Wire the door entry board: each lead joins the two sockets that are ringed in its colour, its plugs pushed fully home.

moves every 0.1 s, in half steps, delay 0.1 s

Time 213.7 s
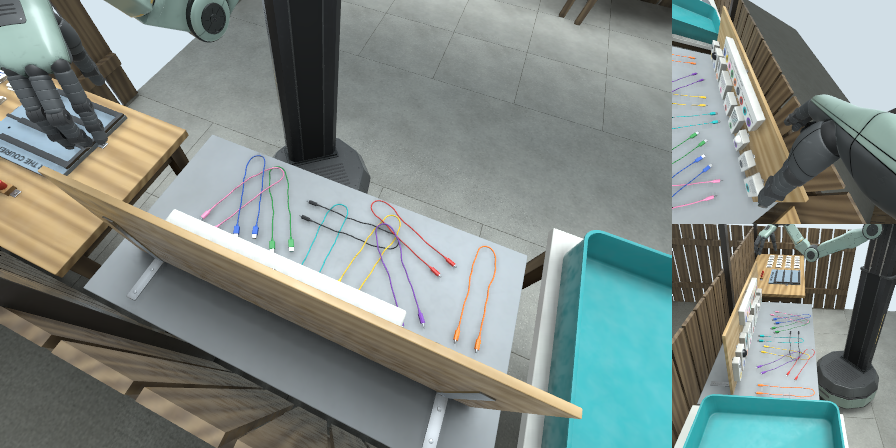C562 R405594353500600500530500405115t519487648i527625649m505626650r484626645e431597427

hold
Rm500498500
Ri497500500m500477498r500488501
Ri495500500m501448482r500451492
Ri493500499m502436455r502430465
Rm502453450r503440438
Rm502480464r504472445
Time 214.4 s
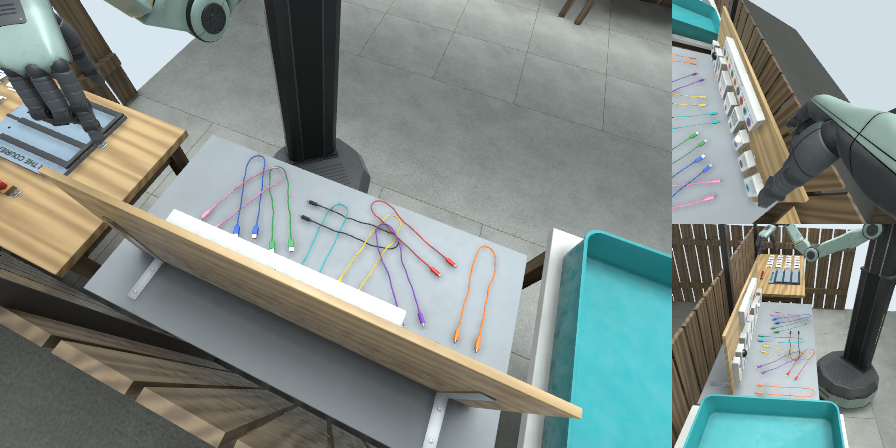C562 R405594353500600500530500405083t519487647i521622650m507558609r485554611e431597427

hold
Rm500498492r500500491
Rm500499494r500500497
R500494500m500500496
R500482500e500484500
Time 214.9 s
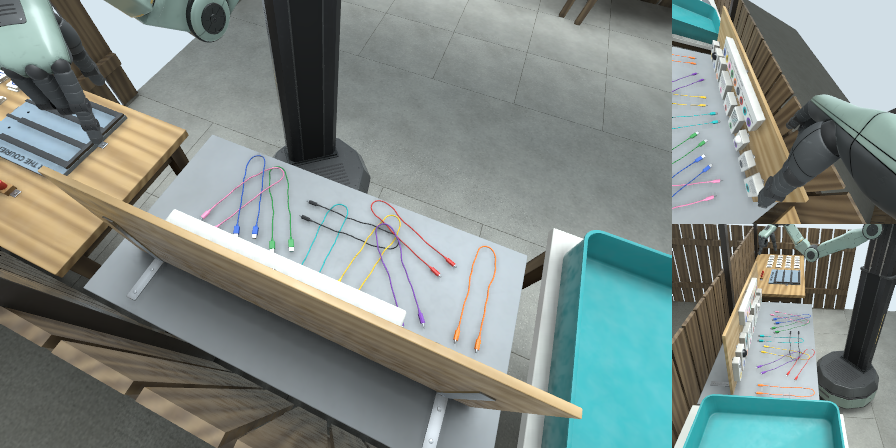C562 R405594353500600500530500405080t520487647i520621650m508552590r487548580e431597427

R500472500e502472501
R502474501e502474501
R502488501e502488501
hold
hold
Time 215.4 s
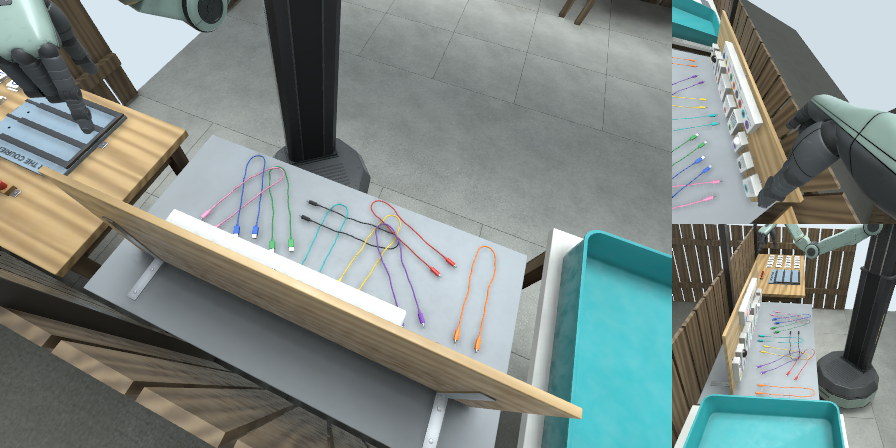C562 R405589353500600500530500405081t520487647i520621650m508553590r487548580e431592427

hold
hold
R500516504501508498500t500501500i499500500
R500534506500518496500t500504501i500496500
R501552513499530491500t500507501i500493500
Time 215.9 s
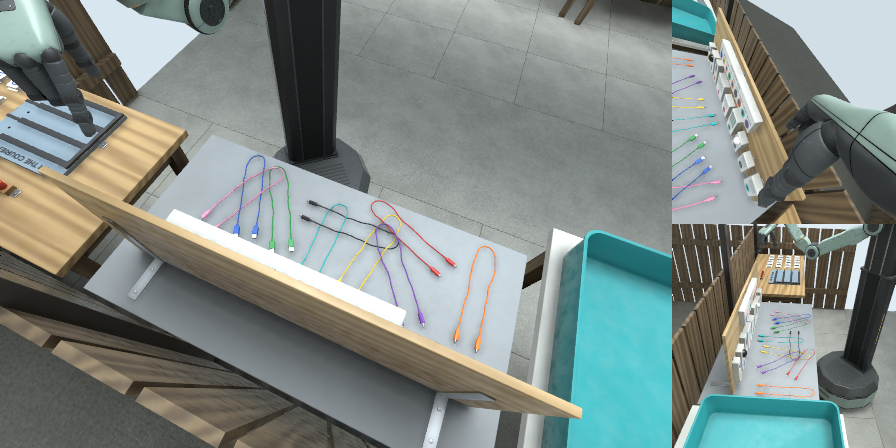C562 R405593353502600500523500403078t520489648i519619650m508553590r487548580e432595428

R504564523500542489500t500510501i500491500
R510574536500552489500t500511501i500491500
R513576545497558490500t500511500i500490500
R516576553497560492500t500511500i500489497
R519576557497558492500t500509499i500489490
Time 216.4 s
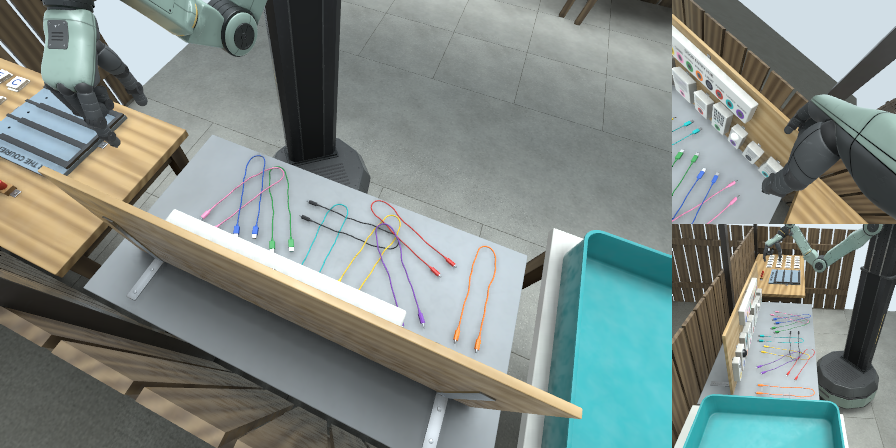C562 R408613364511599494473497404054t520505649i520603650m508553590r487548580e445619443

R520574559497558492500t500508496i501490486
R521572562497558492500t500510489i502491484
R523572564497558492500t501511483i502491490
R523572564496558494500t502509484i502491495
R523572564496556494500t502508490i502490499
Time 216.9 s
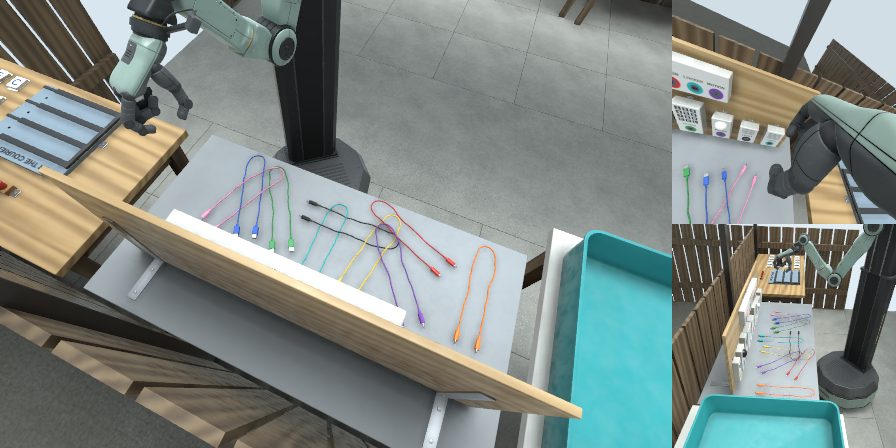C562 R414633381512598482425497434029t521521633i522586631m508553590r487548580e466637464

R521574564494558493500t501508496i501494500
R520576561493558495500t500509499i500495500
R520578559493558495500t500507500i500496500
R520580555491556495500t500506500i500496500
R517580551489552496500t500499500i500499500
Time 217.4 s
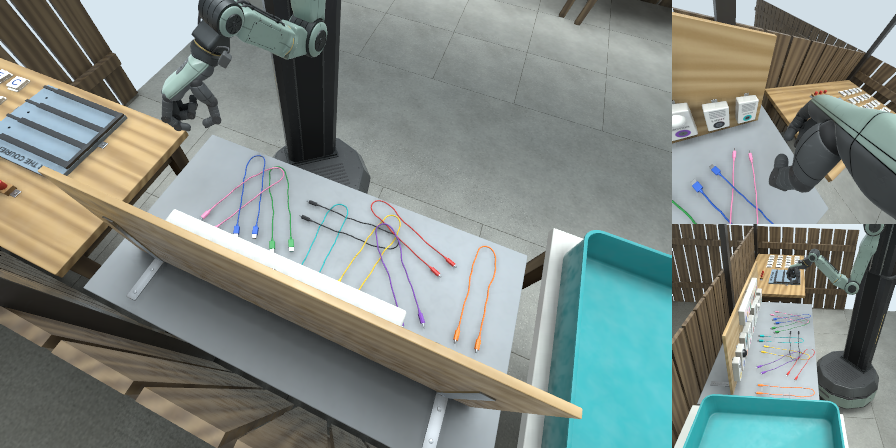C562 R419654397504595470401499484013t522533629i523577631m508553590r487548580e485644487

R515566540491542496500t500503498i501493497m500500498r500500499
R511544528494528500500t500498500i500499500m500500499r499500500
R504522512497514501500t500503500m500500501
R501508503t500502500i500499500m500500501
R500502500501500498500t501510496i502491495m500500497r500500497
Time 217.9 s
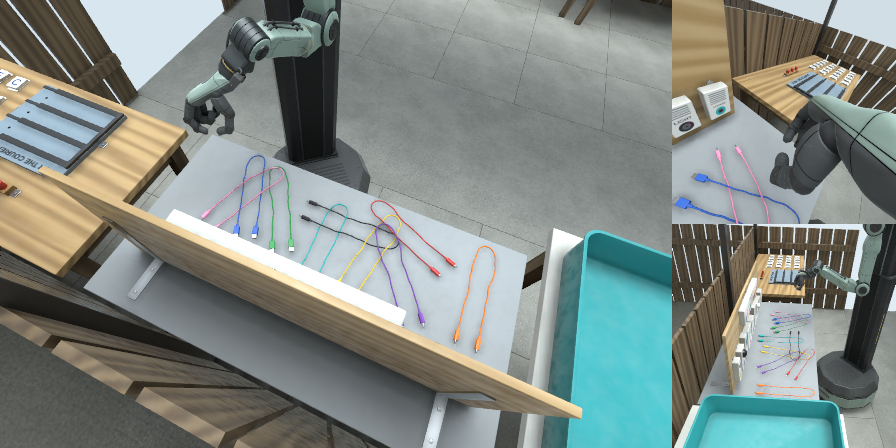C562 R421665404497593464400499507010t522535629i524575630m508552590r486548579e490645497

R500500500t500501500i500501500m500500501r501500500
Rt500500501m500500501
hold
Rr500500501 B500500505
B500500515
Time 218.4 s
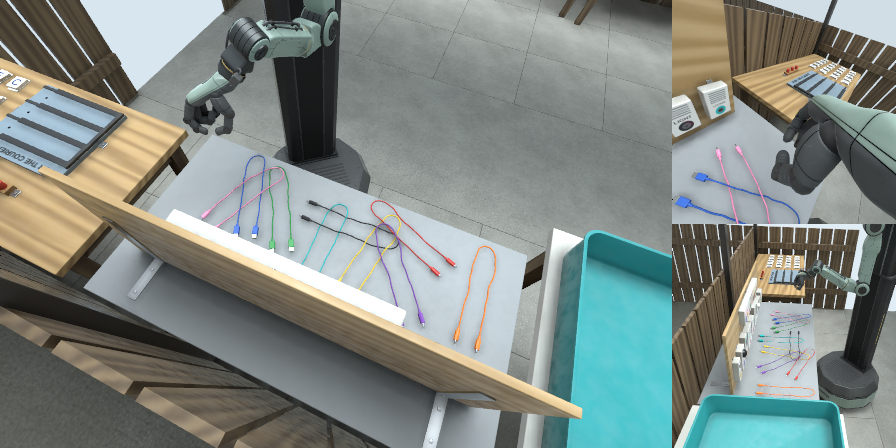C562 R422665403498593464400500507008t522537629i524575630m508552590r487548579e490645497

B500500526
B500500535
R503500499 B500500543
B500500550
B500500555
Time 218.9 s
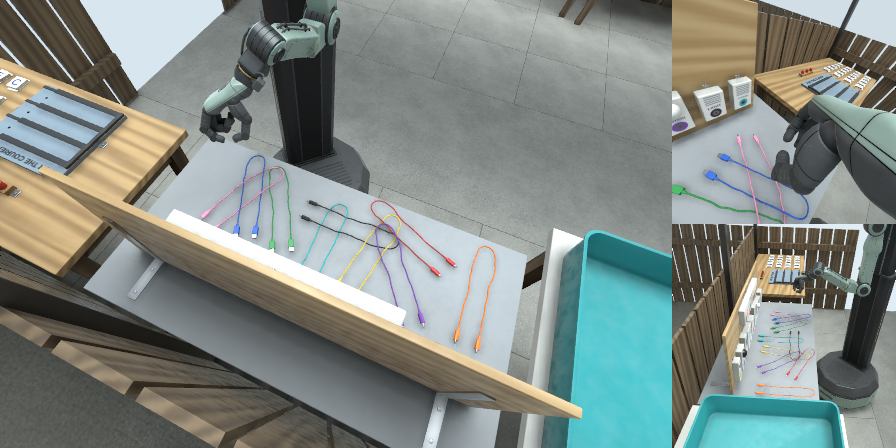C562 R439665395503593464400500492008t522537629i524576630m508552590r487548580e493645498

B500500559
B500500561
B500500562
B500500561
B500500557
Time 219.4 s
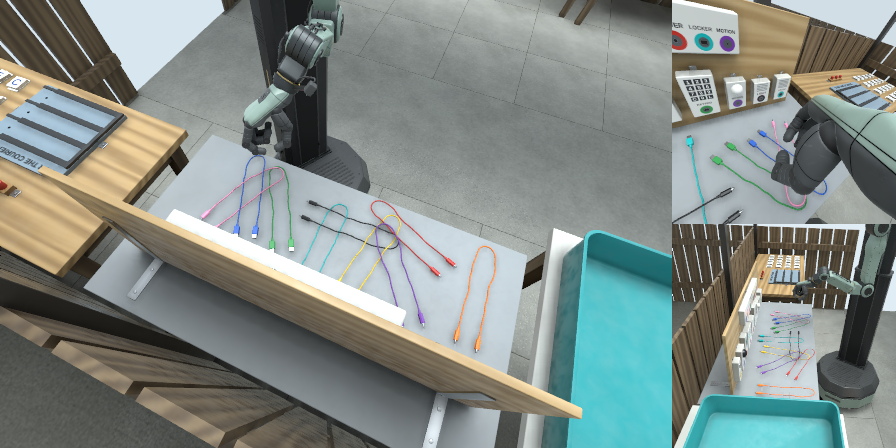C562 R468665388511593466405500469008t522537629i524576630m508552590r487548580e496645501

B500500552
B500500546
B500500539
B500500530
B500500520
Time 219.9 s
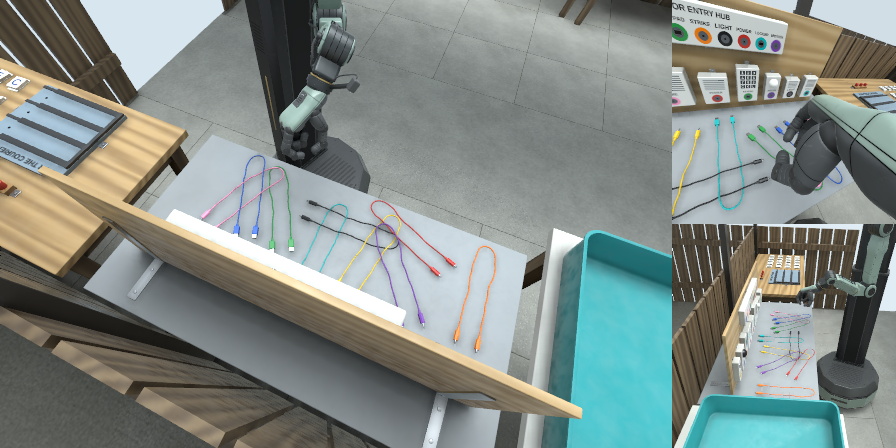C562 R488665387516593468411500455008t522537629i524576630m508552590r487548580e498645503

B500500510
R498500499 B502500502
B508500496
B516500491
B523500488
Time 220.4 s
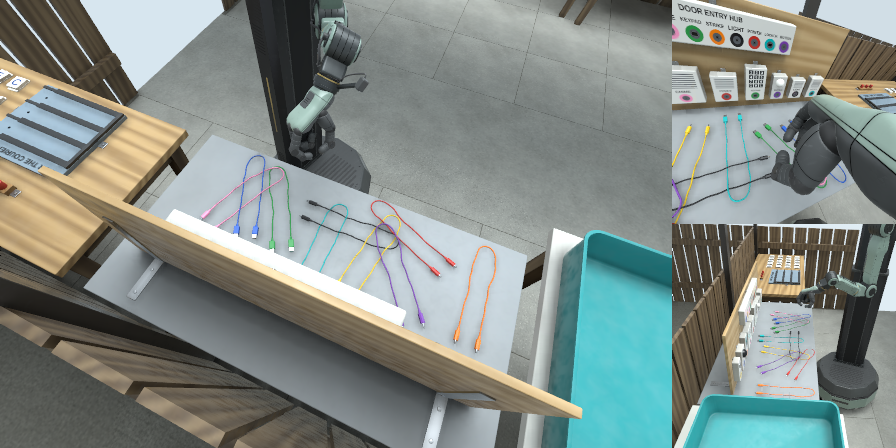C562 R492664386517593468412500453008t522537629i524576630m508552590r487548580e499645502

B530500485
B537499481
R500500500 B543499478
B548499478
R501500498 B552499476
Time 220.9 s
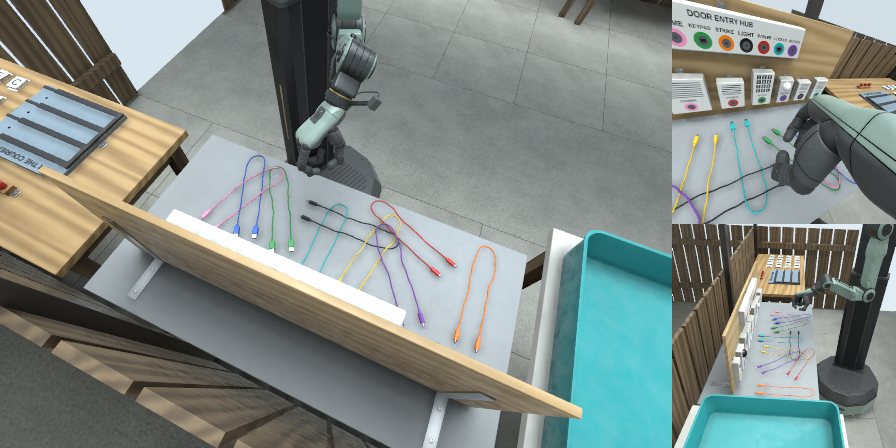C562 R498664373515593467409500459008t522537629i524576630m508552590r487548580e512645489

B555499473
B558498472
B561498470
B562498471
B561498472
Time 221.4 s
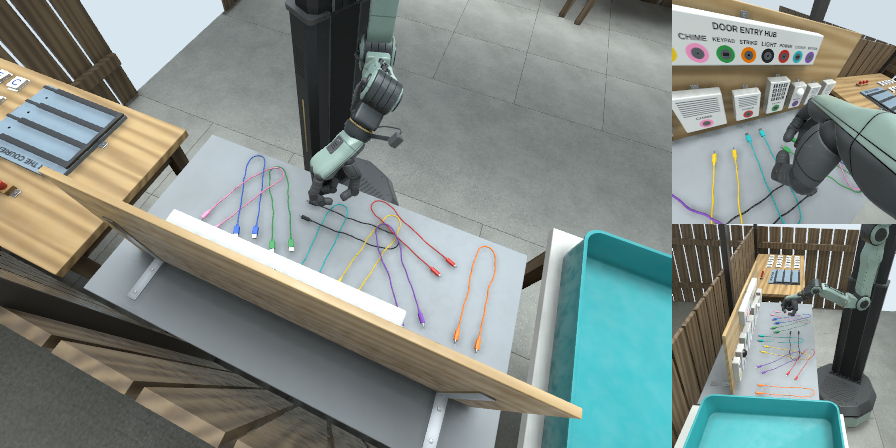C562 R507664347511593466405500470008t522537629i524576630m508552590r487548580e537645459

B559498472
B558498474
R497500501 B555499475
B551499477
B545499477
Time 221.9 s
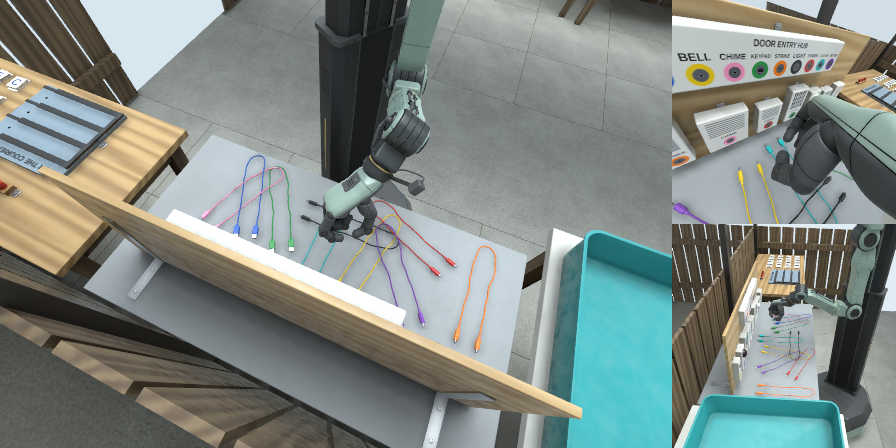C562 R512665324507593465402500480008t522537629i524576630m508552590r487548580e554645432

B540499480
B534499484
R499498502 B528499488
B520500491
B512500495
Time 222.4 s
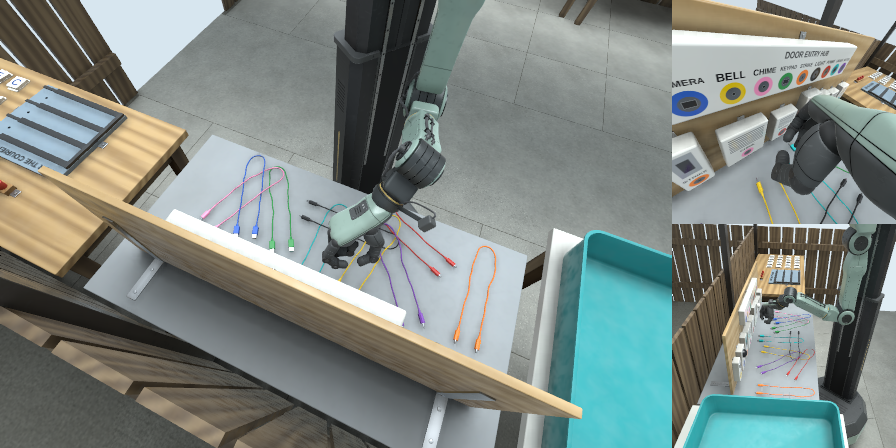C562 R515665310505594465401500486008t522537629i524576630m508552590r487548580e562645416

B505500497
hold
hold
hold
hold
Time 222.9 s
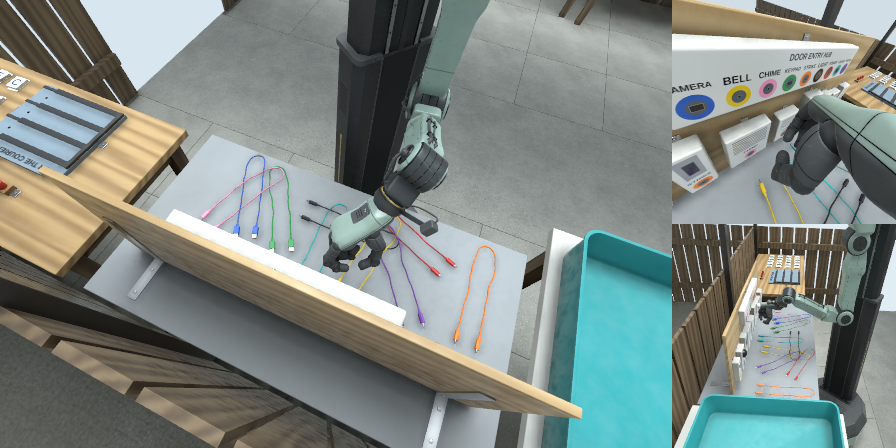C562 R514664310505593465401500487008t522537629i524576630m508552590r487548580e563645415

R500518506498508499500
R500536517496516500500
R499556525494524500500
R499572530494532500500
R499588532493538502500
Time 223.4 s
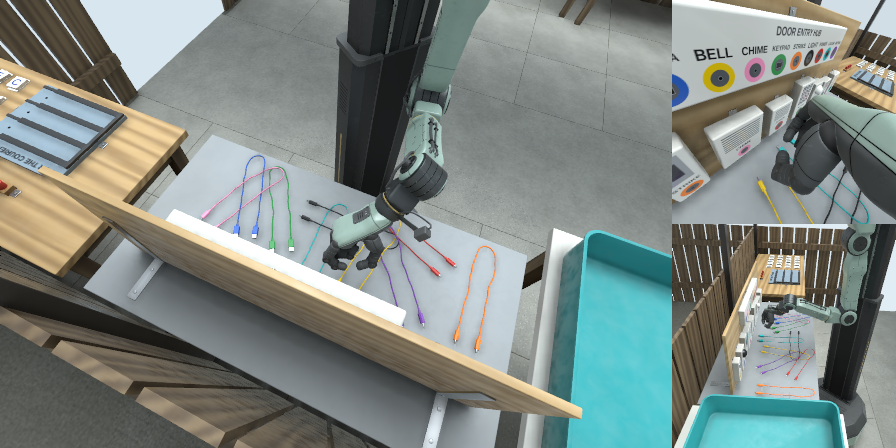C562 R514676315498592461400500505008t522537629i524576630m508552590r487548580e564644422

R496596533493542502500
R495598536493544502500
R497596535493544502500
R498580533495538502500
R498562527497530501500
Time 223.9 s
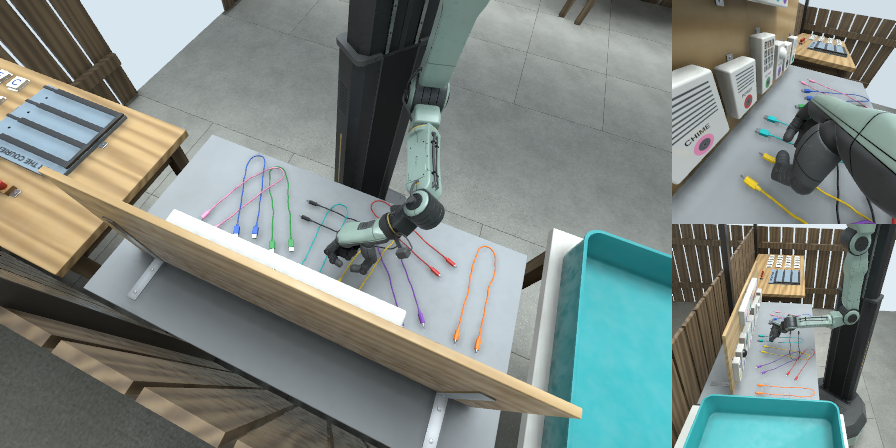C562 R512702324480589459410500543008t522537629i524576630m508552590r487548580e563644423

R500546517497518501500
R501532509
R500516504
R500506500501500498500
R500502500
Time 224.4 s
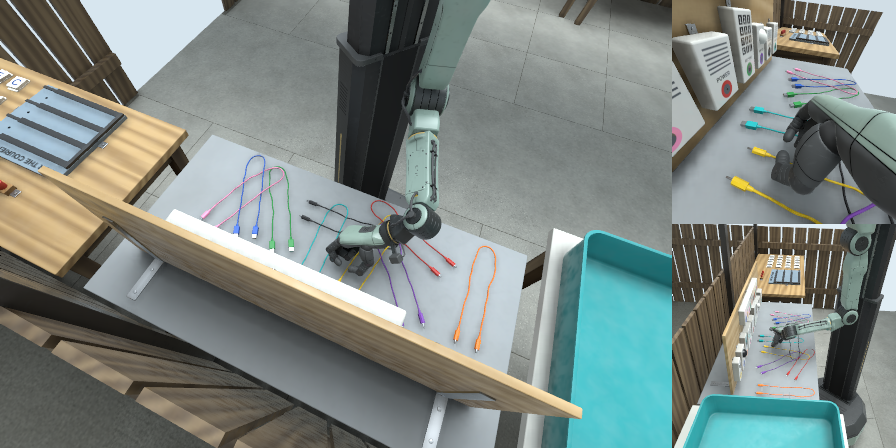C562 R512710327476588460414500551008t522537629i524576630m508552590r487548580e563644422

hold
hold
R491504484
R482510469500502500500
R476522461500504500500
R477534459500504500500
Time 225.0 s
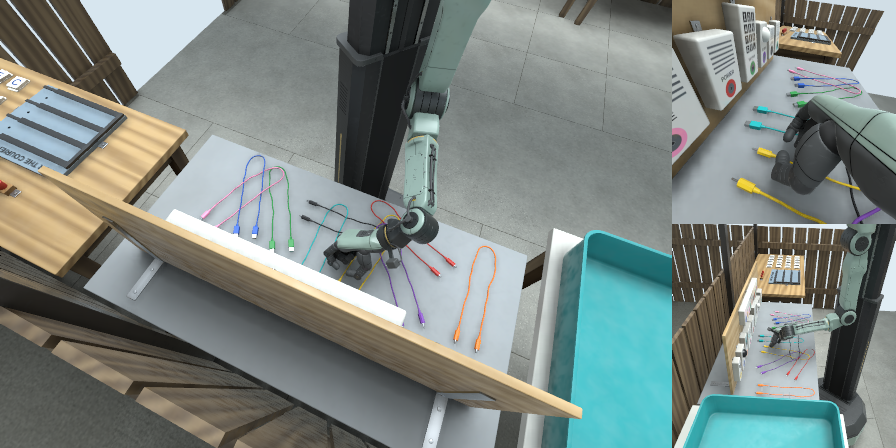C562 R509712323476588460414500552008t522537629i524576630m508552590r487548580e562645414

R485536473
R493530489500502500500
R499518497
R500508500
R502504501
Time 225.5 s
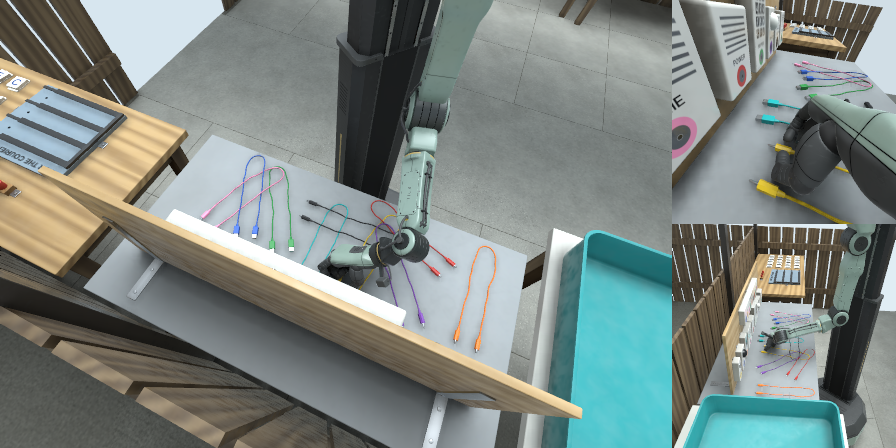C562 R506720317475588460415500553008t522537629i524576630m508552590r487548580e561645408

hold
hold
Rt499501500i500498500
Rt499505500i500495500
hold
Ri501495500
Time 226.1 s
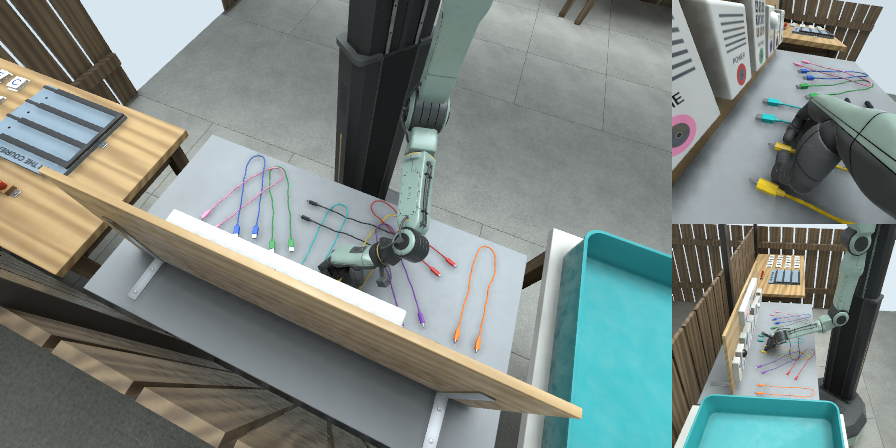C562 R506720318475588460415500553003t522540628i524573631m508552590r487548580e561645408

Ri501495500
Rt500497501i500499500
Rt500502498i500496497m500500498r500500499
Rt501508496i501492495m500499496r500500496
Rt501513493i502488493
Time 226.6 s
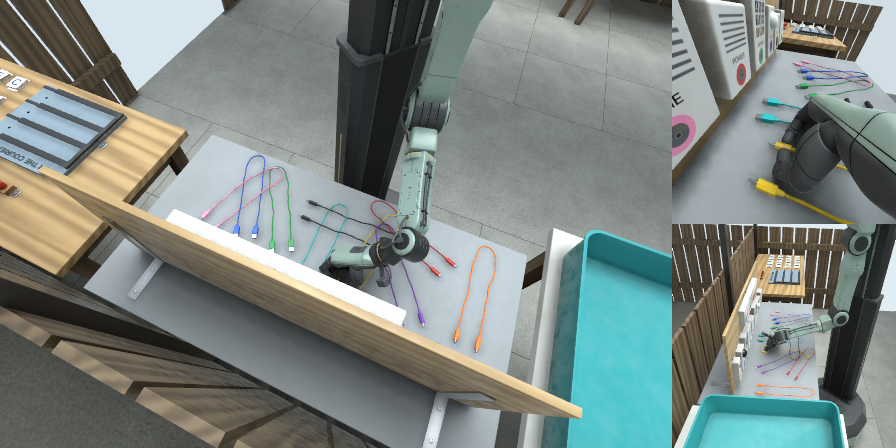C562 R506720318475588460415500553000t523541628i524569630m508552589r487548579e561645408

Rt501510495i502491495m500500496r500500496
Rt501507498i501494498m500500496r500500497
Rt501505499i501495499m500500496r500500497
Rm500500496r500500497
R500498500m500500496r500501497
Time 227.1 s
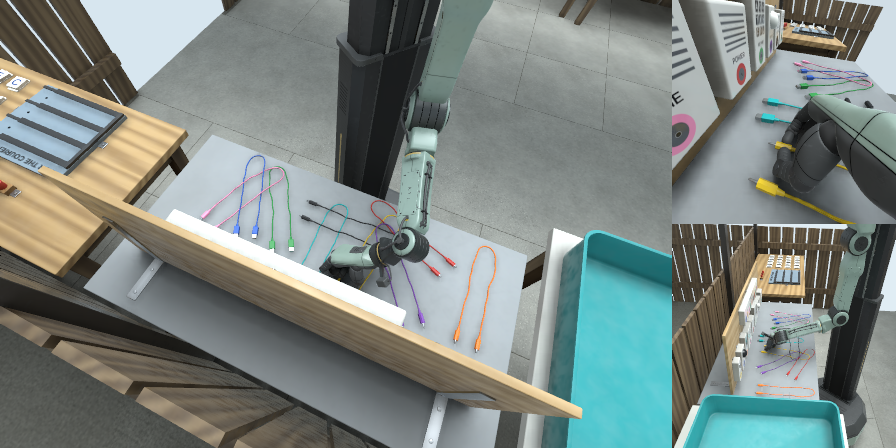C562 R506720318475588460415500553000t523542628i525568630m508552582r487548573e561645408

R501490498t501506497i501494497m500500496r500501497
R501476498i500495497r500501497
R507452498t501507497i501494497m500501498r500501497
R518432498499500502500
R536416490496498505500t500508497i501493497m500502498r500502499
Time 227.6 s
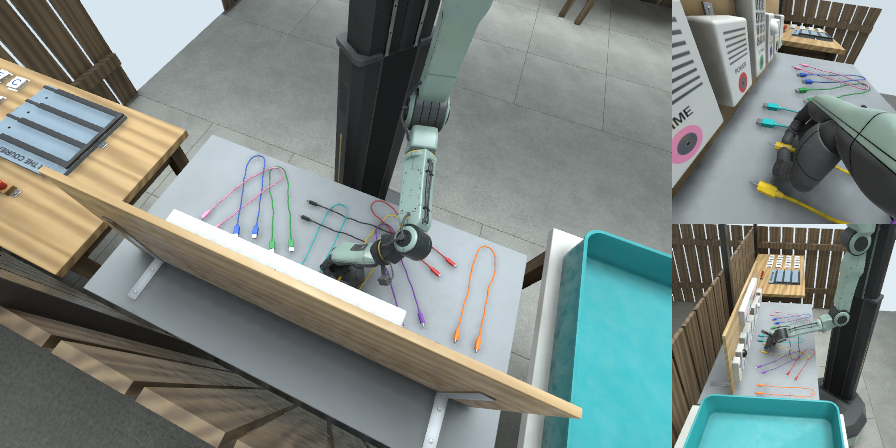C562 R507714317475588460415500553000t523542628i525568630m508552577r487550569e562645410

R554408482493498508500t501509496i502492496
R571412476493498508500t501510495i502490495
R582422469493498508500t502512494i502489494
R589432463495498509500t502513494i502488494
R595442459495496507500t502514493i502487493
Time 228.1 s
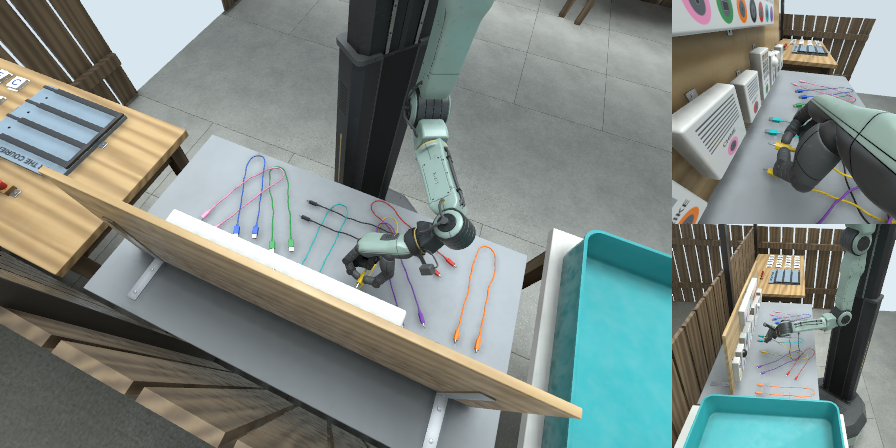C562 R526688311469584454415497552000t522543628i525568630m508554576r487552568e563645409

R601454455495496502500
R603460454496496500500i502486492
R607470451497496501500t502514493
R607480449
R606492446501498496500
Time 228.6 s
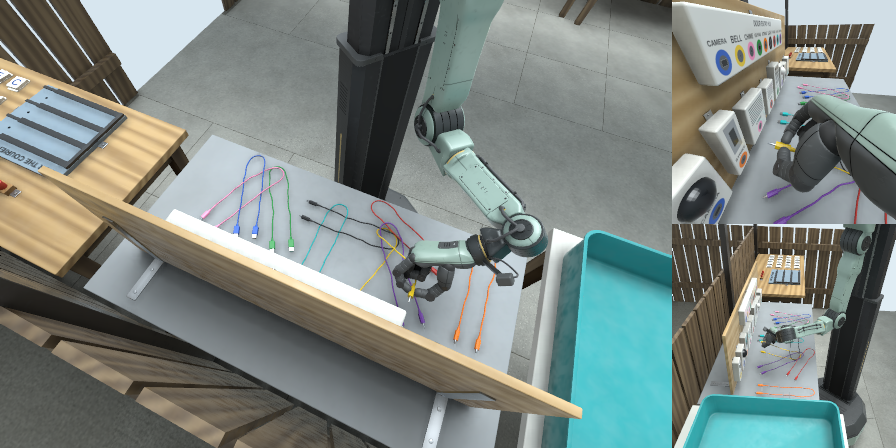C562 R554677298468581450413496549000t522543628i527567631m508554576r487552568e571642392

R605506444503496493500
R597522441504496491500
R589538442504496489500
R567554446507496488500
R547566449508496486500
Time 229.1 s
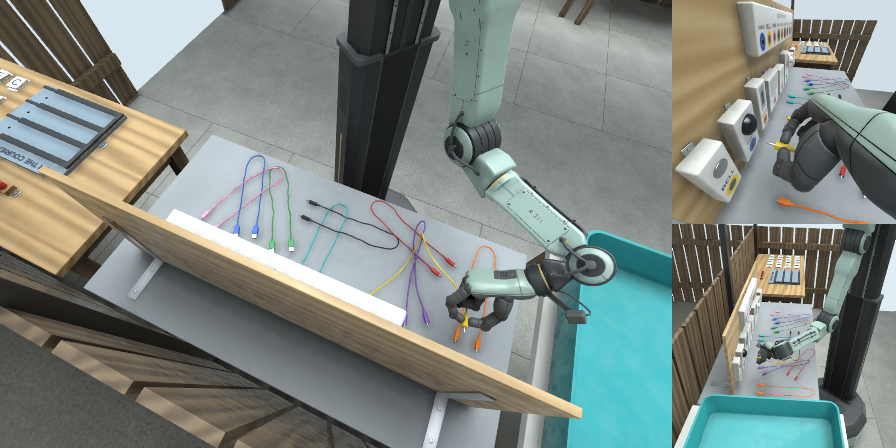C562 R578681284473583452412499547000t523543629i527567631m508554576r487552568e582636376

R523568455505496487500
R502564460504496489500
R491550467
R488530474
R490514481t503515492
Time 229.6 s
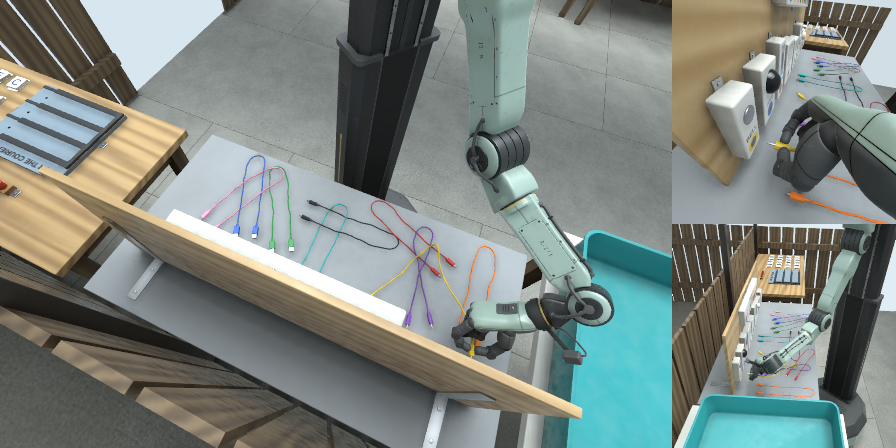C562 R584699272482588455411504545000t522543629i527567631m508554576r487552568e588626361

R493506489
R496500494t503514493i500487493r499500499
Rt502510495i499491495
Rt502507497i499494497
Ri499494497
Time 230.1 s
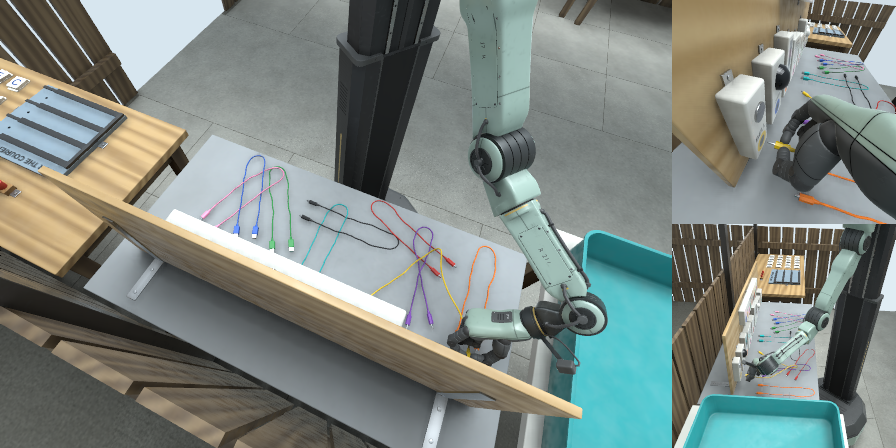C562 R583700269482588455411505545000t523543629i526568631m508554576r486552567e587625359

hold
hold
hold
hold
R499500497505496498500
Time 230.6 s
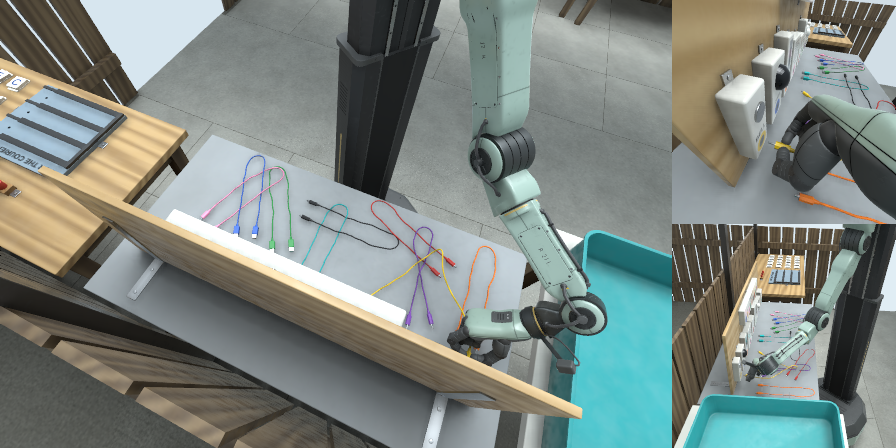C562 R583700269482588455411505545000t524543629i524568631m508554576r486552567e587625359

R496498494508494495500
R495496490508496497500
R494498487505498498500
R494500487
R495500490
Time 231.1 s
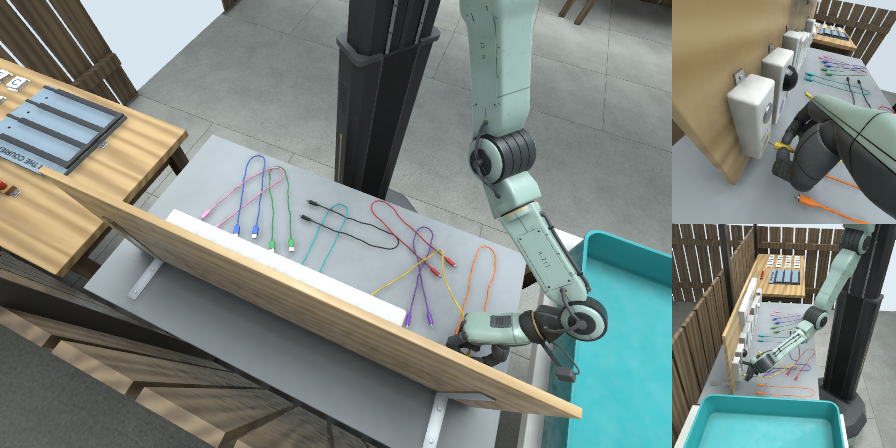C562 R582700268486590460410505542000t524543629i524568631m508554576r486552567e587624357

R498498495
R499498497
R499500497t501508496i501493496
Rt501510495i501491495
R499500497t502511494i502490494
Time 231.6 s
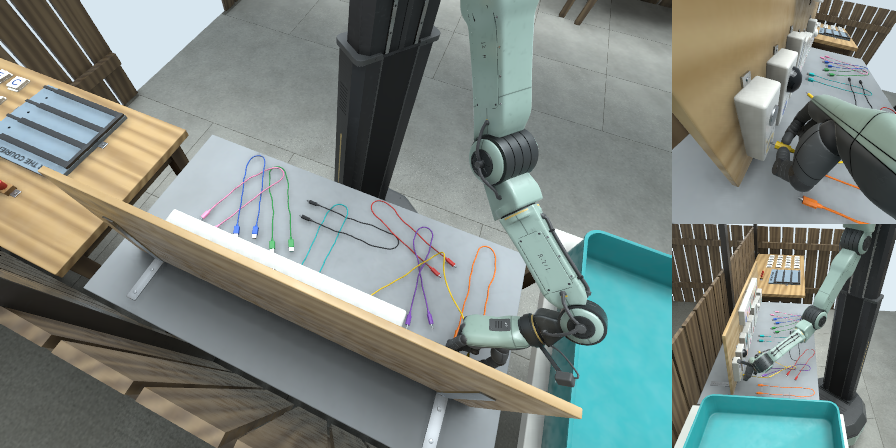C562 R581700266486590459410505542000t523543628i524568631m508554576r486552567e587623356

Rt502512494i502489494
Rt502516491i503485491m500500501r500500501
R500500496t504524485i505478485
R500500494500498500500t504526484i505477484
R504498491i505475483
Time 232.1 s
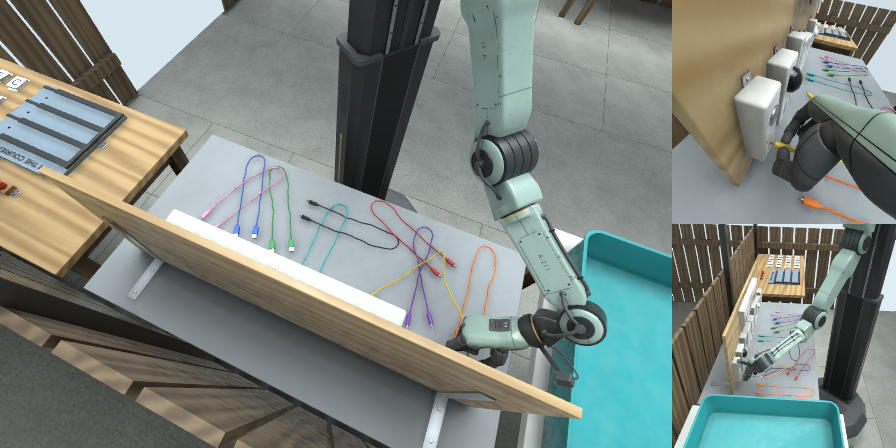C562 R581700266486590460409505542000t523543628i525568631m508554576r486552568e587623355

R506498489500498500500m500500499
R507498488
R509498486
R507498481
R504498478
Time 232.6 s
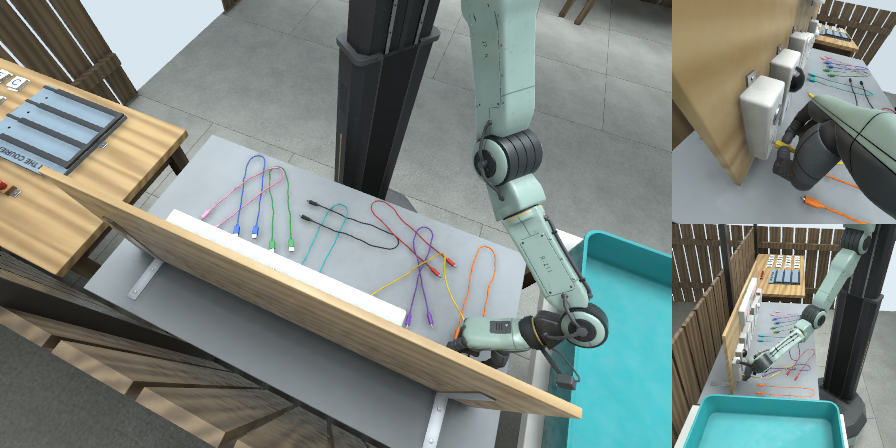C562 R581700265486591460409505542000t523545628i524569632m508554576r486552568e587622354

R503496475t503524484i506474481r500500499
R504496474
R503496469
R504496467
R504498472
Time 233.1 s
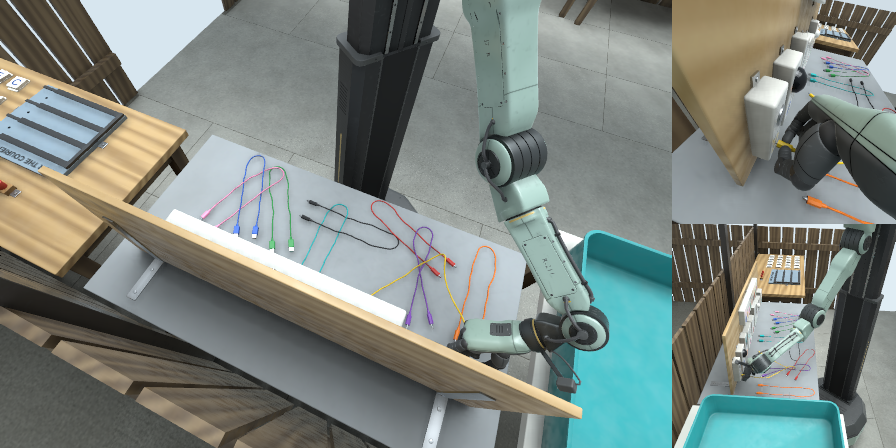C562 R581700264486590460409505542000t521546628i524570632m508554575r486552567e588619351

R507498475
hold
hold
R504498489500498500500t504517490i505478487
R504500501500500500500t501506497i501491497
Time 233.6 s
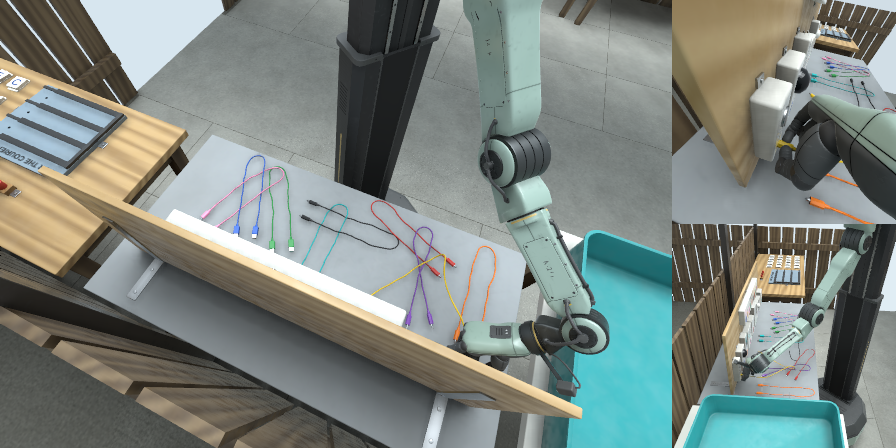C562 R581700263486591460409505542000t521547627i524571631m508554575r486552567e588618350

R504502501t500500499i500500501
Rt500500499i500501500
Rt500499500i500501500
R504502501
R505496510t500497500i500502500
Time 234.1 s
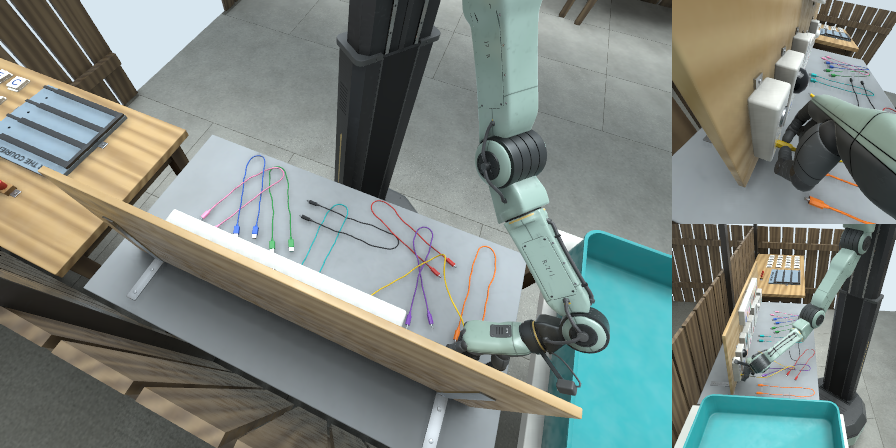C562 R581700263486590460410505542000t521545627i524573632m508554575r486552567e588620352

R506490524t500493500i500505499m500499504r500499504
R500482539t500493501i499505498m500498508r501497507
R492474550i500502499m500498509r501497509
R480470559501502503500t501498501i500499500m500499508r501498508
R469470565501504503500m500500506r500500505
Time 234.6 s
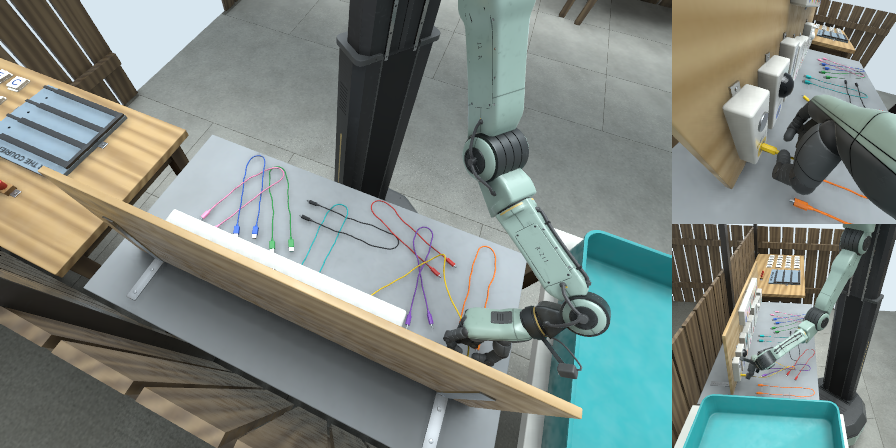C562 R581696271486591460409505542007t521538628i523578631m508552583r487549574e585628362

R457474569500506504500i500499500m500501504r500500503
R437476576502506505500
R419480583502508505500r500500501
R407490582502508505500m500500501
R398498577502508505500
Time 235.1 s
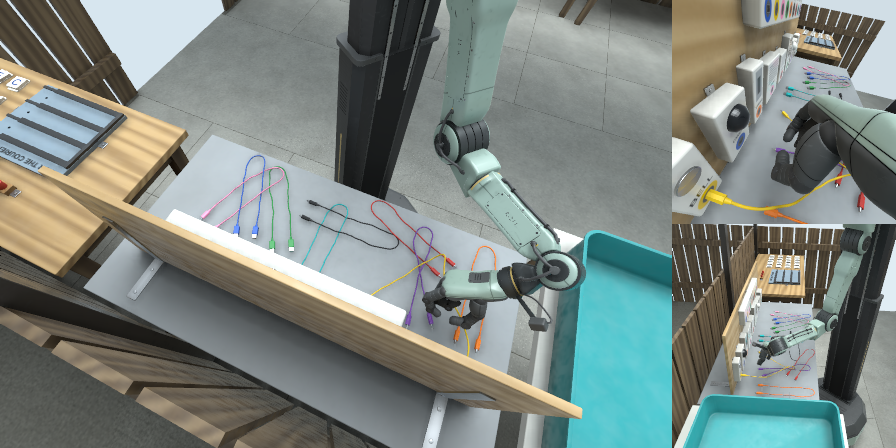C562 R563688294481591462412501547008t522537629i524576631m508553589r487548579e572641387

R395506569502508505500
R392512566500508504500
R390514563500508504500
R389516561500508504500
R389520556500508504500
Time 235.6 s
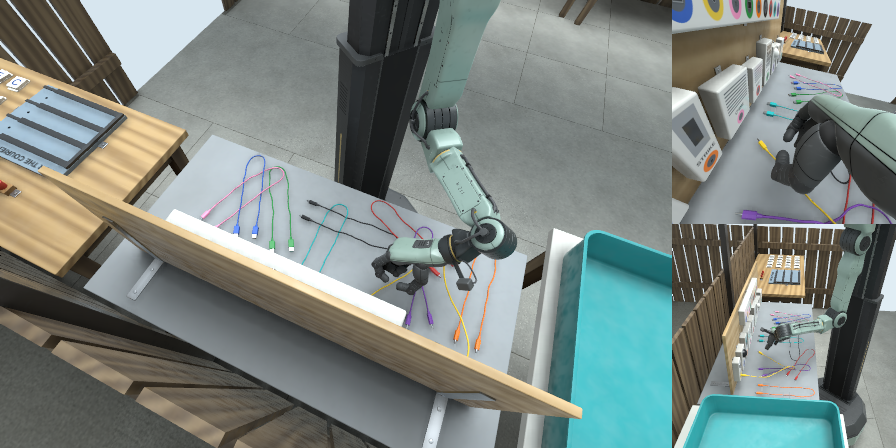C562 R537690311477591464415499552008t522537629i524576631m508552590r487548579e564644403

R388522554500508504500
R388522552500508504500
R388524552500508504500
R388524552499508504500
R389524550499508502500
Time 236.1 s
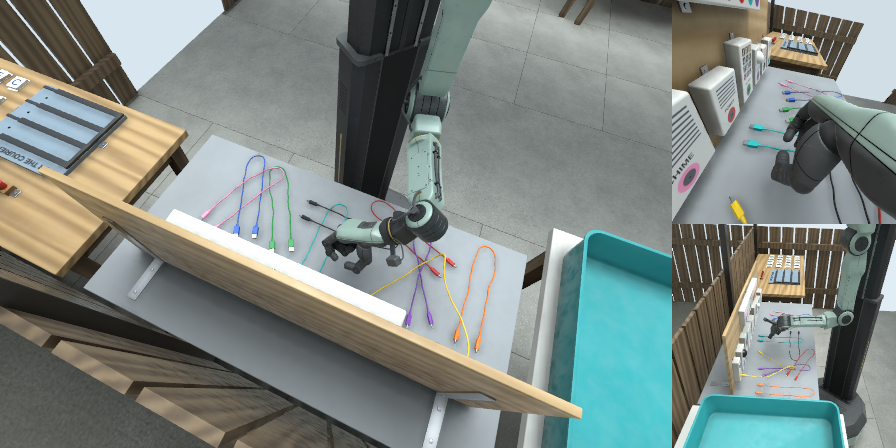C562 R506696326473590467418497558008t522537629i524576631m508552590r487548579e562645416

R389524550499506502500
R387522549499506504500
R389522550499508504500
R387520549499508504500
R386520551499508502500
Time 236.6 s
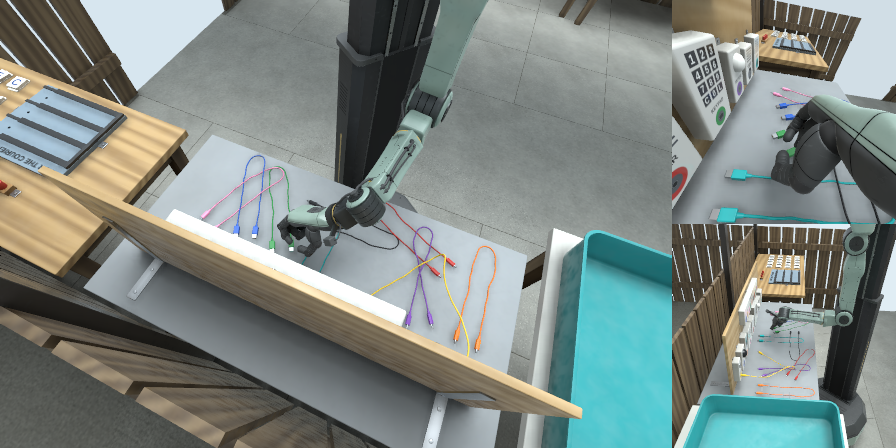C562 R472703341471590467422498563008t522537629i524576631m508552590r487548579e563645414

R386518553497508501500
R386516553497506501500
R387514555499508502500
R386512557499508504500
R393510556497506503500
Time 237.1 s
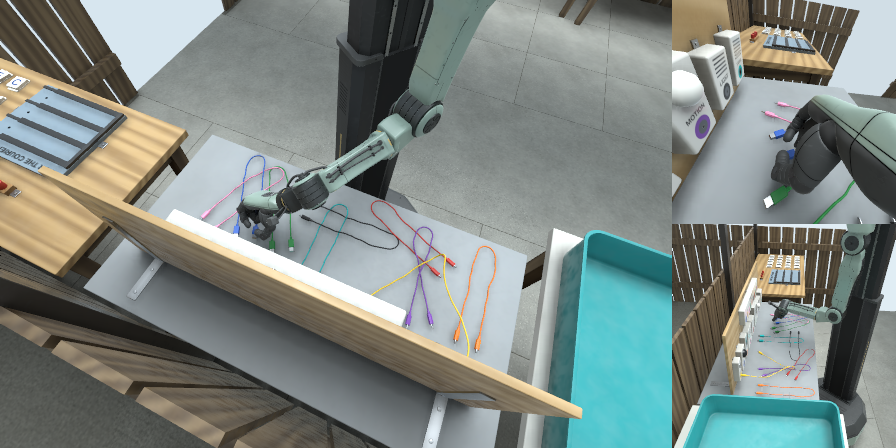C562 R443707354470589467426500567008t522537629i524576631m508552590r487548579e554644407

R410508551499506502500
R431508542499506502500
R456510526
R477510515
R489506507
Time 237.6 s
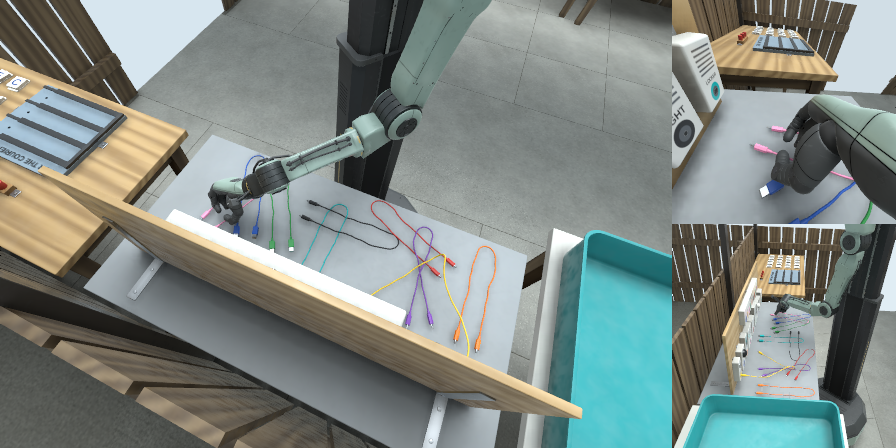C562 R422710366468588466428501570008t522537629i524576631m508552590r487548579e541642403

R495502502
hold
hold
hold
R492504488
R481510476
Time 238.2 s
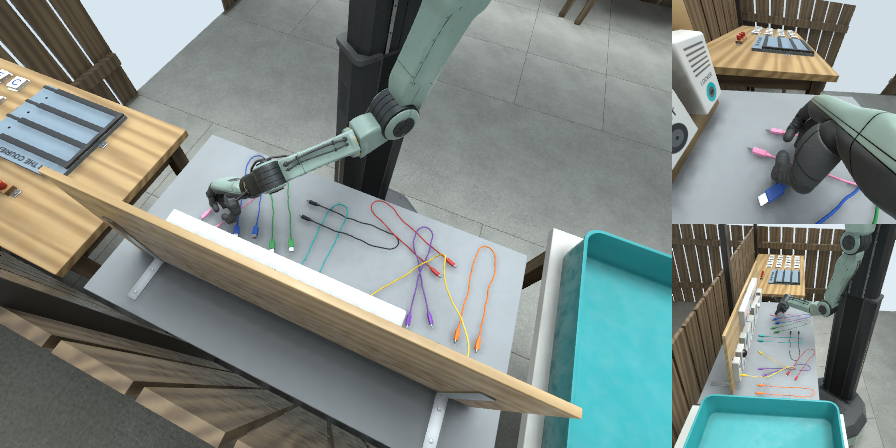C562 R420710367467588466429500570008t522537629i524576631m508552590r487548579e539642403

R472518466502502501500
R470526465
R480532475501502498500
R490532488
R498522495
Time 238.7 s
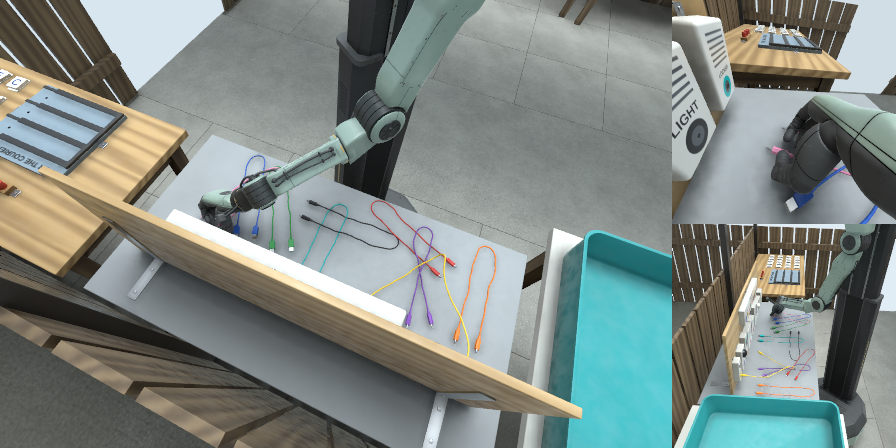C562 R414717359467589467429500571008t522537629i524576631m508552590r487548579e529638396

R500512500
R500506500
hold
Rt500499500
hold
Rt500500501i500498500
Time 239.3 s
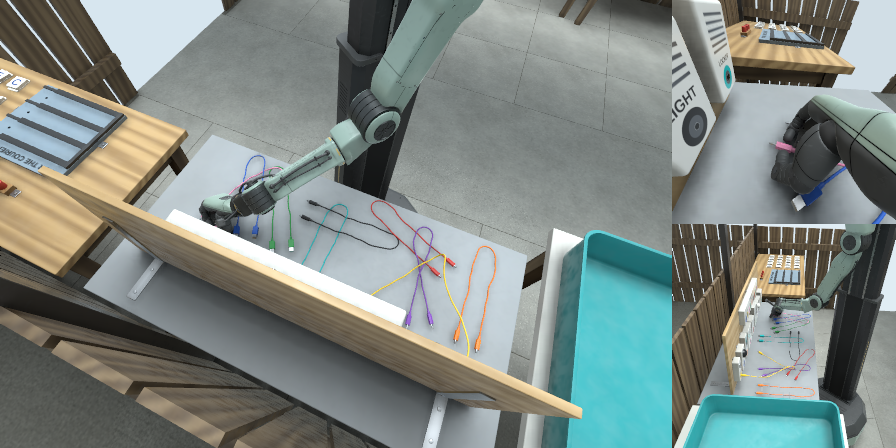C562 R413720359467588467430500571008t523537628i524576631m508552590r487548579e526636395

Rt500504501i501495500
hold
Ri500495500
Rt499502500i500495500
Rt499502500i500495500
R501502503t499500499i500498499
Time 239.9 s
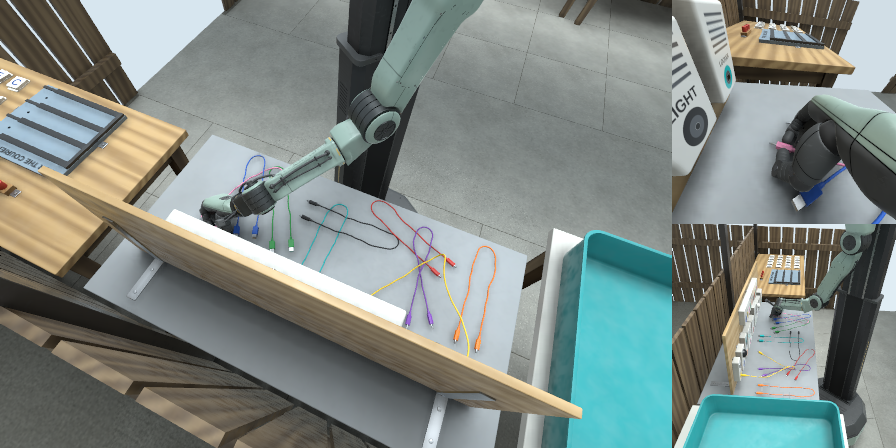C562 R413720359467588467430500571001t523541629i524569631m508552590r487548579e526636394

Rt500506497i501494496m500500497r500500498
Rt501511494i502489493m500499496r500500496
hold
Rt500508497i501493497m500500496r500500496
Rt500506498i501495498m500500496r500500497
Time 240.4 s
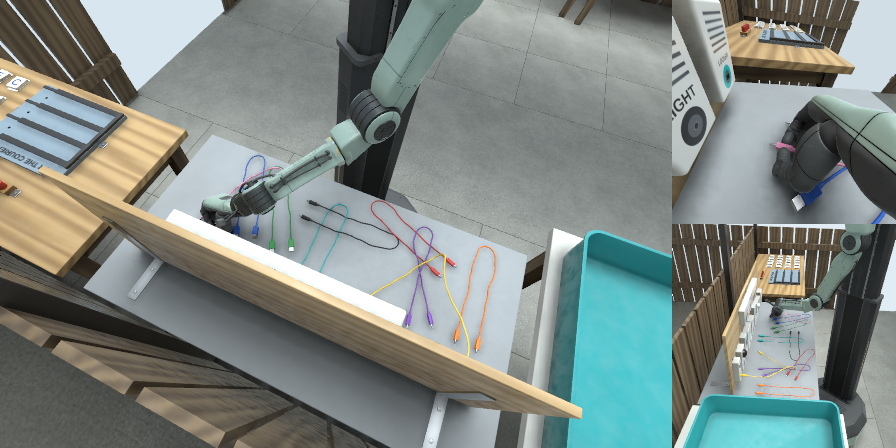C562 R413720359467589467430500571000t523542628i525567630m508552586r487548576e526636395

Rm500500496r500500497
Rt500507497i501493497m500500496r500501497
Rt501509496i502492496m500500496r500501497
R500500500t501511495i502490495m500500496r500501497
R502490501t501513494i502489494m500501497r500501497
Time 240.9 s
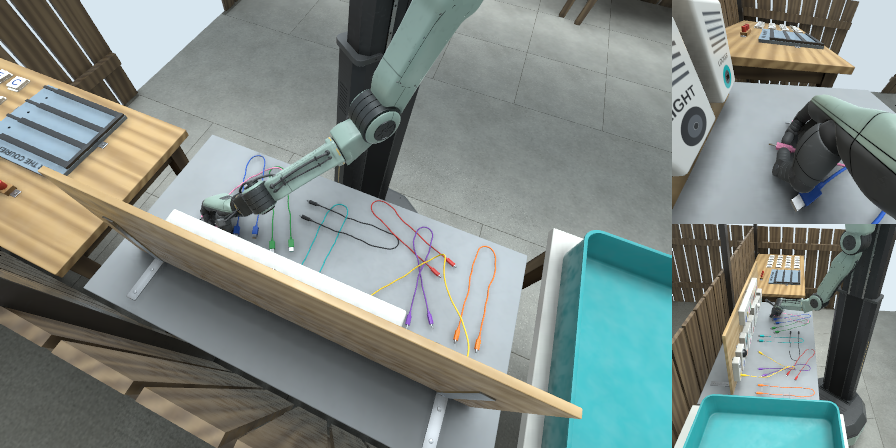C562 R413720359467589467430500571000t523542628i525567630m508552579r487549571e526636395

R504476501t501512495i501490495m500501498
R510454502t501507497i501494497m500501498r500501498
R518436503t501505497i501495497m500501498r499502499
R528428504499498502500t501506497i501494497m500501499
R537424503497496501500t501508496i501492496
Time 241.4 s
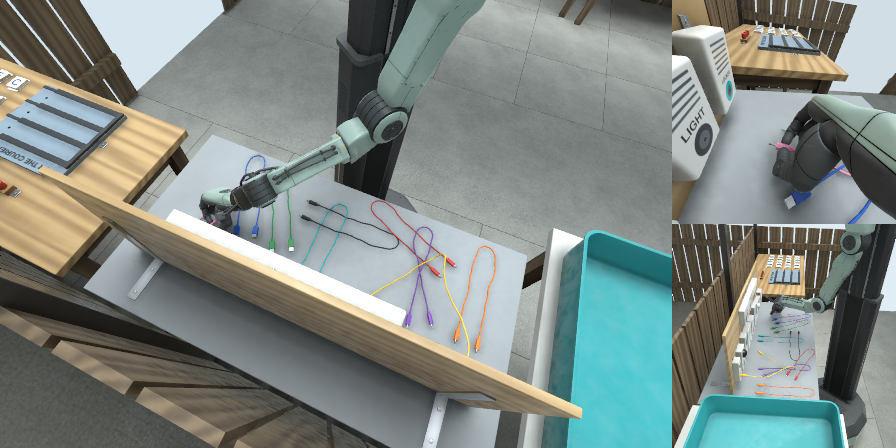C562 R416708360467588467430500571000t523542628i525567630m508553575r486552567e535640399

R546422498t501510495i502491495
R554418493498496499500t501511495i502490495
R563416486498494499500t502513493i503488493
R572416478498494499500t502514493
R579420472498494499500t502515493i502486493
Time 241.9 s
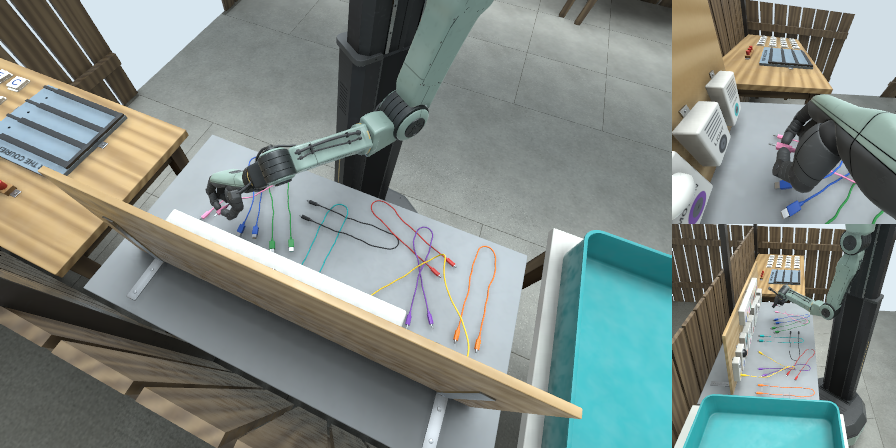C562 R430688358468588465427501568000t523542628i526567630m508554575r486552567e547643404

R586426466498492499500
R590432459498492499500
R592440454496492499500
R595450448496492499500t506515492i494489493
R596462445498492499500
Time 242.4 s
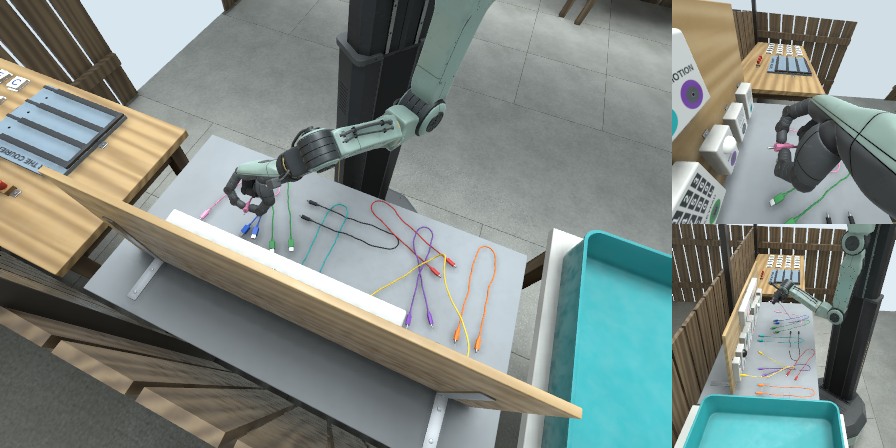C562 R456666347470587460423502563000t520543629i534564630m508554575r486552567e559645410

R597474441500492500500
R599486437499490497500i502488493
R598498434499490497500
R598512434498492499500
R594528433500492500500
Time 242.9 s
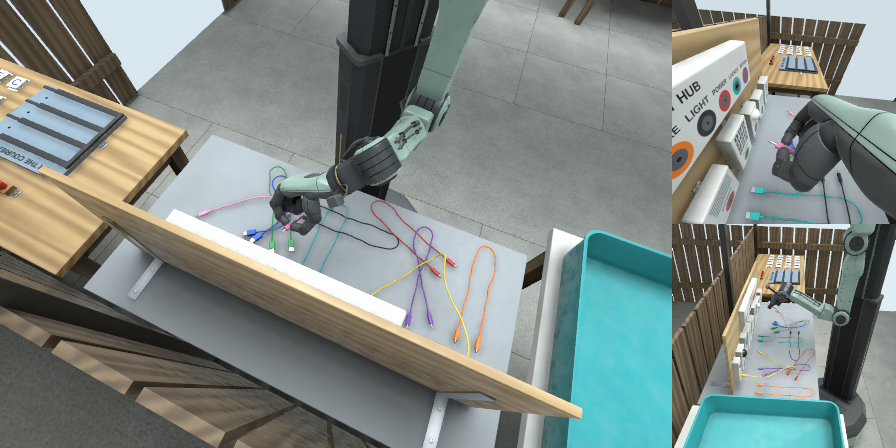C562 R481662332472587458418502558000t523542629i525566631m508554575r486552567e561645412

R590544433500490500500
R582558435500490500500
R574572440501490498500
R564584445501492498500
R552592447500492500500
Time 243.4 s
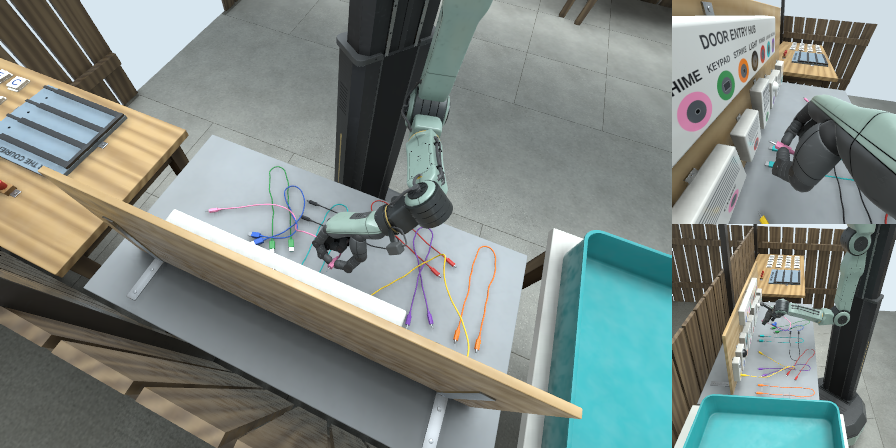C562 R505675314474586457414500552000t523542629i525566631m508554575r486552567e561645409

R539590455498492499500
R525580462498494499500
R511560470
R501538475
R498524482
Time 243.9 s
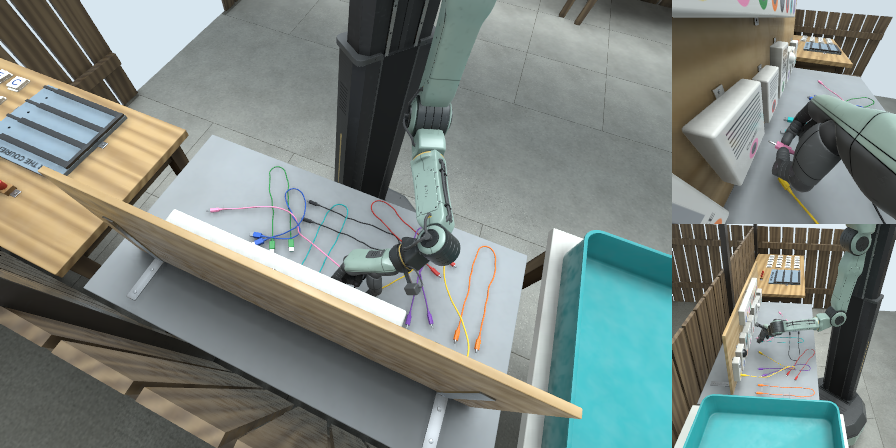C562 R514698302476586455412499547000t523542629i525566631m508554575r486552567e561644401

R497510486
R498504493t503513493i502489493
R499500497t503509496i502493496r500500499
Rt502507497i501495497
hold
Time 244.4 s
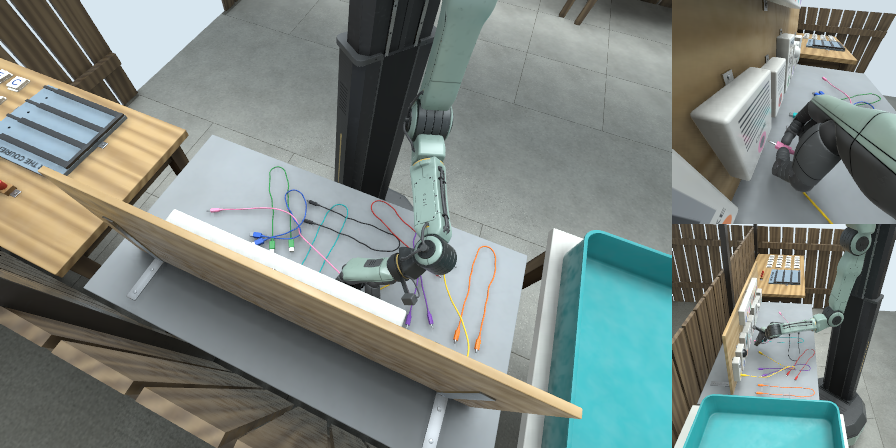C562 R513700299476586455412500547000t524542629i525567631m508554575r486552567e561644399

hold
R501500498504496500500r500500501
R499500497508490497500
R495500496508488495500
R496500494510488495500
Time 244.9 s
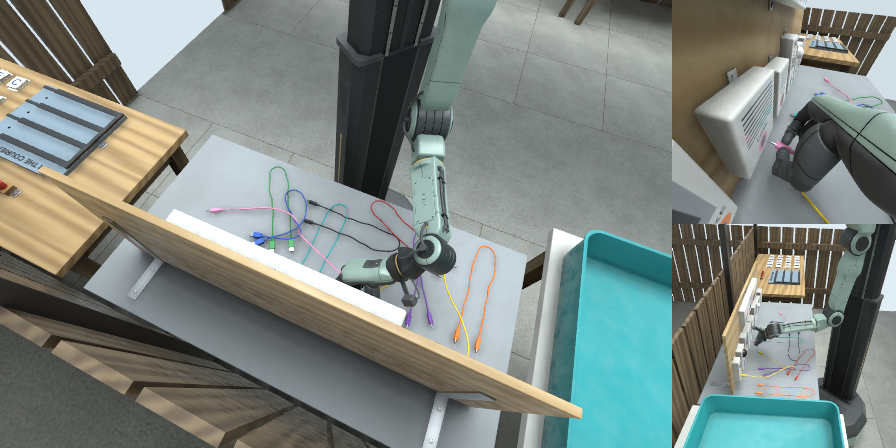C562 R513700299479588457410500544000t524542629i524567631m508554575r486552567e561644399

R495498492508492497500
R495500490503496499500
R495500490
R497500492
R498500495
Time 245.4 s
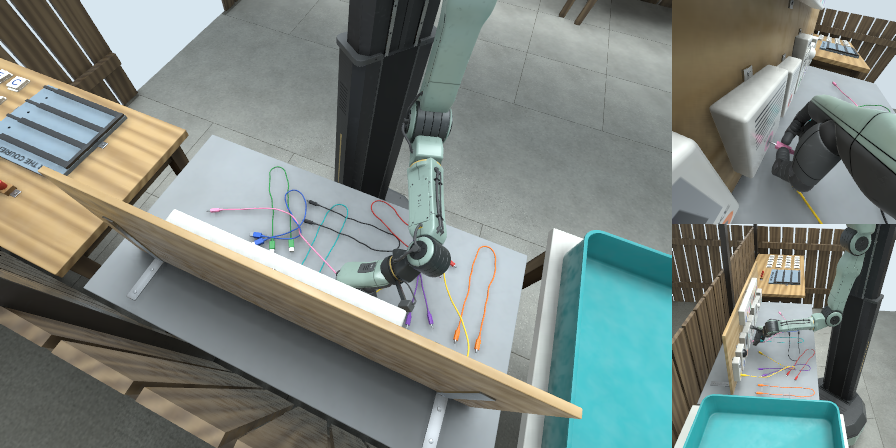C562 R512700297484590460407500538000t524542629i524567631m508554575r486552568e560643397

R500500496i501493496
R500500496t502509496i502492495
Rt502510495i502490495
Rt502512494i502489494
Rt502513494i502488493
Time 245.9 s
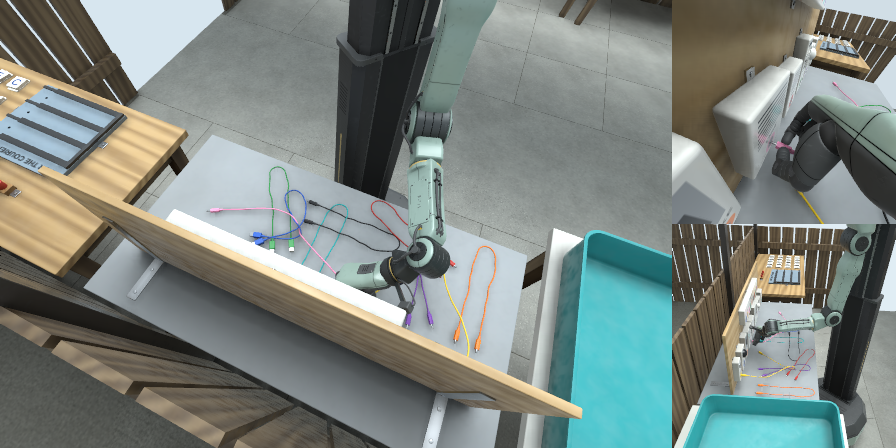C562 R512701296484590460407500538000t524543628i525567631m508554575r486552568e560643396

R500498496t503517491i503484490m500500501
R500498494t504525485i505477484
R501496492t505526484i506476483
R504494491i505474482
R505494487m500500499
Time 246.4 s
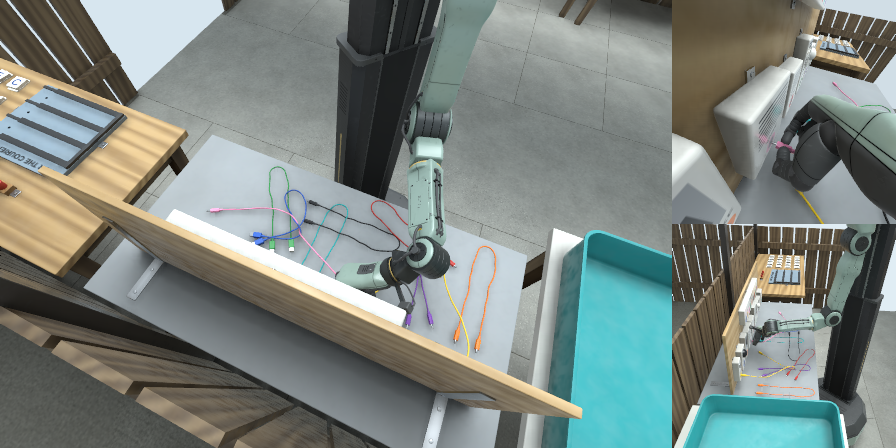C562 R512700296484590460407500538000t523543628i525568631m508554576r486552568e560643396

R506494485
R506494483
R505494481
R506494479
R504494478
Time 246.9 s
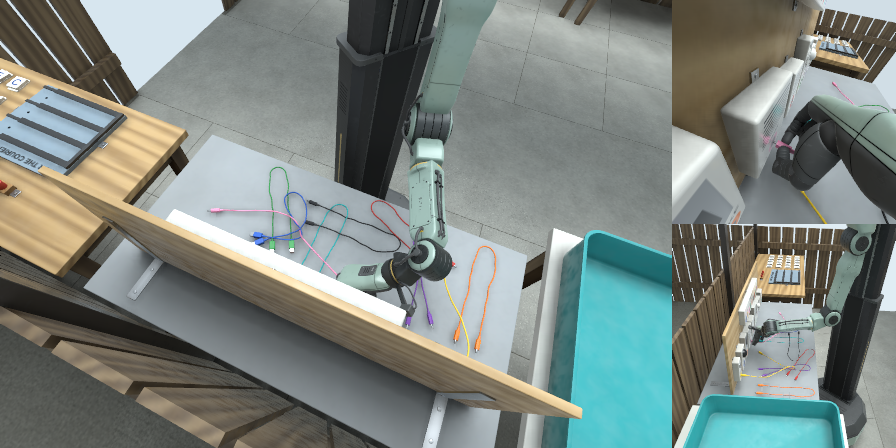C562 R512700295483591461408500539000t524545629i524568632m508554575r486552568e560643394

R503496475t502524483i506473480
R502496471
R503496469
R504496467
R505496470
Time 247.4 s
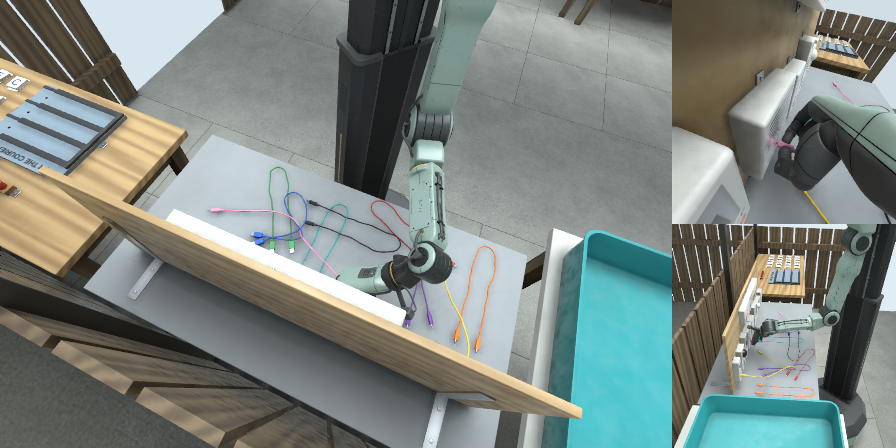C562 R512700294483591461408500539000t521546628i524570632m508554575r486552568e560642392

R505496470
hold
hold
R505498487500498500500t502512493i503484491
R503500499500500500500t500499500i500499500
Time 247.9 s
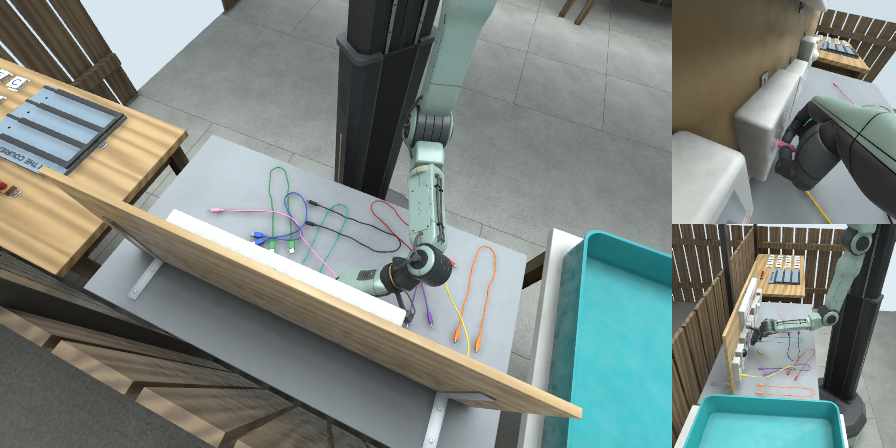C562 R511700293483591461408500539000t521546628i524570632m508554575r486552568e560642392

R504502501i500500501
R504502501t500499500i500501500
R502502501t500499500
R501502503t500498500i500500499
R501492515t500494500i500504499m500500501r500500501
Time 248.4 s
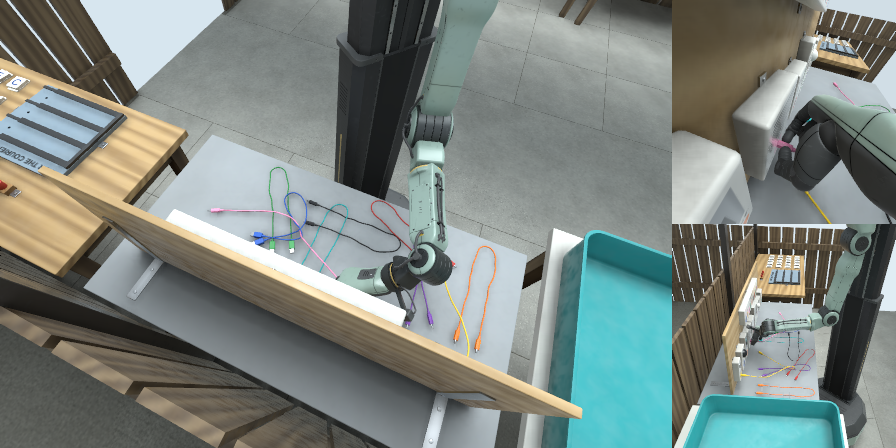C562 R512700293483591461408500539000t521545628i524572632m508554575r486552568e560643393

R497478531t500490500i499507498m500499506r500498505
R478462547500498500500m500498509r500499506
R458450561503496499500t501495501i500503499m500498509r500499506
R439450571504494495500m500500507r501499506
R428454577502492494500i500499500m500501505r501498505
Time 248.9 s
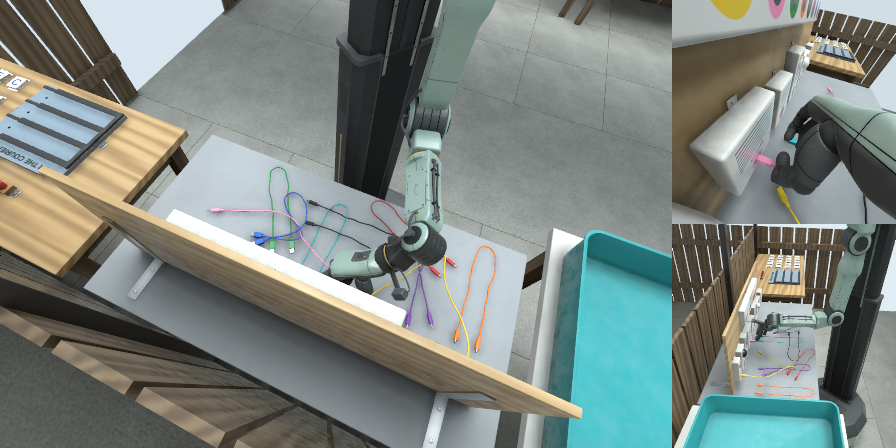C562 R507692303485591462407500537011t521535628i523579630m508552584r486551573e560644402

R427466586502490494500r501498504
R432478590503490497500
R438490590505490498500m500500501
R444498590505490498500
R449506590504490500500
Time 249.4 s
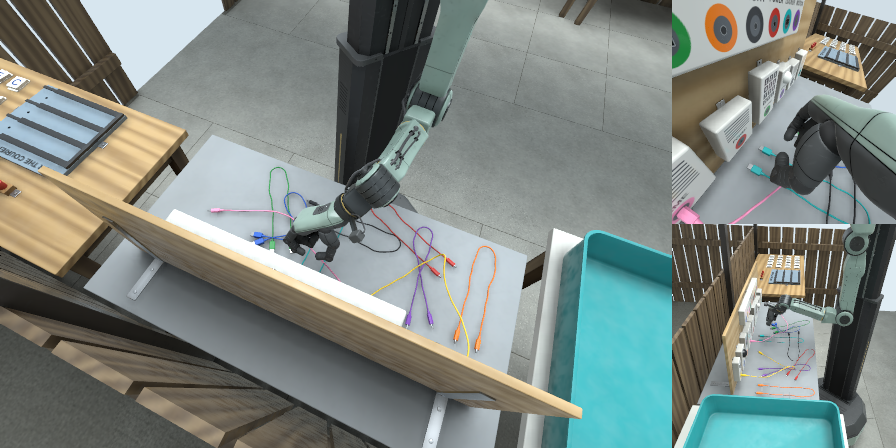C562 R488684327494593463404505528012t522534629i523578630m508553589r487548579e564645417

R453510589504490501500
R456510588504492501500
R457508586506492502500
R457508584507490503500
R454500581507488503500
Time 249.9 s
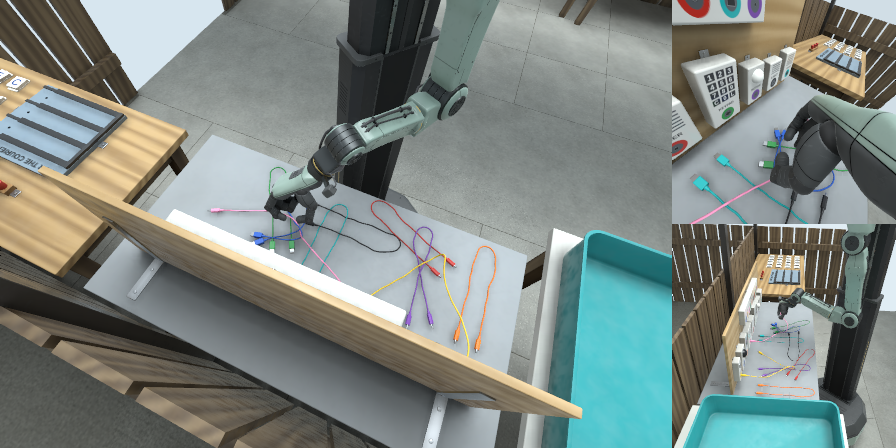C562 R474686355499594467402505517012t522534629i523578630m508552589r487548579e575643422

R452494582509488505500
R450486575509490505500
R452480563507492505500
R463482546506496502500
R476490529506498502500
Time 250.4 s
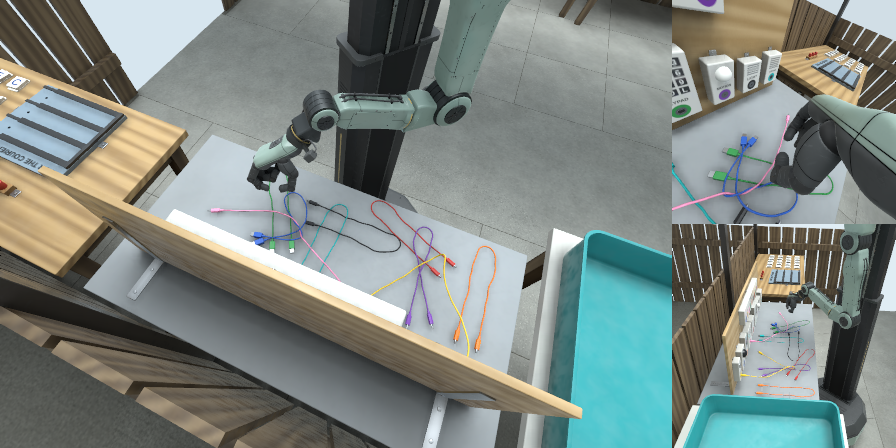C562 R461682375499596472400501507012t522534629i523578630m508552589r487548579e573644416

R487494517
R495496509
hold
hold
R501502498498508499500
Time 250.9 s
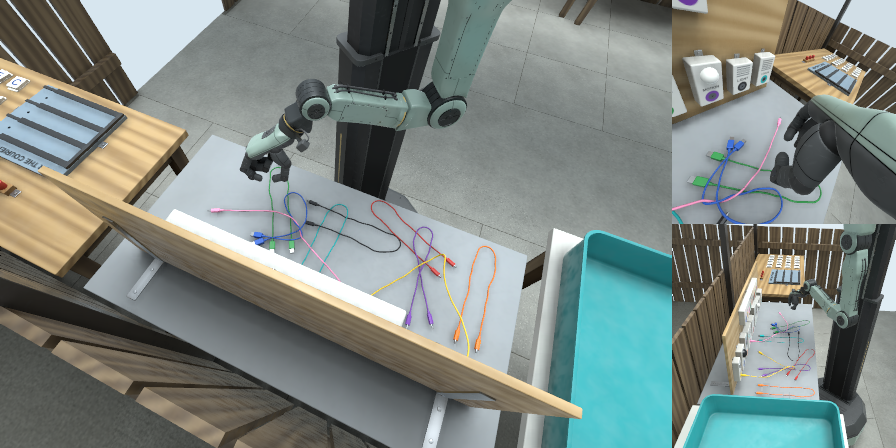C562 R458681379498597474400500507012t522534629i523578630m508552589r487548579e572644416

R501502496496520499500t500501500
R501504492494532500500
R502506488494542500500
R501506485494546500500
R500506483493546502500
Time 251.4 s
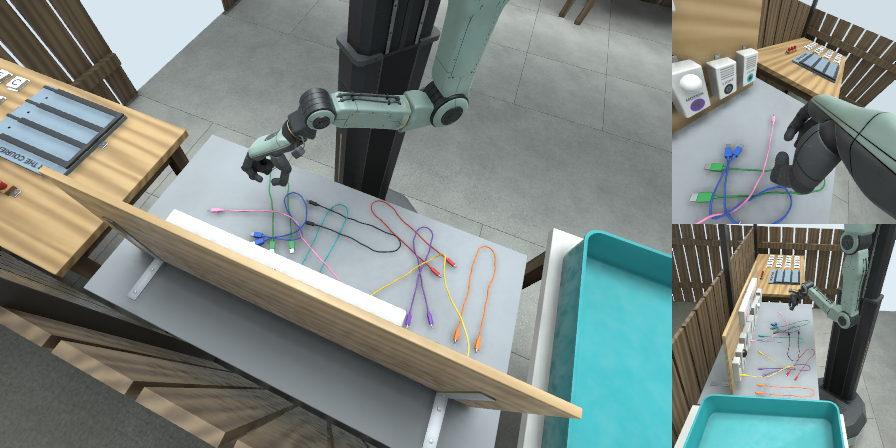C562 R459682377491595471406502534011t522535629i523578630m508552589r487548579e572644417

R502506479493546502500
R501504475493548502500
R502504473493550502500
R501506470495554502500
R502506467495556502500
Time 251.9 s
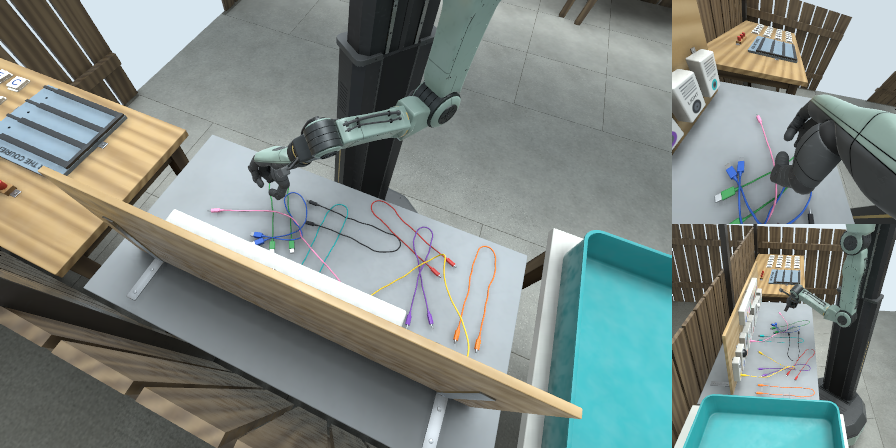C562 R458683371477593472428503569011t522535629i523578630m508552589r487548579e567645416

R502508460493558502500
R501510458492562503500
R503514454493564506500
R503516452493562506500
R502514462494548504500
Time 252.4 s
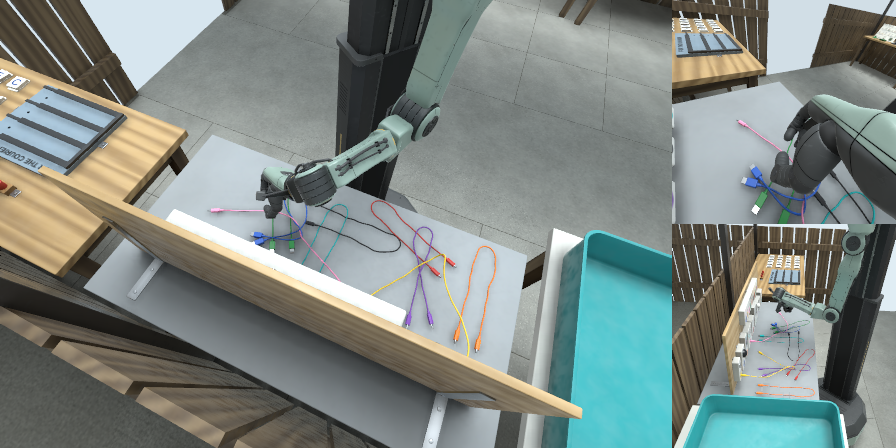C562 R458686359457589487484506598011t522535629i523578630m508552589r487548579e548643398

R499510474497532503500
R501506487497518501500
hold
hold
hold
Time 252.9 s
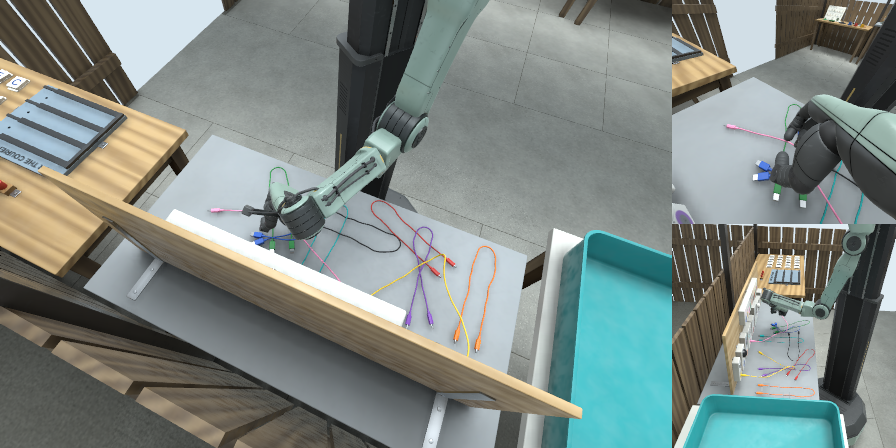C562 R458688355452588495506508600011t522535629i523578630m508552589r487548579e543641391

R500508500e500508500
R500522500e500522500
R500538500e500536500
R500548500e500542500
R500550500e500542500
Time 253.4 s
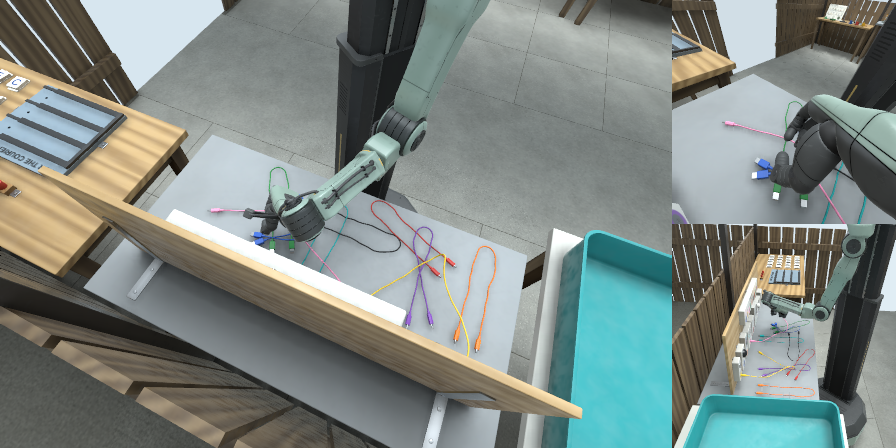C562 R458695355453588495505508600011t522535629i523578630m508552589r487548579e544648392

R500546500e500540500
R500538500e500540500
R500536500e500540500
R500538500e500540500
R500534500e500540500
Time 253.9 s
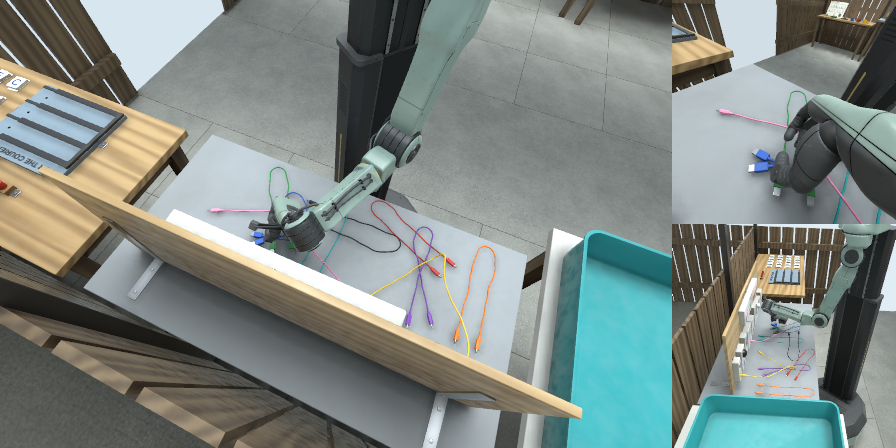C562 R458706355453588495505509600011t522535629i523578630m508552589r487548579e543657392

R500522500e500534500
hold
hold
hold
hold
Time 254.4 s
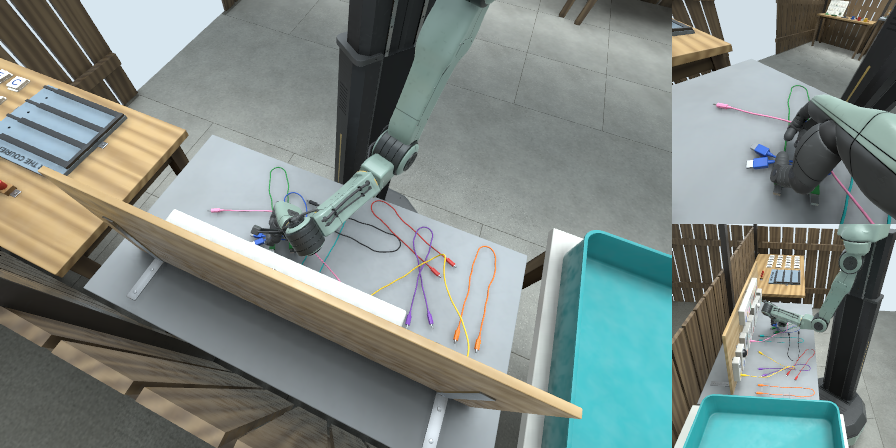C562 R458710355453588495505509600011t522535629i523578630m508552589r487548579e543663392

R500500500
R493500502
R480502503
R464506504500498496500
R452508503
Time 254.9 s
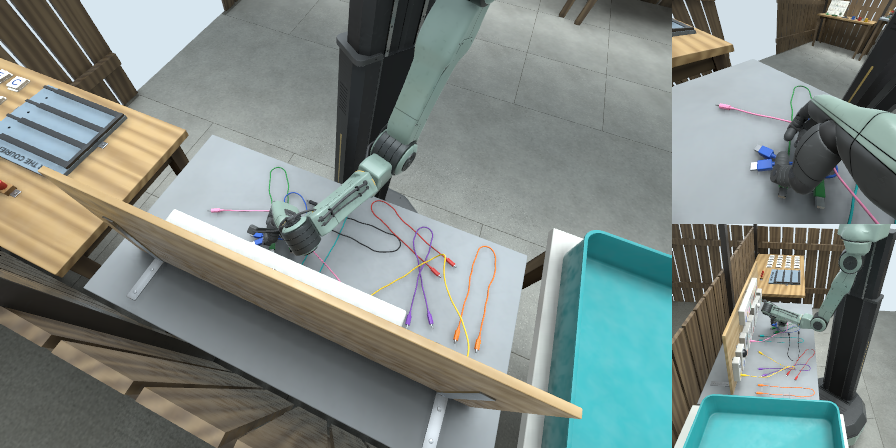C562 R455711355453588495505508600011t522535629i523578630m508552589r487548579e542663391

R445512505500498496500
R447516505501496492500
R457520505499496491500
R471524502498496493500
R485524501
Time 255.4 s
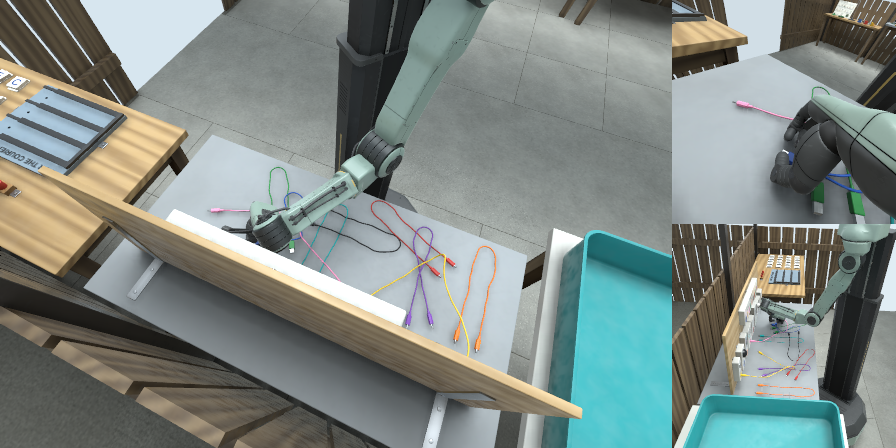C562 R442716356460591493503509600011t522535629i523578630m508552589r487548579e533659387

R496516500
R502508501500500500500
R509504499
R516502498
R521500495
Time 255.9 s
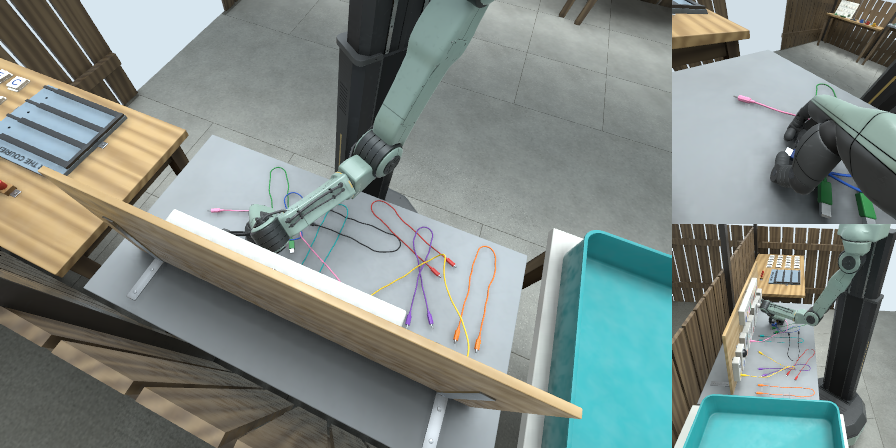C562 R442719356461592493502508600011t522535629i523578630m508552589r487548579e531659386

R524502494
R526504495
R523504496
R519504496t499499500
R511504498
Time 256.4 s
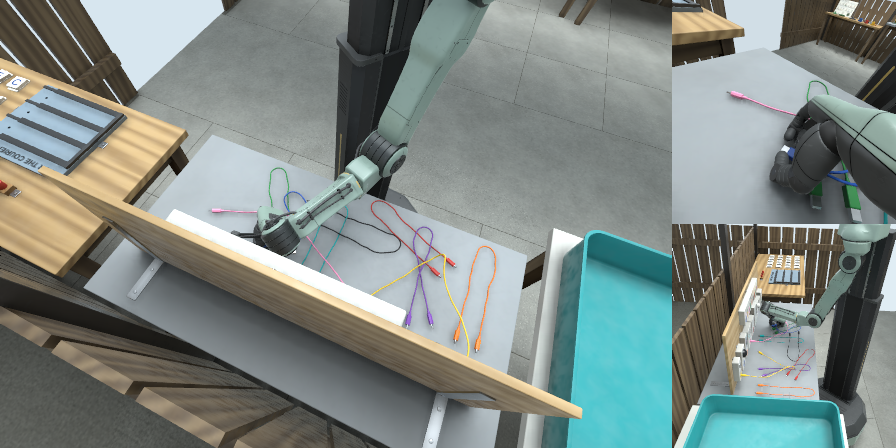C562 R448719355461592493502509600011t523536628i523578630m508552589r487548579e535660387

R506504500t498499500
hold
Rt497499501
hold
R500502500i500499500
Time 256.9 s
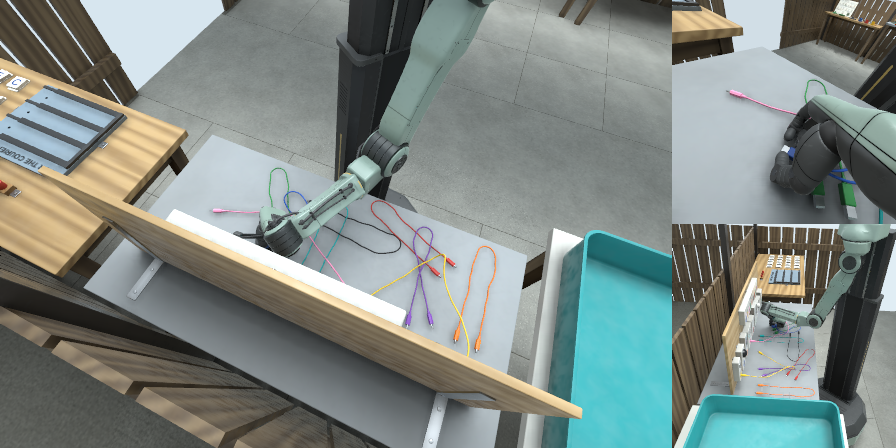C562 R449719355461592493502509600011t522535629i523578630m508552589r487548579e536660388

hold
hold
Rt500503500i501497500
Rt500505500i501495500
hold
Rt500498500i500495500
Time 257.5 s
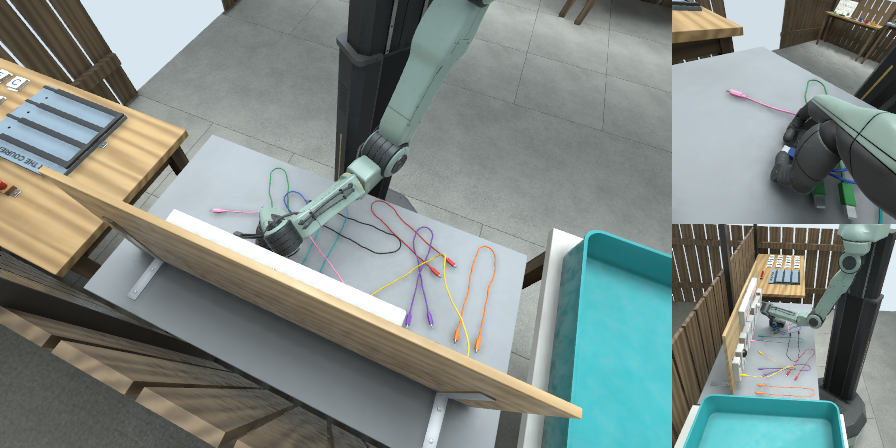C562 R449719355461592493502509600008t523537629i524575630m508552589r487548579e536660388

R499502502i500495500
Ri500495500
Ri500495500
Ri500495500
Ri500495500
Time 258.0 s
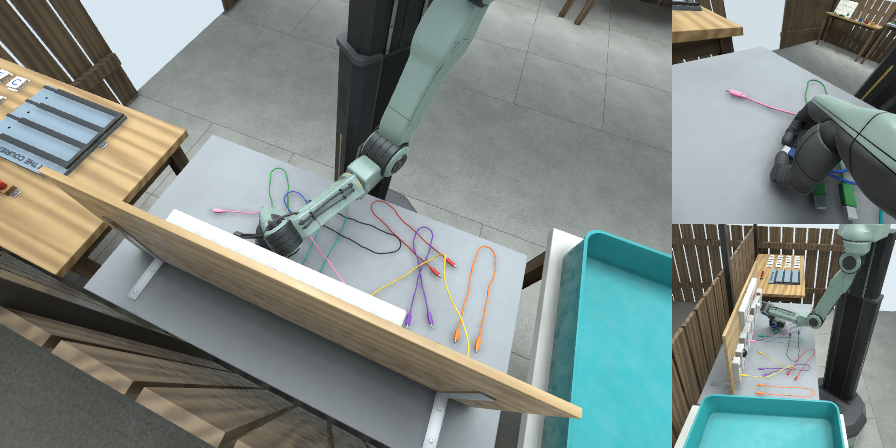C562 R449720355461592493502509600006t523535629i524568631m508552589r487548579e536660388

R501500498t500503499i501498498
Rt500509497i501494496m500500497r500500498
Rt500514494i502490493m500499496r500500496
Rt501513495i502490494
Rt501511496i502490495m500500496r500500496
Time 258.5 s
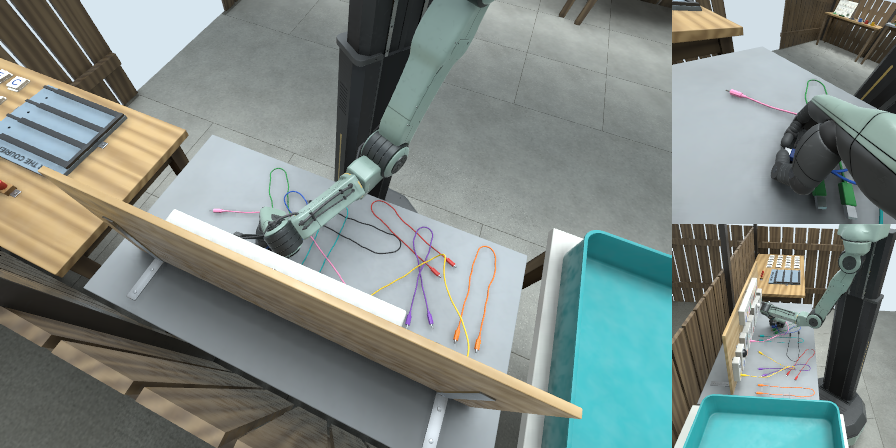C562 R449720355461592493502509600001t523538628i525564630m508552586r487548576e536660388

Rt500506498i501494497m500500496r500500497
Ri501494497m500500496r500500497
Rm500500496r500501497
R497502501m500500496r500501497
R494502504t500508497i501493496m500500496r500501497
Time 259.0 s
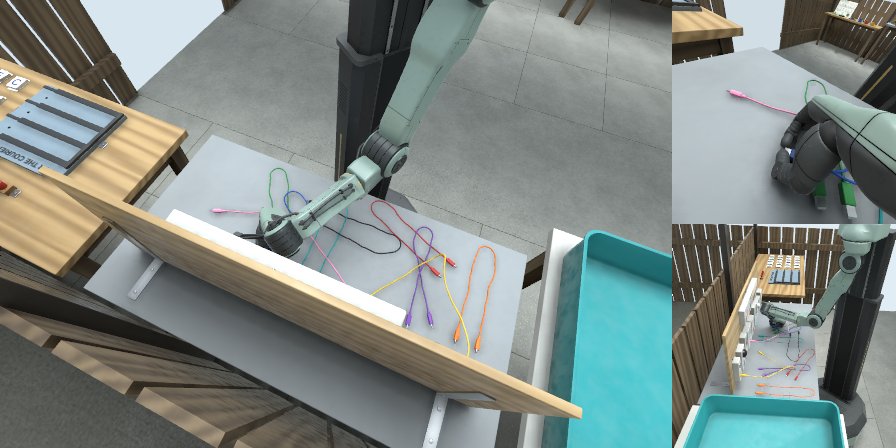C562 R449719355461592493502509600000t523538628i525564630m508552581r487549572e536660388

R489502507t501509496i502491495m500501497r499501497
R481502510t501511495i502490494
R479502511t501512495i502489494m500502499r499502499
R477500510t502514494i503488493m500501499r500502499
R476500512i503487492
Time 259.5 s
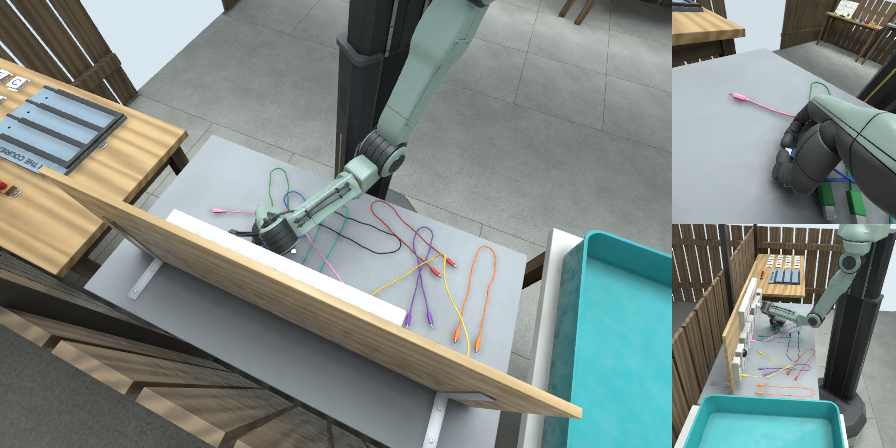C562 R445719357461592493502509600001t522539628i525564630m508554576r486551568e534660387

R475502514t503514493
R476502512t503513494i503488493
R476500512t503514493i503487492
R479500511
R483500506t502513494i502489493
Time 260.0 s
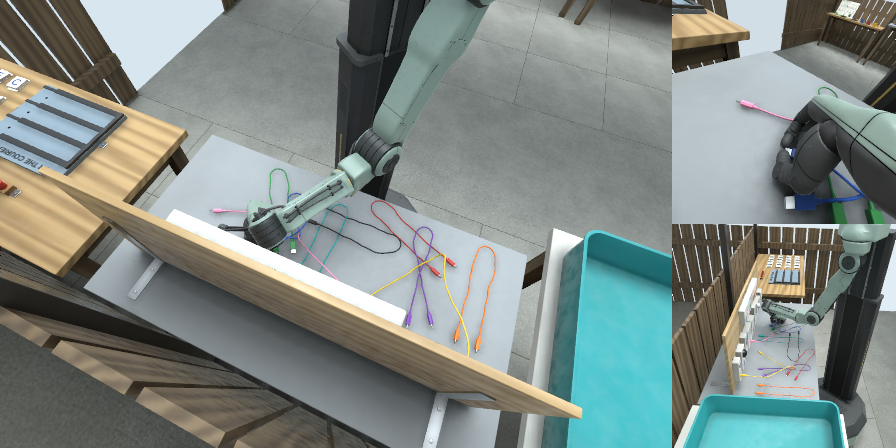C562 R438719360461592493502509600001t522539629i525563631m508554576r486552567e530659387

R490500503t502508496i502493495m500500499
Rt500506499i499497499
Rt500506499i498497500
Rt501508498i500495498
R500500500t501510496i501493496m500500501
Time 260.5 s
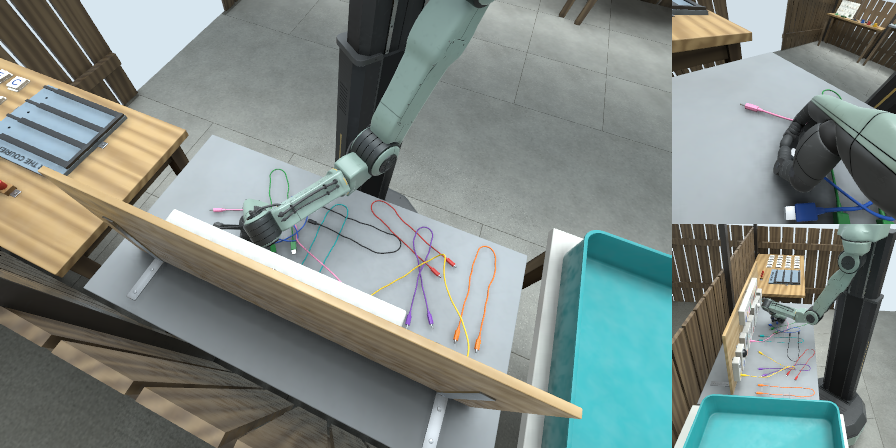C562 R436719361461592493502509600000t522545627i526559629m509554575r486552567e529658387

Rt502512495i502492495
Rt502513494i501490494
hold
Rt502508496i501494496m500501497r500501498
Rt502503498i501499499r500501497
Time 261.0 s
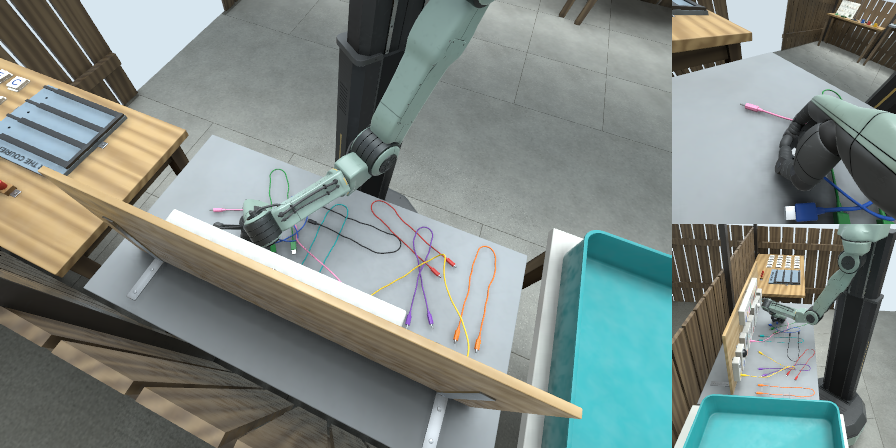C562 R436719361461592493502509600000t521546628i526559629m508554576r486552567e529658387

Rt501498500i500503501m500501497
Ri500503501m500499502r500499501
R502496501t500497500i499504501m500499504r500499503
R503490499499502502500t500493501i499510501m500498510r500497508
R507484498500504504500t500490501i498516501m499500510r500498509
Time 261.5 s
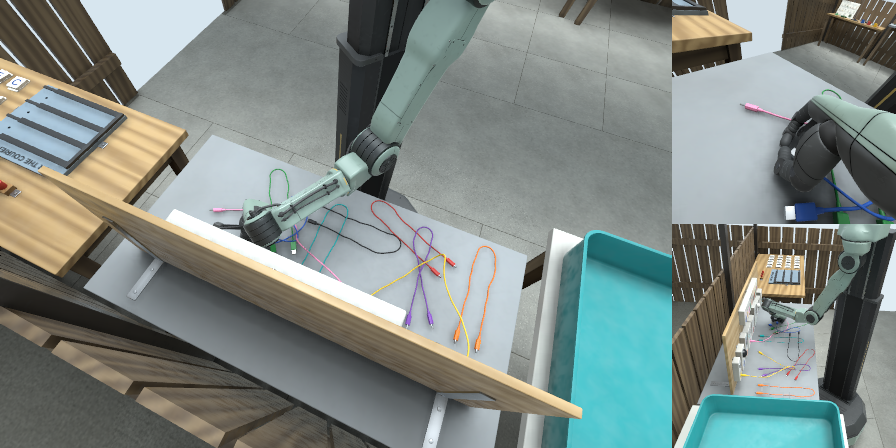C562 R436719361461592493502509600000t522544628i526563630m509554575r486552566e529658387

R516480498500504504500t500491501i498514500m499499511r500500508
R523480496500504504500r500499507
R527482495500504504500m500499505
R532484495500504504500m500500502
R532488495500504504500
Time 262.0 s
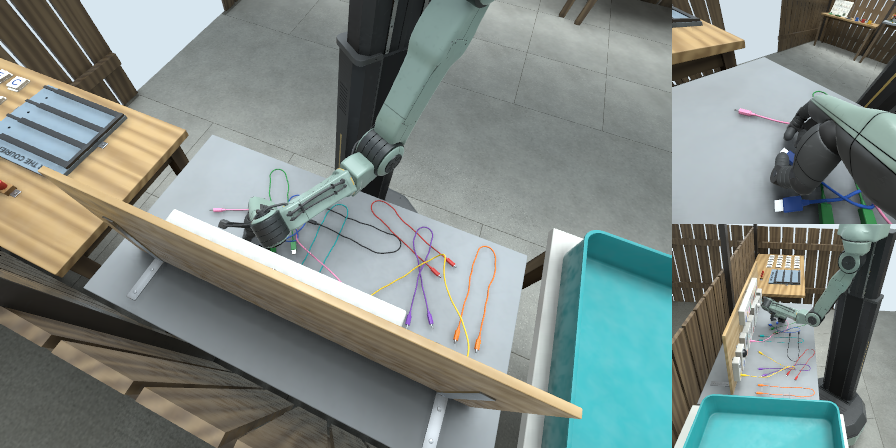C562 R442713360456590495506509599013t522534629i524579631m508552589r486549579e535660389

R534490494t500501500i499499500
R534490494499504502500
R534494494501504503500
R534496494501504503500
R527496495
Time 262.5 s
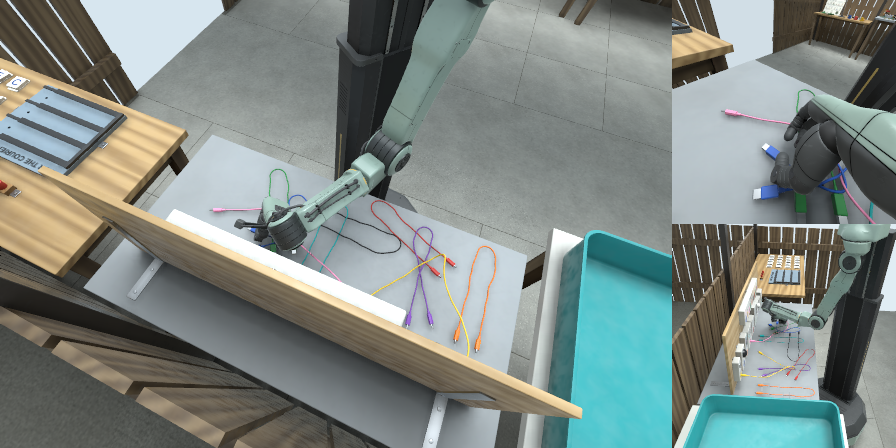C562 R451711358454589496509508599012t522534629i523579631m508552590r486549579e539662390

R520498497499502502500
R511500498
hold
hold
R485504501
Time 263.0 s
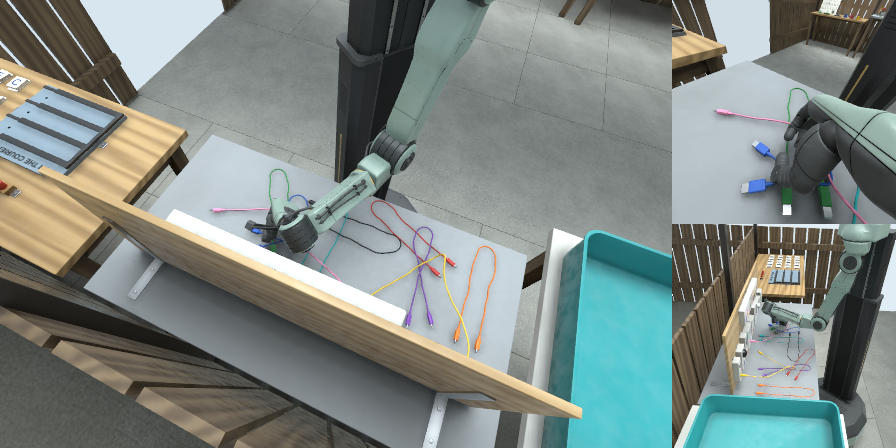C562 R455710358452588497510509599012t522535629i523579631m508552590r486549579e542663391

R471510504500502500500
R463520503
R463528503500504500500
R473530503
R487530501500502500500
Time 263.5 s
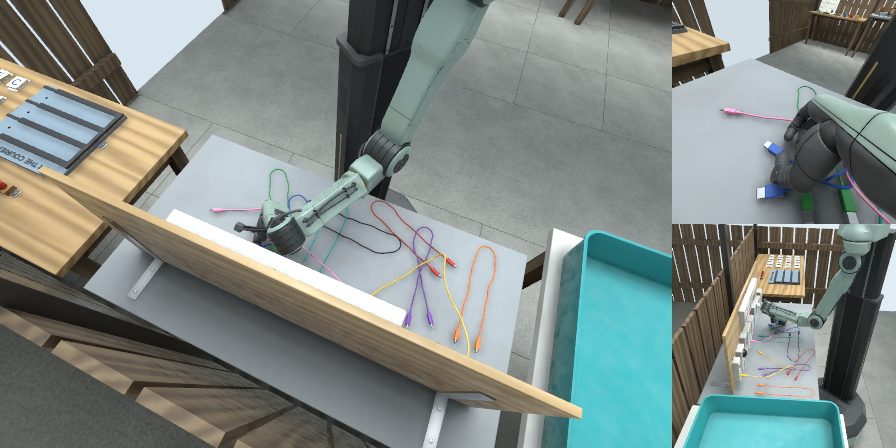C562 R447716358452588498513509599012t522535629i523579631m508552590r486549579e536660388

R496522500
R500512500
R502506501
hold
hold
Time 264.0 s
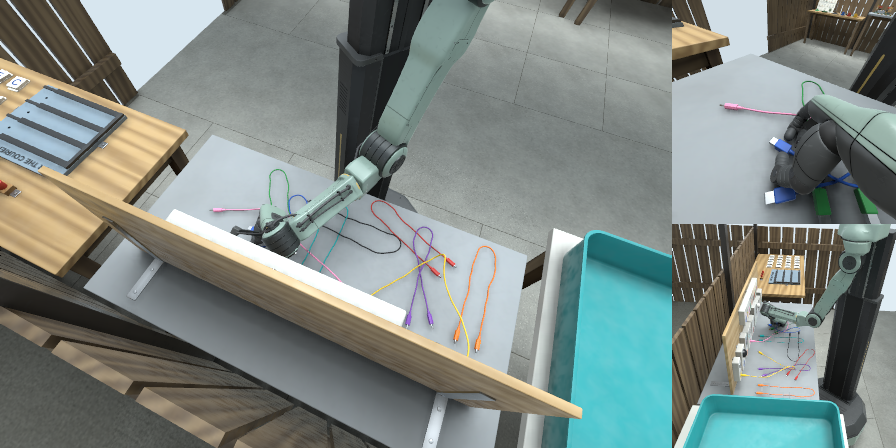C562 R446719359452588499513509599011t522535629i523578630m508552590r486549579e535660387

Rt500502500i500497501
Rt500504500i500496501
Ri500495501
Rt500503500i500495500
Rt500502500i500495500
Rt500499499i500498499
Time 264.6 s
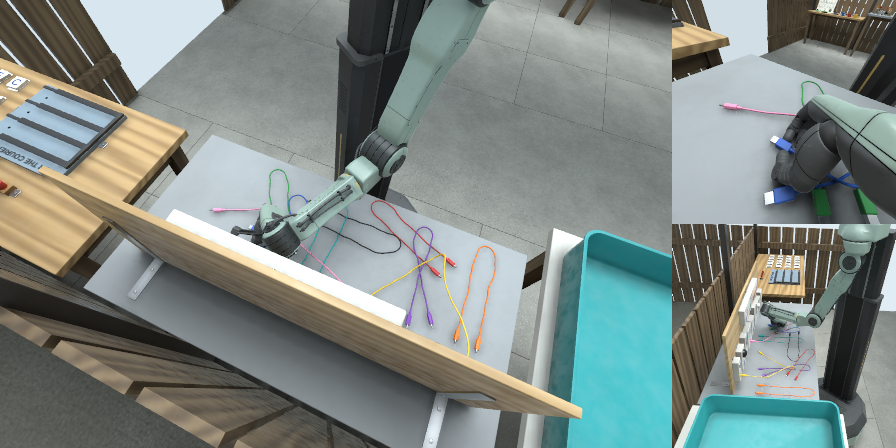C562 R446719359452588499513509599006t522538629i524574631m508552590r486549579e535660387

Rt501505497i501494497m500500497r500500498
Rt502511494i502489494m500500496r500500496
Rt502513494i502489494
Rt501509497i501491496m500500496r500500497
Rt501507498i501492497m500500496r500500497
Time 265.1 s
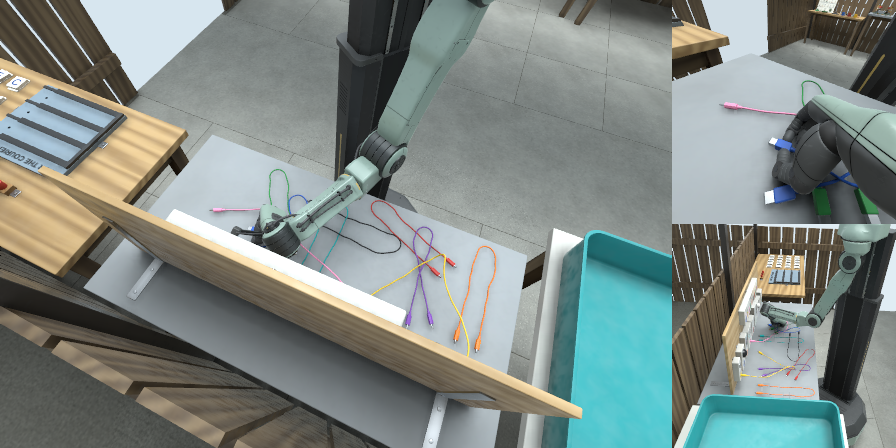C562 R446720358452588499513509599002t522540627i524571630m508552586r486549576e535660387

Rt501504499i501495498r500500497
R500502500t501506498i501493497m500500496r500501497
R497498501t501508497i501491496r500501497
R492490503500498500500t502509496i502490495m500500496r500501497
R485480507500496500500t502508497i502491496m500500497r500501497
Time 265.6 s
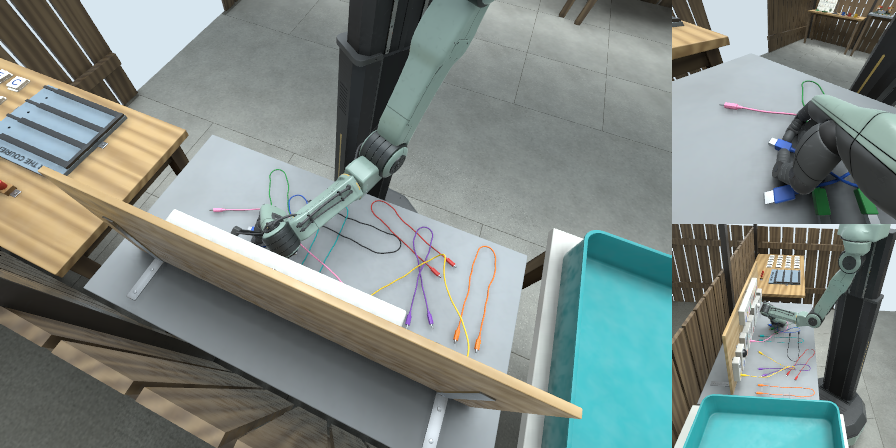C562 R446720359453588498513509599002t522540627i524571630m508552580r486549571e535660387

R477472510500494500500t501504499i501495498m500501497r500501497
R468468516499492502500r500501498
R462470520499492502500m500501498r500501499
R459472523500492500500i501495497
R457474524502494501500
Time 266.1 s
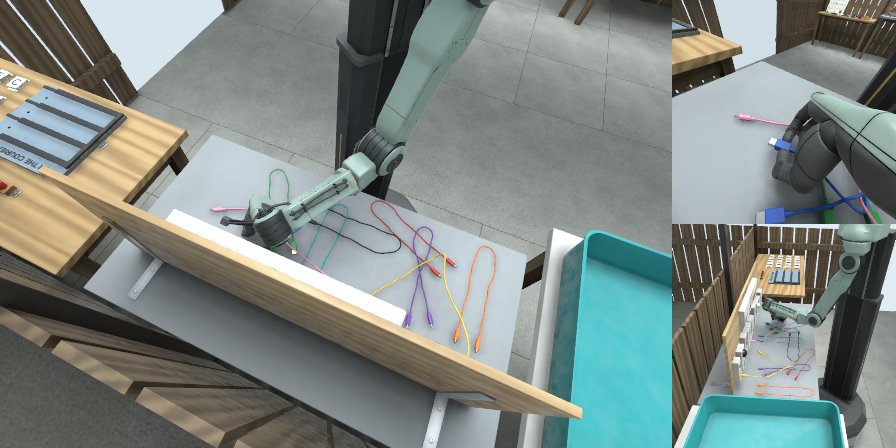C562 R437712363453588495506509599003t522540628i524571631m508554576r486551567e532660389

R455478523502494501500
R453480523500494500500
R453482527499494502500
R453486527499494502500
R453488527500494500500
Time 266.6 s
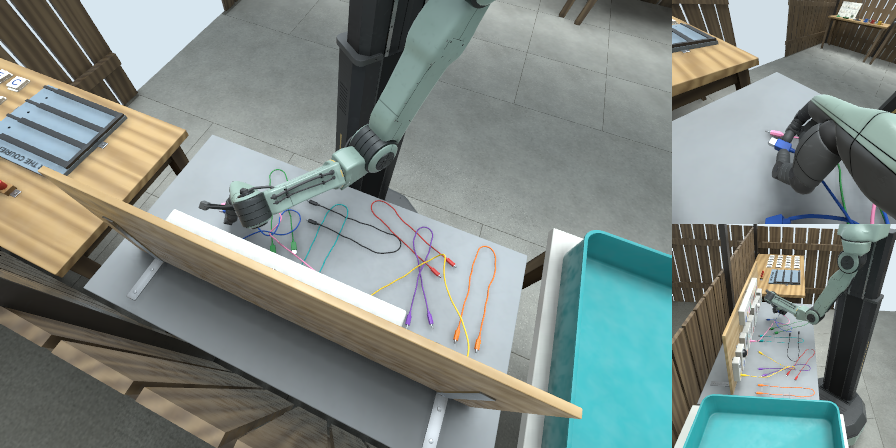C562 R426706369453588493501509600004t522539628i524570630m508554575r486551567e528658390

R451488526500494500500
R451488526
R453490527501496503500
R453490527501494503500
R453494527500494500500t501506498i501494497
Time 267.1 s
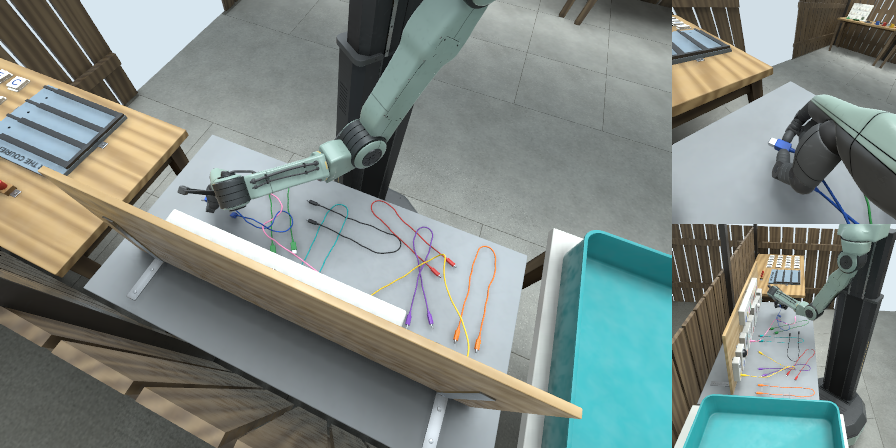C562 R412703376453588490496509600004t522539628i525571630m508554575r486551567e520656391

R451492526500496500500t501505498i501495497
R453494529500496500500
R453494529
R453496527500496500500i501494497
R458496525
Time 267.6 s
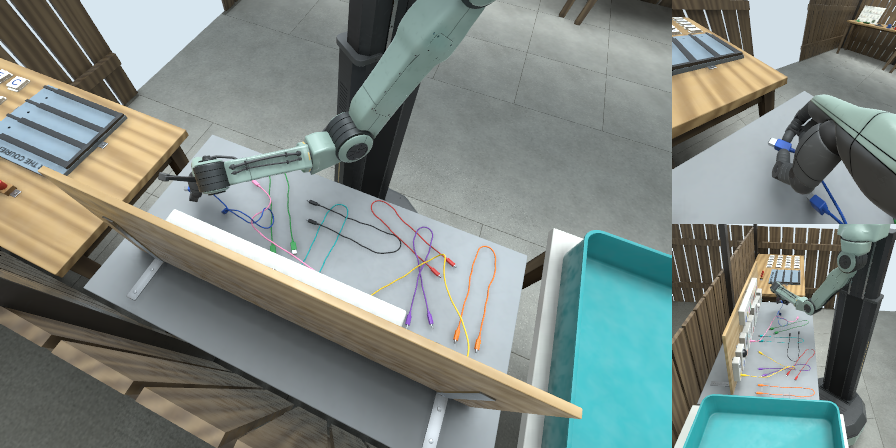C562 R398702385454588488491509599004t522540628i525571630m508554575r486551567e510650393

R469496518499498502500i500495498
R483498511499498502500
hold
Ri501495497
hold
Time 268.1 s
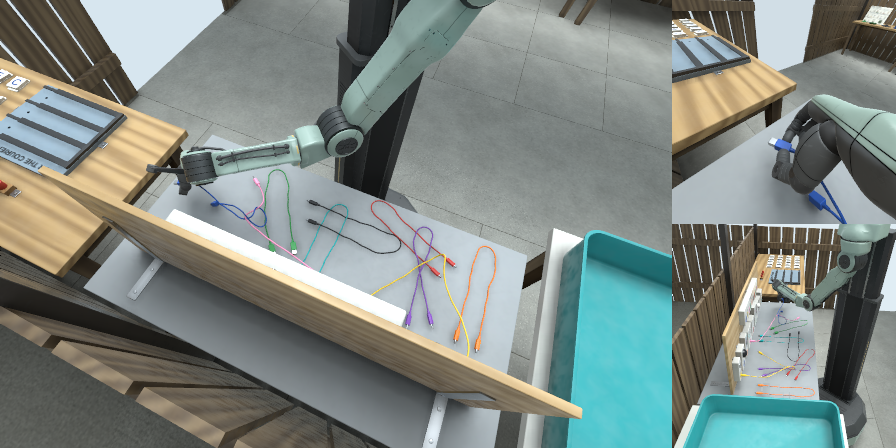C562 R392701388454588487489509599004t522540628i524571630m508554575r486551567e507649394

hold
R496498509500502500500
R495496518501506498500
R496494528501508498500
R495494536501510498500
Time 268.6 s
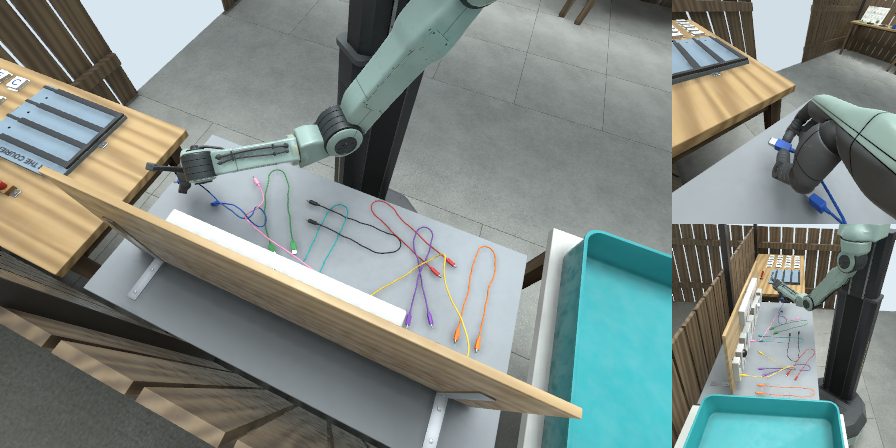C562 R391701390454588489492509599004t522539628i524571630m508554575r486551567e505648394

R494492543501514498500
R494492545501514498500
R495492547499514497500
R497492548499514497500
R499494549501516498500
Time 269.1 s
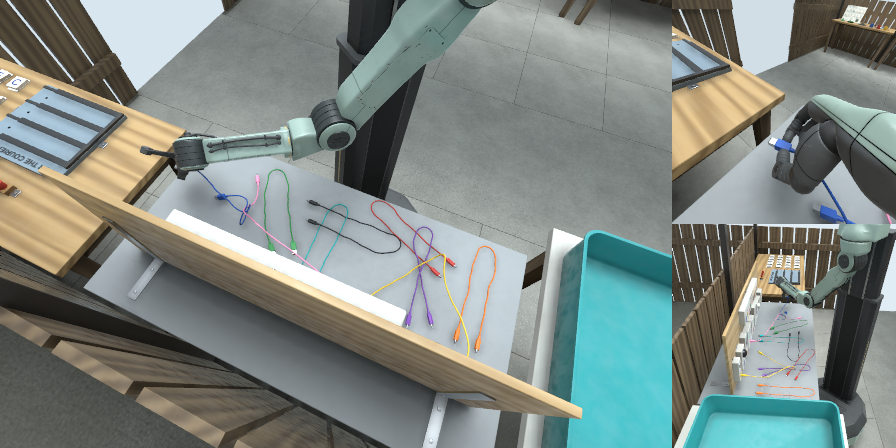C562 R390699402454589494504509600004t522540628i524571630m508554575r486551567e502646397

R499494547501516498500
R499494549501514498500
R501494548501514498500
R503496548501516498500
R503496548499516497500
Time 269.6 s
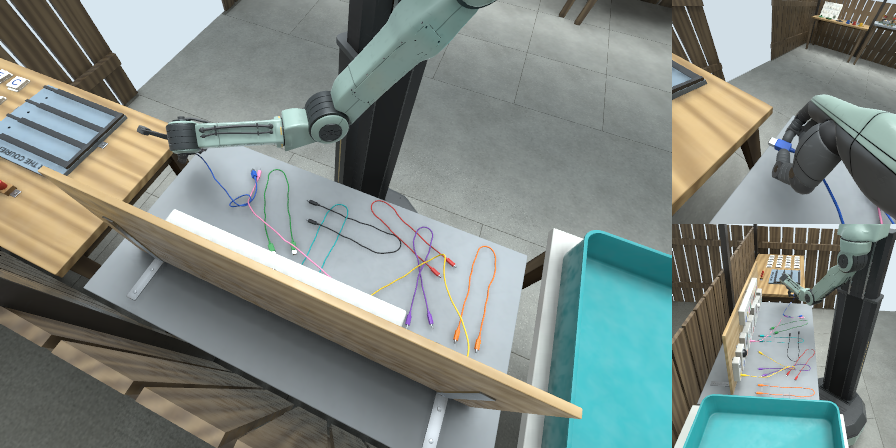C562 R390697417456590501520509598003t522540628i524571630m508554575r486551567e497643401

R503496548499514497500
R506496547501514498500
R507496548501514498500
R507498548501514498500
R508498546499516497500
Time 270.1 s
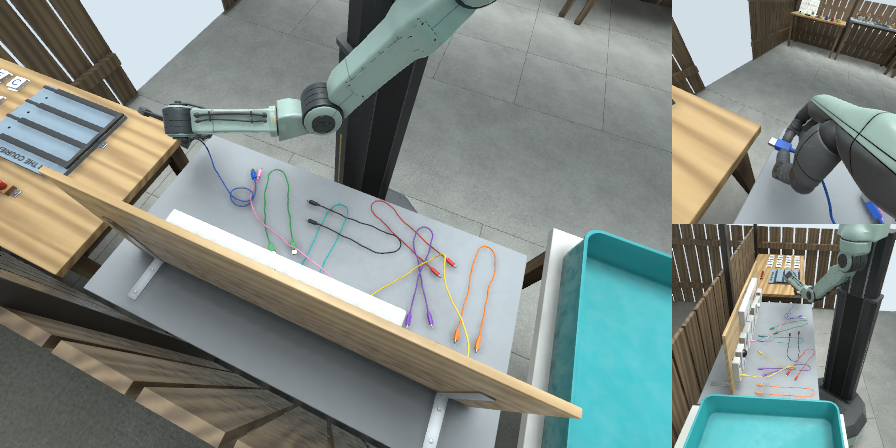C562 R391696431458590507533509594003t522540628i524571630m508554575r486551567e494641406

R508498546499514497500
R508498535500510500500
R508500524500508500500
R504500512
hold
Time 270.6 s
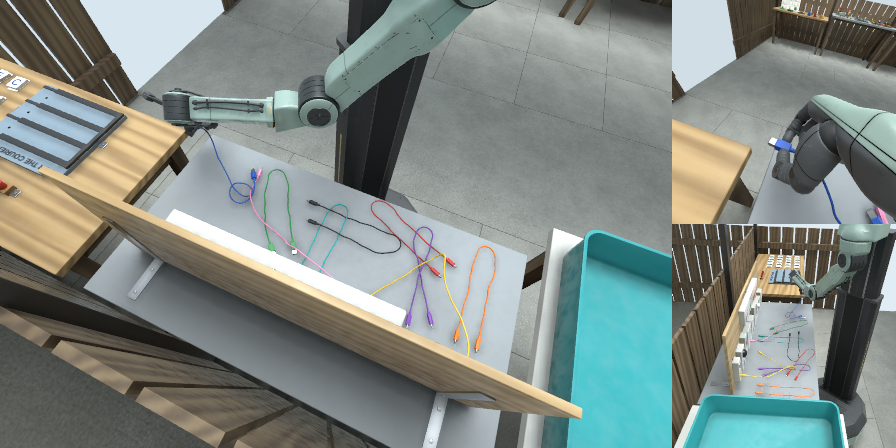C562 R393696440460591510543509590003t522540628i524571630m508554575r486551567e493640409

hold
hold
B497500500
B487500500
B473500500
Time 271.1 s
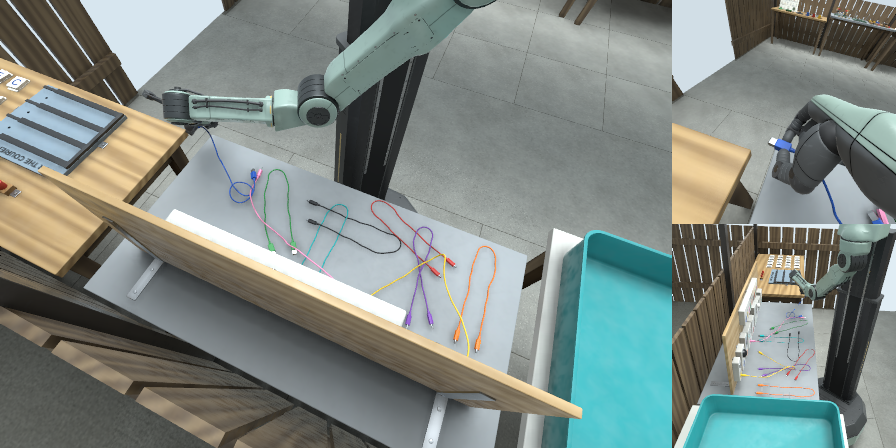C562 R393696442459591511543509590003t522540628i524571630m508554575r486551567e491640411

Rt501504499i501494497 B461500500
B454500500
B451500500
B453500500
B460500500
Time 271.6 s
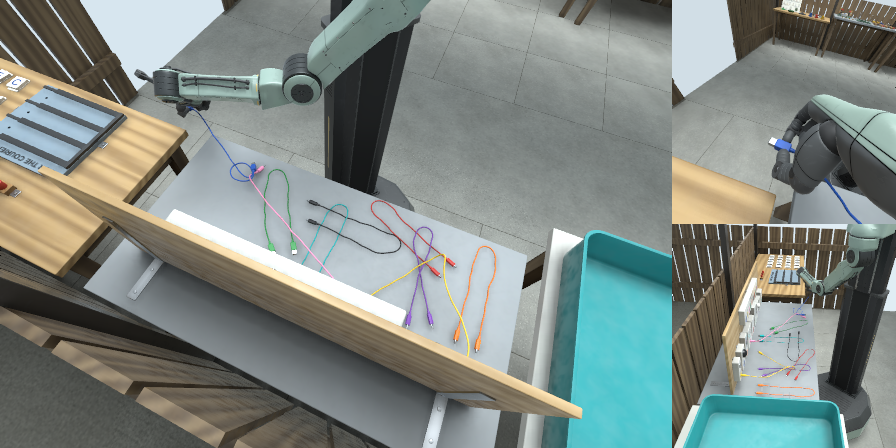C562 R380696464460591510543509590004t522539628i524570630m508554575r486551567e479640433

B470500500
Rt501506499i501493497 B483500500
hold
hold
hold
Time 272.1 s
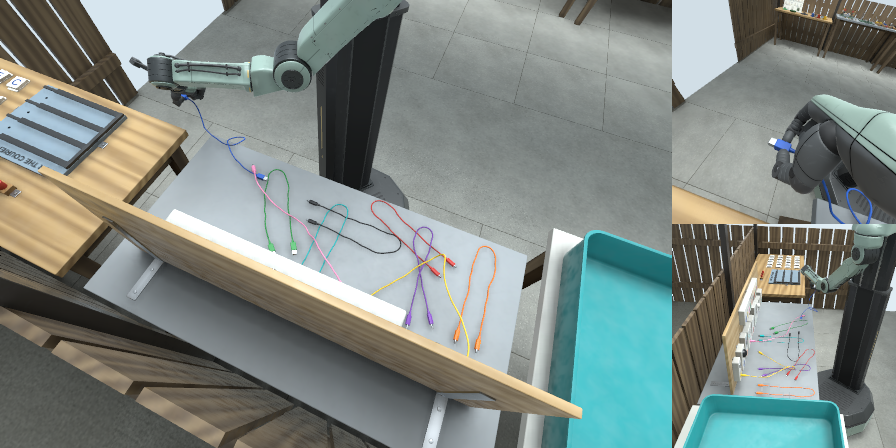C562 R376696472460591510543509590003t522540629i524570631m508554575r486551567e475640440

hold
hold
hold
hold
hold
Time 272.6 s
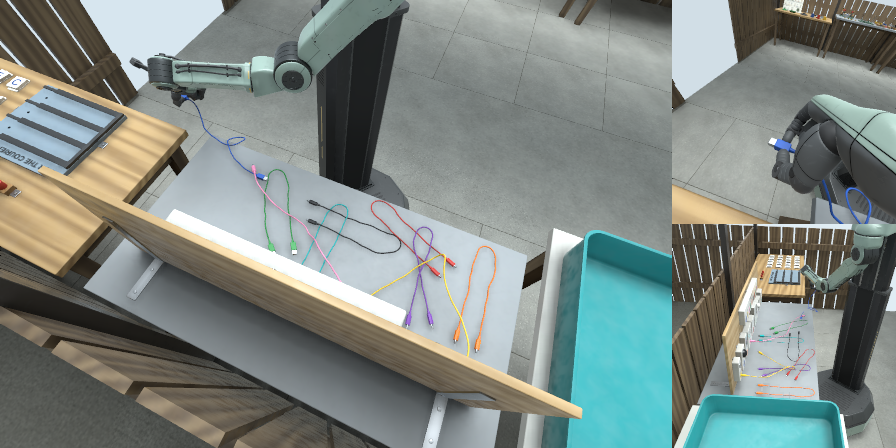C562 R376696472460591510543509590003t522540629i524570631m508554575r486551567e475640440

hold
hold
R507490494
R515478484
R523468472
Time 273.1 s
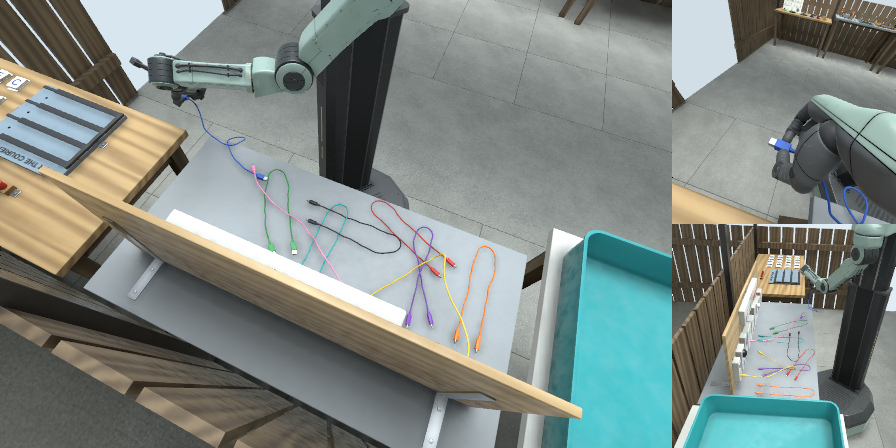C562 R377695471460591510543509590003t522540629i524570631m508554575r486551567e476640440

R529462464
R530460454500498500500t502507497i502492495
R530458445500494500500t502509497i502490495
R526460437501488498500t502510496i502489494
R525464435501482498500t502511495i502488493
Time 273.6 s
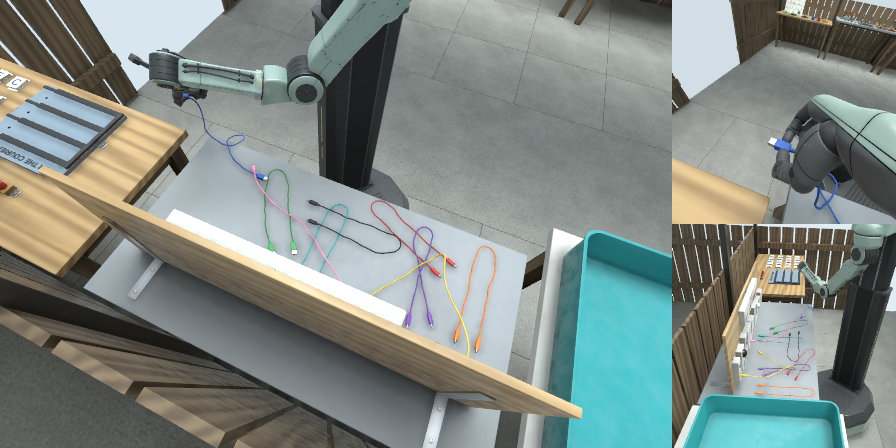C562 R386683456459591509538509592003t523540628i524570630m508554575r486551567e484647434

R521472433500476500500t502513494i503487492
R518478430500470500500i503486492
R514486428498464499500
R512494430498460499500t502511496i501487493
R507500432500458500500t502512495i502487492
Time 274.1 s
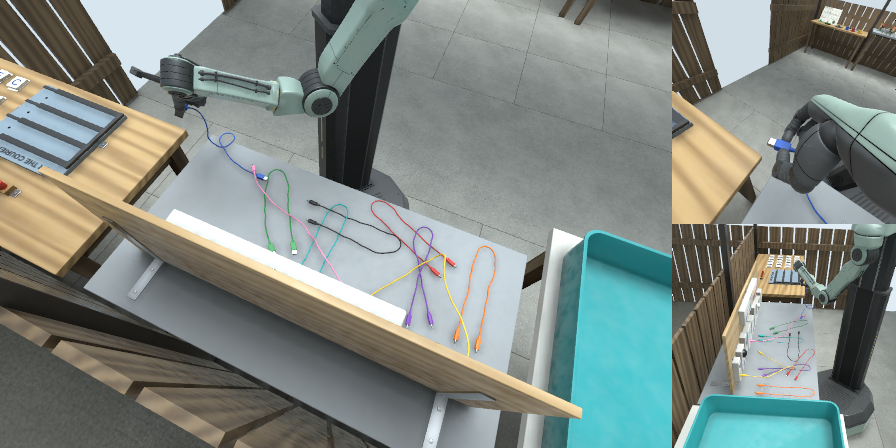C562 R390677438458591497513509599003t523540628i525570630m508554575r486551567e492651430

R504506433500456500500t502508497i502490494
R501512434500454500500t502507498i502492495
R501518436500454500500t502508497i501490494
R498526437498454499500t502509497i501489494
R495532440497454501500t502511496i502488493
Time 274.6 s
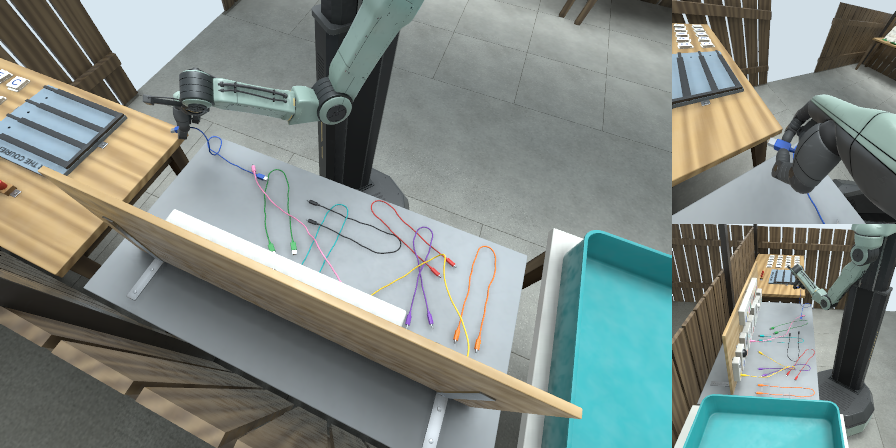C562 R391681419464591481470508595003t523540628i525570630m508554575r486551567e501656429

R494538442497454501500t502513495i502487492
R492542443497456501500i502486492
R490548447499458502500
R489554451499460502500
R487558455498464499500
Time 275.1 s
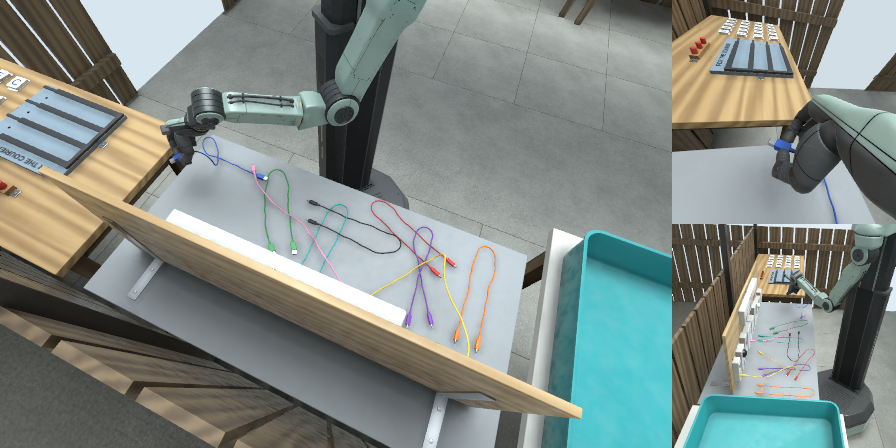C562 R389694401476591466430508571003t523540628i524570630m508554575r486551567e506658430

R487562456498470499500
R487564461499476502500
R488564465499482502500
R489558472
R491548479497498501500
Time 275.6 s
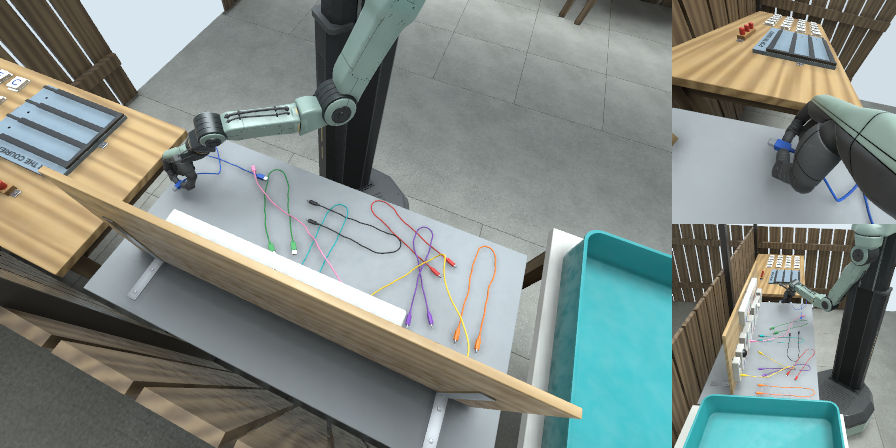C562 R386711390484591462417509556003t523540628i524570630m508554575r486551567e503657428

R492540486
R495532490500500500500
R498522493
R499512497t502511496i503488493
R500506500t502507498i502492495r500501499
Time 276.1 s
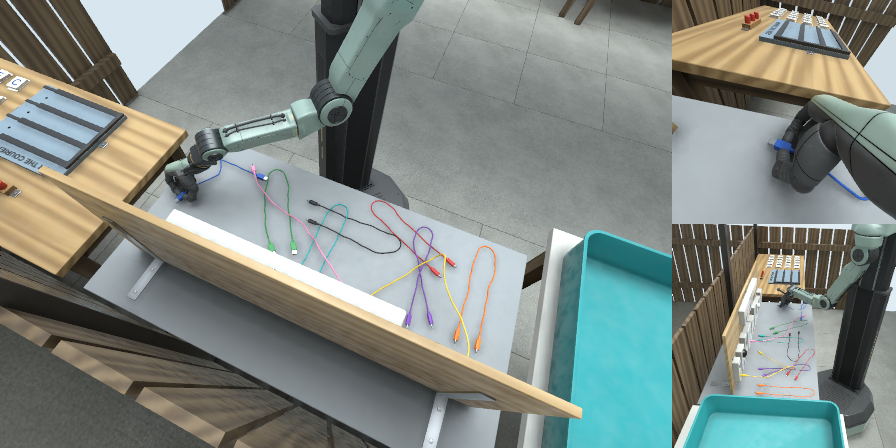C562 R384719387484591462417509555003t523540628i524570630m508554575r486551567e501656427

Rt501505498i501493496
Rt501505499
hold
Rt501504499i501495497
Rt500502499i500498499
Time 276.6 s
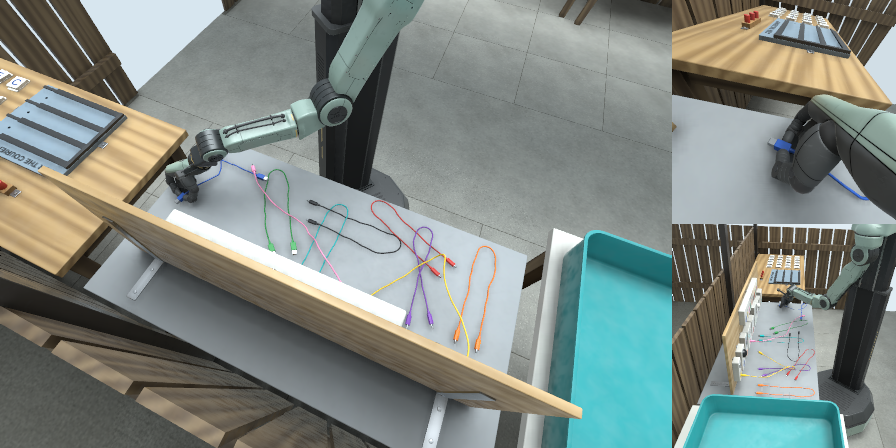C562 R384719387484591462417509555004t523539629i524570630m508554575r486552567e501655427

Rt500500499i500501500
hold
Rt500499500i500501500
Ri500501500
Rt500497500i499503500
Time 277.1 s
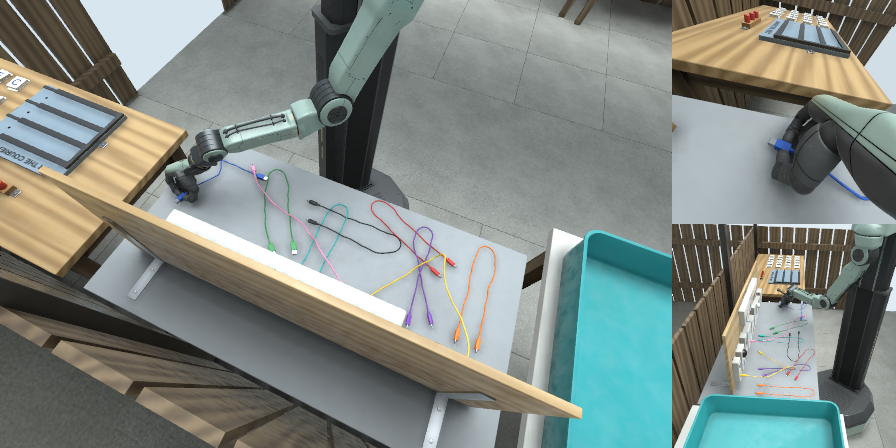C562 R384719387484591462417509555006t522538629i524572631m508554575r486552567e501655427

Rt500492501i499508499m500499504r500498504
Rt500493500m500499507r500498506
Rt500497500i499505500m500501508r500499506
Rm500500507r500499507
Rm500500507r500499506
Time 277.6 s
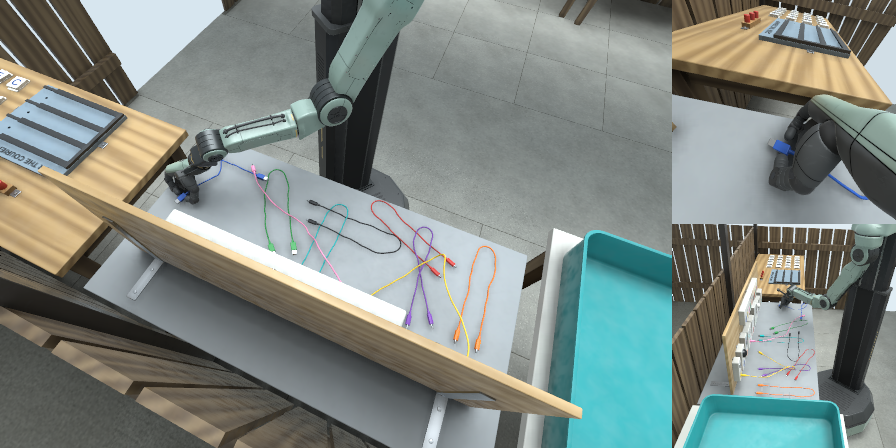C562 R384719387484591462417509555016t522531629i523580630m508553583r486550573e501655427

Rm500499505r500499505
Rr500499503
Rr500499502
Ri500501500m500500501
R500498500
R500490500
R503480503
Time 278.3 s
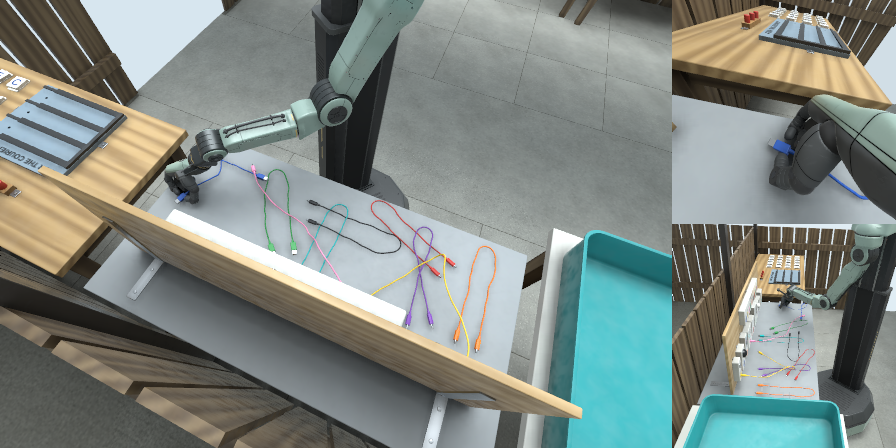C562 R384719387484591462417509555016t522532629i523581631m508552589r486548580e501656427

R508470514
R511464521i500499500
R513470527
R515478529
R513486522
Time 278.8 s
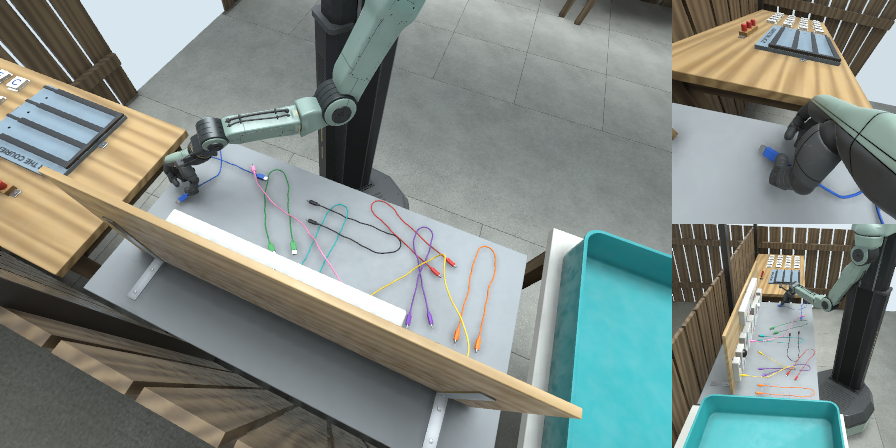C562 R387711392484591462417509555015t522532629i523580631m508552589r486548580e505658430

R508490514
R503496508
hold
hold
hold
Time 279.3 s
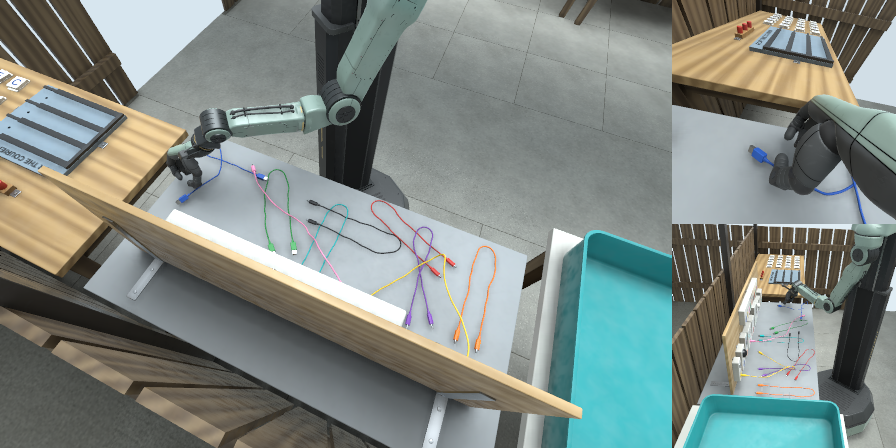C562 R389709395484591462417509555015t522532629i523580631m508552589r486548580e507659431

hold
hold
hold
hold
hold
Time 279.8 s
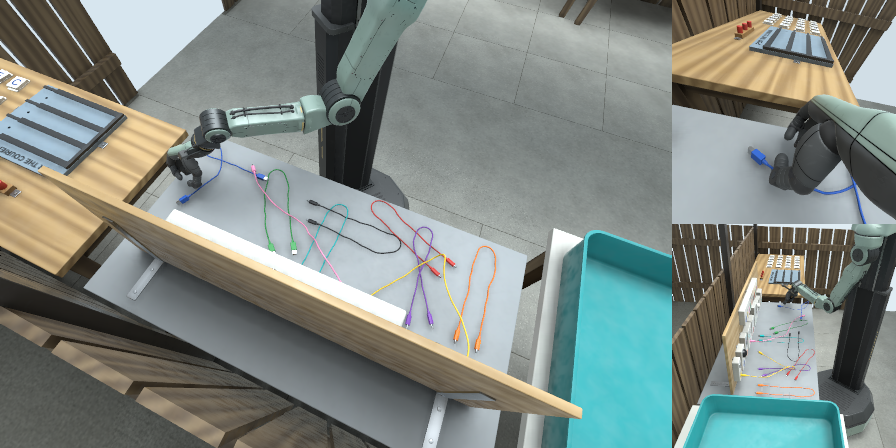C562 R389709395484591462417509555015t522532629i523580631m508552589r486548580e507659431

hold
hold
hold
hold
R518498487t500502500i500498500
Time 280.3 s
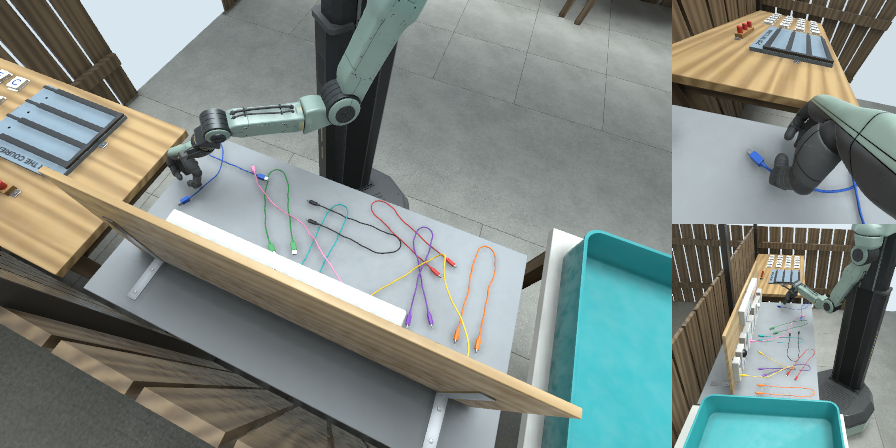C562 R389709395484591462417509555015t522532629i523580631m508552589r486548580e507659431

R538494474
R559488458t500506498i501494498m500500498r500500498
R577482444499500502500t500502500i500498500m500500501r500500501
R590480433t500502499i500497499m500500499r501500500
R596480427t500506498i501493498m500500497r500501498
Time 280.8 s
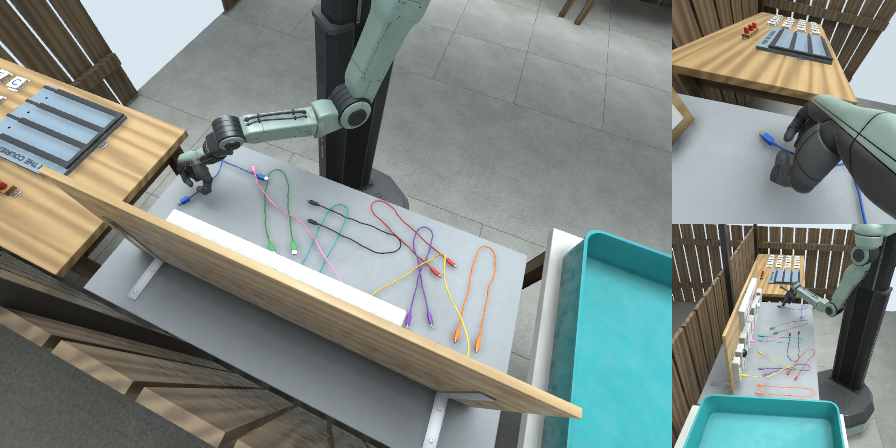C562 R403706384483591462417508555009t522536628i524576630m508552589r486548579e519663430

R601484425500498500500t500500501i500501501m500500501r500500501
R603488426m500500502r500500501
R602494428500496500500
R602498428500494500500
R604504428t500499500
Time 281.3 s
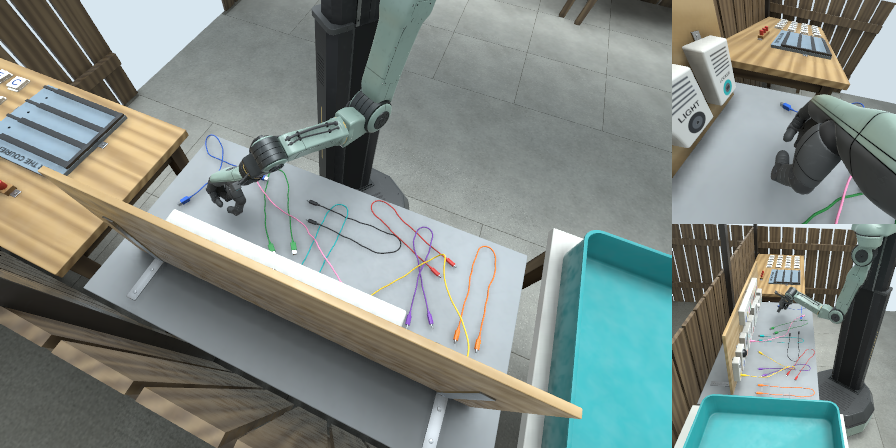C562 R429703366482591462417506555009t522537629i524577631m508552590r487548580e530665431

R606506429498496499500
R606508429496494499500
R605510431496494499500
R605512433496494499500
R605512431496494499500
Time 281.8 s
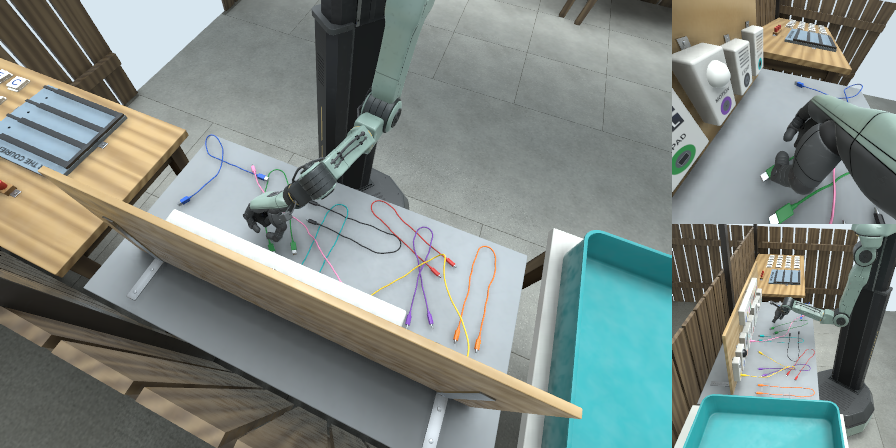C562 R461704345483590460414506551010t522536629i524577631m508552590r487548580e538666431

R605512431494494498500
R604512435494494498500
R590512442496494499500
R572512452496496499500
R549514467
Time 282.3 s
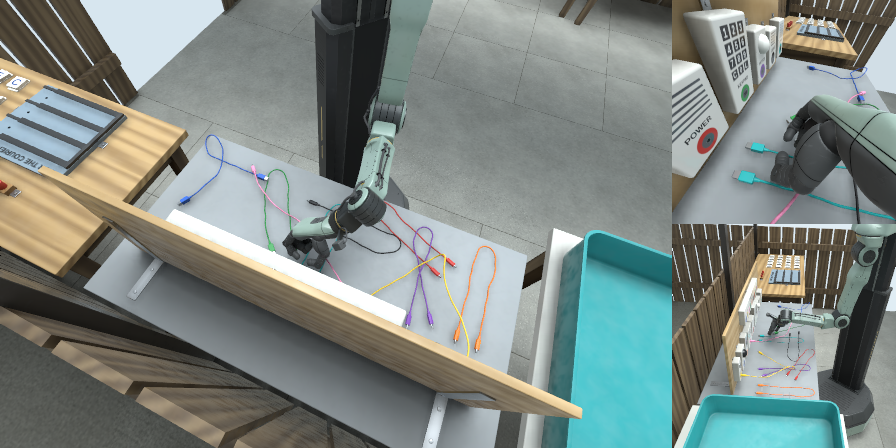C562 R488708327484588456412508547010t522536629i524577631m508552590r487548580e542665425

R528516483
R512512492
hold
R501500498
hold
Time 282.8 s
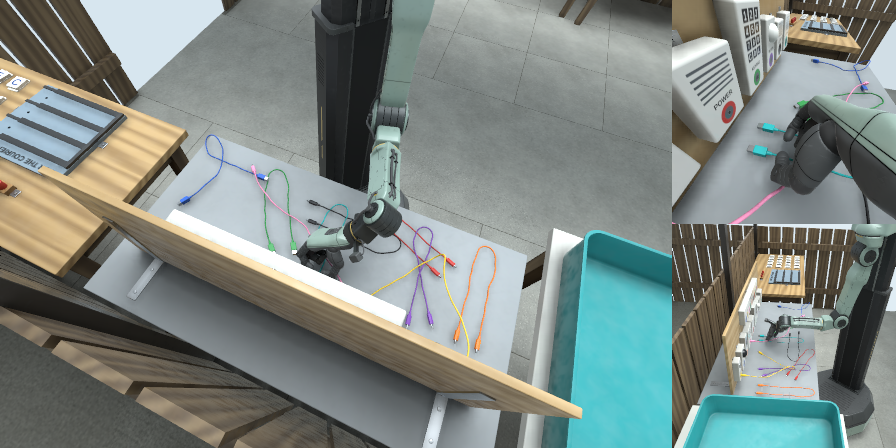C562 R493710324485588455412509547010t522536629i524577631m508552590r487548580e542665424

hold
R494504487
R487510472
R484520464500498500500
R484528464
R488532474
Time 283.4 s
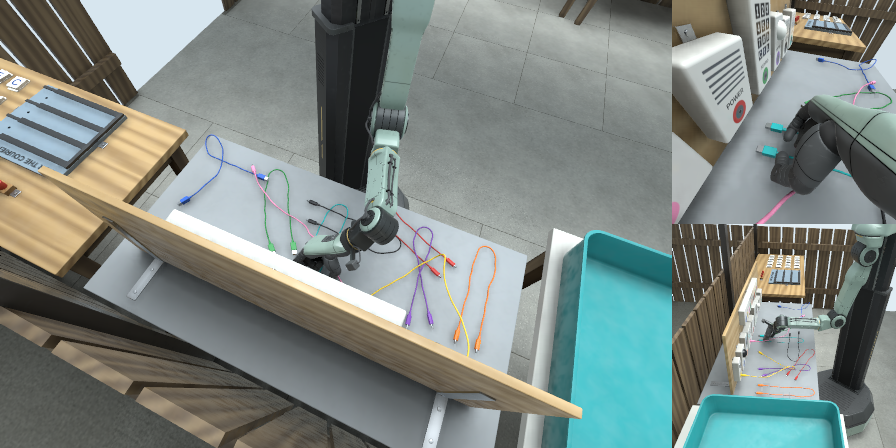C562 R491713318485588455412509546010t522536629i524577631m508552590r487548580e541664418

R494530487
R499522497
R500512500
R500506500500498500500
hold
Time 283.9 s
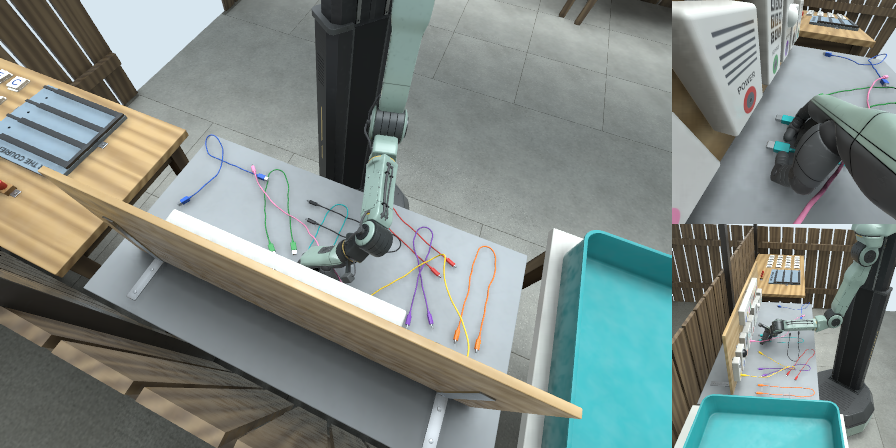C562 R489719315485588455412509546010t522536629i524577630m508552590r487548580e540663414

hold
hold
Rt500504500i500497501
Rt500505500i500496501
Ri500495501
Ri500495500
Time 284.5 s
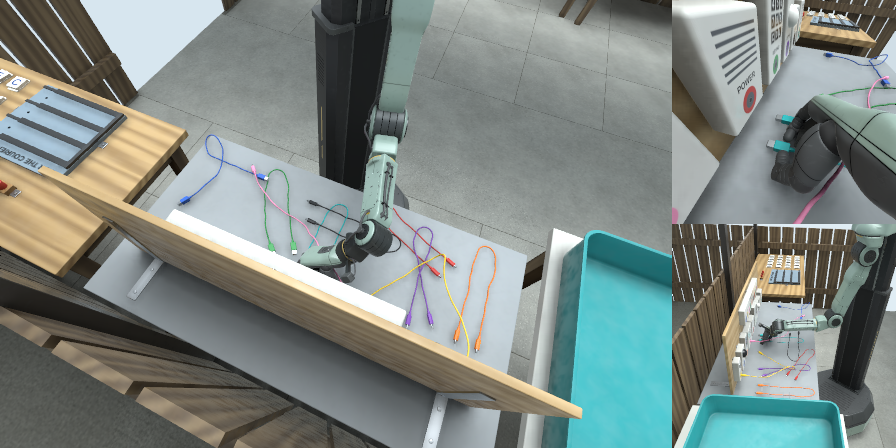C562 R489720315485588455411508545005t522539629i524574631m508552590r487548580e540663415

Rt500497500i500499500
Rt500502497i501496497m500500498r500500498
Rt501509495i502491495m500499496r500500496
Rt501513493i502488494
Rt501510496i501490496m500500496r500500496
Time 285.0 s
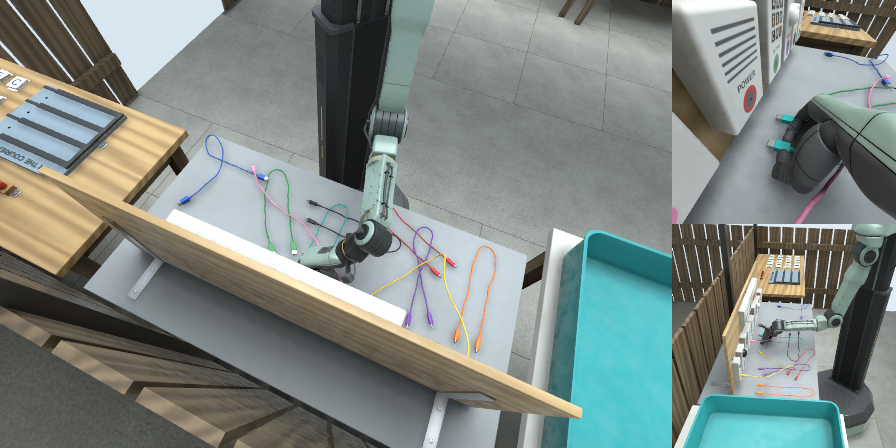C562 R489720315486588455411509545003t523540627i524571629m508552588r487549578e540663415

Rt501511495i502489494m500500496r500500497
Rm500500496r500500497
Rt502513495i503487494m500500496r500500497
Rm500500496r500501497
R500496500
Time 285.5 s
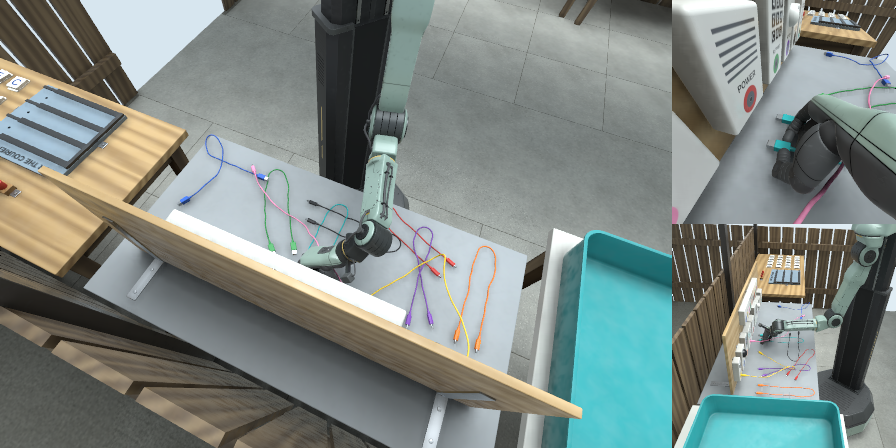C562 R489720315486588455411509545002t523541627i526571630m508552581r487549572e540663415

R499486502i501487493m500501497r500501497
R495470507t501511495i500488493m500501497
R486452514t500506497i499492496r499501497
R470444527t500504498i500494497m500501498
R455446541501502503500t500506498i501493497r499502499
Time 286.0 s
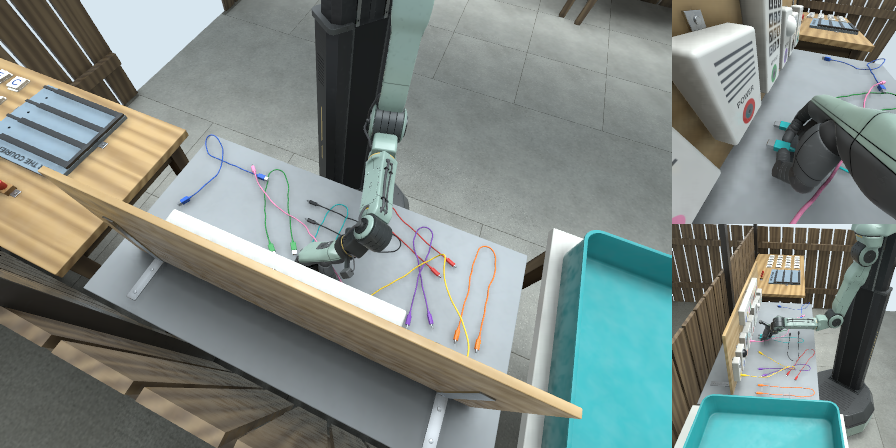C562 R487712317486588455411509545002t523540628i524570630m508553576r486550568e540664418

R442454546t501507497i502492496
R434462550t501509496i502491495r500501500
R431470551501502503500t501508497i502492496
R430478550500502504500t501506498i501493497
R428482550t501507497i501492496
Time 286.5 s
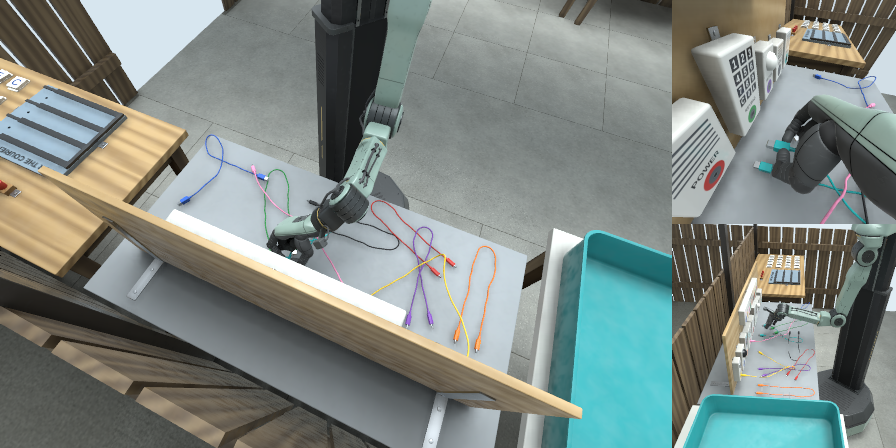C562 R472701329484588455411508546003t523540628i525570631m508554575r486552567e538665424

R426484549t501506498i501493497
R423488550500502504500t501505498i501494497
R424492548t501506498
R425494546501502503500t501507497i501492495
R423494546501502503500t500509497i501491495
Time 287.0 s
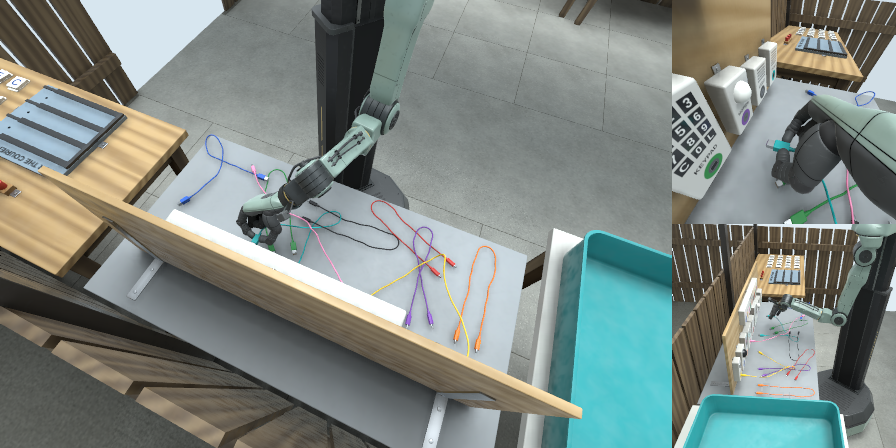C562 R448697344482588455412506546003t523540628i525570631m508554575r486552567e534665429

R421496545500502504500t501510496i502489494
R420498542t501512495i502488493
R420498540501502503500t502513494i503487492
R419500538503502503500
R416502534502502505500t501513494
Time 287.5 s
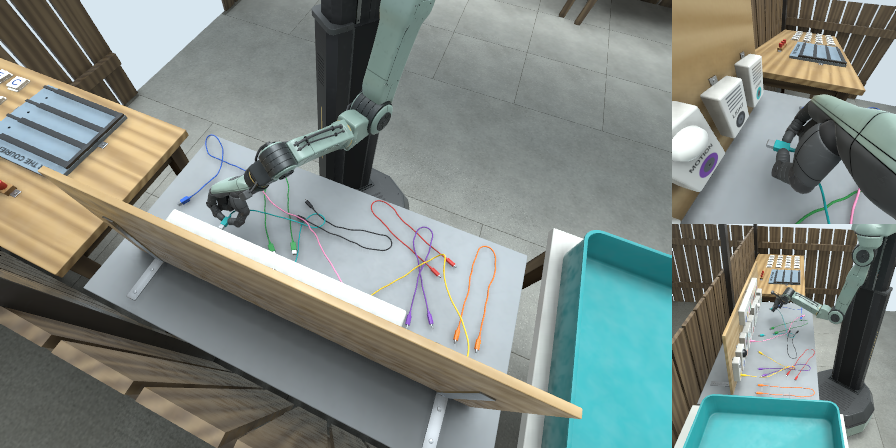C562 R426696356480588456412504547003t523540628i525570630m508554575r486552567e526664428

R413502531
R414506523501502503500
R413508516501502503500
R417508498500502504500
R425508478
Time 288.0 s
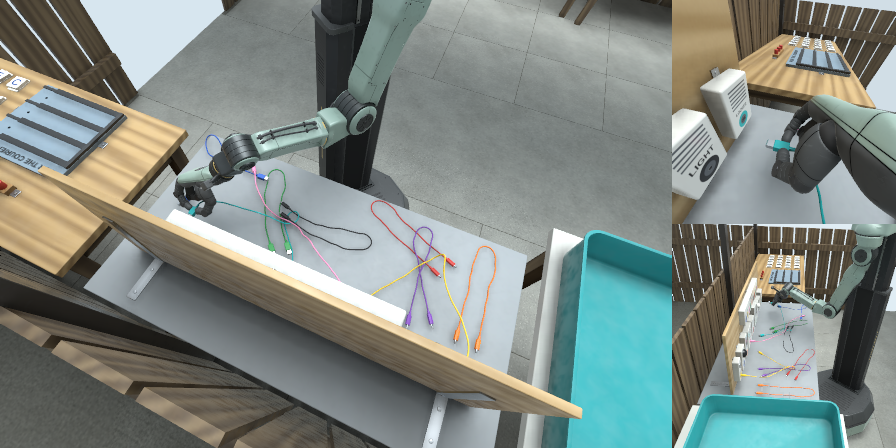C562 R404698363478588457412502548002t523540628i526570630m508554575r486552567e515661424

R443508465
R467506464
R485502471
R494500483t501511495i501488493
R497500490t501509496i501490494
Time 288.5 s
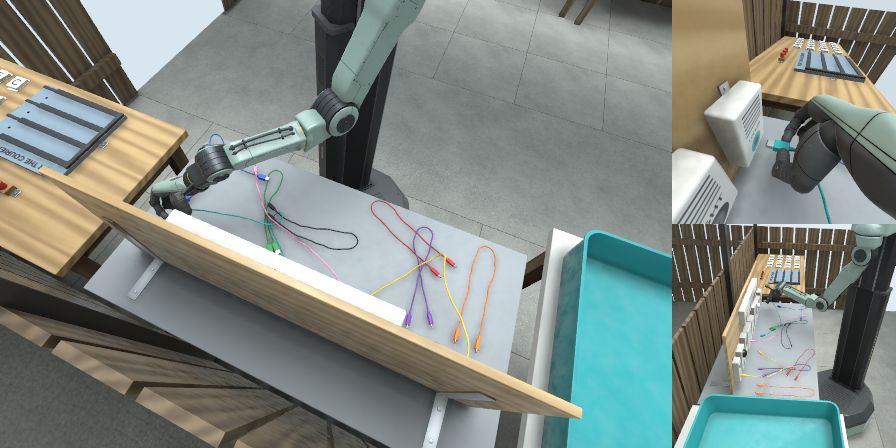C562 R390700356477588458413500549002t523540628i526570630m508554575r486552567e504654416

Rt500505498i500494496m500501500
Ri501494497
hold
hold
R499498497500496500500
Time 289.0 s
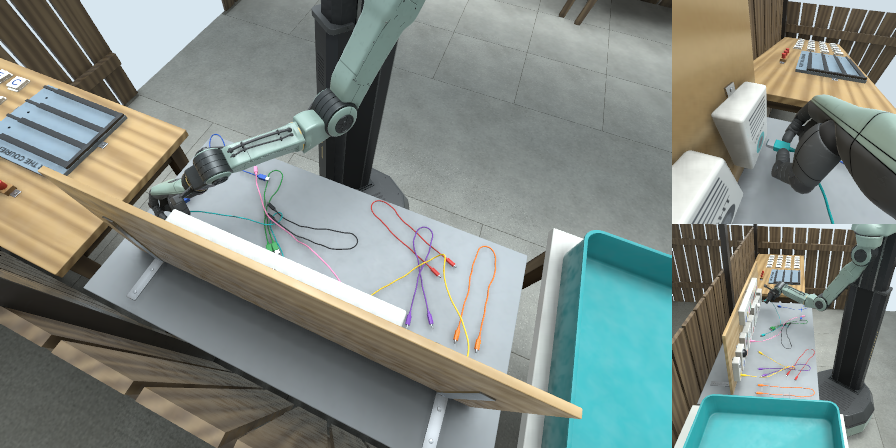C562 R389700355476587458413500549003t523540628i525570630m508555575r486552567e503654416

R497498492500492500500
R493498489500492500500
R493500489
R495500490
R497500492
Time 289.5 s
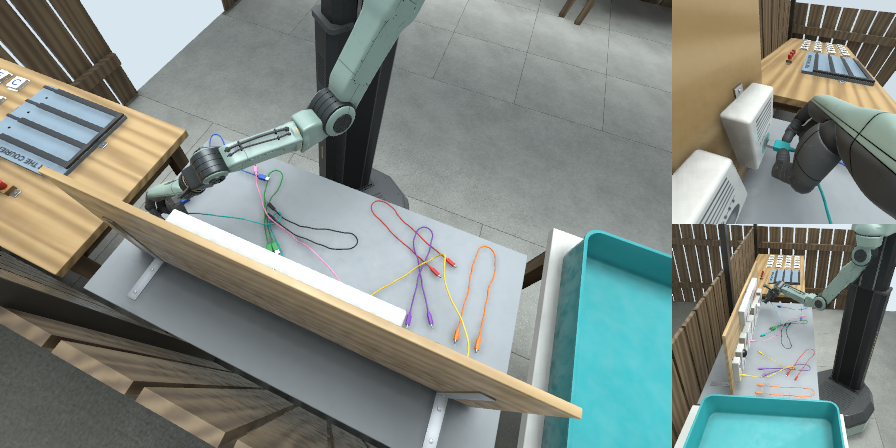C562 R388700352479587457410500545003t523540628i525570630m508555575r486552567e501652415

R498498495
R500498496i501493496
Rt501507498i501492496
Rt502509497i502490495
Rt502510496i502489494
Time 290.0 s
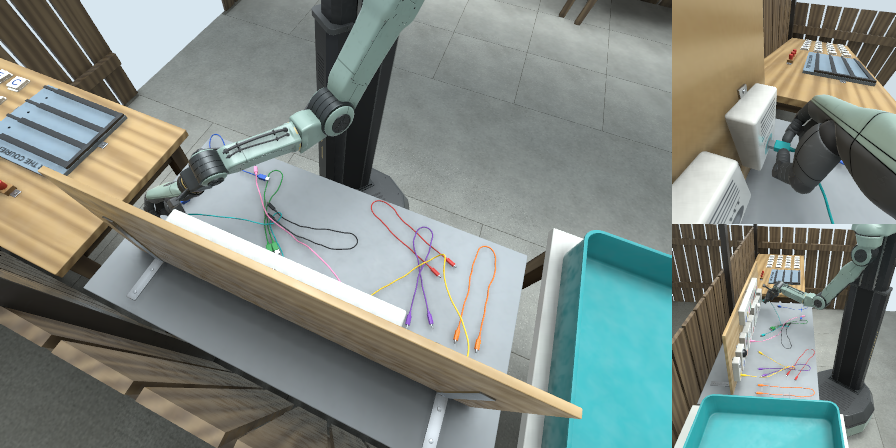C562 R388700351478587457411500545003t522540628i524570630m508555575r486552567e501652414

Rt502512495i502488493
Rt502516493i503484490m500499501
R500498496t503524487i505477484
R501498492502502501500
R504498489t504526486i506475483
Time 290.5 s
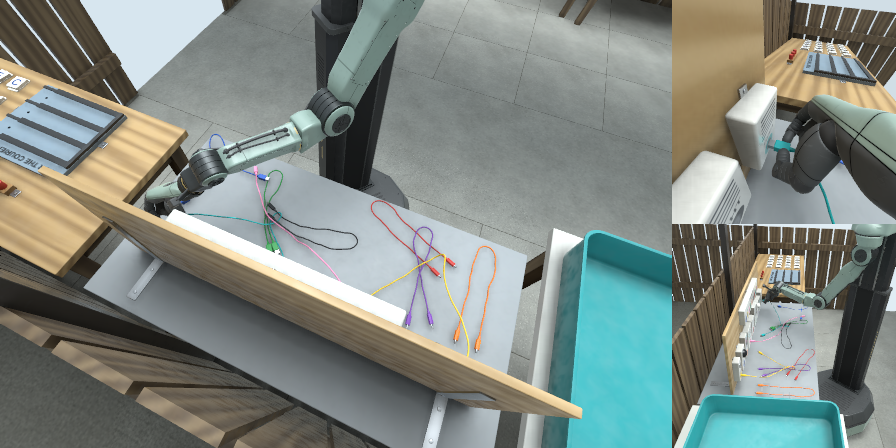C562 R388700351478588457411500545002t523541628i525570630m508554576r486552567e501652414

R506496485
R506496483501500498500
R505496482
R502496479
R500498478
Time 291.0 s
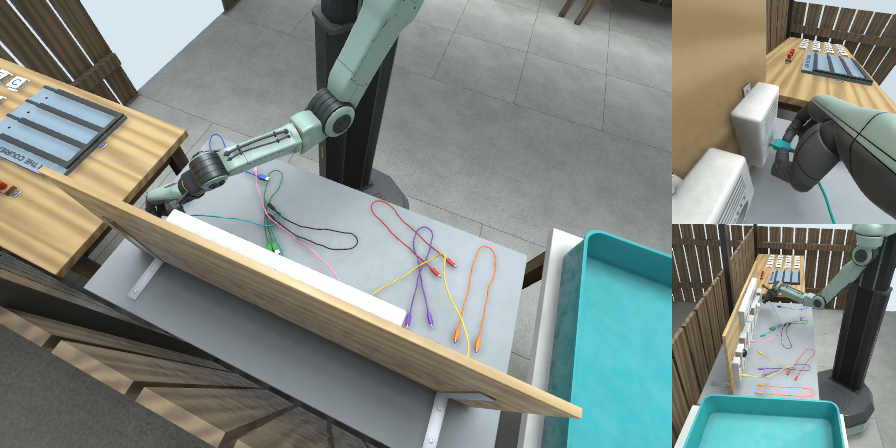C562 R389700350478588458411500546002t524541629i524571631m508554576r486552567e501652413

R500500478
R501500475
R502498473
R502498471t504524484i506473482m500500499
R502498471
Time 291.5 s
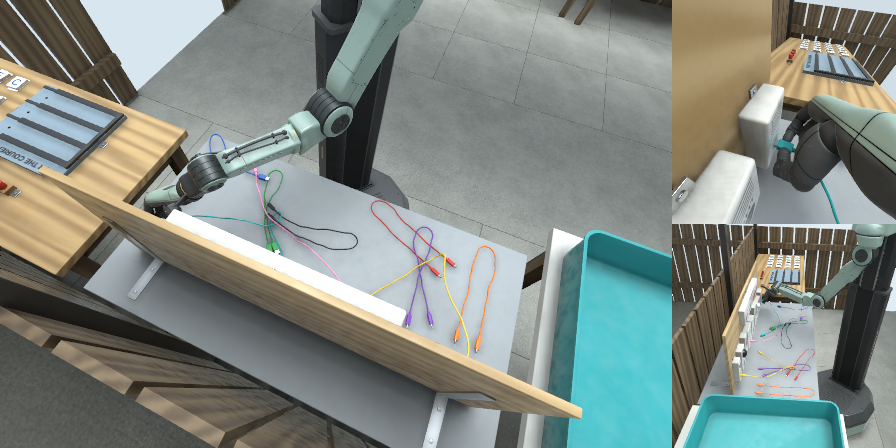C562 R388700349478588458412500547001t522543628i524573632m508554576r486552567e500651412

hold
R505498476
hold
hold
R504500491500498500500t502512494i503484492
R501500503500500500500t500499500i500499500
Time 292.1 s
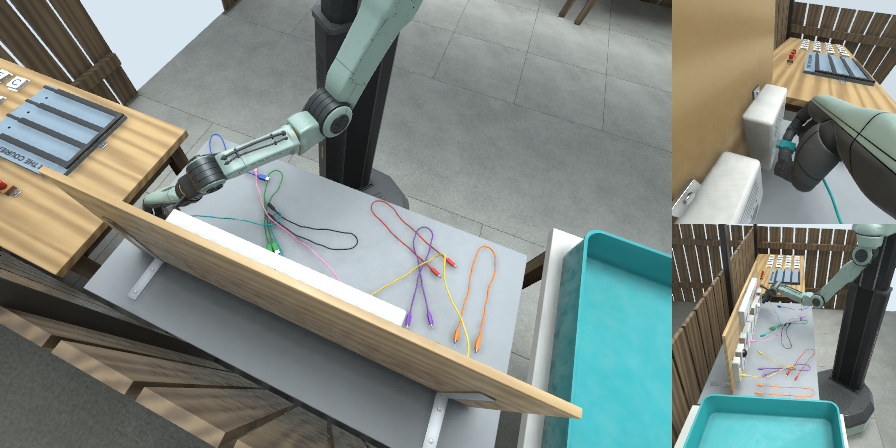C562 R388699348478588458412500547001t521544628i524574632m508554575r486552567e499650411

R502500505i500501500
R503502503t500499500
R503502514500498500500t500499500
R502504524500496500500t500498500i500500499
R502504529500496500500t500497499i500502499
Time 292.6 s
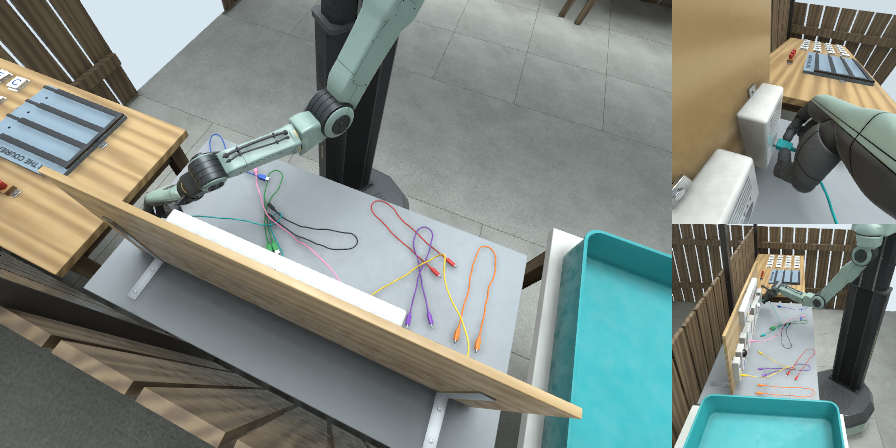C562 R389700350478588458411500546004t521542628i523575632m508554575r486552567e500651412

R501502526500496500500
R501500515500496500500i500501500
hold
R501500498m500499502r500499502
R501500496t500500501
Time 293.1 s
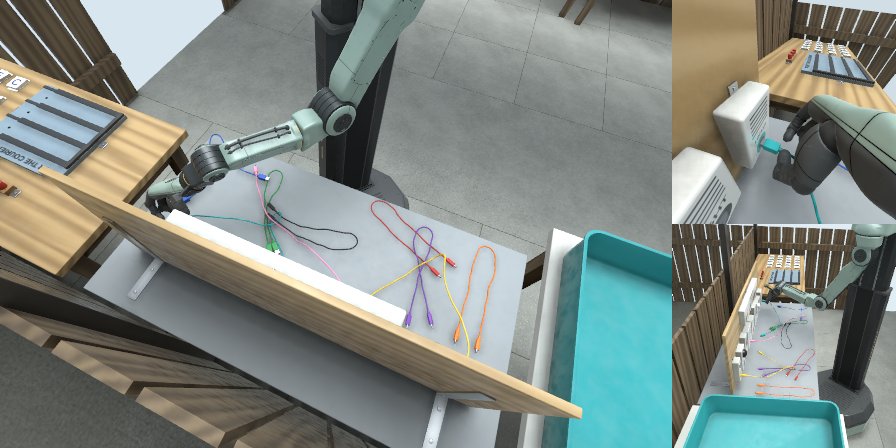C562 R389700354479588457410500543007t521539627i523577632m508553576r486552568e502653416

Rm500500502
Rt501500502i500496499m500500513r501497511
Rt502503501i501494499
Ri501494499
Rt501503500i501494500
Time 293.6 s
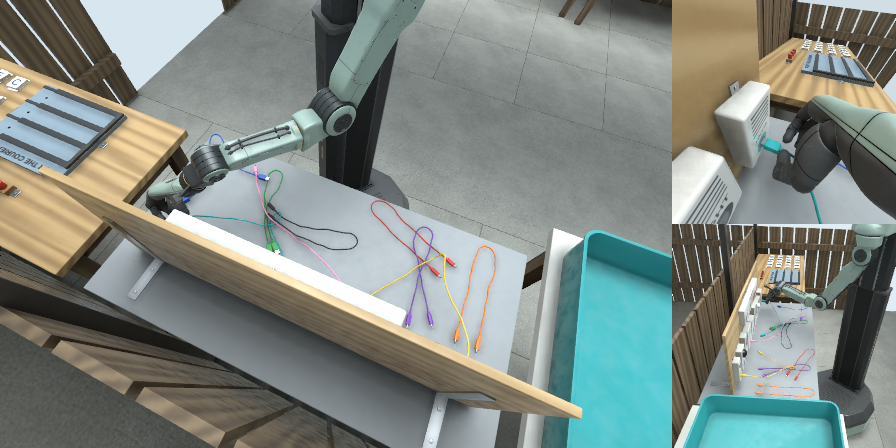C562 R389700354479588457410500543004t521540629i524573631m508552588r487548579e502653416

Rt501498500i501495500
Rt501497500i501495500
Ri500495500
Ri500495500
Ri500495499
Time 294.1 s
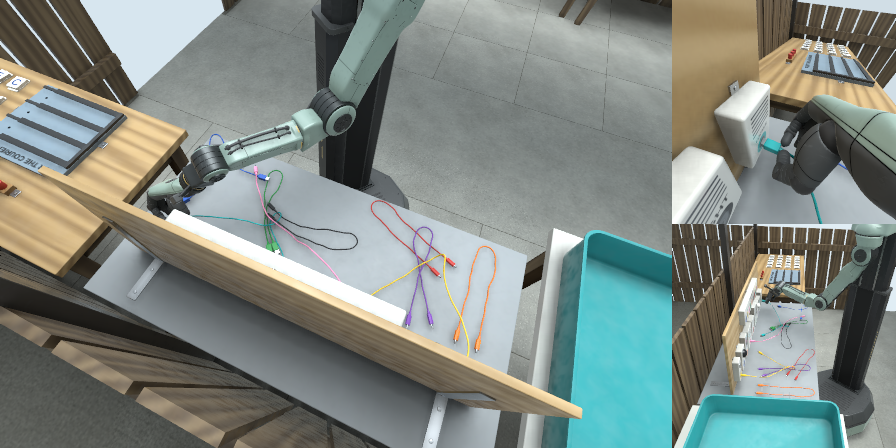C562 R389700354479588457410500543001t521538628i525564631m508553590r487548580e502653416

Rt501502500i500499499
Rt502513495i502490493m500500498r500501498
Rt503523489i504481487m500499496r500500496
Rt505528484i506476481
Ri506475481m500500496r500500496
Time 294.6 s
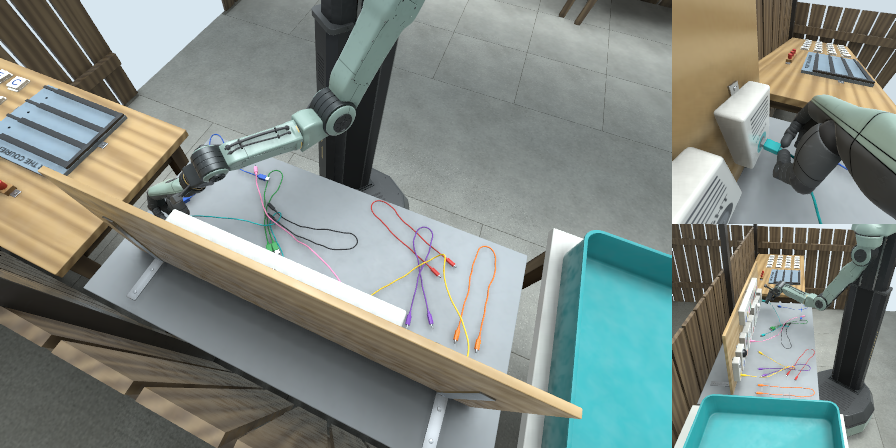C562 R389700354479588457410500544000t521540628i525564631m508552587r487548577e502653416

Rt505528484i506474480m500500496r500500497
Rm500500496r500500497
Rt505528483m500500496r500500497
R502502494i506473478m500500496r500501497
R502502490i507473478m500500496r500501497
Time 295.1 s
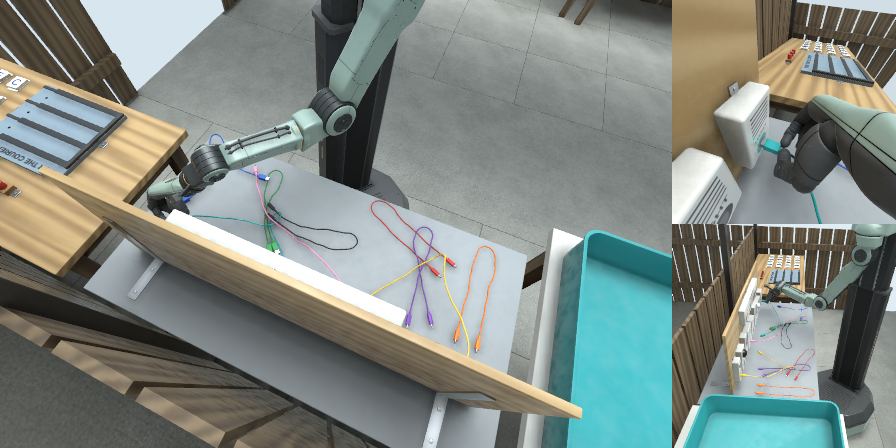C562 R389700354479588457410500544000t521541629i525564632m508552581r487548572e502653416

R501502487
R500500483m500501497r499501498
R502500479
R501500475
R502498473m500501499r500502499
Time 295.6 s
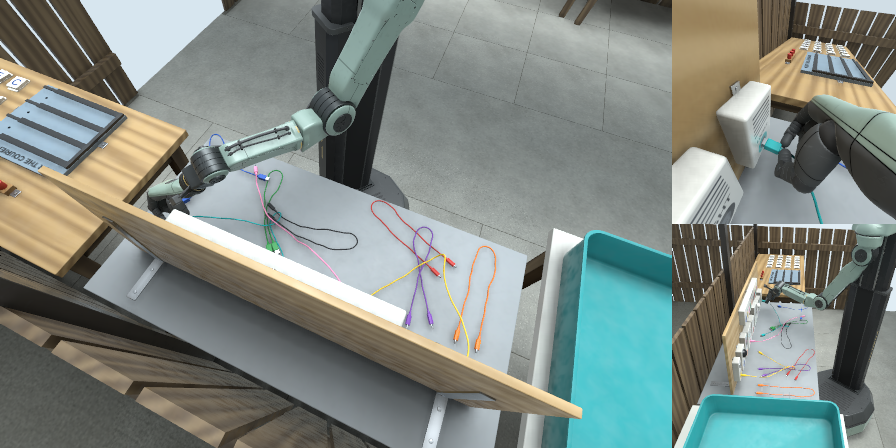C562 R389700354479588458410500544000t520542629i525565633m508553576r486550569e502653415

R503498469
R503498465
R503500463
R503500463500496500500
R503500463
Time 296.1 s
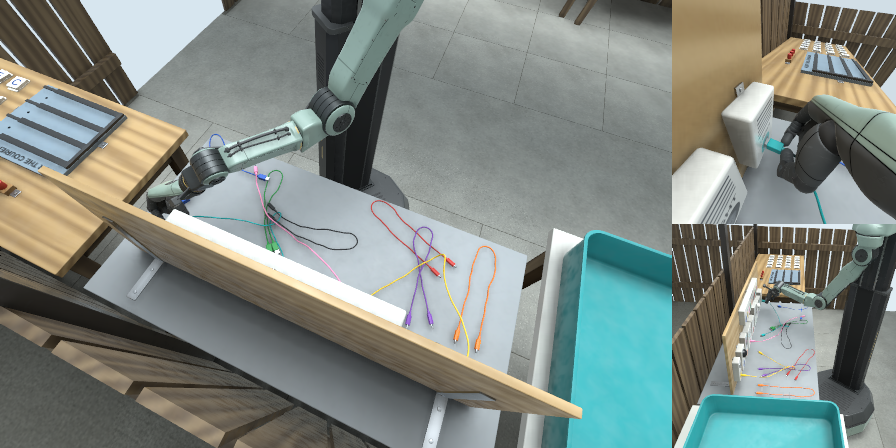C562 R389700353479588458411500545000t517544628i524567633m508554575r486552568e501652414

hold
hold
R500500460
R499500457
R499500459
R499500459
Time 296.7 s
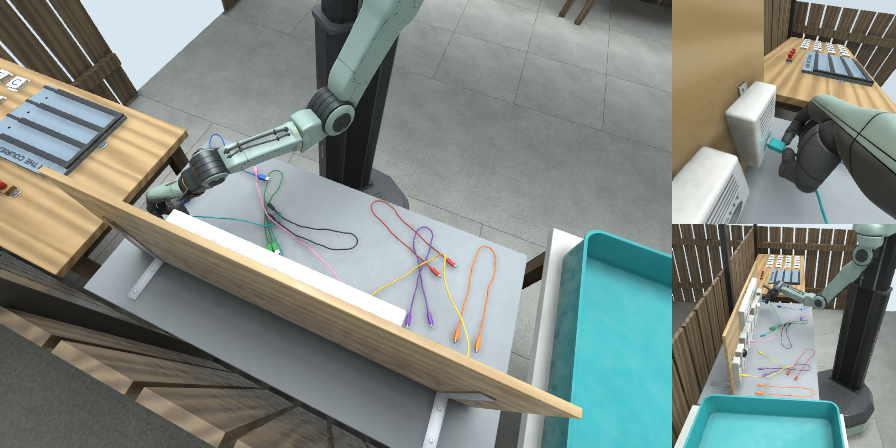C562 R389700352479588458411500545000t515545627i524569633m508554575r486552568e501652414

R496500460
hold
R498498461
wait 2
R497498458
R496498456
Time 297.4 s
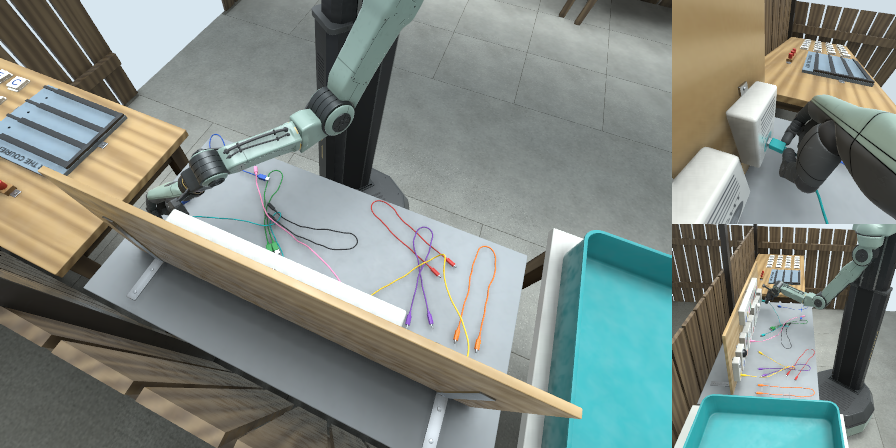C562 R389700352479589458411500545000t515545626i524569633m508554575r486552568e501652413

R496498454
R496498454
hold
hold
R497500458
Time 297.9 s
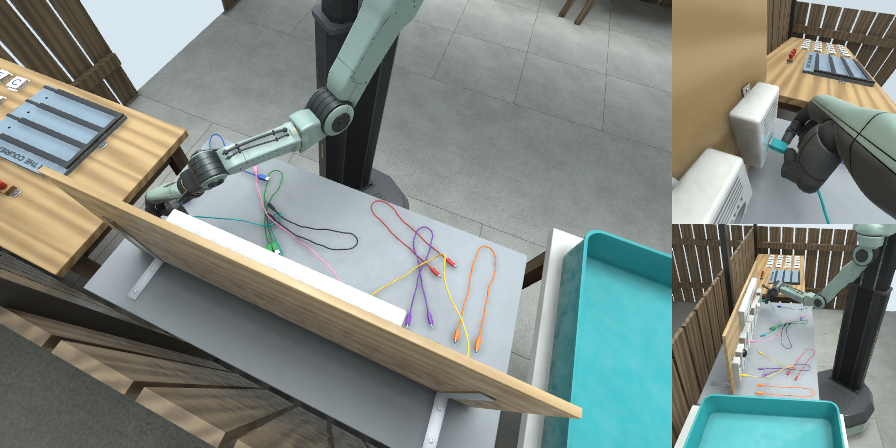C562 R389700351479589458411500545000t512546626i524570634m508554575r486552568e500651413

hold
Rt513523488i508466476
hold
R497500456
R496500454
R496500454
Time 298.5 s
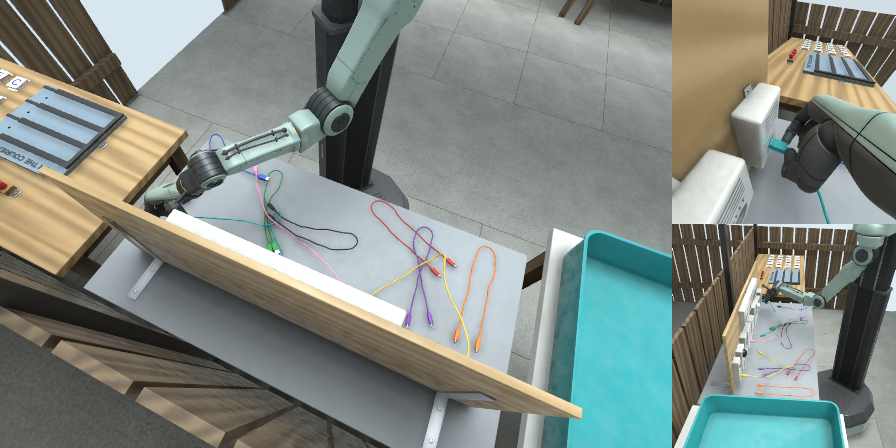C562 R388700350479589459411500545000t512547625i524570634m508554575r486552568e499651412

R496502454
R498502454
hold
hold
hold
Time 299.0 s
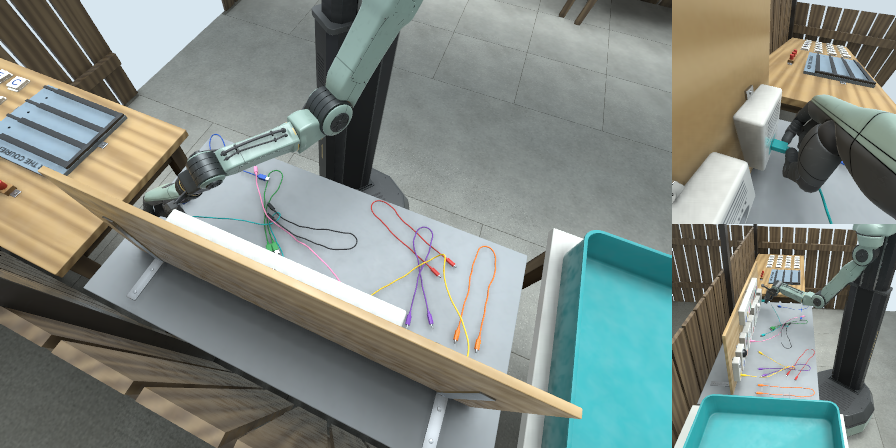C562 R388699350479589458411500545000t511548625i524571634m508554575r486552568e499651412

hold
R500502461t513521488i507468477
R502502484500498500500t512518491i507470479m500500502r500499501
R504500506500500500500t509506498i504484489m500499506r500498505
R505502508t506492503i500502495m500498510r500497508
Rt509487504i499508497m500500507r500500508
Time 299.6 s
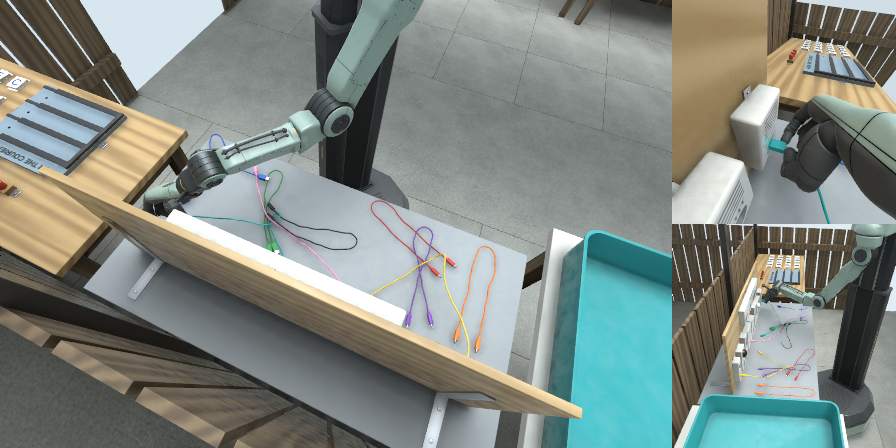C562 R388700351479588458411500545000t515547626i527570633m508553579r486550571e500652413

R502498501t509486505i497509498m500500507r500499507
R500496500t508488503i497508499m500500505
R504490512t502497500i499502500
R515478523t499501499
R536462518501500503500
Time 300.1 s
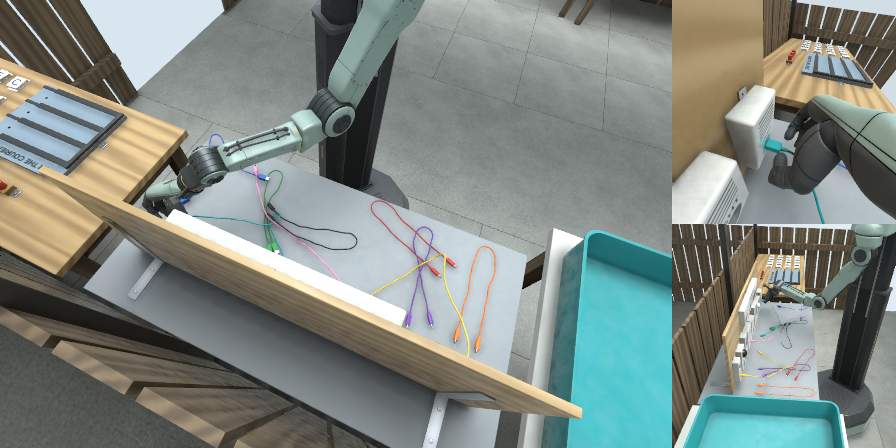C562 R390697354479588458411500545014t523533629i523579630m508552589r486549579e502654416

R561456508i500499500
R591474498503500503500i500499500
R612496493503500503500
R620512494
R618520498
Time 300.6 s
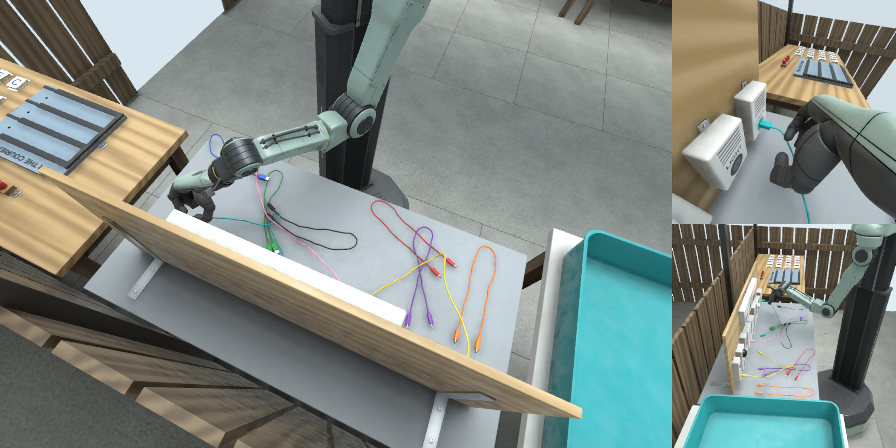C562 R412691354476588460411496545012t522534629i523578630m508552589r486549579e516660421

R619524502502500501500
R619526502
R619528502501498498500
R618528504
R617526506501496498500
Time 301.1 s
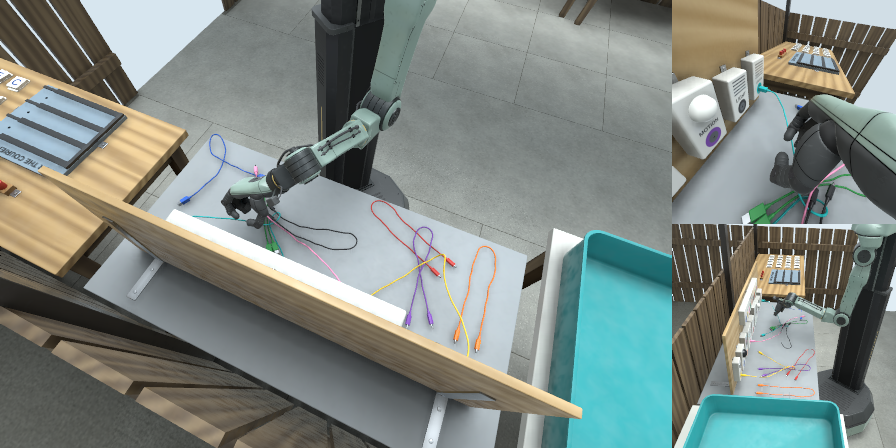C562 R445698355476589461411495545012t522534629i523578630m508552589r486549579e537666434

R617526506
R616524505501496496500
R616522505502496494500
R616522505502496494500
R616520505
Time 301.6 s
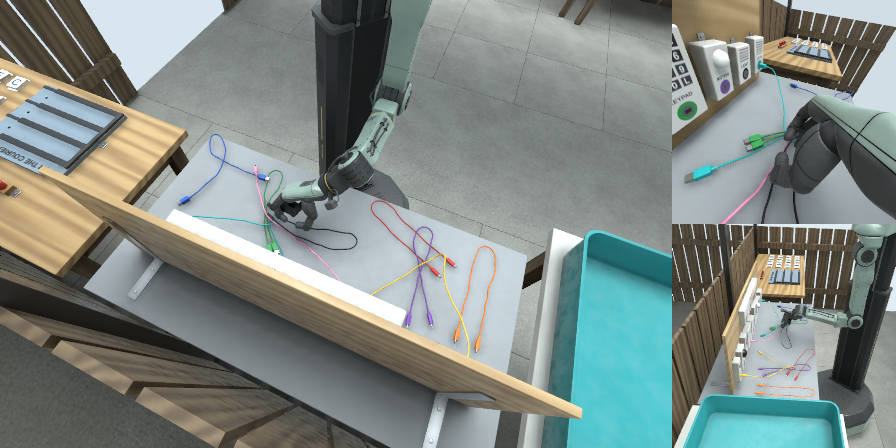C562 R480704357478590461409496542012t522534629i523578630m508552589r486549579e547667451

R613516507501496496500
R609512505500496494500
R607510504501498492500
R608510503503498493500
R597508503
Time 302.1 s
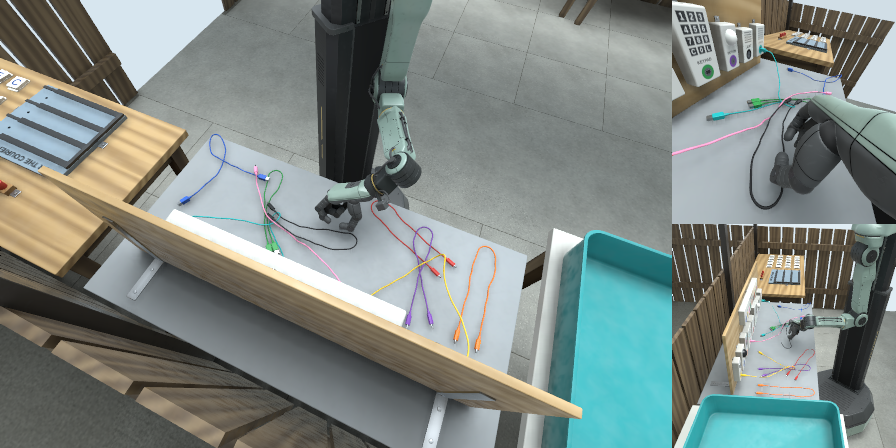C562 R508707358481590461409498541012t522534629i523578630m508552589r486549579e545666457

R583508502502498494500
R560510499
R535512498
R518510498
R507506498501500498500
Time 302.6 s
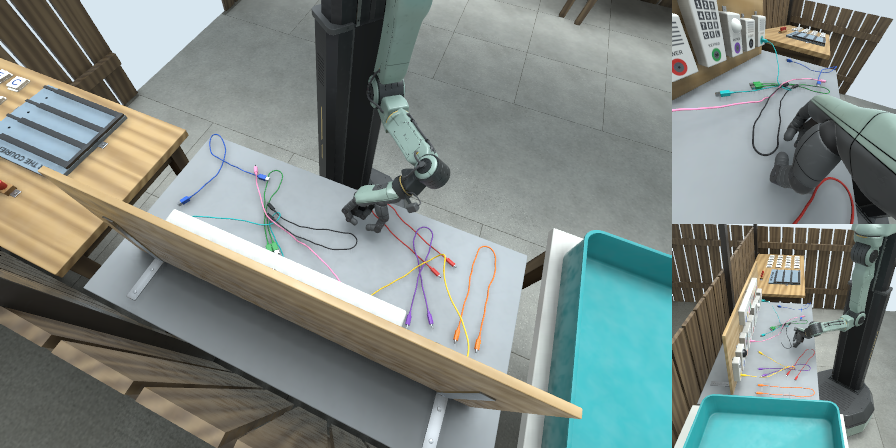C562 R525709359483591462408500540012t522534629i523578630m508552589r486549579e542667454

hold
R500502500
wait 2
R498502495
R495504490
R491508484
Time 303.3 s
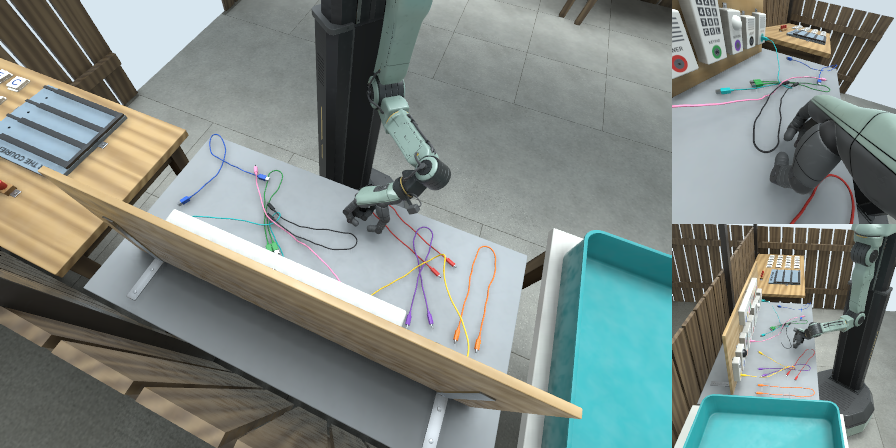C562 R525710358484591462408500540012t522534629i523578630m508552589r486549579e542667454

R490512481
R489518479
R489522479
R493528485
R497530490
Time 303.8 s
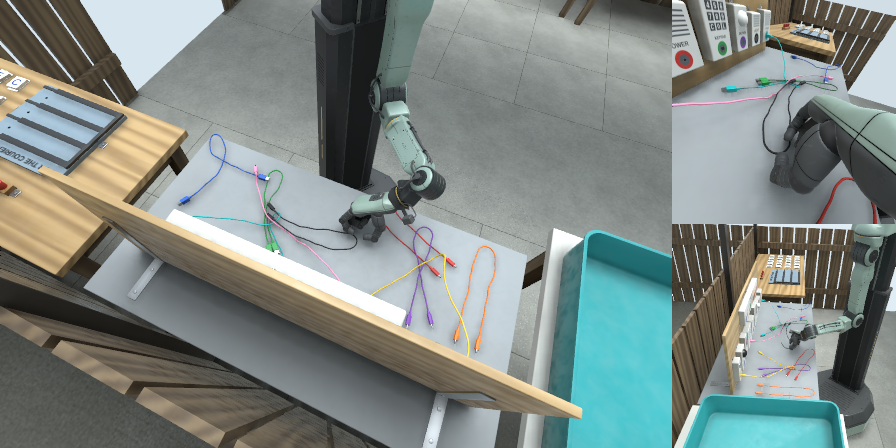C562 R522715352484591463408500540012t522534629i523578630m508552589r486549579e544667449

R498524495
R498516499
R499508502
hold
hold
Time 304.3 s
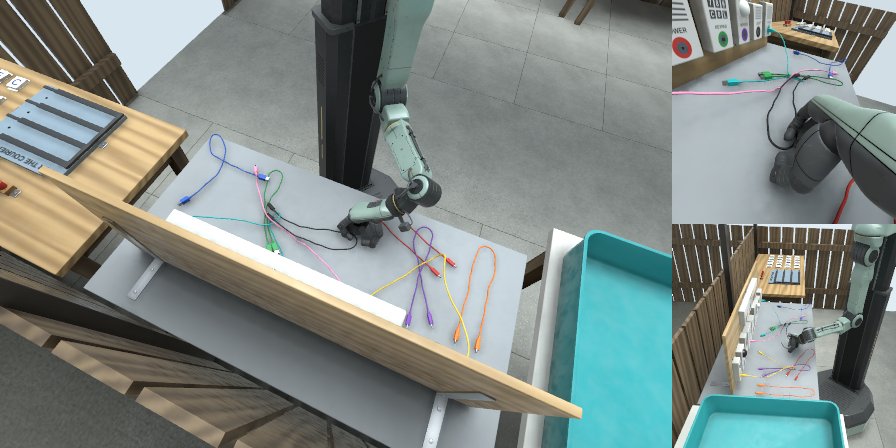C562 R522720351484591462408500540012t523534629i523578630m508552589r486549579e544667449

Rt499503500i500497500
Rt499504500i500495500
hold
Rt500503500i501495500
Ri501495500
R500502500i501495500
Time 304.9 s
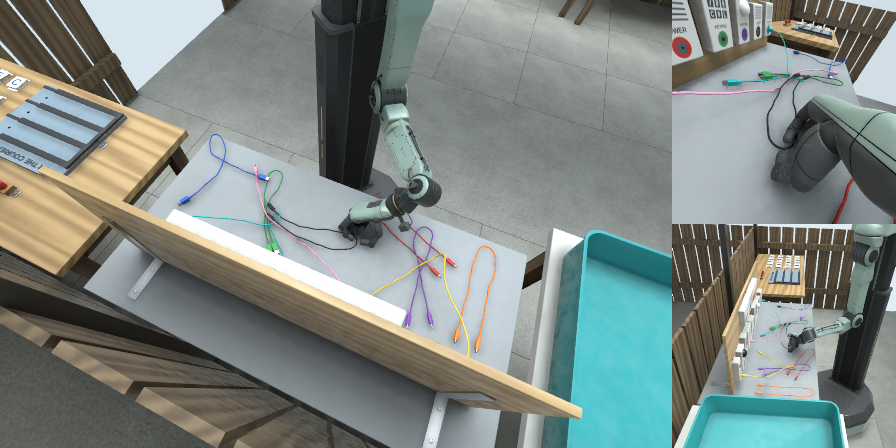C562 R522720351484591462408500540005t523538628i524572631m508552589r486549579e544667449

Rt499502500i500495500
Rt499503500i500495500
Rt499504500i500495500
Rt500504500i501496500
Rt500504501
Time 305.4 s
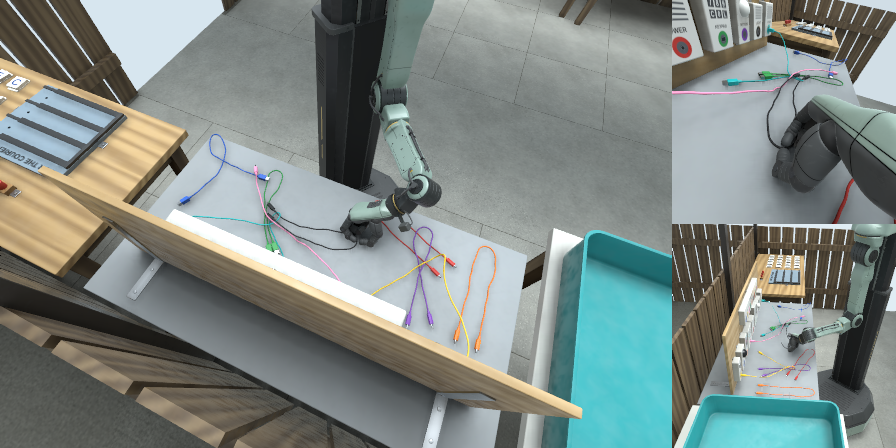C562 R522720351484591462408500540000t523541628i525565631m508552589r486549579e544667449

Rt499504501i500498500
Rt499504501i500496499
Rt499504500
Rt500504500
Rt499500500i500499499
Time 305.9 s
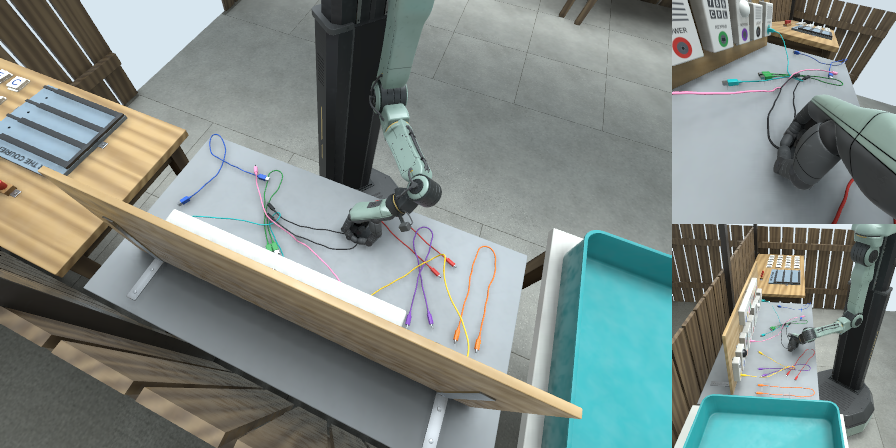C562 R522720351484591462408500540000t523546629i525562631m508552589r486549579e544667448

Rt500504498i501495497m500500499r500500499
Rt501508495i502491494m500500496r500500496
Rt501511494i502489493
R503500499m500500496r500500496
R508496497500496500500m500500496r500500497
R515492495500492500500t499510495i499491494m500500496r500500497
R522488493500488500500t498506497i498494496m500500496r500501497
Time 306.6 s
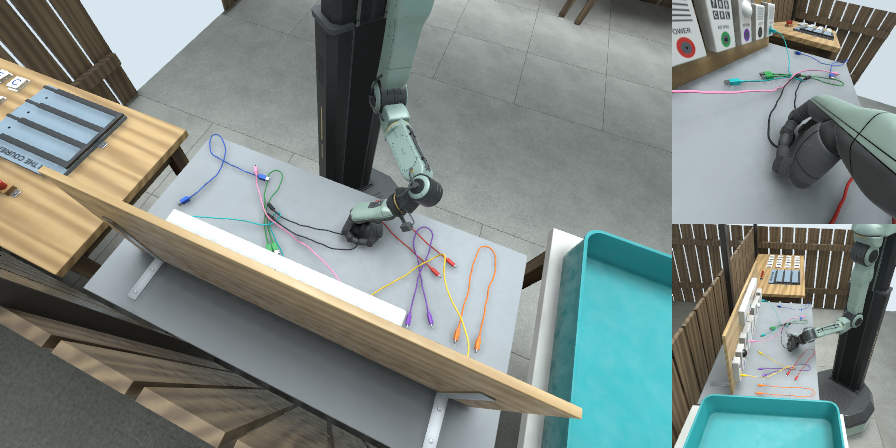C562 R523719351485591462408500538000t525546629i528561631m508553583r486549574e544667449

R528486489500486500500t498505498i498495497m500500496r500501497
R530486488500486500500t500505497m500500496r500501497
R533486487500486500500i501494496m500500497r500501497
R535488488500486500500m500501497r500501497
R535490488500486500500r500501498
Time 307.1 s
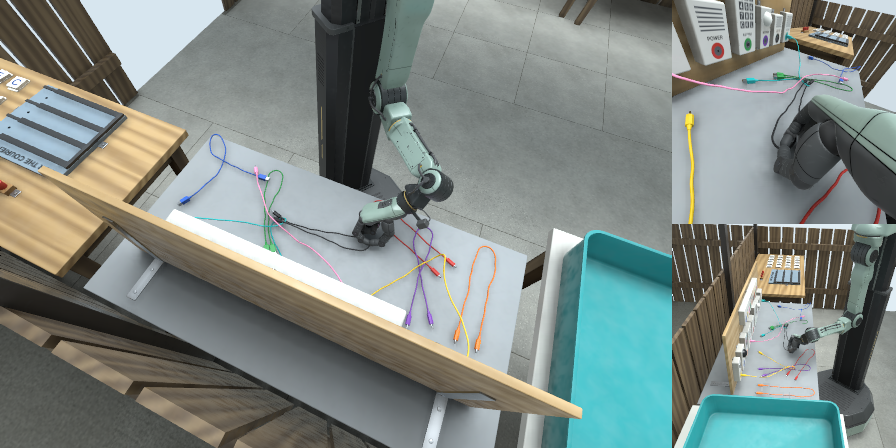C562 R532715347490591461403500524000t523546629i525562631m508553577r486551568e543667449

R535490488501488498500r500501499
R535490486501488498500
R535490488500488500500
R535492488500488500500
R535494488500488500500
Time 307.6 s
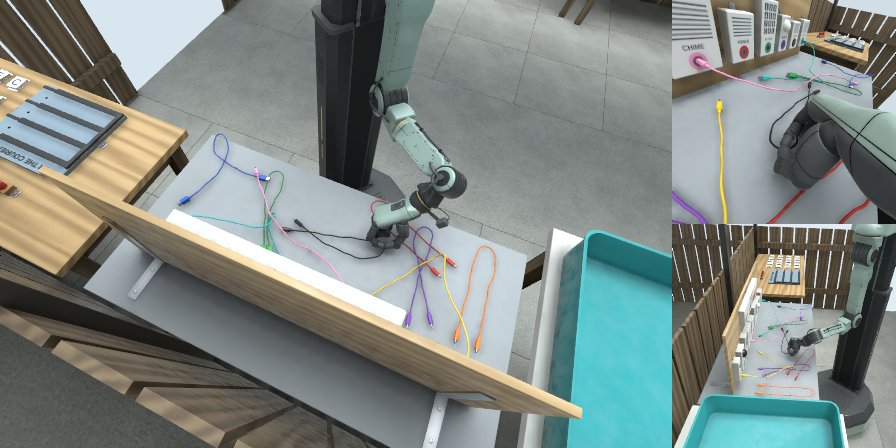C562 R542713344495591460401500513000t523546629i525562631m508554576r486551567e544667446

R535494488498488499500
R537494488499488497500
R532494489501490498500
R523496491500494500500
R513498494500496500500
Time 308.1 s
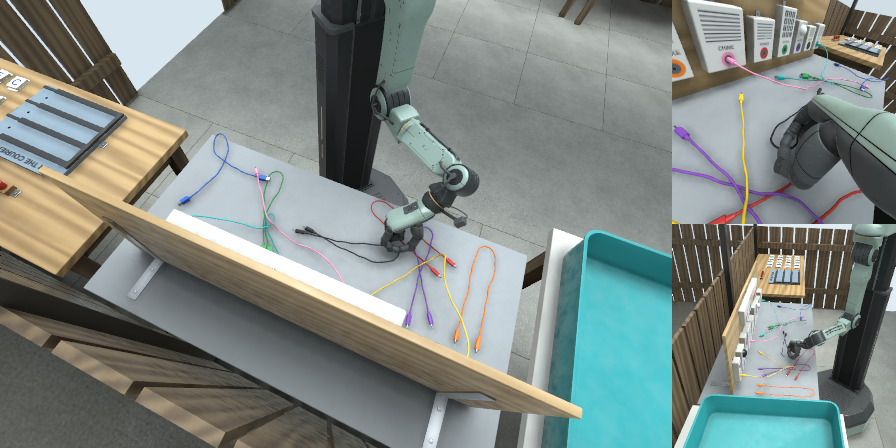C562 R551711341499591459400500504000t523546629i525562631m508554576r486551567e545667444

R505500498
hold
hold
R497502501t500505498i501495497
R495506502t500497506i499503505m500500502r500499503
R490508503t499481515i496523515m500499509r500499506
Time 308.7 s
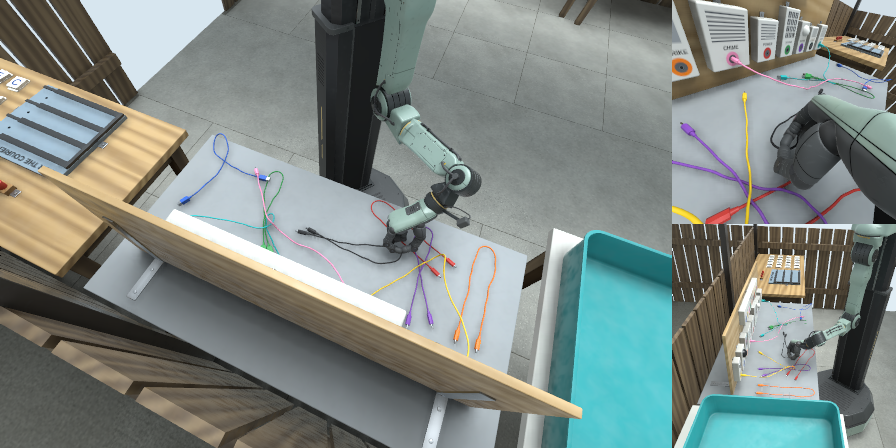C562 R552712340499591459400500503000t523546629i525562631m508554576r486551568e545667444

R488510504t499467519i495539518m500497510r501496509
R485514505t500468513m499499510r500497508
R485516505t499481505i498519504m499500506r500499506
R485514505t498492501
R485514505
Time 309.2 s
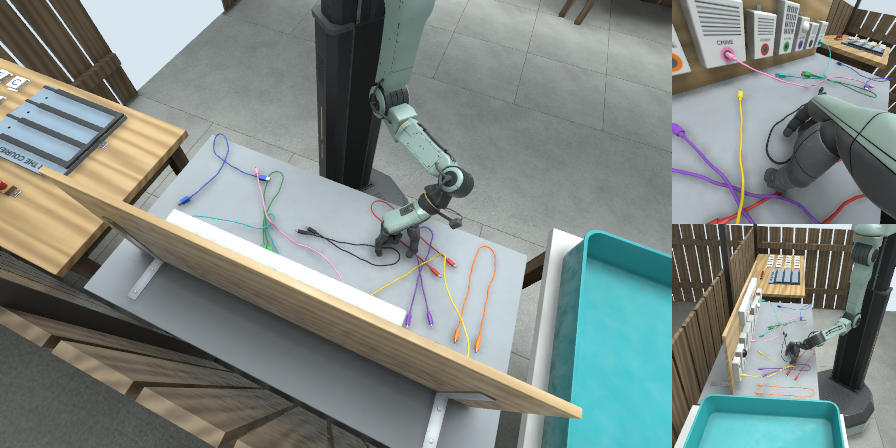C562 R548715341499591459400500503045t522511649i520599650m508552589r486548579e544667446

R485520505t498499500i499505500r500500501
R486524508i499508500
R487524506t497502500i498511500
R488526504t496503500i497514500
R490526505t496505500i497517499
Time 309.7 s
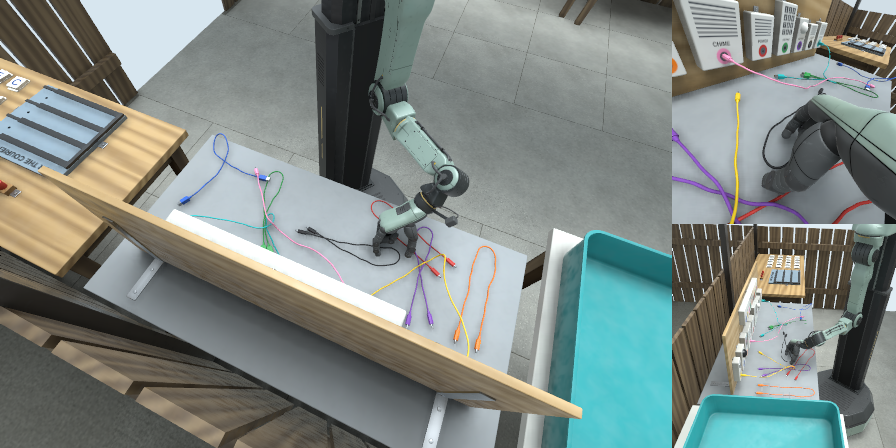C562 R546715342499591458400500502048t522506649i521593650m508552589r486548580e543667448

Rt495506500i496519499
R490520505t495507500i496521499
R487512506t494508500i496519499
R485502505t494508499i496515498
R484488502t494508499i497507498
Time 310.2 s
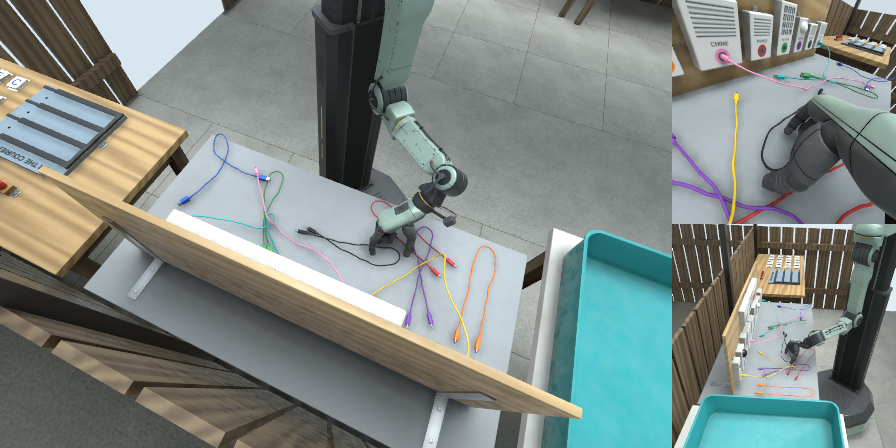C562 R545715342499591458400500503055t522506649i519609650m508552589r486548580e543667448

R485474501t498509500i501493501r500500499
R487466499t503511500i503481502m500500497r500500497
R489468500t504516499i504474502m501500496r500500496
R489476500t501492500i501499500m500500501r500500501
R492484499t500489501i500504500
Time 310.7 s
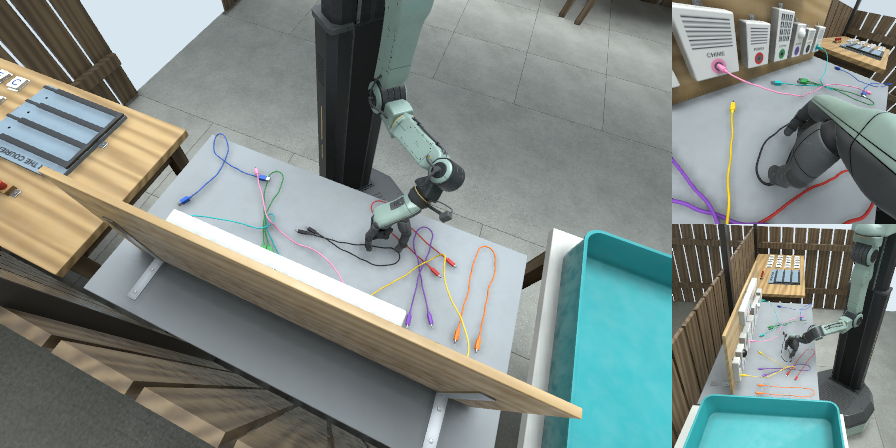C562 R541708343499591459400501503033t519522648i519598650m508552587r486548577e543667450

R496490500t500486501i500509500
R500494500i500502500
R500498500
hold
hold
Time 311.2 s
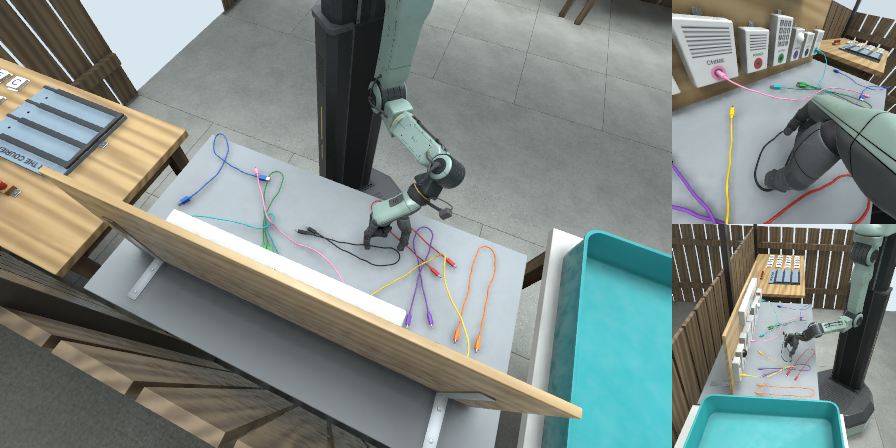C562 R540706343499591459400500503049t520510649i520603650m508552589r486548580e543667450

R500492500t500503497i500498499
R500486500t500507490i500494493
R500490500t502511483i501491487
Rt502509483i502491483
R500500500t502508489i502492487
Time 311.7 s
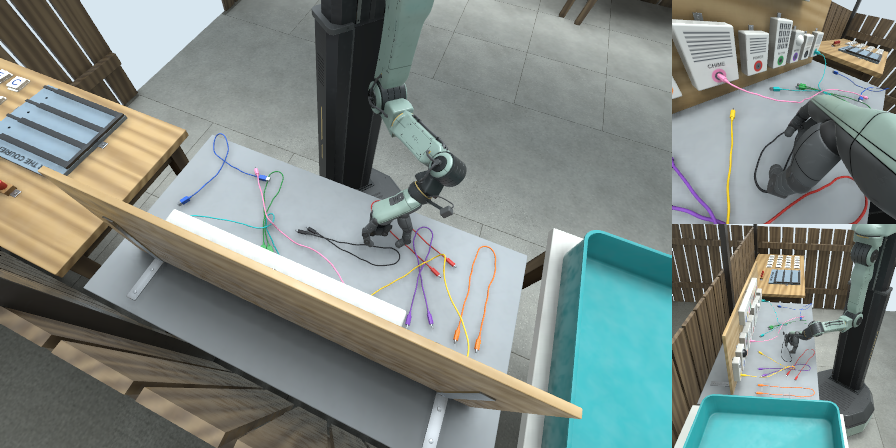C562 R540704343499591459400500503034t521520636i520594640m508552589r486548580e543667449

Rt501508495i502491493
Rt500508499i501490498
Rt500505500i501495500
R500492500t500505500i501495500e500492500
R500476500t500501500e500476500
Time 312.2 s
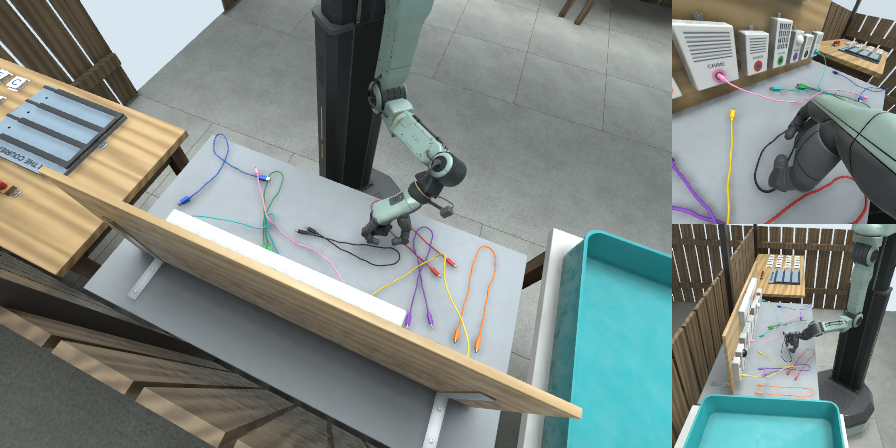C562 R540703343499591459400500503017t522531629i523581631m508552589r486548580e543666449

R500462500t500501500e501462498
R500452500t500501500e501458498
R500450500t500500499i500498499e501460498
R500454500t500503498i500495498m500500497r500500498e501462498
R500462500t500501500i499500500m500501500r500500501e500462500
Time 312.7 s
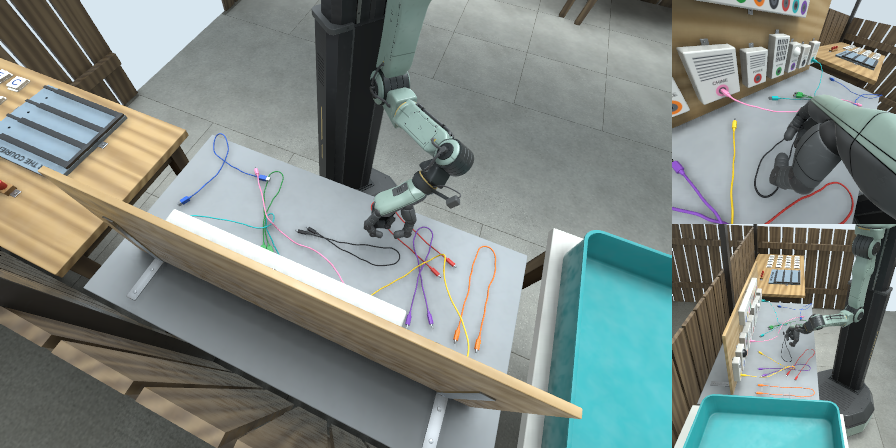C562 R540691343499591459400500503013t522533628i524578630m508552589r486548580e543658449

R500464500t500502500i500499500r500501500e500462500
R500464500t500500501i500502501m500500502r500500501e500462500
R500466500e500462500
R500478500e499462502
R500492500
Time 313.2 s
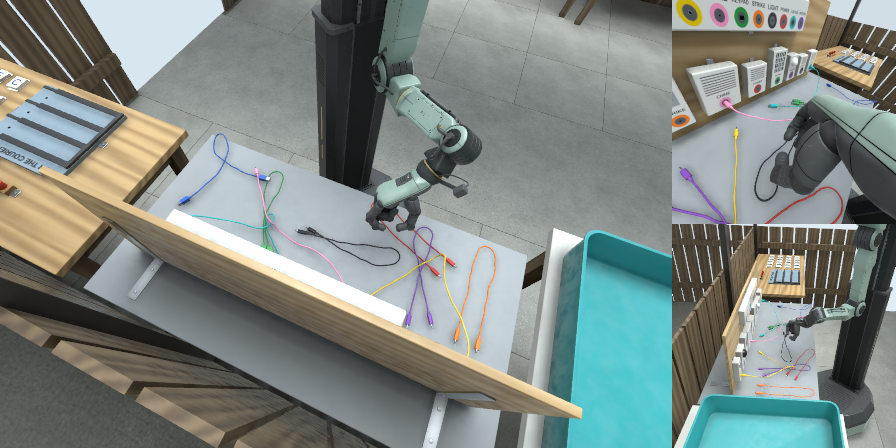C562 R540681343499591459400500503012t522534629i524578630m508552590r486548580e543645449

hold
hold
hold
hold
R487506506500510500500
R470514510498520499500
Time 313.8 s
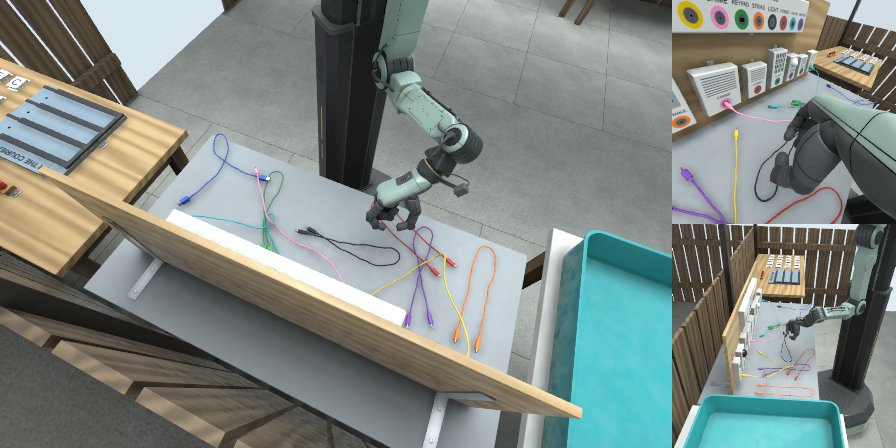C562 R540681343499591459400500504012t522534629i524578630m508552590r486548580e543644449

R456520515496532499500
R443526519497542497500
R436536521497550497500
R432544521496554499500
R431546523497556501500
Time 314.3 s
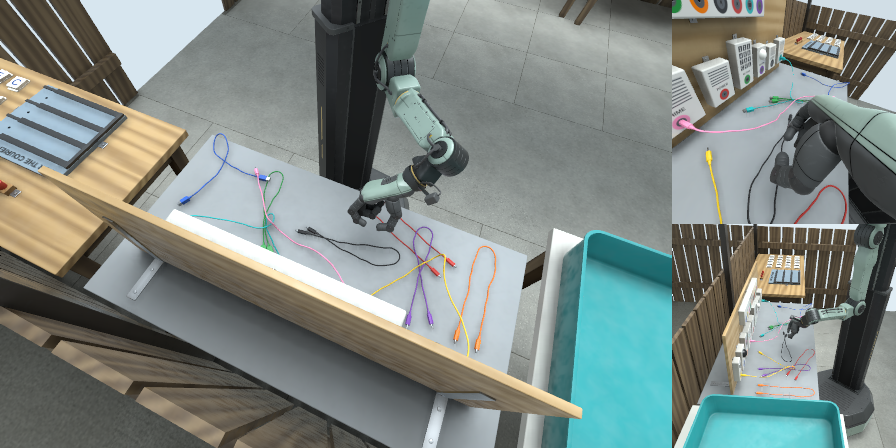C562 R524689348485590459409504541012t522534629i524578630m508552590r486548580e544645446

R432546521497556501500
R431548523498556499500
R429544524498556499500
R429538524496556500500
R431532525496554500500
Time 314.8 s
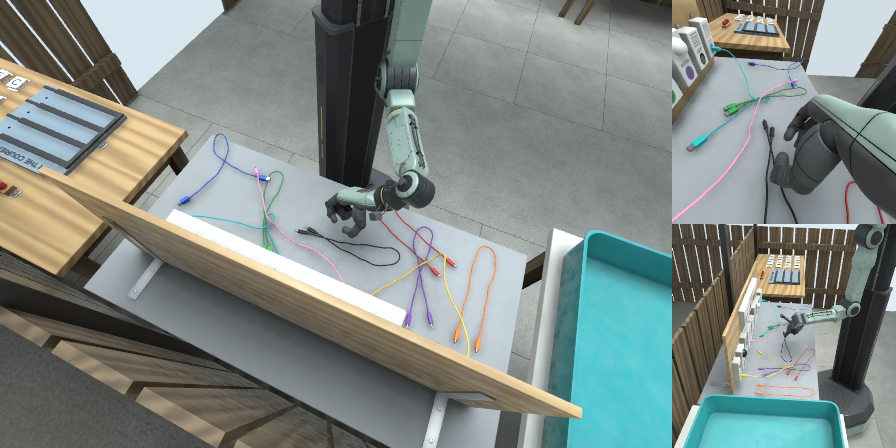C562 R506701354468589468439506579012t522534629i524578630m508552590r486548580e545644436

R442526523497548501500
R455518517497540501500
R472516511499524502500
R485518507500510500500
R494512504
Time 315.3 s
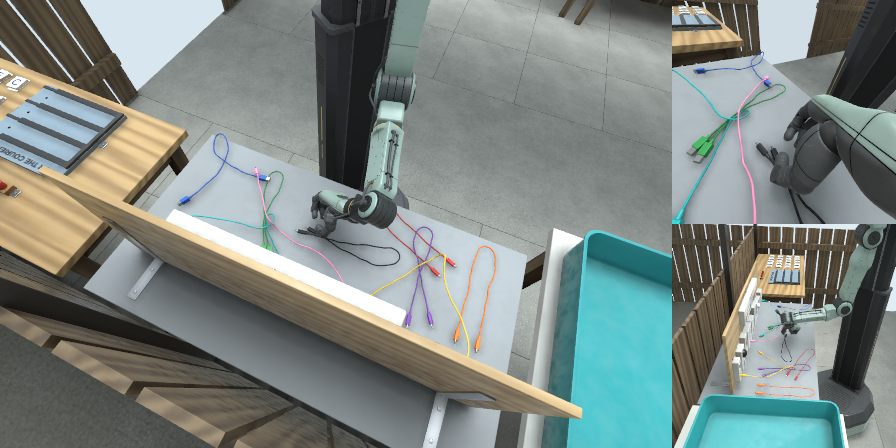C562 R490709360456588481475508597012t522534629i524578630m508552590r486548580e541643425

R499504502
hold
hold
R486504497
R470510495499498502500
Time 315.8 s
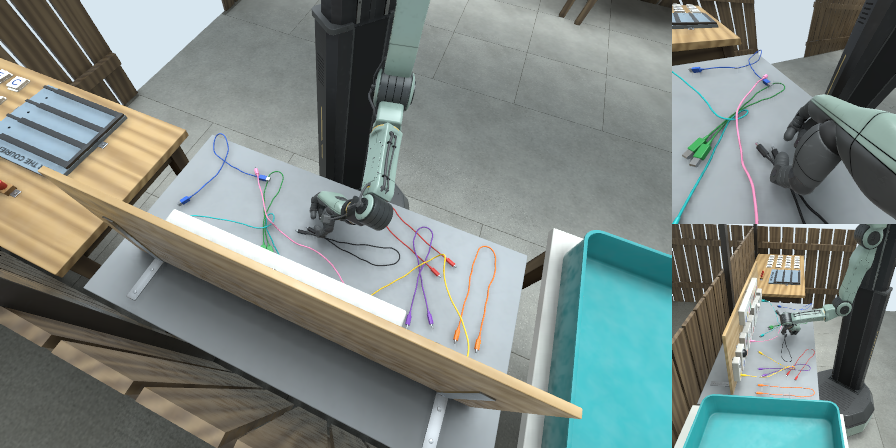C562 R490710361457588481476509597012t522534629i524578630m508552590r486548580e541643425

R462520494
R460528493500498500500
R470530495
R485530499500498500500
R496522499
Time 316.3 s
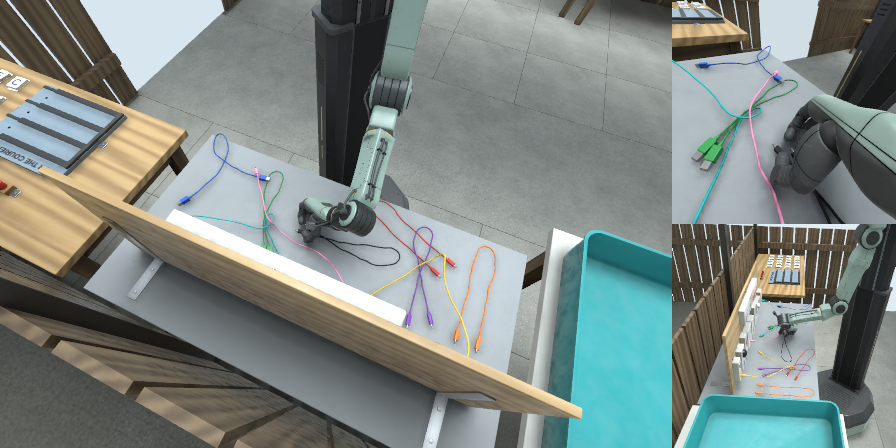C562 R480718359457588481474508596012t522534629i524578630m508552590r486548580e538642421

R500512500
hold
hold
Ri500499501
Ri500496501
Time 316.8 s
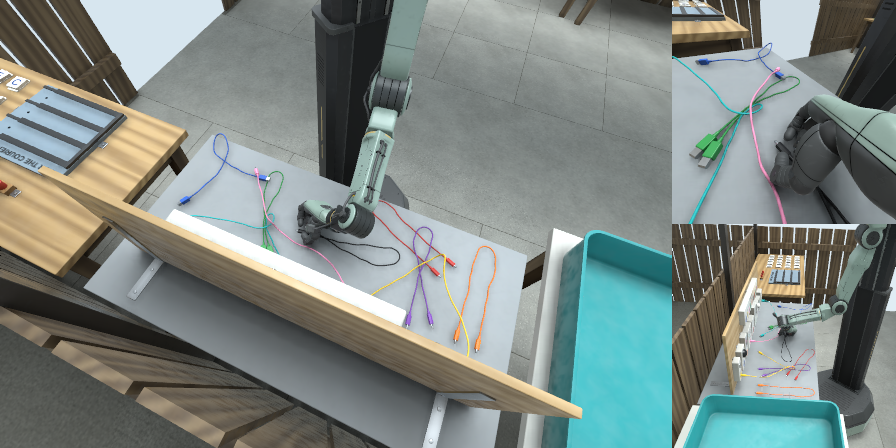C562 R480719359457588480474509596012t522534629i524578630m508552590r486548580e538642420

hold
Ri500495500
Ri500495500
Ri501495500
Ri501495500
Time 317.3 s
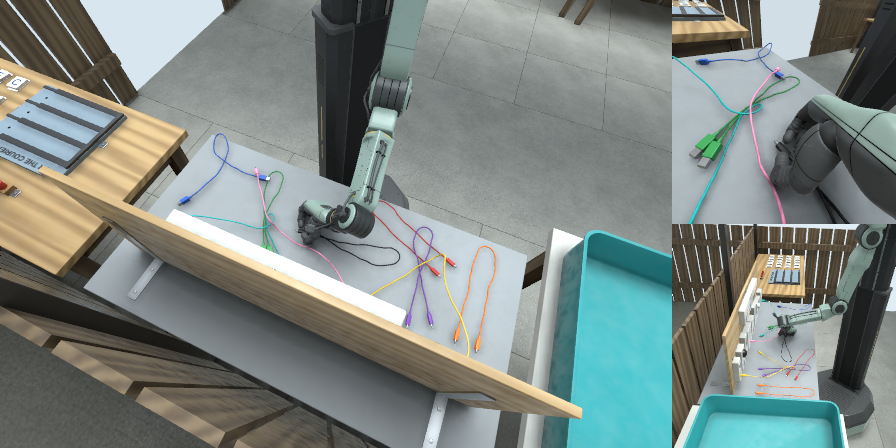C562 R480720359457588480474509596008t523534629i524571631m508552590r486548580e538642420

Ri501495500
Ri500495500
Ri499500500
Rt500506498i500496497m500500498r500500498
Rt501512496i502492495m500500496r500500496
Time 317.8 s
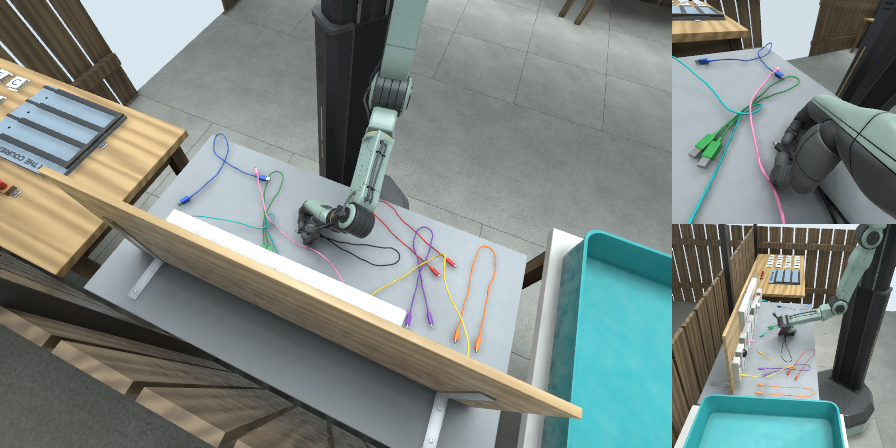C562 R480720359457588480474509596006t523535628i525567630m508552589r486548579e538642420

Rt501515494i503488493
Ri502490494m500500496r500500496
Rt501512496i501489495m500500496r500500497
Rt501510497i500490496r500500497
Rt501505498i500494497m500500496r500501497
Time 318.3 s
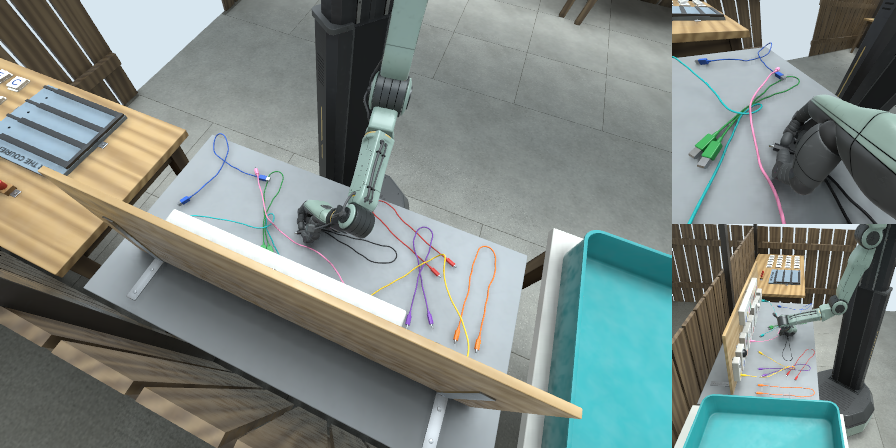C562 R480720359457588480474509596000t522539628i527565630m508552583r487548574e538642420

Rt501507497i499493496m500500496r500501497
Rt501508497i499492495r500501497
Rt501510496i501490494m501500497r500501497
Rt501511495i502489493m500501497
Rt502513494i503488492r500501498
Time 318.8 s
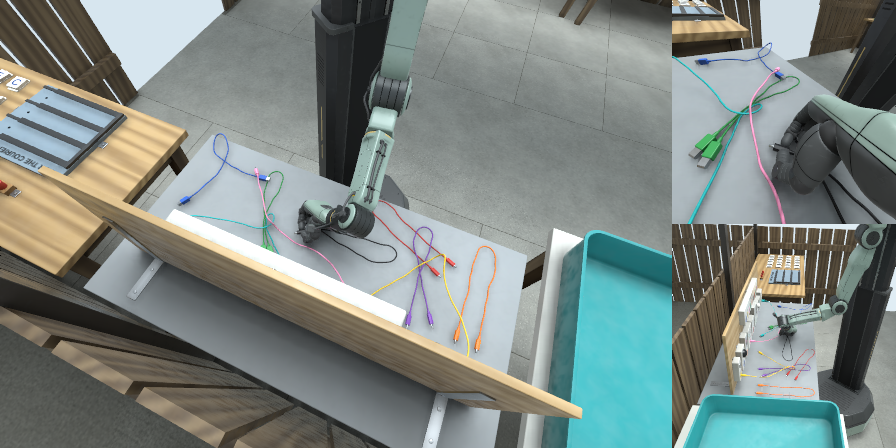C562 R480720359457588480474509596000t523539628i525564631m508553577r486550569e538642420

Ri503487492m500502498r500502499
Rm500501499
hold
hold
hold
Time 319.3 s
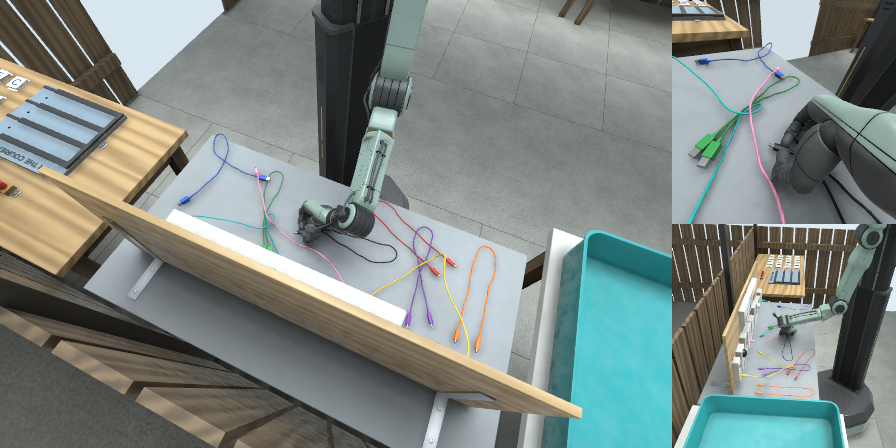C562 R480720359457588480474509596001t523539628i525564631m508554575r486552568e538642420

R498490499
R496474499
R486452497500494500500t501509496i502491494r500500499
R472434496502488501500t500505498i501495496
R450420496503478503500i501494496
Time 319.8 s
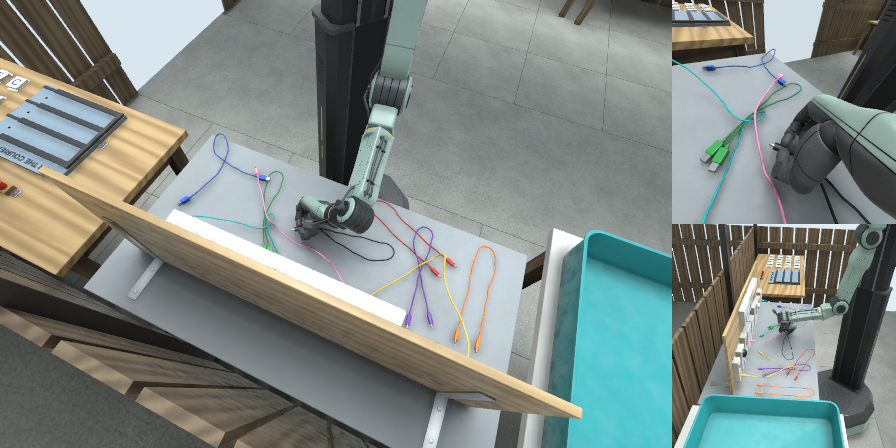C562 R478712359458588479471508595001t523539628i525564631m508554575r486552567e539642422

R430416493503468503500t501507497i502492495
R414420491503464503500t501509496i502491494
R405428492502464505500t501510496i502490493
R398440491502462505500t501511495i502488492
R392454491502460505500t501513494i503487491
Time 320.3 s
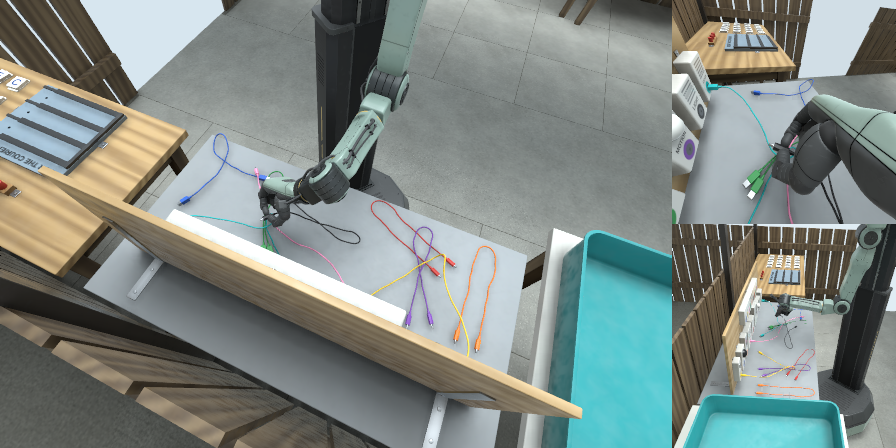C562 R453689356465588468439505579001t523539628i525564631m508554575r486552567e536643428

R387474489502460505500
R383496486502460505500t501515494i502485491
R387520481503462503500t502515494
R395542477503466503500
R416550474500472504500
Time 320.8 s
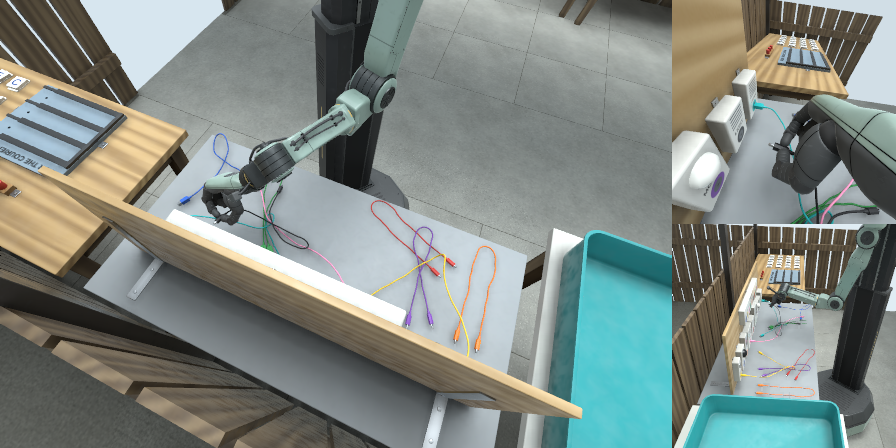C562 R426689352476589461416502555000t523540629i526564631m508554575r486552567e527641424

R437548474500480504500
R459536474500490504500
R475522476499496502500
R487512482
R493504489
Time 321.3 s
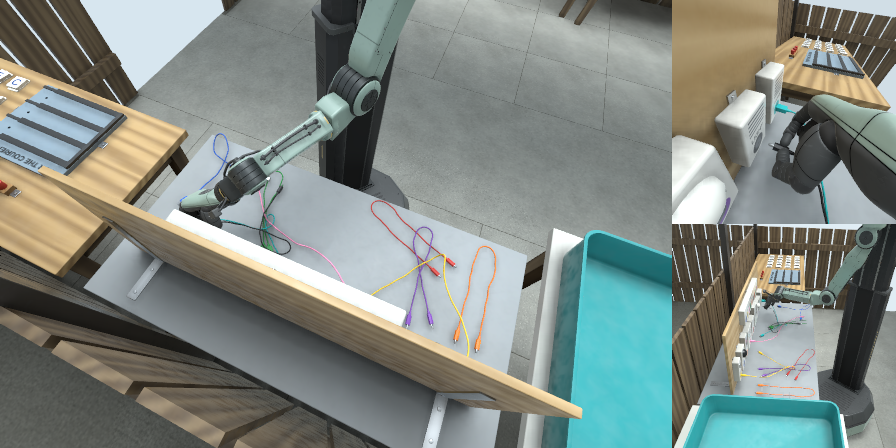C562 R412699345480589459410500543000t523540629i526564632m508554575r486552567e515636416

Rt501513495i502486491
R501500498t501508497i501490494
R501500498t501506498i501492495
hold
hold
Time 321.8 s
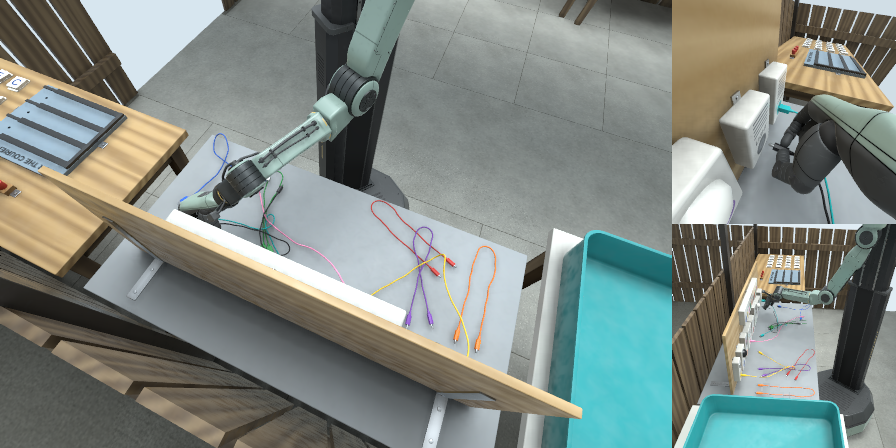C562 R412700344480589459410500544001t523540629i525564632m508554575r486552567e515636416

hold
R500500500505502504500
R501500498510502508500
R500500494513502511500
R497500492515502512500
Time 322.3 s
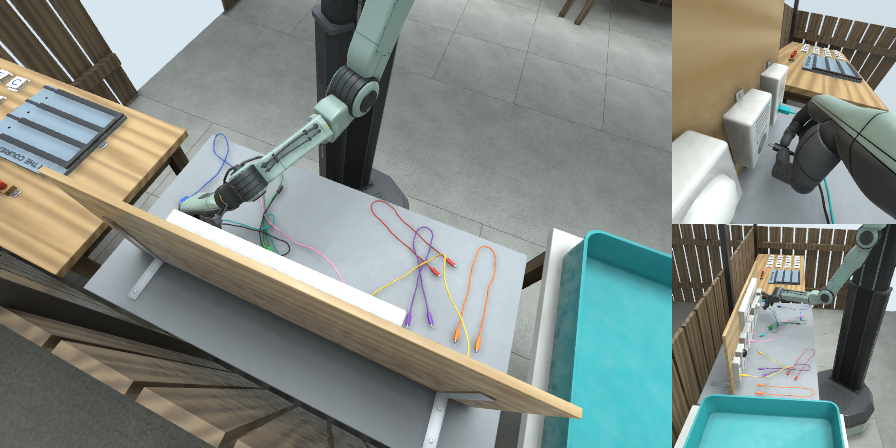C562 R412700344476590463411494544001t523540629i525564632m508554575r486552567e515636415

R495502490512502509500
R496502488
R496500488502500501500
R495500490
hold
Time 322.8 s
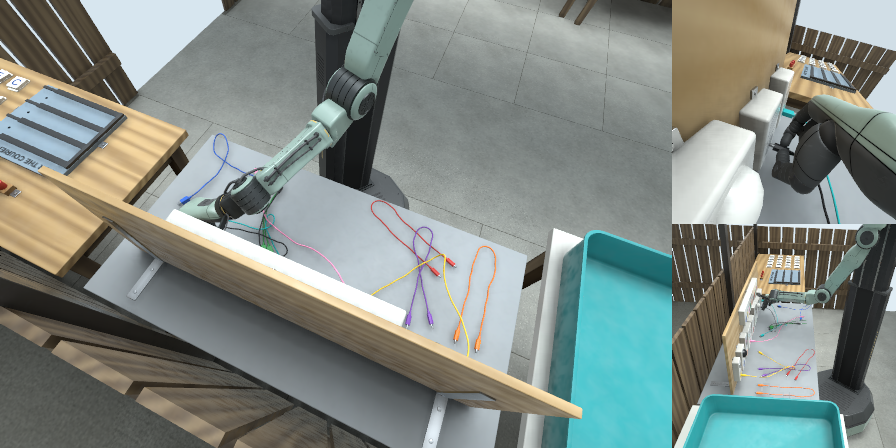C562 R410700341471591470412486545001t522540629i525564632m508554575r486552567e512633409

R498498495t502508497i502490494
Rt502509496i502489493
Rt502511495i502487491
Rt502512494i501486490
Rt502514494i501485490
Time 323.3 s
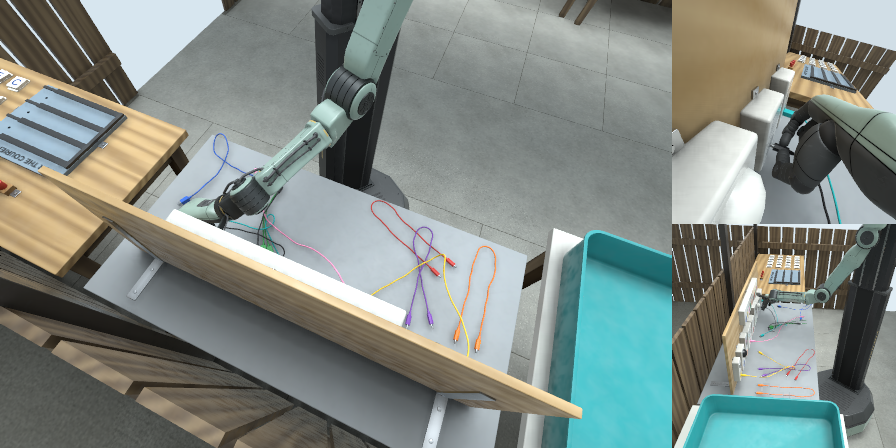C562 R410700341471591470411486544001t522539629i525564631m508554575r486552567e512633409

Rt503515493
hold
Rt503518491i503482487m500500501r500500501
R498496493499500502500t504526486i505476481
R499494491t504527485i505475480
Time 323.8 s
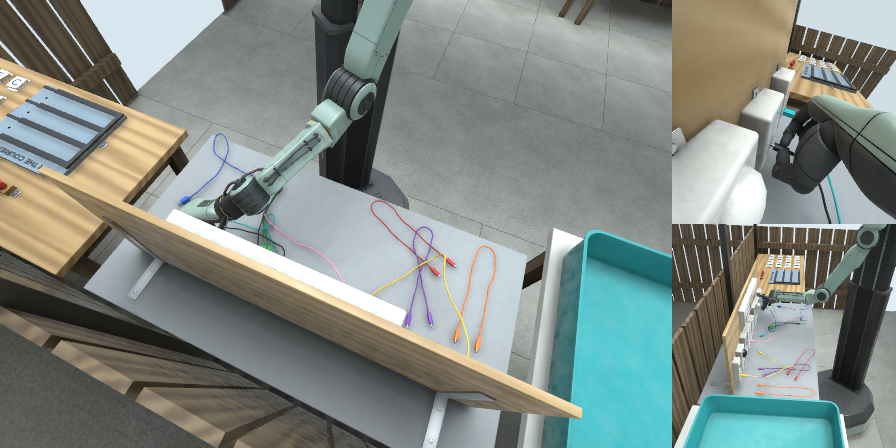C562 R410700341470591470412486545000t522540629i525564631m508554576r486552567e512633409

R502492490497500501500t505528484i506474479
R502492488495500502500
R503494486
R504494484
R503492480497498501500
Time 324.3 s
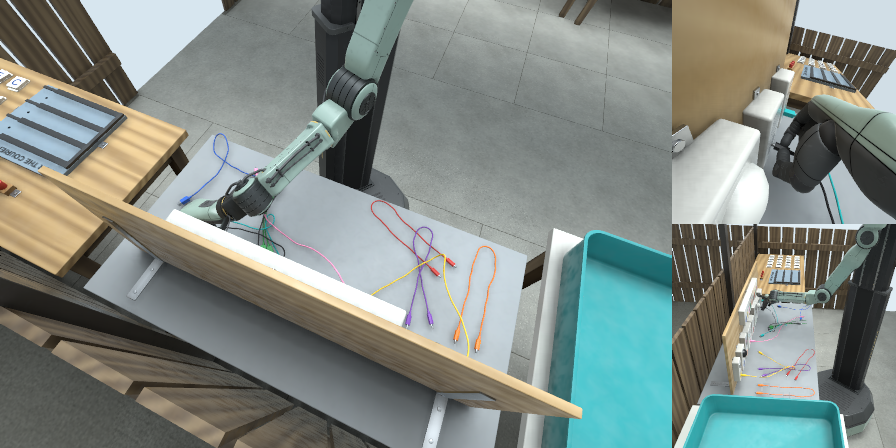C562 R411700340469590469412486545000t522541629i525565632m508554576r486552568e513633409

R502494477
R501494475
R502494471t504526483m500500499
R501494468
R501494468
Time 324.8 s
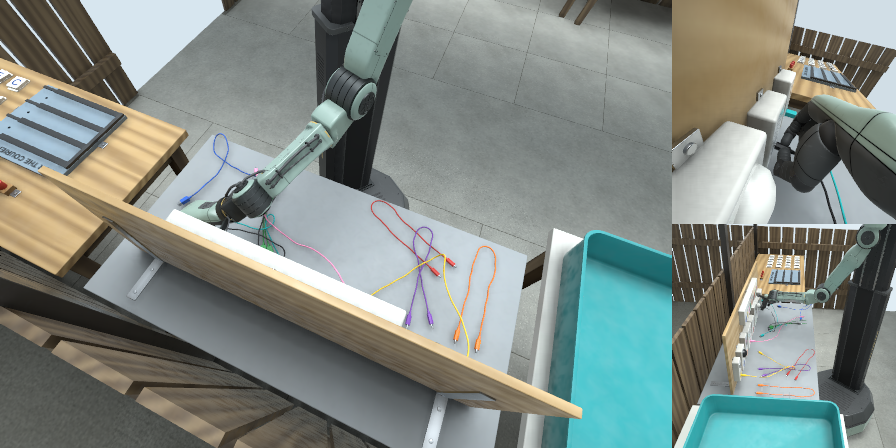C562 R411700339469590469412486546000t521543629i524567633m508554576r486552568e512632408

R503496469
R501496468
R502496471
hold
hold
R502498488499498502500t504517490i505478486
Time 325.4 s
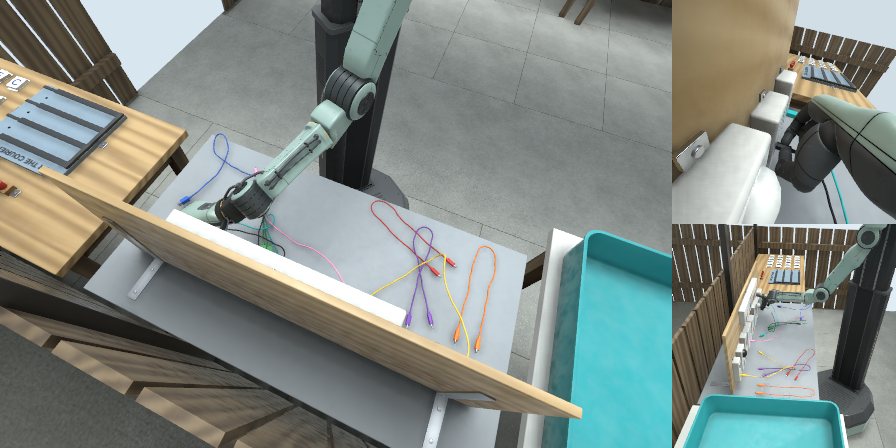C562 R410699338469590468412486546000t520544628i524567633m508554575r486552568e512632407

R503498503500500500500t501505498i501493497
R503500503t500500499i500501500
R504500501t500500499
Rt500499500
R502502505t500498500i500500499
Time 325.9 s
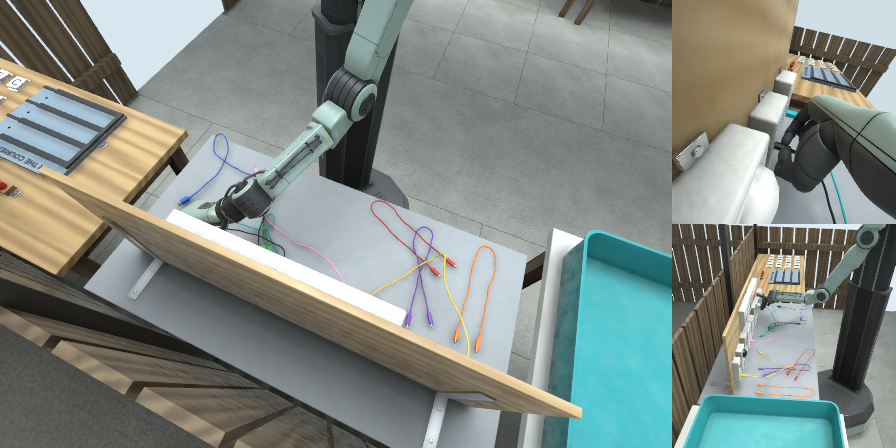C562 R411699339469590468412486546000t521543628i524570634m508554575r486552568e513633408

R508500518t500496500i500502499
R519496535t500493500i499508498m500499505r500498504
R534494556500502500500t501491501i499510498m500499507r500499506
R549498574m500500507r500499506
R561508587498502499500t501497500i500502499m500500507r500499506
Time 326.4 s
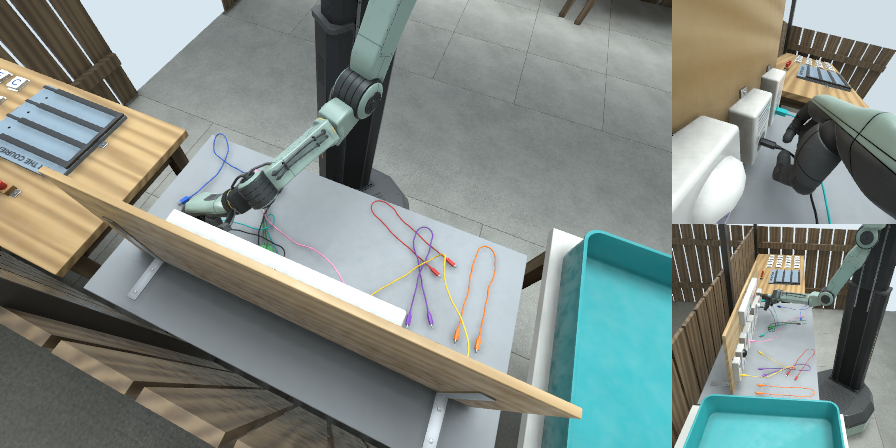C562 R416698349469590469413486546012t521535629i523578631m508553581r486551572e522639420

R571514595497504497500t501501500m500500506r500498505
R578520598496506494500m500499506r500498505
R581524597496508494500
R587524593496510494500
R590520590497510492500
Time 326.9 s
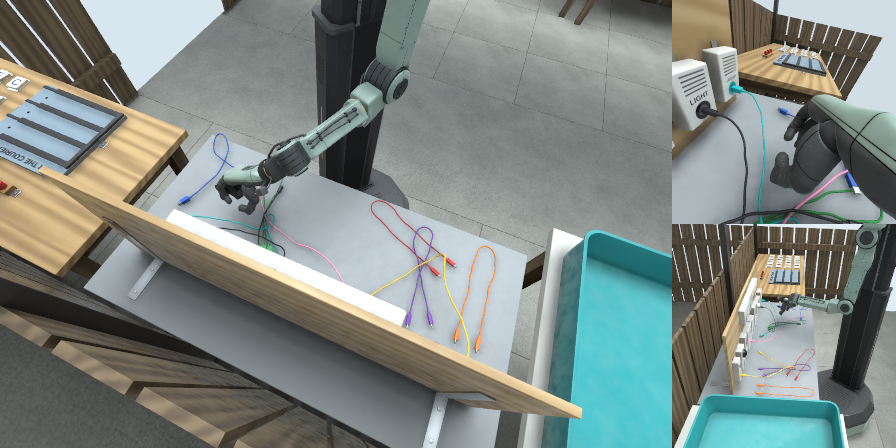C562 R437703375471590467415492552012t522535629i523578631m508552589r487548580e544645444

R590512590497510490500
R586506588499508491500
R575508578498506493500
R559512563498504493500
R537516542
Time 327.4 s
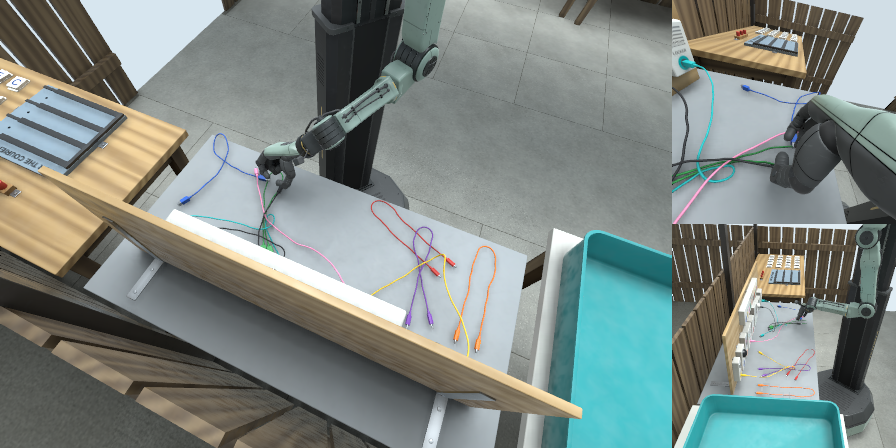C562 R459705396475591467418498558012t522535629i523578631m508552589r487548580e561642460

R521518523
R509514510
R503506503
hold
hold
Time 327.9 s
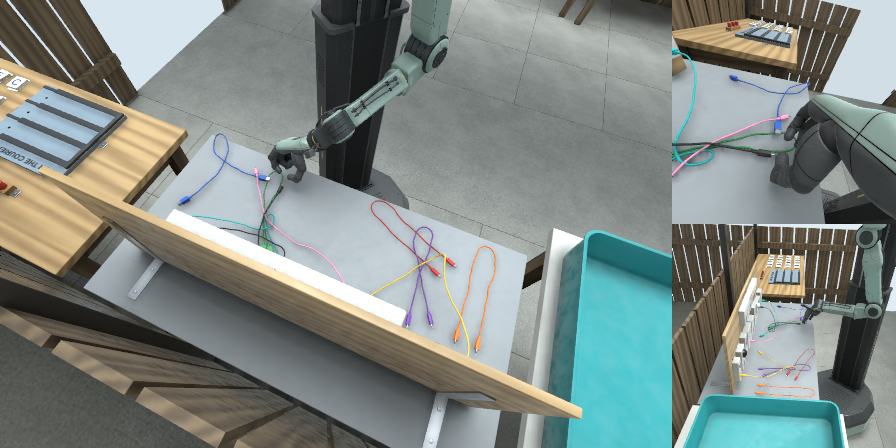C562 R465709403476591467419500558012t522535629i523578631m508552589r487548580e567640465

R500500500
hold
R498502499
R498502495
R493504489500498500500
R491508484500496500500
R488514481500494500500
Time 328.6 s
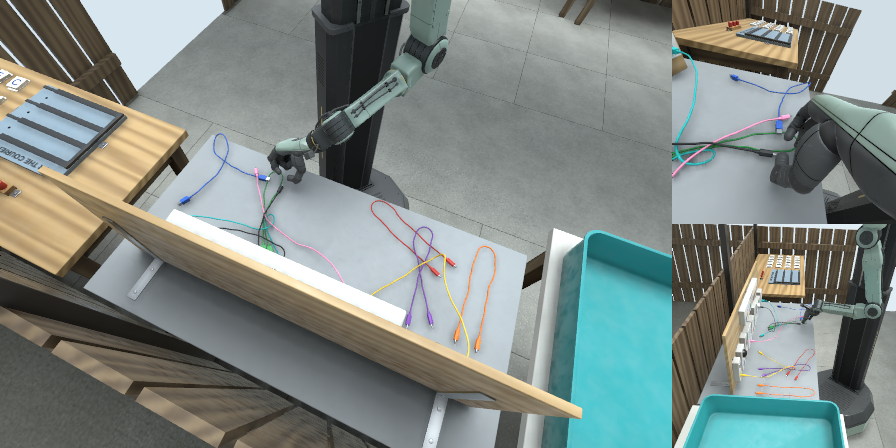C562 R464710401477591467418500557012t522535629i523578631m508552589r487548580e565641463

R488520481500490500500
R488522481500488500500
R490526486500488500500
R495530492500486500500
R497524497500488500500
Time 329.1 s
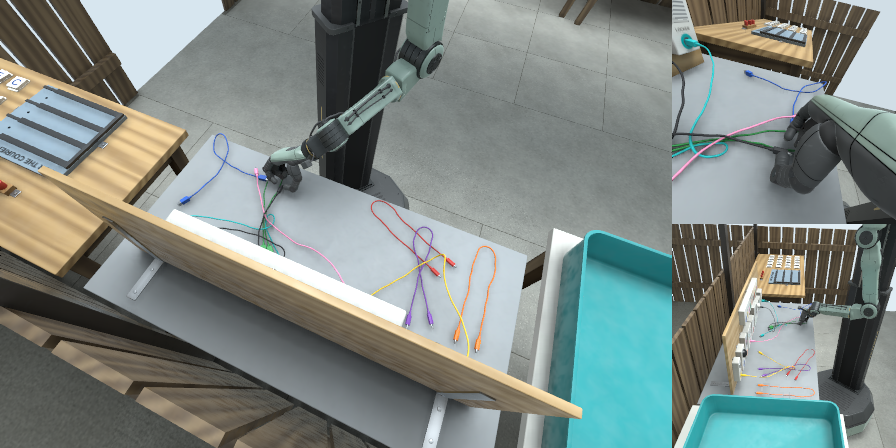C562 R461715396480591465413500550012t522535629i523578631m508552589r487548580e563642460

R499516497499492502500
R500508500
R500502500500498500500
hold
hold
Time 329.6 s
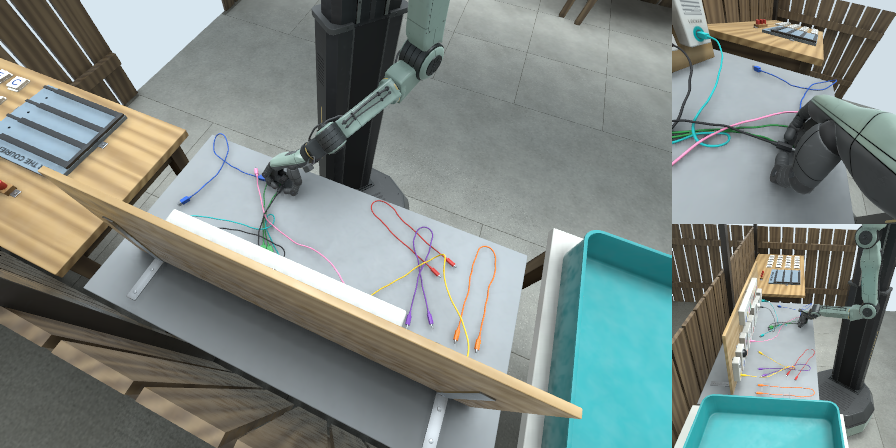C562 R461719396482591463410500543012t522535629i523578631m508552589r487548580e563642459

Ri500498500
Rt500504500i500495500
hold
Ri501495500
Rt500502500i501495500
Ri501495500
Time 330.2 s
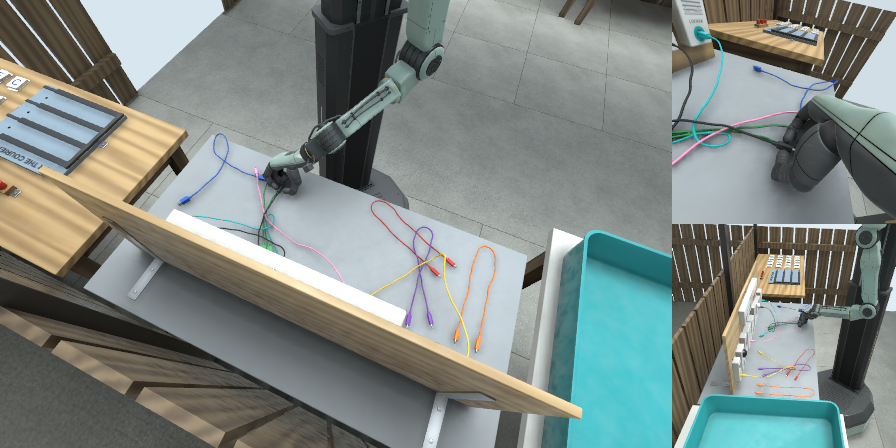C562 R461719396482591463410500543005t522538629i524573631m508552589r487548580e563642459

Rt500502500i500495500
Rt500503500i500495500
Rt500504500i501495500
Rt500500499i500499499
Rt500505498i501495498m500500499r500500499
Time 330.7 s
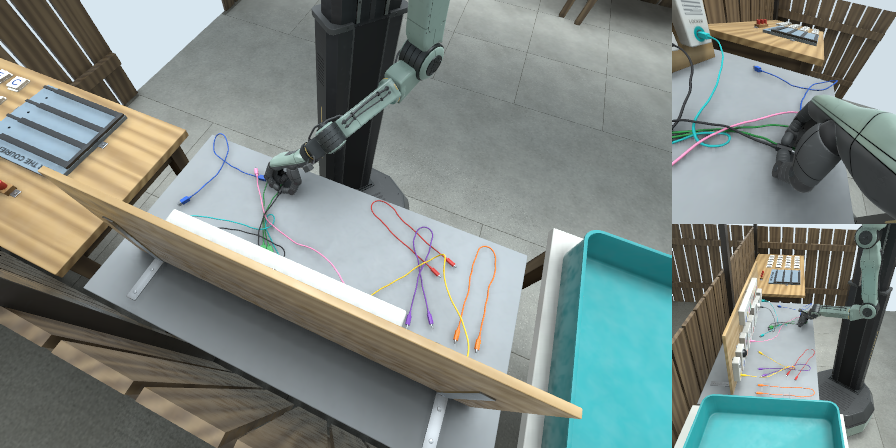C562 R461719396482591463410500543000t522541630i525567631m508552589r487548580e563642459

Rm500500497r500501497
Ri501495498m500500496r500500497
Rt501506497i501495497m500500496r500500497
Ri501494497m500500496r500500497
Rt501507497i501493497m500500497r500501497
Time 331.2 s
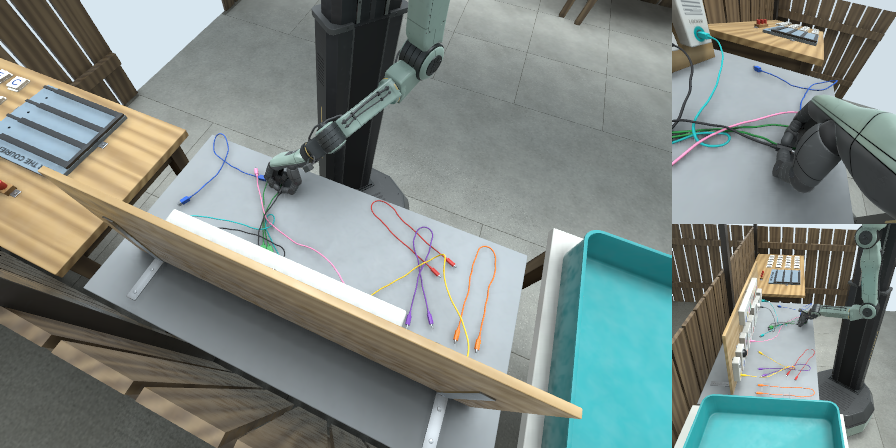C562 R461719396482591463410500543000t522541629i525567631m508552585r487548576e563642459

Ri501493496m500500497r500501497
Rt500506498i501494497m500500496r500501497
Rr500501497
Rm500500496r500501497
Rr500501497
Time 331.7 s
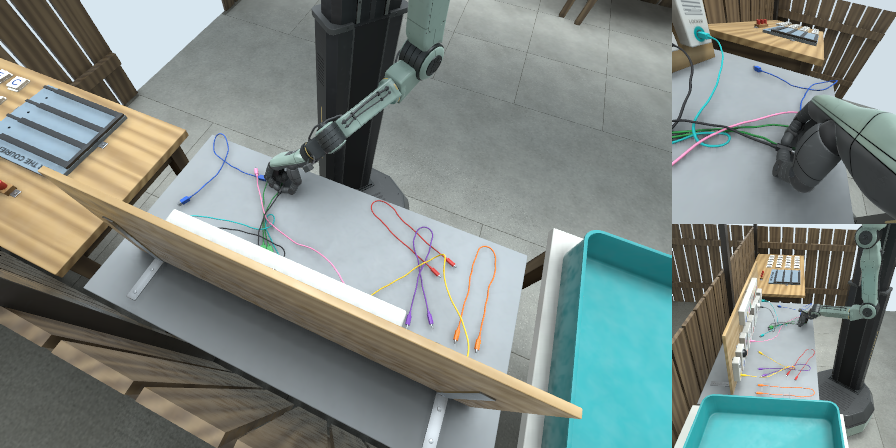C562 R461719396482591463410500543000t522541629i525566631m508552580r486550572e563642459

hold
R500500500m500501498r500501498
R500494500
R501488498500498500500
R502478494500494500500
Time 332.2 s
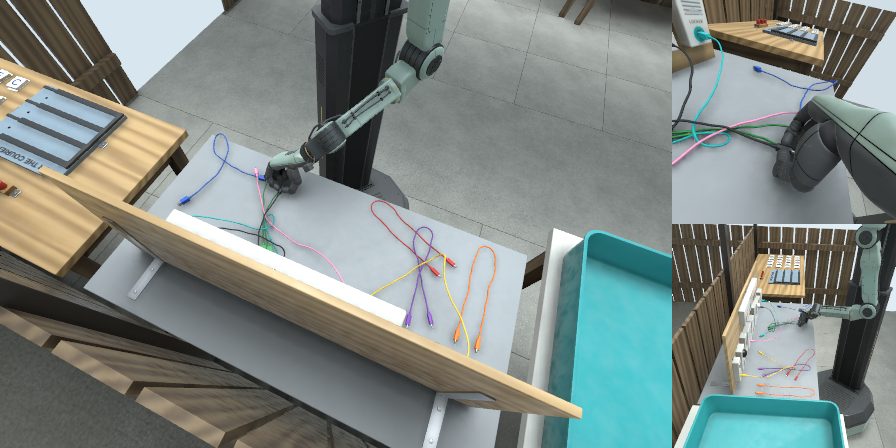C562 R461718396482591463410500543000t522541629i525567631m508553576r486552568e563642460

R505470493500494500500
R507464492500492500500
R510462491500492500500
R507468492500494500500
R507478494500496500500
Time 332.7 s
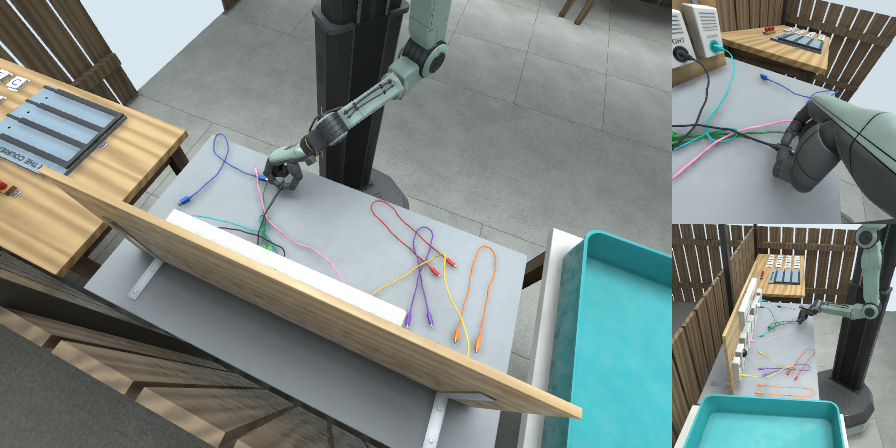C562 R462710394484591463407499538000t522541629i525567631m508553576r486552568e565641462

R503488497
R500496500498498499500
hold
hold
R501486498
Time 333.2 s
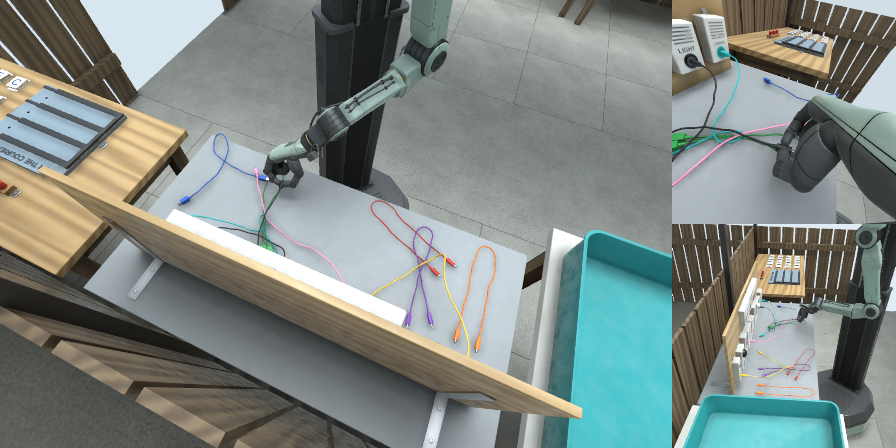C562 R463707393486591462406500535000t522541629i525567631m508553576r486552568e566641462

R503470499
R508454497500496500500
R513442494500490500500
R519436488500478500500
R527434485500466500500t500507497i501493496m500501500
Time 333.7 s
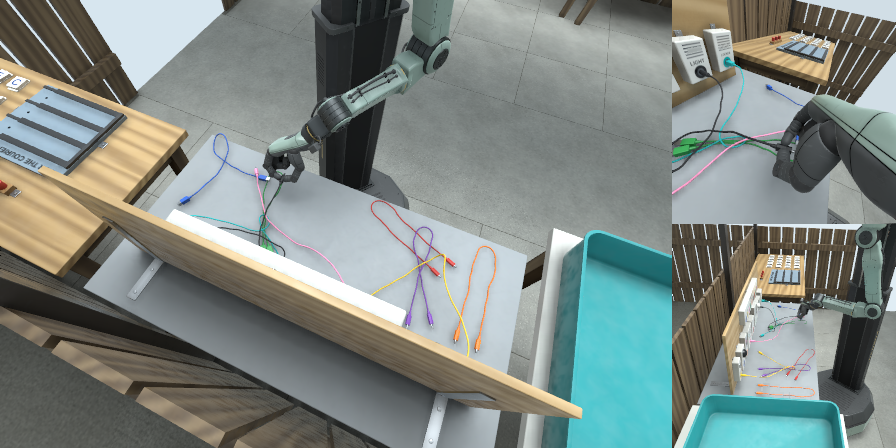C562 R465697392487591461405500532000t522541629i525567631m508553576r486552568e568640464

R534440483501458498500t501508496i502492495
R538446480501454498500t501510496i502490495
R543454476500452500500t501511495i502489494
R548462475500450500500t501512494
R550468474499450497500i502488493
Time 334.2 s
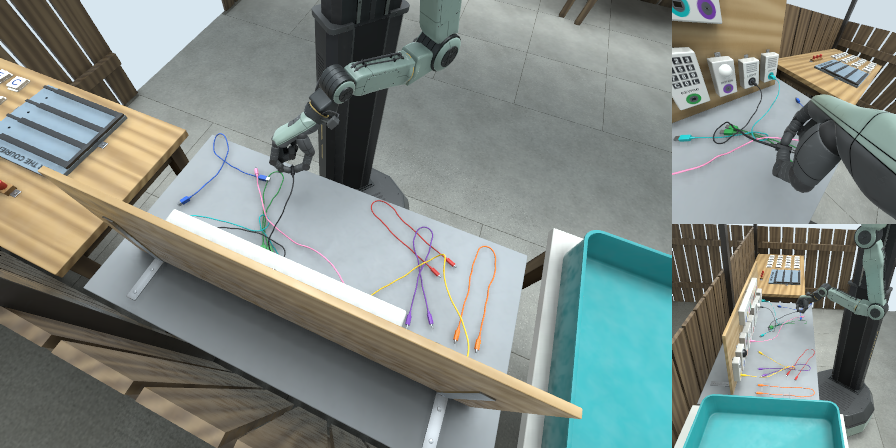C562 R477680386504592461401500488000t522542629i525566632m508554576r486552568e575638464

R553472473499448497500
R555480474498446499500
R555488474499446497500
R557494473499448497500
R559500473501446498500
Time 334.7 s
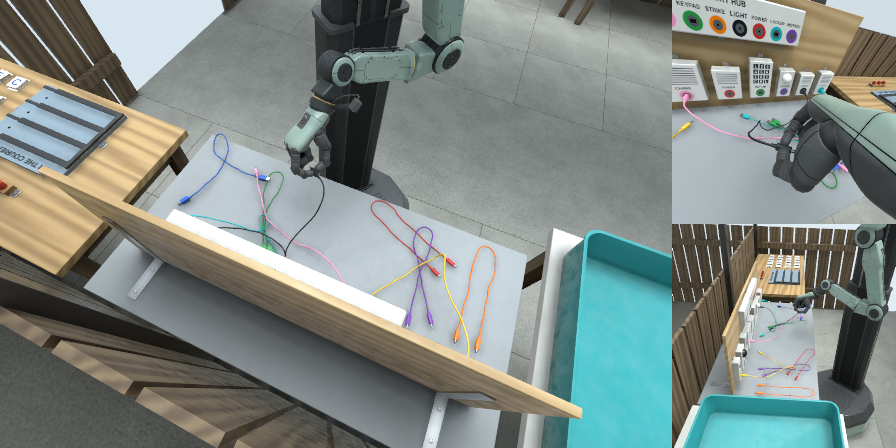C562 R493674379523592468419500442000t523542629i525566632m508554576r486552568e575639462

R559508473501446498500
R557514475499446497500
R556520476499446497500
R556526476499446497500
R555532478499446497500
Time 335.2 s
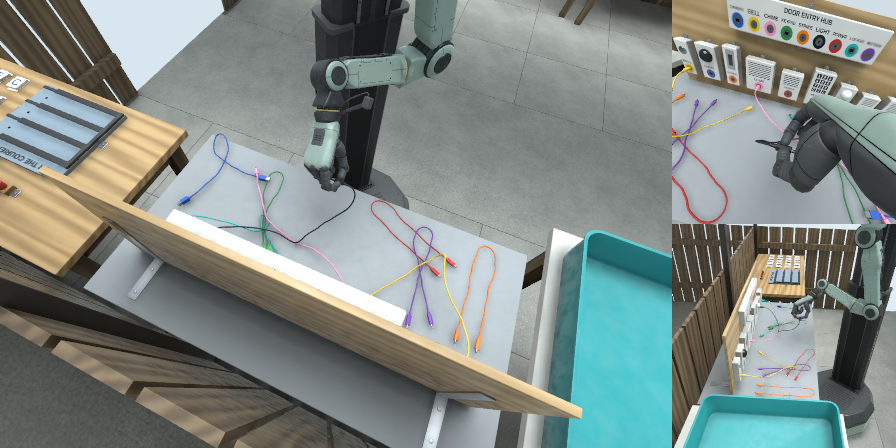C562 R508677374535592482453500411000t523542629i525566632m508554576r486552568e569640460

R552538481499446497500
R549546484499448497500
R546552485501448498500
R540556490501448498500
R533560491500452496500
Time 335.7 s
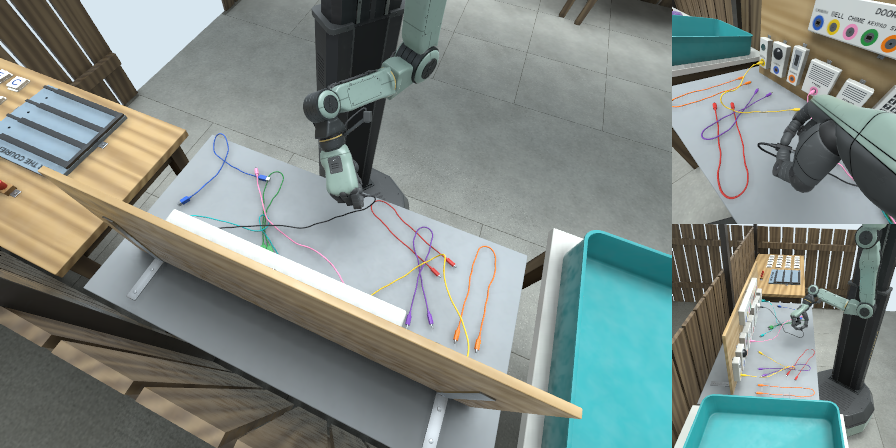C562 R524690369539592503508500400000t523542629i525566632m508554576r486552568e556643455

R525556497501460498500
R515546499500470500500
R508534501500484500500
R506524502
R502514501t501510495i501489493r500500499
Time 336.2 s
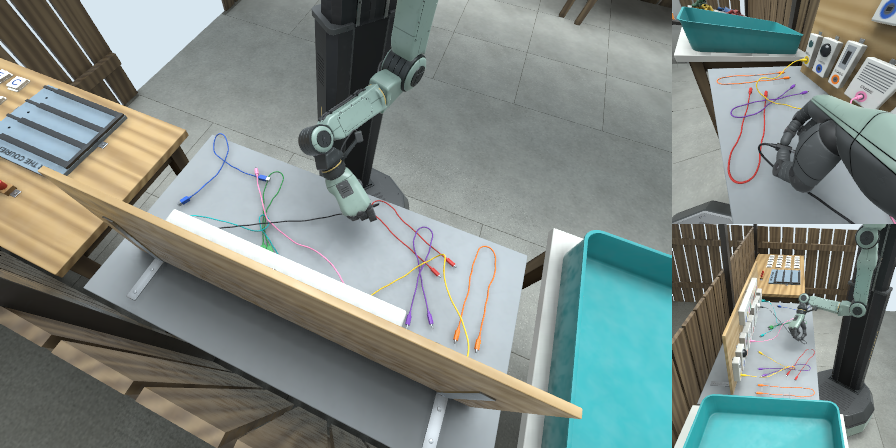C562 R529702369538591515536500407000t523542629i525566632m508554576r486552568e550644450

Rt501507497i501492496m500500499
Rt501506497i501494496
R500500500
hold
hold
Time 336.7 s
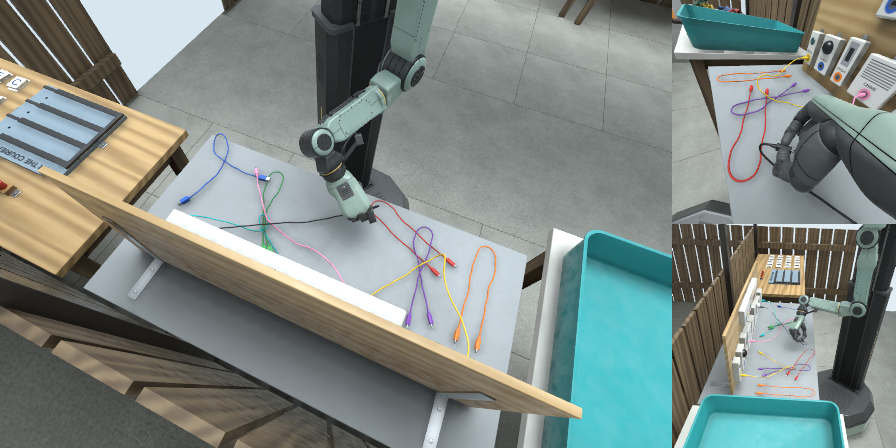C562 R529704369538591515536500407000t523542629i525567631m508554575r486552567e550644450

hold
hold
hold
R493502495500496500500
R486506491500494500500
R479510488501490498500
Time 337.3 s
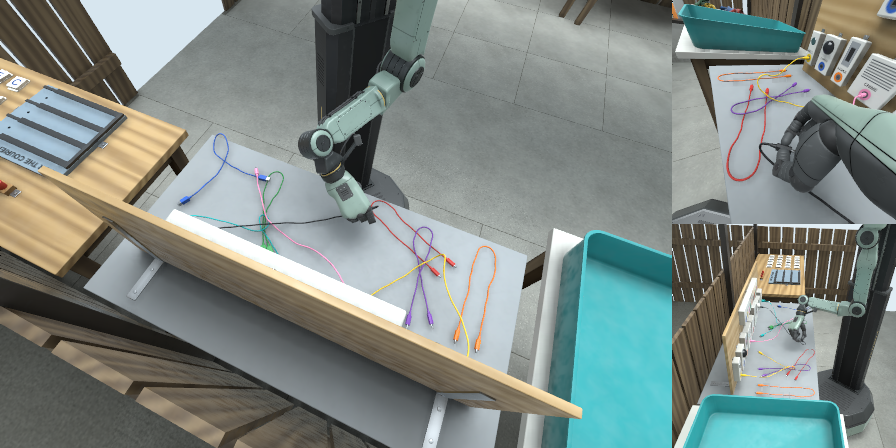C562 R528704368537592515538500407000t523542629i525567631m508554575r486552567e550644449

R473514486501488498500
R468518482500486500500
R467522481499482502500t500507497i501492496m500500501
R467526481499480502500t501508497i502491495
R468528483500480500500t501509496i502490494
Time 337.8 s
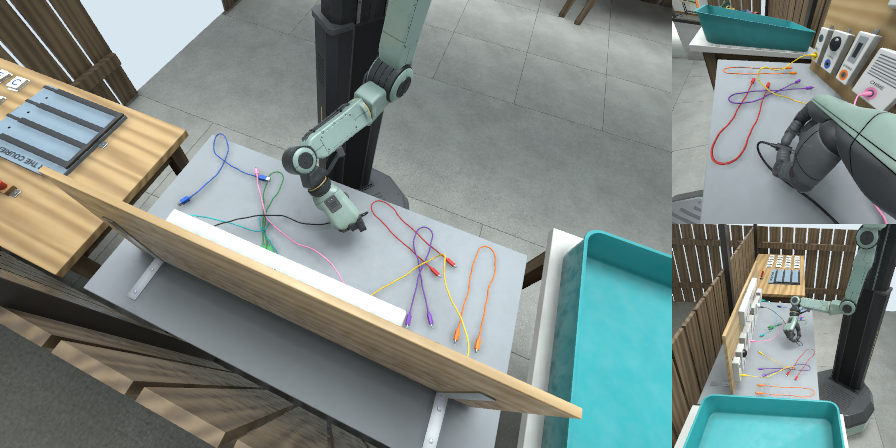C562 R520709364535591520550500414000t523542629i524567632m508554575r486552567e540644439

R472528485500480500500t501510496i502489494
R475528486500480500500t501511495i502488493
R480526490499482502500
R485522494499484502500t501512494
R491516496499488502500
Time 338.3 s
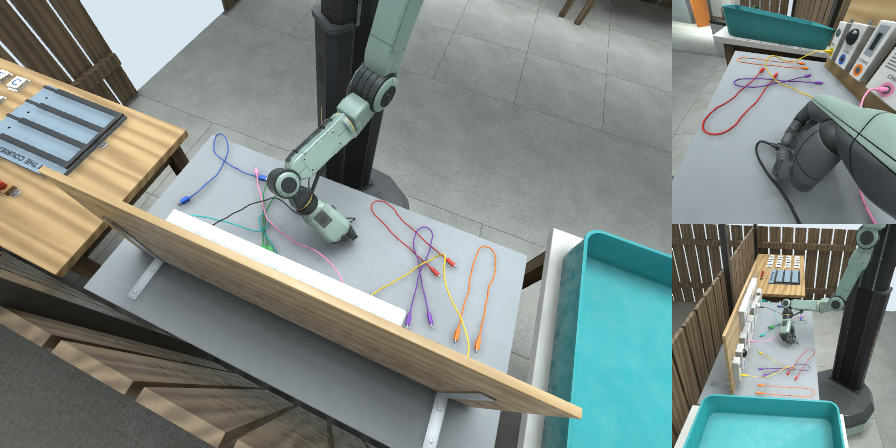C562 R513717361531591527566500425000t523542629i524567632m508554576r486552567e528642426

R497510497500492500500t500508496i502491494
R498504499500496500500t500505498i501493496m500500499
R500500500
hold
hold
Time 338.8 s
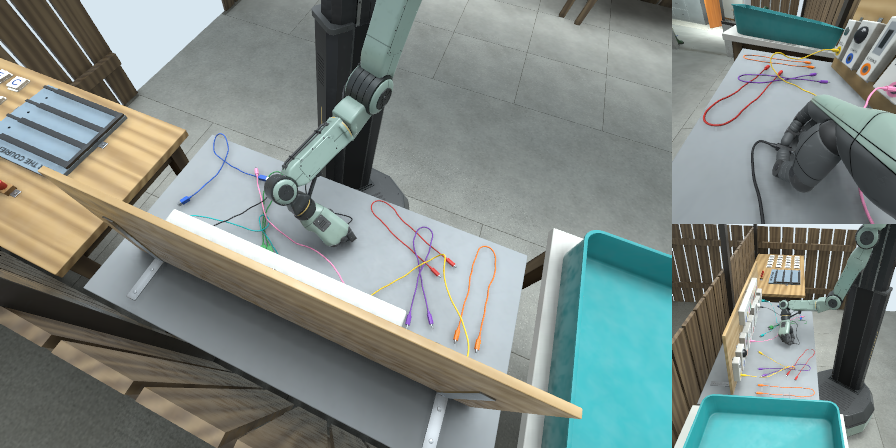C562 R512719360530591528570500428000t523542629i524567632m508554575r486552567e525640423

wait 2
Rt500504498i501495497
Rt500501499i500499499
Rt500499500i500501500
hold
Rt500499500i500501500
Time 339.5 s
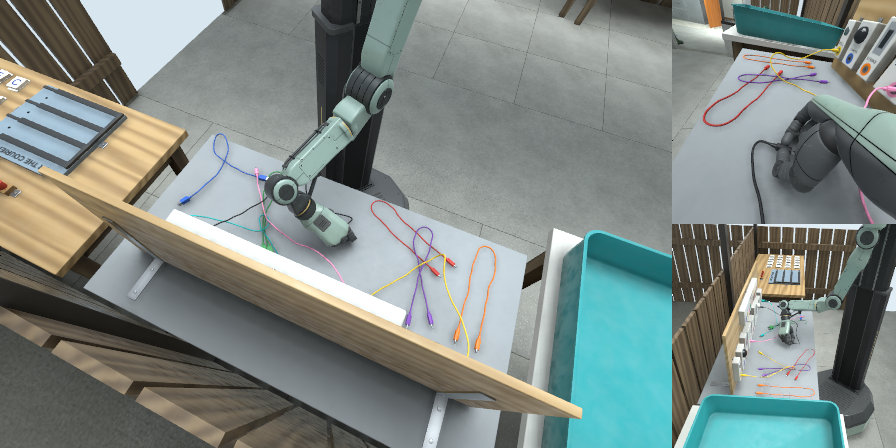C562 R512719360530591528570500428001t523541629i524568632m508554575r486552567e525640423

Rt500498500i500501500
Rt500496500i499504500
Rt500493500i499509499m500499505r500498504
Rt500491501i499511499m500498508r500497507
Rt500495500i499507499m500499510r500497508
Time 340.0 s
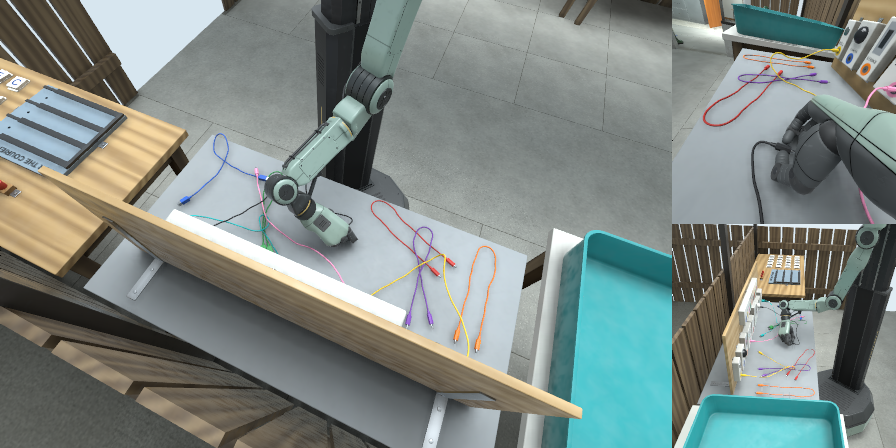C562 R512719360530591528570500428010t522535629i524574631m508554578r486550569e525640423

Rt500499500m500499508r500499507
Rm500500506r500500506
Rt500502500
Rm500500502
hold
hold
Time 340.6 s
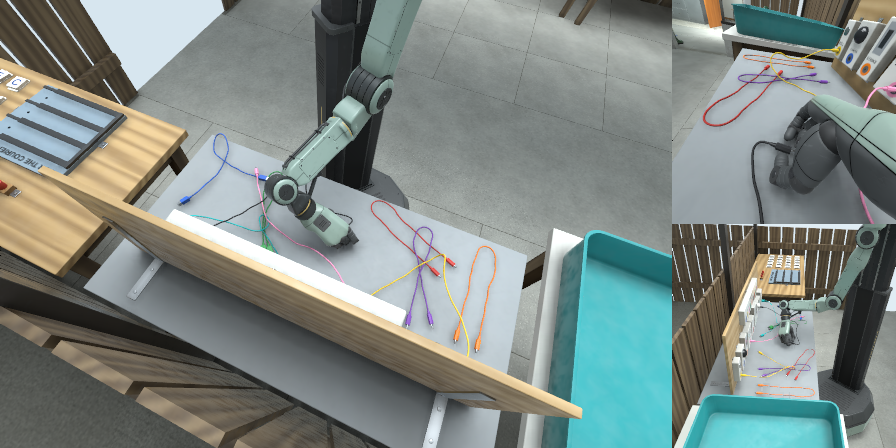C562 R512719360530591528570500428013t522534629i523579631m508552589r486549579e525640423

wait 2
R500498500
R498490499
R495478496
R489468489
R483466483
R478470479
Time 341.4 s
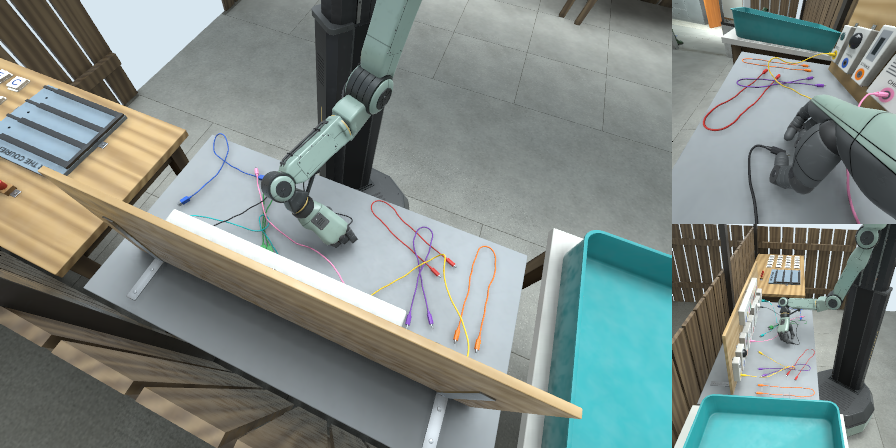C562 R510713359529591528569500428013t522534629i523579631m508552589r486549579e525640423

R478476479
R485486484
R489492489
R495496496
R499498497
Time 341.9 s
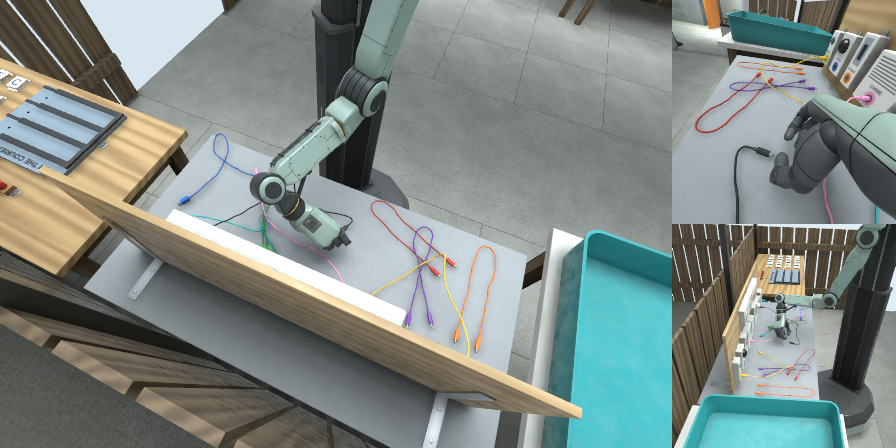C562 R505709354530591528570500428013t522534629i523579631m508552589r486549579e521638418

hold
hold
hold
R510496491502510501500t500503500i501497500
R520490482502522501500t500502499i500497499
R530482471501536503500t500500499i500499500
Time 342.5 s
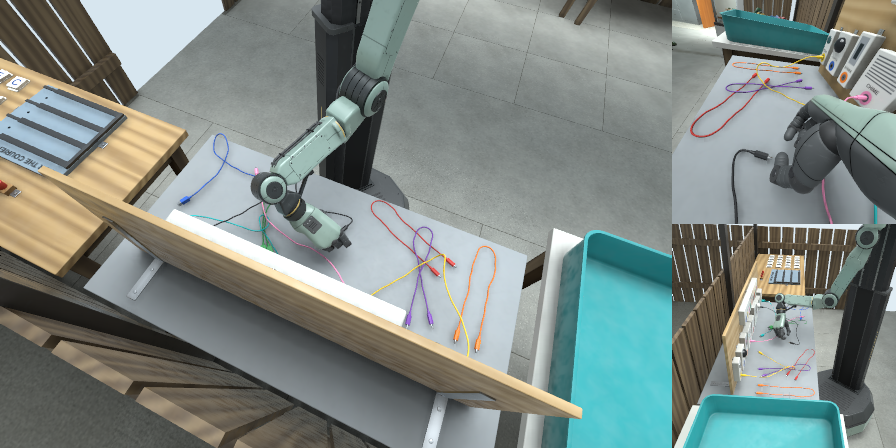C562 R508708352532591527563501423010t522535629i524577630m508552589r486549579e523639420

R537476465503546503500t500499499i500499499
R544474459504556501500t500504498i501495498m500500498r500500498
R546474453504562500500t500500501i500499500m500500501r500500501
R546476453504562500500t500501500m500500501r500500501
R542482456502562501500t500499501
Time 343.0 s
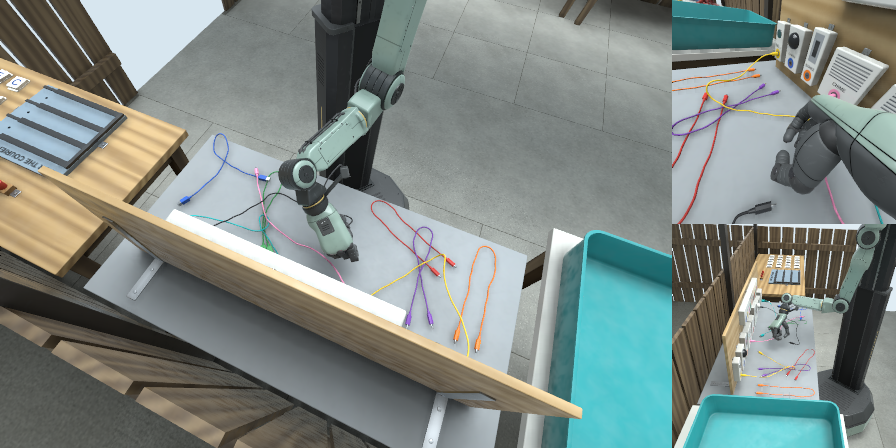C562 R519701339540591512516506401009t522536628i524575630m508552589r486549580e536644432

R539486459500558500500
R536490462501554498500
R533492463501550498500t500501500
R532494467500546500500
R528496470500544500500
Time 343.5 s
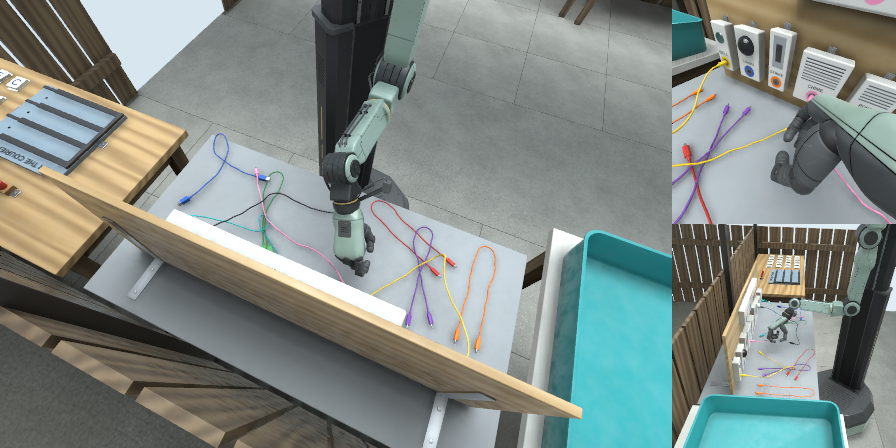C562 R528698329542590494470508405009t522536628i524576630m508552590r486549580e543645441

R528498472501542498500
R528498472501540498500
R527498474498540499500
R526500476498540499500
R526500476499538497500
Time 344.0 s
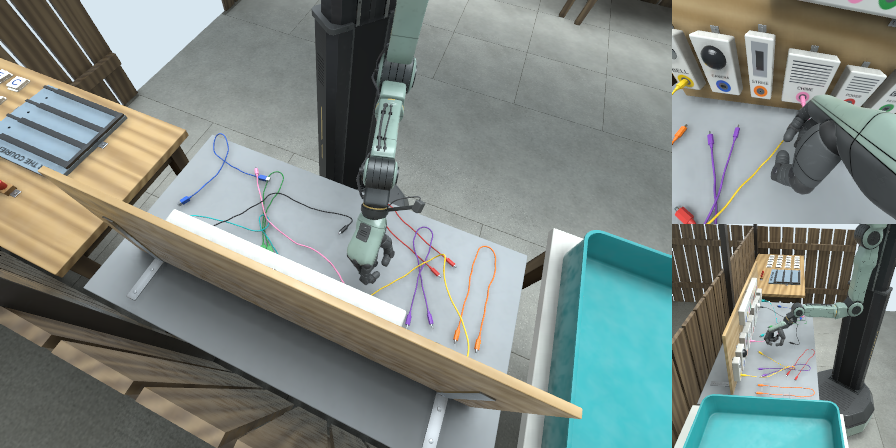C562 R536697320537590478435508424008t522537628i524576630m508552590r486549580e545645444

R526498476499540497500
R527498474500542500500
R529498475500540500500
R531498475498542499500
R531498473498548499500
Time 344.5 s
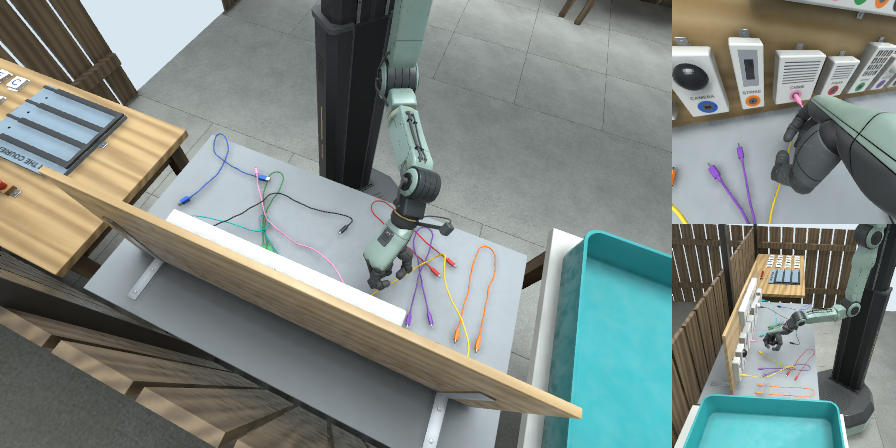C562 R543697313527590465411509454008t522537628i524576630m508552590r486549580e545644438

R534496472498550499500
R538494474498554499500
R542496475498556499500
R541508477498554499500
R537524482498546499500
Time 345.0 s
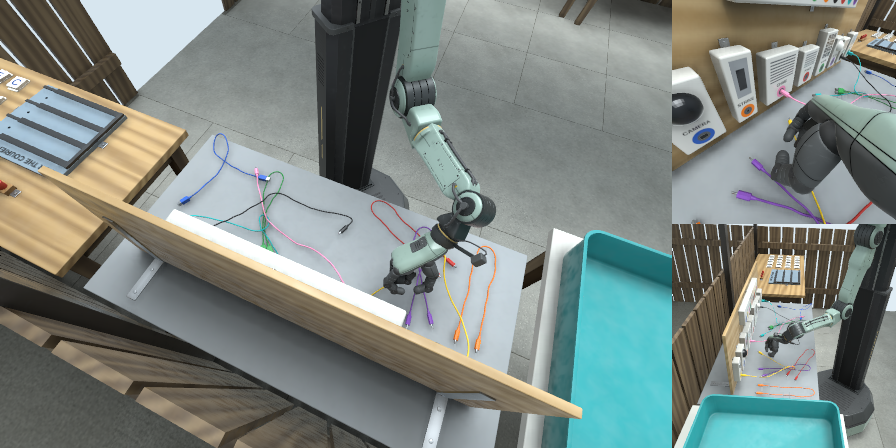C562 R553697305503588453401508509008t522537628i524576630m508552590r486549580e555640414

R523546491498526499500
R507562498
R499552502
R497532501
R499518502
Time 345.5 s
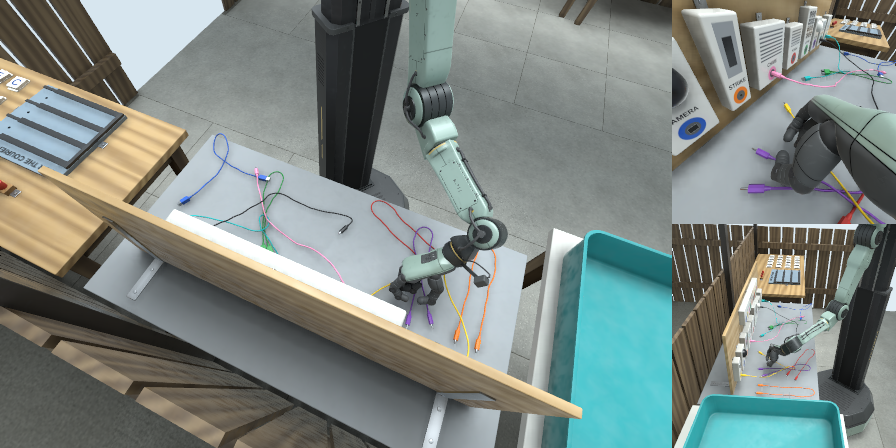C562 R556708304498588452402508520008t522537628i524576630m508552590r486549580e559636407

R500508500
hold
hold
hold
R499504487
R496510471500498500500
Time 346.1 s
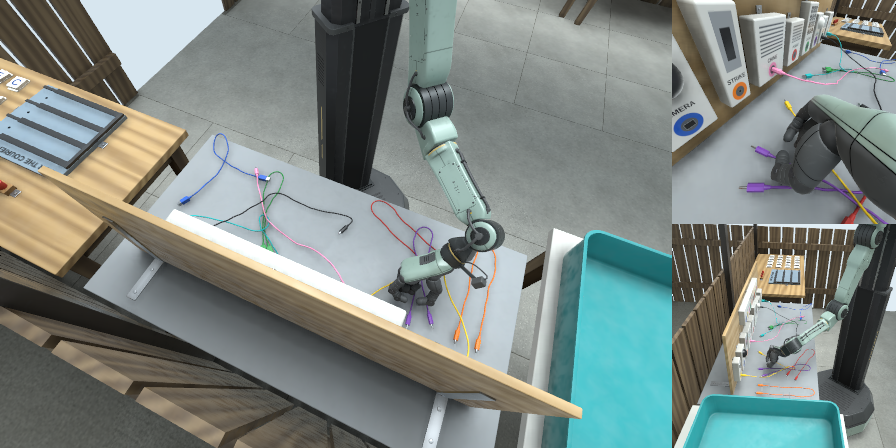C562 R556710304498588452402509520008t522537628i524576630m508552590r486549580e559636406

R496518460500496500500
R496528460500494500500
R498532471
R499530487500496500500
R500522496
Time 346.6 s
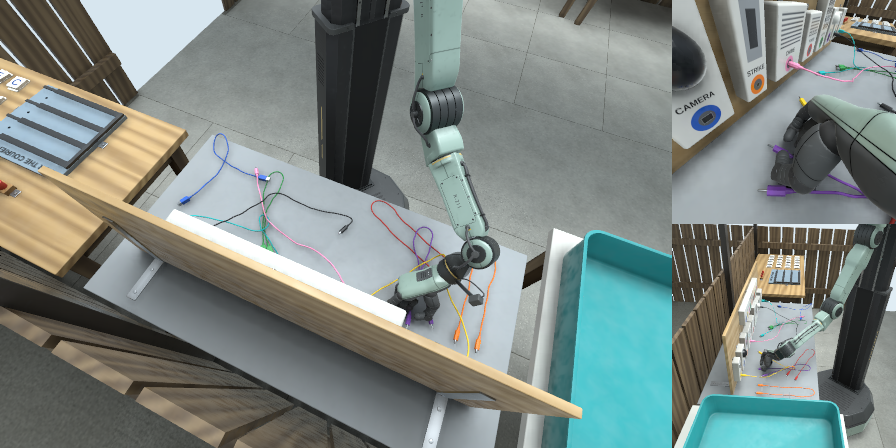C562 R555716294499588452402508517008t522537628i524576630m508552590r486549580e562630395

R498512499
hold
R500502500
Ri500500501
hold
Ri500499501
Rt500504500i501496500
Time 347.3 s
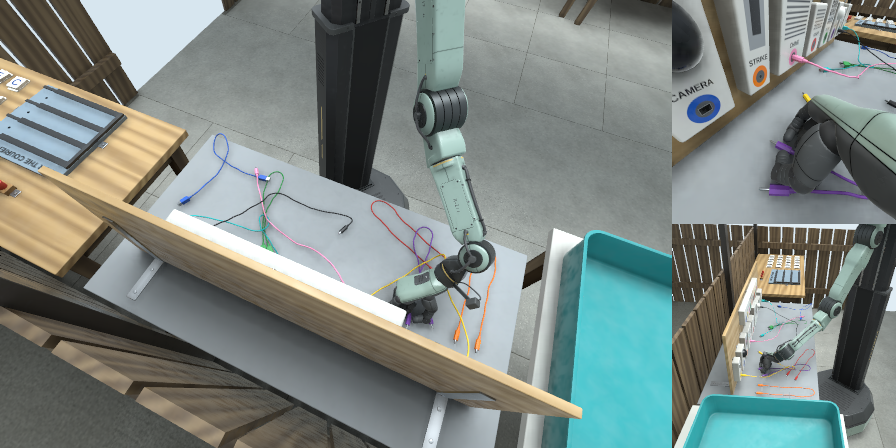C562 R555719294500588452402508515007t522537628i524575630m508552590r486549580e562629392

Ri501495500
Ri500495500
Rt500502500i500496500
Rt500502500i500496500
Rt500500499i500498499
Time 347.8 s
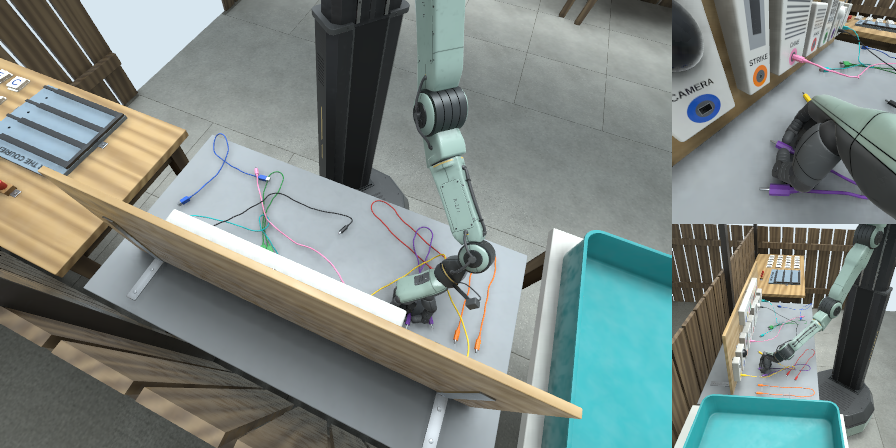C562 R555720294500588452402508515001t523541629i524569630m508552590r486549580e562629392

Rt500506497i501494497m500500497r500500497
Rt501511494i502490494m500499496r500500496
Rt501506497i501495497
Rt501505498i501495498m500500496r500500497
Rm500500496r500500497
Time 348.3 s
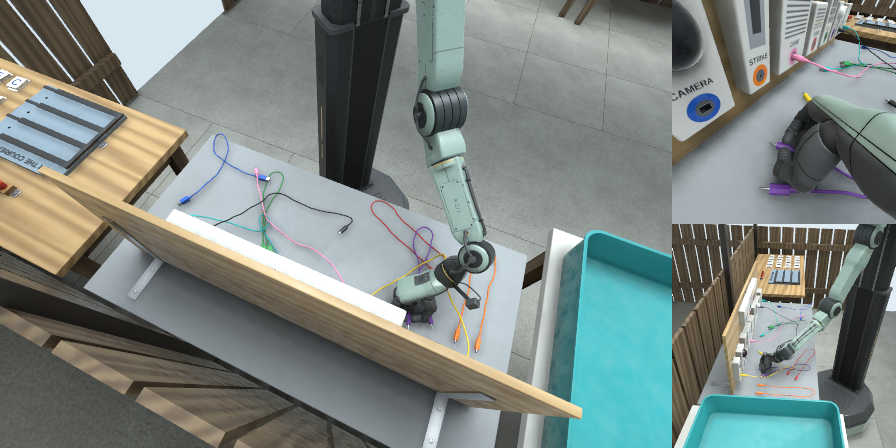C562 R555720294500588452402508515000t522542627i525568630m508551585r486549576e562629392

Rm500500496r500500497
Rm500500496r500501497
Rm500500496r500501497
R500498500
R500490500m500501497r500501497
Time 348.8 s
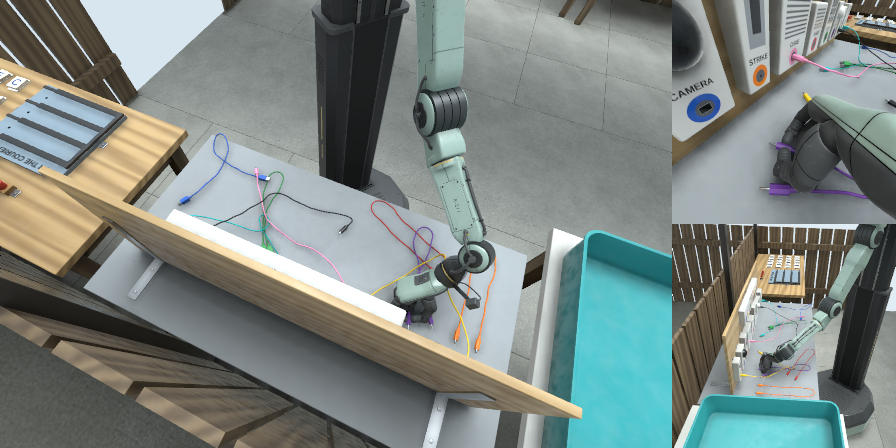C562 R555720294500588452402508515000t522542628i525568630m508552579r486550571e562629392

R500480500500498500500
R500464500500494500500
R500450500500492500500t502506498i501494497m500502498r500501498
R499436502500490500500i501493497
R497426501500490500500t502508497i502491496m500501499
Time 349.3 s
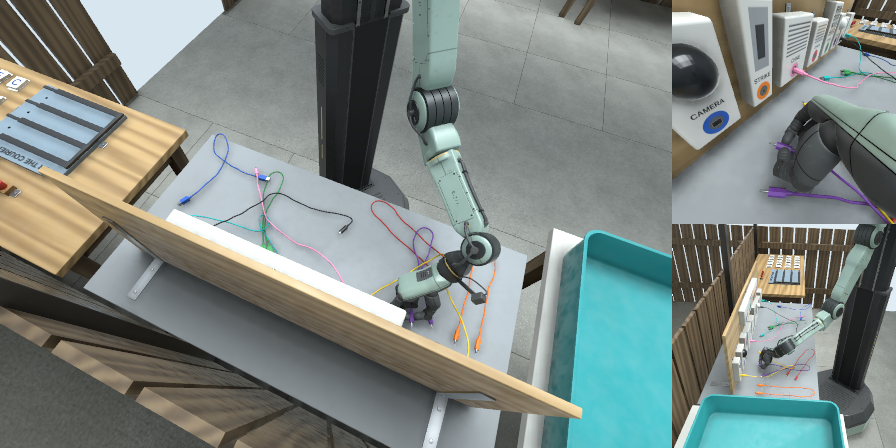C562 R555710294502588453401508511000t522542628i525568630m508554576r486551568e560633398

R497420501500488500500t502510496i502490495
R499416502500488500500t502512495i502489494
R497412501500488500500t502513494i502488493
R497410501500486500500t502514493i502487492
R497410501499486502500
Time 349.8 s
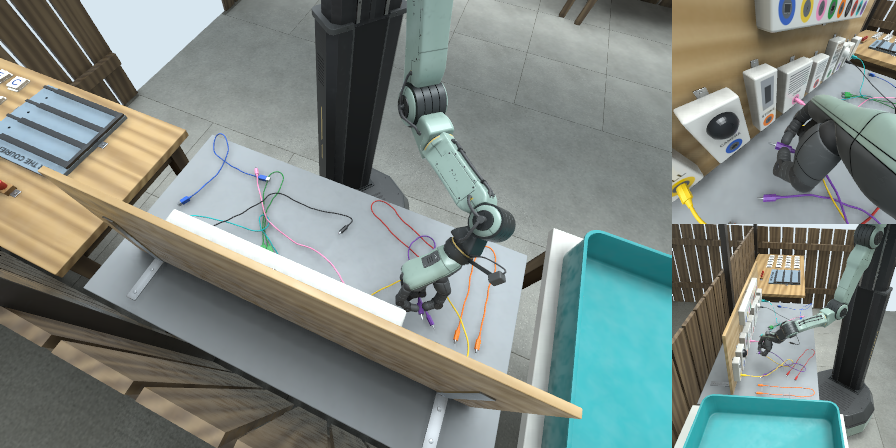C562 R555684294509588453400509497000t522543628i525567631m508554575r486551567e556637408

R497410503499488502500t503515493i503486492
R499410504500486500500
R499410504500486500500
R497410503500486500500
R497410503500486500500
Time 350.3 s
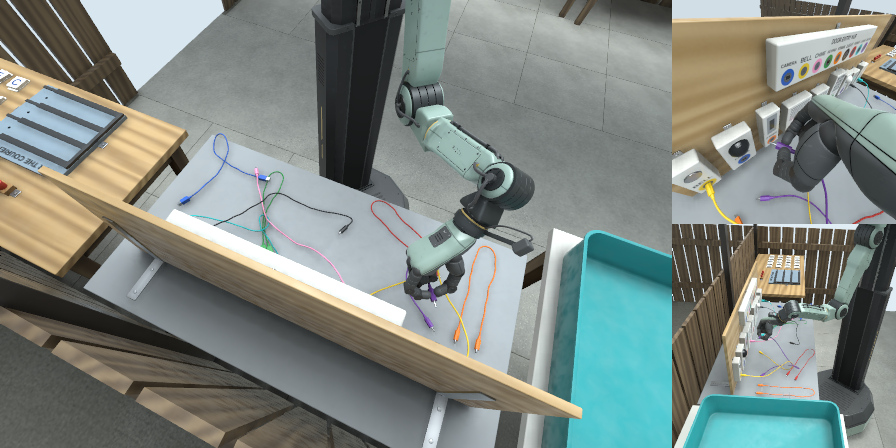C562 R554661296514588454401508486000t522543628i525568631m508554575r486551567e555638409

R497410503500486500500
R499412504500486500500
R499428504500488500500
R497448503502492501500
R500472500t503513494
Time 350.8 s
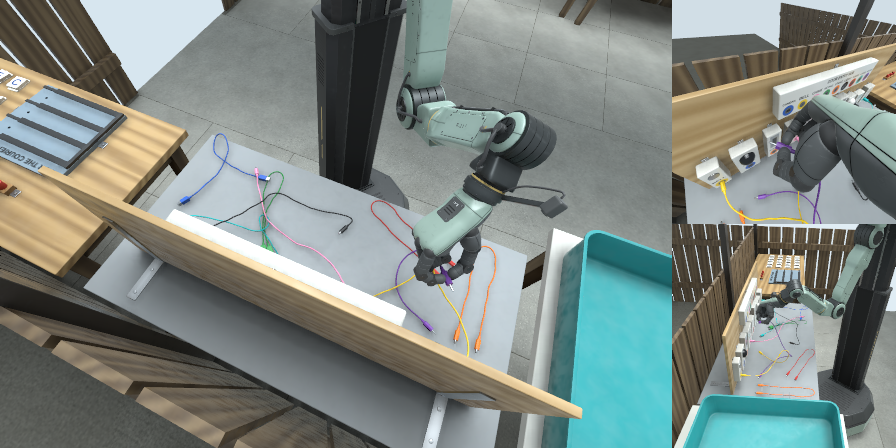C562 R554638297520588457404508473000t522543628i525568631m508554575r486551567e555636404

R501490498500498500500t502509496i502490494r500501500
Rt502506498i501493496
hold
hold
R490500509500502500500
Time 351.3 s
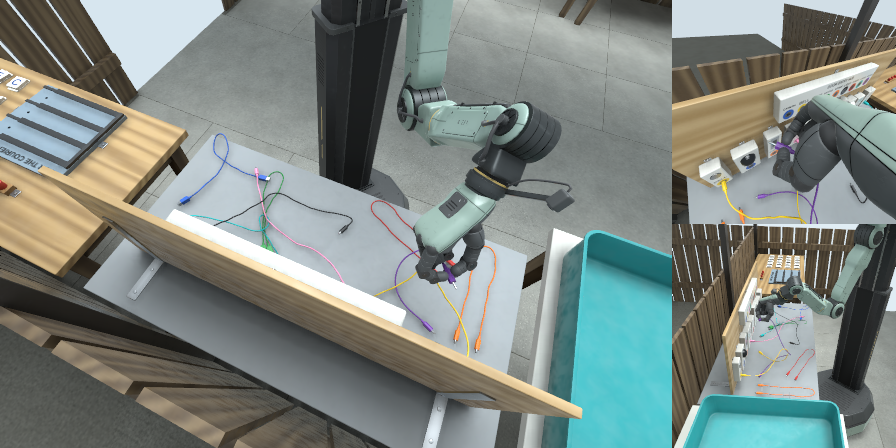C562 R554636297520588457404508472000t523542629i525567631m508554575r486552567e555635402

R478500517500504500500
R466498528500504500500
R458496537500504500500
R451500545500506500500
R445502548500506500500
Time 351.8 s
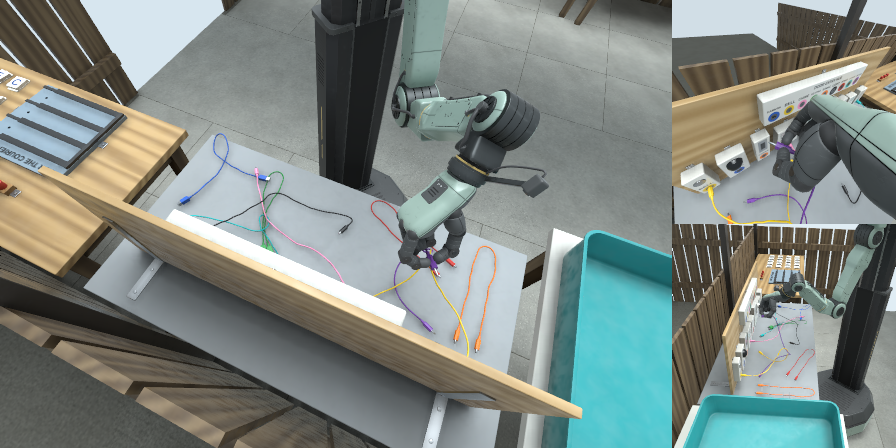C562 R546636304519588456403509475000t523542629i525567631m508554575r486552567e552637406

R445504550500506500500t501508497i501492496
R447504550500506500500
R447506550502506501500
R447508550502504501500t502506497i502493496
R447510550500504500500
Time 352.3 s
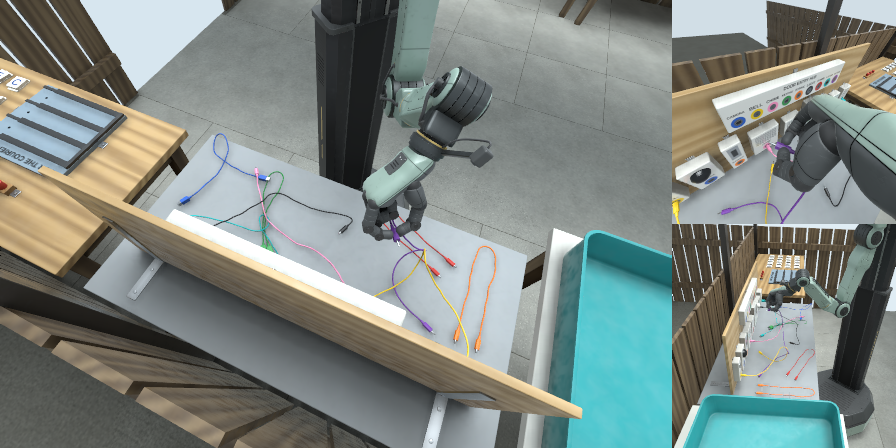C562 R529637320517588455402509481000t522543629i524567631m508554575r486552567e546642420

R447510550499506502500
R448512551501506503500t501508497i501491495
R448512551502506501500t501510496i501490494
R448514551500504500500t501508497i501491495
R447516550500504500500t501507497i501492496
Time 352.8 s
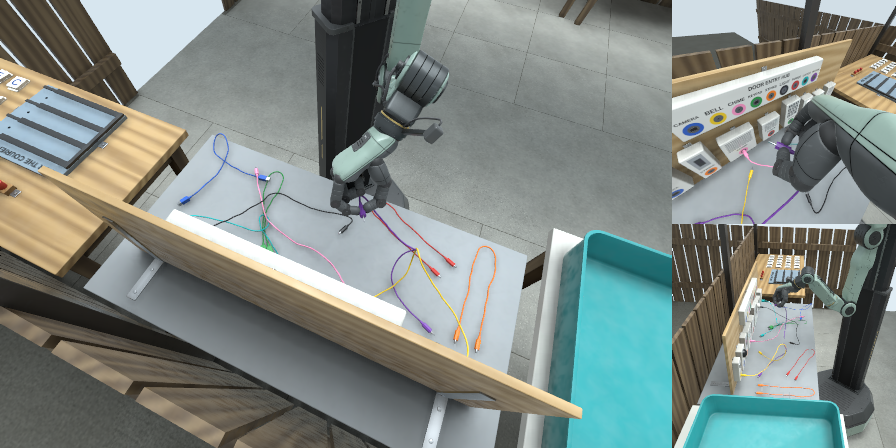C562 R514641334515588455402509485000t523543629i524567631m508554575r486552567e544644434

R447516550500504500500
R448516551499506502500t502509496i502491494
R448516551501506503500t502510495i502489493
R449518549502504501500t502512495i503488493
R449520549500504500500t502513494i503487492
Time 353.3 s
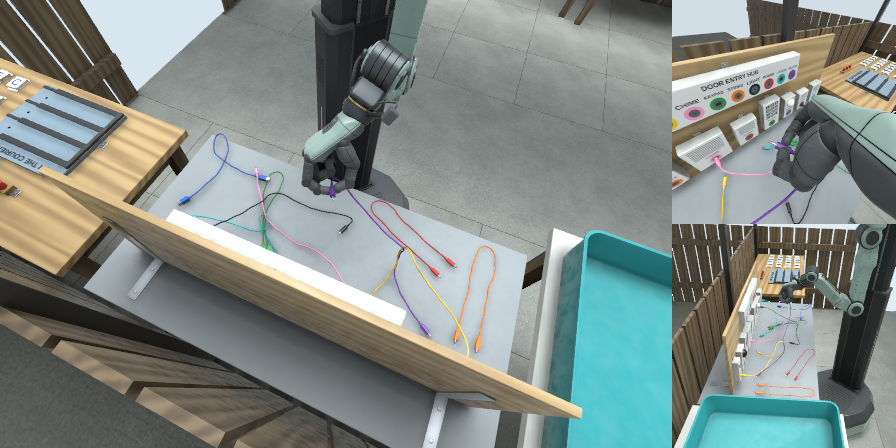C562 R499645348513588454401509489000t523543629i525567631m508554575r486552567e546645447

R449520549499506502500t502515493i503486491
R449522549i500485490
R448522547502504501500
R448524547502506501500
R448524547499506502500
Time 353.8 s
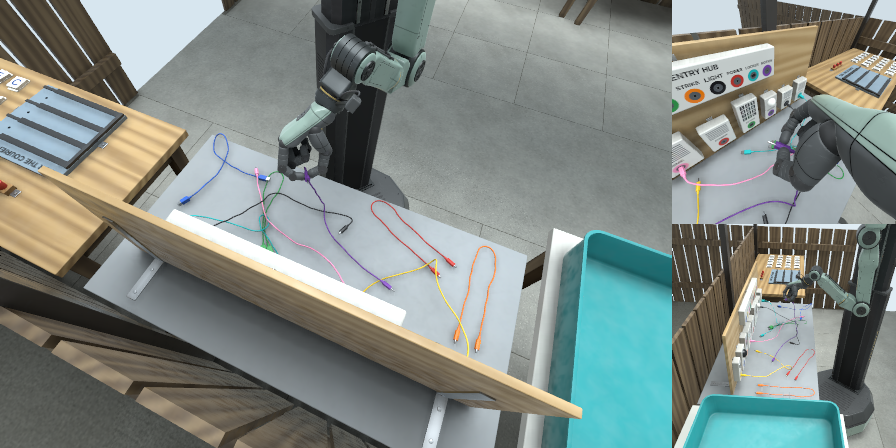C562 R486651360512588454401509492000t523543629i529567631m508554575r486552567e551644453

R450526547
R450526547502504501500
R449526545502506501500
R450526541
R462522533499504502500t504515492
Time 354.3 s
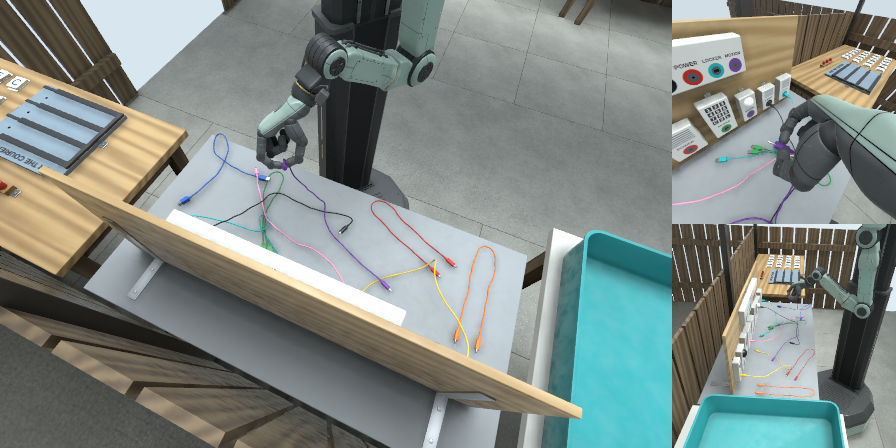C562 R471658373510588453401509496000t522543629i529567631m508554575r486552567e557643454

R474516522
R487508512
R496502505502502501500t504513493i498487491
Rt503509495i497491494
Rt503507497i497493496
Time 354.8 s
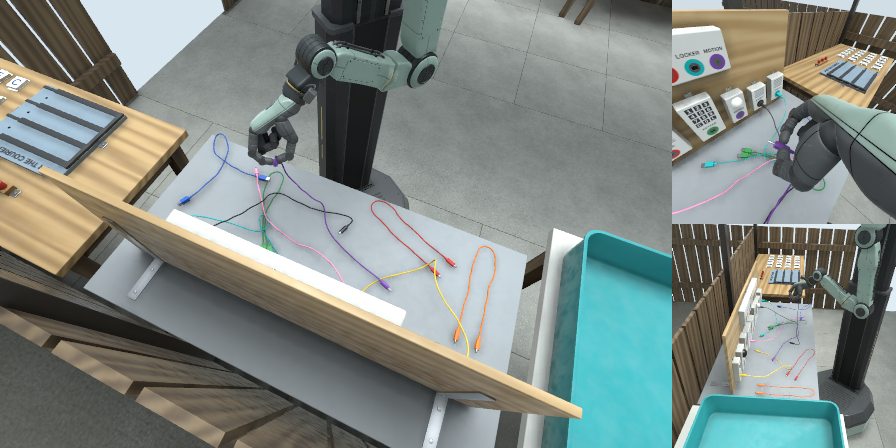C562 R466661378509588453400509498000t523543629i528567631m508554575r486552567e558643453

hold
Ri500493496
hold
hold
hold
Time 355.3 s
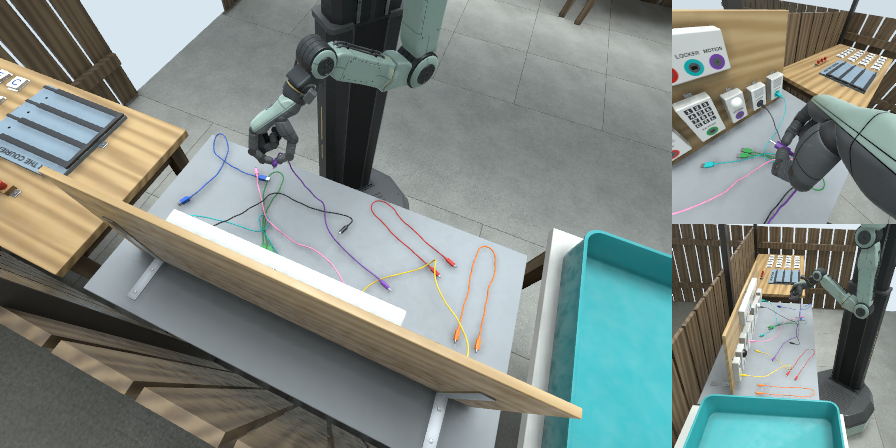C562 R466661378508588453400508498000t524542630i525567631m508554575r486552567e558643453

hold
R492496505
R479490511
R462486520
R447484527
R433484530502502501500t501508496
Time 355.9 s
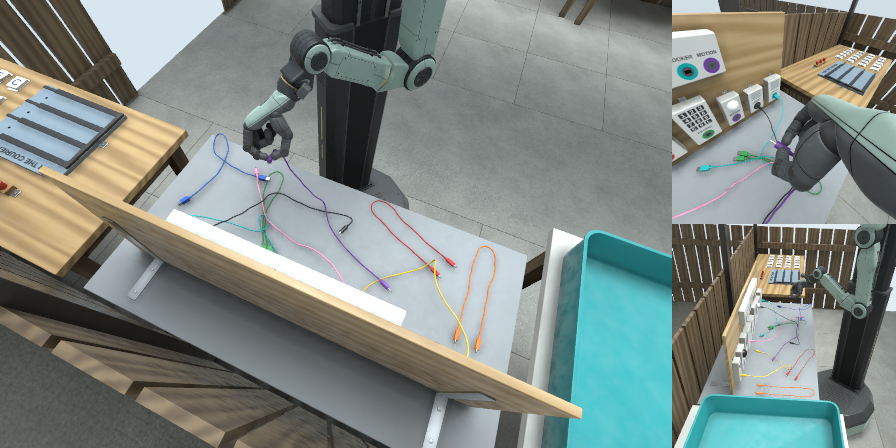C562 R460659381508588453400508498000t524542630i525567631m508554575r486552567e553644448

R424490531502504501500
R421502523503506499500t501510495i502492495
R423518511503508499500t501511494i502490494
R437540491504512501500t501513493i502489493
R455558472506514502500t502514493i503488493
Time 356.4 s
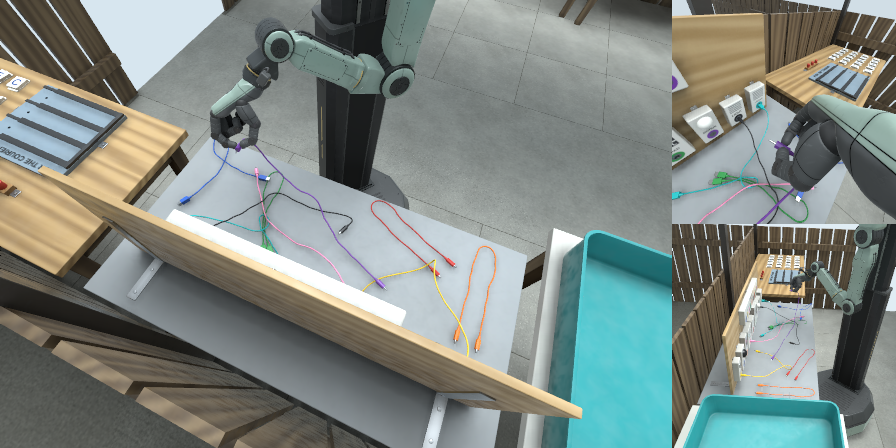C562 R439660387507588454401510503000t524542629i525567631m508554575r486552567e539644442

R478564457504514500500t502515492i503486492
R494566448504514500500
R505566442504512501500i499485490
R511564438504512501500
R514560435504512501500
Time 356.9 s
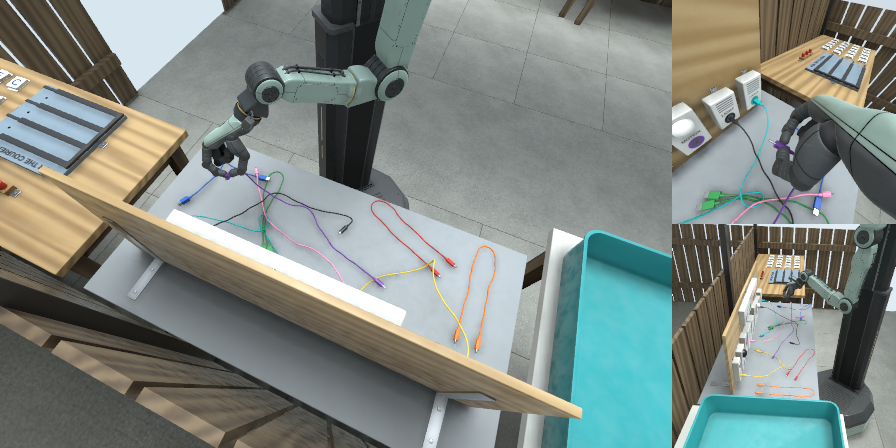C562 R435676376503590457402510514000t524543629i528567631m508554575r486552567e537644440

R517556434503510499500
R516554431503510499500
R514550430503510499500
R511544427503508499500
R505538425502506501500
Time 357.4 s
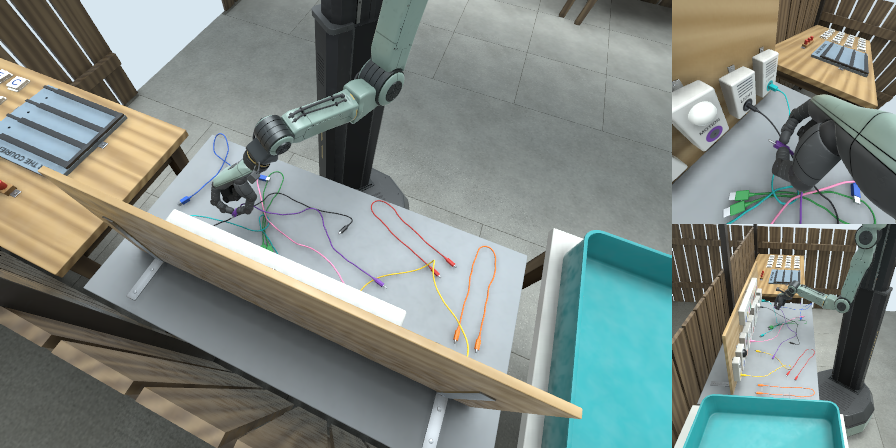C562 R438692357499592460404510525000t524543629i529567631m508554575r486552567e533643433

R496532426500504500500
R490524430500502500500
R488512446500502500500
R490504464
R493502480t503513493i499487491
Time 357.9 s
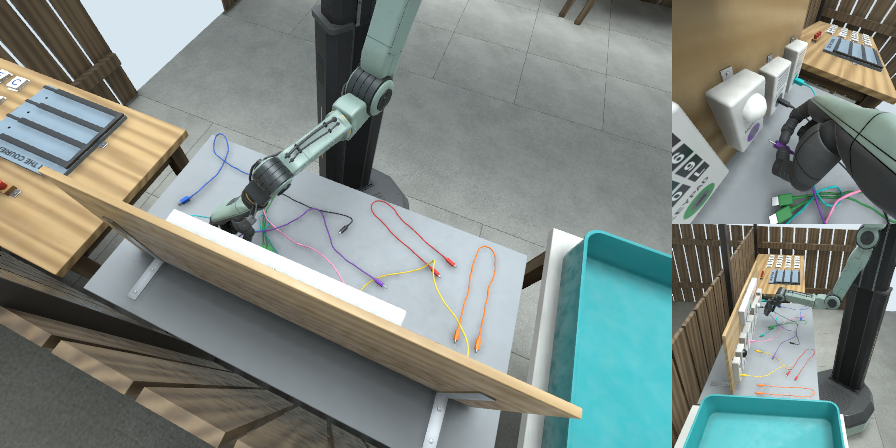C562 R436700337498592461405510529000t524543629i529567631m508554575r486552567e523639419

R495500490t503508496i498491494
Rt502507497i497493496
R500500500
Ri500493496
hold
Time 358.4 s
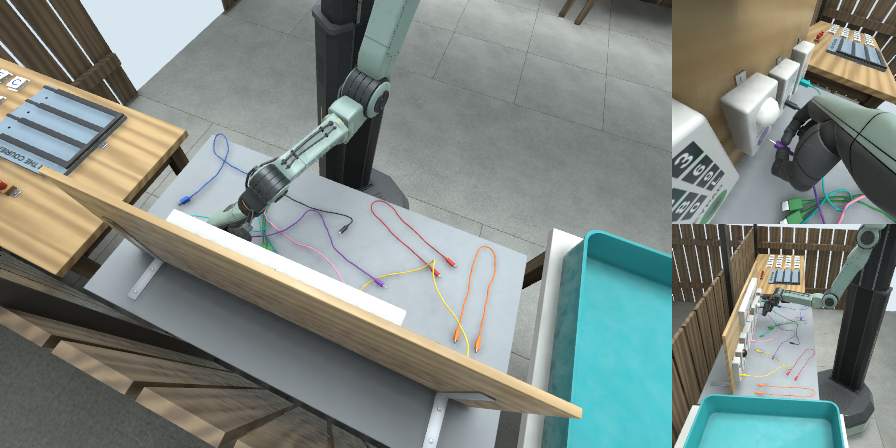C562 R435701334498592461405510529000t524542629i525567631m508554575r486552567e522638417

hold
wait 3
R498500495
R495500490
R496500488
R495498490
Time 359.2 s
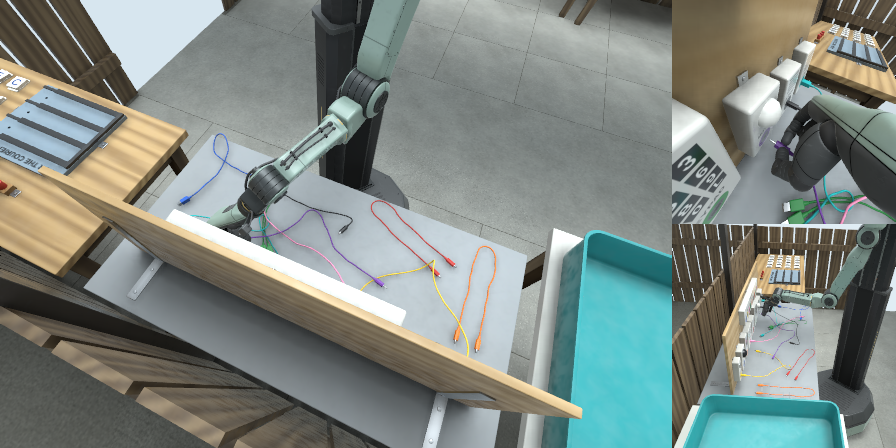C562 R435701333498592461405510529000t524542629i525567631m508554575r486552567e521638416

R495498490
R497500492
R498500495
R500498496t501509495i501492495
Rt501510495i502491495
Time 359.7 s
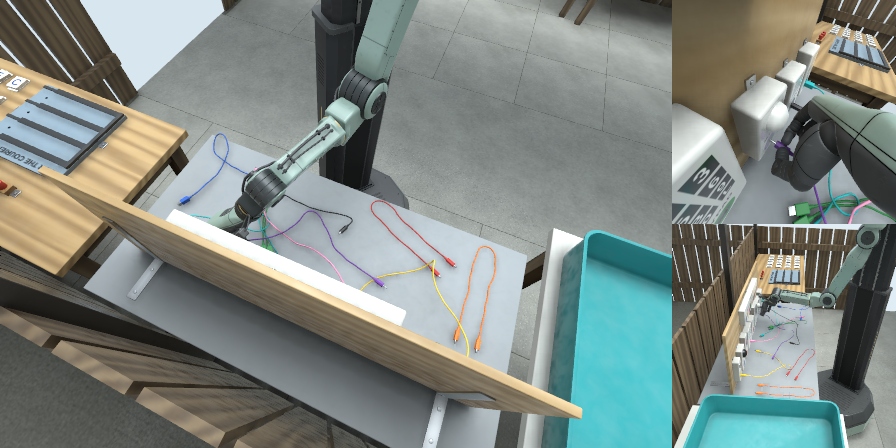C562 R434701331498592461405510529000t524542629i525567631m508554575r486552567e520637414

Rt501512494i502489494
Rt501513493i502488493
Rt502514492i503486491
Rt502515492
hold
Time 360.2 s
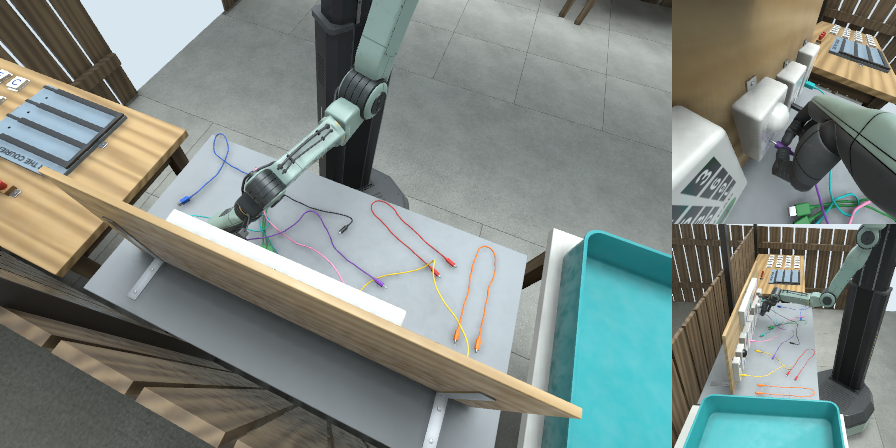C562 R434701331498592461405510529000t524543629i524567631m508554575r486552567e520637414

R501500498497500501500t502518490i504483489m500500501r500499500
R501498496t504525484i506477483
R502494494496500500500t504526483i506476482
R505492493495500502500t504527483i506475482
R506492489495500502500i506474481m500500499
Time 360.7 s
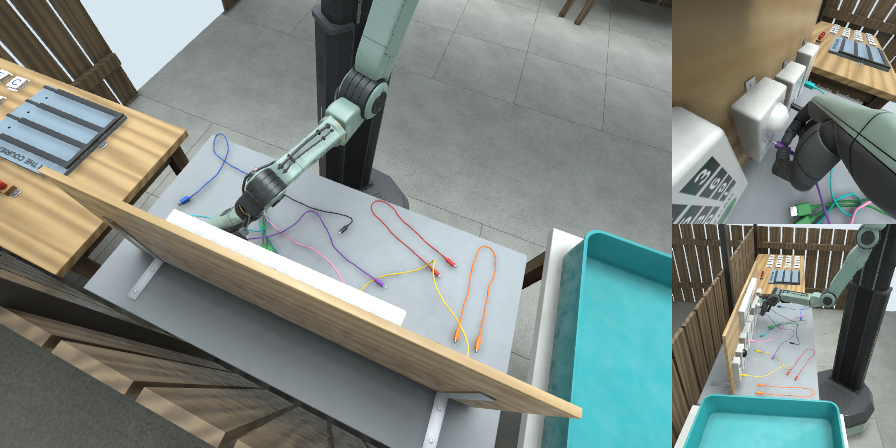C562 R434701331497591459405511530000t524543629i524568631m508554576r486551567e521638415

R507492488493500502500
R510492485492500503500
R509492482
R508492479
R504492478
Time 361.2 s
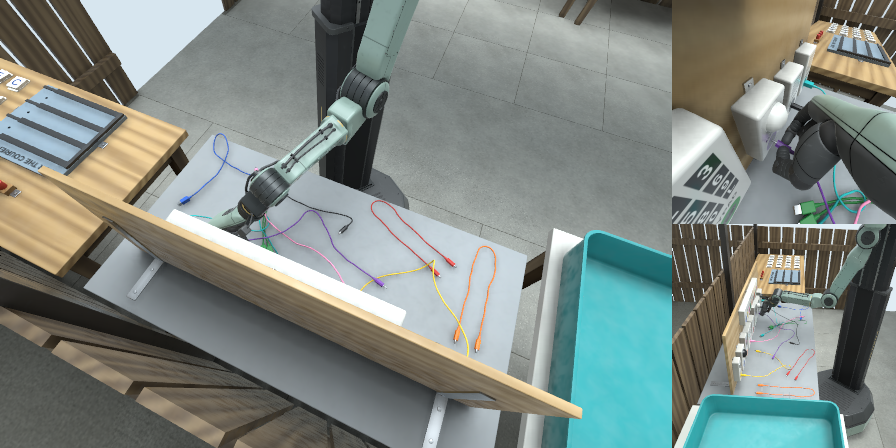C562 R434700330495590456405510531000t524545629i524569633m508554575r486551567e522638416

R504490474497496501500t503525482
R502490471
R501490468497496503500
R503490465
R502490462
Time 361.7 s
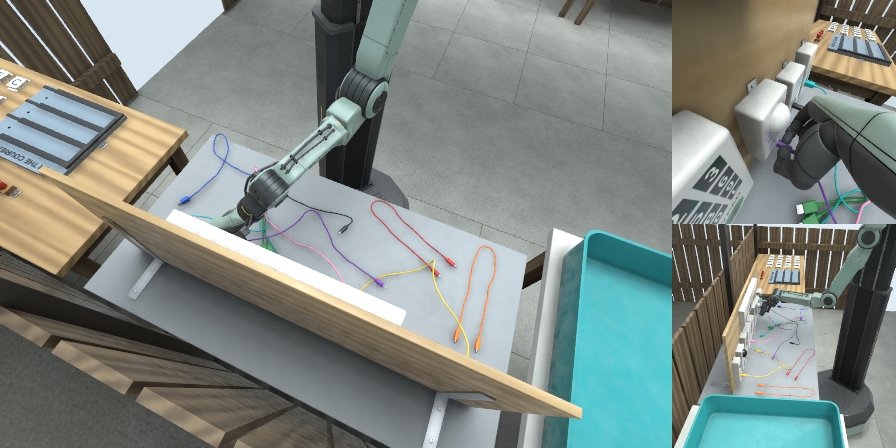C562 R434700329496589455406511531000t523546629i524570633m508554575r486551567e521637415

R502492462
R503494469
Rt505523484
hold
R504494472
hold
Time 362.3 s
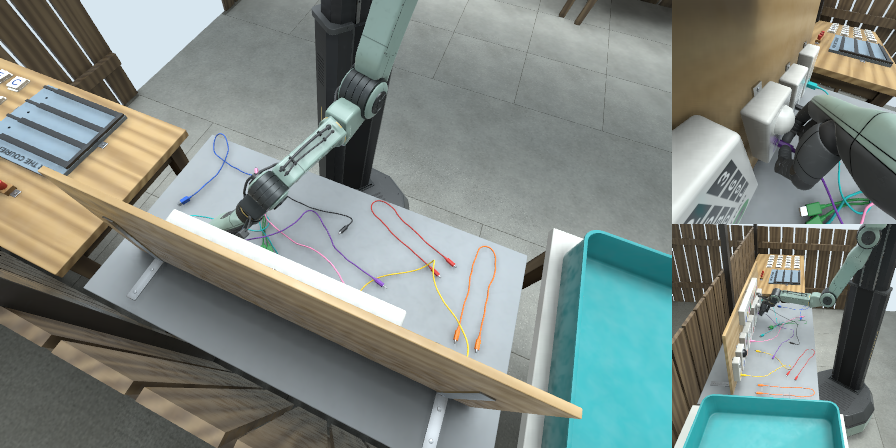C562 R434700328495589455406511531000t522547628i524571633m508554575r486551567e520637414

hold
R504494467
R503494465
R505494465
R505494465
hold
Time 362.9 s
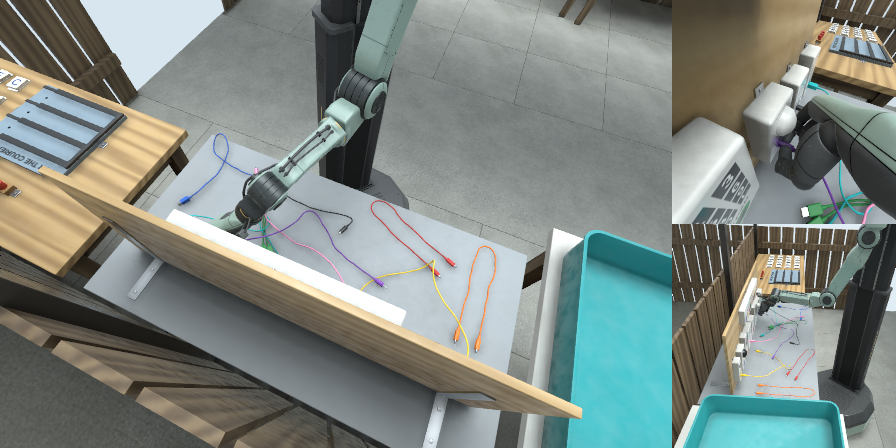C562 R434700327495589455406511531000t521547628i524571633m508554575r486551567e520637413

hold
R503496486499498502500t504516490i505478487
R504498501500500500500t501505497i501493497
R505498504t499500500i500501500
R506500502t499500499
Rt499499500
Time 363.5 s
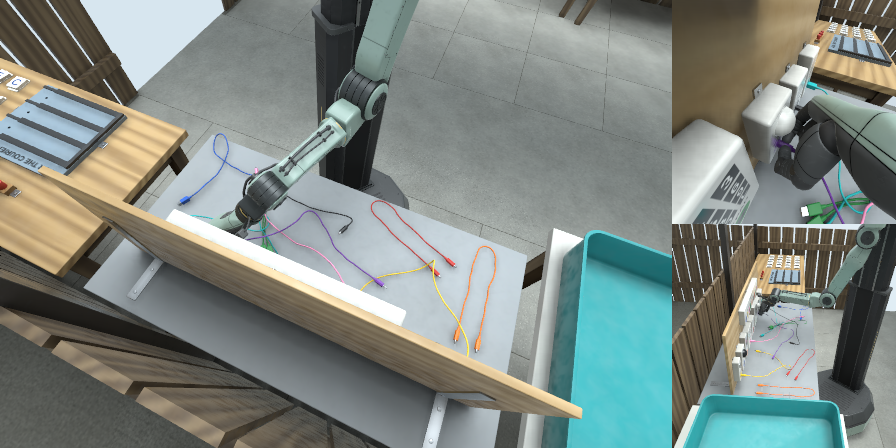C562 R434699328495589455406511532000t522546628i524572633m508554575r486551567e521637414

R502500505t500498500i500499499
R504492517t500496500i500502499
R510480530t500492500i499505498m500499505r500499504
R527464536498502506500t501491500i500505498m500499507r500499506
R549456534496500509500t501494501i500502499m500500507r500499507
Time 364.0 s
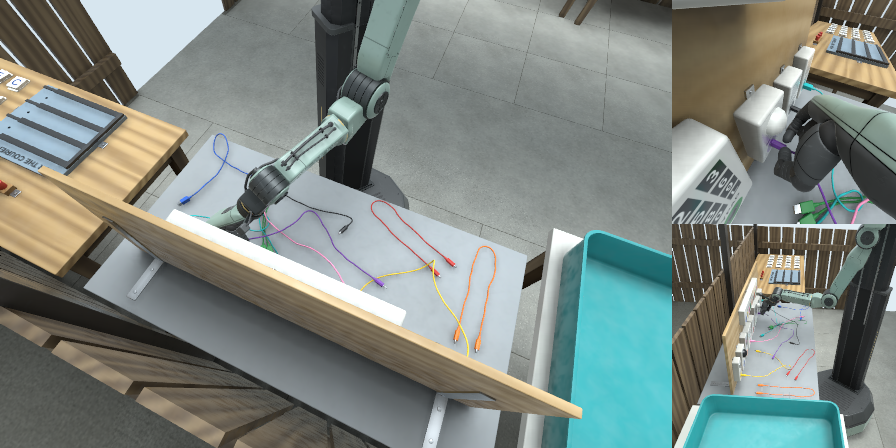C562 R435697331495589455406511531003t521542628i523576632m508554576r486551568e523639417

R583474523497488507500t501497501m500500507r500499507
R613496511498478506500i500499500m500500506r500499506
R625510503498472506500m500499506r500499504
R624516500499470504500r500499502
R622520499499468502500
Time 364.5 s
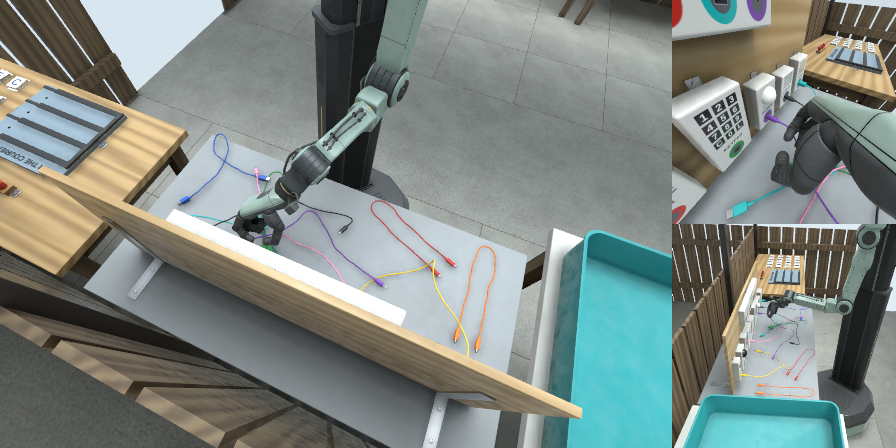C562 R462692337496588452401504516010t522536629i523577631m508553589r487549579e542644438

R621522497499468502500r500500501
R622524495499468502500
R621524492498466499500
R619526490498464499500
R621526486500462500500
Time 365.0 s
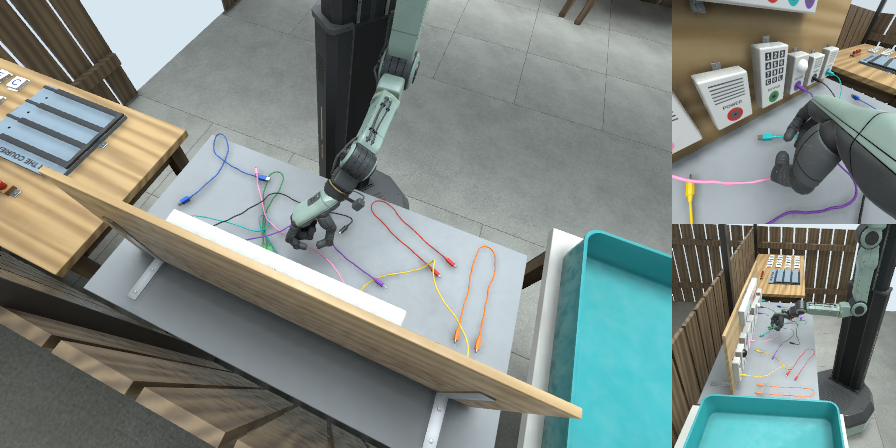C562 R496698335508588453401501485010t522536629i523577631m508552589r487549580e548644454

R619528481500462500500
R614528475500462500500
R596528472500462500500
R573528472500468500500
R546526479500480500500
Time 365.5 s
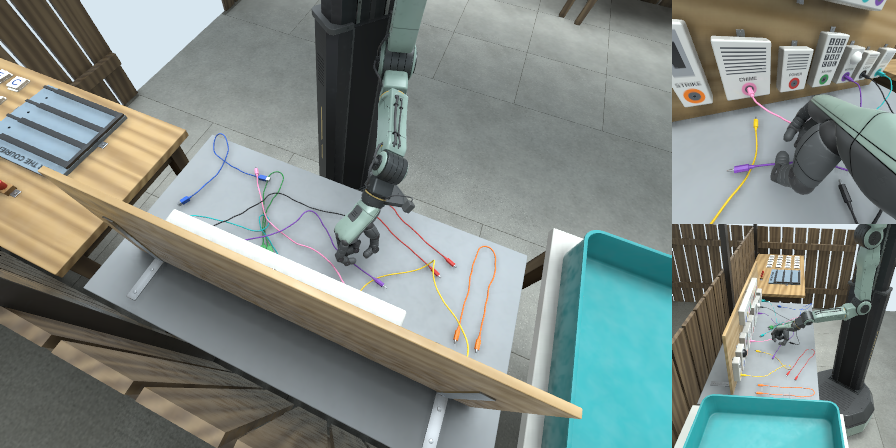C562 R526706329522588458412499453010t522536629i523577631m508552589r487549580e546644455

R522524487
R509516493501496498500
R503508497
R500502500
hold
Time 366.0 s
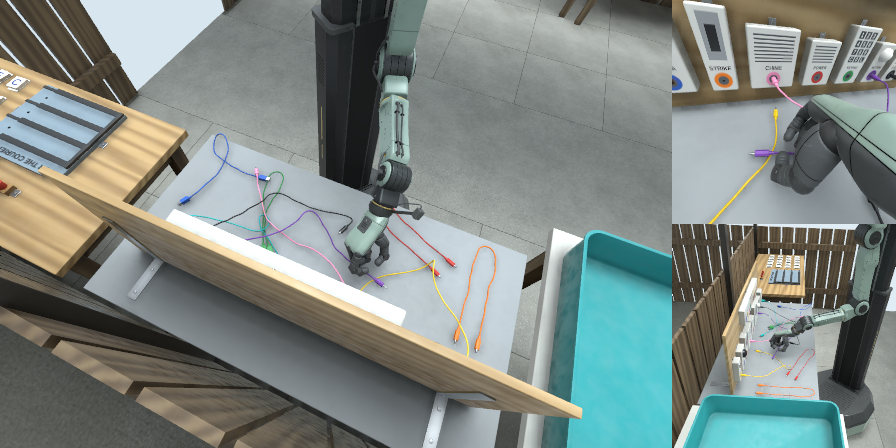C562 R531710327524588460415500447010t522536629i523577631m508552589r487549580e545644453

hold
R509504488
R518510475
R524520466
R524528466
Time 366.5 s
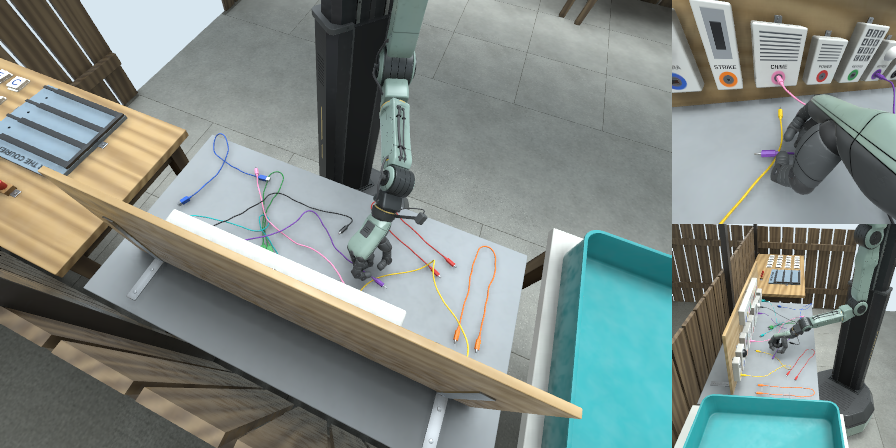C562 R534712323525588460415500447010t522536629i523577631m508552589r487549580e545644450

R517532477
R509532488
R503522497
R500512500
hold
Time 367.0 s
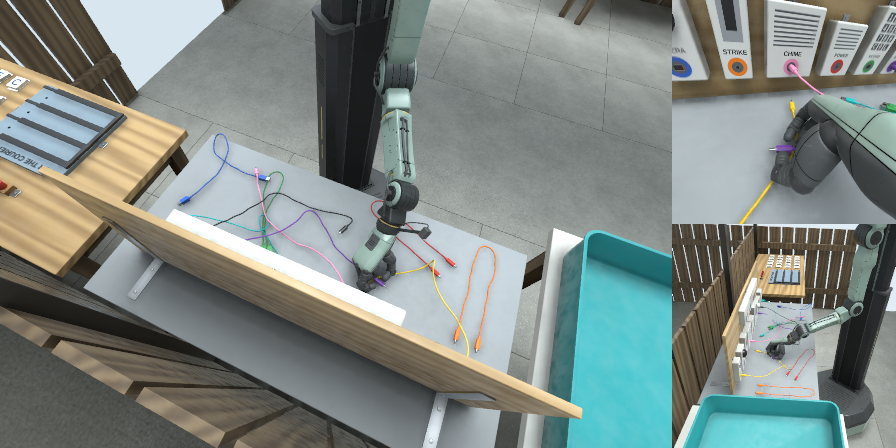C562 R537720319525588460415500447010t522536629i523577631m508552589r487549580e545645443

hold
R500500500
hold
hold
hold
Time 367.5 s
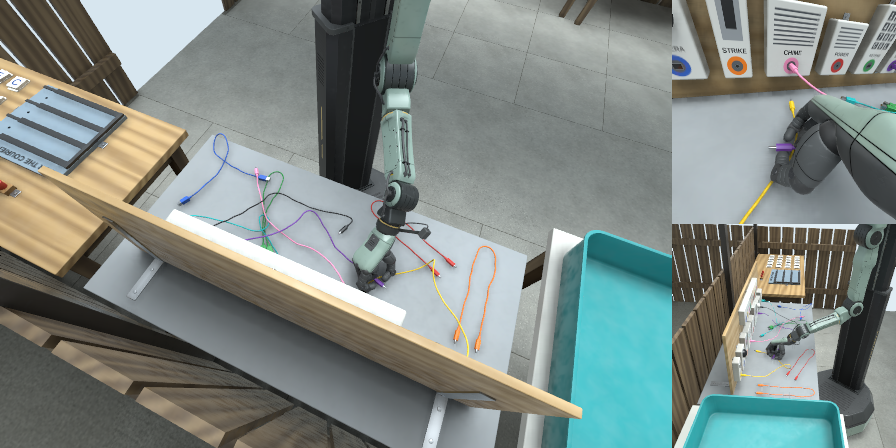C562 R537720319525588460415500447010t522536629i523577631m508552589r487549580e545645443

hold
hold
Rt500502500i501497500
Rt500504500i501495500
Rt500504500i501495500
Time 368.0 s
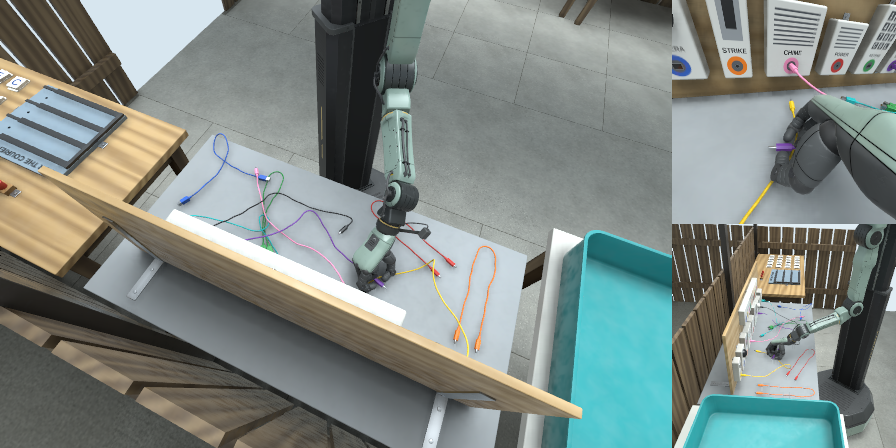C562 R537720319525588460415500447007t523537629i524575631m508552589r487549580e545645443

Ri500495500
Ri500495500
Rt499502500i500495500
Rt500503500i500500499
Rt500504498i501495498m500500499r500500499
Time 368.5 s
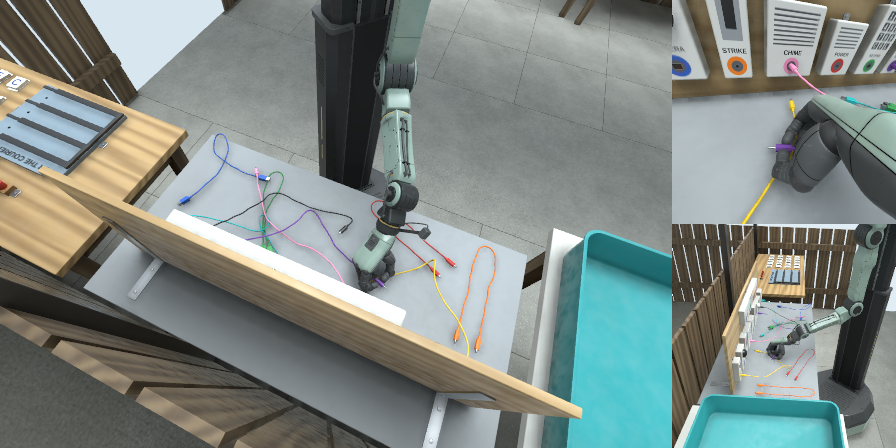C562 R537720319525588460415500447002t522540629i524569631m508552589r487549580e545645443

Rt501509495i502490495m500500496r500500496
Rt501514492i503485492
Ri503486493m500500496r500500496
Rt501514493m500500496r500500497
Rm500500496r500500497
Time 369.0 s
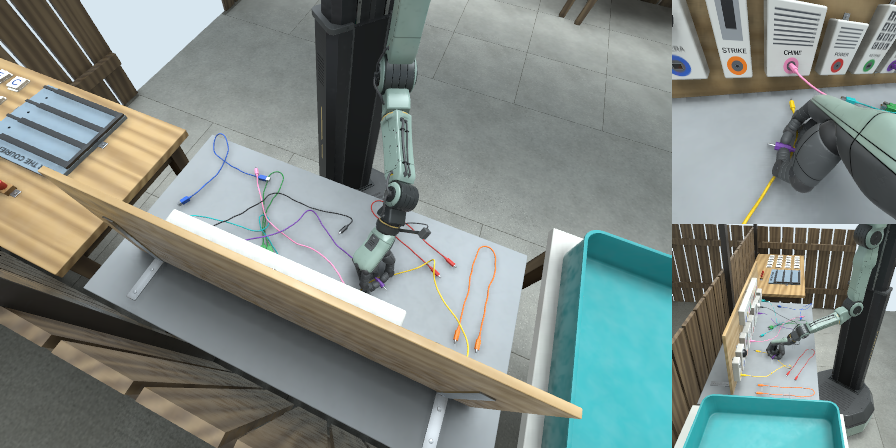C562 R537720319525588460415500447000t522542628i529567631m508552585r487549575e545645443

Rt502510495i496491495m500500496r500501497
Rt503509496i495493496m500500496r500501497
Rm500500496r500501497
Rt502508497i500493497m500500497r500501497
Rt502507497m500501497r500501497
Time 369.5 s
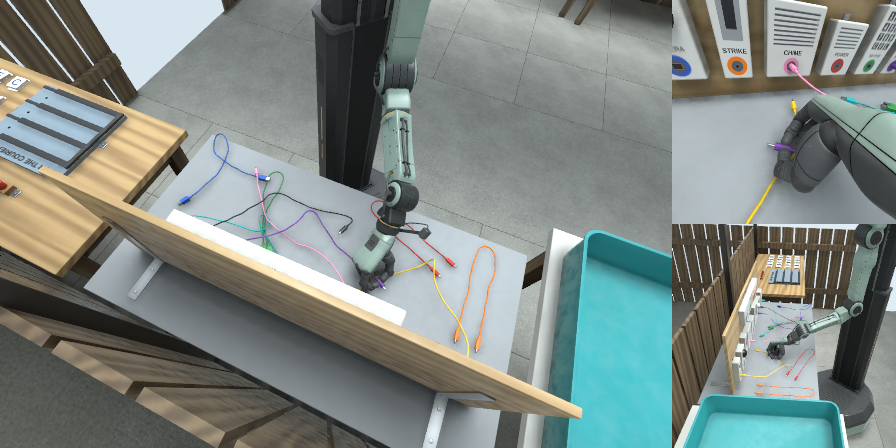C562 R537720319525588460415500447000t521542629i525566631m508553578r486550570e545645443

Rt502508497i501492496
Rr500501498
Rm500501499
Rt502509496i502491495
Rt502510496
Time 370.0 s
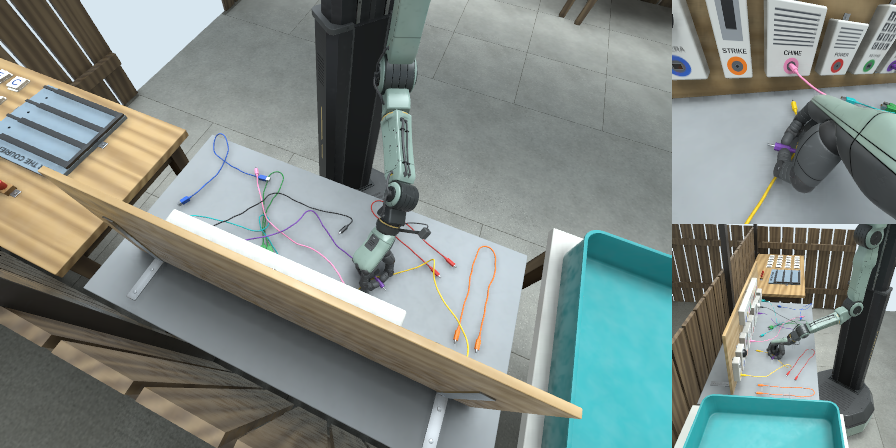C562 R537720319525588460415500447000t521542629i525566631m508554575r486552567e545645443

Ri502490495
hold
R500500500t502510495
R500490500t502511495i502489494
R499478502
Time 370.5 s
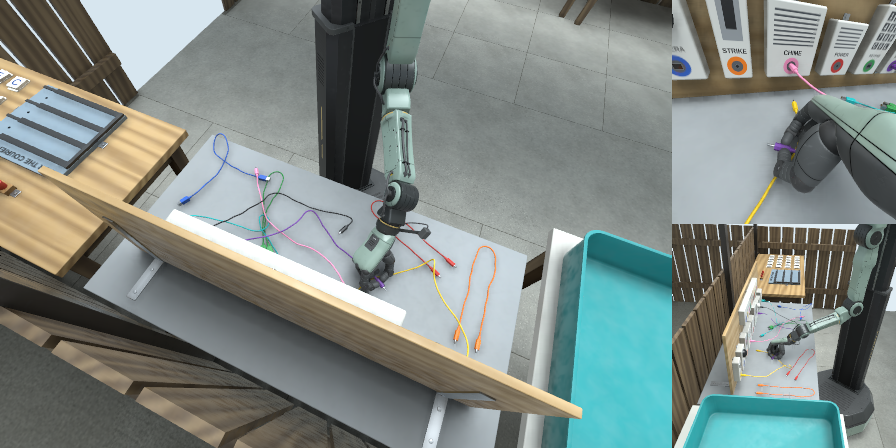C562 R537719319525588460415500447000t521542629i525566631m508554575r486552567e545645443

R493456506498502499500
R488434510500506500500t503512495
R473418515500516500500t503513494i502488493
R459406519500528500500t503514493i502486492
R443406519502534501500t503515492i503485491
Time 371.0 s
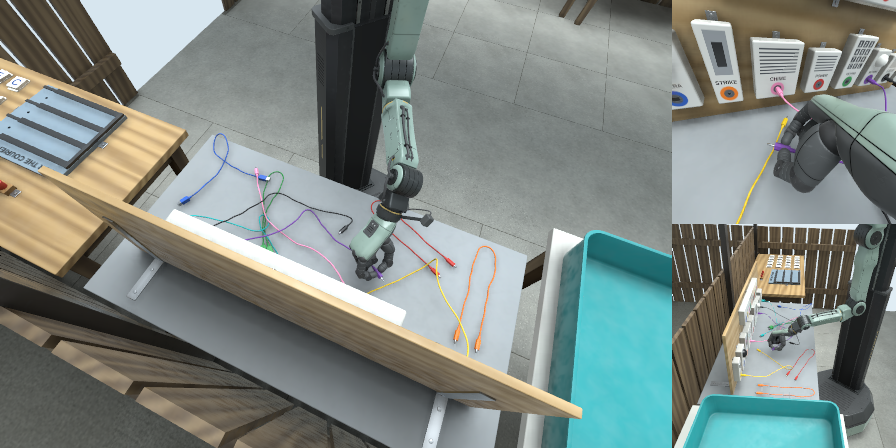C562 R532702322521588458411500455000t521542629i525566631m508554575r486552567e545645448

R432410515503538499500t503516492
R421416511503540499500
R413424510502538501500
R408430510501538503500
R404434511501540503500
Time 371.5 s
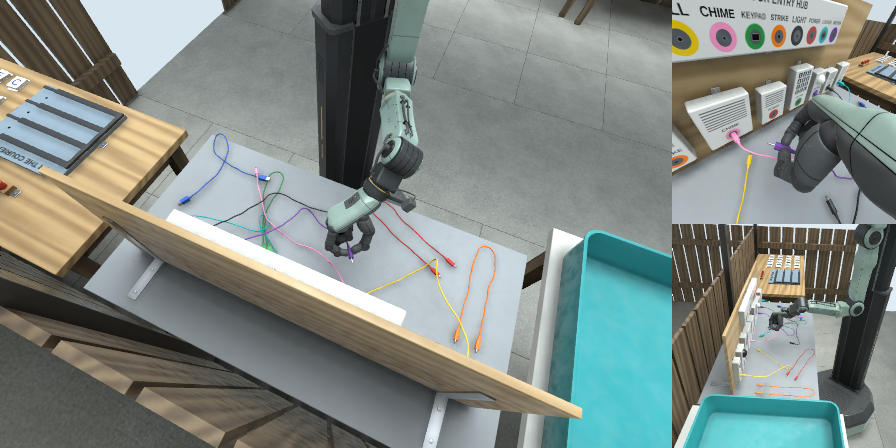C562 R510679326506589454401501489000t521542629i525566631m508554575r486552567e545645445

R402440510501540503500
R400444511503538503500
R395448511503538503500
R392450513503538503500
R394454515503536503500
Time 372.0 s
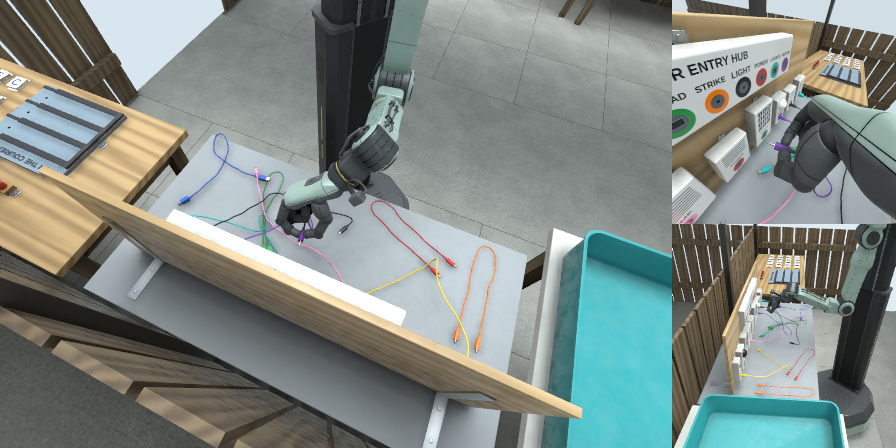C562 R482663330488589456403500525000t521542629i525566631m508554575r486552567e541644430

R393456517504536506500
R392460519504536506500
R392462519505536504500
R401468514507532505500
R415476508505528504500
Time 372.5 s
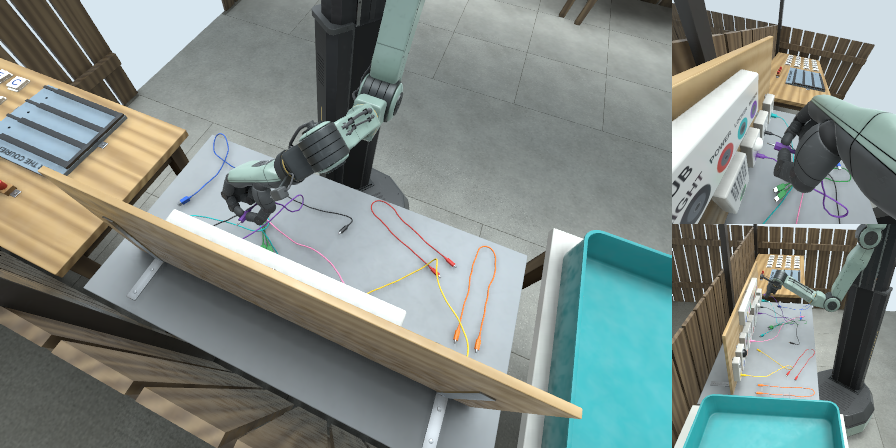C562 R452652335473590466417496555000t521542629i525566631m508554575r486552567e531639414

R438482500503518503500
R460488491
R478494490
R488498491
R496500494
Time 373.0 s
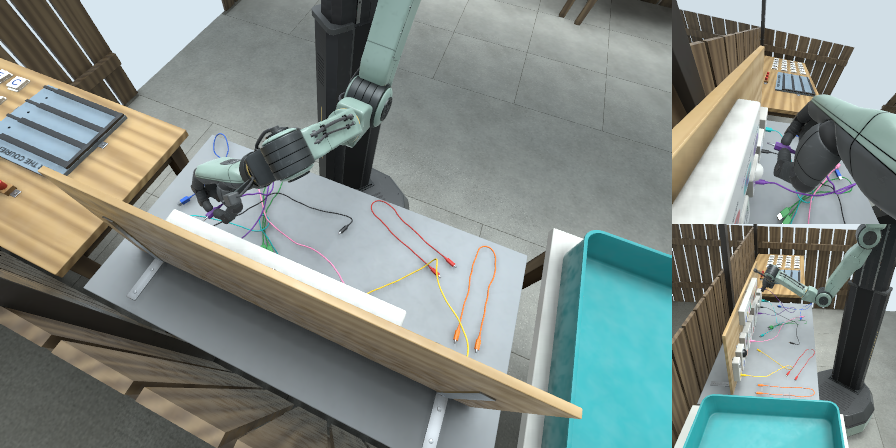C562 R439649334468590471423493563000t521542629i525566631m508554575r486552567e522634404

R499500497
hold
hold
hold
hold
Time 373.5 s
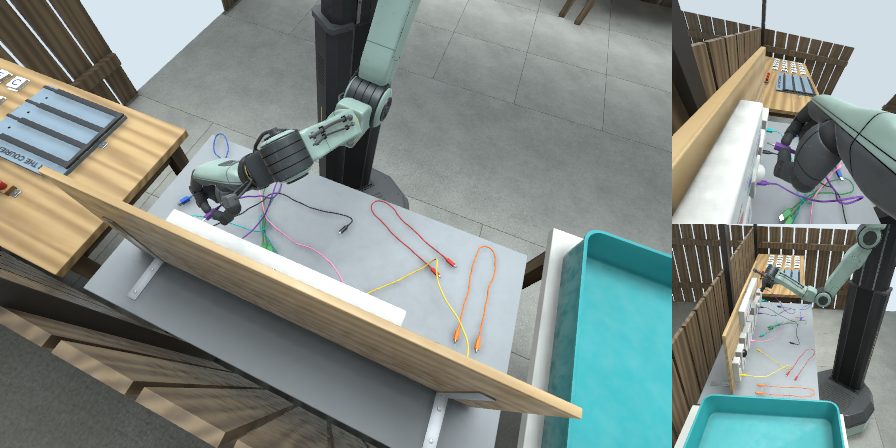C562 R439649334468590471423493563000t521542629i525566631m508554575r486552567e522633404

hold
hold
hold
R500498500500494500500
R498498499502486501500
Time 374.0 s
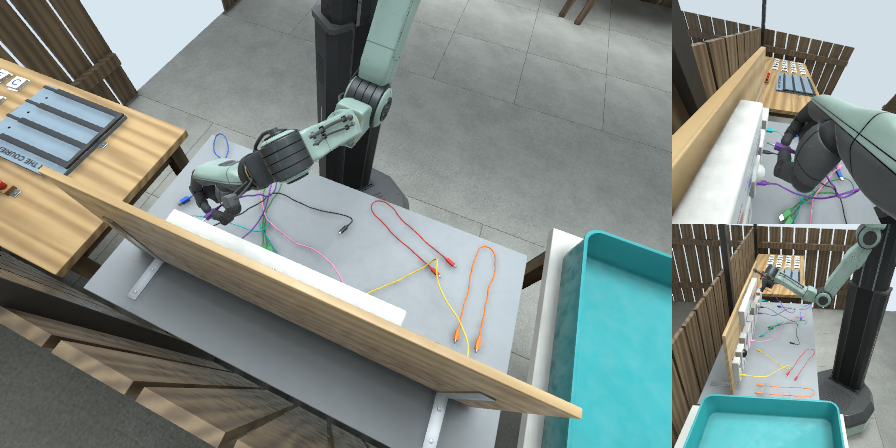C562 R439649334469590471422493562000t521542629i525566631m508554575r486552567e522634404

R499498497503480499500
R498498495501478498500
R495498490501482498500
R494500487500488500500
R494500487500494500500
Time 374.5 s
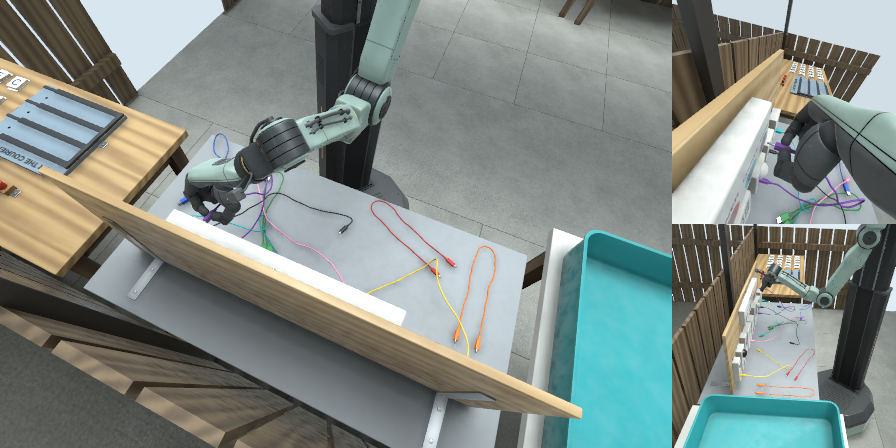C562 R438649332474591467413493548000t521542629i525566631m508554575r486552567e522635407

R495500490
R497500492
hold
R499498497
hold
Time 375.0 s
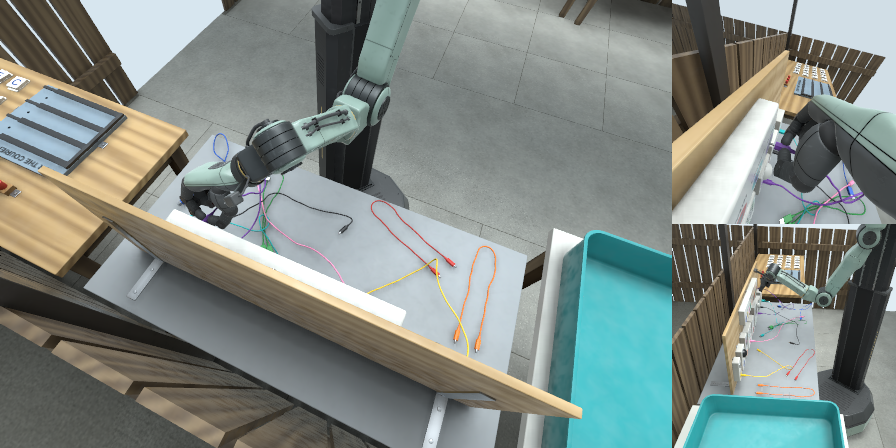C562 R437649330475591467412493547000t521542629i525566631m508554575r486552567e521634405

hold
hold
hold
hold
hold
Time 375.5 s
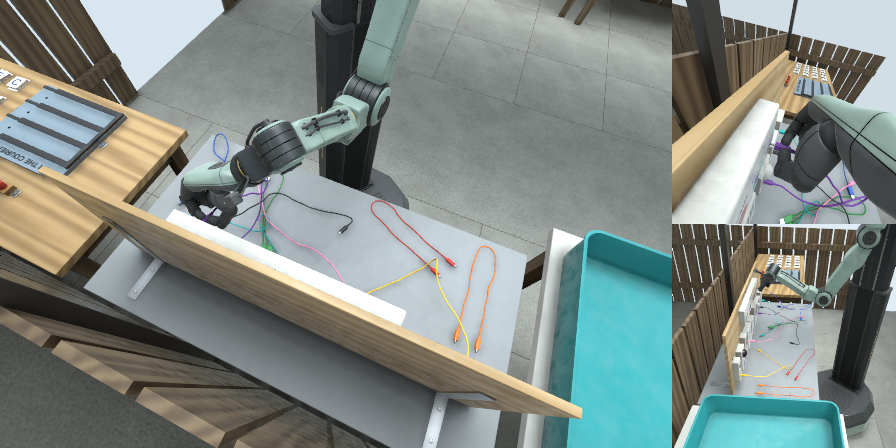C562 R437649330475591467412493547000t521542629i525566631m508554575r486552567e521634405

R501498496499500502500t504518490i504483488m500500501r500500501
R502498494497500501500t505526484i506476482
R503498493497500501500t505527483i506475481
R506496489497500501500
R509496488497498503500t505527483
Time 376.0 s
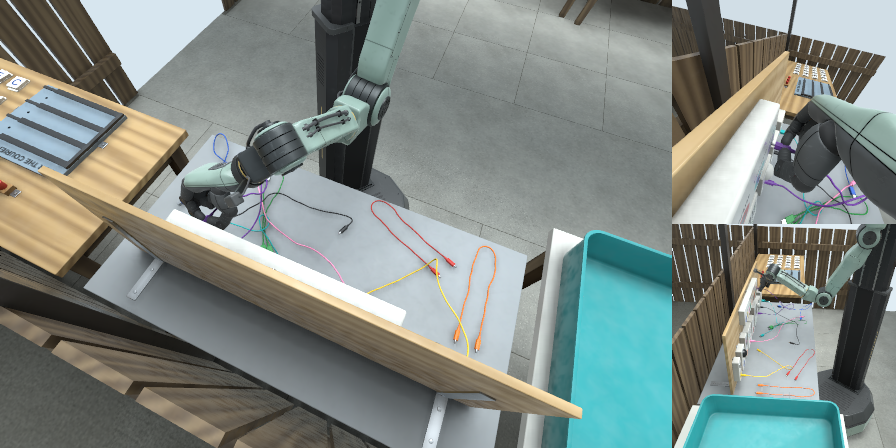C562 R437649329474590466412493548000t521543629i524566632m508554576r486552568e522634405

R509496486497498503500
R508496484
R505496481
R504496478
R504496474
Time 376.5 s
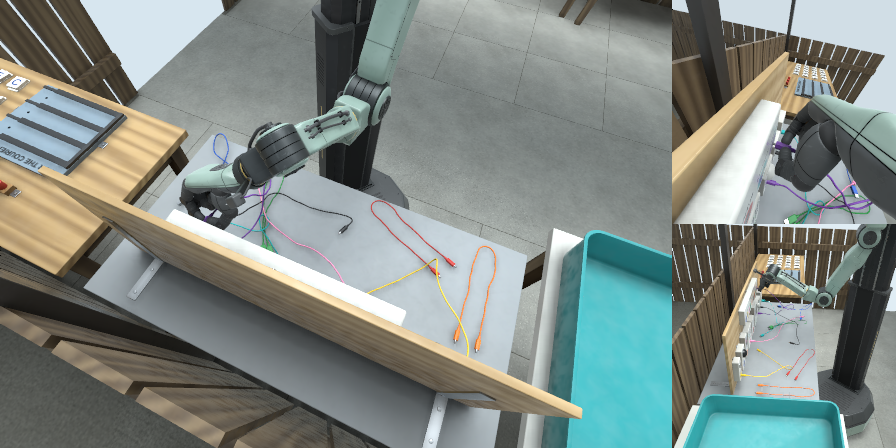C562 R437648328473590465413493548000t520544628i524568632m508554576r486552568e522634405

R504496472
R507496471
R506498472
R508498473
hold
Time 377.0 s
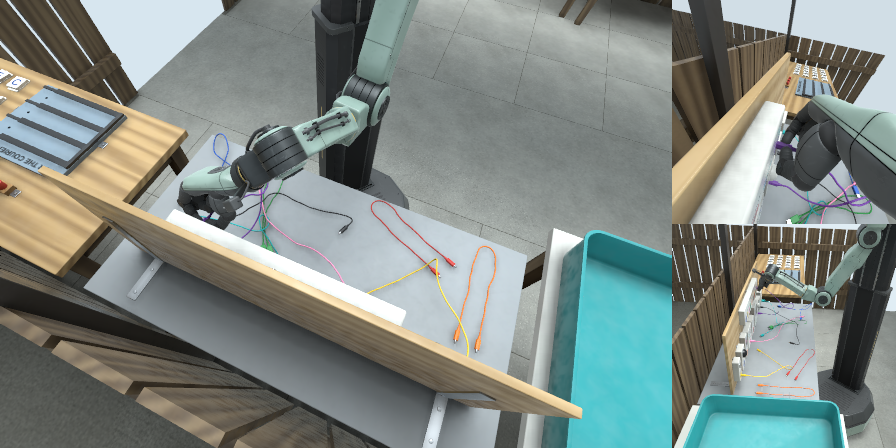C562 R437648327473590465413493548000t519546628i524569632m508554576r486552568e521633403

hold
R506498474
R505498482t503513493i503484491
R503498497500500500500t501500500i500499500
R503500503t500499500i500501500
hold
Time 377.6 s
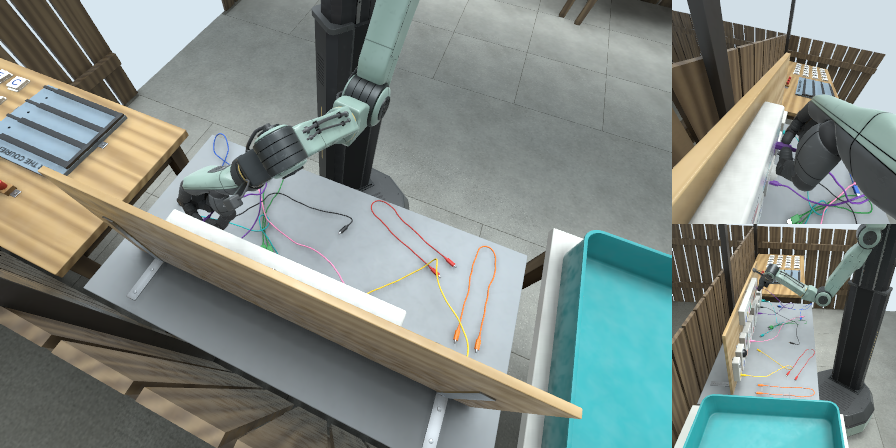C562 R437648327473590464413493548000t519545629i524571633m508554576r486552568e521634404

Rt500499499
R502502501t500498499i500499499
R506494507t500495500i500503499m500500501
R514482518t501492501i499507498m500499506r500498505
R534470524500496500500t502493501i499507498m500498509r500499506
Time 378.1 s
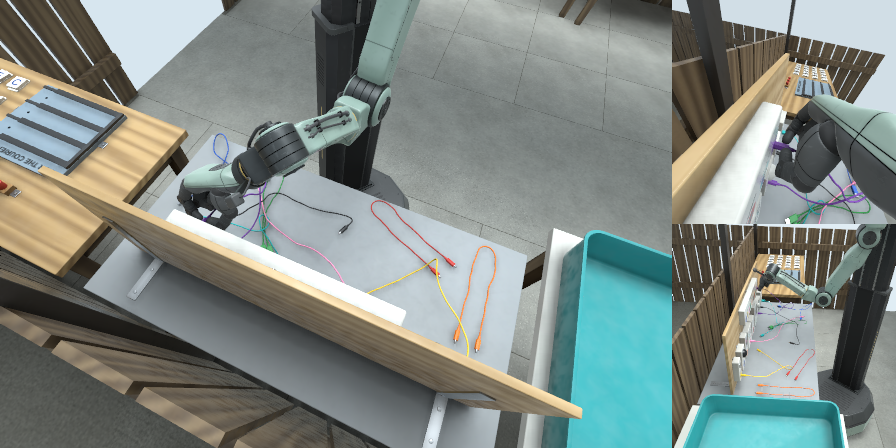C562 R438647328473590465413493548003t519542628i524573632m508554577r486551568e522634405

R556464521499486502500i500503499m500498509r500499506
R575482516497474501500t502498500m499500507r500499506
R590516506498464499500i500499500r500499505
R591548503498460499500i500499500r500499504
R580570503498458499500m500500501
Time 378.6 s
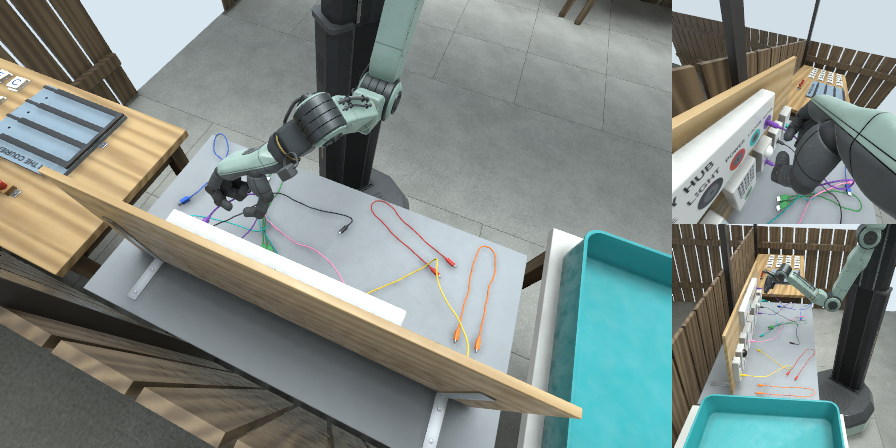C562 R457645332481589458404493528011t522536629i523578631m508553588r487549578e530639416

R570586501499460497500m500500501
R561596502499462497500
R551602500497460497500r500500501
R542608497498460495500
R530608490498460495500
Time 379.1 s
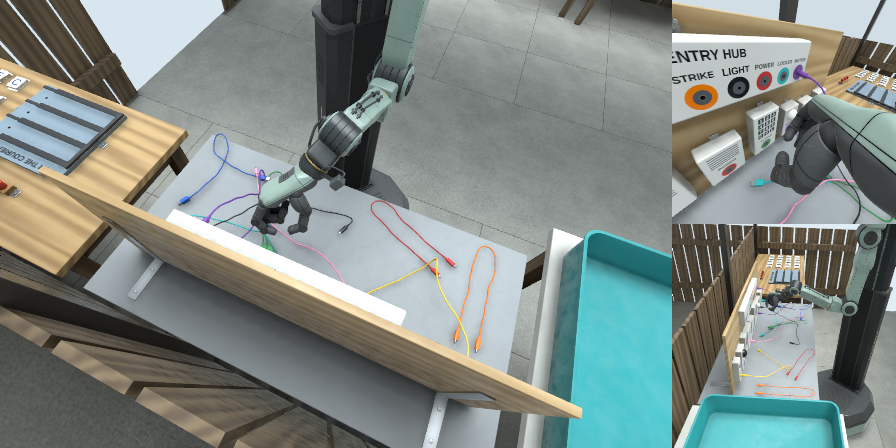C562 R475670332500589454401495490011t522535629i523577631m508553589r487549580e542644438

R517608483500458494500
R494604483500464494500
R460592487500472496500
R448582495499482497500
R457574505
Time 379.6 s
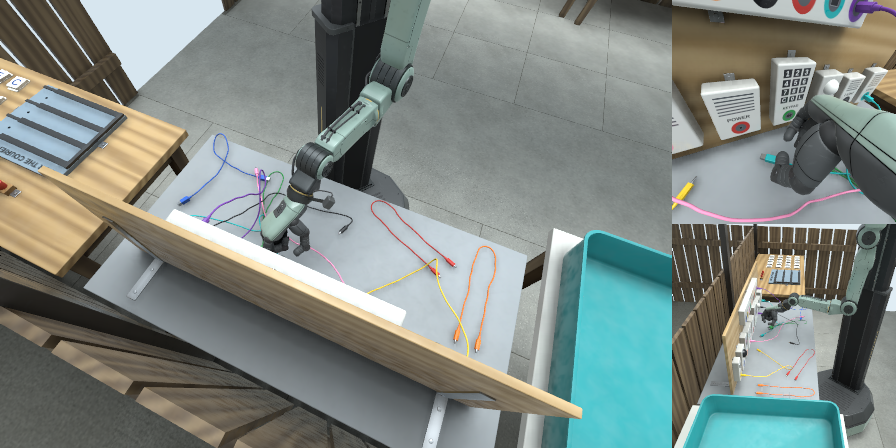C562 R474697328519588458409500458011t522535629i523577631m508553589r487549580e541644439

R474560512
R488542508
R495526502
R497514501
hold
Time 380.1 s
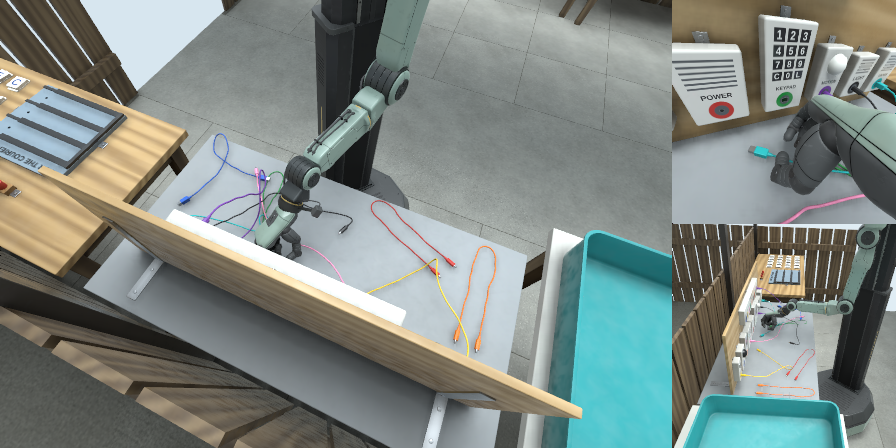C562 R470710329520588457410500457011t522535629i523577631m508553589r487549580e537644435

hold
R500500500
hold
hold
R508504486
R514510473
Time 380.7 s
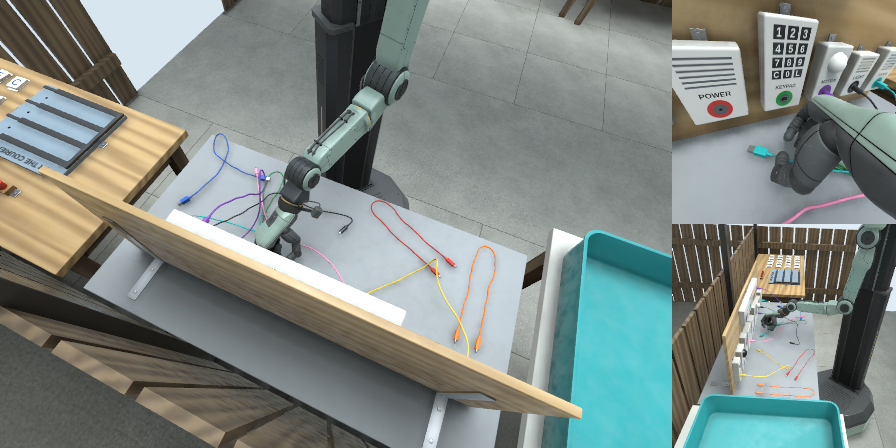C562 R470711328520588457410499457011t522535629i523577631m508553589r487549580e537644435

R517520466500502500500
R517528466500504500500
R512532475
R507532488
R501522496
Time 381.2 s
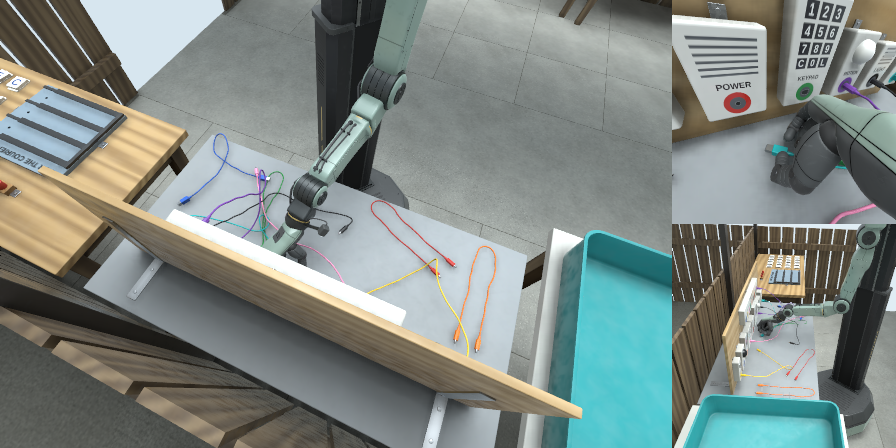C562 R474717321519588457409500459011t522535629i523577631m508553589r487549580e535643430

R500510500
R502504501
hold
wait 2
Rt500503500i500496500
Rt500505500i500495500
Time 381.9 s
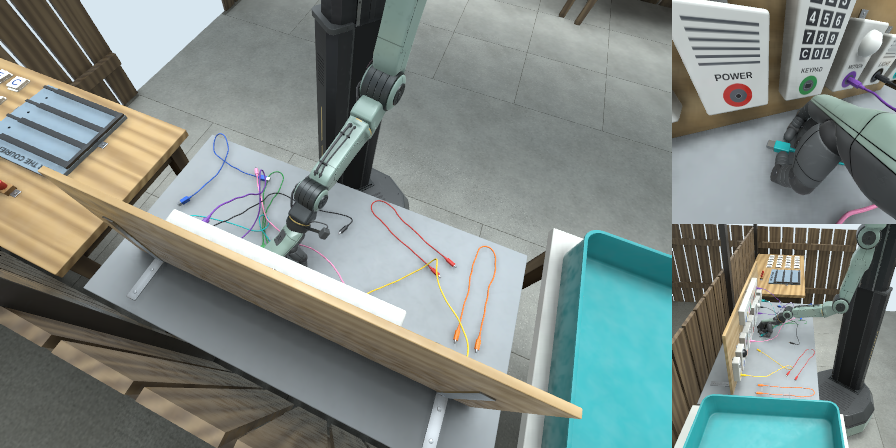C562 R474720320519588457409499459010t522536629i523577631m508553589r487549580e534643429

Rt500504500i501495500
Ri501494500
Rt500501500i501494500
Rt500499499i500497498
Rt501505496i501494495m500500497r500500497
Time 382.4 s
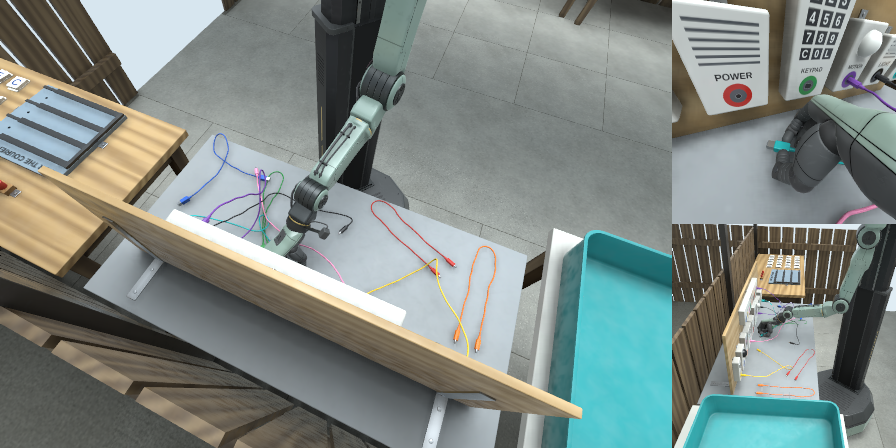C562 R474720320519588457409499459004t522539629i524570632m508553589r487549580e534643429

Rt502511494i502490493m500500496r500500496
Rt502513494i502489494
Rt501514495i502487494m500500496r500500497
Rm500500496r500500497
Rr500500497
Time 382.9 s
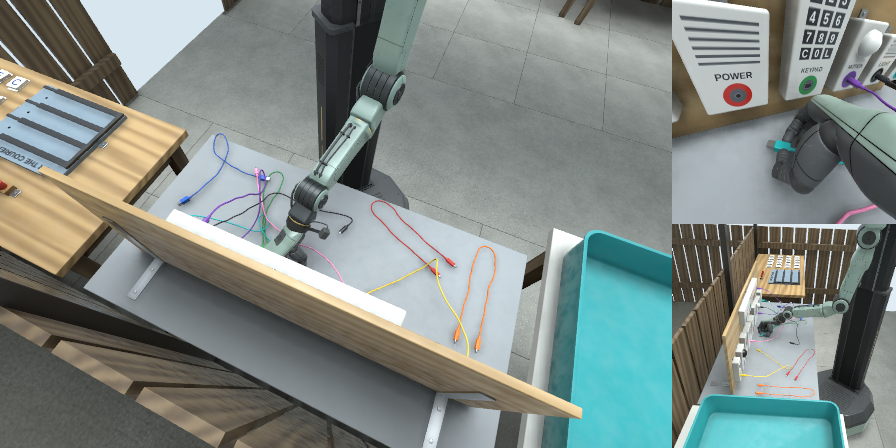C562 R474720321519588457409500459002t522540628i524570631m508553583r487549575e534643429

Ri503486492m500500496r500500497
Rr500501497
Rt502513494m500500496r500501497
hold
Rm500501497r500501497
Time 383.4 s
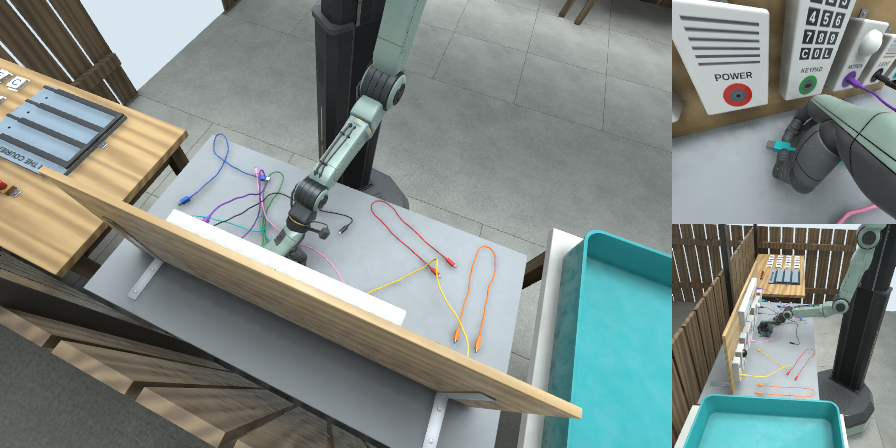C562 R474720321519588457409499459002t522540628i525570631m508553578r487550570e534643429

hold
R499494502
R500482504r500501499
R506464513500504500500
R512448524500506500500
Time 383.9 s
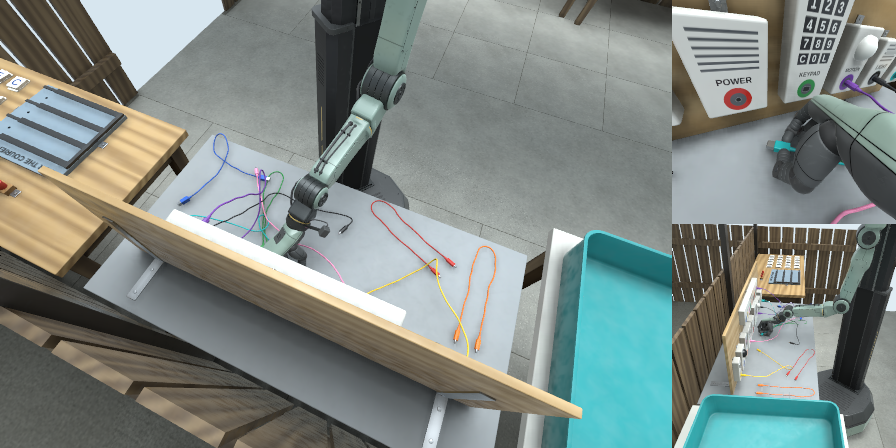C562 R474717321519588457409500459003t522540628i525570631m508554576r486551568e535643430

R518434532499514502500
R522420538497524503500
R517408534496534505500
R508398524496540505500
R495394513496542505500
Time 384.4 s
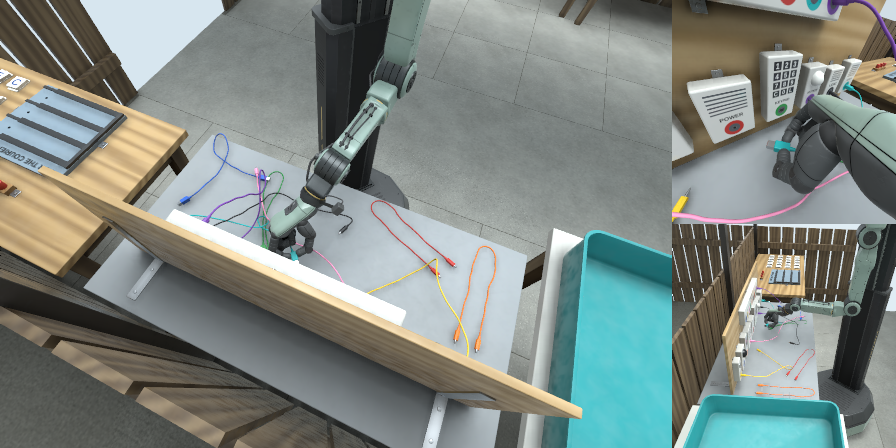C562 R478692331503587451401495485003t522540628i525570631m508554576r486551567e544645443

R484394502499542504500
R472394496499540502500
R462396492499540502500
R452402492501542503500
R441408492502542501500
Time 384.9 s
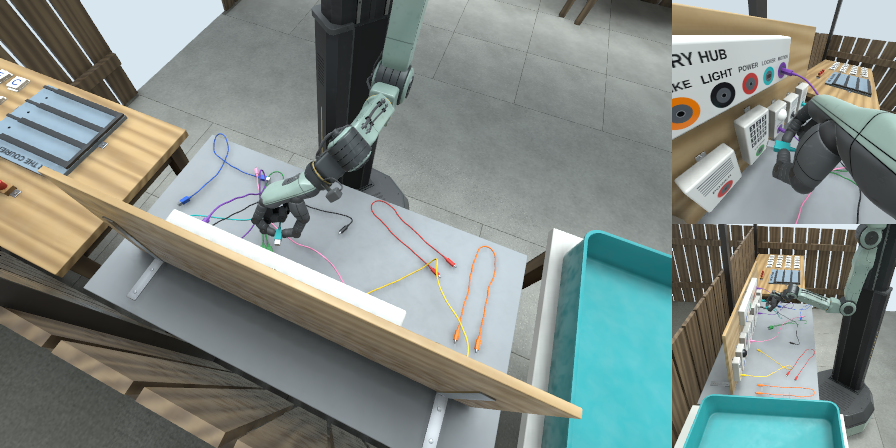C562 R468663331481586453403493524003t522540628i525570631m508554576r486551567e539644431

R436424495502540501500
R432442498502534501500
R440460494502524501500
R457478488502514501500
R475492486
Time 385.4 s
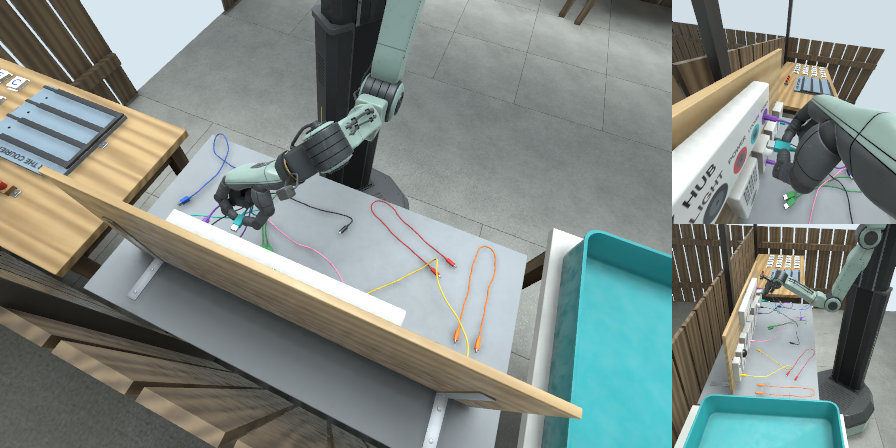C562 R453649330470587460413492549003t522540628i525570631m508554576r486551567e532639414

R487496489
R495498492
Rt503513494
hold
hold
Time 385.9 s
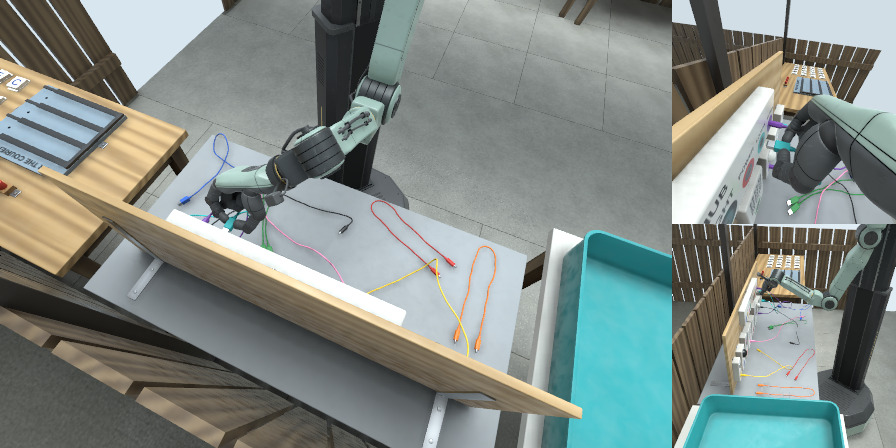C562 R450649328469587461414492550003t522540628i525570631m508554576r486551567e529638410

hold
hold
hold
hold
hold
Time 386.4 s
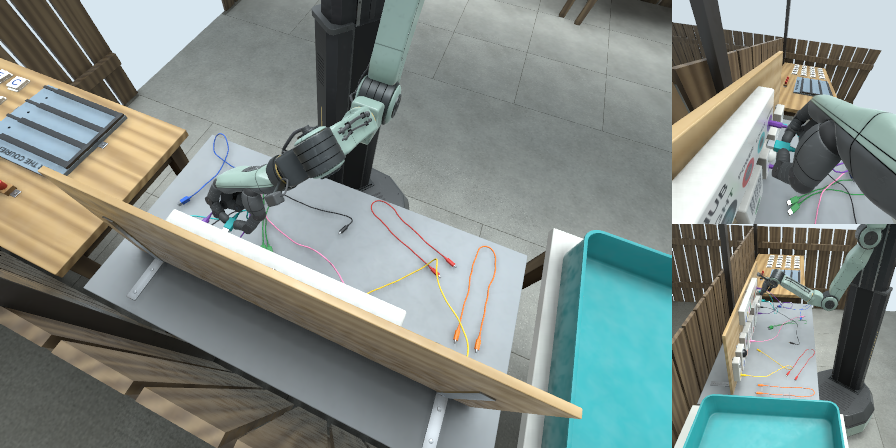C562 R450649328469587461414492550003t523540628i525570631m508554576r486551567e529638410

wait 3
R498500495
R495498490
R495498490
R495500490
R497500490
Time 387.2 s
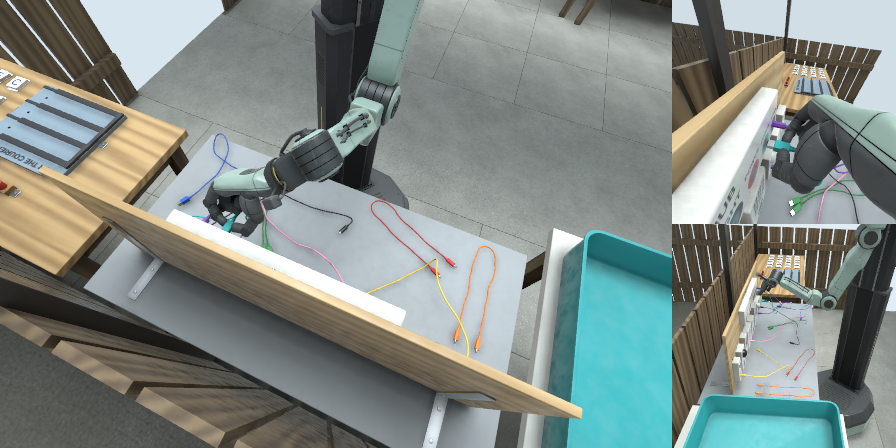C562 R449649325469587461414492550003t523540628i525570631m508554576r486551567e528637408

R497498492
R498498495
R500498496
hold
R500500496
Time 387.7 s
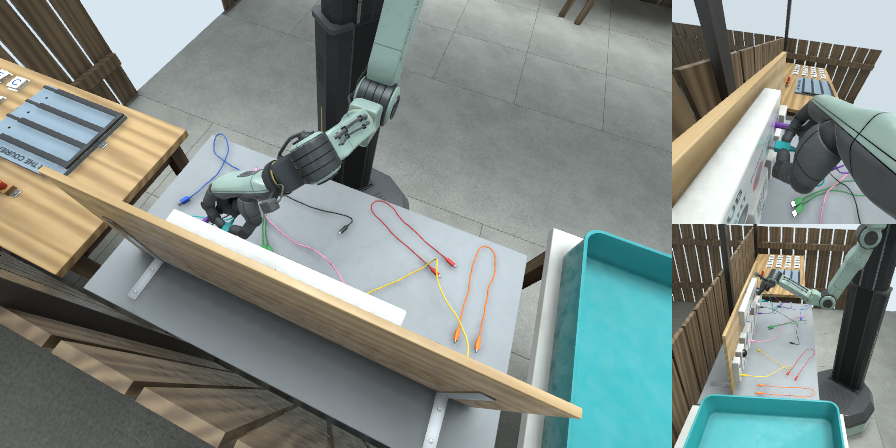C562 R448649325469587461414492550003t523540628i525570631m508554576r486551567e528636407

hold
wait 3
R500500496
R498500493
R500498489
R500500489
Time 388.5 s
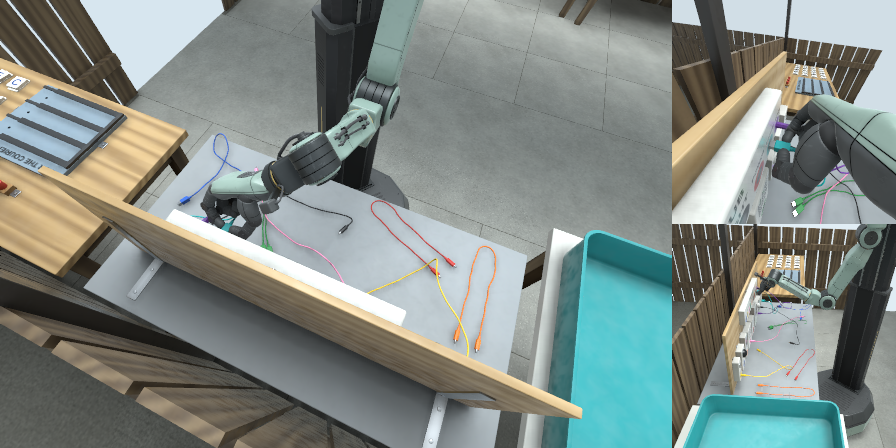C562 R448649324469587461414492550003t523540628i525570631m508554576r486551567e528636407

R500500489
hold
hold
R501500496t502510496i502489494
R502500501500500500500t501503499i501496498
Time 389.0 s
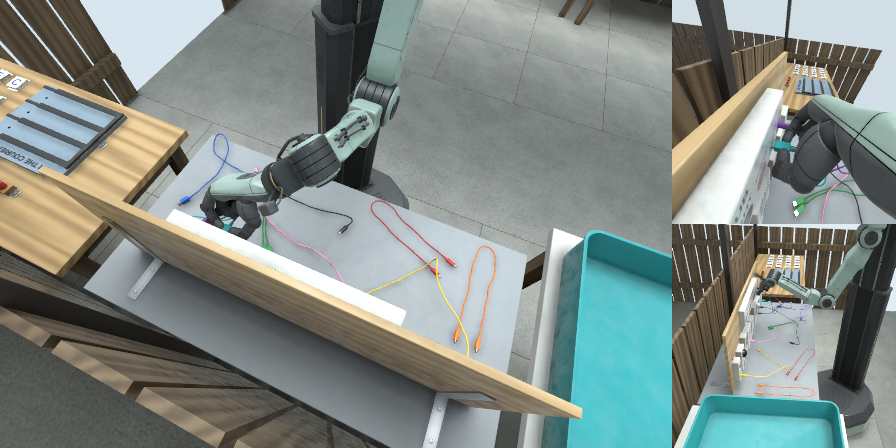C562 R448649323469587461414492550003t523540628i525570631m508554576r486551567e527636406

Rt500499500i499500500
R502500501i500501500
R503500508500496500500t500499500i500501500
R505500515500492500500t499499500
R504500519500490500500t500498500i500501500
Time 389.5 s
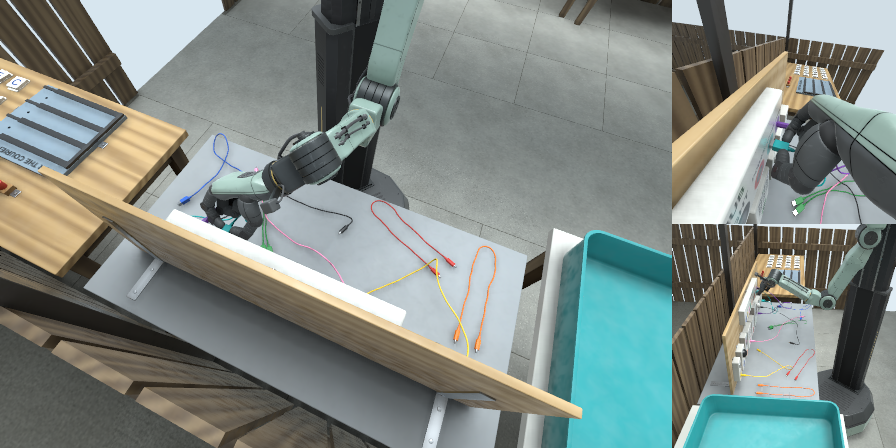C562 R449649324470587460413492548005t523539628i525572631m508554576r486551567e528636408

R504500519499490502500i500501499
hold
R501500503t500501500i500502499m500499506r500498505
Ri499501500m500500507r500497508
Rm500500507r500498509
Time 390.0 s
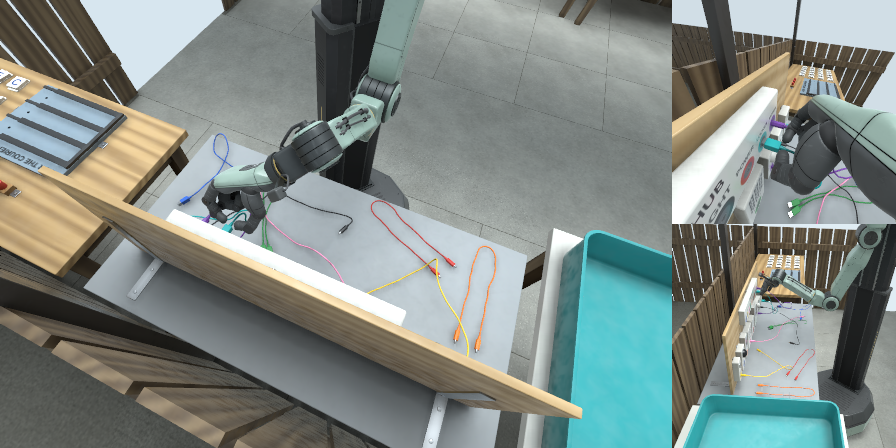C562 R450649327472586458410492543007t523538628i524574630m508553581r487549572e529638412

Rt499501500i499498500m500499509r500499508
Rt499505500i500495500m500499507
hold
Ri501495500
Rt501498500i501495500
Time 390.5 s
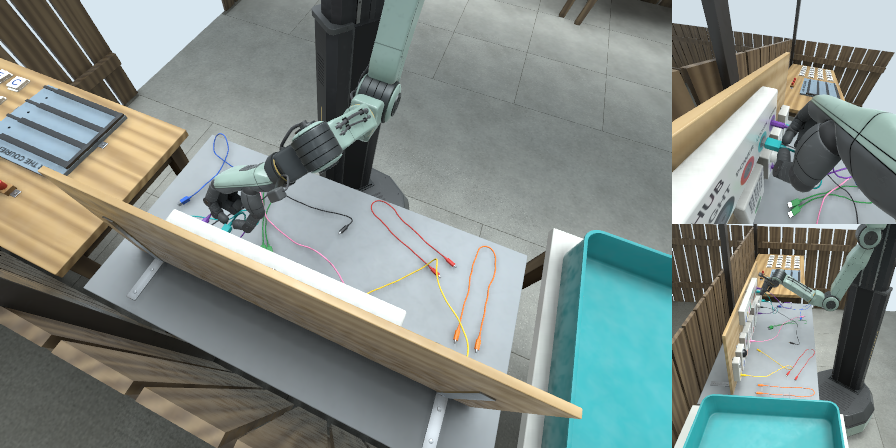C562 R450649327472586458410492543000t522542628i524570631m508552589r487548580e529638412

Rt501502499i501496498
Rt502513493i502487492m500500497r500500497
Rt503524486i504480485m500500496r500500496
Rt504526484i505477483
Rt504528483i506475482m500500496r500500496
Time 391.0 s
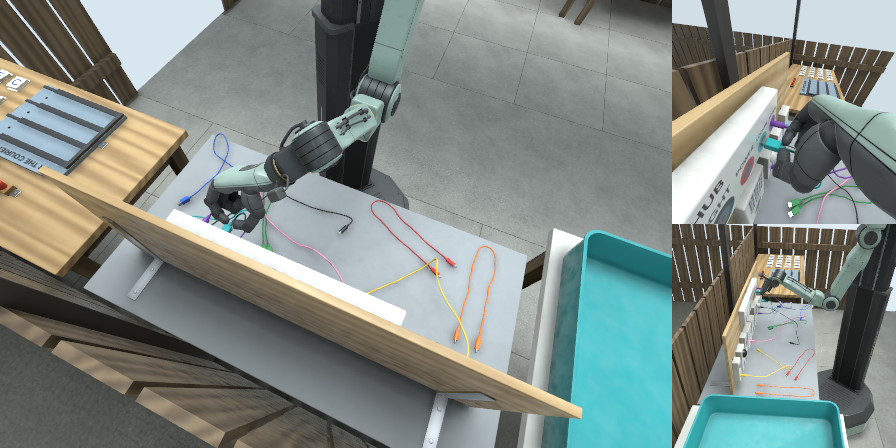C562 R450649327472586458410492543000t522541629i524568631m508552586r487548577e529638413

Rm500500496
Rm500500496r500500497
Rm500500496r500501497
R500502496
R498502493m500500496r500501497
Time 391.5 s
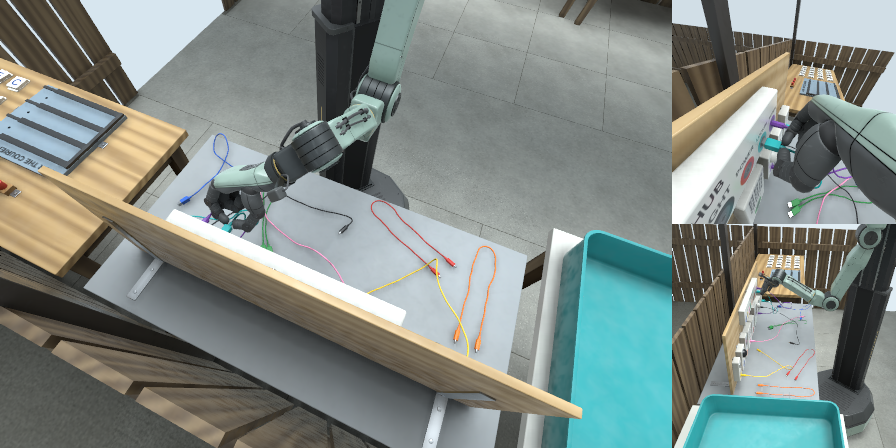C562 R450649327472586458410492544000t522542629i524569632m508553580r487549572e529638412

R501500487
R500500483m500501497r500501497
R500500478
R500500477
R500500472r500501499
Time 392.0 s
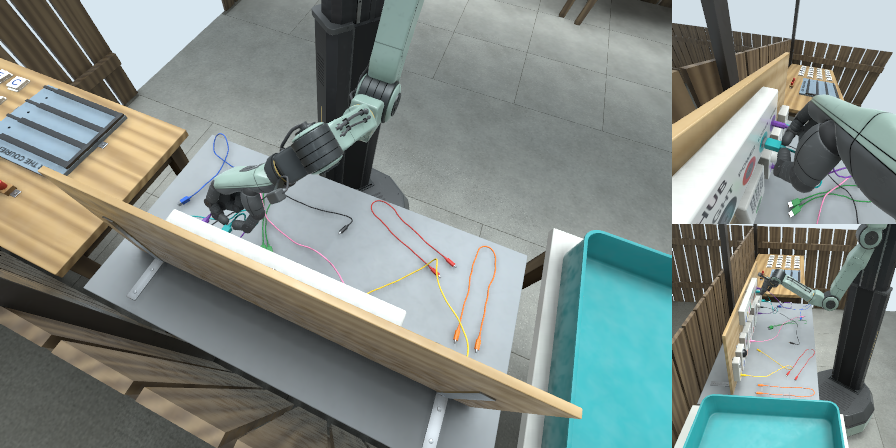C562 R450648326471586458411492544000t522542629i524569632m508554576r487550568e529638411

R500500472
R502500473
R502502471
R501502468
R502502467
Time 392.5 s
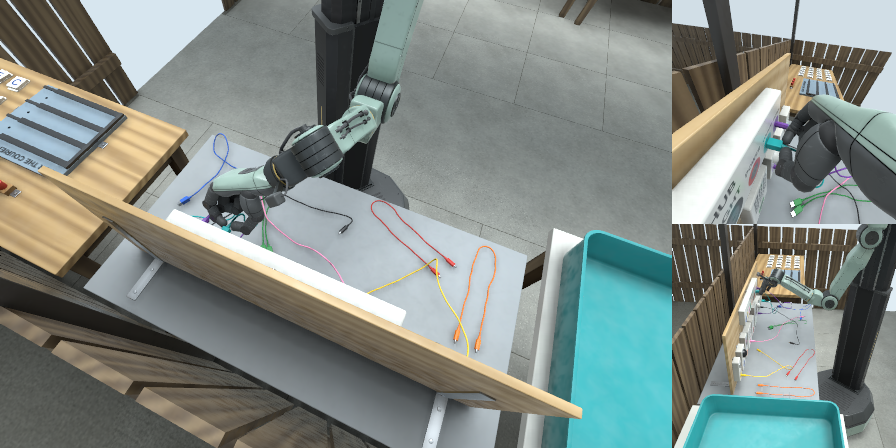C562 R450648325471586459411492545000t520544628i524571633m508554576r486551567e529637409

hold
hold
R502500488500498500500t505518490i505477486
R503500503500500500500t502506497i502491496
R502500505t500500499i500501500
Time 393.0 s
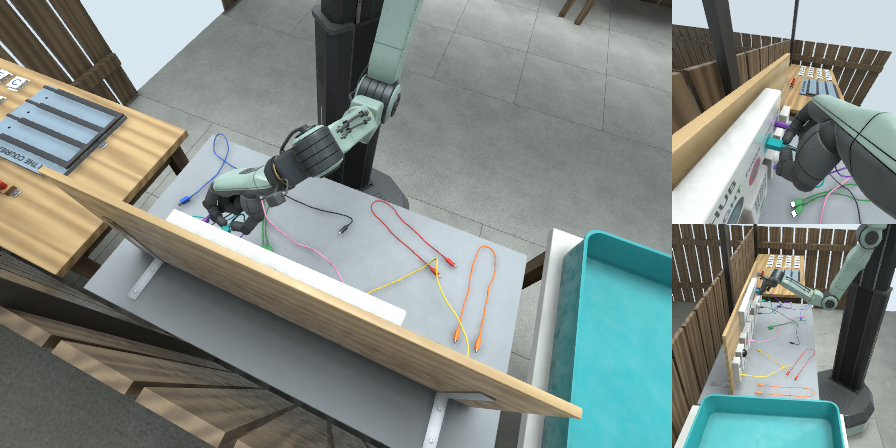C562 R450648325471586458411492545000t519545628i524571633m508554576r486551567e529637410

R505498504t500499500
R507496505
R504494506t500497501i500501500
R503490508t500496500i500503499m500500501r500499501
R505488510t501495500i500503498m500499506r500498506
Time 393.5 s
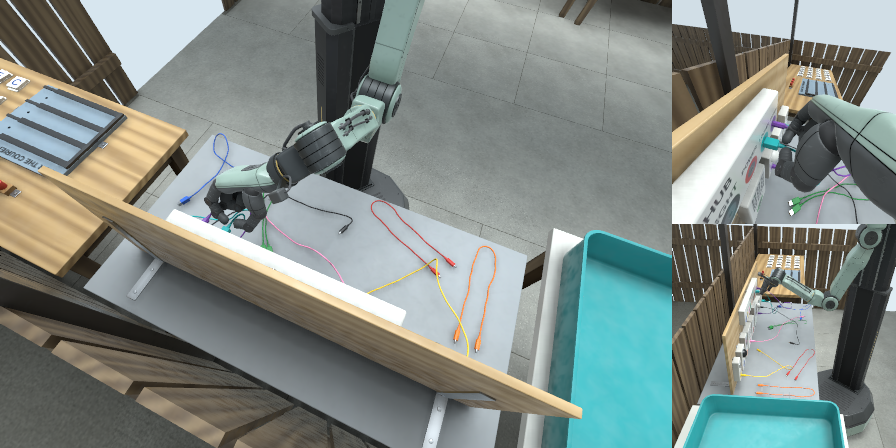C562 R451647327471586458411492545002t520542628i524574633m508554576r487551567e530638411

R507488511t502497500i500501498m500498509r500497508
R505488510m500498509r500498508
R504494506t501499501m500500507r500499506
Ri500499500r500500504
hold
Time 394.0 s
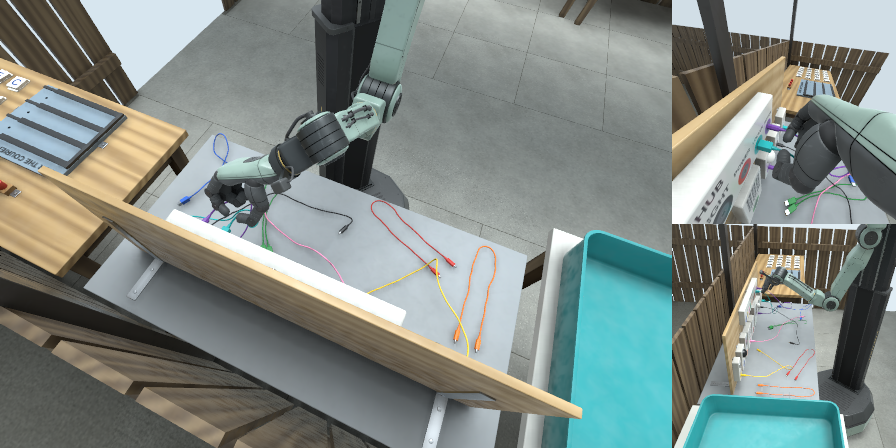C562 R452645329471586459411492545005t522539629i524575631m508552587r487548578e530638412

Rt501500500m500501502r500500502
R501498503t501499500i500500499
R508494518
R516492538500498500500
R518512558506484496500
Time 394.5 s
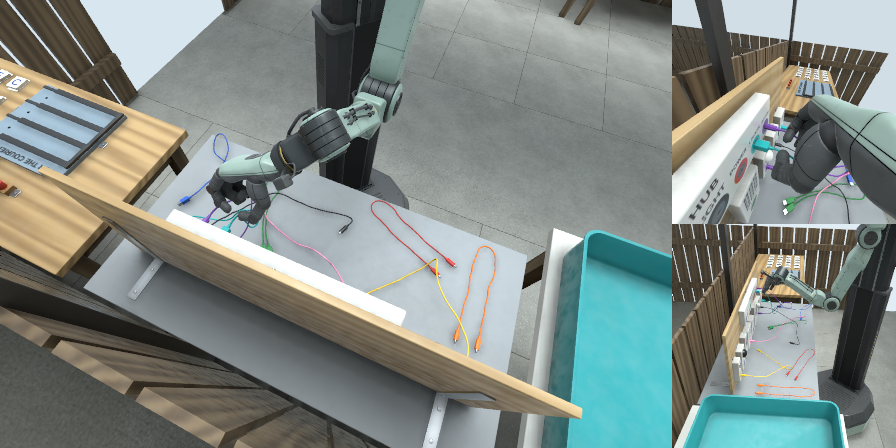C562 R454644333471586458411492544007t522538629i524575630m508553590r487548580e531640415

R521536574509470493500
R523552586509462493500
R525556591509458493500
R528558594508456495500
R530560595508456497500
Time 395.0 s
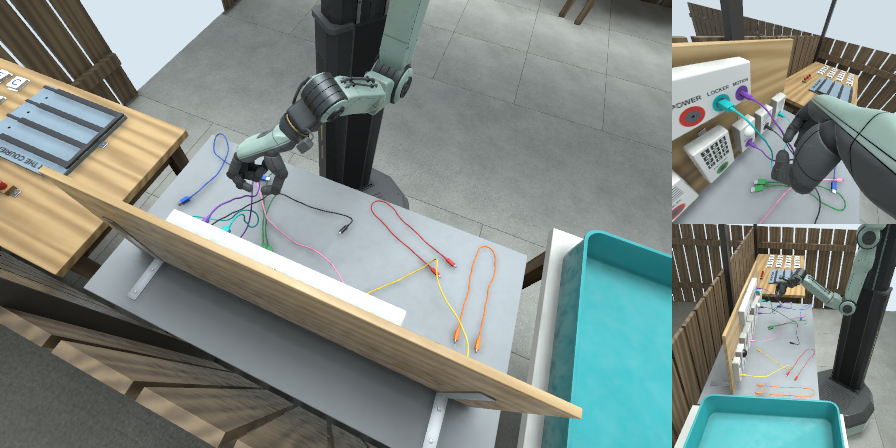C562 R461657357492591460400495509007t522538629i524575630m508553590r487548580e544645443

R530558589510458497500
R530556580509460499500
R527558570509462499500
R523562562508464501500
R520566555508464501500
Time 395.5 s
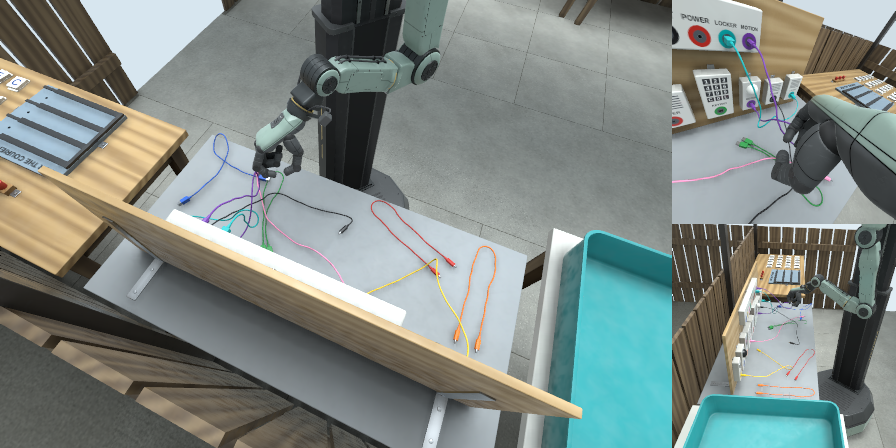C562 R470674379508594467405497470007t522538629i524575630m508553590r487548580e563642456

R519578541510462502500
R514588525512460502500
R499582485511468504500
R478566440507480503500
R462544409506490502500
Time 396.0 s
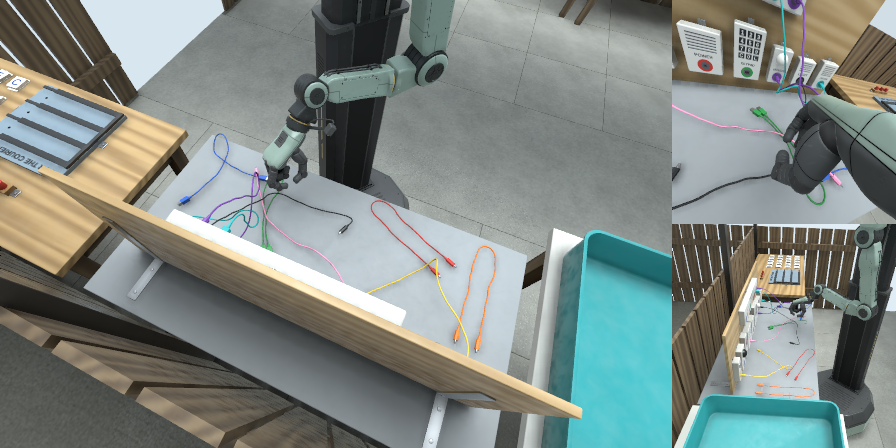C562 R472694381514597478417499444007t522538629i524575630m508553590r487548580e565642454

R452522390
R449516382500500500500
R450518385
R459522401
R469526424
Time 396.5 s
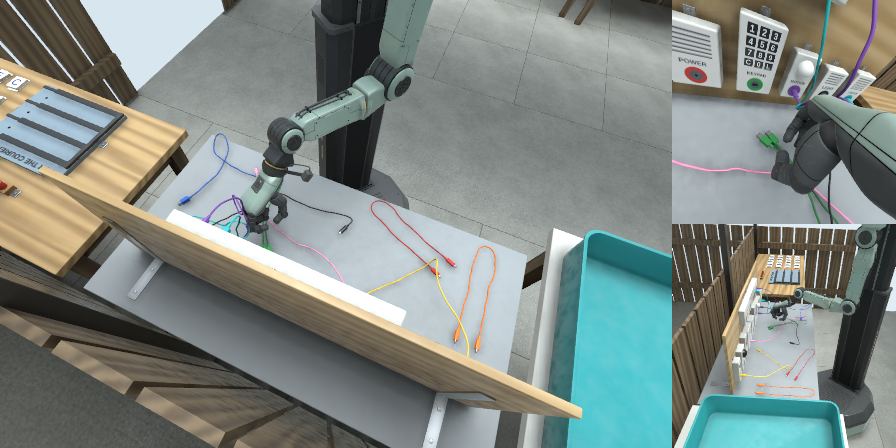C562 R458703349515597481419501441007t522538629i524575630m508553590r487548580e537644438

R480526452
R490522477i500500501
R495514490
R498506495
Ri500501500
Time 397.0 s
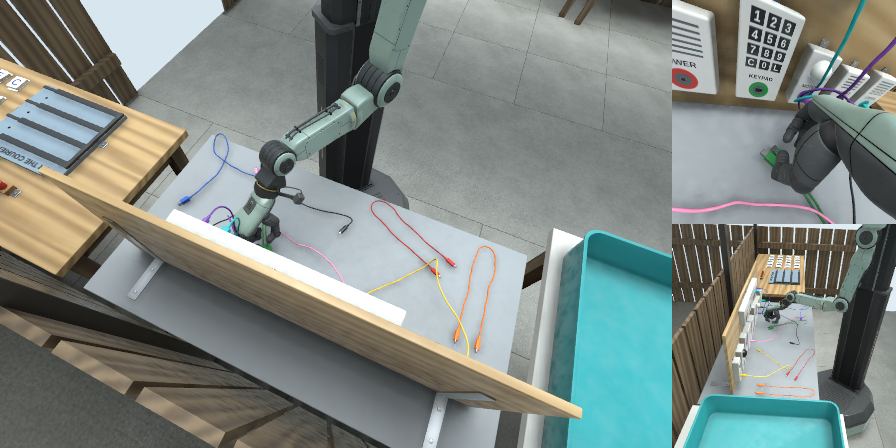C562 R455708342514597480419500441007t522538629i524574631m508553590r487548580e532643433

hold
hold
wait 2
R506508489
R514516480500502500500
R517528477500506500500i499500500
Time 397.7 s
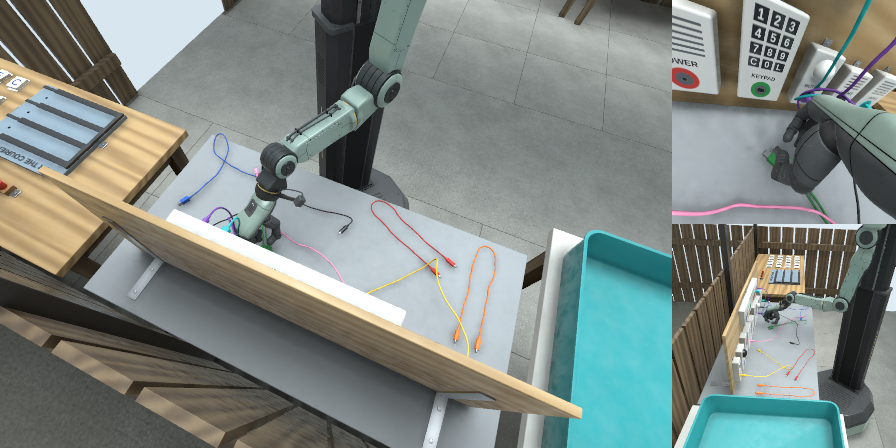C562 R456709341514597480419500441007t522538629i524575631m508553590r487548580e532643432

R517540479500506500500i499500499
R509538486
R504532495500502500500
R501522498
R500512500i500500501
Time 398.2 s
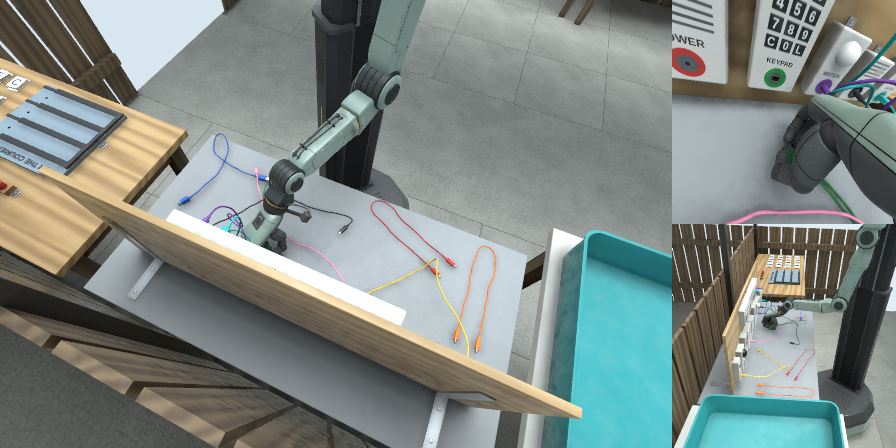C562 R459719337513597480417500445007t522538629i524575630m508553590r487548580e531643430

hold
hold
R500500500
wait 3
Rt500502500i500497500
Rt500504500i501494500
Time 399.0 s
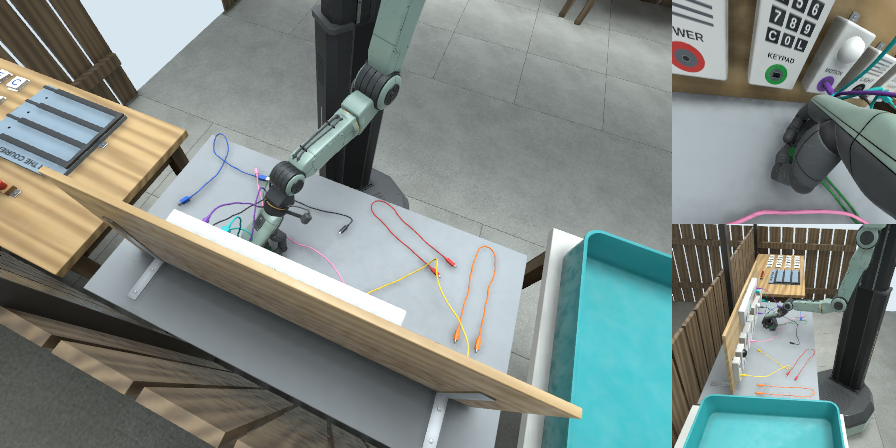C562 R459720337513597480417500445007t522538629i524575631m508553590r487548580e531643429

Rt500504500
Rt500503500i501494500
Rt500500499i500498499m500500499r500500499
Rt500503498i500495497m500500496r500500497
Rt500504498r500500496
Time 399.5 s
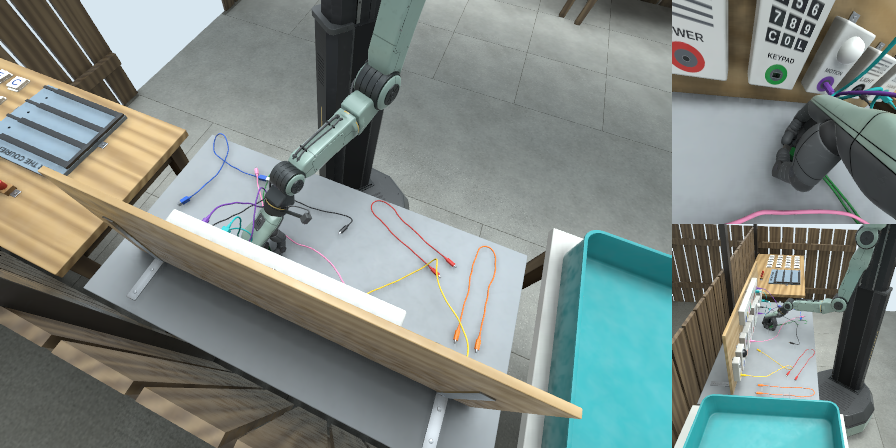C562 R459720337513597480417500445001t522540629i524569631m508553589r487548579e531643429

Ri501496498m500500496r500500496
Rm500500496r500500496
Rm500500496r500500497
R502500501m500500496r500500497
R506500500m500500496r500501497
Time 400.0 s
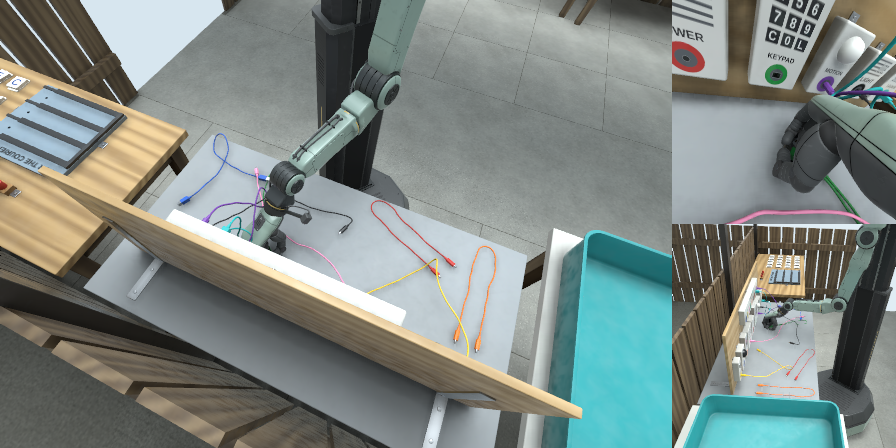C562 R459720337513597480417500445000t522541628i525568630m508553582r487548573e531643429

R515498499500498500500
R525498501500496500500m500500497r500501497
R531498503500496500500
R530500505500496500500
R530498505500494500500m500501499r500502499
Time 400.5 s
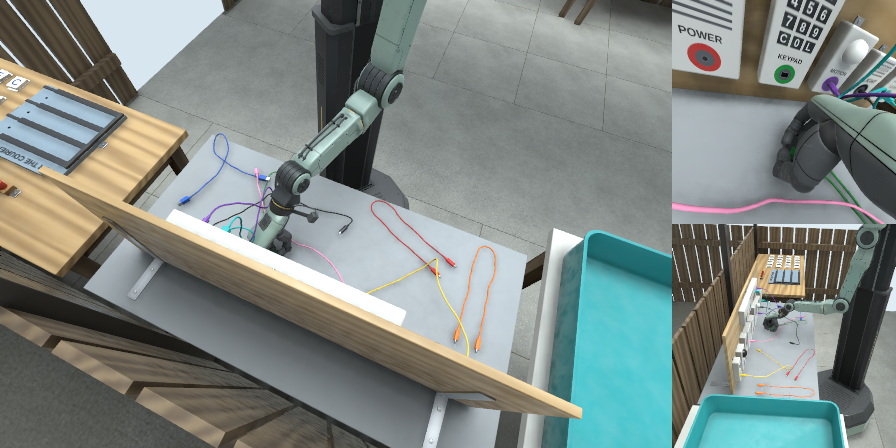C562 R464719337514597480418500443000t522541628i525568630m508553578r487549569e534643432

R531500508
R527500508498496499500
R522500509
R515498506500498500500
hold
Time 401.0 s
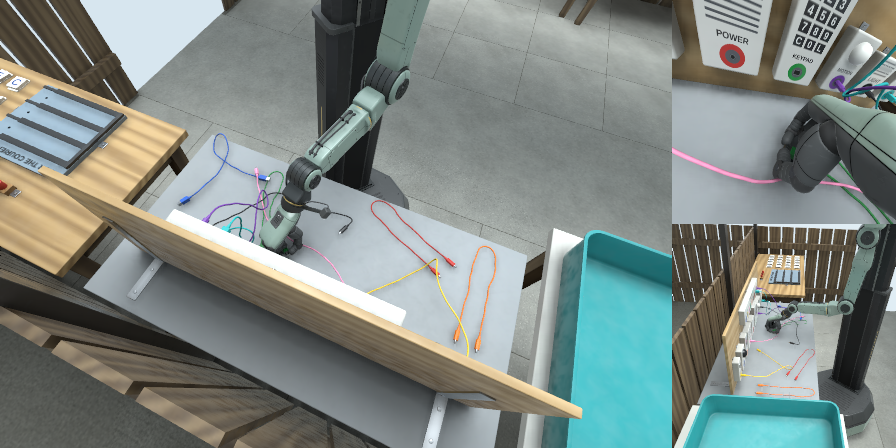C562 R471719339514597480420499440001t522541628i525568630m508554577r487551568e538644436

R502502501501498498500
hold
hold
hold
hold
Rt501500499i500501499m500499504r500499503
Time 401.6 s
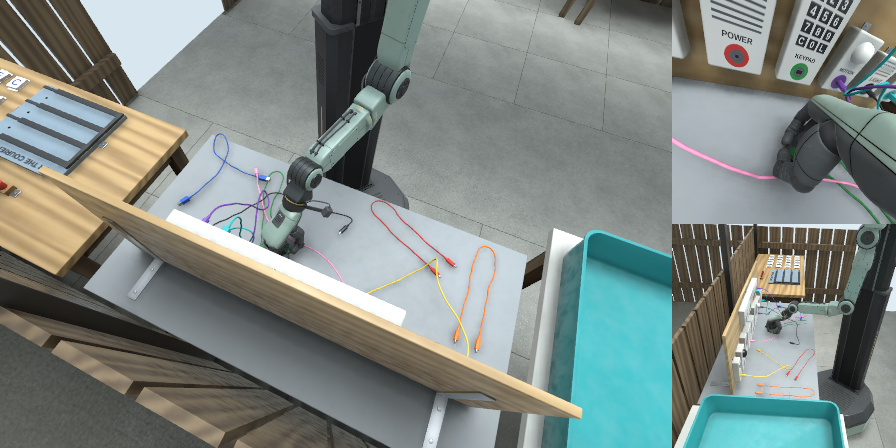C562 R472719339515597481421500439001t522541628i525568630m508554577r487551568e539644437

Rt500496500i499507500m500500507r500497508
Rt500493501i498510500m500498510r500498509
Rt500494501m500499509r500499508
hold
hold
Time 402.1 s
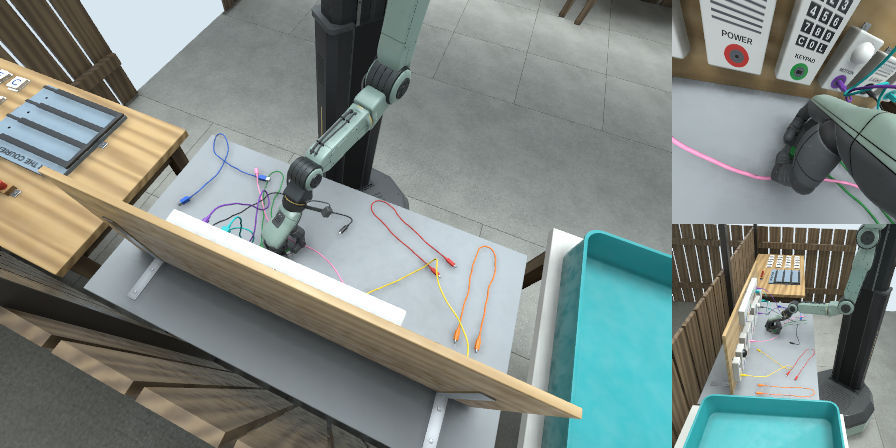C562 R472719339515597481421500439010t522536629i523577630m508552587r487549578e539644437

hold
R500496500
R497486501
R494478504500504500500
R487472512496516499500
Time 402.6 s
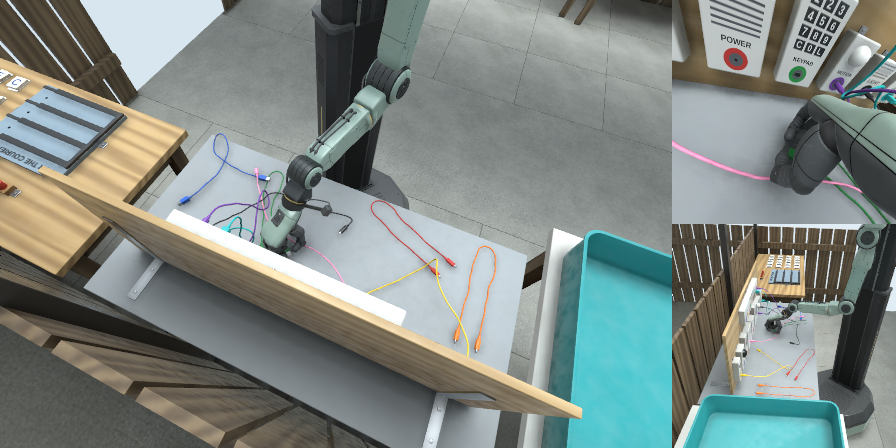C562 R472717340515597481421500439012t522535629i523578630m508552589r487549580e539644437

R480470520493530497500
R471474525489542494500
R465480530489548494500
R462488533489550496500
R462492533488550498500
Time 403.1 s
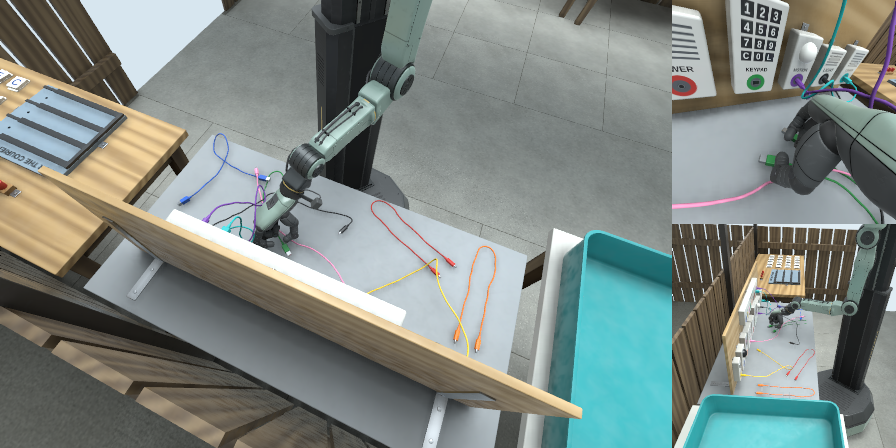C562 R464710346510594468404500470012t522535629i523578630m508552589r487549580e542645441

R467498530487552499500
R471502525487550499500
R480504518489544502500
R488504510492536503500
R494504504495526502500
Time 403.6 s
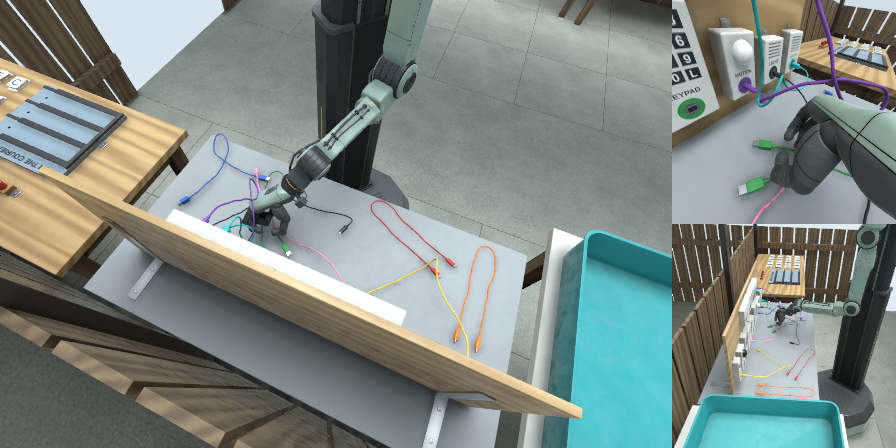C562 R456710352493589456401500516012t522535629i523578630m508552589r487549580e544645443

R497502501496516500500
R502502501498508499500
hold
R500500500
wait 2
R494504487500502500500
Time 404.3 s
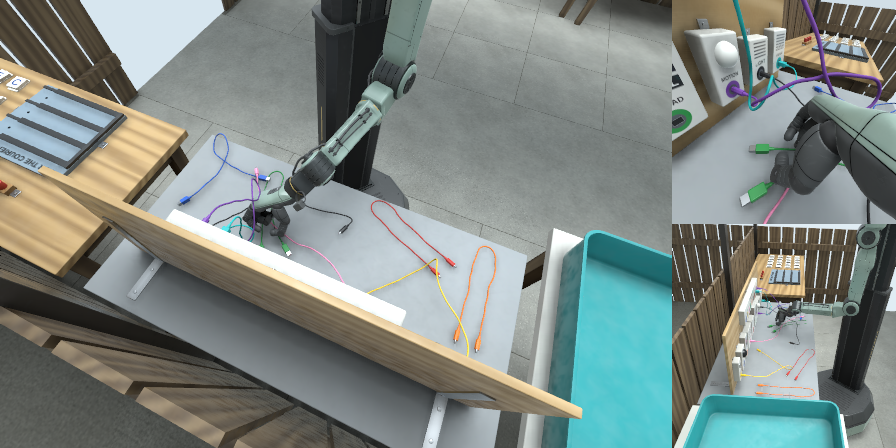C562 R455710353488588455403500526012t522535629i523578630m508552589r487549580e543645442

R487510472500504500500
R484518462500506500500
R485526460500508500500
R489532472500508500500
R495532485500506500500
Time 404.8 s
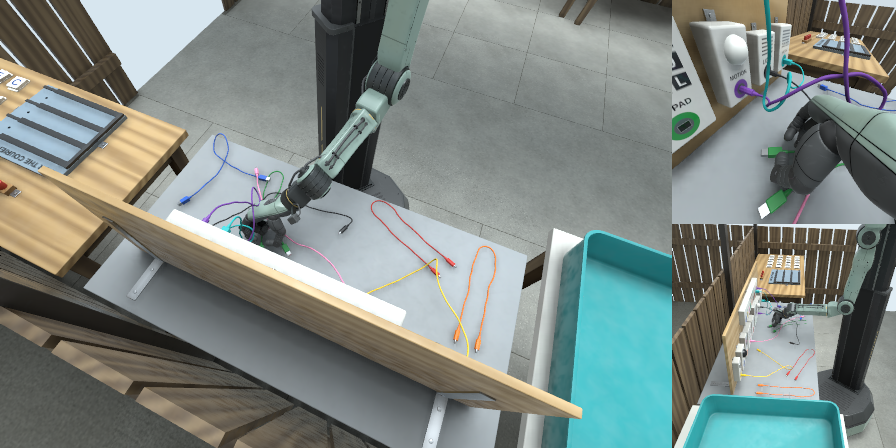C562 R451715344485588455405500531012t522535629i523578630m508552589r487549580e536644432

R498522495
R500512500
R500506500
hold
hold
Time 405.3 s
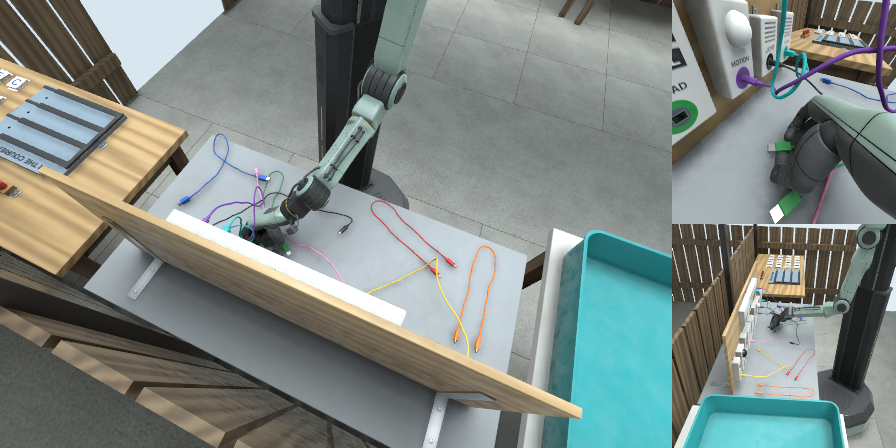C562 R451720343484588455406500533012t522535629i523578630m508552589r487549580e535643430

hold
hold
hold
Rt500502500i500498500
R500500500t500505500i501495500
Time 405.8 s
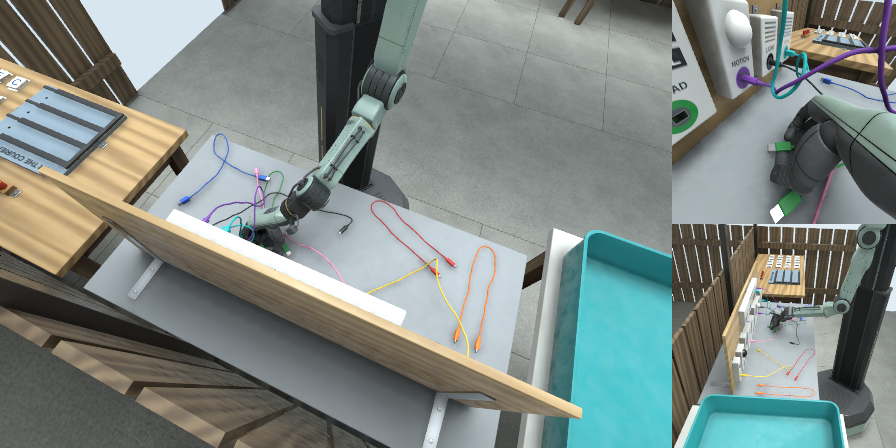C562 R451720343484588456406500533011t522535629i523578630m508552589r487549580e535643430

hold
Ri501495500
Ri500495500
Rt500500499i500497499
Rt500507496i501492496m500500497r500500497
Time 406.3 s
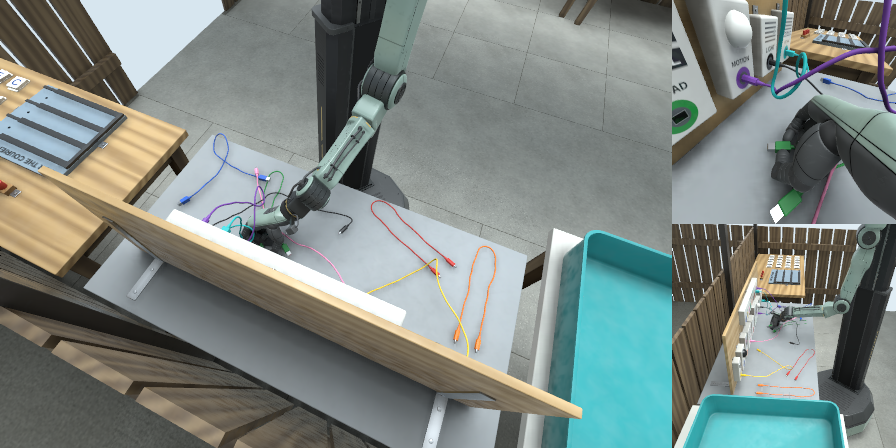C562 R451720343484588456406500533004t523539629i524572631m508552589r487549580e535643430

Rt501509495i502491495m500499496r500500496
Rt500504498i501495498
Rt500505498i501495498m500500496r500500497
Rm500500496r500500497
Rt500506498i501494498m500500496r500500497
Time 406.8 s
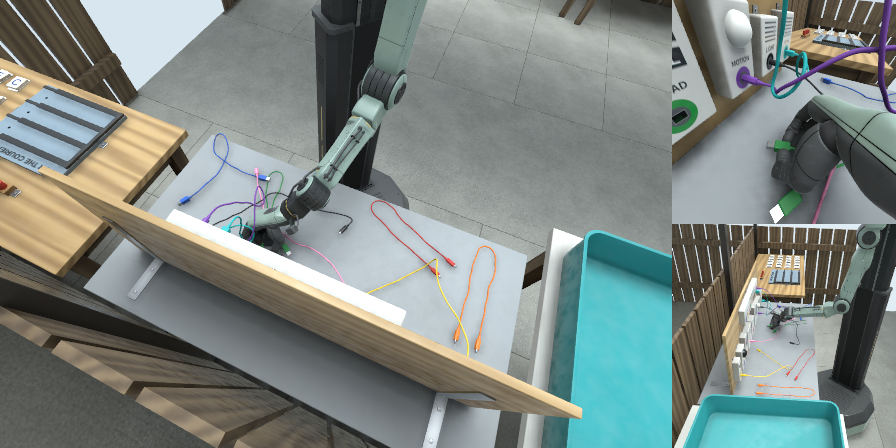C562 R451720343484588456406500533002t523540628i524571630m508551585r487549575e535643430

Rm500500496r500501497
R500498500m500500496r500501497
R502488501
R510476502m500501497r500501497
R528466500
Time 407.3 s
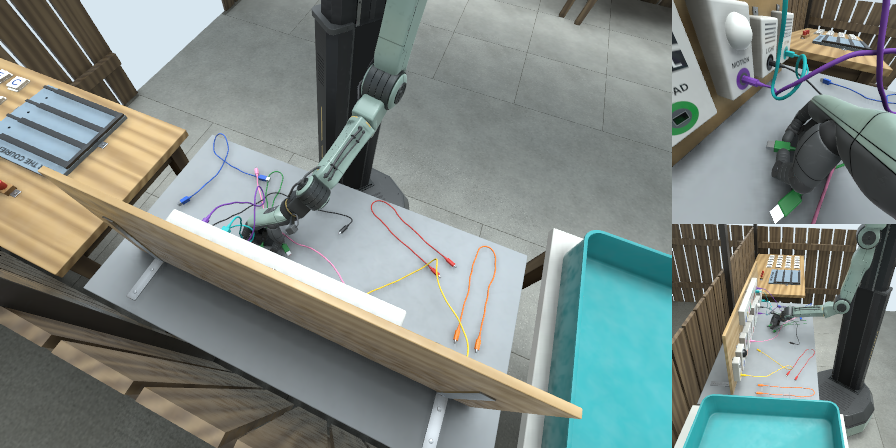C562 R451718343484588456406500533002t523540628i524571630m508552578r487550571e536643431

R549462500
R577468499t500507497i501493497m500502499r500501498
R591472496500504500500t500508497i501492496
R569458477497514503500t501510496i502490495m500501499
R533444457493524506500t501511495i502489494
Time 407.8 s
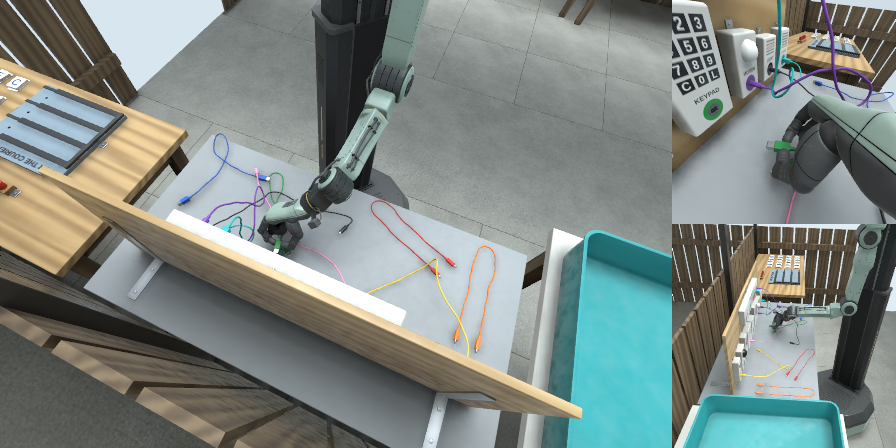C562 R469708342482588456407499536003t523540628i524570630m508554576r487551567e542644437

R497446441494528504500t501513494i502488493
R469458435497526503500t501514494i503486493
R451488449499516502500
R449512470t501509496i502490495
R463514479t500508496i500492495
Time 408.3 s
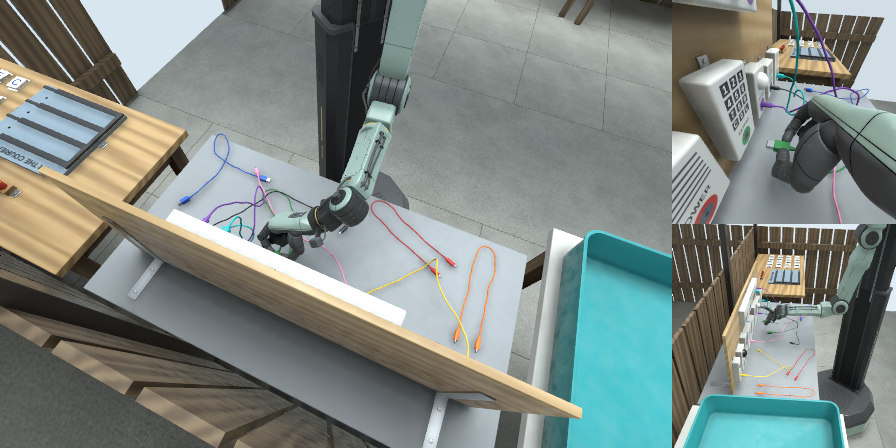C562 R465698329470585457416497554003t523541628i526570631m508554576r487551567e537642421

R478506479t500509496i500490495
R489502483t500511495i501489494
R495500490t500508497i501492497
R498500495t500507497i501493497
hold
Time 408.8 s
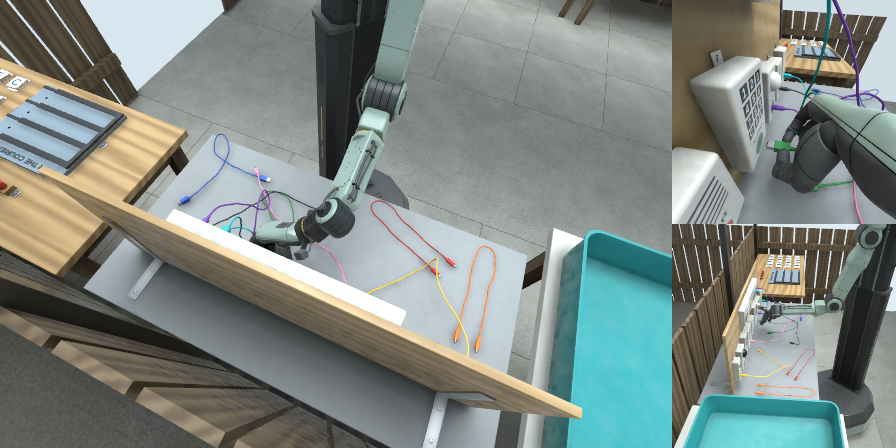C562 R459700324470585457416497554003t522540629i524570631m508554576r487551567e534639414

hold
Rt501507497
hold
R501500498
R498498495
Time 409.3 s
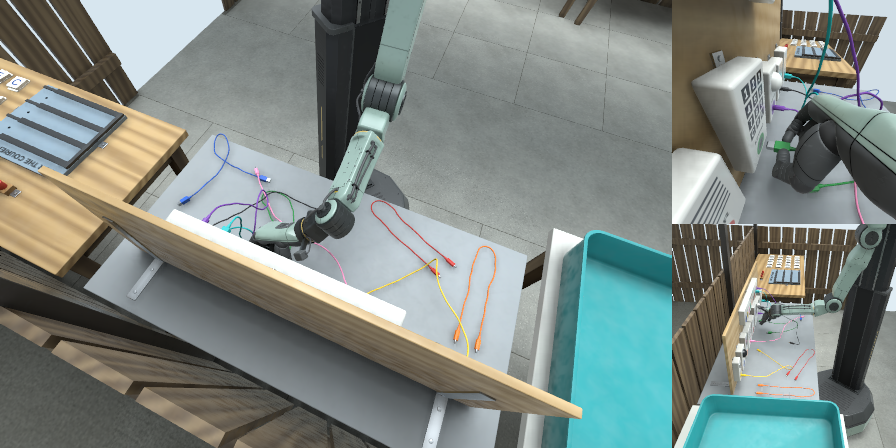C562 R459700324470585457416497554003t522540629i524570631m508554576r487551567e534639414

R495496492500498500500
R493496489
R495498490
R495500490
R497500492
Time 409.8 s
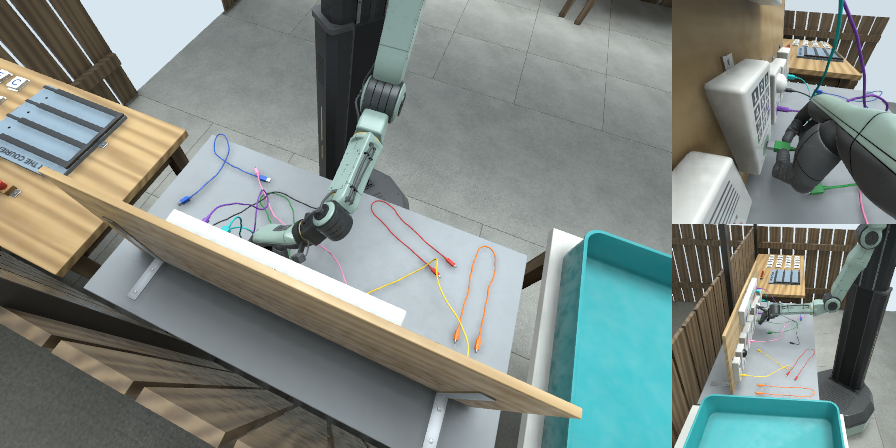C562 R457700321470585457415497553003t522540629i524570631m508554576r487551567e532638411

hold
R500498496t501508497i502492496
Rt501509496i502490495
Rt501511495i502489494
Rt501512494i502487493
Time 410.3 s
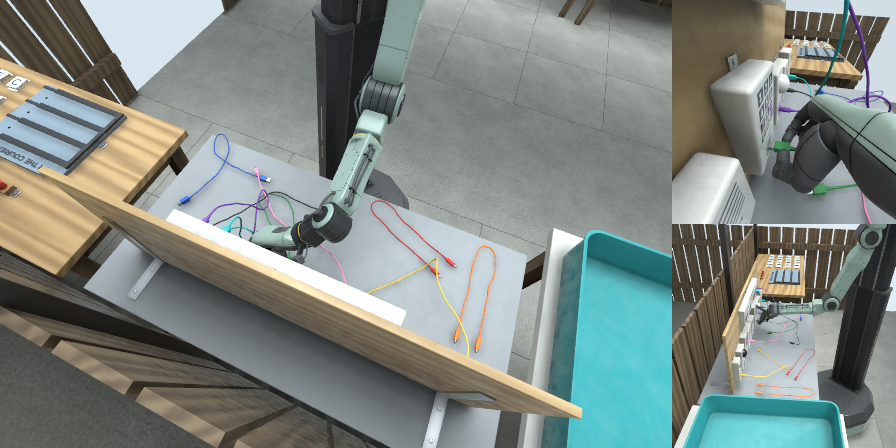C562 R457700321470585457415497553003t522540628i524570631m508554576r487551567e532638411

Rt502514494i503486493
Rt502515493i503485492
R500500494
R499498491
R500498489
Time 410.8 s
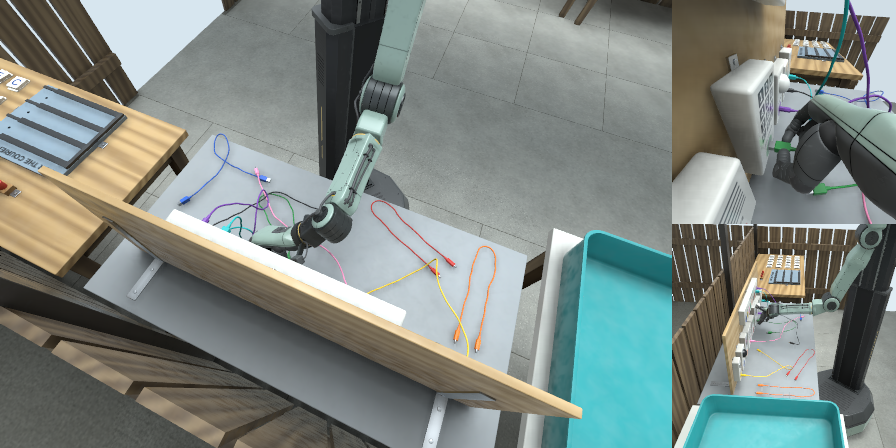C562 R457700320470585457415497553003t522540629i524570631m508554576r487551567e532638410

R501498487
R501498487
R499500491500500500500
hold
hold
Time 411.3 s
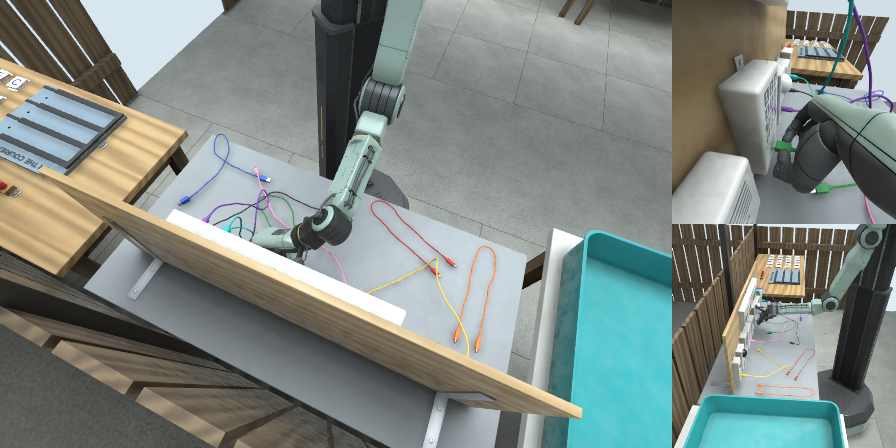C562 R457700319470585457416497554003t521541628i524570631m508554576r487551567e532638409

R501500496500500500500t502510496i502490495
R502500501t500502499i500497499
Rt500499500i500501500
R501500503
R503500508500494500500t500499500i500501500
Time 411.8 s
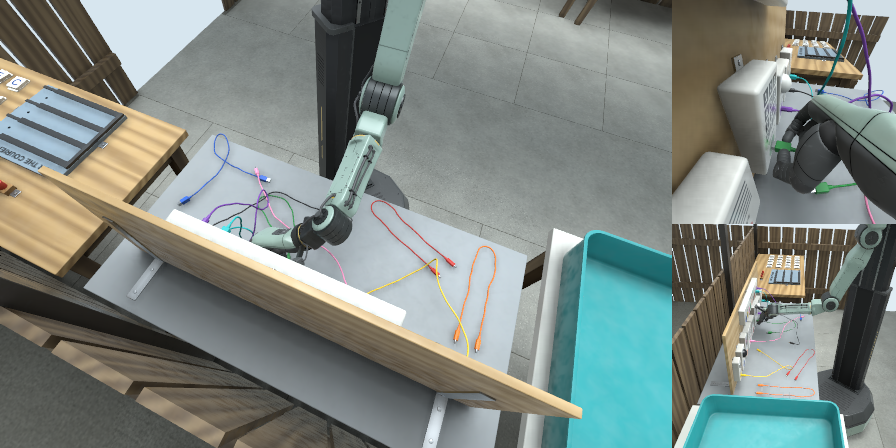C562 R457700319470585457416497554004t521540629i524571631m508554576r487551567e532638410

R504502517500488500500t500499500
R505502521500484500500t500498500i500501500
R503500520500484500500i500501499
R501500513
Rt501500500i500501500m500499506r500498505
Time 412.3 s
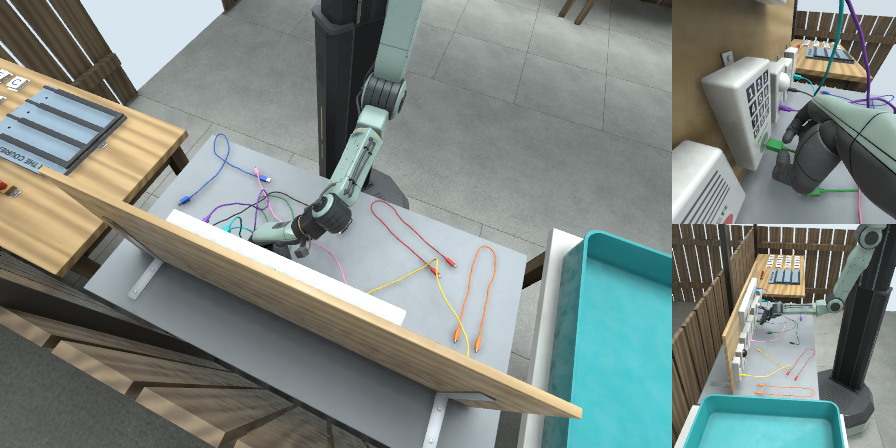C562 R458700324475585454410498544007t521538629i524573631m508554576r487551567e534641418

Rt501501500i500501500m500498509r500499506
Rm500499510r500500508
Rt500502500i500498500m500500509r500499509
Rt500505500i500495500
hold
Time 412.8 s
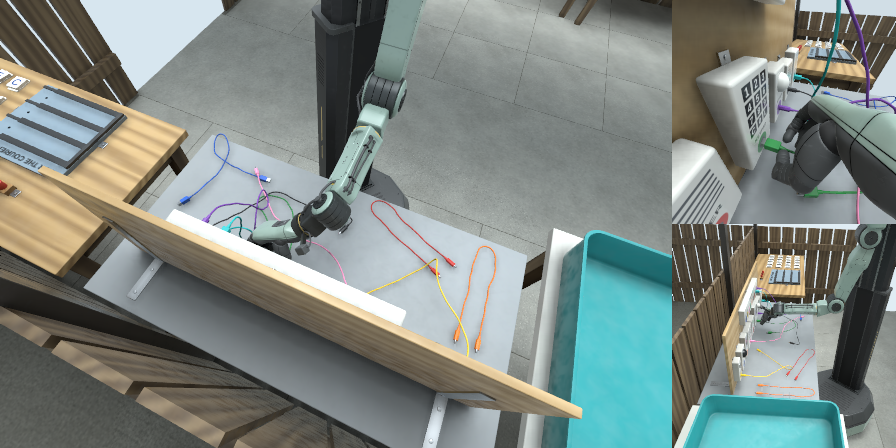C562 R458700324475585454410498544005t522539629i524573631m508552588r487549578e534641418

Rt500504500i501494500
Rt500503500i501495500
Rt501503498i501495497m500500499r500500499
Rt502513492i503486491m500500497r500500497
Rt504523485i505478483m500499496r500500496
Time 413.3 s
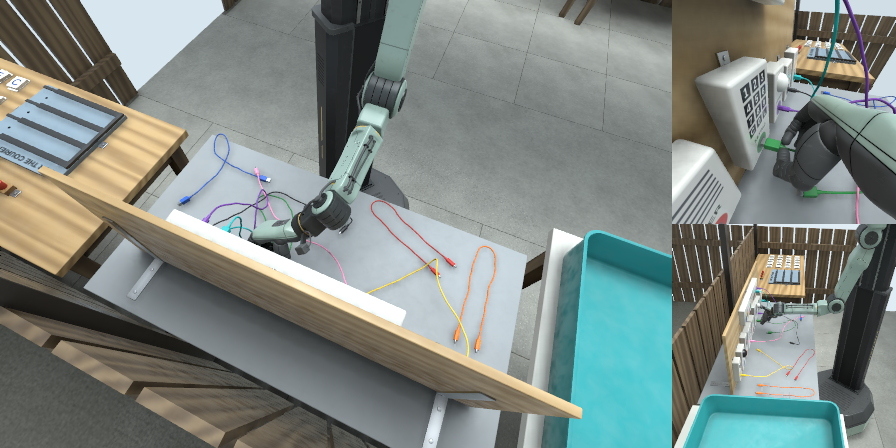C562 R458700324475585454410498544000t522542629i524569632m508553589r487549579e534641419

Rt504526484i505476482m500500496
Rt504527483i505474481m500500496r500500497
Rm500500496r500500497
Rm500500496r500500497
R501500498m500500496r500500497
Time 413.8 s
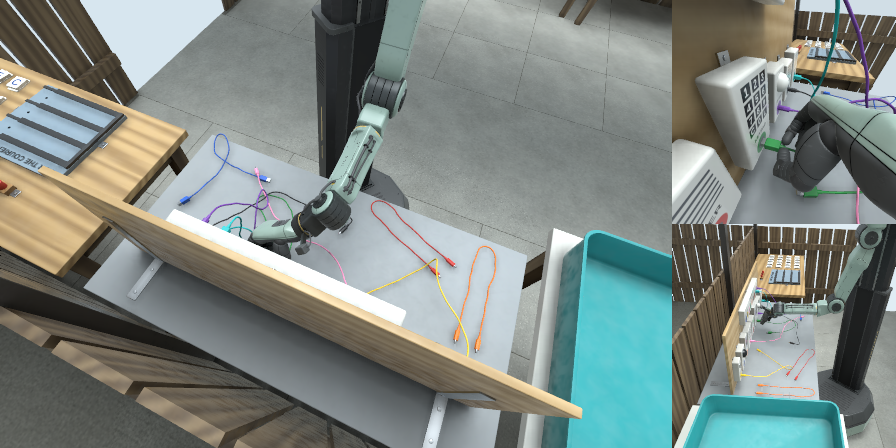C562 R458700324475585454410498544000t522542629i524569632m508552583r487549574e534641419

R500500496m500500496r500501497
R501500492
R501498487m500501497r500501497
R500498483
R500498478
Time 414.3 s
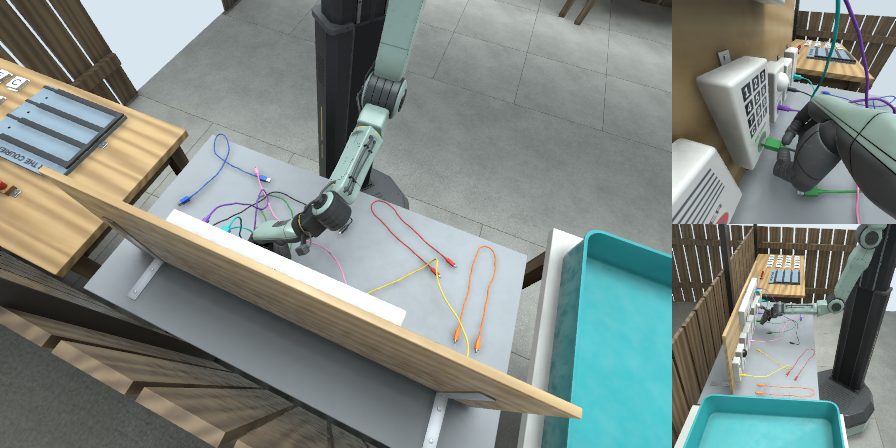C562 R458700324475585454410498544000t522542629i524569632m508553578r487550570e534641418

R499498474m500501499r500501498
R500496472
R501496470
R498496465
R498498467
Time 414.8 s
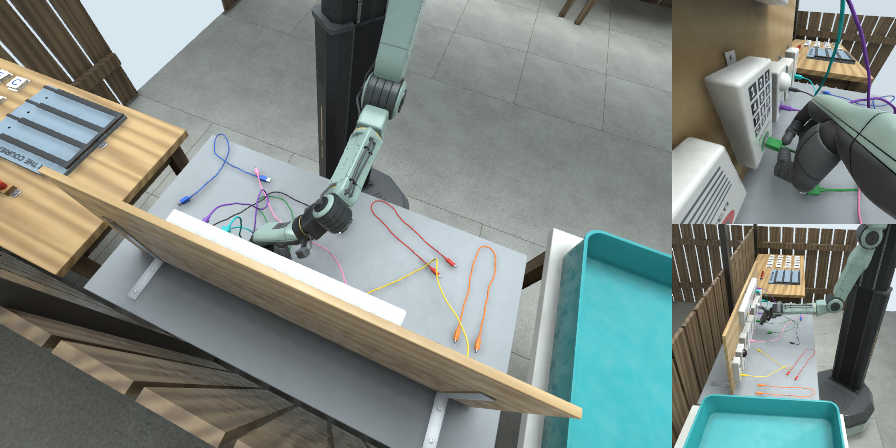C562 R459700322475586455411497545000t519543629i524570632m508554576r487551567e533640415

R499496468
R502496471
hold
hold
R500496472
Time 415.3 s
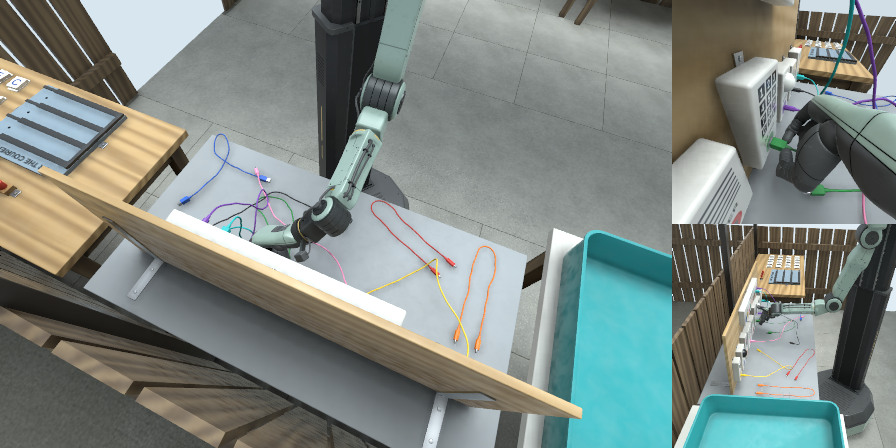C562 R458700320475586455411498545001t518543628i524572633m508554576r487551567e533639414

R499496470
R499496470
R498496467
hold
hold
R496496464
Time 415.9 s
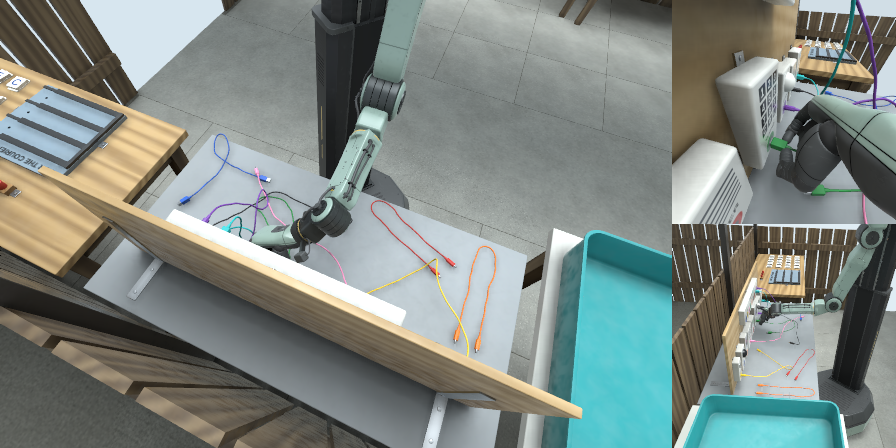C562 R458700320475586455411498545001t518543628i524572633m508554576r487551567e533639413

R495496462
R493496461
hold
R499496468499496502500
hold
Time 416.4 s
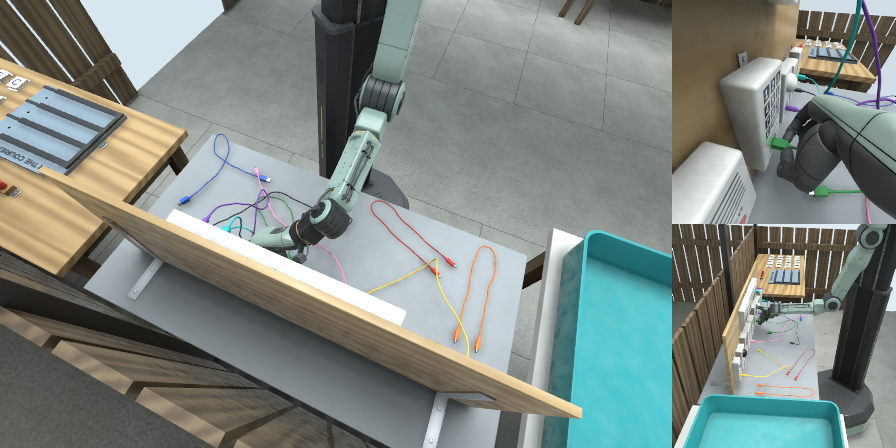C562 R457700319475586455411497545000t517544627i524573633m508554576r487551567e532639412

hold
R501498485499498502500t504513494i503483492
R504498501500500500500t500501500i500499500
R505500504t500499500i500501500
R504500501
Rt500499499i500500499
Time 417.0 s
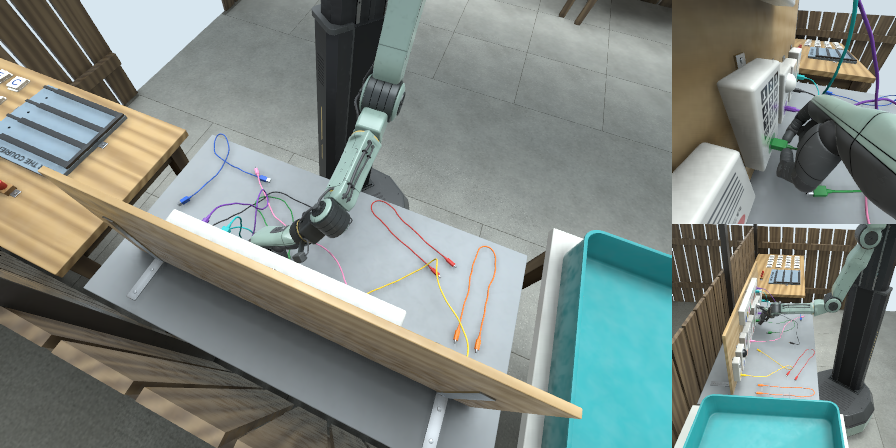C562 R458700320475585455411498545002t517543628i523575633m508554576r487551567e533639414

R503500503t500498499i500500499
R508496518t500495500i499503499m500500501r500500501
R517492539t502495501i500503498m500499506r500498506
R530488563t503496501i500501498m500500507
R537486583t503498501m500500507r500499506
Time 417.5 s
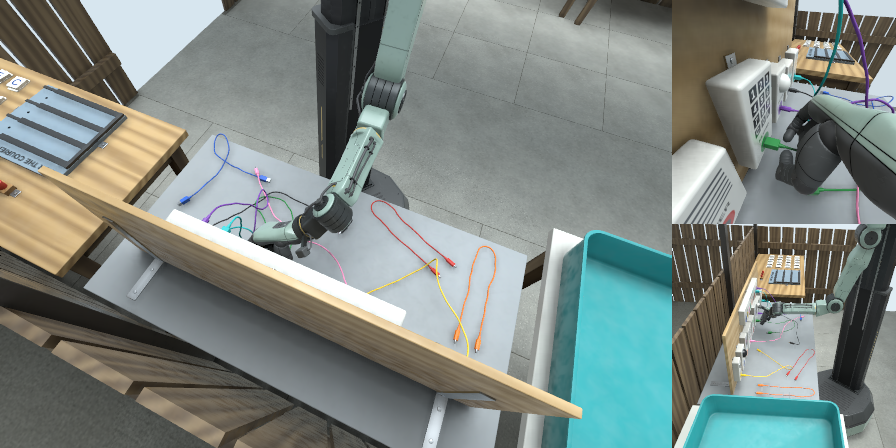C562 R461699326475586455411498545008t518539628i523578631m508554579r487550571e536642423

R543486602t503499501i500498500m500500507r500499507
R550490611i500499500
R558496606i500499500m499499504
R570502591500498500500r500500502
R591512543505486498500
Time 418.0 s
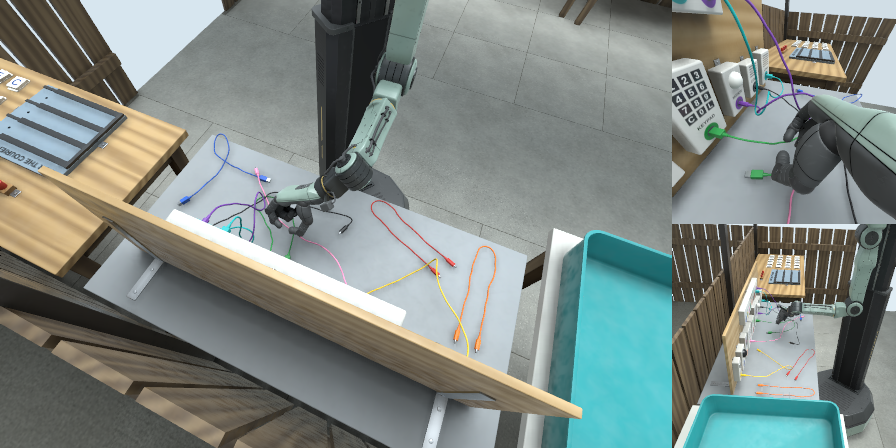C562 R473696351475586455411498545009t522537629i523576631m508553588r487548579e546645447

R608522496510474495500m500500501
R616524471511468493500
R618520466511464493500
R620514465511462493500
R622510467510462495500
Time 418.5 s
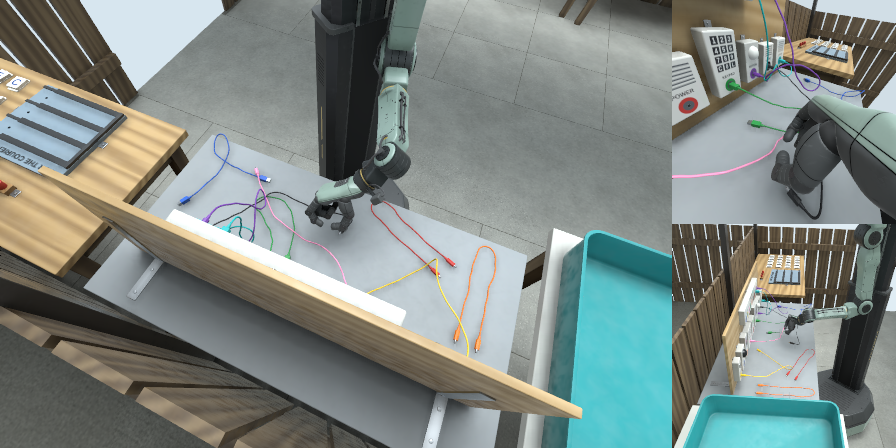C562 R503701352488590457403498523008t522537629i523576631m508553589r487548580e546644459

R622508467508462497500
R622506467506460496500
R623504470503458497500
R623504474501458496500
R626504479500456496500
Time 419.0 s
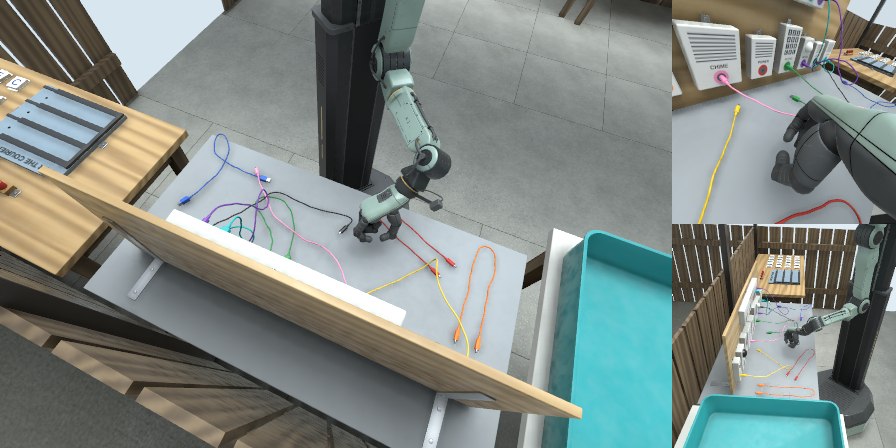C562 R540703343505593463401498483008t522537629i523576631m508553589r487548580e541644455

R624502483497454497500
R622504489493452495500
R617508495490450492500
R597516503491452490500
R572524508493460491500
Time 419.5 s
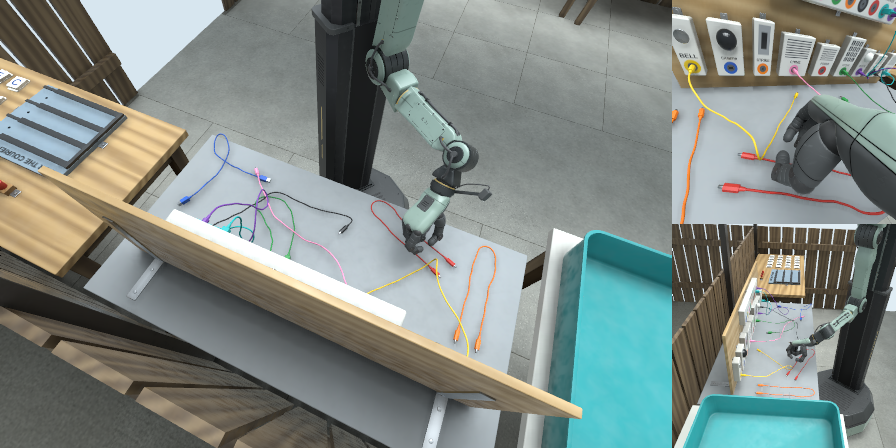C562 R574704340524590464418499443008t522537629i523576631m508553589r487548580e538644455

R543526510496476494500
R521526506497490497500
R510518502
R504508501
R500502500
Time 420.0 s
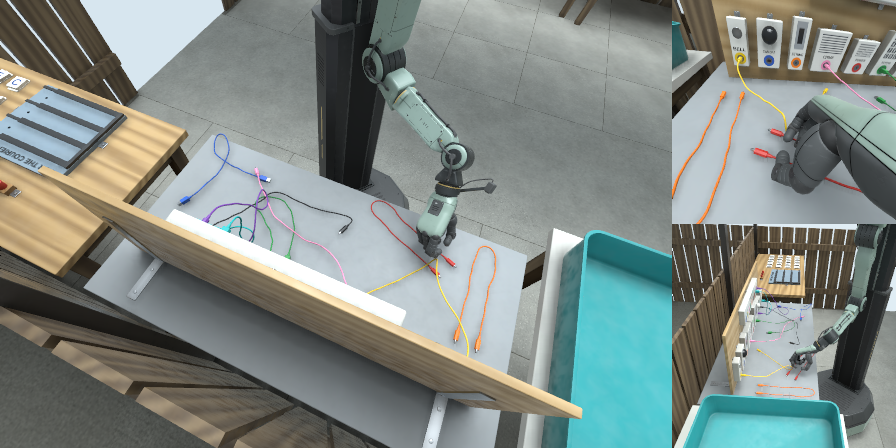C562 R583710342532588466428499431008t522537629i523576631m508553589r487548580e537644456

hold
hold
R511504489
R521510478
R528520472500502500500
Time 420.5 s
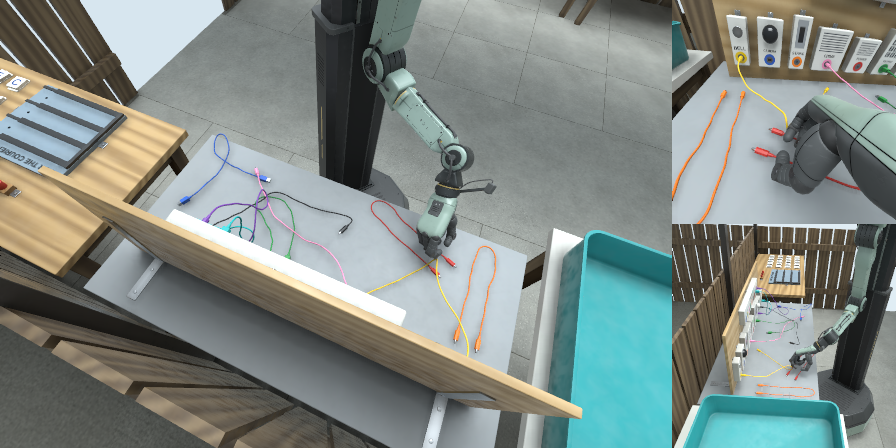C562 R584710341532588466428500431008t522537629i523576631m508553589r487548580e538644455

R530528473500504500500
R520532480500504500500
R510532491
R503522497500502500500
R500512500
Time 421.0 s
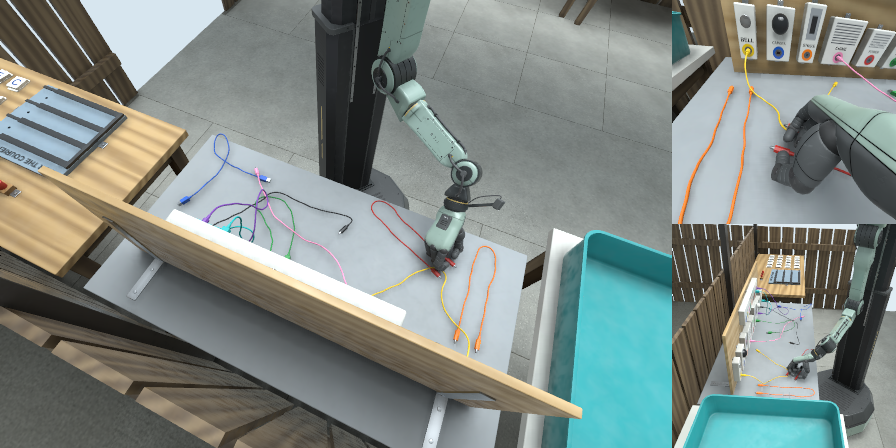C562 R589719335531588465426500433008t522537629i523576631m508553589r487548580e544645445

hold
hold
hold
hold
Rt500502500i500496500
Rt500504500i501495500
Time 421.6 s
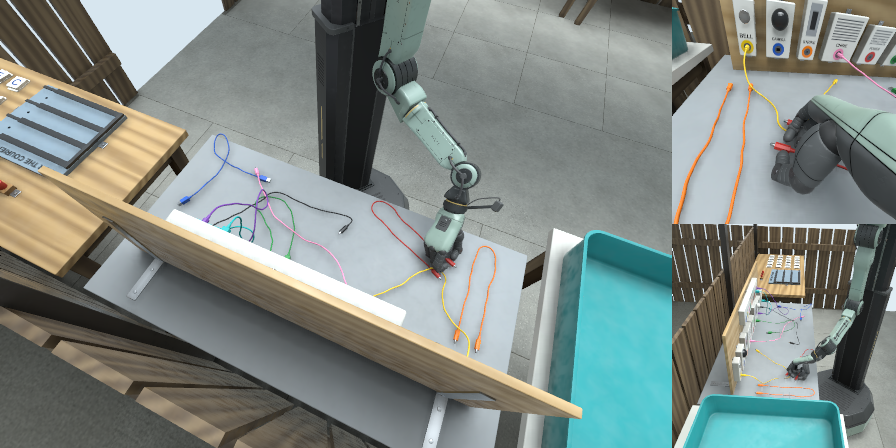C562 R589720335531588465425500433008t522537629i523576631m508553589r487548580e544645445

Ri501495500
Ri501494500
Rt500502500i500495500
Rt500502500i500494500
Rt500502499i500496498
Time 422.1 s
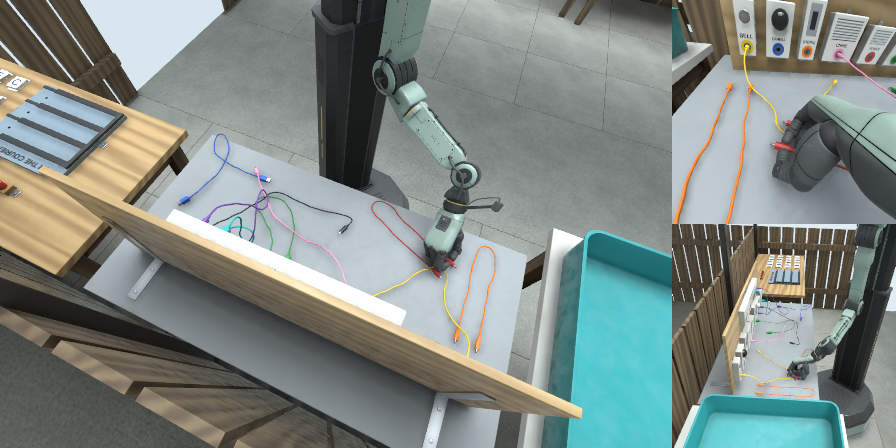C562 R589720335531588465425500433001t522541629i524569631m508553589r487548580e544645445

Rt501508496i502491495m500500497r500500497
Rt502514493i503486492m500500496r500500496
Rt502515492i503485491
Rm500500496r500500496
Rt501513494i501487493m500500496
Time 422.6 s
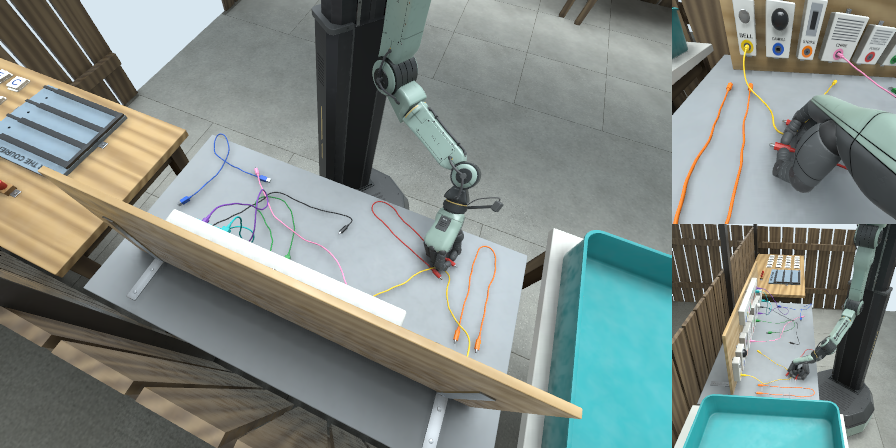C562 R589720335531588465425500433000t522542629i526567631m508553586r487548576e544645445

Rt501509496i500491495r500500497
Rt501507497i500493496m500500496r500501497
Rr500501497
Rm500500496r500501497
R500492500m500500497r500501497
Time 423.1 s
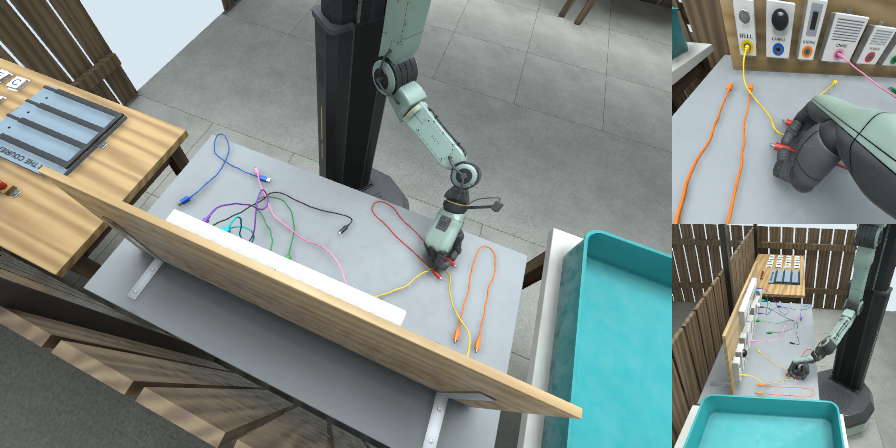C562 R589720335531588465425500433000t522542629i525567631m508553580r487549571e544645445

R498478499500504500500
R496458499500508500500t501508497i501492496m500501498r500501498
R494442500500510500500r500502499
R487436501500512500500t502509496i502491495
R478438502500512500500t502511495i502489494
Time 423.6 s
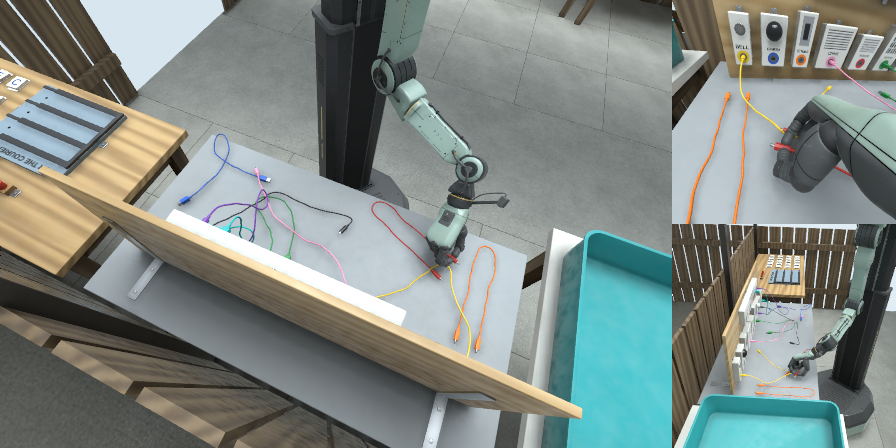C562 R588709335529588463421500438000t522542629i525567631m508554576r487551568e543645447

R478450502500510500500t502513494i503488493
R482464502500506500500t502514493i503487492
R489478500500504500500t502515492i502485491
Rt502513493i498488492
Rt502509495i495493496r500500499
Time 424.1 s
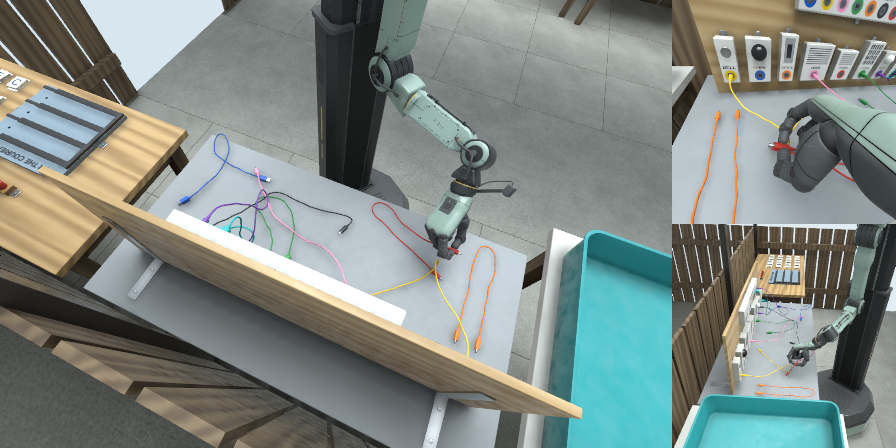C562 R583698336527588461417500444000t521542629i530565631m508554576r487552568e542644449

Rt502508497i498493497
Rt502507497
Ri502492496
Rt501507497
hold
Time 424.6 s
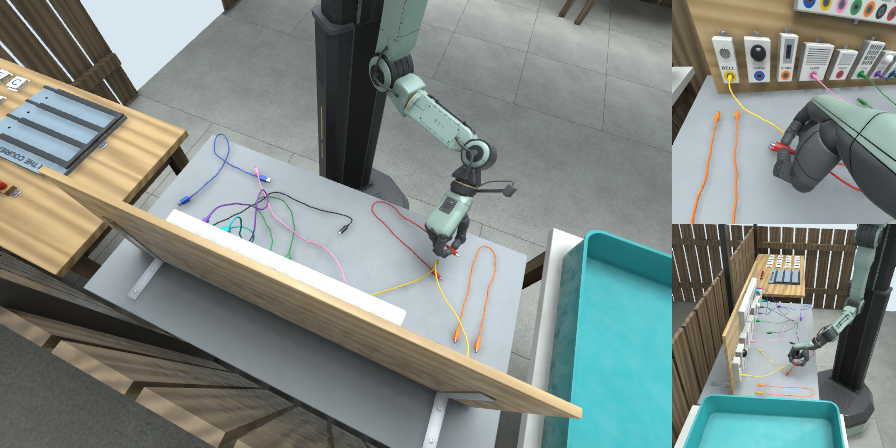C562 R583699336526588461417500444000t522542629i525566632m508554576r487552567e542644448

R496490500
R490478503500504500500
R477462509500510500500
R462444516500514500500
R445434522502520501500t501509496i501491495r500500501
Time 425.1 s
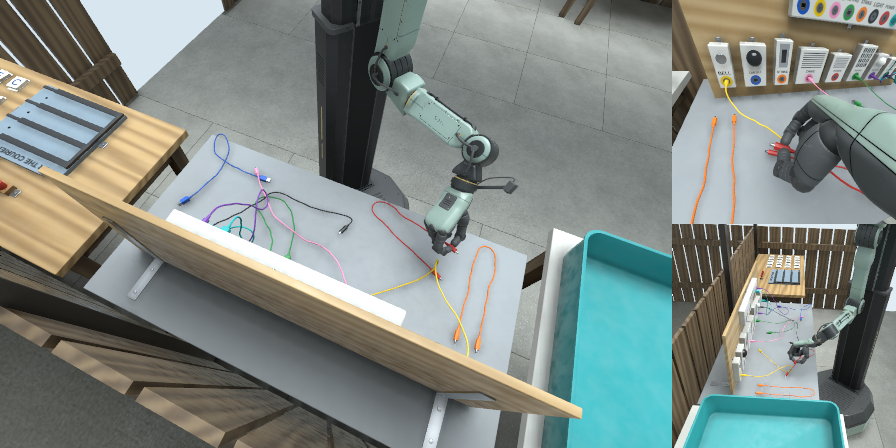C562 R581694336525588460415500447000t522542629i526566632m508554576r487552567e541644450

R430430527500526500500t501510495i501489494
R420434531500532500500t501512494i502488492
R411442532499536502500t502513493i503487491
R406454528499536502500t502515493i503485491
R402464527500538500500t502515492
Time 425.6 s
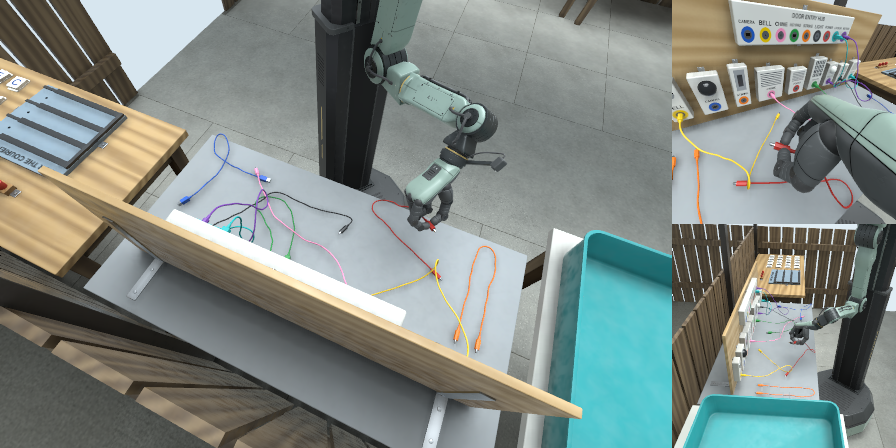C562 R560675344514588454404500470000t521542629i526566631m508554576r487552568e538644456

R399474524500540500500i503485490
R397484518501542503500
R394498509501542503500
R395508501499542502500
R397518489499542502500
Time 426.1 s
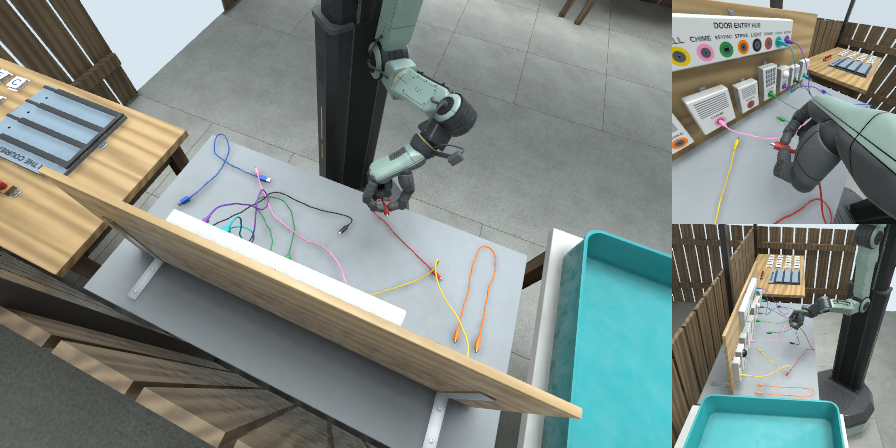C562 R531669350497588452400501507000t521542629i526566631m508554576r487552568e541644458

R399528479501540503500
R406540466501536503500
R413550454499532504500
R421556442499524504500
R431558433499514502500
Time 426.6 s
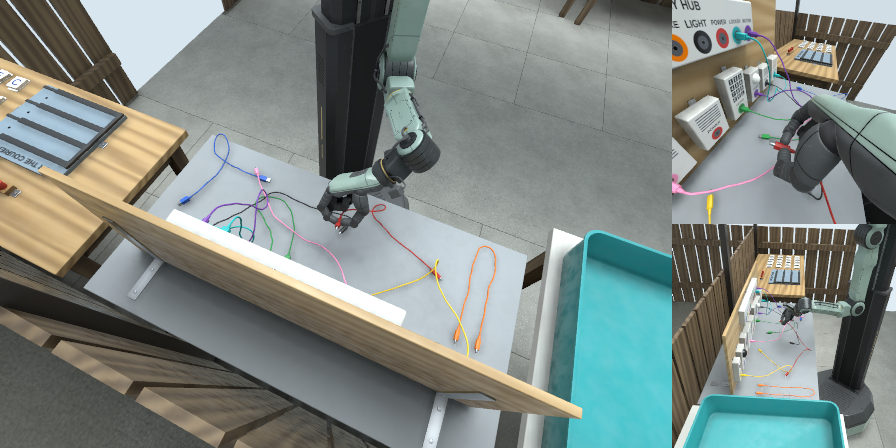C562 R502680341480588456410500543000t521542629i527566631m508554576r487552568e545645439

R442560427
R451560421500502500500
R462554421
R468546426
R477532442t501515493i501485491
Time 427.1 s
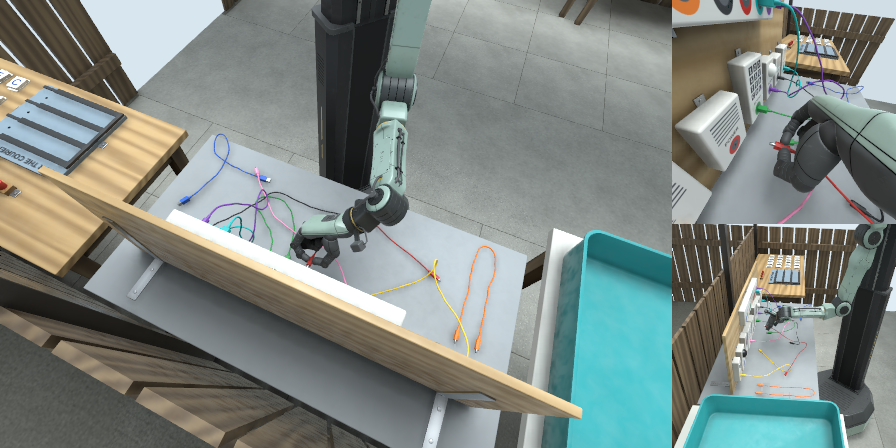C562 R488694323478588458412500547000t521542629i527566631m508554576r487552568e542642421

R486518458
R493510474
R495504485
R497502492t501512494i501487492
Rt500507496i500491494r500500499
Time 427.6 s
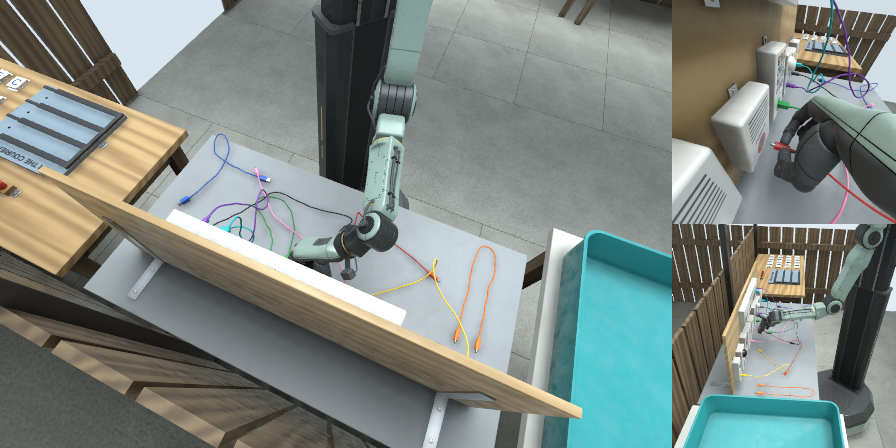C562 R484700312477588457412500547000t521542629i526566631m508554576r487552568e539638409

R501500498t500506497i501492495
hold
hold
hold
hold
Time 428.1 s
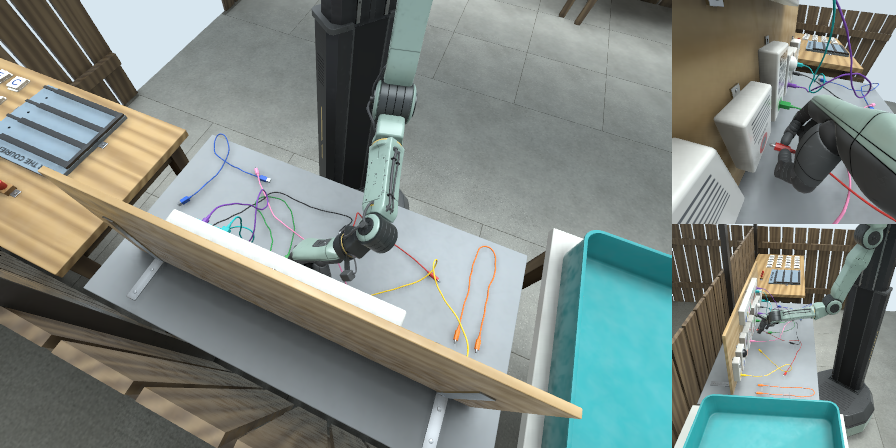C562 R484700312478588457412500547000t520542629i525566631m508554576r487552567e539638409

hold
R500500500507502505500
R500500500512504507500
R498498495514506508500
R497500492515506510500
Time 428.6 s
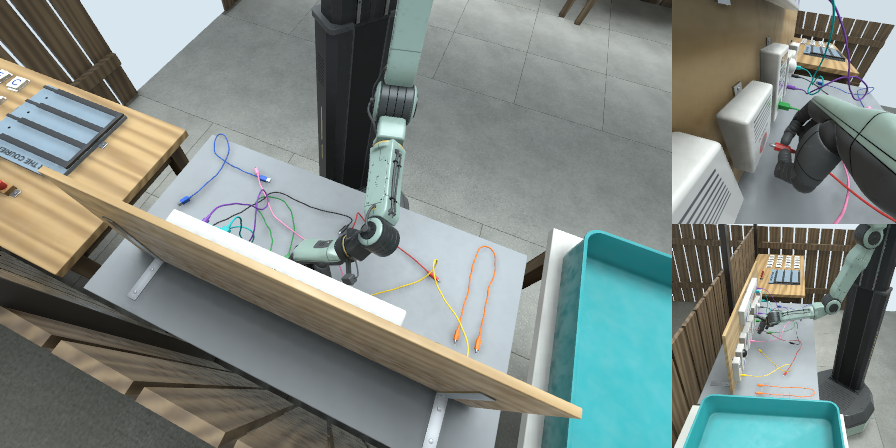C562 R484700312474589463413494548000t520542629i525566631m508554576r487552567e539636404

R495498490512504509500
R496500488509502504500
R496500488
R495498490
R496498494
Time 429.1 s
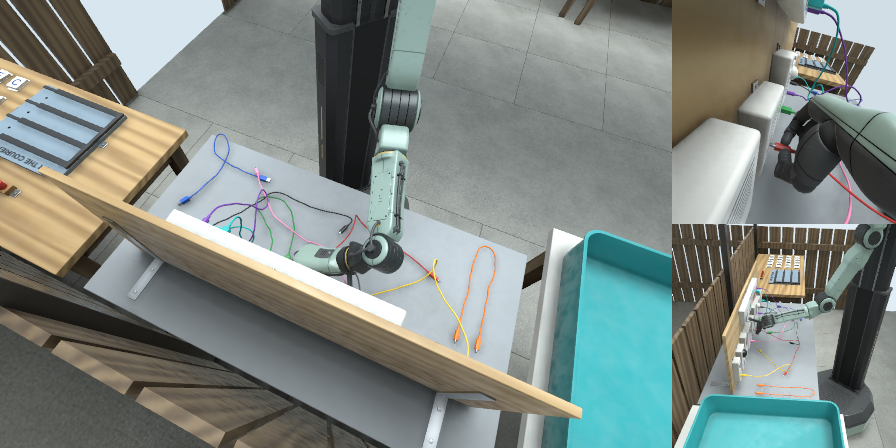C562 R482700309468591472415486550000t520542629i525566631m508554576r487552567e539632396

Rt501509496i501491494r500500501
R500500496t502510495i502489493
Rt502512495i502488492
Rt502513494i502486491
Rt502514494i502485491
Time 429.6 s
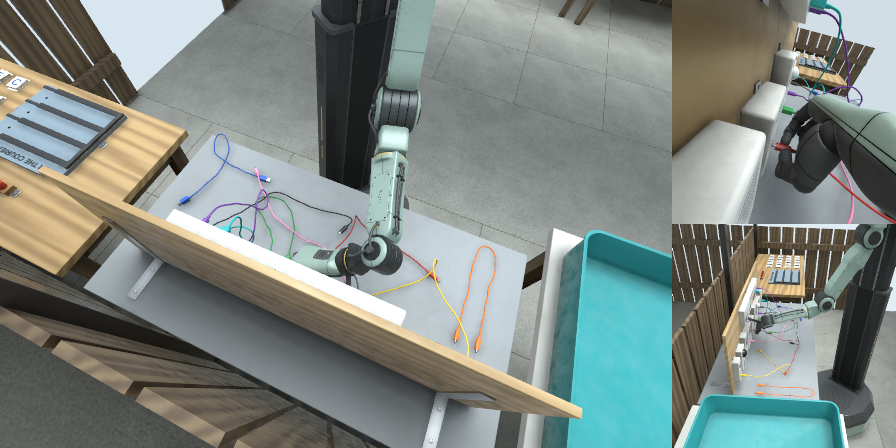C562 R482700309469591472415486550000t519542628i526566631m508554576r487552568e539632396

Rt503514493i502485490
Rt503514493i499486491
Rt505518490i502481486
R501498496499500502500t506524486i505475481
R502498494497500501500
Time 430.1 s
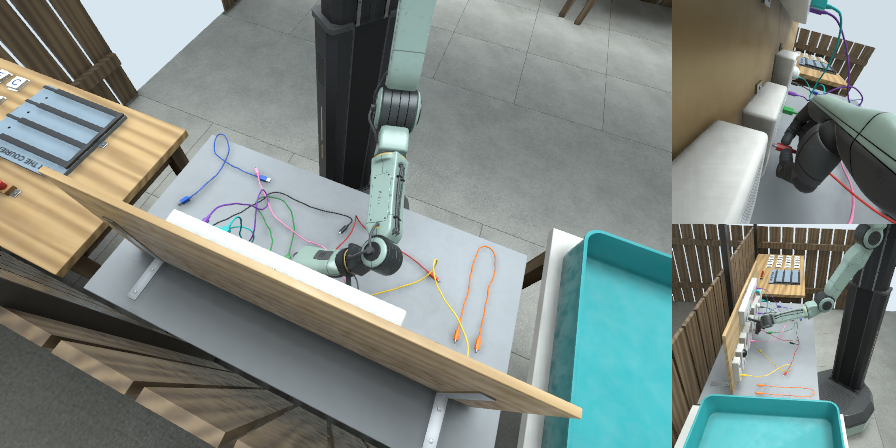C562 R482700309468591472415486550000t518543628i525566631m508554576r487552568e539632395

R504498491497498501500t506525485i505474480
R507496488497498503500i505474479
R508496486495498502500
R508496484
R507494481
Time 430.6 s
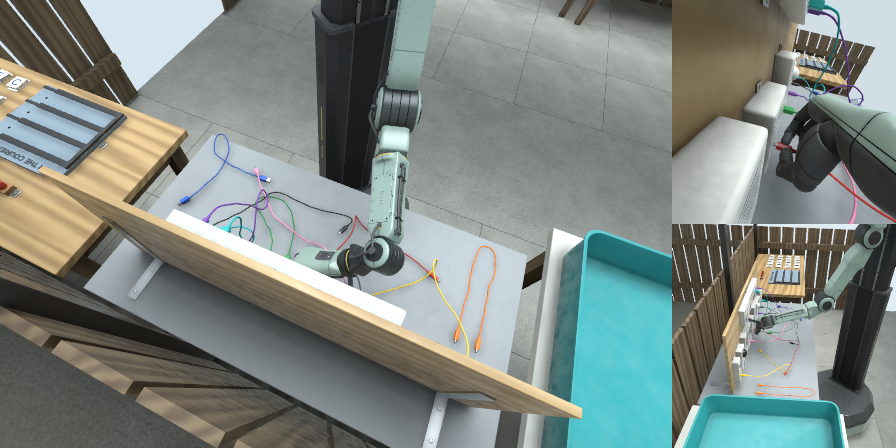C562 R482700308467589469415486550000t519544628i525567632m508554576r487552568e539632395

R507494477
R506494474t508525484i506473480
R506494472
R506494468
R503494465
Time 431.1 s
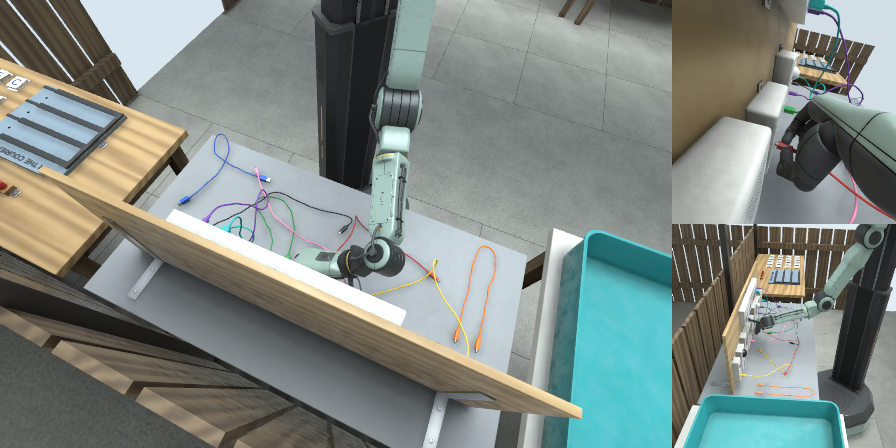C562 R483700307467589470415486551000t518545628i524569632m508554576r487552568e539631394

R500494466
R500494466
R503496469
hold
hold
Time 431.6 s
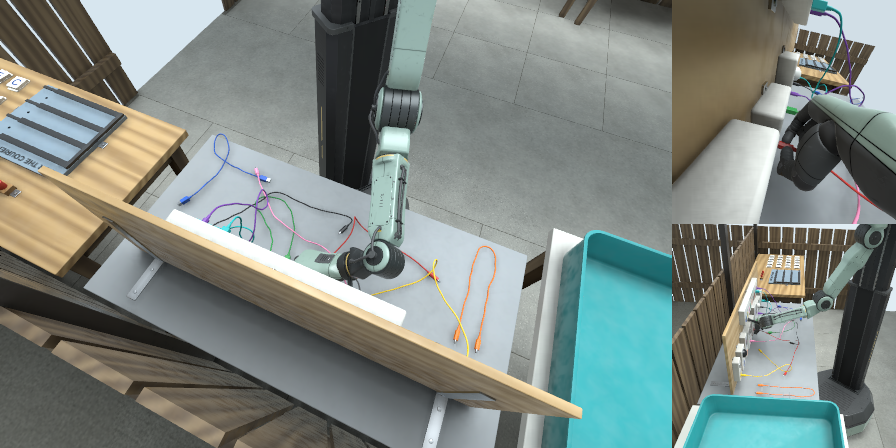C562 R482700306467589470415486551000t518547628i524570632m508554576r487552568e539630392

R504498489500498500500t505515491i504480488
R504498501500500500500t501504498i501494498
R503498503t499500500i499500500
Rt499500499i499501500
Rt500499500
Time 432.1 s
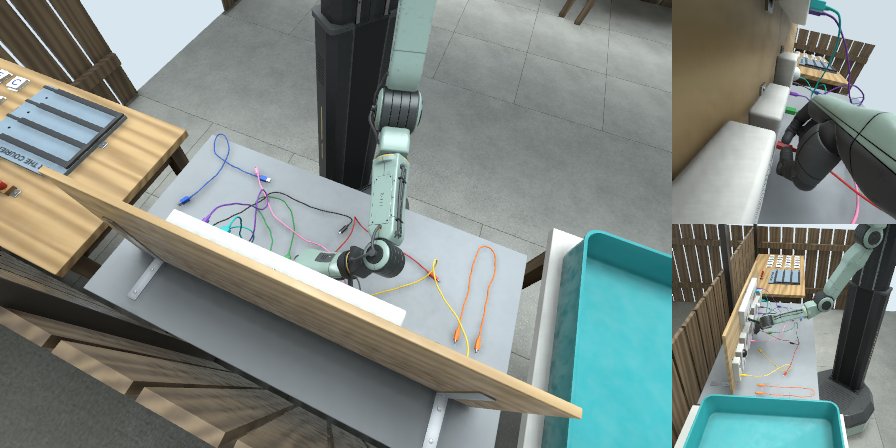C562 R483699306467589469415486551000t518546628i524571633m508554576r487552568e539632394

R503500503t500498499i500500499
R506496513t500496500i500502499
R510490525t501492500i499506498m500499505r500498504
R512480541t503492501m500499507r500497507
R516472553498498499500i500503499m500500507r500497508
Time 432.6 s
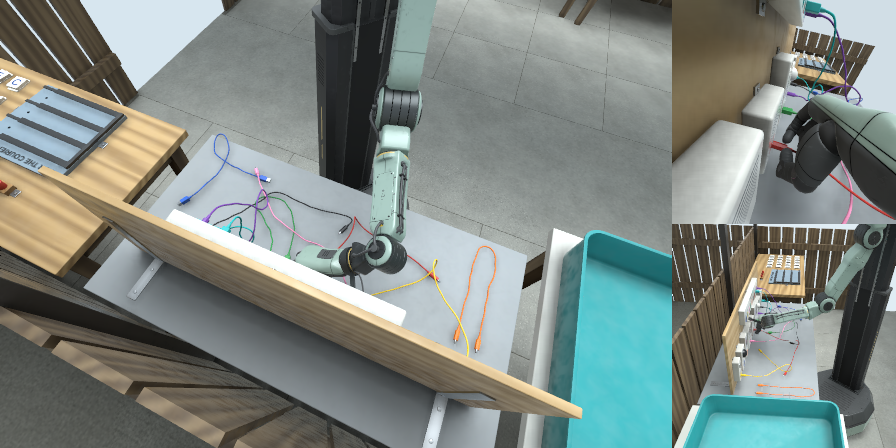C562 R484698309467589469415486550003t518542628i523574632m508553577r487551568e540634398

R513474563494494498500t502497501m500500507r500499507
R506480569493492497500t501499500m500500506r500499505
R494498577491488496500t501500500m500499505r500500503
R482518587489484494500t501500500m500500503
R471536587491482495500r500500501
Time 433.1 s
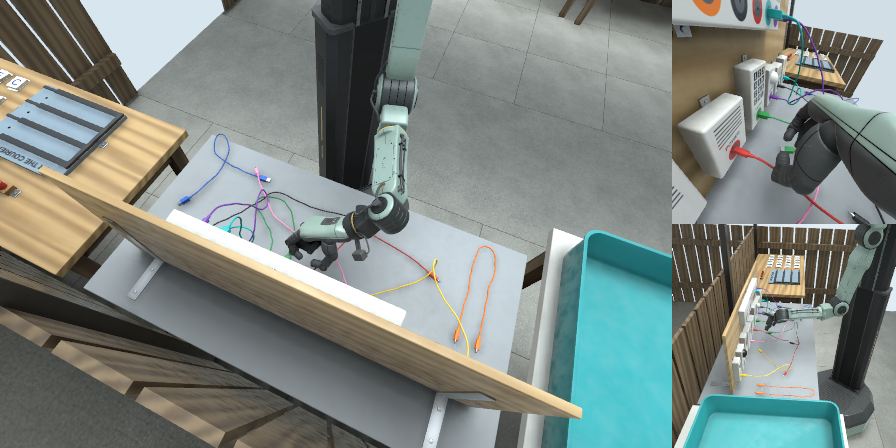C562 R486693327472588462411491545010t522536628i523578631m508552588r487548579e542642423

R459552581493480495500
R453556561498480495500
R452548537500482494500
R461538517501488496500
R477530504
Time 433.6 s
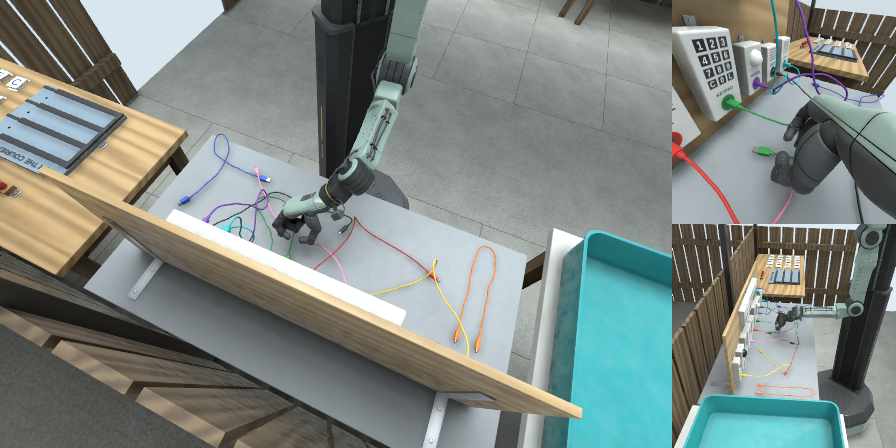C562 R475706346487588455404500527010t522536629i523578631m508553589r487548580e545645445

R491520496500500500500
hold
R500504500
hold
R500500500
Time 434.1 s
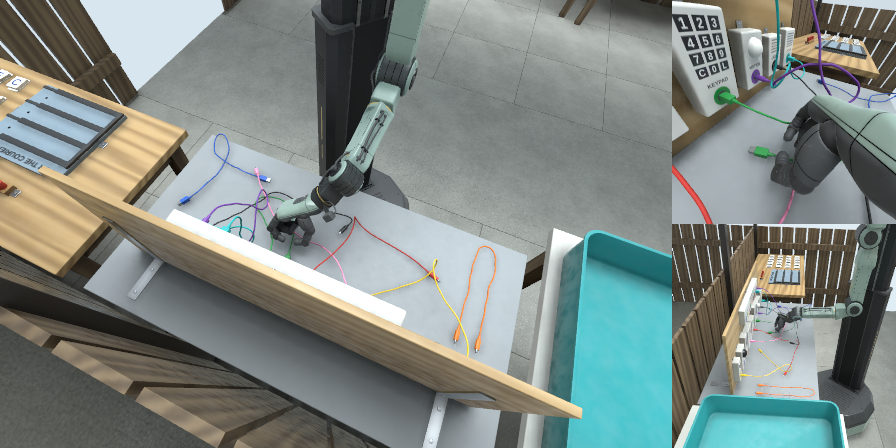C562 R473710345487588455404500526010t522536629i523578631m508553589r487548580e545645444

hold
hold
R499502491
R493506478
R491516467
R490526460500498500500
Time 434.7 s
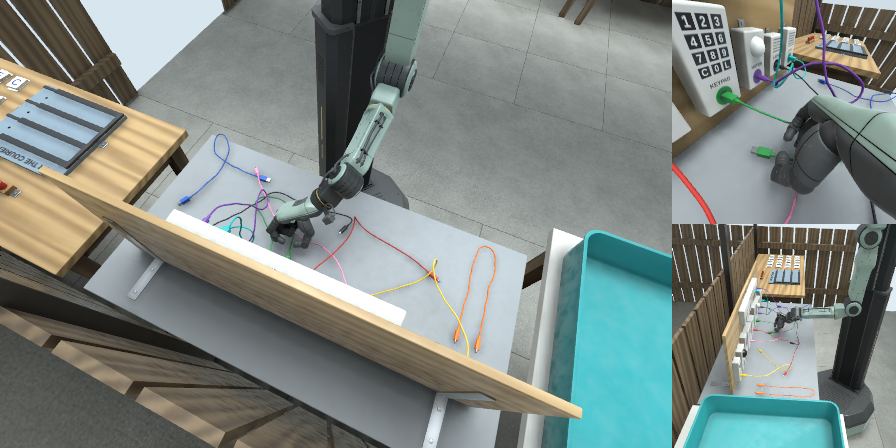C562 R472711342487588454404500526010t522536629i523578631m508553589r487548580e543644440

R491530467
R496532481
R500526494
R500516500
R498506499
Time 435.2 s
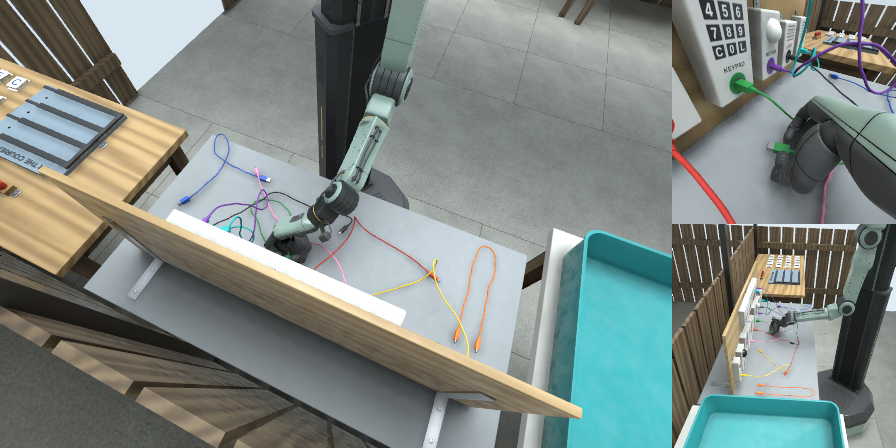C562 R471719336488588454403500526010t522536629i523578631m508553589r487548580e540644433

hold
R500500500
hold
Ri500499499
Rt500503500i500495499
Rt500504500
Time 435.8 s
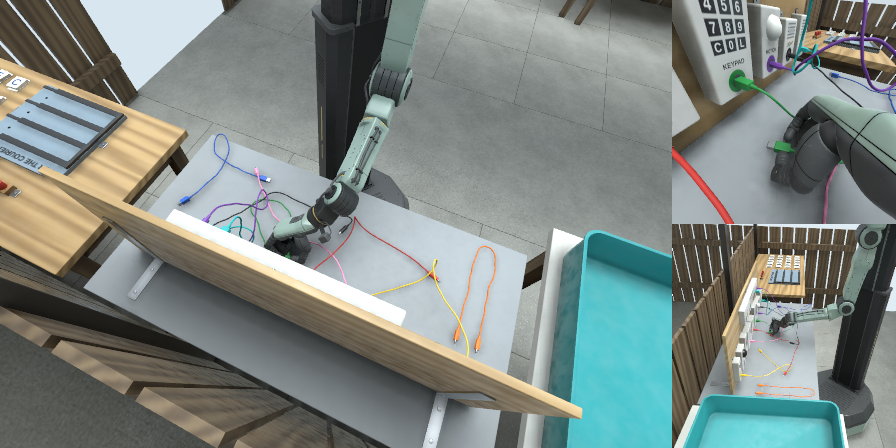C562 R470720336488588454403500526010t522536629i523578631m508553589r487548580e540644433

Ri501495500
Rt500502500i501495500
hold
Rt500500499i500497499
Rt501508496i501492496m500500497r500500497
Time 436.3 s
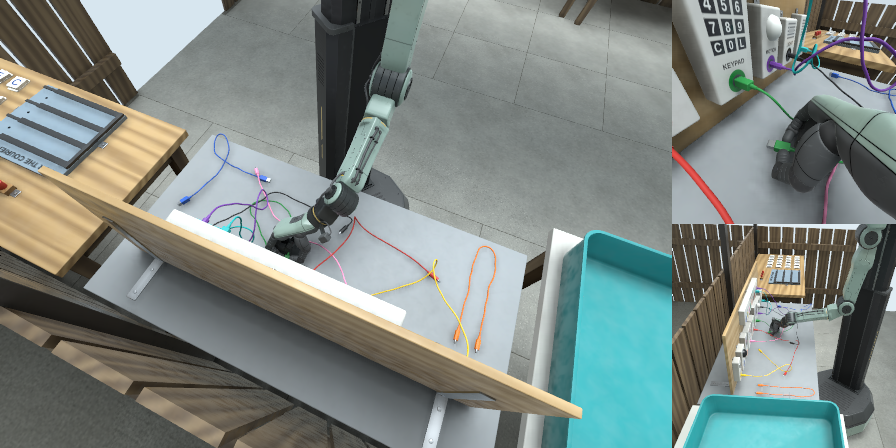C562 R470720336488588454403500526004t522539629i524571631m508553589r487548580e540644433

Rt501514494i502487493m500500496r500500496
Rt502514494i503486493
Rt502514494m500500496r500500496
Rm500500496
Rt502515493i502485492m500500496r500500497
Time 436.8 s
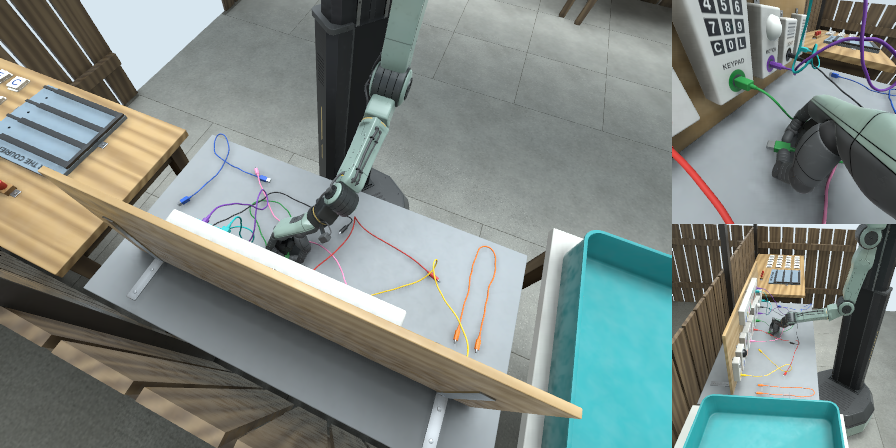C562 R470720336488588454403500526002t523540628i526570631m508553584r487548574e540644433

Rm500500496r500501497
R503492499
R505480498t501515493m500500497r500501497
R512460496m500500497r500501497
R521436489
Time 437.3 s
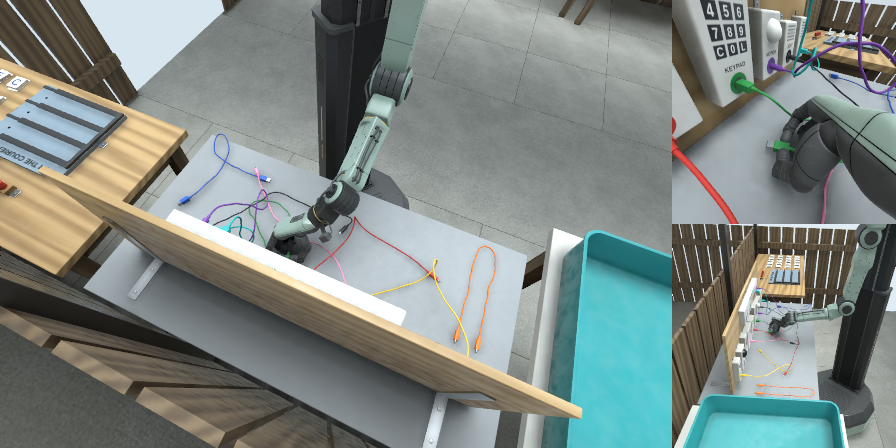C562 R471718336488588454403500526002t523540628i527569631m508553579r487549571e540644434

R535416481m500501498r500501498
R548402475500502500500
R554394471500506500500
R556392466499508502500
R551392462497508501500
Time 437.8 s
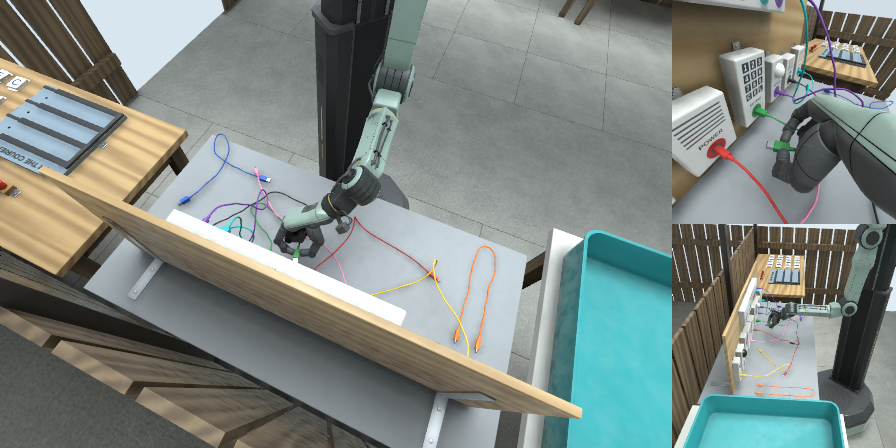C562 R481693331486588454404499528002t523540629i527570631m508554576r487551568e542644435

R546390458497510501500
R537390454500518500500
R525390452499526502500
R521400450499526502500
R525416452502522501500
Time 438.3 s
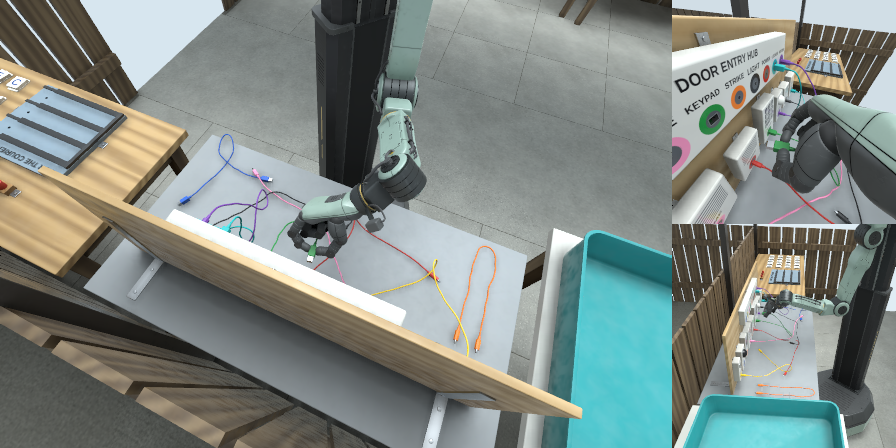C562 R493660318476586456410498544002t523540629i527570631m508554576r487551568e543639412

R523438457503516499500
R514464464
R503484475
R498492484
R497496490
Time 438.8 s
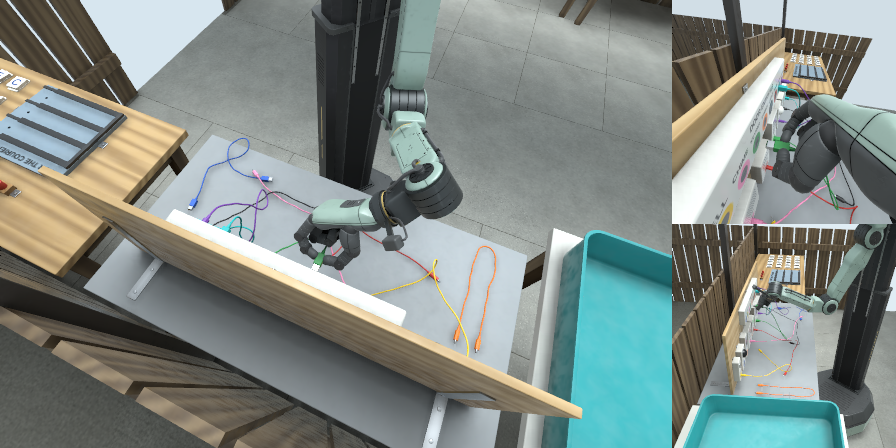C562 R496649309472587460415497553002t522540629i527569631m508554576r487551568e543634399

hold
hold
hold
hold
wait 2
R500500500
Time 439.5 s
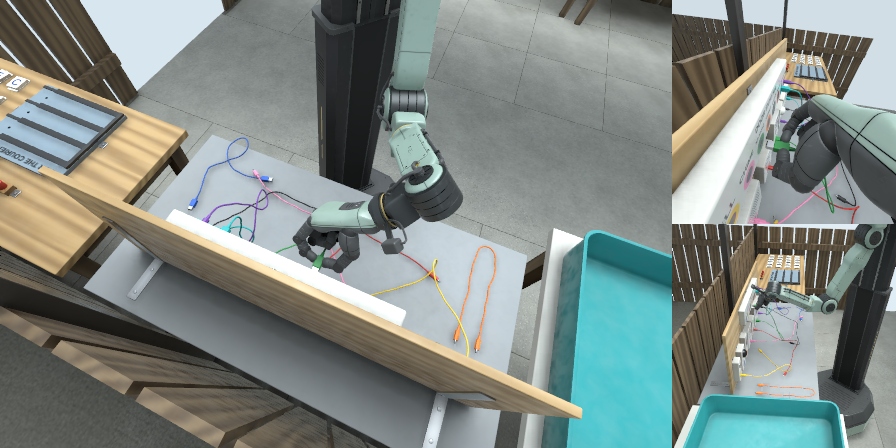C562 R496648308472587459415498552002t522540629i527569631m508554576r487551568e543633398

hold
R499500497504502500500
R497500492508502497500
R495500490506502496500
R493500489
R495500490
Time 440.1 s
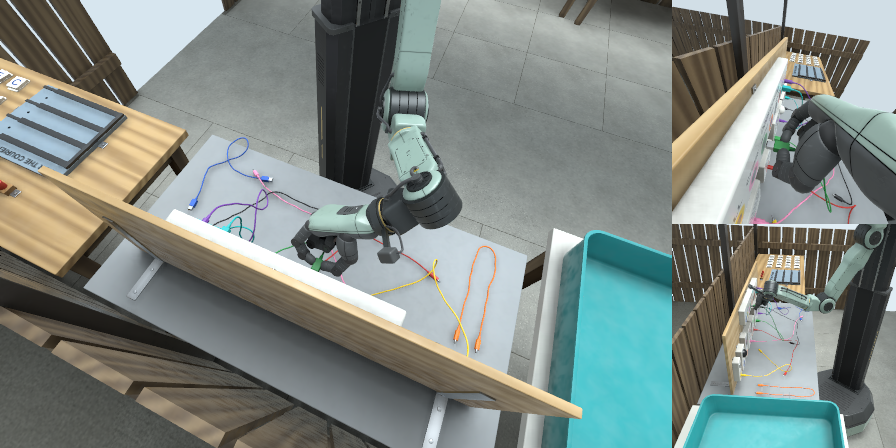C562 R495649306474589463416497554002t522540629i527569631m508554576r487551568e542631394

R497498492
R498498495
hold
R500500496
hold
hold
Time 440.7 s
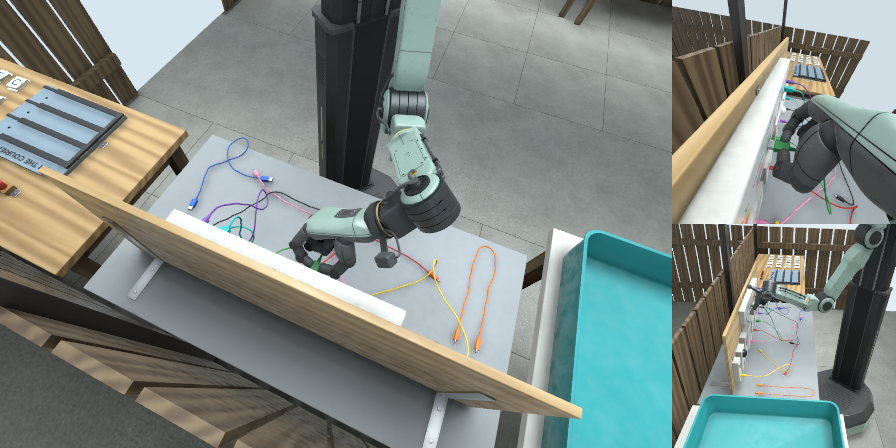C562 R494648305474589463416497554002t522541628i527570631m508554576r487551568e542631393

hold
R500500496
R499500491
R500500489
R501500487
hold
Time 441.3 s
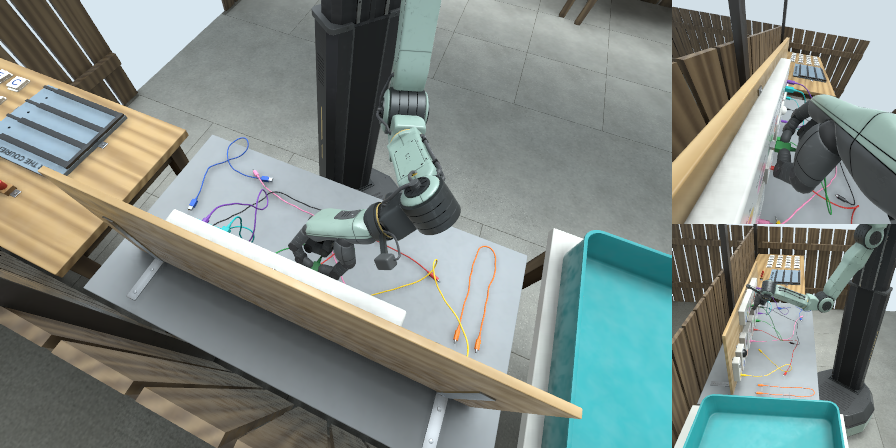C562 R494648304473589463416497554002t521541628i527570631m508554576r487551568e542630392

R501502492
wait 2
R503502493
hold
Rt503511495i500487493r500501500
R501500496t501504498i500496498
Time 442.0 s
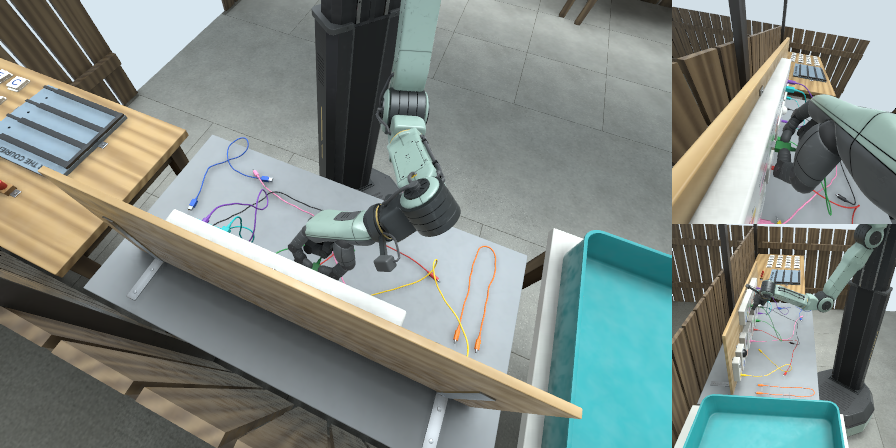C562 R494648303473589463416497554002t521541628i527570631m508554576r487551568e542630392

R502498501500500500500t500499500i500500501r500499500
Ri500501500r500499500
R502500501t500499500
R503500508502494501500t500499500i500501499
R504502517502486501500t500498499
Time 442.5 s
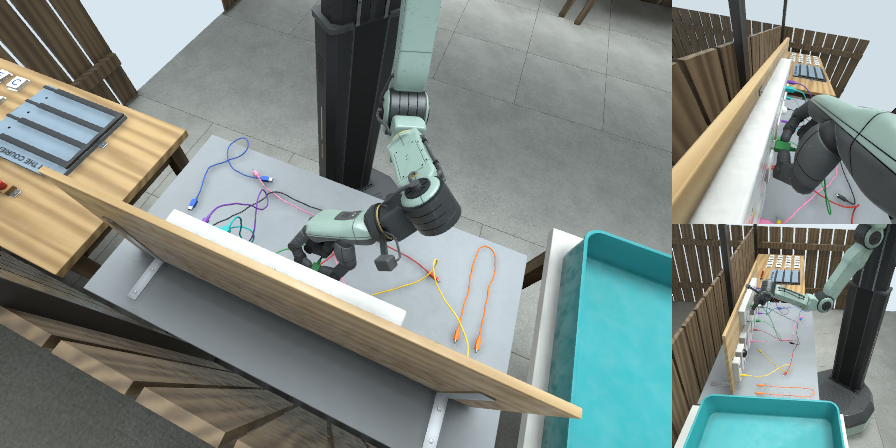C562 R494648304474589463416497554004t521539629i527572632m508554576r487550568e542630392

R505504521500484500500
R504502519498486499500t500499500
R502500511500490500500t500500501i499502500m500499503r500499502
Rt501501501i498501500m500499507r500499506
Rm500498509r500498509
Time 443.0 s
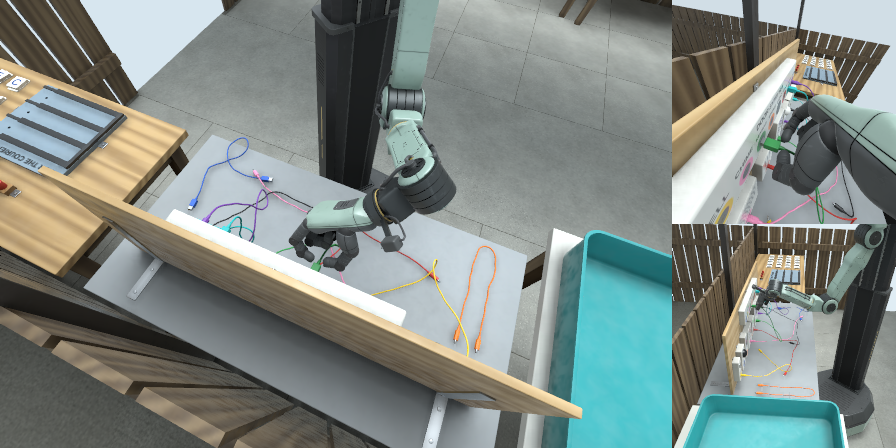C562 R496649308478589460410497543006t521538628i526574631m508553579r487549570e542634400

Rt501501500i498500499m500499508
Rt500502500i498498499m500500507r500499507
Rt500505500i499495500r500500504
R500500500i500495500
Rt500504500i500495500
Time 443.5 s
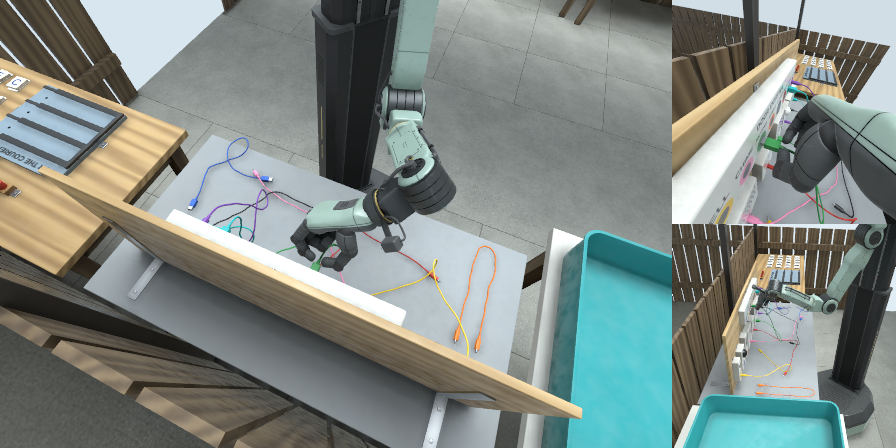C562 R496649308478589460410497543001t522542629i524571631m508552589r487548580e542634400

Rt500498500i500499500
Rt502508495i502490494m500500498r500500498
Rt503518489i504482488m500500496r500500496
Rt504526484i505476483
Rm500500496r500500496
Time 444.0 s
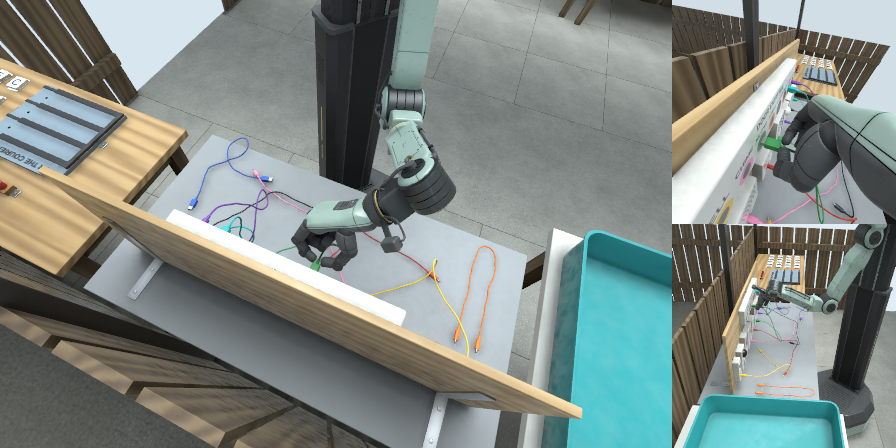C562 R496649308478589460410497543000t522542629i524569631m508552586r487548577e542634400

Rt504527483i506474482m500500496r500500497
Rt504526483m500500496r500500497
Rm500500496r500501497
hold
R501500496m500500496r500501497
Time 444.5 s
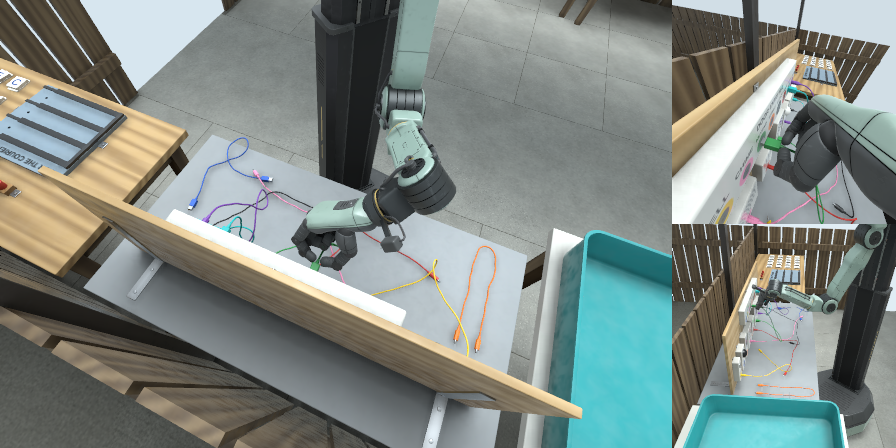C562 R495649308478589460410497543000t522543629i524569632m508552580r487549572e542634399

R501500492
R501500487m500501497r500501497
R500500483
R502500479
R501500475m500501499r499502499
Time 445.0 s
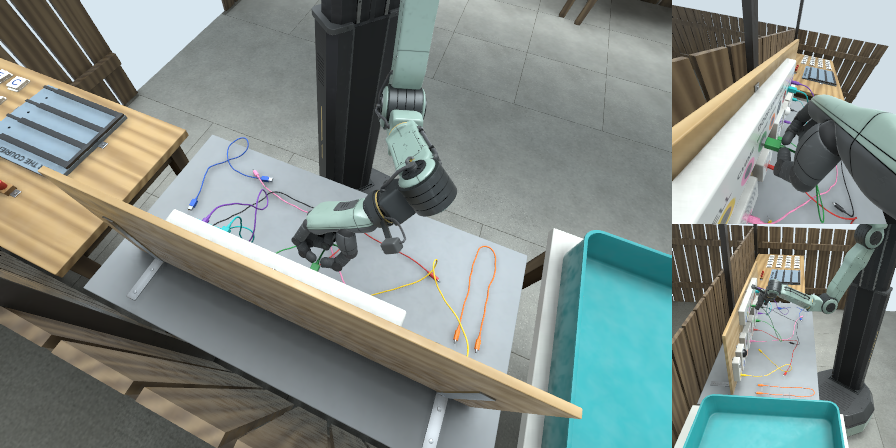C562 R496648307478589461410497544000t521543629i524569632m508553576r487550568e542634398

R499500474
R498500476
R499500474
R501502470
R501502468
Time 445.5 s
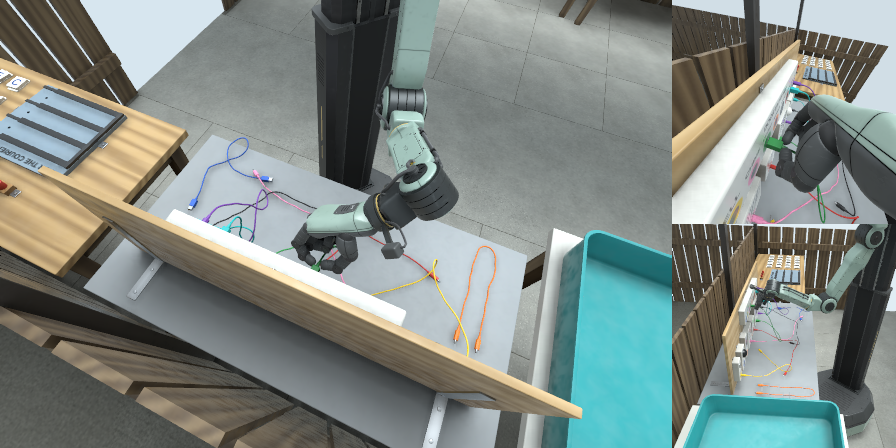C562 R496648305478589461410497544000t519544628i524571633m508554576r486552567e542633396

R501502468
R501502468
hold
hold
R502500488500498500500t504513493i503484491
R503498503500500500500t500499500i500499500
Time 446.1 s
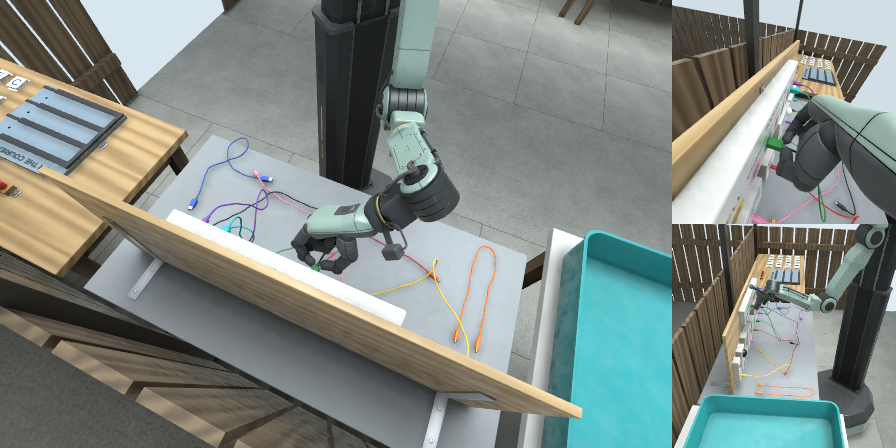C562 R496648305477589461411497545000t519545628i524571633m508554576r486552567e542632395

R502498505i500501500
hold
R503498503t500498500i500501500
R503498503t500498500i500501500
R508490514t500495500i499504499m500500501r500499501
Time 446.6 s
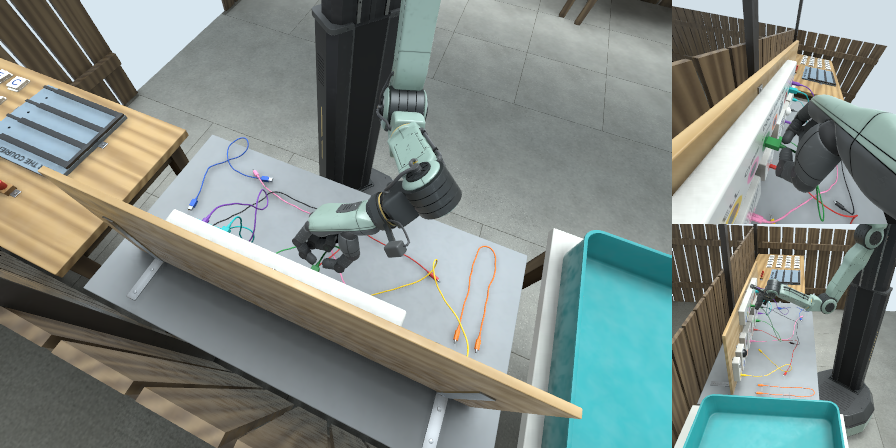C562 R497647306477589461411497545002t519543628i524573633m508554576r486552567e543633397

R515482529502498501500t501492500i499506498m500499506r500498505
R530480546500486500500t503493500m500498509r501497508
R544486553501474498500t503495501i500502499m500498509r501497508
R554506548503458499500m500500507r500499506
R559528537503444497500m500500505r500500504
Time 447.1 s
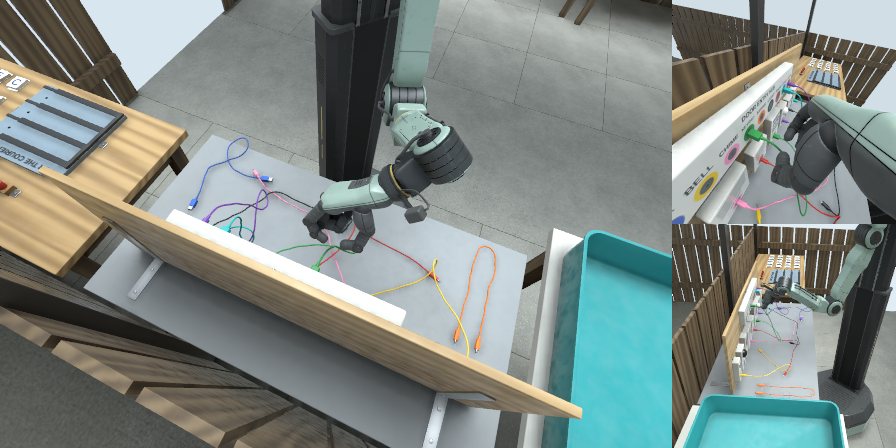C562 R506644317486590458403497526011t522535629i523578631m508552586r487548577e545639411

R563548526503438497500r500500503
R561560519503440499500
R559570518503442499500
R560576516501442498500
R558580518501442498500
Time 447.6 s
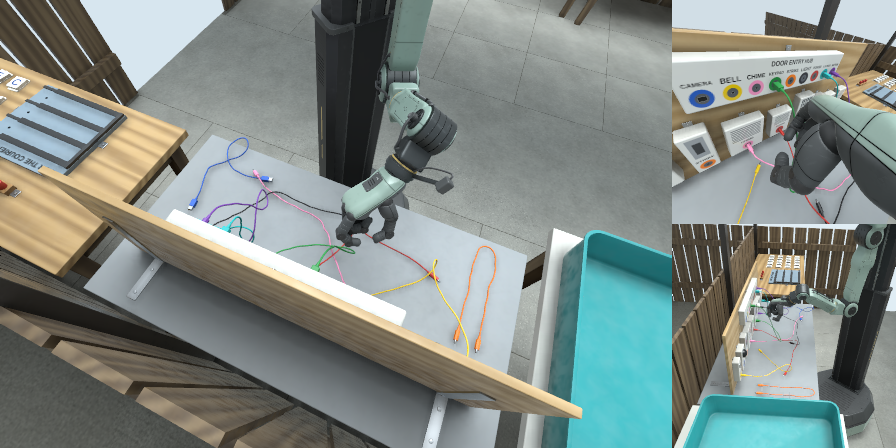C562 R523659323509591460403498474012t522534629i523578631m508552589r487548580e545644434

R553582518501444498500
R550584519501446498500
R552586522501446498500
R549588527499446497500
R544586532499448497500
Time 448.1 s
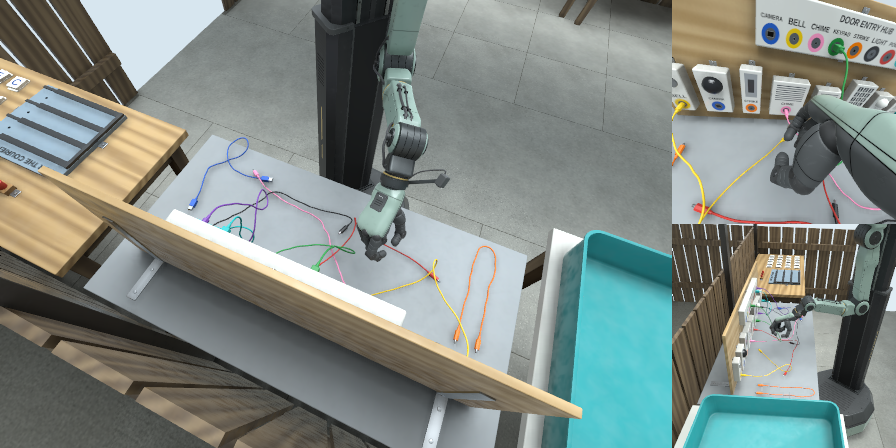C562 R539682329528592472431499428012t522534629i523578631m508552589r487548580e545644453

R538582534498452499500
R533578536500456500500
R527570536501462498500
R520560533501470498500
R512546524500482500500
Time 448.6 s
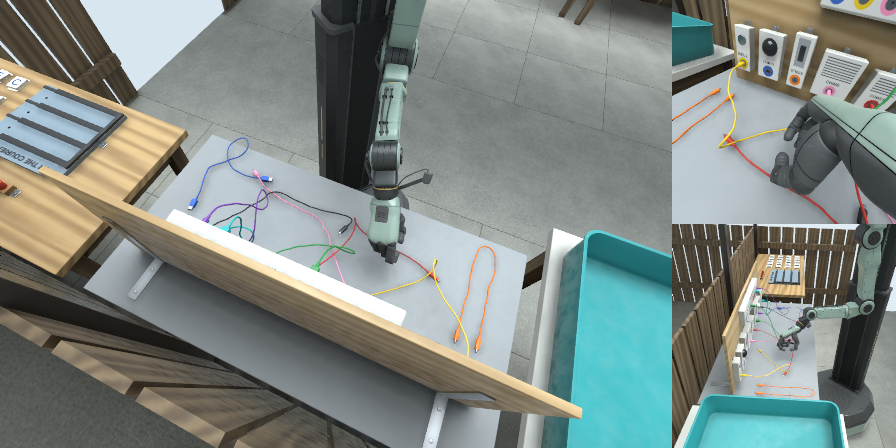C562 R549703339538591486466500406012t522534629i523578631m508552589r487548580e547643461

R505534515
R502522507
R501510503
hold
hold
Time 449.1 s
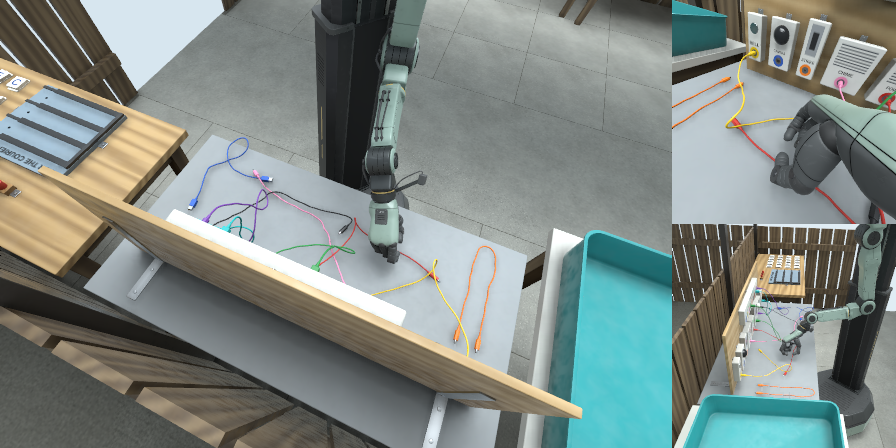C562 R550710342539591488471499404012t522534629i523578631m508552589r487548580e548643462

R505502498
R510506495
R517508494
R521512491
R523518491
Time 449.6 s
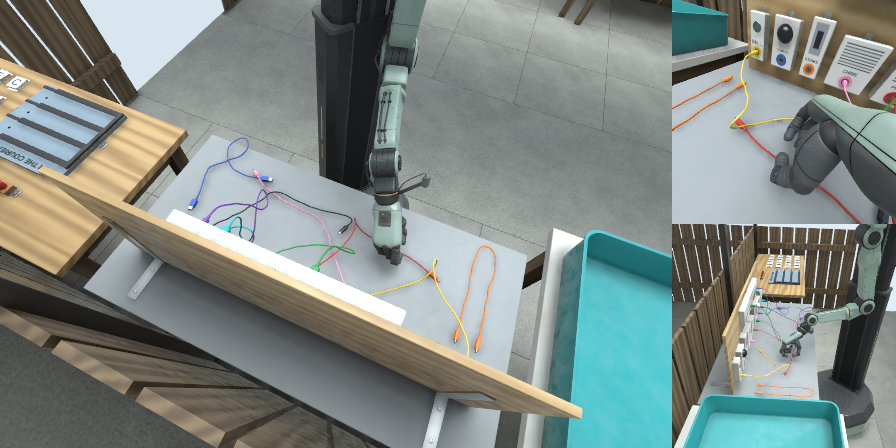C562 R554712341538592488471500404012t522534629i523578631m508552589r487548580e547643461

R523522491
R517526494
R512530496
R505526498
R503518499
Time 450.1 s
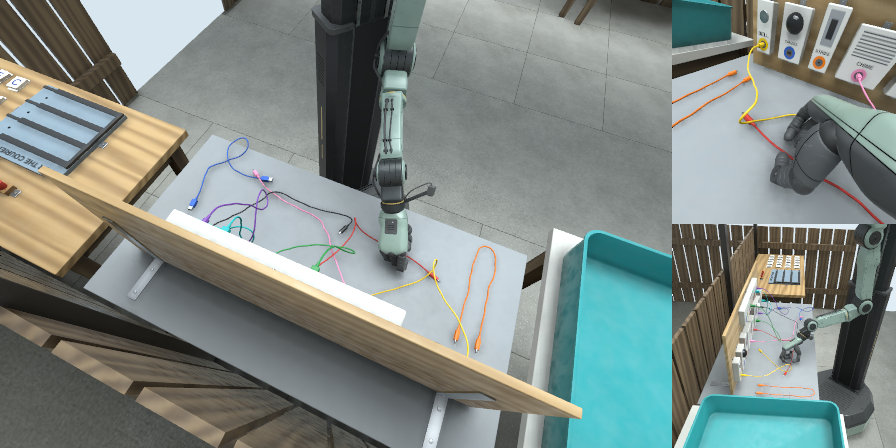C562 R558719339538592488471500404012t522534629i523578631m508552589r487548580e546644458

hold
hold
Rt500502500i500498500
Rt500505500i501494500
hold
Ri501494500
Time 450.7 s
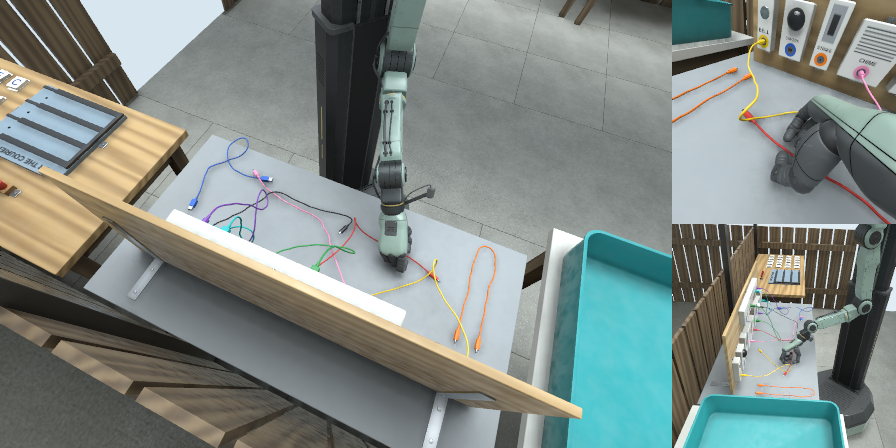C562 R558720339539591488471500404007t522537629i524575631m508552589r487548580e546644458

Ri501494500
Rt500501500i500495500
Rt500502500i500494500
Rt500503500i500494500
Rt500504500
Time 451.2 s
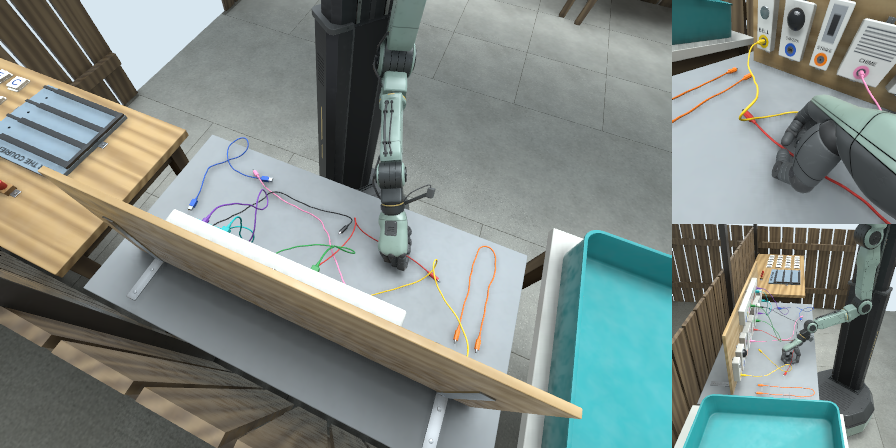C562 R558720339539591488471499404000t522541629i525565631m508552589r487548580e546644458

Rt500505500
Rt500505500i501496499
Rt500505500i501495498
Rt500505500
R500502500t500502499i500498498
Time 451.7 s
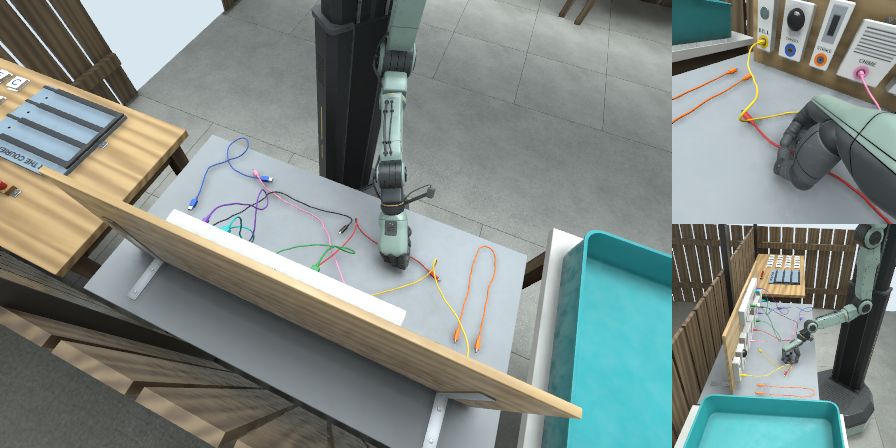C562 R558720339539591488471499404000t522545629i525563632m508552589r487548580e546644458

Rt501506497i501494496m500500498r500500498
R497502501t501510494i502490493m500500496r500500496
R492500505501496498500t502512494i503488492
R485498511501494498500m500500496r500500496
R475494520500492500500t501508496i502492495m500500496r500500497
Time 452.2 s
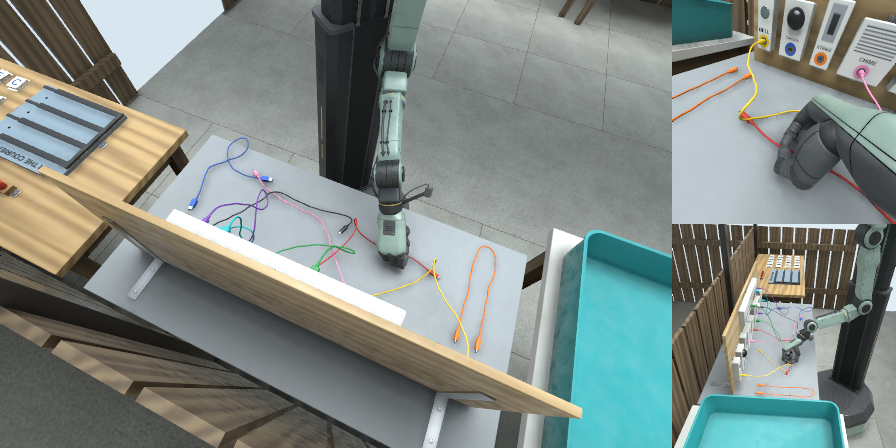C562 R556720340540591489473500404000t522546628i525562631m508552585r487548575e546644459

R469494527500488500500t500504498i501494497m500500496r500500497
R467496530500486500500m500500496r500501497
R467496530500488500500t500505497i501493496m500500496r500501497
R467498530500488500500t501507497m500500496r500501497
R469500531502488501500t501508496i502492495m500501497r500501497
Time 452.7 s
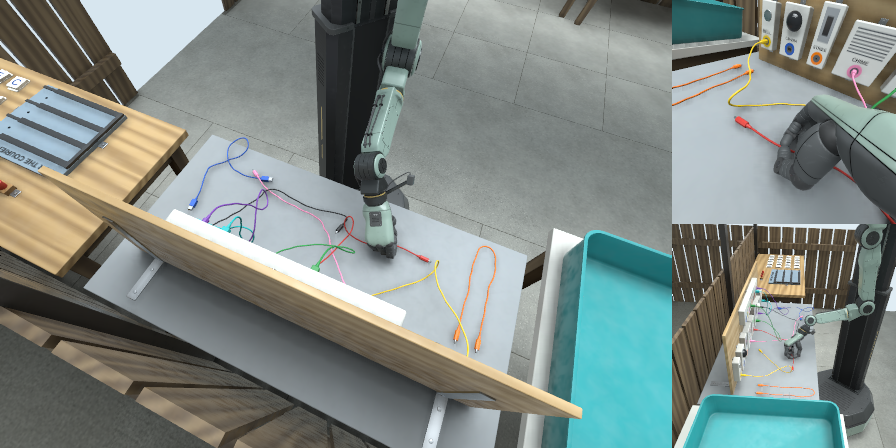C562 R547718349541591493485499401000t523546629i525562631m508552578r487549570e551643461

R477500526502490501500t501509495i502491494
R485500516500494500500t501510495i502490493m500502499r500501498
R493500508t500507497i501493496m500501499r500502499
Rt500505498i501494497r500502499
hold
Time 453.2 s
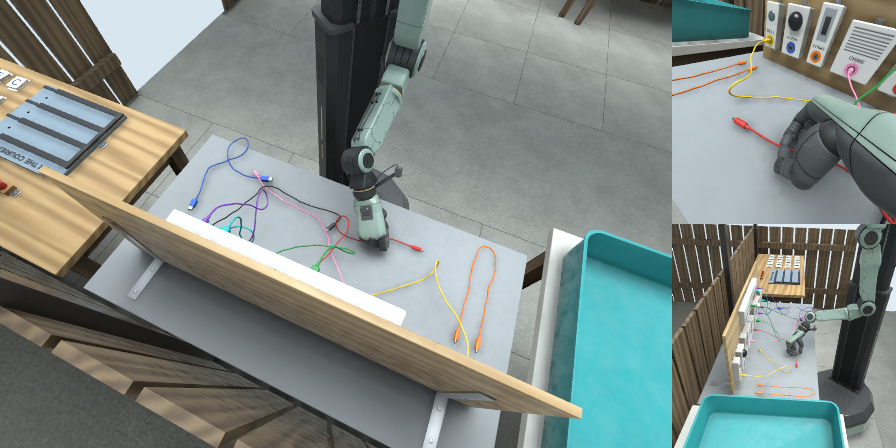C562 R544718353541591495490500401000t523546629i526562631m508554576r487551568e552643461

hold
Ri501494496
hold
Rt500503498i501496497m500500501r500499501
Rt499498499i499504498m500499506r500498505
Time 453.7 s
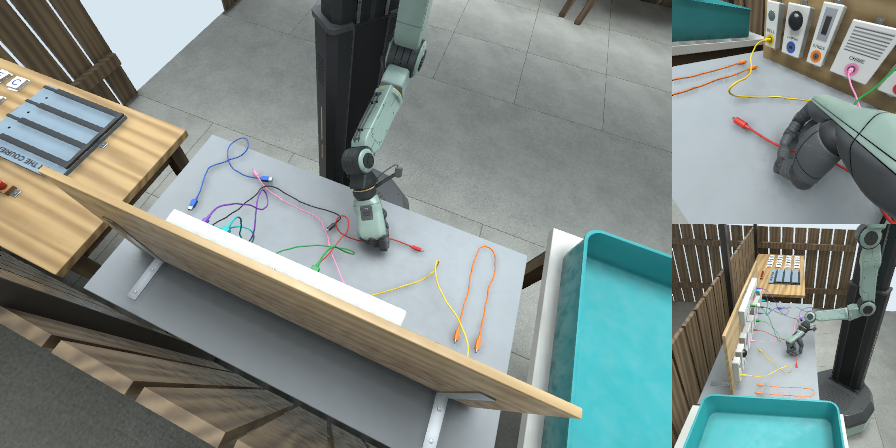C562 R544718353541591496490500401000t523546629i526563631m508554576r487552567e552643461

Rt499492500i498511499m500497510r500498508
Rt499491501i498512500m500498510r500497511
Ri499510501m499500507
Rt500497500i499504500m499501504
Ri500501500r500500501
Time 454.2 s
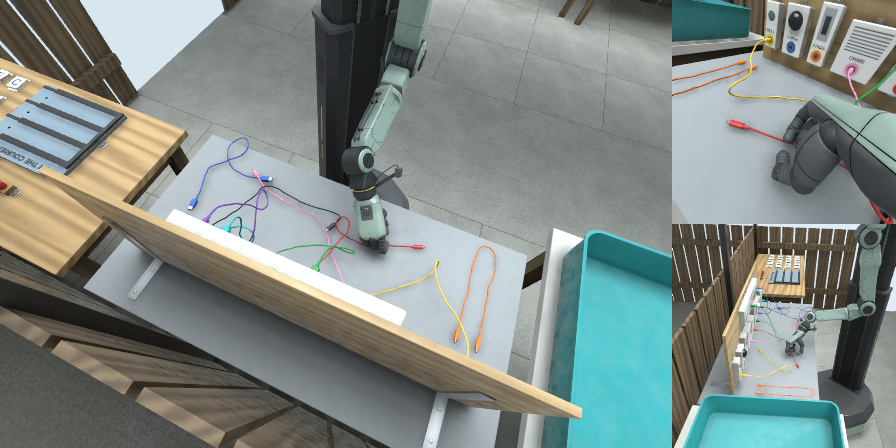C562 R544718353541591496490500401007t522537629i524576631m508552588r487548579e552643461

hold
Rm500500501
hold
hold
hold
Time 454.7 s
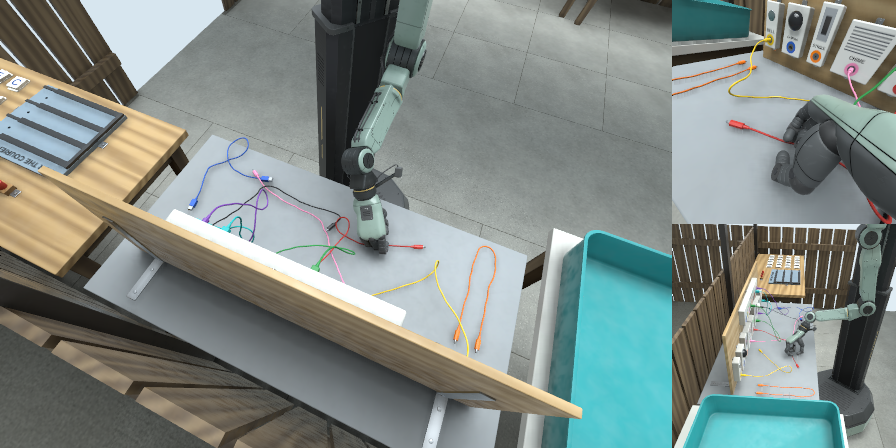C562 R544718353541591496490500401008t522537628i524576631m508552589r487548580e552643461

R500494500
R500486500
R508476497
R516468491503502499500
R527466487504504495500
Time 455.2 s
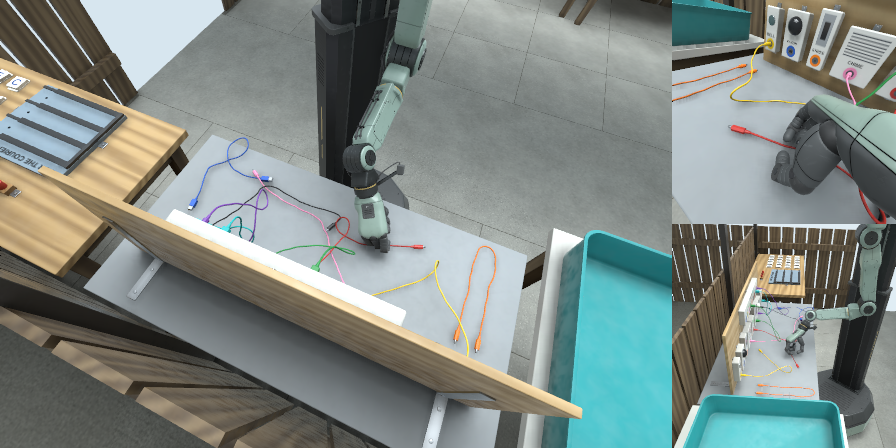C562 R546713352541591496489501401008t522537628i524576631m508552589r487548580e552643463

R538474480507506494500
R541486477507508494500
R536494479505506493500
R527500487505506493500
R516504491504506495500
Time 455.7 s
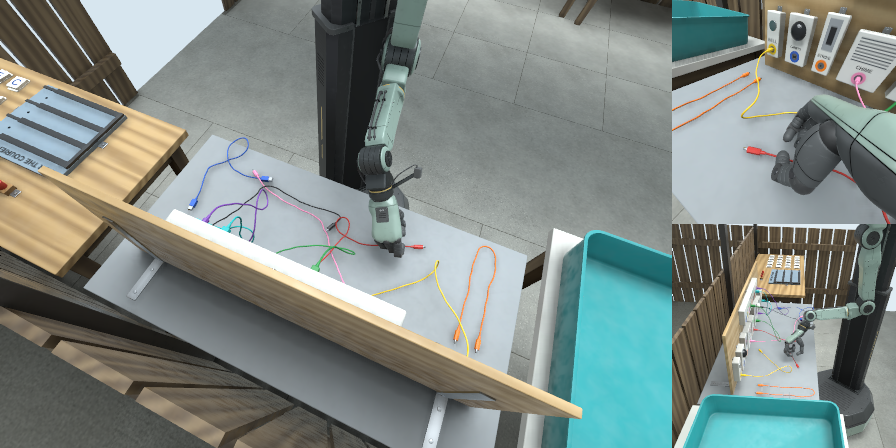C562 R555710347545589498484506402008t522537628i524576631m508552589r487548580e549643462

R508504495501504496500
hold
hold
R503500499
R517504500498498499500
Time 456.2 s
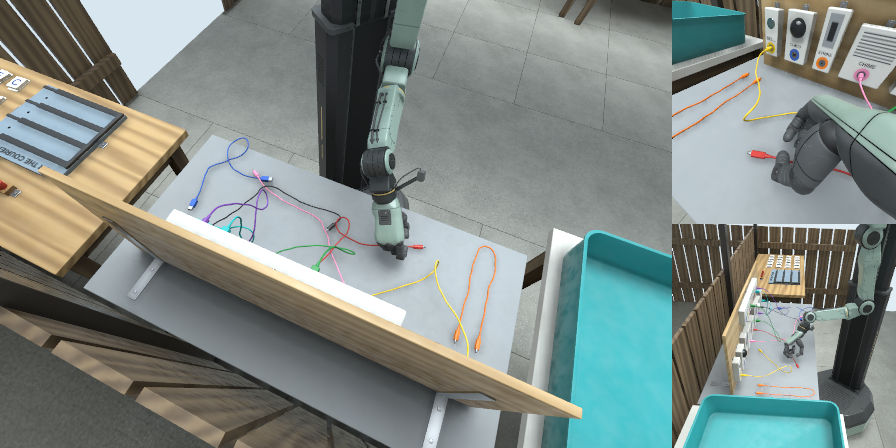C562 R557710346547588498481508402008t522537628i524576631m508552589r487548580e548643461

R532510501496494500500
R542518501493490502500
R545526500491486501500
R532532499491486501500
R517532500494490500500
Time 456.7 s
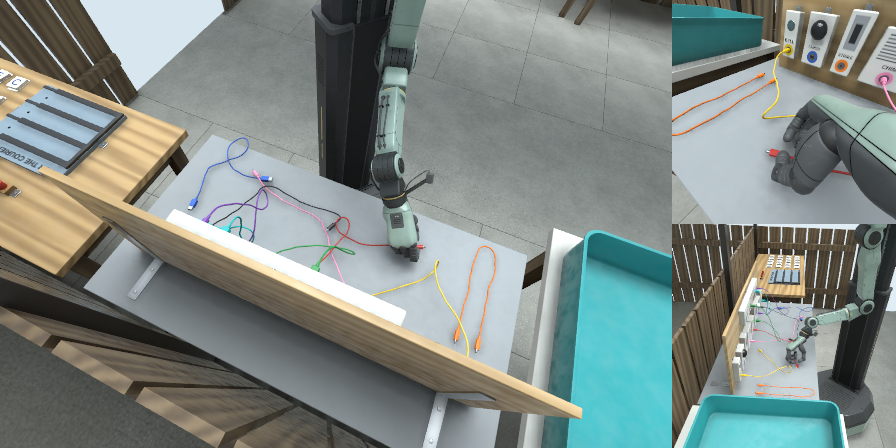C562 R566715347546589498490503401008t522537628i524576631m508552589r487548580e547643461

R506524500496496499500
R502514501498498499500
hold
hold
R500500500
hold
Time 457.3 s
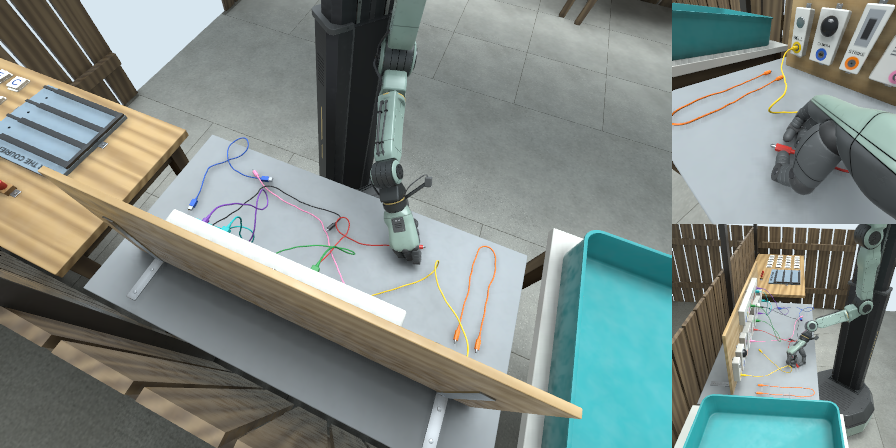C562 R568720346547588497494500400008t522537628i524576631m508552589r487548580e546643460

Rt500501500i500498500
Rt500504500i500495500
Ri500495500
Ri500495500
Ri501495500
Rt500502500i501494500
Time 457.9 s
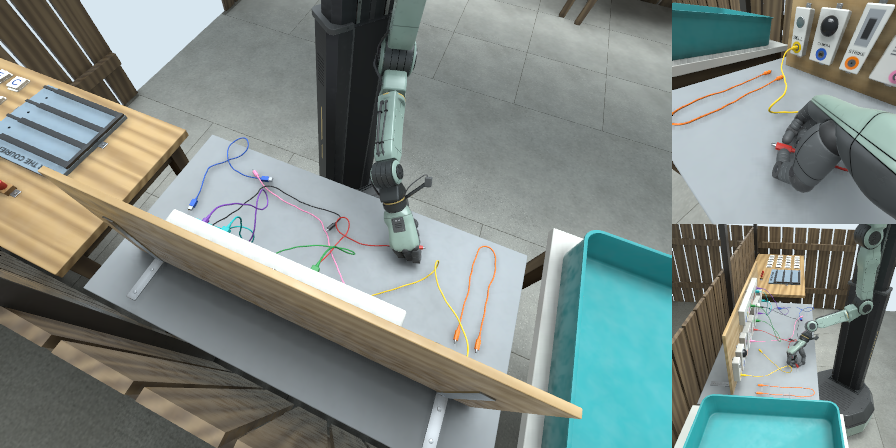C562 R568720346547588497494500400002t522540629i524571631m508552589r487548580e546643460

Rt500503500i501494499
Rt500502499i500497498
Rt501507496i501493495m500500497r500501497
Rt502513493i502489492m500500496r500500496
Rt502513493i502488493
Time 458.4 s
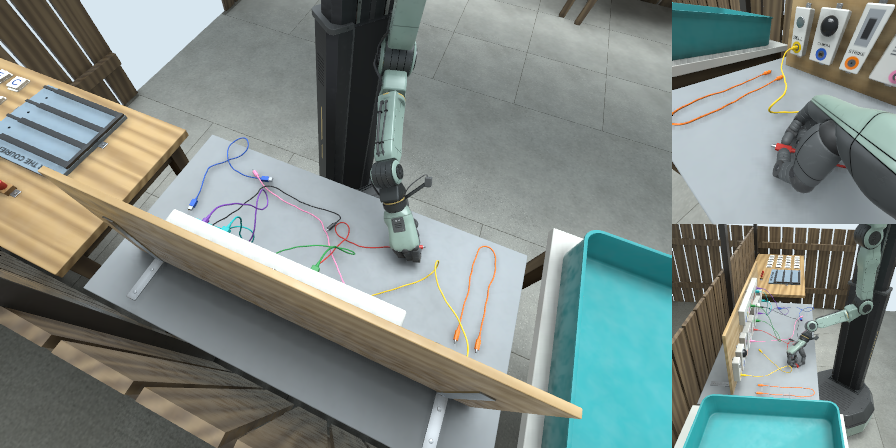C562 R568720346547588497494500400000t522542628i525567630m508552587r487549577e546643460

Rt502514493i503487493m500500496r500500497
Rm500500496r500500497
Rt502513494i502488493r500500497
Rt502508496i496492496m500500496r500501497
Rt503506497i496494497r500501497
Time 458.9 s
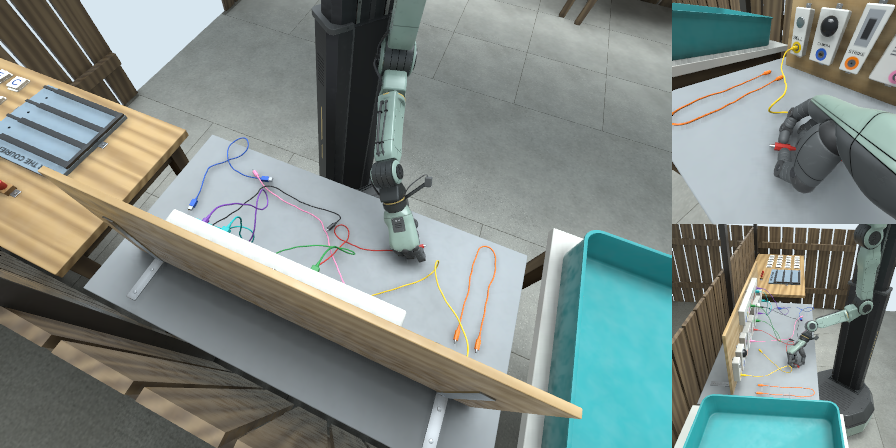C562 R568720346547588497494500400000t521542628i527567631m508552582r487549573e546643460

Ri499494497m501500496r500501497
Rm501500497r500501497
R500498500t502507497m500501497r500501497
R499486497
R494470493m500502498r500502499
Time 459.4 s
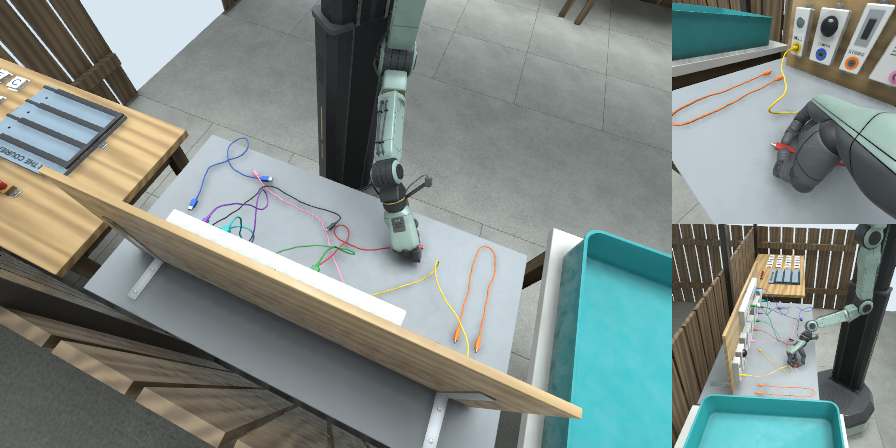C562 R568719346547588497494500400000t522542628i525567631m508553577r487550568e546643460

R487448484500502500500t502508497i501493497m500501499
R478430473500508500500i501493496
R464414465502522501500t502508496
R455406461504534500500t502510496i502491495
R447406465504540500500t502511495i502490494
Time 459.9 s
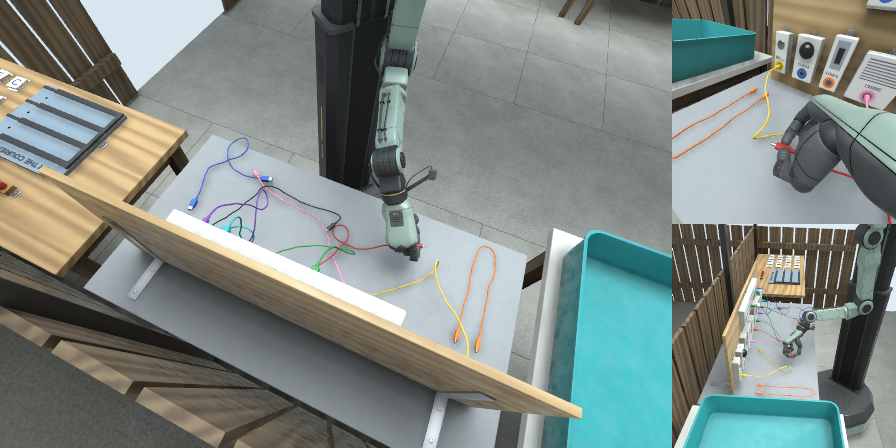C562 R560698338546588491478501402000t522542628i525567631m508554576r487552568e547643459

R439410468503542499500t503512494i503488493
R435412473503546499500t503514493i503487492
R431416478504548500500
R427422483504548500500t503515492i499485491
R425428489502550501500
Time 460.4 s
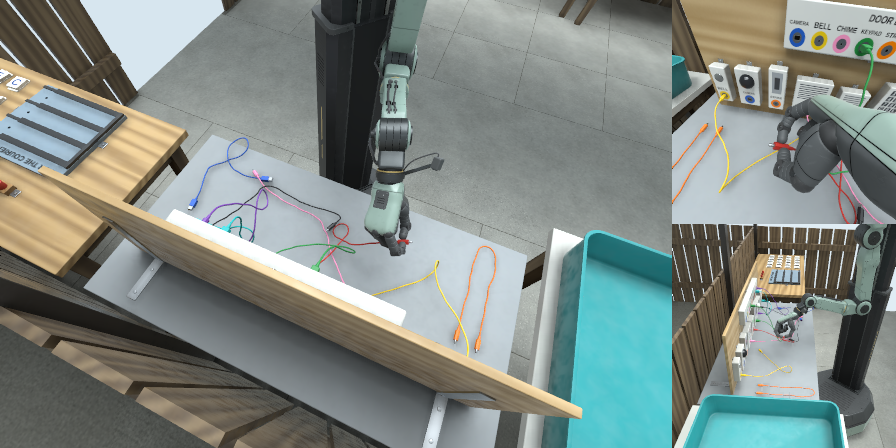C562 R541674331540588475438505421000t521542629i531566630m508554576r487552568e546644455

R423432494502552501500
R420438497503552499500
R417442498502552501500
R416448502504552501500
R413454503504554501500
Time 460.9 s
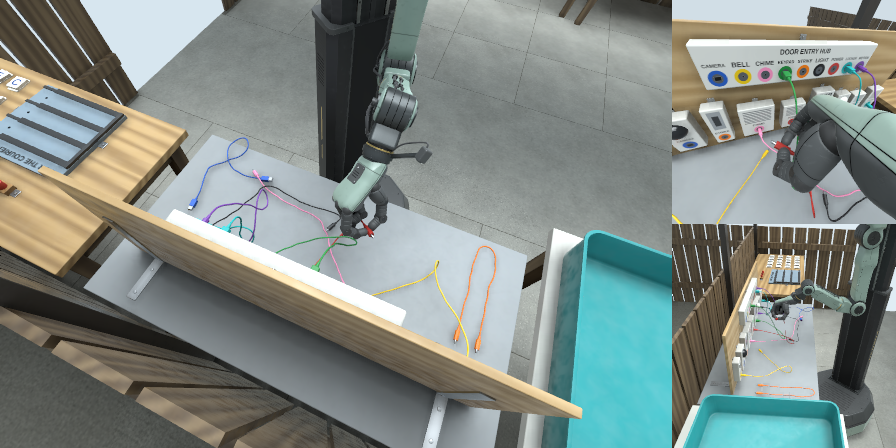C562 R517657330524588460408506461000t522542629i524567631m508554576r487552568e545645445

R411460504504554501500
R409466504504554501500
R407474503504554501500
R405480498504554501500
R403486495504554501500
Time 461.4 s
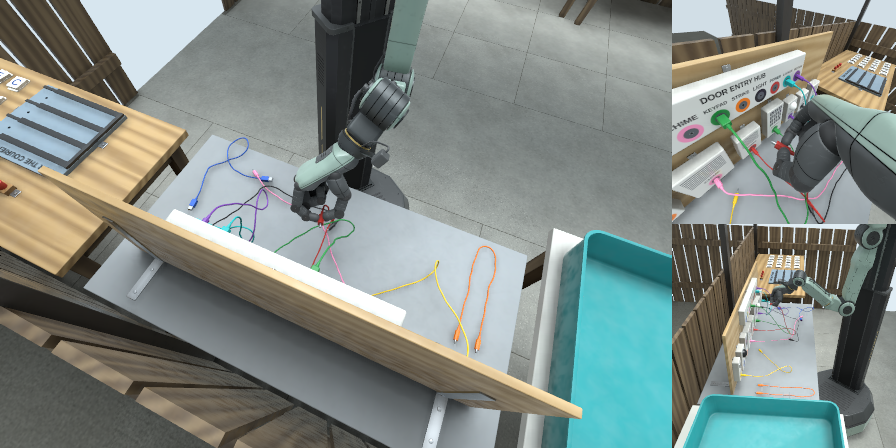C562 R491648331501589455401507512000t522542628i524567631m508554575r487552568e540643427

R404494489506552502500
R406500482506550502500
R416504474504544501500
R429508469504532501500
R449508470502518501500
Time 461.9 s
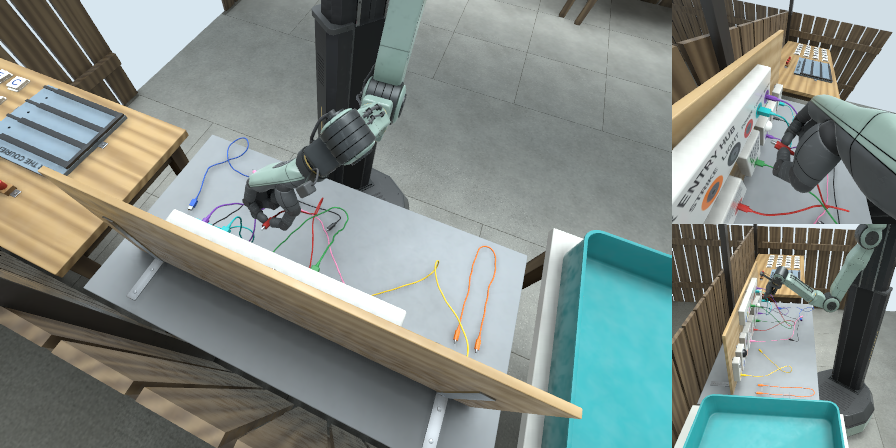C562 R466648326483591461415506552000t522542628i524567631m508554575r487552568e531637407

R471504476
R486502482
R493500489t503513494i503488493
R498500495t502509496i501492495r500500499
Rt502507497i501493496
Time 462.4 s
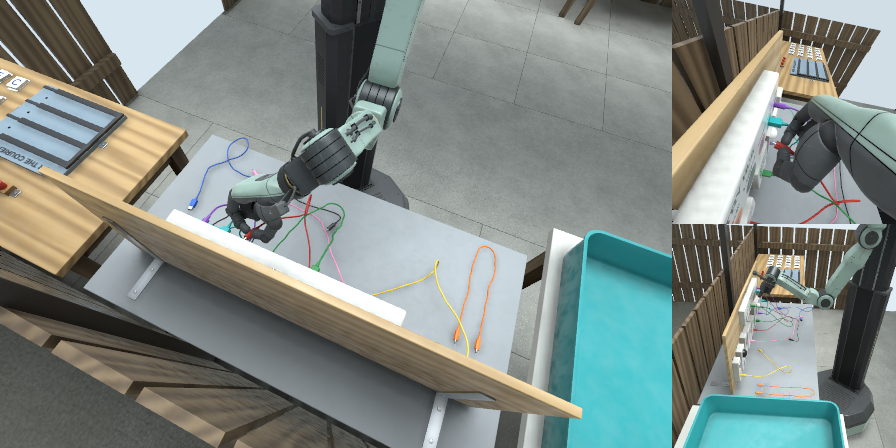C562 R461649322481591462416505554000t522542628i526567631m508554575r487552567e528634402

R501500498
hold
hold
R500500500
R500500500503494499500
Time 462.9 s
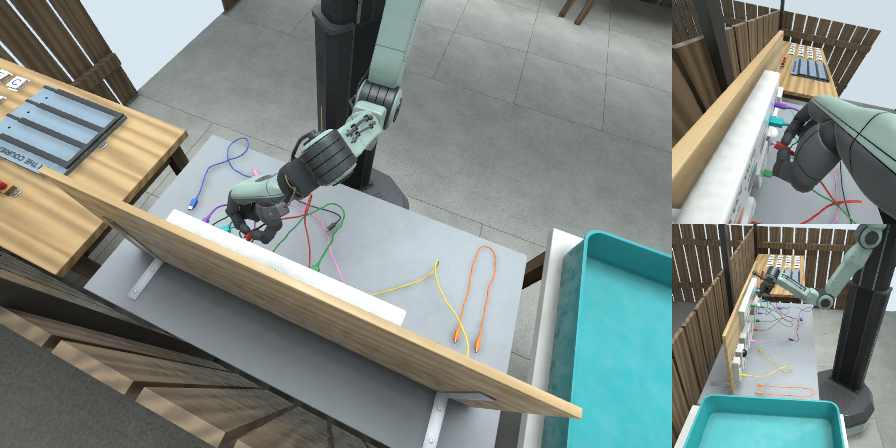C562 R461649322481591462416505554000t522542629i525567631m508554575r487552567e528634402

R498500499505490498500
R498500499508486497500
R497500497508484497500
R497498497506482496500
R496498494506484496500
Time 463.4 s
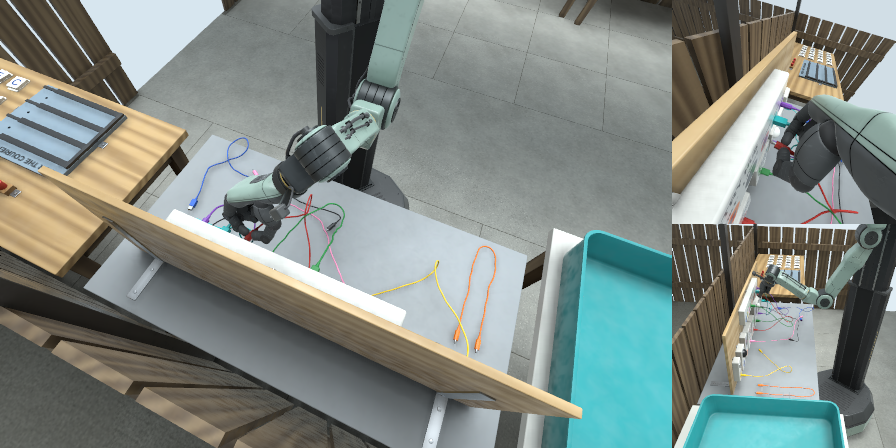C562 R461649321488593465410505544000t523542629i525567631m508554575r487552567e527634402

R495500492505490498500
R495500490503494499500
R496500488t502508496r500500501
R492502486t502510495i501491495
Rt503511494i502490494
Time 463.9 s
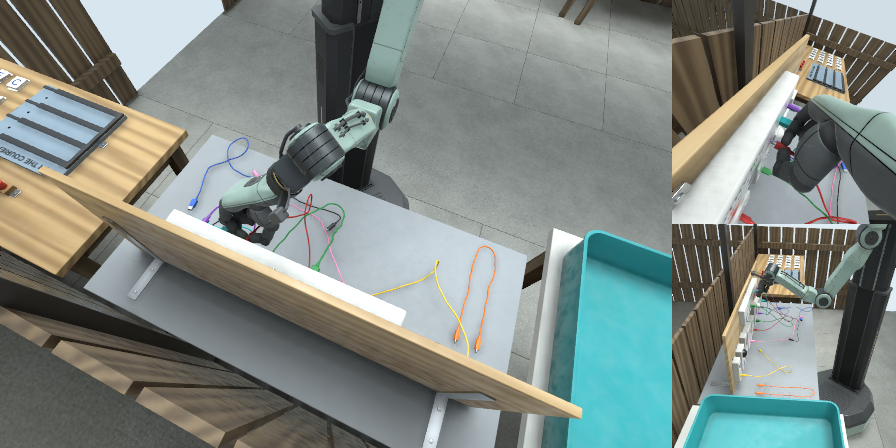C562 R460649319492594468407505538000t523542629i524567631m508554575r487552567e526633400

R496502494t502513494i502488493
R498502495t503514493i503487492
Rt503516492i503486491
hold
hold
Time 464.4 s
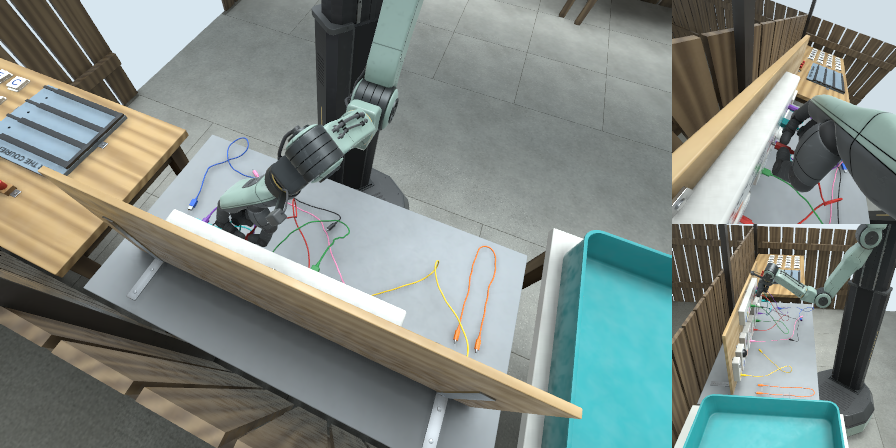C562 R460648319492594468408505538000t522543629i526567632m508554575r487552568e525633400

Rt503515492i501485490
hold
R498504495498500499500t504519489i503481487m500500501
R499502491495500502500t504526484i503475481
R502502490492500505500t505526483i504475480
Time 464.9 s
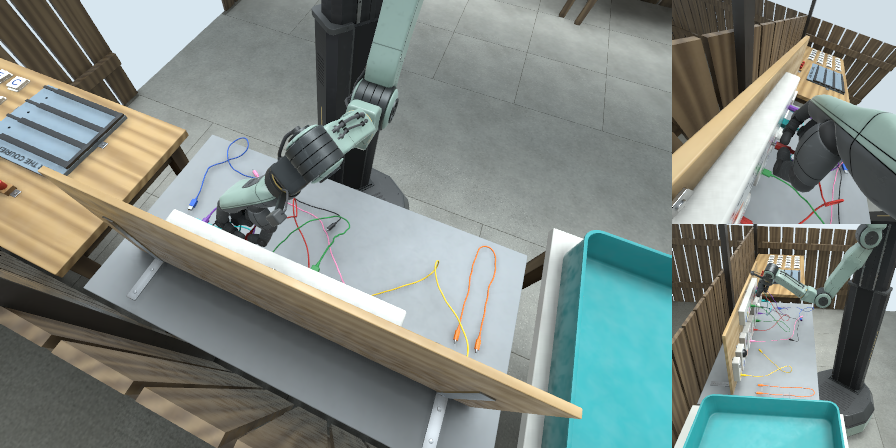C562 R460648319490594466408504538000t521543629i525567632m508554576r487552568e526633401

R504502491491500507500t506527483i506474481
R506500489490500505500m500500499
R508500486490500503500
R507498481492500503500
R506498479
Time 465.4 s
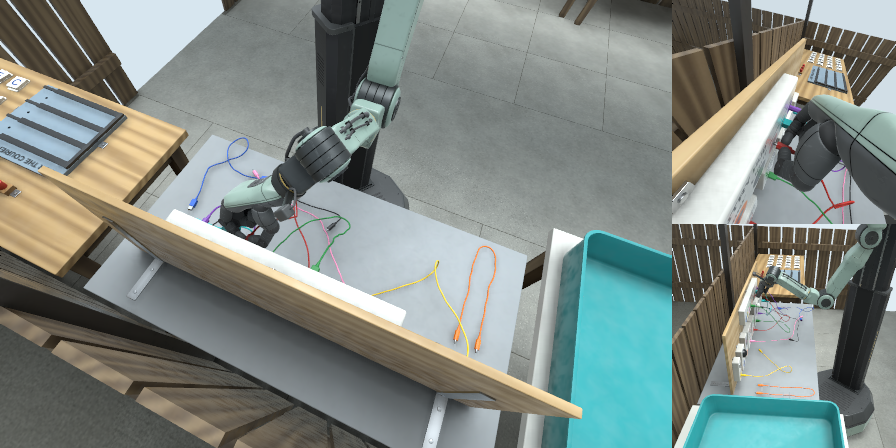C562 R460649318485590460408502539000t521544629i524568632m508554575r487552568e528635404

R504498478
R506498474
R505498470
R504498467
R505498465
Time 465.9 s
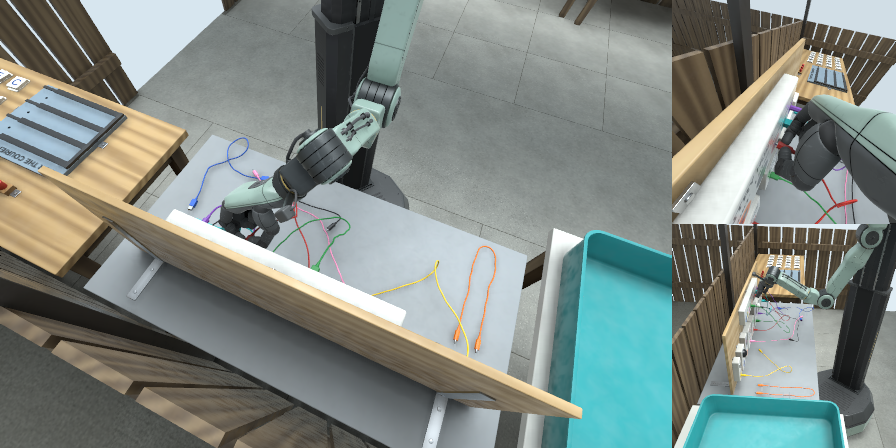C562 R460649317485590460408503540000t521545629i524569633m508554575r487552568e528634403

R503498465
R503498465
R503500469t506524484i507471479
hold
hold
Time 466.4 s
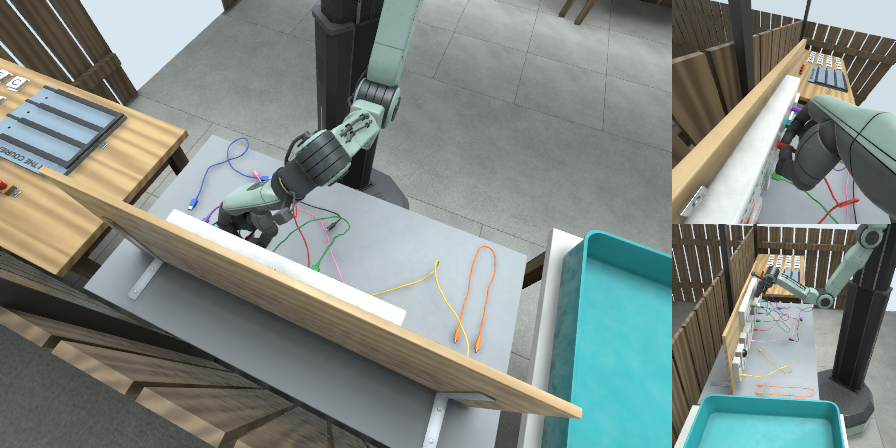C562 R459648316485590460408503540000t520546628i524569633m508554575r487552568e528634402

R504500489500498500500t504516490i504479487
R504498501500500500500t501504498i501494498
R503498503t500500499i500501500
Rt499499500
R506498502t500499500i500501500
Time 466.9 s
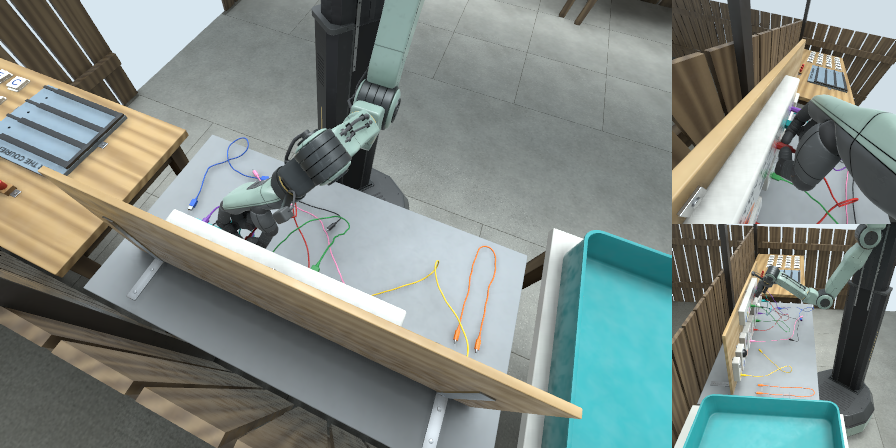C562 R460648316485590460409503540000t520545628i524571633m508554575r487552568e528634403

R504494506t500498500
R503490510t500496500i499503499
R504488512t501496500i499503498m500499505r500498504
R505488510i500502498m500498509r500497508
R505490510t502499500i500499498m500499510r500497508
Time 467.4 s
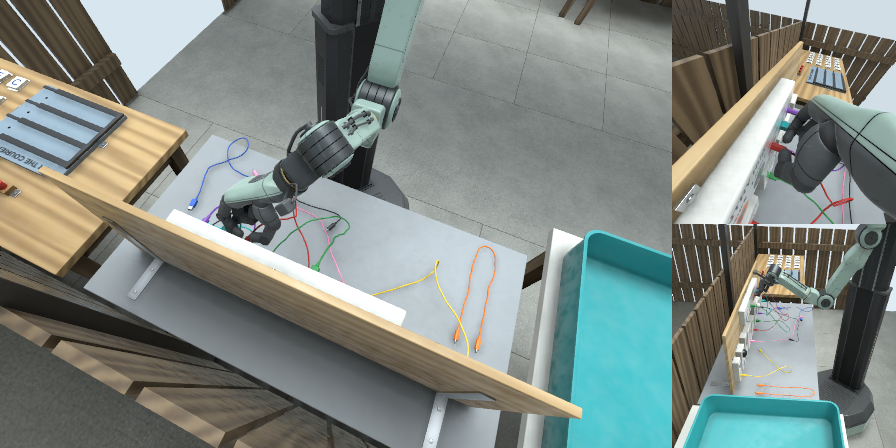C562 R460646319485590459408503540004t520541628i523574632m508553578r487551570e528635403

R504494506m500500507r500499506
R502498501m500500503r500499504
Ri500499500m500500503r500500503
hold
R501498503t501498500i500502500m500500503r500500501
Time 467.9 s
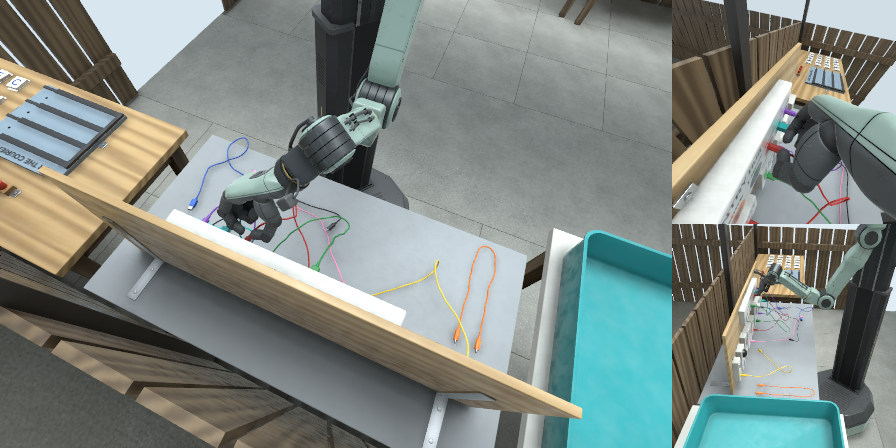C562 R461644320485590460408503540003t522540628i524573631m508552588r487549579e528635404

R511490515t501497500i500503500
R525482529t500497500
R549480544499502502500
R574486554497504503500
R592502561494508504500
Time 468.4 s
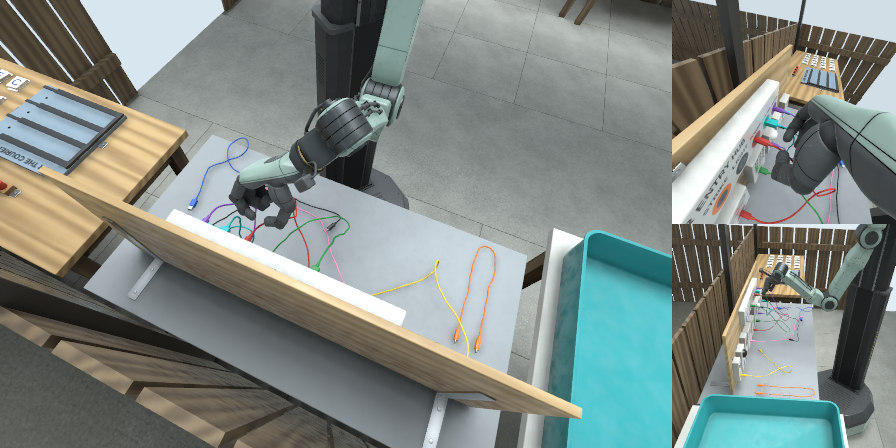C562 R469641327484590459409502541007t522537628i524576631m508552590r487548579e531637408

R602520564492512505500
R602542564492512505500
R594560562493514506500
R582576561494516504500
R570588559495514502500
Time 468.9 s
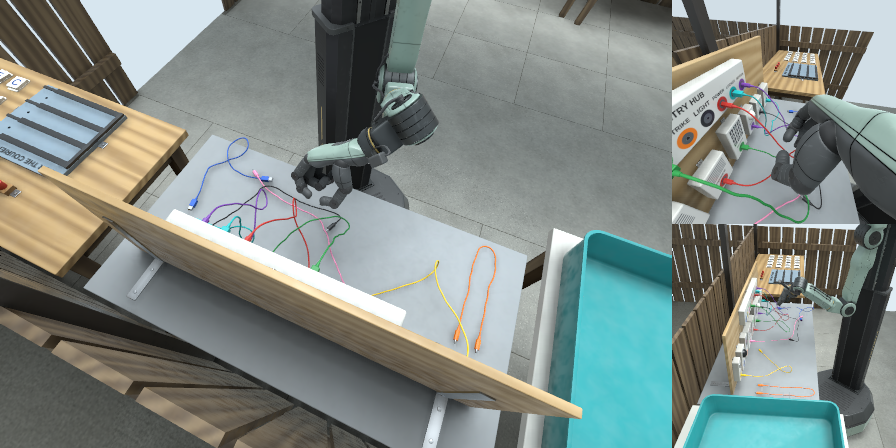C562 R495651344473585455414500552008t522537628i524576631m508552590r487548579e544644431

R558600556497514501500
R548606555501516498500
R536612552503516497500
R525614548506516496500
R515616544507516492500
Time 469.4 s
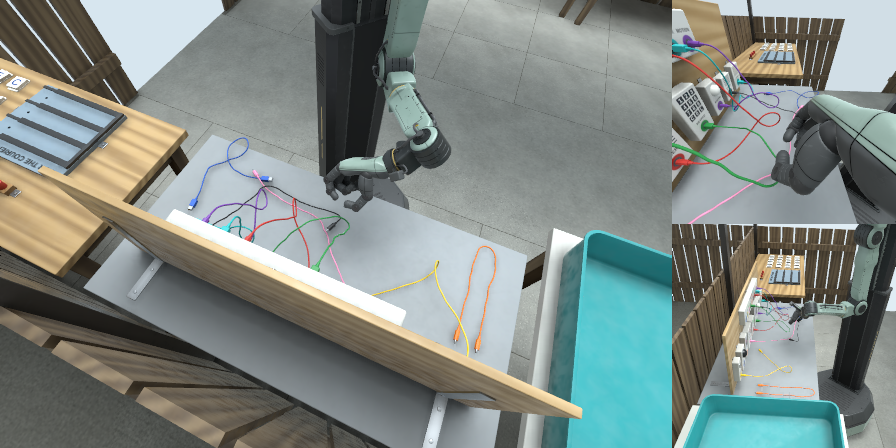C562 R508679360465584459423500564008t522537628i524576631m508552590r487548579e544644450

R508614541507514492500
R501598532507512492500
R497578525507510494500
R497554514
R498534506
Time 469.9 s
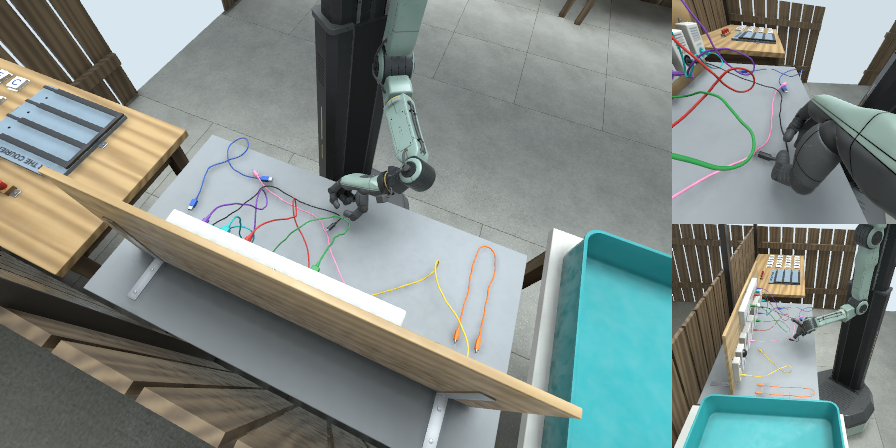C562 R509707369465588468431499573008t522537628i524576631m508552590r487548579e544644452

R499518502501500498500
R500508500
hold
hold
hold
R491504490500502500500
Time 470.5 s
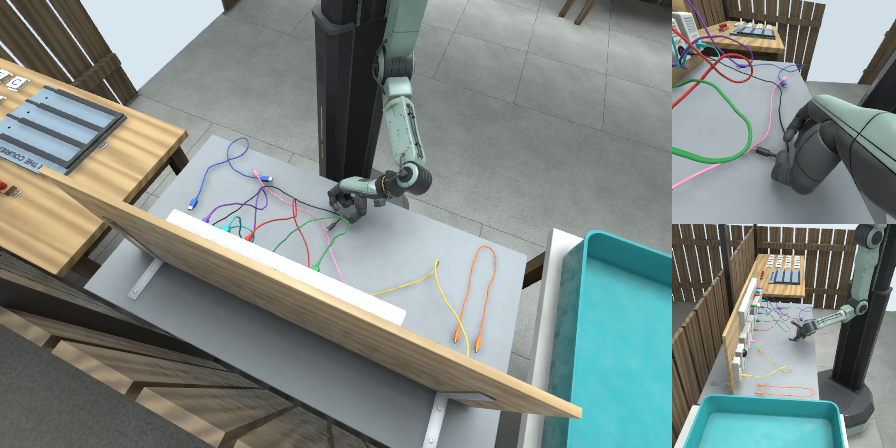C562 R509710370466588468431500573008t522537628i524576631m508552590r487548579e544644452

R480510480
R474518473500504500500
R473528475500506500500
R481532482500506500500
R491530490500504500500
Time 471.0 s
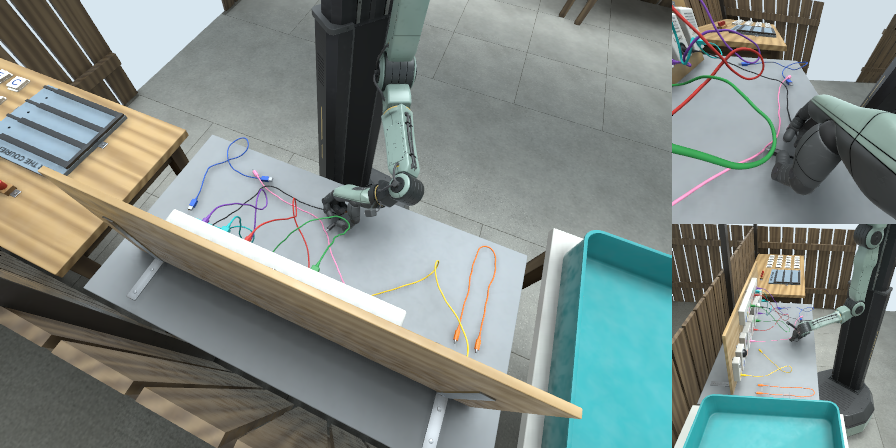C562 R504714365465588469434500575008t522537628i524576631m508552590r487548579e545645445

R497522497
R500512500
hold
hold
R500500500
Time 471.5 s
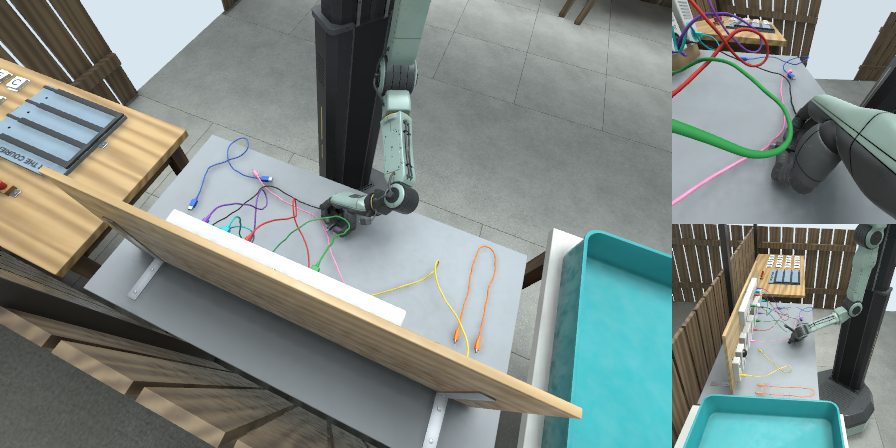C562 R503720363464588470435500576008t522537628i524576631m508552590r487548579e545645441

hold
Rt500502500i500498500
Rt500505500i500495500
Ri500495500
Ri501495500
Rt500502500i501495500
Rt500497500i500499500
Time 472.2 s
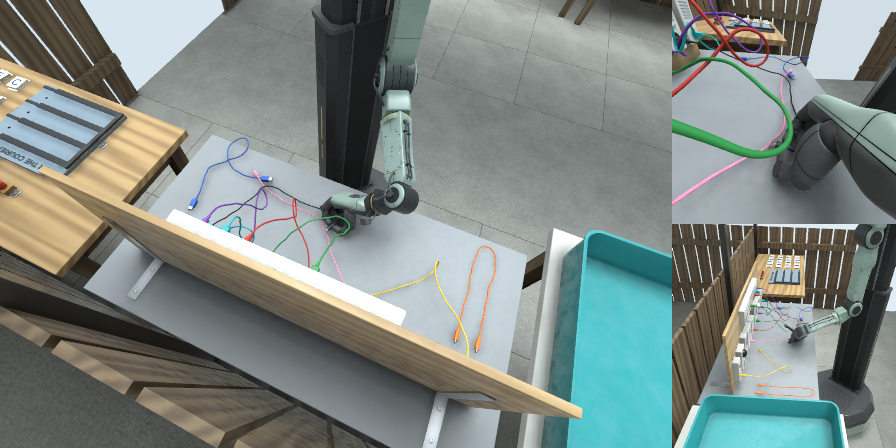C562 R503720363464588470435500576000t522542629i524570631m508552590r487548579e545645441

Rt501502498i501496497m500500498r500500499
Rt501508496i501492495m500499496r500500496
Rt502513494i502489494
Rm500500496r500500496
Rt501513494i502488494m500500496r500500497
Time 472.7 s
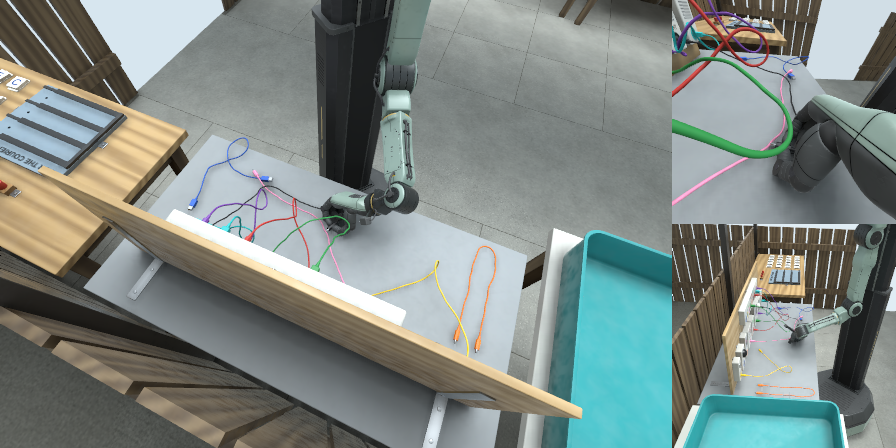C562 R503720363464588470435500576000t523543628i525568630m508551586r487548576e545645441

Rm500500496r500500497
Rt501509496i502492496m500500496r500501497
R500498500t500506498i501494498m500500496r500501497
R502490505m500500496r500501497
R506478513500498500500m500500497r500501497
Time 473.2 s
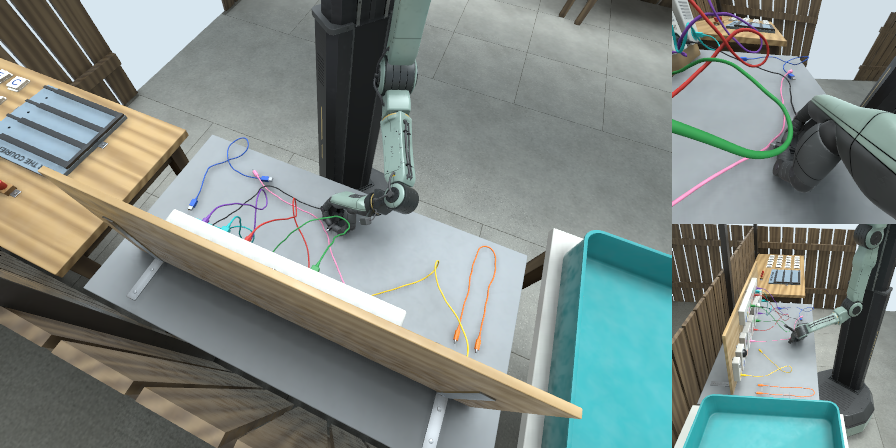C562 R503719363464588470435500576000t522543628i525568631m508552580r487549571e545645441

R510458519500496500500t501506497i501494497m500501497
R510436519500494500500
R507414515500490500500t502509496i502492496m500502499r500502499
R501400509500488500500t502510495i502491495
R494394500500490500500t502512494i502489494
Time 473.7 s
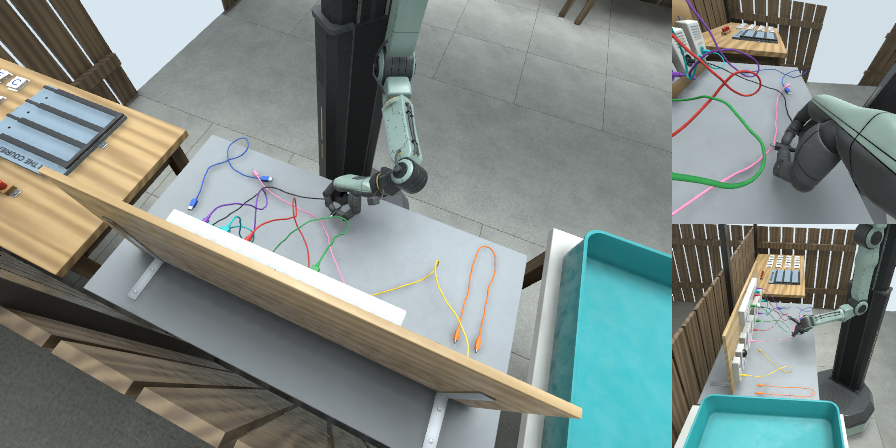C562 R505699368467589467429500571000t522543629i525568631m508554576r487552568e544644453

R489390489502490501500t502513493i502488493
R483392478502488501500t502514493i502487493m500500499
R478394468500488500500t502515492i503486492
R471398459500488500500
R466404449501488503500
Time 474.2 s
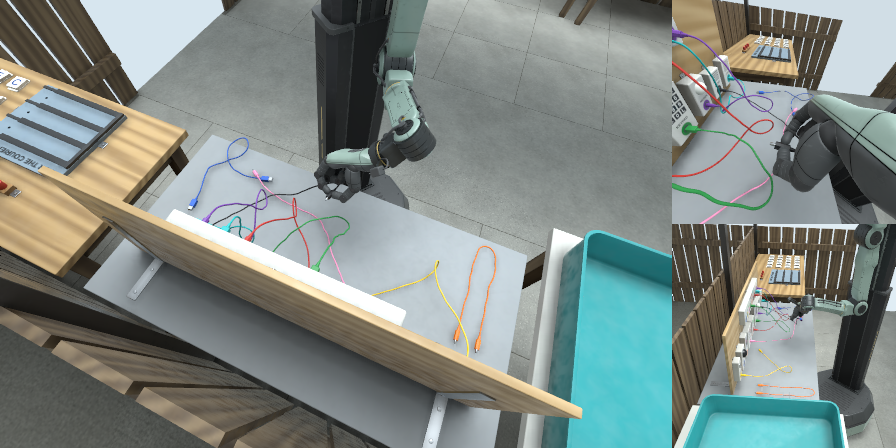C562 R501672363472589464423501563000t523543628i529568631m508554575r487552568e545644451

R459414439501488503500
R455424432500488500500
R450436423500488500500
R447448415499488502500t505515491i495487492
R444464410499488502500
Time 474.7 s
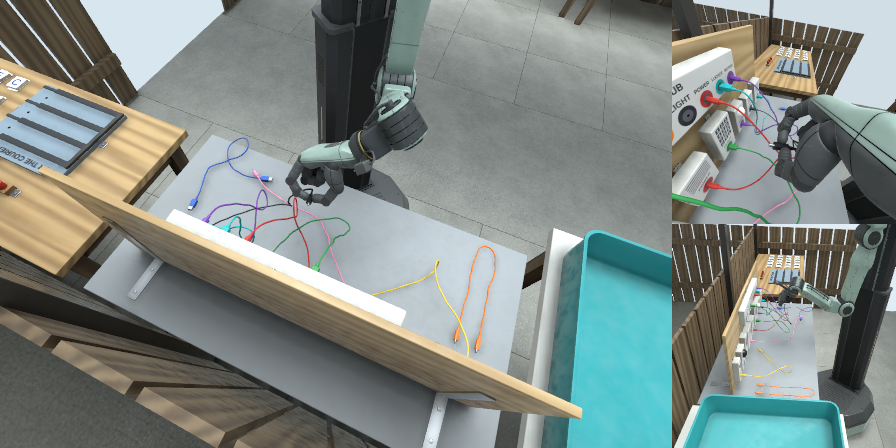C562 R487650341477590462415500553000t520543629i532565630m508554575r487552568e541643424

R445480408499488502500t506515492
R449494414499490502500
R458504426498492499500
R469506446498492499500
R482506463
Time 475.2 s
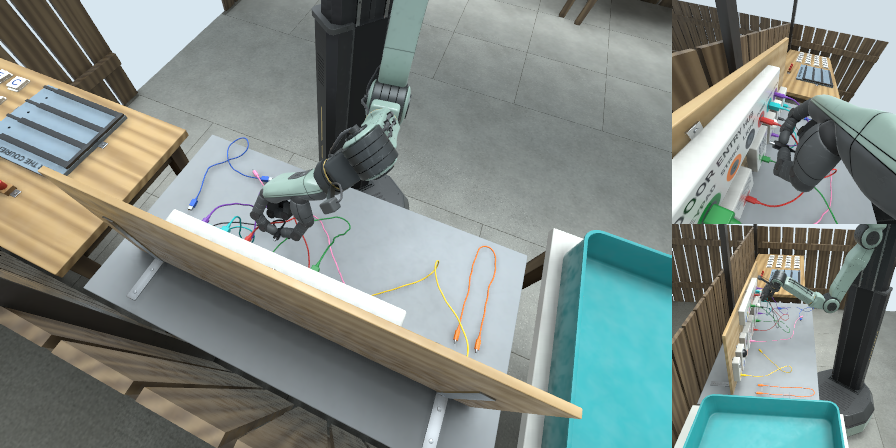C562 R474648320481590461410500544000t522543629i530566631m508554575r487552568e535637406

R491504479
R497502490499498502500t506514493i498488493
R500502496t505509495i497492495r500500499
Rt504508496i496494496
hold
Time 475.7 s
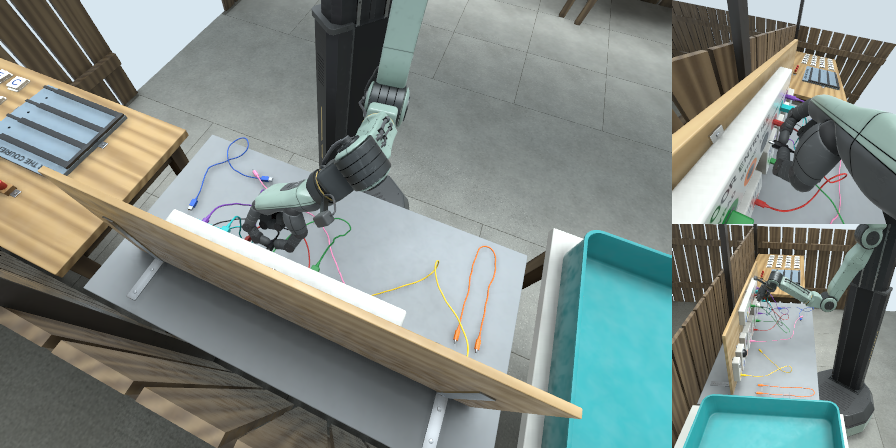C562 R473648316480590460410500543000t524543629i527567631m508554575r487552567e534636404

R500500500i499493496
Ri500494497
hold
hold
hold
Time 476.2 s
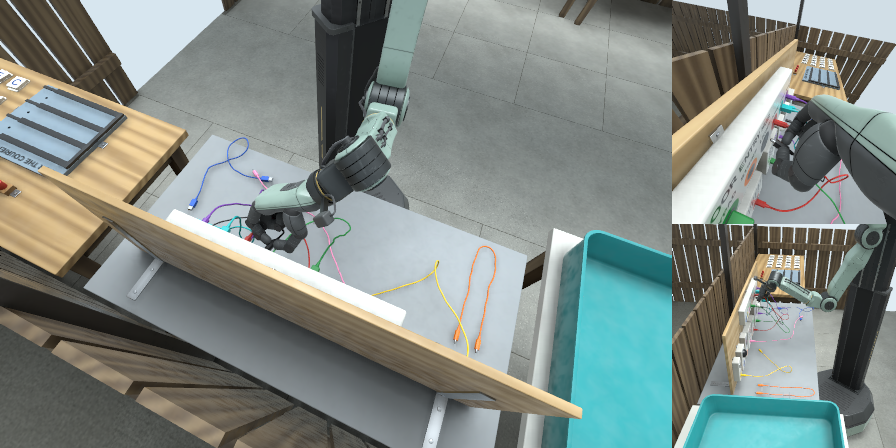C562 R473648316480590460410500543000t524543629i524568631m508554575r487552567e534636404

hold
hold
hold
hold
hold
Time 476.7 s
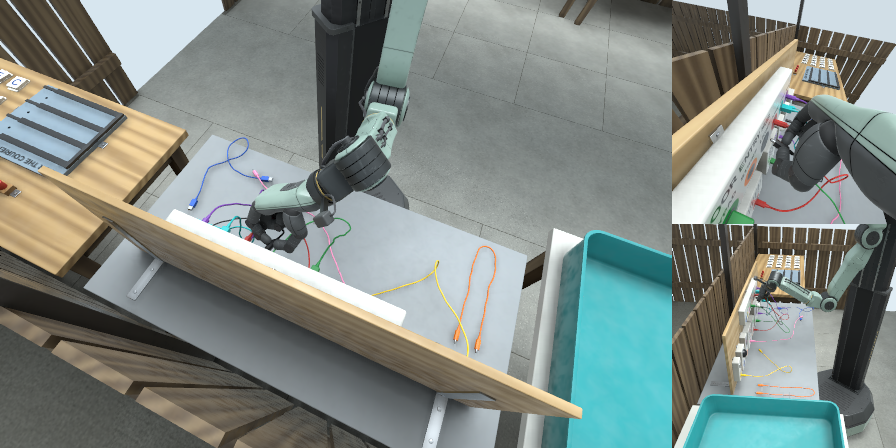C562 R473648316480590460410500543000t524543629i524568631m508554575r487552567e534636404

R500500500504498495500
R500500500509496493500
R498500499514496490500
R499500497515496489500
R497498497518494487500t501508496
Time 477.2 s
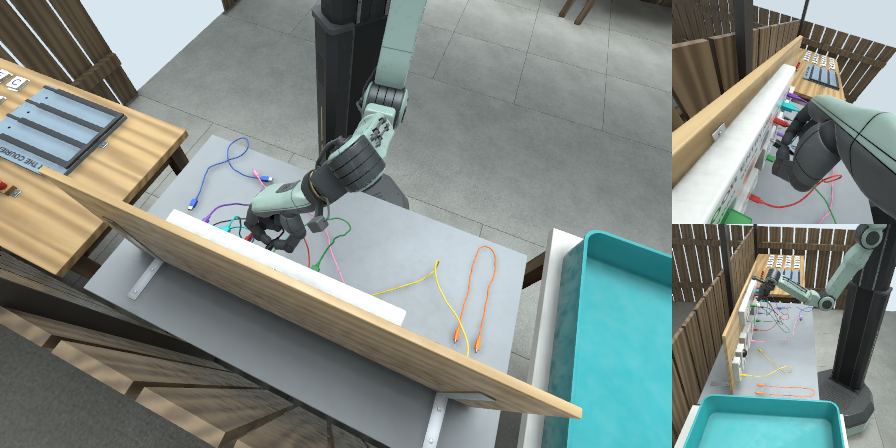C562 R473649317488594468409502541000t524543629i524568631m508554575r487552567e532634400

R497498497517494489500
R496498494512496492500
R497500490509498493500
R495500490
R495500490
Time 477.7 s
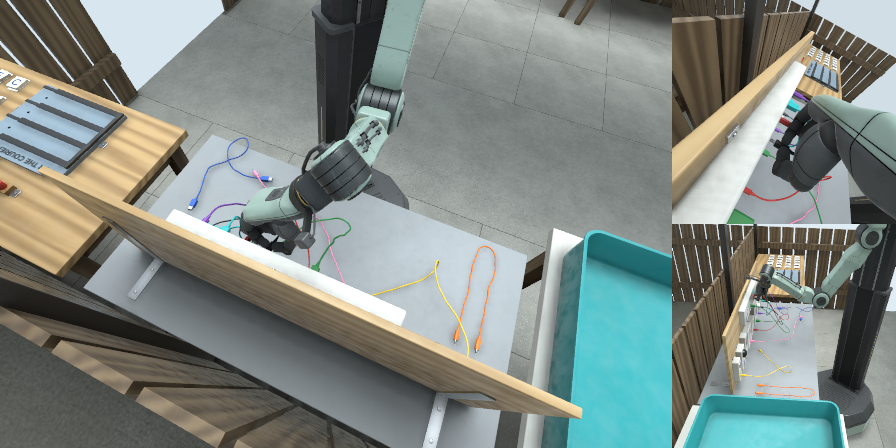C562 R472649315496598478408505538000t523543629i524568631m508554575r487552567e528630393

hold
R498498495t502509496i501492496
Rt502510495i502490495r500500501
Rt502512494i502489494
Rt503513493i503488493
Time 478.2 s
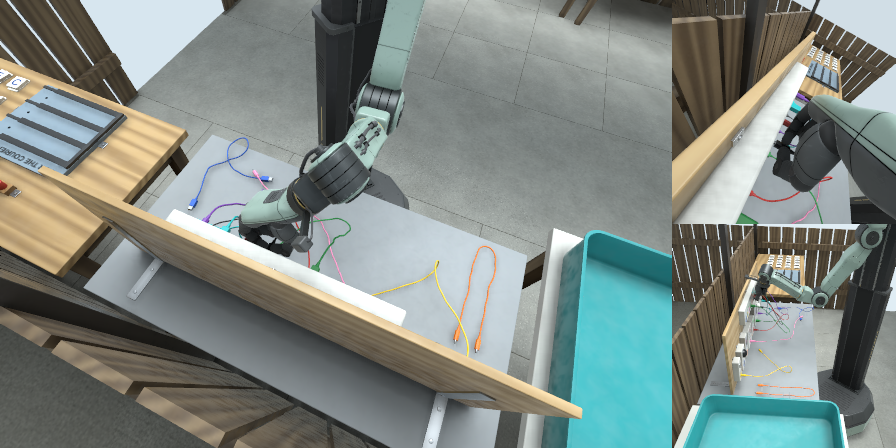C562 R472649314496598478408505538000t523543628i524568631m508554575r487552567e528629393

R499500497500498500500t503514492i503486492
Rt503515492
R500500496500500500500i501485491
hold
hold
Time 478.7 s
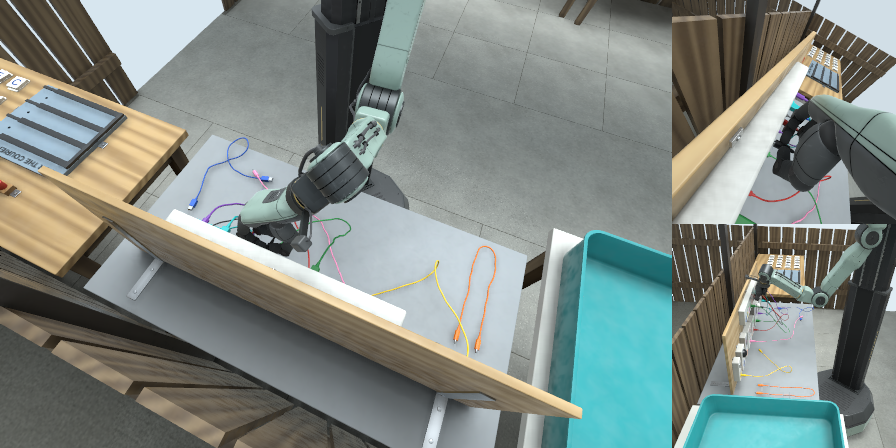C562 R471649315497598479408505538000t523544628i528568632m508554575r487552568e528629393

R503498493495500502500t503517491i500482488m500500501
R504498491490502505500t504524485i501475482
R505498491485502507500t505525484i503474481
R505500493485504507500t506526483
R505500491485504507500
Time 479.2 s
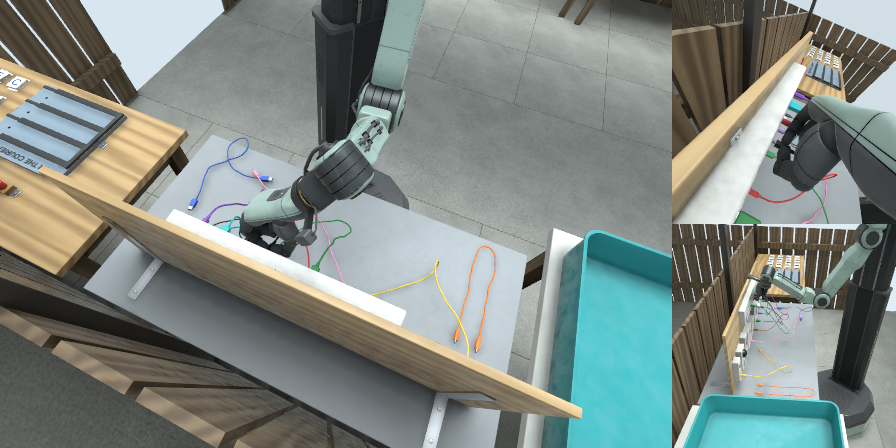C562 R472649314493595471408505539000t523544629i524568632m508554576r487552568e529631395

R506498489485502507500m500500499
R507498488485500507500
R508496486487500506500
R508496484492498503500
R508496479
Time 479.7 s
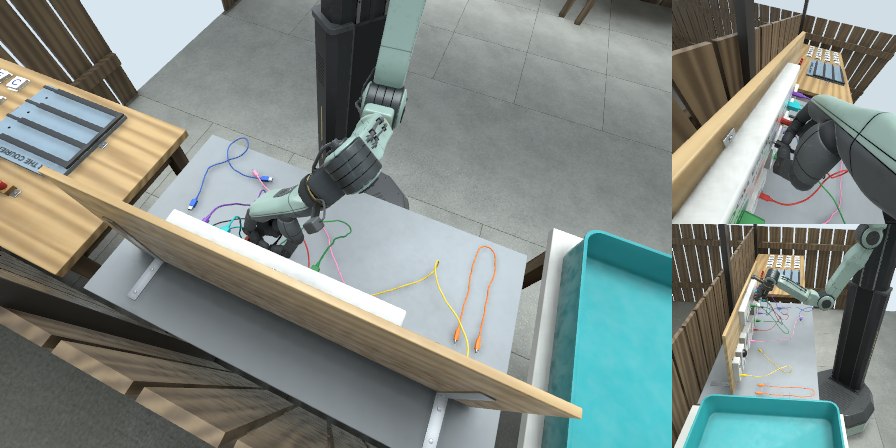C562 R472649313487591460409505542000t523545629i524569632m508554575r487552568e532634401

R507494477
R506494474t503525483
R507496471
R507496471
R507496471
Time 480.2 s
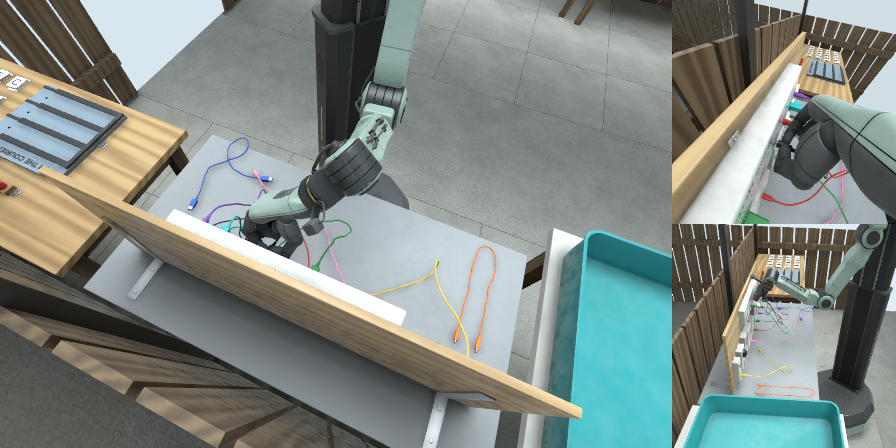C562 R472649312487591460409505542000t523546628i524570632m508554575r487552568e532634400

R505498470
hold
hold
hold
R508498473
hold
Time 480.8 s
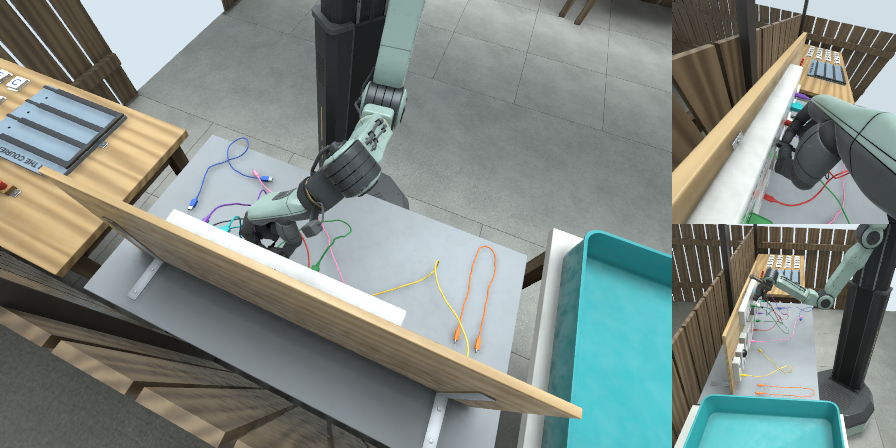C562 R471648311487591460409505542000t521547628i524571633m508554575r487552568e531633399

R509498471
hold
R509498471
hold
hold
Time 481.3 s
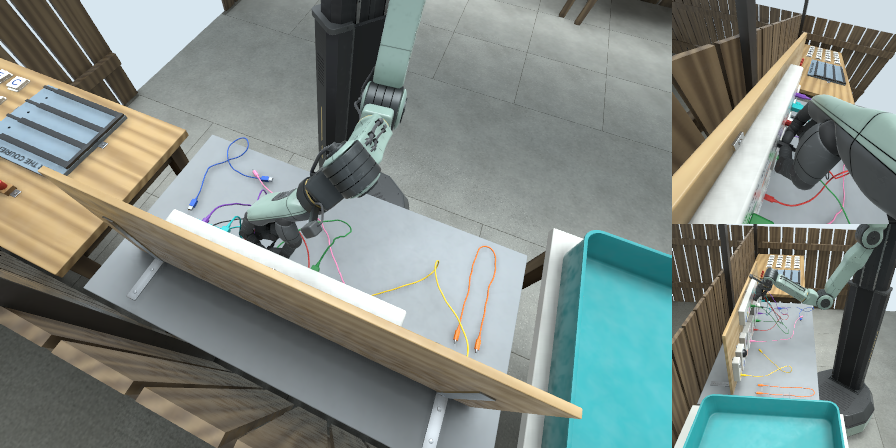C562 R471648311487591460409505542000t521547628i524571633m508554575r487552568e531633399

R507498488499498502500t502512493i503483491
R504498501500500500500t501500500i500499500
R503500503t500499500i500501500
R504500501
R505498504t499499500
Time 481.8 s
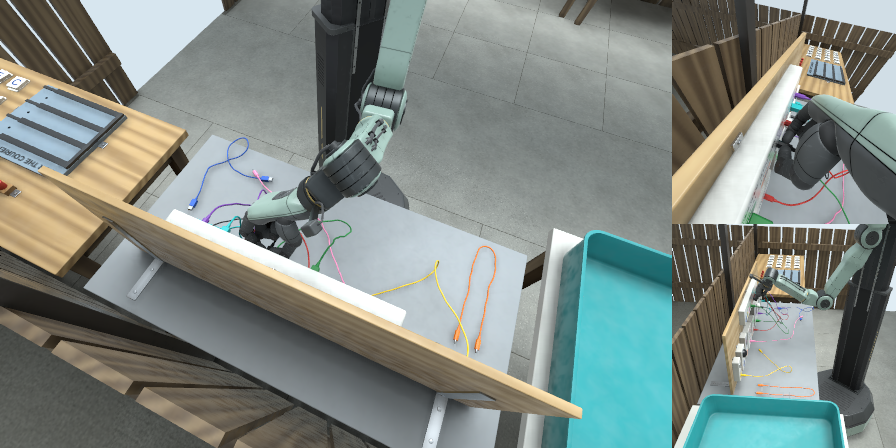C562 R472648311487590460409506542000t522546628i523573633m508554575r487552568e531633399

R504494506t500498500i500500499
R503490508t500496500i500503499
R505488510t500496500
R504488512t500496500i500501500m500499504r500498503
R503488510i500498499m500498508r500497507
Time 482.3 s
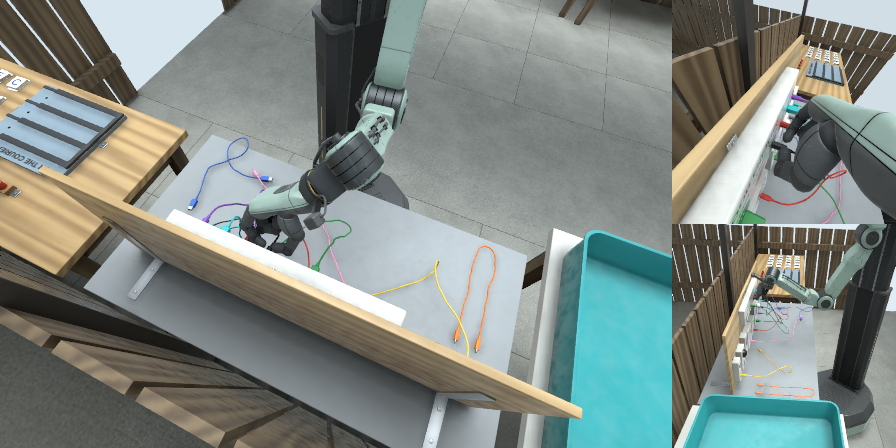C562 R473646313487591460409505542004t521542628i524576632m508554575r487552568e532634400

R502494505t501499500m500499510r500497508
Ri500498499m500499508r500499507
Rm500500506r500499505
Rm500500503
R501496503t500498500i500501499m499501502r500500502
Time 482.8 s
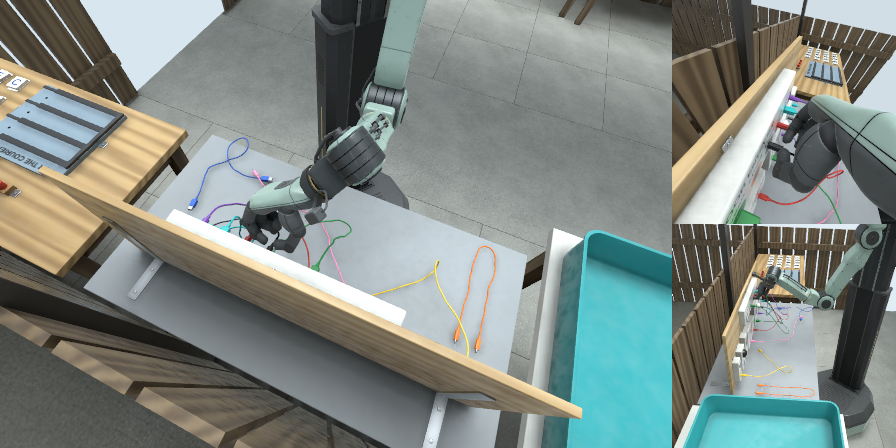C562 R473645314487591460409505542003t522541628i524573631m508552588r487548579e532634401

R506490519t500494500i499505499
R509484538500502500500
R507490567499510502500m500500501
R500504590497522501500i500501500
R489526603496532500500
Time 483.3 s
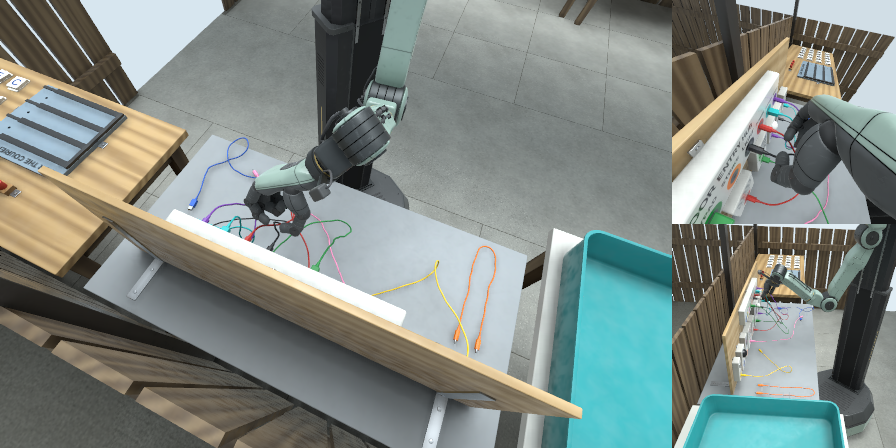C562 R474643328483590460413506549011t522535628i523578630m508552590r487549579e534638409

R480546608497538501500
R475560606497542501500
R470568602497544501500
R472574596500542500500
R473578594502542501500
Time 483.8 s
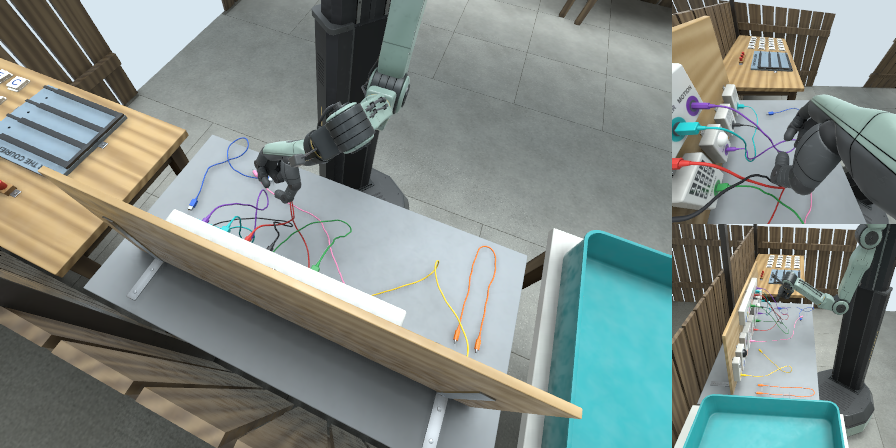C562 R466659357468588466438507578011t522535628i523578630m508552590r487549579e538643427

R474580591504542501500
R476584585504542500500
R478588579505542498500
R482590576507542498500
R488594570508542497500
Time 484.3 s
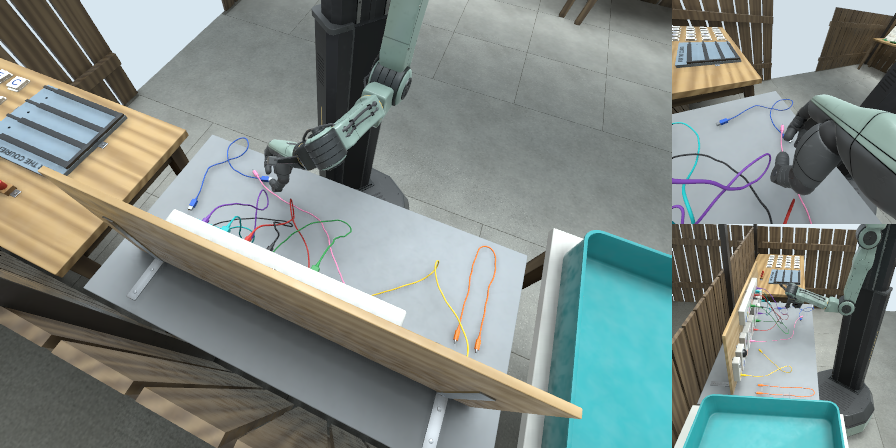C562 R460683382458589485474504596011t522535628i523578630m508552590r487549579e539644435

R494596562508542495500
R500586545506536496500
R504570529504526495500
R505552515503514497500
R504534506
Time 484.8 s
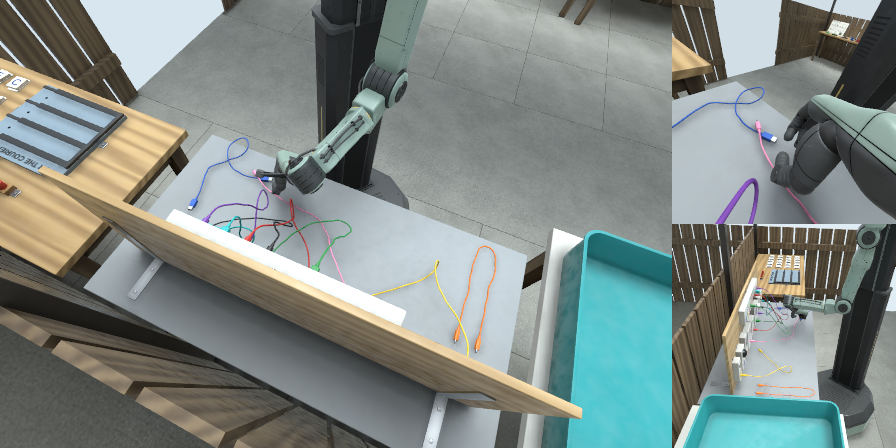C562 R459704394459591501502500600011t522535628i523578630m508552590r487549579e536644432

R504518501
R502506501
R500502500
hold
hold
hold
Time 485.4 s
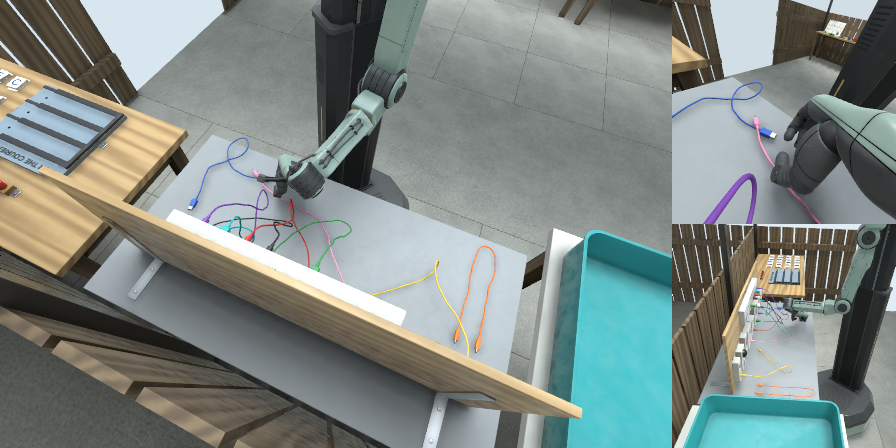C562 R460708394459591502503500600011t522535628i523578630m508552590r487549579e536643431

R496502500
R489504500
R482508497
R480514497
R477518498
R479522498
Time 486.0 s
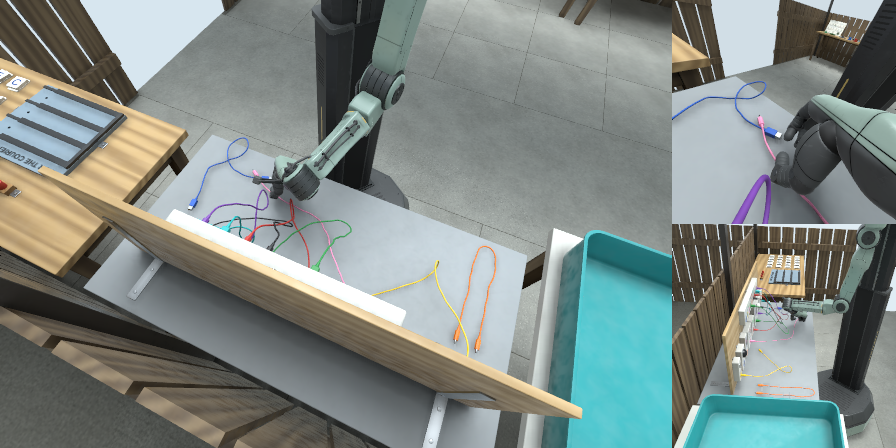C562 R456710394459591502503500600011t522535628i523578630m508552590r487549579e534643429

R485528499
R490530498
R494524500
R500516500
R500508500
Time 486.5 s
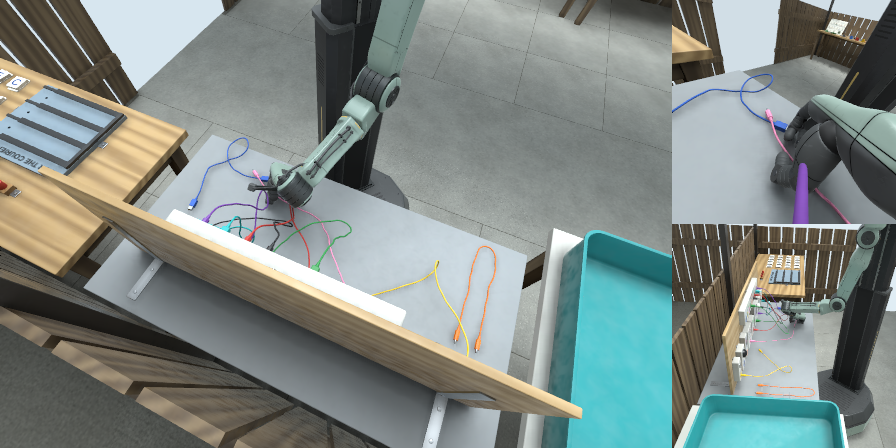C562 R452718394459591502503499600011t522535628i523578630m508552590r487549579e530642426

R500502500
hold
hold
hold
Rt500501500i500499500
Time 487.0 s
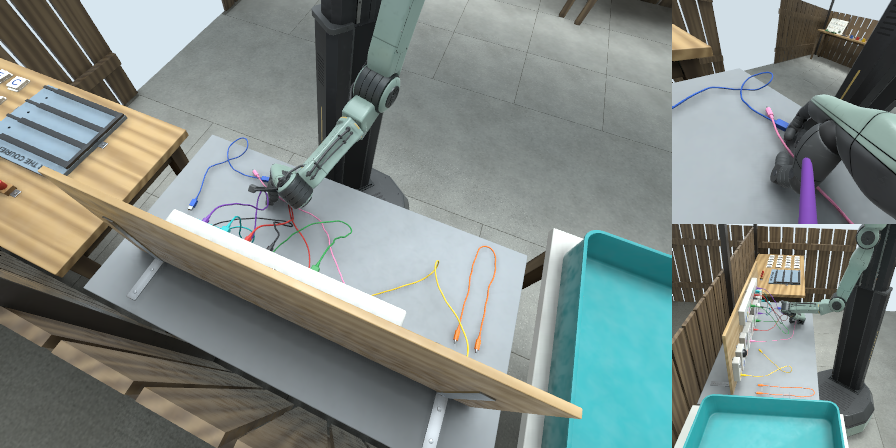C562 R452718394459591502503499600011t522535628i523578630m508552590r487549579e530642426

Rt500505500i500495500
hold
Ri500495500
Ri500495500
Ri500495500
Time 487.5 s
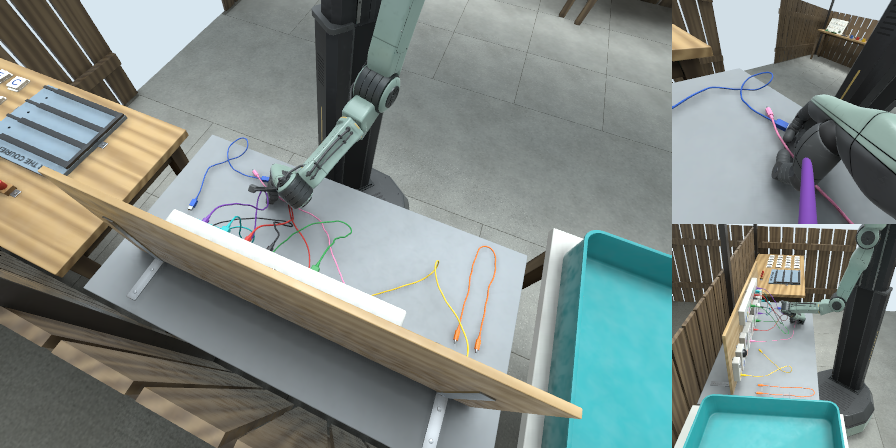C562 R452718394459591502503500600003t522540628i524572631m508552590r487549579e530642426

Rt500501500i500495500
Rt500503500i500495500
Rt500504500i500495500
Rt500504500i501495500
Rt500504500i501494499
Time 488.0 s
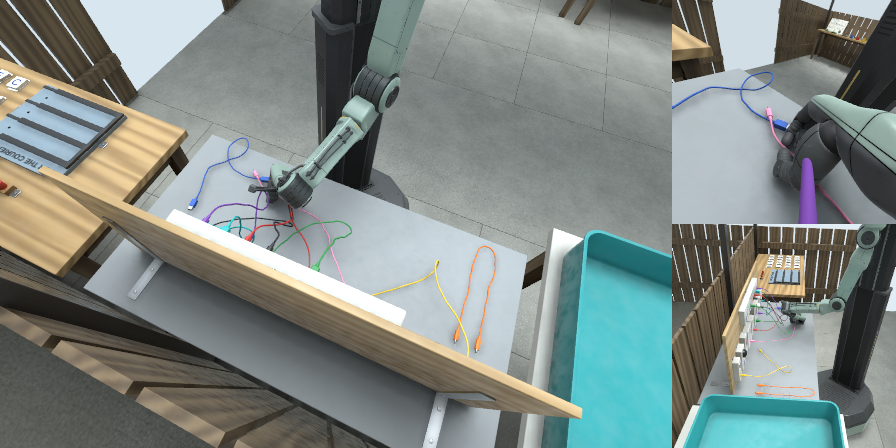C562 R452718394459591502503500600000t522542629i525566631m508552590r487549579e530642426

Rt500504500i501494499
Rt501505500i501494498
Rt501505500
Rt501503498i501497497
Rt501507496i501493495m500500497r500500498
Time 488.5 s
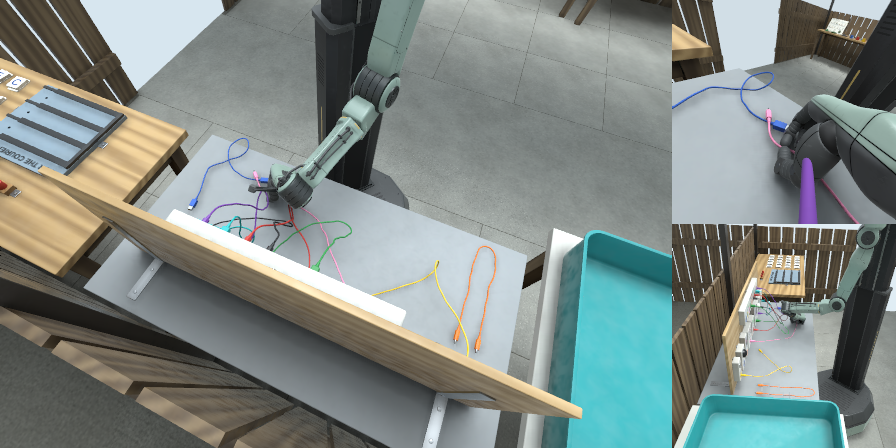C562 R452718394459591502503500600000t522546630i525563632m508552590r487549579e530642426

Rt502511494i502489493m500500496r500500496
Rt502512494i502488493
Rm500500496r500500496
Rm500500496r500500497
Rm500500496r500500497
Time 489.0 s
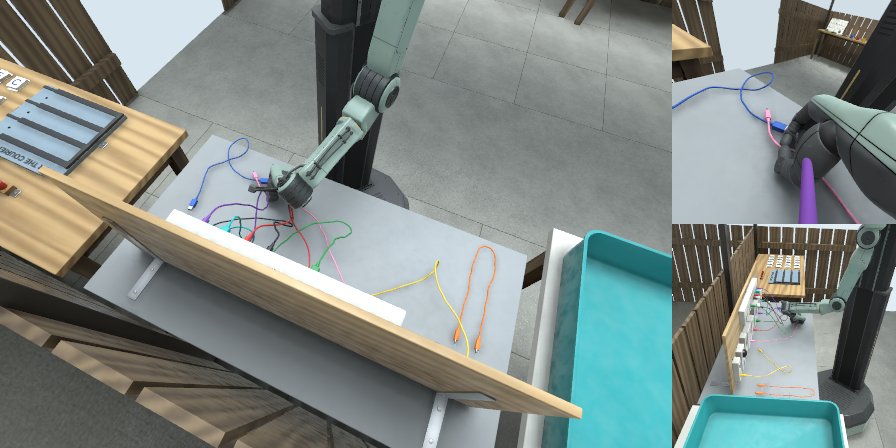C562 R452718394459591502503500600000t522547629i526561630m508553584r487549574e530642426

Rm500500496r500501497
Rm500500496r500501497
R502498501r500501497
R504488501500496500500m500500497r500501497
R507478503500492500500m500501497
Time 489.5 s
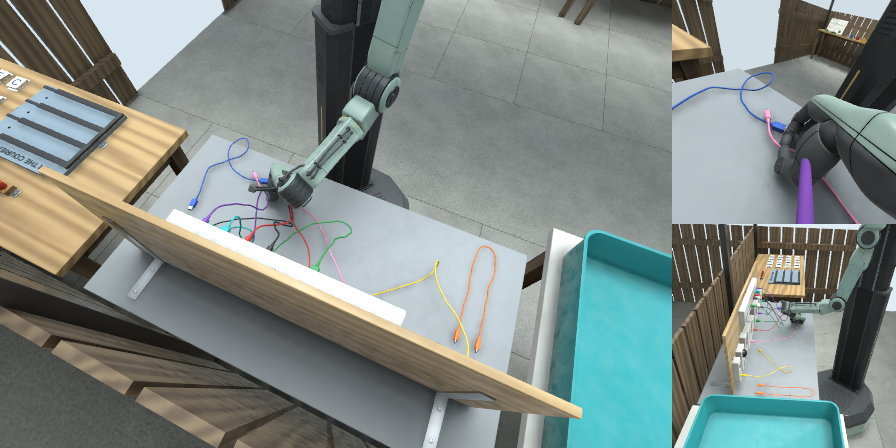C562 R453717394459591501502500600000t522547629i526561630m508553578r487550569e531642426

R519468507500486500500r500501498
R531464508500482500500r500501499
R542468507500482500500
R547478505500482500500
R551488500500480500500
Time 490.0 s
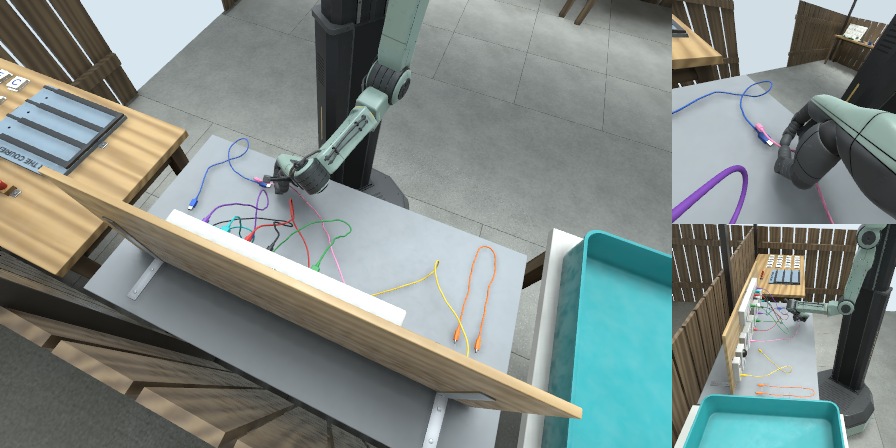C562 R462709395460591494486500599000t522547629i526561630m508554576r487551568e541644438

R554496499500482500500
R554506499500482500500
R554512499500482500500
R552518498500484500500
R549522495500484500500
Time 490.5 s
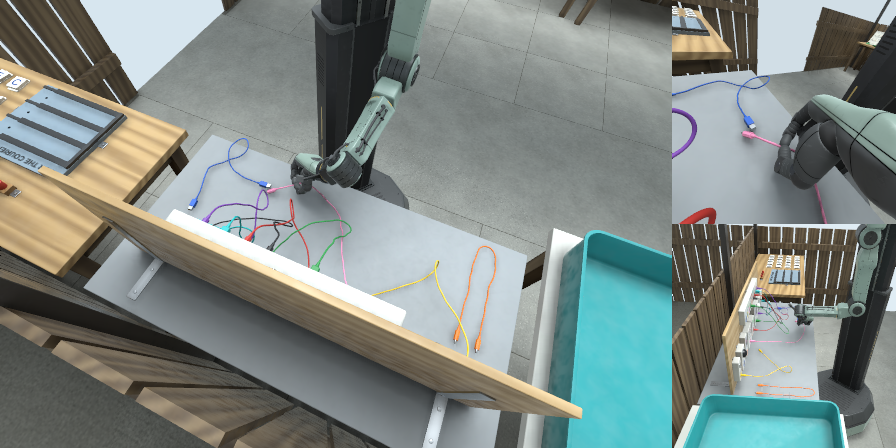C562 R477710394461591488469499595000t522547629i526561630m508554576r487551568e547644450

R547528494498480499500
R540530496499480497500
R529526498501482498500
R516520498500486500500i502489493
R507512498498492499500
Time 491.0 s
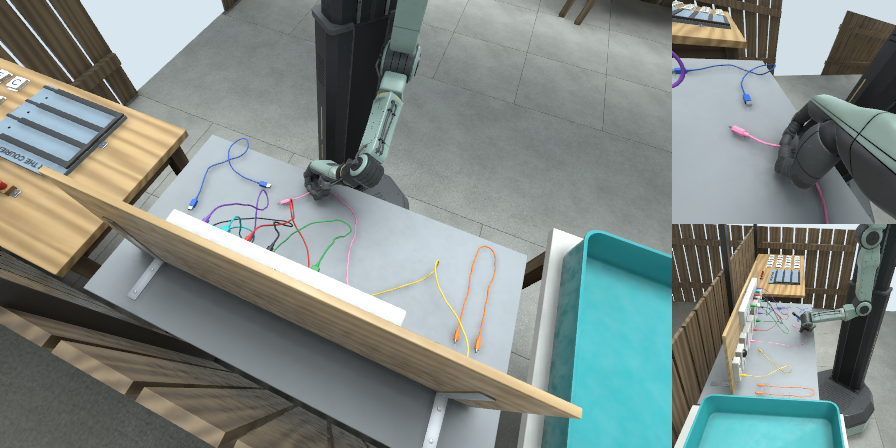C562 R486718393463591482454499589000t522547628i526561631m508554576r487551568e548644457

hold
hold
hold
hold
hold
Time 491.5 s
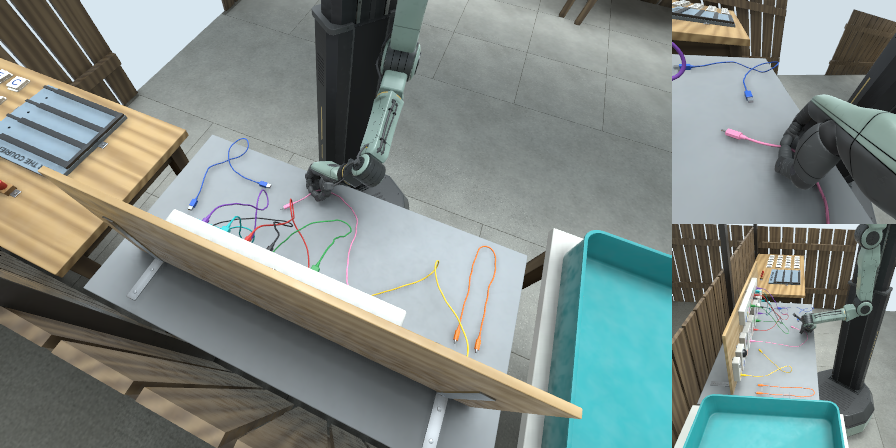C562 R487718393464591481453500588000t522547628i525561631m508554576r487551568e549644458

hold
hold
hold
Rt502510495i502490493
Rt502503497i501498496m500499503r500499504
Rt501494500i499509499m500499508r500499508
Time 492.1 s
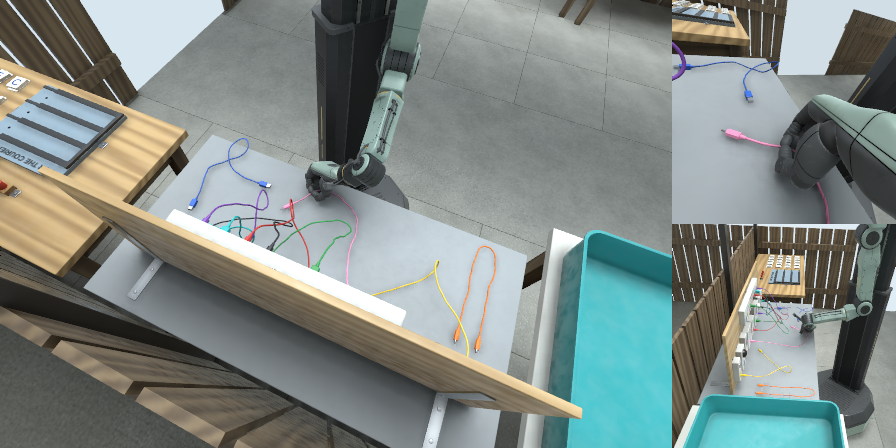C562 R487718393464591481453500588000t522548628i525561631m508554576r487551568e549644458

Rt500489501i497514500m500497510r500497511
Rt501490501i498514501m500499509
Ri499508501m500501506
Rt500498500i500502500
Rm500501502
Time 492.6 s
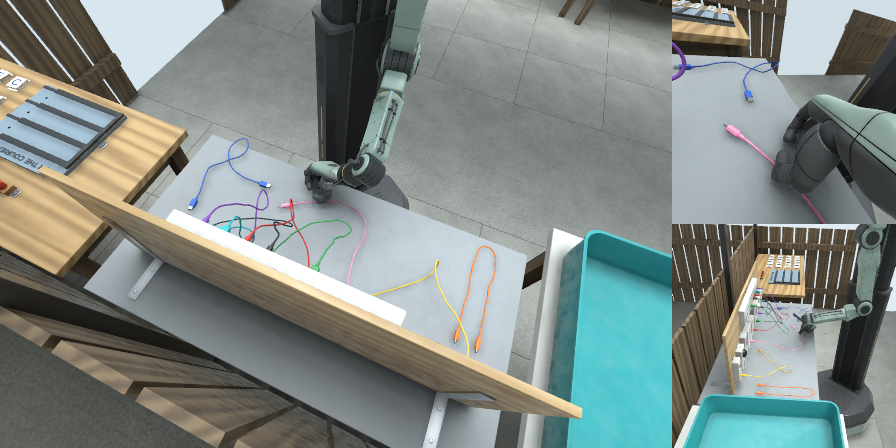C562 R487718392464591480453500588009t522536629i524577631m508552588r487548579e549644458

hold
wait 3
R500496500
R498488499
R496478499
R491470496500498500500
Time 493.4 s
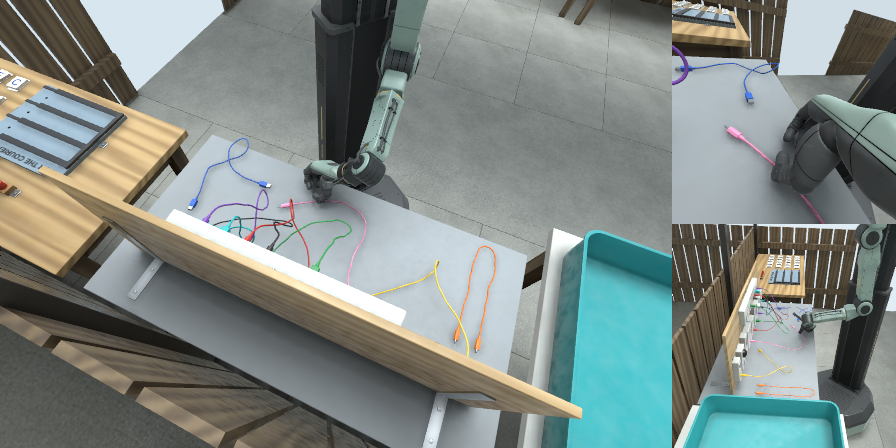C562 R486716392464591480453500588009t522536629i524576630m508552590r487548579e549644458

R482468491499494502500
R470474484498490506500
R463482479498488506500
R467492481498490506500
R474500484496490505500
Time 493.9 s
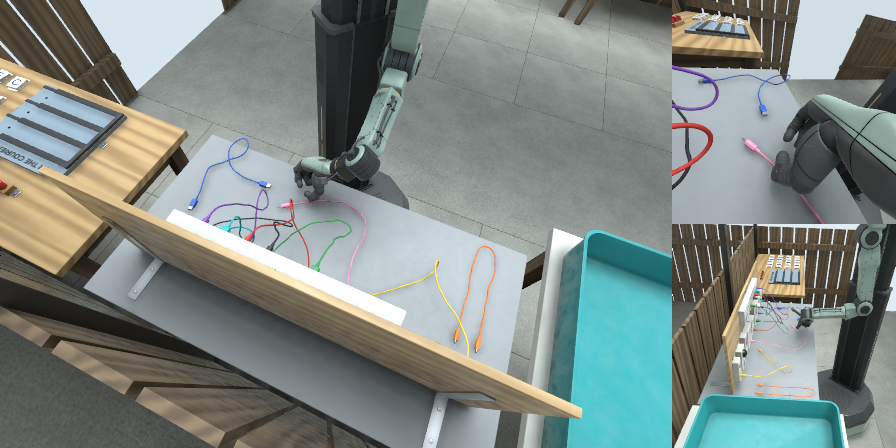C562 R478709388463590476445500584009t522536629i524576630m508552590r487548579e550644457

R484504492496492505500
R493504497499494504500
R496502499499496502500
R498502499499498502500
hold
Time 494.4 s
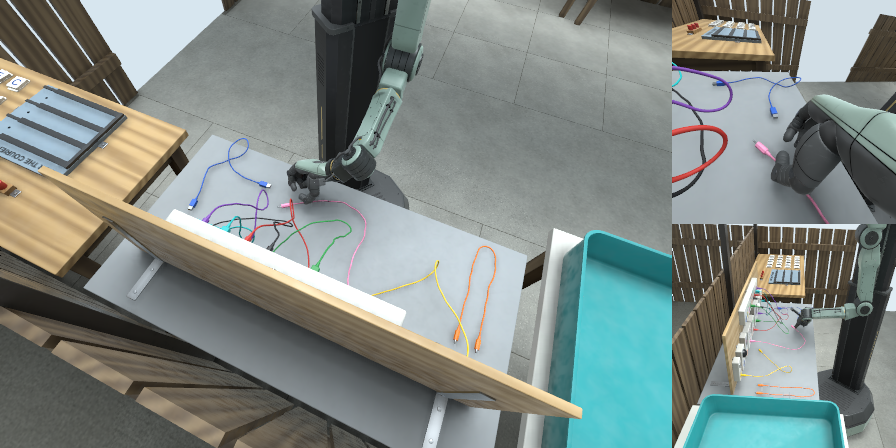C562 R476710386462588472441500581009t522536629i524576630m508552590r487548579e550644457

hold
hold
R486502492500504500500
R472508483500508500500
R464518478500516500500
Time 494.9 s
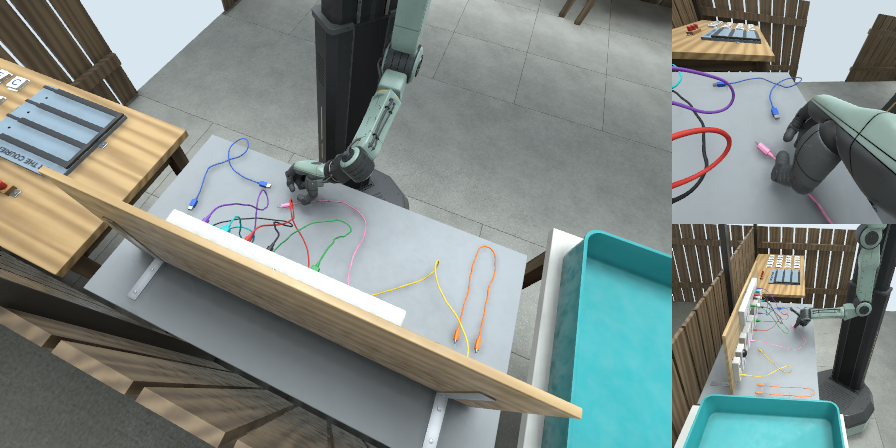C562 R473711385461588473443500582009t522536629i524576630m508552590r487548579e549644454

R464528478500520500500
R472532483500518500500
R486532491500514500500
R495522496500508500500
R500512500
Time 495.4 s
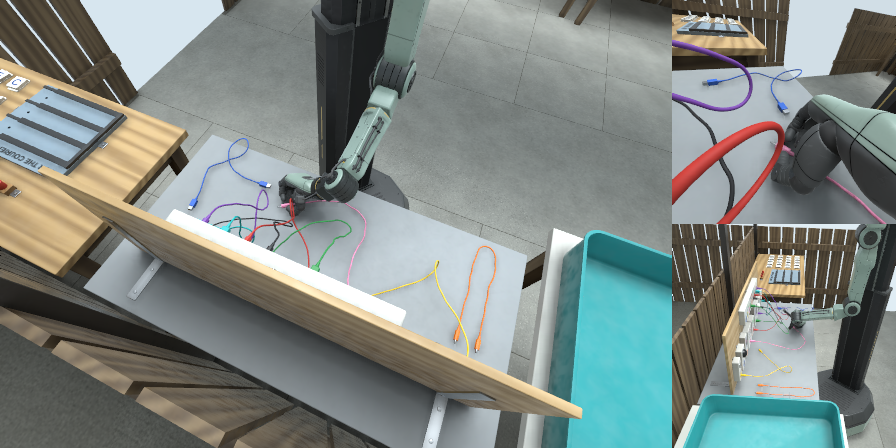C562 R466719381458588479455500589009t522536629i524576630m508552590r487548579e544645442

R502506501
R500502500
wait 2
Rt500501500i500498500
Rt500504500i500495500
hold
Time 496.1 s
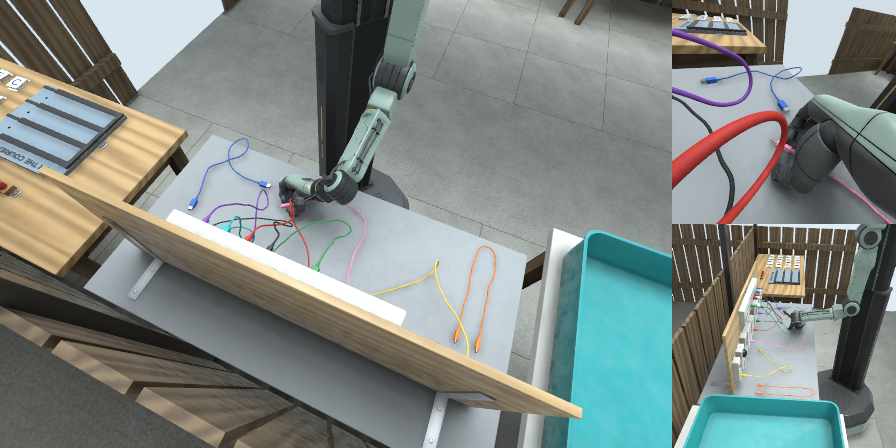C562 R466720381458588479456500590007t522538628i524574631m508552590r487548579e543645441

Ri501495500
Rt500502500i501495500
Ri501495500
Rt500500499i500498499
Rt501505497i501495496m500500497r500501498
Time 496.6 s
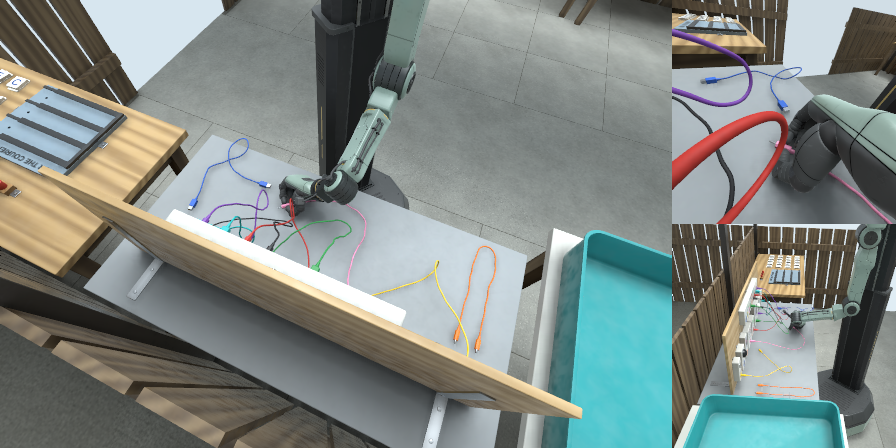C562 R466720381458588479456500590001t522540629i525569631m508552590r487548579e543645441

Rt501510495i501491494m500499496r500500496
Rt502511495i502490495
Rt502512495i502489495m500500496r500500497
Rt501507498i501493497m500500496r500500497
Rt501505499i501495498m500500496r500500497
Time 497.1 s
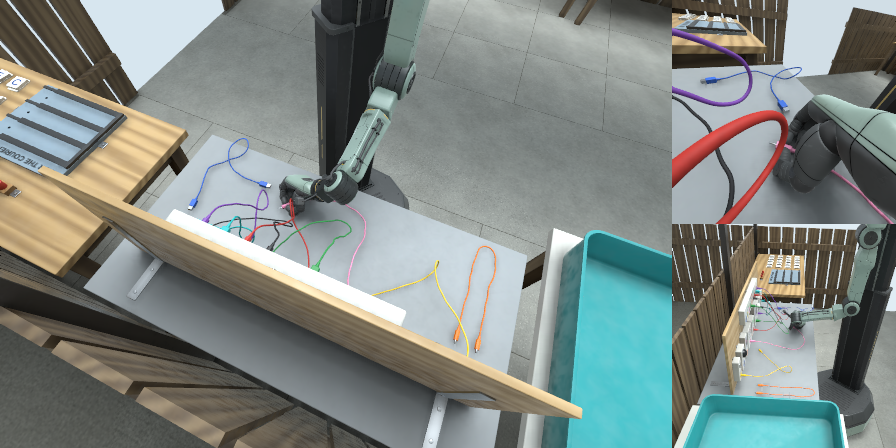C562 R466720381458588479456500590000t522542627i525567630m508552584r487548575e543645441

Ri501495498m500500496r500501497
Rt501505498m500500496r500501497
R500498500m500500496r500501497
R500490500t501507497i501494497m500501497r500501497e500490500
R500474500e500474500
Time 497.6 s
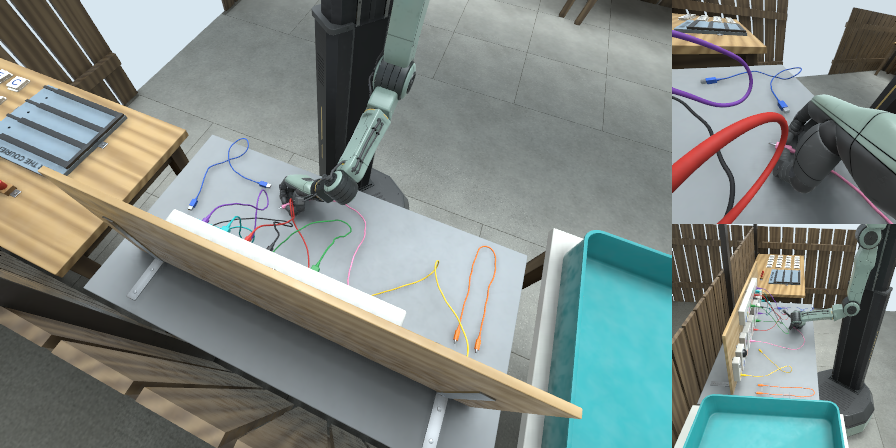C562 R466719381458588479456500590000t522542628i525567630m508552578r487550570e543645441

R500462500e500462500
R502458501t502506498m500501499r500502499e500458500
R502462501e500458500
R500474500e499470497
hold
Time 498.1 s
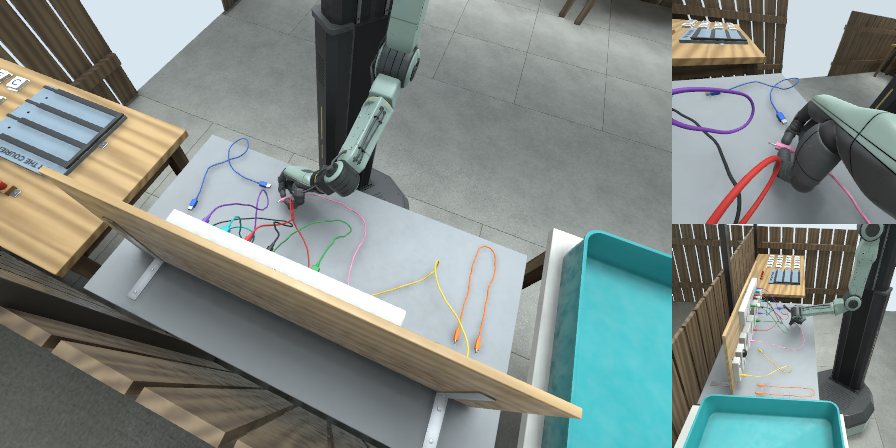C562 R466709381458588479456500590000t522542628i525567630m508554576r487552568e543633441

hold
hold
hold
R499486502
R502474505
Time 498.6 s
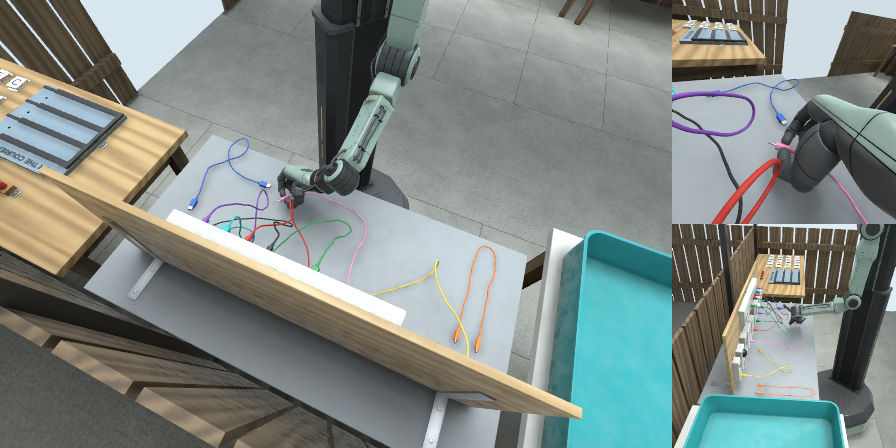C562 R466708381458588479456500590000t522542628i525567630m508554576r487552568e543633441

R507460515
R515446527
R529430524501494503500t502507497i501493497
R543418510502488507500t502509496i501492496
R548414480501484509500t502510496i502490495
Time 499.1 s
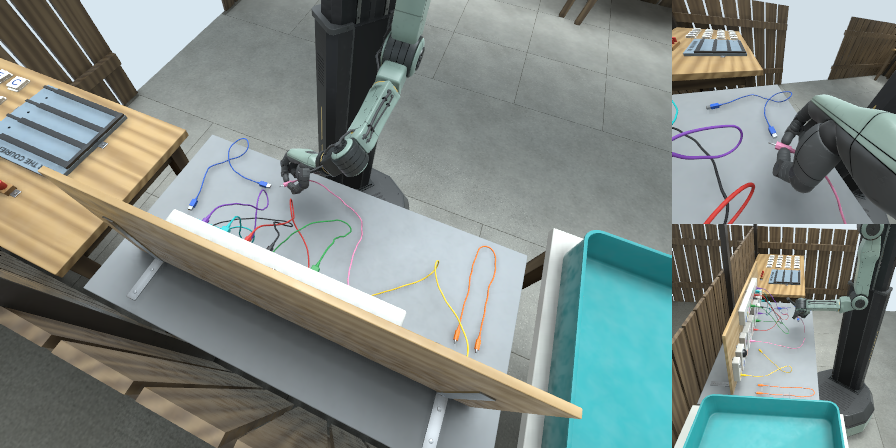C562 R471693386457588478453499588000t522542628i525567631m508554576r487552568e547633449

R550414448499482508500t502512495i502489494
R550420429499482508500t502513494i502488493
R548426420499482508500t503514493i503486492
R548430413500482506500
R549434412500482506500
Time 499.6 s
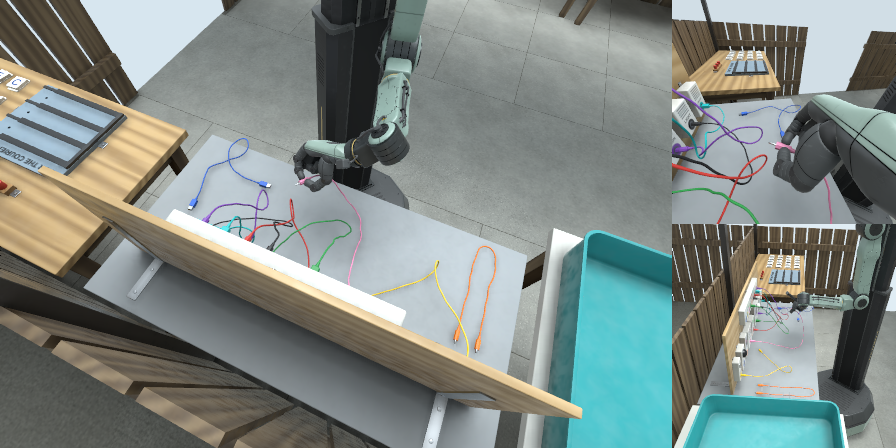C562 R486668367455584470438494578000t522543628i525567631m508554576r487552568e545633447

R550438408500480504500
R549440405501480503500
R546444402499482502500
R547450400499480502500t502512494i502488493
R545454397502478501500t502513493i502487492
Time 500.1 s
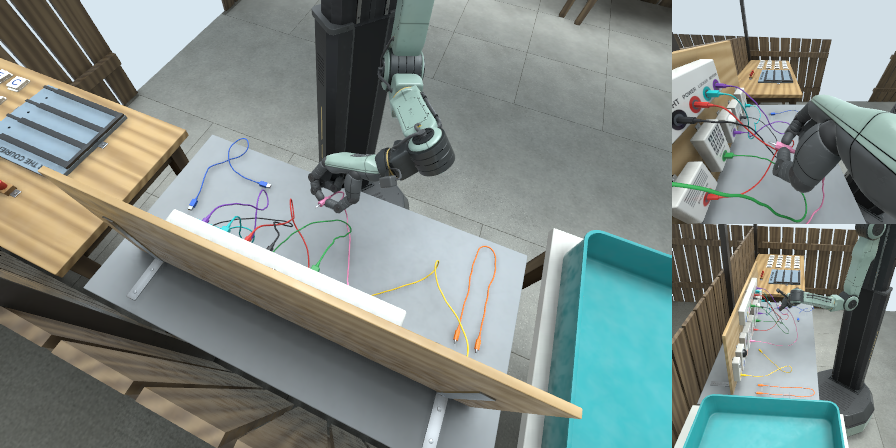C562 R498654343457583463426492567000t523542628i525567631m508554576r487552568e545633432

R543458399504478501500t502512494i502488493
R542466396504476500500t503513494i503487493
R535476396507474498500t503514493i503487492
R518494406509474499500
R501512423509474499500i499486491
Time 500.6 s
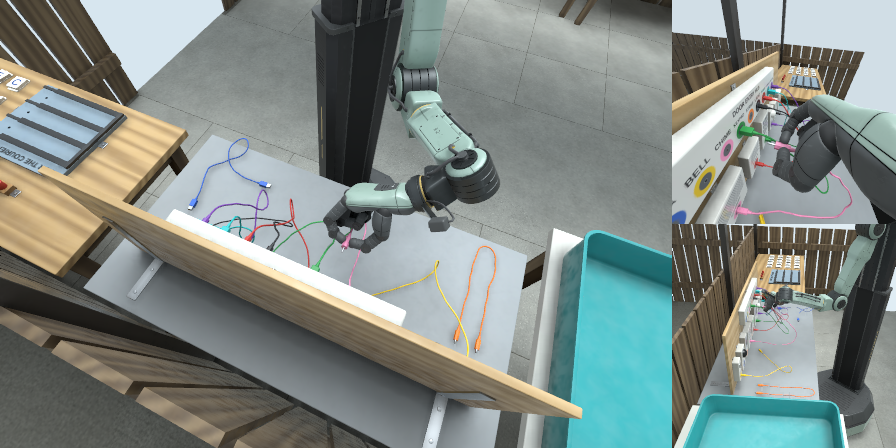C562 R510645312466585460412487546000t523542629i530567631m508554576r487552568e549626406

R489518449507482498500
R484514470503492499500
R487510484
R491504490t504513493i495489493
Rt504512494i495490494r500500499
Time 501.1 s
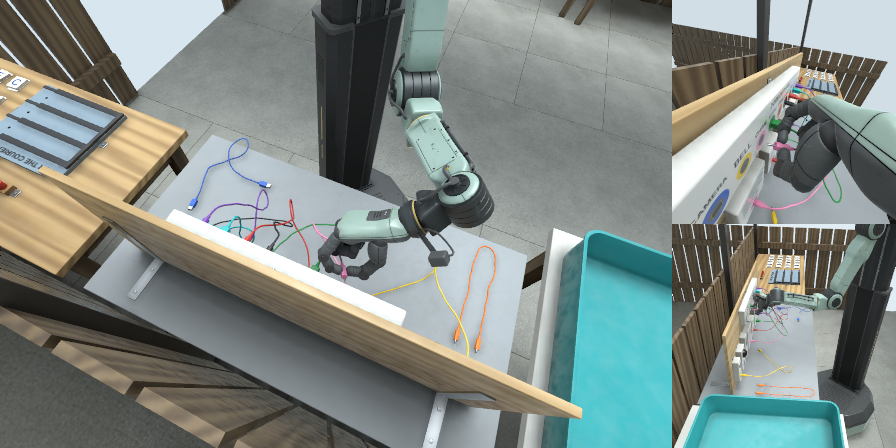C562 R507648303470587461409486539000t522542629i532565630m508554576r487552568e548624401

Rt504507496i495494496m500501499
Rt503507497i499494497
Ri500495497
hold
hold
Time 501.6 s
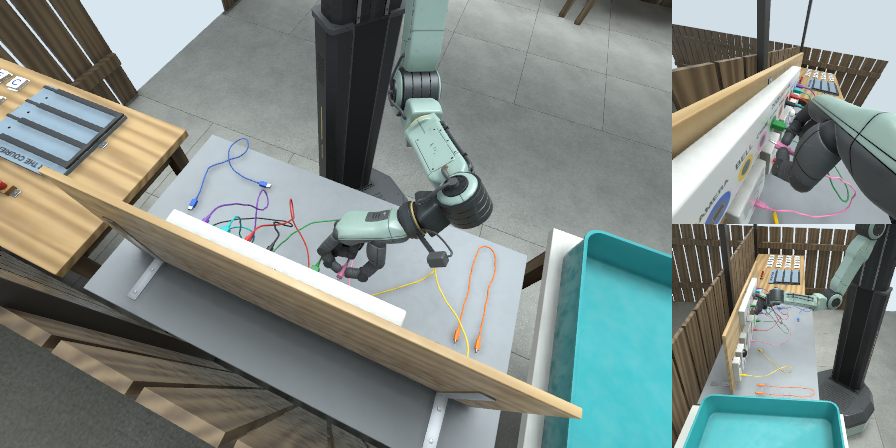C562 R507648303470587460409486539000t524542629i525567631m508555575r487552567e548624401

hold
R500500500
hold
hold
R500500500
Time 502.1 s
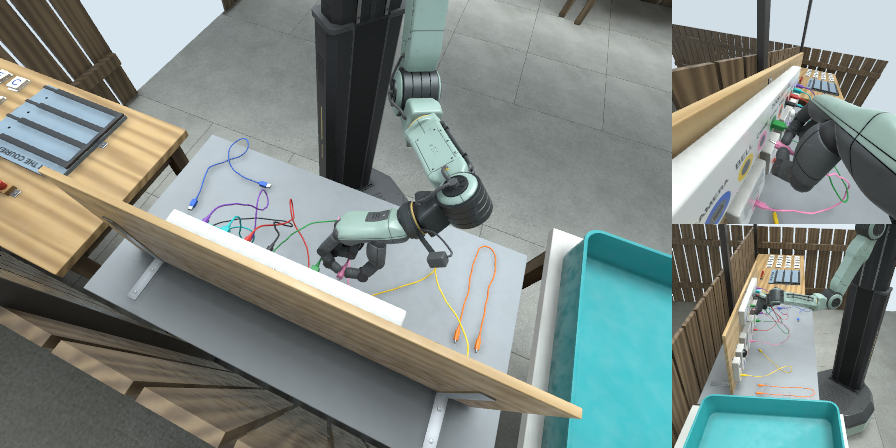C562 R507649303470587460409486539000t524542629i525567631m508555575r487552567e548624401

hold
hold
hold
hold
hold
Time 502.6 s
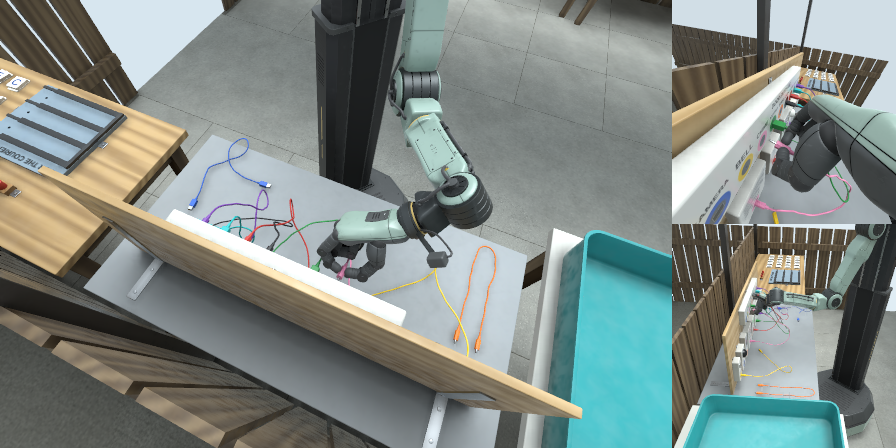C562 R507649303470587460409486539000t524542629i525567631m508555575r487552567e548624401

hold
hold
hold
hold
hold
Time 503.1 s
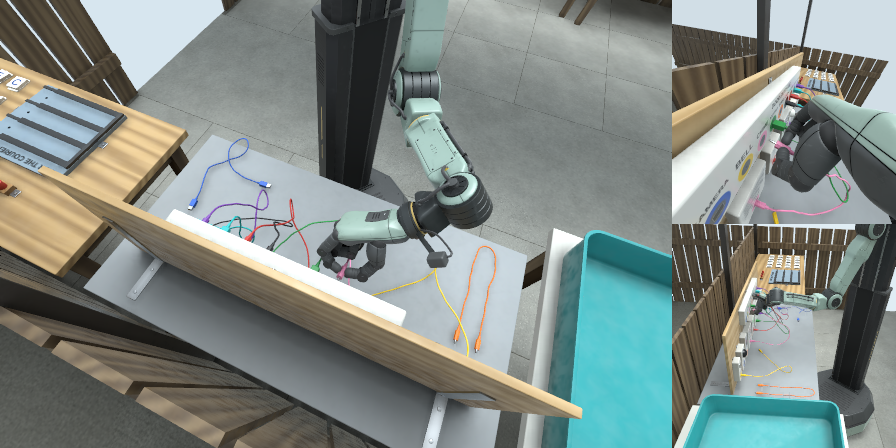C562 R507649303470587460409486539000t524542629i525567631m508555575r487552567e548624401

hold
R500500500503496497500
R498500499507494492500
R495500496509494488500
R494500493509494486500
R495500492508496490500
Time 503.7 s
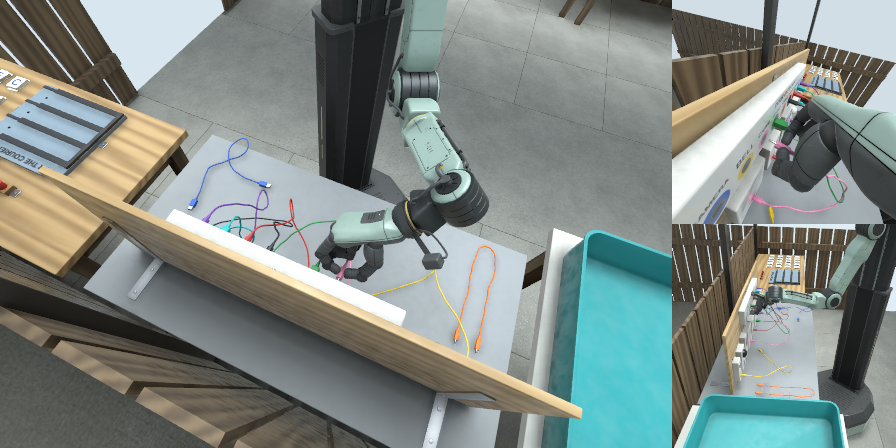C562 R507649302478591464406491534000t524542629i525567631m508555575r487552567e547623400

R495500490504498495500
R495500490
R497500492t501506497
R498500495
R498500495
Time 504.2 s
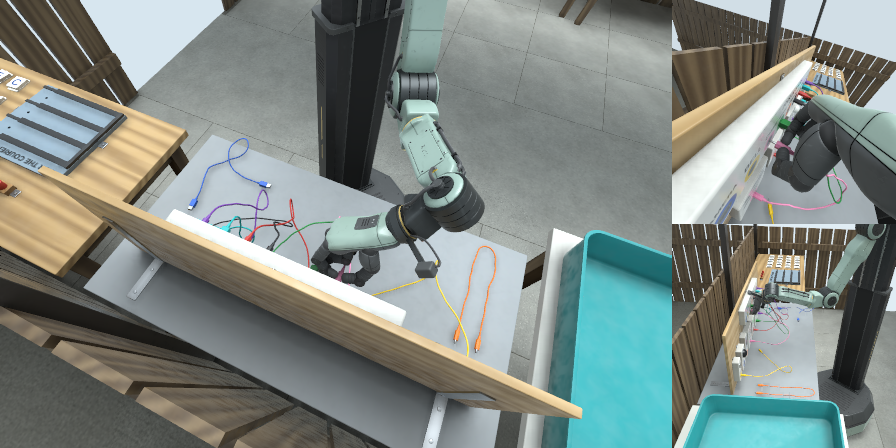C562 R506649300481592466406493533000t524542629i525567631m508555575r487552567e545622396

hold
Rt501507497i501493496
Rt501509496i501492495r500500501
Rt501510495i502490494
Rt502514493i503487492m500499501
R499498497t503521488i504480487r500499501
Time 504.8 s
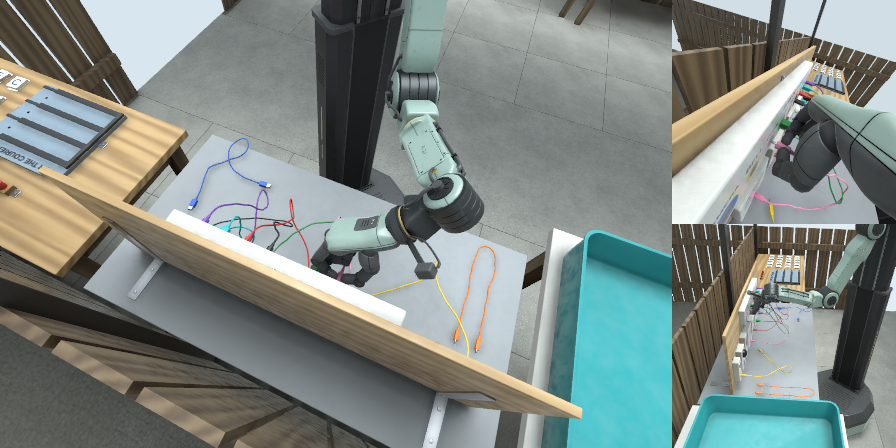C562 R505649300481592466406493533000t523542628i525567631m508555575r487552567e545621396

R502496494496498500500t504526485i505476482
R505496491i503475480
R507496492496500500500t505526484i505474481r500500499
R508496490495500502500
R509496488495498502500
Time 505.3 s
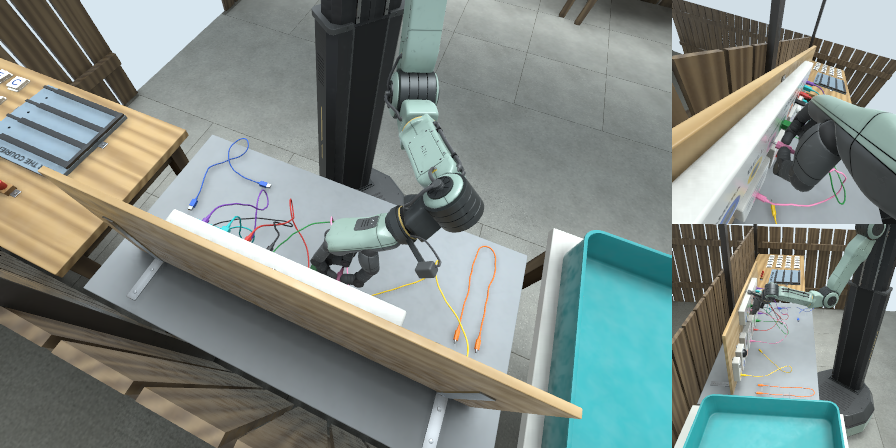C562 R505649299481591464406493533000t523544629i524568632m508554576r487551568e546622396

R508496486
R508496486
R506496483
R503496480
R504496478
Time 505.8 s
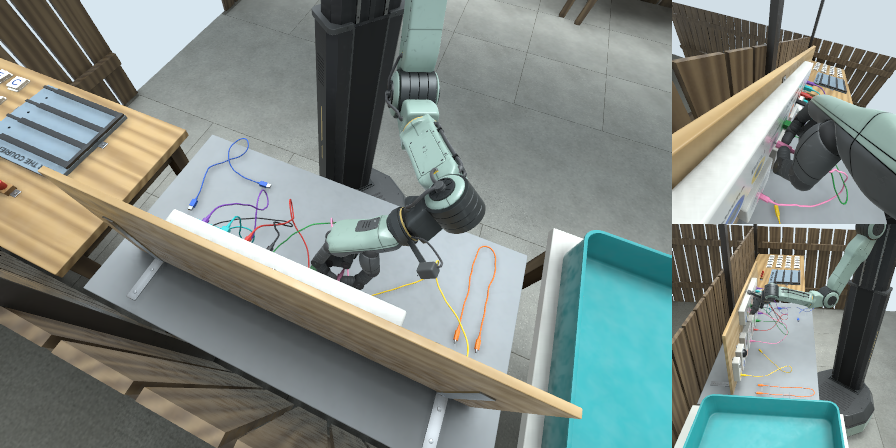C562 R505649298480591463406493533000t523545629i524569632m508554576r487551567e546621395

R505498476
R507498477t503524484
R507498475
R506498474
R506498474
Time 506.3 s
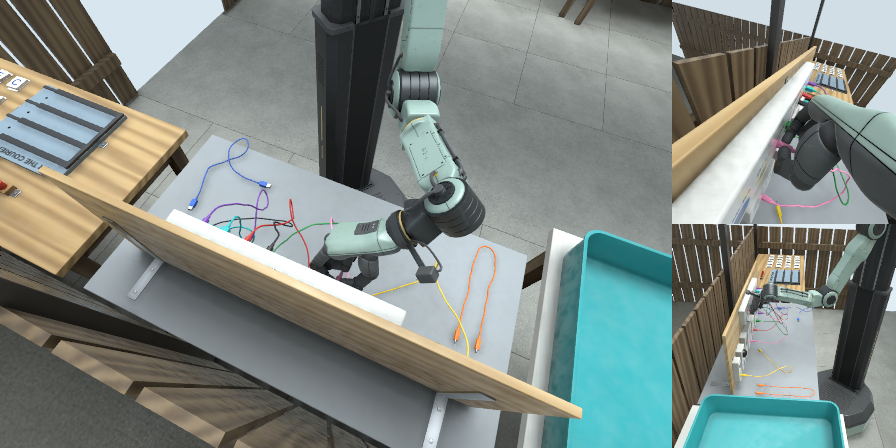C562 R505648296480591463406493534000t522546628i524570633m508554576r487551567e546620394

hold
hold
R504498489500498500500t502513493i503484491
R503498503500500500500t501500500i500499500
R502500505t500499500i500501500
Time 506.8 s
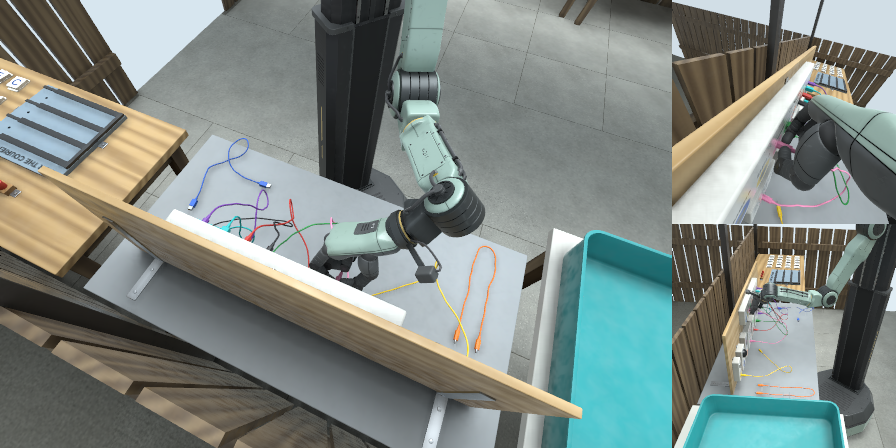C562 R505648296480591463406494534000t522545629i524569633m508554576r487551567e546620394

R503500503
R504498506t499499500i500500499
R503496508t500499500i500500499
R505492508t500496499i500504499
R507486509t500497500
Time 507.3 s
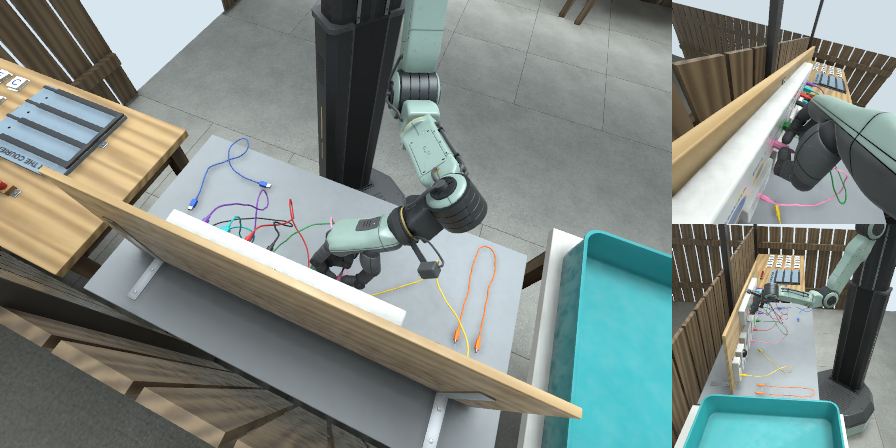C562 R506647298480591463406493534000t522544629i524571632m508554576r487551567e546621395

R505486510i500502500m500499504r500499504
R503488510i500499499m500500507r500499506
Ri500498499m500500507r500499508
Rm500500507r500499507
Rm500499506r500499506
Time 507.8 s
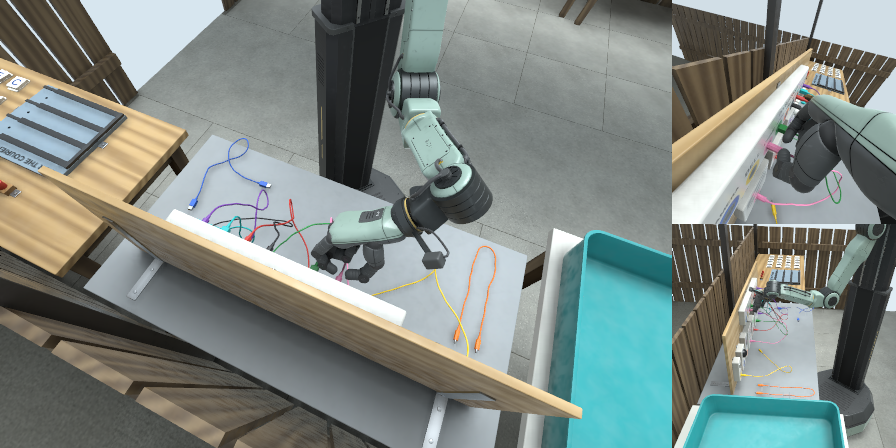C562 R507645300480591463406493534004t522541629i524574631m508553583r487550574e546622397

Rr500499504
R501498503t501498500i500501499
R502490518t501494500i500504499m500500502
R499480536
R487478557501496498500
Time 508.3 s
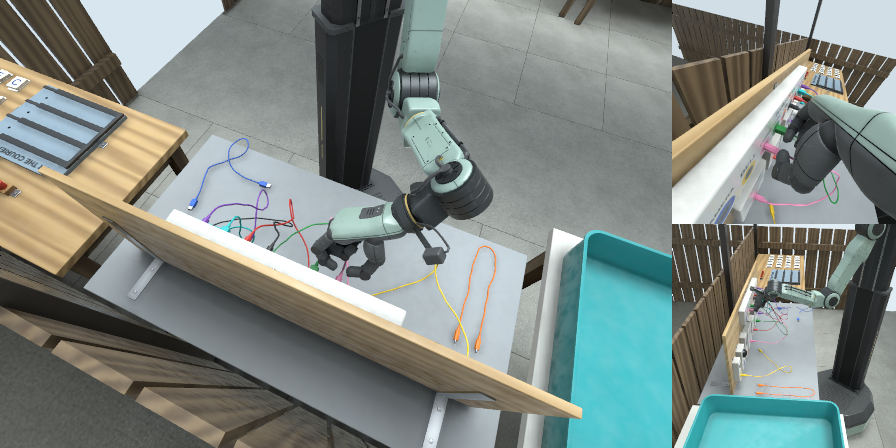C562 R507642304480591463406493534009t522536629i524576630m508552589r487549579e546623400

R472480575501490496500
R451488588505482493500
R437500594505474491500
R429512591505470491500
R429520584505470493500
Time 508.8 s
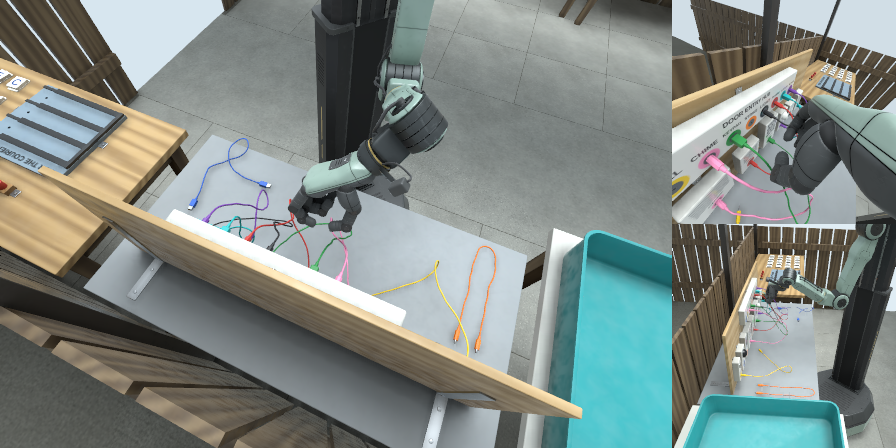C562 R495640325492593463402498517011t523535629i524577630m508552590r487549579e542630417

R434528578507472494500
R438534573506474496500
R441536565503474497500
R444540562503474497500
R444544562503474497500
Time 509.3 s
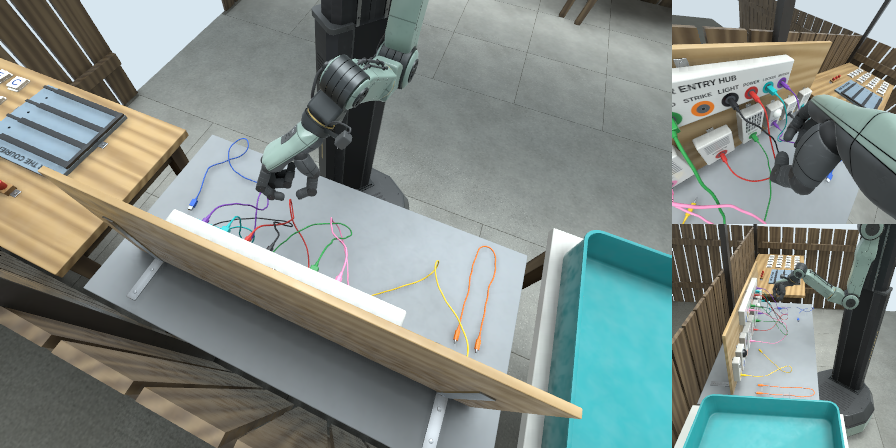C562 R477650348509594468401505487011t523535629i524577630m508552590r487549579e542633440

R445548560503474499500
R445550560503474499500
R447552561503474499500
R449556560500474500500
R451562562500474500500
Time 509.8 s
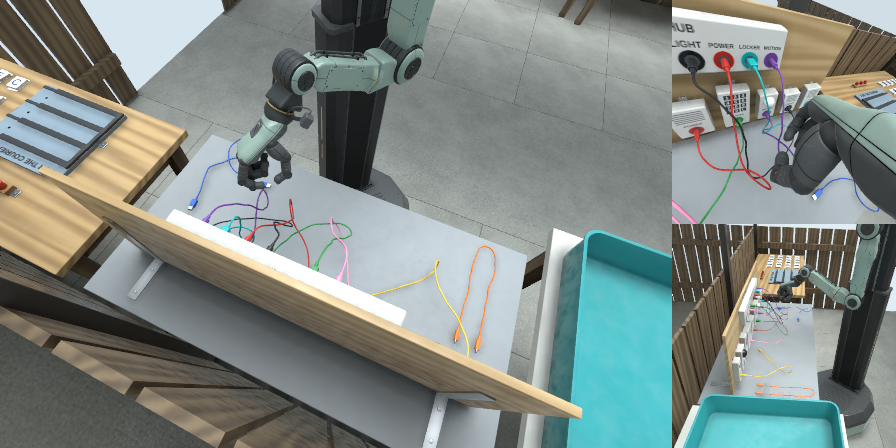C562 R463663363518594472407508464011t523535629i524577630m508552590r487549580e545634444

R449566566500472500500
R446568569498470499500
R447572572497470497500
R451574571497470497500
R454574570498472499500
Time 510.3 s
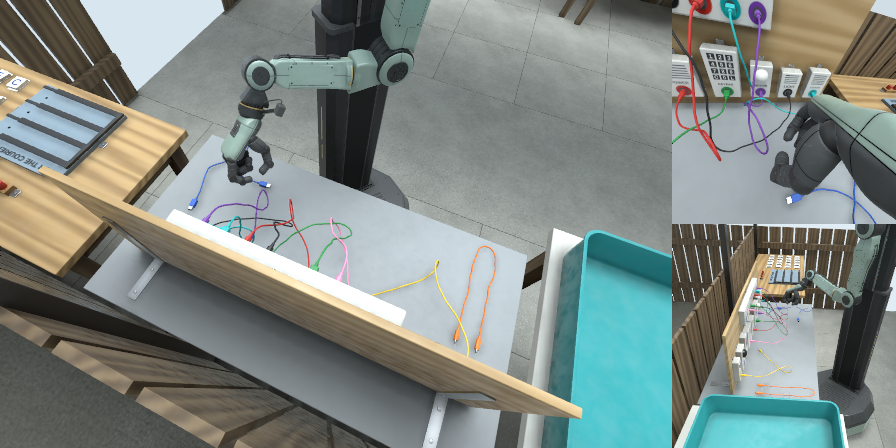C562 R448685385530593477423509437011t523535629i524577630m508552590r487549580e535633442

R458572565498474499500
R464568561499476497500
R470564557499478497500
R474558550501482498500
R481550540501488498500
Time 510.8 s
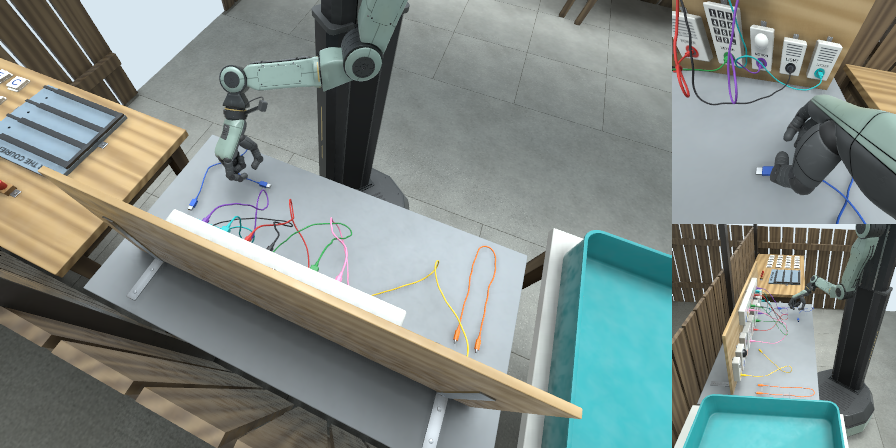C562 R439703401537591481439508421011t523535629i524577630m508552590r487549580e516629443

R490536526
R497524514
R498514506
hold
hold
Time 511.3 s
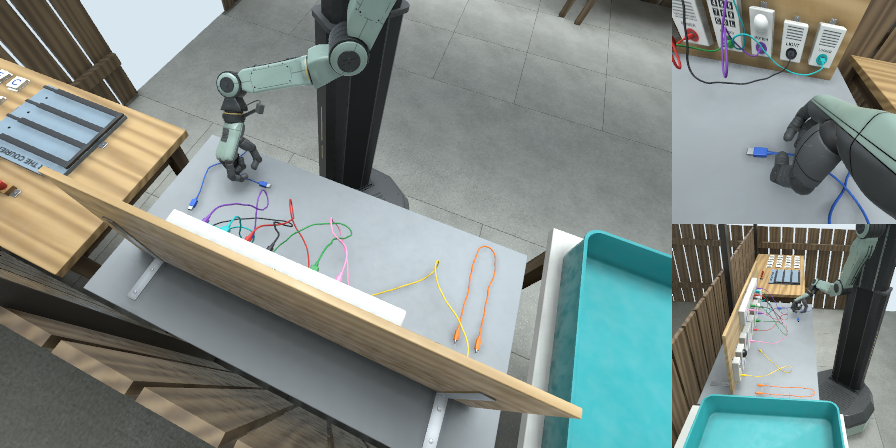C562 R437709405538591482441509420011t523535629i524577630m508552590r487549580e511628444

hold
R514506492502498501500
R527512485
R533522480500496500500
R533532480
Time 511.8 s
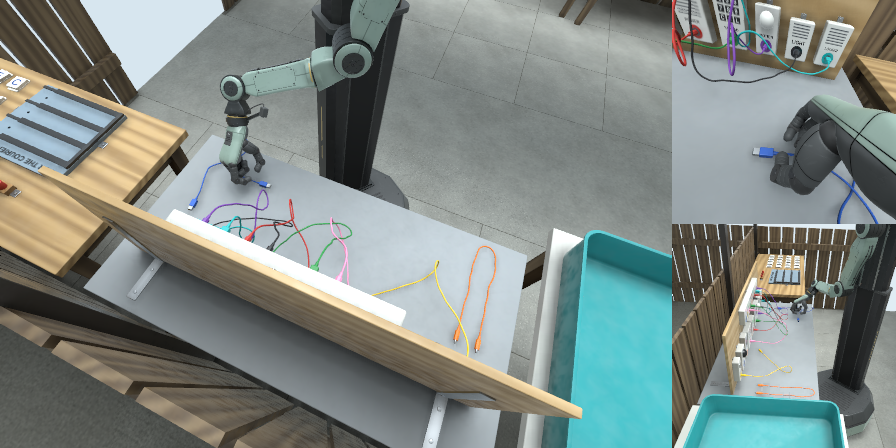C562 R442712403538591484442509419011t523535629i524577630m508552590r487549580e515629443

R522534487500496500500
R510532495
R503522499
R500512500
hold
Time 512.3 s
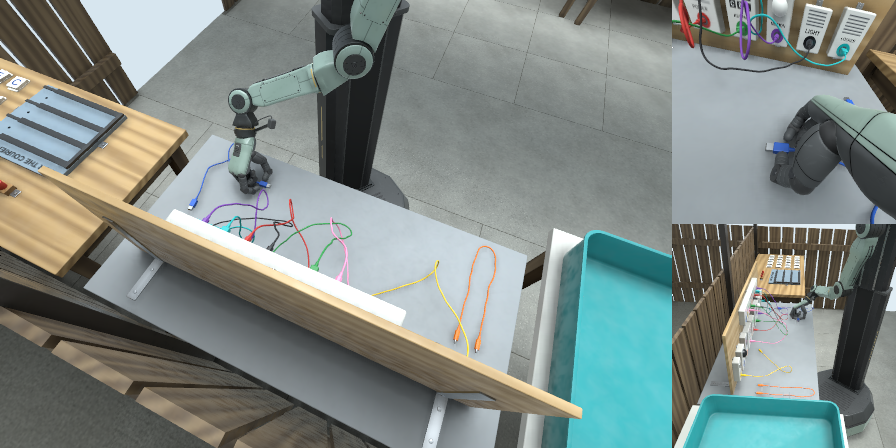C562 R445719401538591484444509418011t523535629i524577630m508552590r487549580e514629442

R502502501
hold
Ri499501501
Rt500502500i500499501
Rt500505500i500496501
hold
Ri500495500
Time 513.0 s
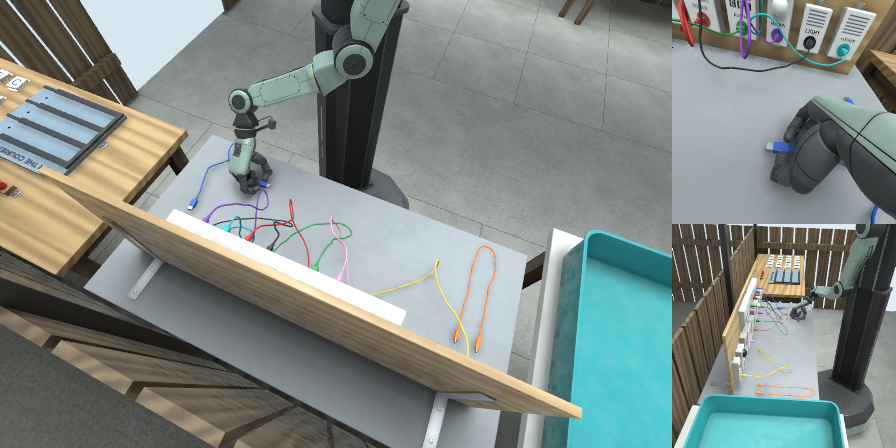C562 R445719401538591484444509418008t523537629i524576630m508552590r487549580e514629442

Ri501495500
Rt500496500i500499500
Rt500502498i501496498m500500498r500500499
Rt501509495i502492495m500500496r500500496
Rt501513493i502488493
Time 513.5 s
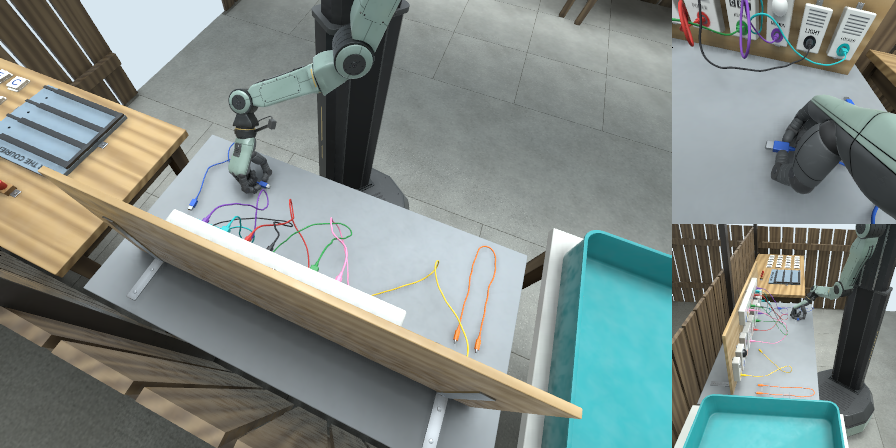C562 R445720401538591484444509418005t523538629i524572630m508552589r487549579e514629442

Rt501510496i502490495m500500496r500500496
Rt500506498i501492497m500500496r500500497
Rt500504499i501494498m500500496r500500497
Rm500500496r500500497
R501500498m500500496r500501497
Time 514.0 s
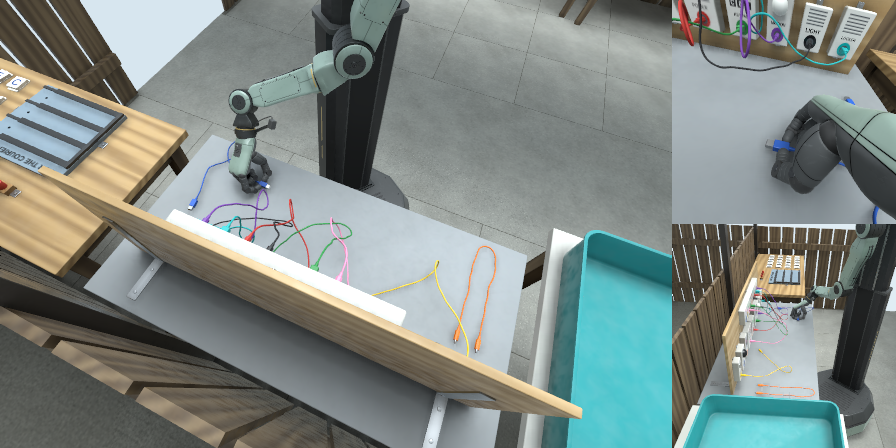C562 R445720401538591484444509418002t523540628i525571630m508552582r487549573e514629442

R508494497499498502500m500500496r500501497
R515488495501494503500
R526480488501492503500t500505498i501493497m500501497r500501497
R539472483501490503500
R557468479501486503500t499506498m500501499r500501498
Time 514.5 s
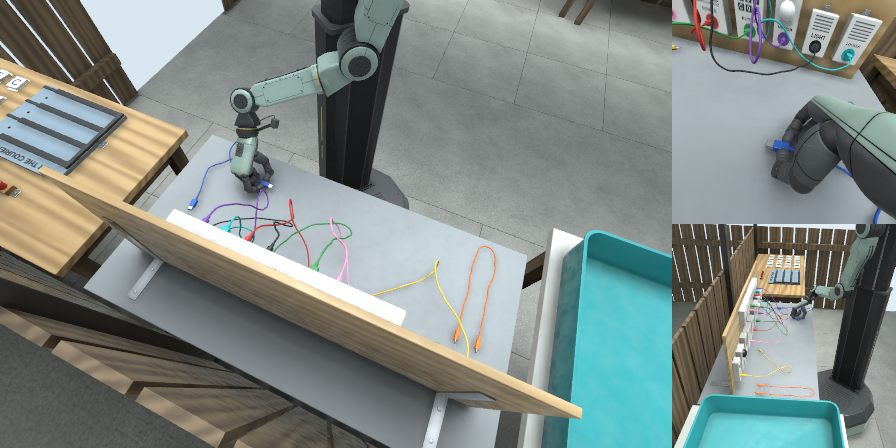C562 R450716399537592487448509415003t523540628i524570630m508553577r487550569e522631442

R572468474499484502500t500508498i502491496r500501499
R583476472497486501500t500509497i502490495
R590486472498488499500t500511496i502489494
R594494472496488499500t500512495i502487493
R594498472496488500500t501513494i503486492
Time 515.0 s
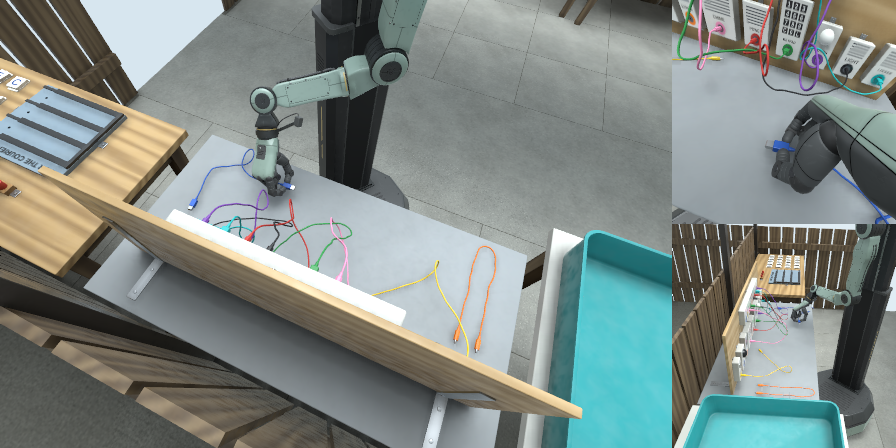C562 R471710392536593491459507409003t523540628i524570631m508554576r487551567e542633443

R592502471496490500500
R591502468494490500500
R591498468494490500500
R591498468494490500500
R590498466494486500500
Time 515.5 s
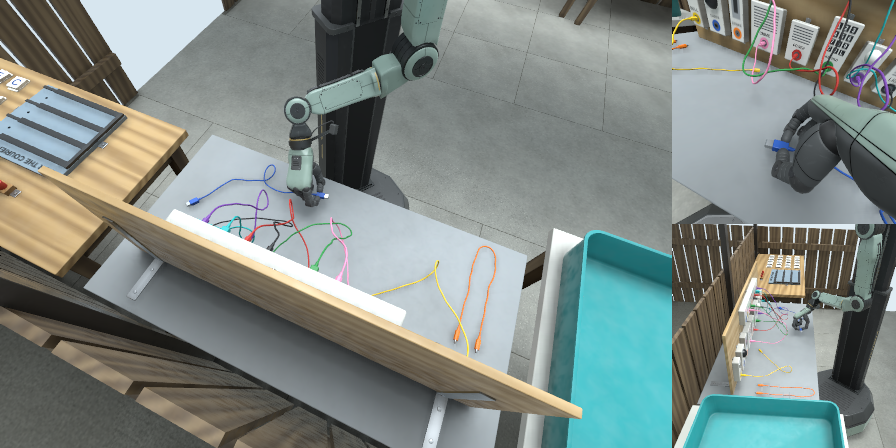C562 R497710383536593491469503405002t523540628i526570631m508554576r487551567e559632450

R589496463496484500500
R587494462496482500500
R585492462496480499500
R583490461497476497500
R581488460498474499500
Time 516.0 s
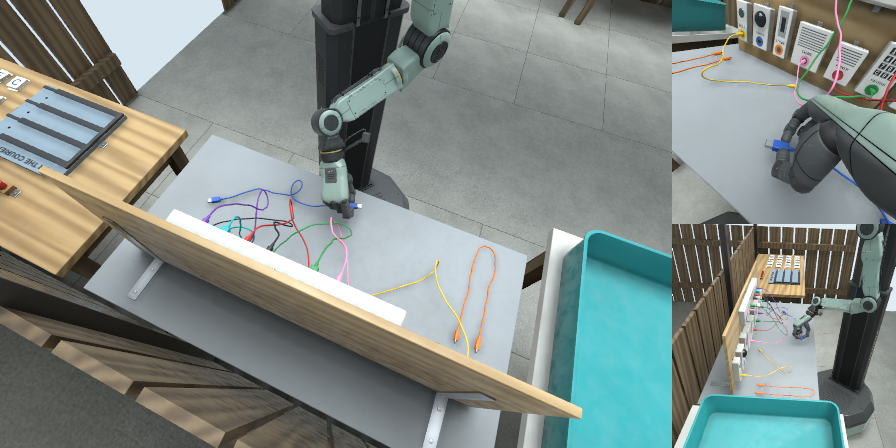C562 R520708374536593495484501401002t523540628i526570631m508554576r487551567e563631459

R580484458498474499500
R579476455499474497500
R573464453499476497500
R567454453499482497500
R559442452499488497500
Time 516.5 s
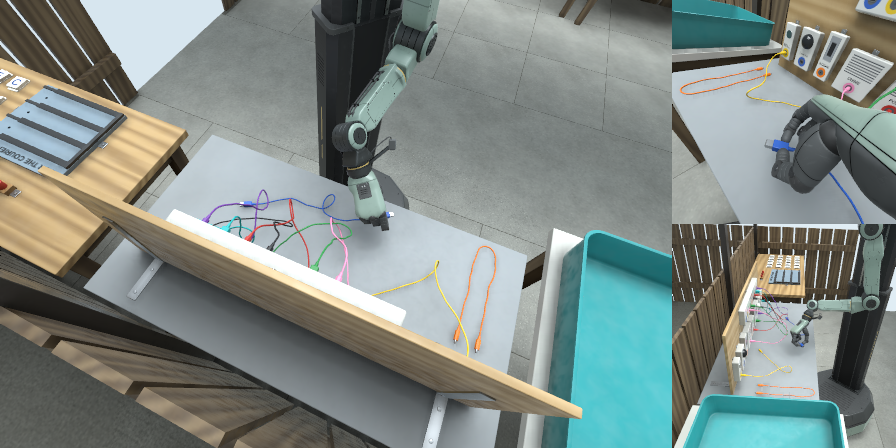C562 R542702363536593504509501400002t523540628i526570631m508554576r487551567e556631463

R553432452499492497500
R544426452
R539428455
R529440464
R520458476
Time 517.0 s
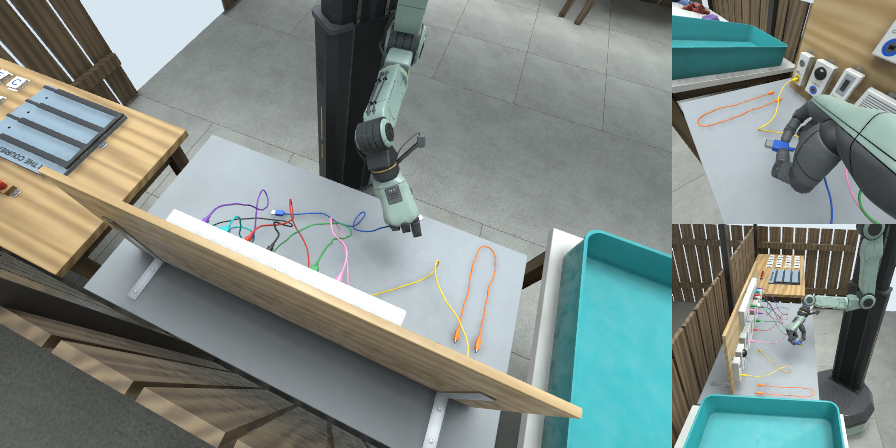C562 R557682349536593506515501401002t523540628i526570631m508554576r487551567e548633457

R509478486
Rt501509496i500489493m500501499
Rt501505499i499493496
hold
hold
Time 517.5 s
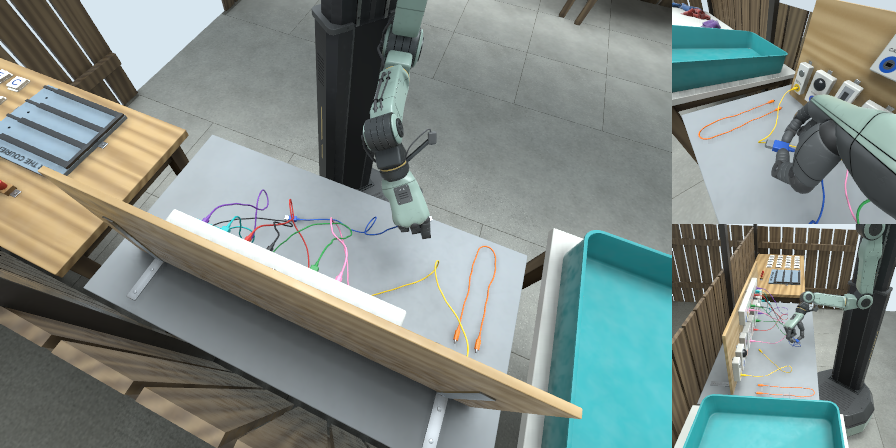C562 R559678347537593506515501401003t524540629i524570631m508554575r487551567e547633456

Ri501494496
hold
hold
hold
B507500500
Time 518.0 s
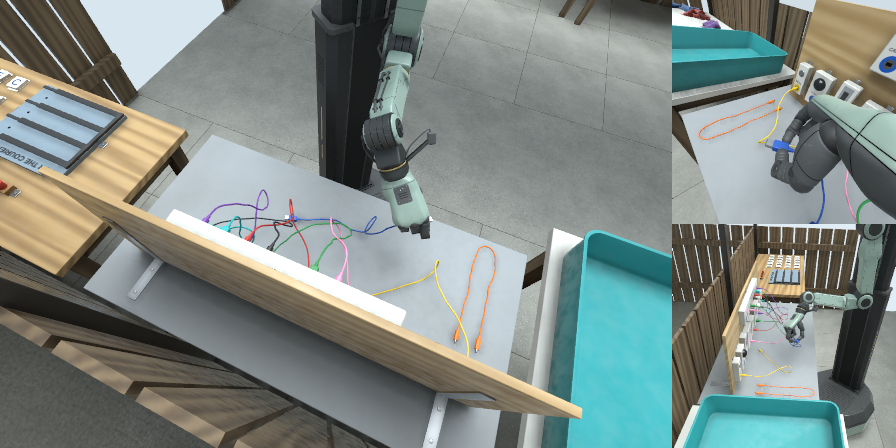C562 R558678347537593506515500401004t524540629i524570630m508555575r487551567e548633456

B519500500
B532500500
B542500500
B548500500
B549500500
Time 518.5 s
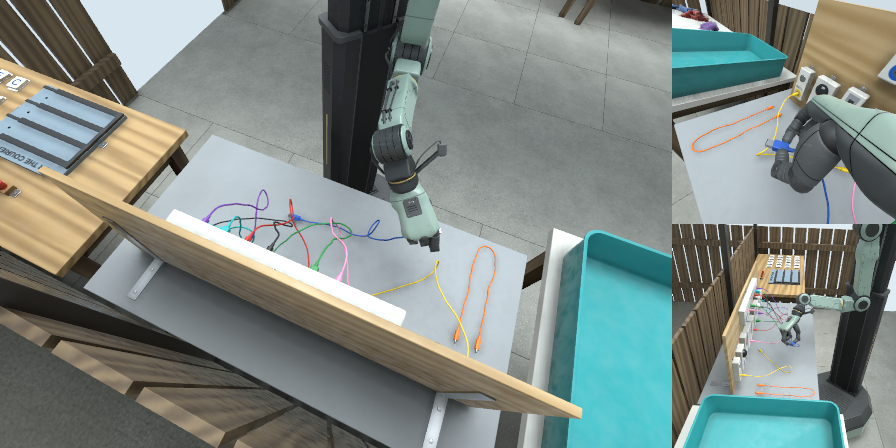C562 R566678333537593506515500401004t524540629i524570630m508555575r487551567e557633440

B546500500
Rt499506497 B539500500
B527500500
B514500500
hold
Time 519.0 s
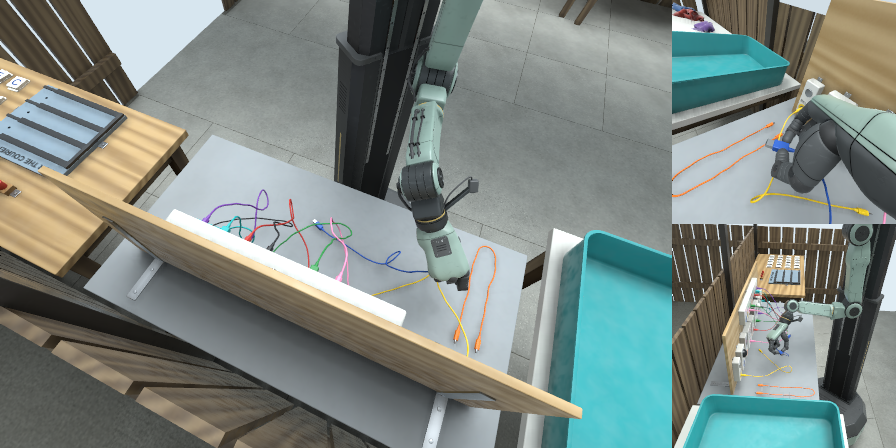C562 R576679315537593506515501401003t523540629i524570630m508555575r487551567e565633425

R497496507498502499500
hold
hold
hold
hold
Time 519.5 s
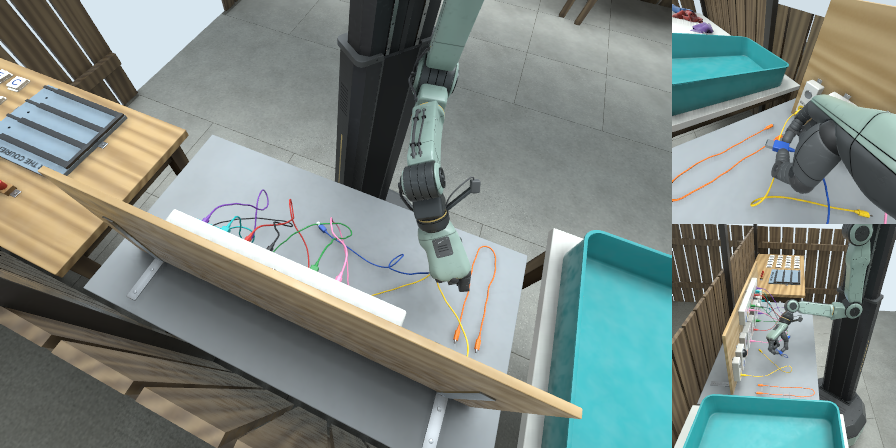C562 R576678315537593505514500401003t523540628i524570630m508555575r487551567e565633425

hold
R497488501
R495480496500502500500
R490490486502518501500
R483504478504534501500
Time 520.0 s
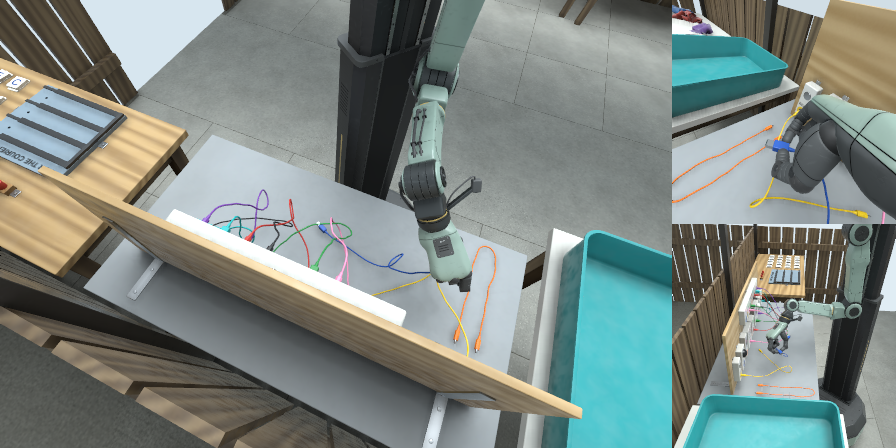C562 R575676314537593504511500401003t523540628i524570630m508555575r487551567e565633424

R478516479506546502500i502492496
R477524481508552501500t500507497i502491495
R477526481506554500500t500509496i502490494
R480524480506554502500t500511495i502488493
R482522480506552502500t501512495i503486492
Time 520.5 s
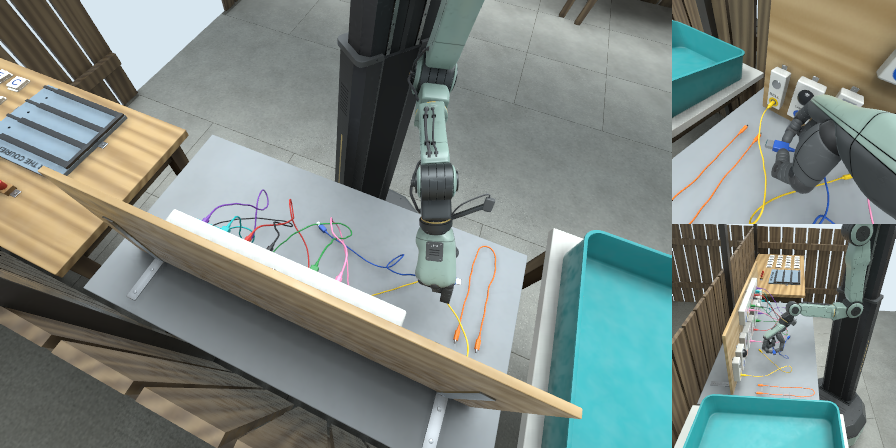C562 R570681308537593495470506405003t523540628i525570630m508555575r487551567e564632426

R481520482504552500500t501513494
R483518483503552499500t501514494i502485491
R485516484502552501500
R487516484500552500500
R490514481500552500500
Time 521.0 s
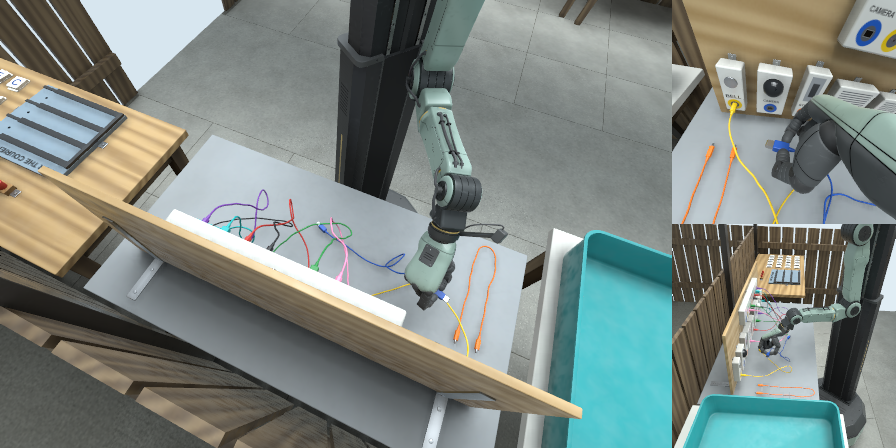C562 R564687302530593480425510435003t523540629i524570631m508555575r487551567e562633422

R490514481500554500500
R493514480499556502500
R496516481499556504500
R500514478497556503500
R500516477497556503500
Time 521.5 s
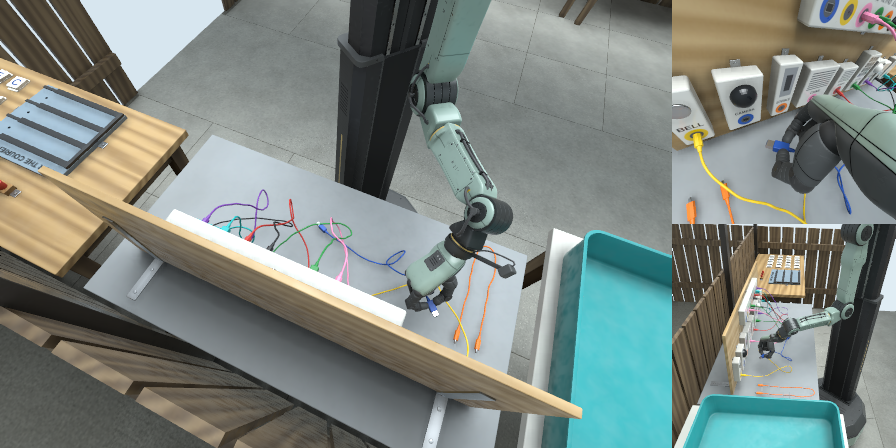C562 R561691297516593467403509477003t523540629i524570631m508555575r487551567e563634411

R503518475498558506500
R508520473498556506500
R511520470500550506500
R509520471500544506500
R509516471500538506500
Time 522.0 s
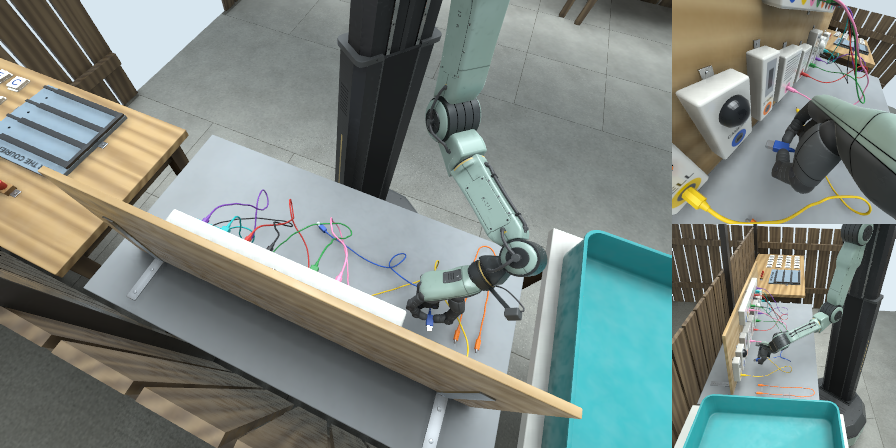C562 R562696289492592462404504529003t523540629i524570631m508555575r487551567e571630387

R507516471500534504500
R502514471501522503500
R498510471500510500500
R496506477
R497502486
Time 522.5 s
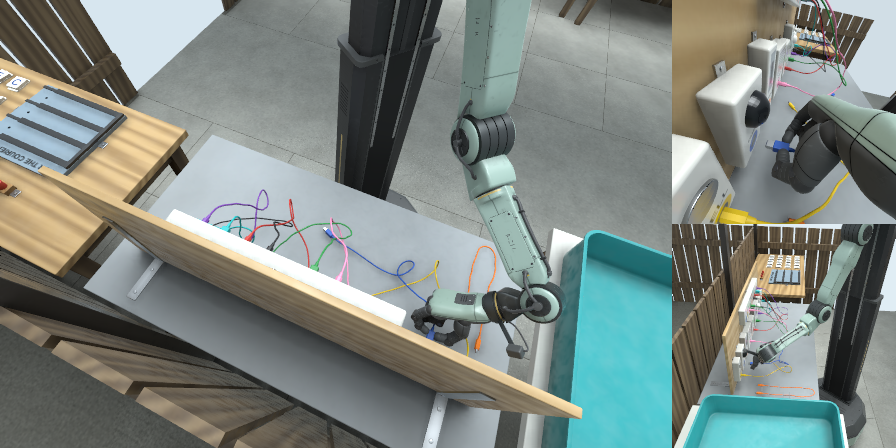C562 R562700280478591465415500553003t523540629i524570631m508555575r487551567e578620364

R498500493t501511495i502487493
Rt500507497i501491495
Rt500506498i501492496
hold
hold
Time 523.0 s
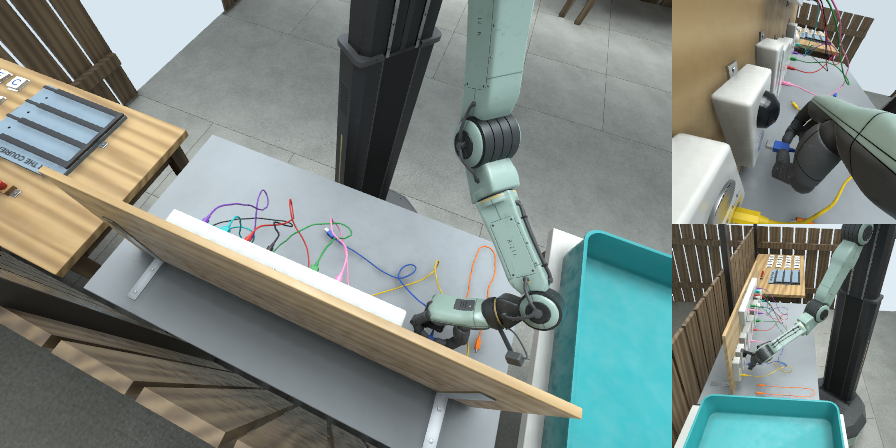C562 R562700279479591465415501553003t522540629i524570631m508555575r487551567e578620363

R497498497500498500500
R494498493499496502500
R493498491499496502500
R493498489
R496498488
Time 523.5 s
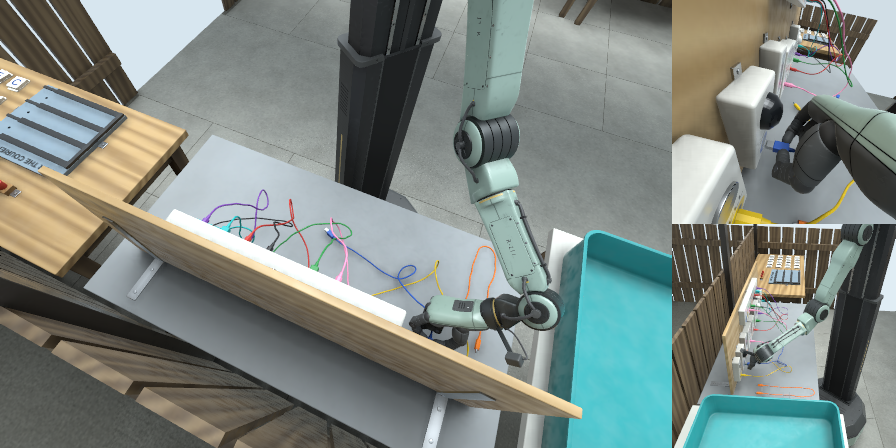C562 R560700277479591464414500551003t522540629i524570631m508555575r487551567e578619362

R497500492
R498500495
R498500493t501508497i502491494
Rt501509497i502490494
Rt502511496i503488493
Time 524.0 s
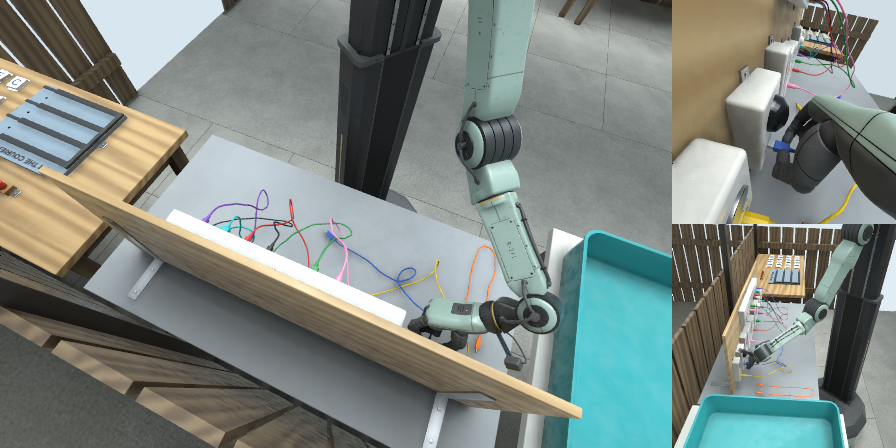C562 R560700276479591464414500551003t522540629i524570631m508555575r487551567e578619361

Rt502512495i503487492
Rt502513494i502486491
Rt502514494i502485491
hold
hold
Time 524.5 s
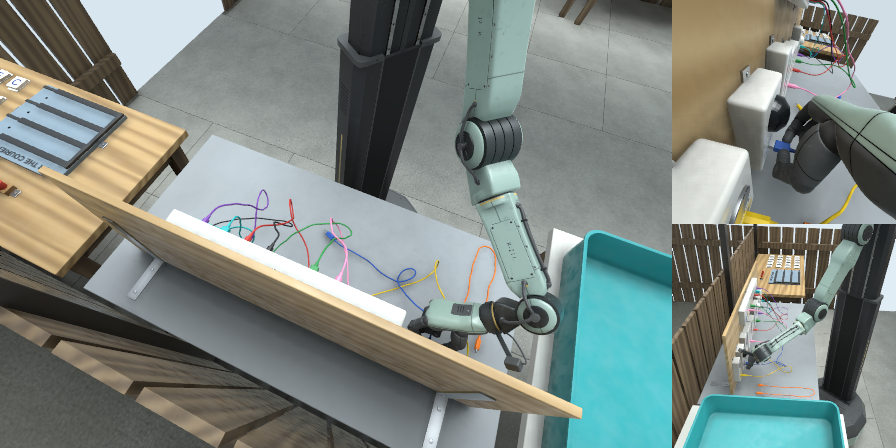C562 R560700276479591464414500551003t522541628i527570631m508555575r487551567e578619361

R500498494
R499498491501498498500
R501498487
R502498484t504513495i496485491
R502498484500498500500
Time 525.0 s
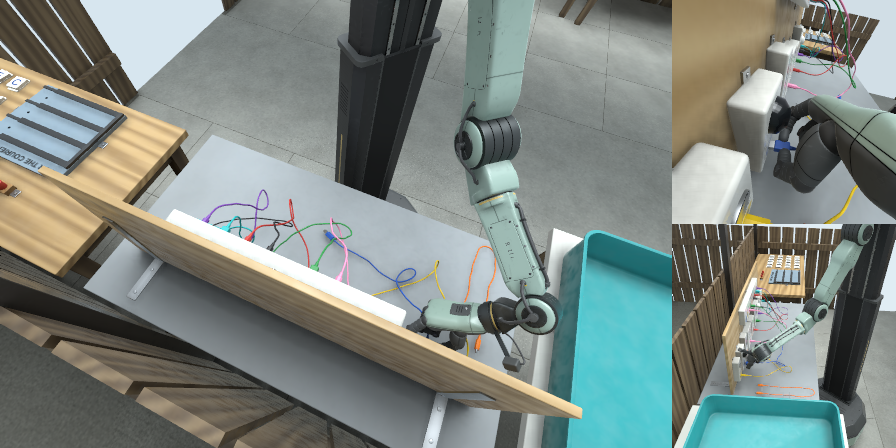C562 R559700276479591464414500551001t521541628i531569630m508555575r487551567e578618360

R501500485
Rt505513494
hold
hold
hold
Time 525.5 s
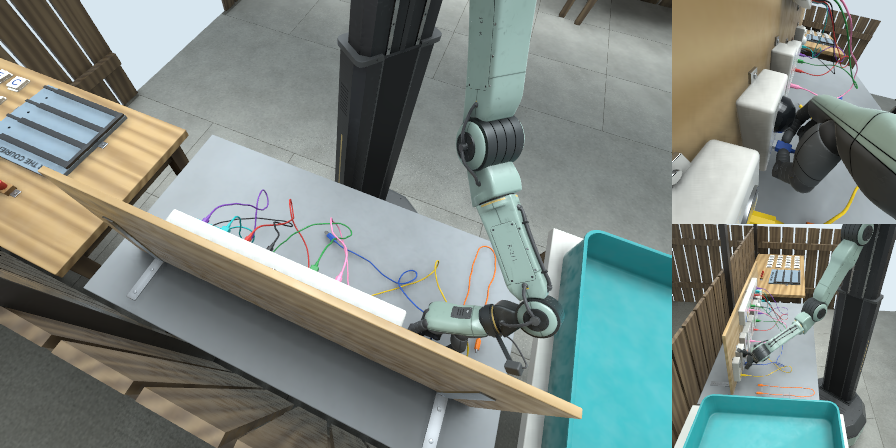C562 R559700274479591464413500550003t523540629i525570631m508555575r487551567e578618359

hold
Ri502486492
R501500496t502506497i501493496
R501502498t500499500i500499500
Ri500501500
R503502499t500499500
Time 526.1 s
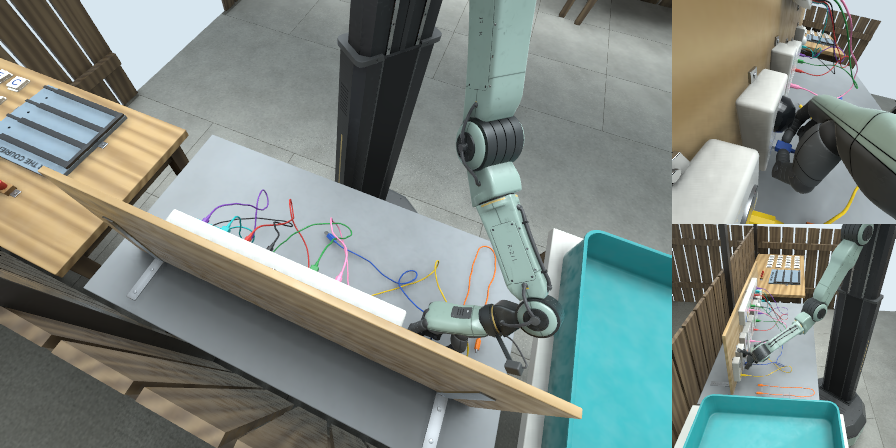C562 R560700274479591464413500550004t522539629i525570631m508555575r487551567e578618360

R504502506500496500500i500501500
R505504515500492500500t501498500i500501500
R505504521500490500500t500498500i500502500
R503502520500490500500t500498500
R501500513i500501500
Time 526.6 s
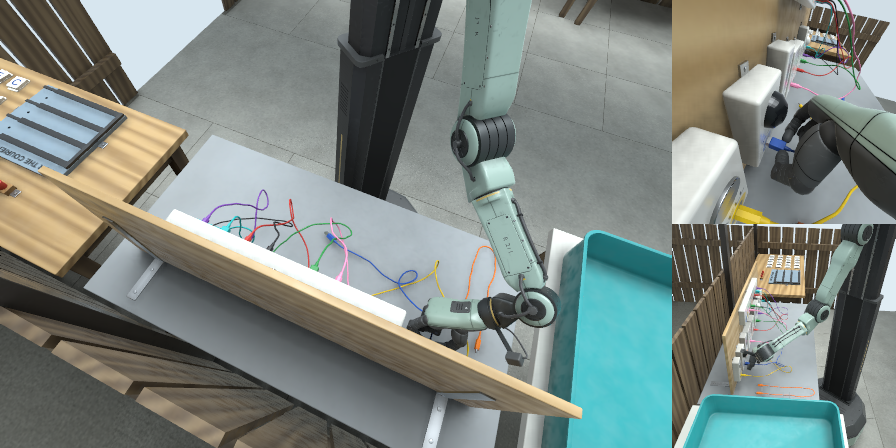C562 R561700277482591463410500545008t523537629i525573631m508555575r487551567e577621365

Rt500501500m500499502r500499502
Ri499500500m500498508r500498506
Rm500498509r500499507
Rt499502500i499498500m500499512r500498510
Rt499505500i500495500
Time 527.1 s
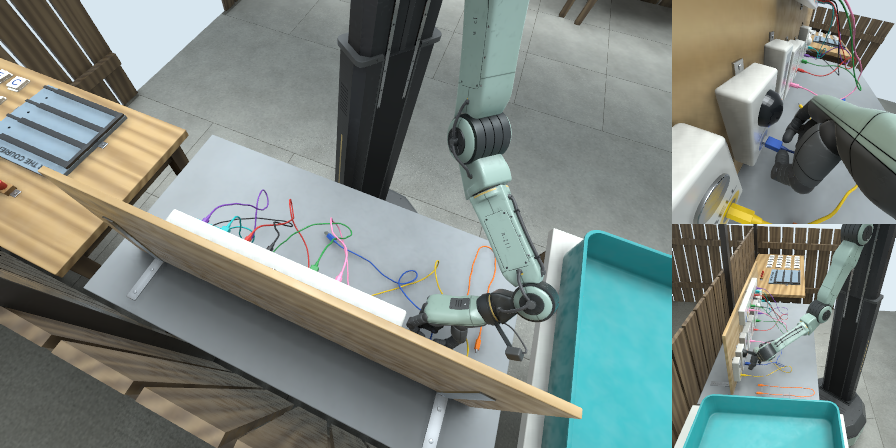C562 R561701278482591463410500543006t523538629i524573631m508552585r487549575e576622368

Ri500495500
Rt500504500i501494500
Rt500499500i500494500
Rt501504497i501495497m500500499
Rt502515491i503487490m500500497r500501497
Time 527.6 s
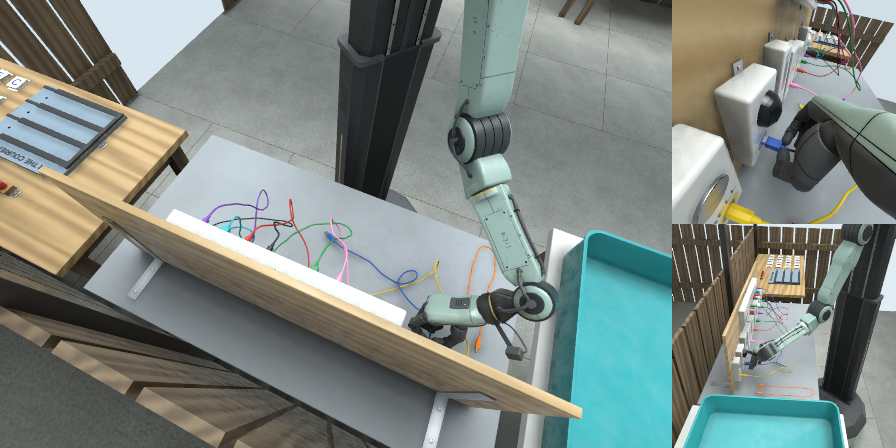C562 R561700279482591463410500543001t522540629i524567632m508552590r487548579e576623368

Rt504525485i505479484m500499496r500500496
Rt504527483i505476482m500500496
Rt504524486i505478485m500500496r500500497
Rt503520489i504481488m500500496r500500497
Rt502516492i503484491m500500496r500500497
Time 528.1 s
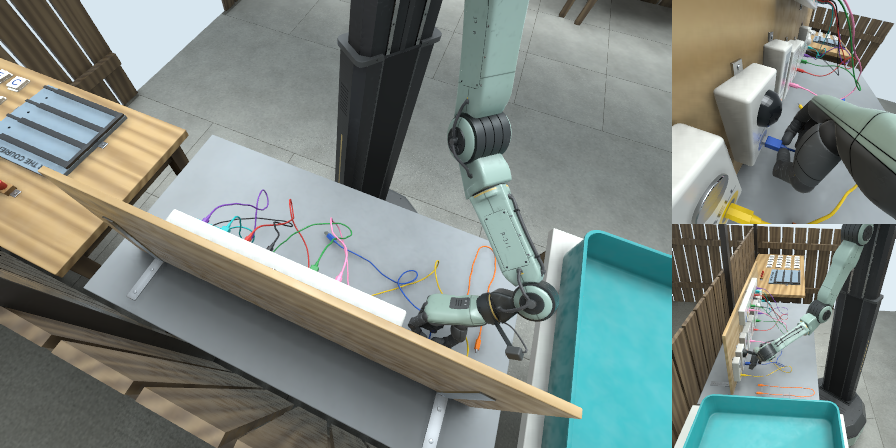C562 R561700279482591463410500543000t522541629i524568631m508552583r487549574e576622368

R501500498t502513493i503487492m500500496r500501497
R500500496m500500496r500501497
R501500492t502516491i503484490m500500496r500501497
R501498485t503519490i503482488m500501497r500501497
R500498483t503521488i503479486
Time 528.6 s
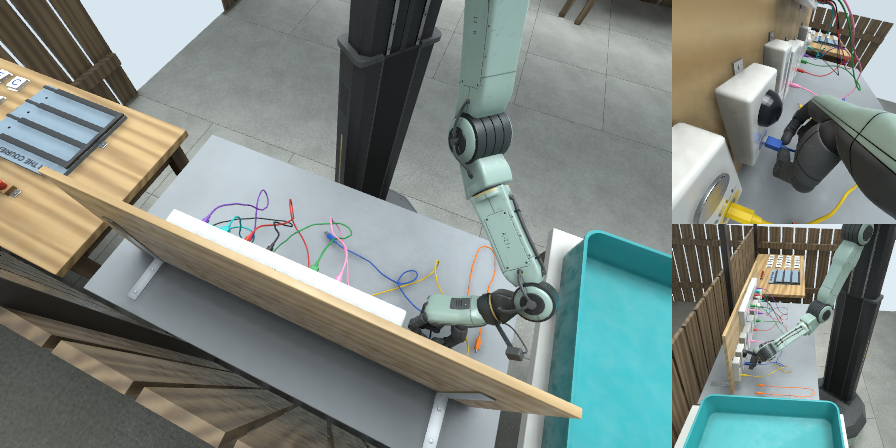C562 R561700278482591463410500544000t522541629i525569632m508552578r487550570e577622367

R499498480t505524486i505477484m500502499r500501498
R500498478t505526484i506475482m500501499r499502499
R499498474t505527483i506474481
R499496470
R499496468
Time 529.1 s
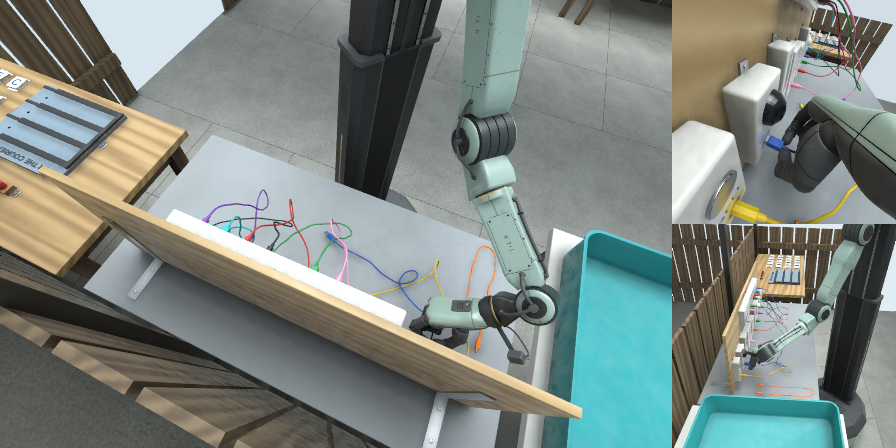C562 R561700277482591463410500544001t519542629i524569632m508554576r486552567e577621365

R500496466
R501496468
R503496469
hold
hold
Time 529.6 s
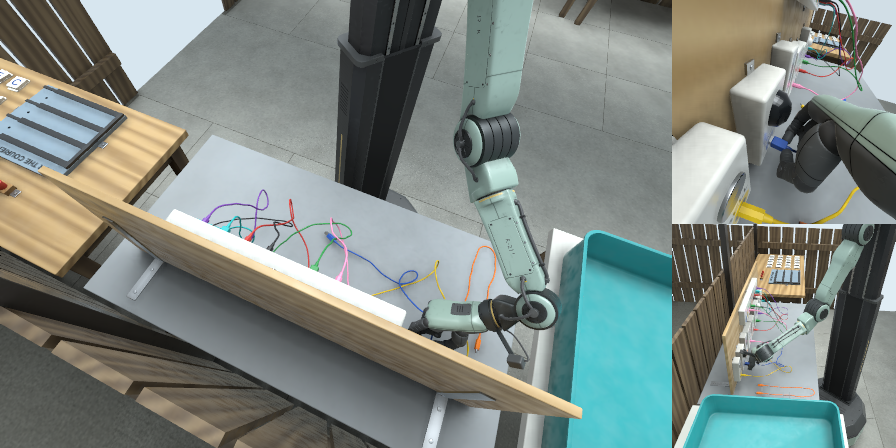C562 R561701276481591464410499544000t517543629i524571632m508554576r486552567e578619362

R502494467
R500494466
R498494465
R498494465
hold
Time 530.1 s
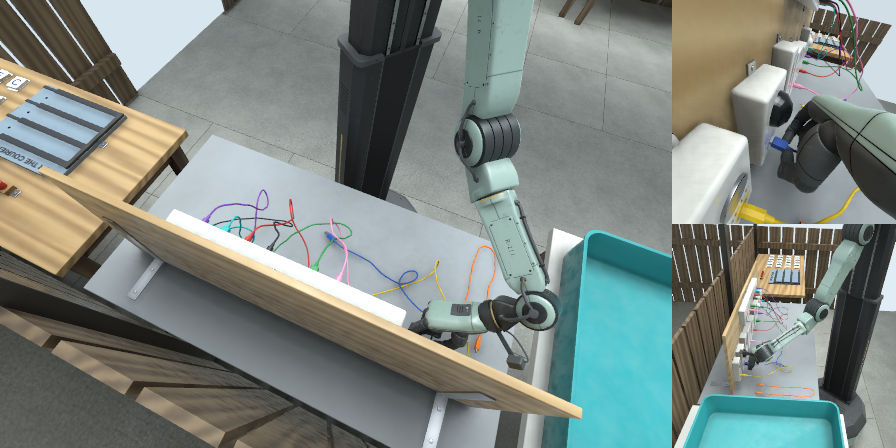C562 R561701275481591464410499544000t516543628i524571632m508554576r486552567e578619362

hold
R498494461
R496496460
hold
R499494463
hold
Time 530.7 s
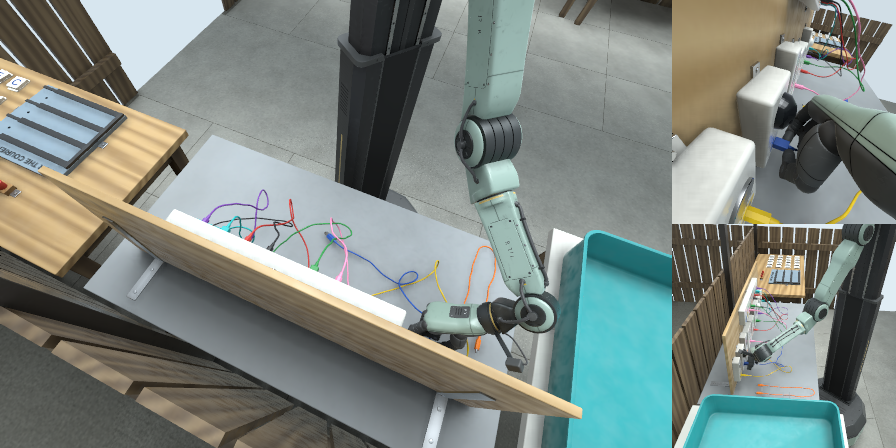C562 R560701274482591463410500544000t514544627i524571632m508554576r486552567e578618361

hold
hold
R502498484t506513494i503484492
R504500500500500500500t501500500i500499500
R504502501t500499500i500501500
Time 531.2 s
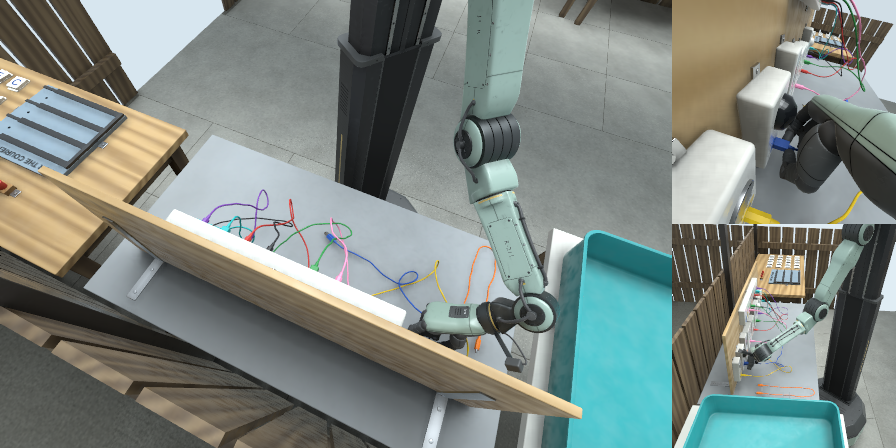C562 R560700274482591463410500544000t514544627i524571632m508554576r486552567e577619362

R504504500
Rt500499500
R504500501t500498500i500500499
R507494511t500495500i499504499m500500501r500500501
R512488524t504494501i499504498m500499506r500498505
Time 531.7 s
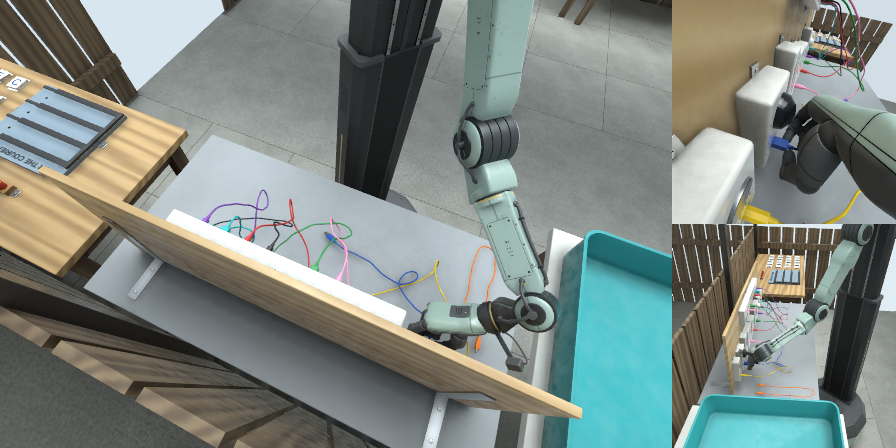C562 R560700275482591463410500544002t513543627i524574633m508554576r486552567e577620362

R518472537499498502500t507496501i500503498m500498509r500499506
R525462548498498506500t507498501i500500499m500498509r500499506
R548472559497494507500m500500507r501499506
R572490564497488507500m500501505r501498505
R585512564496488505500t501500500i500499500r501498504
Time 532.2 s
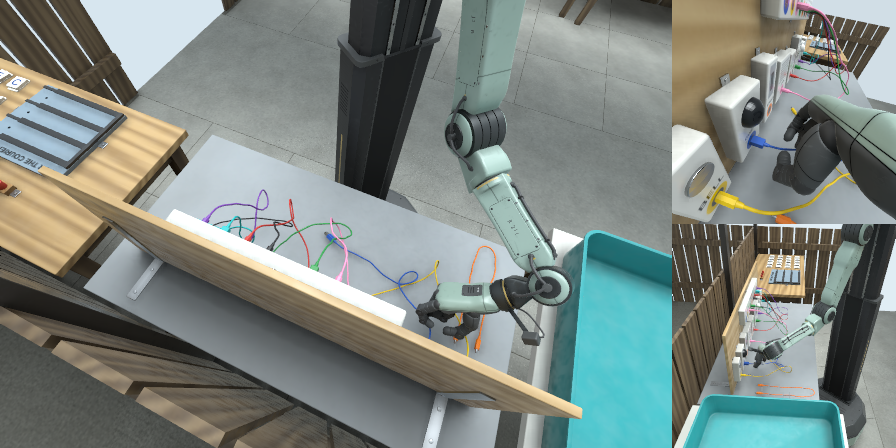C562 R570693287480590461409497540008t521537628i523577630m508552587r486550576e578627380

R586528561496488500500
R583542557495486492500
R574554547495486485500r500500501
R549562527495488485500
R524562509496492488500
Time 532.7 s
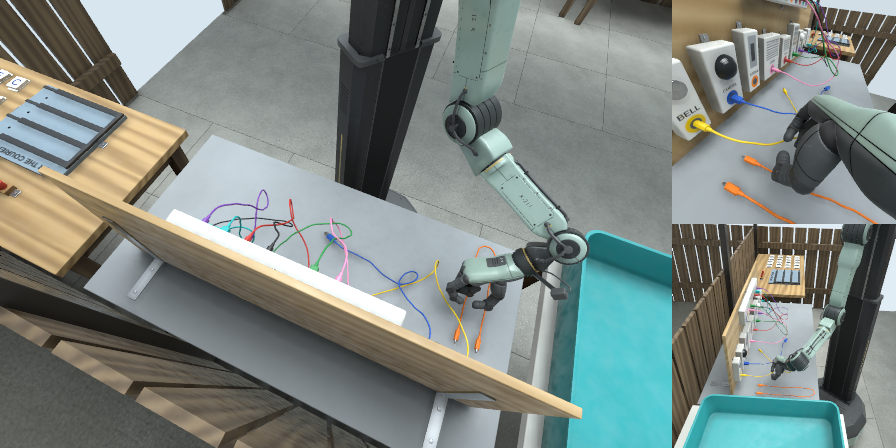C562 R592703302490588454404504529009t522537628i523576630m508553589r487548579e580629389

R507550498499496491500
R500530496
R499514497
hold
R500500500
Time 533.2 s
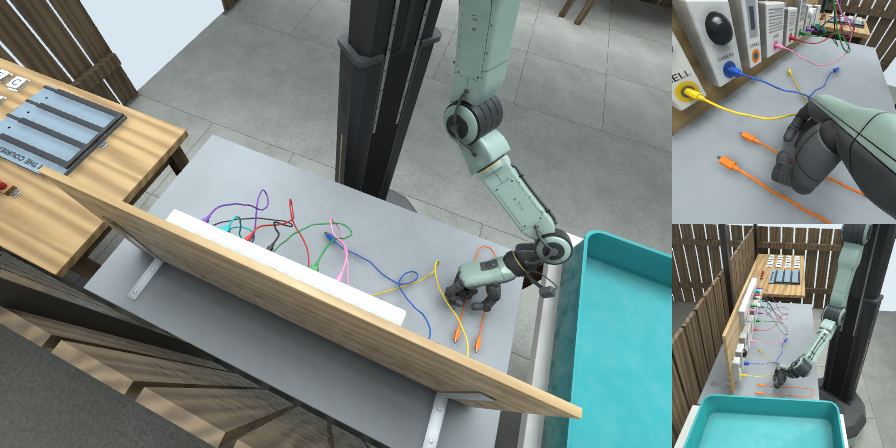C562 R594713302495588453404509527008t522537628i523576630m508553589r487548580e580629388

hold
hold
R497510492
R494518483
R489518472
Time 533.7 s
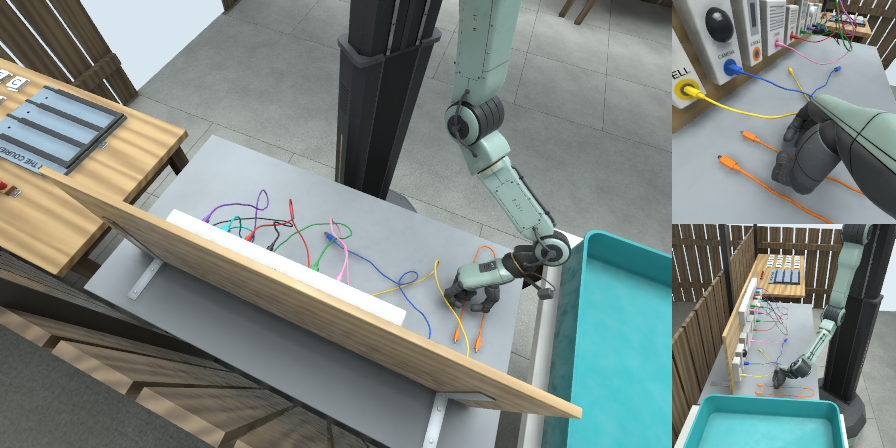C562 R593715300495588453404509526008t522537628i523576630m508553589r487548580e581628386

R485518466
R484514464
R486510465
R485508466
R486506469
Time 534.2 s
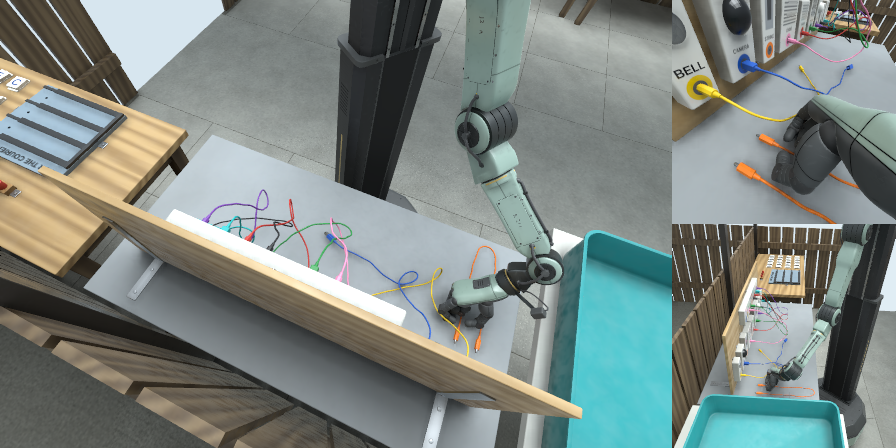C562 R589719290495588453404509526008t522537628i523576630m508553589r487548580e584624376

R487504472
R490504475
R494504483
R495504490
Ri500501502
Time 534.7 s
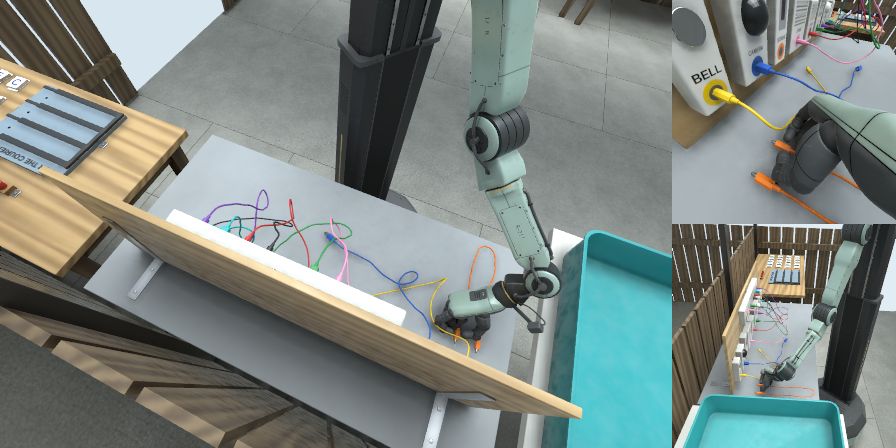C562 R586720284495588453404509527008t522537628i524575629m508553589r487548580e586621370

hold
hold
Rt501502500i500498501
Rt501504501i500496501
hold
Rt500503500i500496500
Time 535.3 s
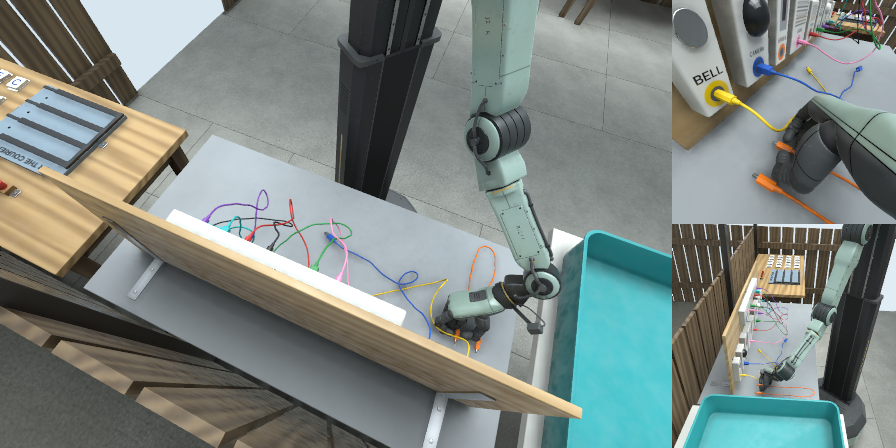C562 R586720284495588453404509527005t522539628i524573630m508553589r487548580e586621369

Rt500503500i501496501
Rt500499500i500499501
Rt500504497i500496498m500500499r500500499
Rt501511495i501490495m500500496r500500496
Rt502515493i503487493
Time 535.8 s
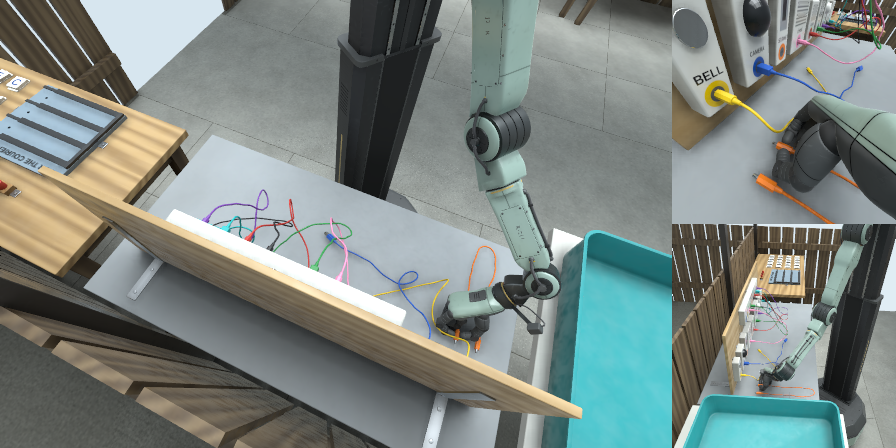C562 R586720284495588453404509526000t522542628i525569630m508553589r487548579e586621369

Rm500500496r500500496
Ri502487493m500500496r500500497
Rt502514494m500500496r500500497
Rm500500496r500500497
Rm500500496r500501497
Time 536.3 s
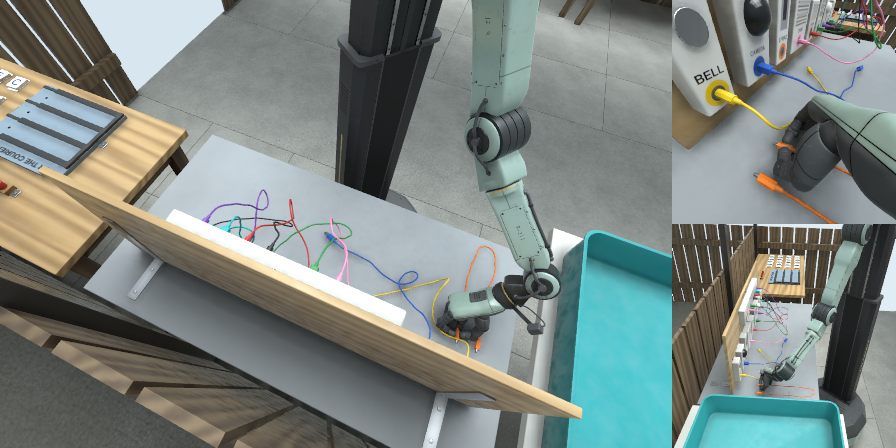C562 R586720284495588453404509526000t522543628i524568630m508553582r487549574e586621369

Rt502514493r500501497
R502502507i503486493m500500497r500501497
R507502515
R516496532m500501498r499501498
R525488548
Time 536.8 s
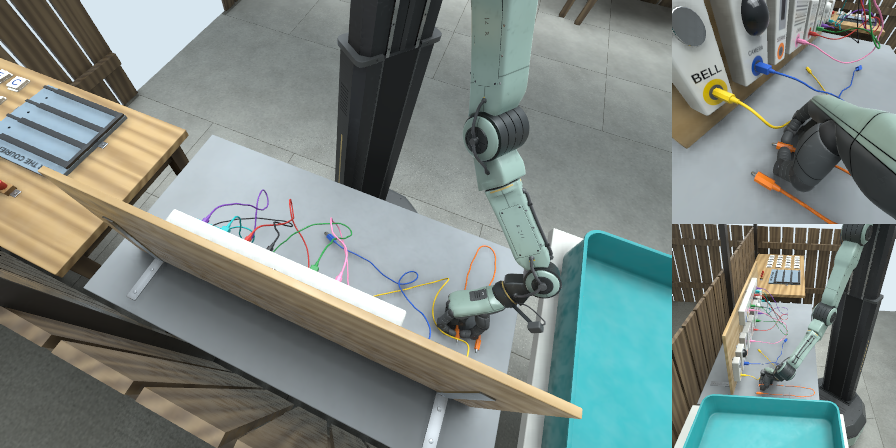C562 R587720285495588453404509526000t522543628i527568631m508553577r487550569e585622371

R528476556
R527458553t502515492i499485491r500501499
R520444548
R505434538
R488428525i495488493
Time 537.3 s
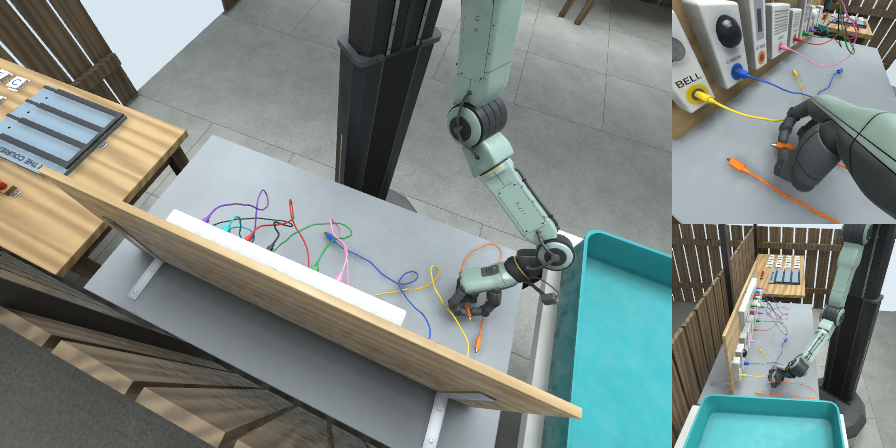C562 R594709300495588453404509526000t520543629i532565630m508554576r486551567e579630390

R468426516499500502500
R448428508500500504500
R428438503502504507500t504515493i503485491
R416452500501508509500
R409472497500512511500
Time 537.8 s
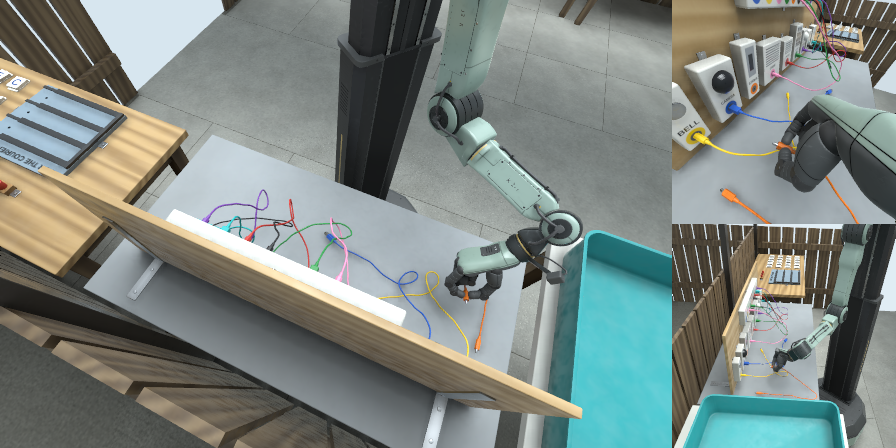C562 R583691303493588454404507527000t520543628i525567631m508554576r486551567e572632397

R405492496500514511500t502514492i501485490
R406512494499514508500
R407524490499514504500
R412534479499514502500
R420538468499510502500
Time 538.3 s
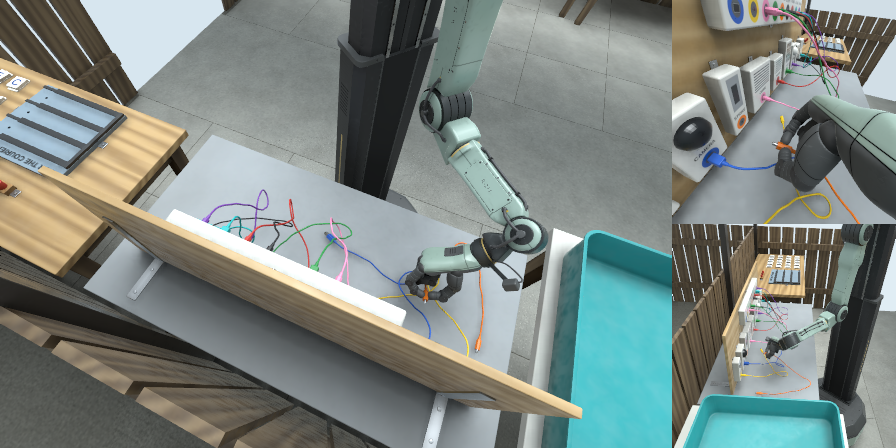C562 R556690302482588456408501538000t520543629i526567631m508554576r486551567e567633399

R438536451497506503500
R454530442t501514493
R470520450
R481512465500500500500
R491504479
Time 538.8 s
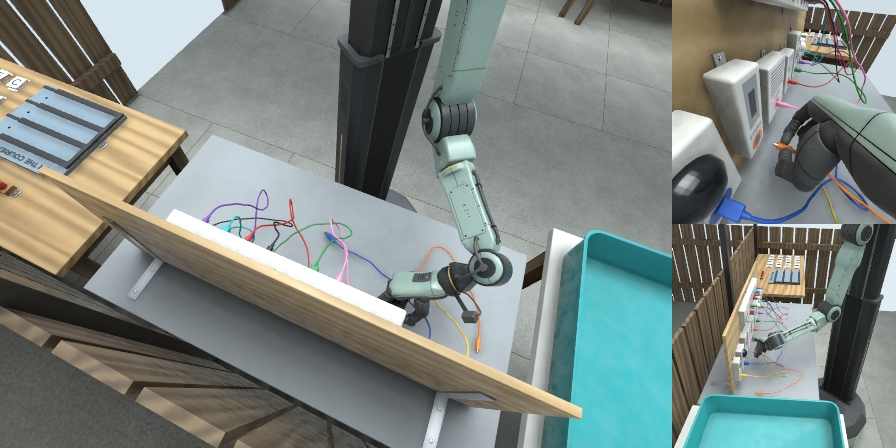C562 R540700289479587456410500543000t519544629i526567631m508554576r486551567e567630385

R493502489
R498502495t502512494i502486490m500500499
Rt501507497i501490494
R501500498t501505498i501492495
hold
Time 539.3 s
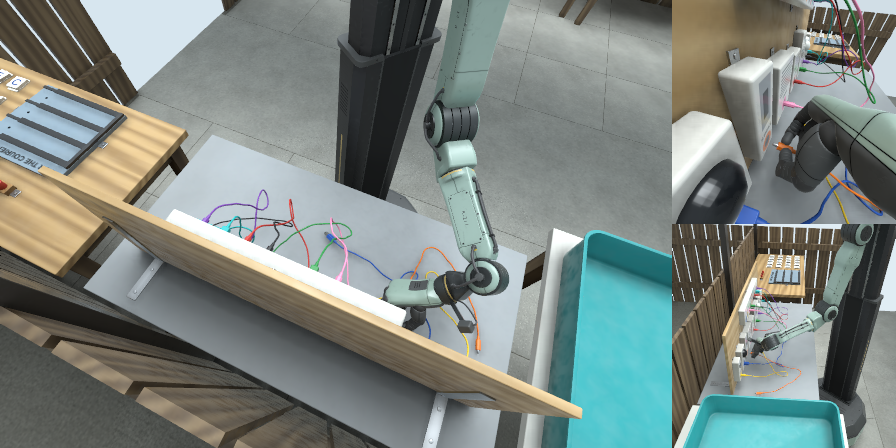C562 R539700286479587456410501543000t519543629i524567631m508554576r486551567e567629384

hold
hold
R498498499507502498500
R494498498512504496500
R492498493511506493500t502507497i502491494
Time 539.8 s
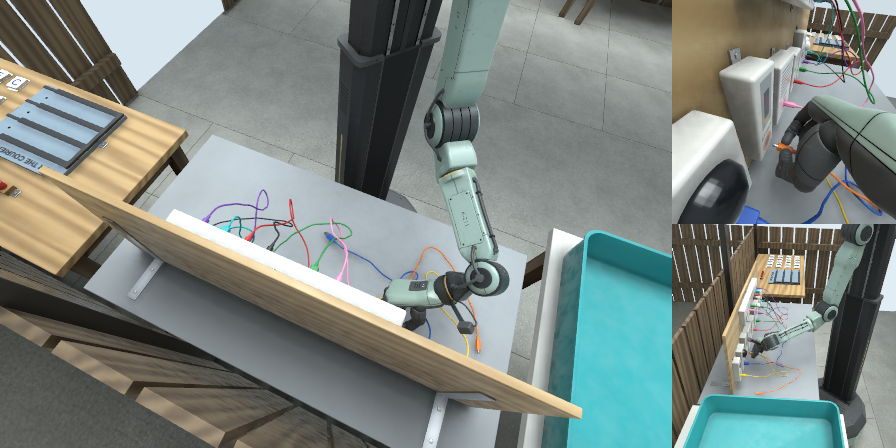C562 R539700286480589459410500544000t519543629i524567631m508554575r486551567e567629381

R492498488510506495500i502492495
R492496486
R495498490
R498500493
Rt501508497i501491494
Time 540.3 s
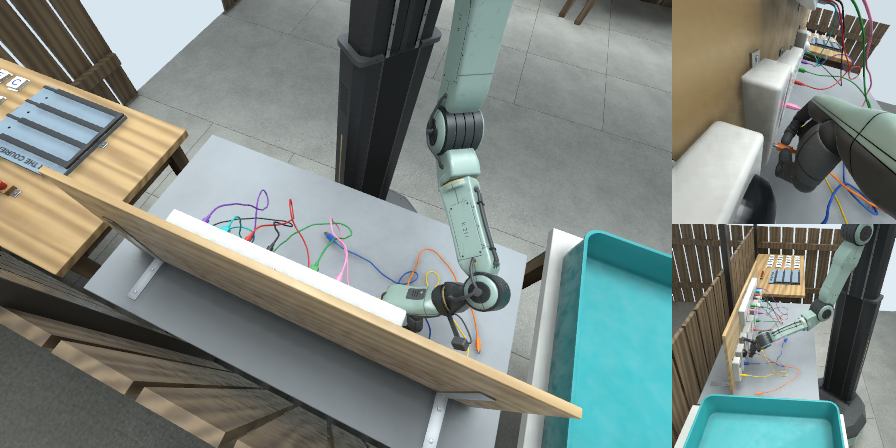C562 R537700284481592465412499547000t519543629i525567631m508554575r486551567e567627375

R500498496t502509496i502489493
Rt501511495i502487491
Rt502512495i503486491
Rt502513494i503485489
Rt503517492i504481487m500500501
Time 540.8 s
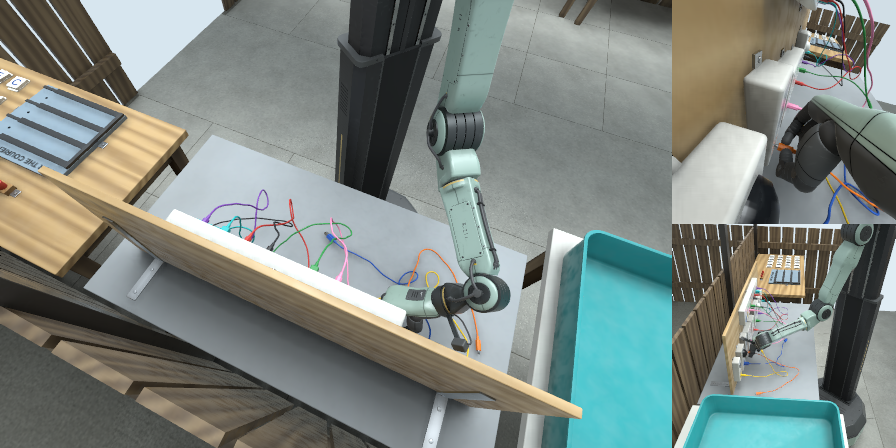C562 R537700284481592465412499547000t518543628i524567631m508554575r486551567e567627375

R501498496498500499500t504524486i505475480
R503496493497500501500t504525485
R504496491497500503500i505474479
R507496488495500502500i505473479
R508496486i506473478
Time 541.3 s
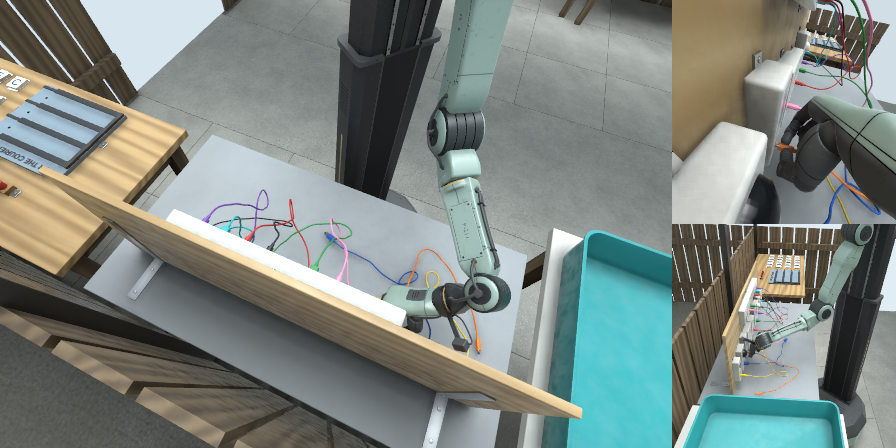C562 R537700283480591463412499547000t518544628i525568632m508554576r486551567e567626375

R508494484496500500500
R509494482
R509494478497498501500
R507494475t504523487m500500499
R508494473t509525484i506473481
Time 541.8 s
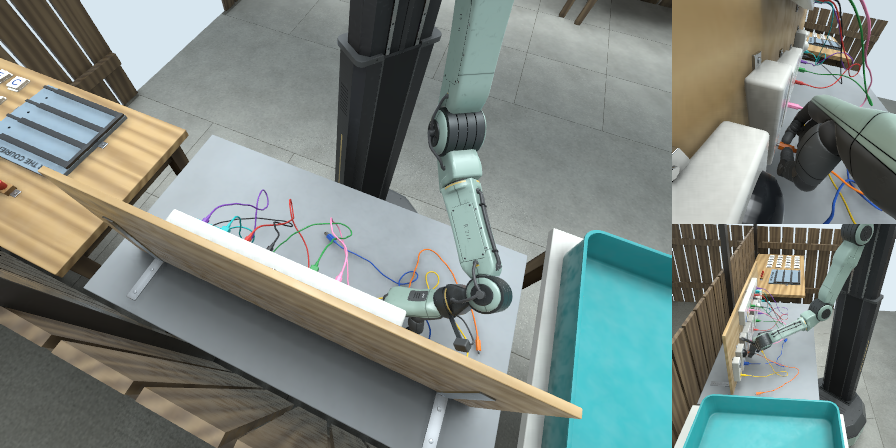C562 R537700282479590462412500548000t517546628i524569632m508554576r486551567e568626374

R507494471
R508496469
R505496470
R505496470
R505496470
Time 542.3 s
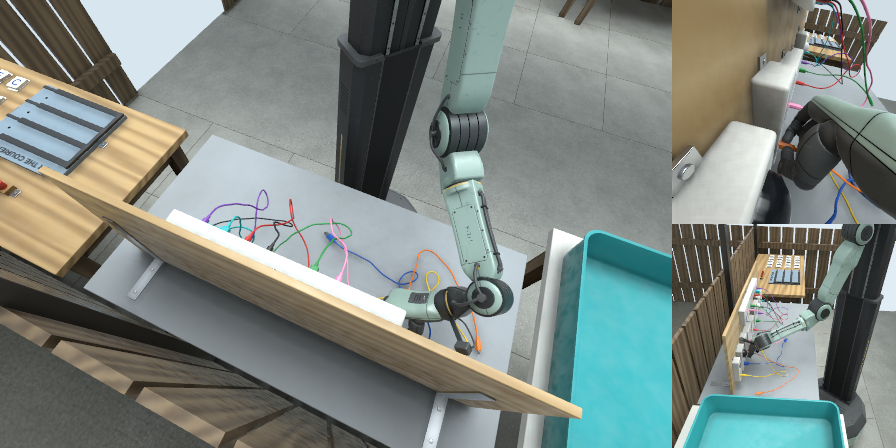C562 R537700281479590462413500549000t518547628i524571632m508554575r486551567e568625372

hold
hold
R504498489500498500500t504512493i503484491
R503500503500500500500t501500500i500499500
R502500505t500500499i500501500
Rt499500499
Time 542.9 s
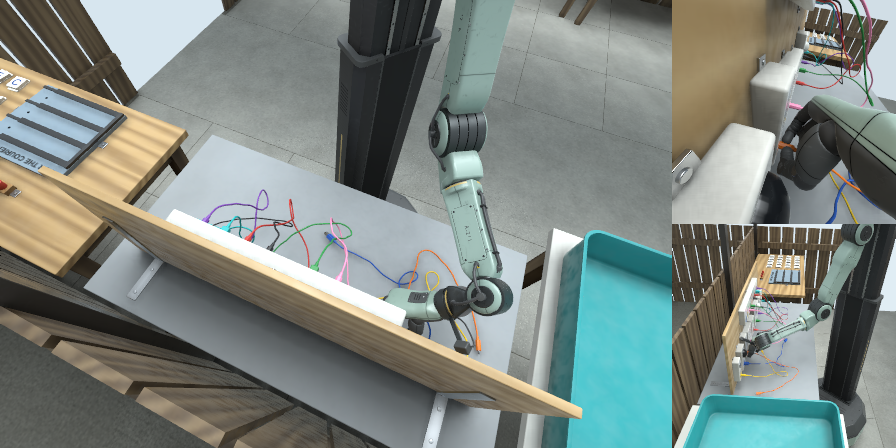C562 R537699282479590462413500549000t518546628i524571632m508554575r486551567e568626374

Rt499499500
R502500505i500500499
R504492517t500494500i499504499m500500501r500500501
R507480533t502489501i499507498m500499506r500498506
R502464552500508500500t503490501m500498509r500497508
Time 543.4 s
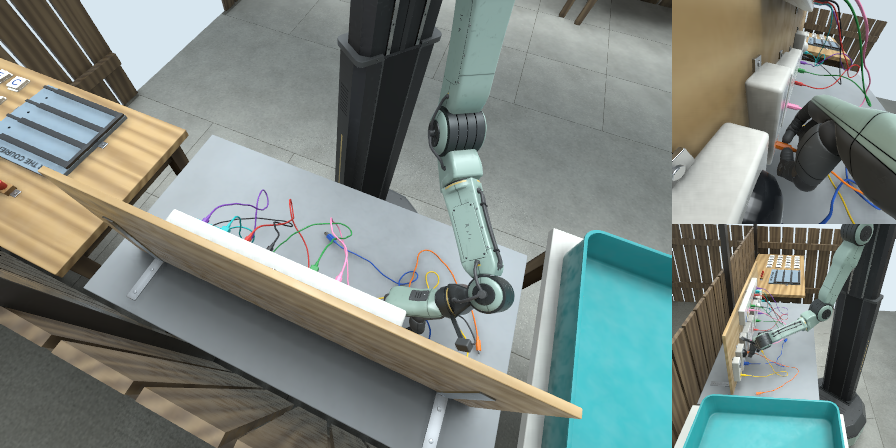C562 R538699283479590462413500548000t517544628i524573632m508554575r486551567e568627376

R492456572501516498500t504494500i500503499m500499510r500497508
R485474595501528498500m499500507r500499506
R481502613501538498500t502500500i500499500m499500505r500500504
R483530618501540498500
R489548618503538499500m500500502r500500502
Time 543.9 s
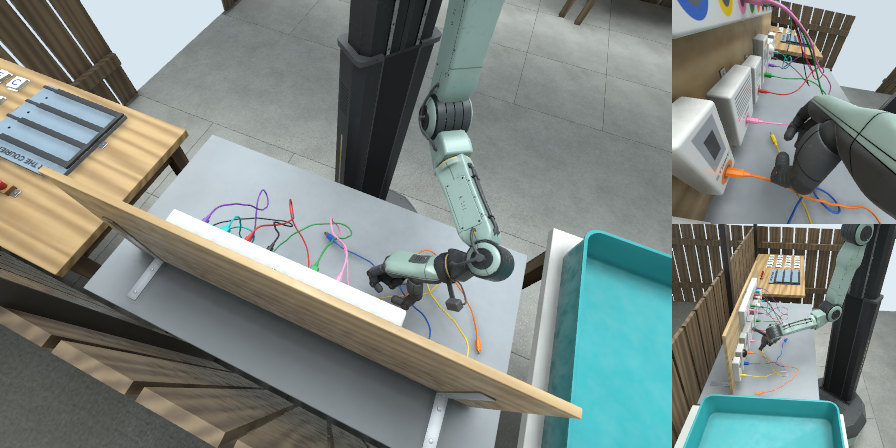C562 R535693309472591468426501568012t522535628i523579631m508552588r486548578e565632396

R489552618503538499500
R485550612503538499500
R480540597504532500500
R478528579504528500500
R481522550502518501500
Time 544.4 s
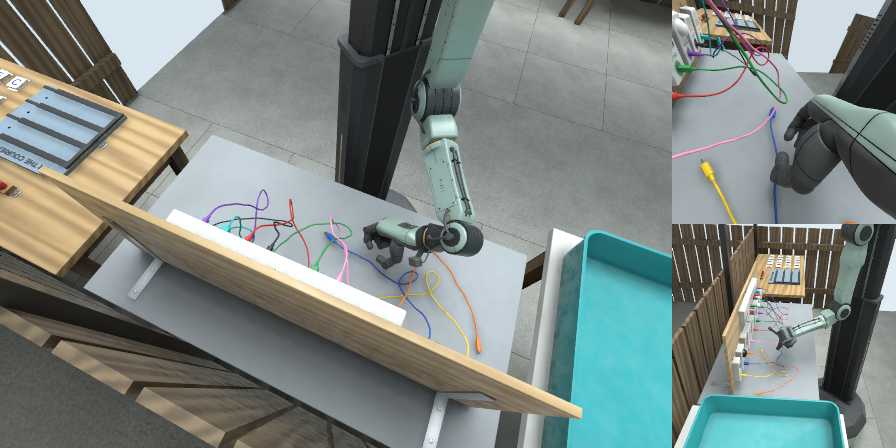C562 R531705340464591480453500588011t522535629i523579631m508552589r486548580e563633409

R486518525502510501500
R495512509
R499506502
hold
hold
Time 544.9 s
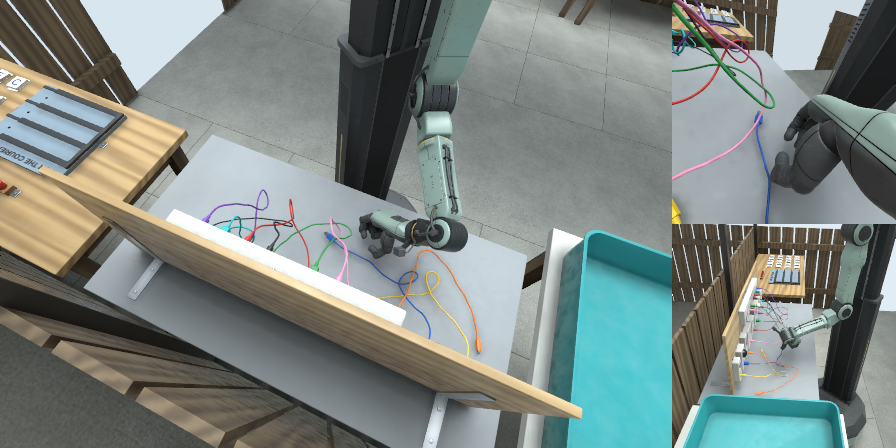C562 R528709345463591484459500591011t522535629i523579631m508552589r486548580e563633410

hold
R493502497
R487506495
R481508493501502498500
R476512489
R472518489501504498500
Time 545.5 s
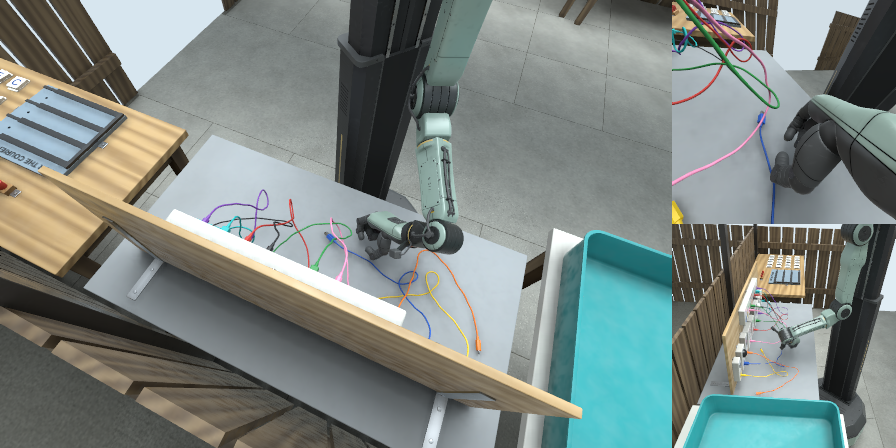C562 R526710344463592484459500591011t522535629i523579631m508552589r486548580e563633408

R472522489
R478528491501504498500
R485532494501506498500
R493526495501506498500
R498518499501504498500
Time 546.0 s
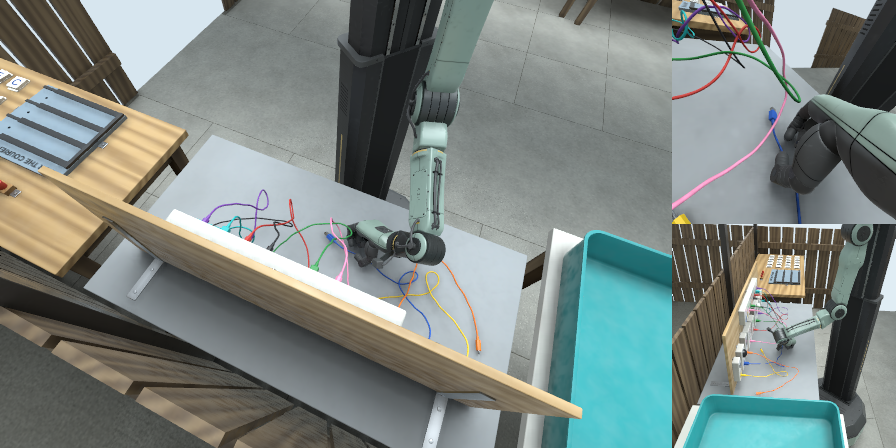C562 R519717342464592486463500593011t522535629i523579631m508552589r486548580e562633401

R500508500
hold
hold
Rt500501500i500498500
Rt500504500i501495500
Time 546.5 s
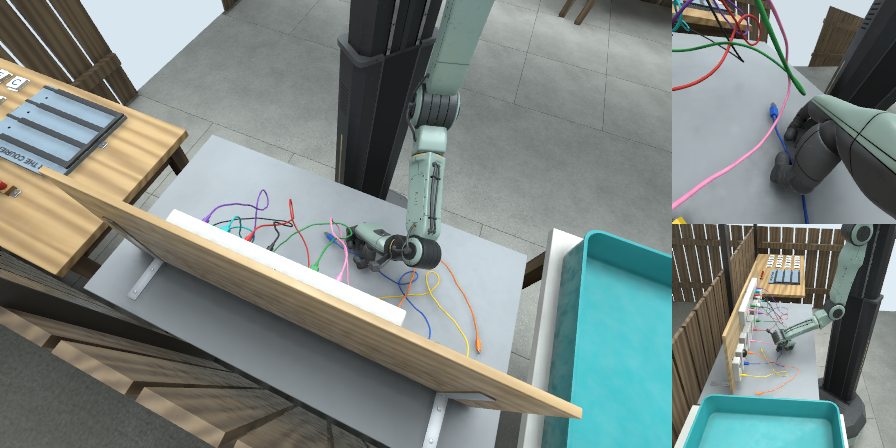C562 R519720342465593487465500594011t522535629i523578631m508552589r486548580e561633399

hold
Ri501495500
Rt500502500i500495500
Ri500495500
Rt500502500i500495500
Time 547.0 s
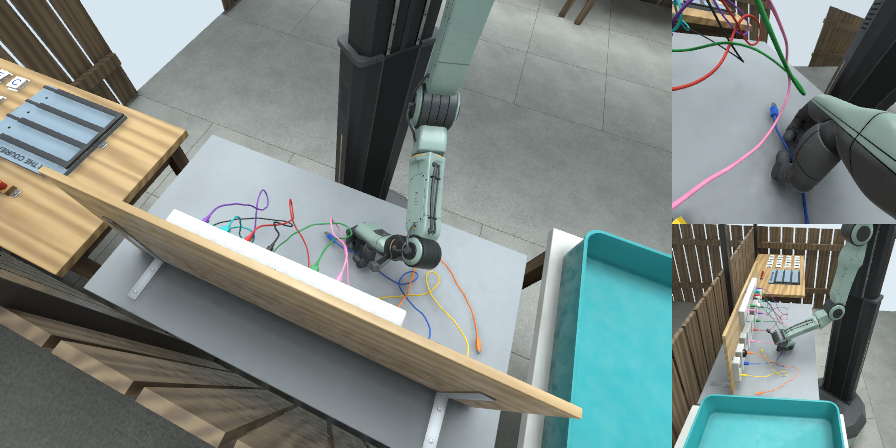C562 R519720342465593487465500594003t522539629i524571631m508552589r486548580e561633399

Rt500503500i501495500
Rt500504500i501495500
Rt500504500i501494500
Rt500504500i501494499
Rt500505500i501494499
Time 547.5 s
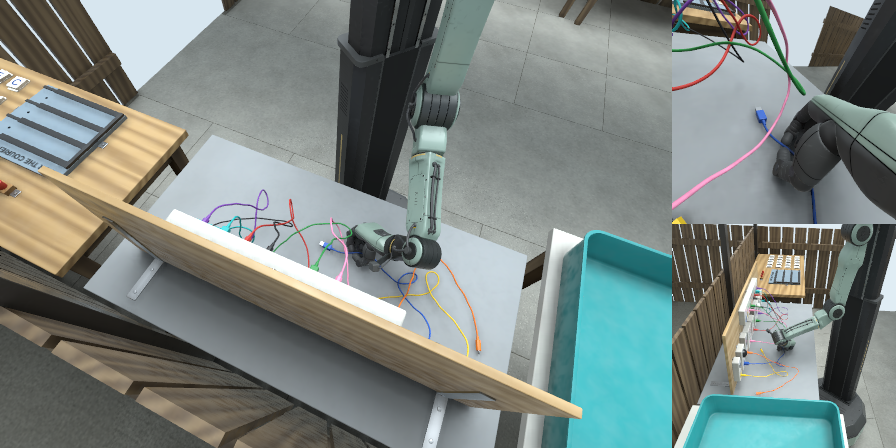C562 R519720342465593487465500594000t522543629i525565631m508552589r486548580e561633399

Ri500495498
Rt500501499i500498499
Rt501505497i501494496m500500498r500500498
Rt501510495i502490494m500500496r500500496
Rt501513493i502488492
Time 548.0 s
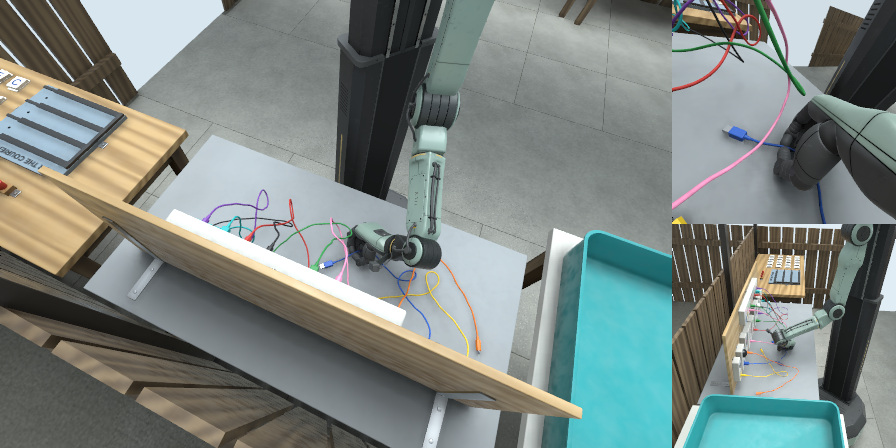C562 R519720342465593487465500594000t522544629i525563632m508552589r486548580e561633399

Rt501509496i502492495m500500496r500500496
Rt500505498i501495497m500500496r500500497
Rm500500496r500500497
Rm500500496r500501497
R502500501m500500496r500501497
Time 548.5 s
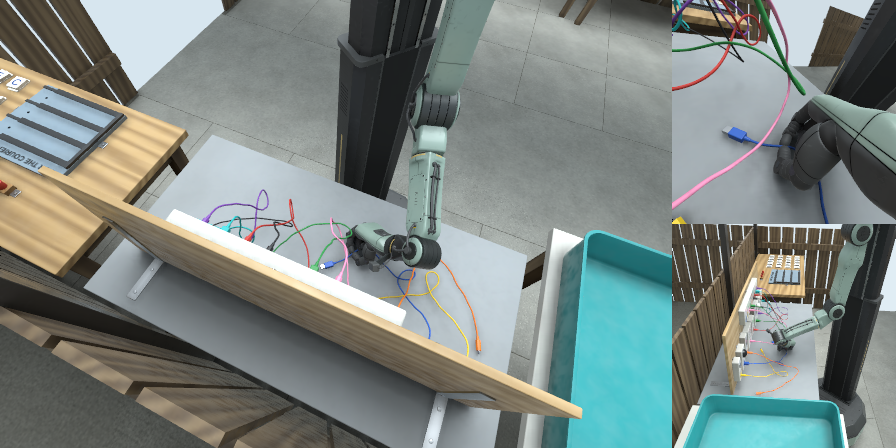C562 R519720342465593487465499594000t523545629i526562631m508552582r486548574e561633399

R510498502500494500500m500500496r500501497
R522494504501488498500r500501497
R536492507501480498500m500501498r500501497
R545492511501476498500m500501498r500501498
R548494514501474498500t501506497i501494496m500502498r500502499
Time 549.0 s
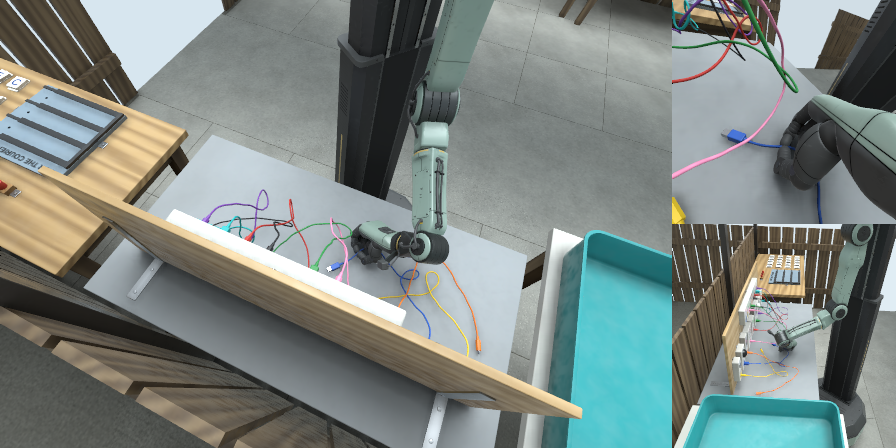C562 R524719342467593485456499590000t522545629i526562631m508553577r486550569e562633404

R549496512501474498500t501507497i501493496
R549498512501474498500t501508496i501492495
R549502512501474496500t501509496i502491495
R549504512501472496500t501510495i502490494
R546504509501470496500t501511494i501489493
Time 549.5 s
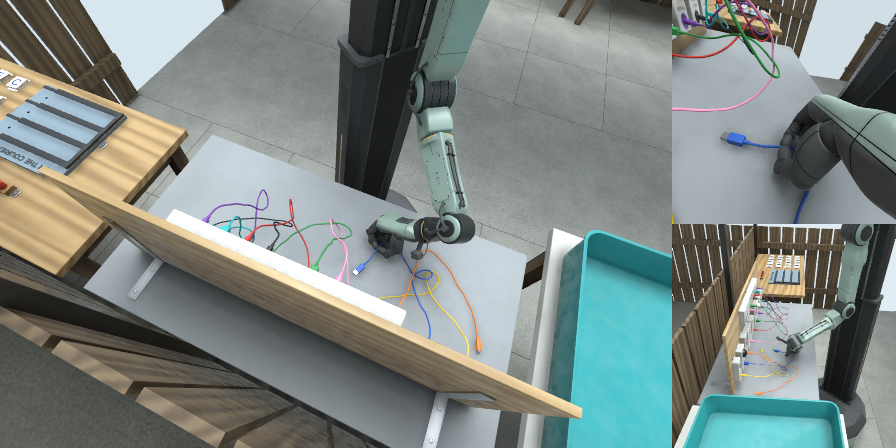C562 R538718345473594478435499576000t523545629i526562631m508554575r486552568e562633415

R536506505501474496500t501511495
R523506502501480498500
R511504500t501509496i500492495r500500499
R503502499501498498500t501505498i500494497
Rt500504498i498496497
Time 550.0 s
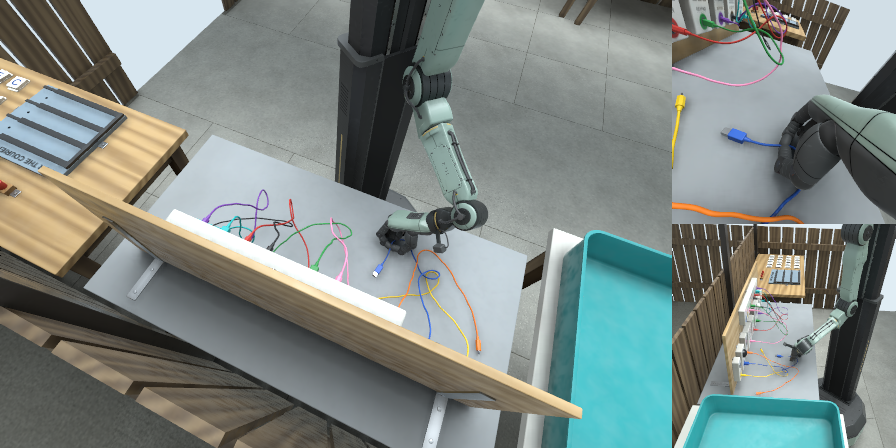C562 R547719347479594474421499561000t523547628i528560630m508554575r486552568e560633421

R500500500
hold
Ri501495497
hold
Rm500500501r500500501
Rt502500500i500501499m500500502r500499504
Rt502493500i499510500m500498508r500499506
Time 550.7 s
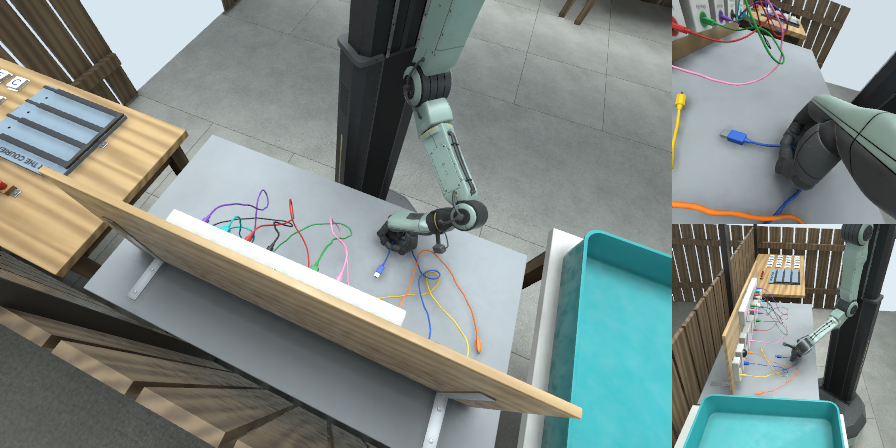C562 R547719346480595474421500561000t521547628i525561630m508554576r486552568e560633420

Rt501489501i498516501m500499509r500497509
Rt501489501i498515500m500499506r500499507
Rt500494501i499508500m500500503r500499506
Rm500500503r500499504
Rm500500505
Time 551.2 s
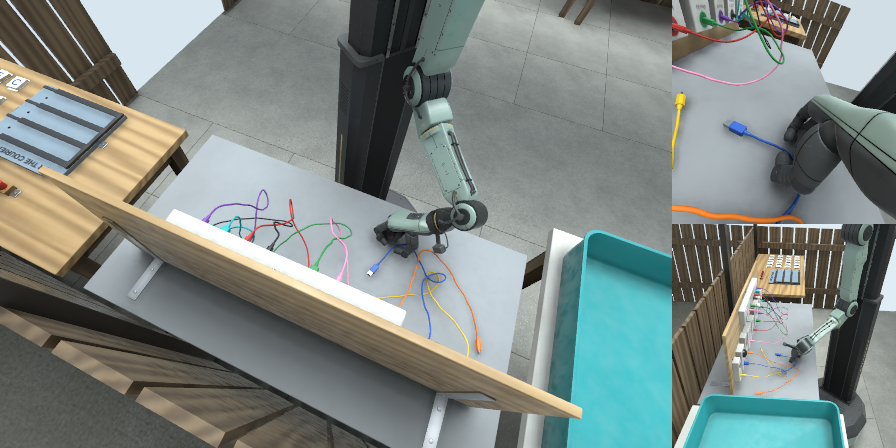C562 R547719346480595474421500561011t522535629i523578630m508553585r486549578e560633421

Ri500499500
hold
Rm500500501
hold
R500498500
R500490500
R498482499
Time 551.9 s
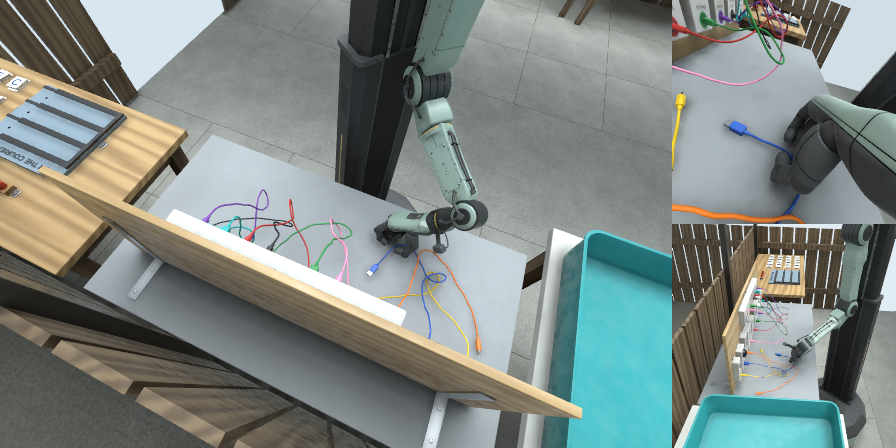C562 R547719346480595474421500561011t522535629i523577630m508553589r486548580e560633421

R495474496499502502500
R492468493497506503500
R484468485492512505500
R477474481490516509500
R477486481489516511500
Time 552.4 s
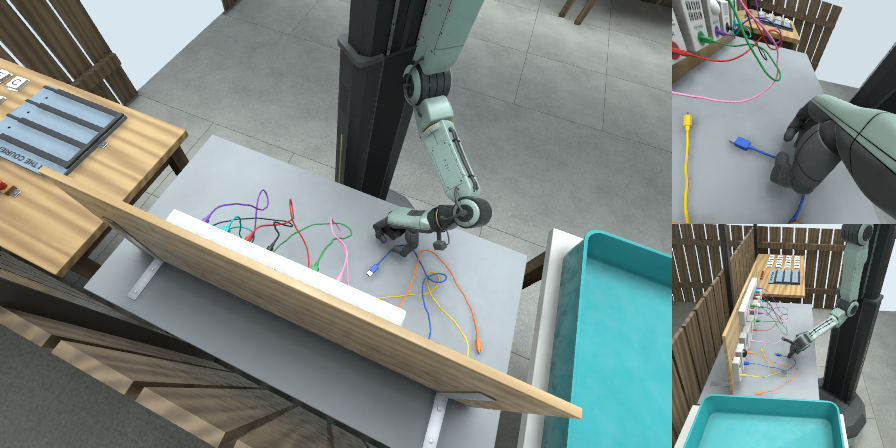C562 R544711344475593472425500566011t522535629i523577630m508553590r486548580e560633421

R480498484492516510500
R488502487493514508500
R496504494495510507500
hold
R500500500497502501500
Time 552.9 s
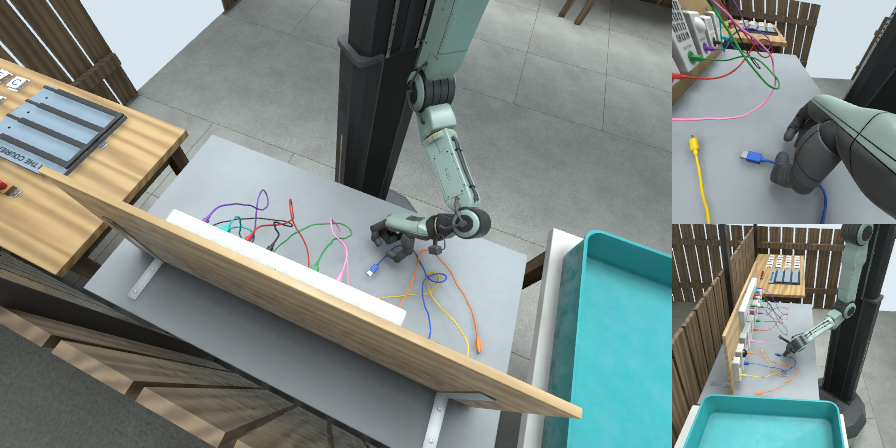C562 R540710341465588470434499575011t522535629i523577630m508553590r486548580e562633416

hold
hold
R499502497
R490504486
R483508472500498500500
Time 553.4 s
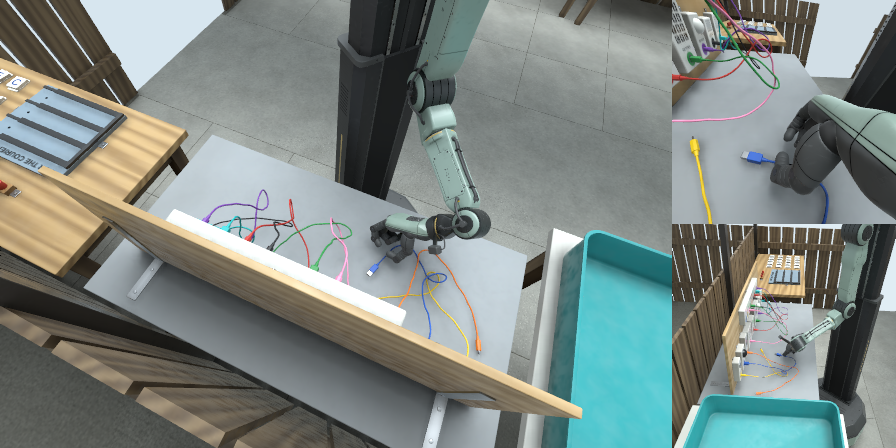C562 R539710340464588469434500575011t522535629i523577630m508553590r486548580e562633416

R477518464502496501500
R475524458500496500500
R482530469500496500500
R491534484
R497526492
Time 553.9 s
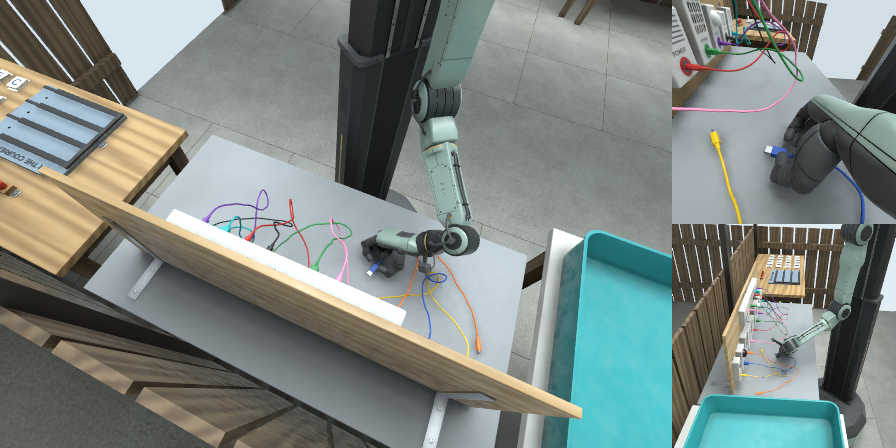C562 R533718331465588469432499573011t522535629i523577630m508553590r486548580e564633405

R498514499
hold
Rt500501500
hold
hold
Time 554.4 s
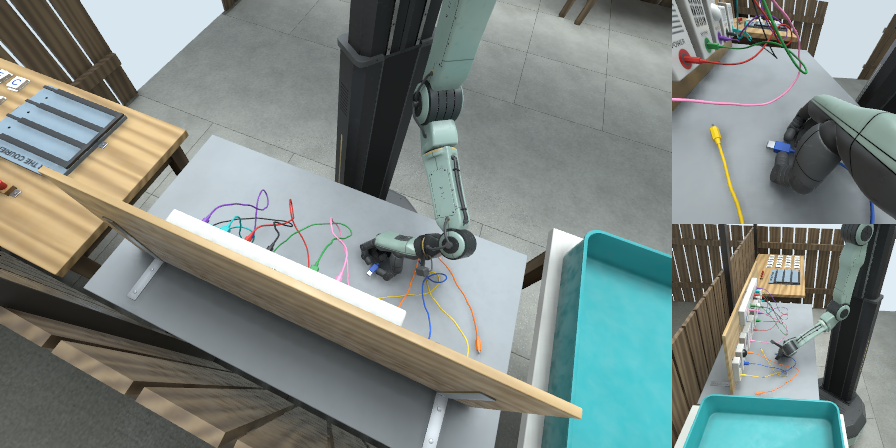C562 R533720330465588468432500573011t523535629i523577630m508553590r486548580e564633404

Rt499503500i500497500
Rt500504500i501496500
Rt500504500i501495500
Ri501495500
Ri500496500
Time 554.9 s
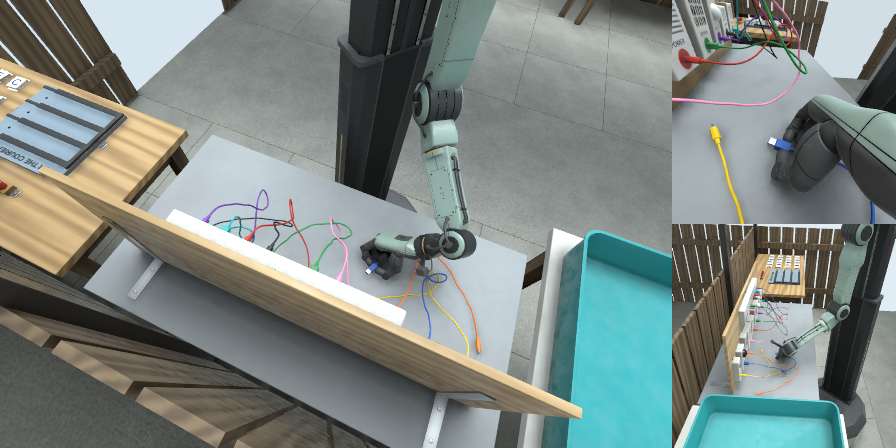C562 R533720331465588468432500573005t523539629i524573630m508553590r486548580e564633405

Rt500499499i500498499
Rt500506497i501493497m500500497r500501497
Rt501510496i502490495m500499496r500500496
R501500498t500506498i501494498
Rm500500496r500500497
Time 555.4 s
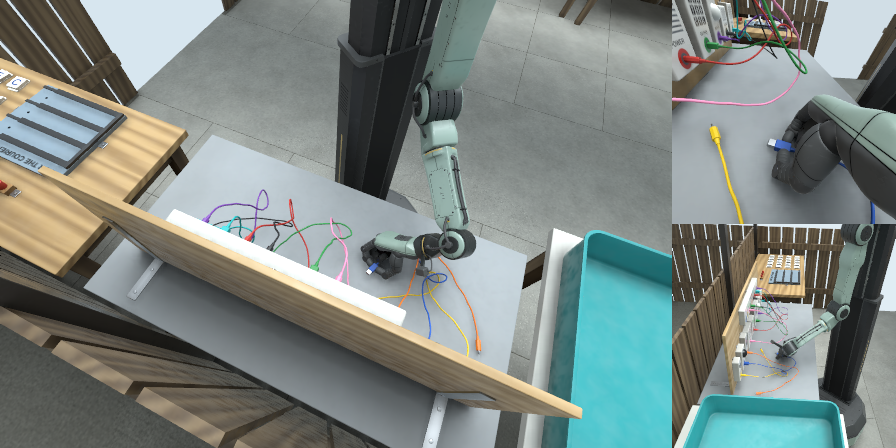C562 R533720331465588468432500573002t522540628i525570630m508552586r486548577e564633404

Ri501494497m500500496r500500497
Rt501506498i501493497m500500496r500500497
Rm500500496r500501497
R500496500m500500496r500501497
R500482500e499482502
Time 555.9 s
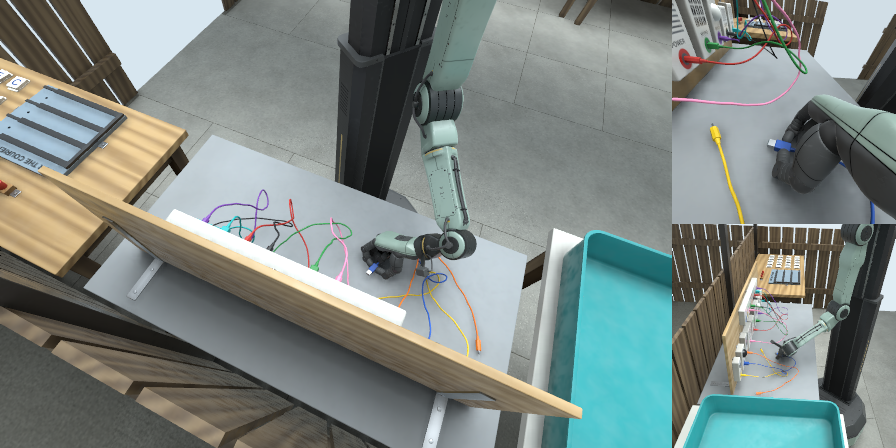C562 R533719330465588468432500573002t522540628i524570631m508552580r486549572e564633405

R500468500m500501497r500501497e500464500
R500462500e500458500
R500468500e500466500
R500482500m500501499r500501498e500480500
hold
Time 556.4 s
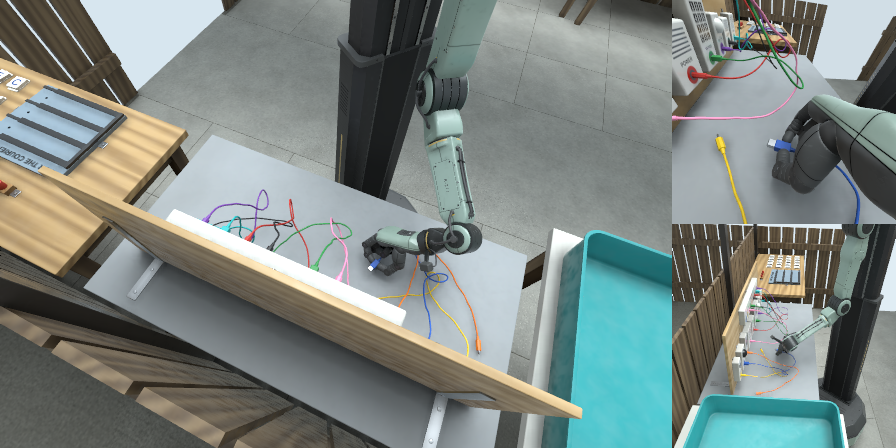C562 R533711330465588468432500573003t522540628i524570631m508553577r486551569e564625404

hold
hold
hold
R500488500
R501476498
R502458490500498500500
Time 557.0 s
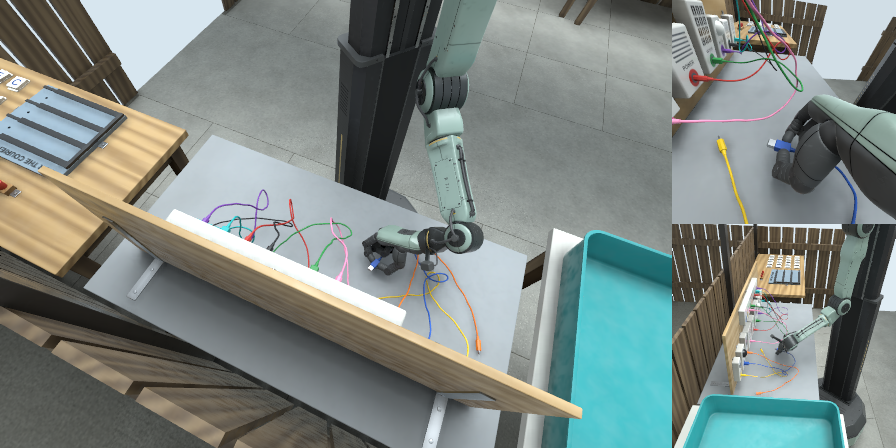C562 R533709330465588468432500573003t522540628i524570631m508554576r486551567e564625405

R502444479500496500500
R499434463500492500500t500507497r500501500
R497428452502490501500t501508497i502491496
R497426445502486501500t501510496i502490495
R495426445502482501500t501511495i502489494
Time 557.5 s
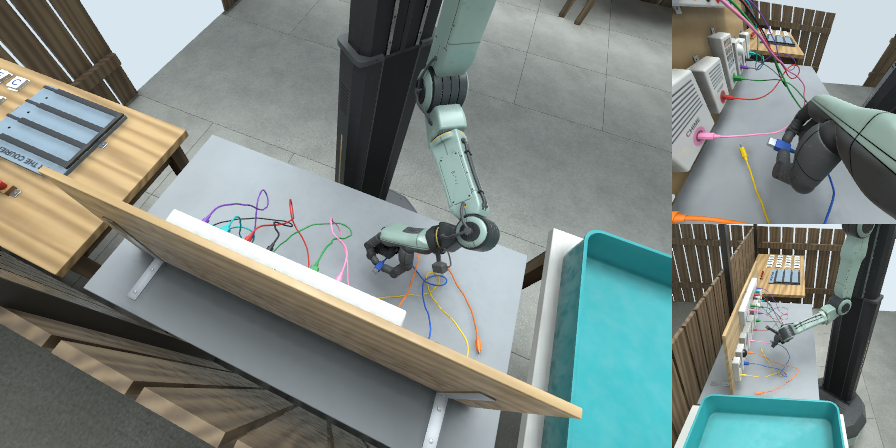C562 R533692321468589467427499568003t522540628i525570631m508554576r486552567e564625405

R494424448502482501500t502513494i502488493
R494422453499482502500t502514493i502486492
R497420458499484502500
R498418461502486501500
R498418461502486501500
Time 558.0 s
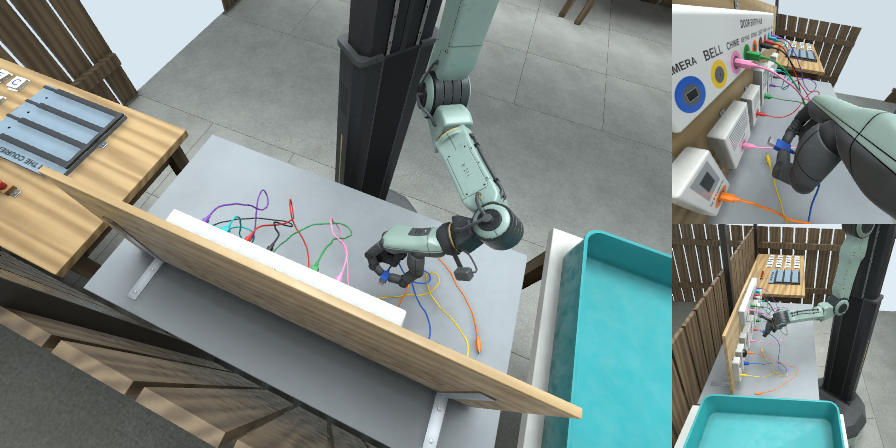C562 R532670308474589463417499555003t522540628i524570631m508554576r486552567e564624401

R498420461502486501500
R499428459502490501500
R496440460501494503500
R492460465499496502500
R493480474
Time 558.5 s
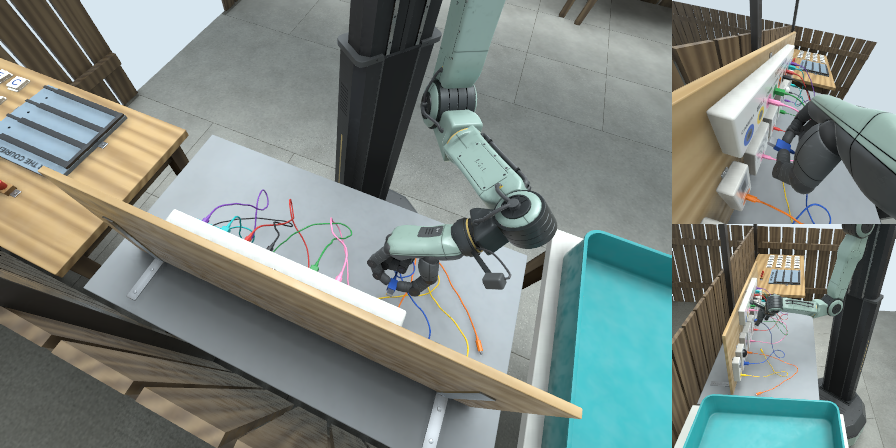C562 R531650296477590462411497546003t522540628i524570631m508554576r486552567e565623389

R494492483t502510496i502490495m500500499
R496496488t501506498i501494497r500500499
hold
Rt501506497
R500500500
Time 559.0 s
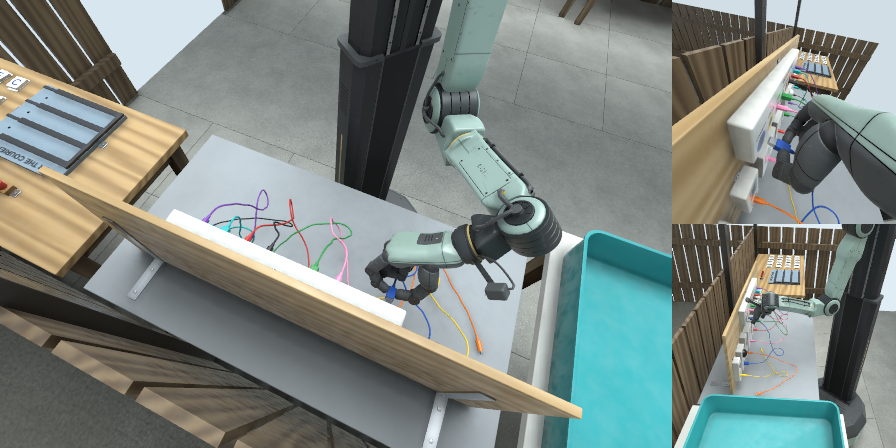C562 R530649293477590462411497546003t522540628i524570631m508554575r486552567e565622387

hold
hold
R500500500503496497500
R499500497508492497500
R496500494510490495500
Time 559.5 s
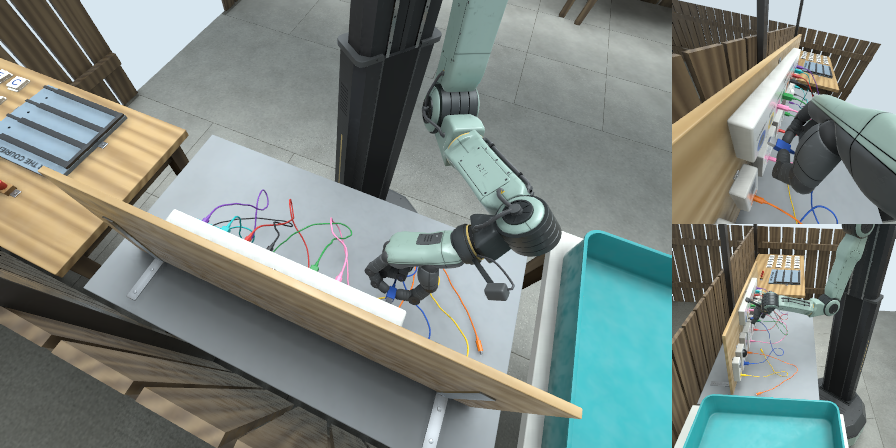C562 R530649292480591464410497543003t522540628i524570631m508554575r486552567e565622386

R495500492510490495500
R495500492
R495498490503498499500
R495498490
R497500492
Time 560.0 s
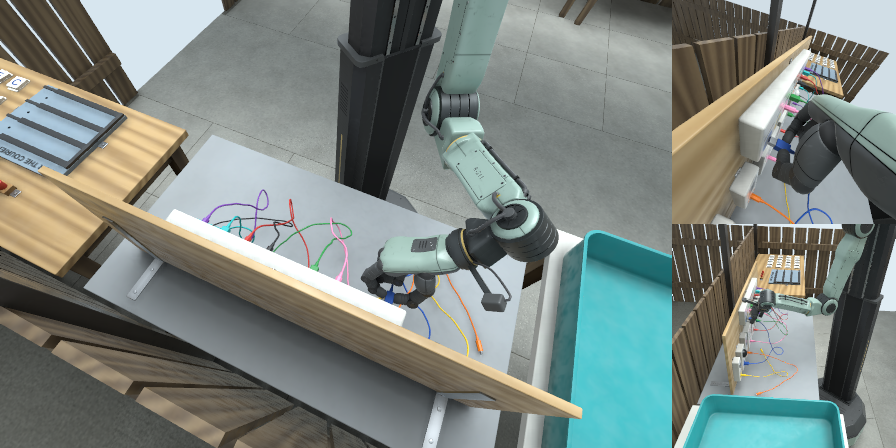C562 R529649290484593468408497539003t522540628i524570631m508554575r486552567e564621383

R498500493t501507497i501493496r500500501
Rt502509497i502492496
Rt502510496i502490495
Rt502512495i502489494
R498498495t503513494i502488493
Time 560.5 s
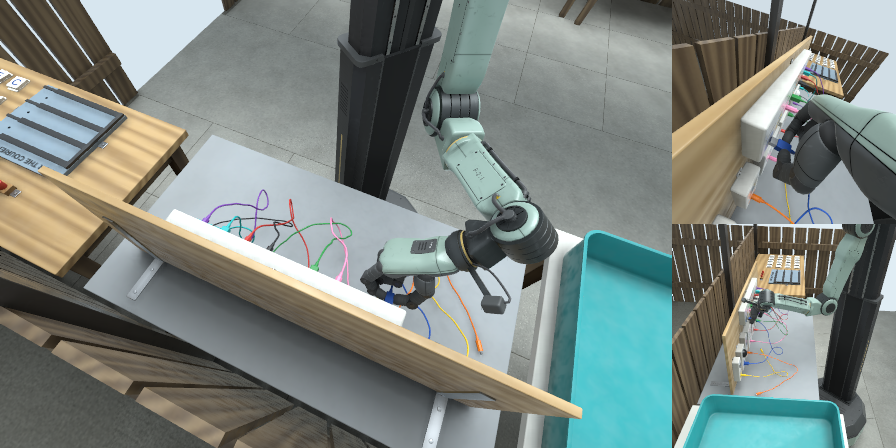C562 R529649290484593468408497539003t521540628i524570631m508554575r486552567e564621383

Rt504514493i503486492
hold
Rt503514493
hold
R501500498
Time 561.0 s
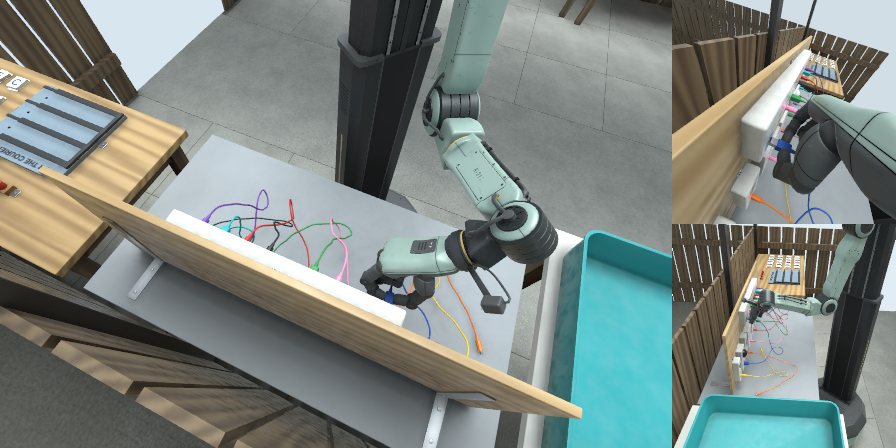C562 R529649290484593468408497539003t521540628i526570631m508554575r486552567e564621383

R502500501
R502498505
R503498508t503511495i501489494
R503500508t503507497i500493496r500500499
Rt503506498i500494497
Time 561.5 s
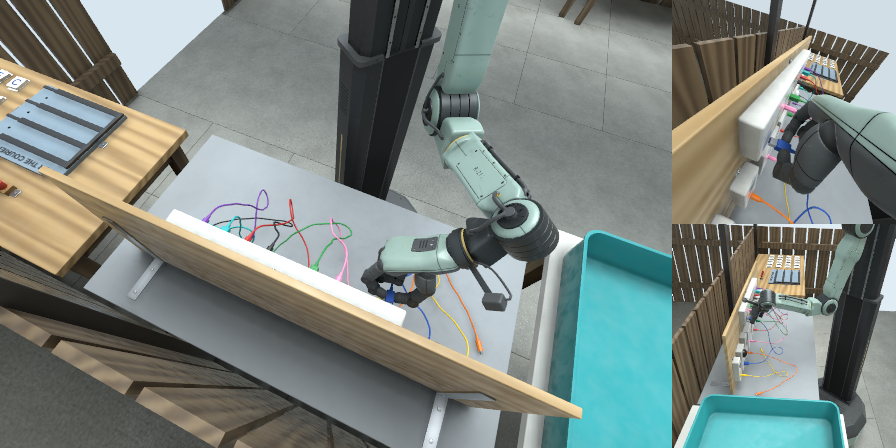C562 R529649291484593468408497539003t522540628i525570631m508554575r486552567e564621384

Rt502506498
hold
Rr500500501
hold
R499500502503500499500
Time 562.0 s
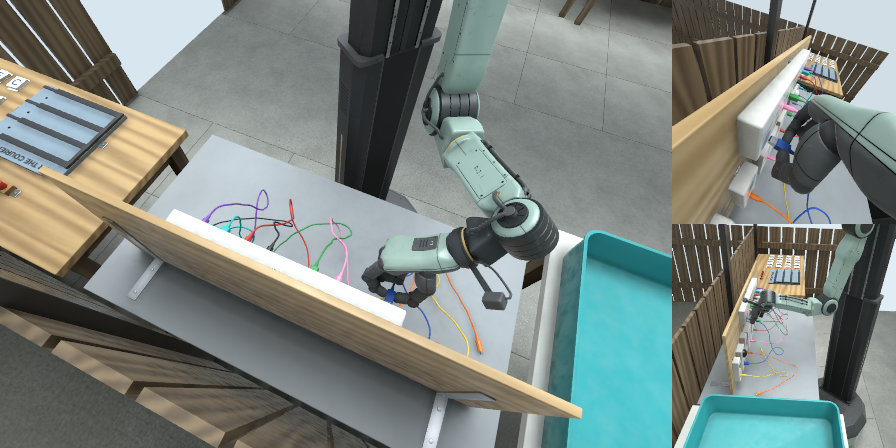C562 R530649291484593468408497539003t523539628i525570631m508554575r486552567e564621384

R500500500507500498500
R500500500510500495500
R499500497515500493500
R497500497515500493500
R498500495513500494500
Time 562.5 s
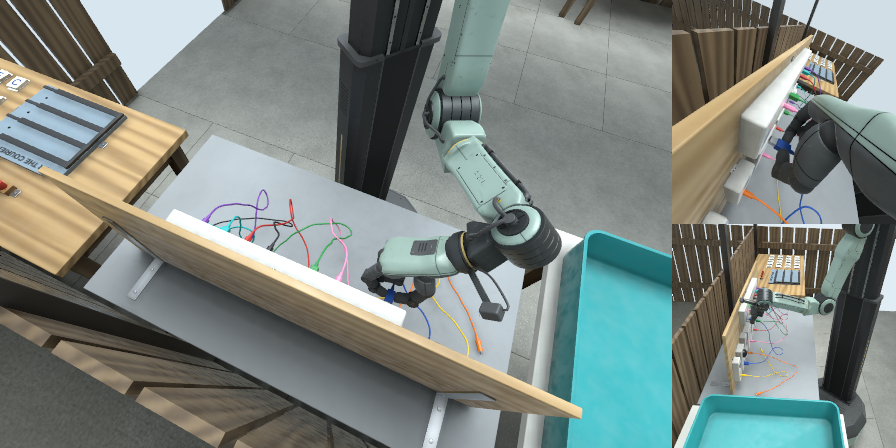C562 R530649291487596477408497539003t523539628i525570631m508554575r486552567e564620380

R498498493510500495500
R497500492
R497500492
R498500495
hold
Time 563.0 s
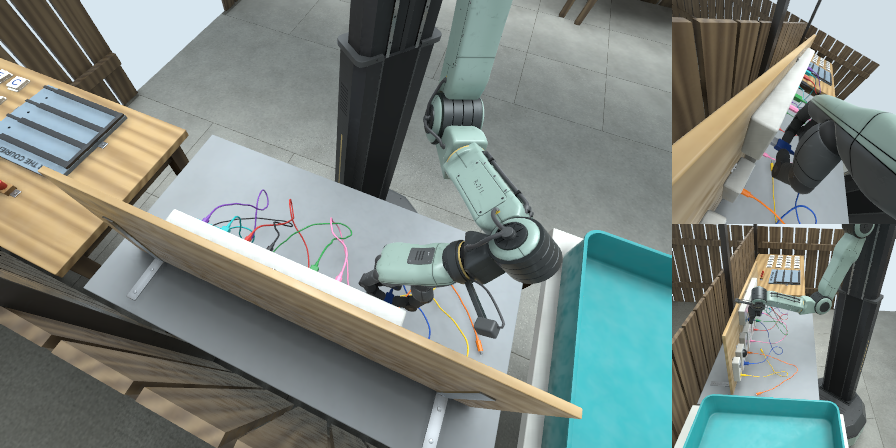C562 R529649290490598483408497539003t523539628i525570631m508554575r486552567e563618375

Rt501508496i501492496
Rt501510496i501491496
Rt502512495i502490495
Rt502513494i502488493
R499500497t503515493i503487492
R500498496t503514494i503487493
R498496493
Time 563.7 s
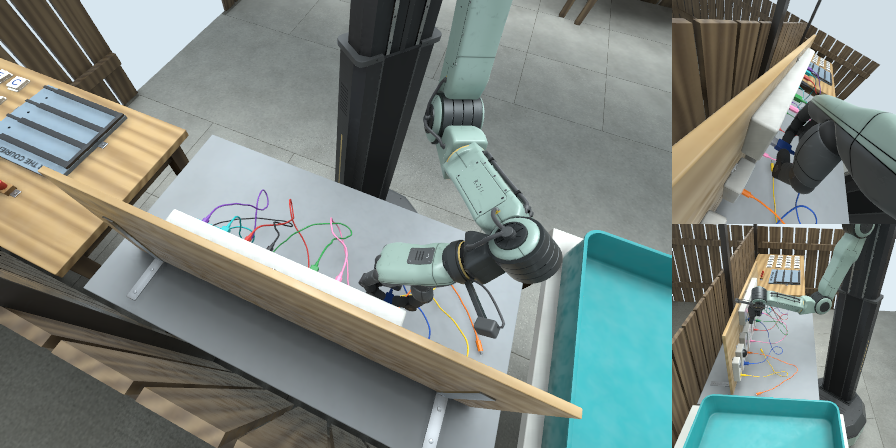C562 R529649290490598482408497539003t522540628i524570631m508554575r486552567e563618375

R499494491t502514493
R502494490i501486492
R501496487
R501498485
hold
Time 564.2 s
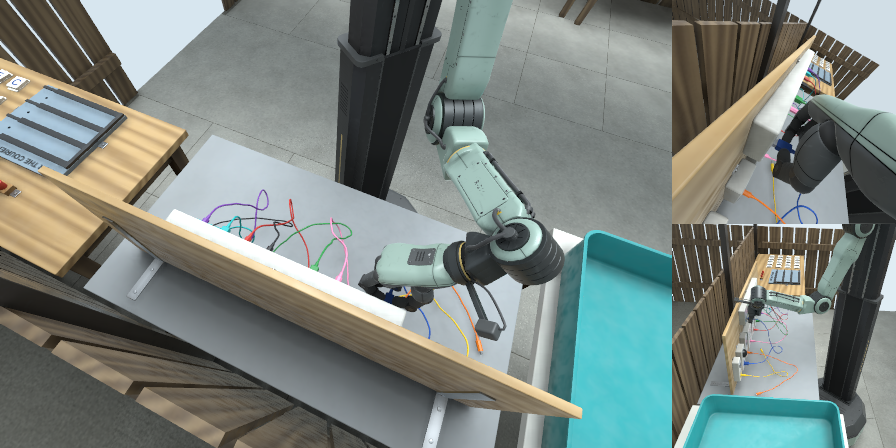C562 R529648289490598483408497539003t522540628i524570631m508554575r486552567e563618373

R499500491
hold
hold
hold
hold
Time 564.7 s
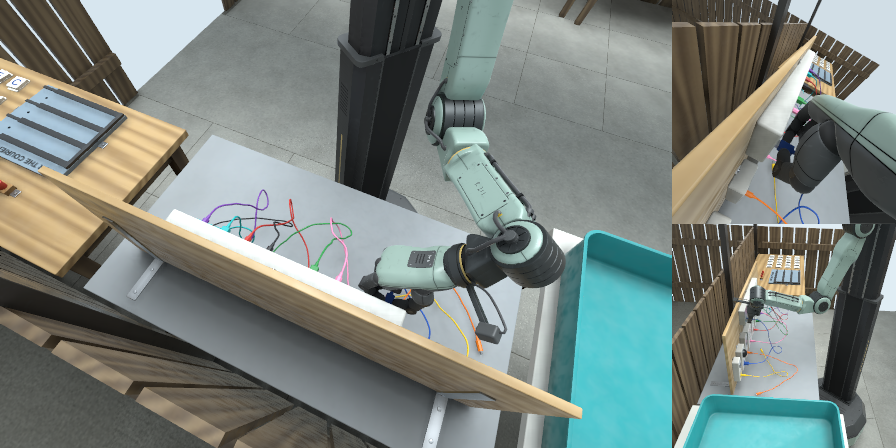C562 R529648288490598482408497539003t522541628i524570631m508554575r486552567e563617373

R501500492504500506500
R501500492506500513500
R501500492505498515500
R503500493506498513500
R501500492501500503500
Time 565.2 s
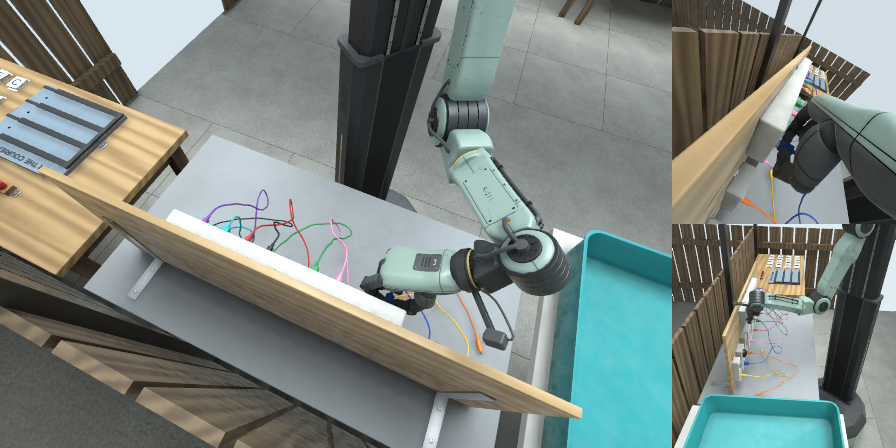C562 R528648288482597486408488538003t522541628i524571631m508554575r486552567e564617372

R500500489497500492500
R498500489495498490500
R497500490498498493500
R499502491499500497500
hold
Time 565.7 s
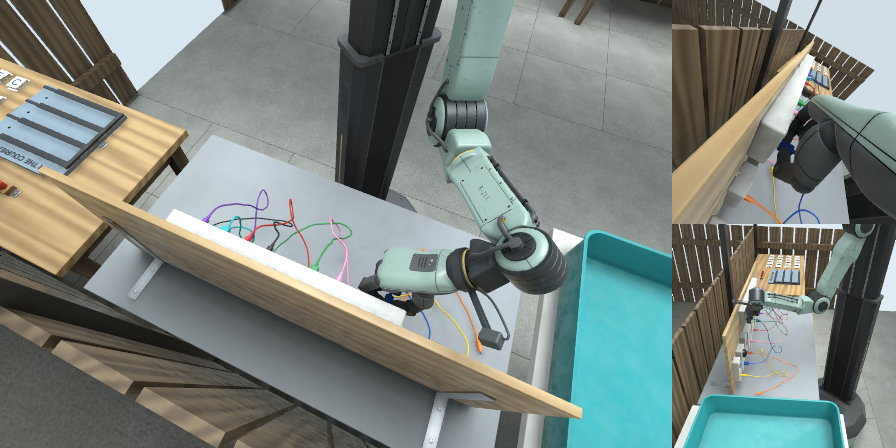C562 R528648288486598485408493539002t522541628i524571631m508554575r486552567e564617371

R501500492
hold
Rt502510496i502488494
R501500496t501503499i501496498
R502500501t500499500i500501500
R502500501
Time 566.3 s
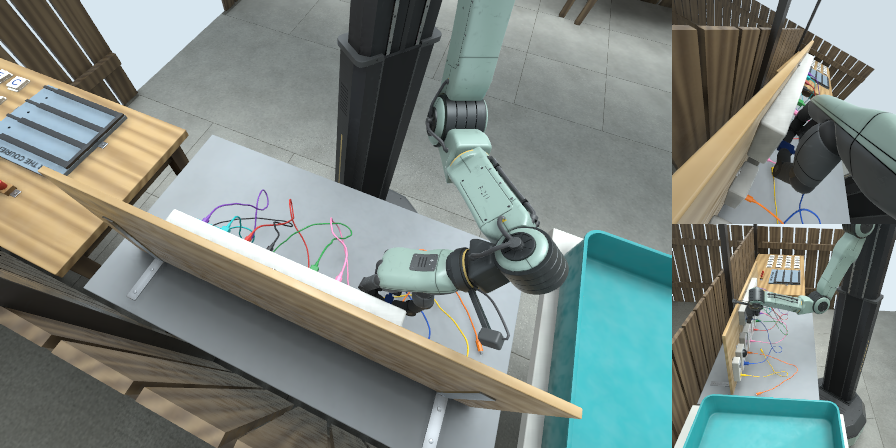C562 R528648288486598484408494539003t522541628i524571631m508554575r486552567e564617372

R501500503497500501500t500499500i500501500
R504500512490502505500t500499500
R509502523482504508500t500498500i500501500
R511504528477504510500i500501499
R510504525477504510500
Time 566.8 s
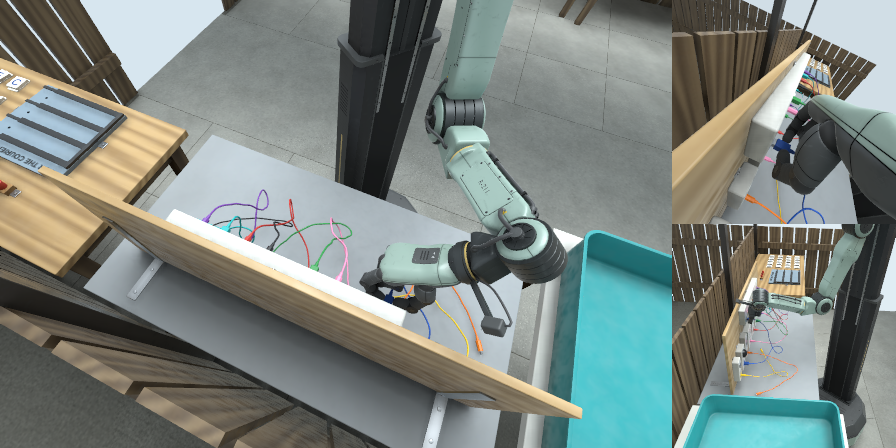C562 R529649290483596477409494541006t522539628i524573632m508554575r486552567e564619377

R505502515487502506500i500501500m500499502r500499502
Rt501501500i500501500m500499507r500498506
Rm500500508r500499506
Rm500500507r500499507
Rt500501501i500498500m500500508r500498507
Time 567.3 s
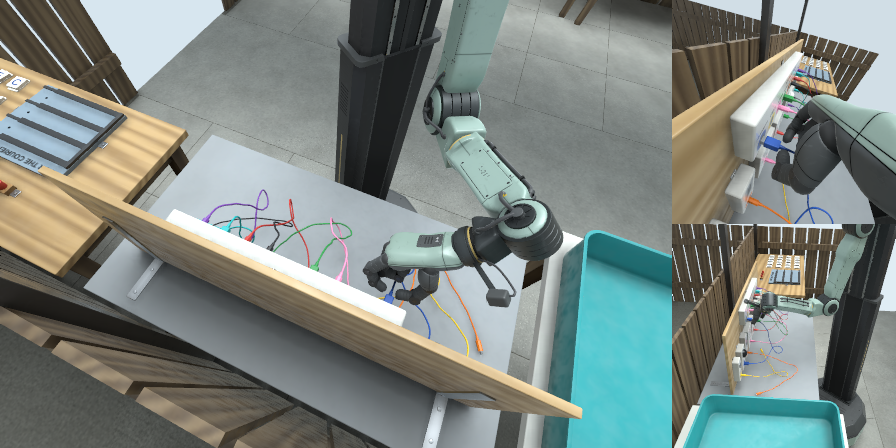C562 R530649293478592467410494543006t522538628i524574631m508553582r486550573e565621385

Rt500504501i501495500
Rt500504500i501495500
Rt500504500i501494500
Rt500499500i500495500
Rt500499499i500499499
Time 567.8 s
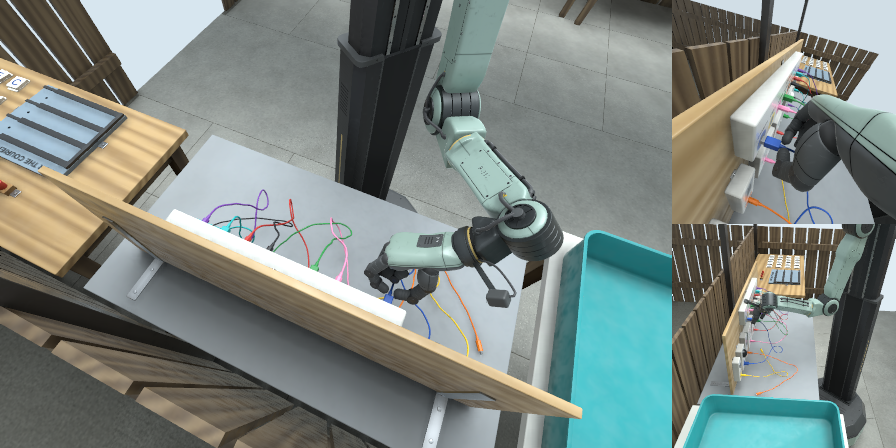C562 R530649293478592467410494543000t522542629i525569632m508553589r486548579e565621385

Rt501509495i501491494m500500499r500500499
Rt503520489i504483488m500500496r500500496
Rt504527484i506476483
Rt504526484m500500496r500500496
Rt504527483i506475482m500500496r500500497
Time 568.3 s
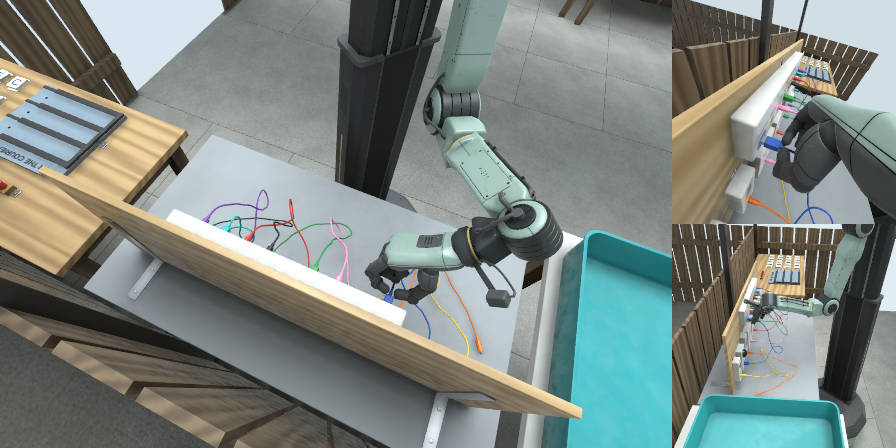C562 R530649293478592467410494543000t522541629i524568631m508553586r486548576e565621385

Rm500500496r500500497
Rm500500496r500501497
R500500496m500500496r500501497
R501500492
R501500487i506474481m500500497r500501497
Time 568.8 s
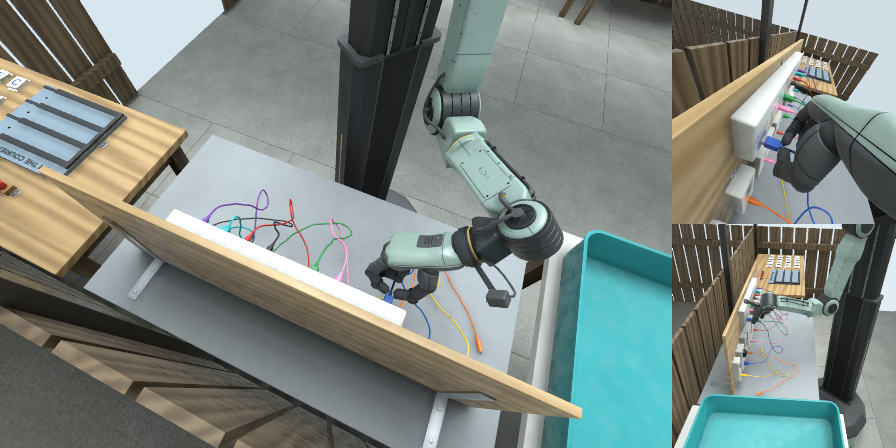C562 R530649293478592468410494543000t522542629i524568631m508553580r486549571e565621385

R500500483
R500498478m500501498r500501498
R499498474
R499500474m500501499r500502499
R497500473
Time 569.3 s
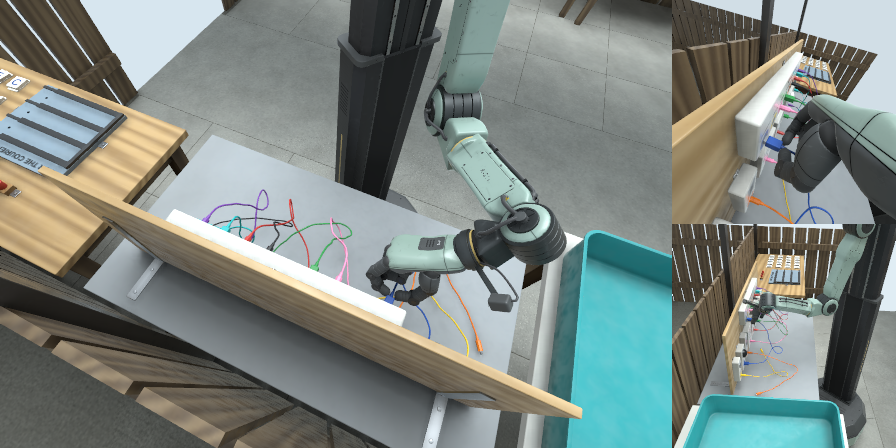C562 R530649291478592468410494544000t520542629i524569632m508554576r486551568e565621382

R498498467
R498500465
R498502465
R499500468
hold
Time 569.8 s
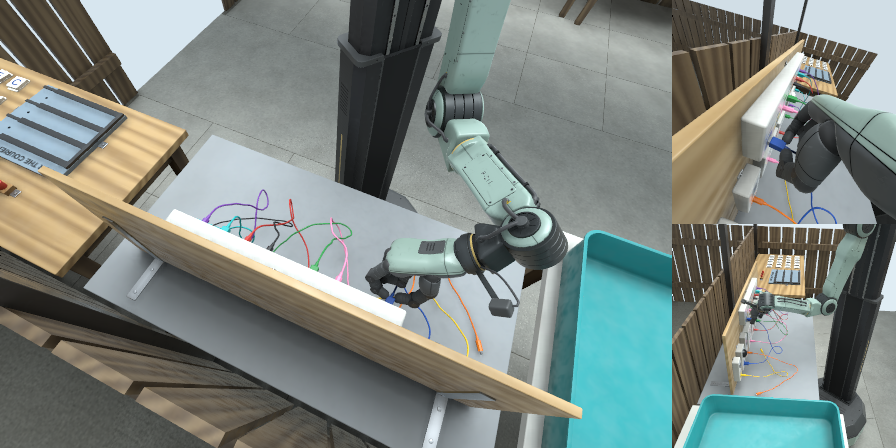C562 R530649289478592468410494544001t517543629i524571633m508554576r486552567e565620380

R503500475
hold
hold
R500500472
R499500470
R497500469
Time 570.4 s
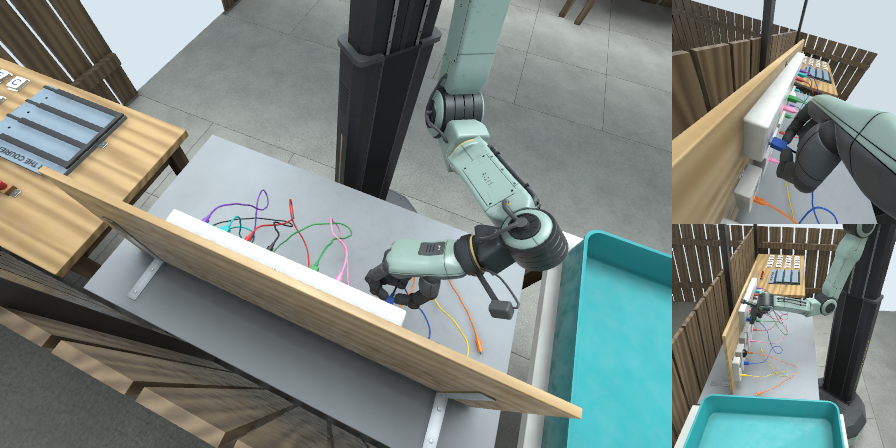C562 R530648289478592468410494544001t517543628i524571633m508554576r486552567e565620380

R495500468
hold
hold
R494500466
R491500462
R491500462
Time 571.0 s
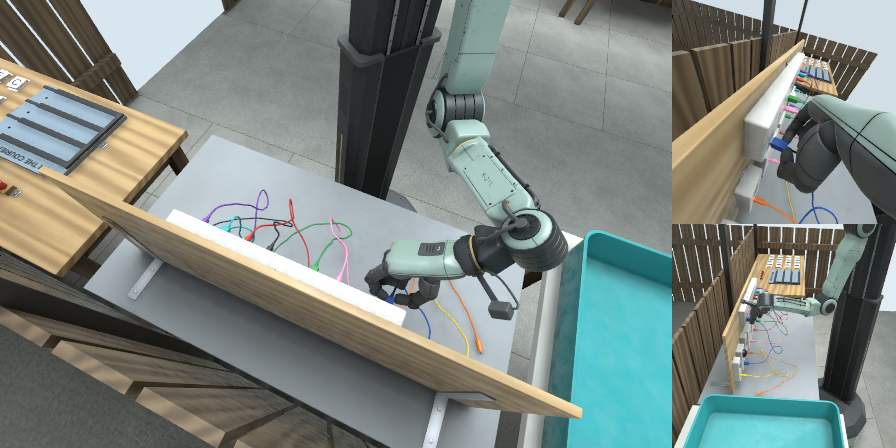C562 R530648289478592468410494544001t516543628i524572633m508554576r486552567e565620380

R494502470
R499502474
hold
hold
hold
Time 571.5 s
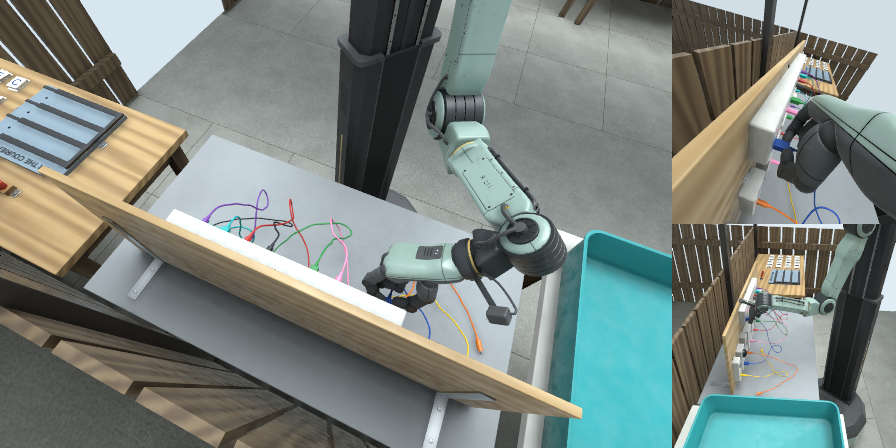C562 R529648287478592468411494544001t517543628i524572633m508554576r486552567e565619378

hold
R500500489t505513493i504483491
R503500503500498500500t500500499i500499500
R503500503t499500500i499501500
Rt498499500i497501500
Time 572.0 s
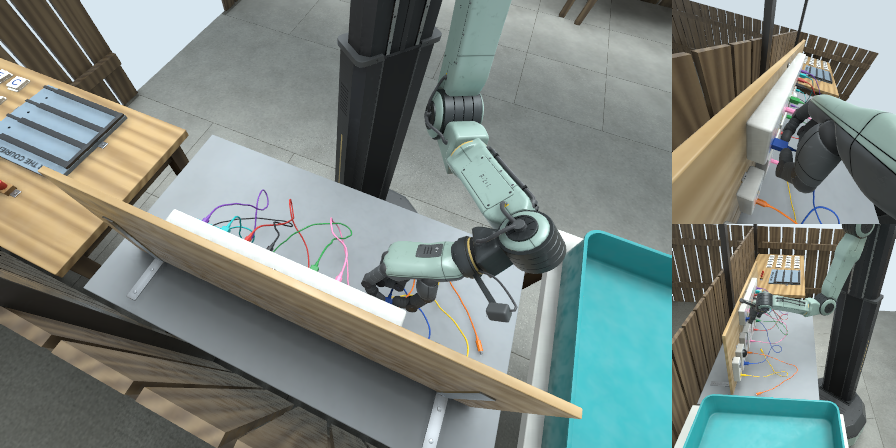C562 R529648288478592467410494544002t517542628i524573634m508554576r486552567e565620380

Rt499499500i499500500
R503498503t500498500i500500499
R510486512t500495500i499504499m500500501r500500501
R522474521t502495500i499505497m500499506r500498505
R547472518495490502500t504496501i500503497m500500507r500499506
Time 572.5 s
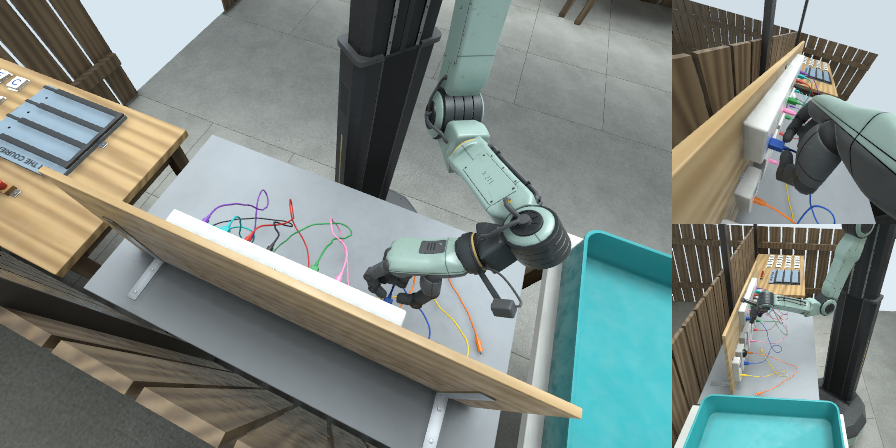C562 R531645291478592468410494543009t517538628i523578632m508554578r486552569e566620382

R572482513492478505500t504498501i500500498m500500507r500499506
R589512508491472507500t503499501i500498500m500500507r500499506
R595546502489470507500i500498500m500499506r500498505
R592568499490470505500t501500500r500498504
R587580501493470502500
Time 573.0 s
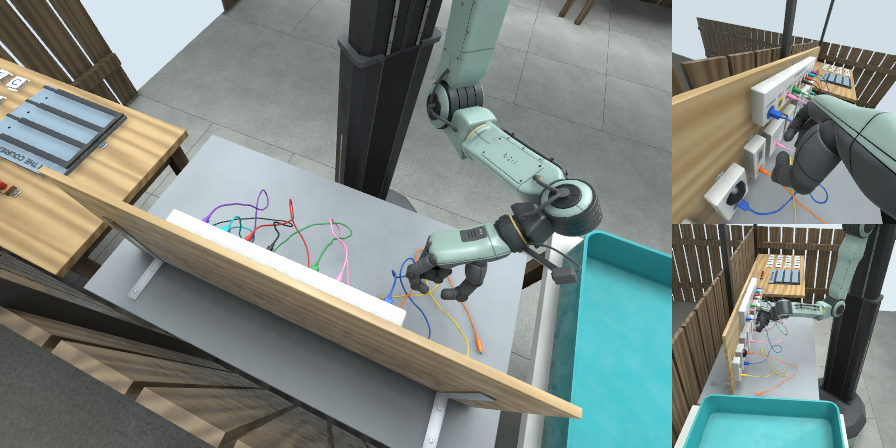C562 R555651292483587454402491520010t521536629i523577631m508553588r486549578e569623395

R584586504494472498500m500500501
R580590505495474496500r500500501
R576592503498474493500
R573594500501474492500
R569598498502474490500
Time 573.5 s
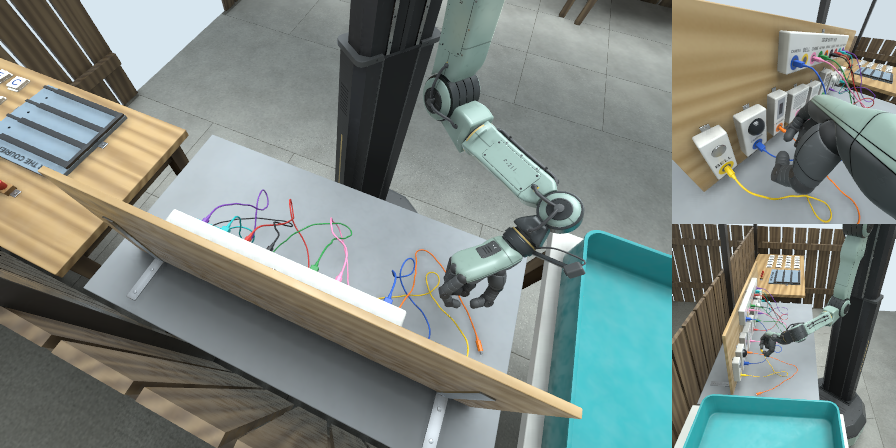C562 R576673292495586449400493498010t522536629i523577631m508553589r486548580e568624401

R564598494505474487500
R559600490508474486500
R553598486508476486500
R539586483507478488500
R524570481506484489500
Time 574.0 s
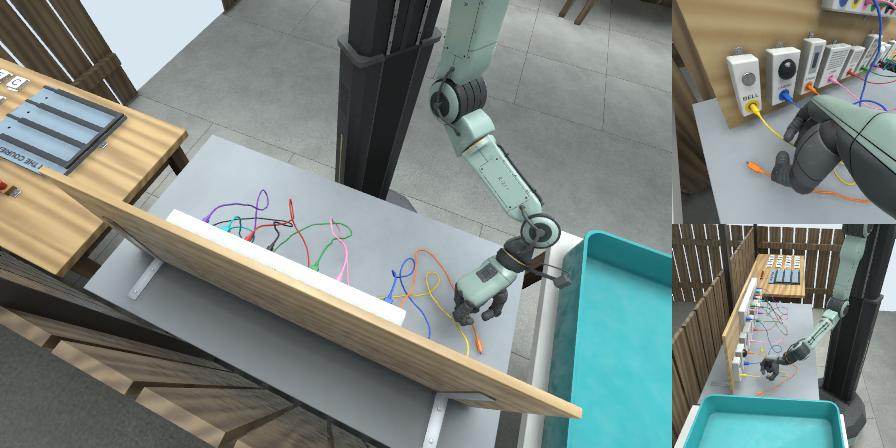C562 R594703289517588456404505473010t522536629i523577631m508553589r486548580e572623396

R512548485503492493500
R503528493
R499514497
R498506499
hold
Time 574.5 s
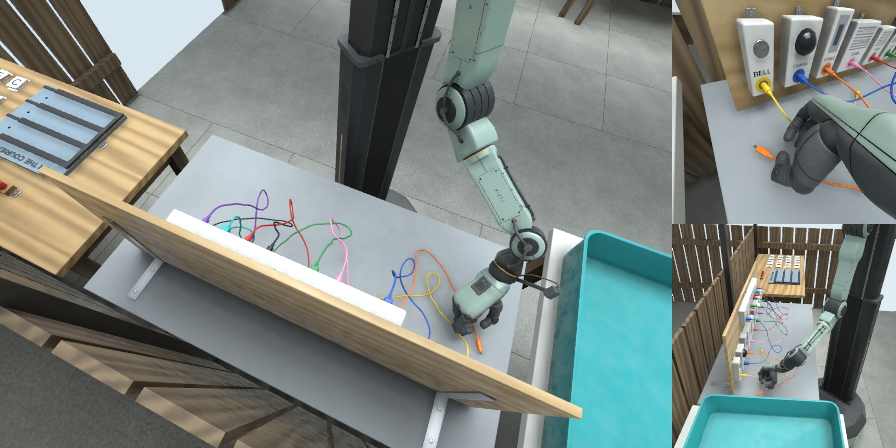C562 R596710287522588458405509470010t522536629i523577631m508553589r486548580e574623392

hold
R505504487
R511510472
R516520463
R516528463
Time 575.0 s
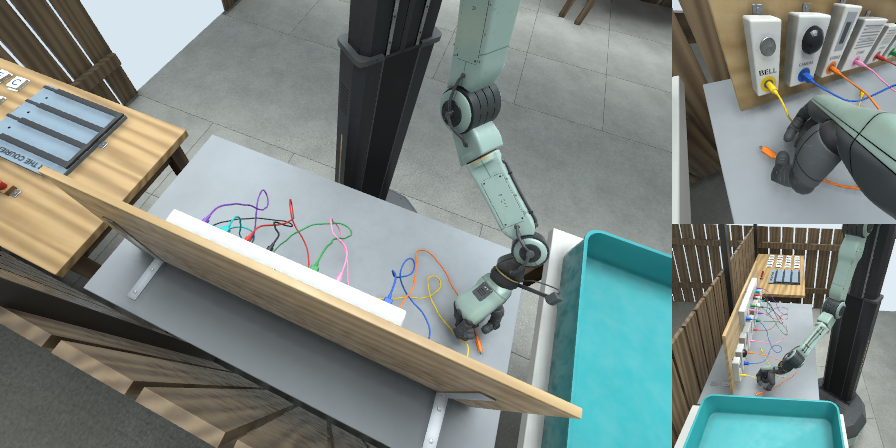C562 R598713282522588457405509470010t522536629i523577631m508553589r486548580e577620385

R512532475500498500500i500499500
R504530489
R501522498
R500512500
R500506500
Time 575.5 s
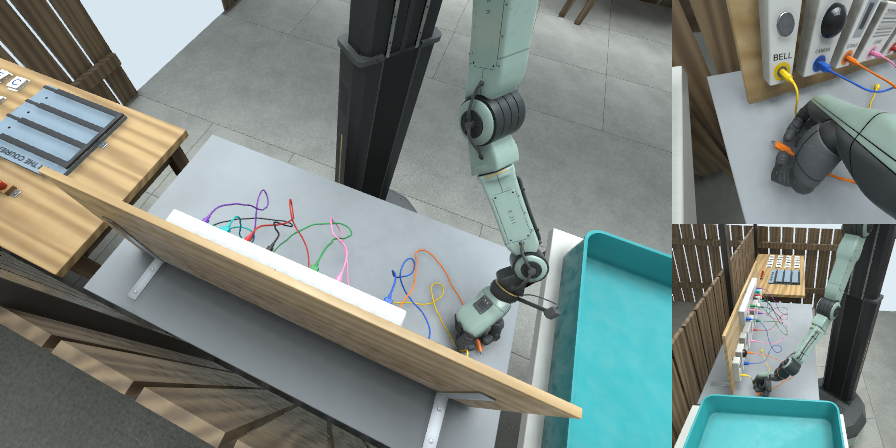C562 R599719278522588457405509469009t522536629i524576630m508553589r486548580e582616376

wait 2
Rt500501500i500499501
Rt500504500i500496501
hold
Rt500504500i500495500
Ri500495500
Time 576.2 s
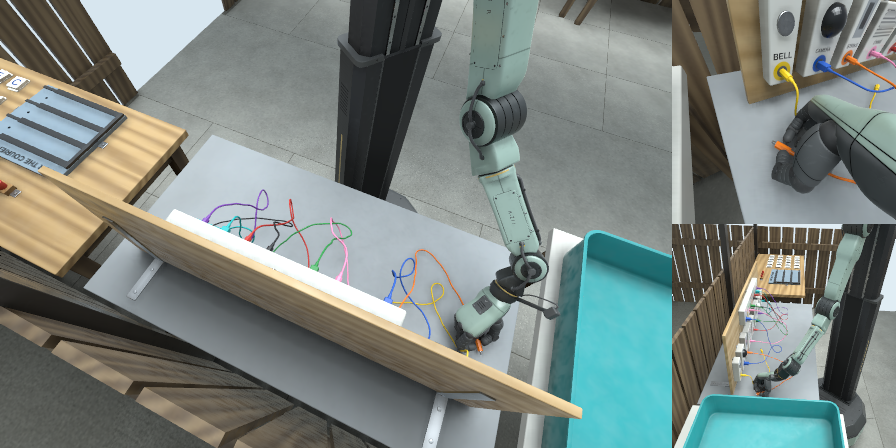C562 R599719278522588457405508469005t522539629i524573631m508553589r486548580e583616375

Ri500495500
Rt500498500i500500501
Rt501505497i501495497m500500499r500500498
Rt502511495i502490495m500500496r500500496
Rt502515493i503486493
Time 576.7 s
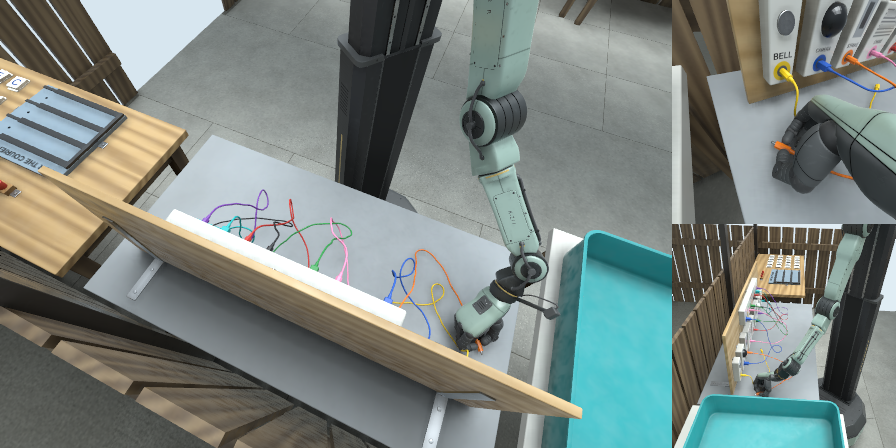C562 R599720278522588457405509469002t522540628i524569630m508553589r486548579e583616375

Rt501512495i502489495m500500496r500500496
Rt502513494i502487493m500500496r500500497
Rt501509496i500491495m500500496r500500497
Rt502511495i501489494m500500496r500501497
Rt502512494i501488493m500500496r500501497
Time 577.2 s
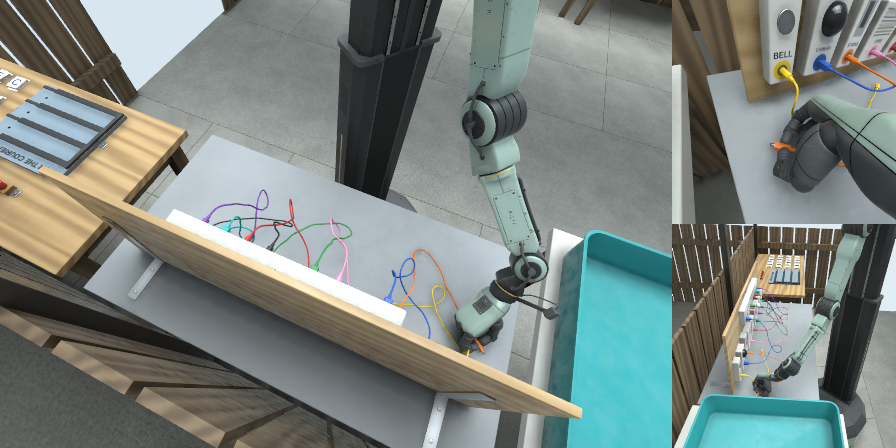C562 R599720278522588458405509469000t522542628i527567631m508553582r486548573e583616375

Rt502514494i502487493r500501497
Rt502514493i501486492m500500497r500501497
Rm500501497
Rt502515493r500501498
hold
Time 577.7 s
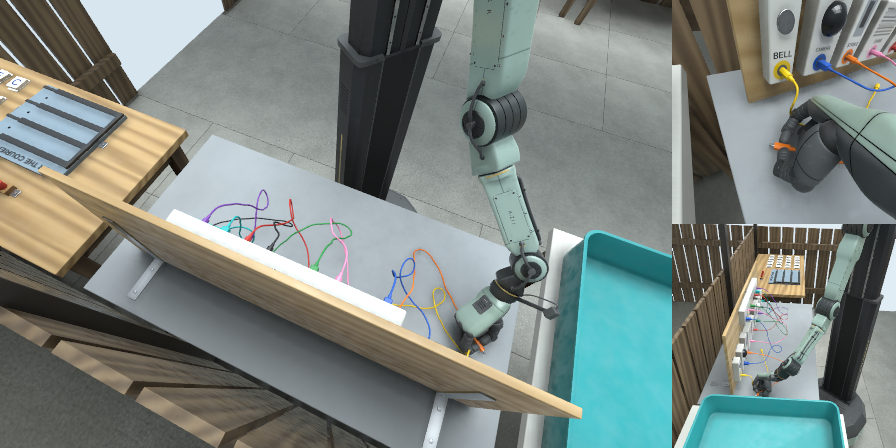C562 R599720278522588458405509469000t522542628i529567631m508554577r486550569e583616375

hold
R500490500
R502476501
R506460502t503513493i499487492r500501499
R506444507t502512494i498488493
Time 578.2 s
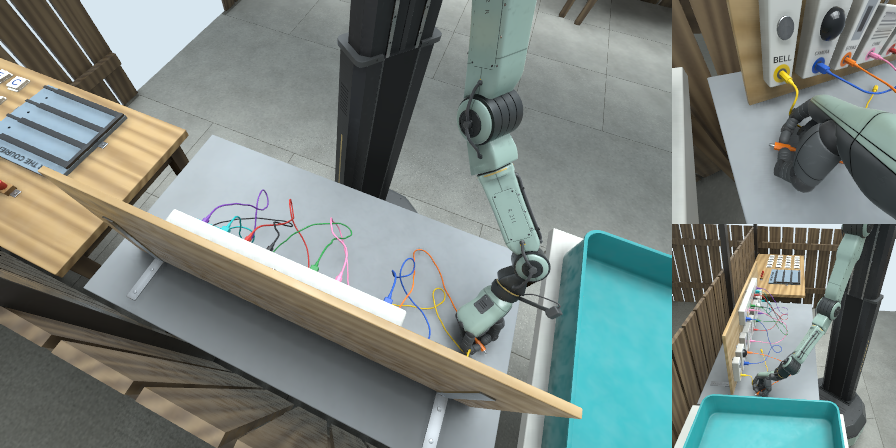C562 R600716278522588458405509469000t521543629i529567631m508554576r486551568e580618380

R502430511500502500500t503514493i498487492
R499424515500504500500t504515492i498485491
R493422519500506500500
R484418524500510500500
R476414529500514500500
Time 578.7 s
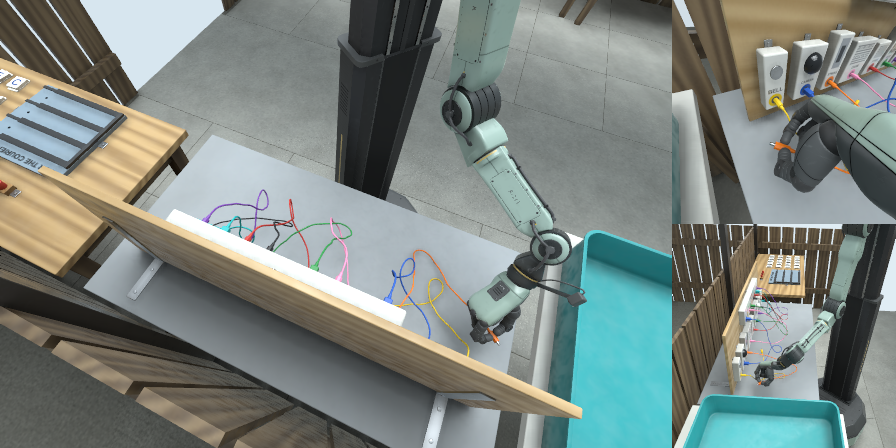C562 R600698282521588457404509472000t521543629i524567631m508554576r486552567e575622390

R466410534500518500500
R453410538500520500500
R445414539500522500500
R436418538500524500500
R428424537500524500500
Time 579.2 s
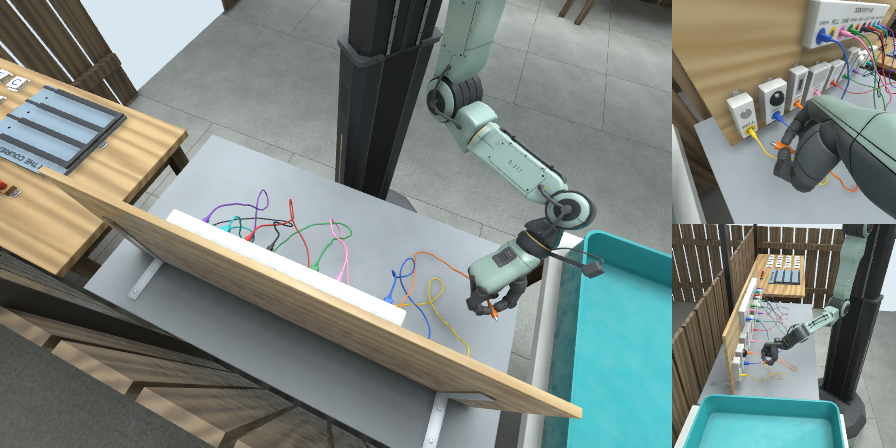C562 R589673292514588454401510488000t521543628i524567631m508554576r486552567e569624401

R422430537500522500500
R416436536501522498500
R411440537501524498500
R407448537498522499500
R403452536498522499500
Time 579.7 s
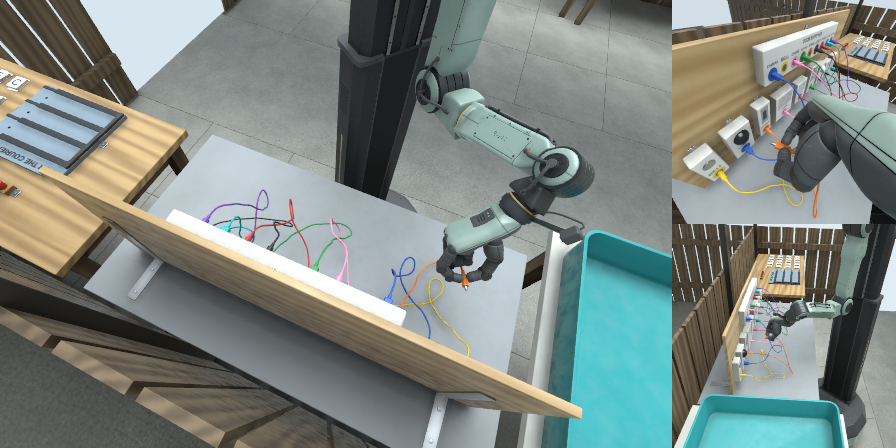C562 R567653303506588452401512509000t521543628i524567631m508554576r486552567e564625408

R399458534498524499500
R396464531498524499500
R394472530497522501500
R391478527497522501500
R390484525500524500500
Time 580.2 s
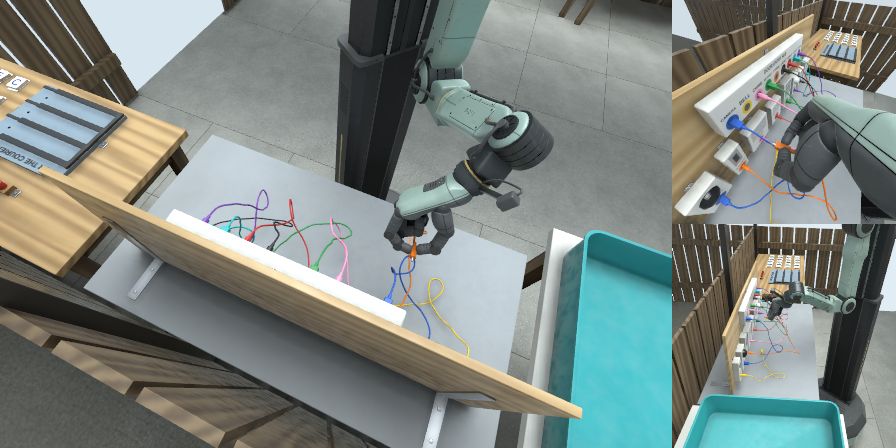C562 R536642313498586450406515530000t521543628i524567631m508554576r486552567e563625414

R389492522500522500500
R388502519499518502500
R388512517499516502500
R390520514499514502500
R394526503500510504500
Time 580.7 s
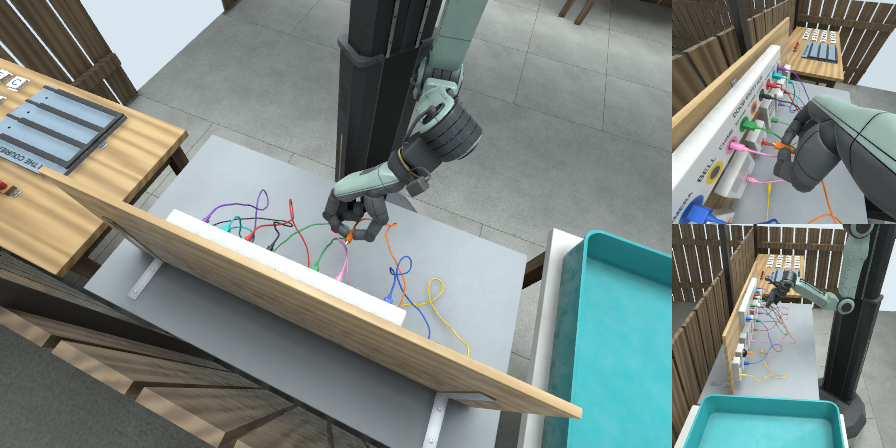C562 R508641318492586450412517544000t521543628i524567631m508554576r486552567e563625412

R410528483
R430526469
R454518470
R474512477
R486506486
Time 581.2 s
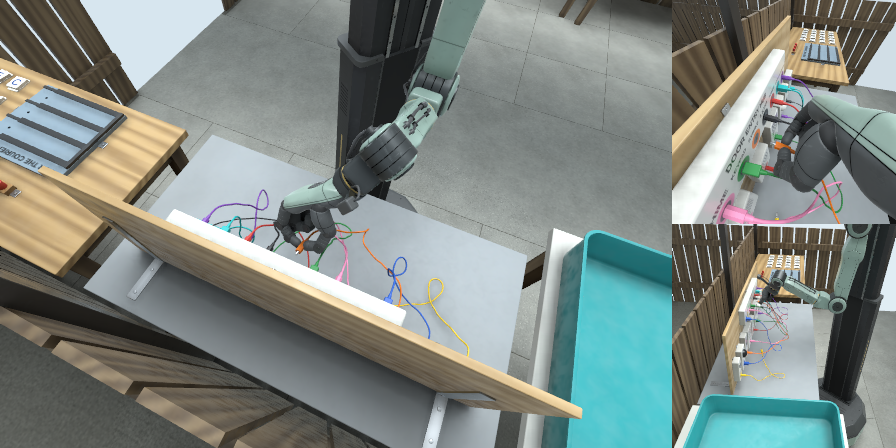C562 R487647314489586451413516547000t521543628i524567631m508554576r486552567e558625403

R493502491t502513494i503487492
R496502494t502508496i502491495m500500499
Rt501507497i501492496
hold
hold
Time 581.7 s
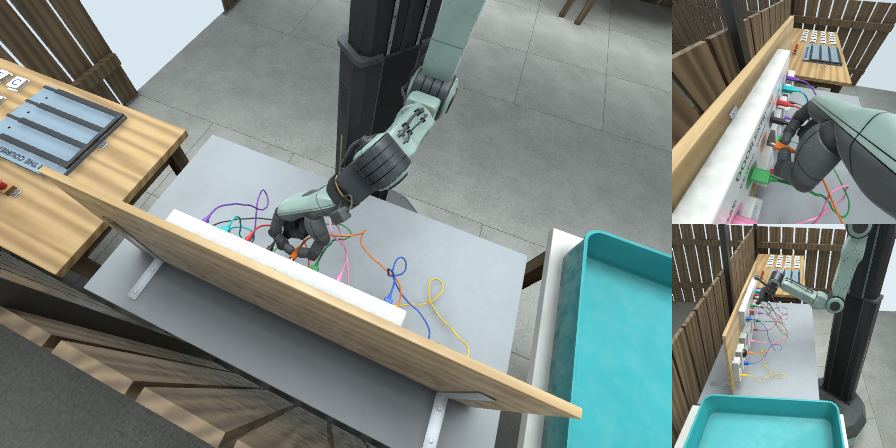C562 R485649312488586451413515547000t521543629i526567632m508554575r486552567e557624401

hold
hold
hold
hold
hold
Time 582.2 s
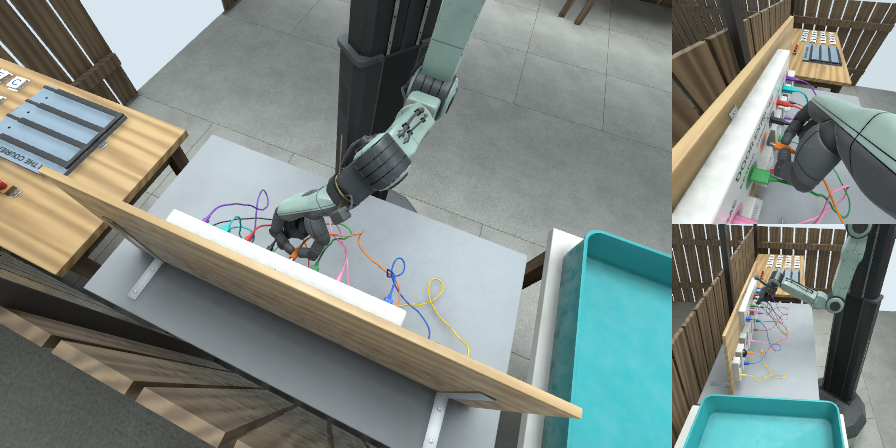C562 R485649312488586451413515547000t521543629i525567632m508554575r486552567e557624401

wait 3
R498500499506500496500
R497500497511500493500
R493502489511498493500t502508497i501491495m500500501
R493502485511498493500i501492495
R494500487
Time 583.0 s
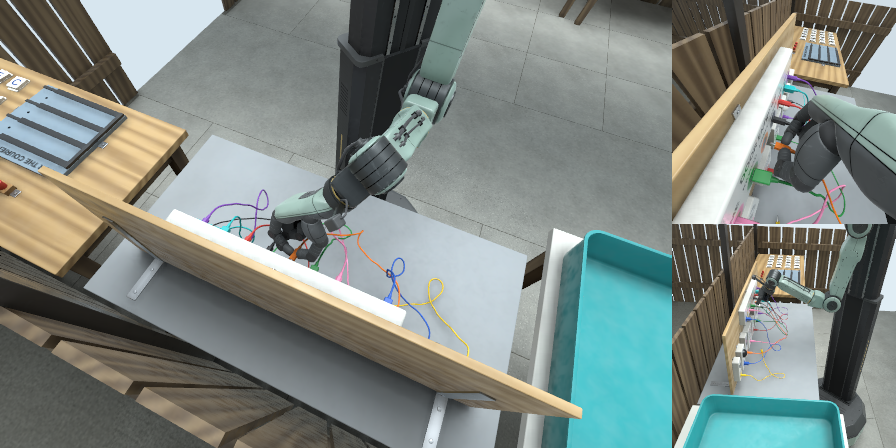C562 R484649311492589456414516548000t521543629i525567632m508554575r486552567e555624397

R495498490
Ri502491495
R498500495t503510496i502490494
Rt503509496i502491495
Rt503510495i502490494
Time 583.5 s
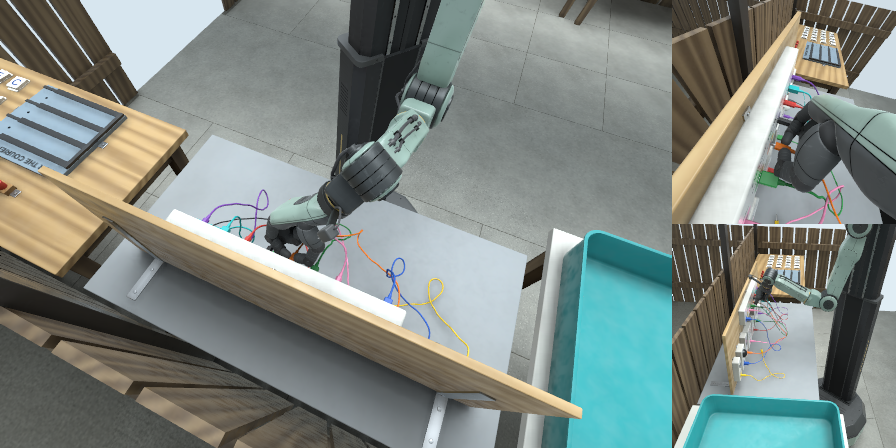C562 R483649309493591458414516548000t521543629i525567632m508554576r486552567e553623393

R499502497t503511495i502489493
Rt503513494i502487492
Rt503514493i503486491
Rt503515492i503485490
R499502497t504519490i504481488r500500501
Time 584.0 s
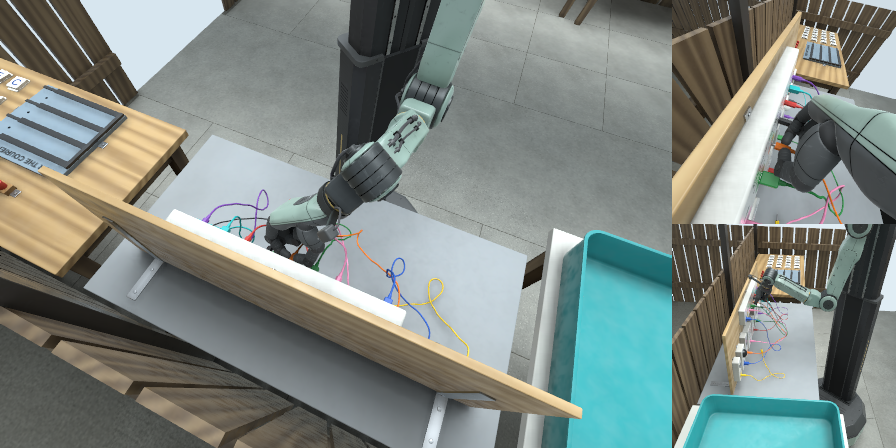C562 R483649309493591458414516548000t521543629i524567632m508554576r486552567e553623393

R500500496499500502500t505526485i505475482
R501498492497500503500t505526484i504474481
R501498492495500502500t506527483i505474480
R502498490i506473480
R505498487497500503500
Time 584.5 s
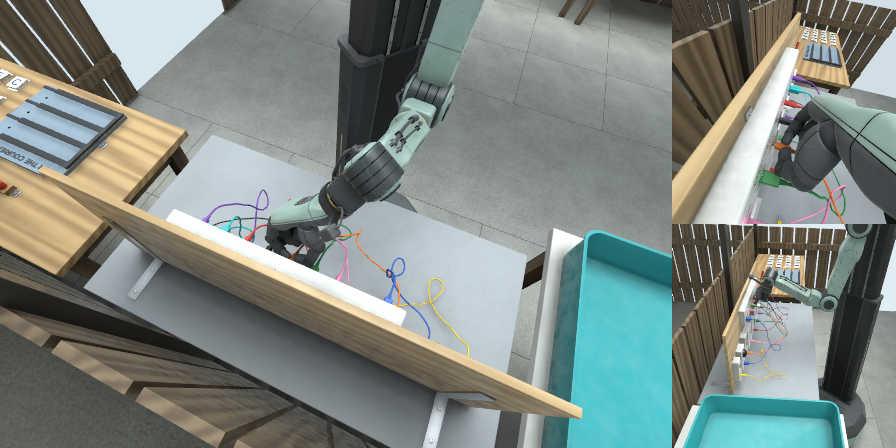C562 R483649308492590456414516548000t521544629i524568632m508554576r486552568e553623394

R506496485
R505498482
R504498478
R503498475
R504498474
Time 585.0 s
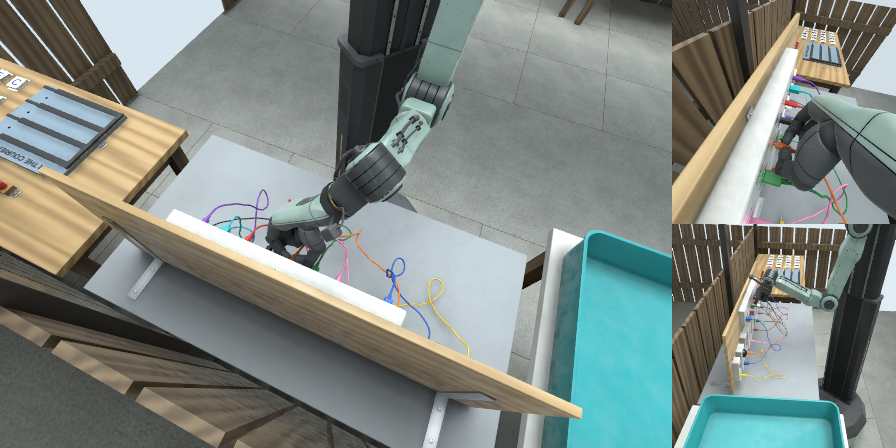C562 R483648308491589456414516549000t520545629i524569633m508554576r486552568e553623393

R503498469
R502498467
hold
R504500472
hold
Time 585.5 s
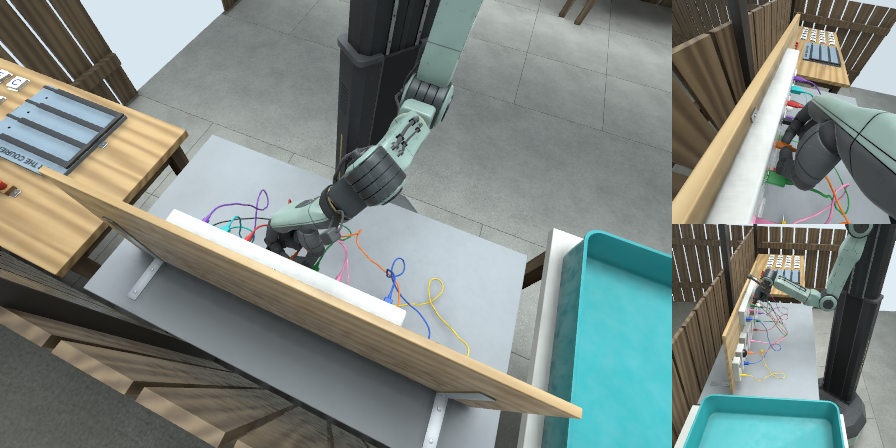C562 R483648306491589456414516549000t520546628i524570633m508554576r486552568e553623392

hold
R505500487t505518489i505478486
R504500501500498500500t501505497i501493497
R505500504t499500500i500500501
R506498502502500501500t499500499i500501500
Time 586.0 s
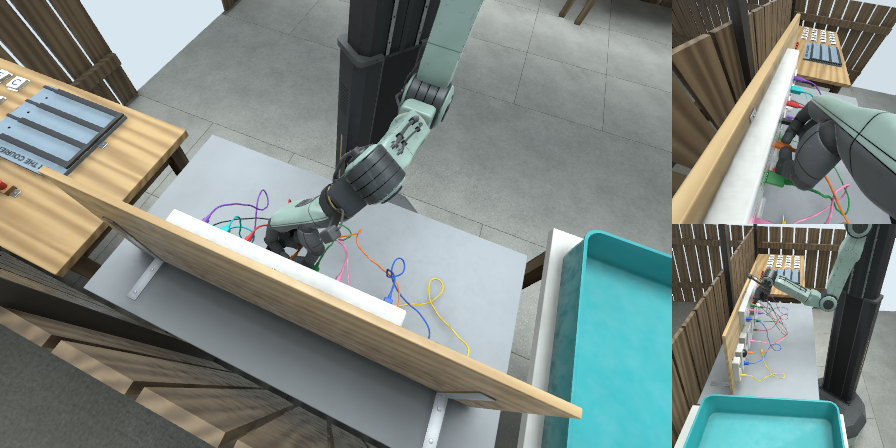C562 R483648307491589455414516549000t520546629i524570633m508554576r486552568e553623393

R505498504t499499500
R506496507t500498500i500500499
R505490510t500496500i500502499
R505488510t501495500i499503498m500499504r500498504
R505488510t502496500i500502498m500498508r500497507
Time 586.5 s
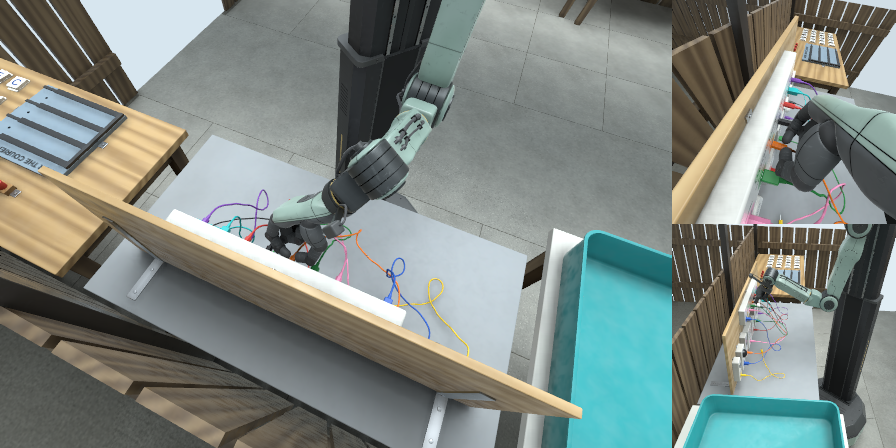C562 R484646308491589456414515549001t519543628i524573633m508554576r486552568e554623394

R503490510i500500498m500498509r500497508
R502494507t502499500i501498499m500500507r500499507
Rm500501506r500500505
Ri500499500
hold
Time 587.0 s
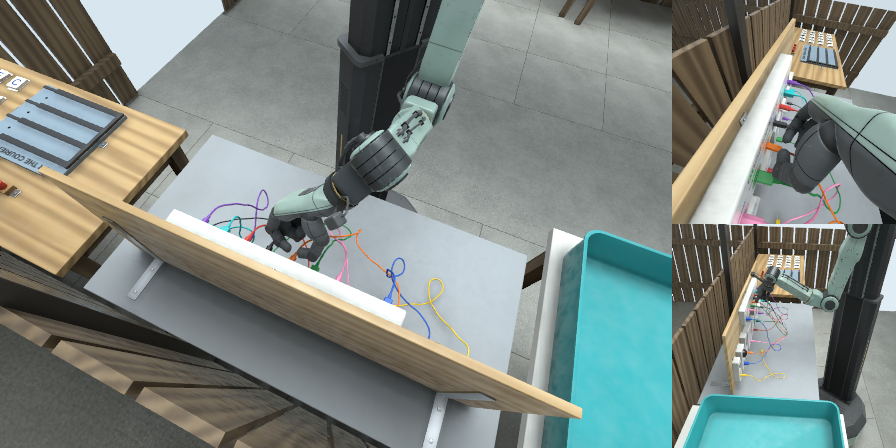C562 R485644310491589456414515549004t522540628i524573631m508553588r486549578e554623395

R501498503t500498500i499502500
R508486512t500495500i499505500r500500501
R521474523
R546466526499500502500
R569466522500502504500
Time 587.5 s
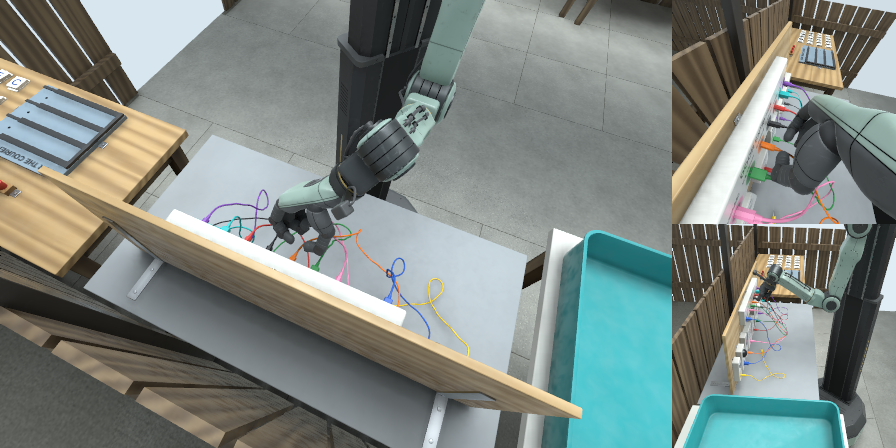C562 R490639314490589456414515549011t522535628i523578631m508553589r486549580e556624398

R591484515502502507500
R603508505502502507500
R604532501502502507500
R604546501502502507500
R601558500
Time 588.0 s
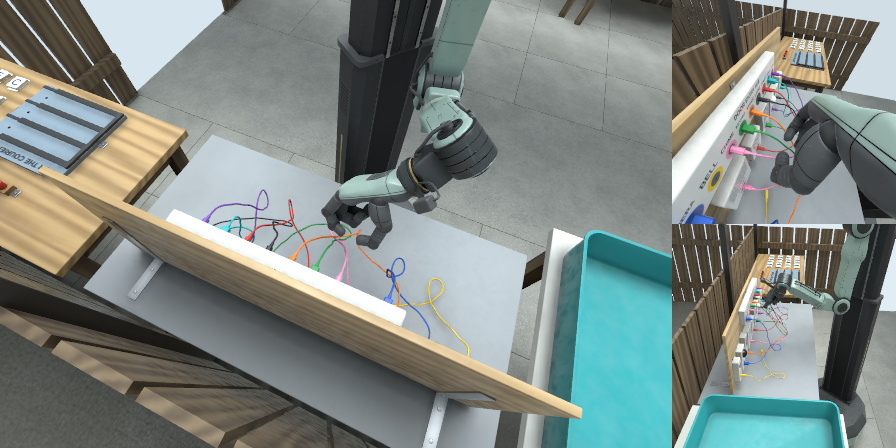C562 R514641316483589457414508551011t522535628i523578631m508553589r486549580e562625406

R599564499501500503500
R594572500501500503500
R592576499502500501500
R589580497504502500500
R586584499
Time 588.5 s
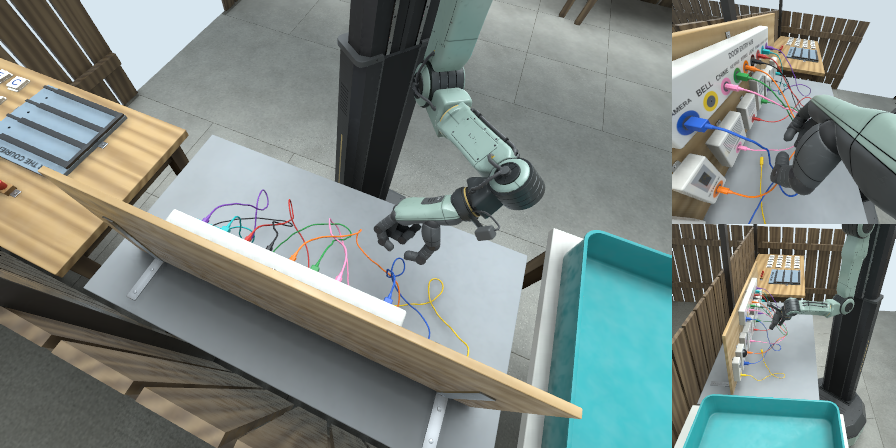C562 R540660316478588458415504552011t522535628i523578631m508553589r486549580e563625411

R584586500505500498500
R579588500505500498500
R575590499506500496500
R569592498508500495500
R560592495508502495500
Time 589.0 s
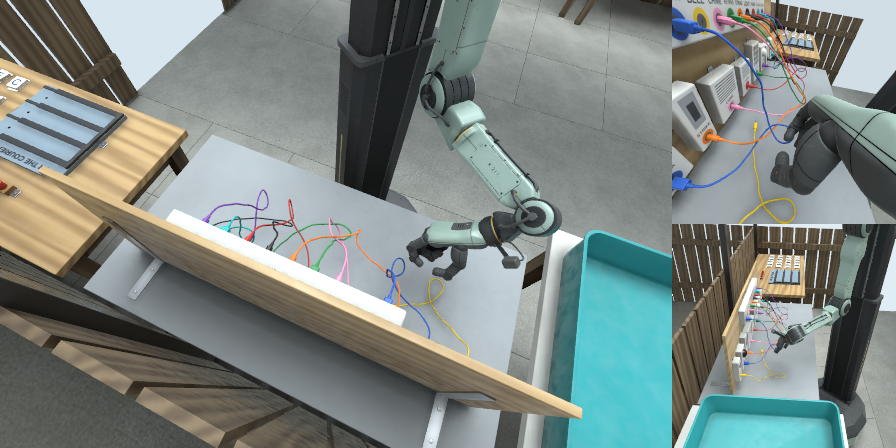C562 R562684316478590463416502554011t522535628i523578631m508553589r486549580e566625403

R550590493509502493500
R533578491511500493500
R513564488510500495500
R501544487506502496500
R495528492
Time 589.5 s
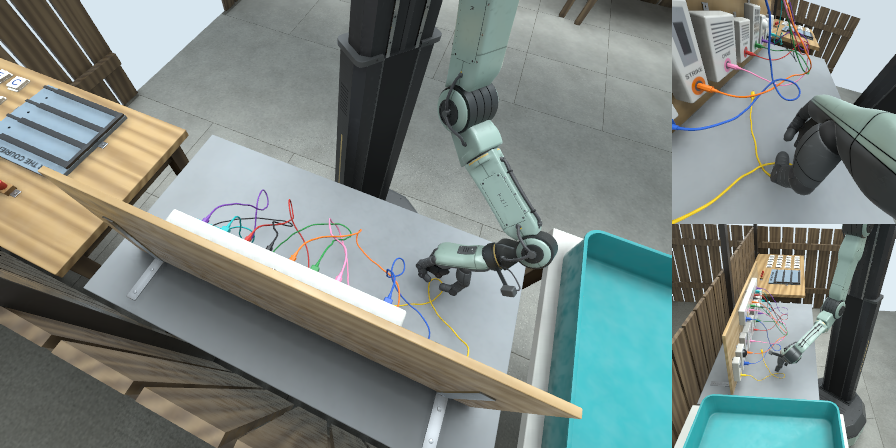C562 R571706314480593471417499555011t522535628i523578631m508553589r486549580e574622389

R494514493
R497506497501498498500
hold
hold
R493502497
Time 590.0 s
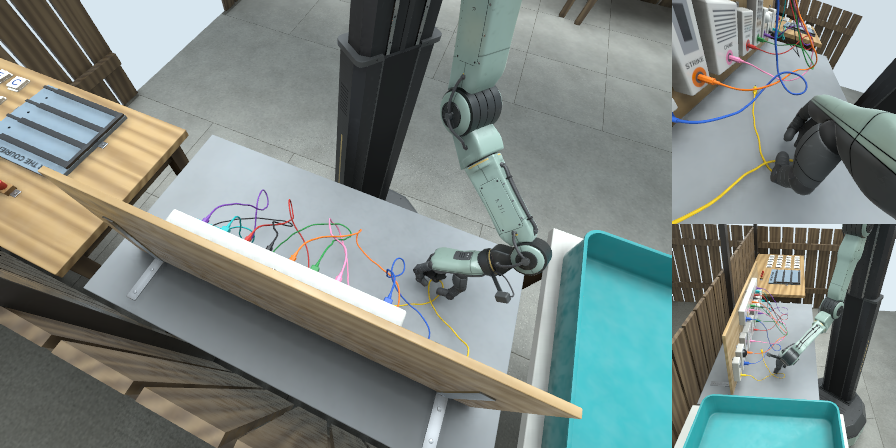C562 R570709313481594471417500555011t522535628i523578631m508553589r486549580e575621386

R488506493500502500500
R481510488
R476512484500502500500
R472514483500504500500
R470516482500504500500
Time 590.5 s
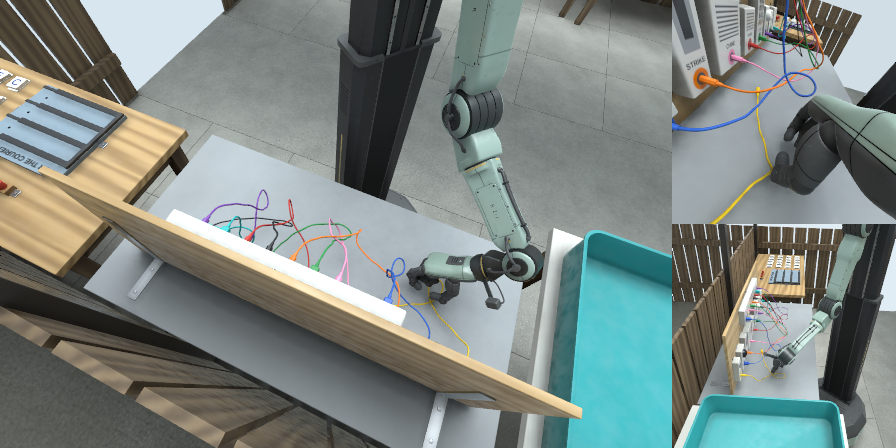C562 R565712310481594472418500557011t522535628i523578631m508553589r486549580e575620383

R468516482500504500500
R469516480500504500500
R470522482500506500500
R476524484499508502500
R485520490499506502500
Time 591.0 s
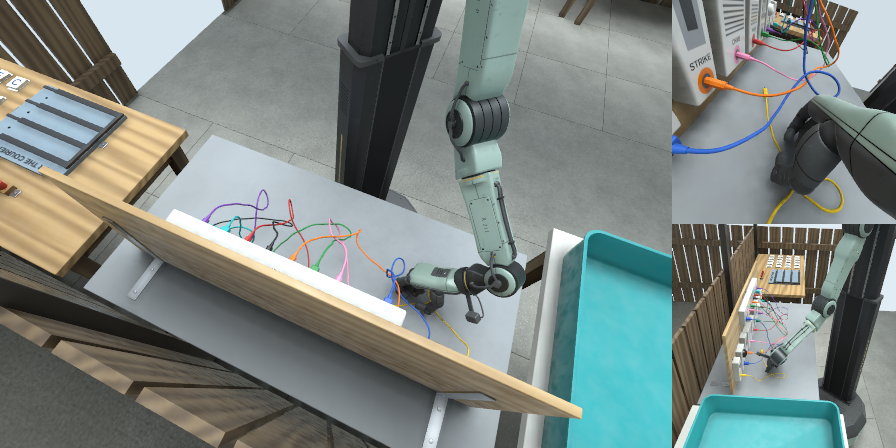C562 R557717305479594473421500561011t522535628i523578631m508553589r486549580e575617374

R493514495500504500500
R497508501
hold
hold
Rt500499501
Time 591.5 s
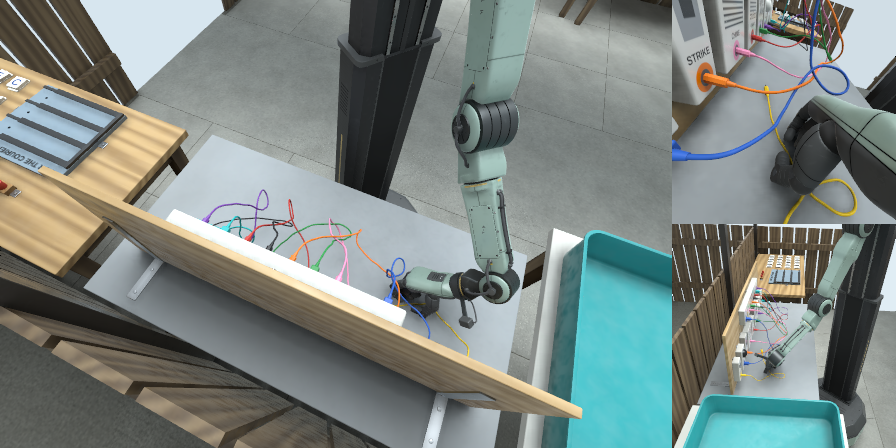C562 R555720304478594473422500563011t522535628i523577630m508553589r486549580e576614368

Rt500501501i500499500
Rt500504500i501495500
hold
Rt500504500i501495500
Ri500495500
Ri500495500
Rt499502500i500495500
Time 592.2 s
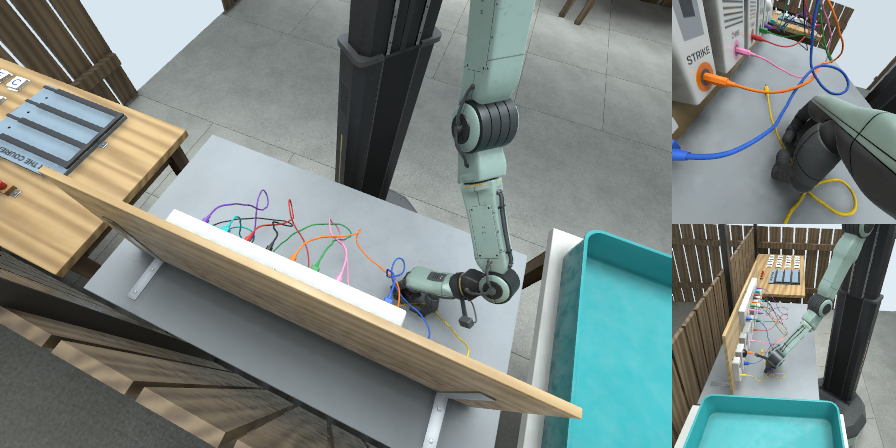C562 R555720304479594473422500563003t523540628i524570631m508553589r486549580e576614368

Rt500503500i501495500
Rt500503500i501495500
Rt500504501i501495500
Rt499504501i500495500
Rt499504501i500495499
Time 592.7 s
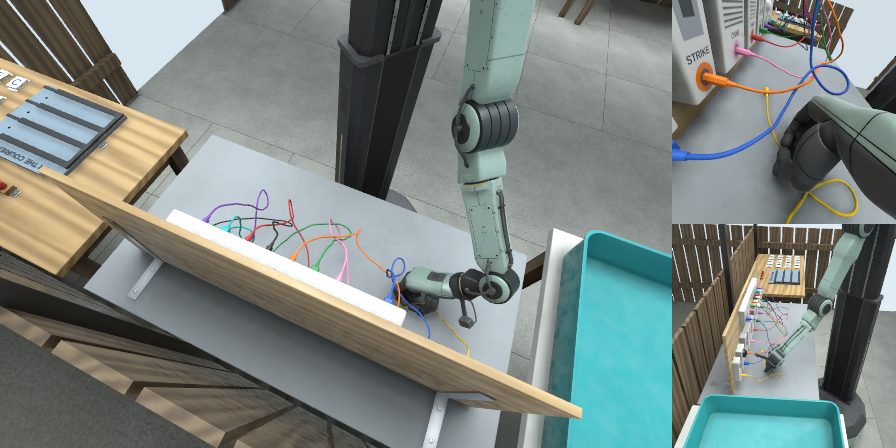C562 R555720304479594473422500563000t523543628i525564631m508553589r486549580e576614368

Rt500504500
Rt500504500
Rt500502499i501497498
Rt501506497i502493495m500500497r500500497
Rt501510495i502489493m500500496r500500496
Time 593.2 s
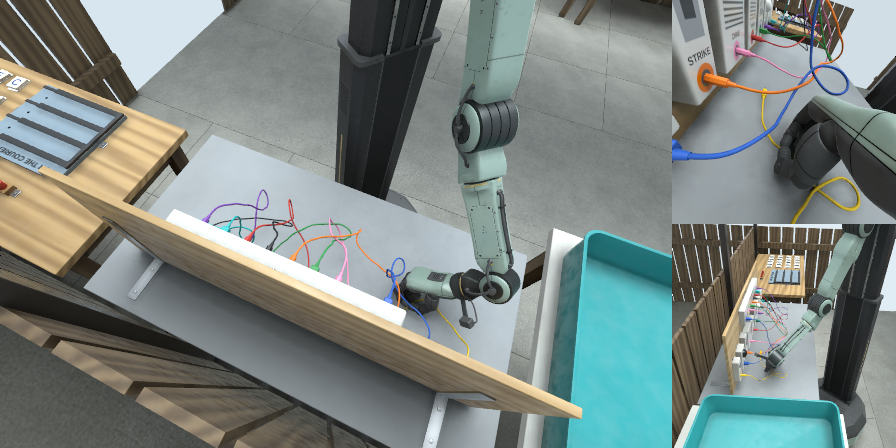C562 R555720304479594473422500563000t522545629i525562631m508553589r486549580e576614368

Rt501511494i502488492
Rm500500496r500500497
Rm500500496r500500497
Rm500500496r500500497
Rm500500496r500501497
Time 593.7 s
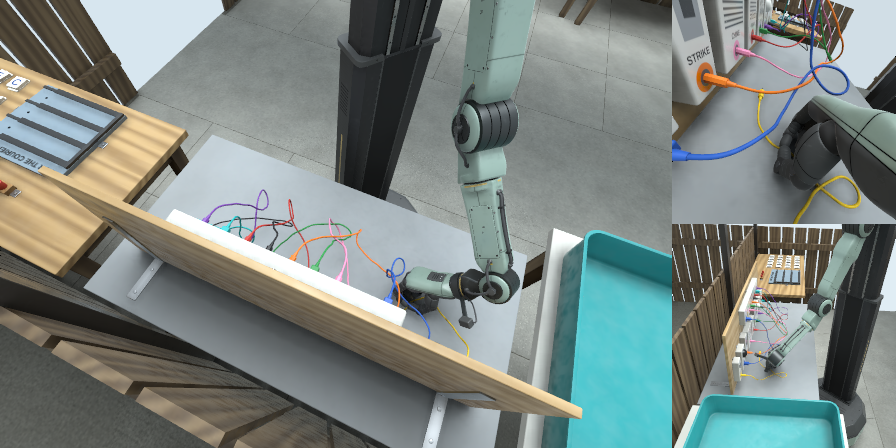C562 R555720304479594473422500563000t523546628i526561631m508553583r486549575e576614368

Rm500500496r500501497
R502500501r500501497
R511498506500496500500m500501497r500501497
R524494511500492500500r500501497
R538490519500488500500t501508496i502492494m500501498
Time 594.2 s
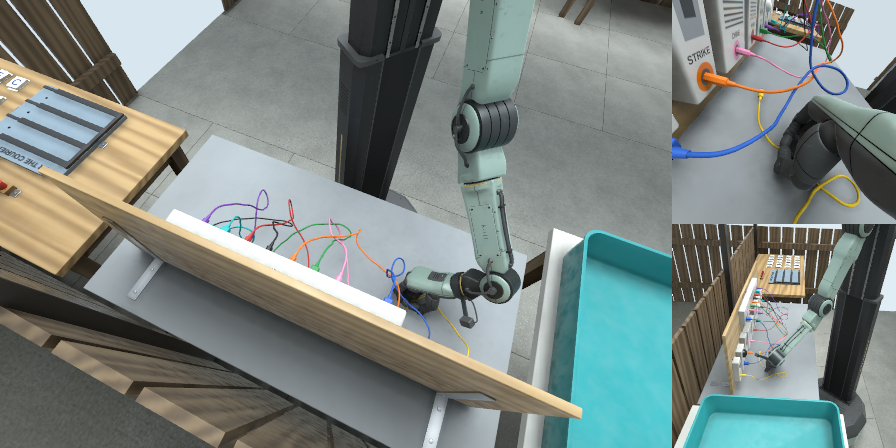C562 R557720305479594473421500561000t522546628i526561631m508554577r486550569e576616371

R546490526501484498500t500505498i501494496r500501498
R548490531503482499500t500506497i500493495
R550492532500484500500t499507497i499492495
R550494532500484500500t501508496i502491494
R547496535501486498500t501509495i502490493
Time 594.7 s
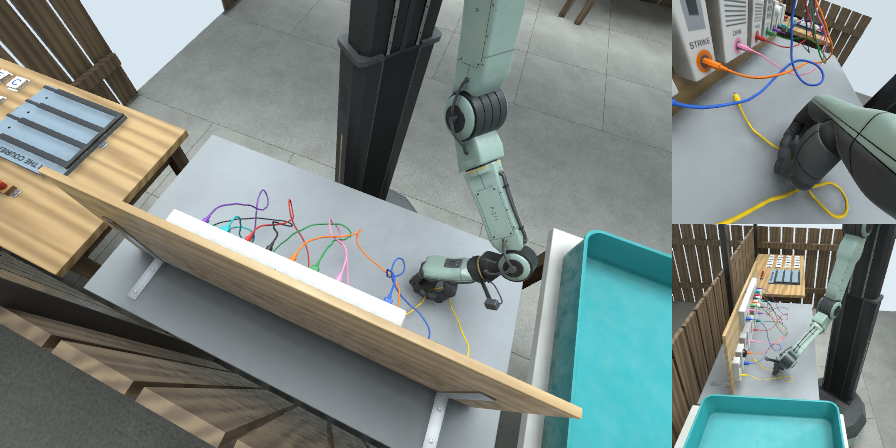C562 R570717313483594471413500549000t522546629i526561631m508554576r486552567e576621385

R546498537501486498500t500511494i500489492
R545498539503486499500i497491493
R543500538503486499500i499489492
R543502540500486500500
R542502542500486500500t502509495i502490493
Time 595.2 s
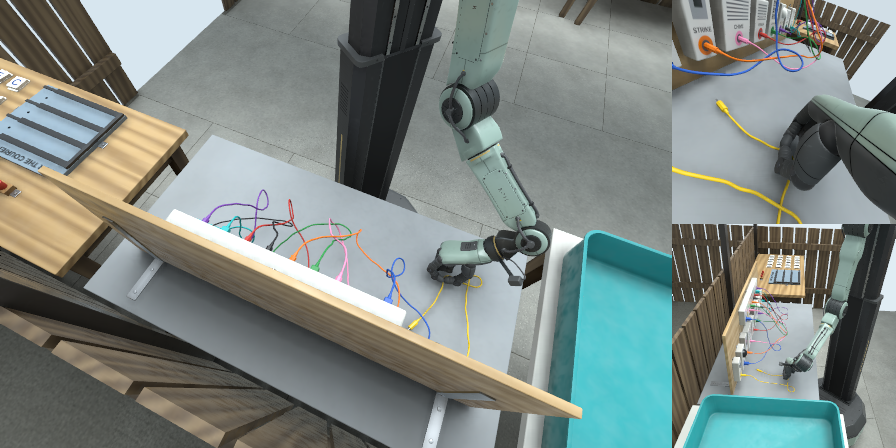C562 R582716322488595470407500537000t521546628i525561631m508554576r486552567e576622393

R541502544503484499500t502511495i502489493
R541504544501484498500t501511494i501488492
R538506547501486498500
R536508546503484499500
R532508544503484499500
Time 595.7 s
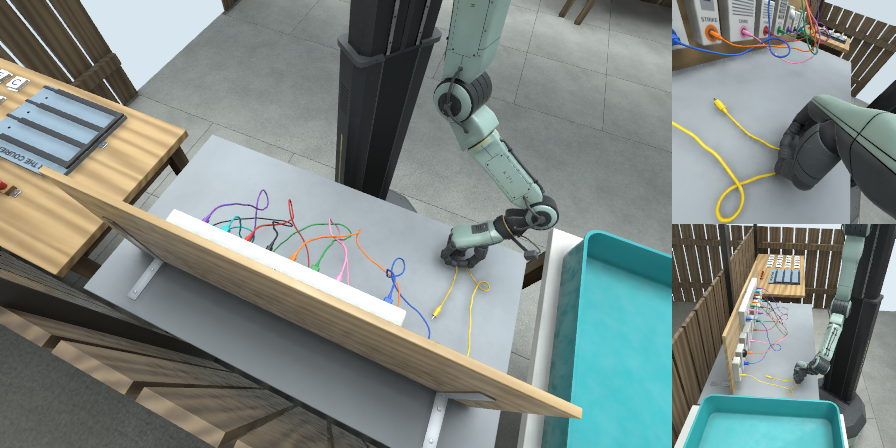C562 R594717334492595469403500524000t521546629i525561631m508554576r486552567e574624401

R523508536503488499500
R514506525503490499500t502510495i502490493
R508504512t502509496i502491494
Rt501505498i501494496
R500500500
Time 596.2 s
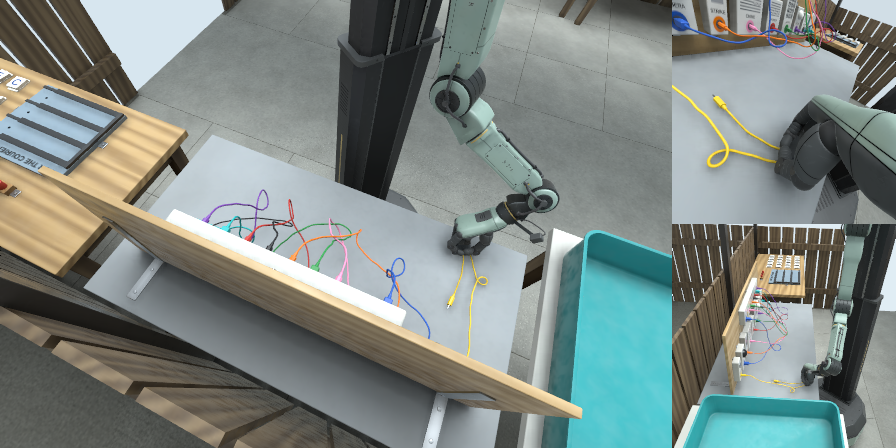C562 R600719343496595469401500513000t521546629i525561631m508554576r486552567e573624405

hold
hold
hold
hold
Rt501501498i500500497m500500502r500499503
Rt501495500i499509499m500498509r501497508
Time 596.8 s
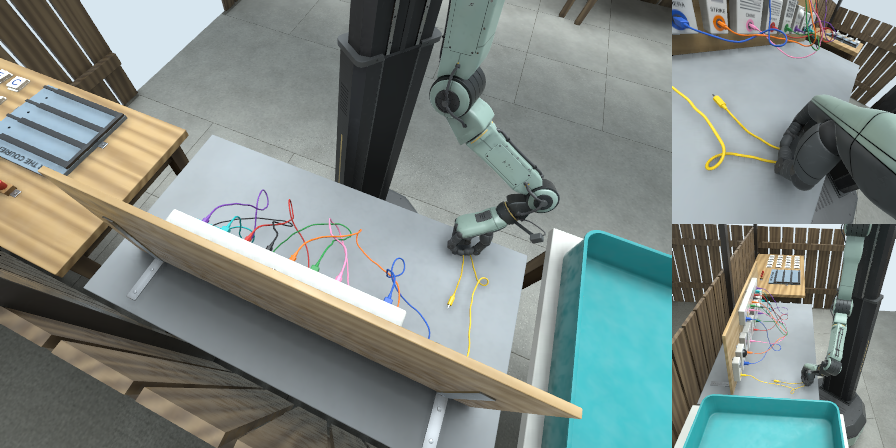C562 R600719343496595470401500513000t521546629i525561631m508554576r486552567e573624405

Rt501490500i498515499m499499509r500498507
Rt500490501i498514501m500499506r500499507
Rt500494500m500500503r500499506
Ri500502500m500500503
Rm500500505r500500503
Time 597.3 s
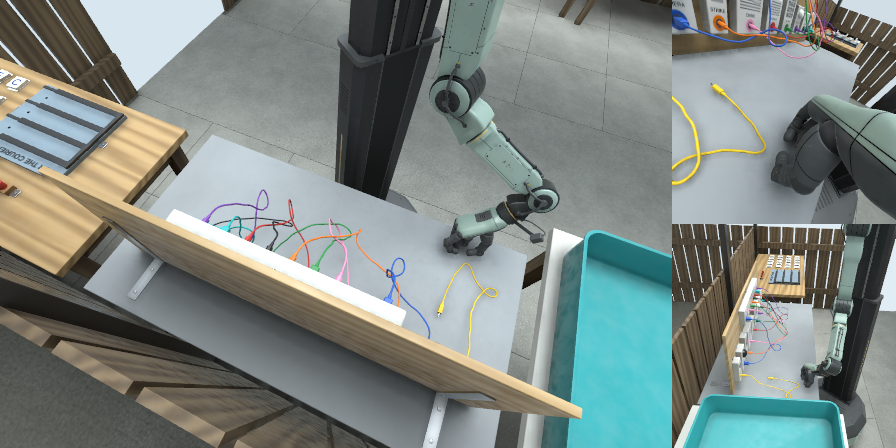C562 R600719343496595470401500513010t522536629i523577631m508552585r487548578e573624405

hold
hold
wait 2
R500498500
R499490497
R496480494
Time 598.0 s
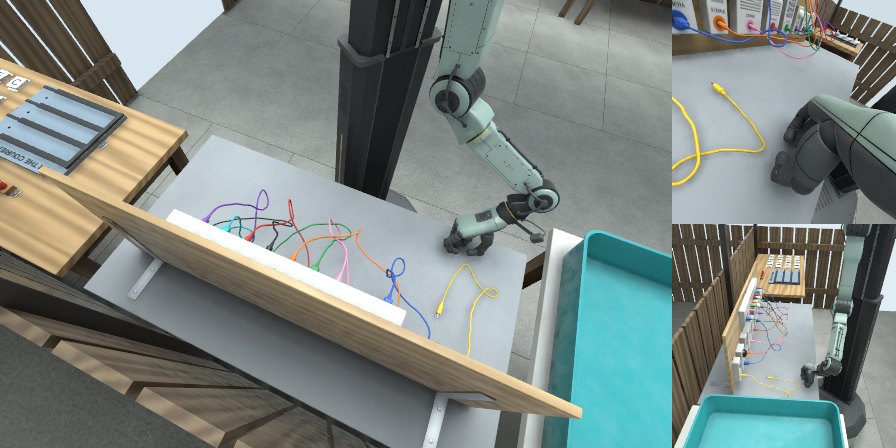C562 R600718343496595470401500513010t522535628i524577630m508552590r487549580e572624405

R490470486498502499500
R483468477496506500500
R477472465496510500500
R471478457496514500500
R471484453495514502500
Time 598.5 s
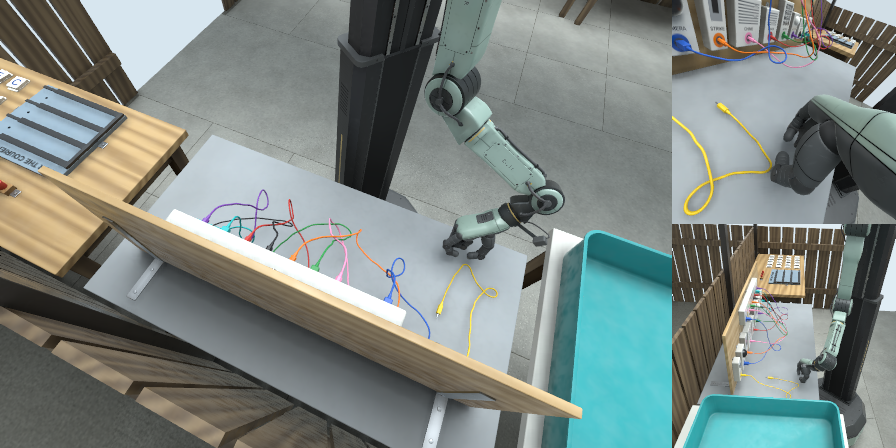C562 R595711336494594468402501519010t522535628i524577630m508552590r487549580e570625406

R469490452495512502500
R467494451495512502500
R468498454495514502500
R474500460493514502500
R480502469492512503500
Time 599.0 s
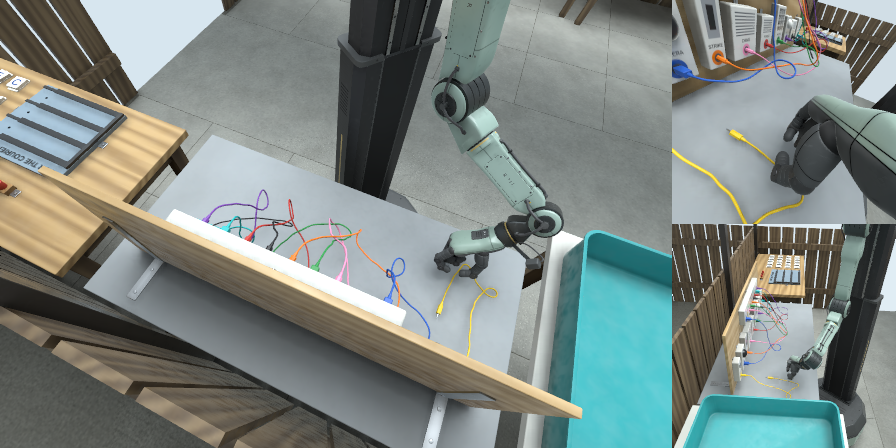C562 R586709322488593464405501533010t522535628i524577630m508552590r487549580e574623398

R486504480495510502500
R493504489497510501500
R498502495497506501500
hold
hold
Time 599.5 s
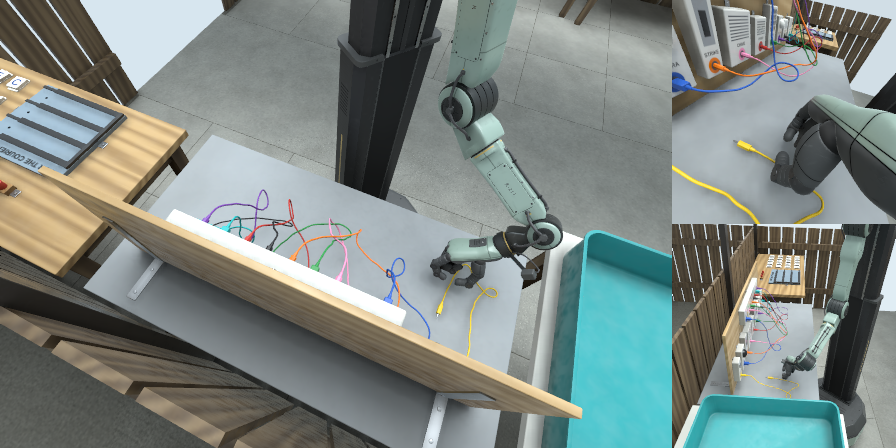C562 R583710318484591462408500539010t522535628i524577630m508552590r487549580e576623394

hold
hold
R495502485
R489506468498498499500
R483510455494498498500
R479512447493496497500
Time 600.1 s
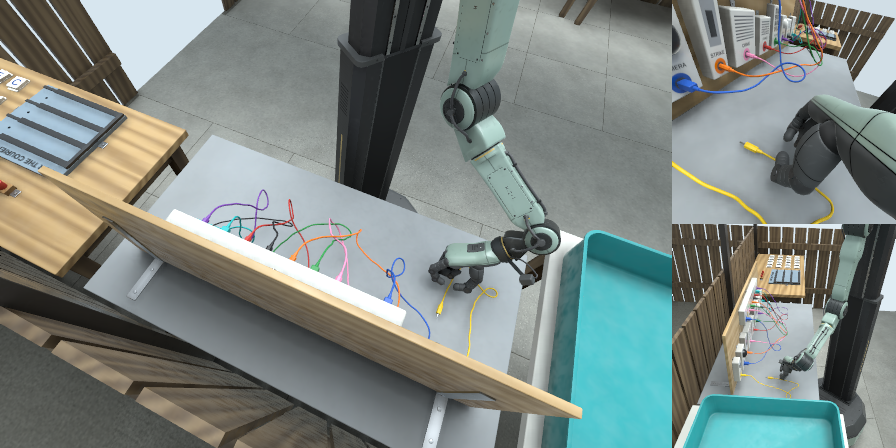C562 R582711314485591461408501538010t522535628i524577630m508552590r487549580e577622392

R481518450491494495500
R482526457491494495500
R488530470491494495500
R494530483493496495500
R497522492496498499500
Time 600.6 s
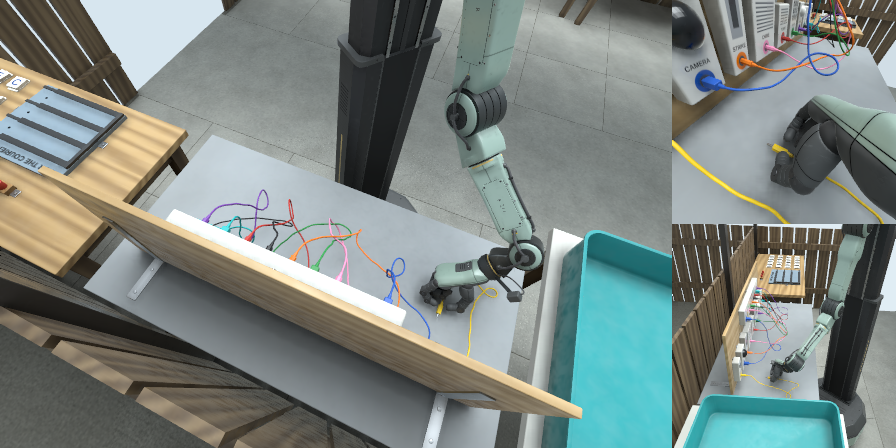C562 R577717302491589454406508533010t522535628i524577630m508552590r487549580e577620386

R501512498
R502506501
hold
hold
Rt500503500i500497500
Rt500505500i500496501
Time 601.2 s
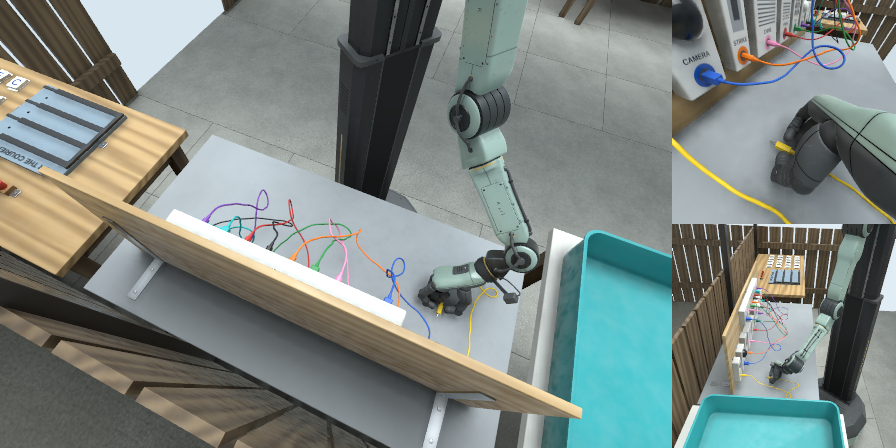C562 R577720301492588453406508533009t522536628i524576630m508552590r487549580e578620383

Ri500496501
Ri500496501
Ri500496500
Rt500501500i500495500
Rt500503500i501495500
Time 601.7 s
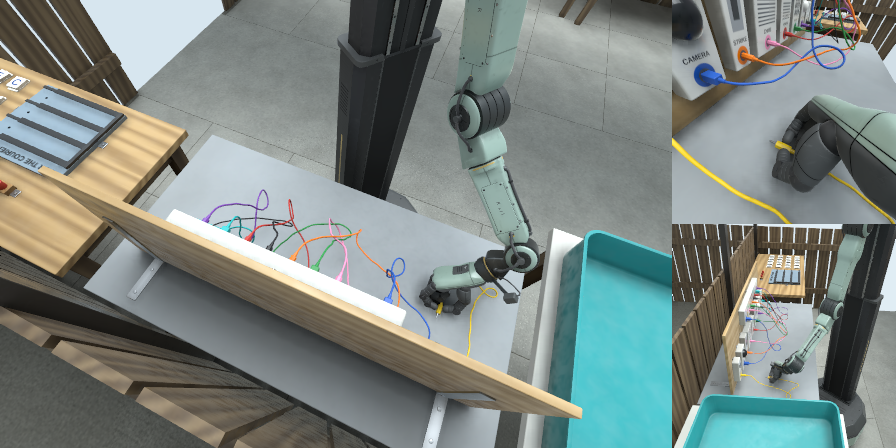C562 R577720301492588453406508533002t522540629i524570630m508552590r487549580e578620383

Rt500499500i500501500
Rt501505498i501497498m500500498r500500498
Rt501510495i501492495m500499496r500500496
hold
Rt501505498i501494498m500500496r500500496
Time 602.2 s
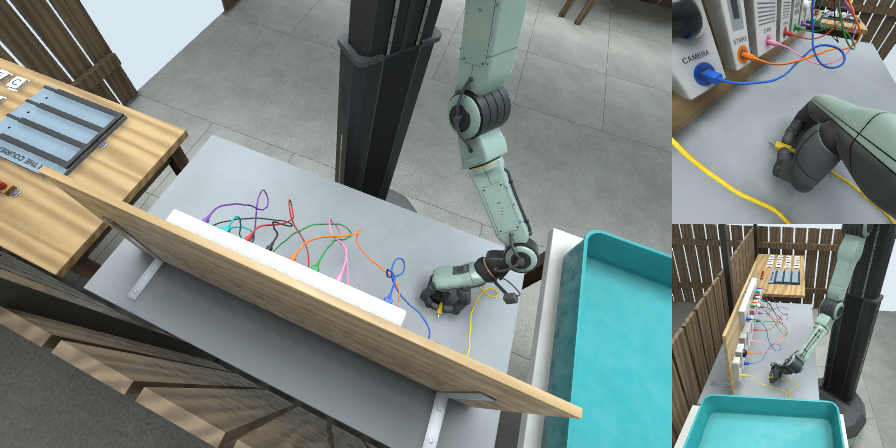C562 R577720301492588453406509533000t522543628i525568630m508552586r487549577e579620383

Rm500500496r500500497
Rm500500496r500500497
Rt501505498m500500496r500501497
hold
Rm500500496r500501497
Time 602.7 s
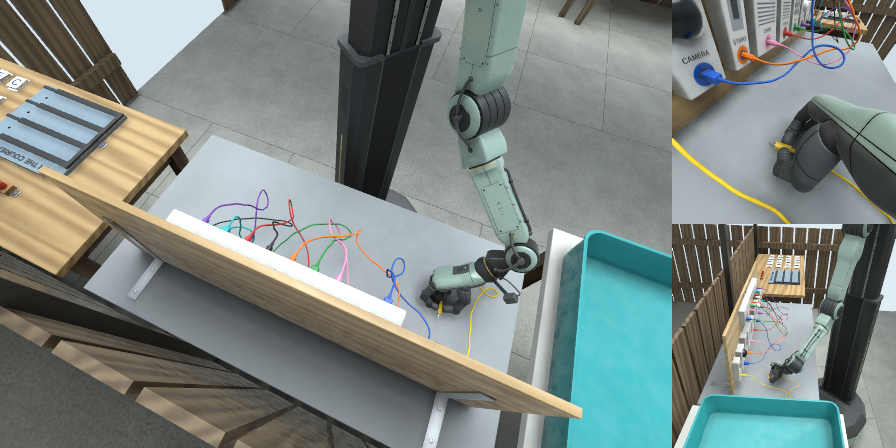C562 R577720301492588453406509533000t522542628i525568630m508552581r487549572e578620383

R500496500
R500486500m500501497r500501497
R499468504m500501498
R495452509m500501498r500501498
R489438513497500501500t501506498i501494497m500501499r500501499
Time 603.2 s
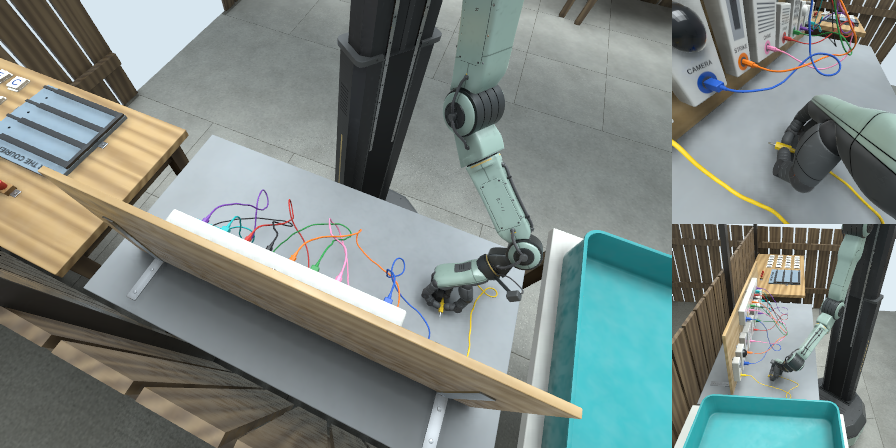C562 R577713302492588454406509533000t522542628i525568630m508553576r486551568e575622389

R480426518497502503500t501507497i501493496
R471418519498502506500t502509496i502491495
R463416518497502507500t502510495i502490494
R458418516497504507500t502512494i502489493
R454418515498504506500t502513494i502487493
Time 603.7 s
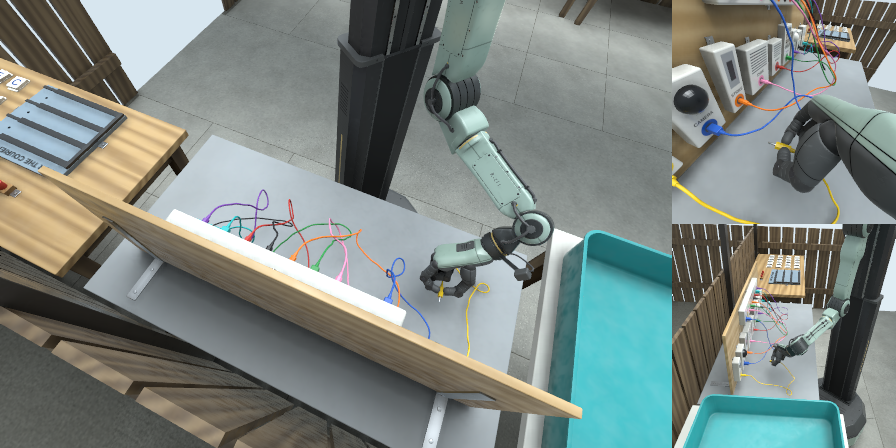C562 R568691307488587452406505534000t522543628i525568630m508554576r486551568e567625403

R450418513498502506500
R446420512t502514493i503486492
R444420511499504504500
R441422508
R438424504
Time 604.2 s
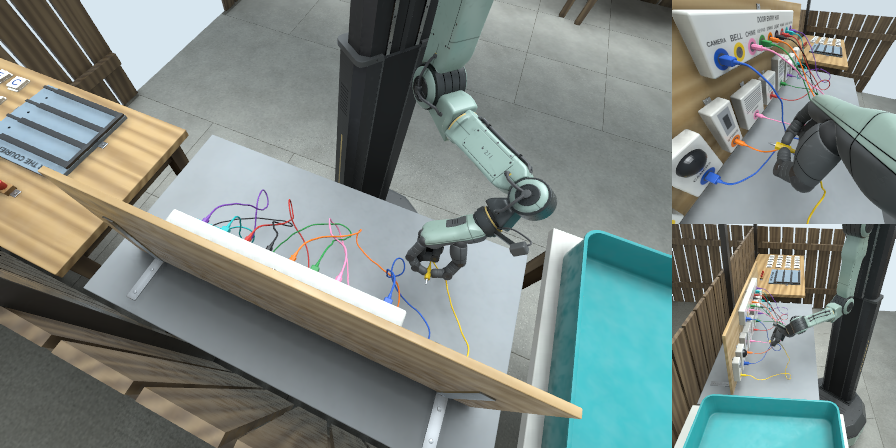C562 R555670311485586452407504536000t522543628i525567631m508554576r486551568e563625410

R437424504499504502500
R433428502
R430430497498504499500
R427438489499504497500
R422450479500504496500
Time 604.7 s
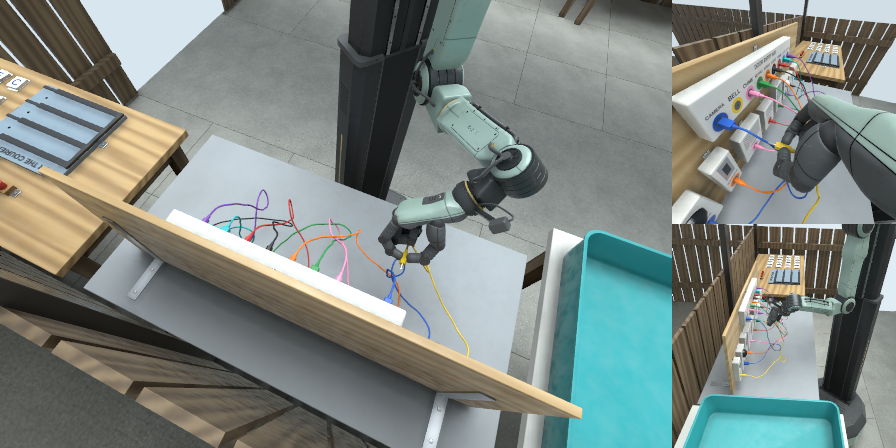C562 R534649310485586452408506538000t522543628i525567631m508554576r486551568e563625411

R427474468498504493500
R439502453498504495500
R458516452499504497500
R476516463
R488510474
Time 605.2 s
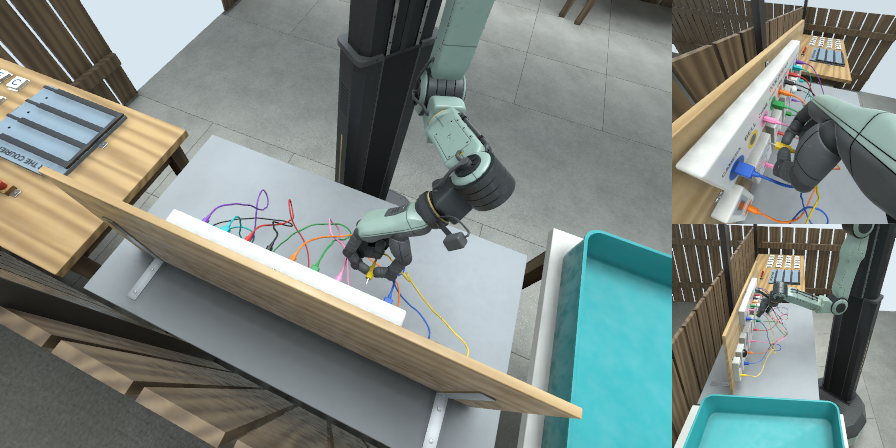C562 R520648300488587452409510541000t522543628i525567631m508554576r486551568e562624400

R497504486
R498502493t502512495i502488493
Rt502508497i502492495m500500499r500501499
Rt501506498i501493496
hold
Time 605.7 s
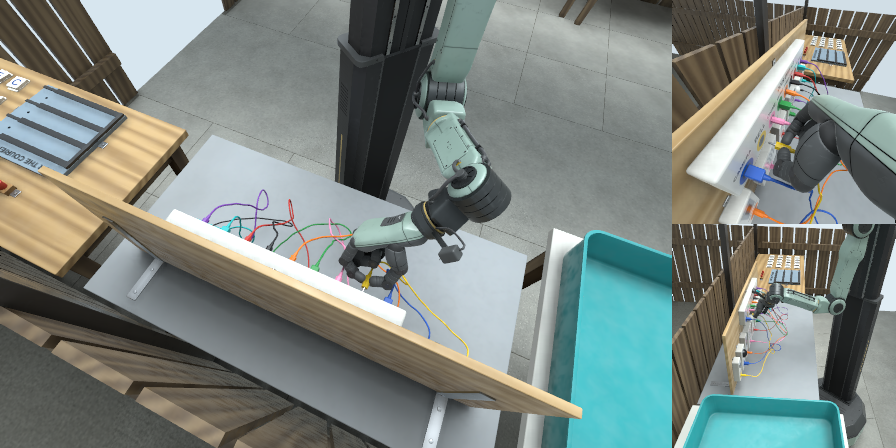C562 R519649298488587451409510541000t522542628i525567631m508554575r486552567e562624398

hold
Rm500500501
hold
hold
hold
R499500497506500496500
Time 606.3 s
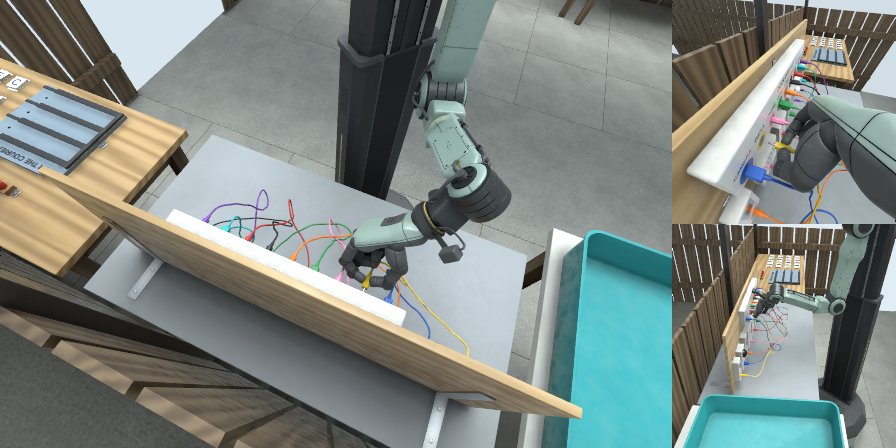C562 R519649298488587451409510541000t522542628i525567631m508554576r486552567e562624398

R496498494511500493500
R493498489510500495500
R494500487508500497500
R496498488
R497500490
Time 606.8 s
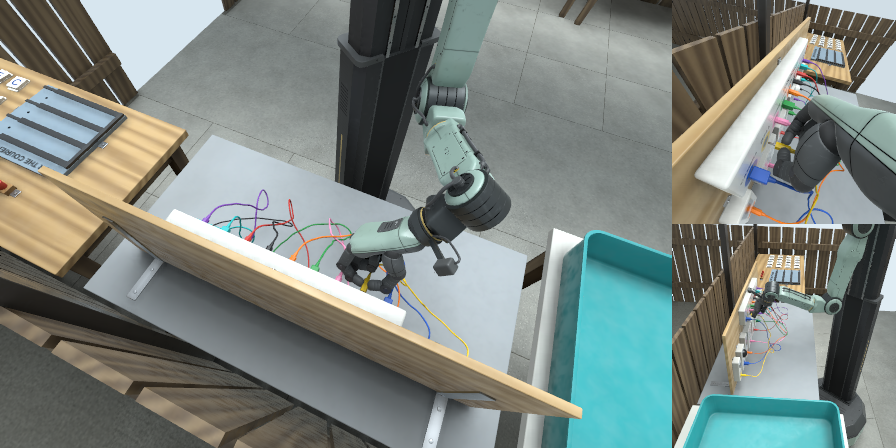C562 R518649296491590457410511541000t522542629i525567631m508554576r486552567e561623392

R498500495
hold
R499500497t502506498
hold
Rt502507497
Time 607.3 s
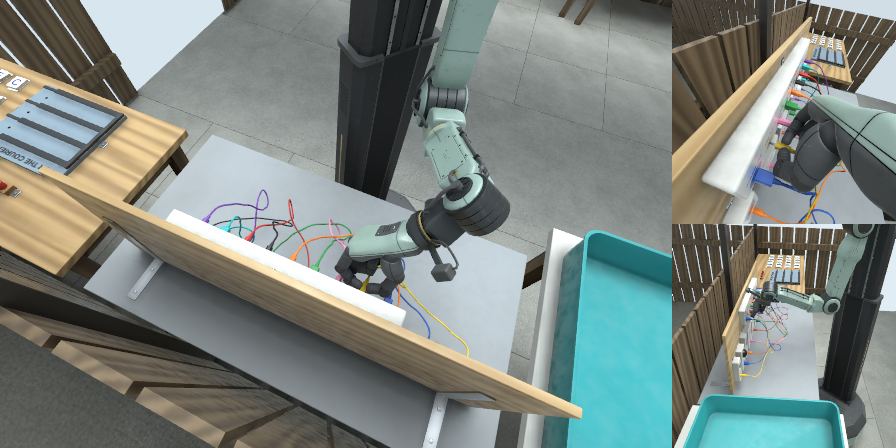C562 R518649294491590458410511541000t522542629i525567631m508554576r486552567e560623390

Rt502509496i502491495
Rt502510496i502490494
R501500498t503514493i503486491r500499501
R502500494499500502500t504522488i505480486m500500501
R501500492497498501500t505526485i506476483
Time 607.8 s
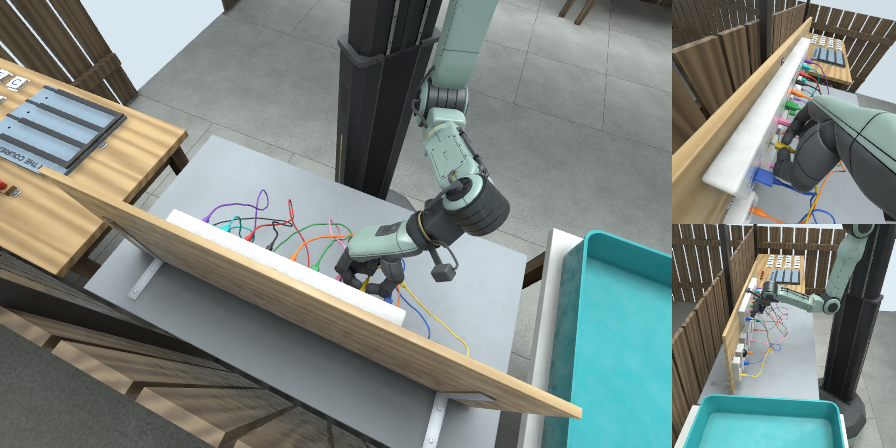C562 R518649294491590458410511541000t522543628i525567631m508554576r486552567e560623390

R504498491497498501500i505476482
R504498489497498501500i506475481m500500499
R508498486497500501500
R508498484497500501500
R507498481497498501500
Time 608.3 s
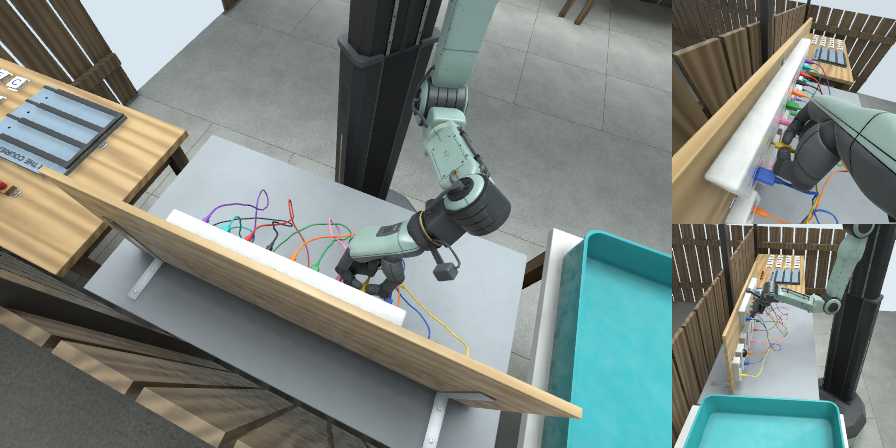C562 R518648294490589456410511541000t522544629i524569631m508554576r486551568e561623391

R504498478
R505500476
R503500475
R504500474t504523484i506473481
R504500472
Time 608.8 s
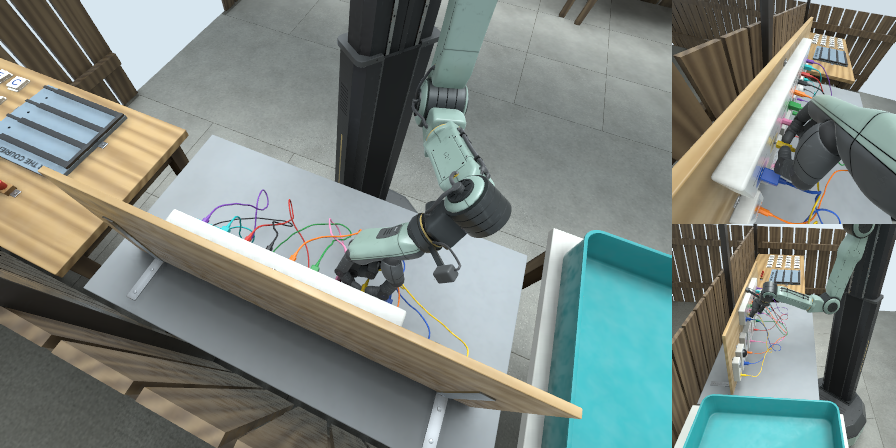C562 R518648292491589455410511541000t521546629i524570632m508554576r486551568e560622389

R505500470
R505500470
R506500472
hold
R506500472
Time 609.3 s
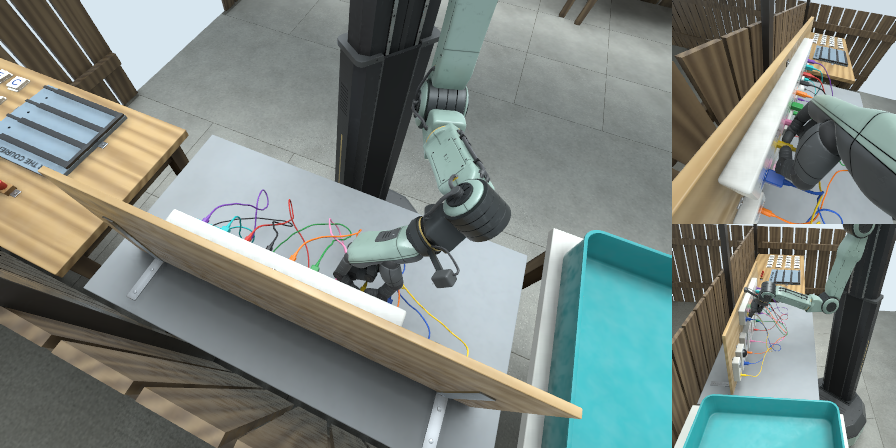C562 R517648291491589455410512542000t521547628i524571632m508554576r486551568e560622388

hold
hold
R504500489499498502500t504515490i504480488
R503498503500498500500t501504498i501495498
R505498504t499500500i499500500
R506498502t499500500i499501500
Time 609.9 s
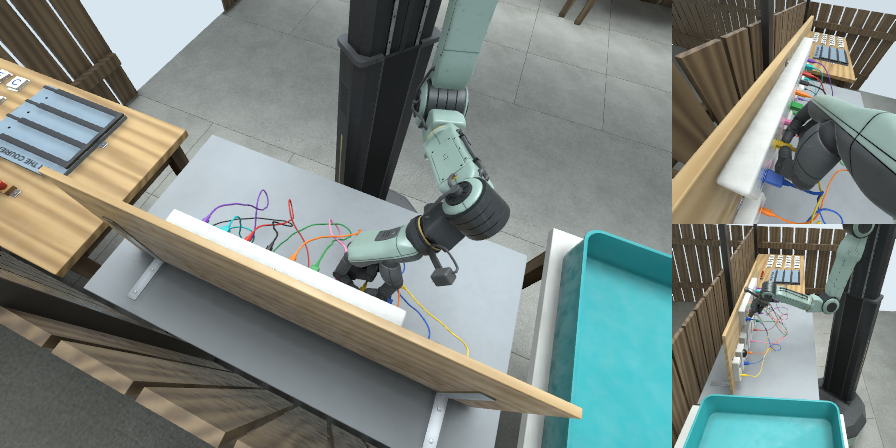C562 R517648291492589455410512541000t521546629i524571632m508554576r486551568e560623389

R504498506t499499500
R503496508t500498500i500500499
R505492508t500496500i500503499
R505488510t500496500i500504499
R504488512t500496500i500502500m500500501r500499501
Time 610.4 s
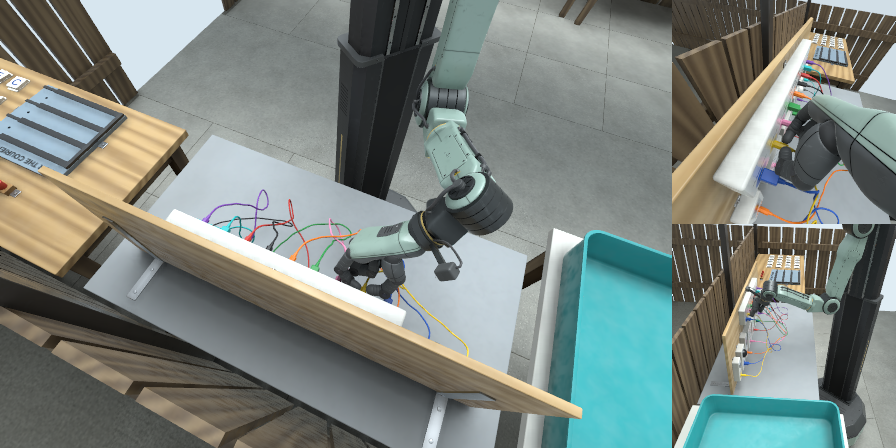C562 R518647293491589455410512541000t520544628i524573632m508554576r486551568e561623390

R503488510t501498500i500499499m500499506r500498506
R502494505i500497499m500499507r500497508
Rm500500507r500498508
R500500500t501500500m499500507r500499506
Rm499500506
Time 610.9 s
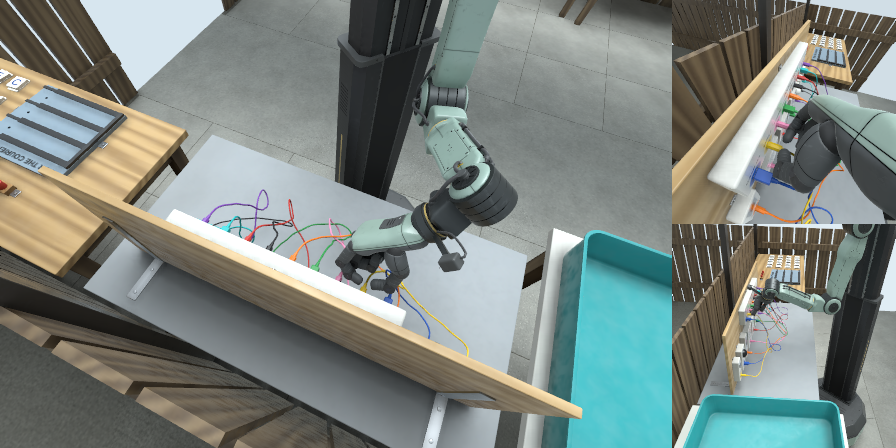C562 R519645295491589455409512541003t521541628i524573631m508553583r487548576e561623391

R501496503t501497500i500501499m500499504r500500502
R505486515t500494500i499505499m500500502
R511472528t500493500i499506500m500500502
R512450537
R509440549
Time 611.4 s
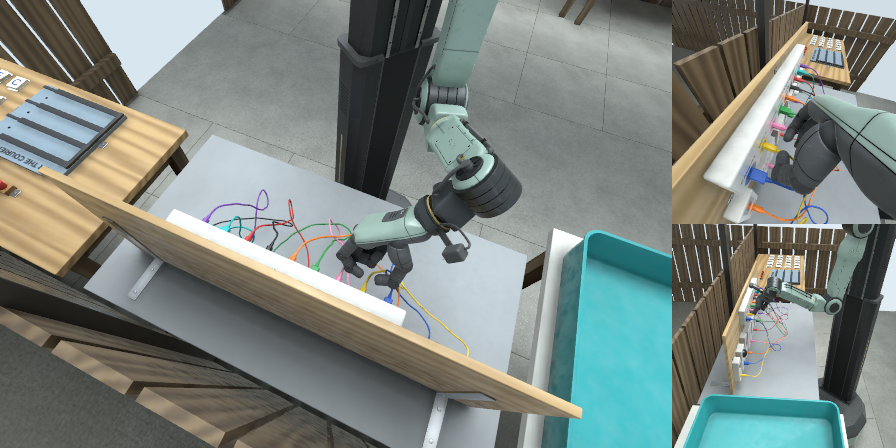C562 R520641298491589455410512541010t522536628i523577630m508552589r487548579e561623393

R504468574503500499500
R498508600504500500500
R501534610509500499500
R508542608515500499500
R508536593517500500500
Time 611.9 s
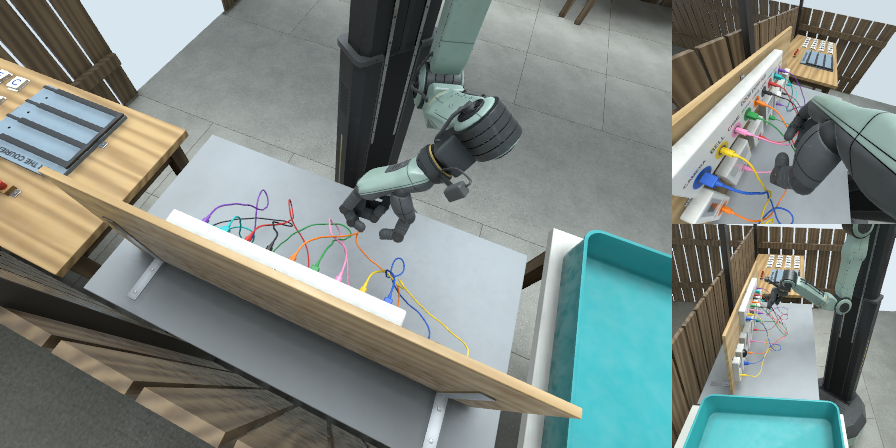C562 R521637320492590458409511541013t522533628i523579631m508552590r487548579e562625410

R502528574515500499500
R498520551511500500500
R497512531508500501500
R498506516
R500502506
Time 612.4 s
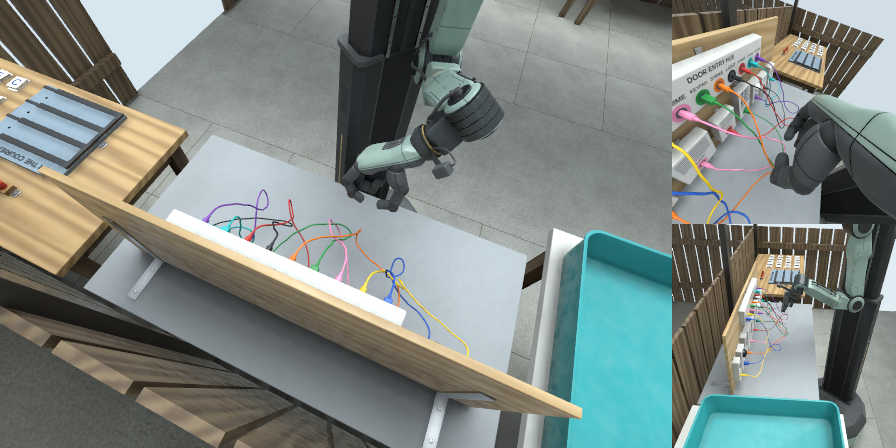C562 R522644339492595469409506542013t522533628i523579631m508552590r487548579e564624427

hold
hold
R500500500
hold
hold
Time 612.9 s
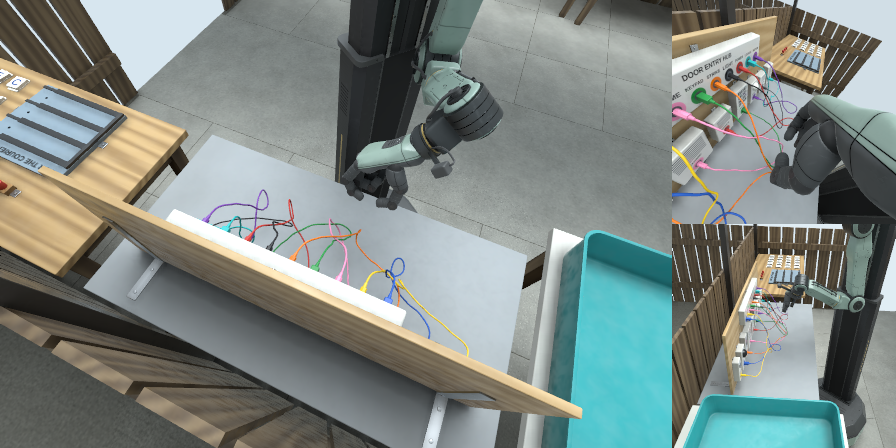C562 R522644340492595469409506542013t522533628i523579631m508552590r487548579e564624427

hold
hold
hold
hold
hold
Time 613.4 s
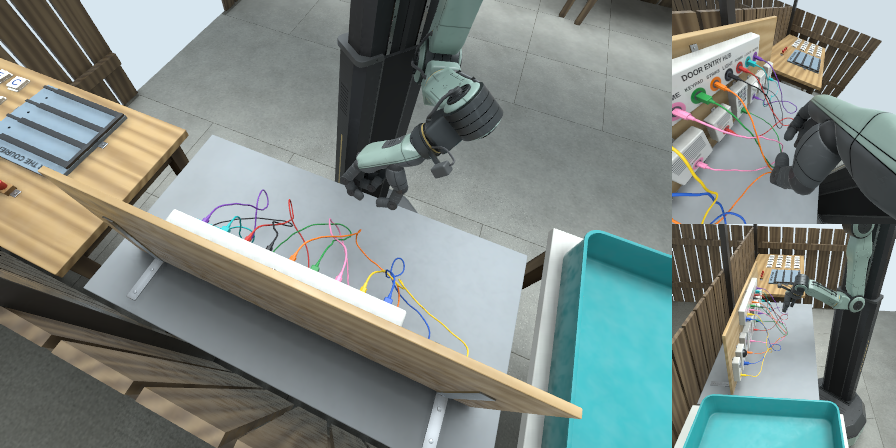C562 R522644340492595469409506542013t522533628i523579631m508552590r487548579e564624427

done
